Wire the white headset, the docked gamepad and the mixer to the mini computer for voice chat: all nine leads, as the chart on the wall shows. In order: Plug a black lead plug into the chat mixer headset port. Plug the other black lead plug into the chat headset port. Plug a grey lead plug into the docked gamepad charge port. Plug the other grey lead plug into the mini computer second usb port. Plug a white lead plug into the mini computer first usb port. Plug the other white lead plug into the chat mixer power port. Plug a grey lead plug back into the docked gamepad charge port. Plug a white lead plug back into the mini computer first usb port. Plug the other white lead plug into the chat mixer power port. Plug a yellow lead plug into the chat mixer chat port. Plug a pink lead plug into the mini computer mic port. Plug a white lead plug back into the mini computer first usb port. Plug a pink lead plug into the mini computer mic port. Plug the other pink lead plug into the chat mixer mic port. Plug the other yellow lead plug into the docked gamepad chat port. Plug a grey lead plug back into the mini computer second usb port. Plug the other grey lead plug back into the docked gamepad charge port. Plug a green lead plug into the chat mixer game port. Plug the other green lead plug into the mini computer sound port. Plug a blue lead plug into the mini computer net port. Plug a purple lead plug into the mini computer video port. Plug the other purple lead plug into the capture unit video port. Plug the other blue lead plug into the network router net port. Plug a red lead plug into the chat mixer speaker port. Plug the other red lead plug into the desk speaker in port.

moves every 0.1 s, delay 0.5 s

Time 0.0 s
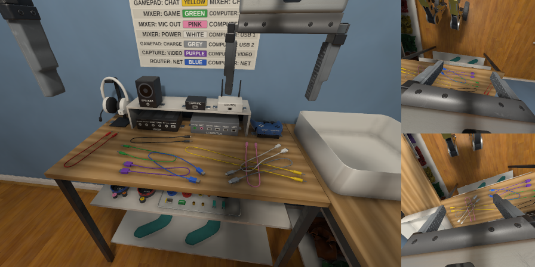C532 R528523316500600500402500520110e579481266 L444517302500600500402500520110e399480249 E512532

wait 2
L501500501500499499500
L502501501501498497500
L503502502501498494500
L505502503501497492500
L507501504502495490500e494505496
L508501504502494488500e493506494
L509501505502493486500e491509495
L511500507502492484500e490512497
L513498508501491482500e488514497
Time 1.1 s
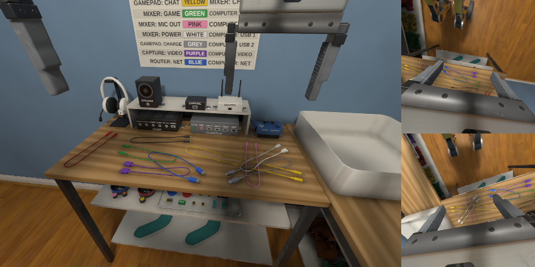C532 R528523316500600500402500520110e579481266 L445518303506600501402506518110e397482249 E512532

L515495509501490480500e487515497
L515493510500489477500e486517497
L516490511499488475500e486519497
L516487512498487473500e486522498
L516483514497487471500e485524499
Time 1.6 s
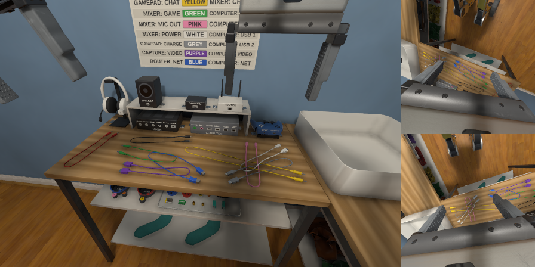C532 R528523316500600500402500520110e579481266 L451518306531595507405531505110e393486247 E512532

L514479515495487469500e486525501
L512476516493486468500e487527503
L510473518491486466500e487530505
L507471519488487464500e489530507
L503471520486489463500
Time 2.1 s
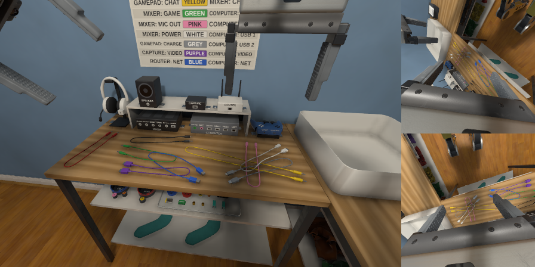C532 R528523316500600500402500520110e579481266 L459513312568571518430570485110e386496246 E512532

L500471522483490463500
L498472525481491462500
L496476527478492462500
L494481529475494463500e499529520
L495487530473495463500e501529524
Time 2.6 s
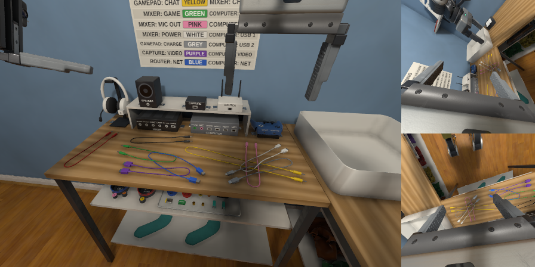C532 R528523316500600500402500520110e579481266 L465499322593522531492591460110e379511248 E512532

L498495532471497464500e505529527
L502503533469499466500
L507510533467499468500
L513517531466499471500
L516525531464499475500
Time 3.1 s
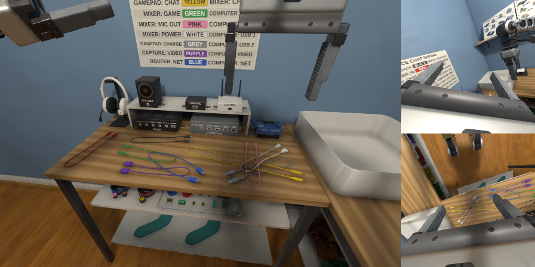C532 R528523316500600500402500520110e579481266 L463486336584472547554549432110e376527256 E512532

L518533529463498480500e516502529
L517538526463495485500e516495527
L511541522464492491500e513490522
L502542518466491496500e510486516
Re500500501 L494540513468489500500e507481510
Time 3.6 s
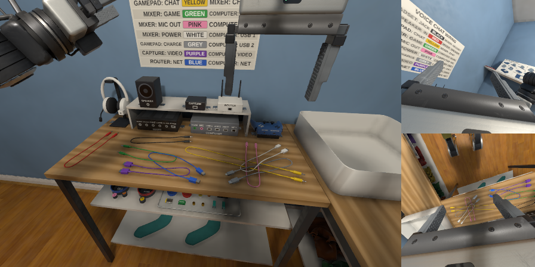C532 R528524316500600500402500520110e579481266 L466491354561464571562465429110e381540272 E512532

L488539507470488504500e505479506
L485538500471488506500e504478504
L481537494471488506500e504480503
L478533488472488507500e504478501
L475529481472488509500e503476499
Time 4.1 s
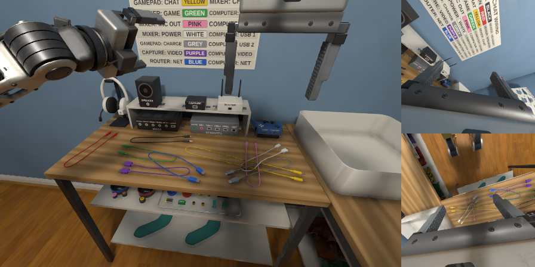C532 R528523316500600500402500520110e579481266 L472512366546507589555419478110e388537285 E512532

L473525475473488509500e503477497
L471520470473486508500e503477496
L470516466472483506500e503477495
L471511464472476501500e504477495
L476506468475468496500e505480496
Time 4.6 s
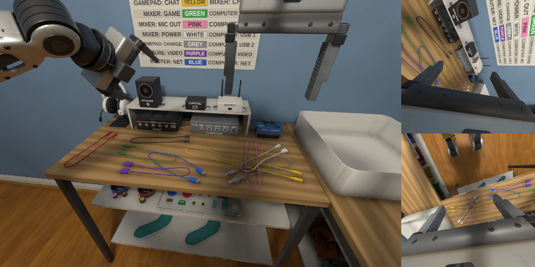C532 R528523316500600500402500520110e579481266 L462532364522558579562429535110e391526287 E512532

L484503476481465493500e505484497
L491502485487465492500e505488499
L495501492492466492500e504492501
L498501496494468492500e504494502
L500501498496470493500e504495501
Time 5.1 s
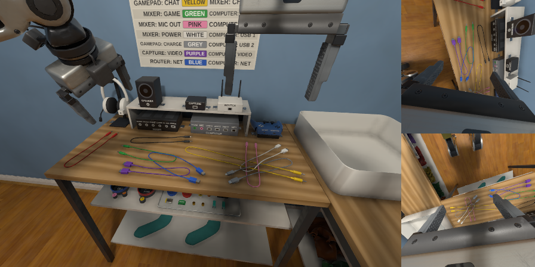C532 R528523316500600500402500520110e579481266 L446541346495591541544465583110e392513285 E512532

L501501499496471494500
L501501500497472494500
L501501500497473495500e503495501
L501501500497474496500
L501500500498476496500
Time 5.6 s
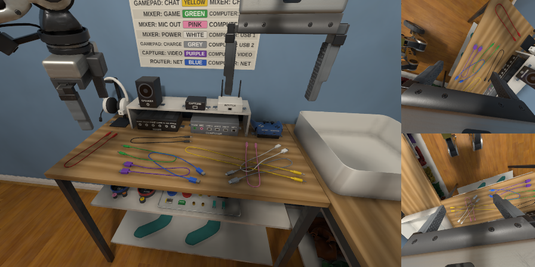C532 R528523316500600500402500520110e579481266 L443542339492598518480481596110e394507284 E512532

L501501501498478497500
L501500501498479497500
L501500501498481497500e503496501
L501500500498483498500
L501500500498484498500
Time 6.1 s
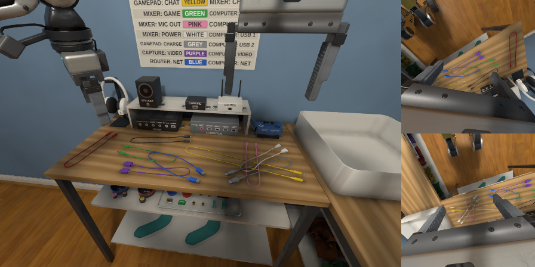C532 R528523316500600500402500520110e579481266 L443542339495600509433490573110e396505285 E512532

L501500501498486498500
L501500501498488499500
L501500500499489499500
L500500500499491499500
L500500500499493500500
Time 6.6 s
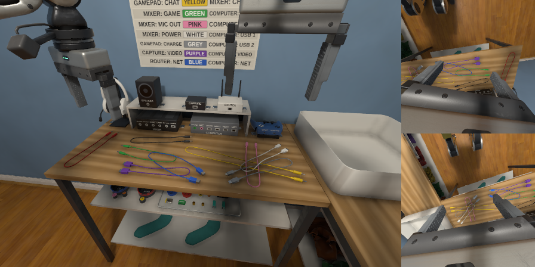C532 R528523316500600500402500520110e579481266 L444542340498600504410497544110e397504286 E512532

L500500501499495500500
L500500501500497500500
L500500500
hold
hold
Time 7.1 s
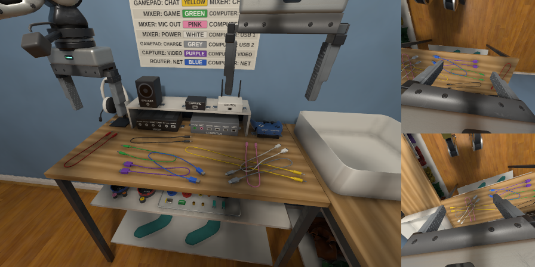C532 R528523316500600500402500520110e579481266 L444542340500600501403500524110e398504287 E512532

hold
R499500500
R496500500500502502500
R492500499500504505500
R489500499499506508500e503500498
R485500499499509511500e503499497
R480498499498511514500e505499497
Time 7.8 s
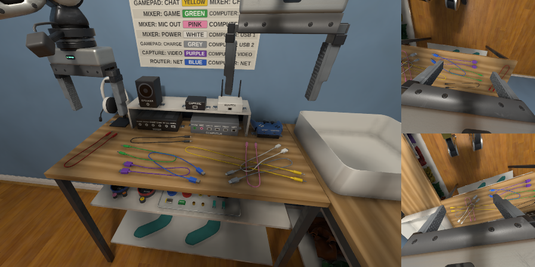C532 R528523316500600500402500520110e579481266 L444542340500600500402500520110e398504287 E512532

R477496498497514516500e506500497
R474493498495517519500e507501497
R470489499493519522500e508501497
R469484500491522524500e509501496
R468479501488524525500e510502496
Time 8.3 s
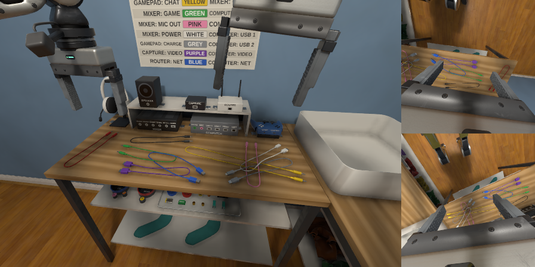C532 R522523315486599499406487532110e580481266 L444542340500600500402500521110e398504287 E512532

R469473503485527528500e510501495
R471467506481529530500e512501494
R476462510477530532500e512502494
R482457516473531534500e512503494
R490454521469532535500e513503494
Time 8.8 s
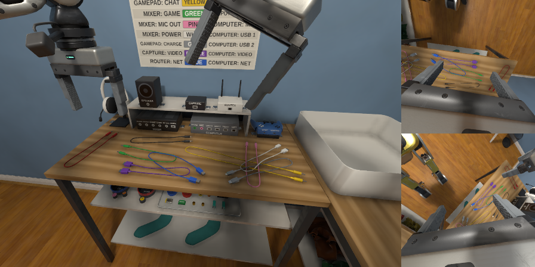C532 R506517315448586499435461565110e583481264 L444542340500600500402500521110e398504287 E512532

R500454527464532537500e514503494
R510456533461532539500e514504493
R521461538458532540500
R532468541456531542500
R543478542455530544500
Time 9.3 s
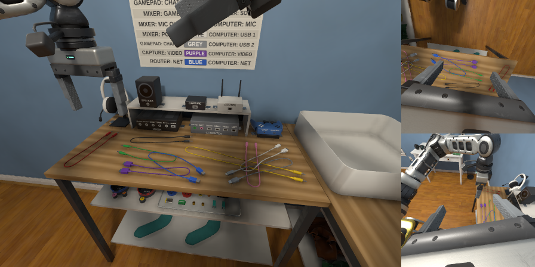C532 R493497320411544512504481598110e589482261 L444542340500600500402500521110e398504287 E512532

R551492542455530544500
R557504539457530543500
R559515533460531541500
R560526526462532537500
R560535517465532533500
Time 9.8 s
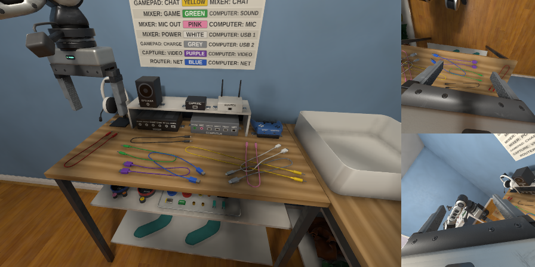C532 R503476340415500552536572560110e596484257 L444542340500600500402500521110e398504287 E512532

R559542507467532530500
R560546498468532527500
R560548490470531524500
R560548483471531521500
R559548476472530519500e513511495
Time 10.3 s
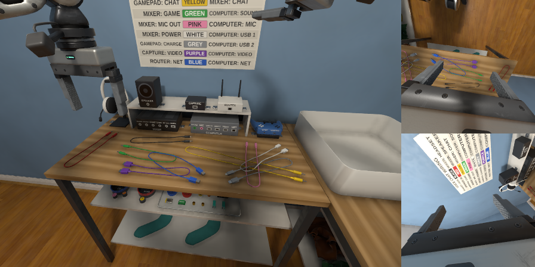C532 R535483358459508591475595481110e602485252 L444542340500600500402500521110e398504287 E512532

R555545471473529517500e515514495
R550542466474526515500
R543539462475524514500
R535535460476522513500
R528530460477519511500e511513496
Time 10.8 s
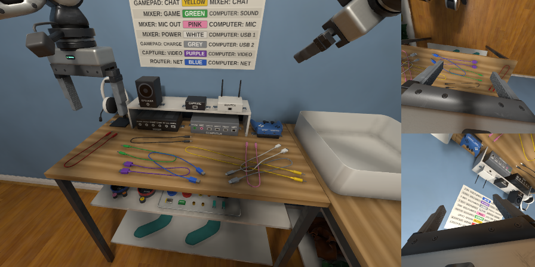C532 R568509354501552585421552469110e607487248 L444542340500600500402500521110e398504287 E512532

R522525461478516510500
R517520463480513509500
R513515466482511508500
R510512470484510507500
R508509474487508506500
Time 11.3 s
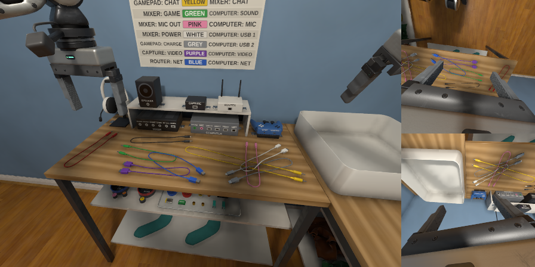C532 R591531334512587547402517495110e615494244 L444542340500600500402500521110e398504287 E512532

R506507478489506504500
R504505483491504503500
R503503488494503502500e503506500
R502501493496502502500
hold
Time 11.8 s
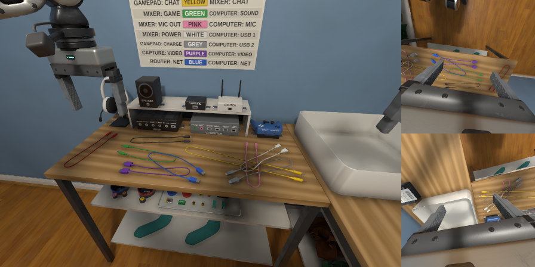C532 R599540315504599513401503514110e619500241 L444542340500600500402500521110e398504287 E512532

hold
hold
R500500500 E488512
E468533
E451550
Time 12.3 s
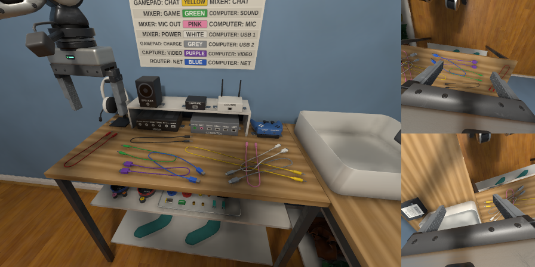C532 R601542308500600500402500520110e621502240 L444542340500600500402500521110e398504287 E512532

E452549
E468533
hold
hold
hold
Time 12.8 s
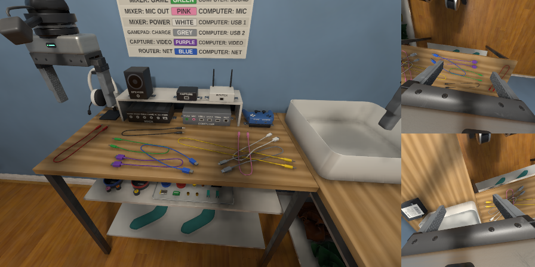C536 R595540315500600500401500513110e620501250 L436540336500600500401500513110e394502279 E508537

hold
hold
hold
B500500501
B502500507
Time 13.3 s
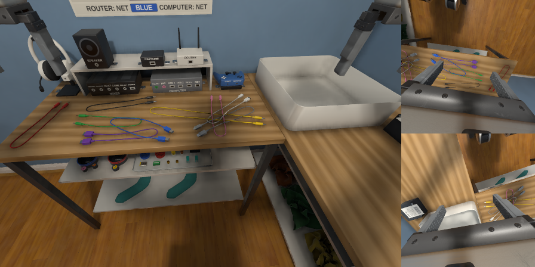C545 R582537329500600500400500499110e616498267 L422537327500600500400500499110e388499265 E500545

B505500517
B507500528
R499500501 L499501500 B510500537
R499500500 L499500499 B512501545
L499500500 B514501553
R499500501 L499500500500499499500 B516501561
B518501567
B519501572
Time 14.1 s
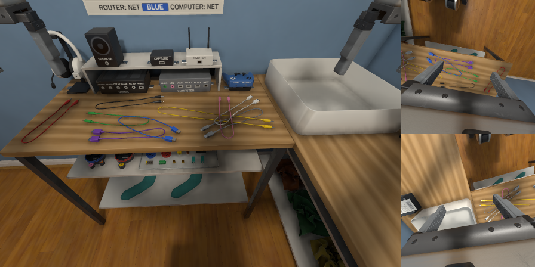C545 R582537329500600500400500499110e617498265 L422537327500600500400500499110e389499266 E500545

R499500500 B520501575
B521501578
B521502579
B521502579
L499500499 B521502578
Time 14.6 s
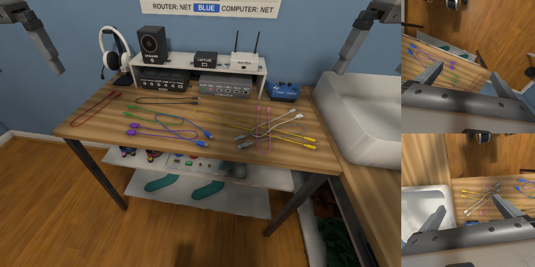C545 R581537329500600500400500499110e617498263 L421537327500600500400500498110e389499267 E500545

Le501496499 B520501576
B519501571
B517501566
B516501560
B514501553
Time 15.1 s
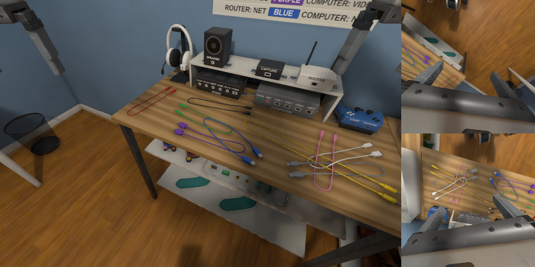C545 R581537329500600500400500499110e617498263 L421537327501600500400501498110e389499267 E500545

L501500500 B512501545
R501500499 B510500537
L501500500 B507500527
L501500501 B504500517
R501500499 L501500501
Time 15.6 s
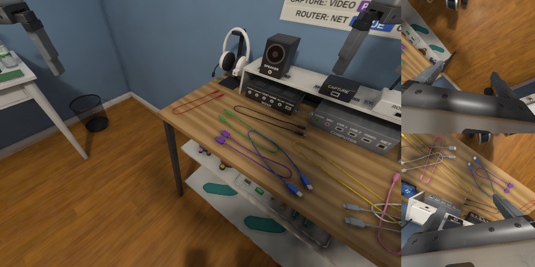C545 R581537329500600500400500499110e617498265 L421538327501600500400501498110e389499266 E500545

B502500497
B504500486
B508500475
R501500500 B511499465
L501500501500501501500 B514499455
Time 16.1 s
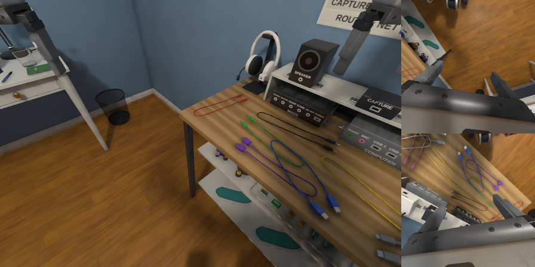C545 R581538329500600500400500499110e616498267 L421538327501600500400501498110e388499265 E500545

B516499447
R501500500 B519499439
B521499433
R501501500 B522499428
L501500500 B522499425
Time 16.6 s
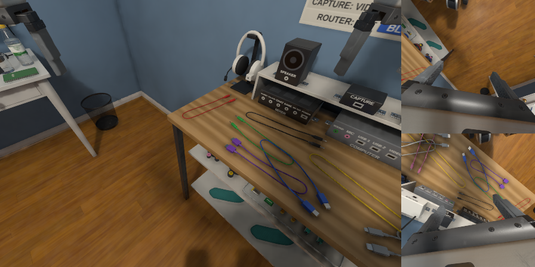C545 R582537329500600500400500499110e615498269 L422538327500600500400500498110e387498262 E500545

B523498422
B524498421
B524498422
B523498425
B521499429
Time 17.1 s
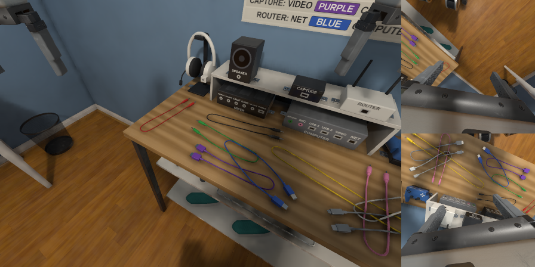C545 R582538329500600500400500499110e615498269 L422538327500600500400500499110e387498260 E500545

B520499434
B518499440
B516499448
B513499457
R499499500 B510500466
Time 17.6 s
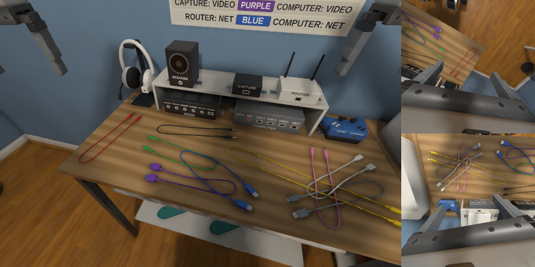C545 R582538329500600500400500499110e615498269 L422538327500600500400500499110e387498261 E500545

L499500499 B507500476
B504500487
R499500500 L498499499
hold
L500500500
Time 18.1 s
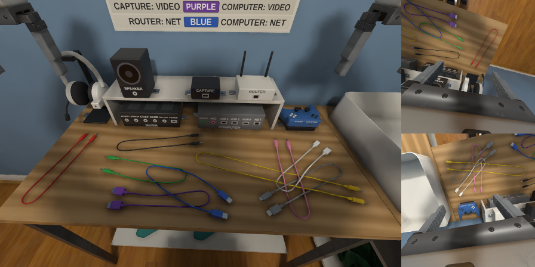C545 R582538329499600500400499499110e616498268 L422538327499600500400499499110e388498263 E500545

hold
hold
hold
L507505501501504500496
L515511503502509500485
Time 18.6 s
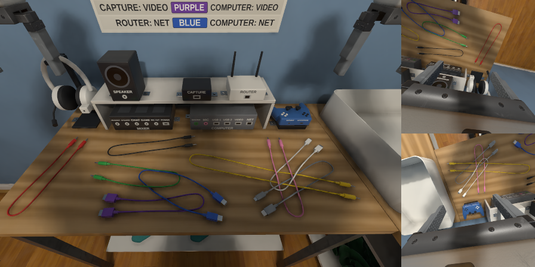C545 R582537329500600500400500499110e616498267 L421537327500600500400500499110e388498265 E500545

L527520507504515500500
L537528509506521499487
L544533510506525498500
L547534511507527497486e511505519
L548536512507528496500e513506521
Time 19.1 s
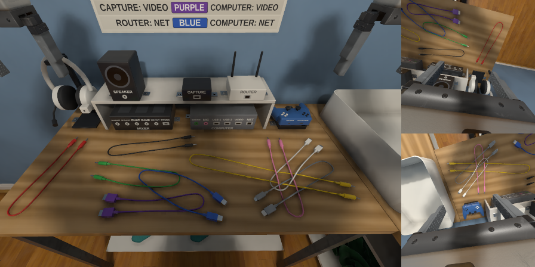C545 R582538329500600500400500499110e616498267 L424539327500600501400500504095e388499265 E500545

L548536511506528496487e514509523
L548536511506528495500e516513525
L548535512506528494487e518516526
L548535512505528494500e520519526
L548536512504528493488e524522527
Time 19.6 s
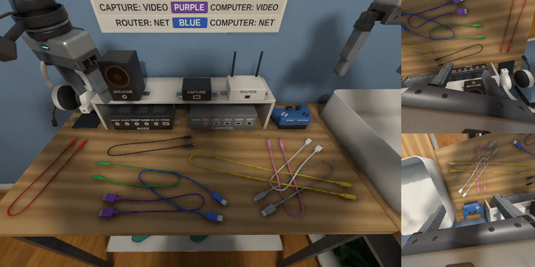C545 R582538329500600500400500499110e616498267 L446555333505599511411500545068e392501273 E500545

L547536512504527493500e525526526
L544536511503525493494e526528524
L535535508502520494500e523528519
L524533506502514496500e518523513
L512525504501508498500
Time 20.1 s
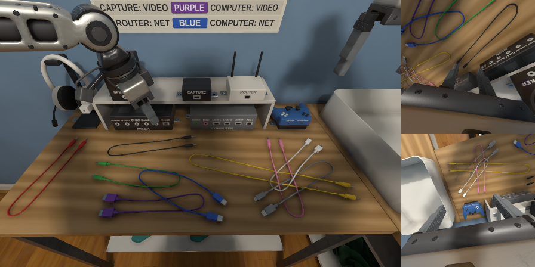C545 R582538329500600500400500499110e616498267 L472575339522597513446500584031e402508287 E500545

L504516502
L501508501
hold
hold
L499500500
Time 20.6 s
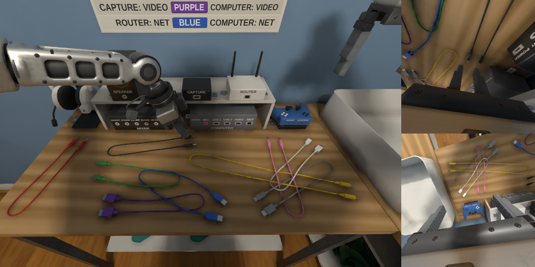C545 R582538329500600500400500499110e616498267 L491594343535594506481500598024e415522299 E500545

hold
hold
L499507500501501500500
L499515500501502500497
L499522500
L499523500500501499500
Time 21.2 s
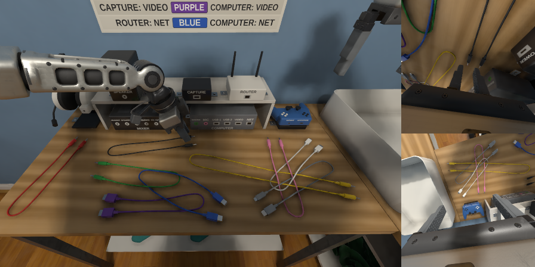C545 R582537329500600500400500499110e616498267 L491597344535593506482501598024e416525300 E500545

L499519499
L499512500
hold
L501501500500500500479
hold
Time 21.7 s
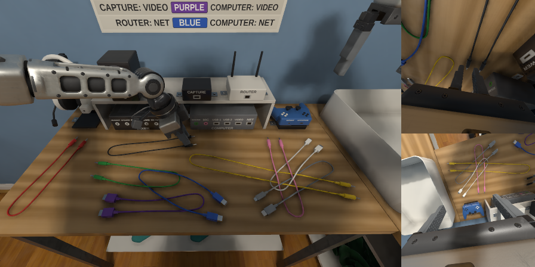C545 R582537329500600500400500499110e616498267 L491603344535593506484500599021e416528300 E500545

L500501500
hold
L500500500
L500495500
L500488500
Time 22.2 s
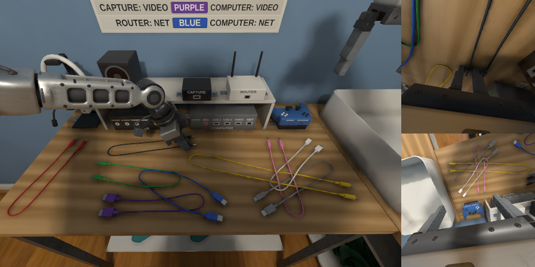C545 R582537329500600500400500499110e616498267 L490608344536593506485500599010e416532300 E500545

L497478500500498500500e496485498
L492470500500495500500e491478495
L480466500500487500500
L467467499500478500500
L457472500500471499500
L451477500500467499500
L448484500500465499500e468487470
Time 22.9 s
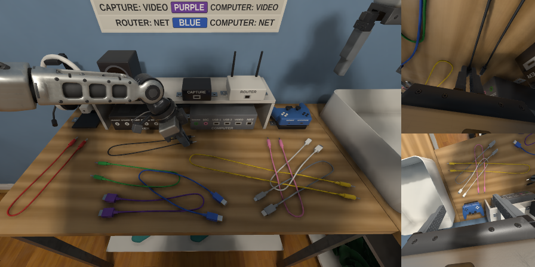C545 R582538329500600500400500499110e616498267 L490603344536593506483500599009e415529300 E500545

L447492500500465500500e472491471
L448503500500465500500e477496474
L448512500500464500500
L449519500500465499500
L451524502501467500500
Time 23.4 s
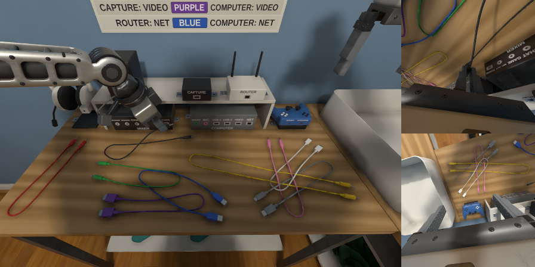C545 R582538329500600500400500499110e616498267 L471587344531593522443500582009e399518288 E500545

L461527507501473500500
L472525513500481500500e501515505
L484519518500490500500e506512511
L494513520500496500500e509508514
L499506516e508503511
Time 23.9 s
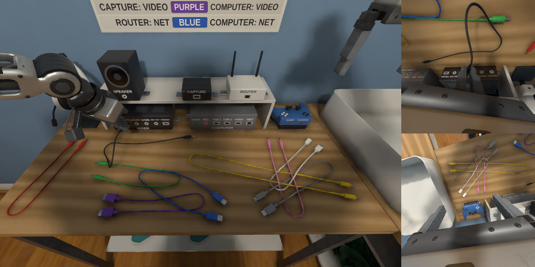C545 R582537329500600500400500499110e616498267 L442589343512592537404501529009e387517274 E500545

L500502509
L500501504
hold
hold
hold
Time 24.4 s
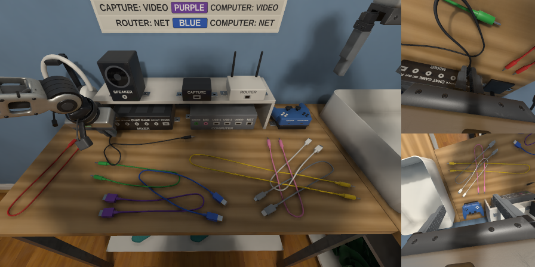C545 R582538329500600500400500499110e616498267 L429601350500592539400500498009e387524276 E500545

L500499501
hold
L500499502
L500500503
L500500503
L500500503
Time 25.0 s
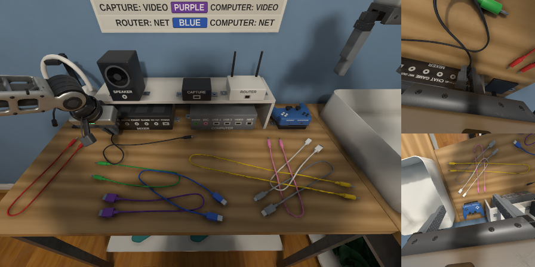C545 R582537329500600500400500499110e616498267 L429602353500592539400501498009e389524278 E500545

L500500502
L500500503501500500500
L500500503
L501499504
L501499504
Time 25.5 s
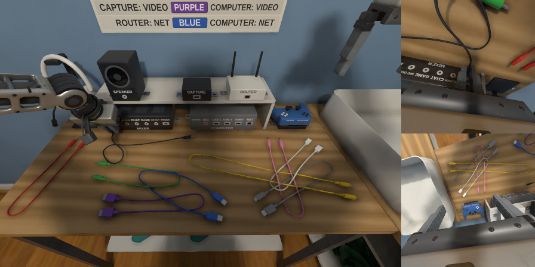C545 R582537329500600500400500499110e616498267 L429601354500592539400500498009e389524279 E500545

L501499504
L501499504
L501499505
L501499504
hold
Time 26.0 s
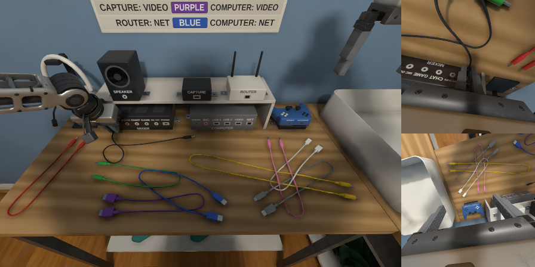C545 R582537329500600500400500499110e616498267 L429602355499592539400500498009e390524280 E500545

hold
hold
L501499504
L501499506
L501499507
L501499509
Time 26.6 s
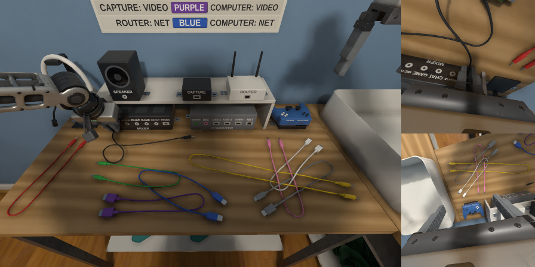C545 R582537329500600500400500499110e616498267 L429602356499592539400500498009e390524280 E500545

L501499510
L501500511
L501499510
L501499512
L501499514
L501499515
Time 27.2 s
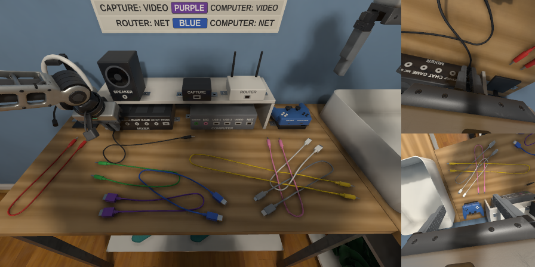C545 R582537329500600500400500499110e616498268 L429601358499592538400500498009e391524281 E500545

L501499514
hold
hold
L500498505
L499497499504500499500
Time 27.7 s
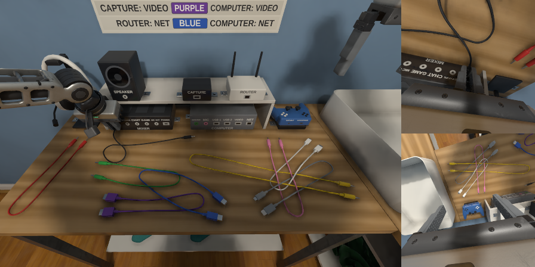C545 R582537329500600500400500499110e616498268 L429602359499593536400500498010e392524283 E500545

L500497497
L500497498501500500513
L500497498
R499500500
hold
R500500500 L500500500
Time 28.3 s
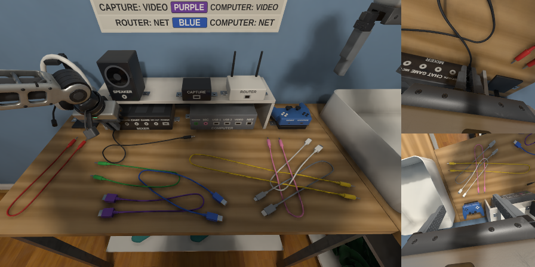C545 R582538329500600500400500499110e616498267 L429602358500592538400501498009e391524281 E500545

L500497498
L500493494
L500487487
L501481481
L508477478501503500500e489488483
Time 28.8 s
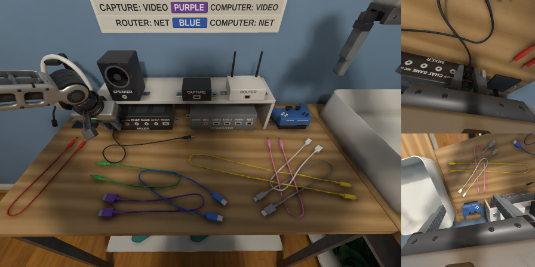C545 R581538329500600500400500499110e616498267 L428601358500592539400501498022e391524280 E500545

L518476478502507500503
L532478486503513500500
L546482496505518500503
L555487503506522499500
L559491506507524499503e519494522
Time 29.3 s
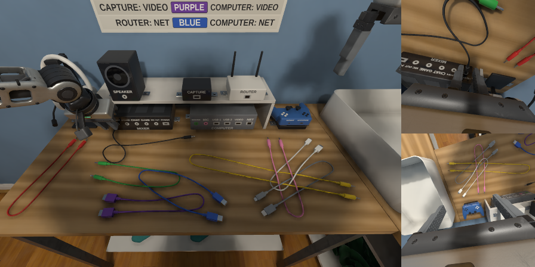C545 R581537329500600500400500499110e616498267 L429595352500592539400501498022e387522276 E500545

L561496507507525498500e523496525
L561501507506524497503e525501526
L559508507506523497500e525506525
L555513507505522497500e526511524
L544519507504518497500e523514520
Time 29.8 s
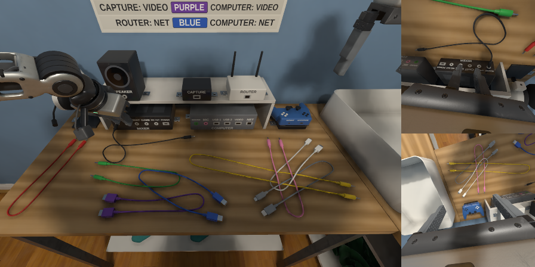C545 R581537329500600500400500499110e616498267 L448584347512589545403500525028e389518277 E500545

L530522505503513497500
L516520503502507498500
L505515502
L500508501
L499503500
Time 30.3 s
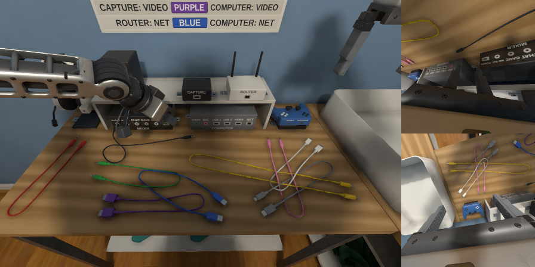C545 R581537329500600500400500499110e616498267 L481586351535583544424498565034e402519291 E500545

hold
hold
L499509499499506500497
L497518499498513501495
L496523499498514501500
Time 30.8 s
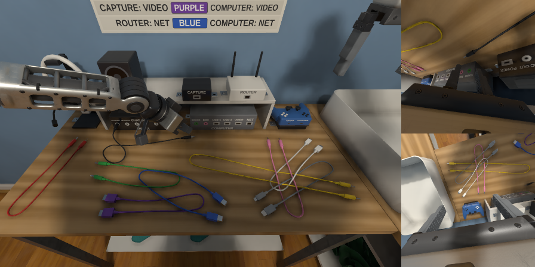C545 R581538329500600500400500499110e616498267 L490595352543580542432498574034e408525295 E500545

L498524499498512500500
L499520499499507500500
L499513500500503500500
L500507499
L500502500500500500471
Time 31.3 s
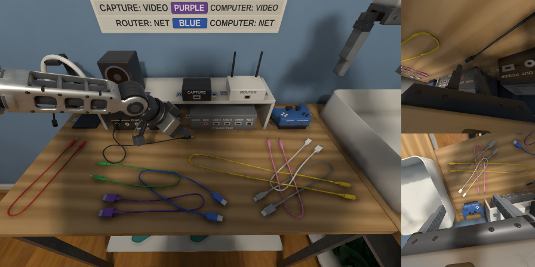C545 R581538329500600500400500499110e616498267 L489600352547581535442499581029e408527295 E500545

hold
hold
hold
L500501499
L500496499e501494501
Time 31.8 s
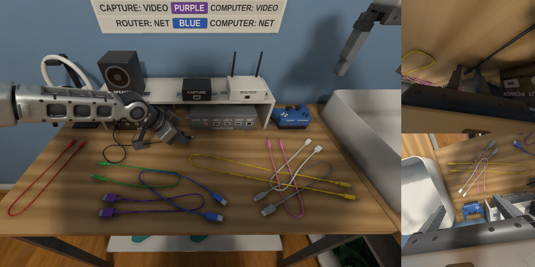C545 R581538329500600500400500499110e616498268 L488608352550581529449500586028e408534296 E500545

L500489499
L497478500500499500500
L491471500500497500500
L479470499500492500500
L466473497500487500500
L454476495500483499500e469481472
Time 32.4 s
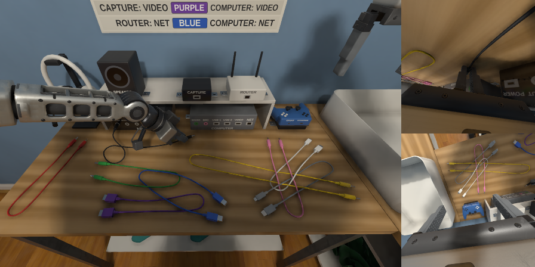C545 R581538329500600500400500499110e616498267 L488607352550582529449500586009e408533296 E500545

L448479494500481499500
L446482494500480500500
L444486495500479500500
L443490495500478500500
L442493494500478500500
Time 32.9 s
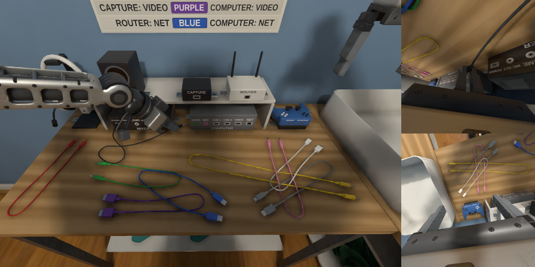C545 R581538329500600500400500499110e616498267 L479593351546582535439500580009e400525290 E500545

L442497494501478500500e481505464
L442501495501479500500e484506466
L443505495500479500500
L445507496500479500500
L453507501500482501500
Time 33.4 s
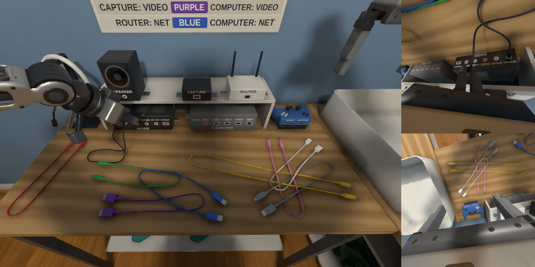C545 R581537329500600500400500499110e616498267 L449584348530581551414500551009e383521270 E500545

L464506509501486501500
L479504517501492500500
L491502520500497500500
L498500516
L500500509
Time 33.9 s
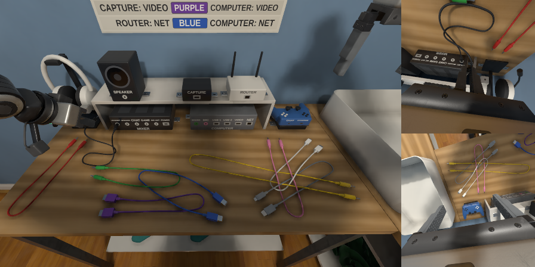C545 R581538329500600500400500499110e616498267 L418585344508580559401501512009e375526252 E500545

L500499504
hold
hold
hold
hold
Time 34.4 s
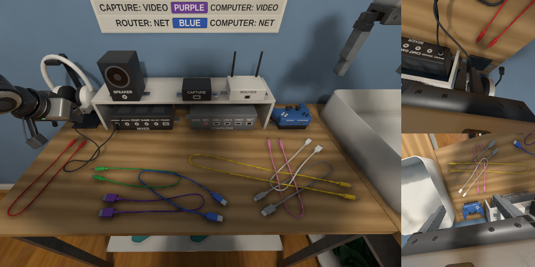C545 R581538329500600500400500499110e616498267 L407587352499580560400500498009e376526256 E500545

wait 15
L500499502
hold
L500499504
L500499505
L500499506
L500501501500500500500
L500499501501500500500
hold
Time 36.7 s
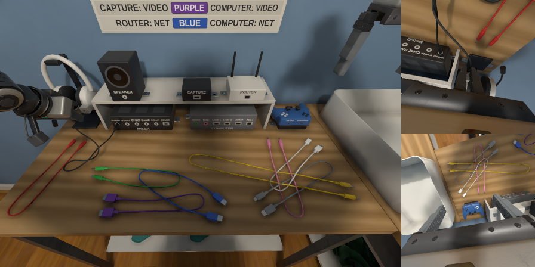C545 R581538329500600500400500499110e616498268 L407587353499580559400500499009e377526257 E500545

L500499501
hold
hold
hold
hold
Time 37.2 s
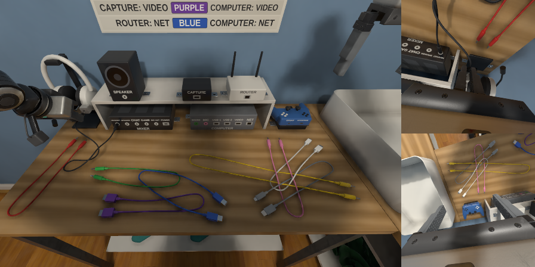C545 R581538329500600500400500499110e616498267 L407587353499581559400500499009e377526257 E500545

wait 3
L500498499502499501500
L500498497
L500498496
L500497498
L500498500
L500499501
L500500502
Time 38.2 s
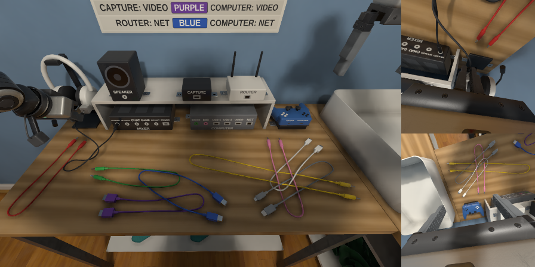C545 R581538329500600500400500499110e616498267 L407586352498580560400499498009e377526256 E500545

L500500503
L500500503
L500500502
L500500503
L500500504
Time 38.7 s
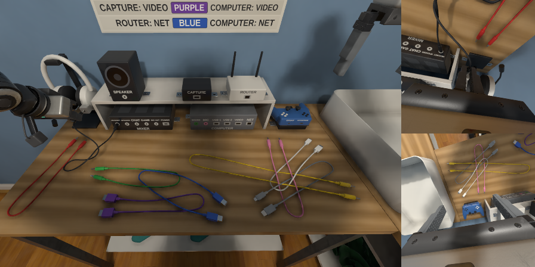C545 R581538329500600500400500499110e616498267 L407585352498580561400499498009e376526255 E500545

L499500505
L499499506
L500500501
hold
L500500501
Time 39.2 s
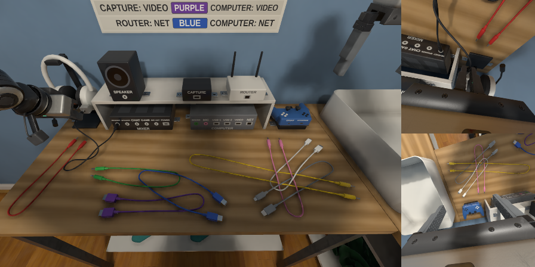C545 R581538329500600500400500499110e616498268 L407585353498580560400500498009e377526257 E500545

hold
hold
hold
hold
hold
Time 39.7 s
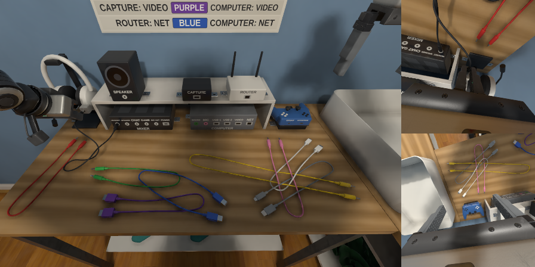C545 R581538329500600500400500499110e616498267 L407586353498580560400499498009e377526256 E500545

hold
L499499501
L499499498
L499499496
L500502496
L500504498
L500506500499500500500
L500504501
L500502502
L500500502
L500500502
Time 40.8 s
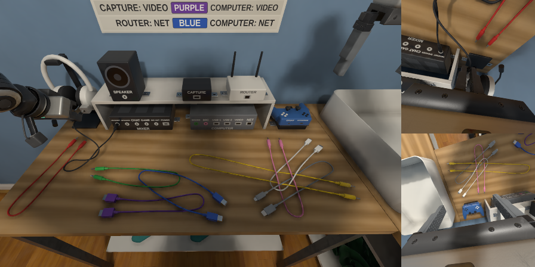C545 R581538329500600500400500499110e616498267 L407586351498580561400499498009e376526255 E500545

L500500503
L500500503
L500500503
hold
L500500503
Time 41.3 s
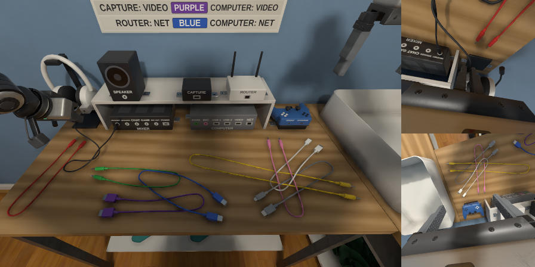C545 R581538329500600500400500499110e616498267 L407587352498580560400499498009e377526256 E500545

L500500503
L500500503
hold
hold
hold
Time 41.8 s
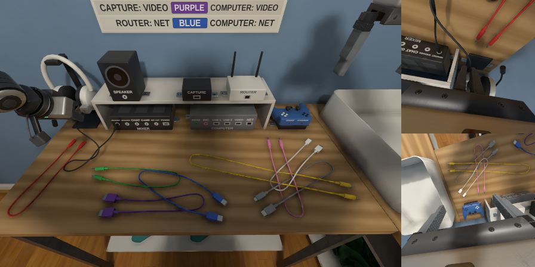C545 R581538329500600500400500499110e616498267 L407587353498580560400499498009e377526257 E500545

L500499503
L500499505
L500499506
L500499508
L500500508
L500500509
L500500511
L500499513
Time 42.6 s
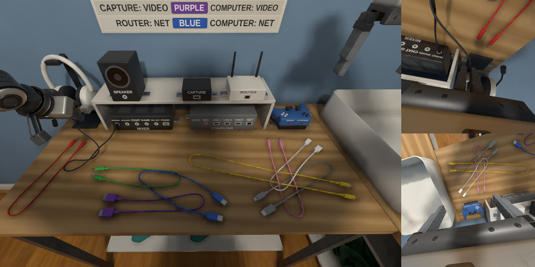C545 R581538329500600500400500499110e616498268 L407587354498581559400499498009e377526258 E500545

L500499513
L500499513
hold
hold
hold
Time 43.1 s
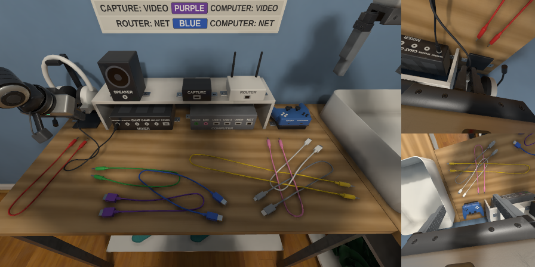C545 R581537329500600500400500499110e616498268 L407587355498581558400499498010e378526260 E500545

L499499505502500500500
L498499500
L496499500501500500500
L494499500
R499500500 L493499500
hold
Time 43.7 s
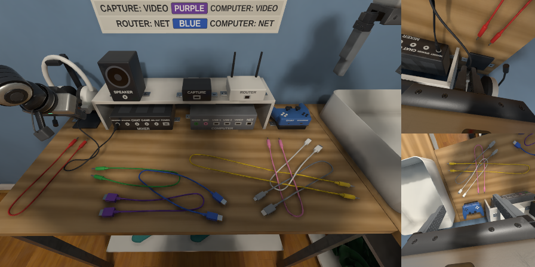C545 R581537329500600500400500499110e616498268 L407588357498582558400499498009e378526262 E500545

hold
hold
hold
L496500499
L499500500
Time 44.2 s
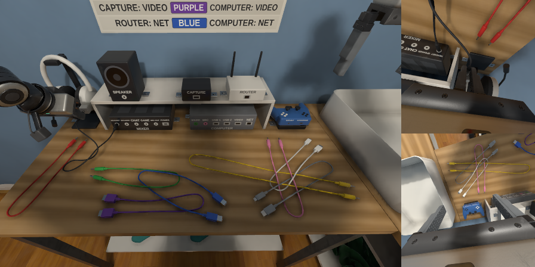C545 R581538329500600500400500499110e616498267 L406587356500581558400500500009e378526260 E500545

hold
R501500500
hold
hold
hold
L499500502
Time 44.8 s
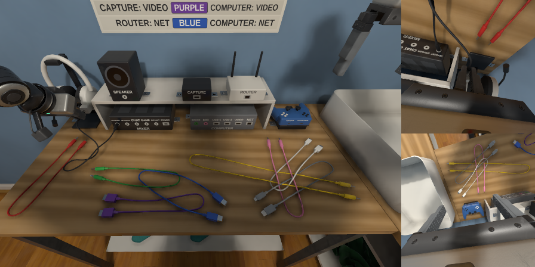C545 R581538329500600500400500499110e616498267 L407587356499581558400500499009e378526260 E500545

L499500504
L499500507
L499500509501500500500
L498500512
L498500513
L498499513
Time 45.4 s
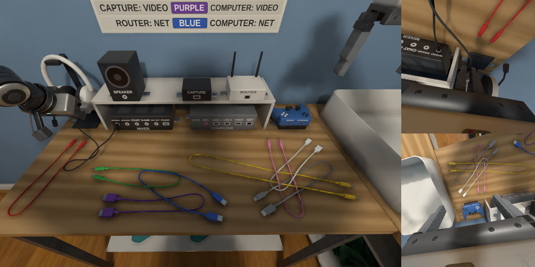C545 R582538329500600500400500499110e616498268 L406587356499581558400499498009e378526260 E500545

hold
L500502501500500500500
hold
L500502502
hold
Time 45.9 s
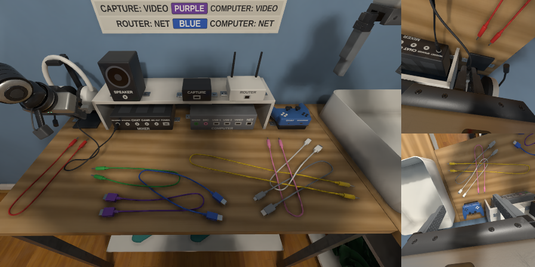C545 R582538329500600500400500499110e616498268 L406588357499583556400500499009e379526262 E500545

hold
hold
L499501500
L499500498501500499510
L499500498500500500507
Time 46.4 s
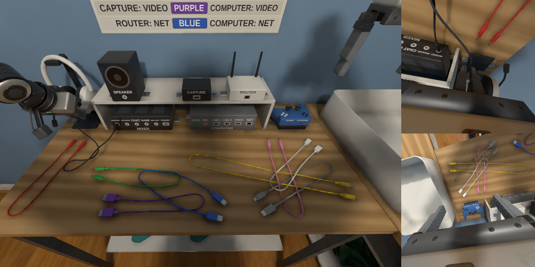C545 R582538329500600500400500499110e616498268 L406588357499583556400500499009e379526262 E500545

L499499499498500500500
L500499499488500500500
L501498497479500500500
L503497498484501500500
L502499499494501499484
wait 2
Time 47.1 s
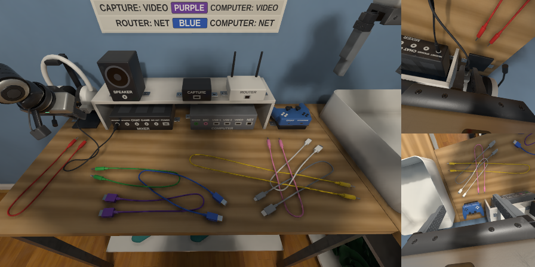C545 R582538329500600500400500499110e616498267 L406587356499584555400500499016e378526261 E500545

hold
hold
hold
L500500501
L500500503
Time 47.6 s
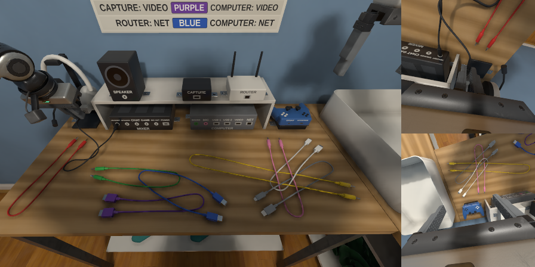C545 R582538329500600500400500499110e616498267 L407587355501593537400501499009e382523268 E500545

L500500505
L500500508
L500500510
L500500512
L500499514
L500499515
L500498514
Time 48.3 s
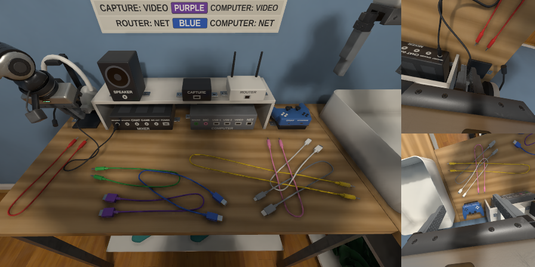C545 R582538329500600500400500499110e616498268 L407587356501593536400501499009e382523269 E500545

L500498513
hold
hold
L499499505503500500500
L499499499501501500500
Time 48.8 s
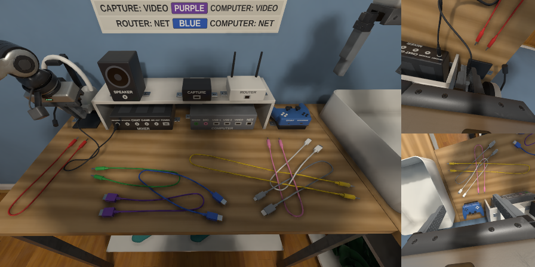C545 R582538329500600500400500499110e616498268 L407587357501594533400501499010e384523272 E500545

L499500496
L499500494500500500500
R499500500
hold
L499500497
R500500500
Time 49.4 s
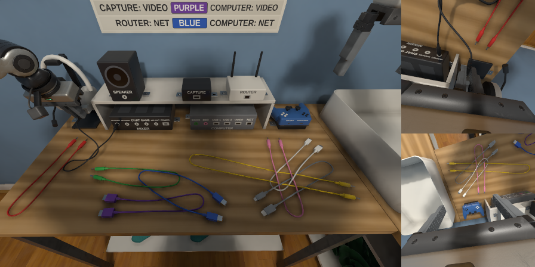C545 R582538329500600500400500499110e616498267 L406587357501594533400501499009e384523271 E500545

hold
R501500499 L501499501
hold
hold
hold
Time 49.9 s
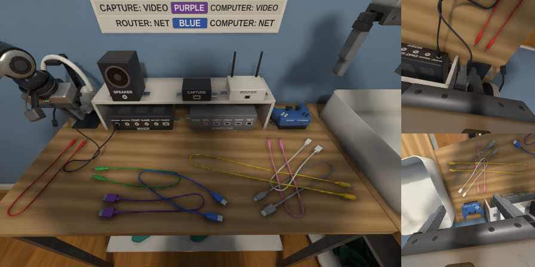C545 R581538329500600500400500499110e616498268 L406587355501594533400501499009e383524269 E500545

hold
L500501502504500500500
L500502505507500500500
L499502508509500499500
L499502509510500500500
L499502509511500500500
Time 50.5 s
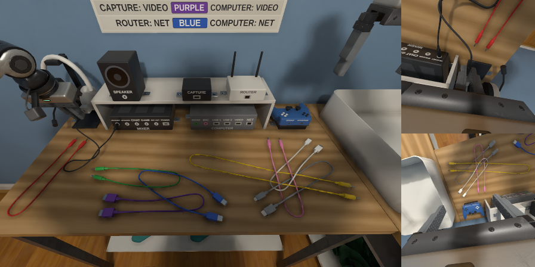C545 R582538329500600500400500499110e616498267 L406587355501594533400501499009e383523270 E500545

L499501510511499500500
L499500511509499500500
L499500511508500500500
L499499512
hold
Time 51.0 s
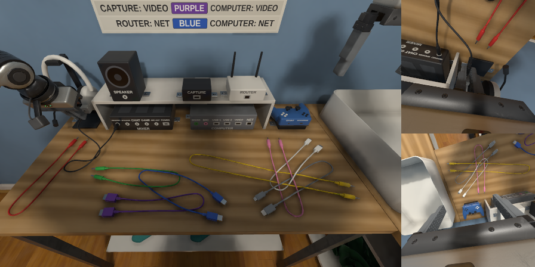C545 R581538329500600500400500499110e616498268 L406588357501589545400501500009e381525267 E500545

hold
L499498511504499500500
hold
hold
L499498512
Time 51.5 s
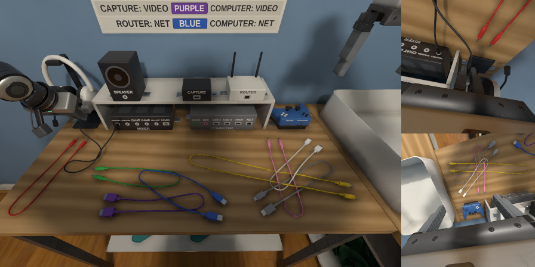C545 R581538329500600500400500499110e616498268 L406589357501585552400502500009e379527263 E500545

L499498514
L499498517
L499498518
L499498517
L499498515
hold
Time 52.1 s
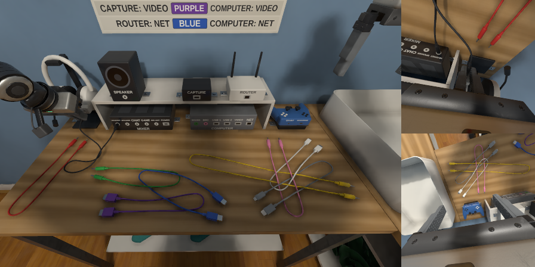C545 R581538329500600500400500499110e616498268 L406589357501585553400502500009e379527263 E500545

hold
L499497513
L499497513503500500500
L499497511500500500500
L499497510498500500500
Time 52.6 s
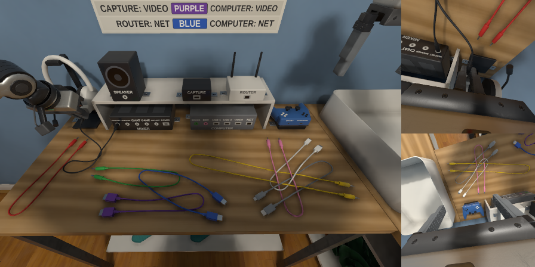C545 R581538329500600500400500499110e616498268 L407589359501585552400502500010e380527265 E500545

L499497509497500501500
L499497509497500501500
L499497509497500500500
L499497508499500500500
L499497508501500500500
hold
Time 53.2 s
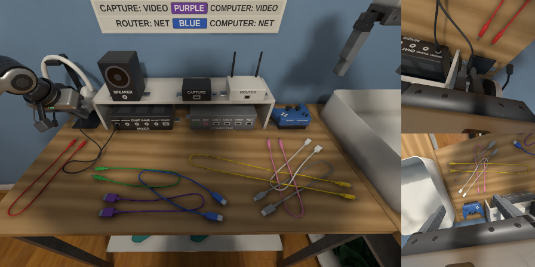C545 R581538329500600500400500499110e616498268 L406589359502588547400502500009e381526267 E500545

hold
L499499499501500500500
L499499495502499500500
L500501485
L502506473
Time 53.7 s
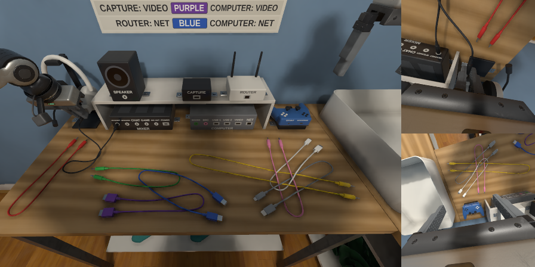C545 R581538329500600500400500499110e616498268 L406589359502591541400502500009e382526269 E500545

L505514469
L507523467500500500500
L508525467
L508526469
L506524478
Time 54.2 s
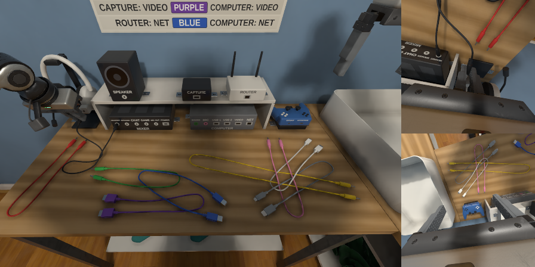C545 R581538329500600500400500499110e616498268 L407589354501590543400502499009e381526266 E500545

L503521488
L501516495
L500511499500500500514
L500505500
hold
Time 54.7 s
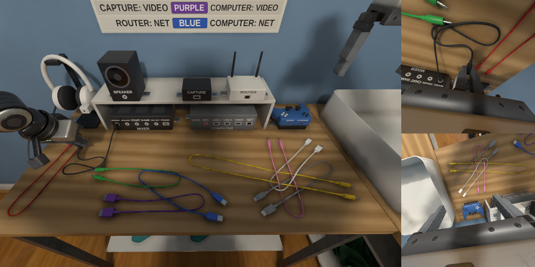C545 R581538329500600500400500499110e616498267 L411602337501590543400502499009e376530254 E500545

hold
hold
L500495500
L500490500
L500482500
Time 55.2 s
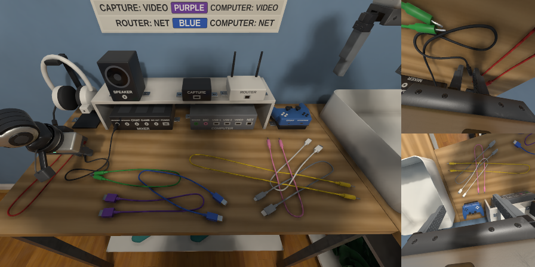C545 R581538329500600500400500499110e616498267 L411608335501590543400502499023e376532254 E500545

L500477500
L500479500
L500485500
L500492500
L500497500
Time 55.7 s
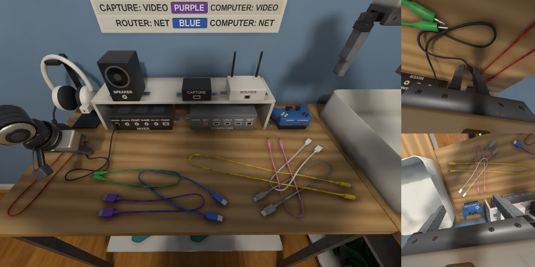C545 R581538329500600500400500499110e616498267 L411605335501590543400502499023e376531253 E500545

hold
hold
L499500501499495500500e502496503
L498500501499489500500
L498499503498480500500
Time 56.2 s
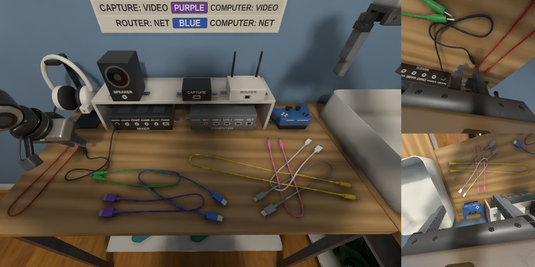C545 R581538329500600500400500499110e616498267 L411597335501590543400502499023e375530251 E500545

L497500503497472500500
L496501504497469499500
L497501504497470499500e509495522
L498501503498477499500e508495518
L498501502499486500500
L499501500499493500500
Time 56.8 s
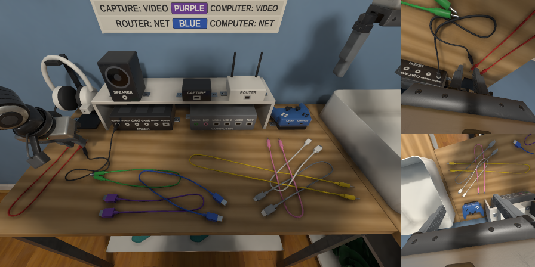C545 R582538329500600500400500499110e616498267 L410597336494591541402502482023e376529254 E500545

hold
hold
hold
L500508500500500500500
L500516500500499500500
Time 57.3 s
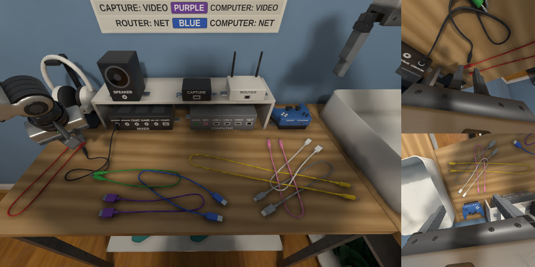C545 R582538329500600500400500499110e616498267 L409597337479593530420501440023e380527264 E500545

L500522500499498500500
L501523501
L500519500
L500512500
hold
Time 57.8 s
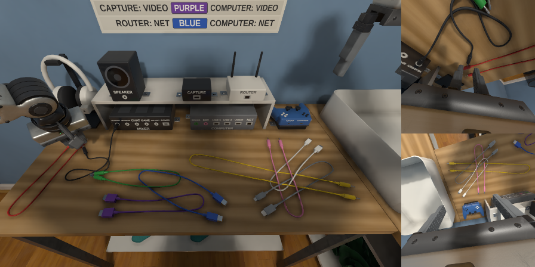C545 R581538329500600500400500499110e616498267 L409599337478593529422501438023e380528265 E500545

L500502500
L500502500500500500477
hold
hold
hold
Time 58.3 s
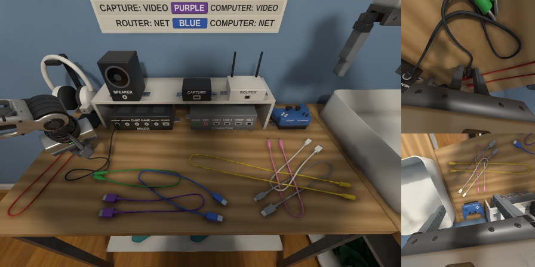C545 R581538329500600500400500499110e616498267 L409608337477593528423500437023e381531268 E500545

L501502500
L502501498
L505500495
L509499489
L512497484
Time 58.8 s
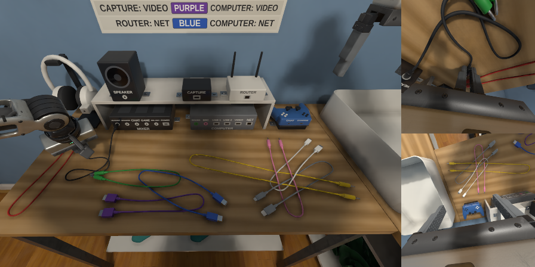C545 R581538329500600500400500499110e616498268 L409608337477593528423500437009e381531268 E500545

L511489486
L508479491e498491494
L504469495e497488493
L501464498e497489493
L500469500
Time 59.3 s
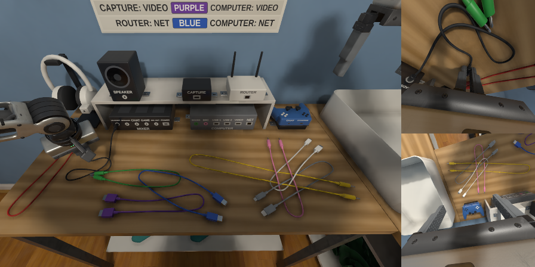C545 R582538329500600500400500499110e616498267 L412608334477593528423500437009e381531267 E500545

L500479500
L500489500
hold
hold
L500500500
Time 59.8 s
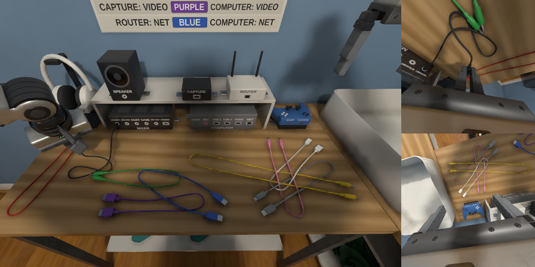C545 R581538329500600500400500499110e616498267 L415593330478593529423501437009e379527263 E500545

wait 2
L498499503500504500500
L496497507500510500500
L492495512501518500500
L490494517501525500500
L488496520501529500500
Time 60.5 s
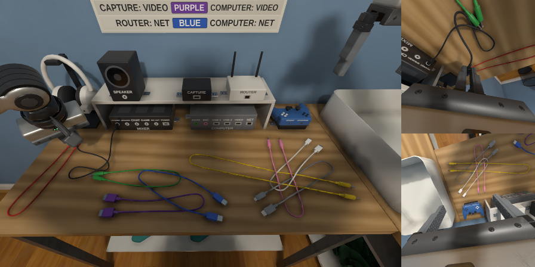C545 R581538329500600500400500499110e616498267 L415589330477593528423500437009e379526262 E500545

L488498522502530501500
L490499524502525501500
L493500525501518500500
L497501525501511500500e507496516
L499501522e508494517
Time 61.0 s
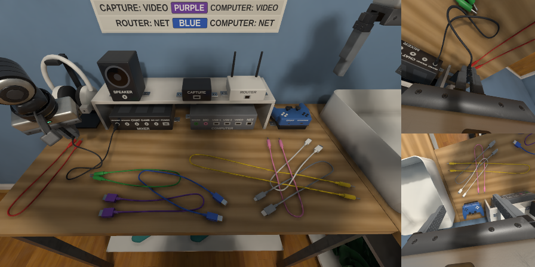C545 R582538329500600500400500499110e616498267 L411587337487593535407501464009e378526259 E500545

L500500515e506496512
L499500508e503499506
R500499500 L499500503e501500502
Le500501500
hold
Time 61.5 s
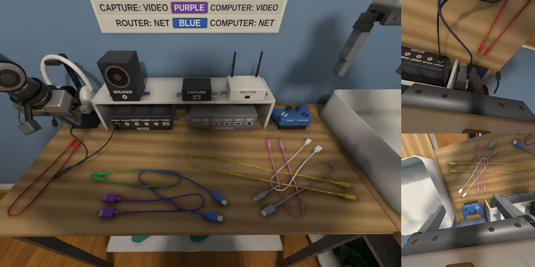C545 R582538329500600500400500499110e616498267 L407587350500592539400501498009e379526261 E500545

hold
hold
L501499500
L501499500500501500500
L501499501
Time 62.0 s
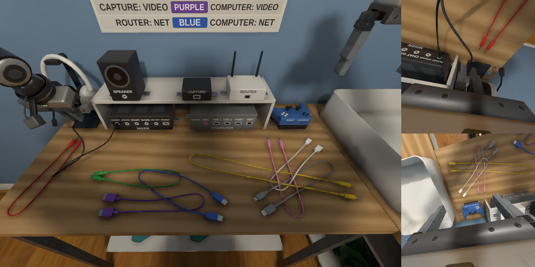C545 R582537329500600500400500499110e616498267 L407587353500592539400501498009e380525265 E500545

L500500502
L500500503
L500500503
L500500503
hold
L500500502
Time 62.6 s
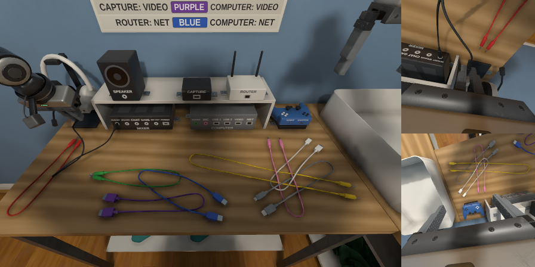C545 R582537329500600500400500499110e616498267 L407587353500592539400501499009e380525265 E500545

L500500503
L500500503
L500500502
L500500503
L500499504
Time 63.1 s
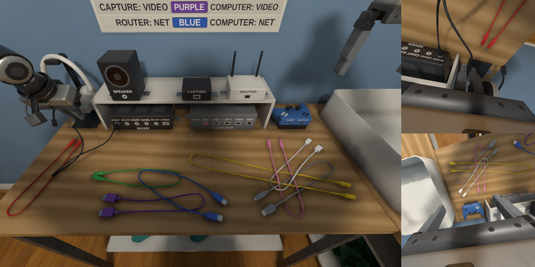C545 R582537329500600500400500499110e616498267 L407587354500592539400501499009e381525266 E500545

L501499503
L501499502
hold
hold
L501499503
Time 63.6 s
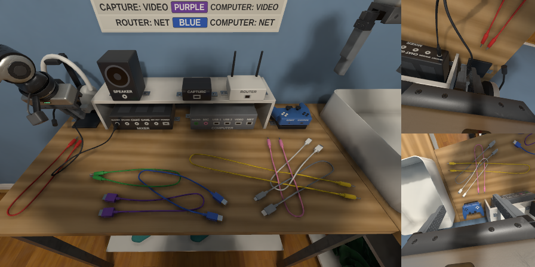C545 R582537329500600500400500499110e616498267 L407587356500592539400500498009e382525268 E500545

L501499504
L501499505
L501499506
L501499506
L501499507
L501499508
L501499509
L501499511
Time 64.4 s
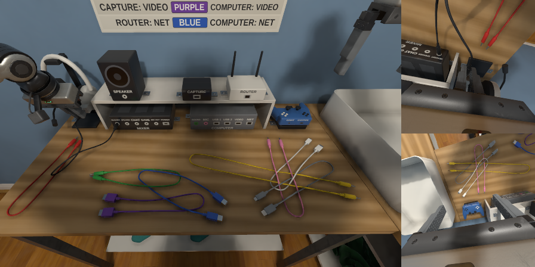C545 R582537329500600500400500499110e616498267 L407587357500592539400500498009e382525269 E500545

L501499509
L501499510
hold
hold
L501500504501500500500
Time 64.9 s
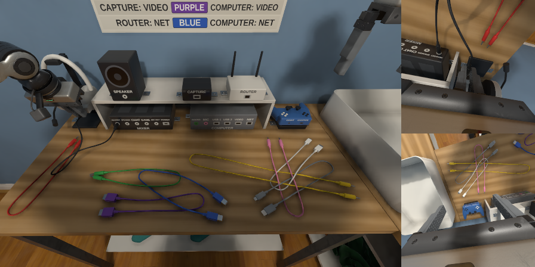C545 R582537329500600500400500499110e616498268 L407587359500593538400500498009e383525271 E500545

L500500500500500500500
L501500499
L501500499500501500513
hold
L500500500500500500500
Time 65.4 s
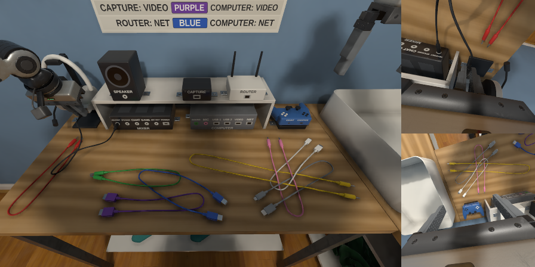C545 R582537329500600500400500499110e616498268 L407587359500593537400500498009e384525272 E500545

hold
R499501500500499500497 L500500499
R497505498501495500500 L500497497
R493510495502490500490 L500493494
R487517491503481501500 L500487487
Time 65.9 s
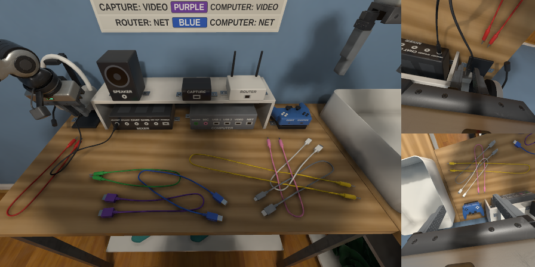C545 R582537329500600500400500499110e616498267 L407587358500593536400500499022e384525271 E500545

R481524488505473501490 L500482479
R479528485506469502500e511513491 L503475472497500500500
R478530484505467503489 L507468468494500500500
R477531484505467503500 L512459470491500500500
R477531485505467504489 L516453472488500500503e504483503
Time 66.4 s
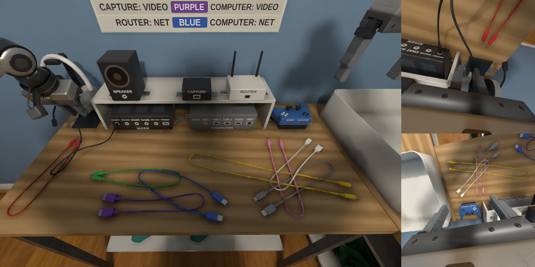C545 R579540327499600502401500487097e617499267 L407585356499593536400500499022e383524270 E500545

R477530485504467505500 L519448474486501500500e508478509
R477531485503466505490 L520446475486501500500e512474513
R477531484503466505500 L519448477486500500500
R477531484502467506489 L516453479487500500500
R477530485501467507500 L512466484490500500500
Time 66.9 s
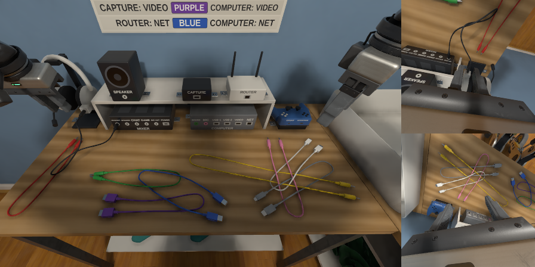C545 R567557319492599510426500433065e623507263 L411567341499596527400500498024e379521261 E500545

R477530485501466507490e496507511 L508479490494500500500
R477530484500466506500e493505516 L504490496497500500500
R478531485499468506494e491507520 L502496498
R482531488499473505500 L501499500499500500500
R486530491499479504500
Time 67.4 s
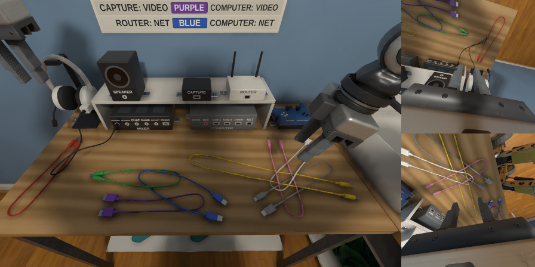C545 R555574311476597504481500402044e625515264 L420540328500600504400500499025e384509267 E500545

R492523494500488503500
R497515497500495501500
R500507499
R500503500
hold
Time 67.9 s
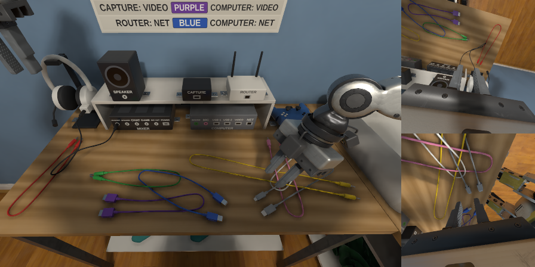C545 R543591303468594487537499407028e621519273 L422536327500600500400500499025e387506268 E500545

hold
hold
R499507501500498500497
R499515501500496500500
R499521500500496500500
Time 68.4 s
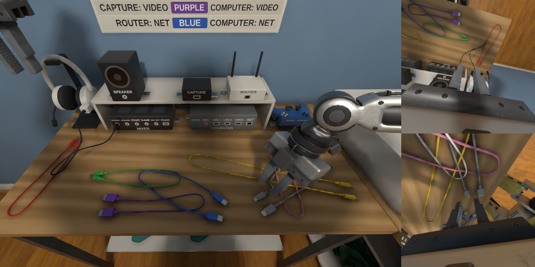C545 R542597302468593484545500411028e619522276 L422537327500600500400500499025e387506269 E500545

R499523500500497500500e495507508
R499519500e495504507
R500512500
R500505500
R500502500501500500475
L500500500
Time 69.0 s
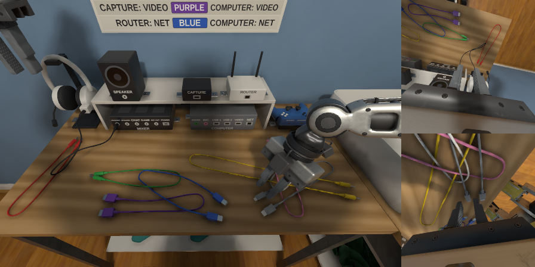C545 R542603302469593482548500413025e617525279 L422537327500600500400500499025e387506269 E500545

R500502500500500500500
hold
R500501500
R500496500
R500489500
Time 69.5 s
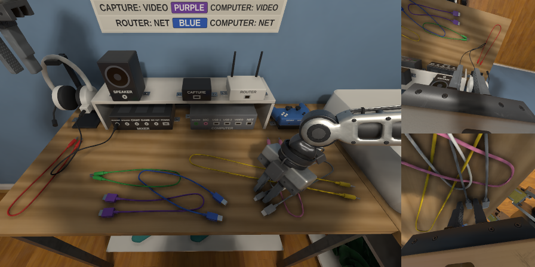C545 R541608302469593482550500413012e616526281 L422536327500600500400500499025e387506269 E500545

R502477502500503500500
R505469505500507500500
R513468511500515500500
R520470518499524500500
R526474523499530501500e515495473
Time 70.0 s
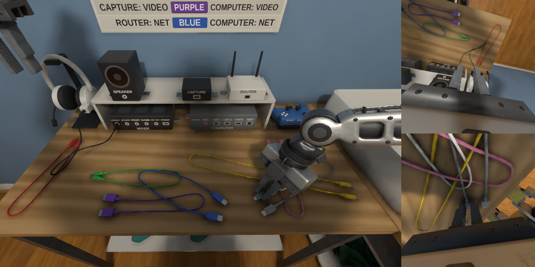C545 R541607302469593482550500413012e616526280 L422536326500600500400500499025e387506269 E500545

R529477526500534501500e513496473
R530481527500536501500e512499474
R530485528500536500500
R530490528500536500500
R530496528500536500500
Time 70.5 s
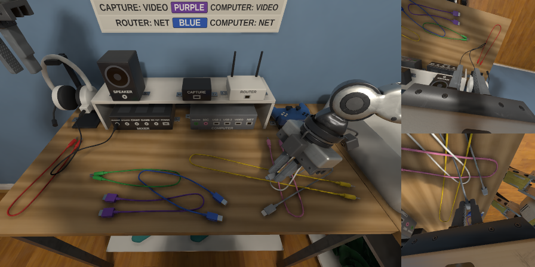C545 R548591308465593492523500403012e622522271 L422536326500600500400500499025e387506269 E500545

R531501528501536500500
R530506527501536500500
R530512527501537500500e500499501
R530517528501537500500e497497508
R530520528501536500500e496502512
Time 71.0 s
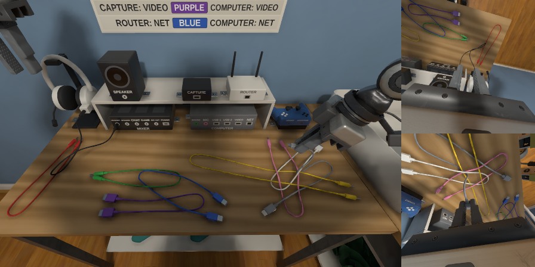C545 R564583323466593516457500410012e628522259 L422536326500600500400500499025e387506269 E500545

R529523527501534500500e495506515
R524524528501529500500
R518522529501522500500
R510517527500512500500
R503512524500505500500
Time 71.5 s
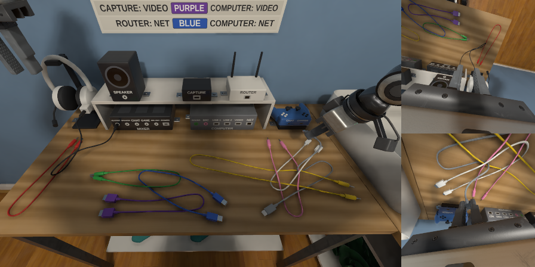C545 R581589339484592535409500459012e628522259 L422537326500600500400500499025e387506269 E500545

R500507516
R500503509
R500500504
R500500502
hold
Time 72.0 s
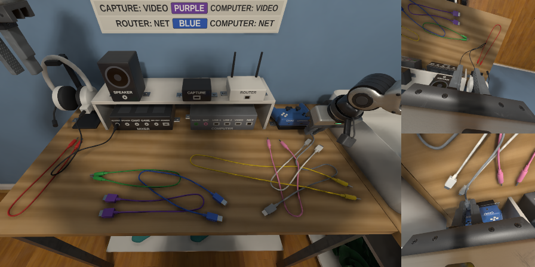C545 R591600354499592539400500498012e623525271 L422537326500600500400500499025e387506269 E500545

hold
hold
hold
hold
hold
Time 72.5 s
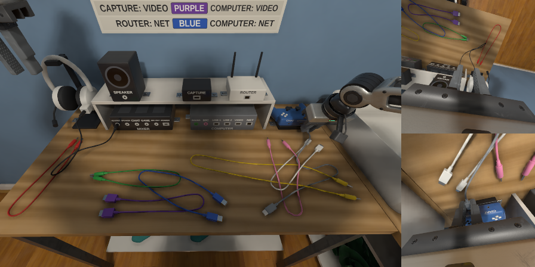C545 R591602358500592539400500499012e620526275 L422537326500600500400500499025e387506269 E500545

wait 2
R499500502
R498500504
R498500505
R499500505
R500500504
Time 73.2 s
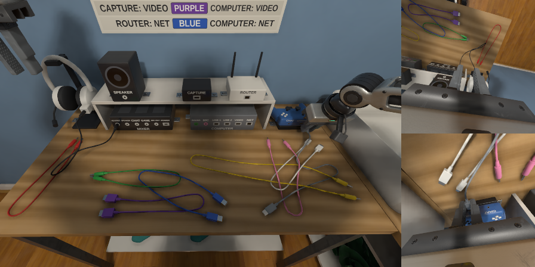C545 R591602358500592539400500499012e620526275 L422537326500600500400500499025e387506269 E500545

R501500505
R501500507
R500500508
R500500509
R500500511
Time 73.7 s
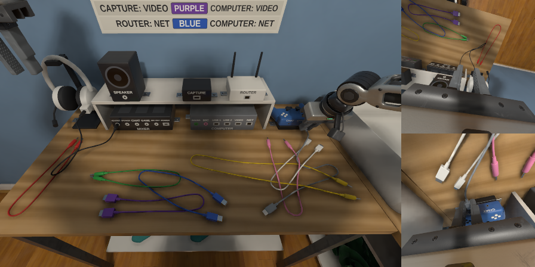C545 R590601360500592539400500499012e619526277 L422537327500600500400500499025e387506269 E500545

R501500512
R500500511
hold
R500501501501500500500
R500500501502500500500
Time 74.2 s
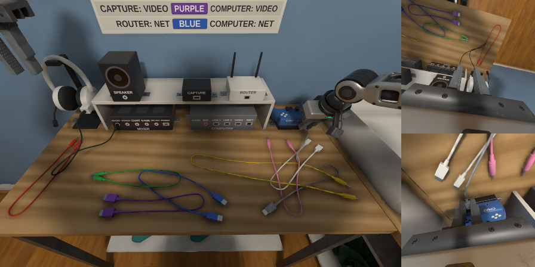C545 R590601361500593538400500499012e618526278 L422537327500600500400500499025e387506269 E500545

R500500502
hold
hold
hold
R500500500502500501500
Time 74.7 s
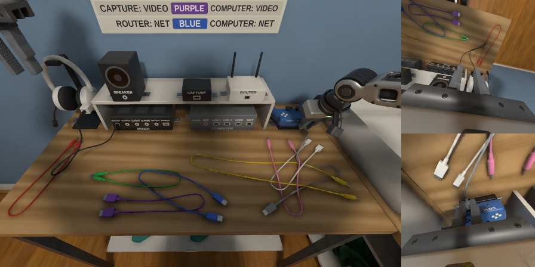C545 R590602361500593537400500499012e617526279 L422537326500600500400500499025e387506268 E500545

R500500499
R500499498501499501500
R500499498500499500513
R500499498500500500500
hold
hold
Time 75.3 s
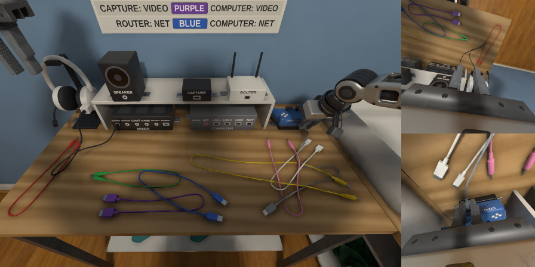C545 R590602361499592538400500499012e618526278 L422537326500600500400500499025e387506269 E500545

hold
R500497498
R500492494
R500485486
R500479478500499500500
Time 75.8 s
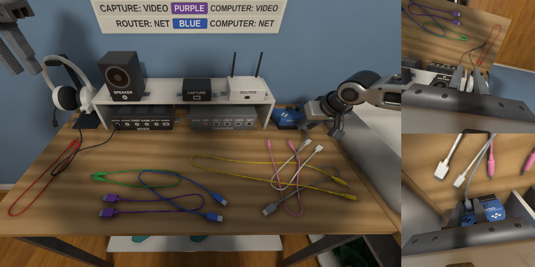C545 R590601361499592540400499498025e619526277 L422537327500600500400500499025e387506269 E500545

R497477471500494500500
R492478466500488500500
R485481465499479500500
R478485467499471499500
R475489468500466499500
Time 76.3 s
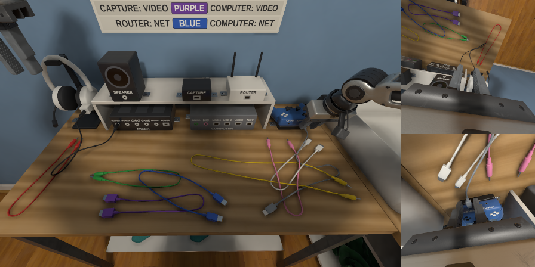C545 R590598357499592540400499498025e621525274 L422537326500600500400500499025e387506268 E500545

R474491468500465499503
R474494468500465500500
R474496468499464500500e502499491
R474498468499464499500e501497496
R474499469500465499500
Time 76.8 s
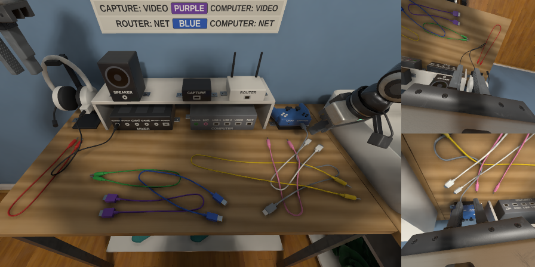C545 R584587340488592537405500468025e628525258 L422537326500600500400500499025e387506269 E500545

R474502469500465499500
R474505469500465499500
R474507468500465499500
R474509468500465499503
R475510469500465499500
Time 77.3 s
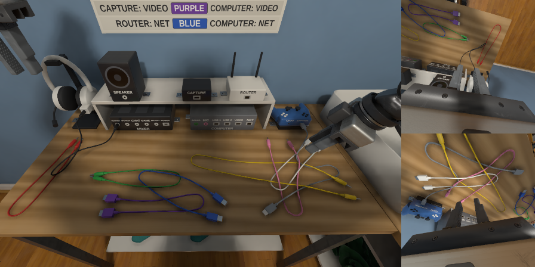C545 R570583322468592522446502416028e630526252 L422537326500600500400500499025e387506269 E500545

R476513471500467500500e492496522
R480518477500474500500e491496522
R486521484500481500500
R492519491500490500500
R497514496500497500500
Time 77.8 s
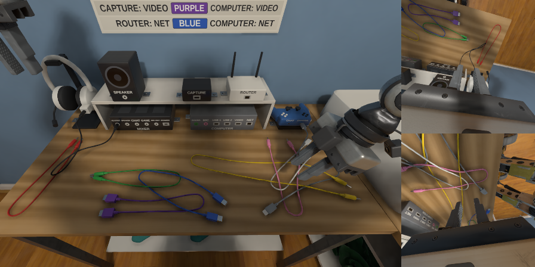C545 R556586305463593499509503400028e629526257 L422537326500600500400500499025e387506269 E500545

R500508499
R500504501500500500500
R500501501
hold
hold
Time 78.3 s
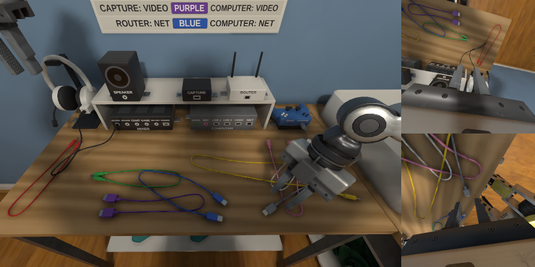C545 R547596293468593484551502414031e625525267 L422537326500600500400500499025e387506268 E500545

R499507501500499499497
R498514502499498499500
R498520502498499499500
R499522502499499499500
R500518501
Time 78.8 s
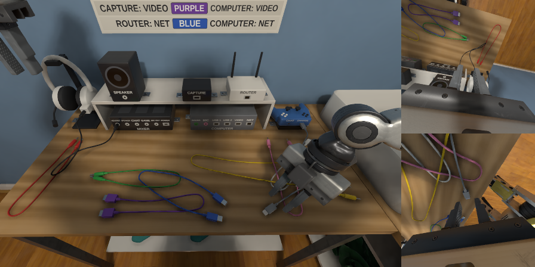C545 R547598293468593483551502414031e624526268 L422537326500600500400500499025e387506269 E500545

R500511500
R500505500
R500502500500500500472
hold
hold
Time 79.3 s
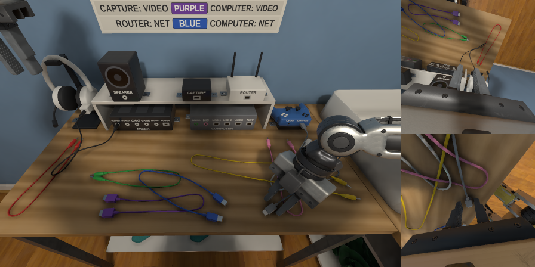C545 R546607294470593481553500415028e622529272 L422537326500600500400500499025e387506269 E500545

hold
R500501500
R500496500
R500490500500501500500
R499480501500502500500e502489496
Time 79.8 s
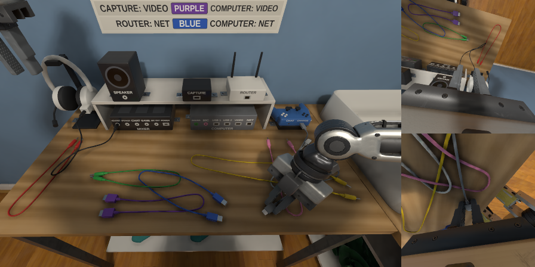C545 R546609294470593481553500415015e622530273 L422537327500600500400500499025e387506269 E500545

R498473503500504500500
R496472510500512500500
R494474517500520500500
R491477523500527501500
R489481527500531501500
R488484529500533501500
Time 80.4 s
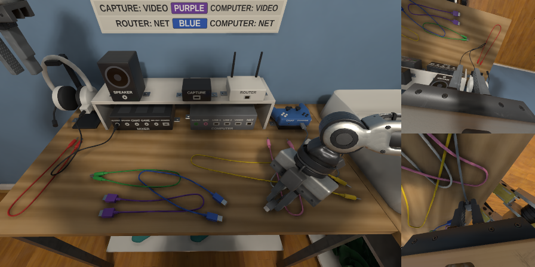C545 R546602295470593482551500414015e622527272 L422537326500600500400500499025e387506269 E500545

R488486530500534501500e491488511
R489489529500534501500
R489493529500534501500
R489497529501534501500
R489500529501534500500
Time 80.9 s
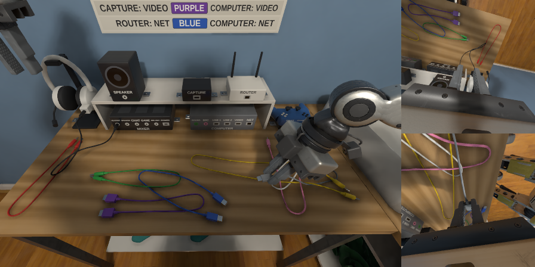C545 R542590306464593497508500400015e622523271 L422537326500600500400500499025e387506269 E500545

R488505528501534500500
R489509529501534501500e475494525
R489512529500534501500
R489514529500534501500
R489517528501534500500
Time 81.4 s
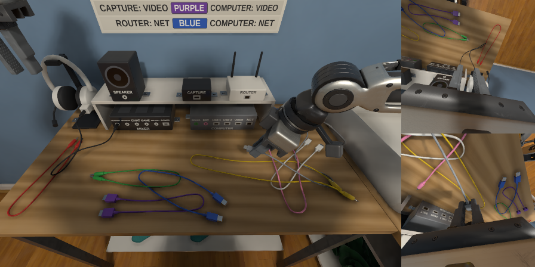C545 R535585322469593520447500416015e616518279 L422537326500600500400500499025e387506269 E500545

R491518528501532500500
R492518529501525500500
R495517528501517500500e476510514
R497514525501509500500e483508509
R499510522e488507506
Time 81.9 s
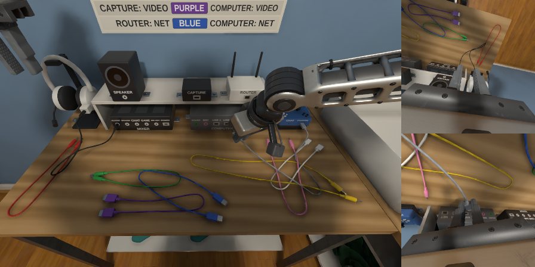C545 R529592338487593536407500464015e602517293 L422537326500600500400500499025e387506269 E500545

R500506515
R500503508500500501500
R500501503
R500500501500500500500
hold
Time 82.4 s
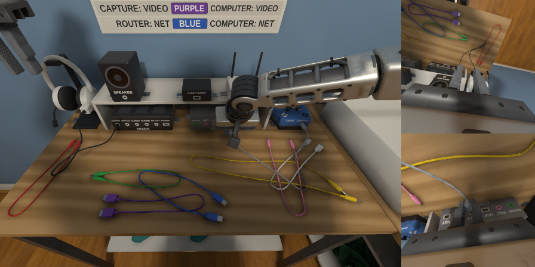C545 R525601353500592539400501498015e586523302 L422537326500600500400500499025e387506269 E500545

hold
hold
R500500501
R499499503
R498499504
R499499505
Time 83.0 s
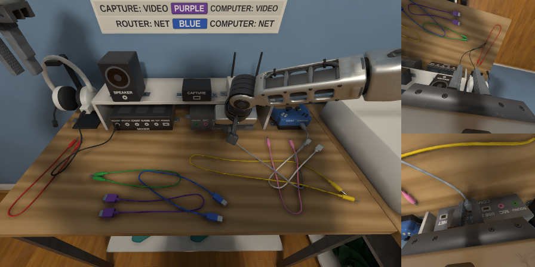C545 R525602356500592539400500498015e585524303 L422537326500600500400500499025e387506269 E500545

R500500505500501500500
R500500506
R501500508
R501500509
R501500511
R501500513
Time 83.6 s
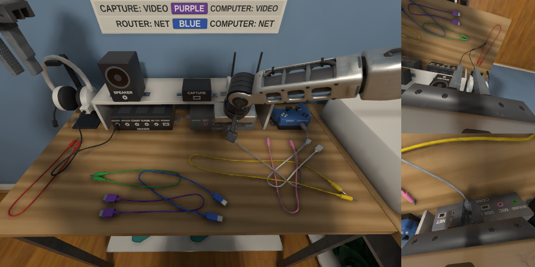C545 R525602358500592539400500498015e584524304 L422537326500600500400500499025e387506269 E500545

R501500514
R500501501500500500500
R501500499501500500500
hold
hold
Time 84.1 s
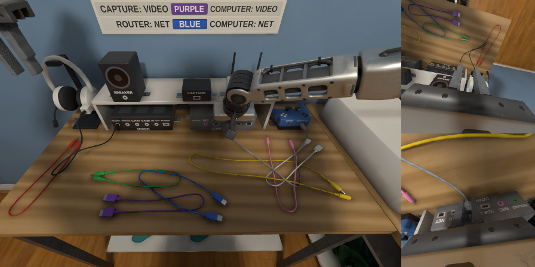C545 R525602359500593537400500499015e583525304 L422537327500600500400500499025e387506269 E500545

R500500499
hold
hold
R501499498501500500500
hold
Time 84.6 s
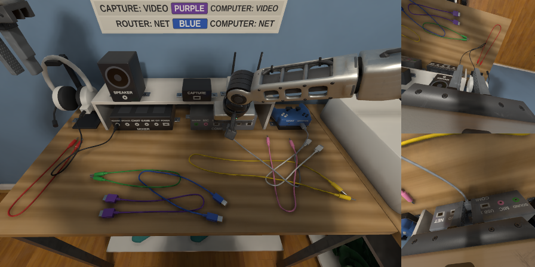C545 R525602359500593538400500499015e583525304 L422537326500600500400500499025e387506269 E500545

hold
R501499498500500500513
hold
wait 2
R500500500
R500497498
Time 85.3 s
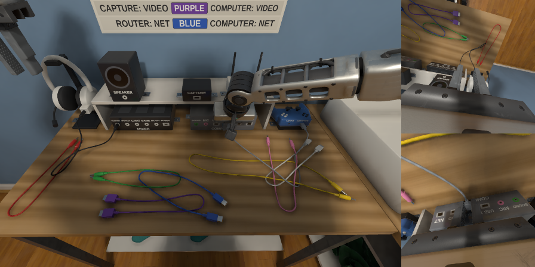C545 R525602359500592539400500498015e583525303 L422537326500600500400500499025e387506268 E500545

R500493494
R500486488
R501480481500501500500
R507477474500503500500
R517476472500506500500e520481487
R531479474499511500500e527482482
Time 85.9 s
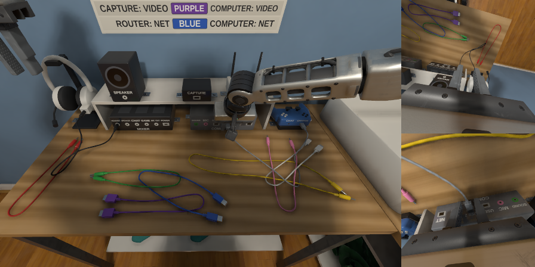C545 R525601358499592539400500498028e584525303 L422537326500600500400500499025e387506269 E500545

R544482478499516500500e532488478
R553486484499519500500e535493474
R558490490499521500500e535499472
R561494494499522500500e532501471
R562498496499523500500e529503471
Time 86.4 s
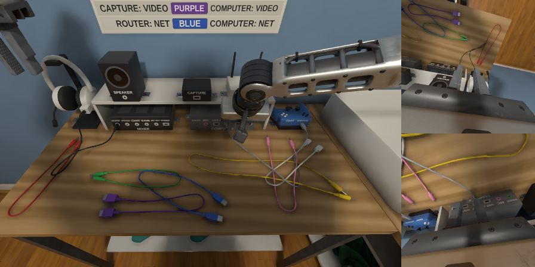C545 R530589346502592540400500505028e591518299 L422537326500600500400500499025e387506269 E500545

R561503497499523500500e525506473
R561507499499522500500
R559512502500521500500
R554516503500520500503
R543521504500515500500
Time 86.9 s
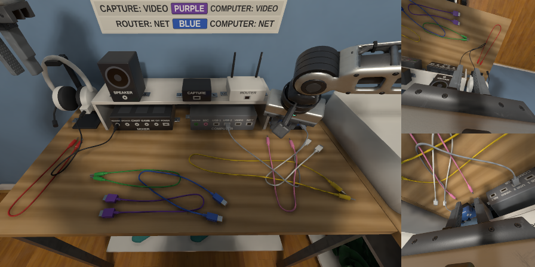C545 R561583340515592535409499541028e610514285 L422537326500600500400500499025e387506269 E500545

R530523504500510500500
R515520503500506500500e499505503
R505514501e497501505
R500507501
R500502500
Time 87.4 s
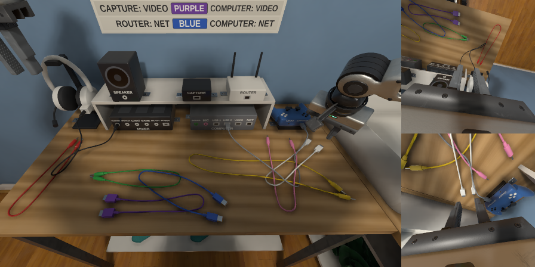C545 R592589340527593526432499573031e621520272 L422537326500600500400500499025e387506269 E500545

R500500500
hold
hold
R499508500499500500497
R499516501
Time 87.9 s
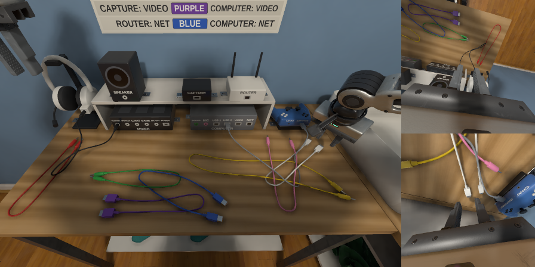C545 R598597341528593524438499578031e621523272 L422537326500600500400500499025e387506269 E500545

R499522501499501500500
R499523501
R499519500
R500512500
R500505500
hold
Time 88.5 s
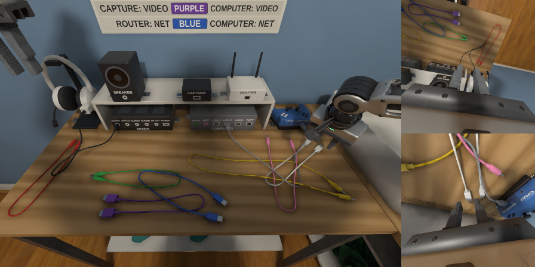C545 R598602342528593523438500578028e621524274 L422537326500600500400500499025e387506269 E500545

hold
R500502500500500501472
hold
hold
hold
R500499500
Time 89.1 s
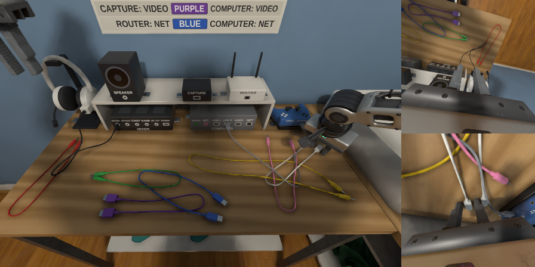C545 R597609342529593522438500579028e619527276 L422537327500600500400500499025e387506269 E500545

R500494500
R498484501500499500500
R496474500
R488468501500496500500e500487498
R477467501500492499500e496484503
R466468501500489499500e492484508
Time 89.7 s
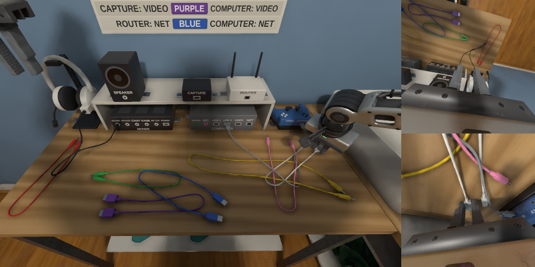C545 R597609342528593522438500579015e620527276 L422537326500600500400500499025e387506269 E500545

R457471502500486500500
R451474502500484500500
R448477502500484500500
R446483502500483500500
R445490502501482500500e476489522
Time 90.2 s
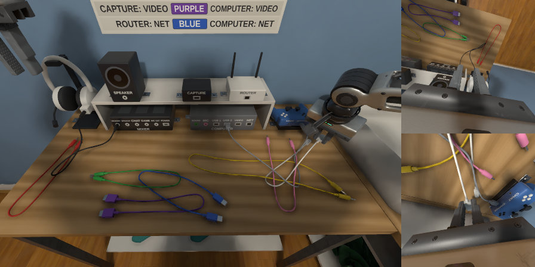C545 R592595342527593524433500574015e620521275 L422537326500600500400500499025e387506269 E500545

R445498503501482500500e473490523
R445506503501482500500
R446514503501483500500
R448520503500483500500
R450523504500484500500
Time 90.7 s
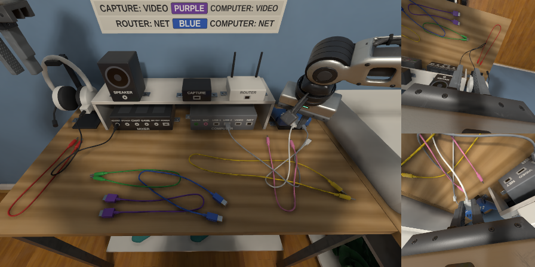C545 R565581343519593531414500552015e611515284 L422537326500600500400500499025e387506269 E500545

R452526506501485501500e466514520
R460527511501487501500e469514516
R470525516501490500500e474514512
R482521519501493500500
R493515521
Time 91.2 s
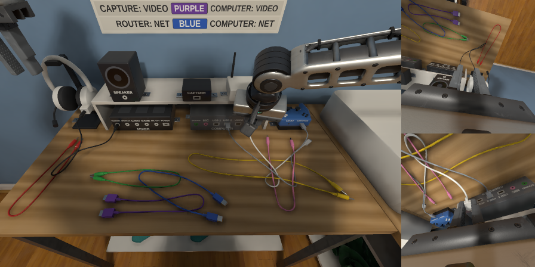C545 R535586344509592537402501521015e595515297 L422537326500600500400500499025e387506269 E500545

R499508518
R500503512
R500501506
R500501502
hold
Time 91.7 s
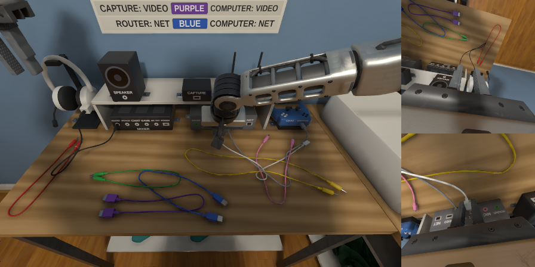C545 R516599350500592539400501499015e579523305 L422537326500600500400500499025e387506269 E500545

hold
hold
R500500502
R500500504
R500500504
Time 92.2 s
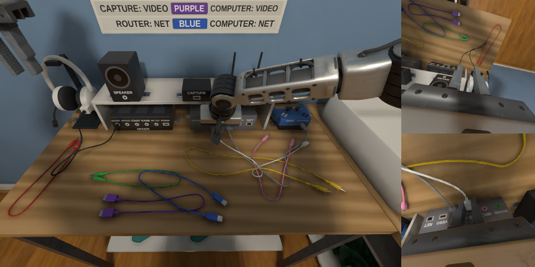C545 R515602356500592539400500499015e576525306 L422537326500600500400500499025e387506269 E500545

R500500505
R500500506
R500500506
R500500508
R500500509
R501500510
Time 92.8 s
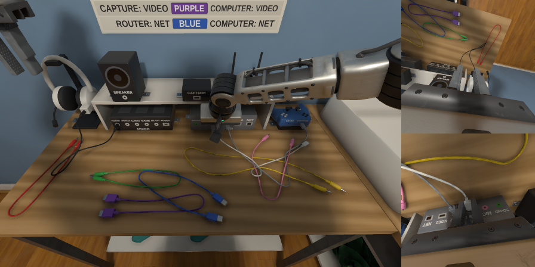C545 R515602358500592539400500499015e576526306 L422537326500600500400500499025e387506269 E500545

R501500512
R501500513
R501500512
hold
R500501501500500500500
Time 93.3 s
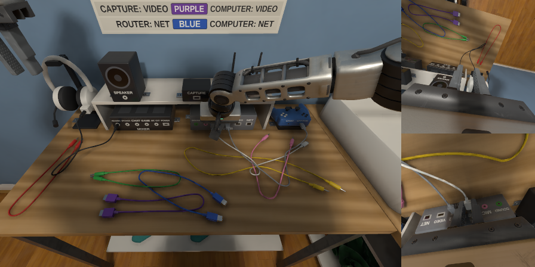C545 R515602359500593538400501499015e575527307 L422537327500600500400500499025e387506269 E500545

R500501502502500501500
R500501502
R500501502501500500500
hold
hold
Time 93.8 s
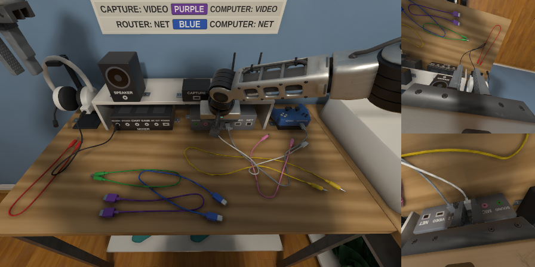C545 R515602360500593536400501498015e574527307 L422537327500600500400500499025e387506269 E500545

R501499501502500501500
R502499500
R502499499500500500500
R502498499500501499513
hold
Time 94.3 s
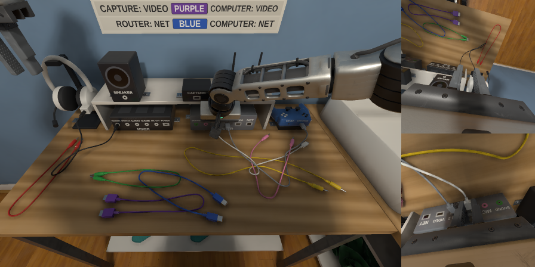C545 R515602360500593538400500499015e575527306 L422537327500600500400500499025e387506269 E500545

R500499500
hold
R500500499
R500497497
R500493495
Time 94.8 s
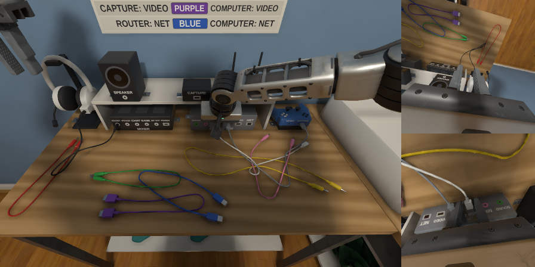C545 R516602360499592539400500499028e576527306 L422537326500600500400500499025e387506269 E500545

R500486488
R502480480
R508476474500503500500
R517476471499507500500e521480490
R532479472499513500500e527481486
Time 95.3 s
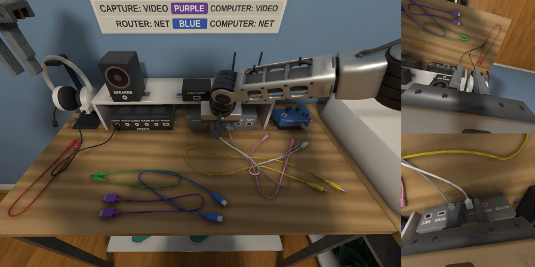C545 R516601359500592539400500499028e576526306 L422537326500600500400500499025e387506269 E500545

R545483476499518500500e533486482
R554486483499522501500e537491478
R559490489499524501500e537495476
R562495493499525500500e535499475
R563499496499525500500e533502474
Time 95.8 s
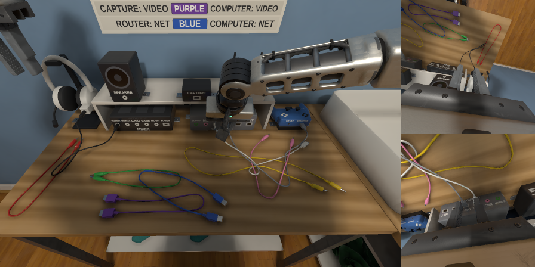C545 R521589347502592539400500506028e584519303 L422537326500600500400500499025e387506269 E500545

R562503499499525500500e528506476
R560508502499525500500e523508479
R558512508499523500500e517509484
R553516513499521500500e511509490
R541521514500517500500
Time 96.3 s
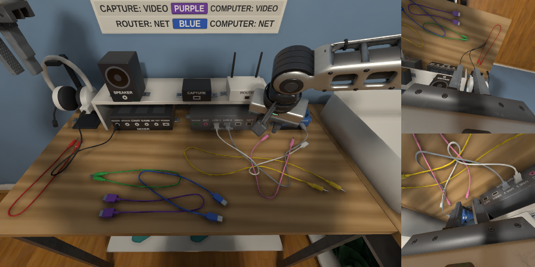C545 R552583340517593534412499547028e603514291 L422537326500600500400500499025e387506269 E500545

R528523511500512500500
R515520506500506500500
R505514503
R500507501
R499503500
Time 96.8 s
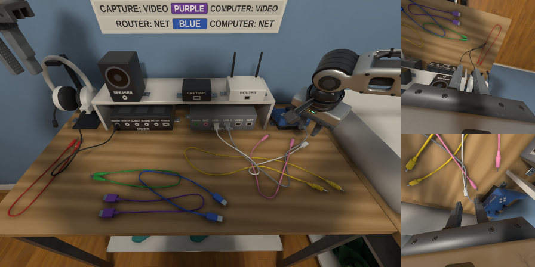C545 R583590344528593522440499580028e615518281 L422537326500600500400500499025e387506269 E500545

hold
R500500500
hold
hold
R499507500500501500497
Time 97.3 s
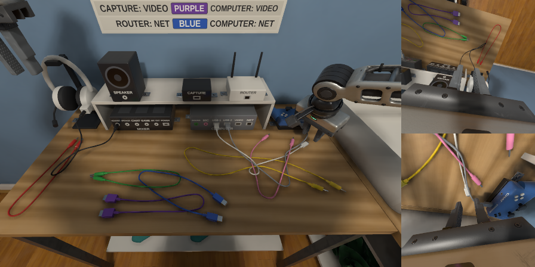C545 R588597346530593520446499584028e615523282 L422537326500600500400500499025e387506269 E500545

R498515500
R498521500
R499522500
R499518500
R500512500e496503505
R500506499
R500501500500500500500
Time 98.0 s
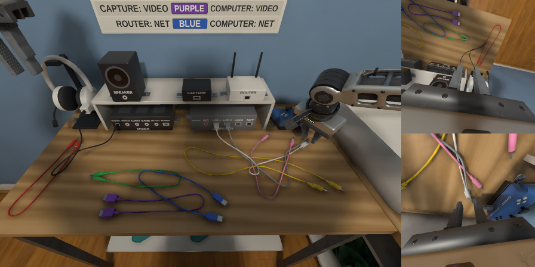C545 R588601346530593520447499585025e614524283 L422537326500600500400500499025e387506269 E500545

hold
hold
hold
R500501500500500500475
hold
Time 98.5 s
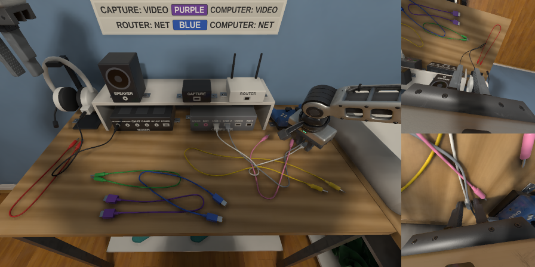C545 R588610346530593520447499585025e613528285 L422538327500600500400500499025e387507269 E500545

hold
hold
R500496500
R500488500
R500475500
R500465500
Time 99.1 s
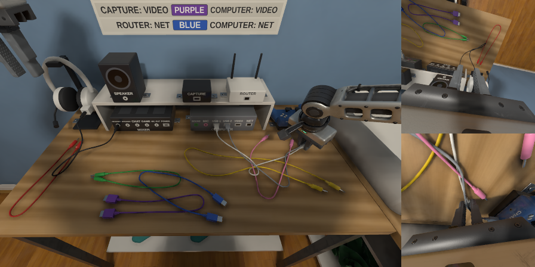C545 R588609346531593519447500585012e612528285 L422538326500600500400500499025e386507269 E500545

R500464500
R500472500e501487496
R500482500
R500491500
R500496500
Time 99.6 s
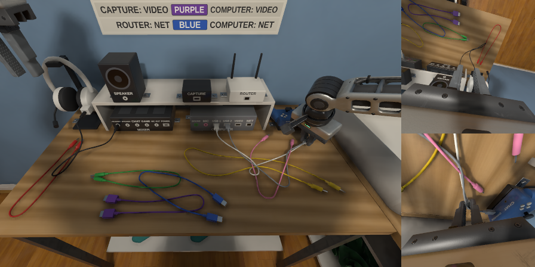C545 R588602346530593520447499585012e614526283 L422538326500600500400500499025e386507268 E500545

hold
hold
hold
R493495500500498500500
R484489500500496500500
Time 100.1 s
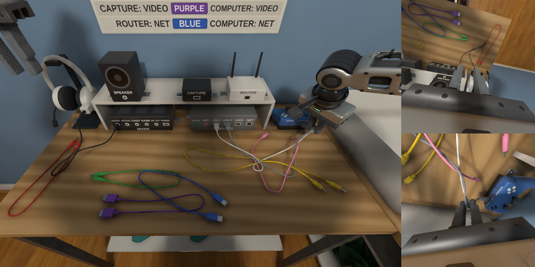C545 R588590346530593519447500585012e615520281 L422537326500600500400500499025e387506269 E500545

R471480500500493499500
R460474501500490499500
R453470501500489500500e482483514
R451471500500488500500e478481515
R449473500500487500500
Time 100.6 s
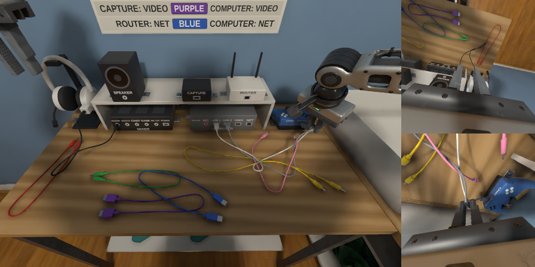C545 R586589346530593520445500584012e614519281 L422537326500600500400500499025e387506268 E500545

R448476500500487500500
R446480501500486500500
R445484501500486500500e467489517
R444489501500486500500e464489516
R443494501501485500500
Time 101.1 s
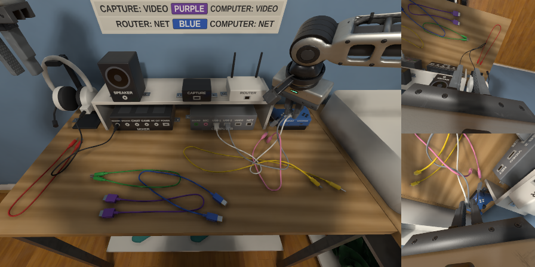C545 R562575346526593526430500571012e606512288 L422537326500600500400500499025e387506269 E500545

R443501501501485500500
R443508501501486500500
R444514501501486500500e460508513
R446519501500486501500e460508510
R447523501500486501500
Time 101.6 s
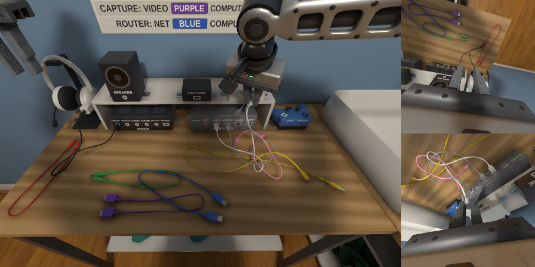C545 R532565346519593532414500550012e589506297 L422537326500600500400500499025e387506269 E500545

R448526501501487500500
R450528501501487500500
R452530501501487501500
R458531503501489501500
R465532506501491500500e468523497
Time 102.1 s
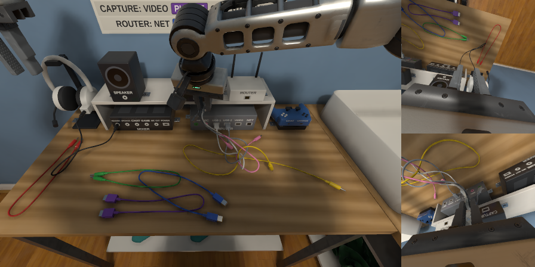C545 R502572346510593536403500525012e566508304 L422537326500600500400500499025e387506269 E500545

R478531511501494500500e476522497
R490529515e484519497
R498524517500499501500
R500518517
R501511513
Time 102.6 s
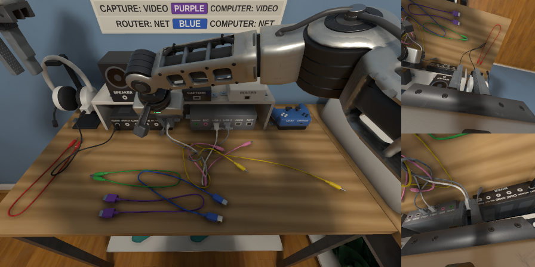C545 R476588347502592539400501503012e544521306 L422537326500600500400500499025e387506269 E500545

R501505508
R500501504
hold
hold
hold
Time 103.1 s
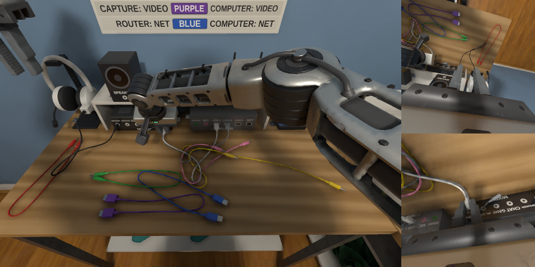C545 R471601355499592539400500498012e535531304 L422537326500600500400500499025e387506269 E500545

hold
hold
hold
hold
hold
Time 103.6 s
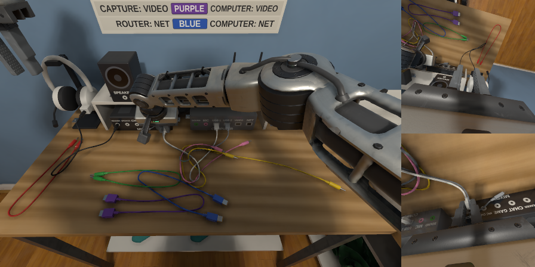C545 R471602356499592539400500498012e534533304 L422537326500600500400500499025e387506269 E500545

hold
hold
hold
hold
hold
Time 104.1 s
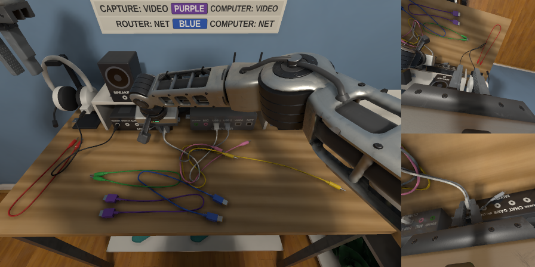C545 R471602356499592539400500498012e534533304 L422537326500600500400500499025e387506269 E500545

R500499494
R500498488
R500497482500498500500
R500497478500494500500
R498499481499484500500
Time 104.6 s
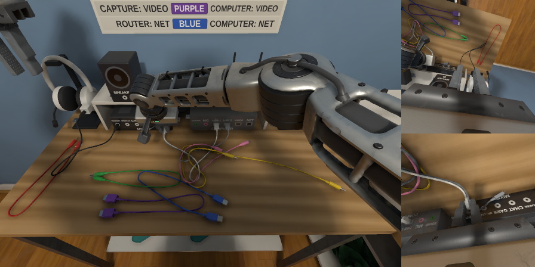C545 R471602356499592539400500498012e534533304 L422537326500600500400500499025e387506269 E500545

R496501487499474500500e516495504
R495503491499468499500
R495503492499465499500
R495503491498464500500
R495503492499465500500
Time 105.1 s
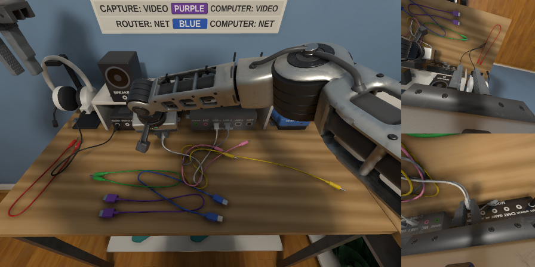C545 R471601348496592539400500491012e538530305 L422537326500600500400500499025e387506269 E500545

R495504492499466499500
R496504493499468499500e506507500
R498509495500477499500
R498512497500487500500
R499513498
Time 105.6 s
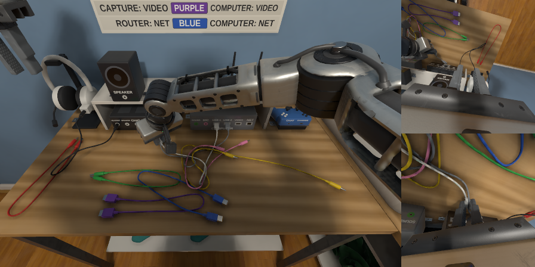C545 R469602343476593528425500434012e548530307 L422537326500600500400500499025e387506269 E500545

R500510500500499500515
hold
hold
hold
hold
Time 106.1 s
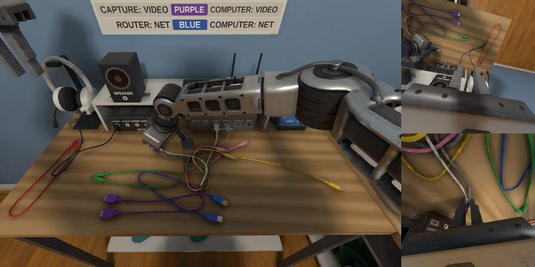C545 R467607340467593515459500409012e550536308 L422538326500600500400500499025e386507268 E500545

R500494500
R500485500
R500474501
R500468500
R500471500
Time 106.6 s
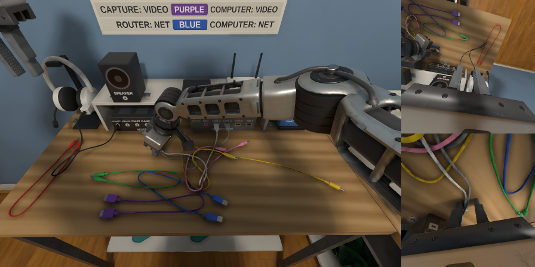C545 R467609340467593515459500409027e550538307 L422538326500600500400500499025e386507268 E500545

R500479500
R499488500e499491500
R500495500
hold
hold
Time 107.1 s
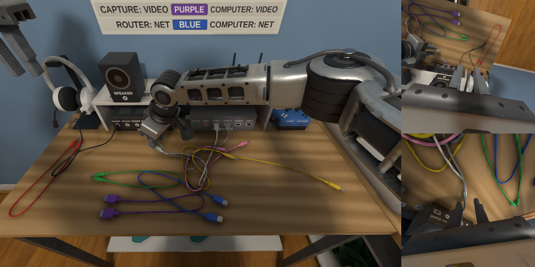C545 R467597340467593515459500409027e551533308 L422538326500600500400500499025e386507268 E500545

hold
hold
hold
R501500498500504500500
R502499496500509500495
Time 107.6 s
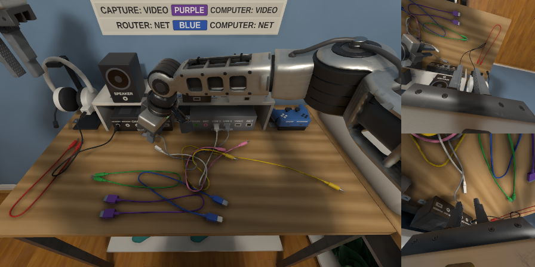C545 R467593340467593515459500409027e552529308 L422538326500600500400500499025e386507268 E500545

R503499494500517500500
R504499493500524500497
R505500499500529500500e494486498
R506501507500531500496
R505502516500529500500
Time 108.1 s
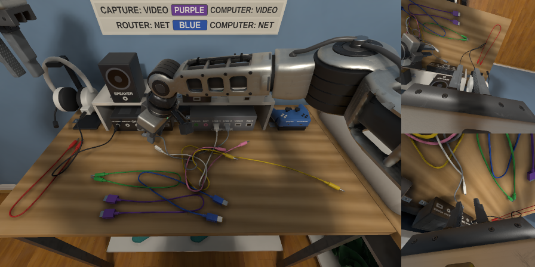C545 R467593339468593516455500411027e552529308 L422538326500600500400500499025e386507268 E500545

R504503521500526500500
R504505518500518500500
R502504511500510500500
R501502505500505500500
R500500502
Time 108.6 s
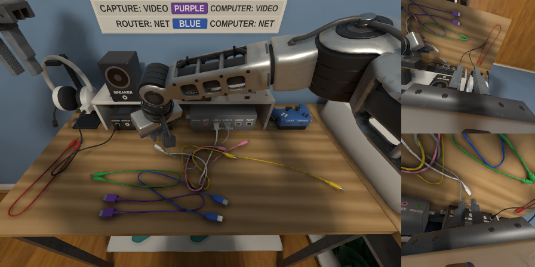C545 R470592340479593529418500443015e550523307 L422537327500600500400500499025e387506269 E500545

R500500501
R500500500500500500500
hold
hold
R501508499
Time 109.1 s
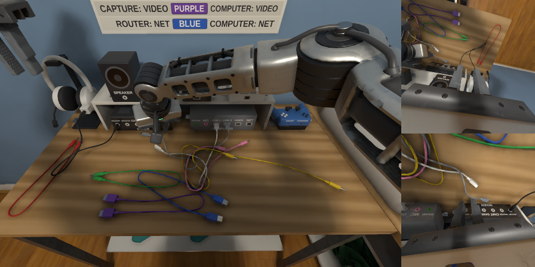C545 R471594347487593533407500464015e545525307 L422537326500600500400500499025e387506269 E500545

R501516498
R502522498
R502523498e497508500
R501519499e497508500
R500511500e498507500
R500505500e499503500
R500502499
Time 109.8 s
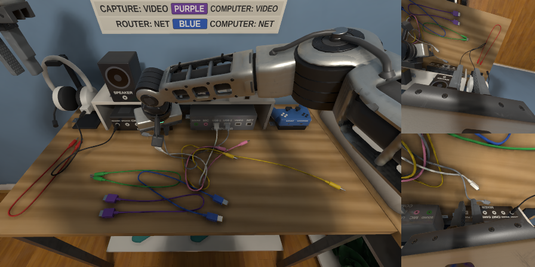C545 R471597346487593533407500464015e545527307 L422537326500600500400500499025e387506269 E500545

hold
hold
R500500500500500500497
R500500500500500500496
hold
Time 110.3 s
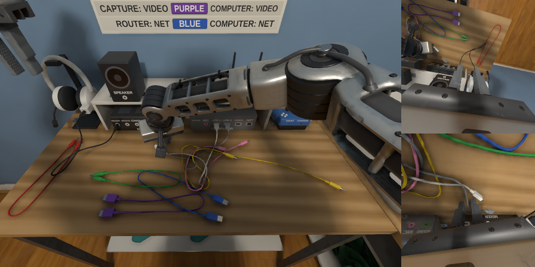C545 R472606346487593534407500464015e544530307 L422537326500600500400500499025e387506269 E500545

R500500500500500500497
hold
R500500500500500500497
hold
hold
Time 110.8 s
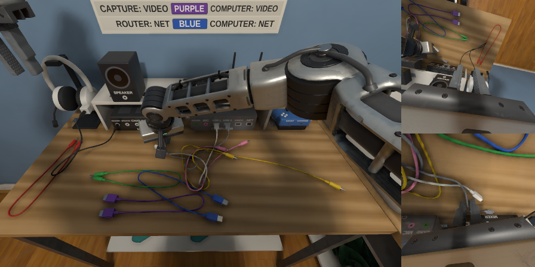C545 R472606346487593534407500464011e544530307 L422537326500600500400500499025e387506269 E500545

hold
hold
R500500500500500500509
R499499499500499500500
R498497497500497500509
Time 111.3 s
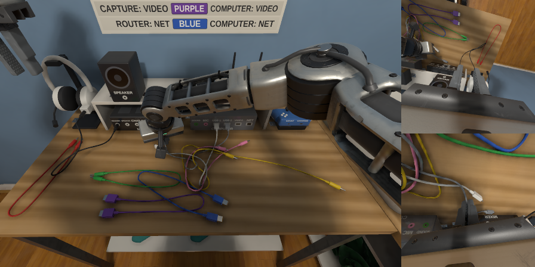C545 R472606346487593534407500464003e544530307 L422537326500600500400500499025e387506269 E500545

R495495494500495500500
R491495490500492500500
R488497486500489500500
R486500483500487500500
R486502482500486500500
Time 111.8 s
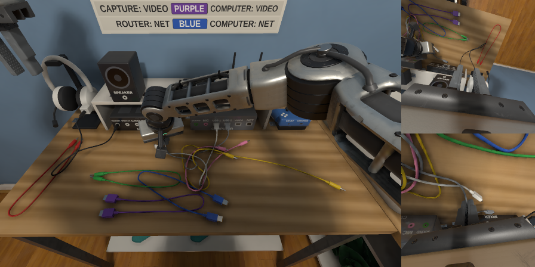C545 R472606345487593533407500464003e544530307 L422537326500600500400500499025e387506269 E500545

R486503482500486500500
R486504484500487500500
R488506486500488500500
R491507489500491500500
R494506493500494500500
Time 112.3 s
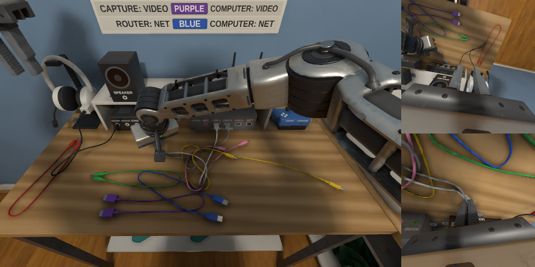C545 R467604339482593531414500449003e543530307 L422537326500600500400500499025e387506269 E500545

R497504496500497500511
hold
hold
hold
R500498500
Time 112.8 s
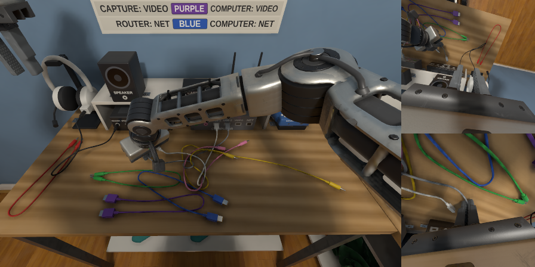C545 R460607331475593526428500430003e541532306 L422537326500600500400500499025e387506269 E500545

R500494500e499493501
R500487500
R500480500
R500478500
R500483500
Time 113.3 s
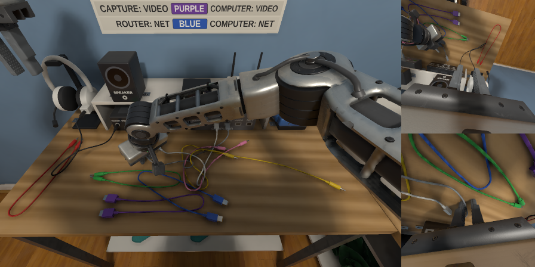C545 R459608330474593525430500428014e541533306 L422537326500600500400500499025e387506269 E500545

R500490500
R500495500
hold
hold
hold
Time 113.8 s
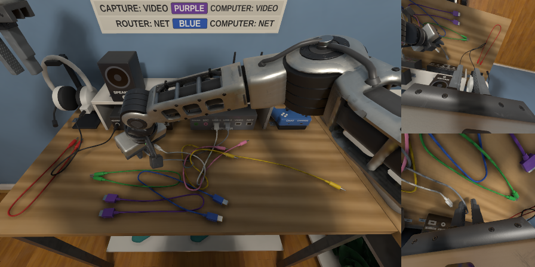C545 R459600330474593526430500429014e542527306 L422537326500600500400500499025e387506269 E500545

hold
R495497508500501500504
R489495517500502500511
R486498528499503500500
R485501535500503500500
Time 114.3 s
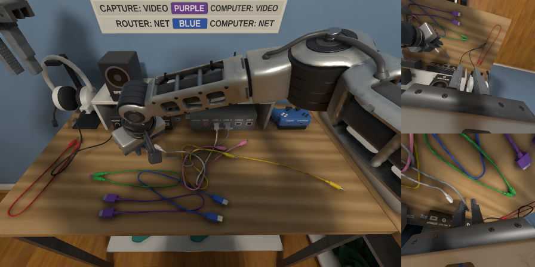C545 R459597330474593525430500429014e542526306 L422537326500600500400500499025e387506269 E500545

R489504529500502500500
R495505518
R498503509
R499501504
hold
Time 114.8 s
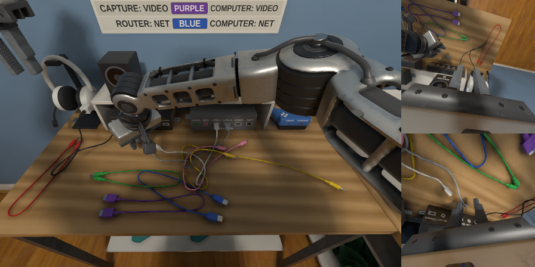C545 R455596337475593526428500430025e537528305 L422537326500600500400500499025e387506269 E500545

hold
hold
R498499493502499502503e505492503
R495498485504496504506e510490505
R493497486507493506500
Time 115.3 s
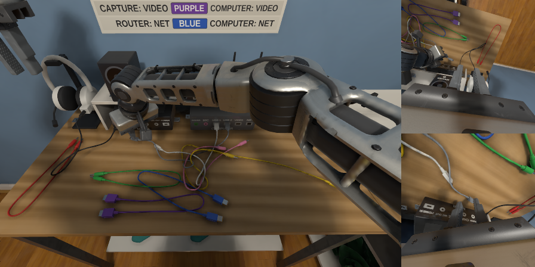C545 R452597346476594526427500432025e530533303 L422537326500600500400500499025e387506269 E500545

R490497493508490508500
R489499511507490509500
R490501527506491508500
R494502527505494506500
R496502518503497504503
R498501510
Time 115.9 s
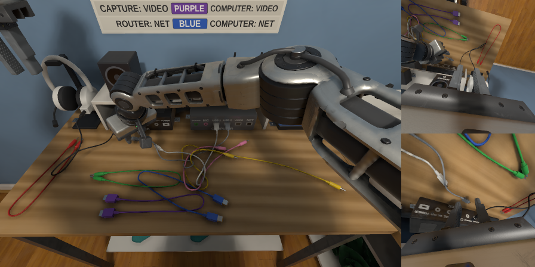C545 R450597342469590530431500428031e534530304 L422537327500600500400500499025e387506269 E500545

hold
R500500501500499500500
R500500500
hold
hold
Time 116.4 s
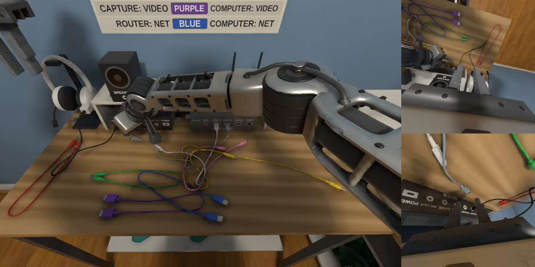C545 R446597351454582534441500419034e536536304 L422537326500600500400500499025e387506269 E500545

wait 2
R500508500
R500516499500500500497
R500521499
R501523499e495510498
R500519499
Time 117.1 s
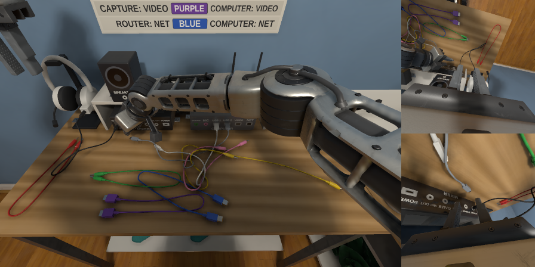C545 R446597352453582533442500418034e535536304 L422537326500600500400500499025e387506269 E500545

R500512499
R500505500
R501502501500500500469
hold
hold
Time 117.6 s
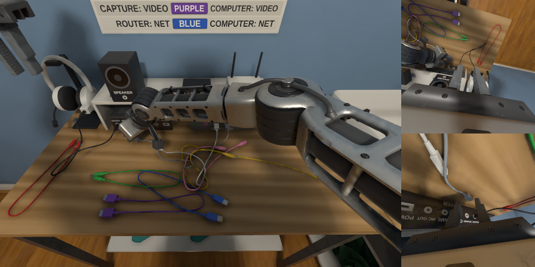C545 R446605352453582533442500418031e534541303 L422537326500600500400500499025e387506269 E500545

R500503500
R500502500
R500497500
R501490500
R503478500500501500500
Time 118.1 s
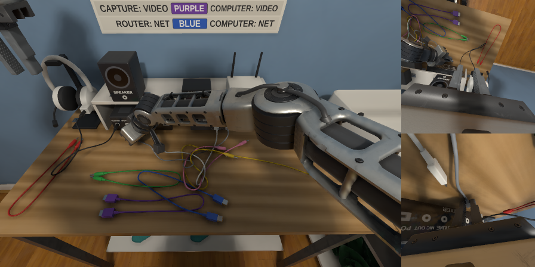C545 R446608352453582533442500418012e533542303 L422537327500600500400500499025e387506269 E500545

R507470500500502500500
R519468499500503500500
R531468499500505500500e535470509 Le500499500
R542470499500508500500e541469507
R548472498500509500500e546470503
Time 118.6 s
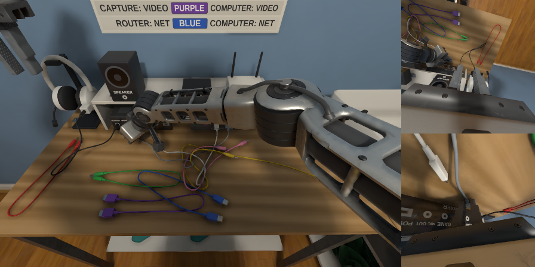C545 R446605352453582533442500418012e534541303 L422537326500600500400500499025e387506269 E500545

R552474497500509500500
R553475497500510500500
R553476498499510500500
R553478498499510500500e545481488
R555482498500510500500e544483485
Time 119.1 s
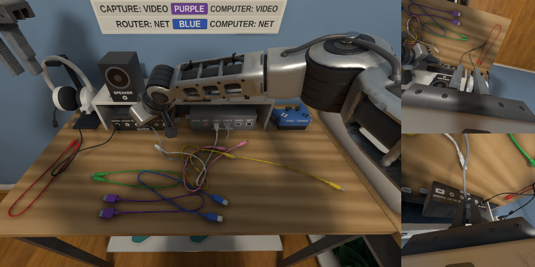C545 R461588351457581539434500425012e549528308 L422537326500600500400500499025e387506269 E500545

R556485498500511500500e545487482
R557489498500511500500
R558492498500511500500
R558497498500511500500
R558502498500511500500e537502474
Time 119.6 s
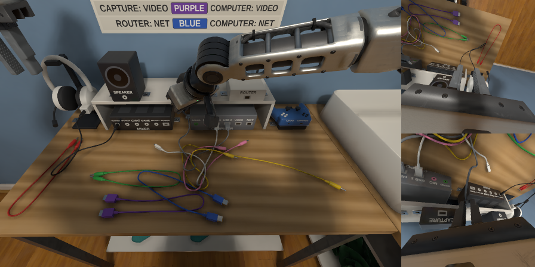C545 R490574350464581546422500438012e575515305 L422537326500600500400500499025e387506268 E500545

R557506498500511500500e535504472
R557509498500511500500e533508471
R556514498500510499500
R555517498500510499500
R554521498500510500500
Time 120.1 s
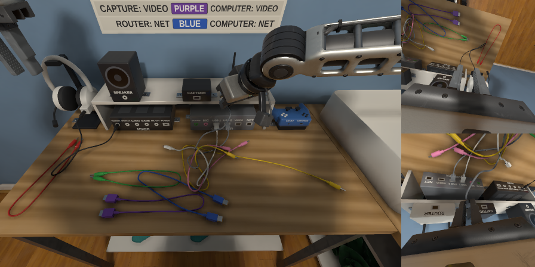C545 R522570349473580553411500455012e599513293 L422537326500600500400500499025e387506269 E500545

R553523498500510500500
R552525498500510500500e517513473
R551526498501510500500e515511473
R550527499501510499500e512512477
R548527500500509499500e509511481
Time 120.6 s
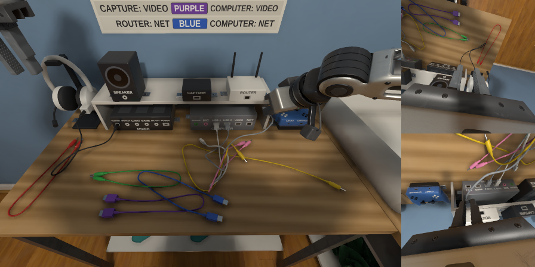C545 R552577348484580558403500474012e617518277 L422537326500600500400500499025e387506268 E500545

R538525506500507500500e503507493
R527522512500505500500
R514517517500503500500
R505512519
R501506515
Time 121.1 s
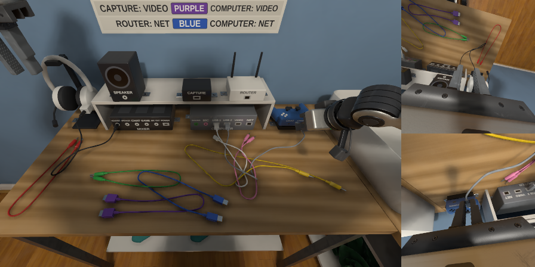C545 R580592348495580560400500492012e627526263 L422537326500600500400500499025e387506269 E500545

R500502509
R500500504
hold
R500500500
hold
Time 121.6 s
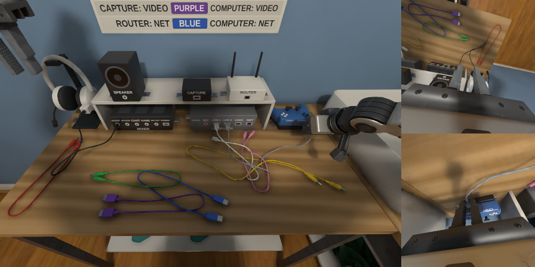C545 R591601356499580560400500499012e626528265 L422537326500600500400500499025e387506268 E500545

hold
R500500502
R500500504
R499499505
R499499505
R500499506
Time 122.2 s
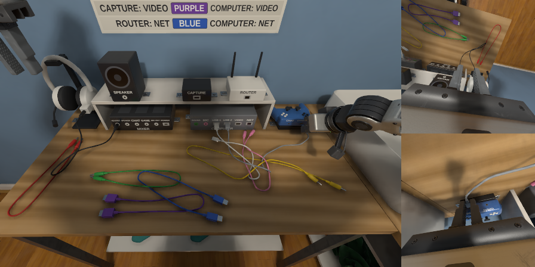C545 R591601357499580560400500499012e625528267 L422537326500600500400500499025e387506269 E500545

R500500507
R500500508
R500500509
R501499510
R501499512
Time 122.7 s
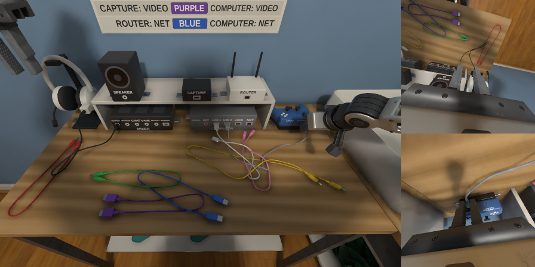C545 R590601359499580560400500499012e624528269 L422537327500600500400500499025e387506269 E500545

R500498513
R501498513
R501498514
R500501501500500500500
hold
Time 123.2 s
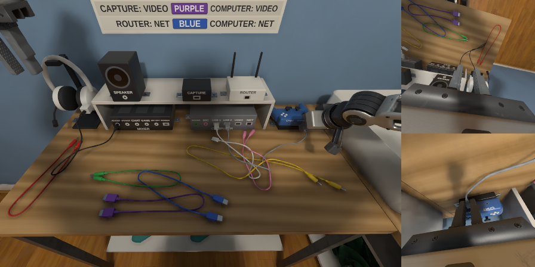C545 R590602361499581559400500498012e623528271 L422537327500600500400500499025e387506269 E500545

hold
hold
hold
hold
R500501500
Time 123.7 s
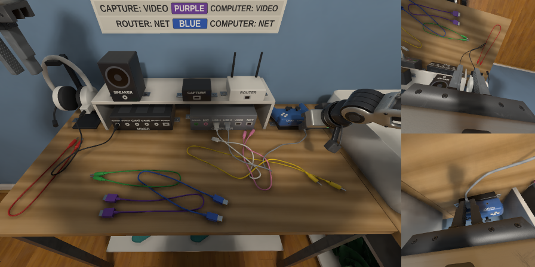C545 R590602361499582557400500499012e622528271 L422537326500600500400500499025e387506268 E500545

R501501499500499501500
R501501498
R501501498499500500513
hold
hold
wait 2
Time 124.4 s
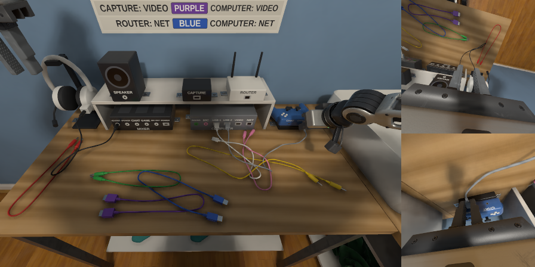C545 R590602361498582558400499498012e623528271 L422537326500600500400500499025e387506269 E500545

hold
R500499500 L501501500
R500496498 L508505502502503500500
R500493495 L517510505504506500503
R500487489 L531517508506510499500
R500480482 L543524511509514499503
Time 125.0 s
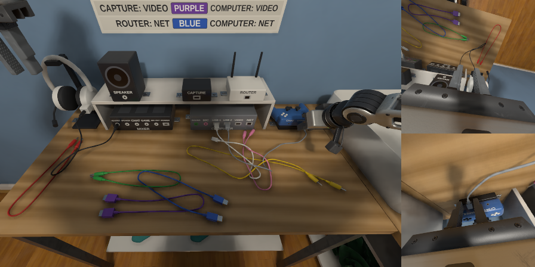C545 R591602360498582557400499498025e623528271 L422537326500600500400500499025e387506269 E500545

R500472476498500500500 L551529513511517498500
R498466472495500500500 L554530514511518497500e511504517
R495458473490500500500 L554531515511519496500e514504519
R494451476486500500500 L554531515511519495500e515509521
R492447479483500500500 L554532515511518494500e516513522
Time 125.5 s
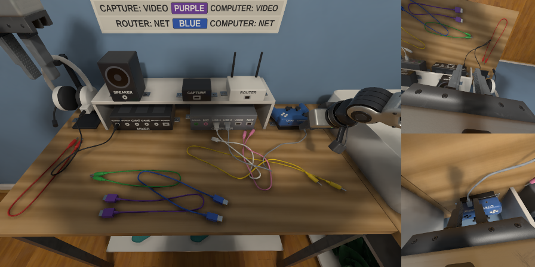C545 R591599358498582557400499498025e625527268 L429541329500600505400500508028e388507271 E500545

R490445480481499500500 L555531514511518494503e518513522
R490444480480499499500 L555531514510519493500e520515522
R490444480480500499500 L555531515510519492500e522518522
R490446482481500500500 L554531516509518492500
R491451483483500500500e483472516 L554531515509518491503
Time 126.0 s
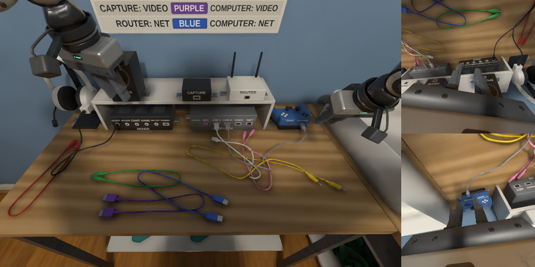C545 R589578344498589546400499498025e628523258 L458558337510597523409500541029e394511281 E500545

R494464487488500500500e486478511 L553531515508518491500
R496478493492500500500 L550532514507517491500
R498490497 L541533512506514492500
R499496499 L529531509504510494500
L515524505503505497500
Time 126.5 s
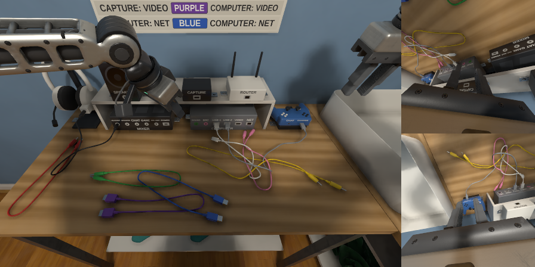C545 R584548333499599513400499498025e622510266 L488575345532589533428500569032e406519294 E500545

L505516502501502499500
L501509501
L500504501
hold
hold
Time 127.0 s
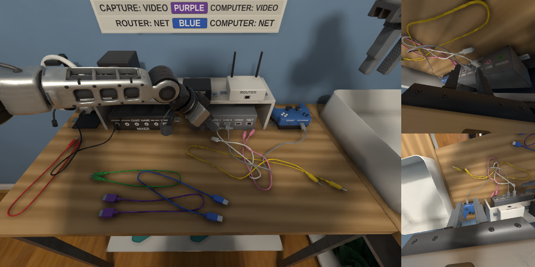C545 R582537329499600500400499498025e618503269 L512592351553579530450501587035e420535301 E500545

hold
L500507500501500499500
L500514500e501504500
L499521500
L500522500
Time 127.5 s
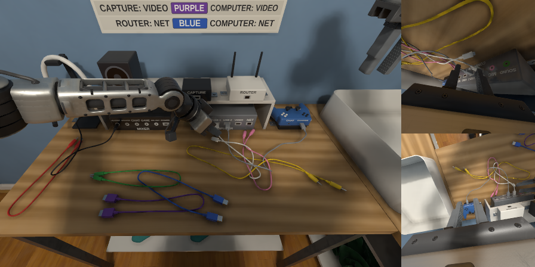C545 R582537329499600500400499498025e618503269 L513597352555578530452500588035e421538302 E500545

L499518500
L499511500501499500500
L500506500
L500502500500500500500
hold
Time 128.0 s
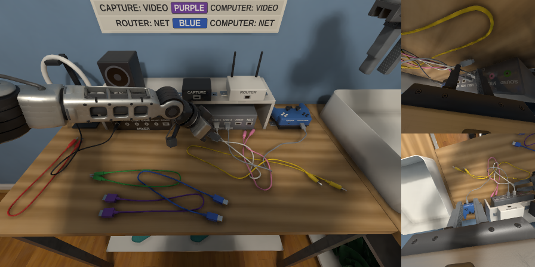C545 R582537329499600500400499498025e618503269 L513604351555578530452500588035e422540302 E500545

hold
hold
L500501501500500500465
hold
hold
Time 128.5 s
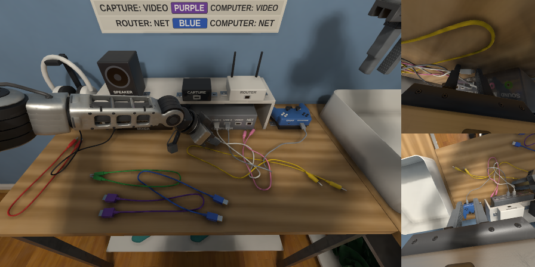C545 R582537329499600500400499498025e618503269 L513608351555577531452500587035e422543301 E500545

hold
hold
hold
L500495500500500500510
L500489500500500500528
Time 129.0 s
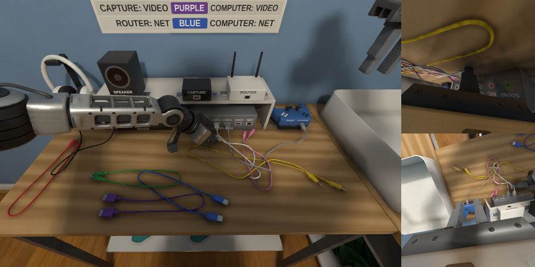C545 R582537329499600500400499498025e618503269 L513608352555577531451500587000e422543302 E500545

L500480500
L500476499500500500507
L500479500
L501486500
L500493500
L500497500
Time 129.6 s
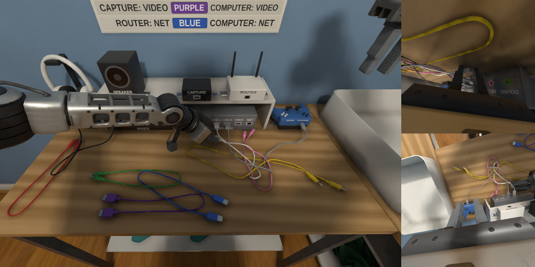C545 R582537329499600500400499498025e618503269 L513605352555577531451500587028e422542301 E500545

hold
hold
L500506499501504498500
L499513498502507496496
L498519498503508495500e494516495
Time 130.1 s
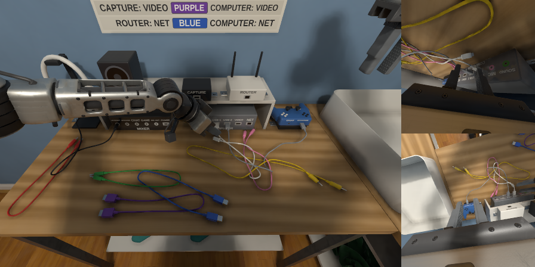C545 R582537329499600500400499498025e618503269 L513596352555577531451500587035e420538301 E500545

L499522498503507495500e496517495
L501519499501504497500e500513497
L502513500e504508500
L506506501
L508503503
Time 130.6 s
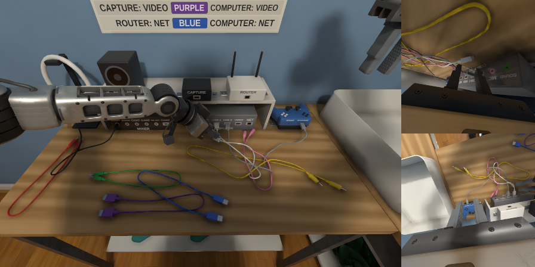C545 R582537329499600500400499498025e618503269 L513600351560574529457500590031e419541301 E500545

L508501504
L507500503
L506500502
hold
L501501501
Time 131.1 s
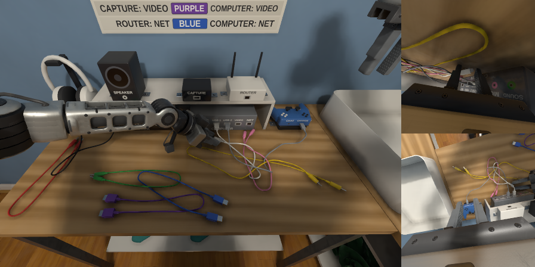C545 R582537329499600500400499498025e618503269 L515608351565572527462500593031e420547300 E500545

L500501500500500500469
hold
L500501500
hold
hold
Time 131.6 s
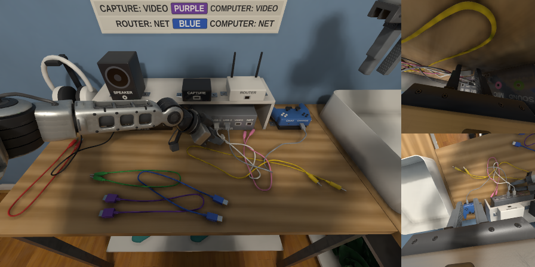C545 R582537329499600500400499498025e618503269 L517608352564572527462500593031e423548301 E500545

hold
L500495500500500500510
L500489500500500500524
L500480501
L500475501501500500506
L501477502501500499500
L500481505
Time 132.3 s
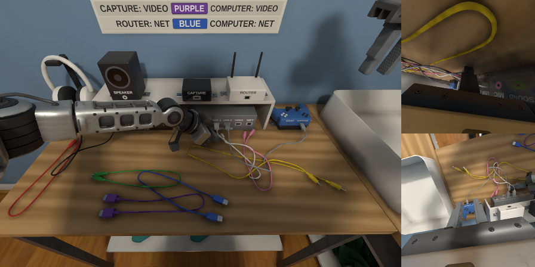C545 R582537329499600500400499498025e618503269 L517608352564572526462500593000e423548301 E500545

L502485505e499492501
Le499491501
L500497505
R500501501499500500500
hold
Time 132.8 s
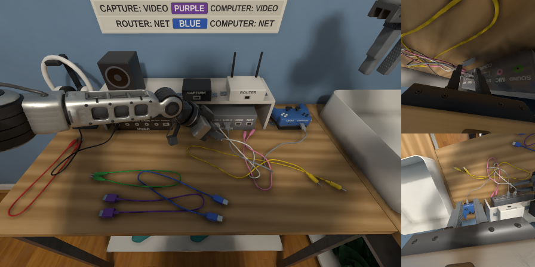C545 R582537329499600500400499498025e618503269 L517600351564573525463501593029e421544301 E500545

hold
hold
hold
hold
hold
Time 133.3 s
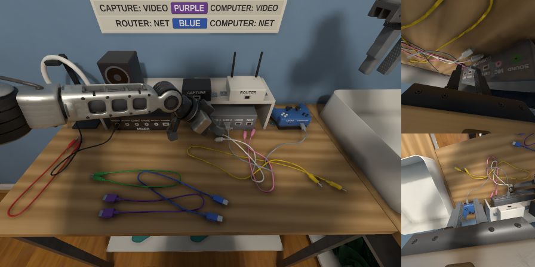C545 R582537329499600500400499498025e618503269 L517596352565572526462500593030e421541301 E500545

hold
L500496496
L501493492499502502500
L505493490498509507500
L510494489497516512500
L513497491497522517500
L515499492497526520500
L517499492499527522500
L516499493502528522497
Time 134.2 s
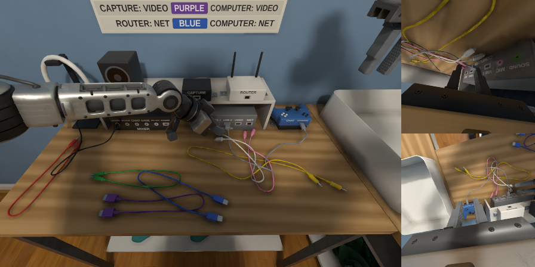C545 R582537329499600499400499498025e618503270 L517595351564572526463500593030e421540301 E500545

L515500493504528522500
L515500493506526521500
L512500495506521516500
L508500497505514511500
L504500499503507506500
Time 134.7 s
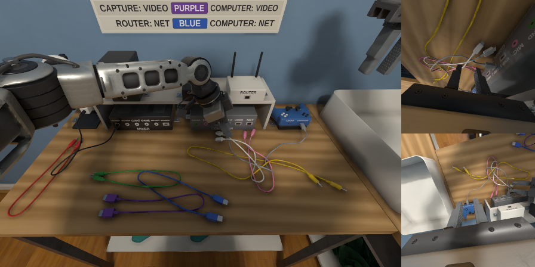C545 R582537329499600499400499498025e618503269 L525593346542591499504499600030e442535306 E500545

L502500499502503502500
hold
L500500500500500500500
hold
hold
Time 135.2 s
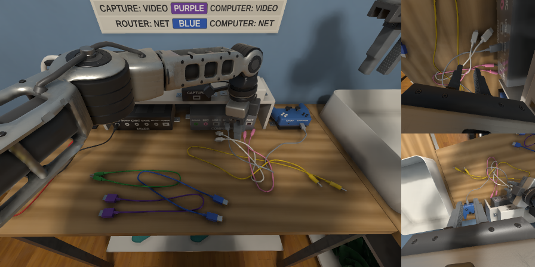C545 R582537329499600499400499498025e618503270 L531593343509600496546500589027e468531304 E500545

L500508500e500500500
L499516499
L499521499
L500523499
L500518500
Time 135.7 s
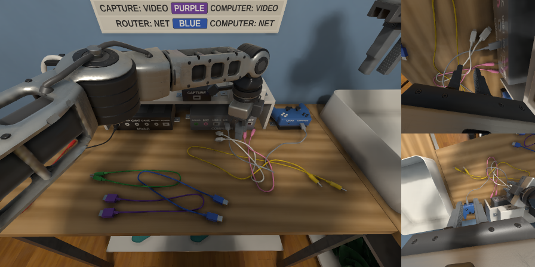C545 R582537329499600499400499498025e618503270 L532593343506600497549499587027e469531303 E500545

L500512500
hold
hold
L500500500
L500500500500500500497
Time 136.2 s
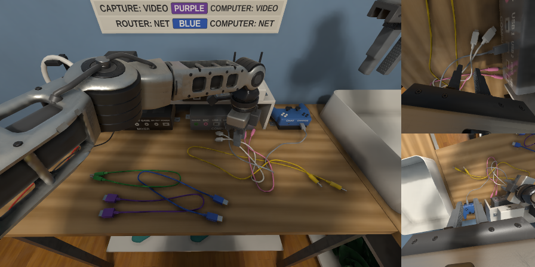C545 R582537329499600499400499498025e618503270 L532602342506600497548499587027e470534303 E500545

L500500500500500500496
hold
L500500500500500500497
hold
L500500500500500500497
hold
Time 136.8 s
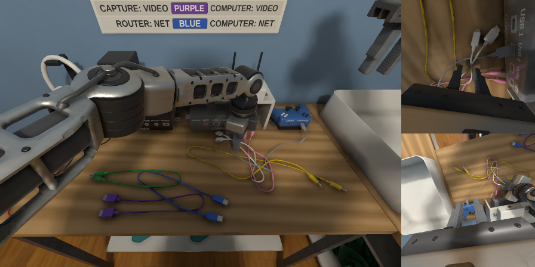C545 R582537329499600499400499498025e618503270 L532605342506600497549499587026e470536303 E500545

L500500500500500500497
hold
L500500500500500500497
hold
L500500500500500500497
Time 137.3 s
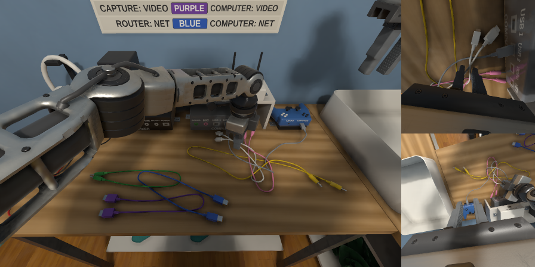C545 R582537329499600499400499498025e618503270 L532605342506600497549499587017e470536303 E500545

hold
L500500500500500500497
hold
hold
hold
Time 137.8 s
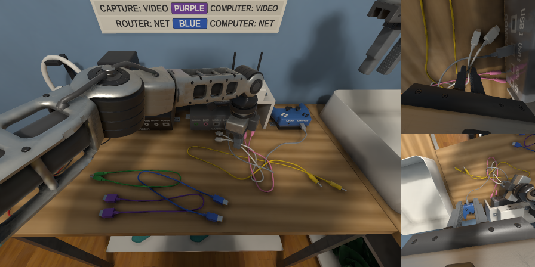C545 R582537329499600499400499498025e618503270 L532605342506600497549499587011e470536303 E500545

hold
L500496499500500500509
L500492498
L498489497
L494489496500499500500
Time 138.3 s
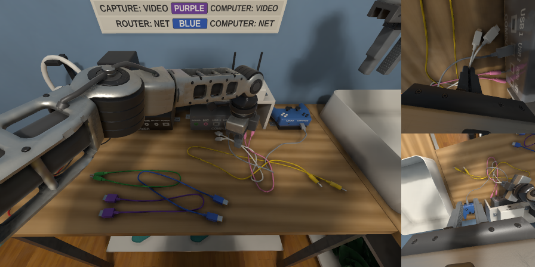C545 R582537329499600499400499498025e618503270 L532605342506600497549499587003e470536303 E500545

L487494495500498500500
L480499493500497500500
L477502492499497500500e472492506
L476502492499497500500e472493504
L476502492500497500500e471496503
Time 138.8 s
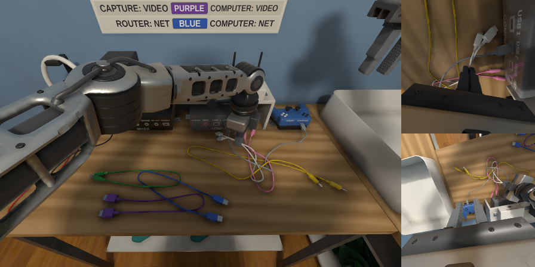C545 R582537329499600499400499498025e618503270 L532602341506600497548499587004e469535304 E500545

L476502492500497500500e473497502
L476503492499497500500e476496501
L476503492499497501500
L478504493500497500500
L480506493500497500500
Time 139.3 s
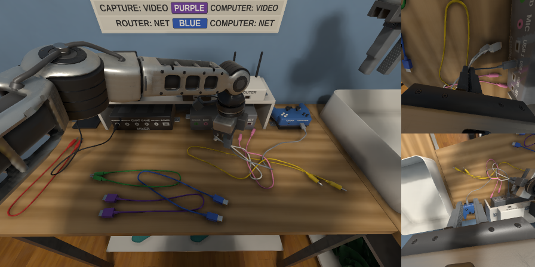C545 R582537329499600499400499498025e618503270 L521601337507600498544499590004e455531306 E500545

L483510494
L487512495500499501500
L491511497500499500500
L493508498500499500523
hold
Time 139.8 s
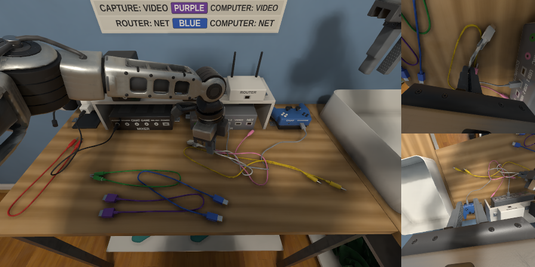C545 R582537329499600499400499498025e618503270 L509602333507600498539499592004e441529307 E500545

hold
L500500500
L500499500
L500493500
L500485500
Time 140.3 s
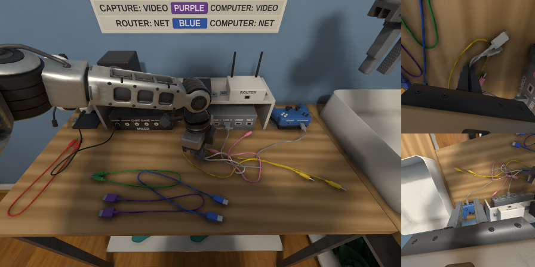C545 R582537329499600499400499498025e618503270 L502608331507600498536499593006e434531306 E500545

L500475500
L500468500
L500470500e497481498
L500479499
L500489499
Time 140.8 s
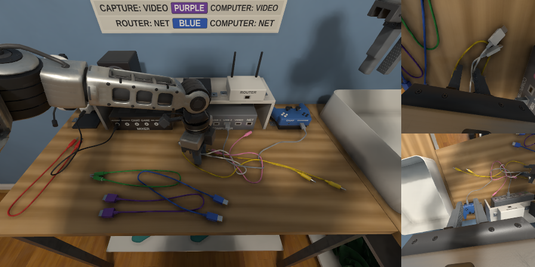C545 R582537329499600499400499498025e618503270 L502607331507600498536499593027e434530306 E500545

L500495500
hold
hold
hold
R492504501501497500500 L493496500500495500500
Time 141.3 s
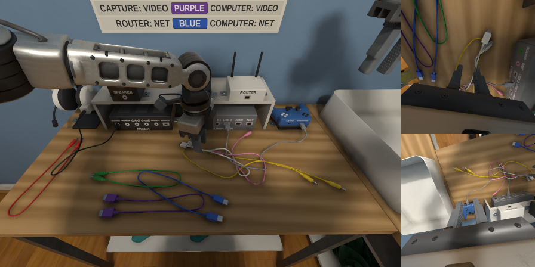C545 R582537329499600499400499498025e618503270 L502593331507600498536499593027e432523305 E500545

R482510503502494500500 L484490499500489500500
R468518505504490500500 L472481499500480500500
R456525507505486500503 L462474499500473501500
R449529509506483501500e487499519 L455469498500469501500e462479481
R446530510506482502500e484499521 L452467498499467501500e461478477
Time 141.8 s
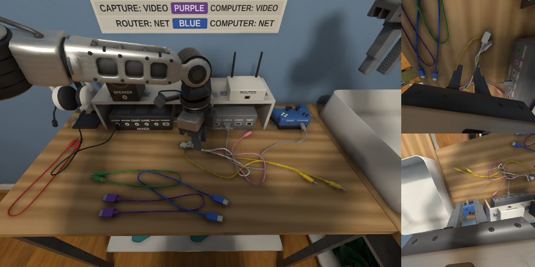C545 R582537329499600500400499498025e618503270 L501591330507600498535499594027e432522305 E500545

R445531509506482502500e481503524 L451467498499466501500e463482475
R445532509506482503500e478506526 L450467498499465501500e466485473
R445532509506482503500e476507526 L450467498498465501500e469487472
R445531509506482504500e473509527 L451467498498466501500e472489472
R445531510505481504500e471512526 L451467498499466502500e475491473
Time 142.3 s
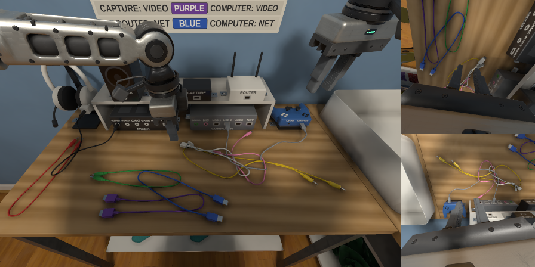C545 R561550332498600508404500473028e613504276 L482579330506600502490499599027e417515299 E500545

R445531510505481504500e469514526 L451467498498466502500e478493473
R445531510505482505500e467517524 L451467498498466501500e481494474
R445531510505482505500e466519522 L451468498498466501500e484495476
R446531510505482505500e465522520 L453469499499468501500e487496479
R449532510505483505503e464524517 L457471499499471500500
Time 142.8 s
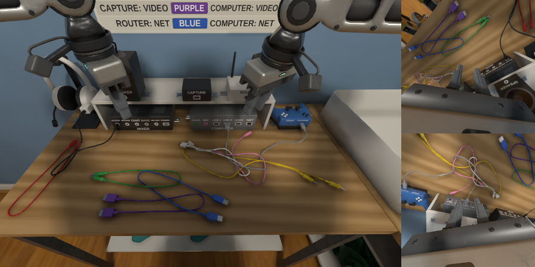C545 R530567337488598515418499442028e600507290 L455560328503600503431500572027e398507283 E500545

R459532508504487505500 L469479499499478500500
R471531506502491504500 L481487499499486501500
R485525504501495502500 L491494500499493501500
R495517502 L496498500
R499508501
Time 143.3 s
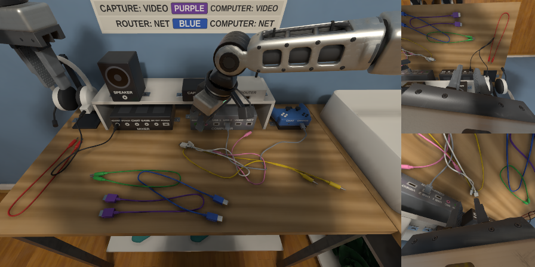C545 R501584342475595517443499418028e581517303 L429543327501600502402501518027e388504269 E500545

hold
hold
hold
R498507502501493502493
R495515504502487503489
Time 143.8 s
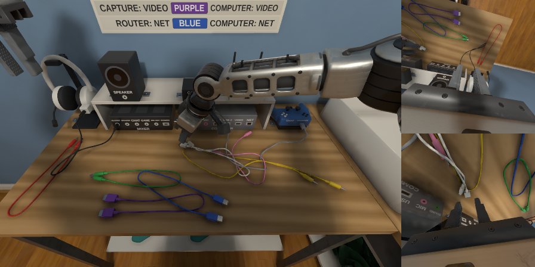C545 R490597343469594516453499412031e571527307 L421537326501600500400501499027e387503266 E500545

R494521504502487503500
R494522503502490503500
R499517501501494502500
R504511500e503503499
R508507499
R510505497
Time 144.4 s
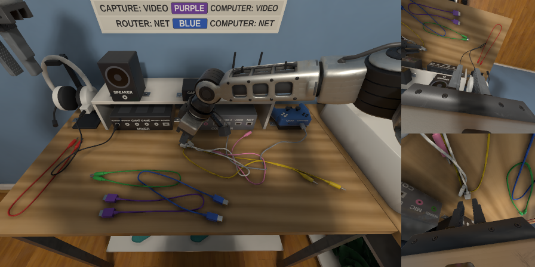C545 R489601344465593514462500407020e571531307 L421537326500600500400500499027e387503266 E500545

R509505498
R507505498
hold
R504506499500500498490
R504506499500500498490
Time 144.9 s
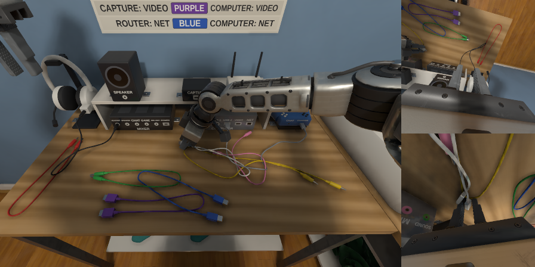C545 R488607345460591512472500404020e571536307 L421537326501600501400501499027e387503266 E500545

R504505501500500498489 L500500501
hold
hold
hold
R500500500500500500500
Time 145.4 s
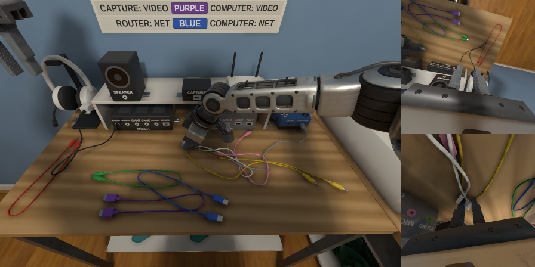C545 R490608344460591512472500404011e573536307 L421537326501600501400501499027e387503266 E500545

hold
hold
hold
R500500500
hold
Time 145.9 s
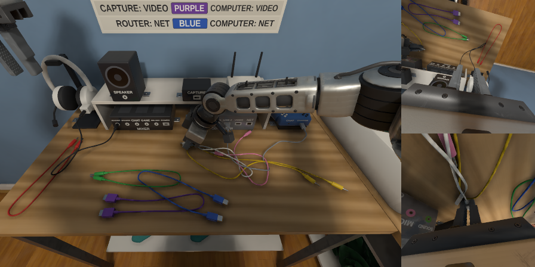C545 R490607344460591512472500404008e573536307 L421537327501600501400501499027e387503266 E500545

hold
hold
R500500500500500500512
hold
hold
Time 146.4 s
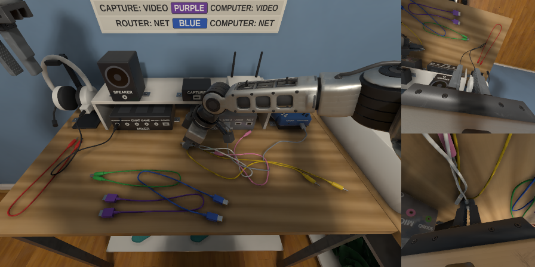C545 R490607344460591512472500404008e573536306 L421537326500600500400500499027e387503266 E500545

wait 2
R502499501500500499500
R504495501500501499500
R503486500499501499500
R502478500
R501479500
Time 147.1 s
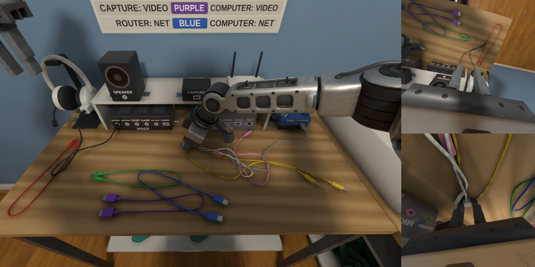C545 R490607344460591512472500404020e573536306 L421537326500600500400500499027e387503266 E500545

R501485499
R500492500499500500500
hold
hold
hold
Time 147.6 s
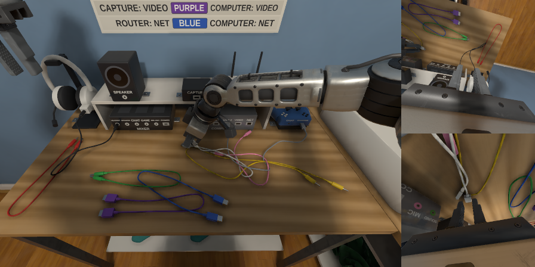C545 R491602344461592511471500404020e574533306 L421537326500600500400501499027e387503266 E500545

R500501500500501499500
R498504500498502494500
R496507502496504488500
R493513503494506481500
R492518504493507478500
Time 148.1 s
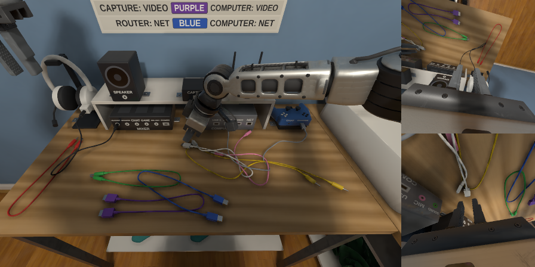C545 R491597344462592510471499404020e575531306 L421537326500600500400500499027e387503266 E500545

R493518502494506482500
R496517500496504489500e465506498
R499514500e483506499
R500510501
hold
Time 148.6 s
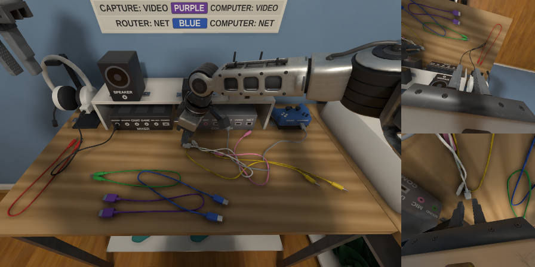C545 R490601345479597507466499406020e563530308 L421537326500600500400500499027e387503266 E500545

R500501500500500500480
hold
hold
hold
hold
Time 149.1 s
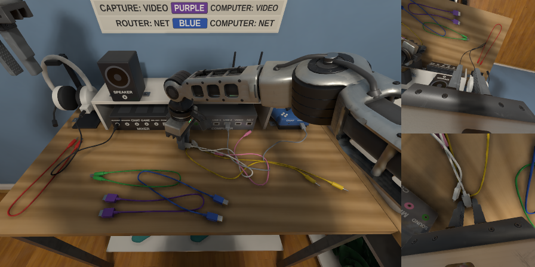C545 R488609345497600501460500408020e548534307 L421537326500600500400500499027e387503266 E500545

hold
R499501500500500500512
hold
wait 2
R501499501
R501494500501500501500
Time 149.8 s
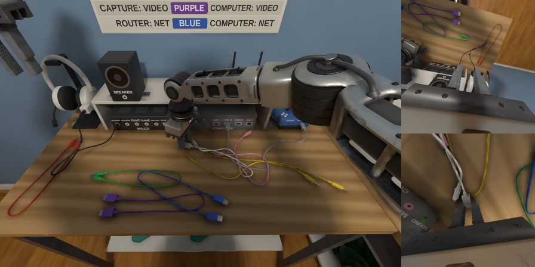C545 R488609345497600501460500409017e547534307 L421537326500600500400500499027e387503266 E500545

R503485499503500506503
R507477498507499515500
R509477496509499519500
R508481496508500518500
R504488497505500513500e533496495
R502494499502500506500e515497497
R501498499501500502500e505499499
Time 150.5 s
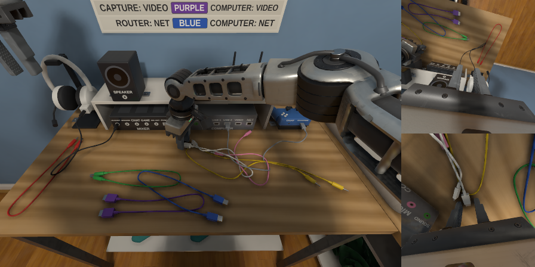C545 R488606345494600503459500409030e551532308 L421537326501600500400501499027e387503266 E500545

Re501500500
hold
R500501500
hold
hold
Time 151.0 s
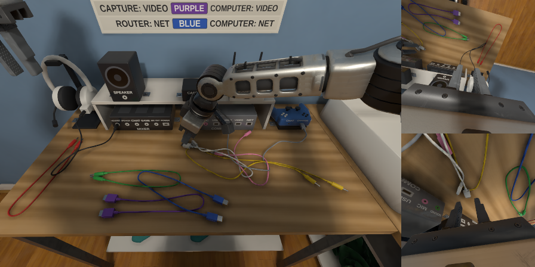C545 R491598343468594515460501408030e572527307 L421537326501600501400501499027e387503266 E500545

R497508501500501501493
R495517503500502503490
R495522503501502503500
R497522502501502502500
R501516499
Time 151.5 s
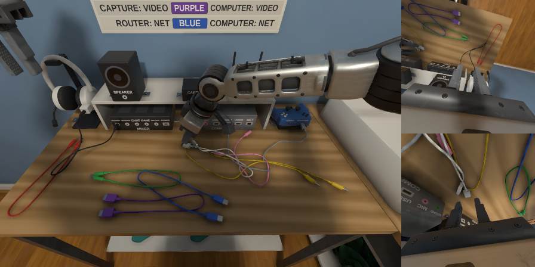C545 R491597343467593515460501408030e573527307 L421537326500600500400500499027e387503266 E500545

R505509498
R506505497
R506505497
Re501499500
R503505499499500499480
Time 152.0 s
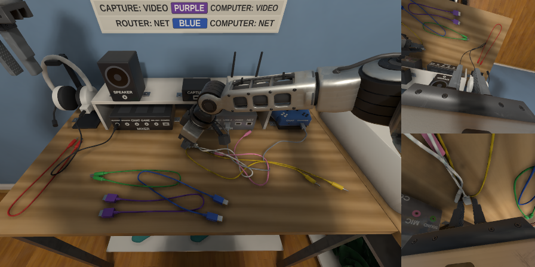C545 R489607344464592517457500410020e572533307 L421537326500600500400500499027e387503266 E500545

hold
R503505500500500499500
hold
hold
hold
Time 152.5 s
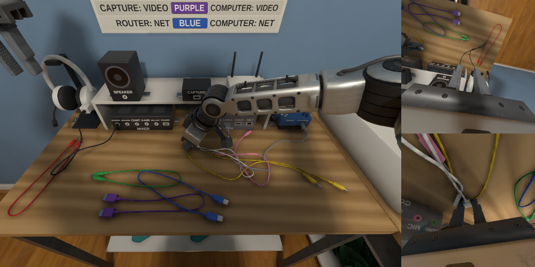C545 R491607344463591517457500410019e573533307 L421537326501600500400501499027e387503266 E500545

R503495500
R503485500
R500470500
R500463500e503479499
R500467501e501479499
R499477500e501487499
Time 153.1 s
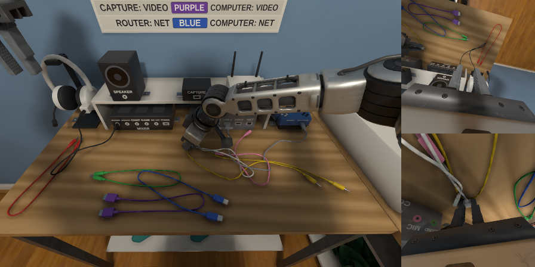C545 R491607344463591517457499410015e574533307 L421537326501600501400501499027e387503266 E500545

R499487500
hold
R500499500
hold
hold
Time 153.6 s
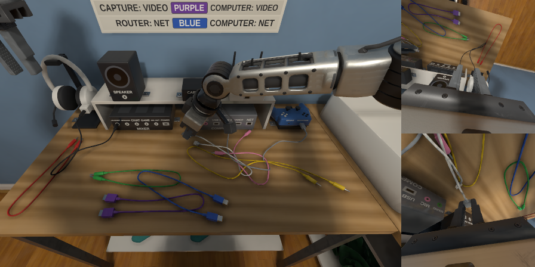C545 R492593344464592517457500410015e575525306 L421537326500600501400500499027e387503266 E500545

R495504499
R488510498
R480518496
R475522495
R475523495
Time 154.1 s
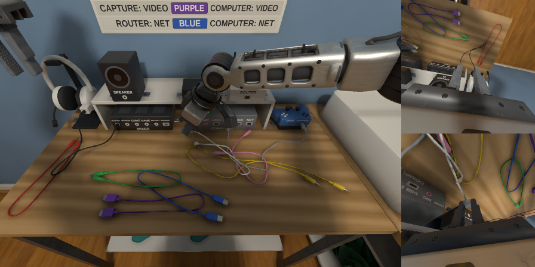C545 R491590343464592517457500410015e576524306 L421537326500600500400500499027e387503266 E500545

R478523495
R486520497
R494516499e490506501
R498512500
R499508499500500500514
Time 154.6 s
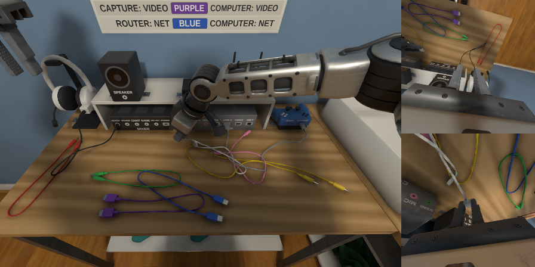C545 R483597342464592517457500410015e568528307 L421537326500600500400500499027e387503266 E500545

hold
R501501501
hold
R500500500
R500496500
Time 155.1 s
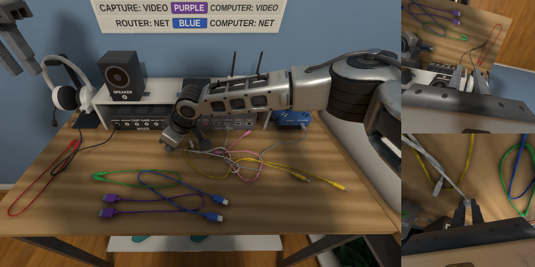C545 R477607340464592517457500410015e561533308 L421537326500600500400500499027e387503266 E500545

R500490500
R500482500
R500477500
R500479500
R500485500
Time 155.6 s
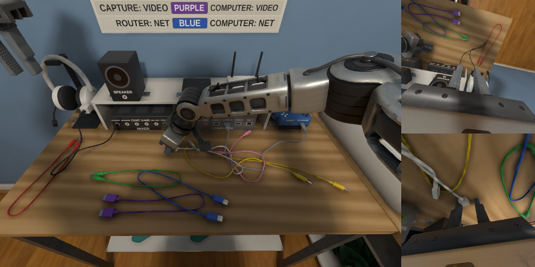C545 R477608340464592517457500410029e561533308 L421537326500600500400500499027e387503266 E500545

R500492500
hold
R500499500
hold
hold
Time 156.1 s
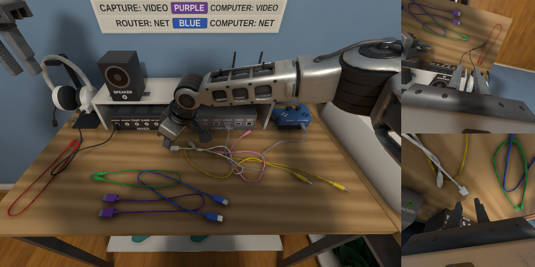C545 R477599340464592517457500410029e562529308 L421537326500600500400500499027e387503266 E500545

R502500494500495500500
R506499488500489499500
R510500492499483498500
R512501499499480497500e507503499
R510502506499483498500
R506502510500489499500
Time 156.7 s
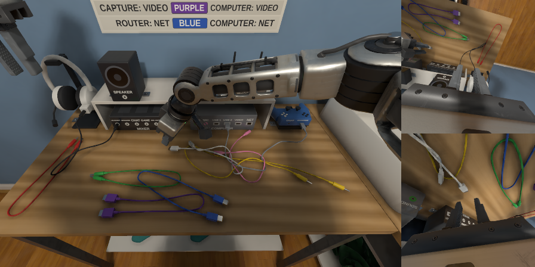C545 R477596340464592517457500410029e563528308 L421537326500600500400500499027e387503266 E500545

R503502507500494499500
R501501503
hold
hold
hold
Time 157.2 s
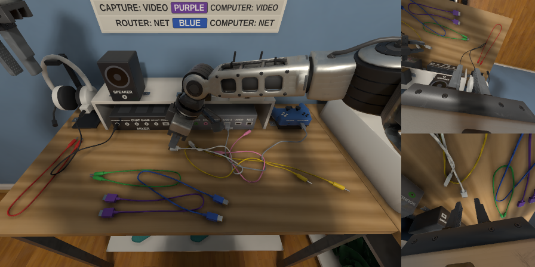C545 R482596338464593506484500401029e566529308 L421537326501600500400501499027e387503266 E500545

R499507500499504494500
R499514500498508488500
R499519499498509486500
R499521499498508488500
R499518500499505493500
R500512500500501497500
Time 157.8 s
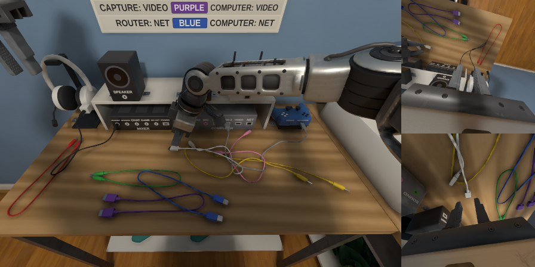C545 R483597340464593504489500401029e566531308 L421537326500600500400500499027e387503266 E500545

R501506500
hold
hold
R500500500500500500471
hold
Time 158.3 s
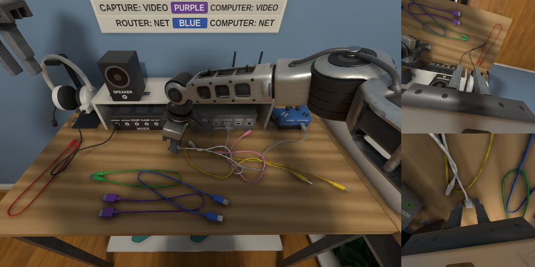C545 R482606340484599504476500403029e553532308 L421537326500600500400500499027e387503266 E500545

hold
hold
hold
hold
R500490500
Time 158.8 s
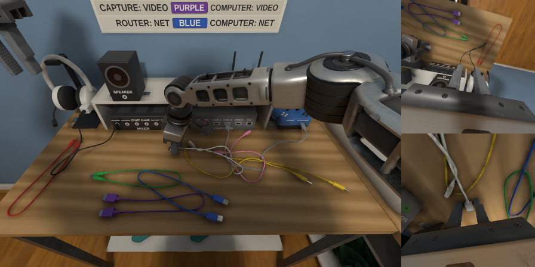C545 R482608340485599504477500403015e553533308 L421537326500600500400500499027e387503266 E500545

R500480500e502486500 Le500499500
R500469500e503480500
R500464500e504478499
R500468500
R500477500
R500487500
R500495500
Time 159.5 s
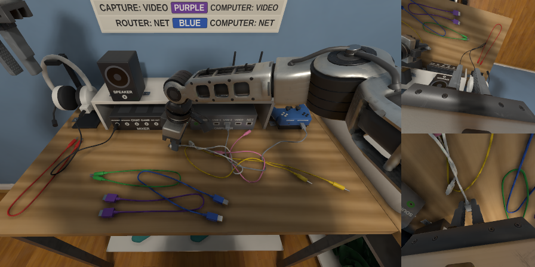C545 R482604340485599504477500403015e553530308 L421537326500600500400500499027e387503266 E500545

hold
hold
hold
R504497499500505501500
R510493497500512502500
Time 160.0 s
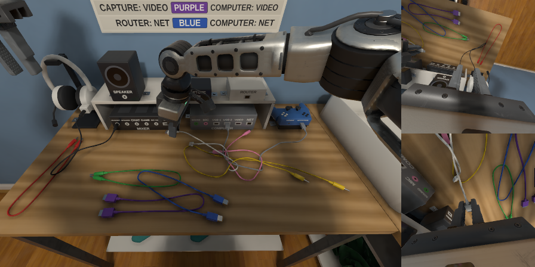C545 R482589340485599504477500403015e555522308 L421537326501600500400501499027e387503266 E500545

R518489495501520504500
R525487494502527505500
R529487495503532505500e535479492
R530490498504534504500e529479491
R530496500504535504500e525484491
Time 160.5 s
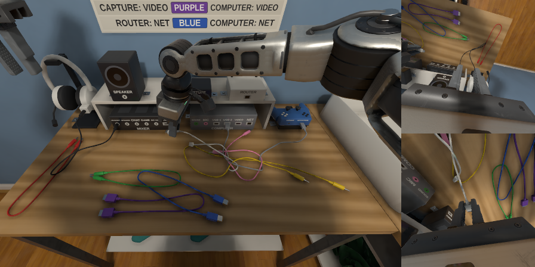C545 R483589340485599504474500404015e556522308 L421537326501600500400501499027e387503266 E500545

R531502502504535504500e520489492
R531508507505535503500e515494494
R530513513506534502500e508498497
R526518518505529501500e501505501
R521522521504524501500e496510504
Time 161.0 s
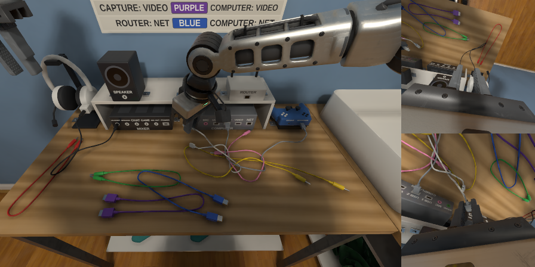C545 R496583338482597519430501429015e572513305 L421537326501600500400501499027e387503266 E500545

R513527521503515500500
R505527520502507500500
R501524518
R500518516
R500511511
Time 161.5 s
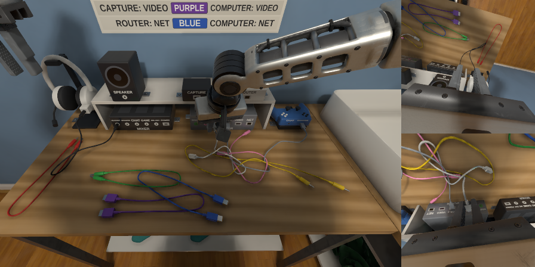C545 R512588343494593536401500484015e579511302 L421537326501600500400501499027e387503266 E500545

R500504507
R500501504
hold
hold
hold
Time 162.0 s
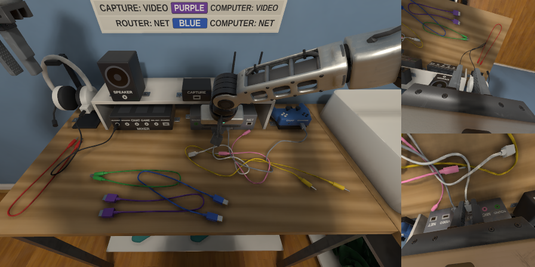C545 R516601354500592539400500499015e575519305 L421537326500600500400500499027e387503266 E500545

hold
R500499501
R500499502
R500499504
R500499505
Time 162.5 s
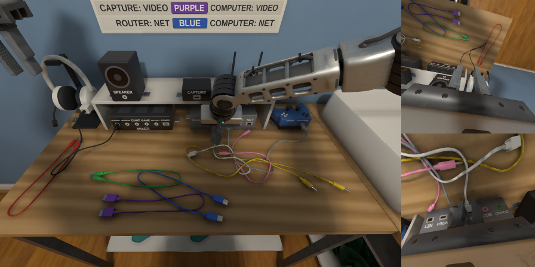C545 R516602356499592539400500499015e574521306 L421537326500600500400500499027e387503266 E500545

R500500505
R500500506
R500499508
R500499509
R500499510
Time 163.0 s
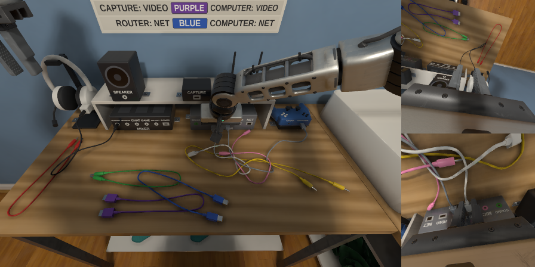C545 R516602357499592539400500499015e574521306 L421537326500600500400500499027e387503266 E500545

R500499512
R500499514
R501499516
R501498514
R500500501501500500500
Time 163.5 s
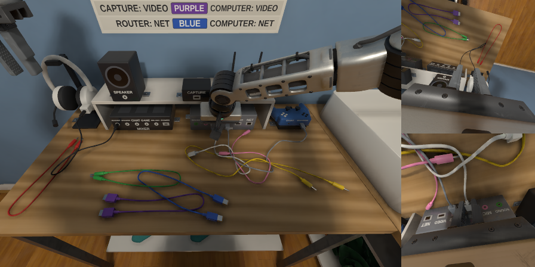C545 R515602359500593537400500499015e573522306 L421537327500600501400500499027e387503266 E500545

R500500501502500500500
hold
hold
hold
hold
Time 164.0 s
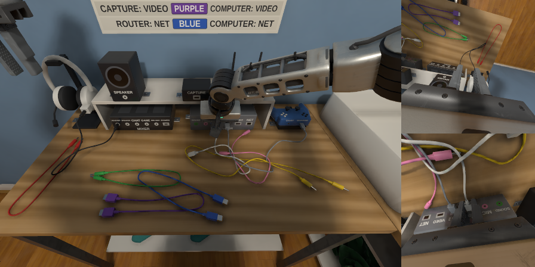C545 R515602360500593536400500498015e572523307 L421537327500600501400500499027e387503267 E500545

R500498502502500501500
R501498501
hold
R500498501501500500513
hold
R500499500
hold
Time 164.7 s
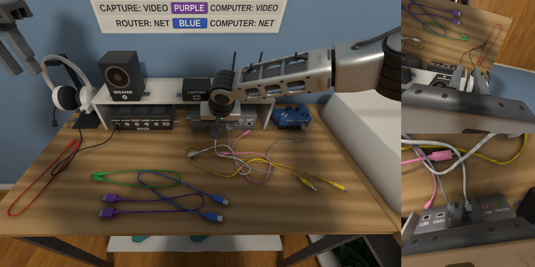C545 R515602359500592538400500498015e573522306 L421537326500600500400500499027e387503266 E500545

R500500499 L501501500500499500500
R500497497 L507505500501496500500
R500493495 L516511501502491500500
R500486488 L530520503504484501500
R502480480 L541528504506477501500
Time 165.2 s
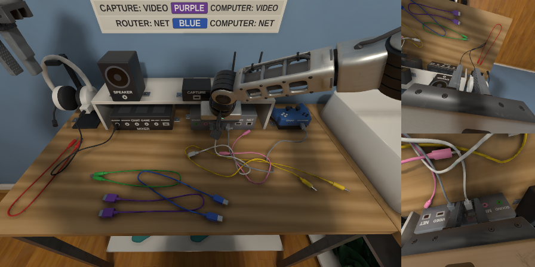C545 R515602360499592539400500498028e574522306 L421537326500600500400500499027e387503266 E500545

R508474475499501500500e515478492 L548533504506473501500e515494518
R514470473497501500500 L551535504506471502500e523490524
R526467476495500500500 L552535505507471503500e532490530
R537465481493500500500 L553536505507471503500e540491534
R543464484492500500500 L553536505506471504500
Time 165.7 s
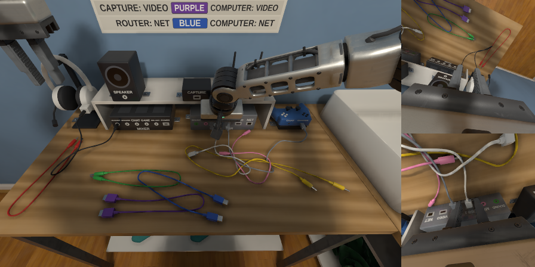C545 R515597356499592539400500498028e575520305 L431544327499600505402500480027e388503268 E500545

R546463485492500500500 L552536505505470505500
R548463486491500500500 L552535505505470505500
R549463486491500499500 L552535505504471505500
R548463487491500500500e527493470 L551536505503471506500e572517524
R548463487491500500500 L549536504503473506500e569522517
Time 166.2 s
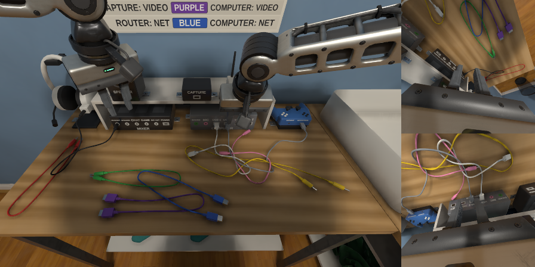C545 R529579343499595532400499499028e590508297 L459563330488598514426500433027e402499282 E500545

R548463486492500500500 L539535503502478505500e557527511
R547463486492500500500 L527534503501484503500
R545464487492500499500 L515526502501492501500
R541467488492500499500 L505516501
R530476491494500500500 L501508501500499500500
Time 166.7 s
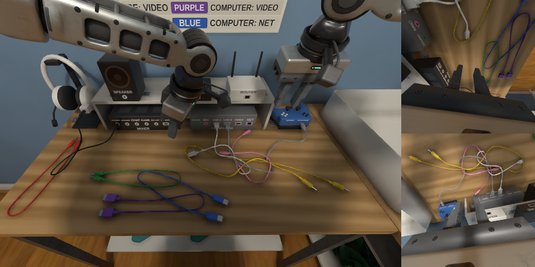C545 R555559336499598518400499499028e609504281 L487583333470595508473500404027e438503301 E500545

R519486495496500500500 L500503501
R510493498
R504497499
hold
hold
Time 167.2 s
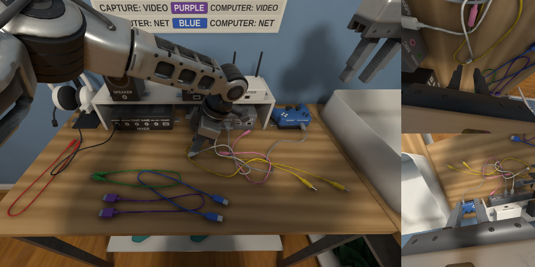C545 R578540329499600504400499499028e618503269 L497597334465594503492500400027e457515305 E500545

hold
R500500500 L505496500500496500497
L510491499500491500493
L515487498500484500500
L518486498500481500500
L516491498500484500500
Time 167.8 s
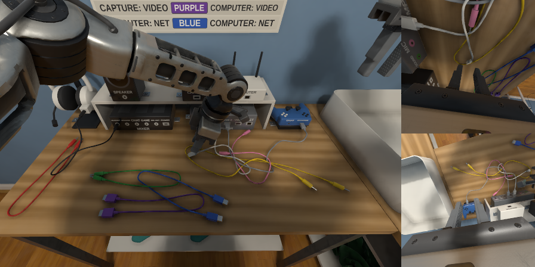C545 R582537328499600502400499499028e619503268 L497597334465594503493500400027e457516305 E500545

L510496499500490501500
L504499499500495500500
L502500500
hold
L500500500
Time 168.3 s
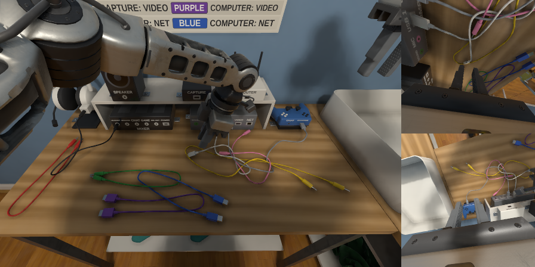C545 R582537328499600502400499499028e619503268 L503592333465594495514500401020e463516304 E500545

hold
hold
L501507501500499501497
L502516502500499501496
L502522502e508513500
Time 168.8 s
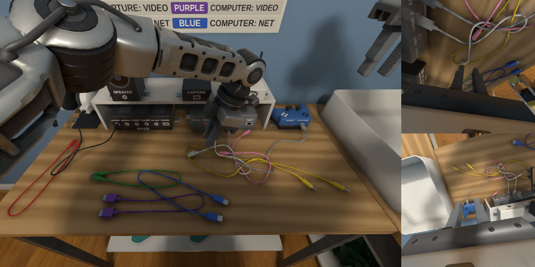C545 R582537328499600502400499499028e618503268 L506591333466594492523500403020e465517303 E500545

L502524501500500500503e507512499
L501519500
L500512500
L500506500
hold
hold
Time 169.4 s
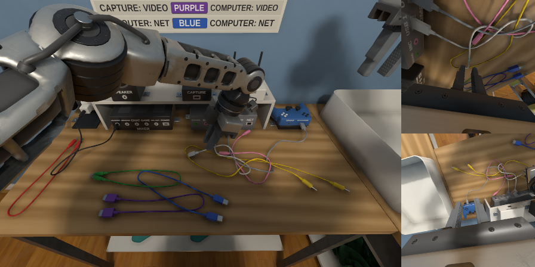C545 R582537328499600502400499499028e618503268 L507597334465593492524500403016e468521303 E500545

L500500500500500500497
hold
L500500500500500500497
hold
L500499500500500500497
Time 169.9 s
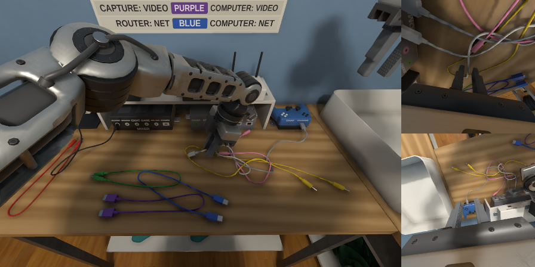C545 R582538328499600502400499499028e619503268 L507603334465593492524500403019e469525303 E500545

hold
L500500500500500500497
hold
L500500500500500500497
hold
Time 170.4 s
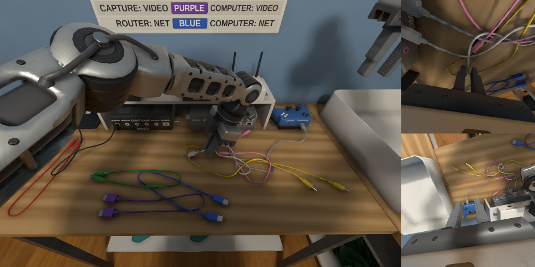C545 R582538328499600502400499499028e619503268 L507603334465593492524500403013e469525303 E500545

hold
hold
L497500501500501500500
L493499501500502500509
L487499501500504500500
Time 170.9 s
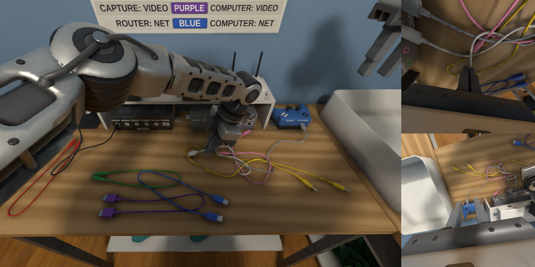C545 R582538328499600502400499499028e619503268 L507603334465593492524500403002e469525303 E500545

L483499502500505500509
L480501502499505500500
L478503502499506500500
L477504502500507500500
L477504502500507500500
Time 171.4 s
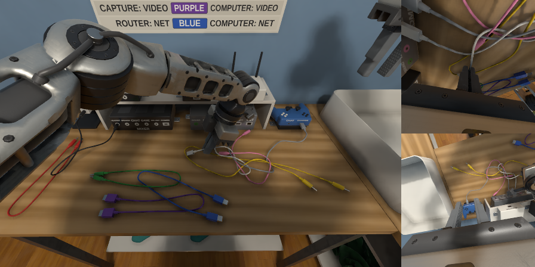C545 R582538328499600502400499499028e619503268 L505602334465593492522500402003e468524304 E500545

L477504502500506500500e483492501
L478504502500506500500
L480505502500506500500
L483506501500505500500
L487505501500503500500
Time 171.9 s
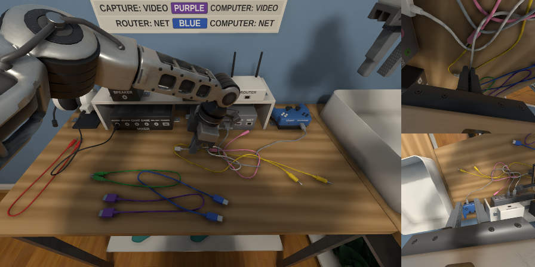C545 R582538328499600502400499499028e619503268 L493604335464593496510500401003e457521306 E500545

L491504501500502500515
hold
hold
L500500500
L500499500
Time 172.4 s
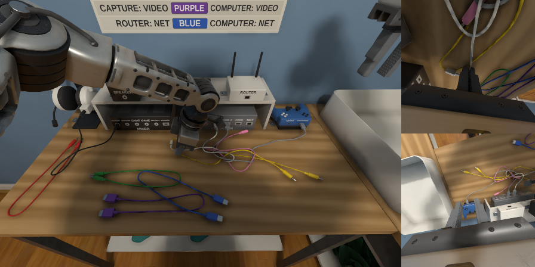C545 R582538328499600502400499499028e619503268 L483606336464593500500500400003e448519306 E500545

L500496500
L500491500
L500483500
L500478500
L500480500
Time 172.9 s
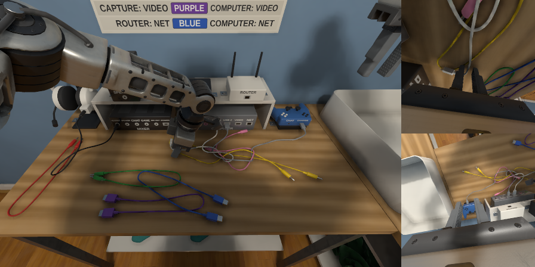C545 R582538328499600502400499499028e619503268 L481607336464593500499500400018e446519306 E500545

L500486500
L499493500
L500497500
hold
hold
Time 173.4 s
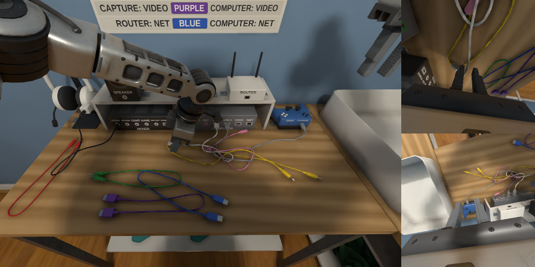C545 R582538328499600502400499499028e619503268 L481599336464593501499500400018e445515305 E500545

hold
hold
hold
hold
hold
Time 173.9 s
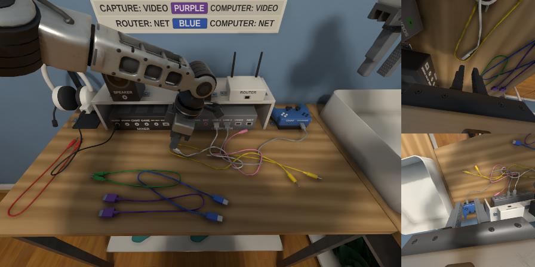C545 R582538328499600502400499499028e619503268 L481596336464593500499500400018e444513305 E500545

hold
hold
L499500499500505498500
L498500498499510495500
L497499498498517490500e476493496
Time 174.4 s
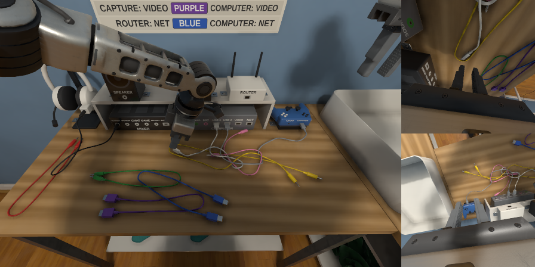C545 R582538328499600502400499499028e619503268 L481596336464593500499500400018e444513305 E500545

L496500498497524486500
L496501504496527484500
L496503511495525485500
L497503513495518490500
L498503511496511494500
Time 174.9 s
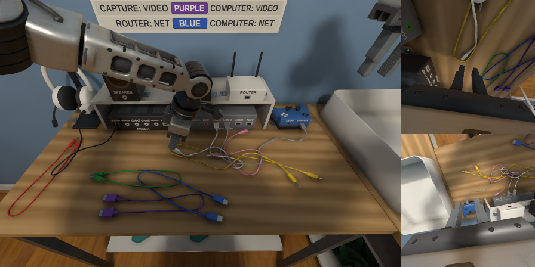C545 R582538328499600502400499499028e619503268 L481596335470595503488499401018e441512304 E500545

L500502507498506497500
hold
hold
L500500500
hold
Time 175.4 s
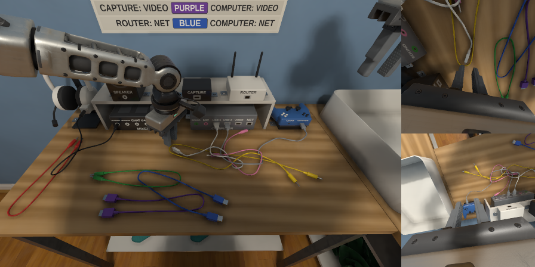C545 R582537328499600502400499499028e619503268 L479597339495600503449500414018e425515302 E500545

hold
L500507500500502500500
L501514500500503500500
L501519501500503500500
L501521501500503500500e505510503
L501517500e504507502
L500511500e502504501
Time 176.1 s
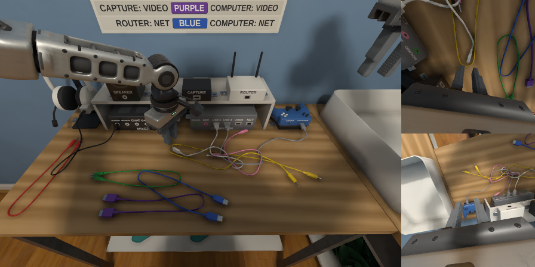C545 R582537328499600502400499499028e619503268 L479598340497600502446500416018e424517302 E500545

hold
hold
hold
L500500500500500500482
hold
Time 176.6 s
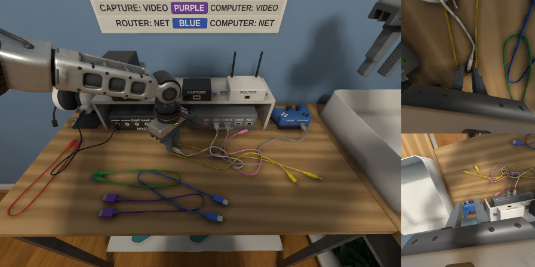C545 R582537328499600502400499499028e618503268 L479607341497600502442500419018e426521303 E500545

hold
hold
hold
hold
R491503498501500503500 L500495500
R479508496502500506500 L500489500
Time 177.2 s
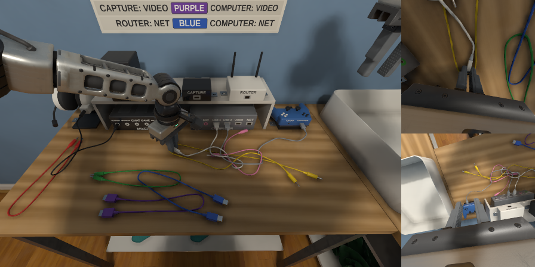C545 R582538328499600502400499499028e619503268 L479608341497600502442500419007e427522303 E500545

R463515493505501510500e505506495 L501481499501501499500
R450520491507501515500e507508493 L502475498502503498500
R442523489507501517500 L504473493505508496500
R438524488507502518497 L507477488508513493500
R437525487508503519500 L509482484511519489500
R438524488508503519500e502509503 L511484481512523485500
R438524488508504519500e497506509 L513485480512525483500
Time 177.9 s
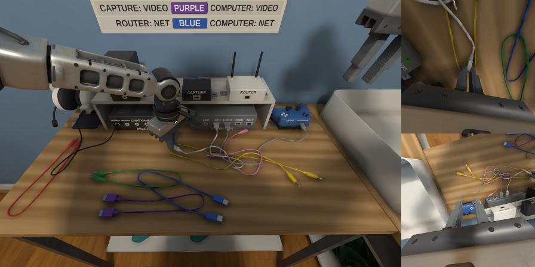C545 R573541326490599506400491499028e620505267 L479604340498600503441501419007e425519303 E500545

R438524489507504519500e492504516 L513486480511525482500
R442523489506504518500 L512487480508523482500
R447521490506504516500 L511488482506521483500
R452521490505503513500 L511488483504521483500e477516484
R457522492503502510500 L511488482503522482500e480520485
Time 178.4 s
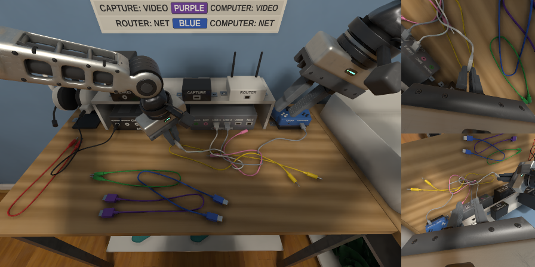C545 R540554320460589520409459500025e621510268 L483592334517597517423524441007e412514296 E500545

R468519495502501507500 L509490485502518485500e484520488
R480513498 L506493490501512490500e491515493
R491507500501500502500 L504496494500507494500e495509496
R497504501
L500499499500501499500
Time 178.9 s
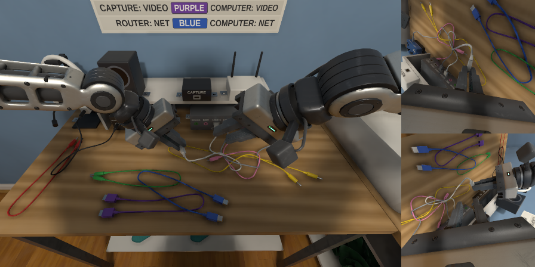C545 R510567314438571533425434500025e613513280 L490584323555582516420557482007e396521286 E500545

L500499499500501500500
hold
R500500500
L500500500
hold
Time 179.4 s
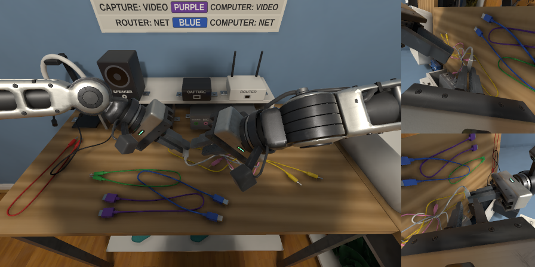C545 R500573312433566535429429499025e607520289 L493581318571571505429571498007e392527282 E500545

hold
hold
R497503500
R493506499
R489511499
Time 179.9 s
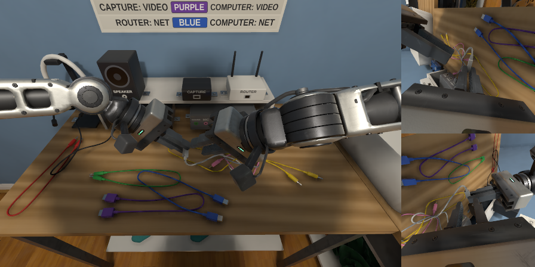C545 R500573312433566535429429499025e607520289 L493580318571571504429571499007e392527282 E500545

R487513500
R487513499
R489511499
R493507500
R496504500
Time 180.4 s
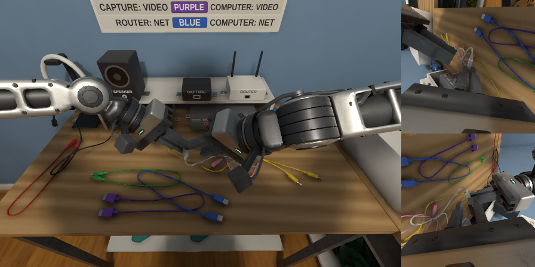C545 R499574312433566535429429499025e606521290 L493581318571571504429571499007e392527282 E500545

R498502500
hold
hold
R500500500500500499475
hold
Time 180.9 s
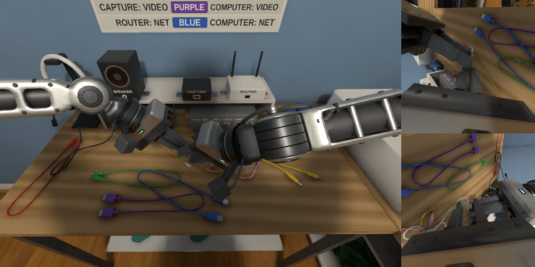C545 R493580312433566535429429499025e600527295 L493581318571571504429571499007e392527282 E500545

hold
hold
hold
hold
R500500500500500501500 L500500500500500500513
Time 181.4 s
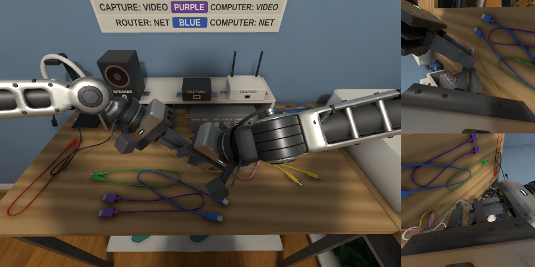C545 R492581312434566535429430499020e599527296 L493580318571571504429571499007e392527282 E500545

hold
hold
hold
L498498499
L495494499
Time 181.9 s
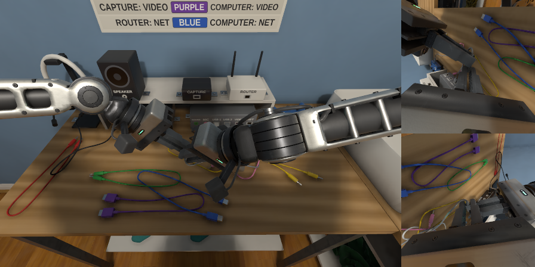C545 R492581312434567535429430499012e599527296 L493581318571571504429571499007e392527282 E500545

L488488500
R499500500 L482483500
L475476500
L469471501500500502500
L462469502500501506500
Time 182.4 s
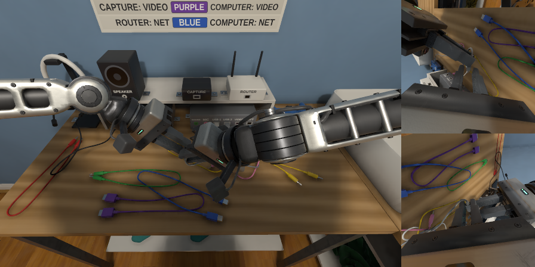C545 R493581312434566535429429499012e599528296 L493580318571571504429571499020e392527282 E500545

L457469504500501510503e491484482
R501500500500500496500 L452471507499501515500
R502500500500500491500e488481506 L449473509499500520500
R502500500500500484500 L447473510499500522500
R503500500500500477500 L446472509498500522500
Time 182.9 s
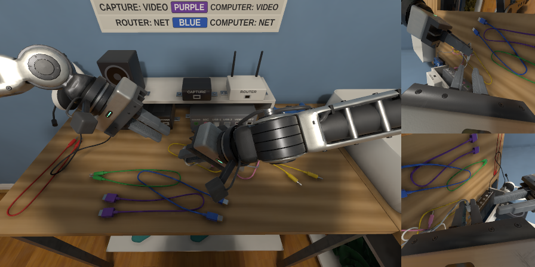C545 R492581312433566535429429499012e599528296 L480568318569572505428569499020e385525273 E500545

R504500500500500471500 L446473509498501523500e506478502
R505500500500500469500 L447474510499501523503
R505500500500500471500 L449475510499500522500
R504500499500500474500e453477501 L454478509499500520500
R503499499500500481500 L466483506499500515500
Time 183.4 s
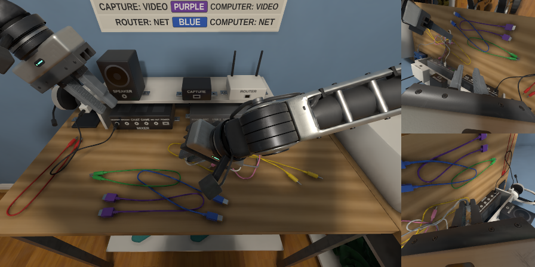C545 R493581312446577535418443499012e594520298 L452551322543590503410543499023e382517266 E500545

R502499499500500488500 L478489504500500509500
R501500500500501494500 L490495503500500505500
L496499502
R500500500 L499500501
hold
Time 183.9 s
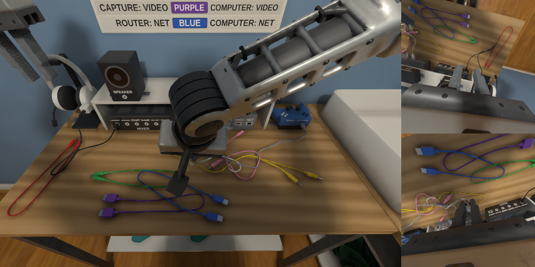C545 R495581312492593536400492499012e568503302 L426539326507600500400507499026e386508268 E500545

hold
R496496505
R491491512501499500500
R484485522
R477482531501500500500
R472487537501500500500
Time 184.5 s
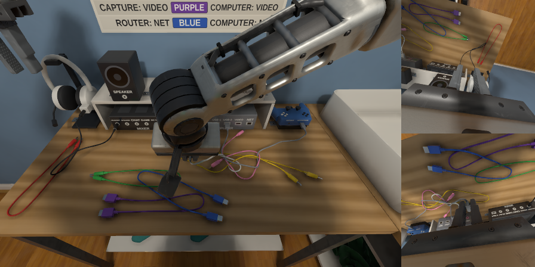C545 R496581312500593536400500499012e562501302 L421537327501600500400501499026e387506269 E500545

R469494540502500500500e473507502
R470505540
R471516538502499501500
R477524533502499501500
R484528527
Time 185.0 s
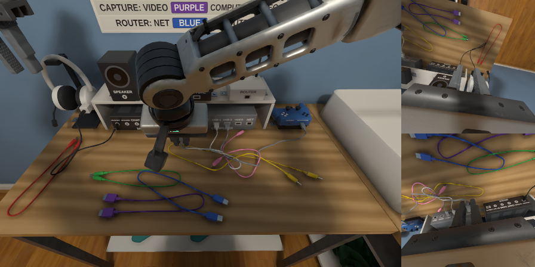C545 R489575321500593536400500499012e558501302 L422537327500600500400500499026e387506269 E500545

R491531520
R496532515
R498532513e491518500
R499530512501500500500e490519500
R500524511e494518500
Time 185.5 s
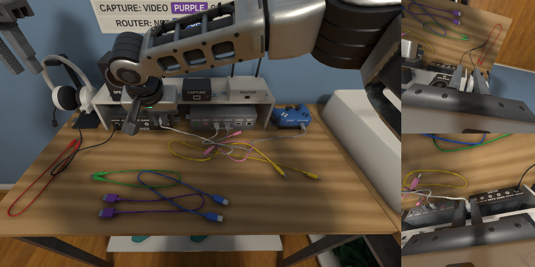C545 R474580341499592538400500498012e542511304 L422537327500600500400500499026e387506268 E500545

R500518511e495514499
R500510509
R500504505
R500501503
hold
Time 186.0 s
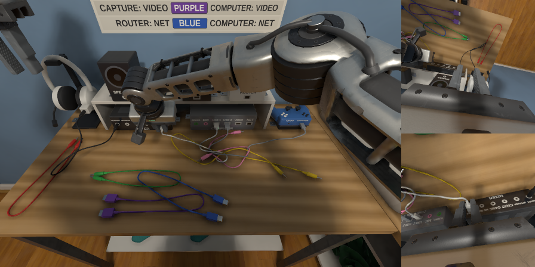C545 R471597350499592539400500498012e535523304 L422537327501600500400501499026e387506269 E500545

hold
hold
R500500502
R500500504
R500500504
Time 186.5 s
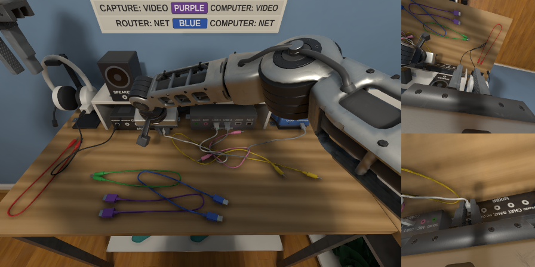C545 R471602354499592540400500498012e533528304 L422537327501600500400501499026e387506269 E500545

R500500504
R500500505
R500500506
R500500507
R501500509
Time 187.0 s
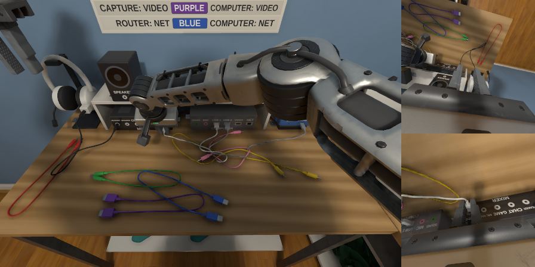C545 R471602355499592539400500498012e533528304 L422537327501600500400501499026e387506269 E500545

R501500511
R501500513
R500500513
R500500512
R500500513
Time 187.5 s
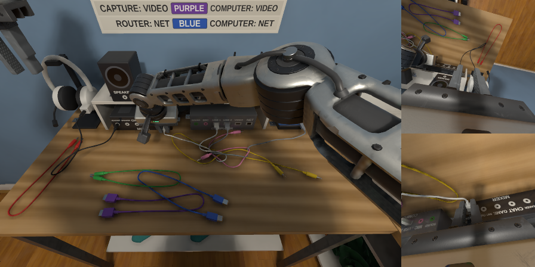C545 R471602356499592538400500498012e532530304 L422537327500600500400500499026e387506269 E500545

R500501501500500500500
R500500501502500500500
hold
hold
hold
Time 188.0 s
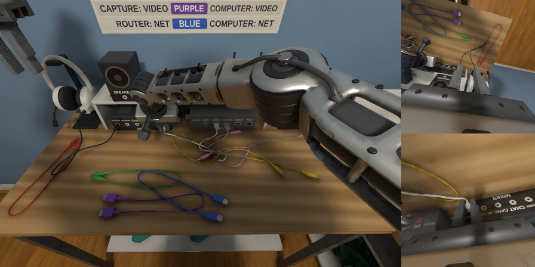C545 R471602358500593537400500498012e531531304 L421537327500600500400500499026e386506269 E500545

hold
R500499501502500501500
hold
hold
R500499501500500500513
hold
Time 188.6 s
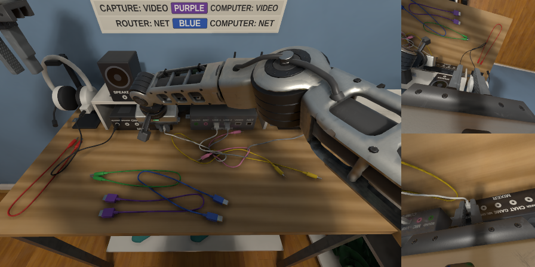C545 R471602358500593538400501499012e531531303 L422537327501600500400501499026e387506269 E500545

hold
hold
R500500499
R500497497
R501492494
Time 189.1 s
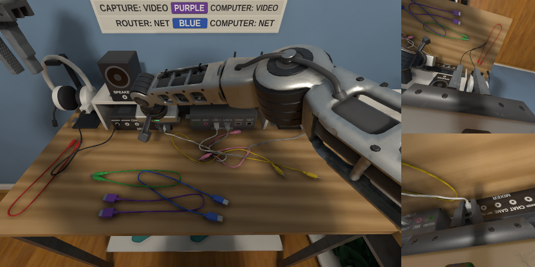C545 R471602358499592539400500498025e532530303 L422537327501600500400501499026e387506269 E500545

R501485486
R502478479
R511473474499500500500
R522471474498500500500e529468503
R537471480496500500500e541469502
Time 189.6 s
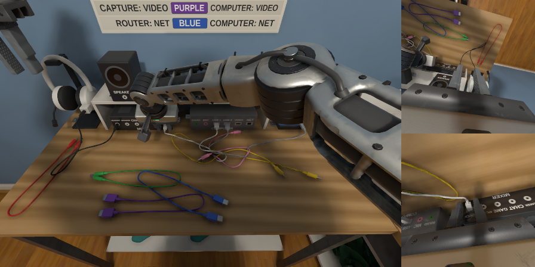C545 R471601357499592539400500498025e532530304 L422537327501600500400501499026e387506269 E500545

R550472485494500500500e552473500
R557472489494500500500e557477496
R559472490494500499500e558482491
R559473491493500499500e557486487
R560473491493500500500e555487482
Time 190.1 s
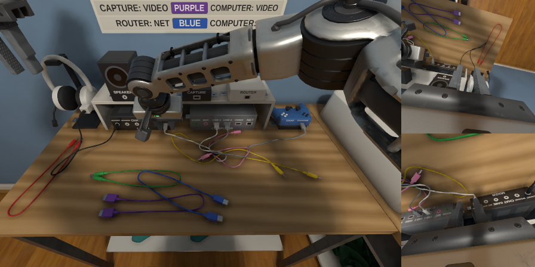C545 R478588345499593538400499498025e543517305 L422537327501600500400501499026e387506269 E500545

R560472491493500500500
R560472491493501499500
R560473491493501499500
R559473491493500500500
R560472491493500500500e538499469
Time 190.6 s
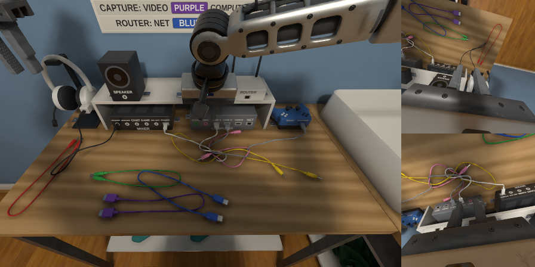C545 R509572340499596528400499498025e573505302 L422537327501600500400501499026e387506268 E500545

R560472490494500499500e533499469
R560473490494500499500e529503471
R559473491493500500500e524504473
R557474492493500500500e519503476
R553476492494500499500
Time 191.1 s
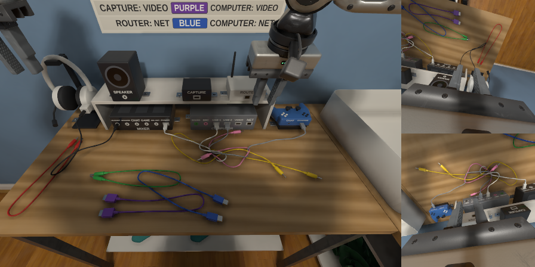C545 R541557335498599516400499499025e600503288 L422537327501600500400501499026e387506269 E500545

R540482494495500499500
R526489496
R513494498
R505497500
hold
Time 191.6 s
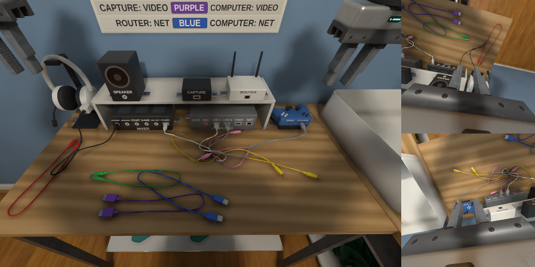C545 R572542330499600506400499499025e616504273 L422537327501600500400501499026e387506269 E500545

R501501500499500500500
hold
R500500500
B500500499
B500500490
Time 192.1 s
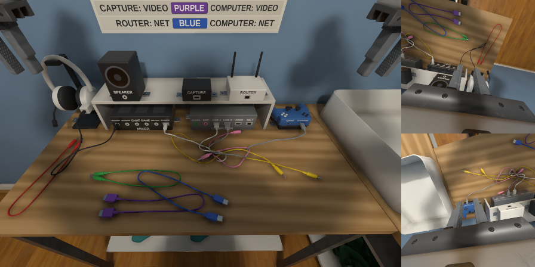C545 R582538329499600502400499499025e619505269 L422537327501600500400501499026e387506269 E500545

B500500473
R502500500 B500500456
L502500501 B500500444
R501500499 B500500440
B500500442
B500500451
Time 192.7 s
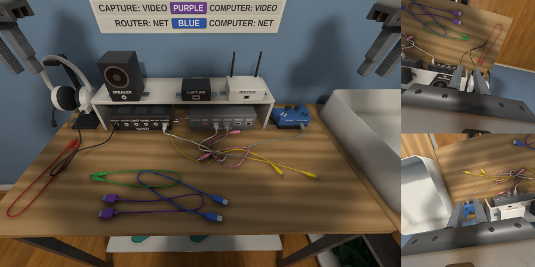C545 R582538328499600501400499499025e619505269 L422537327501600500400501499026e387506269 E500545

B500500465
B500500483
R498500501 L498500499
hold
hold
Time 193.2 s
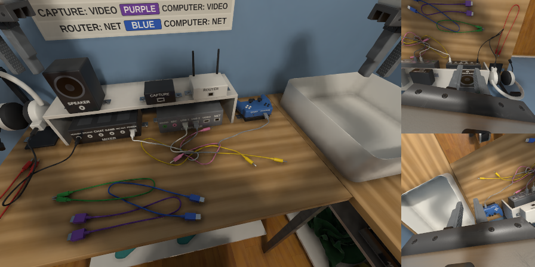C545 R582538328499600502400499499025e619505269 L422537327500600500400500499026e387506269 E500545

hold
L509504500501503500500
L520508501502508500500
L535514502503514500500
L548520503503519499500
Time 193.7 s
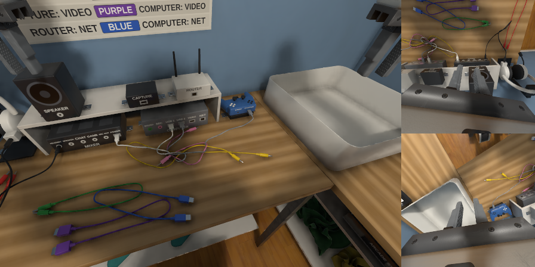C545 R582538329499600502400499499025e619505269 L421537327501600500400501499026e387506269 E500545

L556523503504522499500e515499520
L559524503505523499500e519498522
L560525503505524498500e522501525
L561525503504524497500e525504527
L561524503504524496500e528505527
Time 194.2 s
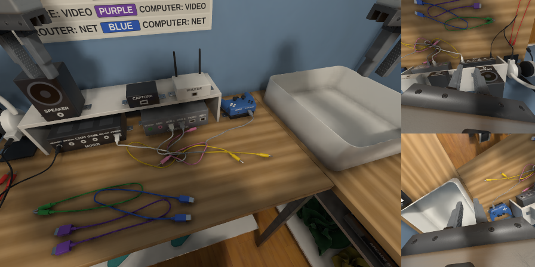C545 R582538329499600501400499499025e619505269 L430540328501600503401500511026e388507271 E500545

L561524503504524496500e531507527
L560525503504524496500e534509526
L560525504504524496500e536512525
L560525504504524496500e540514524
L561524504503524495500e541516521
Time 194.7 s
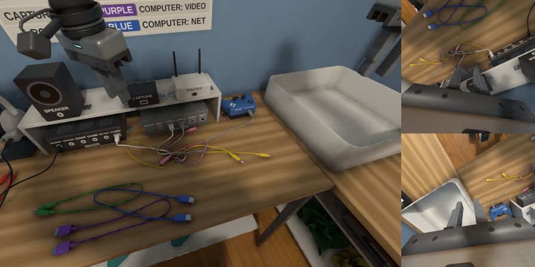C545 R582538329499600501400499499025e619505269 L462554329506599509415500552026e399507284 E500545

L561524504502524495500e543519518
L561525504502524495500e545522515
L561525504502524494500e546523511
L560525504502524494500
L559525504501523495500
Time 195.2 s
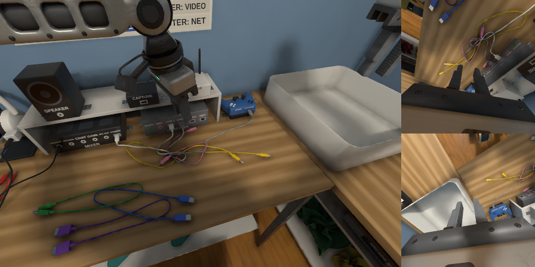C545 R582538329499600502400499499025e619505269 L495567331517598511447500585026e419513299 E500545

L557525504501522495497
L546527503501518495497
L533529503500513497500
L518524503500507498500
L506516502501503499500
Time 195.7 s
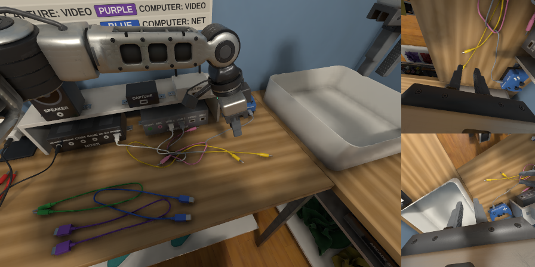C545 R582538329499600501400499499025e618505269 L528581333529596502490501599026e445524307 E500545

L500509502
hold
hold
hold
hold
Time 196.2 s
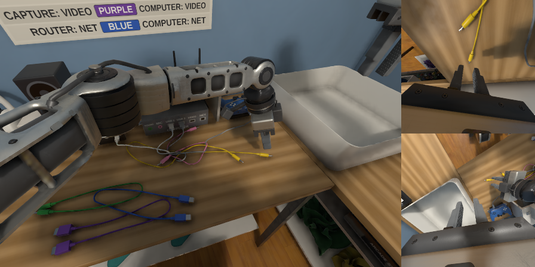C545 R582538329499600502400499499025e618505269 L550595334535593492519501598023e468538304 E500545

hold
L500508501500499500500e500501499
L500516501e503503499
L499521501e503510498
L500523501500499500500e504513497
L500518500
L500512499
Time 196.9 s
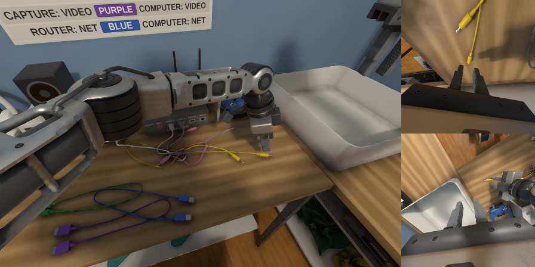C545 R582538329499600501400499499025e618505269 L550597335535593493520500598023e468539303 E500545

hold
L500502500500500500477
hold
hold
hold
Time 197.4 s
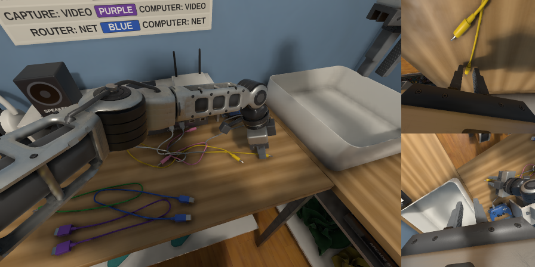C545 R582538329499600502400499499025e619505269 L550607335535593493518500598023e470544302 E500545

L500500500
L500495500
L499488500
L496480498500498500500
L491475495500495500500
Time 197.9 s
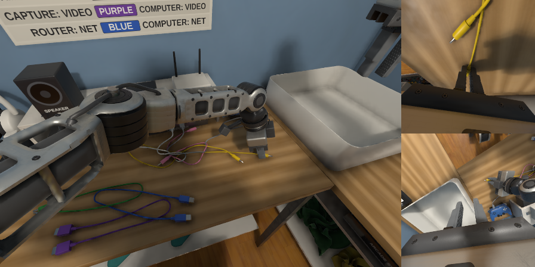C545 R582538329499600502400499499025e619505269 L550608335535593494518500598009e470544302 E500545

L479479491500490500500
L467487485500484500500e452483510
L456495479499479500500e445480507
L449499475499476500500e443481502
L446500473499474500500e444485497
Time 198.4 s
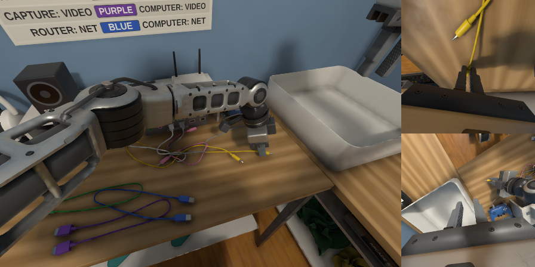C545 R582538329499600501400499499025e618505269 L549604335535593494517500599009e468542303 E500545

L444500473499473500500e449487492
L444502473499472501500
L444502473499472501500
L444498475500473500500
L444494480500474500500
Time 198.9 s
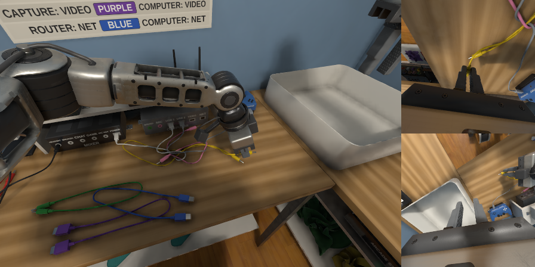C545 R582537329499600501400499499025e618504269 L530596325536593506485499599009e442531307 E500545

L446488489499475501500e457492475
L448480499499477501500e460486471
L449475506500479501500e459485466
L448473511501480500500e462487461
L446478512500480500500
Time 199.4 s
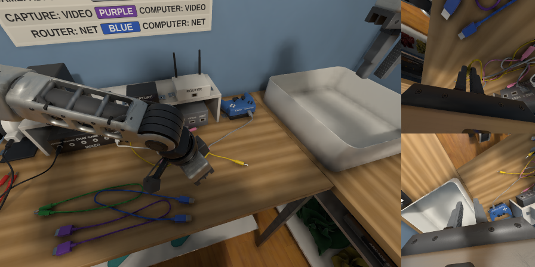C545 R582539329499600501400499499025e619505269 L500597310529593523438500578009e414528299 E500545

L445483513500479501500
L444492513500478501500
L443500514501478501500
L443510513501478500500
L445518512501478500500
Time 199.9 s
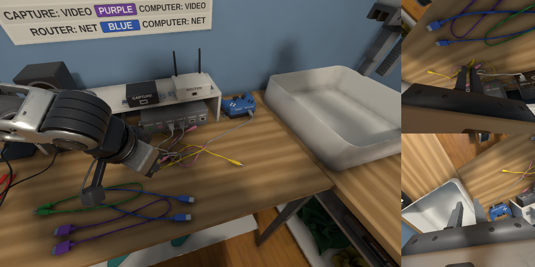C545 R582538329499600501400499499025e618505269 L471585310518593533411501546009e391522281 E500545

L448523513501479501500
L450527512500481501500
L456528514500484501500
L464527518501488501500e500503499
L476521521501492500500e502500508
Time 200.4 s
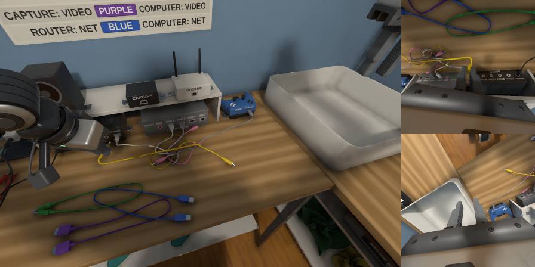C545 R582538329499600501400499499025e619505269 L441583316503593538400501506009e377526258 E500545

L486515521e504499514
L493509517
L497504511
L499501505
hold
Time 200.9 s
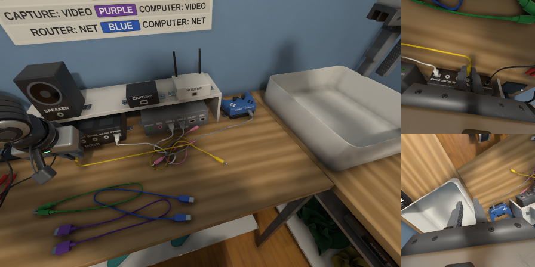C545 R582538329499600502400499499025e619505269 L415597324490592537404500474009e375530251 E500545

hold
L500500501
L500499503
L501499505
L501499505
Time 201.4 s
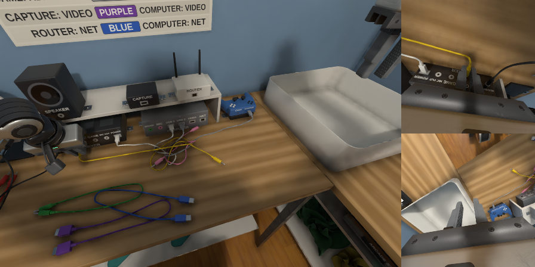C545 R582539329499600501400499499025e619505269 L411603332489592537404500471009e376531256 E500545

L500500504
L499500503
L499500503
L499500503
L499499503
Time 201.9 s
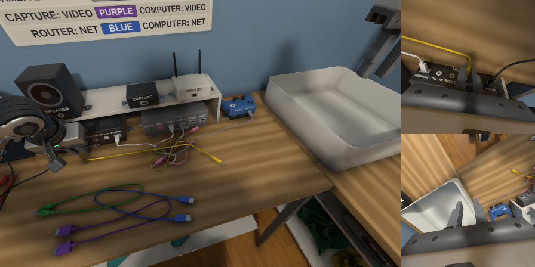C545 R582539329499600501400499499025e619505269 L411602333489592537404500471009e377531257 E500545

L499499503
L499499504
L499499504
L499499505
L499499505
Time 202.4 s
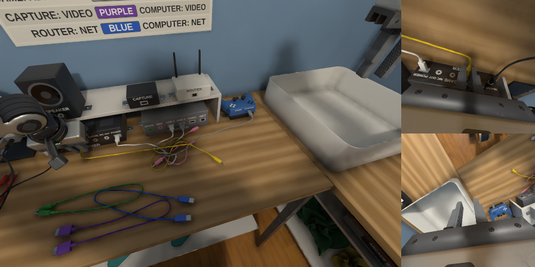C545 R582539329499600501400499499025e619505269 L411603335489592537404500471009e377531258 E500545

L499499504
L499499504
hold
hold
L499499504
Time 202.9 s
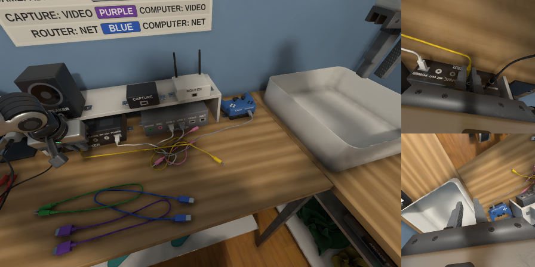C545 R582539329499600502400499499025e619505269 L411603336489592537404500471009e377531259 E500545

hold
L499499506
L498499507
L498499509
L497499510
L497499511
L497499510
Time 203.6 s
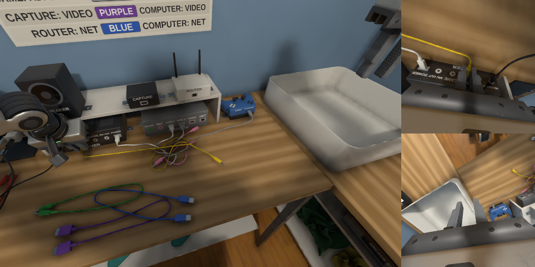C545 R582539329499600502400499499025e619505269 L410603336489593536404500471009e377531259 E500545

L496499512
L496500514503500501500
L496500516
L496499515
hold
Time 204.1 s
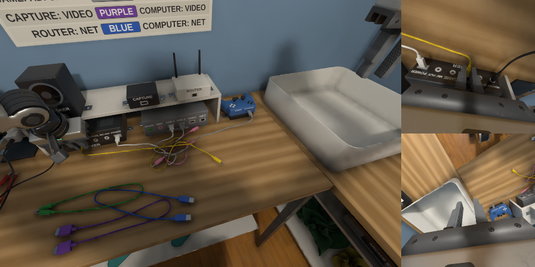C545 R582538329499600502400499499025e619505269 L410603338489593535404500471009e378531261 E500545

hold
L498499506502500501500
L499499501500500501500
L500500500
L500500500501500500513
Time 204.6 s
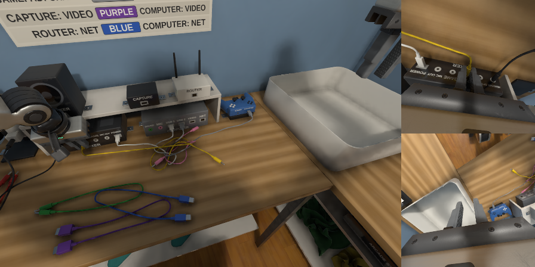C545 R582538329499600502400499499025e619505270 L410603339489594534404500470009e378531262 E500545

hold
hold
hold
L501499499
L501497497
L501492495
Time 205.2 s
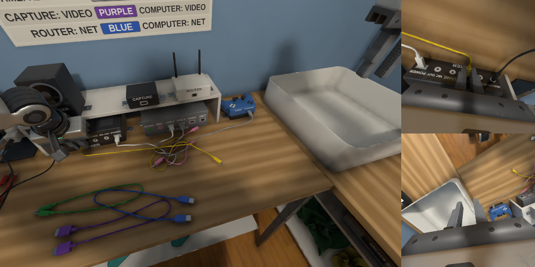C545 R582539329499600501400499499025e619505269 L410603338488594533405499470014e378531261 E500545

L504485488
L506479480
L508474472
L509471468
L507469478
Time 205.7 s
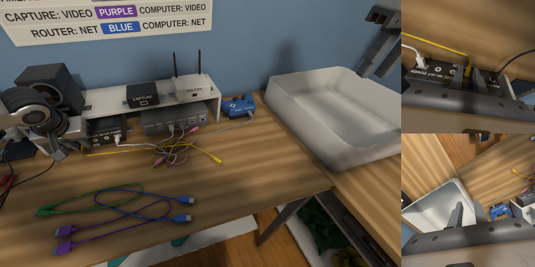C545 R582539329499600501400499499025e619505269 L410602337489593534405499470022e378530261 E500545

L503471491
L499477503
L498484509
L498492508
L499497504
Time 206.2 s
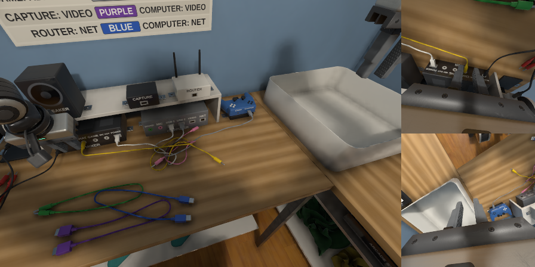C545 R582539329499600501400499499025e619505269 L414590326489593534404499470022e375529251 E500545

hold
hold
hold
B500500504
B500500515
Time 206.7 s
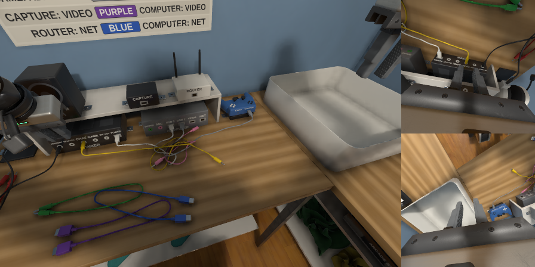C545 R582539329499600501400499499025e619505269 L414579326489593534405499470022e375527251 E500545

B500500531
R499500501 L499500499 B500500547
R498500501 B500500558
L499500499 B500500565
B500500568
B500500567
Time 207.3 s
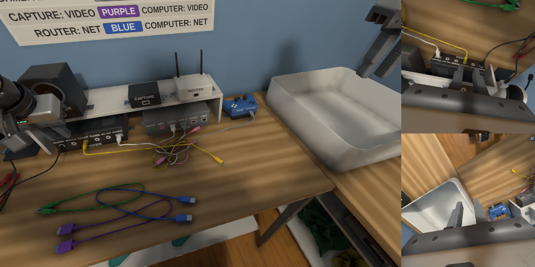C545 R582539329499600502400499499025e619505269 L413579326488593534405499470022e375527251 E500545

B500500562
B500500552
B500500539
B500500524
R501500499 L501500501
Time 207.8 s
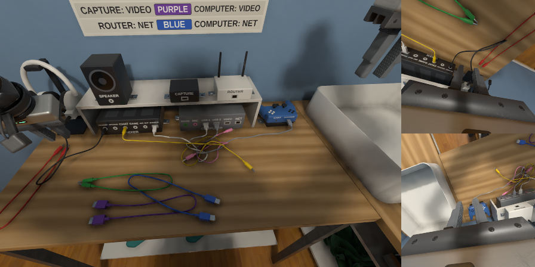C545 R582539329499600501400499499025e618505269 L413579326489593534405499470022e375527250 E500545

R502500499
L501500501
hold
hold
hold
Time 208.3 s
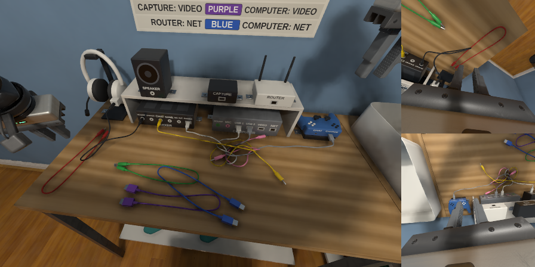C545 R582539329499600501400499499025e619505269 L413579326489593534404499470022e375527250 E500545

L509498500500496500500
L520496501500491500500
L536494502500485500500
L549492503500479500500
L558492503500475500500e537484562
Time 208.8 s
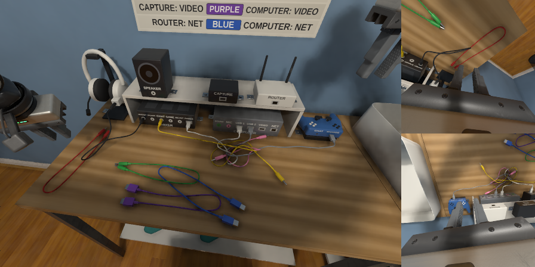C545 R582539329499600501400499499025e619505269 L414579326489593534405499470022e375527251 E500545

L562493503500472500500e547484563
L563496503500472500500e554487558
L563499503500472500500
L563502503501472500500
L564506502501473499500e565498534
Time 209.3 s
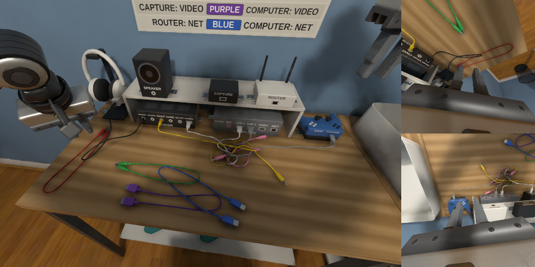C545 R582539329499600502400499499025e619505269 L431576327480593529416499446022e381524266 E500545

L563511502501473499500e566495525
L562513503501473500500e570496518
L561516503501473500500e569506512
L560519504501474499500e566515506
L558522503501475499500e563519499
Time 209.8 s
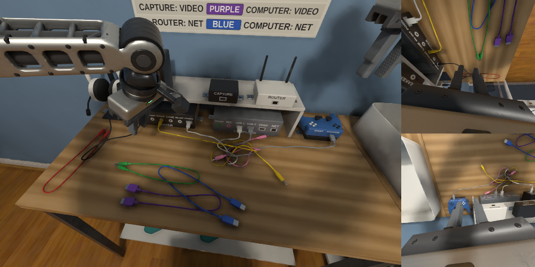C545 R582538329499600502400499499025e619505269 L466575329467593515455499411022e412519297 E500545

L555524503501476499503
L544526503501481499500
L530527502501487499500
L516523502501493500500
L505517502500498500503
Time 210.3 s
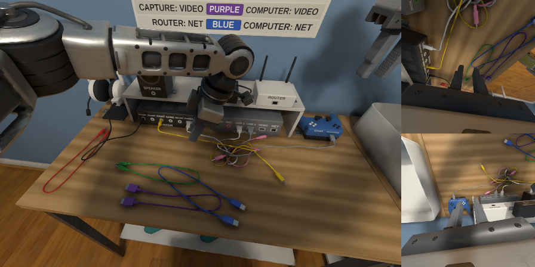C545 R582539329499600502400499499025e619505269 L499584331464593498504500400022e449521306 E500545

L501509501
L500503501
hold
hold
hold
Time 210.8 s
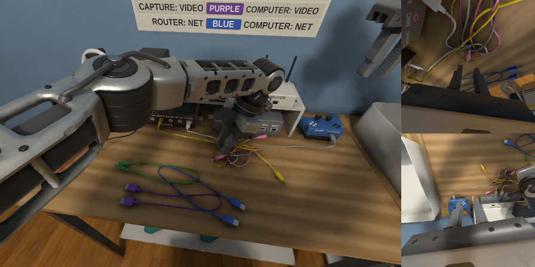C545 R582538329499600502400499499025e619505269 L517596332465593489531500405025e475532302 E500545

hold
L499508501500498500497
L499516501501495499500
L499522501501495499500
L499523502500496500500
L500518501
L501512500
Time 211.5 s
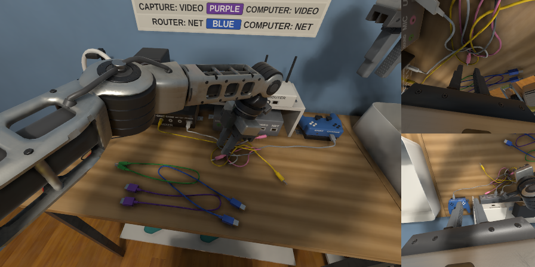C545 R582538329499600501400499499025e619505269 L517598332466593489531500405025e475534301 E500545

L500506500
hold
L500502500500500500478
hold
hold
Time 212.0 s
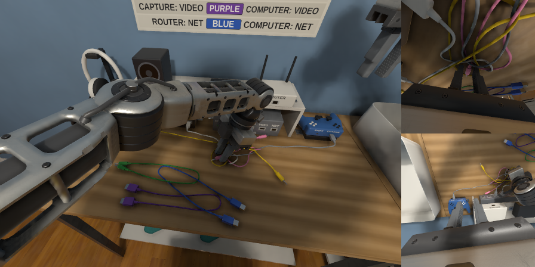C545 R582538329499600501400499499025e619505269 L517608332467593487537500407022e477540300 E500545

hold
L500497500
L500488500
L500475500e497475504
L499465500e498460504
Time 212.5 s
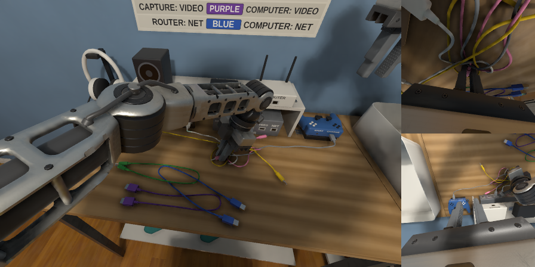C545 R582538329499600502400499499025e619505269 L517609333467593487538500407009e477541300 E500545

L500464500e499463500
L500471500e499476499
L500482500
L500491500
L500497500
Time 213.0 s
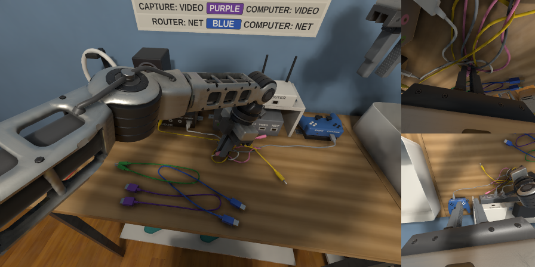C545 R582538329499600501400499499025e619505269 L517601333467593487537501407009e476536301 E500545

hold
hold
L494501500500501500500e493493501
L487502499500503500500e487488504
L477503498500505500500e475486507
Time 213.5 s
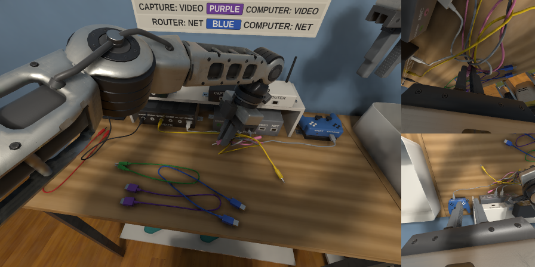C545 R582538329499600501400499499025e619505269 L517591332467593487537500407009e476525301 E500545

L469504498500506500500e468485508
L463505497500507500500
L461505497500508500500
L461506498500508500500
L462506498499508500500
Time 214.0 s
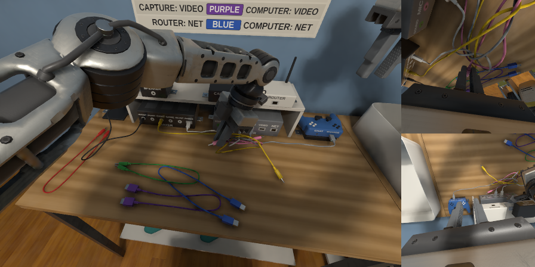C545 R582539329499600502400499499025e619505269 L513592332466593488534500406009e473522302 E500545

L463505497499508500500
L465504497500507500500e471491498
L474504498500505501500
L484502499500503501500
L491501500
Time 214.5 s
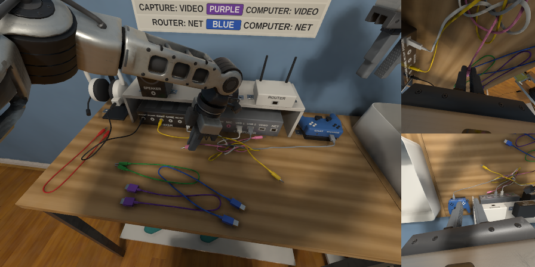C545 R582539329499600501400499499025e619505269 L493595331466594493520500402009e454515305 E500545

hold
hold
hold
hold
hold
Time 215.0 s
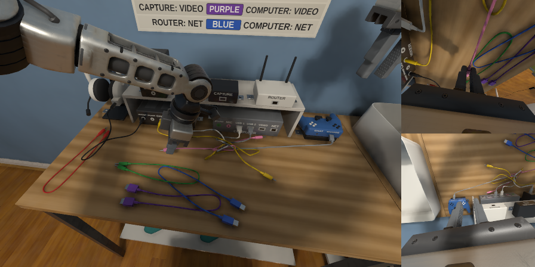C545 R582539329499600501400499499025e619505269 L479596329465594497510500401009e440512304 E500545

L499500500
L497500500
L495500500
L494500500
L494500500
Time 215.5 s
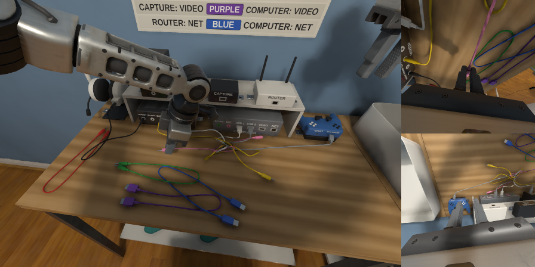C545 R582539329499600501400499499025e619505269 L478596329465594497511500401009e440512304 E500545

L494500501
L493500501
L494500501
L495500500
L495500500
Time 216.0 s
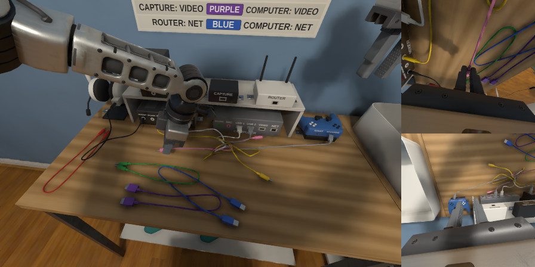C545 R582539329499600501400499499025e619505269 L477596329465594497511500401009e438512304 E500545

L494500500
L494500501
L494500501
L494500500
L494500500
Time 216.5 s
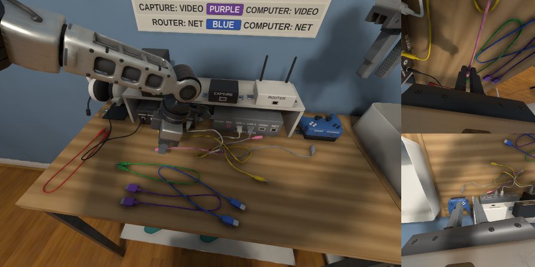C545 R582539329499600501400499499025e619505269 L473597330465593497511500401009e435512303 E500545

L494500501
L494500501
L494500500
L494500500
L494500500
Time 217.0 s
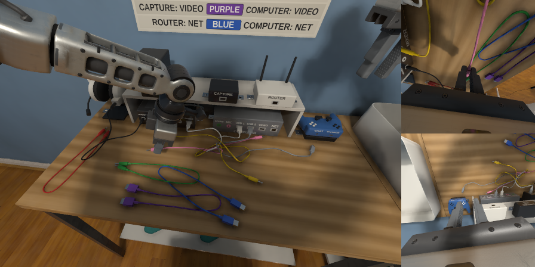C545 R582539329499600501400499499025e619505269 L470597330465594497511500401009e433511303 E500545

L494500500
L494500501
L494500501
L494500500
L494500500
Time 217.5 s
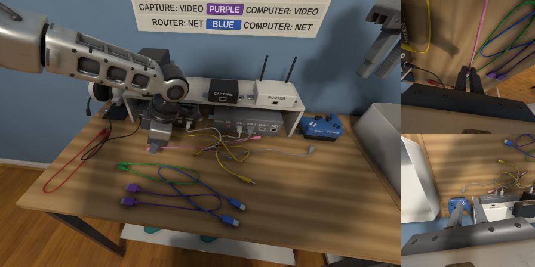C545 R582539329499600501400499499025e619505269 L467597330465594497511500401009e430511302 E500545

L494500500e498496498
L495500500
L495500500
L494500501
hold
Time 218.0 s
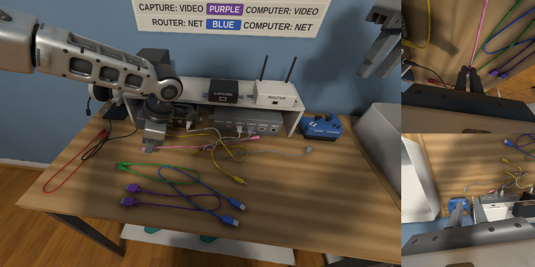C545 R582539329499600501400499499025e619505269 L464597330465594497511500401009e428511302 E500545

hold
hold
hold
hold
R499501500500499500503
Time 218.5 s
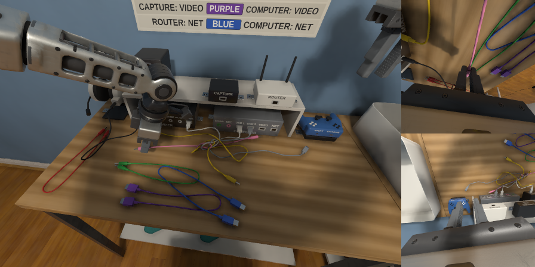C545 R582538329499600501400499499025e619505269 L461596330465594497511500401009e426510301 E500545

R494504501501495500500
R487508503501490500500
R476516506502482500500
R467522508504475501504
R461526509504470501500
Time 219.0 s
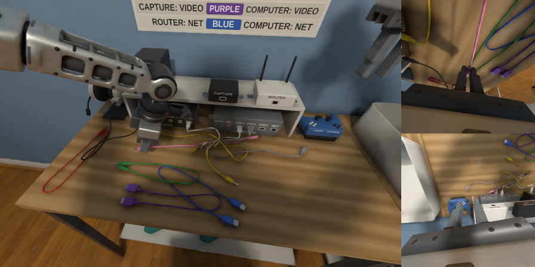C545 R582538329499600501400499498025e619505269 L461596331465593497511500401009e426510301 E500545

R459528510504468502503e489503518
R458529511504467503500
R458528510504467503503
R458528510504467503500
R458528511503467504500
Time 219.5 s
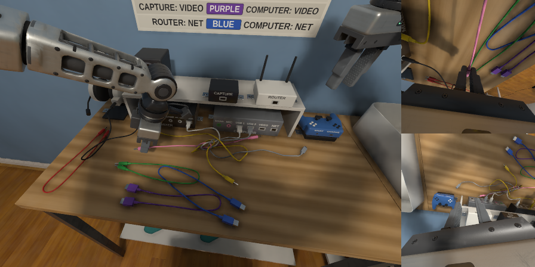C545 R570546331497600505406499467032e617506273 L461596331465593497511500401009e426510301 E500545

R457528511503468505500e479511523
R458529511502468505505
R459529510502468504500
R462529509501470504500
R470529507501477504500
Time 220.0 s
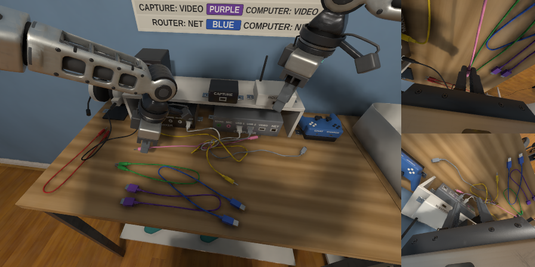C545 R547562337488599508444500417038e609511284 L461597331465593497511500401009e426510301 E500545

R479529506501484503500
R489523503501491501500
R496515501e497506502
R500507500e500501500
R501503500e500499500
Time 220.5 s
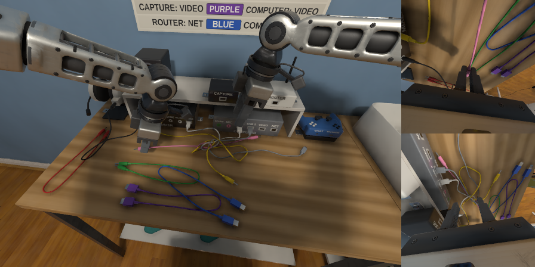C545 R525578342478597499499499400043e595519297 L461597330465593497511500401009e426510301 E500545

hold
hold
R500500500
hold
R500501500499501501500
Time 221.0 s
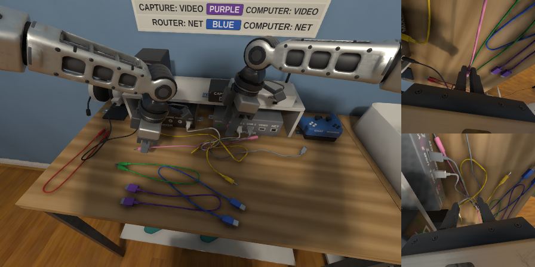C545 R521587343476597498510500401043e590525301 L461597331465593497511500401009e426510301 E500545

R502505502499506503500
R504511505500513505497
R505519507501520507500
R507524508501523509500
R506523506501518507500
R503519503501510504500
R499516500e500505500
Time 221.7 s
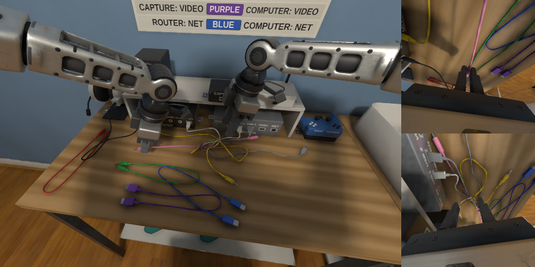C545 R521588343474597498506500400043e592526300 L461597331465594497511500401009e426510301 E500545

R498514499500499500492
R496508498500496499500
R494503496500493499491
R493500495500492499500
R492500495500492499493
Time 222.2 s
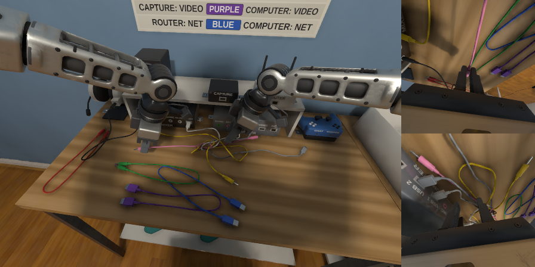C545 R524600347464593509475500403040e598533297 L461597331465593497511500401009e426510301 E500545

R492499495500491500500
R493499494500491500497
R495499495500492500500
R496499497500494500486
R498500499
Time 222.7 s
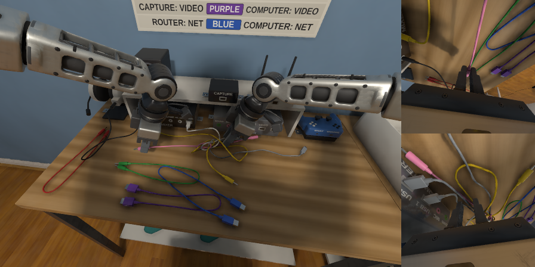C545 R521603345464593506483500402024e596534298 L461596331465593497511500401009e426510301 E500545

R499500499500499500500
hold
hold
hold
R501499500 L502499499
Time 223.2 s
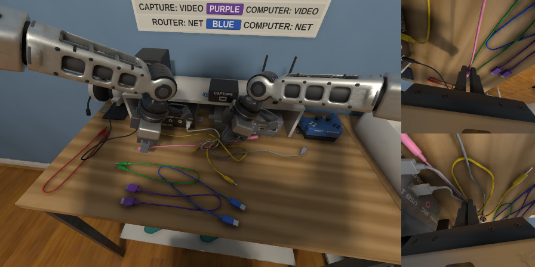C545 R518603343464593501497500400003e594535299 L461596331465593497511500401009e426510301 E500545

R502497501 L505498499
R504495501 L507498499
R506494502 L506498499
R505495501 L504499500
R504496501
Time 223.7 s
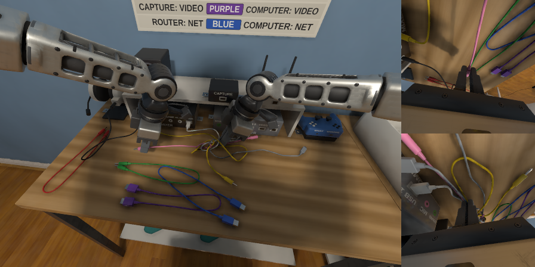C545 R518603342464593501498500400003e593535299 L461596331465593497511500401009e426510301 E500545

hold
hold
hold
L498500499
L496500500
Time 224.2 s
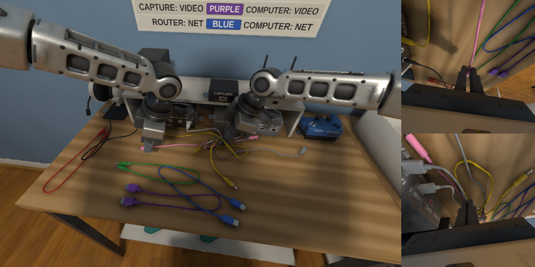C545 R520601343464593501498500400003e595534298 L464596330465593497511500401009e428510301 E500545

L494500500
L494500500
L494500500
L494500500
L494500500
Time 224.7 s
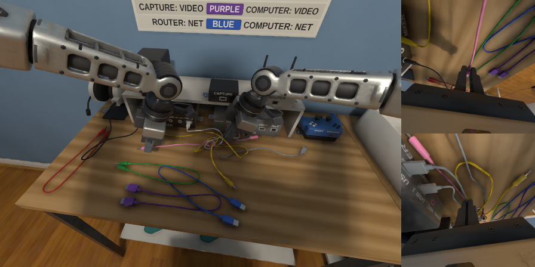C545 R520600343464593501498500400003e595534298 L464596330465593496511500401009e427510301 E500545

L494500500
L494500500
L494500500
L493500500
L494500500
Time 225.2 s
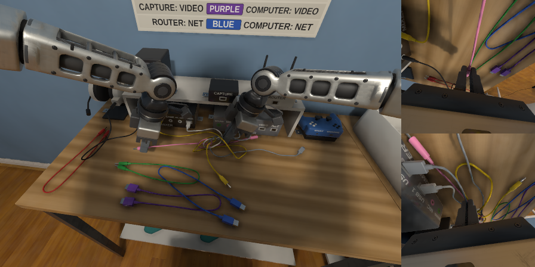C545 R520600343464593501498500400003e595534298 L461596330465594497511500401009e425510300 E500545

hold
hold
hold
hold
hold
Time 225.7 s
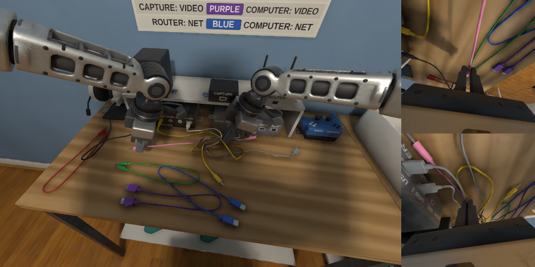C545 R520600343464593501498500400003e595534298 L458596330465594497511500401009e422509299 E500545

hold
L498500500
L496500500
L494500500
L494500501
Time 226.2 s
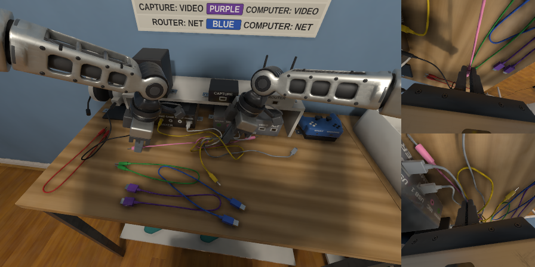C545 R520600343464593501498500400003e595534298 L457596330465594497511500401009e422509299 E500545

L493500501
L493501500
L493501499
L493500500
L493500500
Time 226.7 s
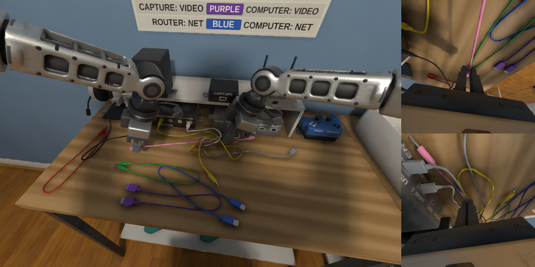C545 R520600343464593501498500400003e595534298 L455595330465594497510500401009e421509299 E500545

L493500500
L493501500
L492501500e492504498
L492500500e491506498
L492500499e493504498
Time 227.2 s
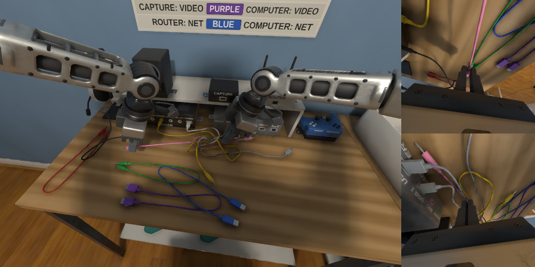C545 R520600343464593501498500400003e595534298 L452595330465594497511500401009e419509298 E500545

L493500500e495502498
L493500500
L493500500
L493500500
L493500500
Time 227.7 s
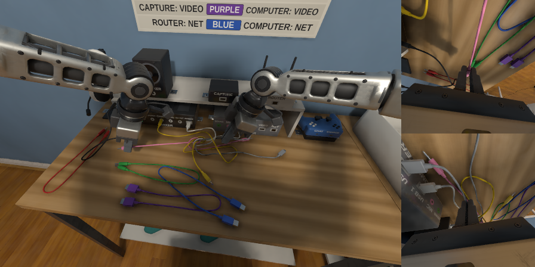C545 R520600343464593501498500400003e595534298 L449596330465594497511500401009e415511297 E500545

L493500500
L493500500
L494500500
L494500500
L493500500
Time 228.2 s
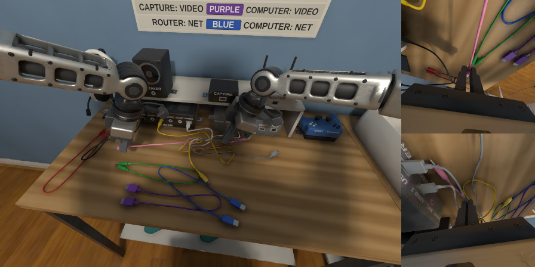C545 R520600343464593501498500400003e595534298 L446596330465594497511500401009e413511296 E500545

L493500500e493504497
L493500501e492507497
L493501500e494506498
L493501500e493504497
L495500500
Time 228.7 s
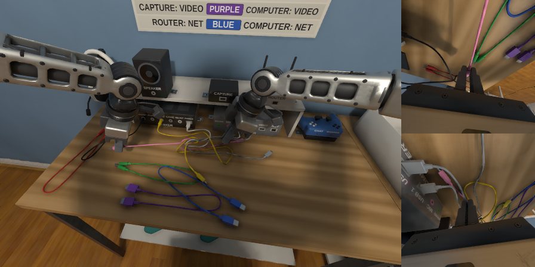C545 R520600343464593501498500400003e595534298 L443596330465594497511500401009e410511294 E500545

hold
L498500500
hold
hold
hold
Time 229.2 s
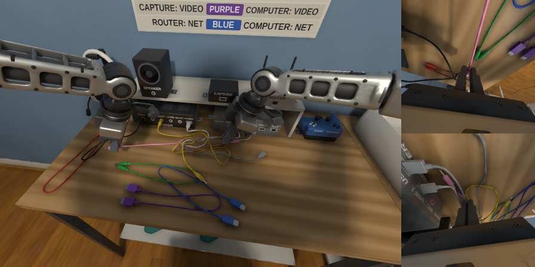C545 R520600343464593501498500400003e595534298 L440596330465594497510500401009e407514293 E500545

hold
L501500500
R501499500500500500528 L502500500
L503500500
R500500501500500500515 L503500500
R498501501500497500500
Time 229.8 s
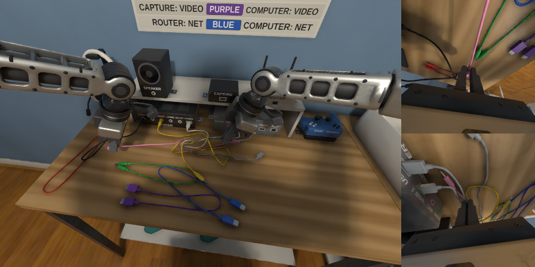C545 R520600343464593501498500400003e595534298 L439596330465594497510500401009e406514293 E500545

R496502501500494500500
R493502502500492500500
R490502502500491500494
R489503500500493500500
R489503499500495500492
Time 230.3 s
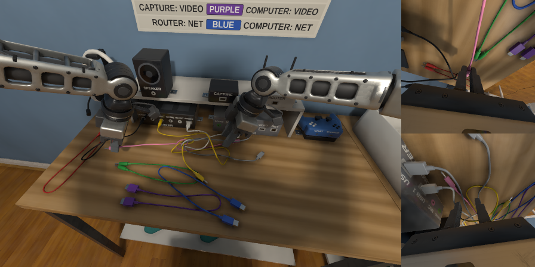C545 R520600343464593500499500400032e595534298 L440596330465593497511500401009e407514293 E500545

R491502498500497500500
R494501499500498500500e494498503
R497501500
hold
hold
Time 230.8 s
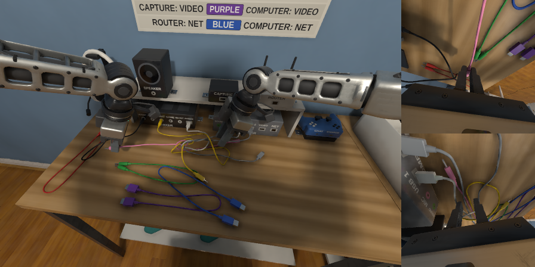C545 R516602343464593495513500401024e590536301 L441596330465593497511500401009e407514293 E500545

R500500500500500500476
hold
hold
hold
hold
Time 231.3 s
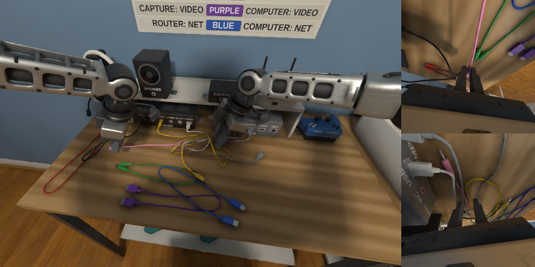C545 R514603343464593494515500401024e588536302 L440596330465593497511500401009e407514293 E500545

hold
R500500500500500500510
hold
hold
hold
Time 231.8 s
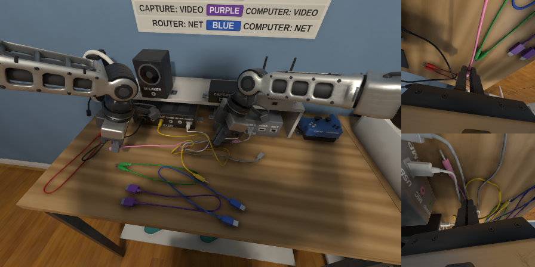C545 R514603343465593494515500401003e588536302 L441596330465593497511500401009e407514293 E500545

R500498500500500500505
R500495500500501500500
R501495502500504500527 L500500499
R502498505500508500500
R502504505500508500495 L500500500
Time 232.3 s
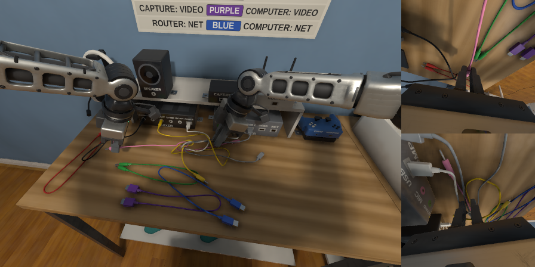C545 R514603343465593494515500401013e588536302 L441596330465593497511500401009e407514293 E500545

R501511502
R500512499500500500476
R499507498500498500500
R499503498501497500500
hold
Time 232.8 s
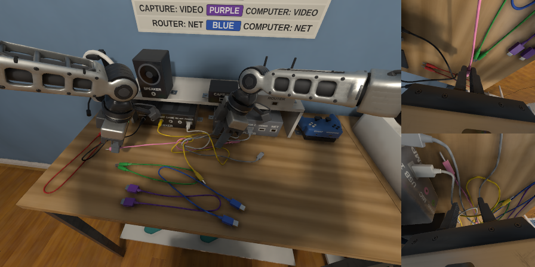C545 R514601344464593497508500400044e589535302 L441596330465594497511500401009e407514293 E500545

R500500499500500500500
hold
R500500500500500500480
hold
hold
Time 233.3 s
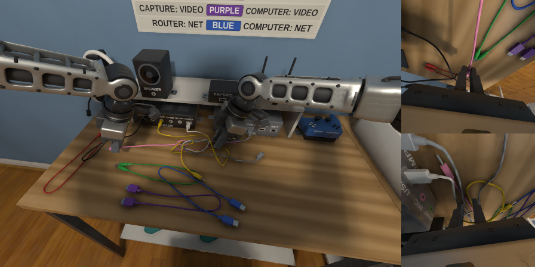C545 R514605344464593497509500400020e588538301 L441596330465593497511500401009e407514293 E500545

hold
R500499500
R501496500
R502494500
R503494500
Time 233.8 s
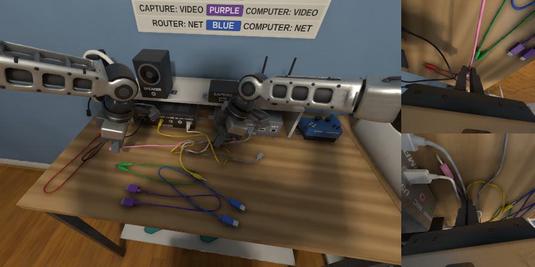C545 R514605344464593497509500400002e589538301 L441596330465593497511500401009e407514293 E500545

R502496500
hold
hold
hold
R500500500500500500510
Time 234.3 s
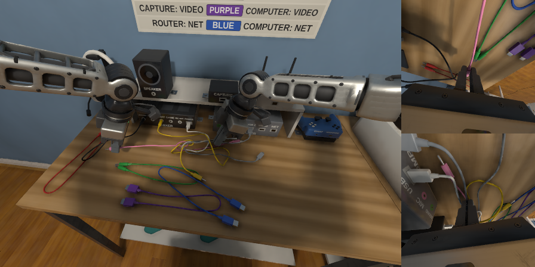C545 R515604344464593497509500400002e589537301 L441596330465593497511500401009e407514293 E500545

hold
hold
hold
R501498500
R502494499
R503489499
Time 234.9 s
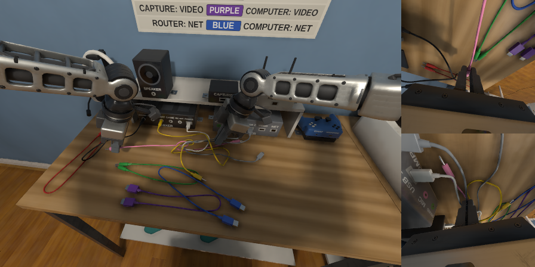C545 R515603344464593497509500400010e590537301 L441596330465593497511500401009e407514293 E500545

R503485500e502489500
R504484501500501500517
R505485502
R504489503500502500516
R503494504
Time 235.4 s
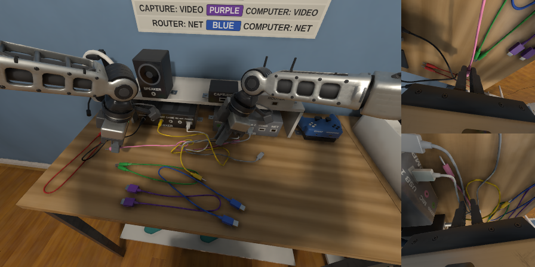C545 R515601343464593497509500400012e590536301 L441596330465593497511500401009e407514293 E500545

R502498503499502500500
hold
hold
hold
R498505501500503500496 Le498504498
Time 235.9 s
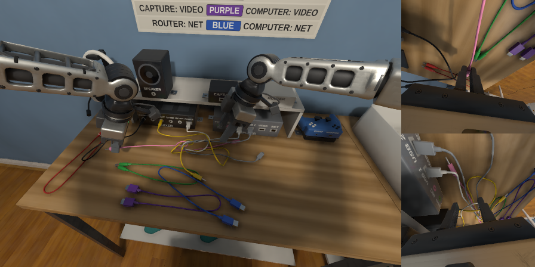C545 R518594345464593498506500400045e592531300 L441596330465593497511500401009e407514293 E500545

R497510502500505500490
R496516502500507500500
R496519503501508500500
R497520502500505500500
R498517501500502500500
R500513500
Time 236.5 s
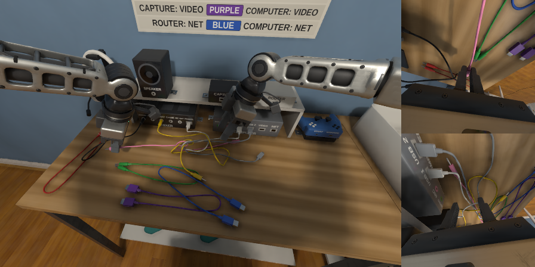C545 R518594345464593498503500400041e592531300 L441596330465594497511500401009e407514293 E500545

R501509500500500500465
R500505499500500500500
R500501498
R501497498
R502495499
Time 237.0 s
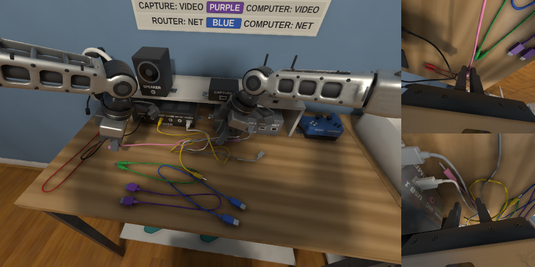C545 R516602346464593502493500400035e590535301 L441595330465593497511500401009e407514293 E500545

R502494500
R503495500
R502497500
hold
hold
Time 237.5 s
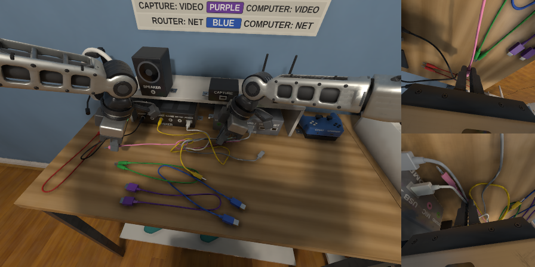C545 R516604346464593502493500400004e591536300 L441595330465593497511500401009e407514293 E500545

L503502506500504500500
L508504513500508500500
L513506520500511500500
L516507525500514500500
L518508528500516500500
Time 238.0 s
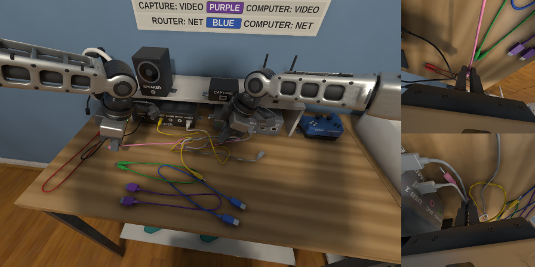C545 R517602346464593502493500400004e592535300 L441595330465593497511500401009e407514293 E500545

L518509527501515500500
L515510523501513500500e518507509
L512512517501510500500e515507507
L508515509500505499500e510508505
L505516502
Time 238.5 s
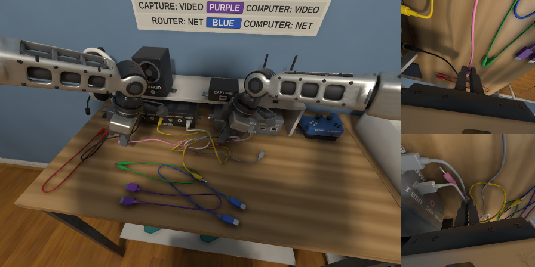C545 R517602346464593502493500400004e592535300 L446597338464593502495500400009e413516297 E500545

L503513500
L502510499501500500515
L501505500
hold
L500500500
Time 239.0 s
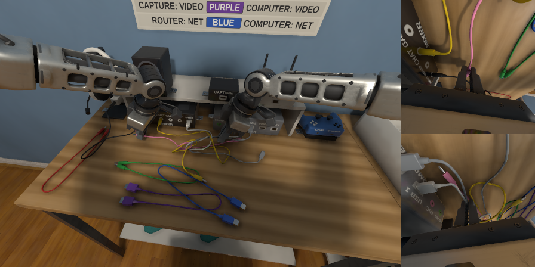C545 R517602346464593502493500400004e592535300 L453603349466593509474500403009e422521302 E500545

hold
L500494500
L500487499
L499478496
L499472493499501500500
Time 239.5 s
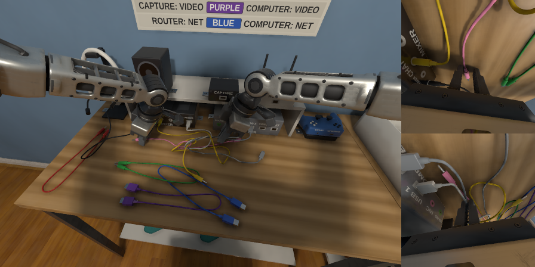C545 R517602346464593502493500400004e592535300 L454608349466593510474501403024e423523303 E500545

L501471492499506500500
L503476490500512500500e490482492
L506486491500521500500e490485492
L509495494499530499500e489492493
L510499495499535499500e487496493
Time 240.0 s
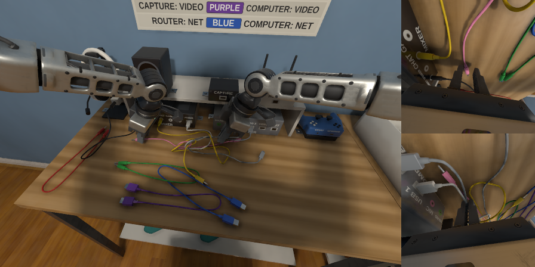C545 R517602346464593502493500400004e592536300 L454603348466594510474501403024e422520302 E500545

L511500495499536499503e487498493
L511500495499536499500e488499493
L512500496499535499500
L512499496499535499500
L512499496499536500500
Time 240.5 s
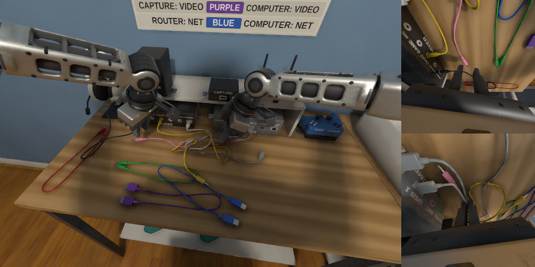C545 R517602346464593502493500400004e592535300 L456592344471594519445500416024e416512297 E500545

L511500496499536500500
L511500497498536500500e492501495
L512499497498536500500e494501496
L512499497499535501500e494504497
L511500496499535501500e497505499
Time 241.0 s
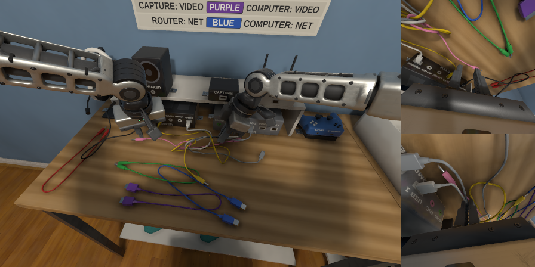C545 R517602346464593502493500400004e592535300 L463592341491595531405501470027e409512293 E500545

L511499497499536501503e498504500
L512499497499536501500e501505502
R500500500 L512499496499536501500e502507503
L512500496499536501500e505507505
L511500497500535501500
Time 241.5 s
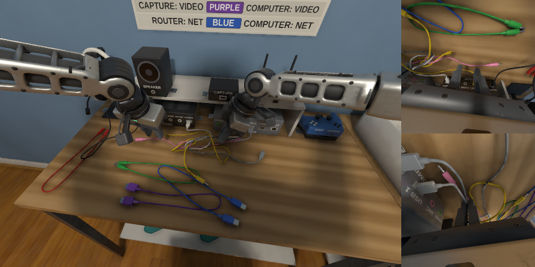C545 R517602346464593502493500400004e592535300 L469591340511595528407500537027e404514291 E500545

L509500497500528501500
L506499498500520501500
L503499499500511500500
L501500500500504500500
L500500500
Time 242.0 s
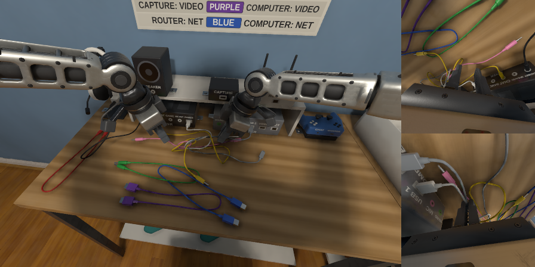C545 R517602346464593502493500400004e592535300 L475591338524596513451500587030e405517292 E500545

hold
L500500500
hold
L500501500
L500505500500501500500
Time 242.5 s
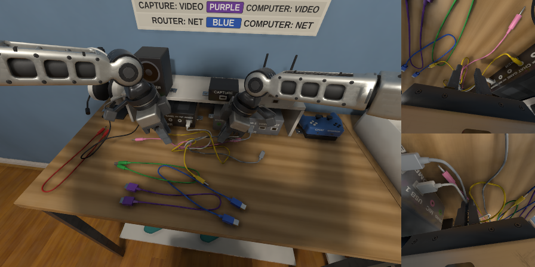C545 R517602346464593502493500400004e592535300 L478591337526596505481500598030e407519294 E500545

L500510499500503500495
L500516498500505500500
L500521497500506500496
L500522497500505500500e503509503
L500521498500504500500e502507502
L500518499
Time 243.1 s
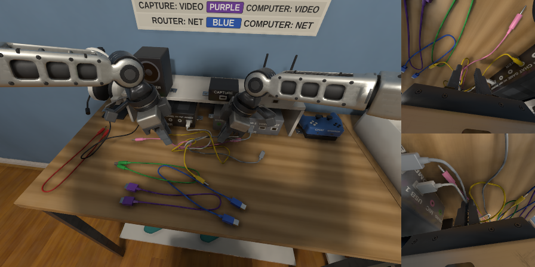C545 R517602346464593502493500400004e592535300 L478592337526596505482500598030e407520294 E500545

L500515500500501500500
L500511500
L500507500
L500503500
L500501500
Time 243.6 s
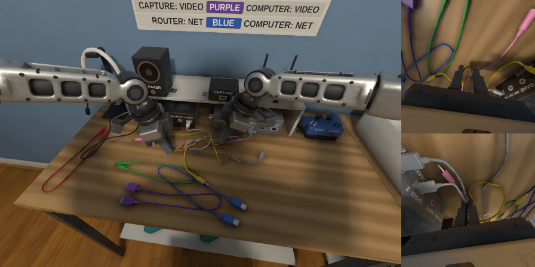C545 R517602346464593502493500400004e592535300 L478603335526596502491500600022e408525296 E500545

hold
L500500500500500500478
hold
hold
hold
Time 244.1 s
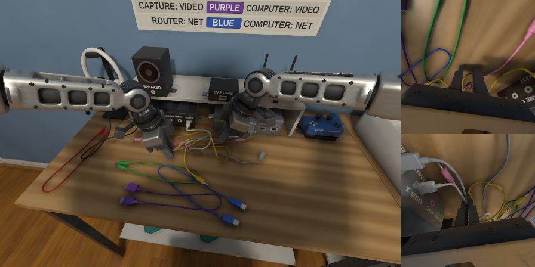C545 R517602346464593502493500400004e592535300 L479608335526596502492500600022e409528296 E500545

hold
hold
hold
hold
L499500500
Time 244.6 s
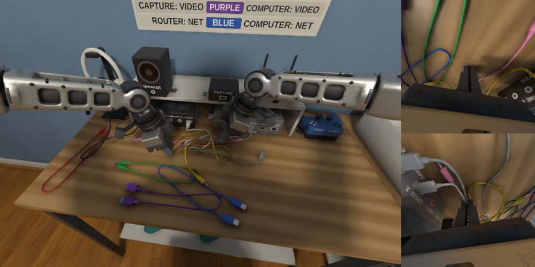C545 R517602346464593502493500400004e592535300 L478608335526596502492500600002e409528296 E500545

L497499499
L495498498
L495498498
L495498498
L495498498
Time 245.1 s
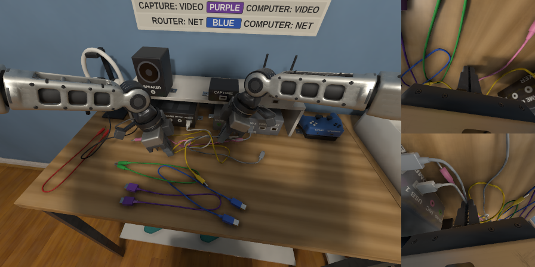C545 R517602346464593502493500400004e592535300 L478608335526596502492500600002e409528296 E500545

L495498498
L495498498
L495498498
L495498498
L495499498
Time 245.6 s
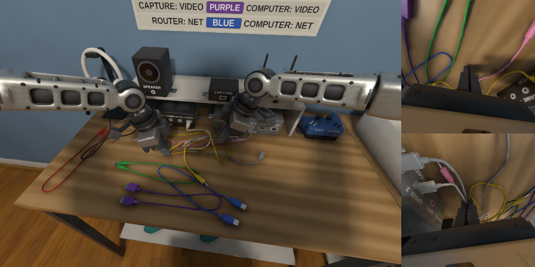C545 R517602346464593502493500400004e592535300 L476607334526596502491500600002e407527295 E500545

L495499498
L494498498
L494498498
L495498498
L495498498
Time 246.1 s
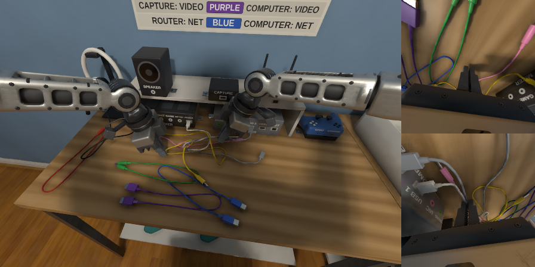C545 R517602346464593502493500400004e592535300 L473606333526596502491500600002e404527293 E500545

L495498498
L494499498
L494499498
L495498498
L495498498
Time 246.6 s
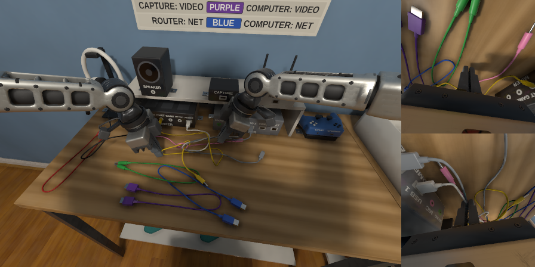C545 R517602346464593502493500400004e592535300 L471605332526596502492500600002e402526291 E500545

L494498498e497495497
L494498498
L494498498
L494498498
L494498498
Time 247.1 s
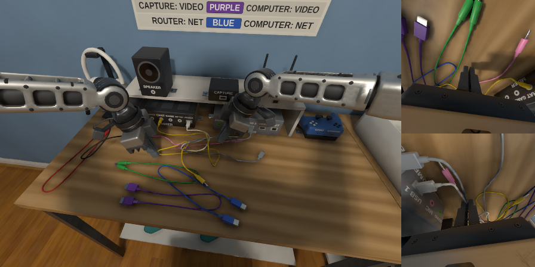C545 R517602346464593502493500400004e592535300 L468604331526596502492500600002e399526289 E500545

L493499498
L495499498
hold
R500500500500500500500 L500501501
hold
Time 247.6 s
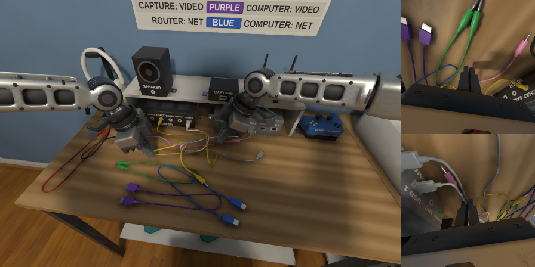C545 R517602346464593502493500400004e592535300 L466602330527596502492500600002e398524288 E500545

hold
hold
hold
L500500500
L498500500
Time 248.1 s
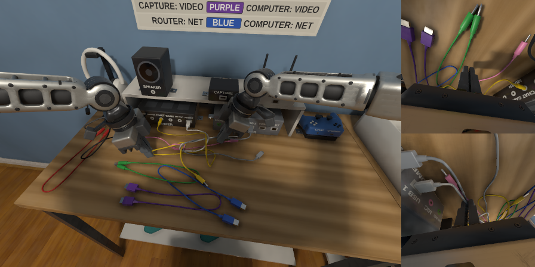C545 R517602345463593502494500400004e592536300 L465602330526596502492500600002e397524287 E500545

L496500499
L494499499
L493499499
L492499500
L492500500
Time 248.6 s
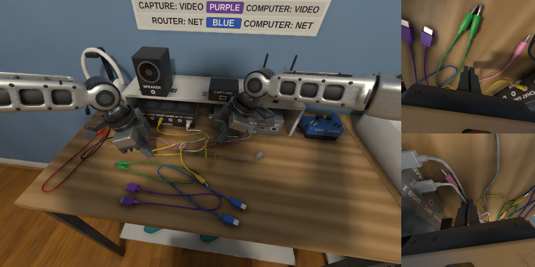C545 R517602345463593502494500400004e592536300 L465602330526596502492500600002e397524287 E500545

L492500499
L492500499
L491499499
L491499499
L491500499
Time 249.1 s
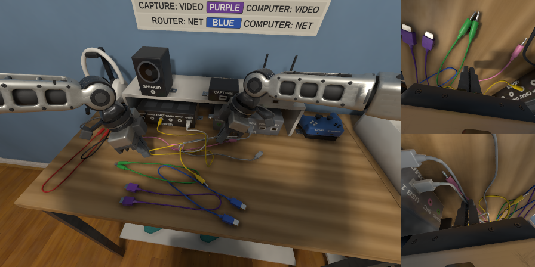C545 R516602345463593502494499400004e591536300 L462602330527596503492500600002e395525285 E500545

L491500499
L490500499
L490499499
L490500499
L490500499
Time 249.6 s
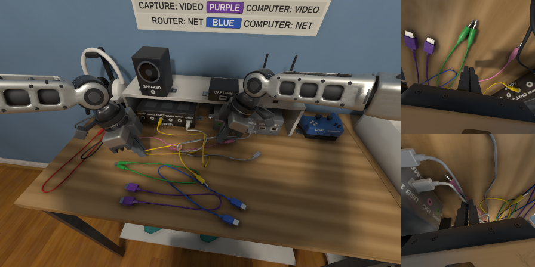C545 R516602345463593502494499400004e591536300 L459601330527596503492500600002e393525284 E500545

R500500500500500500500 L500500500500500500500
L502501500500500501500
hold
hold
hold
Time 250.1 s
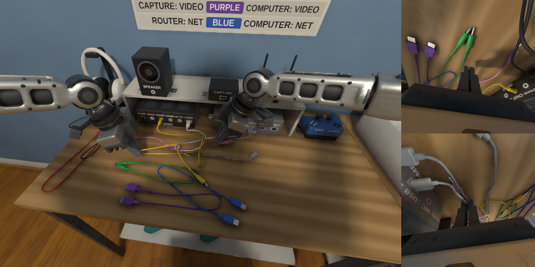C545 R515602345463593502494499400004e591536300 L457601330527596503492499600002e392525282 E500545

hold
hold
L498500500
L496500501
L495500503
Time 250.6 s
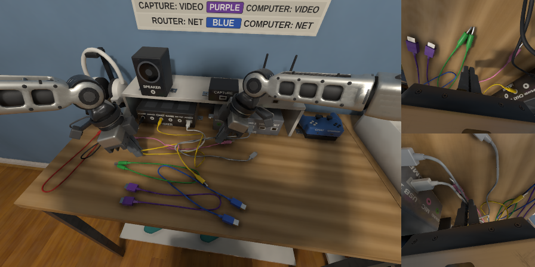C545 R516602345463593502494499400004e591536300 L457601330527596503492499600002e392525282 E500545

L495499504
L495499505
L495498506
L495498506
L495498507
L495499507
L495499507
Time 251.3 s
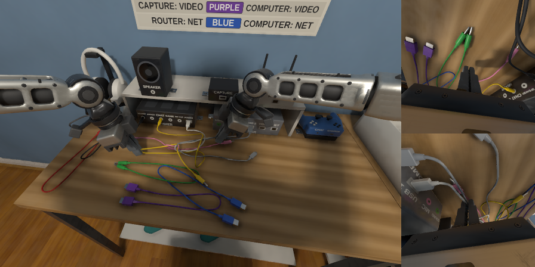C545 R515602345462593502494499400004e591536300 L456601331527596503492499600002e392525282 E500545

L494498507
L494498507
L494498508
L494498508
L496497506
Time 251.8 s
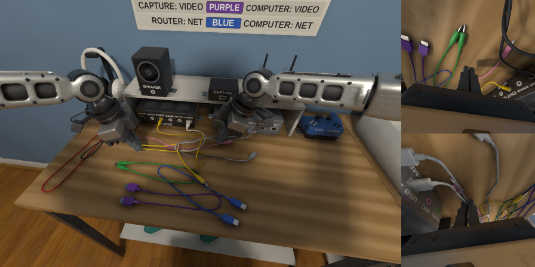C545 R515602345462593502494499400004e591536300 L456600334527596503492500600002e393525283 E500545

L497498504
L497498501
L496497498
L496497496
L497497495
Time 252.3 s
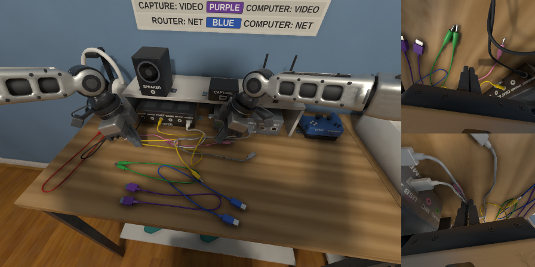C545 R515602345462593502494499400004e591536300 L455599338527596503492500600002e394525284 E500545

L497497494
L496497493
L496497493
L496497494
L496497496
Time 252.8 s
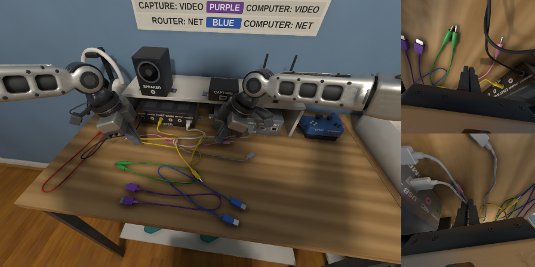C545 R515602345462593502494499400004e591536300 L455597338527596503492499600002e394525284 E500545

L495498498
L495500500
L496501503
L495501506
L495501506
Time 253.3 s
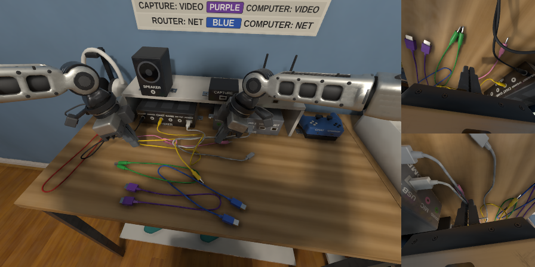C545 R515602345462592501494499400004e591536300 L455596334527596503492499600002e392524282 E500545

L495502506
L495502506
L495501505
L496500504
L496500502
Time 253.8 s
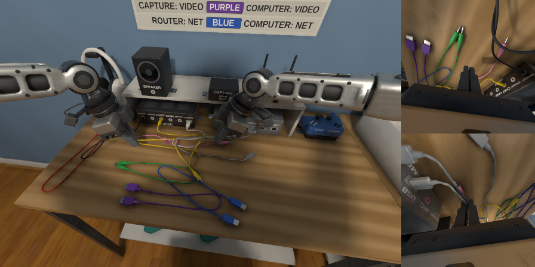C545 R515602345462592501494499400004e591536300 L454595335527596503492499600002e392524282 E500545

hold
hold
hold
L498501501
L501501501
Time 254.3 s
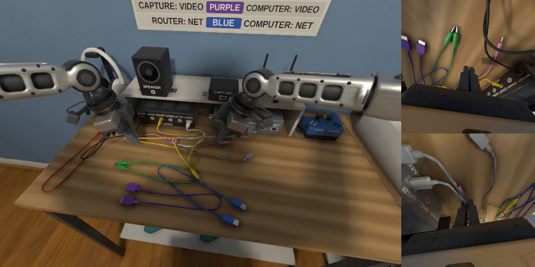C545 R515602345462592501494499400004e591536300 L454596338527596503492500600002e393525283 E500545

L505501500
R502500500500500499512 L507501500
R501500500500500500500 L508501500
L506501501
L504501500
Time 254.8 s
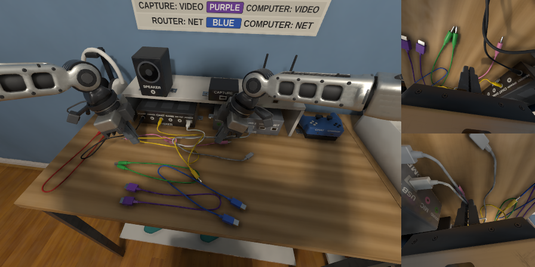C545 R515602345462592501494499400004e591536300 L454596338527596503492500600002e393525284 E500545

R499499500
R499495499
R500489499
R501482499
R500477498500501500500
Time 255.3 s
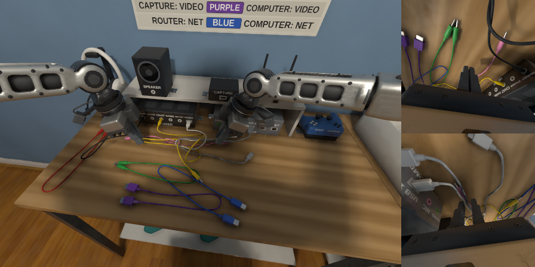C545 R516602345462593502494499400016e591536300 L457597338526596503492499600002e395525285 E500545

R497476492500505500500
R495480485500511499503
R491487476499519499500e508482495
R487494468499527499505
R484498464499530499500
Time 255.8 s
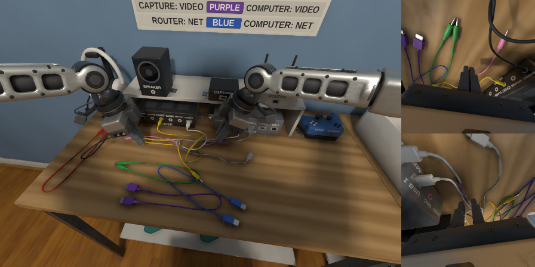C545 R516598345462593502494499400016e592534300 L457597338527596503492499600002e395525285 E500545

R483501464499529499500
R482506467499526500500
R482510471499524500503
R482512473498522500500
R482512475499520501500
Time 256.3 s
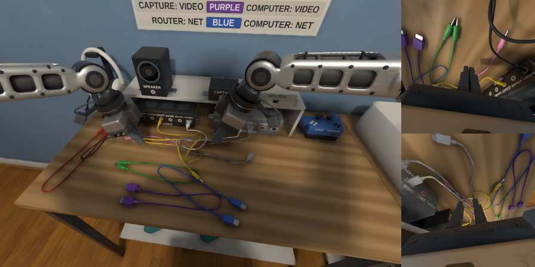C545 R512589334466593512467499406023e595525298 L457597338526596503492500600002e395525285 E500545

R486509481499515501500e477503509
R491506488499509500500
R496503494500505500500
R499502498
R500500500
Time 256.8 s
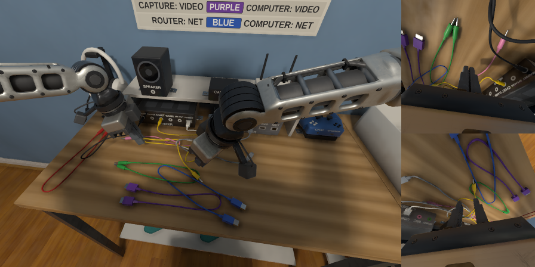C545 R502592317476594525427499432026e586523302 L457597338526596503492499600002e395525286 E500545

hold
hold
R500504504497496498500
R500510508494493495496
R500515510492490492500
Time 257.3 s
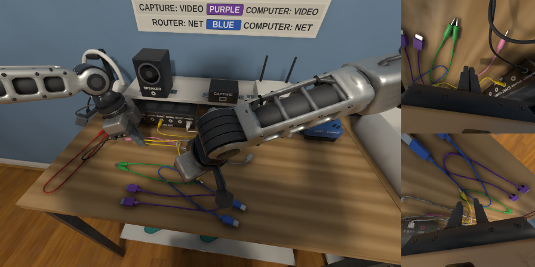C545 R498596311479594528417498445026e578526305 L457598338526596503492499600002e395526286 E500545

R500518511491488491500
R500518508494491494500
R500516503497496498500
R500512501
R500509501500500500478
R500504500
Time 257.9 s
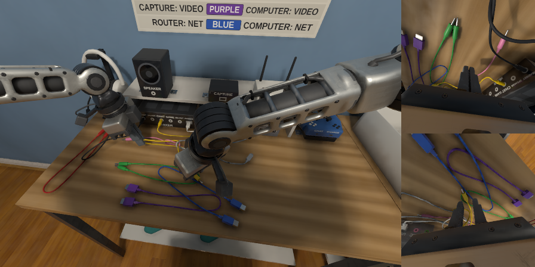C545 R498600314484597519422500437022e576527306 L457598338526596503492499600002e395526286 E500545

hold
hold
R500501500
hold
hold
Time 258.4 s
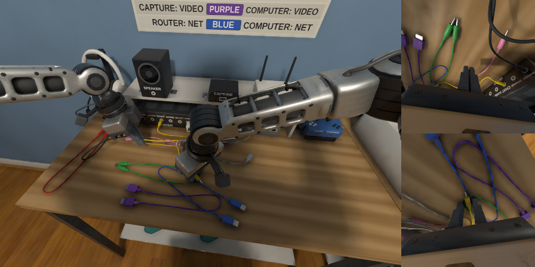C545 R498608316488599512428499431022e573531307 L457598338526596503492499600002e395526286 E500545

hold
R500500500
R500497500501499500500
R500493501501497501500
R500487502502496502500
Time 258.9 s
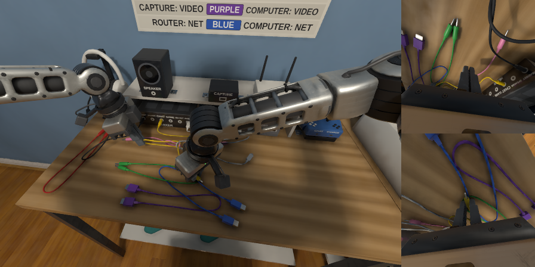C545 R498608316488599512428499431009e573531307 L457598338527596503492499600002e395526286 E500545

R500484503502495502500
R500487502502495502500
R500491501
R500495501501499500500
R500498501
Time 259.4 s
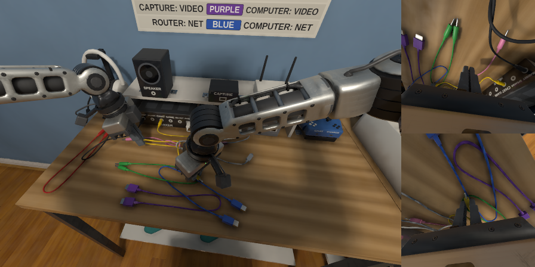C545 R498607316487598513429500429009e574531307 L457598338527596503492499600002e395526286 E500545

hold
hold
R503498502500496501500 L500500499
R507496505501492502500e513494496 L500499497500499500500
R513492508501487502500 L500498494500498501500
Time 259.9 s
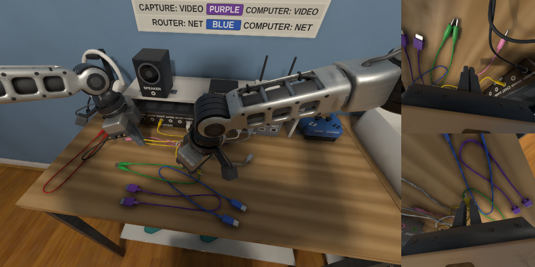C545 R498601317484598514434500425009e576528306 L457598338527596503492499600002e395526286 E500545

R517489510502481502500 L500498491499497501500
R519488513502479503500 L500498489499497500500
R519490515501478503500 L500498489500497500500
R517493518501477503500 L501498490500497500500
R515496520501476504500 L500499490500497500500
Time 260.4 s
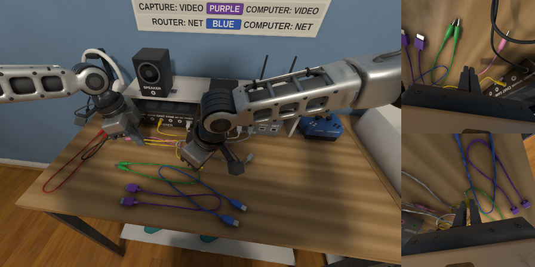C545 R500599318481597514441500419009e579526305 L457597337526596503491499600002e395525285 E500545

R513499521500477503500 L500499490500497500500e496494495
R511500521501478503500 L500498490500497500500e497493496
R508500516501483502500 L500498490500497500500e497496496
R506500510501489501500 L500499490499497501500e495500495
R502500505500494500500 L500499492
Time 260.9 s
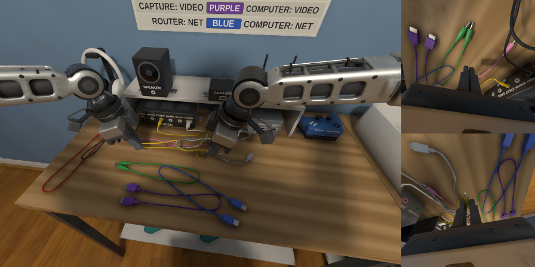C545 R510594327471595506478500402009e592526300 L458596331526597504485500599002e392524283 E500545

R501500503500498500500 L500499495500499500500
hold
hold
hold
L499500500
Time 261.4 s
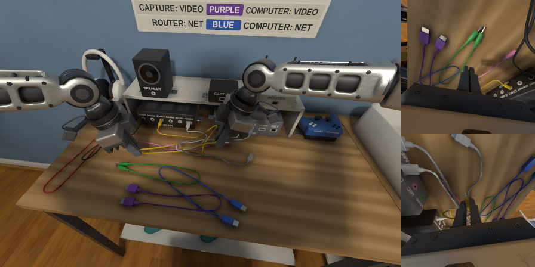C545 R514594335466594497509500400009e594530299 L458596326525597505480500598002e390523280 E500545

hold
R499500500 L498500499
R498500500 L496500499
R496500499 L494500499
R495500499 L492500498
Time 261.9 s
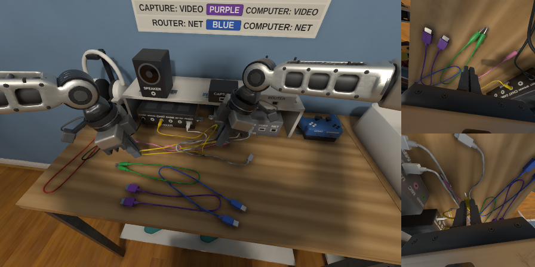C545 R514594336466594496510500400009e593531299 L458596325525597506479500598002e390524279 E500545

R495500499 L490500498
R496500499 L492500498
R497500499 L493500498
R496500499 L492500498
R495500499 L492500498
R495500500 L492500498
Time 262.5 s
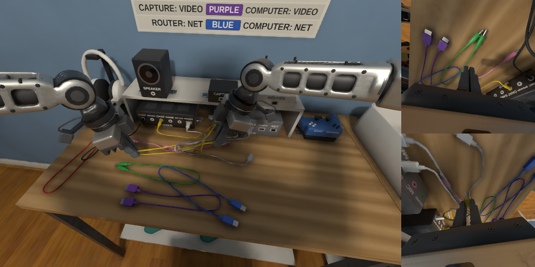C545 R513594335466594496510500401009e592531300 L456596325525597506479500598002e388524278 E500545

R495499499 L491500498
R494499499 L490500498
R494500499 L490500498
R494500499 L491500498
R495500499 L492500498
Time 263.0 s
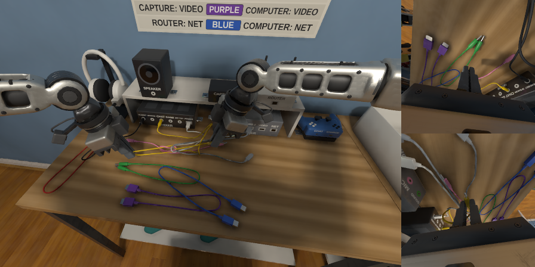C545 R511594335466594496510500400009e591531301 L454596324526596506479499598002e387524275 E500545

R494500499 L492500498
R494500499 L492500498
R494500499 L492500498
R495500499 L492500498
R495500499 L493500499
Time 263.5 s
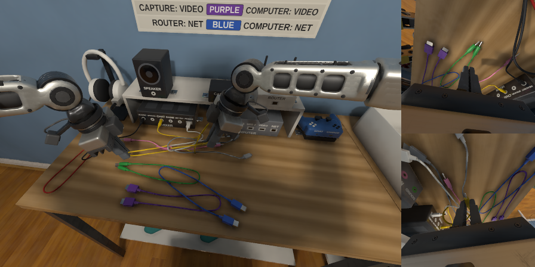C545 R508594334466594496510500400009e589531302 L450596324525597506479499598002e385525273 E500545

R496500499 L496500499
hold
hold
hold
hold
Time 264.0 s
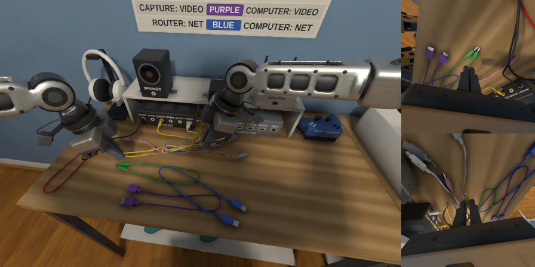C545 R505594334466594496510500400009e586531303 L447596323525597506479500598002e383525270 E500545

R503501500 L502501501
R506502500 L504503502
R511505501 L508507503
R514507502e509499497 L511509503
R516507502 L513511503e509499513
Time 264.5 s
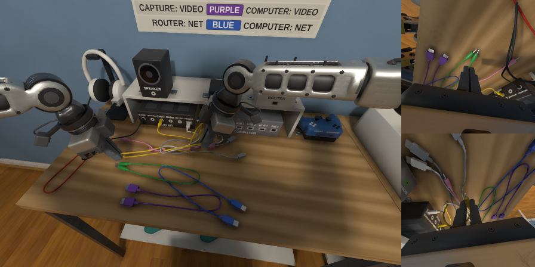C545 R504594333466594496510500400009e586531303 L446596323525597506479500598002e383525270 E500545

R516506502 L513511504
R516507501 L513510505
R515507501 L513511504
R512505501 L513510504
R507503501 L512510503
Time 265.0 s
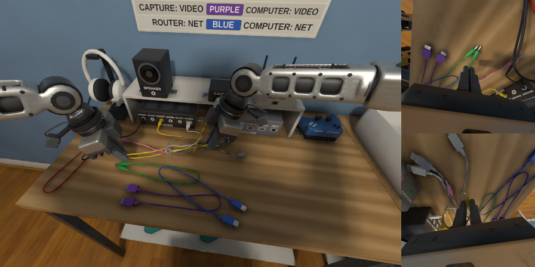C545 R509596334466594496510500400009e589531302 L450599324525597506479500598002e385526273 E500545

R504502501 L509508503
L506505502500500500514
hold
L501500500
hold
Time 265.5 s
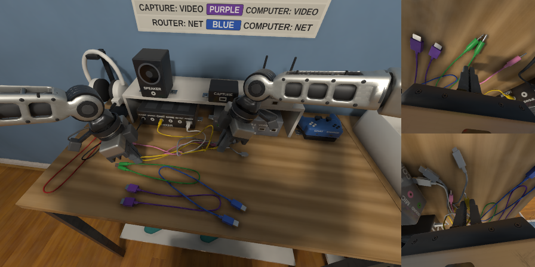C545 R516600335466594496510500400009e594533299 L457605326525597506479500598002e390527280 E500545

L500499500
L499495500
L498490500
L497483499
L497477499500500500503
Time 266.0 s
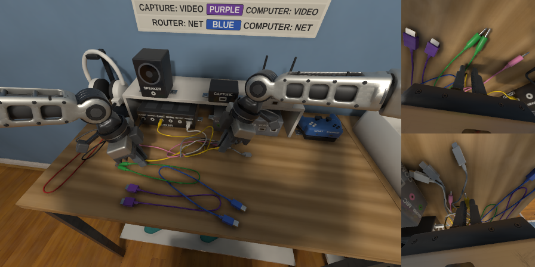C545 R517600335466594496510500400009e595533299 L459607327525597506479500598016e392528283 E500545

L502473501
L508473502e505485503
L515475504e511485509
L521477506500500500504
L526482507500499500500
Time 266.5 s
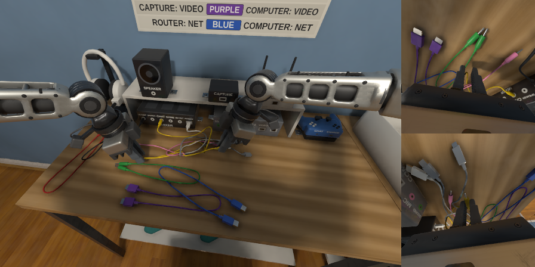C545 R517600335466594496510500400009e595533299 L458601327525597506479500598017e391526281 E500545

L529487508500498500500
L531493508500497500500
L530496507500497500500
L524498505500498500500
L515499503500498500500
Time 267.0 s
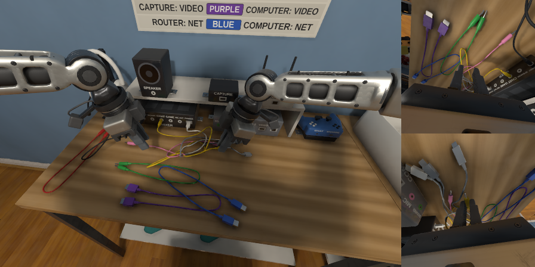C545 R517600335466594496510500400009e595533299 L466587329525597506479499598023e394520283 E500545

L507499502
hold
L501500500
hold
hold
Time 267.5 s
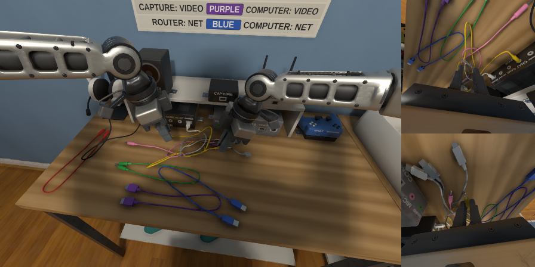C545 R517600335466594496510500400009e595533299 L480584333524597507474500597023e405517293 E500545

hold
hold
hold
hold
hold
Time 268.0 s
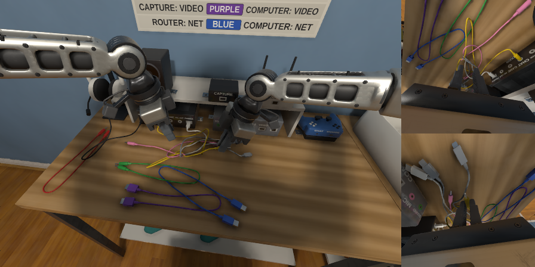C545 R517600335466594496510500400009e595533299 L482584333524597507473500596023e407517294 E500545

L500501501
L502503504500495500500
L506506508500489500497e509497505
L510510514500482500500
L514514519500475500500
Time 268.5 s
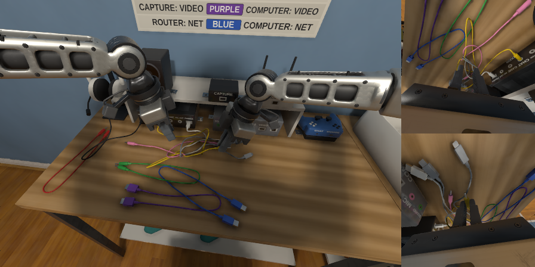C545 R517600335466594496510500400009e595533299 L482584333524597507473500596023e407517294 E500545

L515516521500473500500
L514517520501474500500
L510516515501481500500
L506517509500488500497e514504506
L502517504
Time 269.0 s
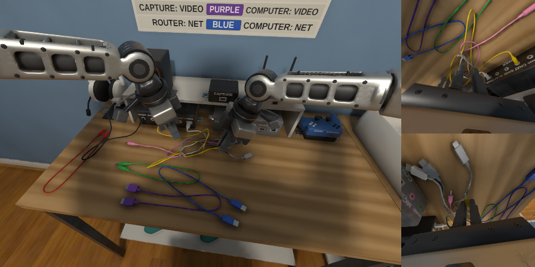C545 R517600335466594496510500400009e595533299 L485588338522597512454500589020e411517296 E500545

L501516501
L499517500501500500500
L500516500
L500512500
L500508500500500500483
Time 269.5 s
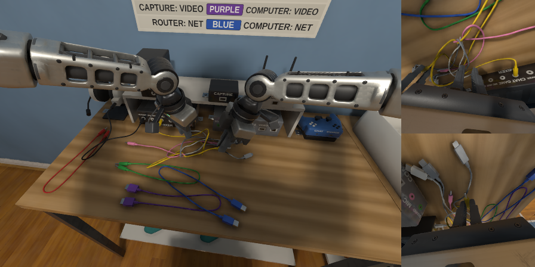C545 R517600335466594496510500400009e595533299 L491597346516597519426500567017e422520301 E500545

L500504500
hold
hold
hold
hold
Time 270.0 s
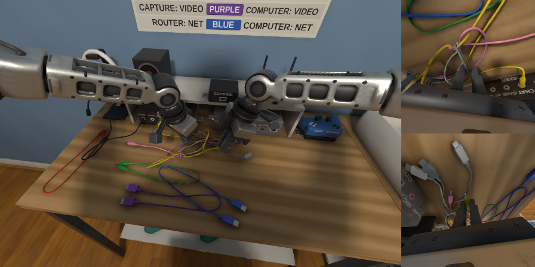C545 R517600335466594496510500400009e595533299 L490605346516597519425499567017e423524302 E500545

hold
hold
L499497499
L498494498
L496491496
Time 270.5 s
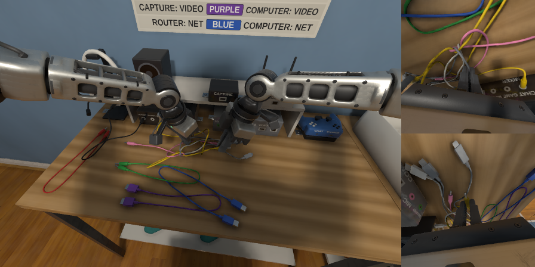C545 R517600335466594496510500400009e595533299 L490606346516597520425499567002e423525303 E500545

L493489494
L490489492500501500500
L489490490500502500500
L487491489499502500500
L486491489499502500500e486491492
L487492490500502500500
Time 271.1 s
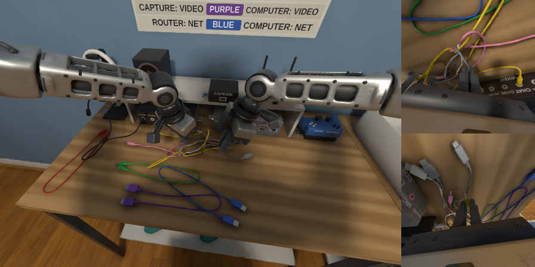C545 R517600335466594496510500400009e595533299 L489603344516597520425499567003e421523302 E500545

L488493490500502500500
L490494492
L494496495
L497498498
hold
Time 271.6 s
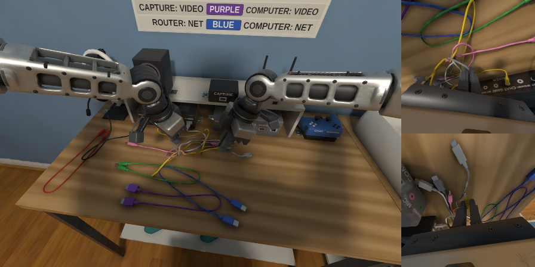C545 R517600335466594496510500400009e595533299 L482597339517597519428499569003e414519298 E500545

hold
L500500500500501500500
hold
hold
L499500500
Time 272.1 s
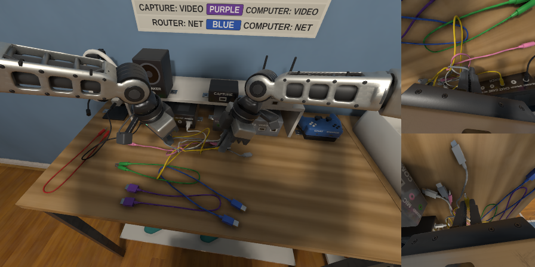C545 R517600335466594496510500400009e595533299 L479595336518597519429500570003e409517295 E500545

L498500499
L496500498500501500500
L495499498500502500500
L495499498500502500500
L495499498500502500500
L495500497500503500500
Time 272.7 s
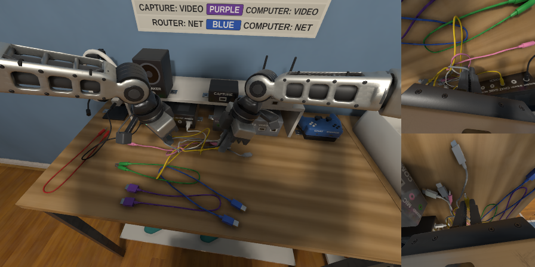C545 R517600335466594496510500400009e595533299 L479595336518597518429500571003e408517295 E500545

L495500497
L494500498500502500500
L494499498500502500500
L495499498500502500500
L495499498500502501500
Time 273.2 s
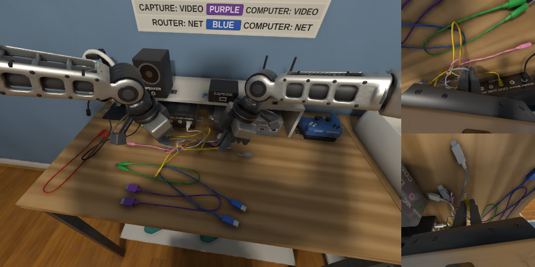C545 R517600335466594496510500400009e595533299 L476595335518597518431500573003e406518293 E500545

L494500497500502501500
L495500497500502500500
L495500498499503500500
L495499498
L494499498500502500500
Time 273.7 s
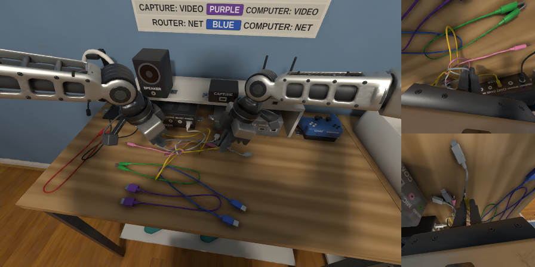C545 R517600335466594496510500400009e595533299 L474595334519597517434500575003e403518291 E500545

L494499498
L495500498500502500500
L495500498500503500500
L495500497500503500500
L495500497500502500500
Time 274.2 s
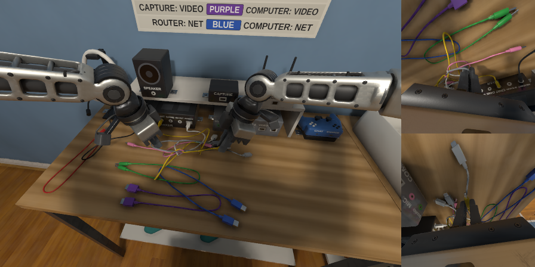C545 R517600335466594496510500400009e595533299 L471594332519597516438500578003e401518289 E500545

L494499498500502500500
L494499498500502500500
L495499498500502500500
L495500498500502500500
L495500498500502500500e498497497
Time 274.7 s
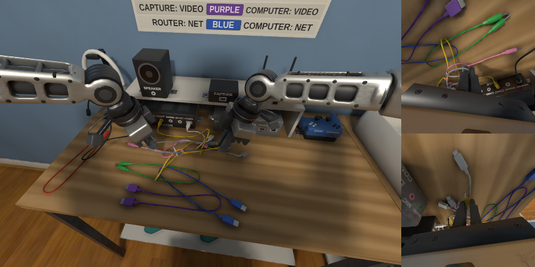C545 R517600335466594496510500400009e595533299 L468594331520597515441500581003e398519287 E500545

L495500497500502500500
L495499497500502500500
L494499498499502500500
L494499498499503500500
L495500498
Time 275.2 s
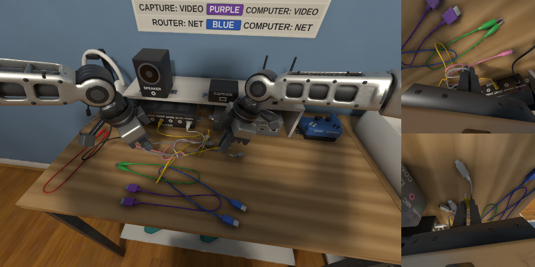C545 R517600335466594496510500400009e595533299 L465594330521597515444499583003e395519285 E500545

L495500498500502500500
L496500498
hold
hold
hold
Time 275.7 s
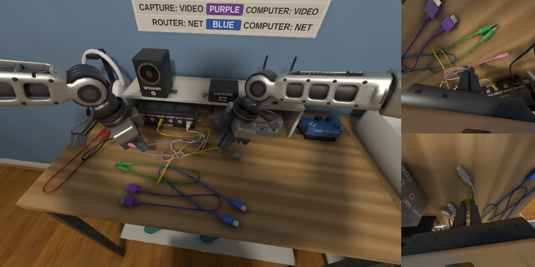C545 R517600335466594496510500400009e595533299 L462594329522597513448500585003e393518282 E500545

L499500500
L497500500500501500500
L495499499
L494499499500501500500
L495499499
L495499498500501500500
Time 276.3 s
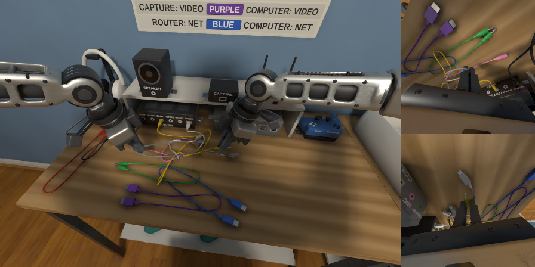C545 R517600335466594496510500400009e595533299 L461594328522597513450500586003e392519281 E500545

L494499498500502501500
L494500498
L494500499500501500500
L494500499
L495499498500501500500
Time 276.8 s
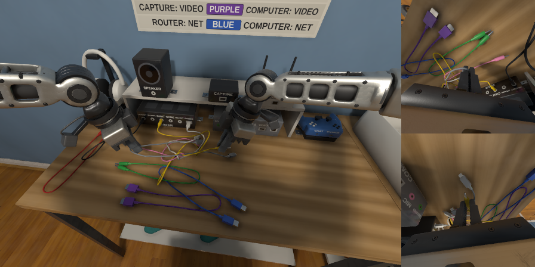C545 R517600335466594496510500400009e595533299 L458593327522597513451500587003e390519279 E500545

L495499498500502500500
L495499499
L494500499500501500500
L494500498
L495499498500501500500
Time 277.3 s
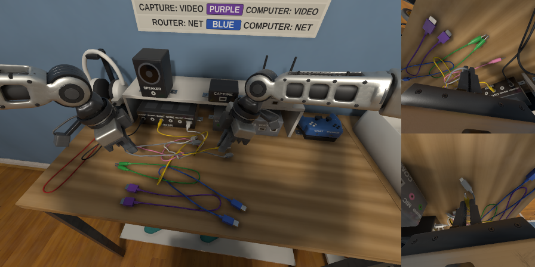C545 R517600335466594496510500400009e595533299 L455593327522597512453500588003e388520277 E500545

L495499499
L494499499500501500500
L494499499500502500500
L494499499
L494500499
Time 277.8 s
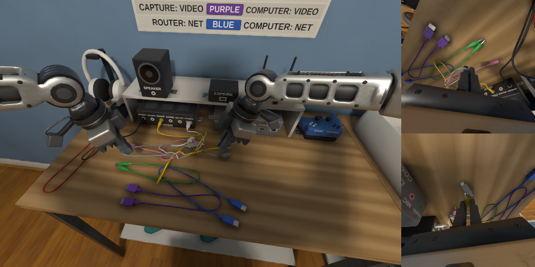C545 R517600335466594496510500400009e595533299 L452593326523597512455500589003e386520274 E500545

L495500498500501500500
L495499498
L494499499500501500500
L494499499500502500500
L495499499
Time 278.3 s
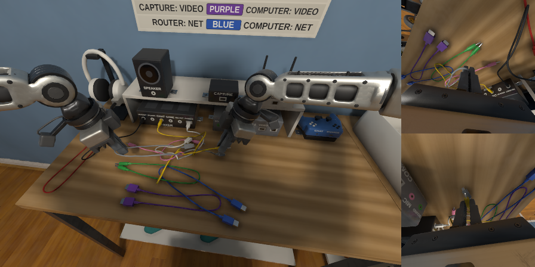C545 R517600335466594496510500400009e595533299 L449592325523597511457500590003e385521272 E500545

L495499499500501501500
L494500498
L494500498500501500500
L495499499
L495499499500501500500
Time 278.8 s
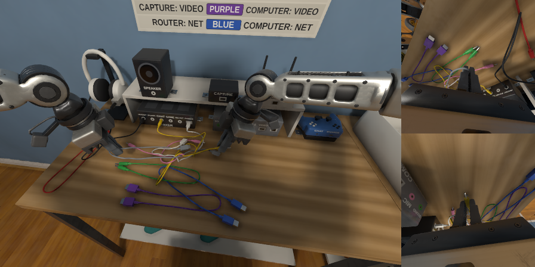C545 R517600335466594496510500400009e595533299 L446592324523597511459500591003e383521269 E500545

L494499499500502500500
L494499498
L495499498e499498497
L495500499500501500500e499497497
L494500499
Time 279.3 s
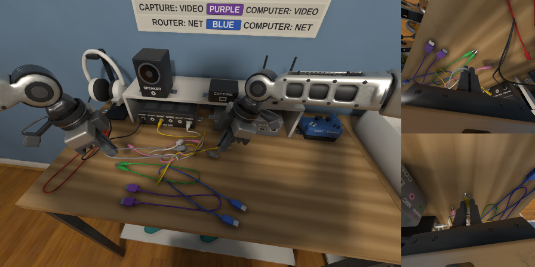C545 R517600335466594496510500400009e595533299 L444592323523597511461499592003e382522267 E500545

L494499499500501500500
R500499500 L494499498500502500500
L495499498
L495500499499501500500
L495499499
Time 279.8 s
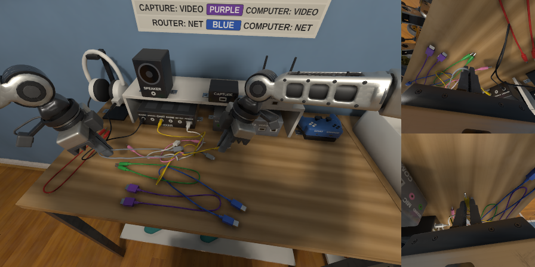C545 R517600335466594496510500400009e595533299 L441591323524597510463499593003e381522265 E500545

L497500499500501500500
hold
L500500500
hold
hold
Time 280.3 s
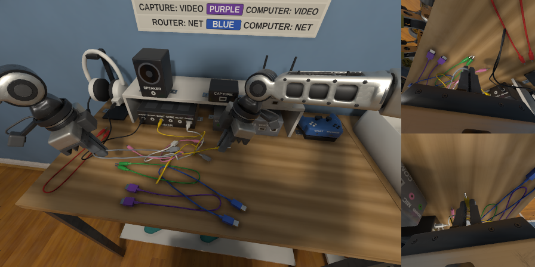C545 R517600335466594496510500400009e595533299 L438591322524597509465500594003e379522262 E500545

L498500500
L496499499
L495499499
L495499499
L494499499
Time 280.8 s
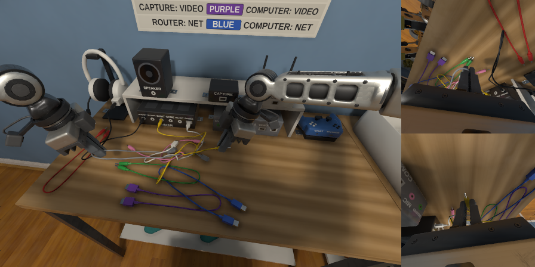C545 R517600335466594496510500400009e595533299 L437591322524597509466500594003e379522262 E500545

L494499499500501500500
L495499499
L495499499
L494499499
L494499499500501501500
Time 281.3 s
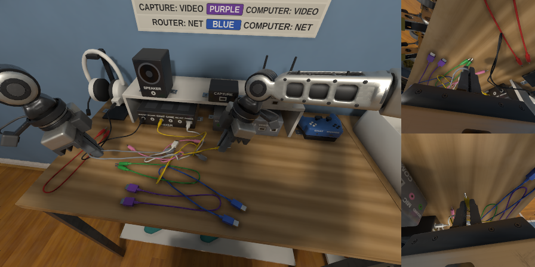C545 R517600335466594496510500400009e595533299 L435591321524597509466500594003e378523260 E500545

L494499500
L495499500
L495499499
L494499499
L494499499500501500500
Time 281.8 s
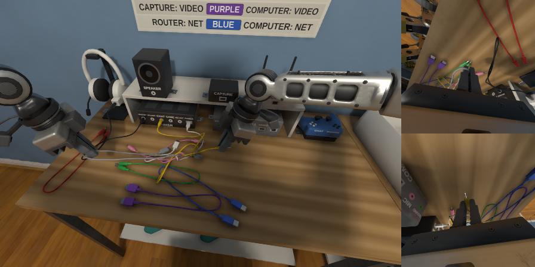C545 R517600335466594496510500400009e595533299 L432590321524597509466500594003e377523258 E500545

L494499499
L494499499
L494499499
L494499499
L494499499500501500500
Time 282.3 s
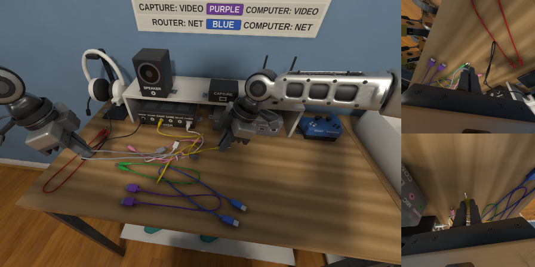C545 R517600335466594496510500400009e595533299 L429590320523597509467500594003e377524256 E500545

L495499499
L495499499
L494499499
L494499499
L495499499500501500500
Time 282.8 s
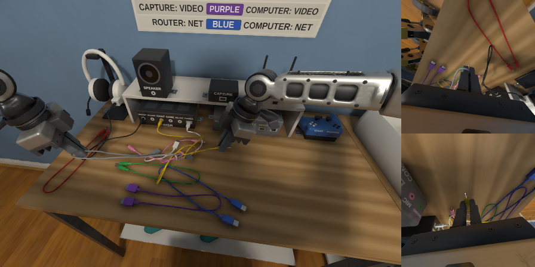C545 R517600335466594496510500400009e595533299 L426589320524597509468499595003e376525254 E500545

L495499499
L494499499
L493499499
L494499499500501500500
L494499499
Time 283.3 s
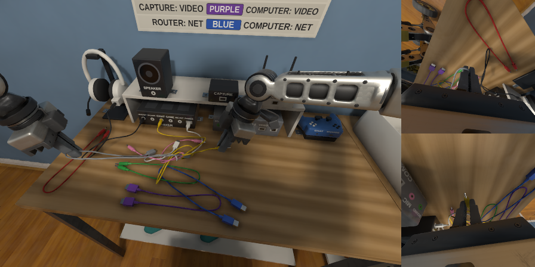C545 R517600335466594496510500400009e595533299 L423589319524597508469499595003e375525252 E500545

L494498499
L494498499
L494499499
L494499499500501500500
L494499499
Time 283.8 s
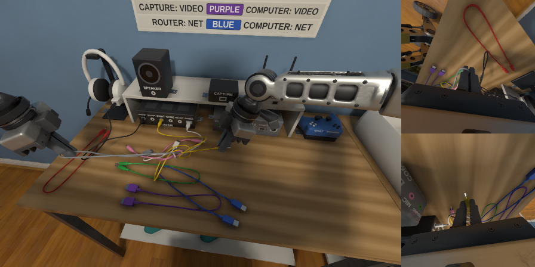C545 R516600335466594496510500400009e595533299 L420588319524597508470500595003e375526250 E500545

L494499499
L493499499
L493499499
L493499499500501500500
L493499499
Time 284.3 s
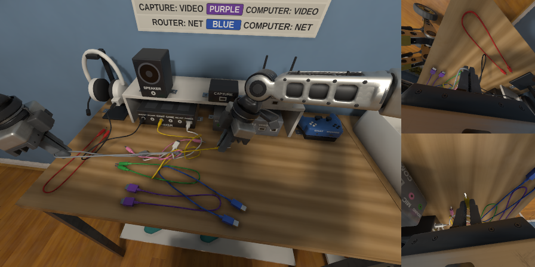C545 R516600335466594496510500400009e595533299 L417587318524597508471499596003e374527248 E500545

L493499499499501501500
L493499499
L493498499
L493498499500501500500
L494499499
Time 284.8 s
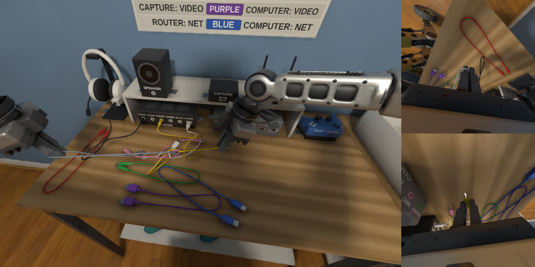C545 R516600335466594496510500401009e595533299 L414587318525597508471499596003e374527246 E500545

L494499499
L494499499
L494499499
L495499499500501500500
L496499500
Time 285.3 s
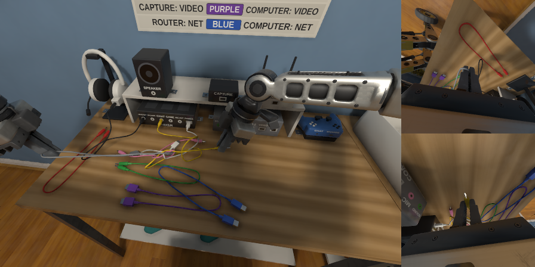C545 R516600335466594496510500401009e595533299 L411586317524597507473500596003e374528245 E500545

hold
hold
hold
hold
L499499499
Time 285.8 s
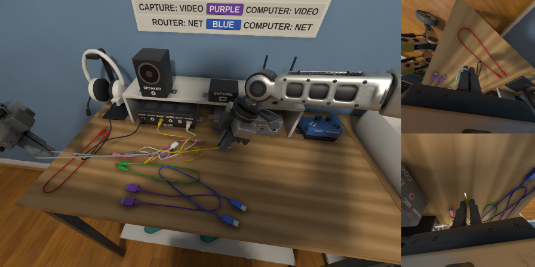C545 R517600335466594496510500400009e595533299 L408586317525597507474500596003e374528244 E500545

L498498499
L497496500
L496496500
L496496500
L496496500
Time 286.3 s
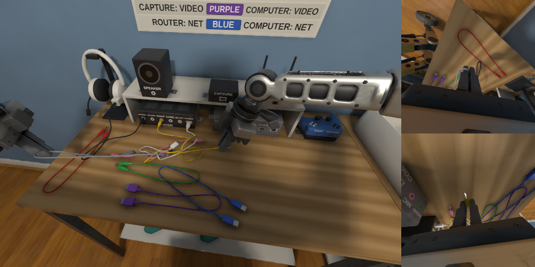C545 R517600335466594496510500400009e595533299 L407586317525597507474500596003e373528244 E500545

L496496500
L495496500
L495495500
L496495500
L496496500
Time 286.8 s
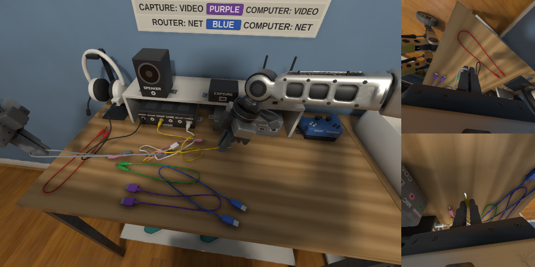C545 R517600335466594496510500400009e595533299 L406584316525597507474500596003e373528243 E500545

L496496500
L496496500
L496495500
L496495500
L496496500
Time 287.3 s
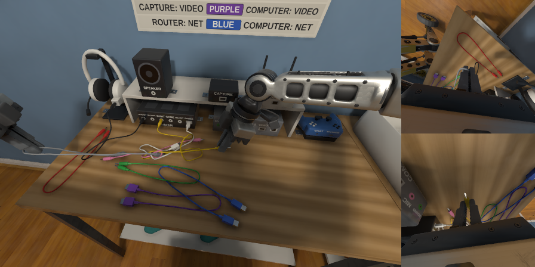C545 R517600335466594496510500400009e595533299 L404582317525597507474500596003e373528243 E500545

L496496500
L496496500
L496496500
L497497500
L498498500
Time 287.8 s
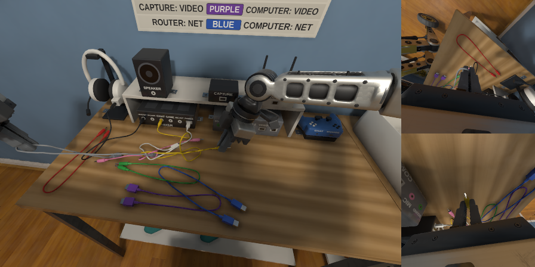C545 R517600335466594496510500400009e595533299 L401579317525597507474500597003e373528242 E500545

hold
hold
hold
R501500500
R503500500
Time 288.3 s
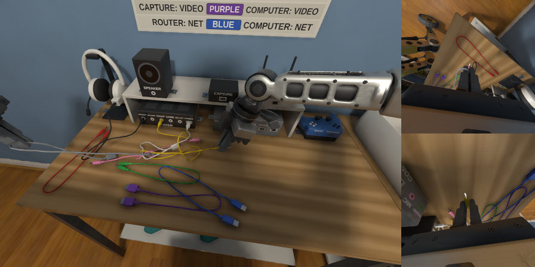C545 R517600335466594496510500400009e595533299 L399577317525597507474500597003e373528242 E500545

R504500500
R505499499
R506499499
R506499500
R506499500
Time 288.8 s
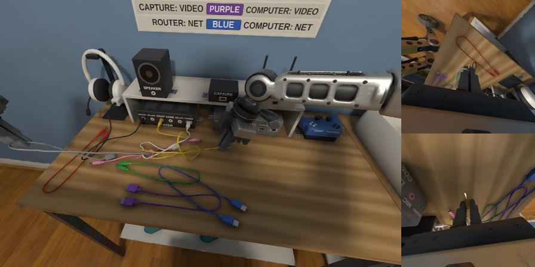C545 R517600335466594496510500400009e595533299 L399577317525597507474500596003e373528242 E500545

R506499499
R506500499
R506500500
R506500500
R506499500
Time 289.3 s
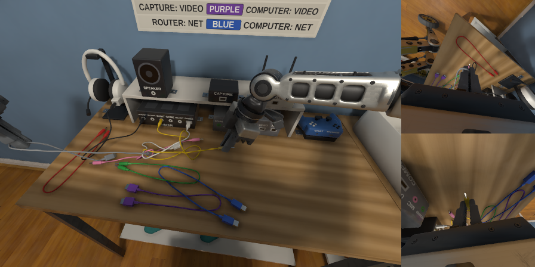C545 R519600335466594496510500400009e597533297 L399577317525597507474500596003e373528242 E500545

R506499499
R506499499
R506499500
R506499500
R506499500
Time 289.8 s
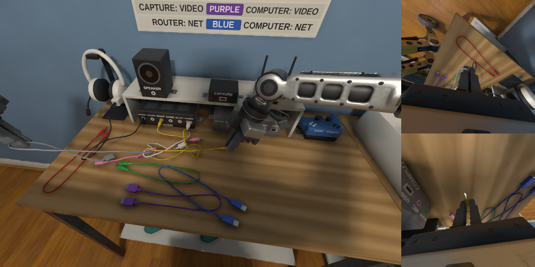C545 R523599334466594496510500400009e599533296 L399577317525597507474500596003e373528242 E500545

R505500500
R505500500
R506499500
R506499499
R505499499
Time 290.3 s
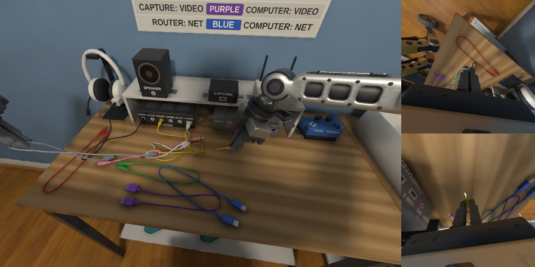C545 R526599334466594496510500400009e601533294 L399577317525597507474500597003e373528242 E500545

R505499500
R506499500
R506499500
R505500499
R505500499
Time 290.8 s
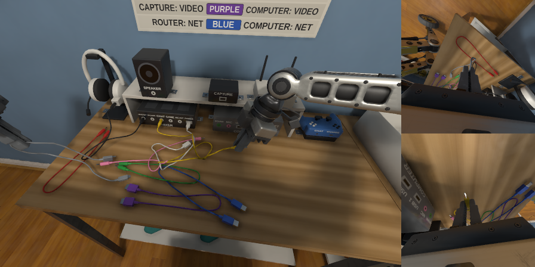C545 R529599334466594496510500400009e604533293 L399577316524597507474500597002e373528242 E500545

R506499499
R505499500
R504499500e502495499
R502500500e500495500
hold
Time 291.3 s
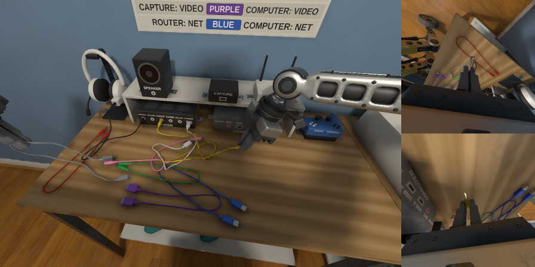C545 R532598334466594496510500400009e605533291 L399577317524597507474500597002e373528242 E500545

hold
hold
R499504500500496499500 L501497499
R497508501500491497500 L502493499500500499500
R495513501501487496500 L503487500501500498500
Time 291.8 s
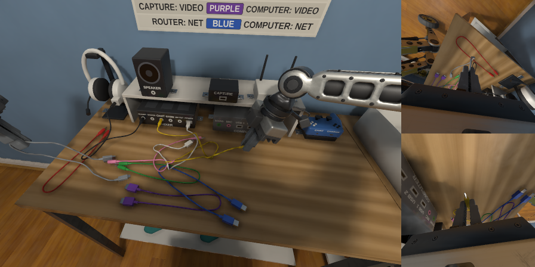C545 R534597334466594496510500400009e607531290 L399577316524597507474500597002e373528242 E500545

R493517501502484495500 L504482499501500497500
R495518500501487495500 L506477498501500497500
R497516500501492497500 L507474499501500497500
R499512500501496499500 L508473499501500496500
R499507500500498500513 L507472498501500496500
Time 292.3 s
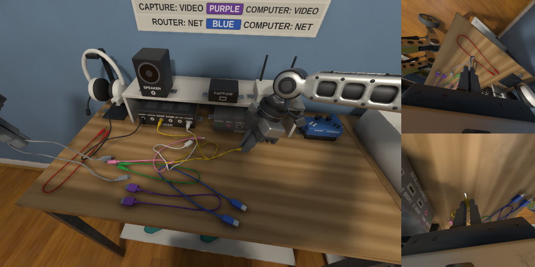C545 R533600334469595493519499402009e605532292 L400575316525596507474500597002e373528242 E500545

L507473498500500496500e502492501
R500500500 L508473499501500495500
R500495500 L509473499501500495500
R500489500 L509474499501500494500
R500480501 L510473499502500494500
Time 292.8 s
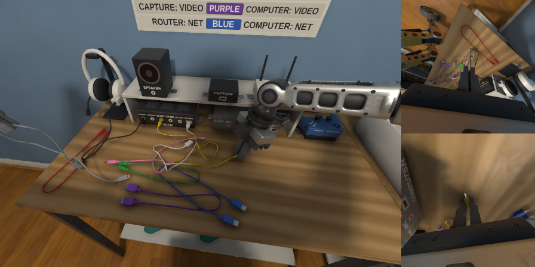C545 R531608334476597490536500407009e599535296 L403561316531595509474499596002e373527241 E500545

R502472500500501500500 L511473499502500493500
R510467497500504499500 L511473499501500493500
R520465495500507499500e518479486 L511474499502501493500
R533464492500512498500 L512474499502500493500
R543463489501515498503 L512475499502500494500
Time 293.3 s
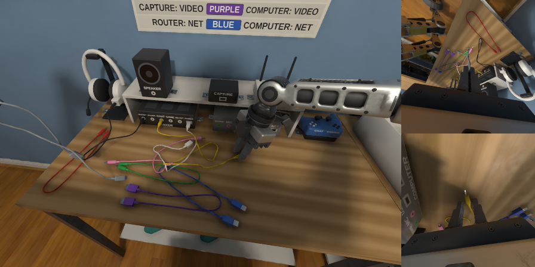C545 R531606334476597490536499407022e599535296 L408547315540591511473500596002e374524243 E500545

R547462488501517498500 L514476499501500494500
R549462488500518497500 L517478499501500494500
R549462487499518497500 L519480499501500495500
R550463487499518497500 L521481498501500496500
R551465488499518497500e518495465 L522481498502500496500
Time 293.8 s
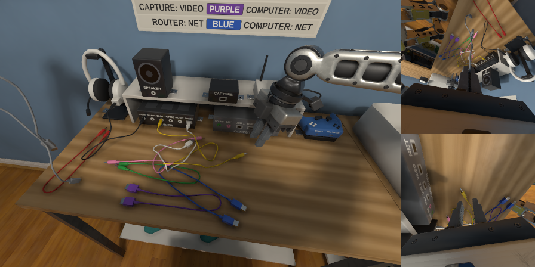C545 R542587331477597494522500403023e607526290 L414532314552584514473500596002e374521244 E500545

R552467488499518498500e515496466 L521482499502500495500
R555472488499519498500 L519485499501500496500
R558476489499520499500 L516487499500500497500
R560479489499521499500 L512490499500500497500
R560479489500521499500 L507494500e501495499
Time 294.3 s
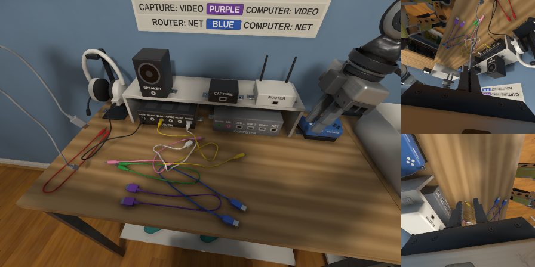C545 R569566325481598502489500401025e623521269 L424521314559579516473500596002e375518247 E500545

R560480488500521499500 L503498500
R560480488500521499500 L501499500501500500500
R558480489499520500500
R553482490499518500500
R539487493500513499500
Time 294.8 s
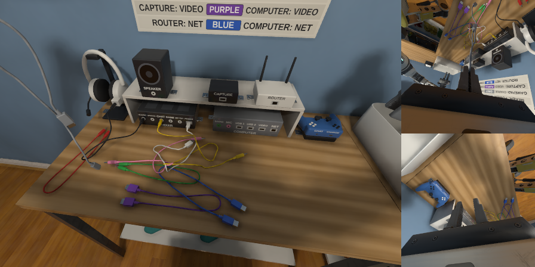C545 R600552319484598508453500412025e630523252 L433514313564575517473500596002e376515249 E500545

R525492496500509499500
R513496498
R505498500
hold
R500500500500501499500
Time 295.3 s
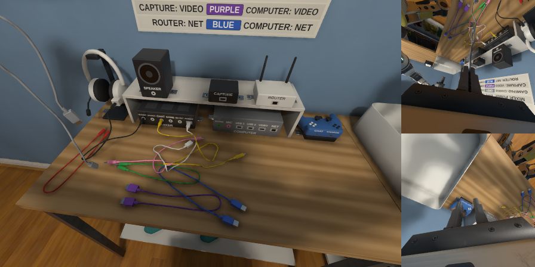C545 R630542313488598513425499434025e632525244 L433513313564575518473499596002e376514249 E500545

hold
R500500500500500500500
hold
hold
hold
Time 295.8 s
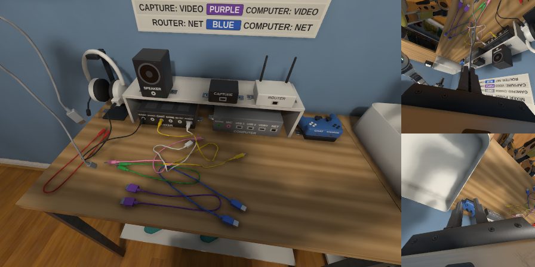C545 R635540312489598513421500438025e632524244 L433513313564575518473499596002e376514249 E500545

hold
hold
hold
hold
hold
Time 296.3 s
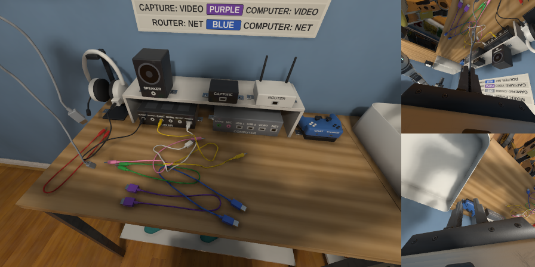C545 R635540312489599513421500439025e632525244 L433513313564575518473499596002e376514249 E500545

Le500506505
Le500509508
Le500509507
Le500507505
Le501506507
Le501508508
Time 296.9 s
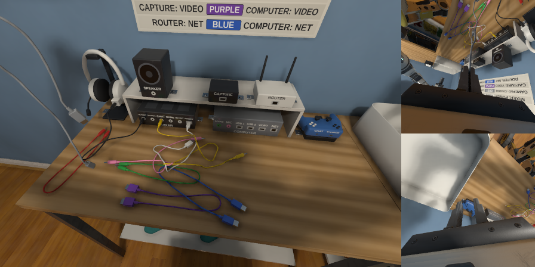C545 R635540312489599513421500439025e632524244 L433513313564575518473499596002e376514249 E500545

Le501509508
Le501508507
Le502507509
Le502509509
L504500500
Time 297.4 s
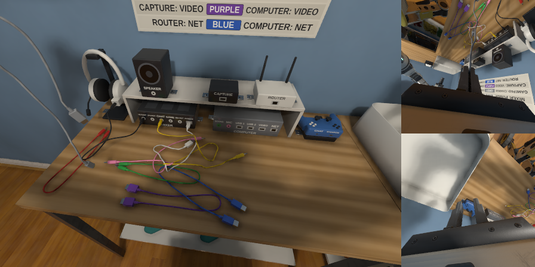C545 R635540312489599513421500439025e632524244 L433513313564575518473499596002e376518252 E500545

L510500499
L520499497
L531499495500501499500
L542498495
L550498494500500498500
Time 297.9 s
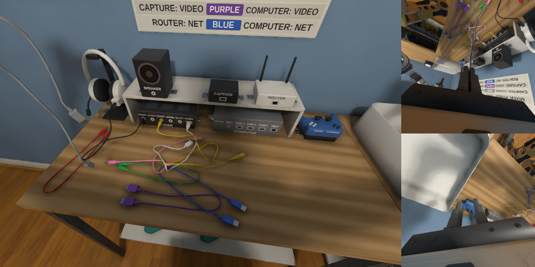C545 R635540312489599513421500439025e632524244 L434513313564575518473500596002e377523257 E500545

L554498493
L554498493500500498500
L554499493
L554499493500501498500
L554498493e524486527
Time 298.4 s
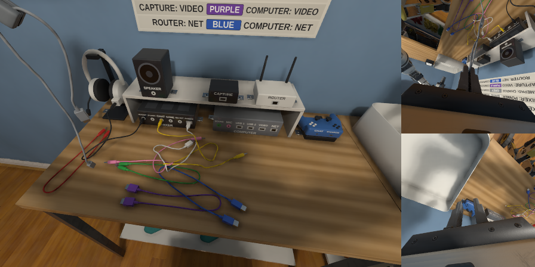C545 R635540312489599513421500439025e632524244 L450513312565574518474500597002e379523262 E500545

L553498494501500498500e527483525
L553498494e531483525
L553498495e534482524
L552499498500500499500
L549500501
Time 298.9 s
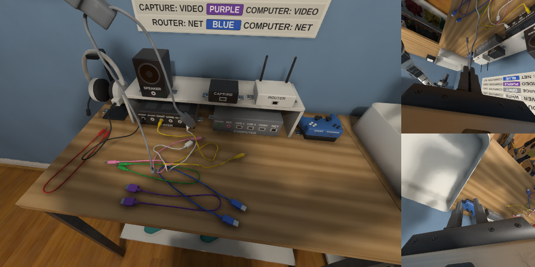C545 R635540312490599513421500439025e632524244 L480512308567572517475501597002e389518277 E500545

L547500505500500499500
L545500509
L544502511
L544502512e537491509
L543502513
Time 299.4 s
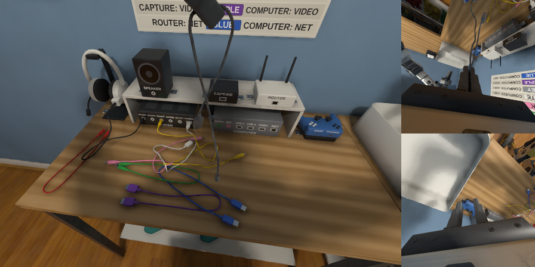C545 R635540312490599513421500439025e632524244 L509512306568571517475500597002e407508291 E500545

L543501513
L543501513
L544501513
L542502512
L540503511e537498496
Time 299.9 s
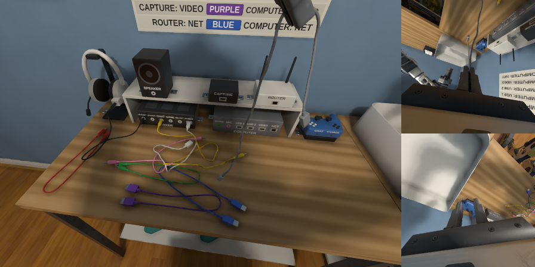C545 R635540312490599513421500439025e632525244 L534512311568571517475501597002e428503299 E500545

L533505510e531499495
L526507508
L517510505
L510513502
R500500500 L506515499
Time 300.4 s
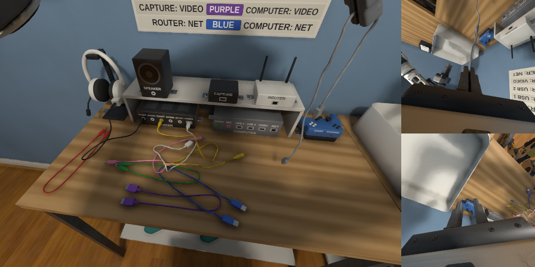C545 R635540312490599513421500439025e632524244 L557514317568571517475501597002e451501301 E500545

L506518496
L509520493
L511522490
L513524487
L514525485e508503499
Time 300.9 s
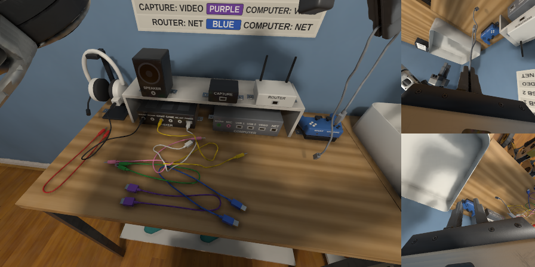C545 R635539312489599513421500439025e632524244 L568519320568571518475500597002e463502299 E500545

L514526485e509504499
L514526484
L512528484
L509528484
L506530483
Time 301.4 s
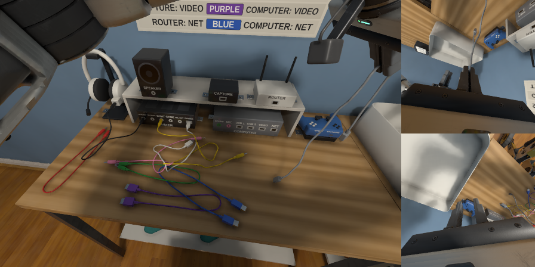C545 R635540312489599513421500439025e632524244 L574531314568571518475500597002e466507300 E500545

L503532482
L500533481
L499533480500500501500
L499533480
L498533481
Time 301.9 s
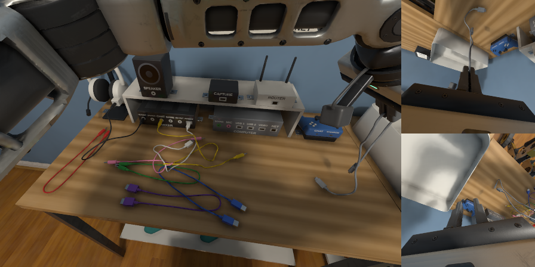C545 R635540312489599513421500439025e632525244 L581546306568571518475500597002e471511300 E500545

L498533482
L498533483499500501500
L498534485
L498533488500500501500
L498533489500500501500
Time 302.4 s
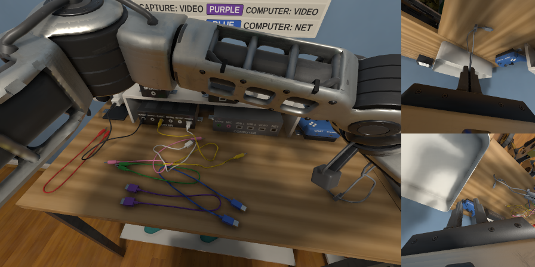C545 R635540312489599513421500439025e632525244 L581564295568571518475500597002e473517301 E500545

L497533491500500502500
L497533492
L497532493500500501500e500533498
L497530494500500501500e497540497
L498527495e497538495
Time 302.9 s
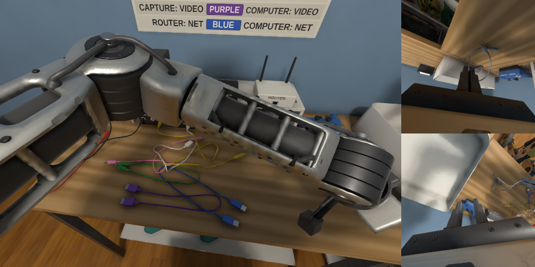C545 R635540312489599513421500439025e632525244 L580583287567572517475500597002e476526301 E500545

L499522497500500501500e496531495
L499518498e498522495
L499512499
L500508499500500500514
L500504500
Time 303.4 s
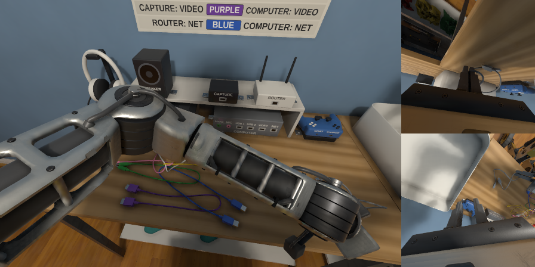C545 R635540312489599513421500439025e632525244 L579600283565574517475500597002e477542299 E500545

hold
L499497499
L497493499
L494486500
L490479500
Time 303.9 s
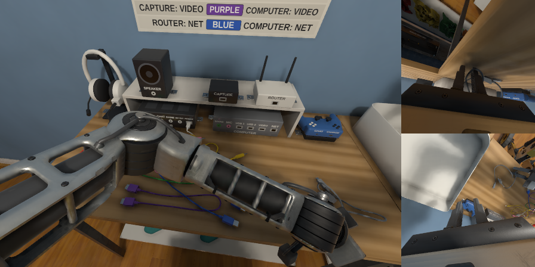C545 R635540312489599513421500439025e632525244 L578608282565574517475500597016e476552297 E500545

L483476502500500501500
L474474505499500502500
L464474510499500503500
L455476515499500504500e461474514
L450477518499500504500
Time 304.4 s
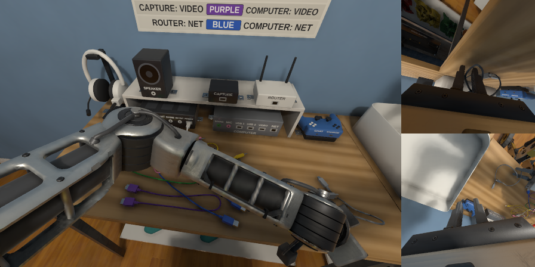C545 R635540312489599513421500439025e632525244 L576603281565574517475500597016e475551298 E500545

L448476519499500505503
L448477519498500505500
L448477519498500505500
L447476519499500505500
L447476518499500506500e447475488
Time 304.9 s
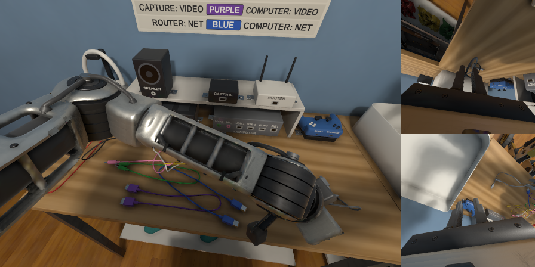C545 R635540312489599513421500439025e632525244 L558589286561577516475500597016e461540305 E500545

L448479519498500506500e449478483
L449482520498501506500
L450492522498502506500
L452503524498502507500
L465507518498502506500
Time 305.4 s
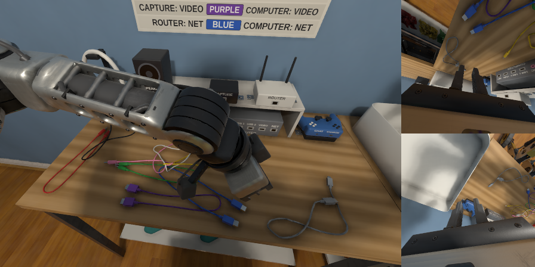C545 R635540312489599513421500439025e632525244 L529576296554583514474500597019e432528305 E500545

L485504508
L497501502
hold
L500500500500500500503
L489506508500501502500
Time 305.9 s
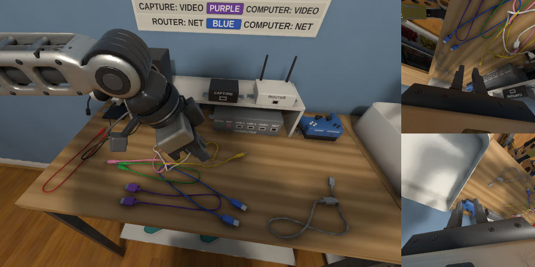C545 R635539312489599513421500439025e632524245 L502571308545589510477500597019e407522294 E500545

L471515519499502505500
L458521525499503507500e483506487
L455522527499504508500
L456521526499504508500
L459521525498503508500
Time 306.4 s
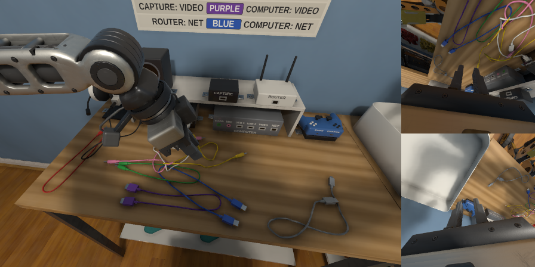C545 R635539312489599513421500439025e632524245 L500572309544590509478500598022e404523293 E500545

L467516520499502507500
L478511513500502505500
L488506507
L495502504
hold
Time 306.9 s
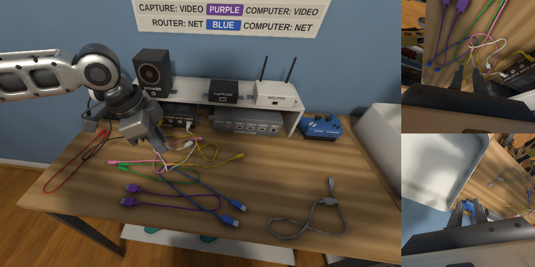C545 R635540312489599513421500439025e632525244 L477583322532595505484500599022e396527287 E500545

L500500500
hold
hold
R499500500 L499500500
R491503501500499500500 L494498503
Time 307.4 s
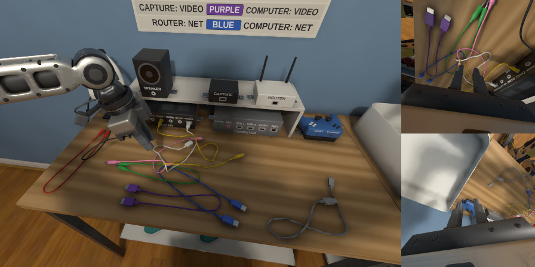C545 R635540312489599513421500439025e632525244 L468588328526596503486500599022e394529285 E500545

R481506502500497500500 L487496506500500499500
R466510504501494501500 L477492511500500497500
R453514505501492501500 L468490515500500496500e486496484
R444517505501491502500e499501500 L463488517501500496500
R440517506501490502497e500498503 L461487518501500496500
R439517506502490502500e498495509 L462487517501500496500
R439519506501490502500e498496513 L465490516500500496500
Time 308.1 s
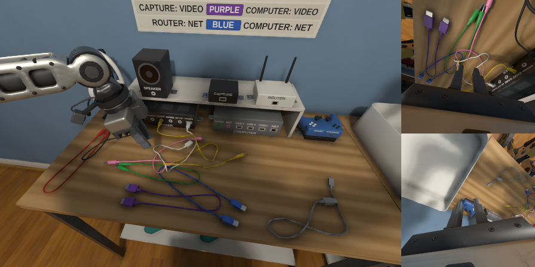C545 R631541312489599513422500437025e632525244 L465587329527596504486500599022e393529284 E500545

R439518506501489503500e496492518 L474491512500500497500
R439518506501489503500 L484495508500500498500
R439517506502490502500 L492498504
R439518507501490502497
R440518507501491502500
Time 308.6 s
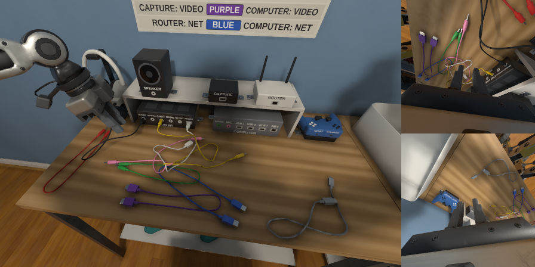C545 R601550315485598513434500425022e632525246 L446580338534594505486500599022e386527275 E500545

R442517506501492502500e481490538 L500500500
R443516506500493501500e476487540
R444516507500494500500
R445517507500494500500
R446517506500495500500
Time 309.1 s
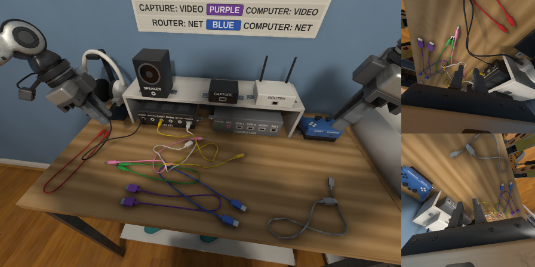C545 R568560318479597512450500413020e627521260 L437578341537593504487501599022e385528274 E500545

R446517507501495500500
R445517507501494500500e454499536
R445516506500494499500e452499532
R446516506500495499500e451503528
R448518507500495500500e450508524
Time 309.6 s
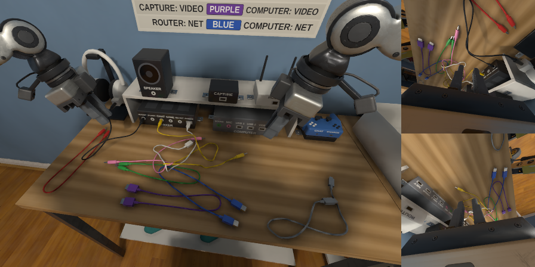C545 R537569321478597508462499408019e613516282 L437578341537593504487501599022e385528274 E500545

R452519506500496500500e452509519
R458520505501496500500
R464521505501497499500
R470522504500498499500
R474521503500498500500
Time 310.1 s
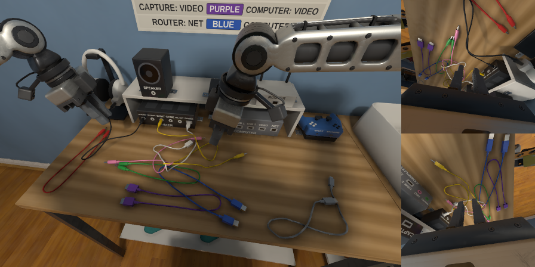C545 R508578323478597506471499404019e588516300 L437578341537593505487501599022e385527274 E500545

R482515503
R489509502
R495504500
R498502500
hold
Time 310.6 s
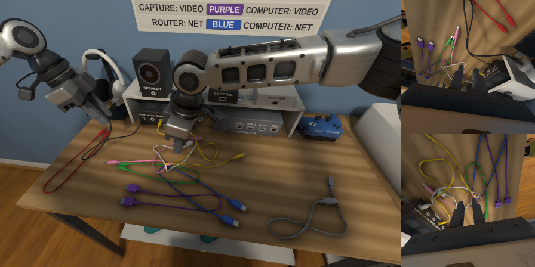C545 R486590326480598504478499403019e566523307 L437578341537593505487501599022e385528274 E500545

hold
hold
R499504501500502499497
R498510502500505498493
R496515502499507497500
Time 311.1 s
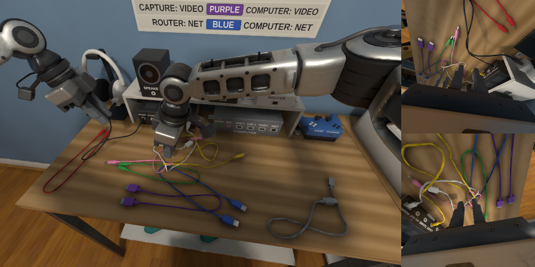C545 R480595326479598504479499402019e560526308 L437578341537593505487501599022e385528274 E500545

R496518502499508498500e488504500
R497516501500506499500e491503500
R499513500e497505500
R500512499e499508501
R500512500e498507500
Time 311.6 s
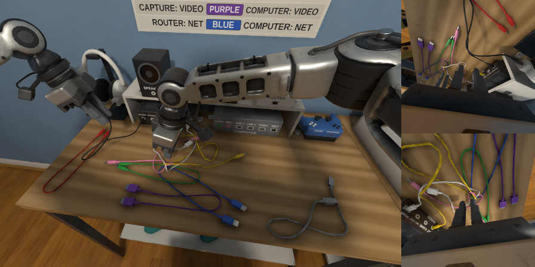C545 R479598327482598505474500403012e558527308 L437578341537593504487501599022e385528274 E500545

R500509500e499505500
R500506500
R500504500
hold
R501502500
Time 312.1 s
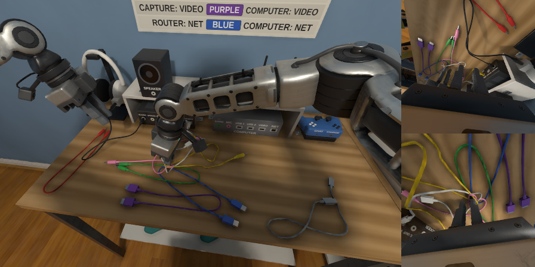C545 R478606327483598505467500406012e555530308 L437578341537593505487501599022e385528274 E500545

R501502500500500499488
hold
hold
hold
R501501500500500500500
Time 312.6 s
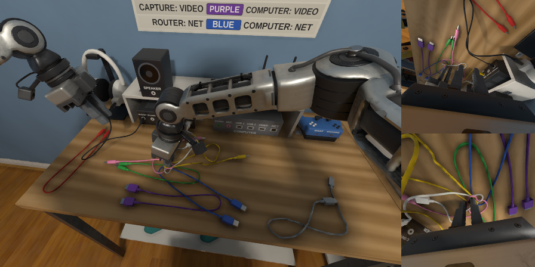C545 R478607327483598506467500405012e554532308 L437578341537593505487501599022e385527274 E500545

hold
hold
hold
R502499501
R503496501
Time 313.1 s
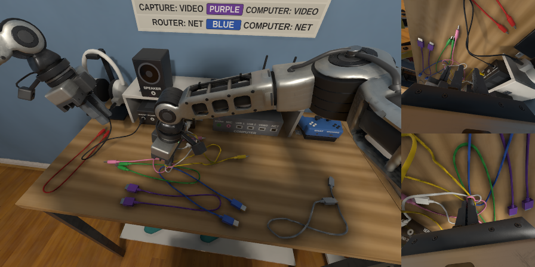C545 R478608327484599505467500405002e554532308 L437578341537593505487501599022e385527274 E500545

R505492502
R507489502500499500500
R510488501500496501500
R513490501500495502500
R509495501500497501500
hold
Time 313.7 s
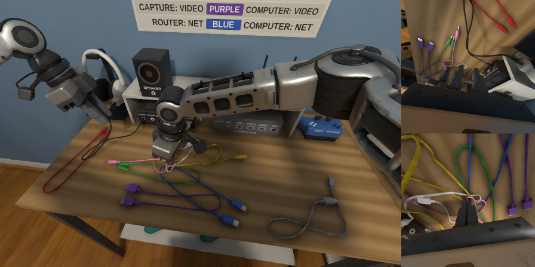C545 R479606327484599505467500405000e555531308 L437578341537593504487501599022e385527274 E500545

hold
R500500500
R500499500500500500510
R499498499500500500507
R498496497500499500505
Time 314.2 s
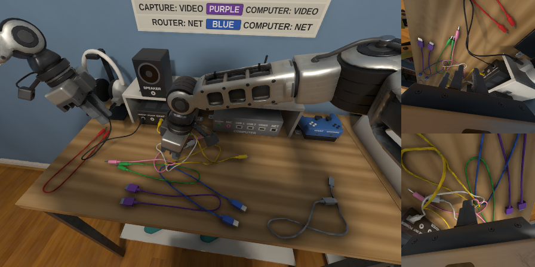C545 R484602328482598505472499404000e561529308 L437578341537593505487501599022e385527274 E500545

R496493495500499499500
R496492495500499499507
R497493496
R498496498
hold
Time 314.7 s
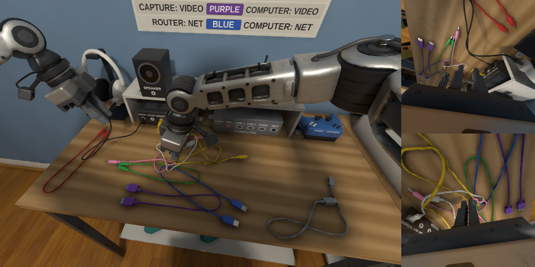C545 R483601328482598505473499404004e561529308 L437578341537593504487501599022e385527274 E500545

R499500500
hold
hold
R499503503502500506500
R497506506504501513500
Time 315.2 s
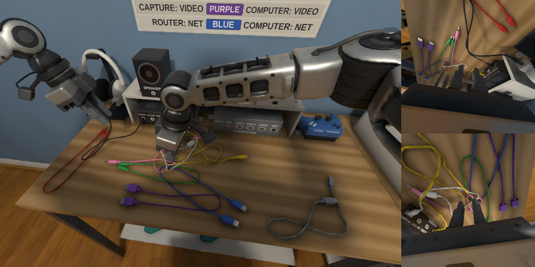C545 R482598326483598504474500403019e560527308 L437578341537593505487501599022e385527274 E500545

R495509509506502520500
R494511509507503522500
R495511506505502516500
R496511503502500508500
R497511501e498505500
R498510500
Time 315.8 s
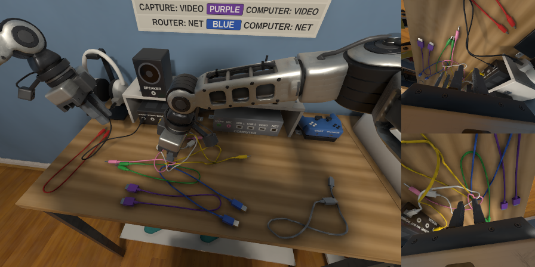C545 R481599327474596507473500404019e564529308 L437578341537593504487501599022e385527274 E500545

R498507501
R499506501
R500504503
R501503505
R501502507
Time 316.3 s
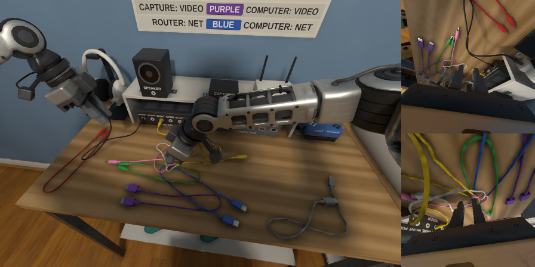C545 R478606330452587514471500404019e572537307 L437578341537593505487501599022e385528274 E500545

R502503507
R502504505
R502504504500501499480
hold
R501504502
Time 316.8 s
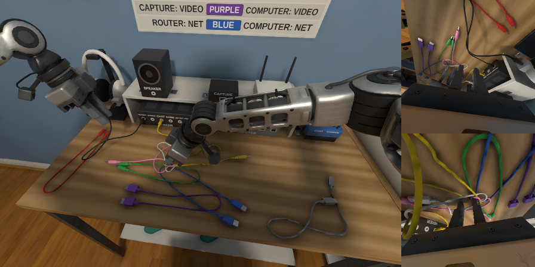C545 R478608331452586514471500404020e571538307 L437578341537593505487501599022e385528274 E500545

hold
hold
hold
hold
hold
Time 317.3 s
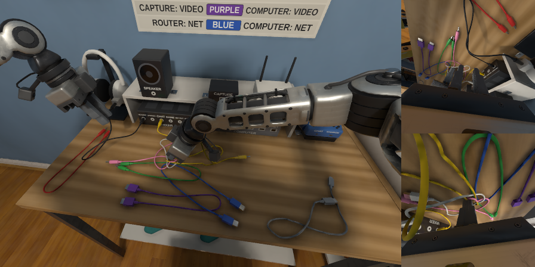C545 R478608333452586514471499404000e571539307 L437578341537593505487500599022e385528274 E500545

R500501501
R500497501
R500489501500500500500
R501480500500500500510
R506474500500500499507
R512470500500500498500 L501500500
R519469500499500498500e517478496 L507501501500501500500e500500499
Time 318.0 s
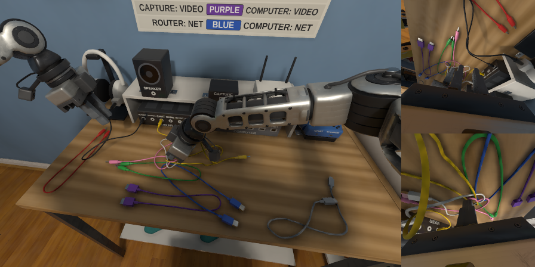C545 R478608333452587514471500404000e571539307 L437578341537593505487501599022e385528274 E500545

R525470500499500498500 L515503502500502501500
R533475502499500498510 L526506503500503501500
R540480502499500498511 L537508504500504501500
R544483502499500498500 L543510505500505502500
R546483502499500498497e534490482 L545510505500505502497
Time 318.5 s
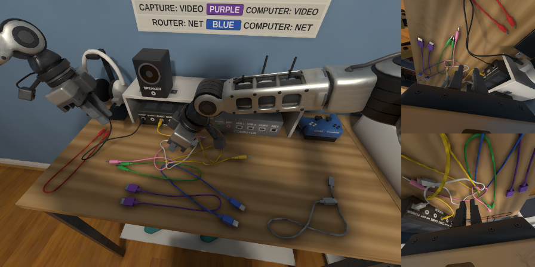C545 R482595333454587514471500404010e574533306 L438578341537593505487501599022e385528274 E500545

R546484502499500497500 L543511505500505501500
R543486502 L540513503500505501500
R532489501e514500489 L536516501500504501500e524502518
R521493501500499499500e512496490 L531517501500503502500
R510496500e507497494 L528517500500502502500
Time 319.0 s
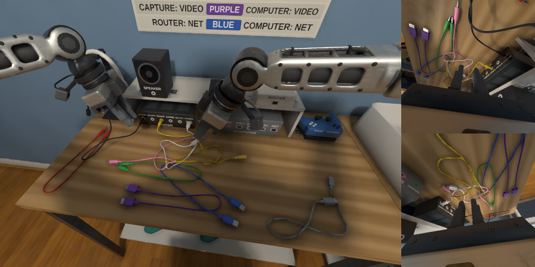C545 R502583334457589513470500405016e590525301 L456582344535594502494500600022e392528283 E500545

R504499500 L525516499500502501500
R501501500 L518512499501502501500
L511508500
L505504500
L502501500
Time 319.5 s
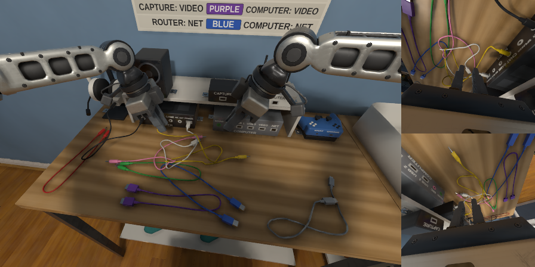C545 R520576335459590513471500404017e604522292 L476590345532595498502501600019e406530294 E500545

hold
L500500500
hold
hold
L501504499500503501500
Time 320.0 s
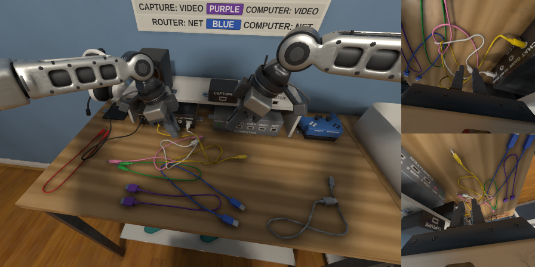C545 R521576335459590512471500404017e605522291 L483594345531595499504500600019e412532298 E500545

L503510499500505503500
L505516498500508505500
L506520497501510506497
L505520497501509505500
L504518498501506504500
L502515499500503502500
L501513500
L499510501
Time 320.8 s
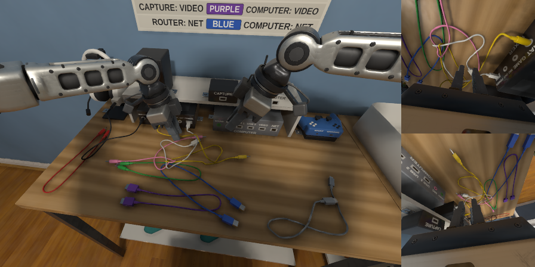C545 R521576335459590512471500404017e605522291 L484598344527596496511501599019e416534300 E500545

L499507500
hold
hold
hold
L500501500500500500484
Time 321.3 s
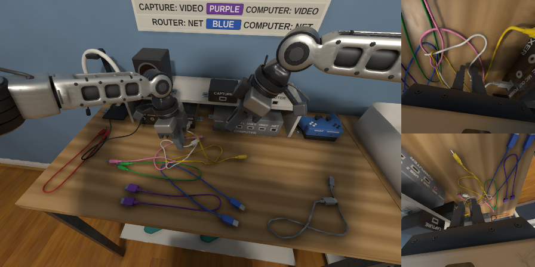C545 R521576335459590512471500404017e605522291 L486608343521598495521501598016e420538302 E500545

hold
hold
hold
hold
hold
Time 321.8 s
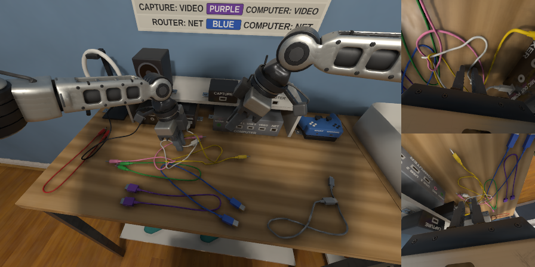C545 R521576335459590512471500404017e605522291 L486609343521598495521501598014e421539302 E500545

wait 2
L498499499
L496497499
L491493499
L486490499e488491496
L482489498500500499500
L480489498500500498500
L479488496499501498500
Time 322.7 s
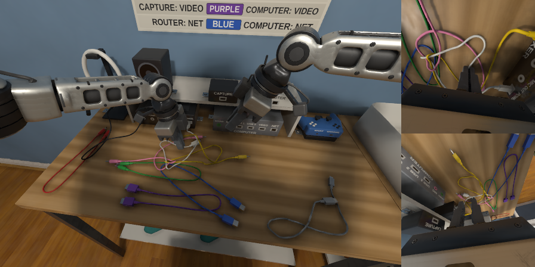C545 R521576335459590512471500404017e605522291 L486609343521598495521501598002e420538301 E500545

L478487494499501498500
L479484491499501498500
L480482487499502497500
L480481485499502497500
L480481484499502497500
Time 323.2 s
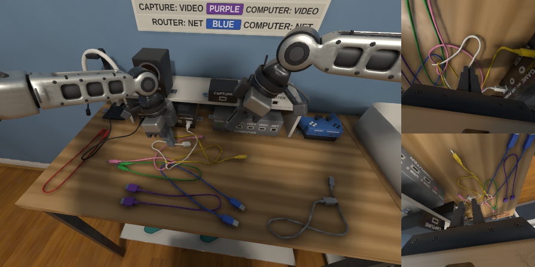C545 R521576335459590512471500404017e605522291 L478604342522597495521500598002e413535298 E500545

L480483483499502498500e479491482
Re500498500 L481486483499502498500e480492481
L481493481499502498500e481496480
L481502479499502498500
L482507478
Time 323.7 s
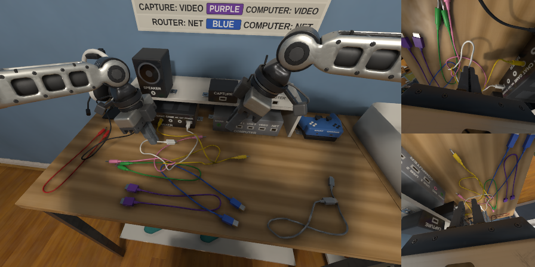C545 R521576335459590512471500404017e605522291 L466595337527596493523500597002e400532290 E500545

L482510477499502499500
L482511478499502499500
L484511479499501499500
L488508484499501499500
L493505490
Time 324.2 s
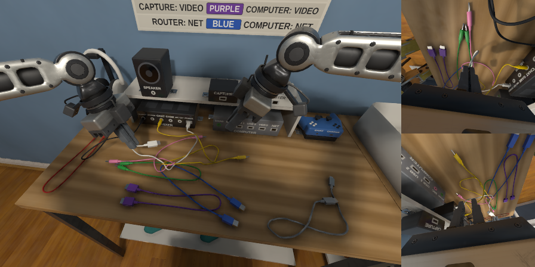C545 R521576335459590512471500404017e605521291 L456590326531595491527500596002e389530279 E500545

L497503495
L498501498500500500500
L499500500
hold
hold
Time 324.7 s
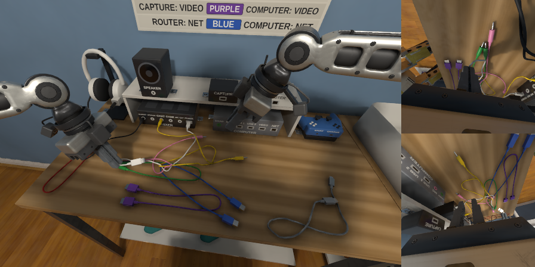C545 R521576335459590512471500404017e605521291 L447595315532594489530501596002e382532268 E500545

hold
hold
hold
hold
hold
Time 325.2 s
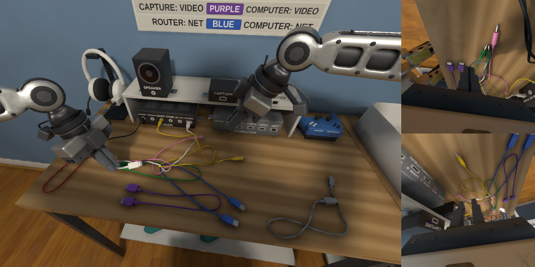C545 R521576335459590512471500404017e605521291 L446596314533594489530501595002e381532266 E500545

hold
hold
hold
hold
hold
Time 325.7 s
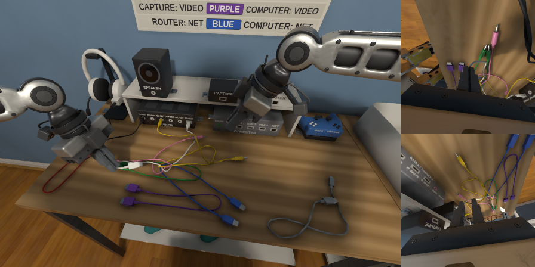C545 R521576335459590512471500404017e605521291 L446596314533594489530501595002e381532266 E500545

hold
R494501502500497499500
R487503505500494499500
R476506509499488499500
R468509512499483498500
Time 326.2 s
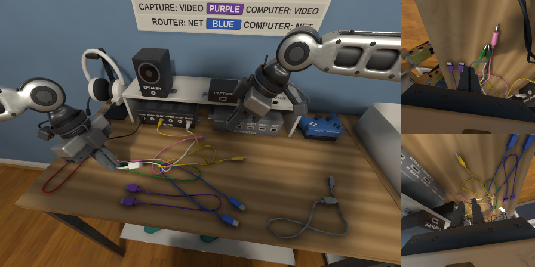C545 R521576335459590512471500404017e605521291 L446596314533594489530501595002e381532266 E500545

R462511514500480497500
R460512514500480497500
R462514513501482498500
R467518511501484499500e456511514
R472521510501486498500e460512510
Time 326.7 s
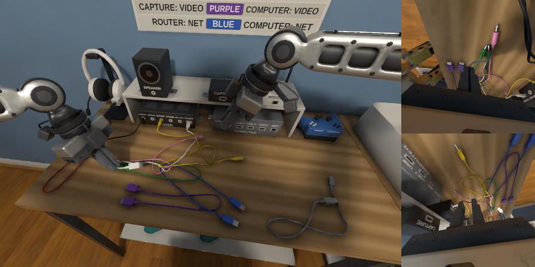C545 R515577337459591508481500402017e599523296 L446596314532594489530501595002e381532267 E500545

R475523508501488498500e463512506
R478522507501490499500
R480520507501492499500
R486514505501494499500
R491509502501496499500
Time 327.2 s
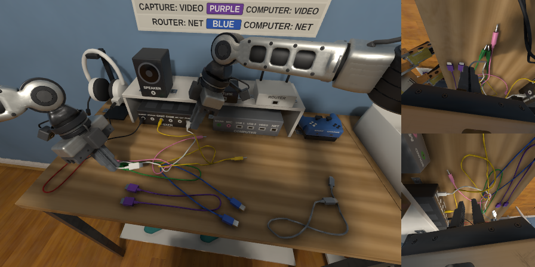C545 R495585344463593494516500401017e574529306 L446596314532594489530501595002e381532266 E500545

R496504502
R498502501
hold
hold
hold
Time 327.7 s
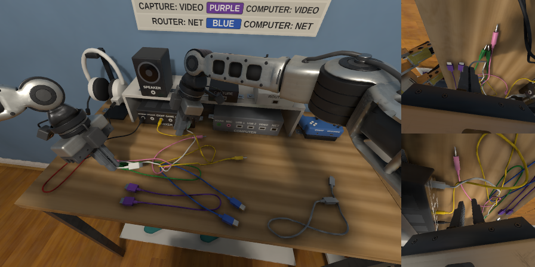C545 R483595347468594488534500406017e556535308 L446595314533594489530501595002e381532266 E500545

R498505499500502500500
R494511498500504500503
R492516496499505500500
R492518497500505500500
R494518498500504500500
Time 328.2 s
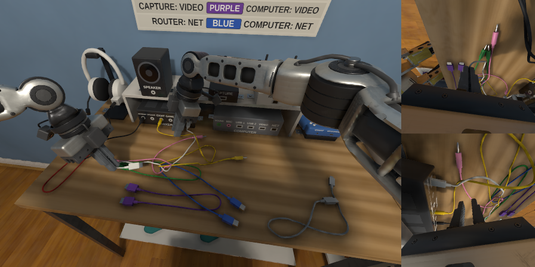C545 R482597348468594488536500407017e554536308 L446596314533594489530501595002e381532266 E500545

R497515499
R500512500
R501509500
R500504500
hold
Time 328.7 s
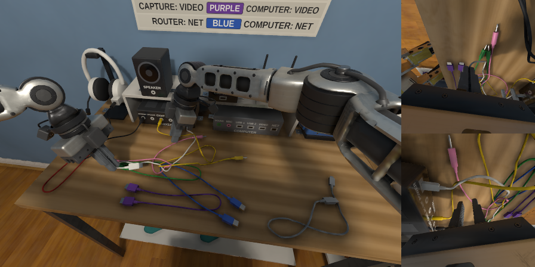C545 R479603346468594490529500404020e552539307 L446596314533594489530501595002e381532266 E500545

R500502500500500500480
hold
hold
hold
hold
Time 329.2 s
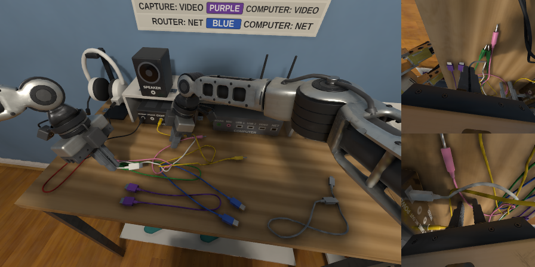C545 R478608346467594490527500404020e551542307 L446595314533594489530501595002e381532267 E500545

hold
hold
hold
R496500500
R492497500
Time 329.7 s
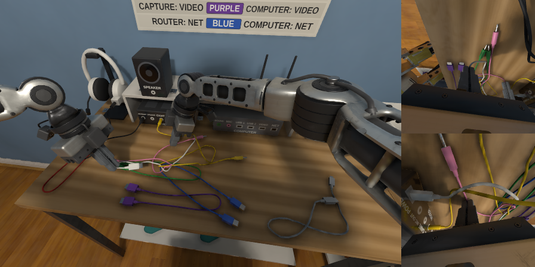C545 R478608346467594491527500404002e551542307 L446596314533594489530501595002e381532267 E500545

R486495500500501501500e488495499
R481494500500503503500
R476496501499506505500
R473499501499507506500
R472499501499508506500
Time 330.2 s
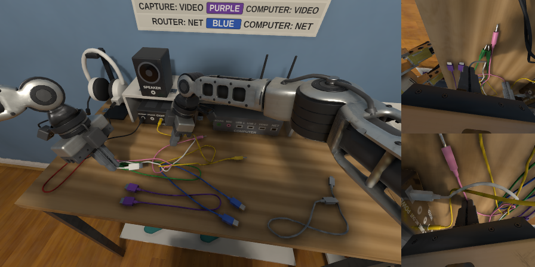C545 R478608346467594491527500404002e550542307 L446596314532594489530501595002e381532266 E500545

R473500501499508506500
R476501502500506505500
R480503502500504503500
R485504502
R490504501500501501514
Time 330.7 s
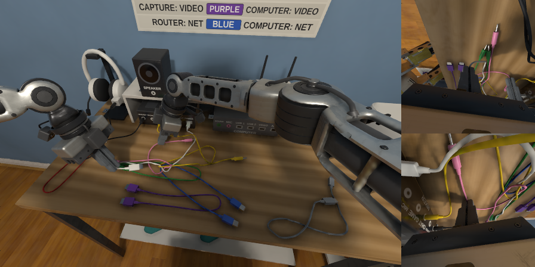C545 R467607346461592492520500402002e543543305 L446596314532594489530501595002e381532266 E500545

hold
hold
hold
hold
R500500500
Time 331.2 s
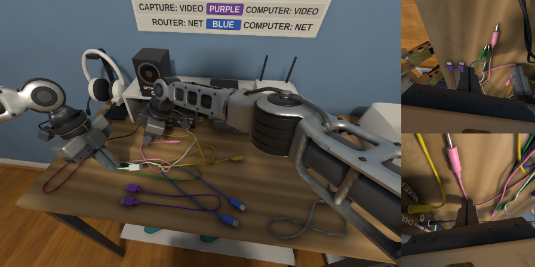C545 R455608347454589495511500401002e532546302 L446596314532594489530501595002e381532267 E500545

R500499500
R501495500
R502490500
R505483498500501499500
R509478494500502499500e523483511
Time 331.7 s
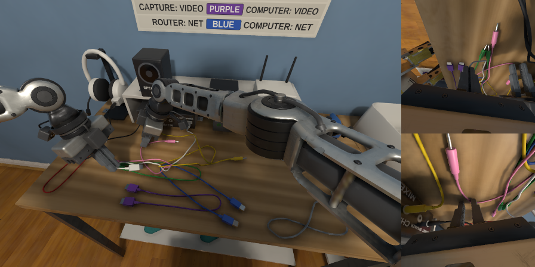C545 R454608347453588495510500401016e531546301 L446596314533594489530501595002e381532266 E500545

R515477489500504499500e535478512
R520479483500506498503
R522482479500508497500
R522485478499509497500
R521493477499509496500
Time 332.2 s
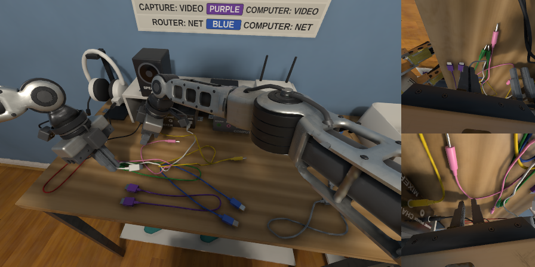C545 R455604347454589495510500400016e535544303 L446596314533594489530501595002e381532266 E500545

R519500478499510495500
R514504483499508496500
R509505489499505498500
R505503495499503499500
hold
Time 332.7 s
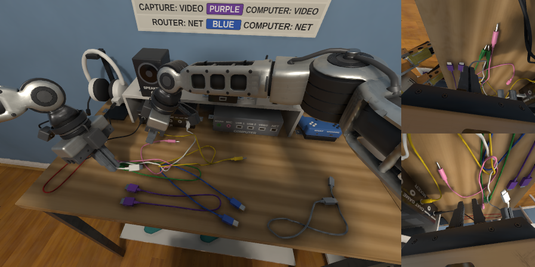C545 R465593338457590502497500400019e554532308 L446596314533594489530501595002e381533266 E500545

R500500499
hold
hold
hold
R498505501500499496500
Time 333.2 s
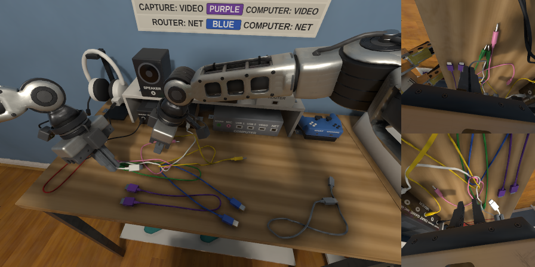C545 R472594330463593506484500401019e560527308 L446596314533594489530501595002e381532266 E500545

R497510501499499492500
R495515501498498487500
R494518501498498485500e461502497
R494518500498498488500
R497515500499499492500
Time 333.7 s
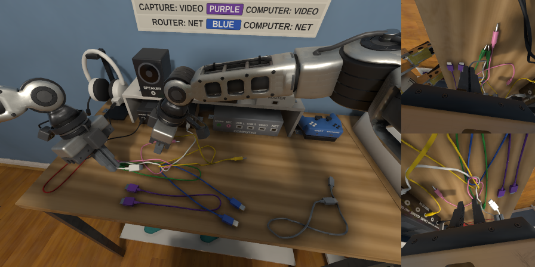C545 R472595330463593506484500401019e560527308 L446596314532594489530501595002e381532266 E500545

R499514500
R499513500
R500510501
R500506501
R501503503
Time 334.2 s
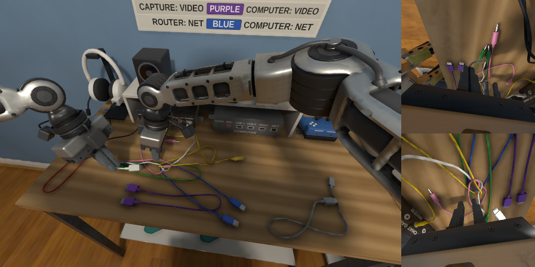C545 R469603330484599501488499401019e545529307 L446596314533594489530501595002e381532267 E500545

R501501506
R501502507500500500497
R500503504500500500497
hold
hold
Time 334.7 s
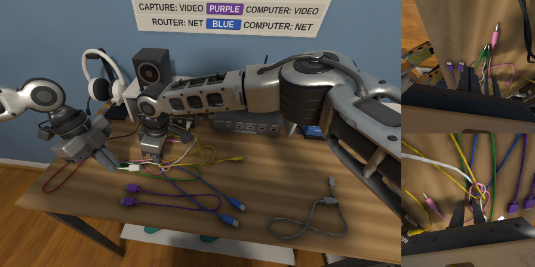C545 R469608330486599501488500401019e542533306 L446596314533594489530501595002e381532266 E500545

R500502502501500500483
hold
hold
hold
hold
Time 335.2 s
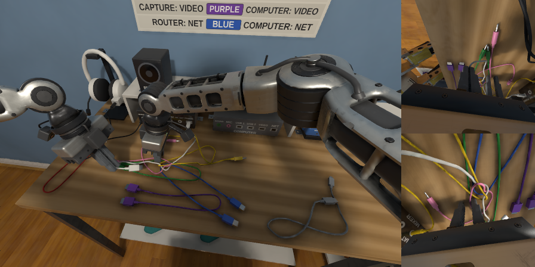C545 R469609332486599501488499401017e541534306 L446596314533594489530501595002e381532267 E500545

hold
R502499501
R503496501
R504490500
R505484499
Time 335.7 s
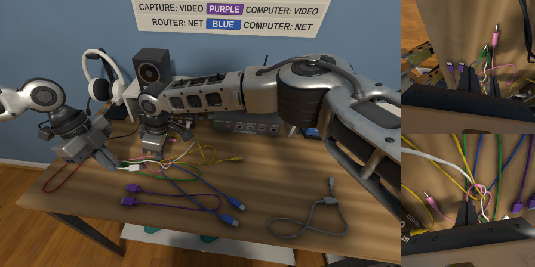C545 R469609332486599501488500401002e541534306 L446596314533594489530501595002e381532267 E500545

R508482499e509486502
R509483498500500501500e512485502
R512484497500500502500
R515486496500500503500
R516487496500500504500
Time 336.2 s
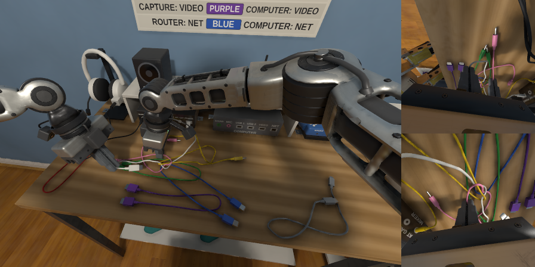C545 R471605332486599502488500401002e543532307 L446596314533594489530501595002e381532266 E500545

R517488496500500504500
R518489497500500504500
R518491497500500504500
R517493497500500503500
R518494497500500503500
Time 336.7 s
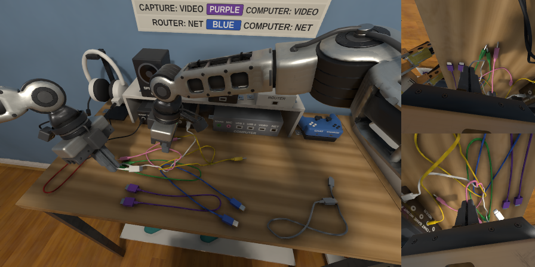C545 R477597331482598503488500401002e552525308 L446596314533594489530501595002e381533266 E500545

R519495497500500503500e525494495
R519496497500500503500
R518495496500500502500
R517495497501500502500
R513497498501500502500
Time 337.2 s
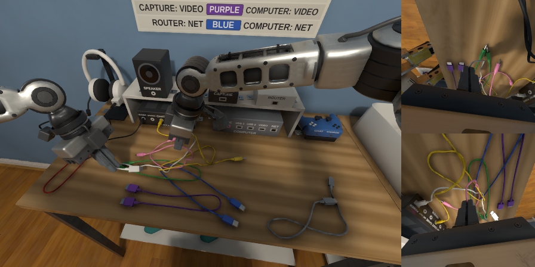C545 R487592329475597503488500401002e566523307 L446596314533594489530501595002e381533266 E500545

R508498499
R504499499
hold
hold
hold
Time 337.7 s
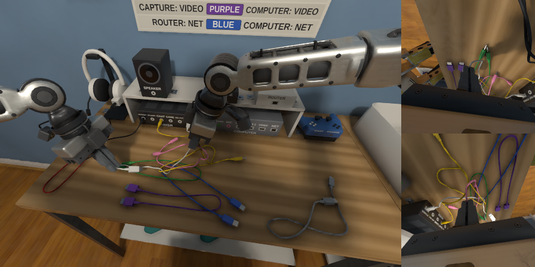C545 R497589328470595504487500401002e579521305 L446596314533594489530501595002e381533267 E500545

R502498500
R505496499500500501500
R509493498
R513490498
R514489498
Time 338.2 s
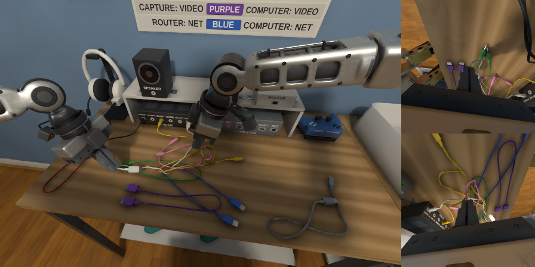C545 R498589328470595504487500401002e582521304 L446596314533594489530501595002e381533266 E500545

R514489497
R515489498
R515488498500499501500
R514488498
R515489497e513493491
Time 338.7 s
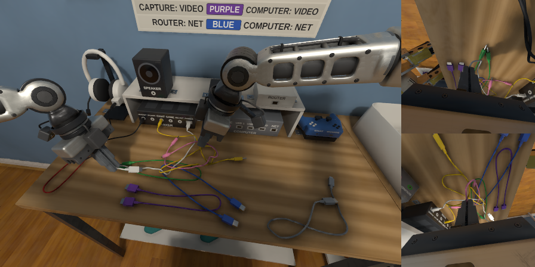C545 R503585327469595504487500401002e586519302 L446596314533594489530501595002e381533266 E500545

R515491497
R515492498
R517494498499501500500
R518497498
R518498497500501501500
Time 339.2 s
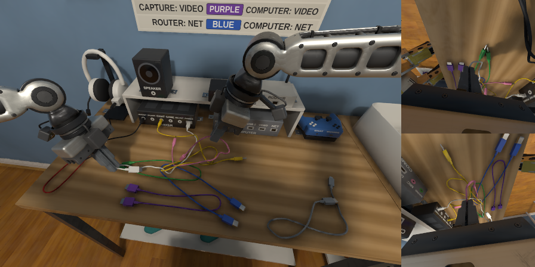C545 R511579326468595504488500401002e594517298 L446596314533594489530501595002e381533266 E500545

R518498497
R518498498
R518498498
R518498498500501500500
R518497497e514500486
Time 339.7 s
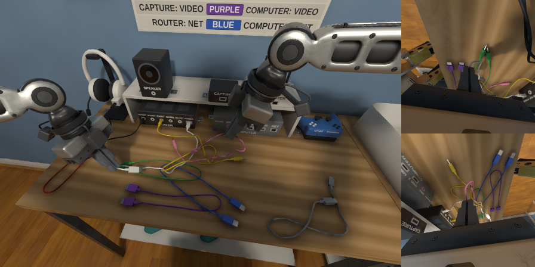C545 R520576324468595504487500401002e602516292 L446596314533594489530501595002e381533266 E500545

R518497497e513499486
R519498498e512499486
R519499498500501500500
R518498497
R517497497
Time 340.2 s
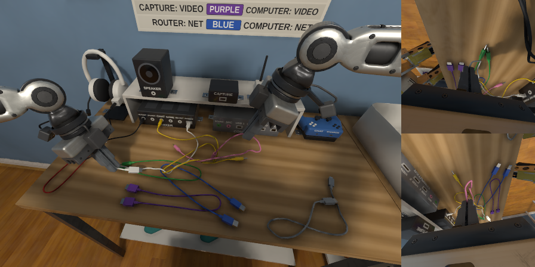C545 R530575323467594505486500401002e610518286 L446596314533594489530501595002e381533266 E500545

R516498498
R513498499
R509499499500501500500
hold
R501500500
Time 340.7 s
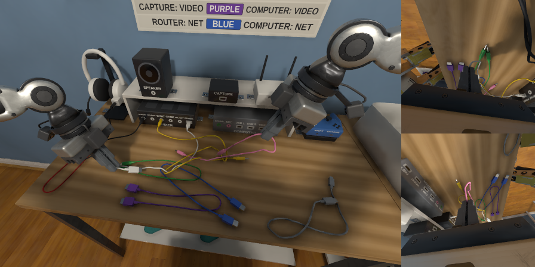C545 R540573322467594505485500401002e617518278 L446596314533594489530501595002e381532266 E500545

hold
hold
hold
hold
hold
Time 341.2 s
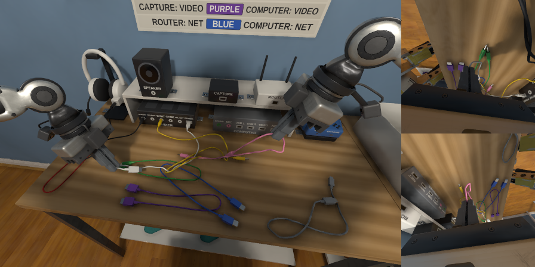C545 R545572321467594506484500401002e620519273 L446596314533594489530501595002e381532266 E500545

hold
hold
hold
hold
hold
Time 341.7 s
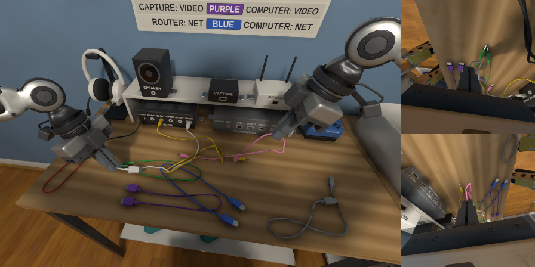C545 R545572321467594506484500401002e620519273 L446596314533594489530501595002e381532266 E500545

hold
hold
hold
hold
hold
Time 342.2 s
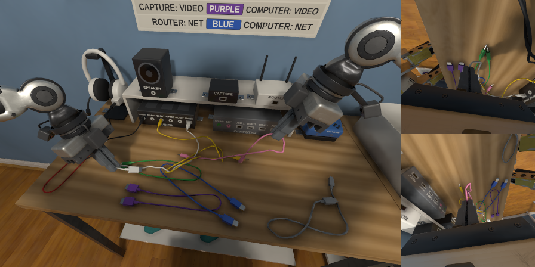C545 R545572321467594506484500401002e620519273 L446596314533594489530501595002e381532266 E500545

hold
hold
hold
hold
hold
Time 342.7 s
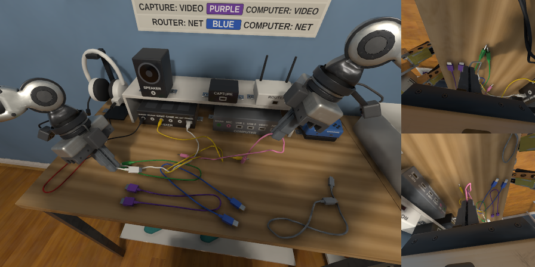C545 R545572321467594506484500401002e620519273 L446596314533594489530501595002e381532266 E500545

hold
hold
hold
hold
R503500499
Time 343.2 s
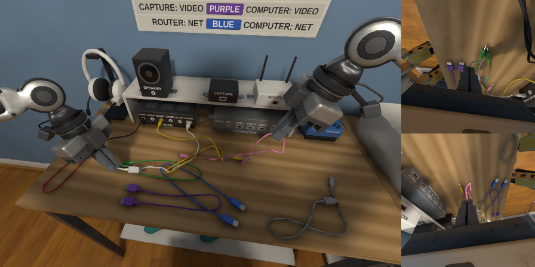C545 R545572321467594506484500401002e620519273 L446596314533594489530501595002e381532266 E500545

R506499498
R511498497
R515497496
R518497495
R519497495
R520497495
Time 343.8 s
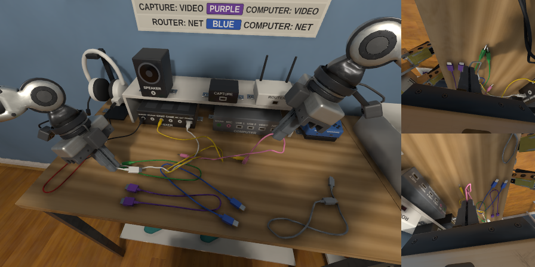C545 R546572321467594506484500401002e620519273 L446596314533594489530501595002e381532266 E500545

R520497494
R520497494
R520496495
R520496495
R520495495
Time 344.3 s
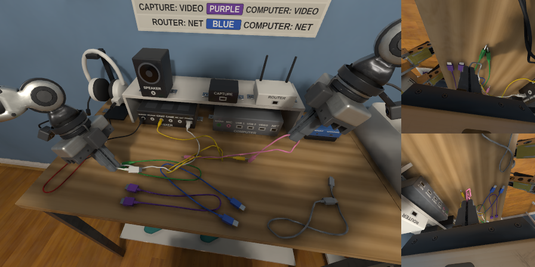C545 R555571319467594506484500401002e625521266 L446596314533594489530501595002e381532266 E500545

R521494494
R521492495
R521490495
R520490494
R518491494 L501498502500499500500
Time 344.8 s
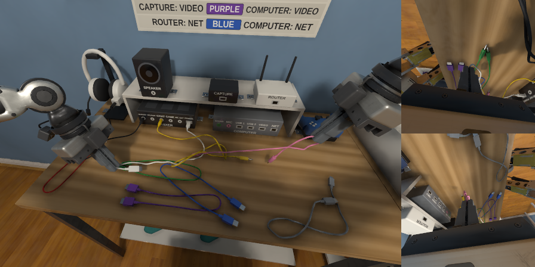C545 R566569316466594506484500401002e629524257 L446596314533594489530501595002e381532266 E500545

R515492494 L502495506500498500500
R504495494 L503491511500497500500
R492500492 L504488515500496500500
R480505491 L506485518500495500500
R472508491 L506483520500494500500
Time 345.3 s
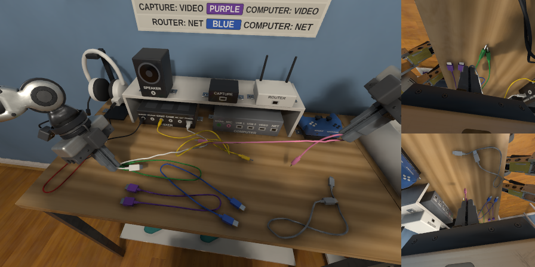C545 R577564313466594506484500401002e631526249 L446596314533594489530501596002e381532266 E500545

R468509490 L507483521501493500500
R468509490e498493509 L507483521501493500500e510491511
R472511491e498493509 L508482519500493500500
R477513493e498497509 L509481516500492500500
R486518496 L510480513500491500500
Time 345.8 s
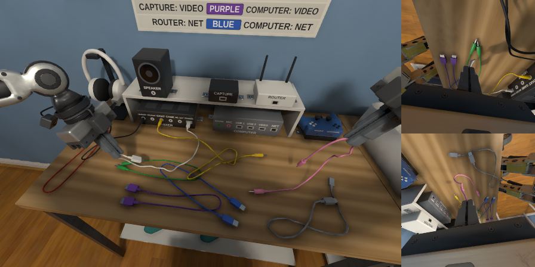C545 R574564309467594506484500401002e632527246 L449590321533594491522501597002e383531271 E500545

R495522499 L511478512500491500500
R503525501 L513477511500491500500
R510527503 L513477510500490500500
R514527504 L513478509500490500500
R516527504500500500500 L513478509500490500500
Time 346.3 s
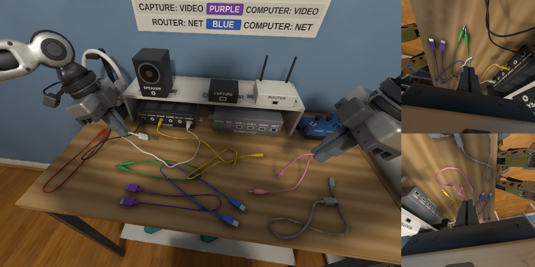C545 R559570304467594506484500401002e630524252 L453580331534594497508501600002e388527277 E500545

R517527504 L512480509500491500500
R518528504 L510482508500492500500e508488506
R518527504 L507487506500494500500
R517526504 L504492504500496500500
R515524504 L502497502
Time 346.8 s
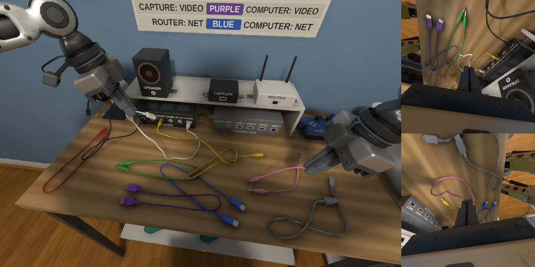C545 R563585305466594505484500401002e631528250 L460567337534594503490501599002e392522282 E500545

R512522503
R508518502
R505514501
R503510501
R501507500500500500514
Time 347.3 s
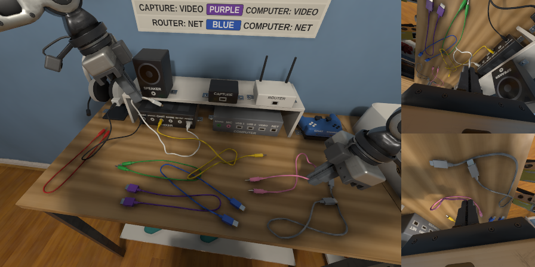C545 R572600308466594505484500401002e631531248 L464560341533594507478501598002e396518285 E500545

R500503500
hold
hold
R500499500
R501495500
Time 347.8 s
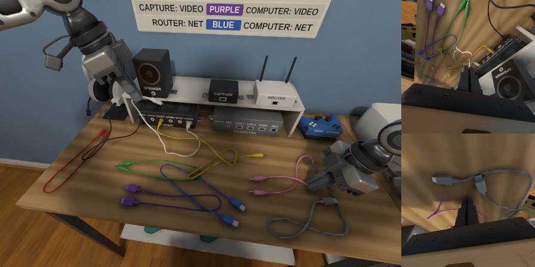C545 R576608308467594505484500401008e631532248 L464560341533594507478501598002e396518285 E500545

R501491500
R501484500
R501477501500502500500
R499474503500508499500
R496474505500514498500
R492475508499522498500
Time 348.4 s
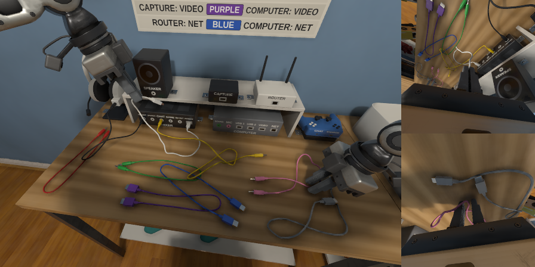C545 R576608308466594505484500401016e631532248 L464560341533594507478501598002e396518285 E500545

R490475511498529497503
R488476512498532497500
R487477512498533497500e495490520
R488477512497534498500e493485524
R488476512497533498500e491484527 L500500500
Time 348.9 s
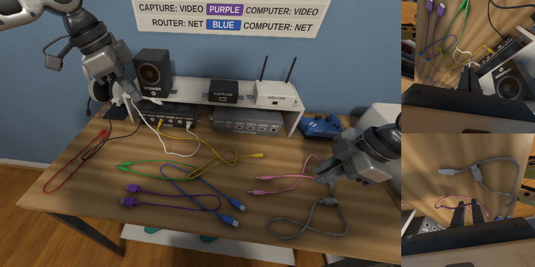C545 R575596309469595509473500404016e632531245 L464560341533594507478501598002e396518285 E500545

R489478512497532498500
R490480511497529499503
R492485508497521500500
R495491504498513500500
R498496502499507500500
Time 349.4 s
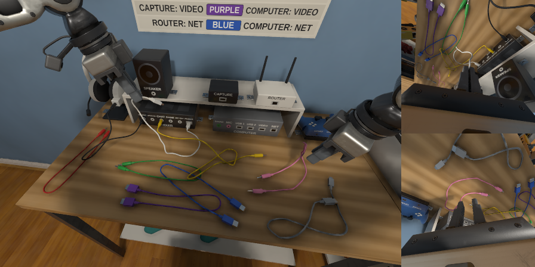C545 R569583316483596520424500435019e630526254 L464560341533594507478501598002e396518285 E500545

R499499501
hold
hold
R500500500 L499505500500499500500
L498511500500498501500
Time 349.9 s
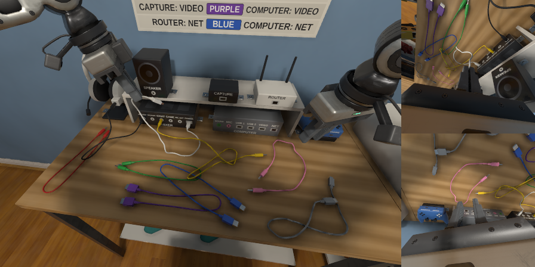C545 R564573320495598520403500475022e625520266 L464560341533594507478501598002e396518285 E500545

L496520499500497501500
L494527499500496502500
L492532499499496502500e496509498
L492534500499495502500e497507498
L492535500500495503500
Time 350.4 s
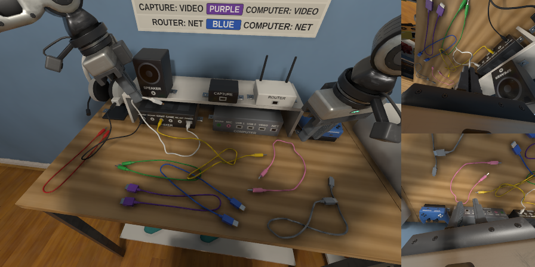C545 R564572321495598520403500477022e624519266 L463562341533594507477501597002e396518285 E500545

L492535499500495503500
L492535499499495502500
L492535500499494502500
L493533500499495502500
L494531500499496502500
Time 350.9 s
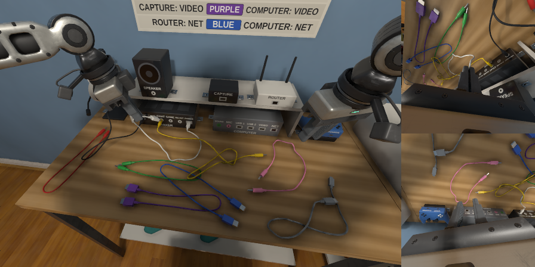C545 R564572321495598520403500477022e624519266 L460577340529595508469501595002e394522284 E500545

L496528501500497502500
L498524501500498501500
L501519501e504503504
L502515501e504501504
L502510501e503503503
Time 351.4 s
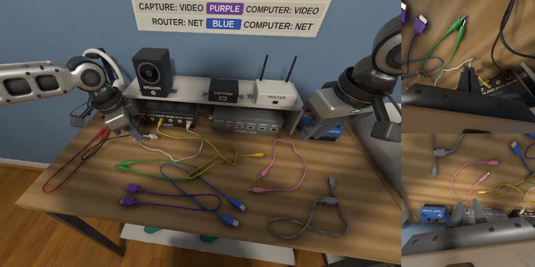C545 R564572321495598520403500477022e624519266 L456596340524597509461501592002e393529284 E500545

L501506500500500500514e502504501
L500502501
hold
hold
hold
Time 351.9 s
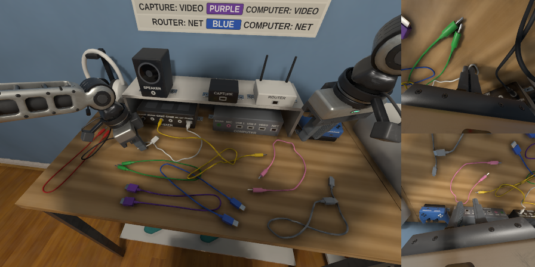C545 R564572321495598520403500477022e624519266 L455607340522597509458501591002e395533286 E500545

L500496500
L501492500
L502486500
L504481500501500498507
L509479501503500495500
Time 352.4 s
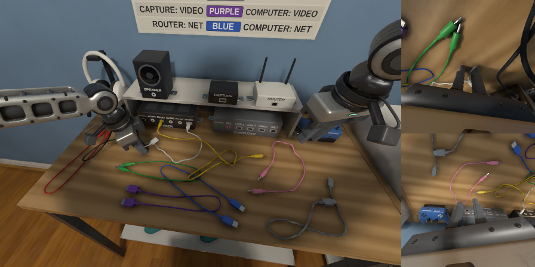C545 R564574321495598520403500477022e624520266 L456610341522597509458501591016e395536286 E500545

L512480502503500493505
L511485502502500494500
L507491501502500495500
L504495500
hold
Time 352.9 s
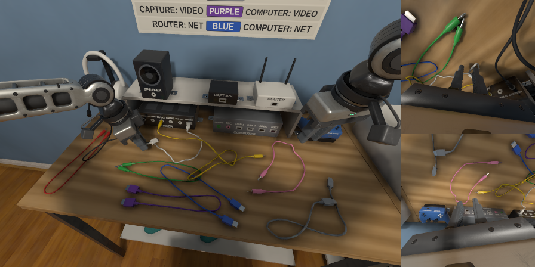C545 R564574321495598520403500477022e624520266 L457603341525596511459500591023e395534285 E500545

hold
hold
Re499504500 L496504501498501504497e502504504
L491508502496503508494
L488511502495504511500
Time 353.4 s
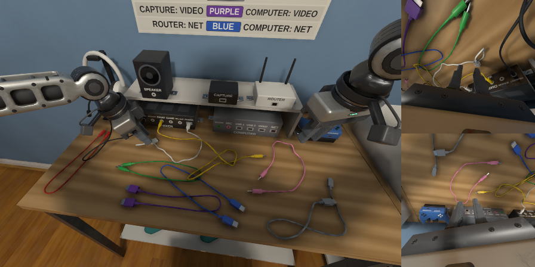C545 R564574321495598520403500477022e624520266 L461597341533593515458500591026e393533283 E500545

L488512502496505512500
L492516501497503508500
L497515501499501503500
L499512500
L500508500
L500504500
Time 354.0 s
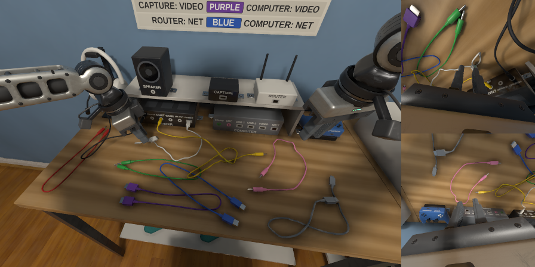C545 R564571321495598520403500477022e624519266 L458598342523597509462501592020e396531286 E500545

L500501500
L500500500500500500480
hold
L500500500
hold
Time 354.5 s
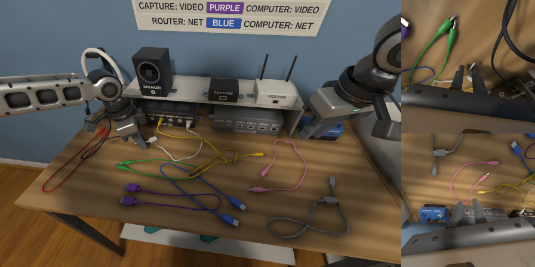C545 R564572321495598520403500477022e624519266 L456605342516598506464500593020e398534289 E500545

hold
hold
hold
hold
L499496500500496500500
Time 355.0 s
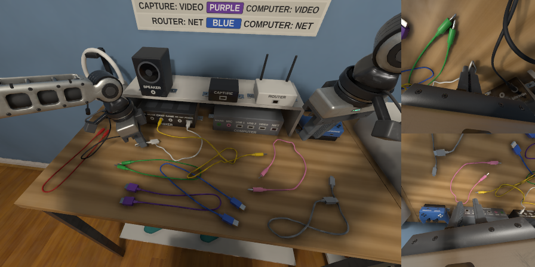C545 R564572321495598520403500477022e624519266 L456605342516598506464500593003e398534289 E500545

L499492499500492500500
L498487497500486500500
L498486496500479499500
L500490495502473498500e491493493
L501497494503469497500e491495492
L502501493504468496500e493498493
L503503493505467496500
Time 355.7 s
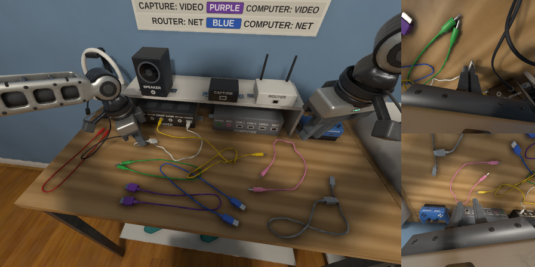C545 R564572321495598520403500477022e624519266 L456603342516598507457500590003e398533288 E500545

L504503493505466497500
L503503492505466498500
L503503493506466499500
L503504494506468499500
L502507495504473500500
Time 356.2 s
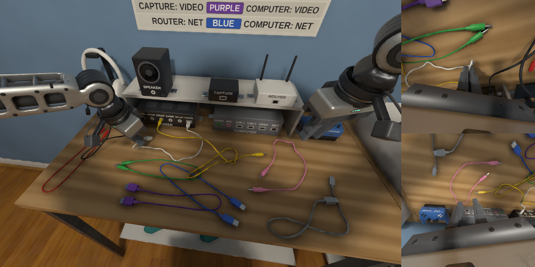C545 R564572321495598520403500477022e624519266 L456600339513597521416500555003e394530284 E500545

L501509497503479500500e510504509
L501512500502486500500
L499513502500491500500
L499511502500495500500
L499507501500497500513
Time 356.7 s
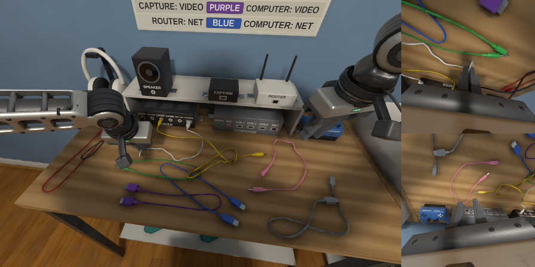C545 R564572321495598520403500477022e624519266 L458602335498594535400500496003e395533285 E500545

L500504500
hold
hold
L499502499
L499499500
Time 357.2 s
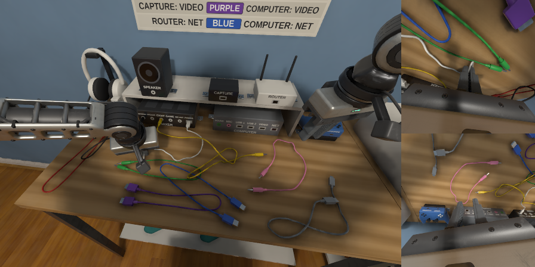C545 R564572321495598520403500477022e624519266 L458608335491593536403500476004e399536289 E500545

L499494500499500500504
L499487504
L498481508500500500507
L497479513499500500500
L496481516499500499500
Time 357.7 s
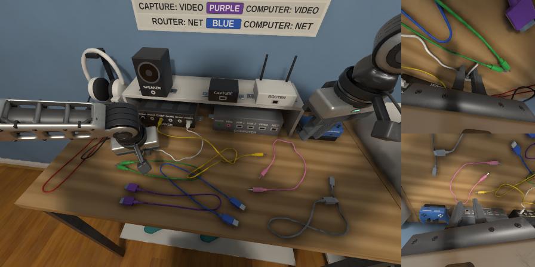C545 R564572321495598520403500477022e624519266 L458608335490593536403500475015e399536289 E500545

L497486514
L497491509
L499495505
L500499502499500500503
hold
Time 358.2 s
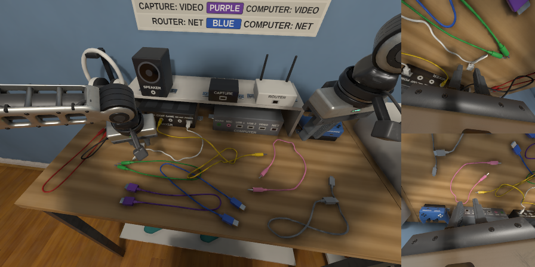C545 R564572321495598520403500477022e624519266 L457599340491593535403500475026e398533289 E500545

L500500500
hold
hold
hold
hold
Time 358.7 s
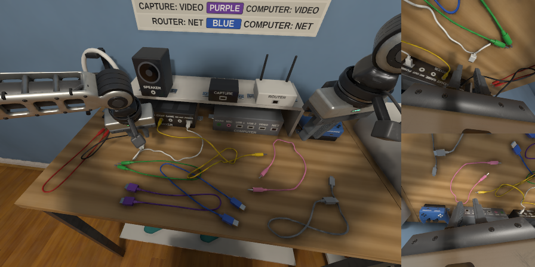C545 R564572321495598520403500477022e624519266 L456596343491594534403500475029e399531289 E500545

L499504499495501499500
L498508498489502498500e502499502
L497513497483503496500e506501505
L496516496480504496500
L497517496485503496500
L499515498492502498500
L500513499496501499500
L500509500
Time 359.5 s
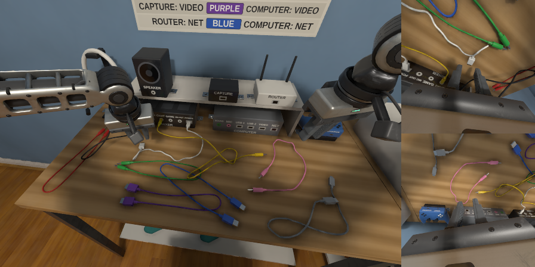C545 R564572321495598520403500477022e624519266 L455598343494597523403499477029e399532290 E500545

hold
L500501500501500501471
L500500500
L500500500500500500500
hold
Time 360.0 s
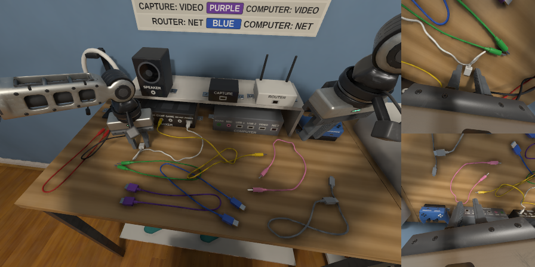C545 R564572321495598520403500477022e624519266 L454606341500600503402500481029e402535292 E500545

hold
hold
hold
hold
hold
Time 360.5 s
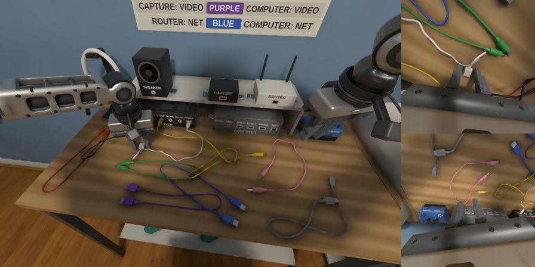C545 R564572321495598520403500477022e624519266 L454607341499600504402500481029e403536292 E500545

hold
L500490500
L500479500
L500469500
L500464500
L500468500
L500477500e498487498
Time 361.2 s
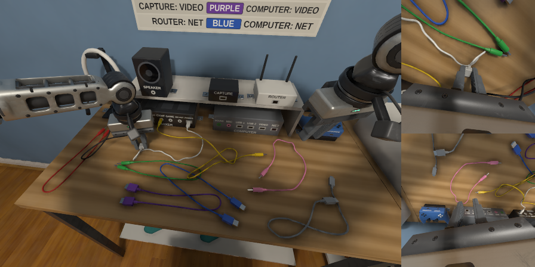C545 R564572321495598520403500477022e624519266 L454607341499600504402500481015e402536292 E500545

L500488500
L500496500
hold
hold
L507495500501501500500
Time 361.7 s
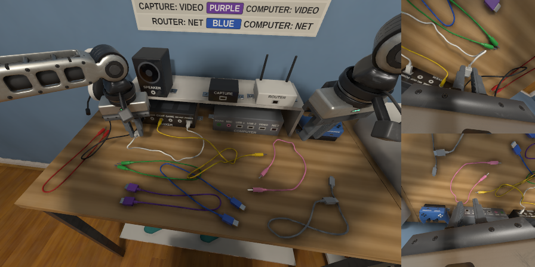C545 R564572321495598520403500477022e624519266 L454592341499600504402500481015e401530291 E500545

L516489500503502500500
L529481500505503501500
L539476501506504501500
L547474501507505501500
L551475500508506501500e532483515
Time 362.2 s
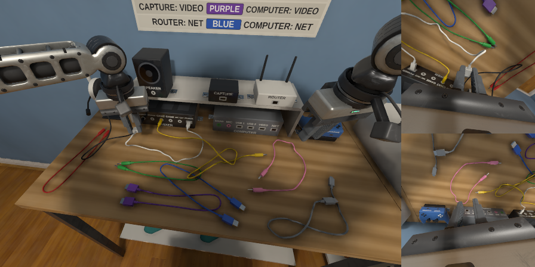C545 R564572321495598520403500477022e624519266 L454589341499600504402500481015e401528291 E500545

L554480500508507500500e537484515
L555487500508507500500
L556495501509506500500
L556503501510506500500
L555512501509506499500e543502508
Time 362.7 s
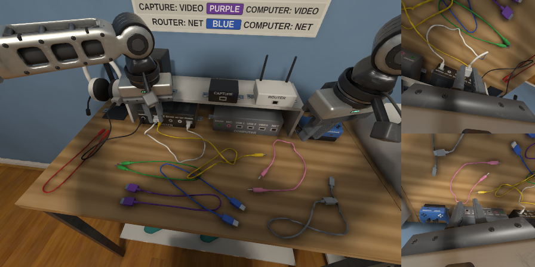C545 R564572321495598520403500477022e624519266 L474577342498599515401500488015e410523297 E500545

L554519501509507499500
L552524501509506499500
L549528501508506499500
L540531504506505499500
L531532507505504499500
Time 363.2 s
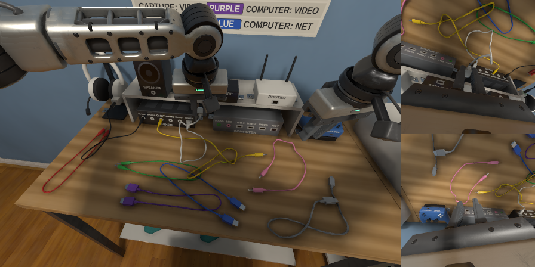C545 R564572321495598520403500477022e624519266 L504573342500595531400500501015e433518304 E500545

L518532511
L509531515e513515497
L503526517e508513497
Re500501500 L501519516
L500512511501500500500
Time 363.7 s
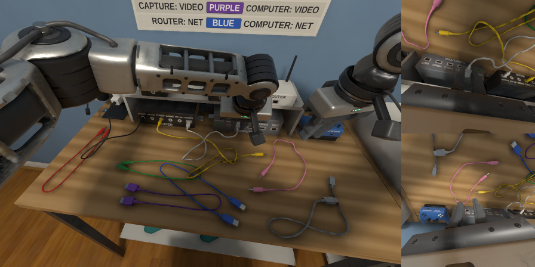C545 R564572321495598520403500477022e624519266 L530587344504590543401500511015e456525306 E500545

L501505507
L501500504
hold
hold
hold
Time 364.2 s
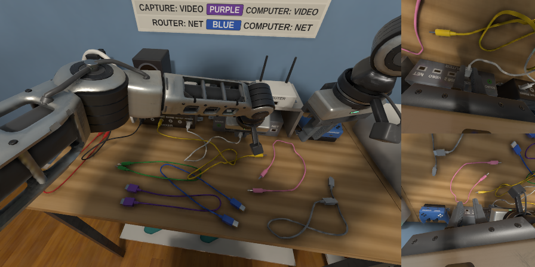C545 R564572321495598520403500477022e624518266 L534601351505589545401500512015e464534305 E500545

L499500501
L500501503
L501501505
L501500505
L500500506
L501499507
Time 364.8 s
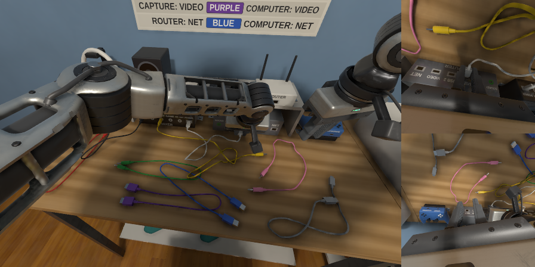C545 R564572321495598520403500477022e624519266 L534601353505589545401500512015e465536304 E500545

L501499508
L501499510
L501500511
L502500512502501499500
L502500512
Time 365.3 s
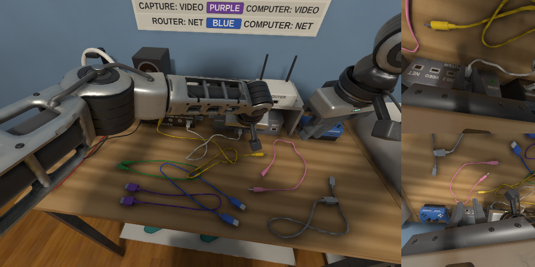C545 R564572321495598520403500477022e624519266 L535602355505589545401500512015e466537304 E500545

L502500513
L500501501500500500500
L500501501502500499500
hold
hold
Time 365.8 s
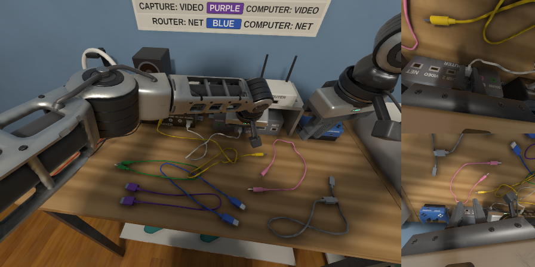C545 R564572321495598520403500477022e624519267 L535602357505590543401499513015e468537304 E500545

hold
hold
L500499500502500499500
L499499498503500499500
hold
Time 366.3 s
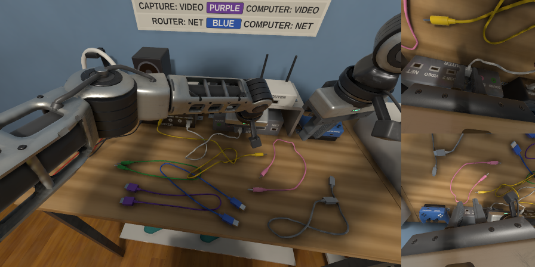C545 R564572321495598520403500477022e624519266 L535602356505590544401500513015e467537304 E500545

L499498498500500501513
hold
L499498498500500500500
hold
R500501500500499500500 L500500500
R499502500500495500500 L500497497
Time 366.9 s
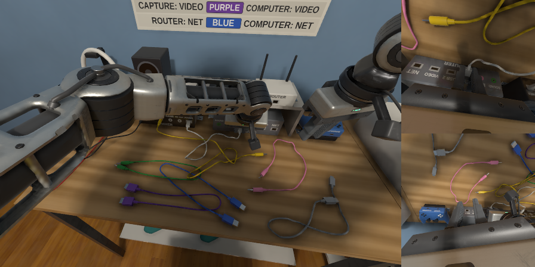C545 R564572321495598520403500477022e624519266 L535602356506588546401500513015e466537304 E500545

R497504500501490500500 L499492493
R495507500501482501500 L497484486
R493510499502474501500 L495478478
R492512499502469501500 L486474475499499500500
R491513499502467501500 L475472474497499501500e470476504
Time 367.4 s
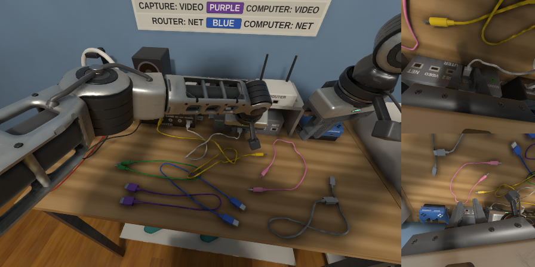C545 R564572321495598520403500476022e624519266 L534601355506589546401500513028e466537304 E500545

R491513500502466502500 L460472480495499501500
R491512500502466503500 L449472486493498501500
R491512499501466502500e498502505 L442473490493498501500
R491513499501466502500e496500508 L441473491493498501500
R491513500501466503500 L440472491492498501500e446484486
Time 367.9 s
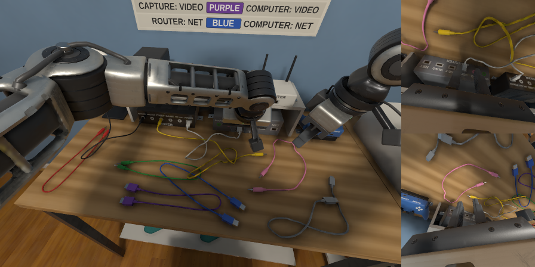C545 R561577321485597518423500436022e625522265 L530590345506589545401500512028e458531306 E500545

R491513499501466503500 L440472491492498501500e448485482
R491512499501466503500 L440472492492497501500e452489479
R491513499500466502500 L440474492492497501500e453492475
R491513500500466502500 L440473491492498501500
R491513500499466502500 L440473491492498501500
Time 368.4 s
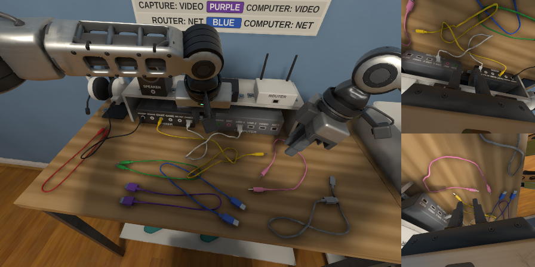C545 R556583320472596506477499403022e624523268 L501575338504593535400501509028e432520304 E500545

R492513499499469502500 L440472491492498501500
R493513499499474502500 L440472492492498501500
R496511500500482501500 L440472491492498500500e473496470
R498508500500490501500 L440473491493498500500
R499504500500495500500 L442474492493498500500
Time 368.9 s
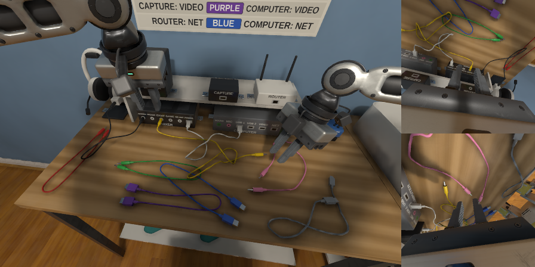C545 R551591320469594486540500408022e619526277 L469560333502597523400501505028e405515292 E500545

R499502500 L447476493493498501500
L460482494495499501500e492494485
L475488496497499500500e496491489
L487494498e499494495
L495498500
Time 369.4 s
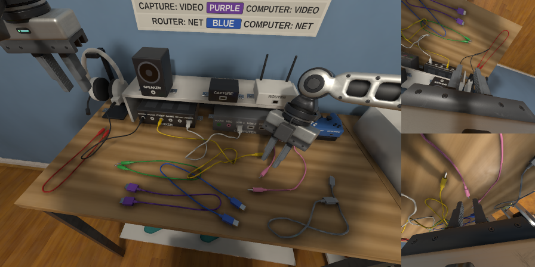C545 R548597320474593474570500428022e613530284 L436545328501600510400501501028e389514275 E500545

hold
hold
hold
R500507500
R500516499
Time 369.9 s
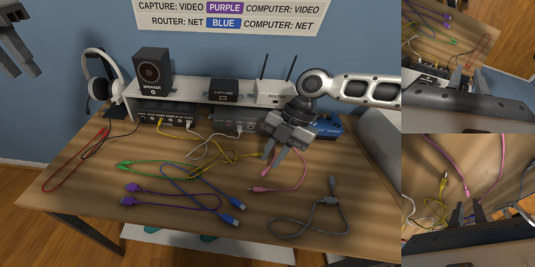C545 R548597320475593474570500429022e612530285 L421538325501600503400501499028e385511268 E500545

R499522499
R499523499
R499518499
R500512500
hold
R500502500501501500478
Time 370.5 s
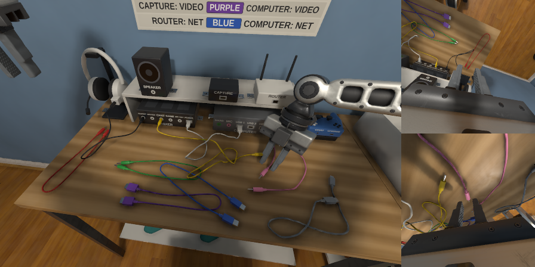C545 R548601319475593474570500429022e612531285 L421537325501600503400501499028e385511268 E500545

hold
R500502500500500500500
hold
R500501500
R500497500
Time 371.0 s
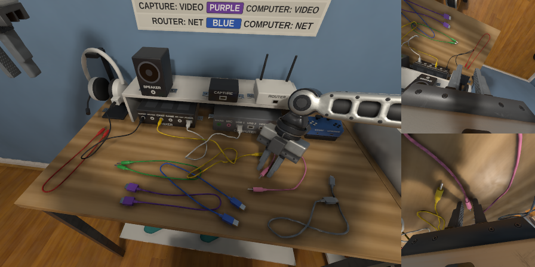C545 R548608319475593475570500429022e611535286 L421537325501600503400501499028e385511268 E500545

R500490500
R499479501500502500500e503488498
R498473502500505500500
R496475504500513500500
R493480507499522501500
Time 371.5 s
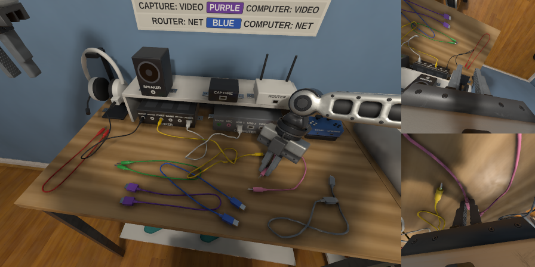C545 R548608319475593475570500429009e612535286 L421538325501600503400501499028e385511268 E500545

R490485510499529501500 L500500500
R489488511500532501500
R489490511500534501500e504493495
R489492512500535501500e502491497
R488494512500535500500e501492499
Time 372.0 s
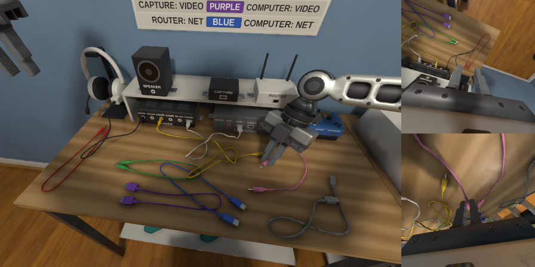C545 R546596321471593479559500419009e613530284 L421537325501600503400501499028e385511268 E500545

R488496511500535500500e499494501
R488496512500535501500e496493504
R489498512500535501500e493493507
R489500511500535501500
R489503511500535501500
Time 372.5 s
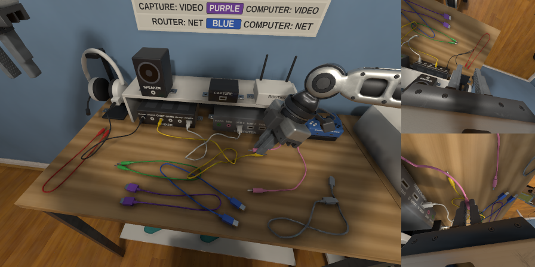C545 R540591327463593500500500400009e615527282 L421538325501600503400501499028e385511268 E500545

R489504512500535500500
R489505512500536500500
R488507512500536501500e475500521
R488508512501535501500e473501521
R490510512501534500500e469502521
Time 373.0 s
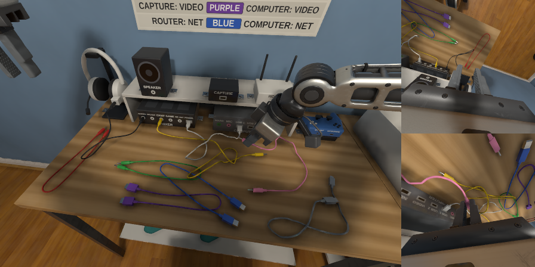C545 R534590333470592523439500421009e612523285 L421538325501600503400501499028e385511268 E500545

R490511513500533500500
R493512516500527501500
R496512520501519501500
R499511522501510500500
R501510520500504500500
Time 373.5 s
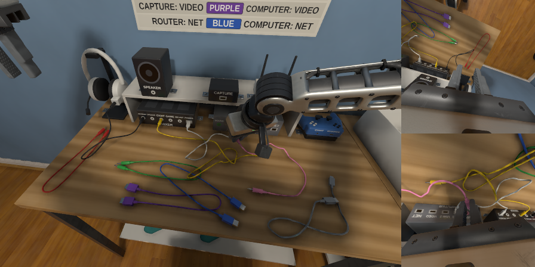C545 R528594339490592538403500475009e600523295 L421538325501600503400501499028e385511268 E500545

R502507515
R502503508
R501501504
hold
hold
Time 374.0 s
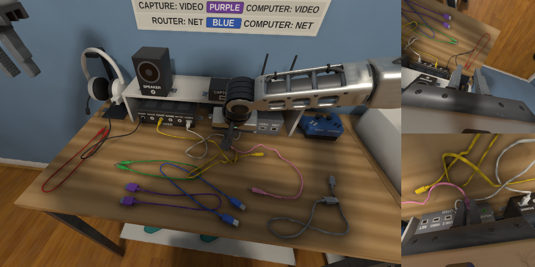C545 R525600350505592539401500512009e587527302 L421537325501600503400501499028e385511268 E500545

hold
R500499500
R499499501
hold
R499500502
R500500503
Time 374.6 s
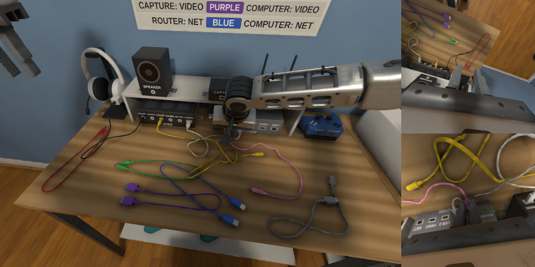C545 R525601353505592539401500513009e585529303 L421537325501600503400501499028e385511268 E500545

R500500503
R500500503
hold
R500500502
R500500503
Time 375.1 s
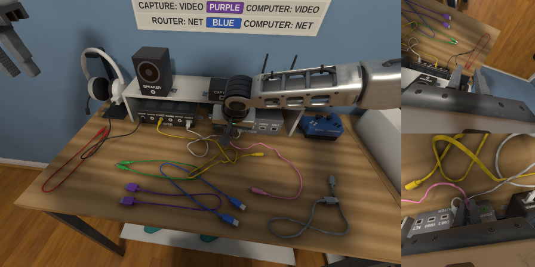C545 R525601354505592539401500513009e585529303 L421537325501600503400501499028e385511268 E500545

R500501503
R501500503
R501500503
R501499504
hold
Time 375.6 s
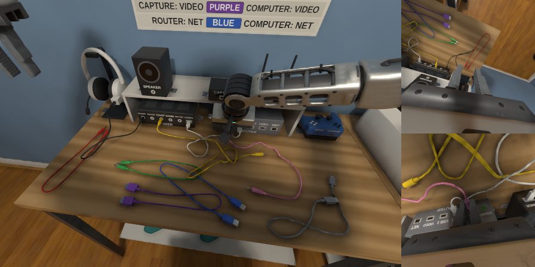C545 R525601355505592539401500513009e585529303 L421537325501600503400501499028e385511268 E500545

R501500503
hold
hold
hold
R501499503
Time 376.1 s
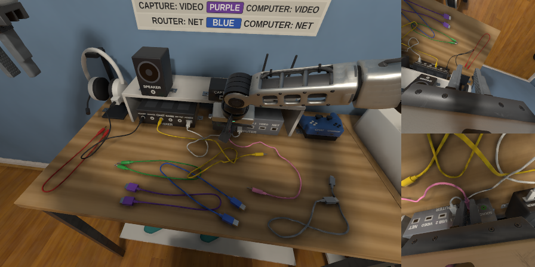C545 R525601356504592538401500512009e584529304 L421537325501600503400501499028e385511268 E500545

R501499505
R502499506
R502500507
R502499507
R502500508
R502500510
R502500511e497498501
R502500511e497498501 L500501501499500500500
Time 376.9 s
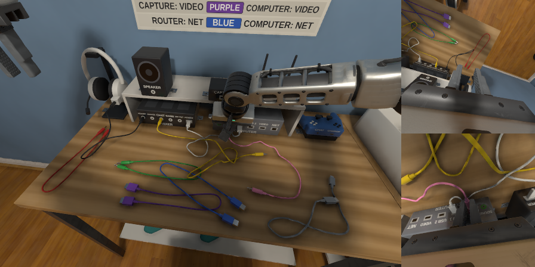C545 R525601357504592538401500512009e584530304 L421537325501600503400501499028e385511268 E500545

R503500511e498500501
Re500501500
hold
hold
hold
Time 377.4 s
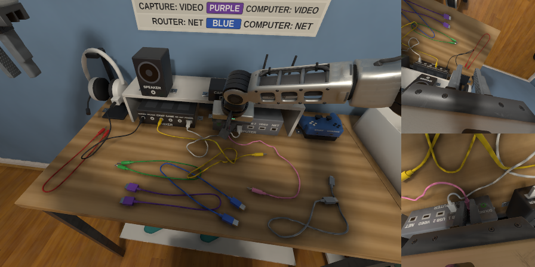C545 R525602359505593537401500512009e583530304 L421538325501600503400501499028e385511268 E500545

R501500505501500500500
R500500500500500499500
R500500499 L500500501
R500500499500500500513
hold
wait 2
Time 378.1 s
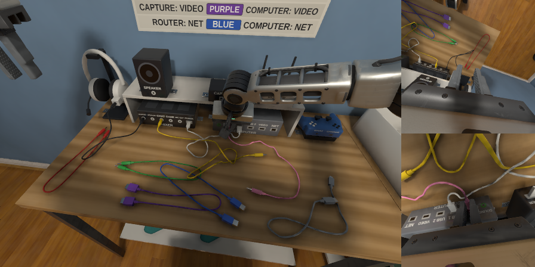C545 R525602359504593536401500512009e583530304 L421538325501600502400501499028e385511268 E500545

hold
R500497497
R499492494
R498485487
R498479479500499500500
R499476471500495500500e516483492
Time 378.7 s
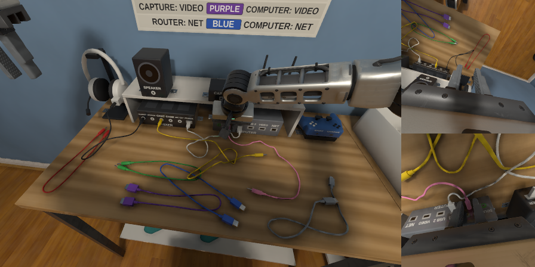C545 R525602358505593536401500512022e583530304 L421538325501600502400501499028e385511268 E500545

R502478465500489500500e520483489
R507483462500480500500e530487483
R511487461499472500500
R514493461499468500500
R514497462499466500500
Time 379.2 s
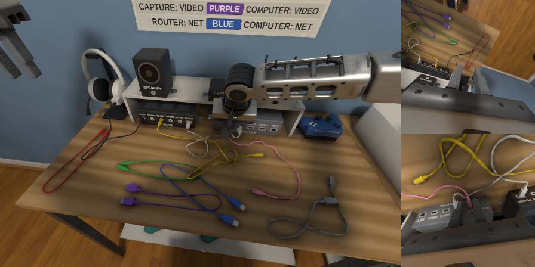C545 R525594351504593536401500510022e586527303 L421538325501600502400501499028e385511268 E500545

R515501462499465500500
R515503462499465500500
R514507462499465499500e527504469
R514511463500467499500e524505469
R512515469500472500500
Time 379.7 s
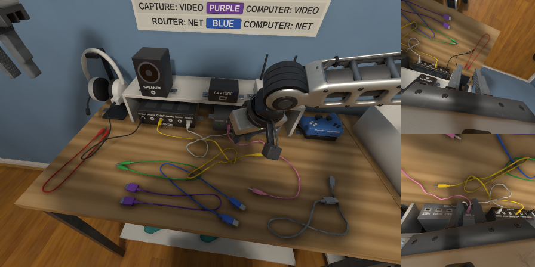C545 R530587330487593534406500465022e603521293 L421538325501600502400501499028e385511268 E500545

R509519475499478500500
R506517485499486500500
R503513494500494500500
R501507499500498500500
R500503499
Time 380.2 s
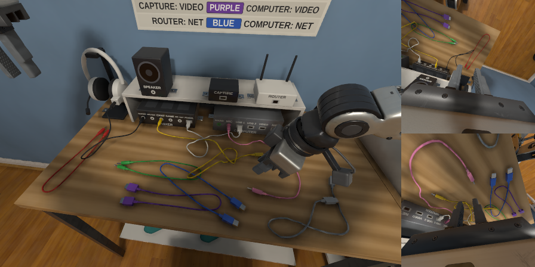C545 R538590310470593520446501416022e620523275 L421538325501600502400501499028e385511268 E500545

R500501500
hold
hold
hold
R499507500
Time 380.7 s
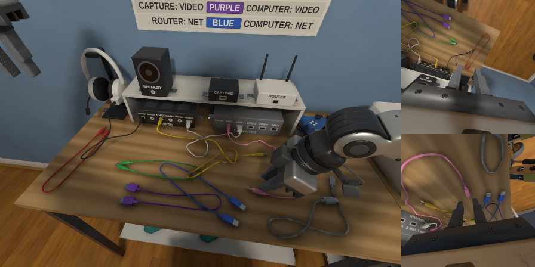C545 R540597304467593514462500408022e623527270 L421537325501600502400501499028e385511268 E500545

R499515500500499499500
R499521500
R499523500501499500500
R500519500
R500512500
R500506500
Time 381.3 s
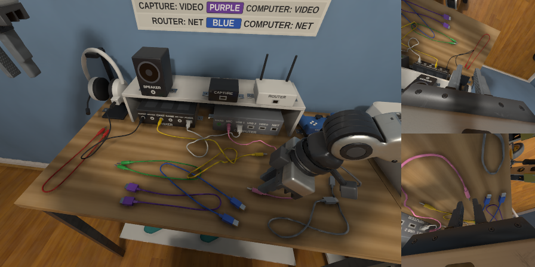C545 R540599304467593513462500408022e623528271 L421538325501600502400501499028e385511268 E500545

R500502500500500500478
hold
hold
hold
R501501502
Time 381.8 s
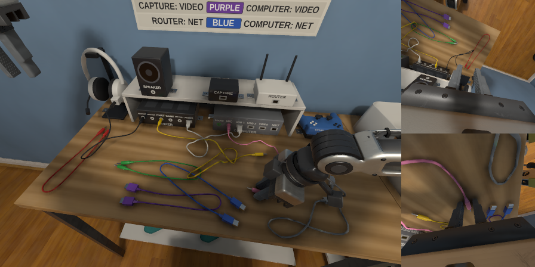C545 R540608304467594514463501407022e621532273 L421537325501600502400501499028e385511268 E500545

R501496502
R500489501
R497478502500502500500e500489499
R494470505500504500500e498484503
R484467511500509500500
R475467519500516501500
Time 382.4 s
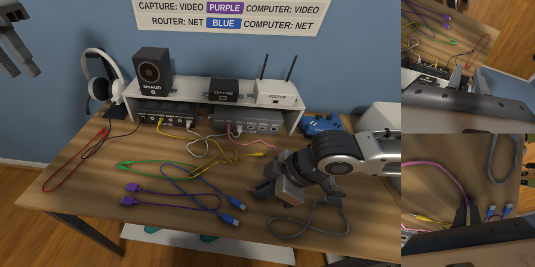C545 R540608304467594513463500407009e621532273 L421538325501600502400501499028e385511268 E500545

R467470526500522501500
R461473530500525501500
R457478532501527500500e451482542
R456484533501528500500e446483538
R455493534501529501500e441492534
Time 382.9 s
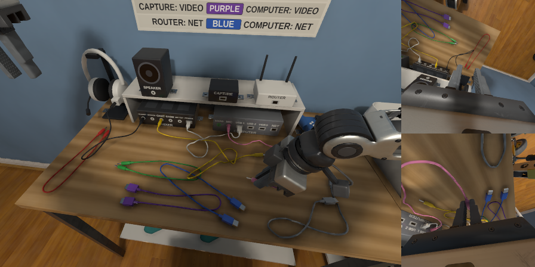C545 R536596307468593516456501410009e620527275 L421538325501600502400501499028e385511268 E500545

R455502534501530501500e440498529
R456511534502529501500
R457519533502528501500
R459525532501527501500
R463528531501525500500
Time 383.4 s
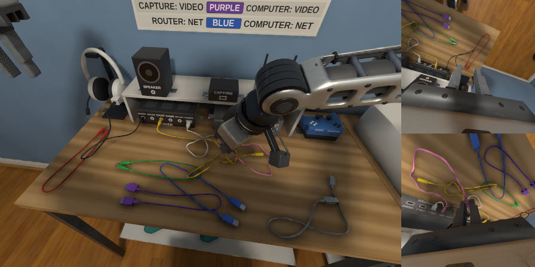C545 R515582323479593529420501440009e597517296 L421538325501600502400501499028e385511268 E500545

R472528530502519500500
R481526530502513500500
R492520528501508501500
R500514524
R503508517e495504499
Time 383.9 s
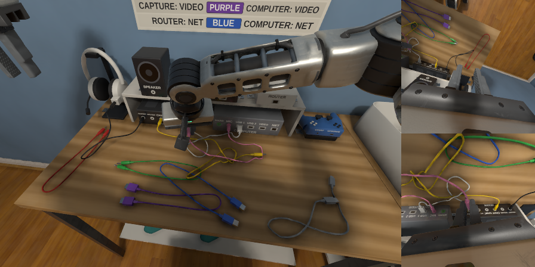C545 R491589341497593537401501490009e562522308 L421538325501600502400501499028e385511268 E500545

R502504509
R501501504
R501501502
hold
hold
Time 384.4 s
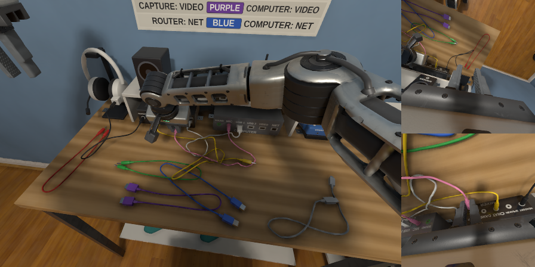C545 R482601356505592539401500513009e543533307 L421538325501600502400501499028e385511268 E500545

hold
hold
R500499501
R500499502
R500499503
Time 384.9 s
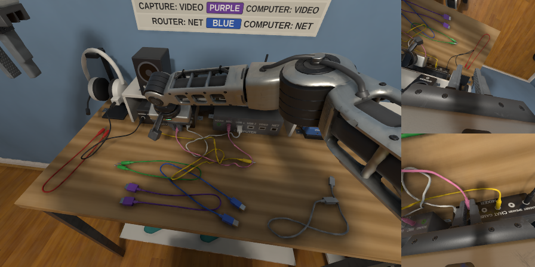C545 R482602358505592539401500512009e542533306 L421538325501600502400501499028e385511268 E500545

R500500503
R500500502
R501500502
R501500503
R500500503
R500500503
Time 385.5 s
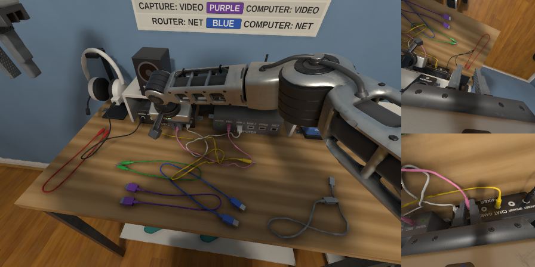C545 R482601359505592539401500513009e542533306 L421538325501600502400501499028e385511268 E500545

R501500503
R501500503
R501500504
R501500504
hold
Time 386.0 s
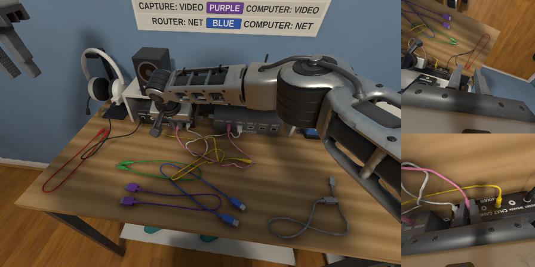C545 R482602360505592539401500512009e541534306 L421538325501600502400501499028e385511268 E500545

R501500503
hold
hold
hold
hold
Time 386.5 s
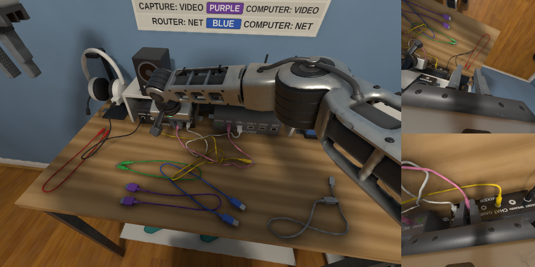C545 R482602361505592538401500512009e541534306 L421538325501600502400501499028e385511268 E500545

hold
R501500504
R502500506
R502500506
R502500507
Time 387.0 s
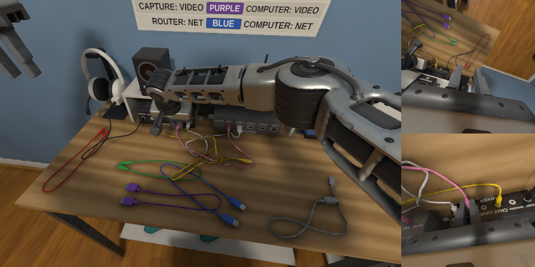C545 R482602361505592538401500512009e541534306 L421538325501600502400501499028e385511268 E500545

R502500508
R502500510
R503500511
R503500511
R503500511
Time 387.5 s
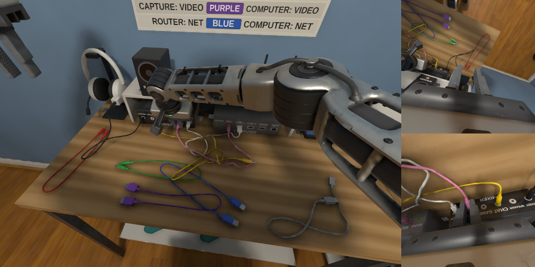C545 R482602362505592538401500512009e540535306 L421538325501600502400501499028e385511268 E500545

R503500512
hold
hold
R504500506502500499500
R504499501501501499500
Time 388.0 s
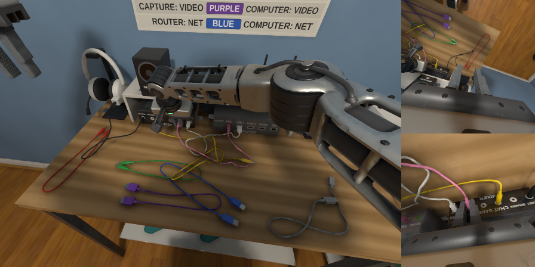C545 R482602364505593537401500512009e539535306 L421538325501600503400501499028e385511269 E500545

R504499500
R504499500500501499513
R504499500500501499500
hold
hold
R500499500
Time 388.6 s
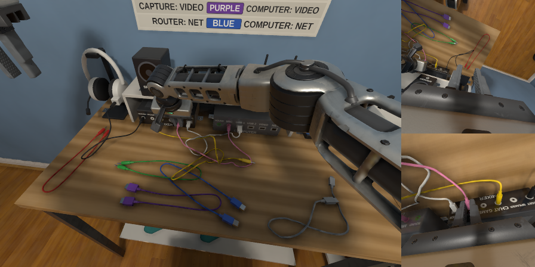C545 R482601363505593536401501512009e539535305 L421538325501600502400501499028e385511268 E500545

R499497498
R499493494
R498486487
R498479481
R504474476499499500500e518477503
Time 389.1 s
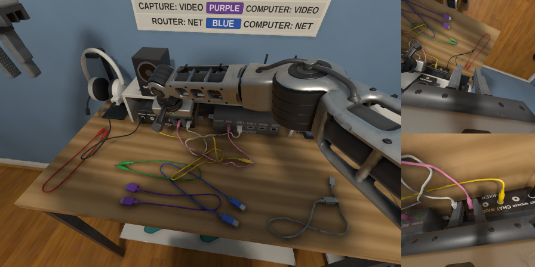C545 R483601363506593536401501513022e540535306 L421538325501600502400501499028e385511268 E500545

R514472474498499501500
R529471477496499501500
R542471481495499500500
R550472485494498500500
R553472486494498501500e555481490
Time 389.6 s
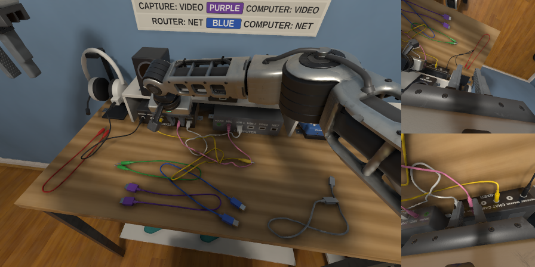C545 R483595358506593537401501513022e543531307 L421538325501600502400501499028e385511268 E500545

R554471487493498501500
R555471487493498500503
R555472487493498500500
R555472487493498500500
R555472487494498500500
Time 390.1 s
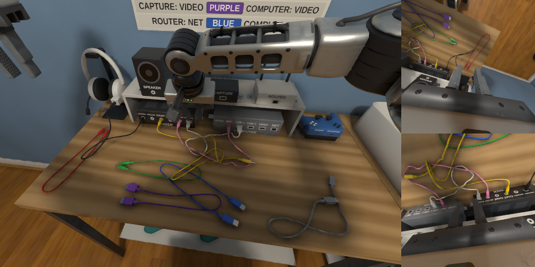C545 R500580347504595531401501510022e566519307 L421538325501600502400501499028e385511268 E500545

R555471487494498500500e538493472
R555471487493498500500e534494471
R555471487493498500500e529496472
R555472487493498500500e525496473
R555472487494498500500
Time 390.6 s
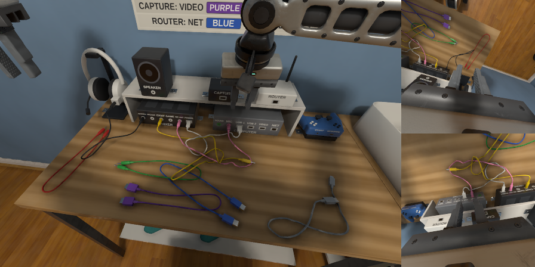C545 R530564340502598520400500506025e593513297 L421538325501600502400501499028e385511268 E500545

R552473488494498500500
R548475489494498499500e513496480
R535481492496499499500e507491485
R522488495497499500500e504494490
R512495498e501496496
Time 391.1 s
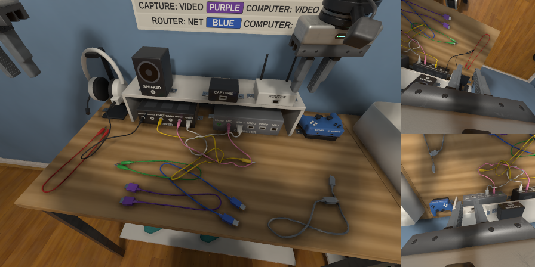C545 R559548333501600509400500502025e612510282 L421538325501600502400501499028e385511268 E500545

R505498500e500497498
Re500498499
hold
hold
hold
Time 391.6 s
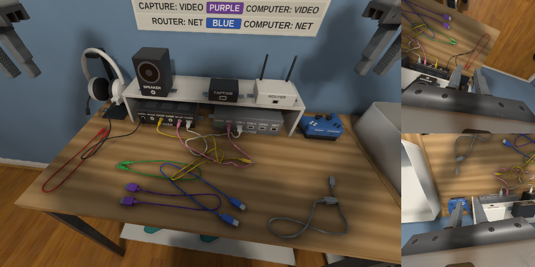C545 R581536328500600501400500499025e618508272 L421538325501600502400501499028e385511268 E500545

B500500496
B500500482
B500500465
R502501499 L502500501 B500500450
B500500441
B500500440
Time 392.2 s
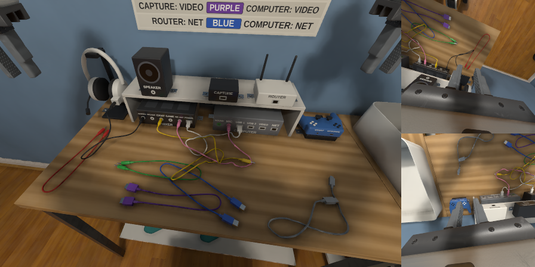C545 R582536328500600500400500499025e618507271 L421538325501600502400501499028e385511268 E500545

B500500446
B500500458
R499499500 B500500474
hold
R498500501 L498500499
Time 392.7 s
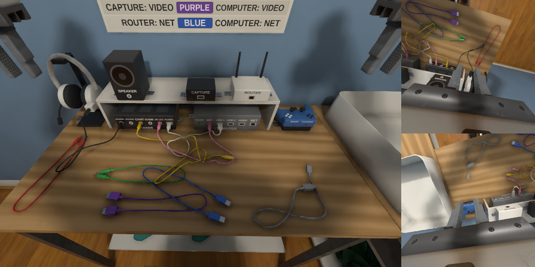C545 R582536327501600500400501499025e619508271 L421538326501600502400501499028e385511268 E500545

R499500501
hold
hold
hold
R492505501501504500500
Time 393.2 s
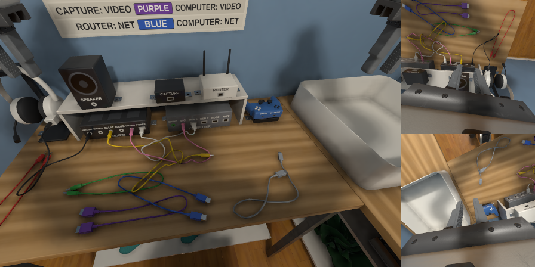C545 R582536328500600501400500499025e618507271 L421538326501600502400501499028e385511268 E500545

R483512502502510500500
R471521503504517499500
R460529504506524499500
R452534504506528499500
R449535504506530498500e479495524
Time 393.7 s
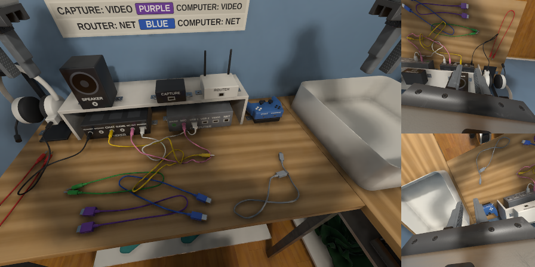C545 R582536328501600500400501499025e618507271 L421538325501600502400501499028e385511268 E500545

R448536505507531497500e471492529
R448536505507531496500e463494534
R448536505506530496500e454498537
R448536505505530496500e446501536
R448537505504531495500
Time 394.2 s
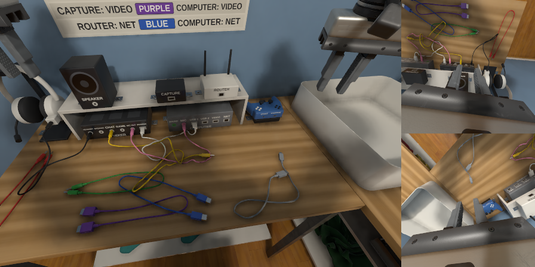C545 R564549329504600508406501534025e614508277 L421538325501600502400501499028e385511268 E500545

R449536505504531494500
R450536505503530494500
R452537504503528494500
R461536504502523495500
R473533503501516497500e459522504
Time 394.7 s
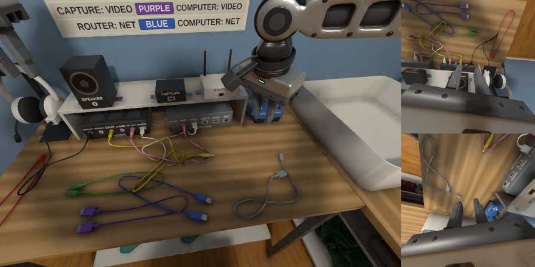C545 R536568332518598513440501580025e591506296 L421538325501600502400501499028e385511268 E500545

R486526502501509499500
R495517501
R499508501
R500502501500500500500
hold
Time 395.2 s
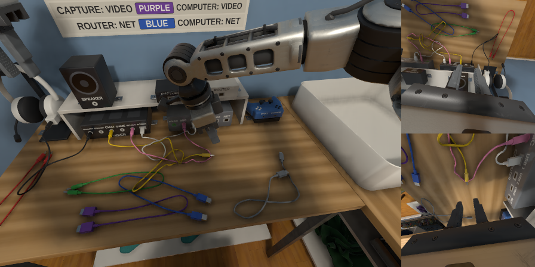C545 R510588334534594503489501599025e556517307 L421538325501600502400501499028e385511268 E500545

hold
R498508500500502500497
R495516500500504500500
R494522500500504499500
R495523501501503499500
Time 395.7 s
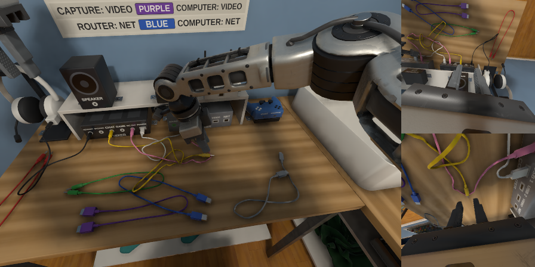C545 R506597334536593501497500600025e550522307 L421538325501600502400501499028e385511268 E500545

R498519500
R499512500500501501500
R500506500
R500502500500500500500
hold
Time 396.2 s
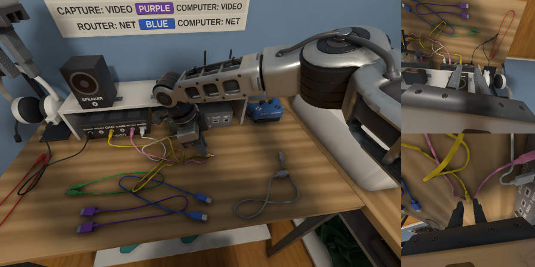C545 R504603334536593499502500600022e547527307 L421538325501600502400501499028e385511268 E500545

hold
R500502500500500500478
hold
hold
hold
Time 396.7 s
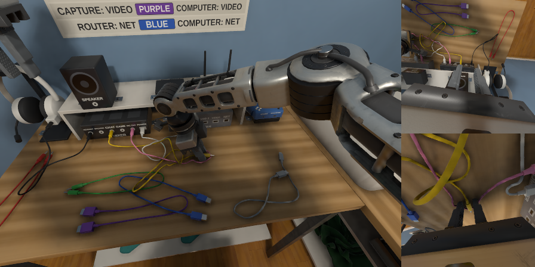C545 R504608334536593499504500600022e545531307 L421538325501600502400501499028e385511268 E500545

R501501501
R501493501
R500482501
R500470500e503480500
R500463499e505476499
R500468500e505480498
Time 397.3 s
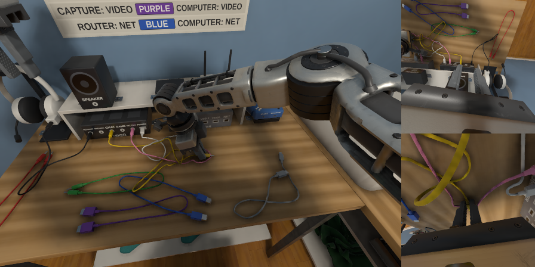C545 R504608334536593499504500600009e545531307 L421538325501600502400501499028e385511268 E500545

R500477500
R500487500
R500495500
R500499500
hold
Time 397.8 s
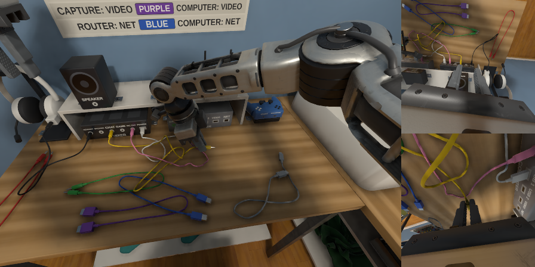C545 R504597334536593499503499600009e547523307 L421538325501600502400501499028e385511268 E500545

hold
R506496502500495500500
R512491504500489500500
R522485507500482500500
R530481510500475500500
R536479512500470499500
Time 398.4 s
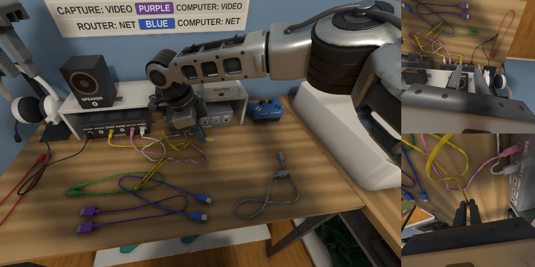C545 R504590334536593499504500600009e547519307 L421538325501600502400501499028e385511268 E500545

R538481512500467499500e544480491
R539485512500467499500
R539490513500467499500
R539497513500467499500
R539502513500467499500
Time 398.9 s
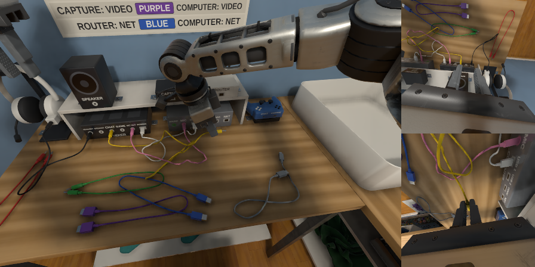C545 R513584337535593509477500597009e558514306 L421538325501600502400501499028e385511268 E500545

R539508512501467499500e547506478
R539513512501467500500e545510475
R538518513500467500500e543516474
R537522513500467499500e536519476
R532525514501472499500e525518482
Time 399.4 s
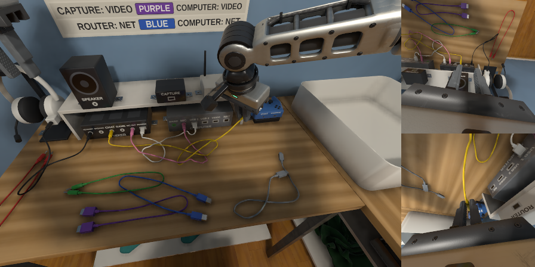C545 R534577344524593529424500565009e584508300 L421538325501600502400501499028e385511268 E500545

R524527515501478500500e514516490
R514527516500487500500
R505526517500494499500
R499522517
R498516515
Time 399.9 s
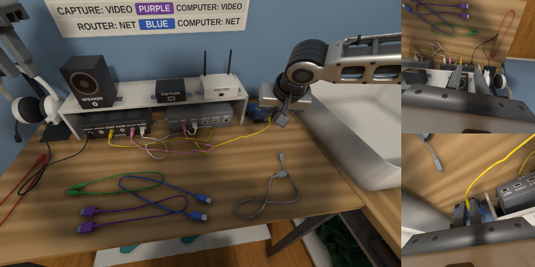C545 R555585352503592539400500508009e608515287 L421538325501600502400501499028e385511268 E500545

R499508510
R499503506
R499501504
hold
hold
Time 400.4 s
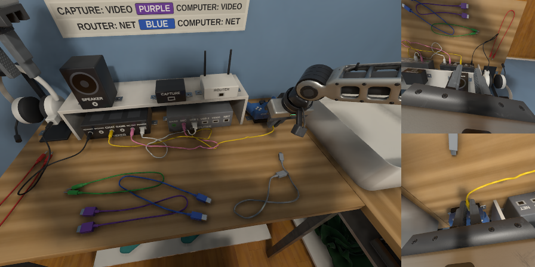C545 R561599361494592539401500485009e608523288 L421538325501600502400501499028e385511268 E500545

hold
R500499500
R500499500500499500500
R500499501
R500499502
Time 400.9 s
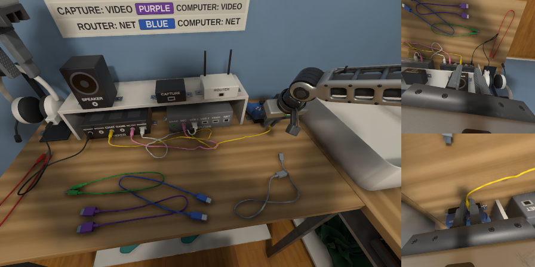C545 R561602364495592539401500485009e606525291 L421538325501600502400501499028e385511268 E500545

R500500503
R500500503
R499500502
R499500502
R500500503
R500500503
R500499504
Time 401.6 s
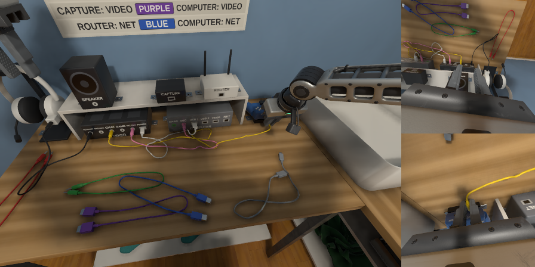C545 R561601365494592539401500485009e606525291 L421538325501600502400501499028e385511268 E500545

R500499504
R500499504
R500499505
hold
hold
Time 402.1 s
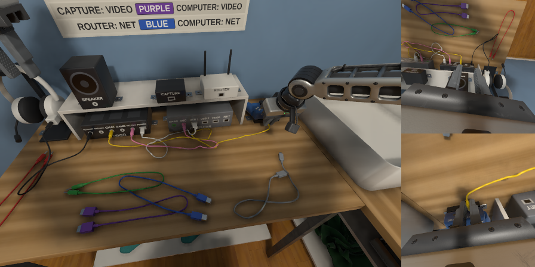C545 R560602366494592538401500484009e605525291 L421538325501600502400501499028e385511268 E500545

hold
hold
R500499503
R500499504
R500499505
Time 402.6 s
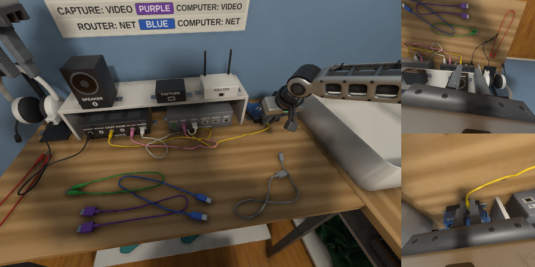C545 R560602367494592538401500484009e604525292 L421538325501600502400501499028e385511268 E500545

R500499507
R500499508
R499499509
R499499511
R499499511
R499499511
R499499512
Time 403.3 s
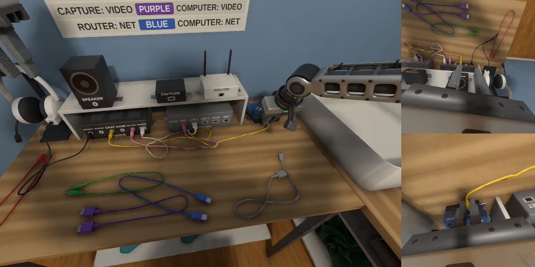C545 R560602368494593537401500484009e603526293 L421538325501600502400501499028e385511268 E500545

R499499513
hold
hold
hold
R500499505502500501500
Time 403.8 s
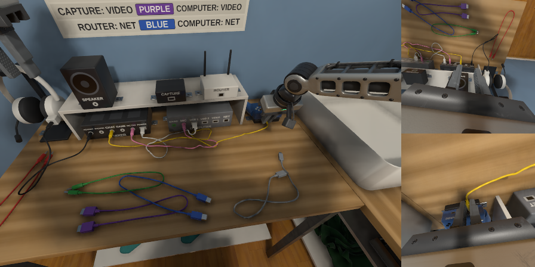C545 R560602369494593536401500484009e602526294 L421538325501600503400501499028e385511269 E500545

R500500500501500500500e501496499
R500500499
R500500499500500500513
hold
hold
hold
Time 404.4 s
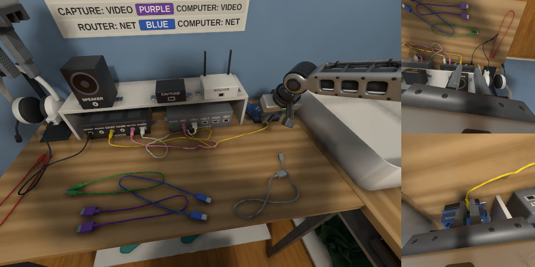C545 R560602369494593535401500485009e602526294 L421538325501600502400501499028e385511268 E500545

R500499499
R501497497
R501492494
R502485487
R503479479
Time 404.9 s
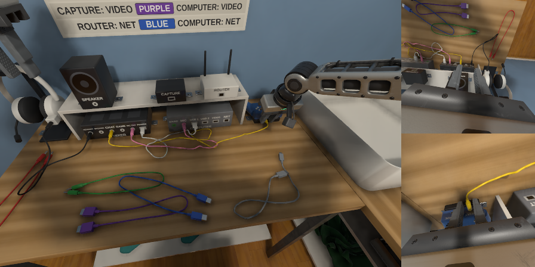C545 R560602369494593536401500485022e602525294 L421538325501600502400501499028e385511268 E500545

R503477471500505500500
R503478466500512500503
R501484464500522500500e510484486
R499490464499529500500
R498494465499533500500
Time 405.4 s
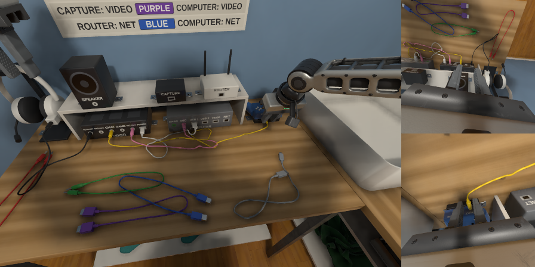C545 R560598366494593536401500485022e604523292 L421538325501600502400501499028e385511268 E500545

R498498465500535500500
R497501465500535500500
R497504465499535501504e492496507
R497507465499536501500
R498510466500535500500
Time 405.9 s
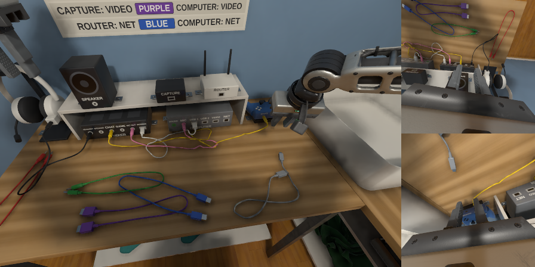C545 R561588348505593536401500514025e612516284 L421538325501600502400501499028e385511268 E500545

R498514470500530500500
R499517476499524500500
R499515485499515500500
R499512493500507500500
R500507498
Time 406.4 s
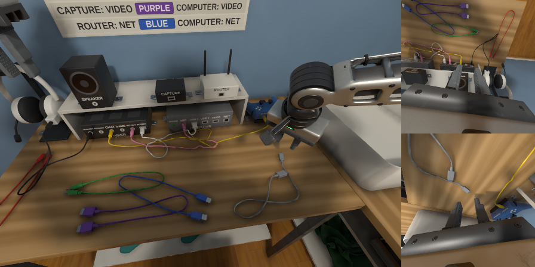C545 R560589328525593525431499572029e608514286 L421538325501600502400501499028e385511268 E500545

R500503500
hold
hold
hold
R499507500500501500500e497500503
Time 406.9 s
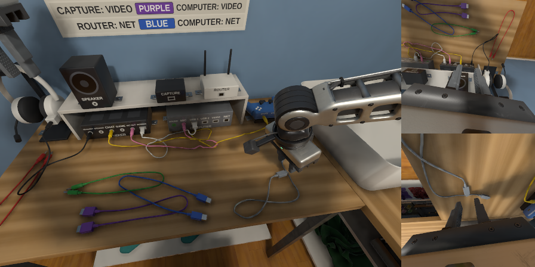C545 R560596318533593514463500593029e605518290 L421538325501600502400501499028e385511268 E500545

R498515499500503500500e494504506
R498521499
R498523500499502500500
R499518500
R500512500
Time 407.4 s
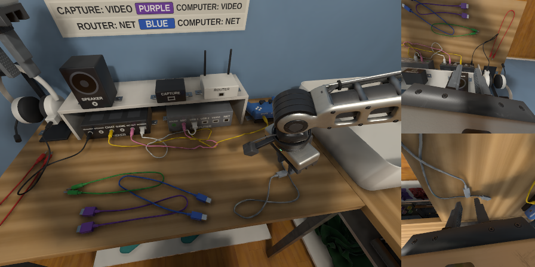C545 R560597318533593514463499593029e605519290 L421538325501600502400501499028e385511268 E500545

hold
R500502500
hold
R500502500500500500471
hold
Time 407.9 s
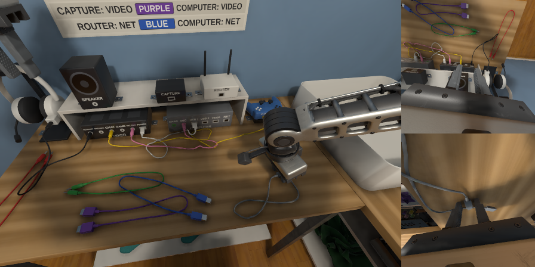C545 R559608317534593512466501594029e602523293 L421538325501600502400501499028e385511268 E500545

hold
hold
R500497500
R500488500
R500475500
R500465500e506479492
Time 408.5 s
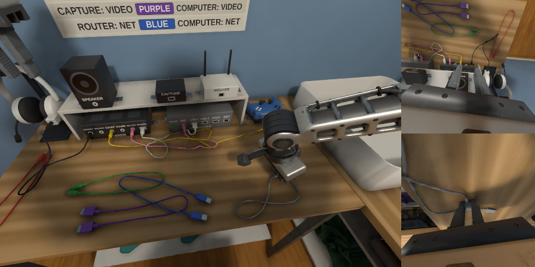C545 R559608317534593512466500594015e602524294 L421538325501600502400501499028e385511268 E500545

R501465500
R500472500
R500482500
R500492500
R500498500
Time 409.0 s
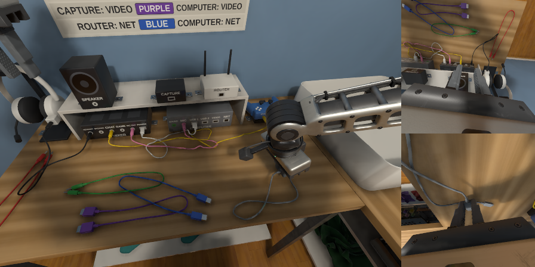C545 R559601317534593512466500594015e603521292 L421538325501600502400501499028e385511268 E500545

hold
R500500500
hold
hold
R494495504500495500500
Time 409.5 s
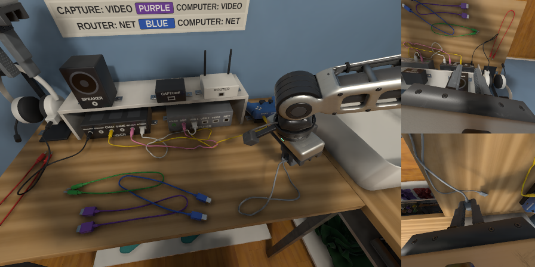C545 R559590317534593512466500594015e605514289 L421537325501600502400501499028e385511268 E500545

R486489509500489500500
R475482516500480500500
R465477522501472500500
R458477526501468499500e475486513
R456482528501466499500e473488513
R455491528501464500500e476496512
R455501528501464500500e478505513
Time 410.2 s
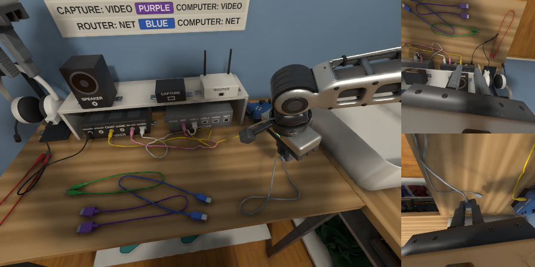C545 R555586320532593516455500589015e603513291 L421538325501600502400501499028e385511268 E500545

R454512528501464500500e478511514
R456520528502465501500e479515513
R461526527502469501500
R467530526501474500500
R477532523501482500500
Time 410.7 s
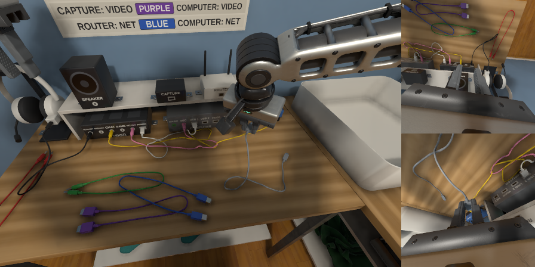C545 R531578334517593533411500545015e590508297 L421538325501600502400501499028e385511268 E500545

R487531521501491501500
R494526519500496501500
R497520517500499500500
R499513512
R500506508
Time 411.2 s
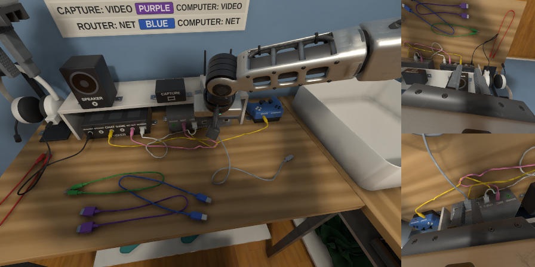C545 R510590349496592539400500490015e578517304 L421538325501600502400501499028e385511268 E500545

hold
R500500501
hold
hold
hold
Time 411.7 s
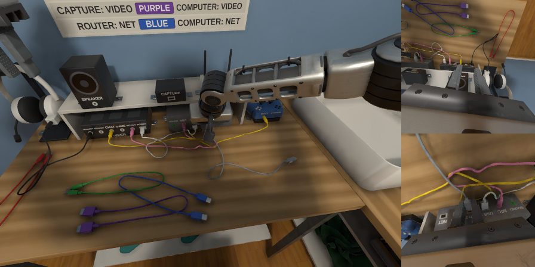C545 R507601357494592539401500485015e572526307 L421538325501600502400501499028e385511268 E500545

hold
R500501501
R500501502
R499501503e498498500
R499501504e495498501
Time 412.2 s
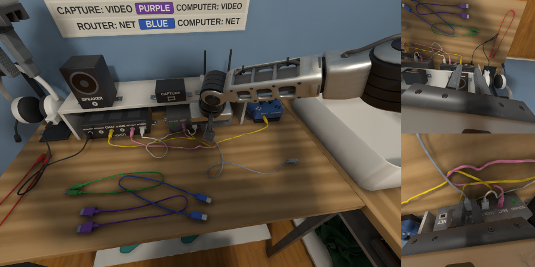C545 R507601358494592539401500485015e571527307 L421538325501600502400501499028e385511268 E500545

R499500505
R500499506
R499499507
R499499508
R500499509
R500499510
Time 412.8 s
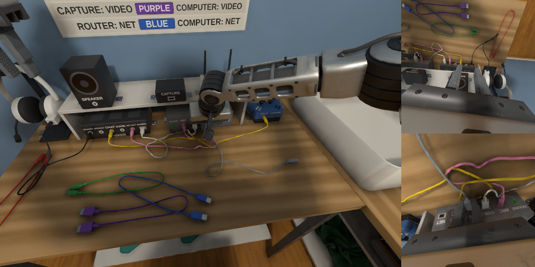C545 R506601360494592539401500485015e570526307 L421538325501600502400501499028e385511268 E500545

R499500512
R499500512
R499500512
hold
R500501501500500500500
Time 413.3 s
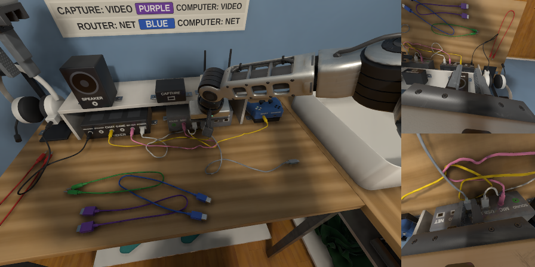C545 R506601361494593537401500485015e569527308 L421537325501600503400501499028e385511268 E500545

hold
hold
hold
hold
hold
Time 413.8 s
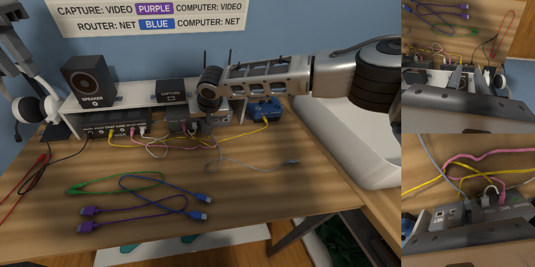C545 R506601362495593536401500485015e567528308 L421537325501600503400501499028e385511269 E500545

R500501500
R501501499499499501500
hold
R501501499500500500513
hold
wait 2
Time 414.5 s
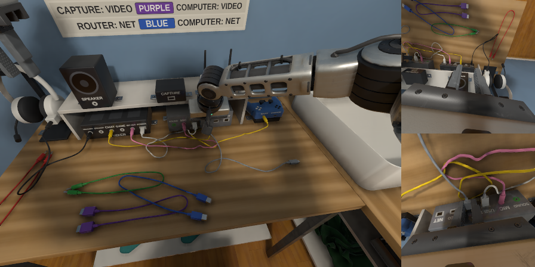C545 R506601362495593536401500485015e568527307 L421537325501600502400501499028e385511268 E500545

R500499500
R500496497
R501491494
R503484486
R505478478499502500500
R513475473499507500500e519478493
R523475472500513500500e522477491
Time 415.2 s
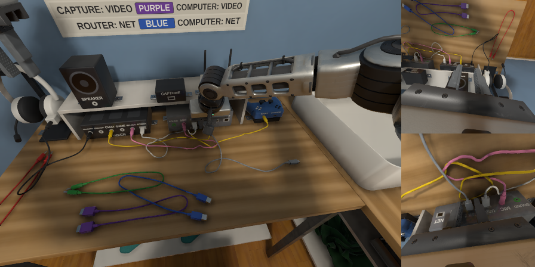C545 R506601361494593536401500484028e569528307 L421537325501600502400501499028e385511268 E500545

R535479475500523500500e525480489
R544484479499531500500e525485488
R548489482499535500500e524489488
R550492483499536500500e524491487
R550496484499537499500
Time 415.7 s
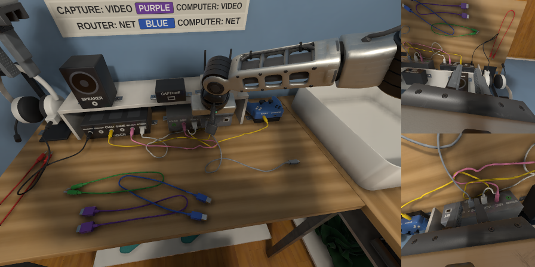C545 R509592352495593536401499489028e575520305 L421537325501600502400501499028e385511268 E500545

R550500485499537499500
R550504485499536500500
R550507484499536500500
R550511485499536499500e523505485
R547515486499534499500e520506486
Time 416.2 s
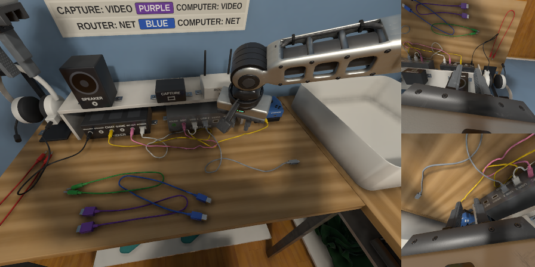C545 R532583341514593533410499543028e589512299 L421537325501600502400501499028e385511268 E500545

R538519488499528500500e517509488
R527523491500520500500
R515521496500511499500
R505515498
R500508500500501500500
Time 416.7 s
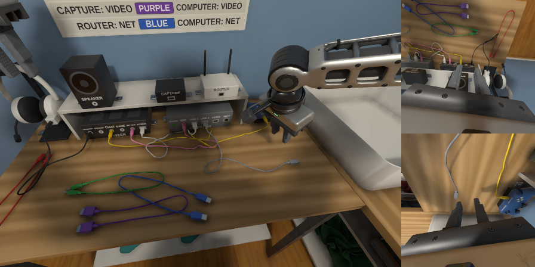C545 R560586333532594515457500591028e603514291 L421537325501600502400501499028e385511268 E500545

R500503500
hold
R500500500
hold
hold
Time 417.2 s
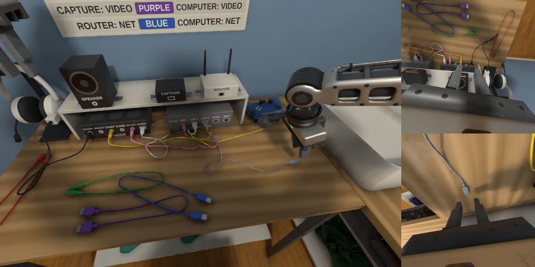C545 R572596329535594503489501599028e608519288 L421537325501600502400501499028e385511268 E500545

R499507499500498500497
R498515498501497500500
R497521497501497499500
R498522498
R499518499500499500500
R500512500
R500505500
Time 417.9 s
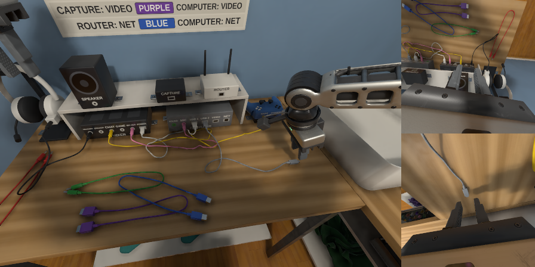C545 R572598329535594504488501599025e608520288 L421537325501600502400501499028e385511268 E500545

R500502500500500500475
hold
hold
hold
R500501500
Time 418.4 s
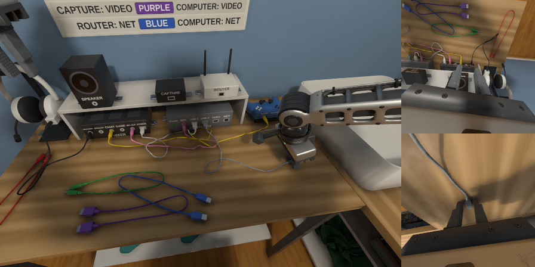C545 R572608328536593505485500599025e606525290 L421537325501600502400501499028e385511268 E500545

R500497500
R500491500e500492499
R500480501500498500500
R500474503500495500500
R501474508500489500500
R501477513500481500500
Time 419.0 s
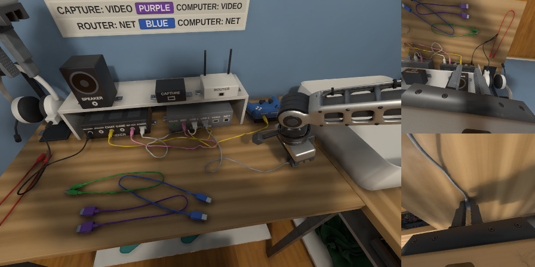C545 R571608328536593505485500599012e606525290 L421537325501600502400501499028e385511268 E500545

R501482518500474499500
R501486522501469499500
R501490523501467499500e506494492
R501494522500466499500e508497491
R501497523500466499500e508501492
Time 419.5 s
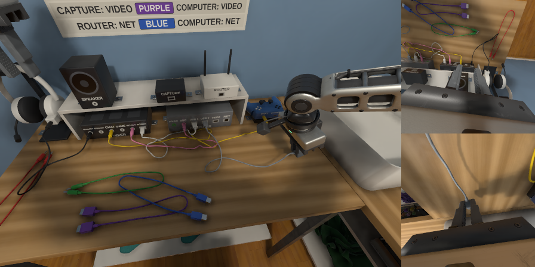C545 R572597331534593510472500596012e608520288 L421538325501600502400501499028e385511268 E500545

R501501523501467500500e508503492
R501505522501467500500e507504493
R502508522501466500500e505505495
R501510523501467500500e503507498
R500512523501469500500
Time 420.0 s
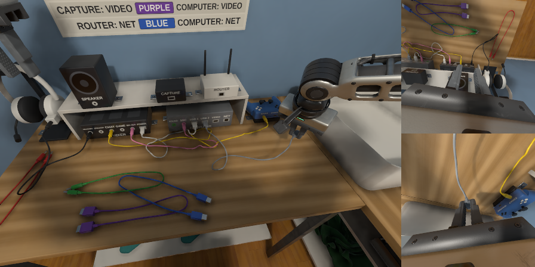C545 R572591342524593529423500564012e612517284 L421537325501600502400501499028e385511268 E500545

R499513524501476500500
R499514525501483499500
R498512524501491499500
R497509521500497500500
R497505514500499500500
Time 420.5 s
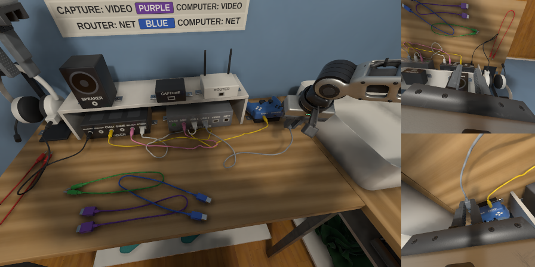C545 R572594355502592538400500507012e615519281 L421537325501600502400501499028e385511268 E500545

R498502508
hold
R500500501
hold
hold
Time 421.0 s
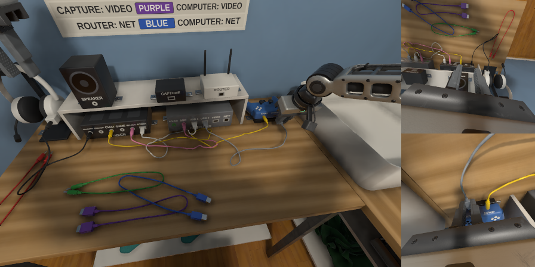C545 R571601367494592538401500485012e610524287 L421537325501600502400501499028e385511268 E500545

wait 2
R500500502
R500500503
R500500504
R500500505
R499500505
R499500505
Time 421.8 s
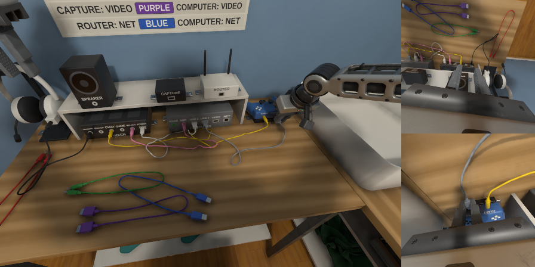C545 R571601369494592539401500485012e608525289 L421537325501600502400501499028e385511268 E500545

R499500507
R499500509
R499500510
R500501511
R499501511
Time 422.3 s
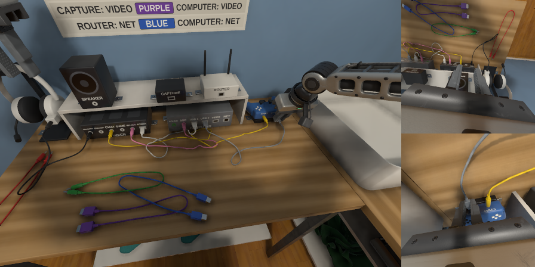C545 R571601371494592538401500485012e607526290 L421537325501600502400501499028e385511268 E500545

R499500510
hold
hold
R500501502501500500500
hold
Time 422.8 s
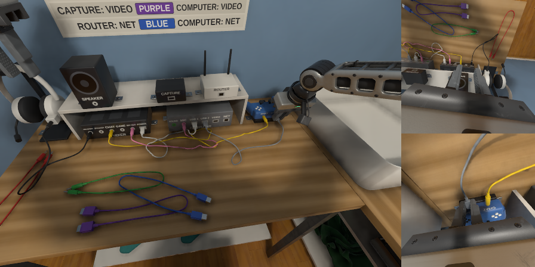C545 R571601372494593537401500485012e605526292 L421537325501600503400501499028e385511269 E500545

R500501502
hold
hold
R500501502501500500500
R500500502502500501500
R501500500
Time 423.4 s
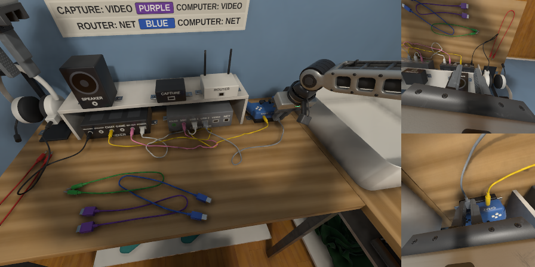C545 R571601372495593536401500485012e605526291 L421537325501600502400501499028e385511268 E500545

R501499498
R501499498501500500500
R501499498500500500513
hold
hold
hold
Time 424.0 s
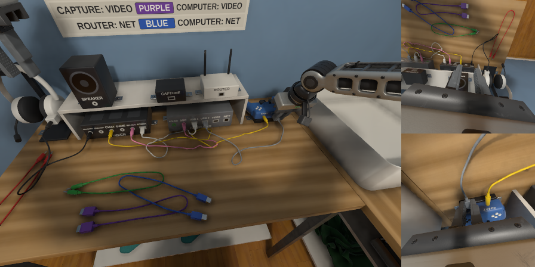C545 R571601372493592538401499485012e606526291 L421537325501600502400501499028e385511268 E500545

R500499499 L500503499500498500500
R500496497 L500508497501494500500
R501490492 L499517493503487500497
R503483484 L499528489505479501500
R504476476 L499536485506473502500
R505469470498501500500 L499539484507469502500
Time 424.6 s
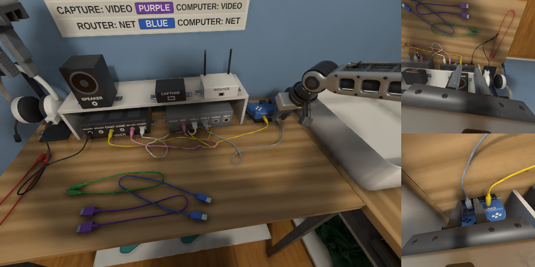C545 R571601371493592538401499485025e607526290 L421537325501600502400501499028e385511268 E500545

R507461467495502499500e517482476 L499541483507468503500
R509455466492503499500e513480478 L499542483506467504500
R509451466490503499500e509481481 L498542483505467504500
R509449467488503499500e506483484 L498542483505467505500
R509447467488504499500e503483487 L499541483504467506500
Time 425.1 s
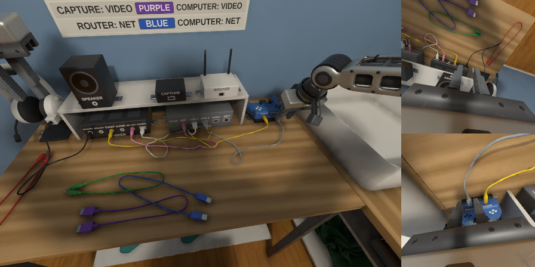C545 R572593364494592538401499485025e612523284 L421549321497600509405500469025e380517261 E500545

R510447467488505499500e502483488 L499541484503468506500
R509448468488504500500e500483490 L499541484503469506500
R508450470488504500500 L499539485502472506500
R507458474490503500500 L500532489501479505500
R505471482493502500500 L500522494500487503500
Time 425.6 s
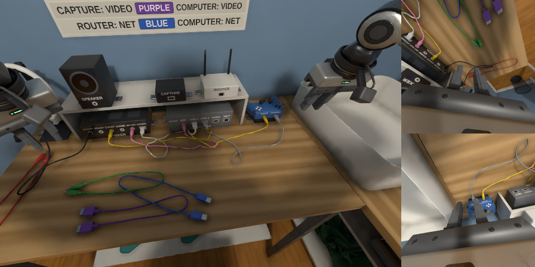C545 R577569346497597526401499490025e619513273 L420572311481597514440500420025e377524255 E500545

R503483490495501500500 L500512497500494501500
R501492496 L500505499500498500500
hold
L500500500
R500500500
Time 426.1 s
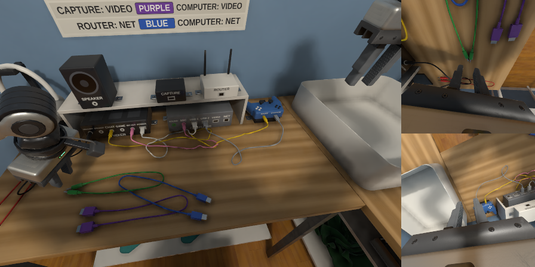C545 R582542330499600507400499497025e620505267 L420593303465594504489500401025e379528263 E500545

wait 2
L494504500500500501496
L487509501500499502490
L481514501500499503500e496502493
L479518501501500503500e496502493
L485519500
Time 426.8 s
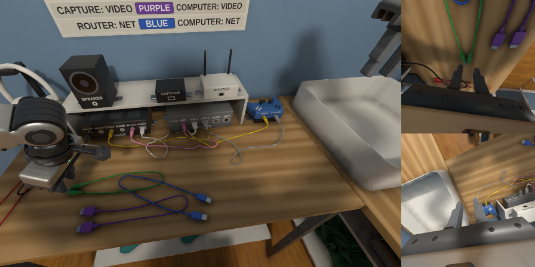C545 R582537327499600502400499498025e619504267 L419597303464593502495500400025e380530264 E500545

L494516500500500501500
L502511500
L506506500
L508503500
L509501499
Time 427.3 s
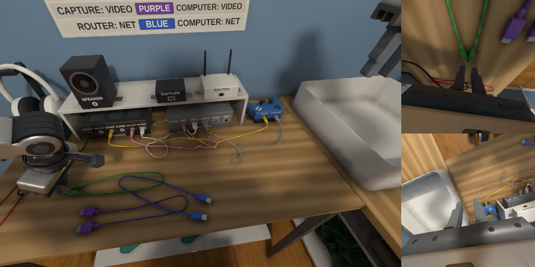C545 R582537327499600502400499498025e619504267 L411604303460592502495500400015e378531261 E500545

L511500499
L511500499
L510501500
L509501500
L506501500
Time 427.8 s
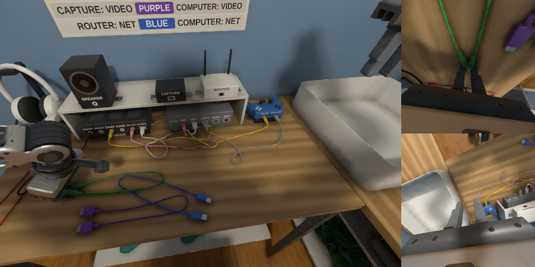C545 R582537327499600502400499498025e619504267 L413608303460592502496500400015e379532263 E500545

L504501500
hold
hold
hold
L500501500500500500485
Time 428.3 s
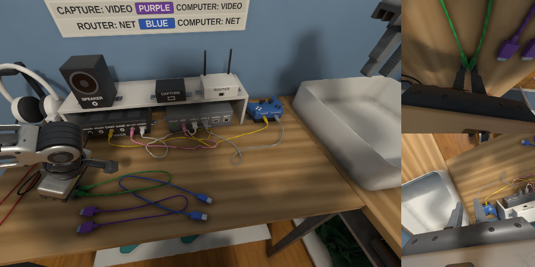C545 R582537327499600502400499498025e619504267 L418608303460592502496500400015e381533267 E500545

hold
L500502500
hold
hold
hold
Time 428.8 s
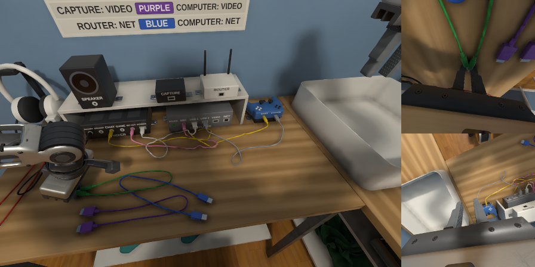C545 R582537327499600502400499498025e619504267 L419608303460592502495500400015e382533268 E500545

hold
hold
hold
hold
hold
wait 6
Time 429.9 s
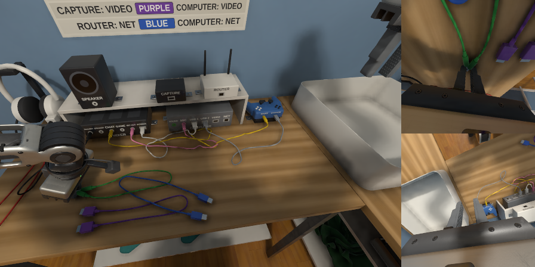C545 R582537327499600502400499498025e619504267 L419608303460591502496500400012e382533268 E500545

hold
hold
hold
hold
hold
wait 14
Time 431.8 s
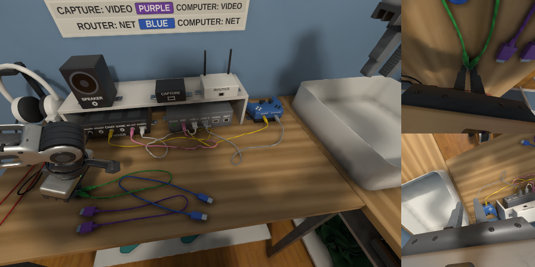C545 R582537327499600502400499498025e619504267 L419608303460591502496500400012e382533268 E500545

hold
hold
hold
hold
hold
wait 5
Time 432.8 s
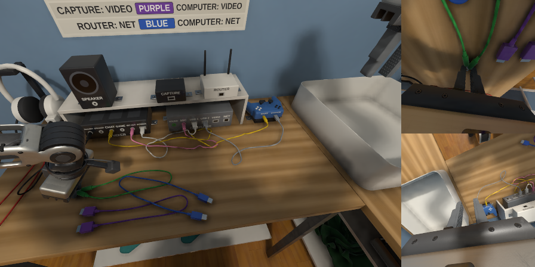C545 R582537327499600502400499498025e619504267 L419608303459591502496500400012e382533268 E500545

hold
hold
hold
hold
hold
hold
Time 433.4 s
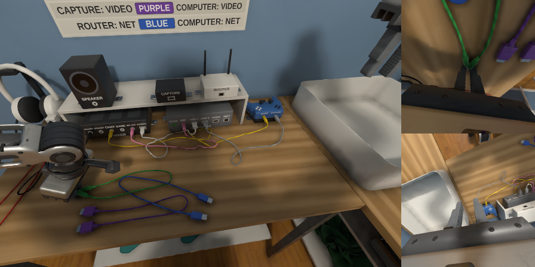C545 R582537327499600502400499498025e619504267 L419608303459591502496500400011e382533268 E500545

hold
L500500500
hold
hold
hold
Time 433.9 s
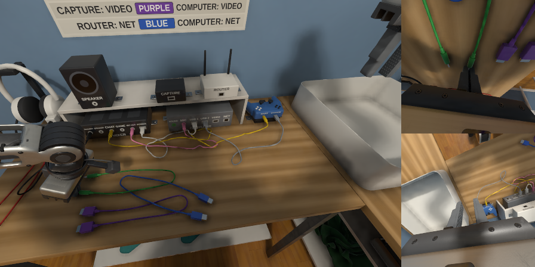C545 R582537327499600502400499498025e619504267 L419608303460591502496500400002e382533268 E500545

L499500500500500500512
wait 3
L500499500
L500495500
L500489500
L499481500500501500500
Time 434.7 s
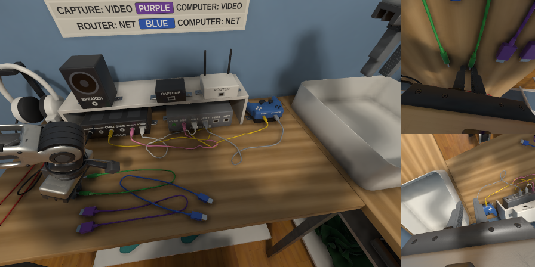C545 R582537327499600502400499498025e619504267 L419608303460592502495500400014e382533268 E500545

L498477499
L498480499
L499487500500500499500
L500494500
L500498500
hold
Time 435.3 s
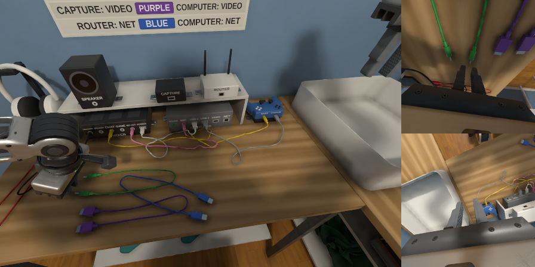C545 R582537327499600502400499498025e619504267 L418602303460592503495500400014e381531267 E500545

hold
L504504500500500500503
L510508499499499499507
L517513499499498498500
L520517499500498497500
L515519499
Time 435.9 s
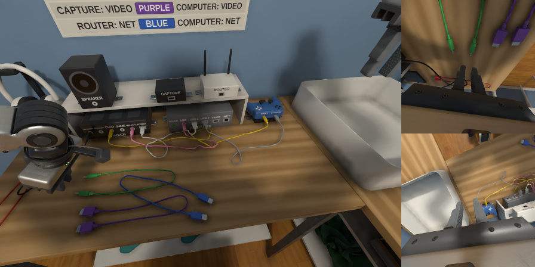C545 R582537327499600502400499498025e619504267 L418597302461592502494500400014e380530264 E500545

L509518499500499499500e506504510
L504513499
L501508500
L500505500
L500502500500500500479
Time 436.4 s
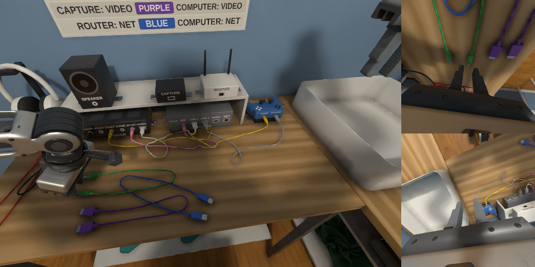C545 R582537327499600502400499498025e619504267 L425602302463593501497500400021e383532270 E500545

hold
hold
R500500500
L500500499
L500496499
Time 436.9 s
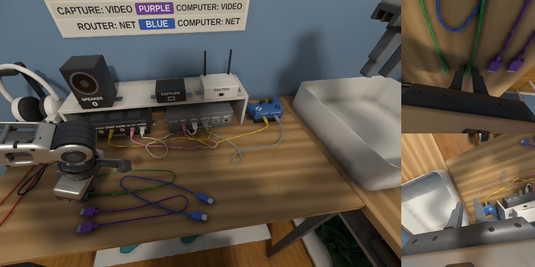C545 R582537327499600502400499498025e619504267 L427608302464593501498500400021e385534273 E500545

L500489500
L500479502500502500500
L501472504500506500500
L504472511500513500500
L506475519500521500500
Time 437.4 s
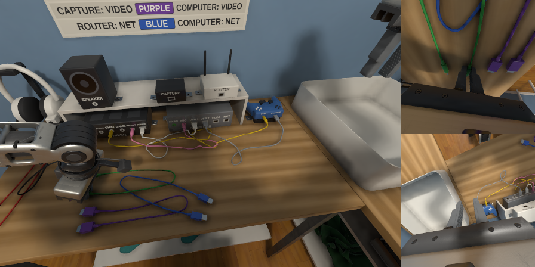C545 R582538327499600502400499498025e619504267 L427608302464593501498500400009e385534273 E500545

L508480524500528501500e503489504
L510485528500532501500e502489504
L510490529501534501500e503493503
L510495530501535501500e501496501
L510502529501535500500e500500499
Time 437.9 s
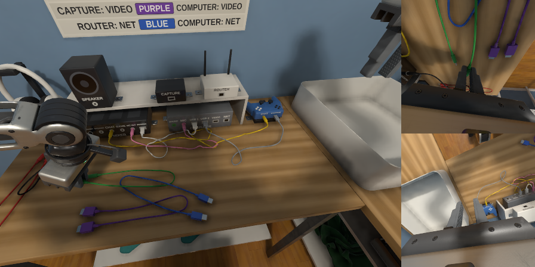C545 R582537327499600502400499498025e619504267 L428596305465593506483500401009e384530272 E500545

L510507529501535500500
L509512529501534500500
L509515530501532500500
L507517530501526500500
L503518529501519500500
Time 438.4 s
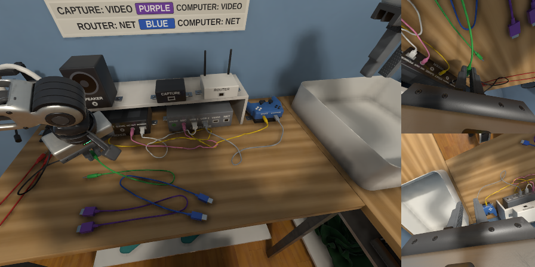C545 R582537327499600502400499498025e619504267 L433590321473593527429499430009e385525273 E500545

L500515526500510500500e507502510
L498511521
L498506515
L499503508
L500501503
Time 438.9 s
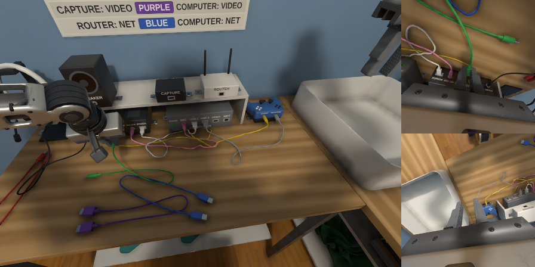C545 R582537327499600502400499498025e619504267 L437597337492592538402500479009e386528274 E500545

hold
L500500500500501500500
hold
hold
hold
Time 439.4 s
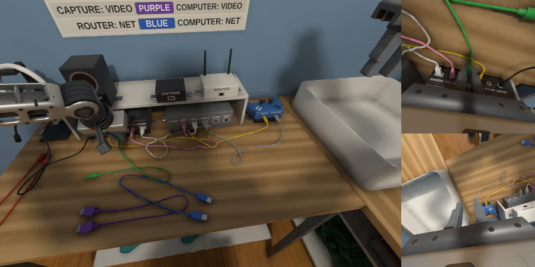C545 R582537327499600502400499498025e619504267 L437601346494592538401500485009e389529279 E500545

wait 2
L500500501
L500499502
L500500503
L500500503
L500500502
L500500502
L500500503
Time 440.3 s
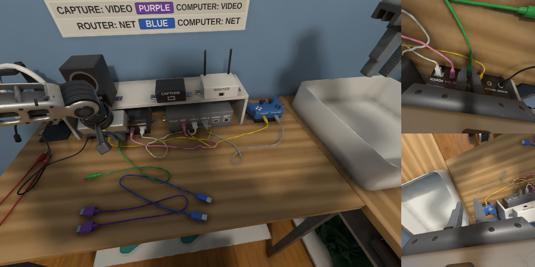C545 R582537327499600502400499498025e619504267 L437601346494592538401500485009e389529279 E500545

L499500503
L499500502
L500500503
L500499503
L500499503501500500500
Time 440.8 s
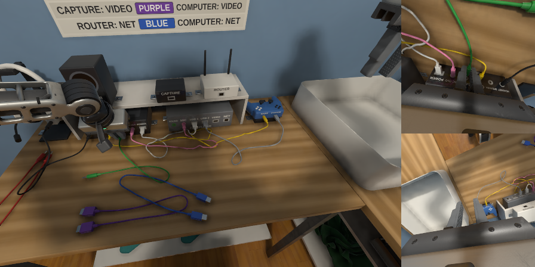C545 R582537327499600502400499498025e619504267 L437601347494592538401500485009e389529279 E500545

L500499503
L500498503
hold
hold
L500498503
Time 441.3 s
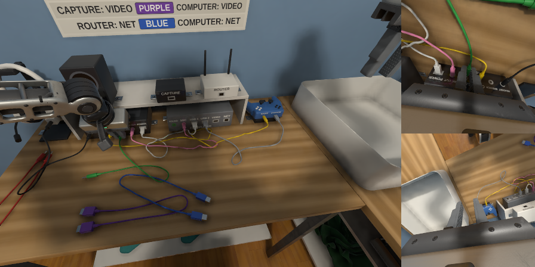C545 R582537327499600502400499498025e619504267 L436602348494593537401499485009e390529280 E500545

L500498504
L500498506
L500498507
L500498507
L500498508
L499498509
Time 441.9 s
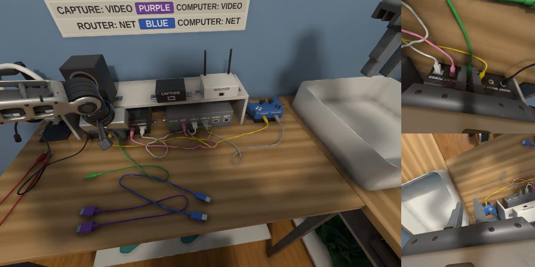C545 R582537327499600502400499498025e619504267 L436602349494593537401500485009e390529280 E500545

L499499510
L499499511
L499498510
L499498510
hold
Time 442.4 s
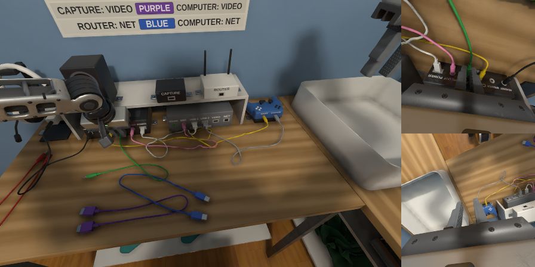C545 R582537327499600502400499498025e619504267 L436602350494593537401499485009e391529281 E500545

hold
L500499505502500500500
L500500500501500500500
L500500499
L500500499500500500513
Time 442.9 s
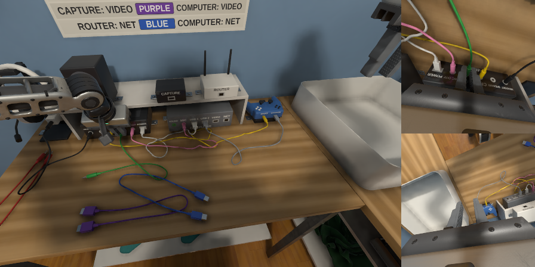C545 R582537327499600502400499498025e619504268 L436602352494593536401499485009e391530282 E500545

hold
hold
hold
L500499500
L500496498
L501491494
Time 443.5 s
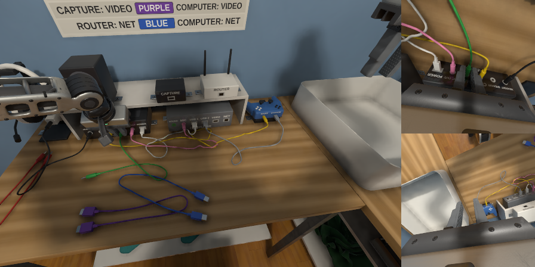C545 R582537327499600502400499498025e619504267 L436602351494593536401499485022e391530281 E500545

L502484485
L503478477500498500500e491488488
L502477470500492500500
L500481467500486500500
L497488469499477500500
L494494473499468500500
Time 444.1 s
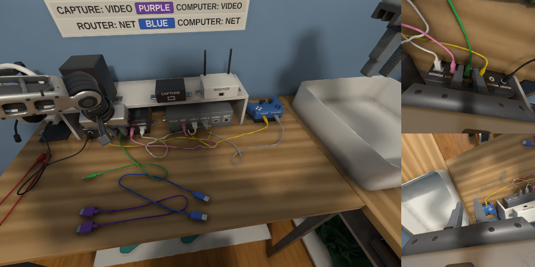C545 R582537327499600502400499498025e619504267 L436600350494593536401499485022e390529281 E500545

L493498477500464500500e505497506
L492500479500464500500e506496507
L492501483500464499500
L491502486500463499500
L491504488499463500500
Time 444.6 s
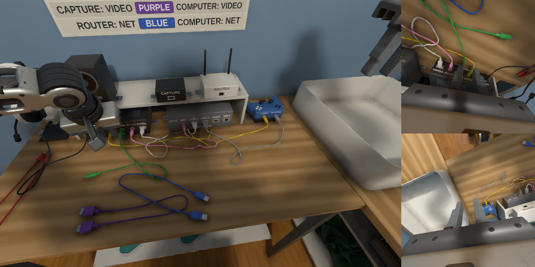C545 R582537327499600502400499498025e619504267 L436589334486593534407500464022e386524275 E500545

L491505488499464500500
L491506487500464500500
L491507487500464500503e502502502
L492510489500467500500
L493511491500472500500
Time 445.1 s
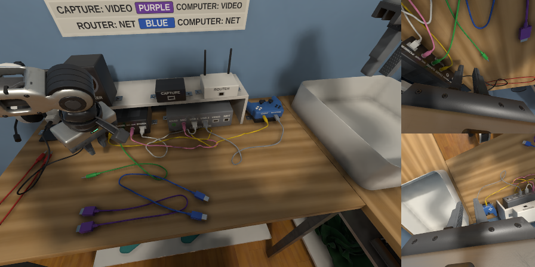C545 R582537327499600502400499498025e619504267 L432589324469593518451501413022e388524277 E500545

L495511494500481500500
L497509497501490500500
L499505498500496500500
L500502499
L500501500500500500500
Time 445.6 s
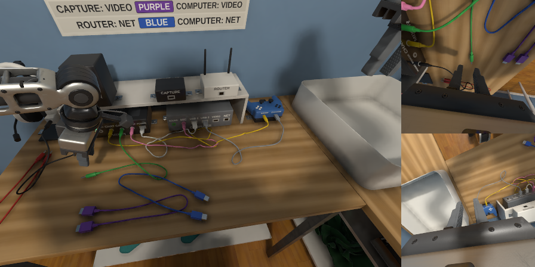C545 R582537327499600502400499498025e619503267 L427592317465593494516500401025e389526279 E500545

hold
hold
L500507501500500500497
L500515502
L500521502
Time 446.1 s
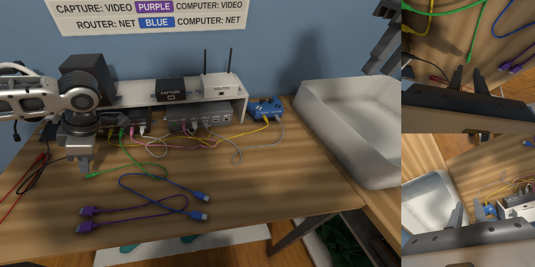C545 R582537327499600502400499498025e619503267 L426596315466593487535500406025e389528279 E500545

L500523501500499500500
L500518500
L500512500
hold
L500501500501500500478
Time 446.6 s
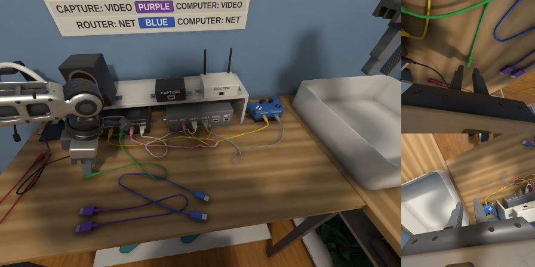C545 R582537327499600502400499498025e619503267 L426600315466593487535500406022e389529279 E500545

hold
hold
L500501501
L500500501
L500495501
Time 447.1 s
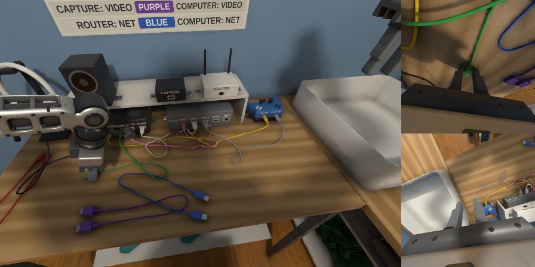C545 R582537327499600502400499498025e619503267 L426607316466593487536500407022e390533281 E500545

L500488501500501500500
L503477501500503500500e498489499
L507470502499506500500e501484501
L516468507499515500500
L526470512500524500500
L533473515500530501500
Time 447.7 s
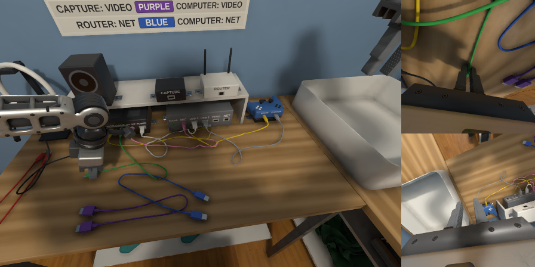C545 R582537327499600502400499498025e619503267 L426607316466593488536501407009e390533280 E500545

L538477516500534501500
L539482517500536501500e524487519
L539488518500536501500e521489516
L539495518501536500500e520495514
L539501518501536500500e520498513
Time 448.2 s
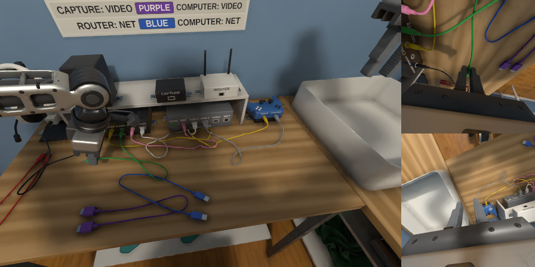C545 R582537327499600502400499498025e619504267 L433592319465593495514500401009e393526283 E500545

L539508518501536500500e519502512
L539514519501536500500e517507511
L539520520500536500500e518509511
L537523521501534500500
L529524522501528500500
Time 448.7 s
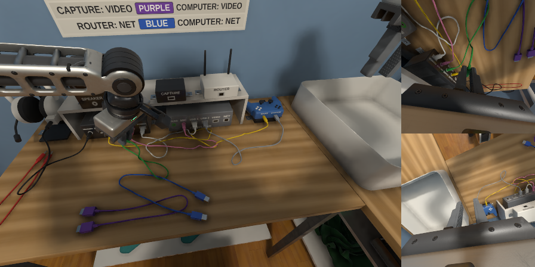C545 R582537327499600502400499498025e619504267 L454584328468593519449500414009e405521293 E500545

L520523524501521499500
L510519525500512499500
L501514523500505500500
L498508517
L498504509
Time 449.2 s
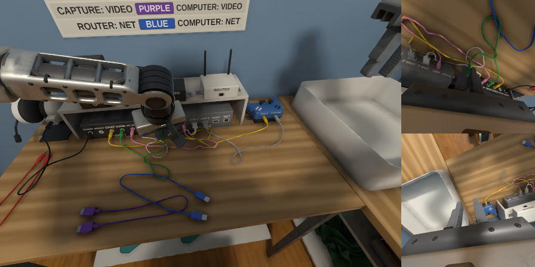C545 R582537327499600502400499498025e619504267 L475592339486592536406500465009e415525300 E500545

L499501504
hold
hold
hold
L499500501
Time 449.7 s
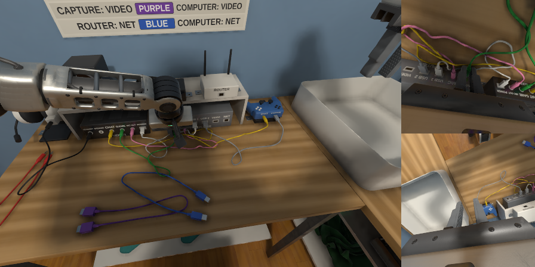C545 R582537327499600502400499498025e619504267 L480601351494592539401500486009e420531302 E500545

L499501502
L499501503500499500500
L499500503
L499500503
L500500503
L500500503
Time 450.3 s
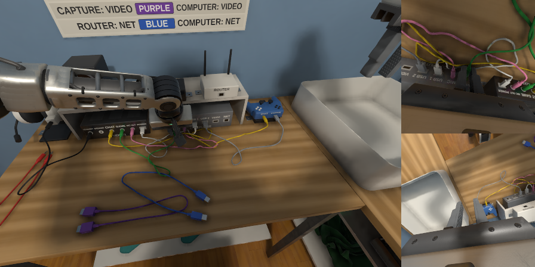C545 R582537327499600502400499498025e619504267 L480601353494592539401500485009e420531302 E500545

L500500503
hold
L499499504
L499499504
L499499504
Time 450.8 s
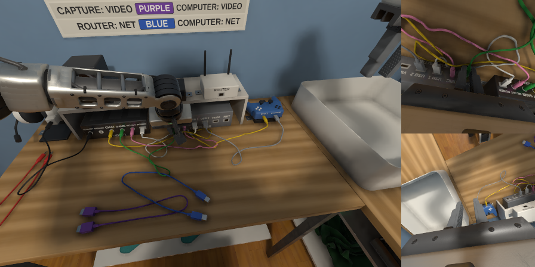C545 R582537327499600502400499498025e619504267 L480602354494592538401500485009e421531302 E500545

L499499505e501497501
L499499505e501496500
L499499504
hold
hold
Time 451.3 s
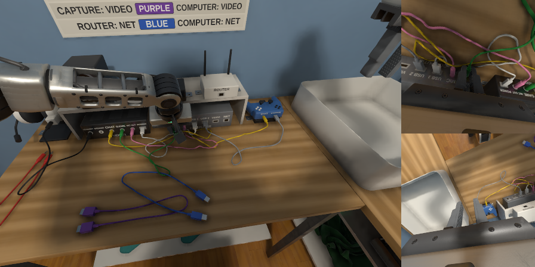C545 R582537327499600502400499498025e619504267 L479602355494592538401500485009e421531302 E500545

hold
L499499504
L499499505
L499499507
L499499508
L498499509
L498499511
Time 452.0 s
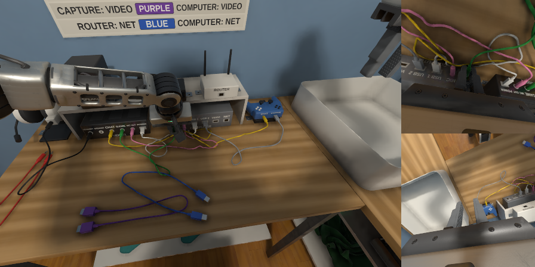C545 R582537327499600502400499498025e619504267 L479602356494592538401500485009e421531302 E500545

L498499511
L498499511
L498499513
L498499514
L498500515
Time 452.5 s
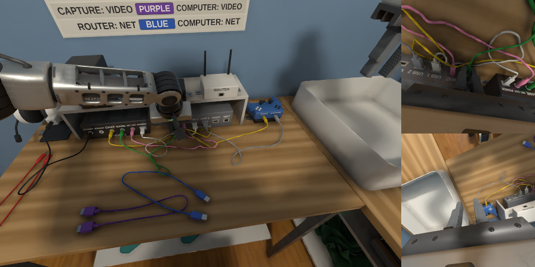C545 R582537327499600502400499498025e619504267 L479602357494593537401500485009e422531303 E500545

hold
hold
hold
L497499506503500499500
L496498500502500498500
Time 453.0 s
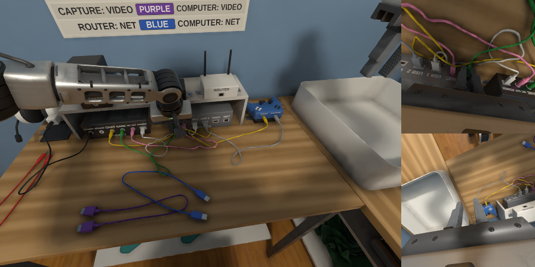C545 R582537327499600502400499498025e619504268 L479602358494593535401499485009e423531303 E500545

L497498498
L497498499501499501513
hold
hold
hold
L500500499
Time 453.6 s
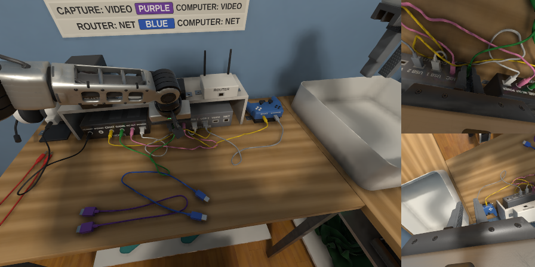C545 R582538327499600502400499498025e619504267 L479602357496593536401501485009e421531302 E500545

L501497497
L501492493
L502484486
L503478478500501499500e489485495
L505476469500507500500e488483494
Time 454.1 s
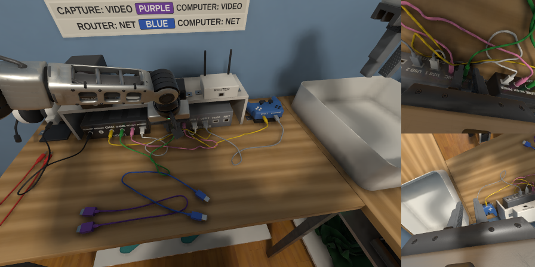C545 R582537327499600502400499498025e619504267 L478601357495593537401500485022e421531302 E500545

L507478463500514501500e485485492
L509482462500523500500e482488490
L510487462500530500503
L511491463500534501500
L512493463500536501500
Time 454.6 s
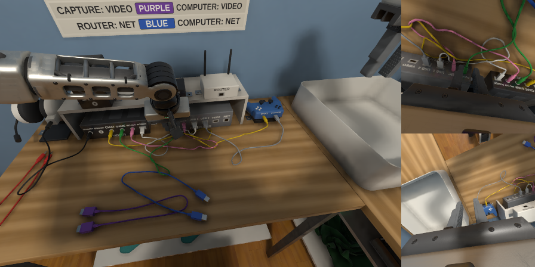C545 R582537327499600502400499498025e619504267 L479593349496593537401501487022e418527301 E500545

L512495463500536500500
L511497463500536500500e488497491
L511500463500536501500
L512502464500536501503
L512505464500535500500
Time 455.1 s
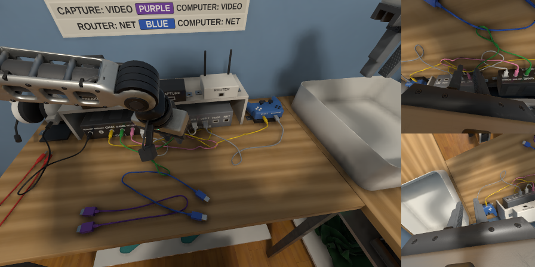C545 R582538327499600502400499498025e619504267 L485585328514592535407500537025e409521295 E500545

L512508463500535500500
L512510463500536501500e506503505
L511512465500535501500e509503507
L509516472500528500500
L507521479500521500500
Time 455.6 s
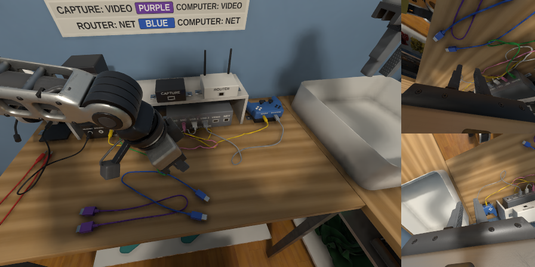C545 R582537327499600502400499498025e619504267 L491584308532593520452498588028e403521291 E500545

L504519488500512500500
L502514495500504500500
L500508499500501500500
hold
L500501501
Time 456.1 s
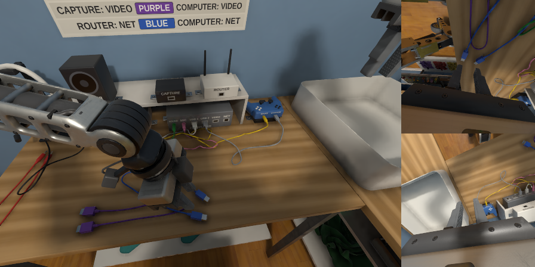C545 R582537327499600502400499498025e619504267 L497592290537593498510498600028e406524294 E500545

hold
hold
hold
L500507500500501501500
L501515501499501501500
L501520501499501501500
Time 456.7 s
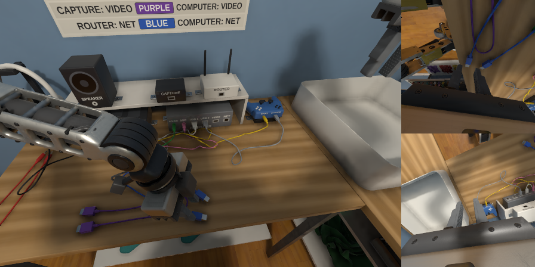C545 R582537327499600502400499498025e619504267 L498597288537593495517498598028e408528296 E500545

L500522500499502501500
L500518500
L500511500
L500505500
L500502500500500500472
L500501500
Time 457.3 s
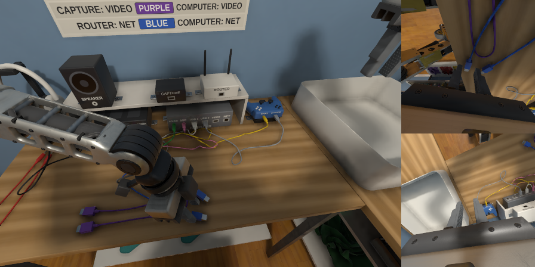C545 R582537327499600502400499498025e619504267 L498603288536593494519499598028e410532297 E500545

hold
hold
L500500500
L500496500
L500489501500499500500e501491500
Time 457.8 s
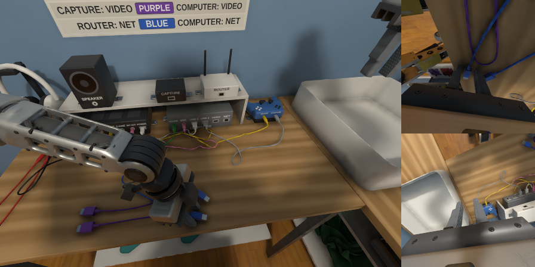C545 R582537327499600502400499498025e619504267 L498608289535593493520500598021e410535297 E500545

L501478502500498500500e499484501
Re500501499 L503471506500495500500e500481500
L507469514500487500500
L512469523500479500500
L516473531500472500500
L518476537500467499500
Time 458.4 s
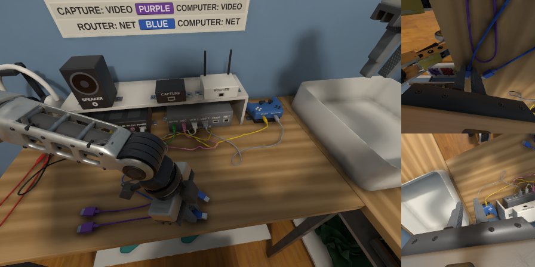C545 R582538327499600502400499498025e619504267 L499605289535593493519500598014e410534297 E500545

L518480538501466499500
L518484538501466499500e526488509
L519490538501465499500e529489509
L518495538501465499500e533495509
L518501538501465499500e536500509
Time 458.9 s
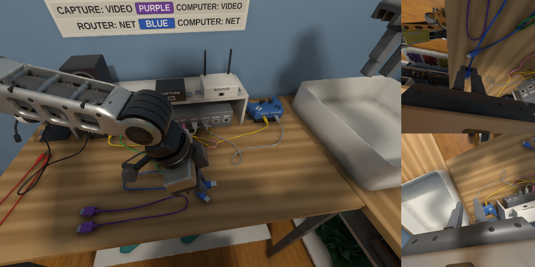C545 R582537327499600502400499498025e619503267 L504589300535593506483500598014e413524298 E500545

L518506538501465499500e538502508
L518514538501465499500e541506506
L518519538501466500500
L518522538501467500500
L517524537501468500500
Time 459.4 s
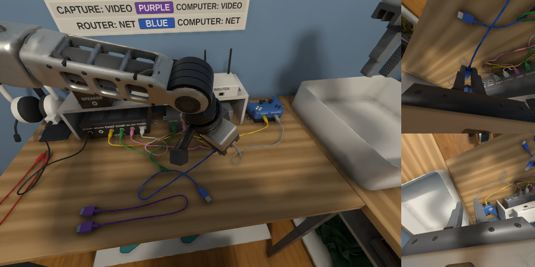C545 R582537327499600502400499498025e619504267 L514583322525593528426500567014e427519303 E500545

L512525536501474500500
L507523534501482499500
L502518529501491499500
L499513523501497500500
L498508515
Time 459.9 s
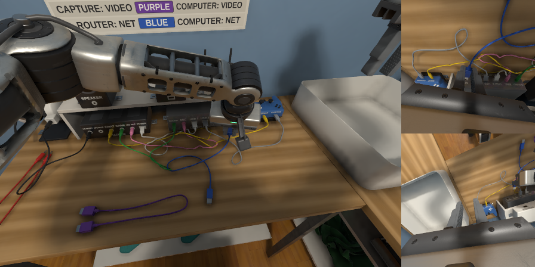C545 R582537327499600502400499498025e619503267 L524591343503592538400499508014e451523306 E500545

L498504508
hold
L500500502
hold
hold
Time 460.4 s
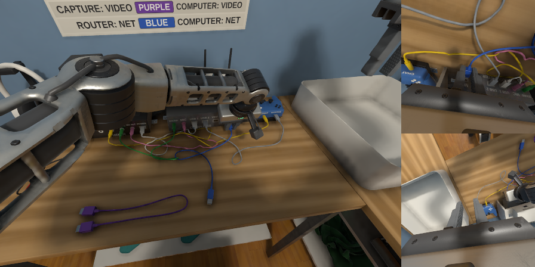C545 R582537327499600502400499498025e619503267 L526600358493592539401500484014e467534304 E500545

hold
L500501500
L500501502
L500501504
L500501505
L500500506
L500500506500501500500
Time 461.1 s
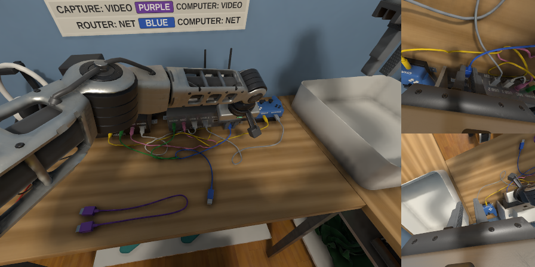C545 R582537327499600502400499498025e619503267 L526601360494592539401500485014e468535304 E500545

L500500507
L499500508
L499501508
L499501510
L499501512
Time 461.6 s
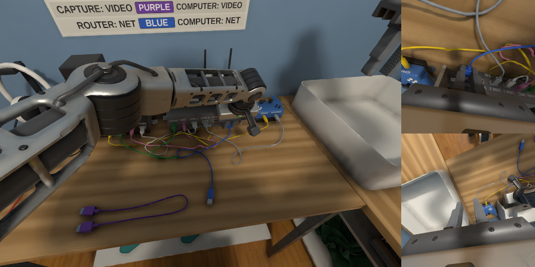C545 R582537327499600502400499498025e619503267 L526601362493592539401499485014e469536303 E500545

L499501513
L500501500500500500500
L501501497501500500500
hold
hold
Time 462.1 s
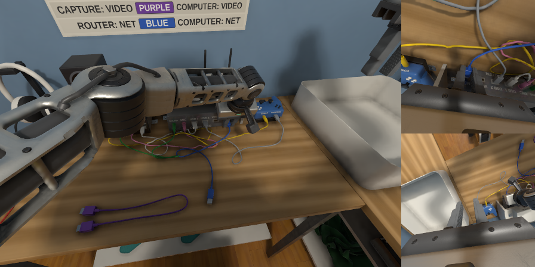C545 R582537327499600502400499498025e619503268 L526601363494593537401499485014e471537303 E500545

hold
hold
L501500497500500499500
hold
L501500496500500500500
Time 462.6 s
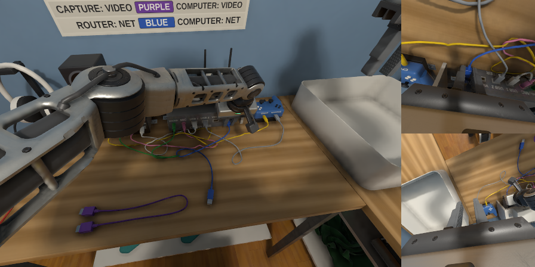C545 R582537327499600502400499498025e619503267 L525601364493592538401499485014e470537303 E500545

L501500496500500500513
hold
hold
hold
R499501500
R492503498501497500500 L500497498
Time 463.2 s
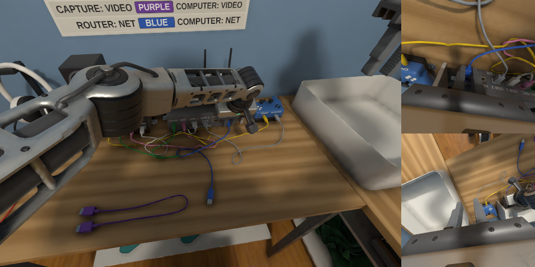C545 R582537327499600502400499498025e619503267 L525601364494592539401500485016e469536303 E500545

R482506496501494500503 L501492494
R468511492502490500500 L501485487
R455516489503486500500 L501479480
R447518487503484501500e491495511 L493473475499500500500
R444520486503483501500e487493515 L483471473497501500500
R442520486504482501500e484493519 L468471478496502500500e458476505
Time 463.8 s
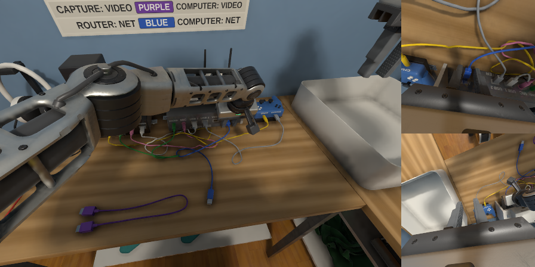C545 R580538327499600503400499495025e619503267 L526600362494592539401500485027e469536303 E500545

R442520486504482502500e480494522 L454472483494502500500e448477502
R442520486503482503500e476494524 L446472486493501499500e442481498
R442521486503482503500e471495526 L443472487493502499500e442485493
R442520486503482502500e467496528 L443472488493502500500e444487488
R442520486503482503503e463498528 L442473488493502500500e447489484
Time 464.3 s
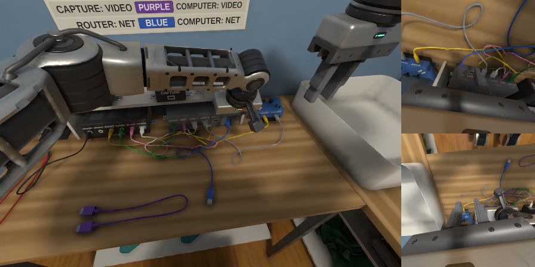C545 R554547320497600508405500468028e615502273 L521587350495593537401500487027e459527306 E500545

R442520487503481503500e460500527 L442472488493502500500e449490480
R442520487503482503500e456502525 L442472488493502500500e451492477
R442520487503482504500e454505523 L443472487493502499500e456494474
R442520486503482504500e453508520 L443472488493502499500e459495473
R442520487502482504500e451511518 L443472488493502500500e464496471
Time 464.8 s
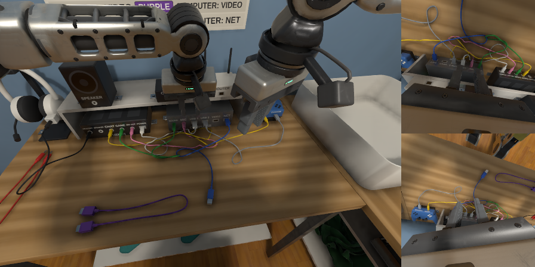C545 R522558312490599512422500438028e600498286 L492571343498596527400500490027e428517303 E500545

R442520487502482504500e450514514 L443473488493502500500e469497472
R442520487502482504500e450517510 L442473488493503500500e472497472
R442520487502482504503e451519507 L442472488493503500500
R442521488502482505500e451521503 L445473489494502500500
R442521488502482505500 L450476490494502500500
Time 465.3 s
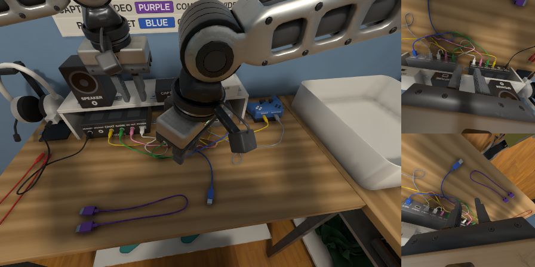C545 R491570304480597511448499415031e575500300 L461556336500599516400501494027e403513290 E500545

R444521488501482504500 L463482492495501500500e492491484
R447521488501483504500 L476489495e496489489
R457524491501487504500 L488494498499500501500e498494494
R470526495501491503500 L495498499
R484521499501495502500
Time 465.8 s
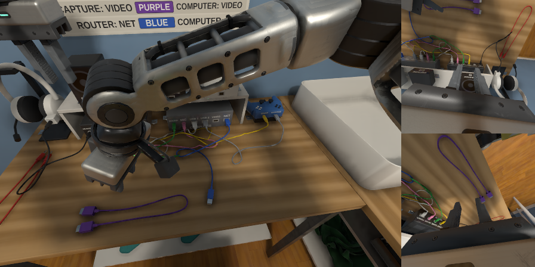C545 R459581296470595505480499402034e547509304 L430541329501600505400501498027e389512275 E500545

R494515501
R499508501
R500503501500500500500
hold
hold
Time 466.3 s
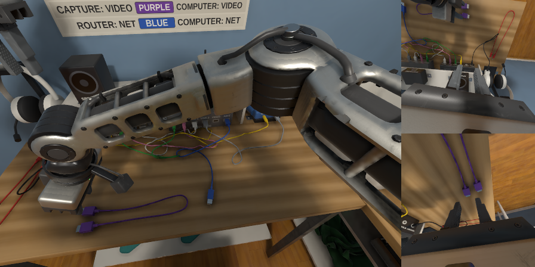C545 R437594290465593498505499400034e526524301 L421537327500600501400500499027e386509269 E500545

hold
R495507500500500501495
R490514501500499503490
R488520501500499503500e495528497
R490521501500499503500e500539498
R496519500e501530498
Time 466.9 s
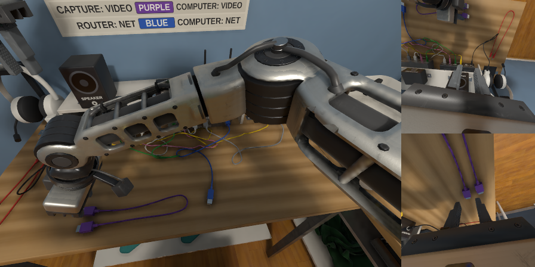C545 R436597290464593498505500400034e525527300 L421537327500600501400500499027e386509269 E500545

R503513501
R507505501
R509502500
R508502501
R506502501
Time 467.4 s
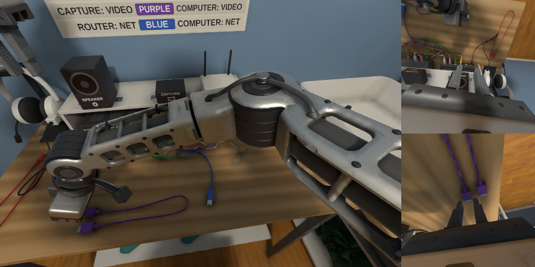C545 R432605290461592497507500400024e523538299 L421537327500600501400500499027e386509269 E500545

hold
hold
hold
R502502501500500499476
hold
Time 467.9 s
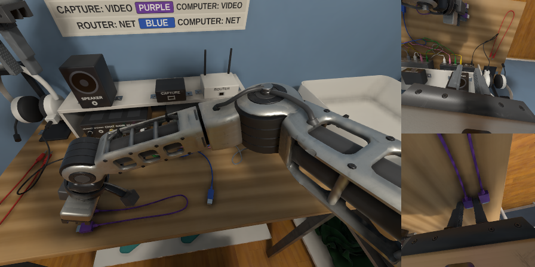C545 R434607290459591497507500400024e526541300 L421537327500600501400500499027e386509269 E500545

hold
hold
hold
hold
R501493500
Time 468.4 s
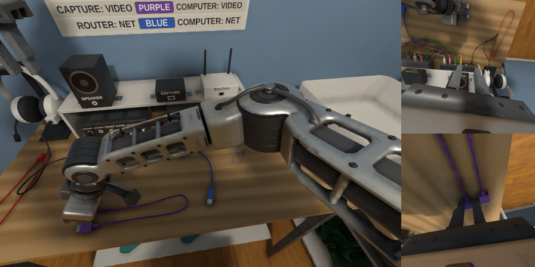C545 R435607291459591497507500400019e527541301 L421537327500600501400500499027e386509269 E500545

R501482500
R500469500
R500464500
R499468500
R499477500e500485501
R499488500
R500495499
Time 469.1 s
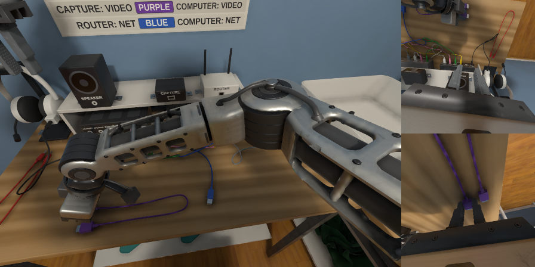C545 R435604291460592497507500400019e527539301 L421537327500600501400500499027e386509269 E500545

hold
hold
hold
R505496505500503500500
R512490509500507500500
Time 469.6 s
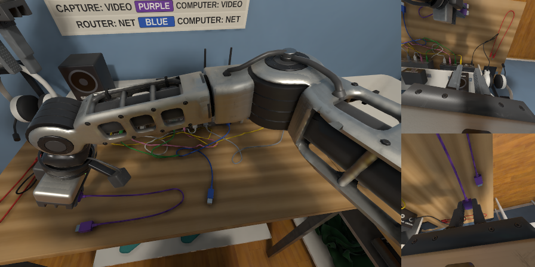C545 R435589291460592497507500400019e528530302 L421536327500600501400500499027e386509269 E500545

R523481516500512500500
R531475522500516500500
R537472526500518500500
R540473527500520500500
R541475529500521500500e538479503
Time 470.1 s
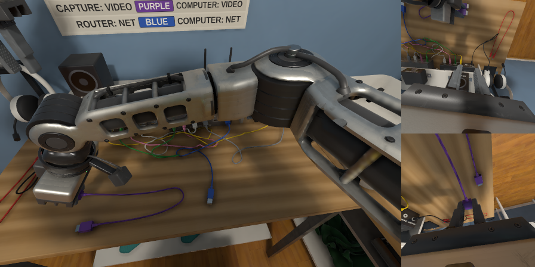C545 R437587292460592499504500400019e529530302 L421536327500600501400500499027e386509269 E500545

R542478530500522500500e538481501
R544484531500523500500e537486499 L500500500
R545489532500523500500e537490497
R545496532500523500500e535495496
R546501532501524500500e533497495
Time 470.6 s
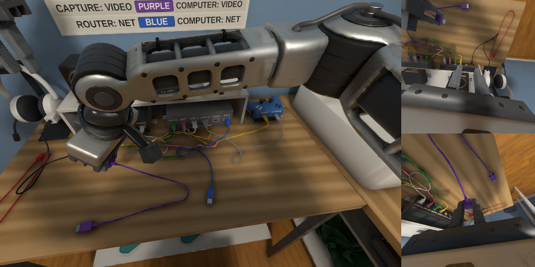C545 R455573305461591512471500404019e546521307 L421536327500600501400500499027e386509269 E500545

R545509531501523500500e530501495
R544514531500523500500e527505495
R543520530500522500500e524508495
R543524530501522500500
R541527529501521500500
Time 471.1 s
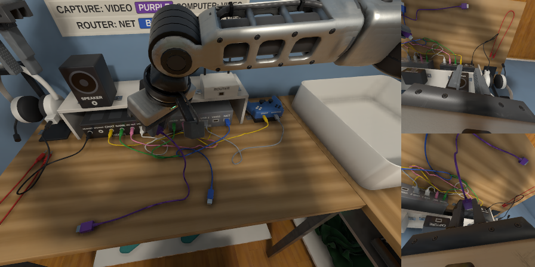C545 R479568322469591528433500426019e567514306 L421537327500600501400500499027e386509269 E500545

R539529528500520500500
R533530526500517500500
R526530524501514499500
R516530522501509499500e498514502
R506528520500504500500e492513504
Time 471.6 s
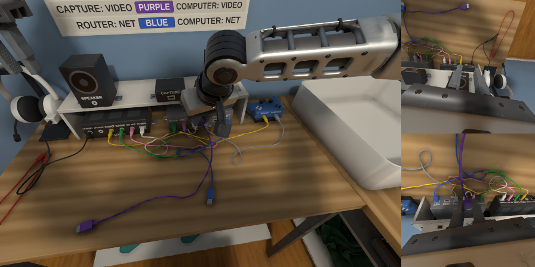C545 R503577340483590539408500461019e582518303 L421537327500600501400500499027e386509269 E500545

R500523518e491512504
R498517516e491510504
R498509511
R499504507
hold
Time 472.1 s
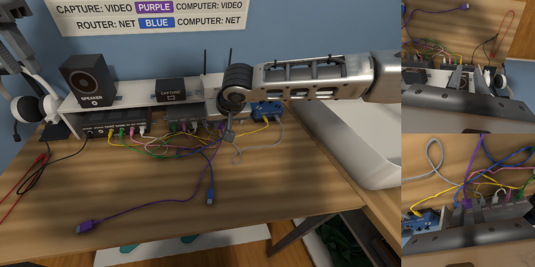C545 R517594353494590543401501485019e586527303 L421537327500600501400500499027e386509269 E500545

R500500501
hold
hold
hold
R499500501
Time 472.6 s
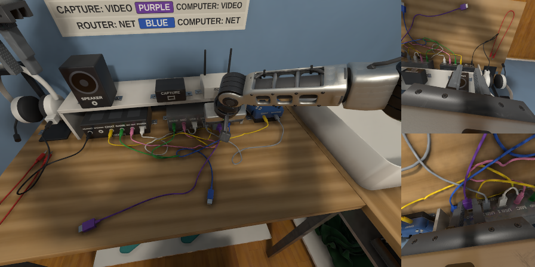C545 R517601360494590543401500485019e582531304 L421537327500600501400500499027e386509269 E500545

R498500503
R498500505
R498500505
R499500505
R499500505
R499499507501500500500
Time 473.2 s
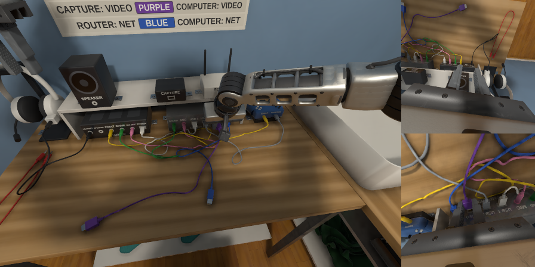C545 R516601360494590543401500485019e581531305 L421537327500600501400500499027e386509269 E500545

R499499507
R499499508
R499499510
R499499511
R499499512
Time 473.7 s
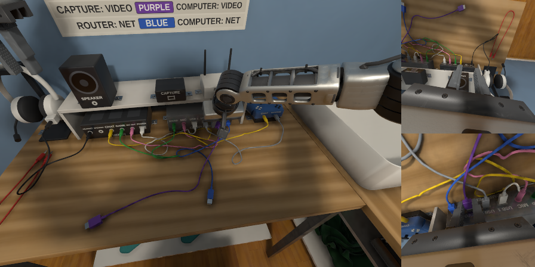C545 R516601363494591542401500485019e579532305 L421537327500600501400500499027e386509269 E500545

R499499511
hold
R500501501500500500500
R500500502502500501500
hold
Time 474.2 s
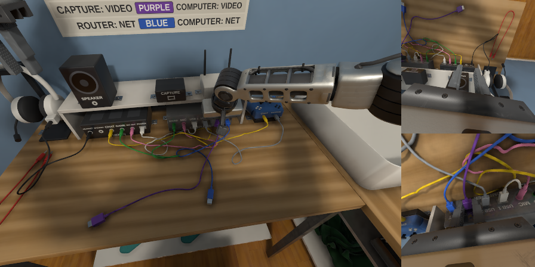C545 R515601364494591541401501485019e578532306 L421537327500600501400500499027e386509269 E500545

R499500502501500500500
hold
hold
R501499501502499501500
R501499499501499501500
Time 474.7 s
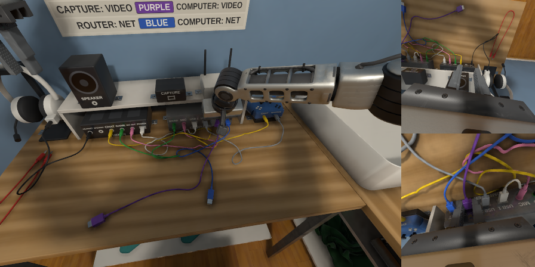C545 R515601364494591542401500485019e578533306 L421537327500600501400500499027e386509269 E500545

hold
R501499499500500500513
hold
hold
hold
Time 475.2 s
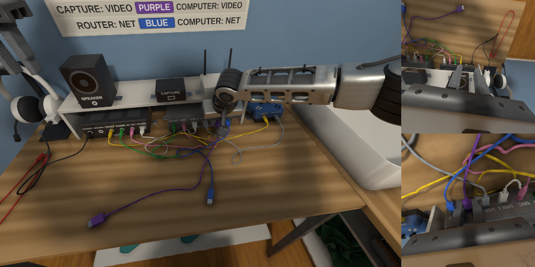C545 R515601364493590542401500484019e579533305 L421537327500600501400500499027e386509269 E500545

R501499500
R501497498
R501493494
R502486487
R502480480500499500500
R497476472500495500500
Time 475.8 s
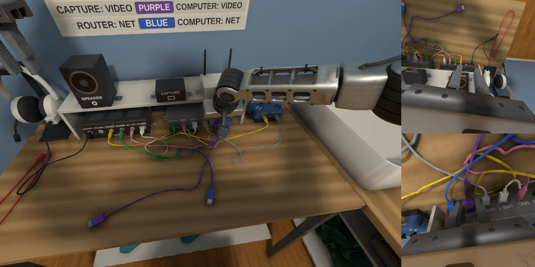C545 R516601364493590542401500484032e579533305 L421537327500600501400500499027e386509269 E500545

R489475465499490500500e510482495
R477477462499481499500
R467481461499473499500
R460484461499469499500
R457486461499467499500
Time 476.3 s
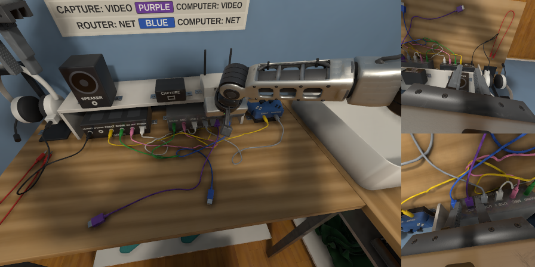C545 R517595358493590542401500484032e583529304 L421537327500600501400500499027e386509269 E500545

R455489461499466499500
R455491461499466500500e476496507
R456495461499466499500e473497507
R456499461499467499500e470501507
R456503461499467499500
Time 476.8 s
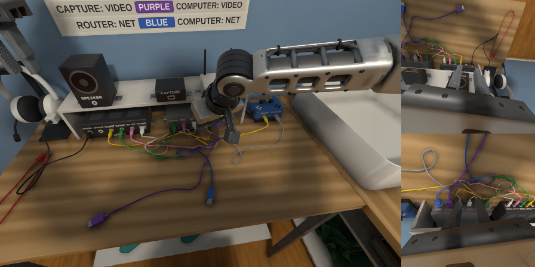C545 R503583338479591536415501447032e584522303 L421537327500600501400500499027e386509269 E500545

R456505462500466499500
R456509461500466499500
R456512461500466499500
R457514462500467499500
R459517465501469499500
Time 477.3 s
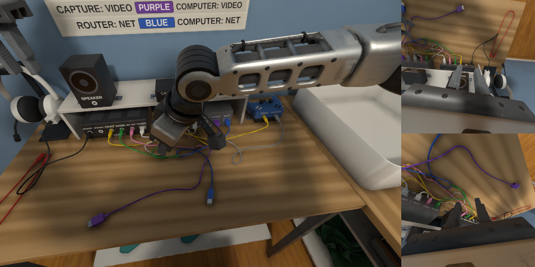C545 R479579316463592515464501407032e571521306 L421537327500600501400500499027e386509269 E500545

R468521472501475500500
R478524480501483500500e473513492
R488520490500491500500
R495514497500497500500
R500508500
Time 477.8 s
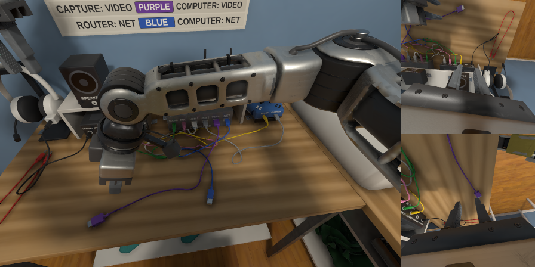C545 R455584295464593491527501404032e546528307 L421537327500600501400500499027e386509269 E500545

hold
R500501500
hold
hold
hold
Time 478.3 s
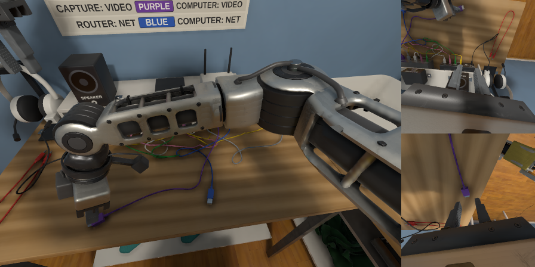C545 R444595285469593482553501415032e532535303 L421536327500600501400500499027e386509269 E500545

R499507501500499500500
R498516502
R498522502499499499500
R498524502
R499519501500499500500
R500512500
R500506500
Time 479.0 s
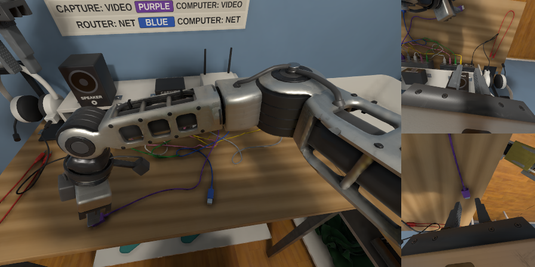C545 R444597285469593482553501415032e532536303 L421536327500600501400500499027e386509269 E500545

R500502500500500500468
hold
hold
hold
R500501501
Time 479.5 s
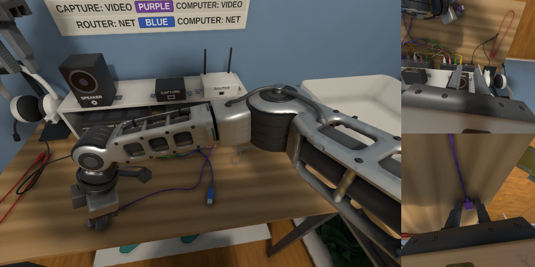C545 R443607286470593480555500416032e530543302 L421536327500600501400500499027e386509269 E500545

R500496501
R500490501
R501479502500502500500e503484503
R504471505500506500500
R509468513500513500500
R515470522499521500500
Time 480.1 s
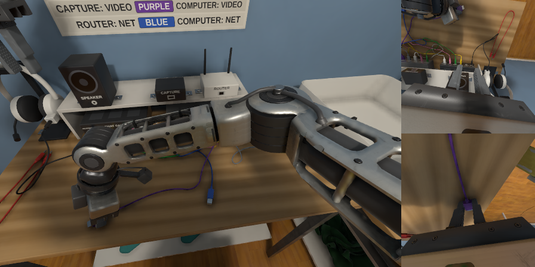C545 R443607286470593480555500416019e531543302 L421536327500600501400500499027e386509269 E500545

R520472530499529500500
R523475533500533500500
R524477535500534500500e526475504
R524479535500535501500
R524482535500535501500
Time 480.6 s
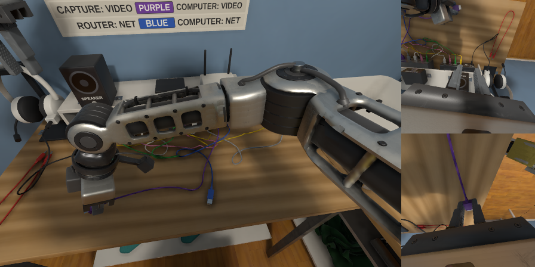C545 R446594290467593485542500409019e534535304 L421537327500600501400500499027e386509269 E500545

R524485535500535500500
R524487535500535500500
R524489535500535500500
R524492535500535500500e507487498
R524494535501535500500e504488498
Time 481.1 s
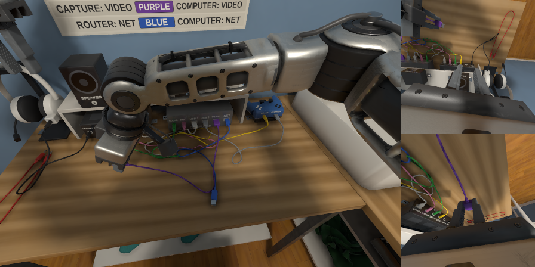C545 R458581309463593508480500402019e549523307 L421537327500600501400500499027e386509269 E500545

R524496535501535500500e501491498
R523498535501534500500
R519499535501528500500
R513499534501521500500
R506500530500513500500
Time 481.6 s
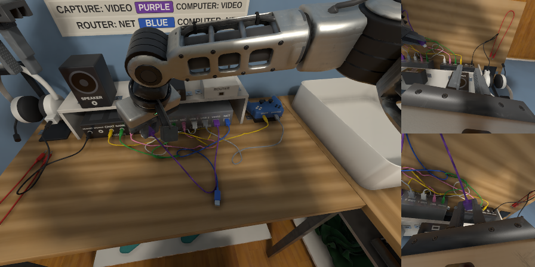C545 R471575328476593529424500436019e556516307 L421537327500600501400500499027e386509269 E500545

R500500525
R498500517501501500500
R498500509
R499499504
hold
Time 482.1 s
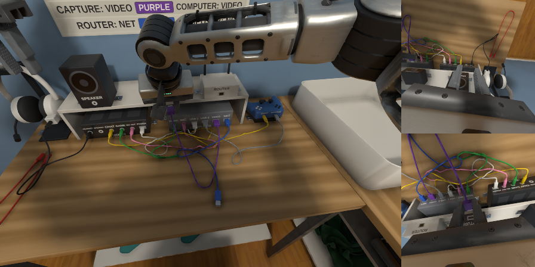C545 R481574347493592538402500482019e554514306 L421537327500600501400500499027e386509269 E500545

R500500500
hold
hold
R500500500
R499499502
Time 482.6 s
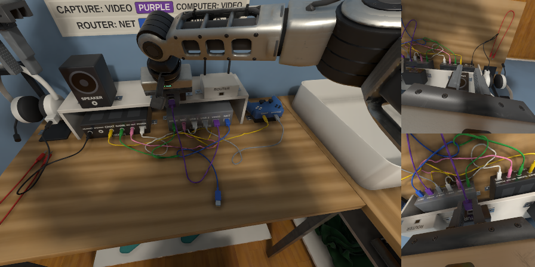C545 R481574354494592539401500485019e551516306 L421537327500600501400500499027e386509269 E500545

R499499504
R499500504
R499500505500501500500
R499500505
R499500506
R499500508
R499500510
R499500511
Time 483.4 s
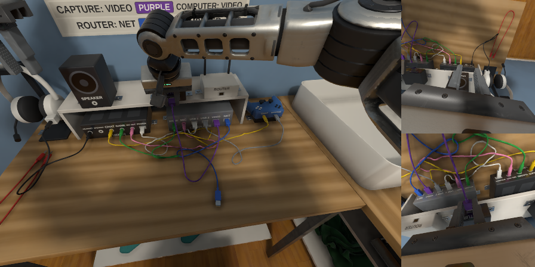C545 R480574356494592539401500485019e550517306 L421537327500600501400500499027e386509269 E500545

R499500512
R499500511
R499500512502500501500
R500501501500500500500
R500501502502500501500
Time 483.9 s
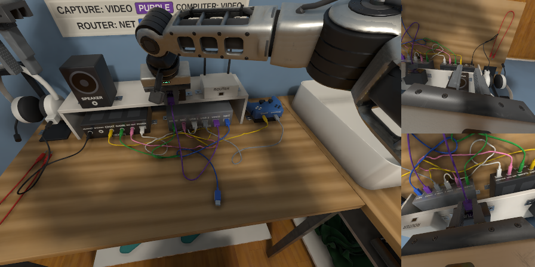C545 R480574358495593537401501485019e548518307 L421537327500600501400500499027e386509270 E500545

hold
hold
hold
hold
R501500501502499501500
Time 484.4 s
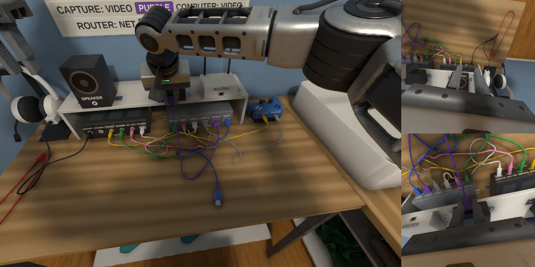C545 R480574358496593536401501485019e547518306 L421537327500600501400500499027e386509269 E500545

R502500499
R502500499
R502500499499500500513
hold
hold
hold
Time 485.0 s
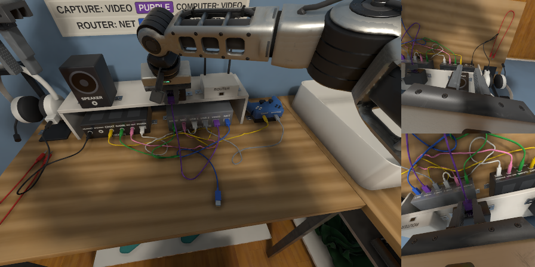C545 R480574358494592538401500485019e548518306 L421537327500600501400500499027e386509269 E500545

L501501500500501500500
R500497498 L505503498501505500500
R501493494 L511506497501511500500
R503487486 L520511494502520500500
R506484479 L529516492503528499500
R515482475499501499500 L533519491504533498500
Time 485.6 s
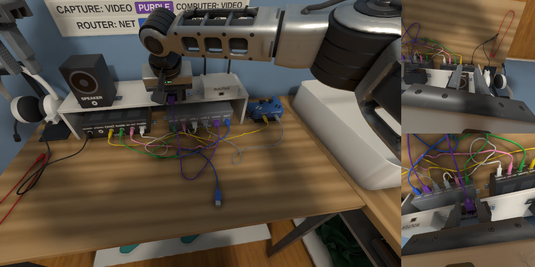C545 R480574357493592538401499484032e550518307 L421537327500600501400500499027e386509269 E500545

R527482473497501499500e531483496 L535520490504535498500
R541482479495501500500e542485494 L536520490503535498500
R552483485494502499500e549490491 L536520490503535497500
R558484489493502499500e550493488 L536520490502535497500
R560483490493502499497 L535519490502535496500
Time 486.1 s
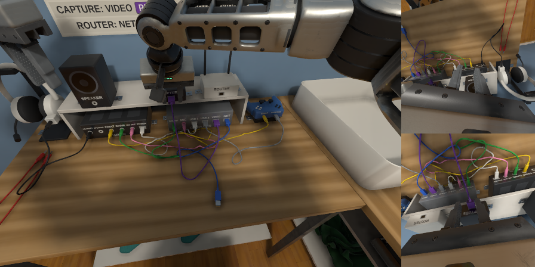C545 R483568350494592538401499485032e553514306 L432543324502600504406500534027e386511270 E500545

R561483490493503499500 L535519490502535496500e509505513
R561484490493503499500 L535520490501535496500e511505515
R561484490492502499500 L536520490500535496500e513508518
R561483490492502499500 L536520490500535495500e515509519
R561483490493502499500 L535520490500535495500
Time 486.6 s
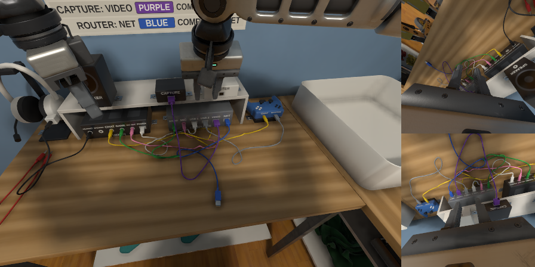C545 R508558341496595529401499488032e576508302 L451554318510599506448500585027e388515274 E500545

R561483490493502499497 L535520490499535496500
R561484491493503499497 L535520491499535496500
R560484491493503499500e524502474 L535520491498535496500
R557484491493502500500e519500476 L535519490498535496500
R552485491493502500500 L536519490498535497500
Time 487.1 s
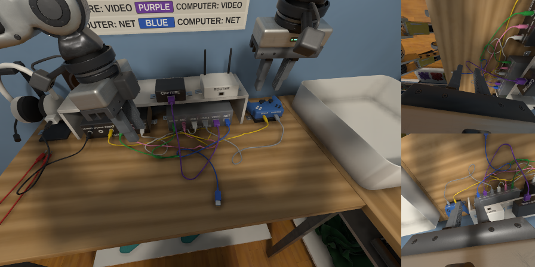C545 R541549336498598517400499492029e601507290 L471565313520598497513500599027e394518283 E500545

R539490493 L536520490497535497500e543513521
R525493496497501499500 L535520490497535498503e545512519
R512497499 L534521490497534498500e548512515
R504499500 L533521491496533498500
L527523493497527499500
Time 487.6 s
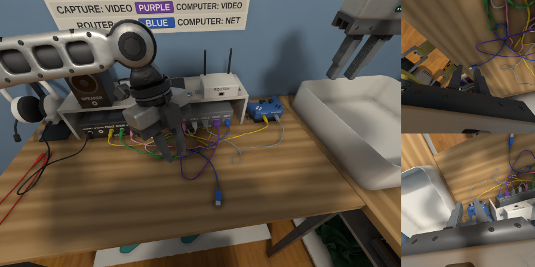C545 R573540331498600505400499497026e616509276 L491576308519596480572500570027e409526296 E500545

L519526494498519499500
R500500500 L510522497499511499500
L504516499
L501508500
L500503501501500500500
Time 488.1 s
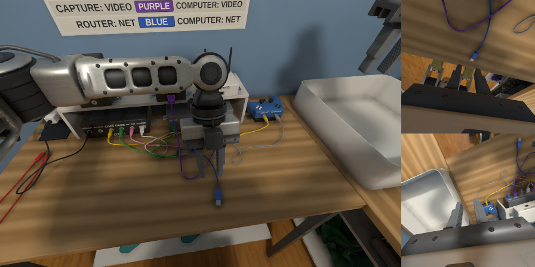C545 R583537329499600501400499498026e618510272 L509587303504594465599500513030e434533306 E500545

hold
L500500500
hold
hold
L500507500500500500497
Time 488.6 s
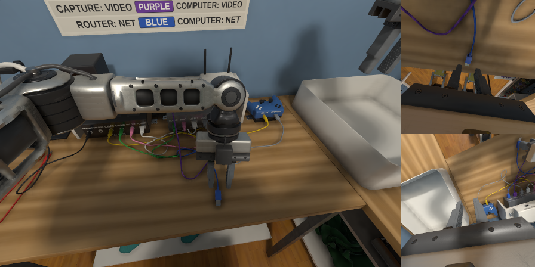C545 R583537329499600501400500498026e618510272 L513596302500593464600500498030e443539306 E500545

L499515500500501500500
L499521500
L499523501500501500500
L500519501e503505499
L500512500e500502499
L500505500
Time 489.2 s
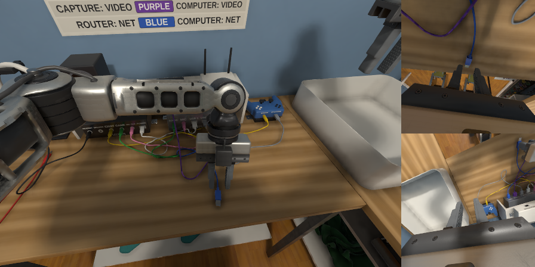C545 R583537329499600501400499498026e618510272 L513598302499593464600500498027e443539306 E500545

L500502500500500500473
hold
hold
hold
L500500500
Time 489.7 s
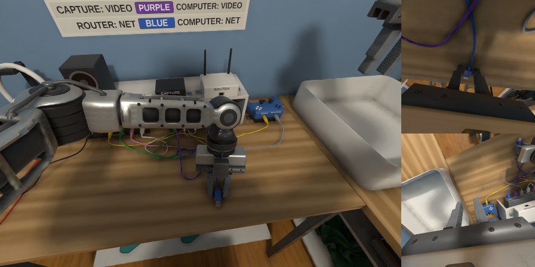C545 R583537329499600501400499498026e619510272 L513608302499593464600500497027e444544306 E500545

L500495500
L500488500
R500500500 L500479501500498500500
L500473503500494500500
L501474506500487500500
L502478510499479500500
L502483514499471500500e486490500
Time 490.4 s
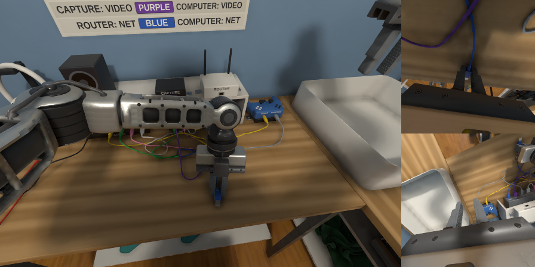C545 R583537329499600501400499498026e619510272 L513607302499593464600500497014e444544306 E500545

L502486517500467500500
L503487517500466499500
L503488517499465499500
L503488517499465500500
L503488517500465500500e487489498
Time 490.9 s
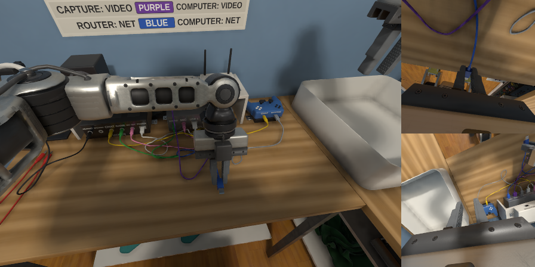C545 R583537329499600501400499498026e619510272 L514594305506593464599500516014e441539306 E500545

L503488517500465500500e488487498
L502489517500465500500e490488498
L502491517500465500500e492488498
L503491517500465499500
L503491517500465499500
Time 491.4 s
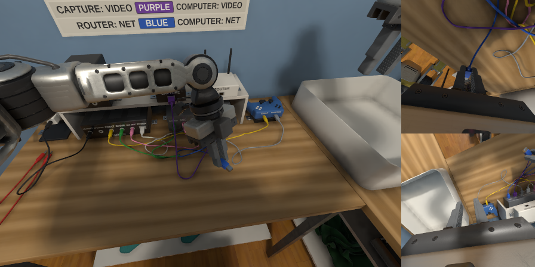C545 R583537329499600501400499498026e619510272 L515587314527593474569500573014e432535305 E500545

L503492517500465500500
L503493517500465500500
L503493516500465500500
L503494516500465499500e511484501
L502494517500465499500
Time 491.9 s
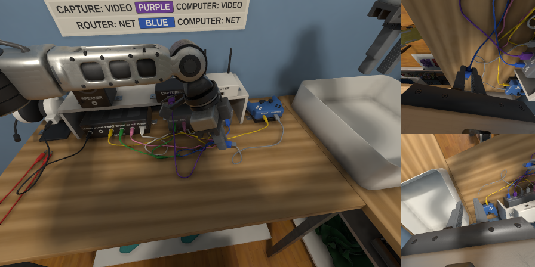C545 R583537329499600501400499498026e619510272 L516581323538593497509500600014e427529304 E500545

L502494518500465500500
L503495517500465500500
L503496517500464500500
L502497517500464500500
L503497517501465500500e529493500
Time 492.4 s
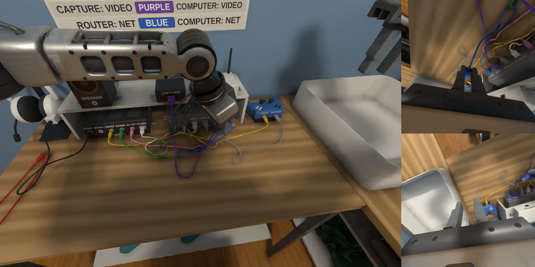C545 R583537329499600501400500498026e619510272 L518578333532592521446500584014e430522304 E500545

L503497517501467500500e530494499
L501497519501472500500e526497498
L500498523500479500500
L499498524500488499500
L498499522500495499500
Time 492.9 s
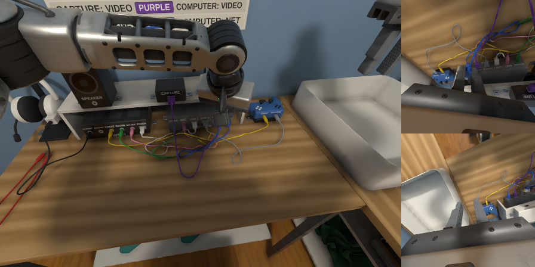C545 R583537329500600501400500498026e619510272 L519575342512592536405500532014e442518306 E500545

L497500516
L499500509
L500500504501500500500
L500500502
hold
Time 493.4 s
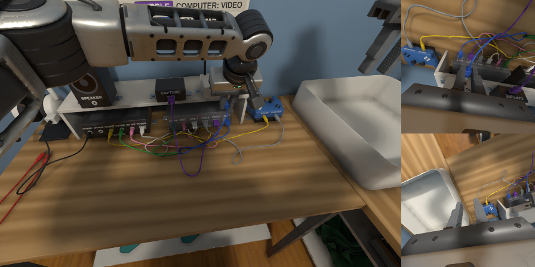C545 R583537329499600501400499498026e618510272 L519574354495592538401500486014e456517305 E500545

L500500500
hold
hold
hold
L500500502
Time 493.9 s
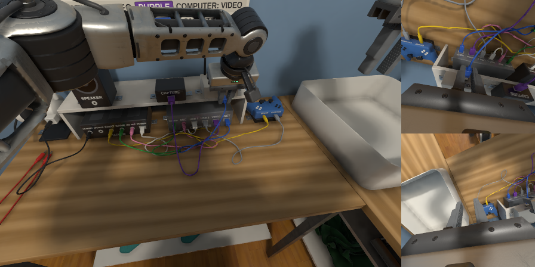C545 R583537329499600501400499498026e618510272 L519574359495592539401501485014e457518305 E500545

L501501503
L501501504
L500500505
L499500506
L499500506
L499500507
L499500509
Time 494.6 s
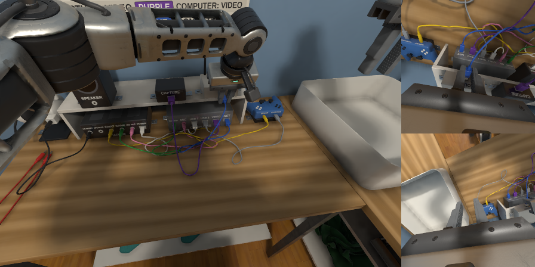C545 R583537329499600501400499498026e619510272 L519574359495592539401501485014e458518305 E500545

L499500509
L499500510501500500500
L498500512
L498501514
L498500512
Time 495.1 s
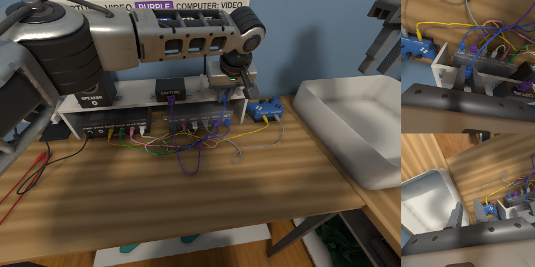C545 R583537329499600501400500498026e619510272 L519574362494592538401500485014e459519305 E500545

L498501514
hold
L500502502500500500500
hold
hold
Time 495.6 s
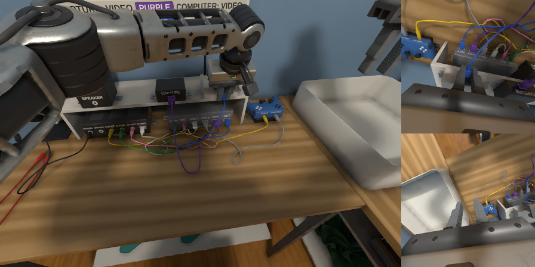C545 R583537329500600502400500498026e619510273 L519574363494593536401500485014e461520305 E500545

hold
hold
hold
L499501500
L499500498
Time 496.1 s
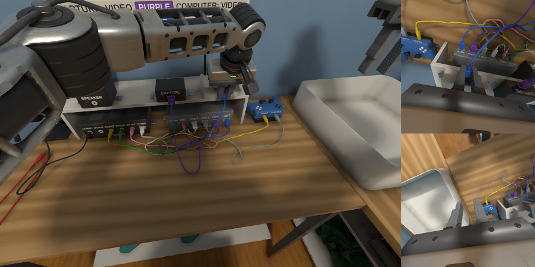C545 R583537329499600501400500498026e619510272 L519574363494593535401499485014e461520305 E500545

L499500498500500499500
L499500498500500500513
hold
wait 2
L500499500
L500496498
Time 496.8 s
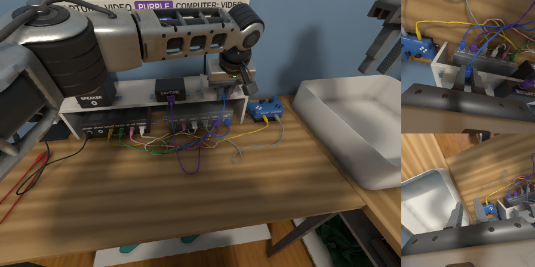C545 R583537329499600501400499498026e618510272 L518574363495593536401500485014e460520305 E500545

L501493494
L501488485
L500484477
L490487471e478486500
L477494469e465487500
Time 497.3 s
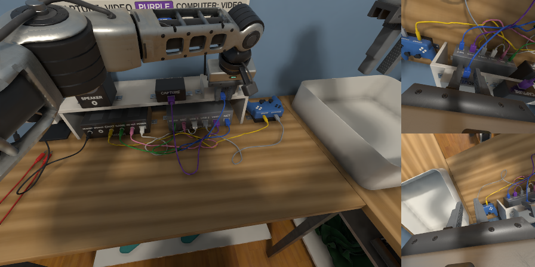C545 R583537329499600501400499498026e619510272 L518574362494593536401500485027e460520305 E500545

L461501472499501500500e452492499
L448507476e443498496
L441511478499501500500e439502491
L439512480e438503485
L438512484499501500500e440506480
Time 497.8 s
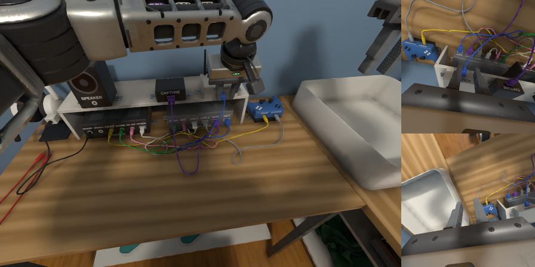C545 R583537329499600501400499498026e618510272 L517567353494593537401500485027e453515305 E500545

L438512488499501500500e440508474
L437513491499501500500e444510469
L436513494e447512464
L436512495500501500500e452511459
L437512495
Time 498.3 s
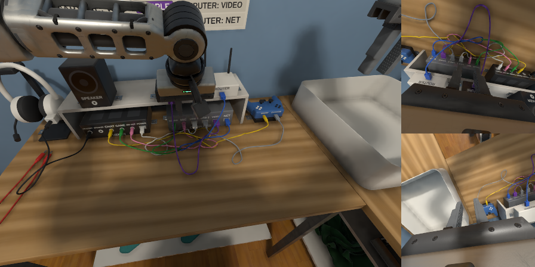C545 R583537329499600501400499498026e619510272 L490571339495593537401500487027e423513301 E500545

L437511496500501501500
L436512496499501501500
L437511496500501500500
L437511495500501500497
L436511495
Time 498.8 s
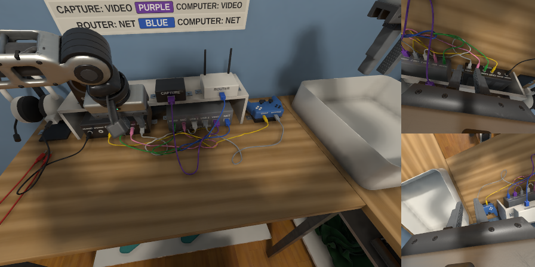C545 R583537329499600501400499498026e619510272 L455577334497593536401501489027e393519282 E500545

L437512496500501500500
L438512497
L441513498500501501500
L452517499500501501500
L466520500500501500500
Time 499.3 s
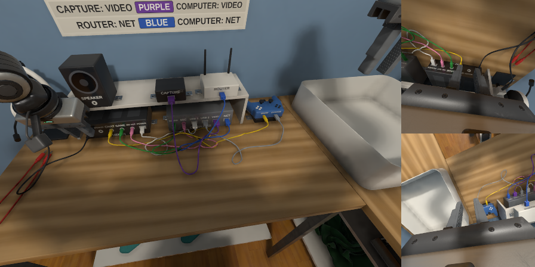C545 R583537329499600501400499498026e619510272 L421583331498593536400501492024e376527256 E500545

L481519499
L492515499
L498509500
hold
hold
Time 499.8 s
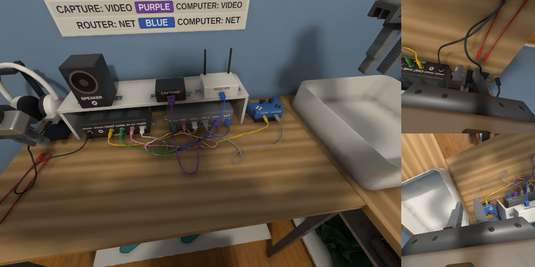C545 R583537329499600501400499498026e619510272 L389591330499593536400501494024e373531240 E500545

hold
hold
L503506500
L504514499500501501497
L504519499
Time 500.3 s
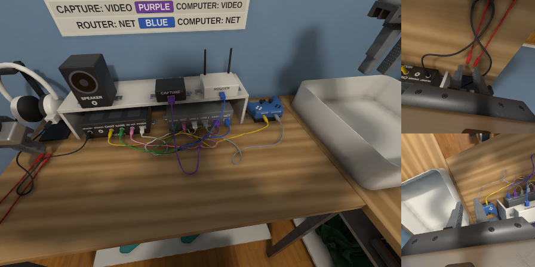C545 R583537329499600501400499498026e618510272 L384597329499593536400501494024e373531240 E500545

L503521499
L502517499
L500511499
L500505500
L500502500500500500479
hold
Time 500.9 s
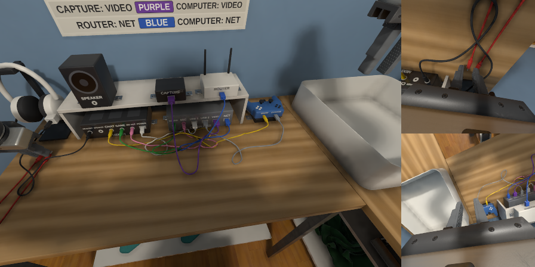C545 R583537329499600501400499498026e619510272 L385602329498593536400500495021e373532241 E500545

hold
hold
L500500500
L500496500
L500489499499500500500
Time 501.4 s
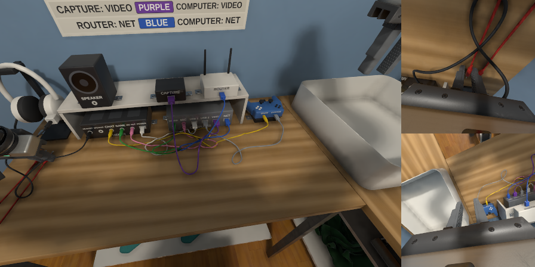C545 R583537329499600501400499498026e618510272 L385607329498593536400500495009e373532242 E500545

L500477496498500500500
L499469492495499500500
L498465482488498499500
L499463474482497499500
L505462476482497499500
L514463485486496499500e502491514
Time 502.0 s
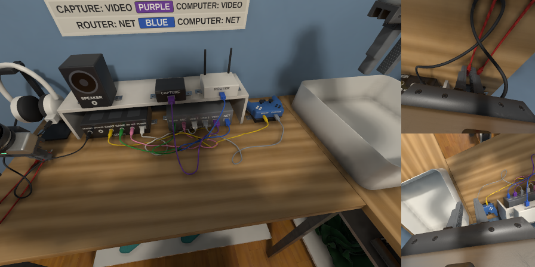C545 R583537329499600501400499498026e619510272 L385604328498594535400500495009e373532241 E500545

Re500498499 L528469500496497500500e502490515
L540476514506498501500
L547487522512498501500
L549499524514499501500
L547512524514499501500
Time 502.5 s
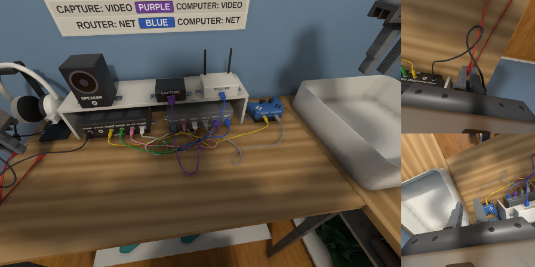C545 R583537329499600501400499498026e619510272 L387584318499599512400500490009e373530240 E500545

L542522523513499501500
L531529520510499501500e508500523
L519532518506499500500
L507532516503500500500
L500532515
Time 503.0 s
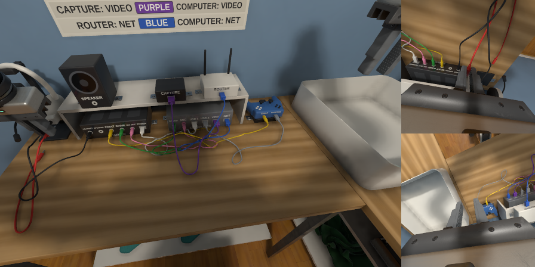C545 R583537329499600501400499498026e619510272 L410577328496596527401499486009e375527250 E500545

L498527514
L498521513
L498512510
L498505507
hold
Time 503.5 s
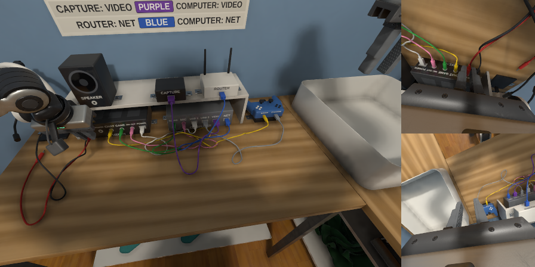C545 R583537329499600501400499498026e618509272 L421593338494592538401500485009e379527262 E500545

L500500501
hold
hold
hold
hold
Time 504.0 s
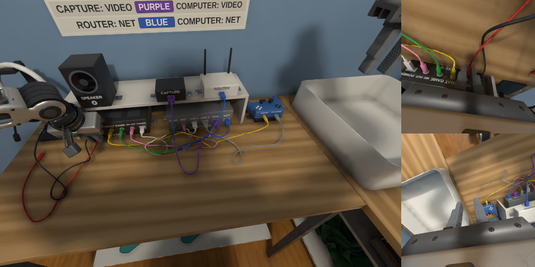C545 R583537329499600501400499498026e618509272 L420601343494592538401500485009e381530267 E500545

L500500501
hold
L499500502
L499500503
L500500503
L500500502
L499499502
L499500503
L500500503
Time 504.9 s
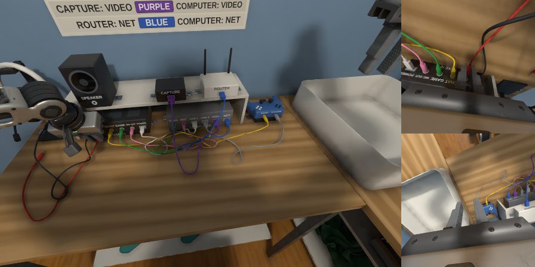C545 R583537329499600501400499498026e618509272 L420601344494592538401500485009e381530267 E500545

L500500503
L500499503
L500500504
L500500504
L500500504
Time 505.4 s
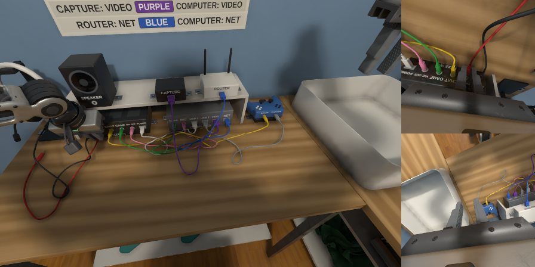C545 R583537329499600501400499498026e618509272 L420601345494592538401500485009e382530268 E500545

hold
hold
hold
L501500502
L500500504
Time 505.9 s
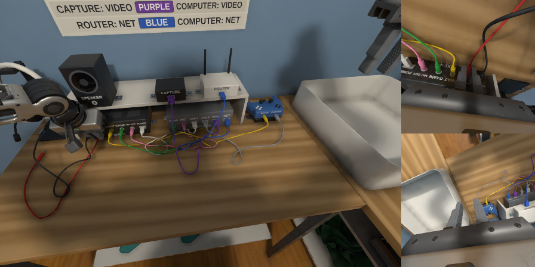C545 R583537329499600501400499498026e618509272 L420601346494592538401500485009e382530269 E500545

L500500506
L500500508
L500500509
L499500511
L499500512
L499500511
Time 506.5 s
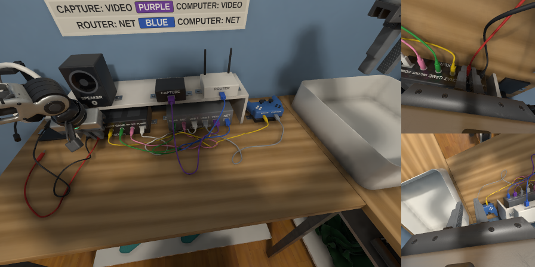C545 R583537329499600501400499498026e618509272 L419601347494592538401500485009e383530270 E500545

L499500512
hold
L499500512
hold
hold
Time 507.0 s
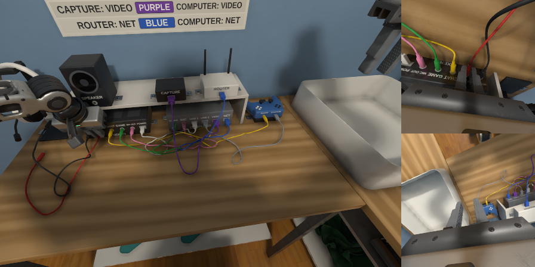C545 R583537329499600502400499498026e618509273 L419601349494593536401499485009e383530272 E500545

L500500506502500500500
L500500500501500500500
L500500499
L501500500500500500513
L501500500e501497501
Le500497500
hold
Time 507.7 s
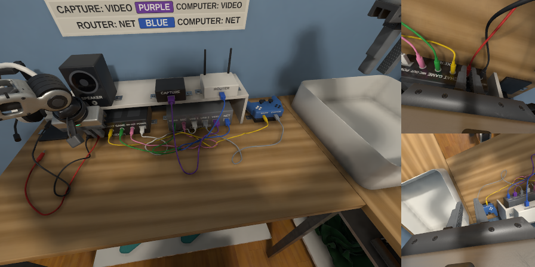C545 R583537329499600501400499498026e618509272 L419601348494593535401499485009e384530272 E500545

hold
L500496498
L500492494
L502485486
L501478478
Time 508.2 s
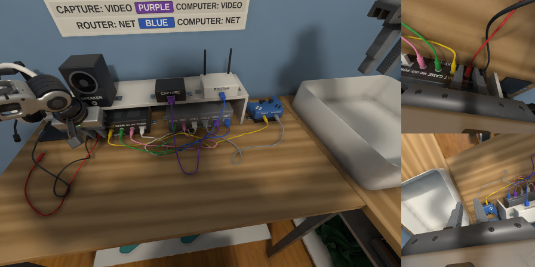C545 R583537329499600501400499498026e619509272 L419601348494593535401499485022e384530271 E500545

L495473471501500500500
L485472467502500500500
L469473468503501500500
L456477471503502500500
L447485478504501500500
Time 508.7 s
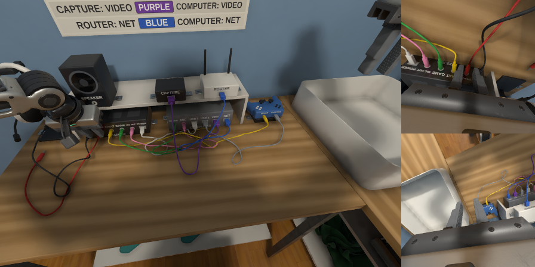C545 R583537329499600501400499498026e619509272 L420596344494593535401499485022e382529269 E500545

L443494487505501500500
L445506498504501501500
L450516508503501501503
L464526512502501500500
L478531511502500500500
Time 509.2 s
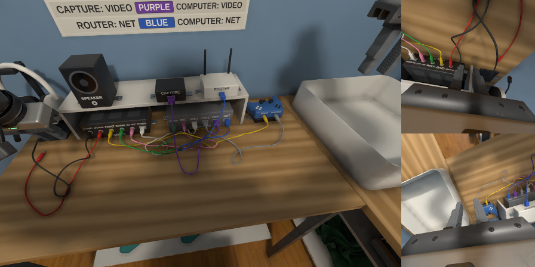C545 R583537329499600501400499498026e619510272 L405582327494591541401500486022e374529245 E500545

L491526507
L498518503
L500509501
hold
L500501500
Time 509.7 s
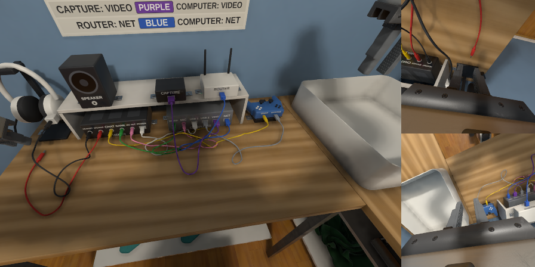C545 R583537329499600501400499498026e619509272 L380589329495588546401501488025e373532232 E500545

hold
hold
hold
L501507500496496500500
L501515499492492500500
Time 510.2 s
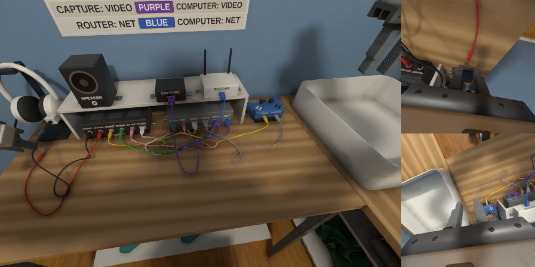C545 R583537329499600501400499498026e619509272 L378596330495588547401500488025e373532234 E500545

L501522499492490499500
L500523498493492499500
L500518499496495499500
L500512500
L500506500
L500502500500500500475
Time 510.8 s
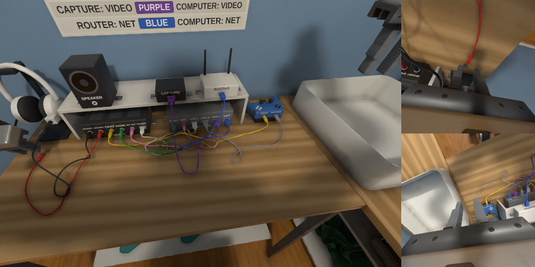C545 R583537329499600501400499498026e618509272 L378599330492591541402500482025e373532238 E500545

hold
hold
hold
L500500499
L500496499
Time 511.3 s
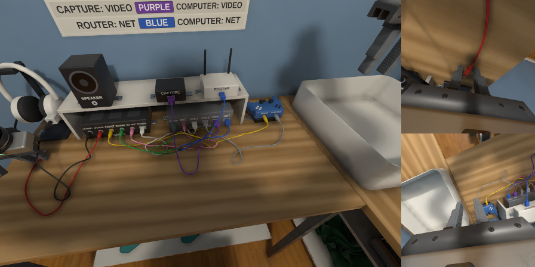C545 R583537329499600501400499498026e618509272 L378608330490593535404500474025e373532243 E500545

L500489500
L501478498500501500500
L502468495501502500500
L505462488504504501500
L509458483506506501500
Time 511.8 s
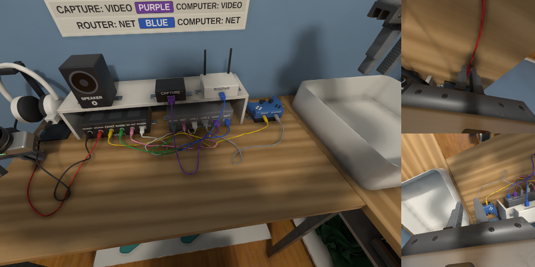C545 R583537329499600501400499498026e619509272 L378608329490593535404500474009e373532243 E500545

Re500500500 L516458485506507501500e500506473
L525461492505507501500
L537468502502505501500
L546476509499502500500
L551483515498500499500
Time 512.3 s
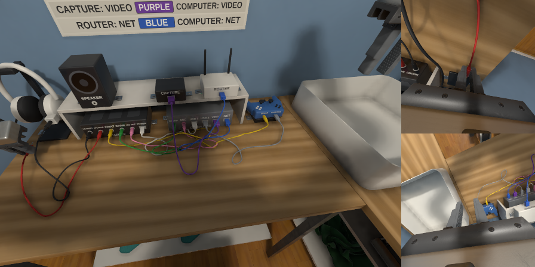C545 R583537329499600501400499498026e619509272 L380594327491592538403500477009e373531236 E500545

L553489516497500499500
L554495516497500499500
L552499517497499499500e513484549
L542502520e517484546
L530503523499500500500
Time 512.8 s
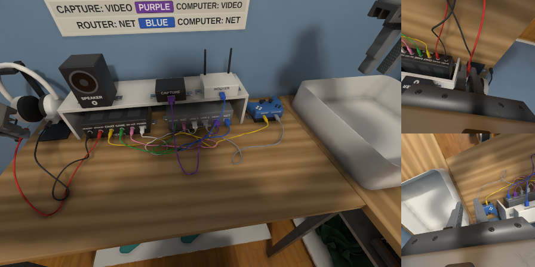C545 R583537329499600501400499498026e618509272 L396575324493589544401499486009e373531233 E500545

L516503523
L505501522
L500500516
L499500509
L499500504500500500500
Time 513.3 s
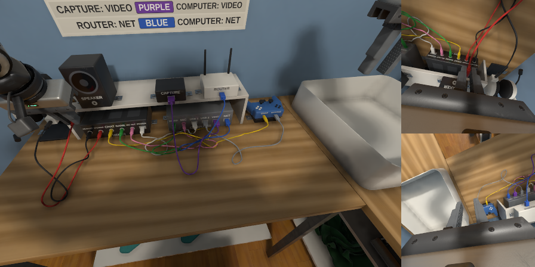C545 R583537329500600501400500498026e618509272 L423572334494592539401500485009e378523259 E500545

hold
hold
hold
L499499501
L499499502
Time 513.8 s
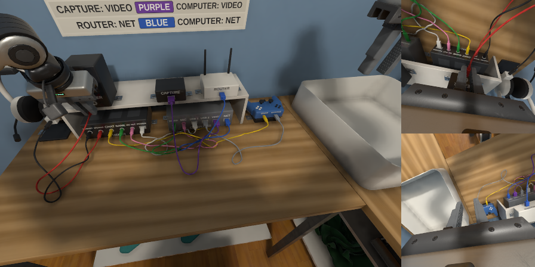C545 R583537329499600501400500498026e618509272 L427573344494592539401500485009e382522268 E500545

L499499502
L499500502
L499500503
L500500503
L500500503
L500500504
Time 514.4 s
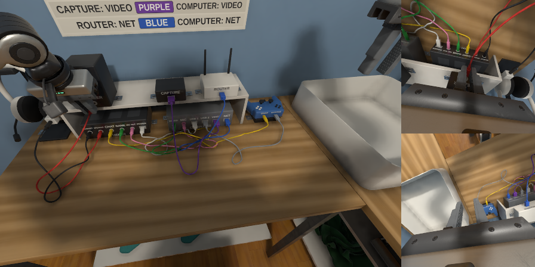C545 R583537329499600501400499498026e619509272 L427573345494592539401500485009e383522269 E500545

L499500505
L499500506
L500500501501500500500
hold
hold
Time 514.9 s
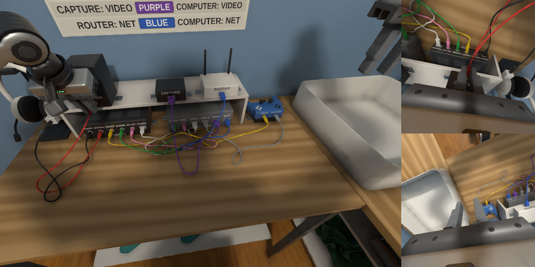C545 R583537329499600501400499498026e618509272 L426573346494592538401499485009e383522270 E500545

hold
hold
hold
L500500500
L499500498501500499500
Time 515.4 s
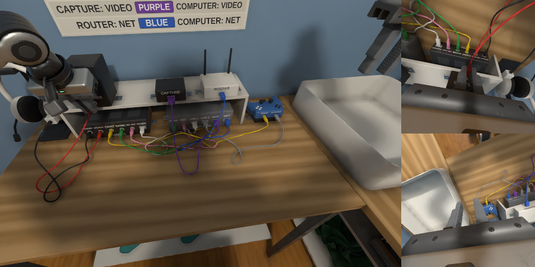C545 R583537329499600501400499498026e619509272 L426573345494592538401499485009e383522269 E500545

L499500496
L500499496
L500498499
L500498501
L500499502
L500499503
L500500503
L500500502
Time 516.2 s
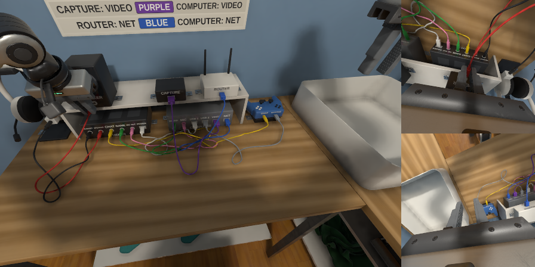C545 R583537329499600501400499498026e619509272 L426573344495592539401500485009e382522268 E500545

L499500502501500500500
L499500503
L499500504
L499500505
L500500500500500500500
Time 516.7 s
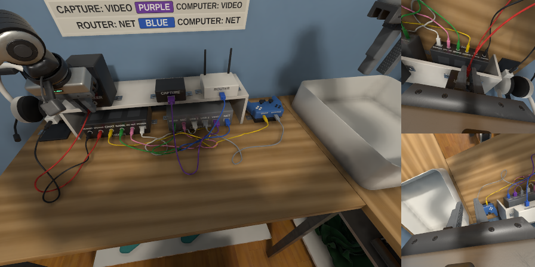C545 R583537329499600501400499498026e619509272 L426572345495592539401500485009e383522269 E500545

hold
hold
hold
hold
hold
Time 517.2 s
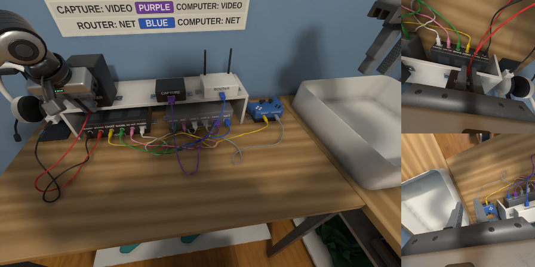C545 R583537329499600501400499498026e618509272 L426572346495592539401501485009e383522269 E500545

L499500500501500500500
L500500498
L500501496501500501500
L500502497
L500504499
L500506500
L500504501
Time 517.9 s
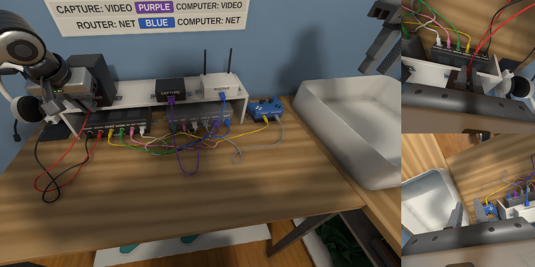C545 R583537329499600501400499498026e618509272 L426572345495592539401501485009e382522268 E500545

L500501502
L500500503
L500500503
hold
L499499502
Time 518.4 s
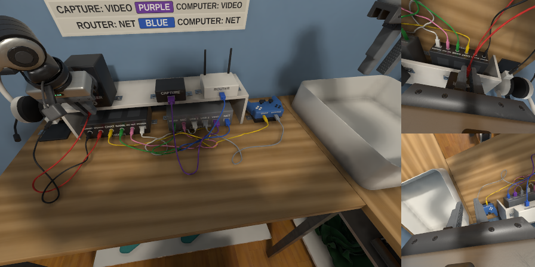C545 R583537329499600501400499498026e619509272 L426574344494591540401500485009e382523268 E500545

L499500503
L499500504501499500500
L499500505
L499500506
L500500501500500500500
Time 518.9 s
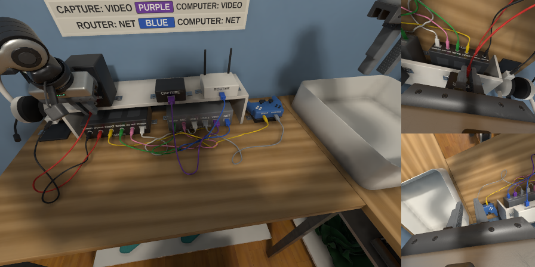C545 R583537329499600501400499498026e619509272 L426574345494591540401500485009e382523269 E500545

L499501498500500500500
hold
hold
hold
hold
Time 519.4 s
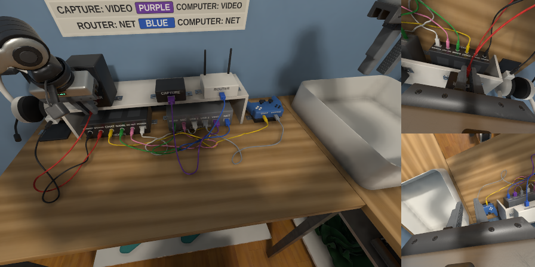C545 R583537329499600501400499498026e618509272 L426574346494591540401500485009e383523269 E500545

hold
L501500498
L502499496499500501500
L501497497
L501495499
L500494500
L500494500
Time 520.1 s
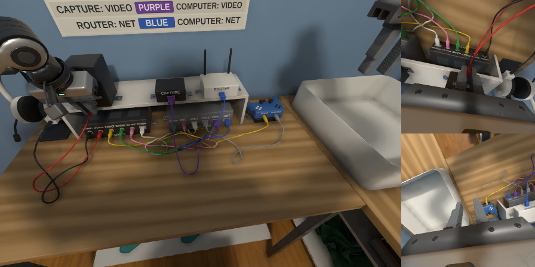C545 R583537329499600501400499498026e618509272 L426574346494591540401500485009e382523268 E500545

L500496501
L500499502
L500500503
L500500503
L500500502
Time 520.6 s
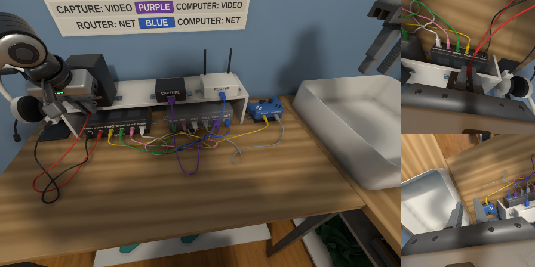C545 R583537329499600501400499498026e619509272 L426572344494592539401499485009e382522268 E500545

L500500503
L499500504
hold
L499500505
L499500507
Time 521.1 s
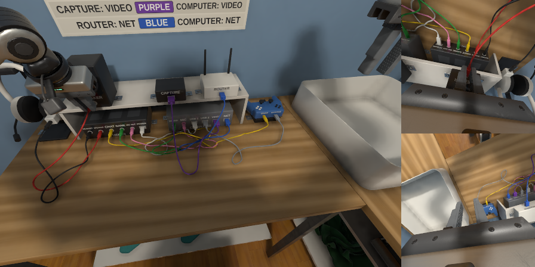C545 R583537329499600501400499498026e619509272 L426571345494592539401499485009e383522269 E500545

L500500501501500500500
L500500501501500500500
hold
hold
hold
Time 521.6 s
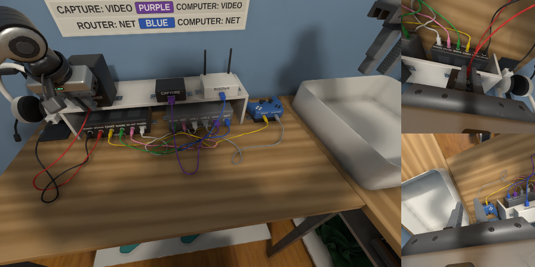C545 R583537329499600501400499498026e618509272 L426571346494592538401499485009e383522270 E500545

hold
L500500497
L501501492
L502503485
L502506480
L501516479
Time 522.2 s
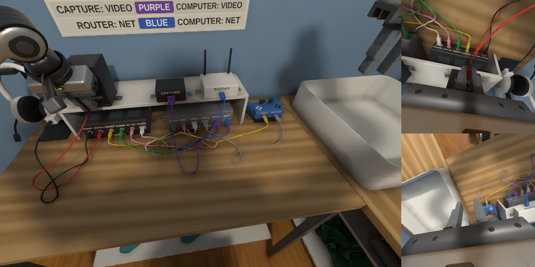C545 R583537329499600501400499498026e619509272 L426571346494592538401499485009e383522270 E500545

L501526481
L501533482
L500534481
L500534481
L500534482
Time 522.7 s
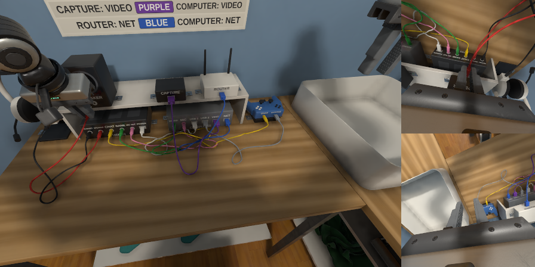C545 R583537329499600501400499498026e618509272 L427574338494592539401499485009e381523266 E500545

L500533483
L500531485e498505496
L500526491
L500520496
L500514498
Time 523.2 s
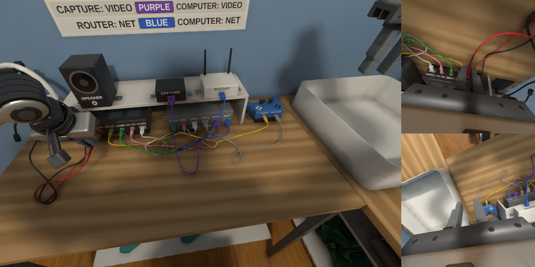C545 R583537329499600501400499498026e619509272 L428592328494592539401499485009e378529260 E500545

L500509500500500500514
hold
L500501500
hold
L500499500
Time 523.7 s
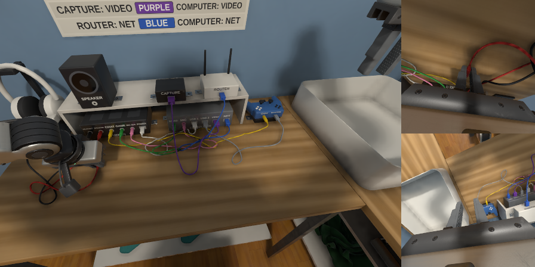C545 R583537329499600501400499498026e619509272 L428606323494592538401499485009e377533259 E500545

L500495500
L500490500
L500482500
L500477499
L499479499
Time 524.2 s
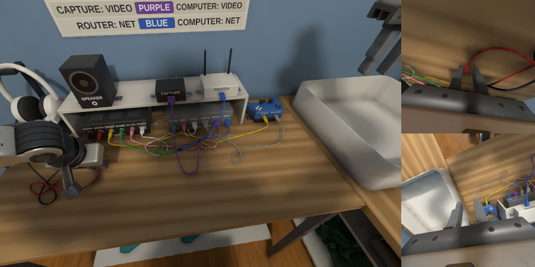C545 R583537329499600501400499498026e619509272 L428608323494592539401499485023e378533259 E500545

L499486500
L500492501
hold
hold
L500500500
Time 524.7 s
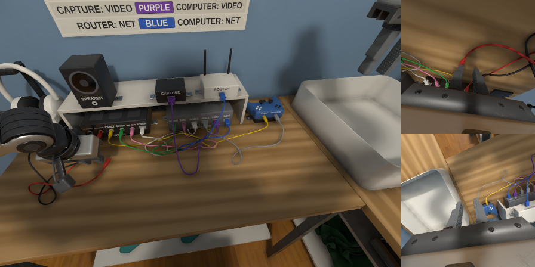C545 R583537329499600501400499498026e619509272 L428599323494592539401499485023e377532257 E500545

hold
hold
hold
hold
hold
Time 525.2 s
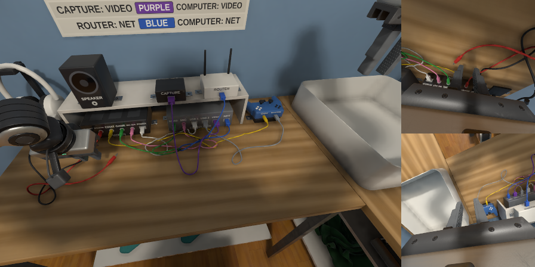C545 R583537329499600501400499498026e619509272 L427596323494592539401499485023e377531256 E500545

hold
hold
hold
hold
L502499502500504500500
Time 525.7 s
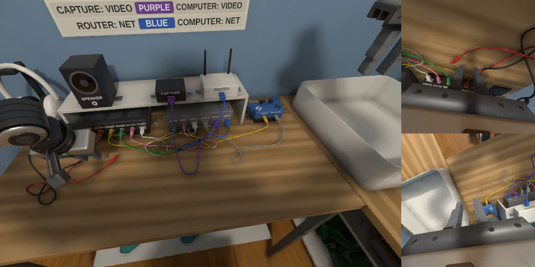C545 R583537329499600501400499498026e619509272 L427596323494592539401499485023e377531256 E500545

L505498504500511500500
L509497507500520500500
L512497509499527499500
L513499510499529499500
Re500501500 L513502509499528500500e503496507
L510503506499521500500
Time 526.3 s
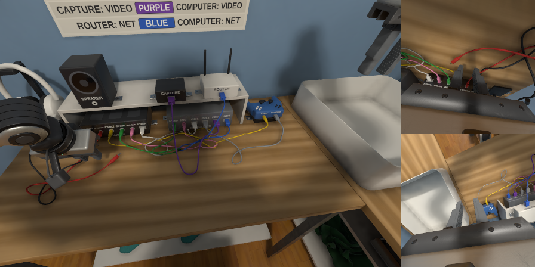C545 R583537329499600501400499498026e619509272 L428596323495592539401499488023e377531256 E500545

L505503504500512500500
L502503502500505500500
L501501501500502500500
hold
hold
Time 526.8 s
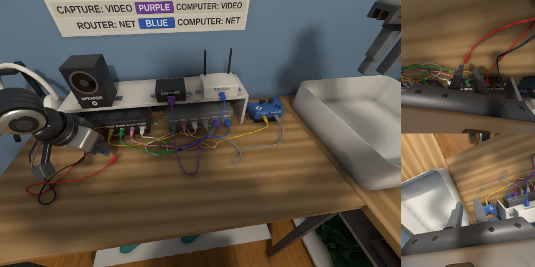C545 R583537329499600501400499498026e619510272 L434596327513593535406500534023e377530258 E500545

hold
L500508500499501500500
L500516500
L500522499499502501500
L500523499
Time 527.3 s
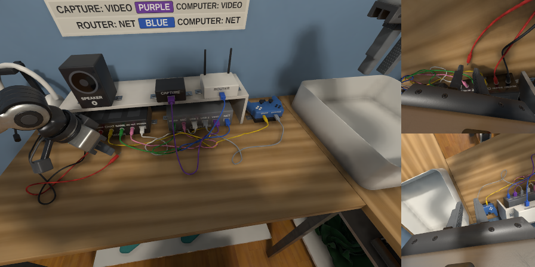C545 R583537329499600501400499498026e618509272 L435596329517593533411500545023e378530259 E500545

L501518500
L501511500
L500506500
L499502500500500500477
hold
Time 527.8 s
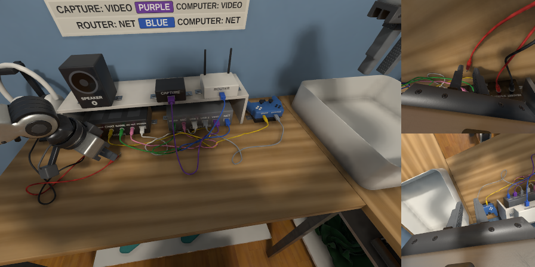C545 R583537329499600501400499498026e619509272 L435603329517593532412500547023e378531261 E500545

hold
hold
L500501500
L500496500
L500489500
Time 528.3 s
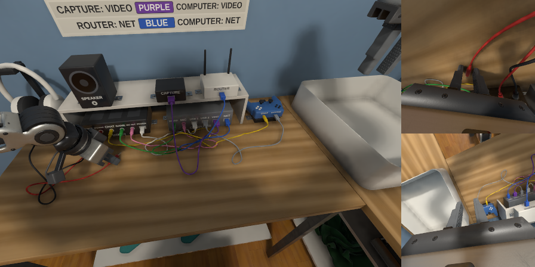C545 R583537329499600501400499498026e618509272 L436608329517593532412500547011e379533262 E500545

L499477501500498500500
L498468500500495500500
L495461501500487500500
L492458503501479500500e500487497
L489458508501472500500
L487460512502469500500
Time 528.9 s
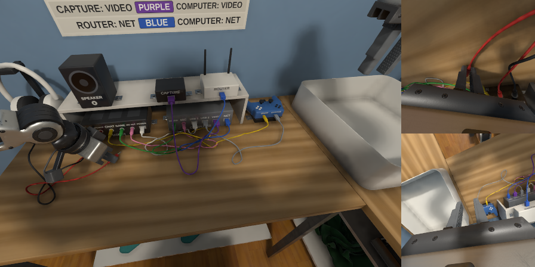C545 R583537329499600501400499498026e619509272 L436605329517593532412500547009e379532261 E500545

L488467518502473500500
L489476523501479500500
L492486525500487500500
L495494523
L497499516501499500500
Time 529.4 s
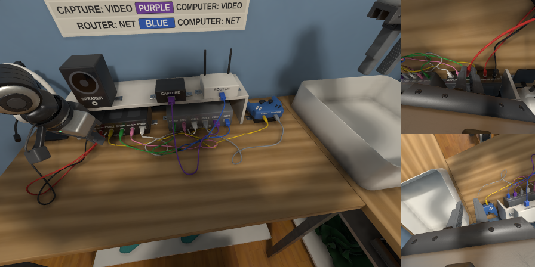C545 R583537329499600501400499498026e619510272 L432585330507593537402500518009e378527259 E500545

L499500509
L500500504
hold
hold
hold
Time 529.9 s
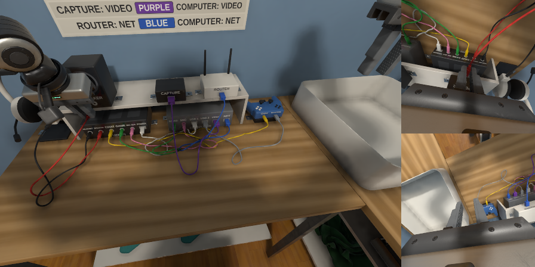C545 R583537329499600501400500498026e619510272 L427573342494592538401500485009e382523267 E500545

L500500501
L500500502
L500500503
L500500503
L500499503
L500499503
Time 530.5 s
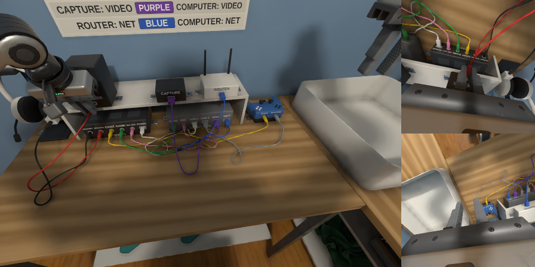C545 R583537329499600501400499498026e619510272 L426573344494592539401500485009e382523268 E500545

L499500502
L499500503
L499500504
L500500505e501497501
L500499504501501500500e502496502
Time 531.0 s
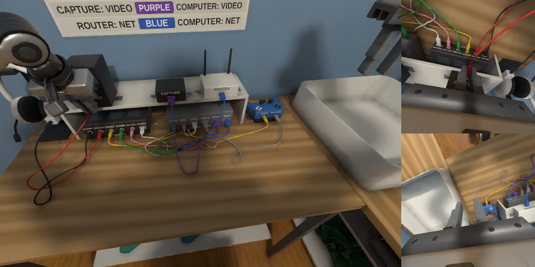C545 R583537329499600501400499498026e619510272 L426573346494592538401500485009e383523269 E500545

L500499504
L500499505
L500499505
L501499504
hold
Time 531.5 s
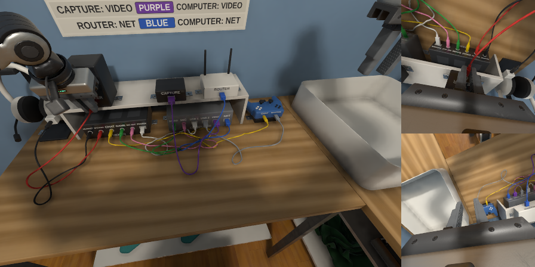C545 R583537329499600501400499498026e619509272 L426573347494592538401500485009e383522270 E500545

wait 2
L500499503
L500499504
L500499506
L500499508
L500499509
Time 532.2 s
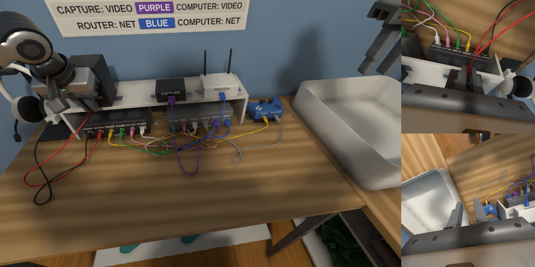C545 R583537329499600501400500498026e619510272 L426574348494592538401500485009e384522271 E500545

L500499510
L500499510
L499499510
L499499512
L499499514
L499499515
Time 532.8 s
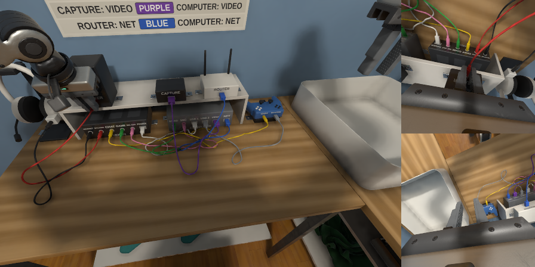C545 R583537329499600501400499498026e619510272 L426574349494593537401500485009e384522272 E500545

hold
L499499513
hold
hold
L499499505504500499500
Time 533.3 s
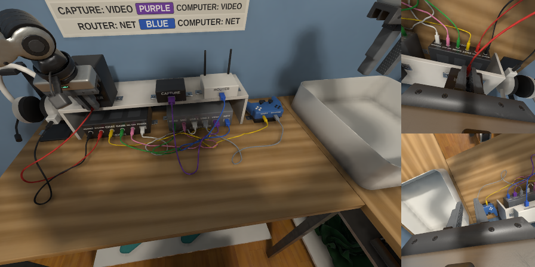C545 R583537329499600502400499498026e619510273 L426574350494593535401500485009e385522274 E500545

L498499498503501498500
L499499497
L499499497501500500513
hold
L499499498
hold
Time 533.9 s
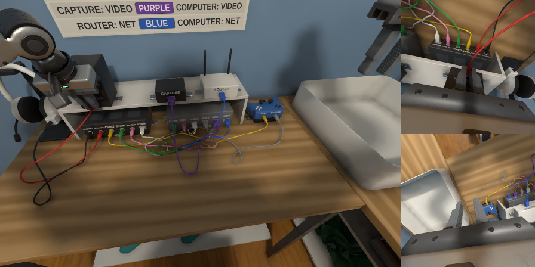C545 R583537329499600501400499498026e619510272 L425574350495593536401501485009e385522273 E500545

L500500500
L501497498
L501494495
L501489488
L502484481
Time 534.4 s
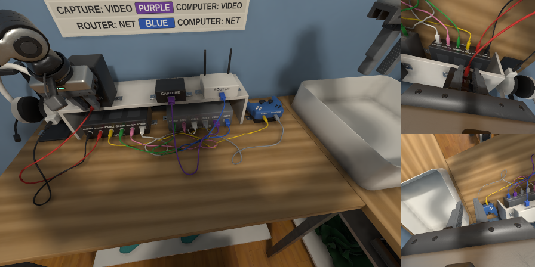C545 R583537329499600501400499498026e619510272 L425573349496593537401501486022e384522271 E500545

L501477474497501500500
L499471470493502499503
L495462471489505499500
L491455474485506499500e502483497
L490453478483507498500e507479504
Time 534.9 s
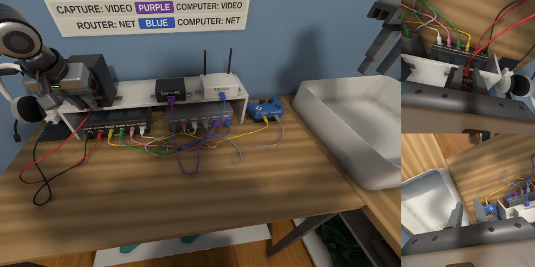C545 R583537329499600501400499498026e619510272 L425570345496593537401501486022e383522269 E500545

L491455481483507499500
L493466486487505500500
L496479492492503500500
L498490496496502500500
L499496498498501500500
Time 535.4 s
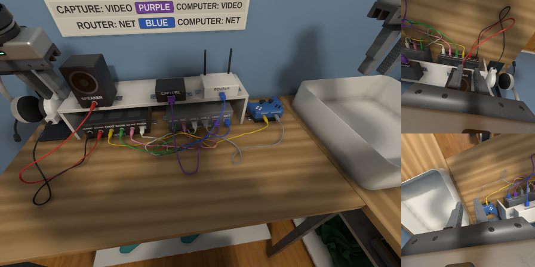C545 R583537329499600501400499498026e619509272 L423550330500598520400501493025e381517263 E500545

hold
hold
hold
hold
hold
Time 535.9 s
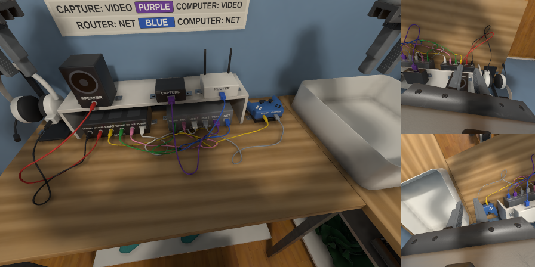C545 R583537329499600501400499498026e618509272 L420537324502600504400502500025e384510266 E500545

hold
hold
hold
hold
hold
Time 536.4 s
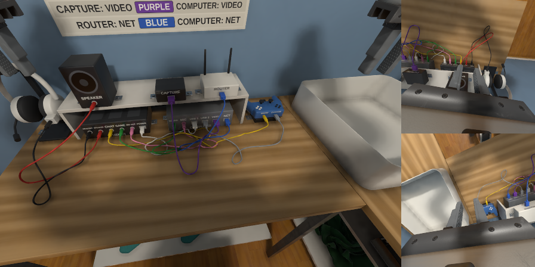C545 R583537329499600501400499498026e618509272 L420536324502600503400502500025e384510267 E500545

hold
hold
hold
hold
hold
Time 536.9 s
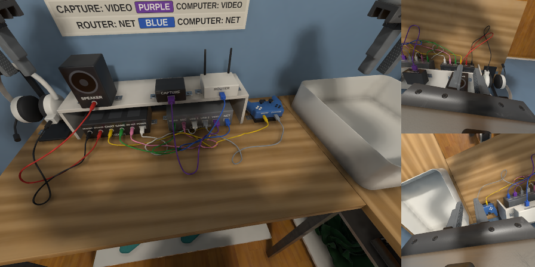C545 R583537329499600501400499498026e618509272 L420536324502600503400502500025e384510267 E500545

done
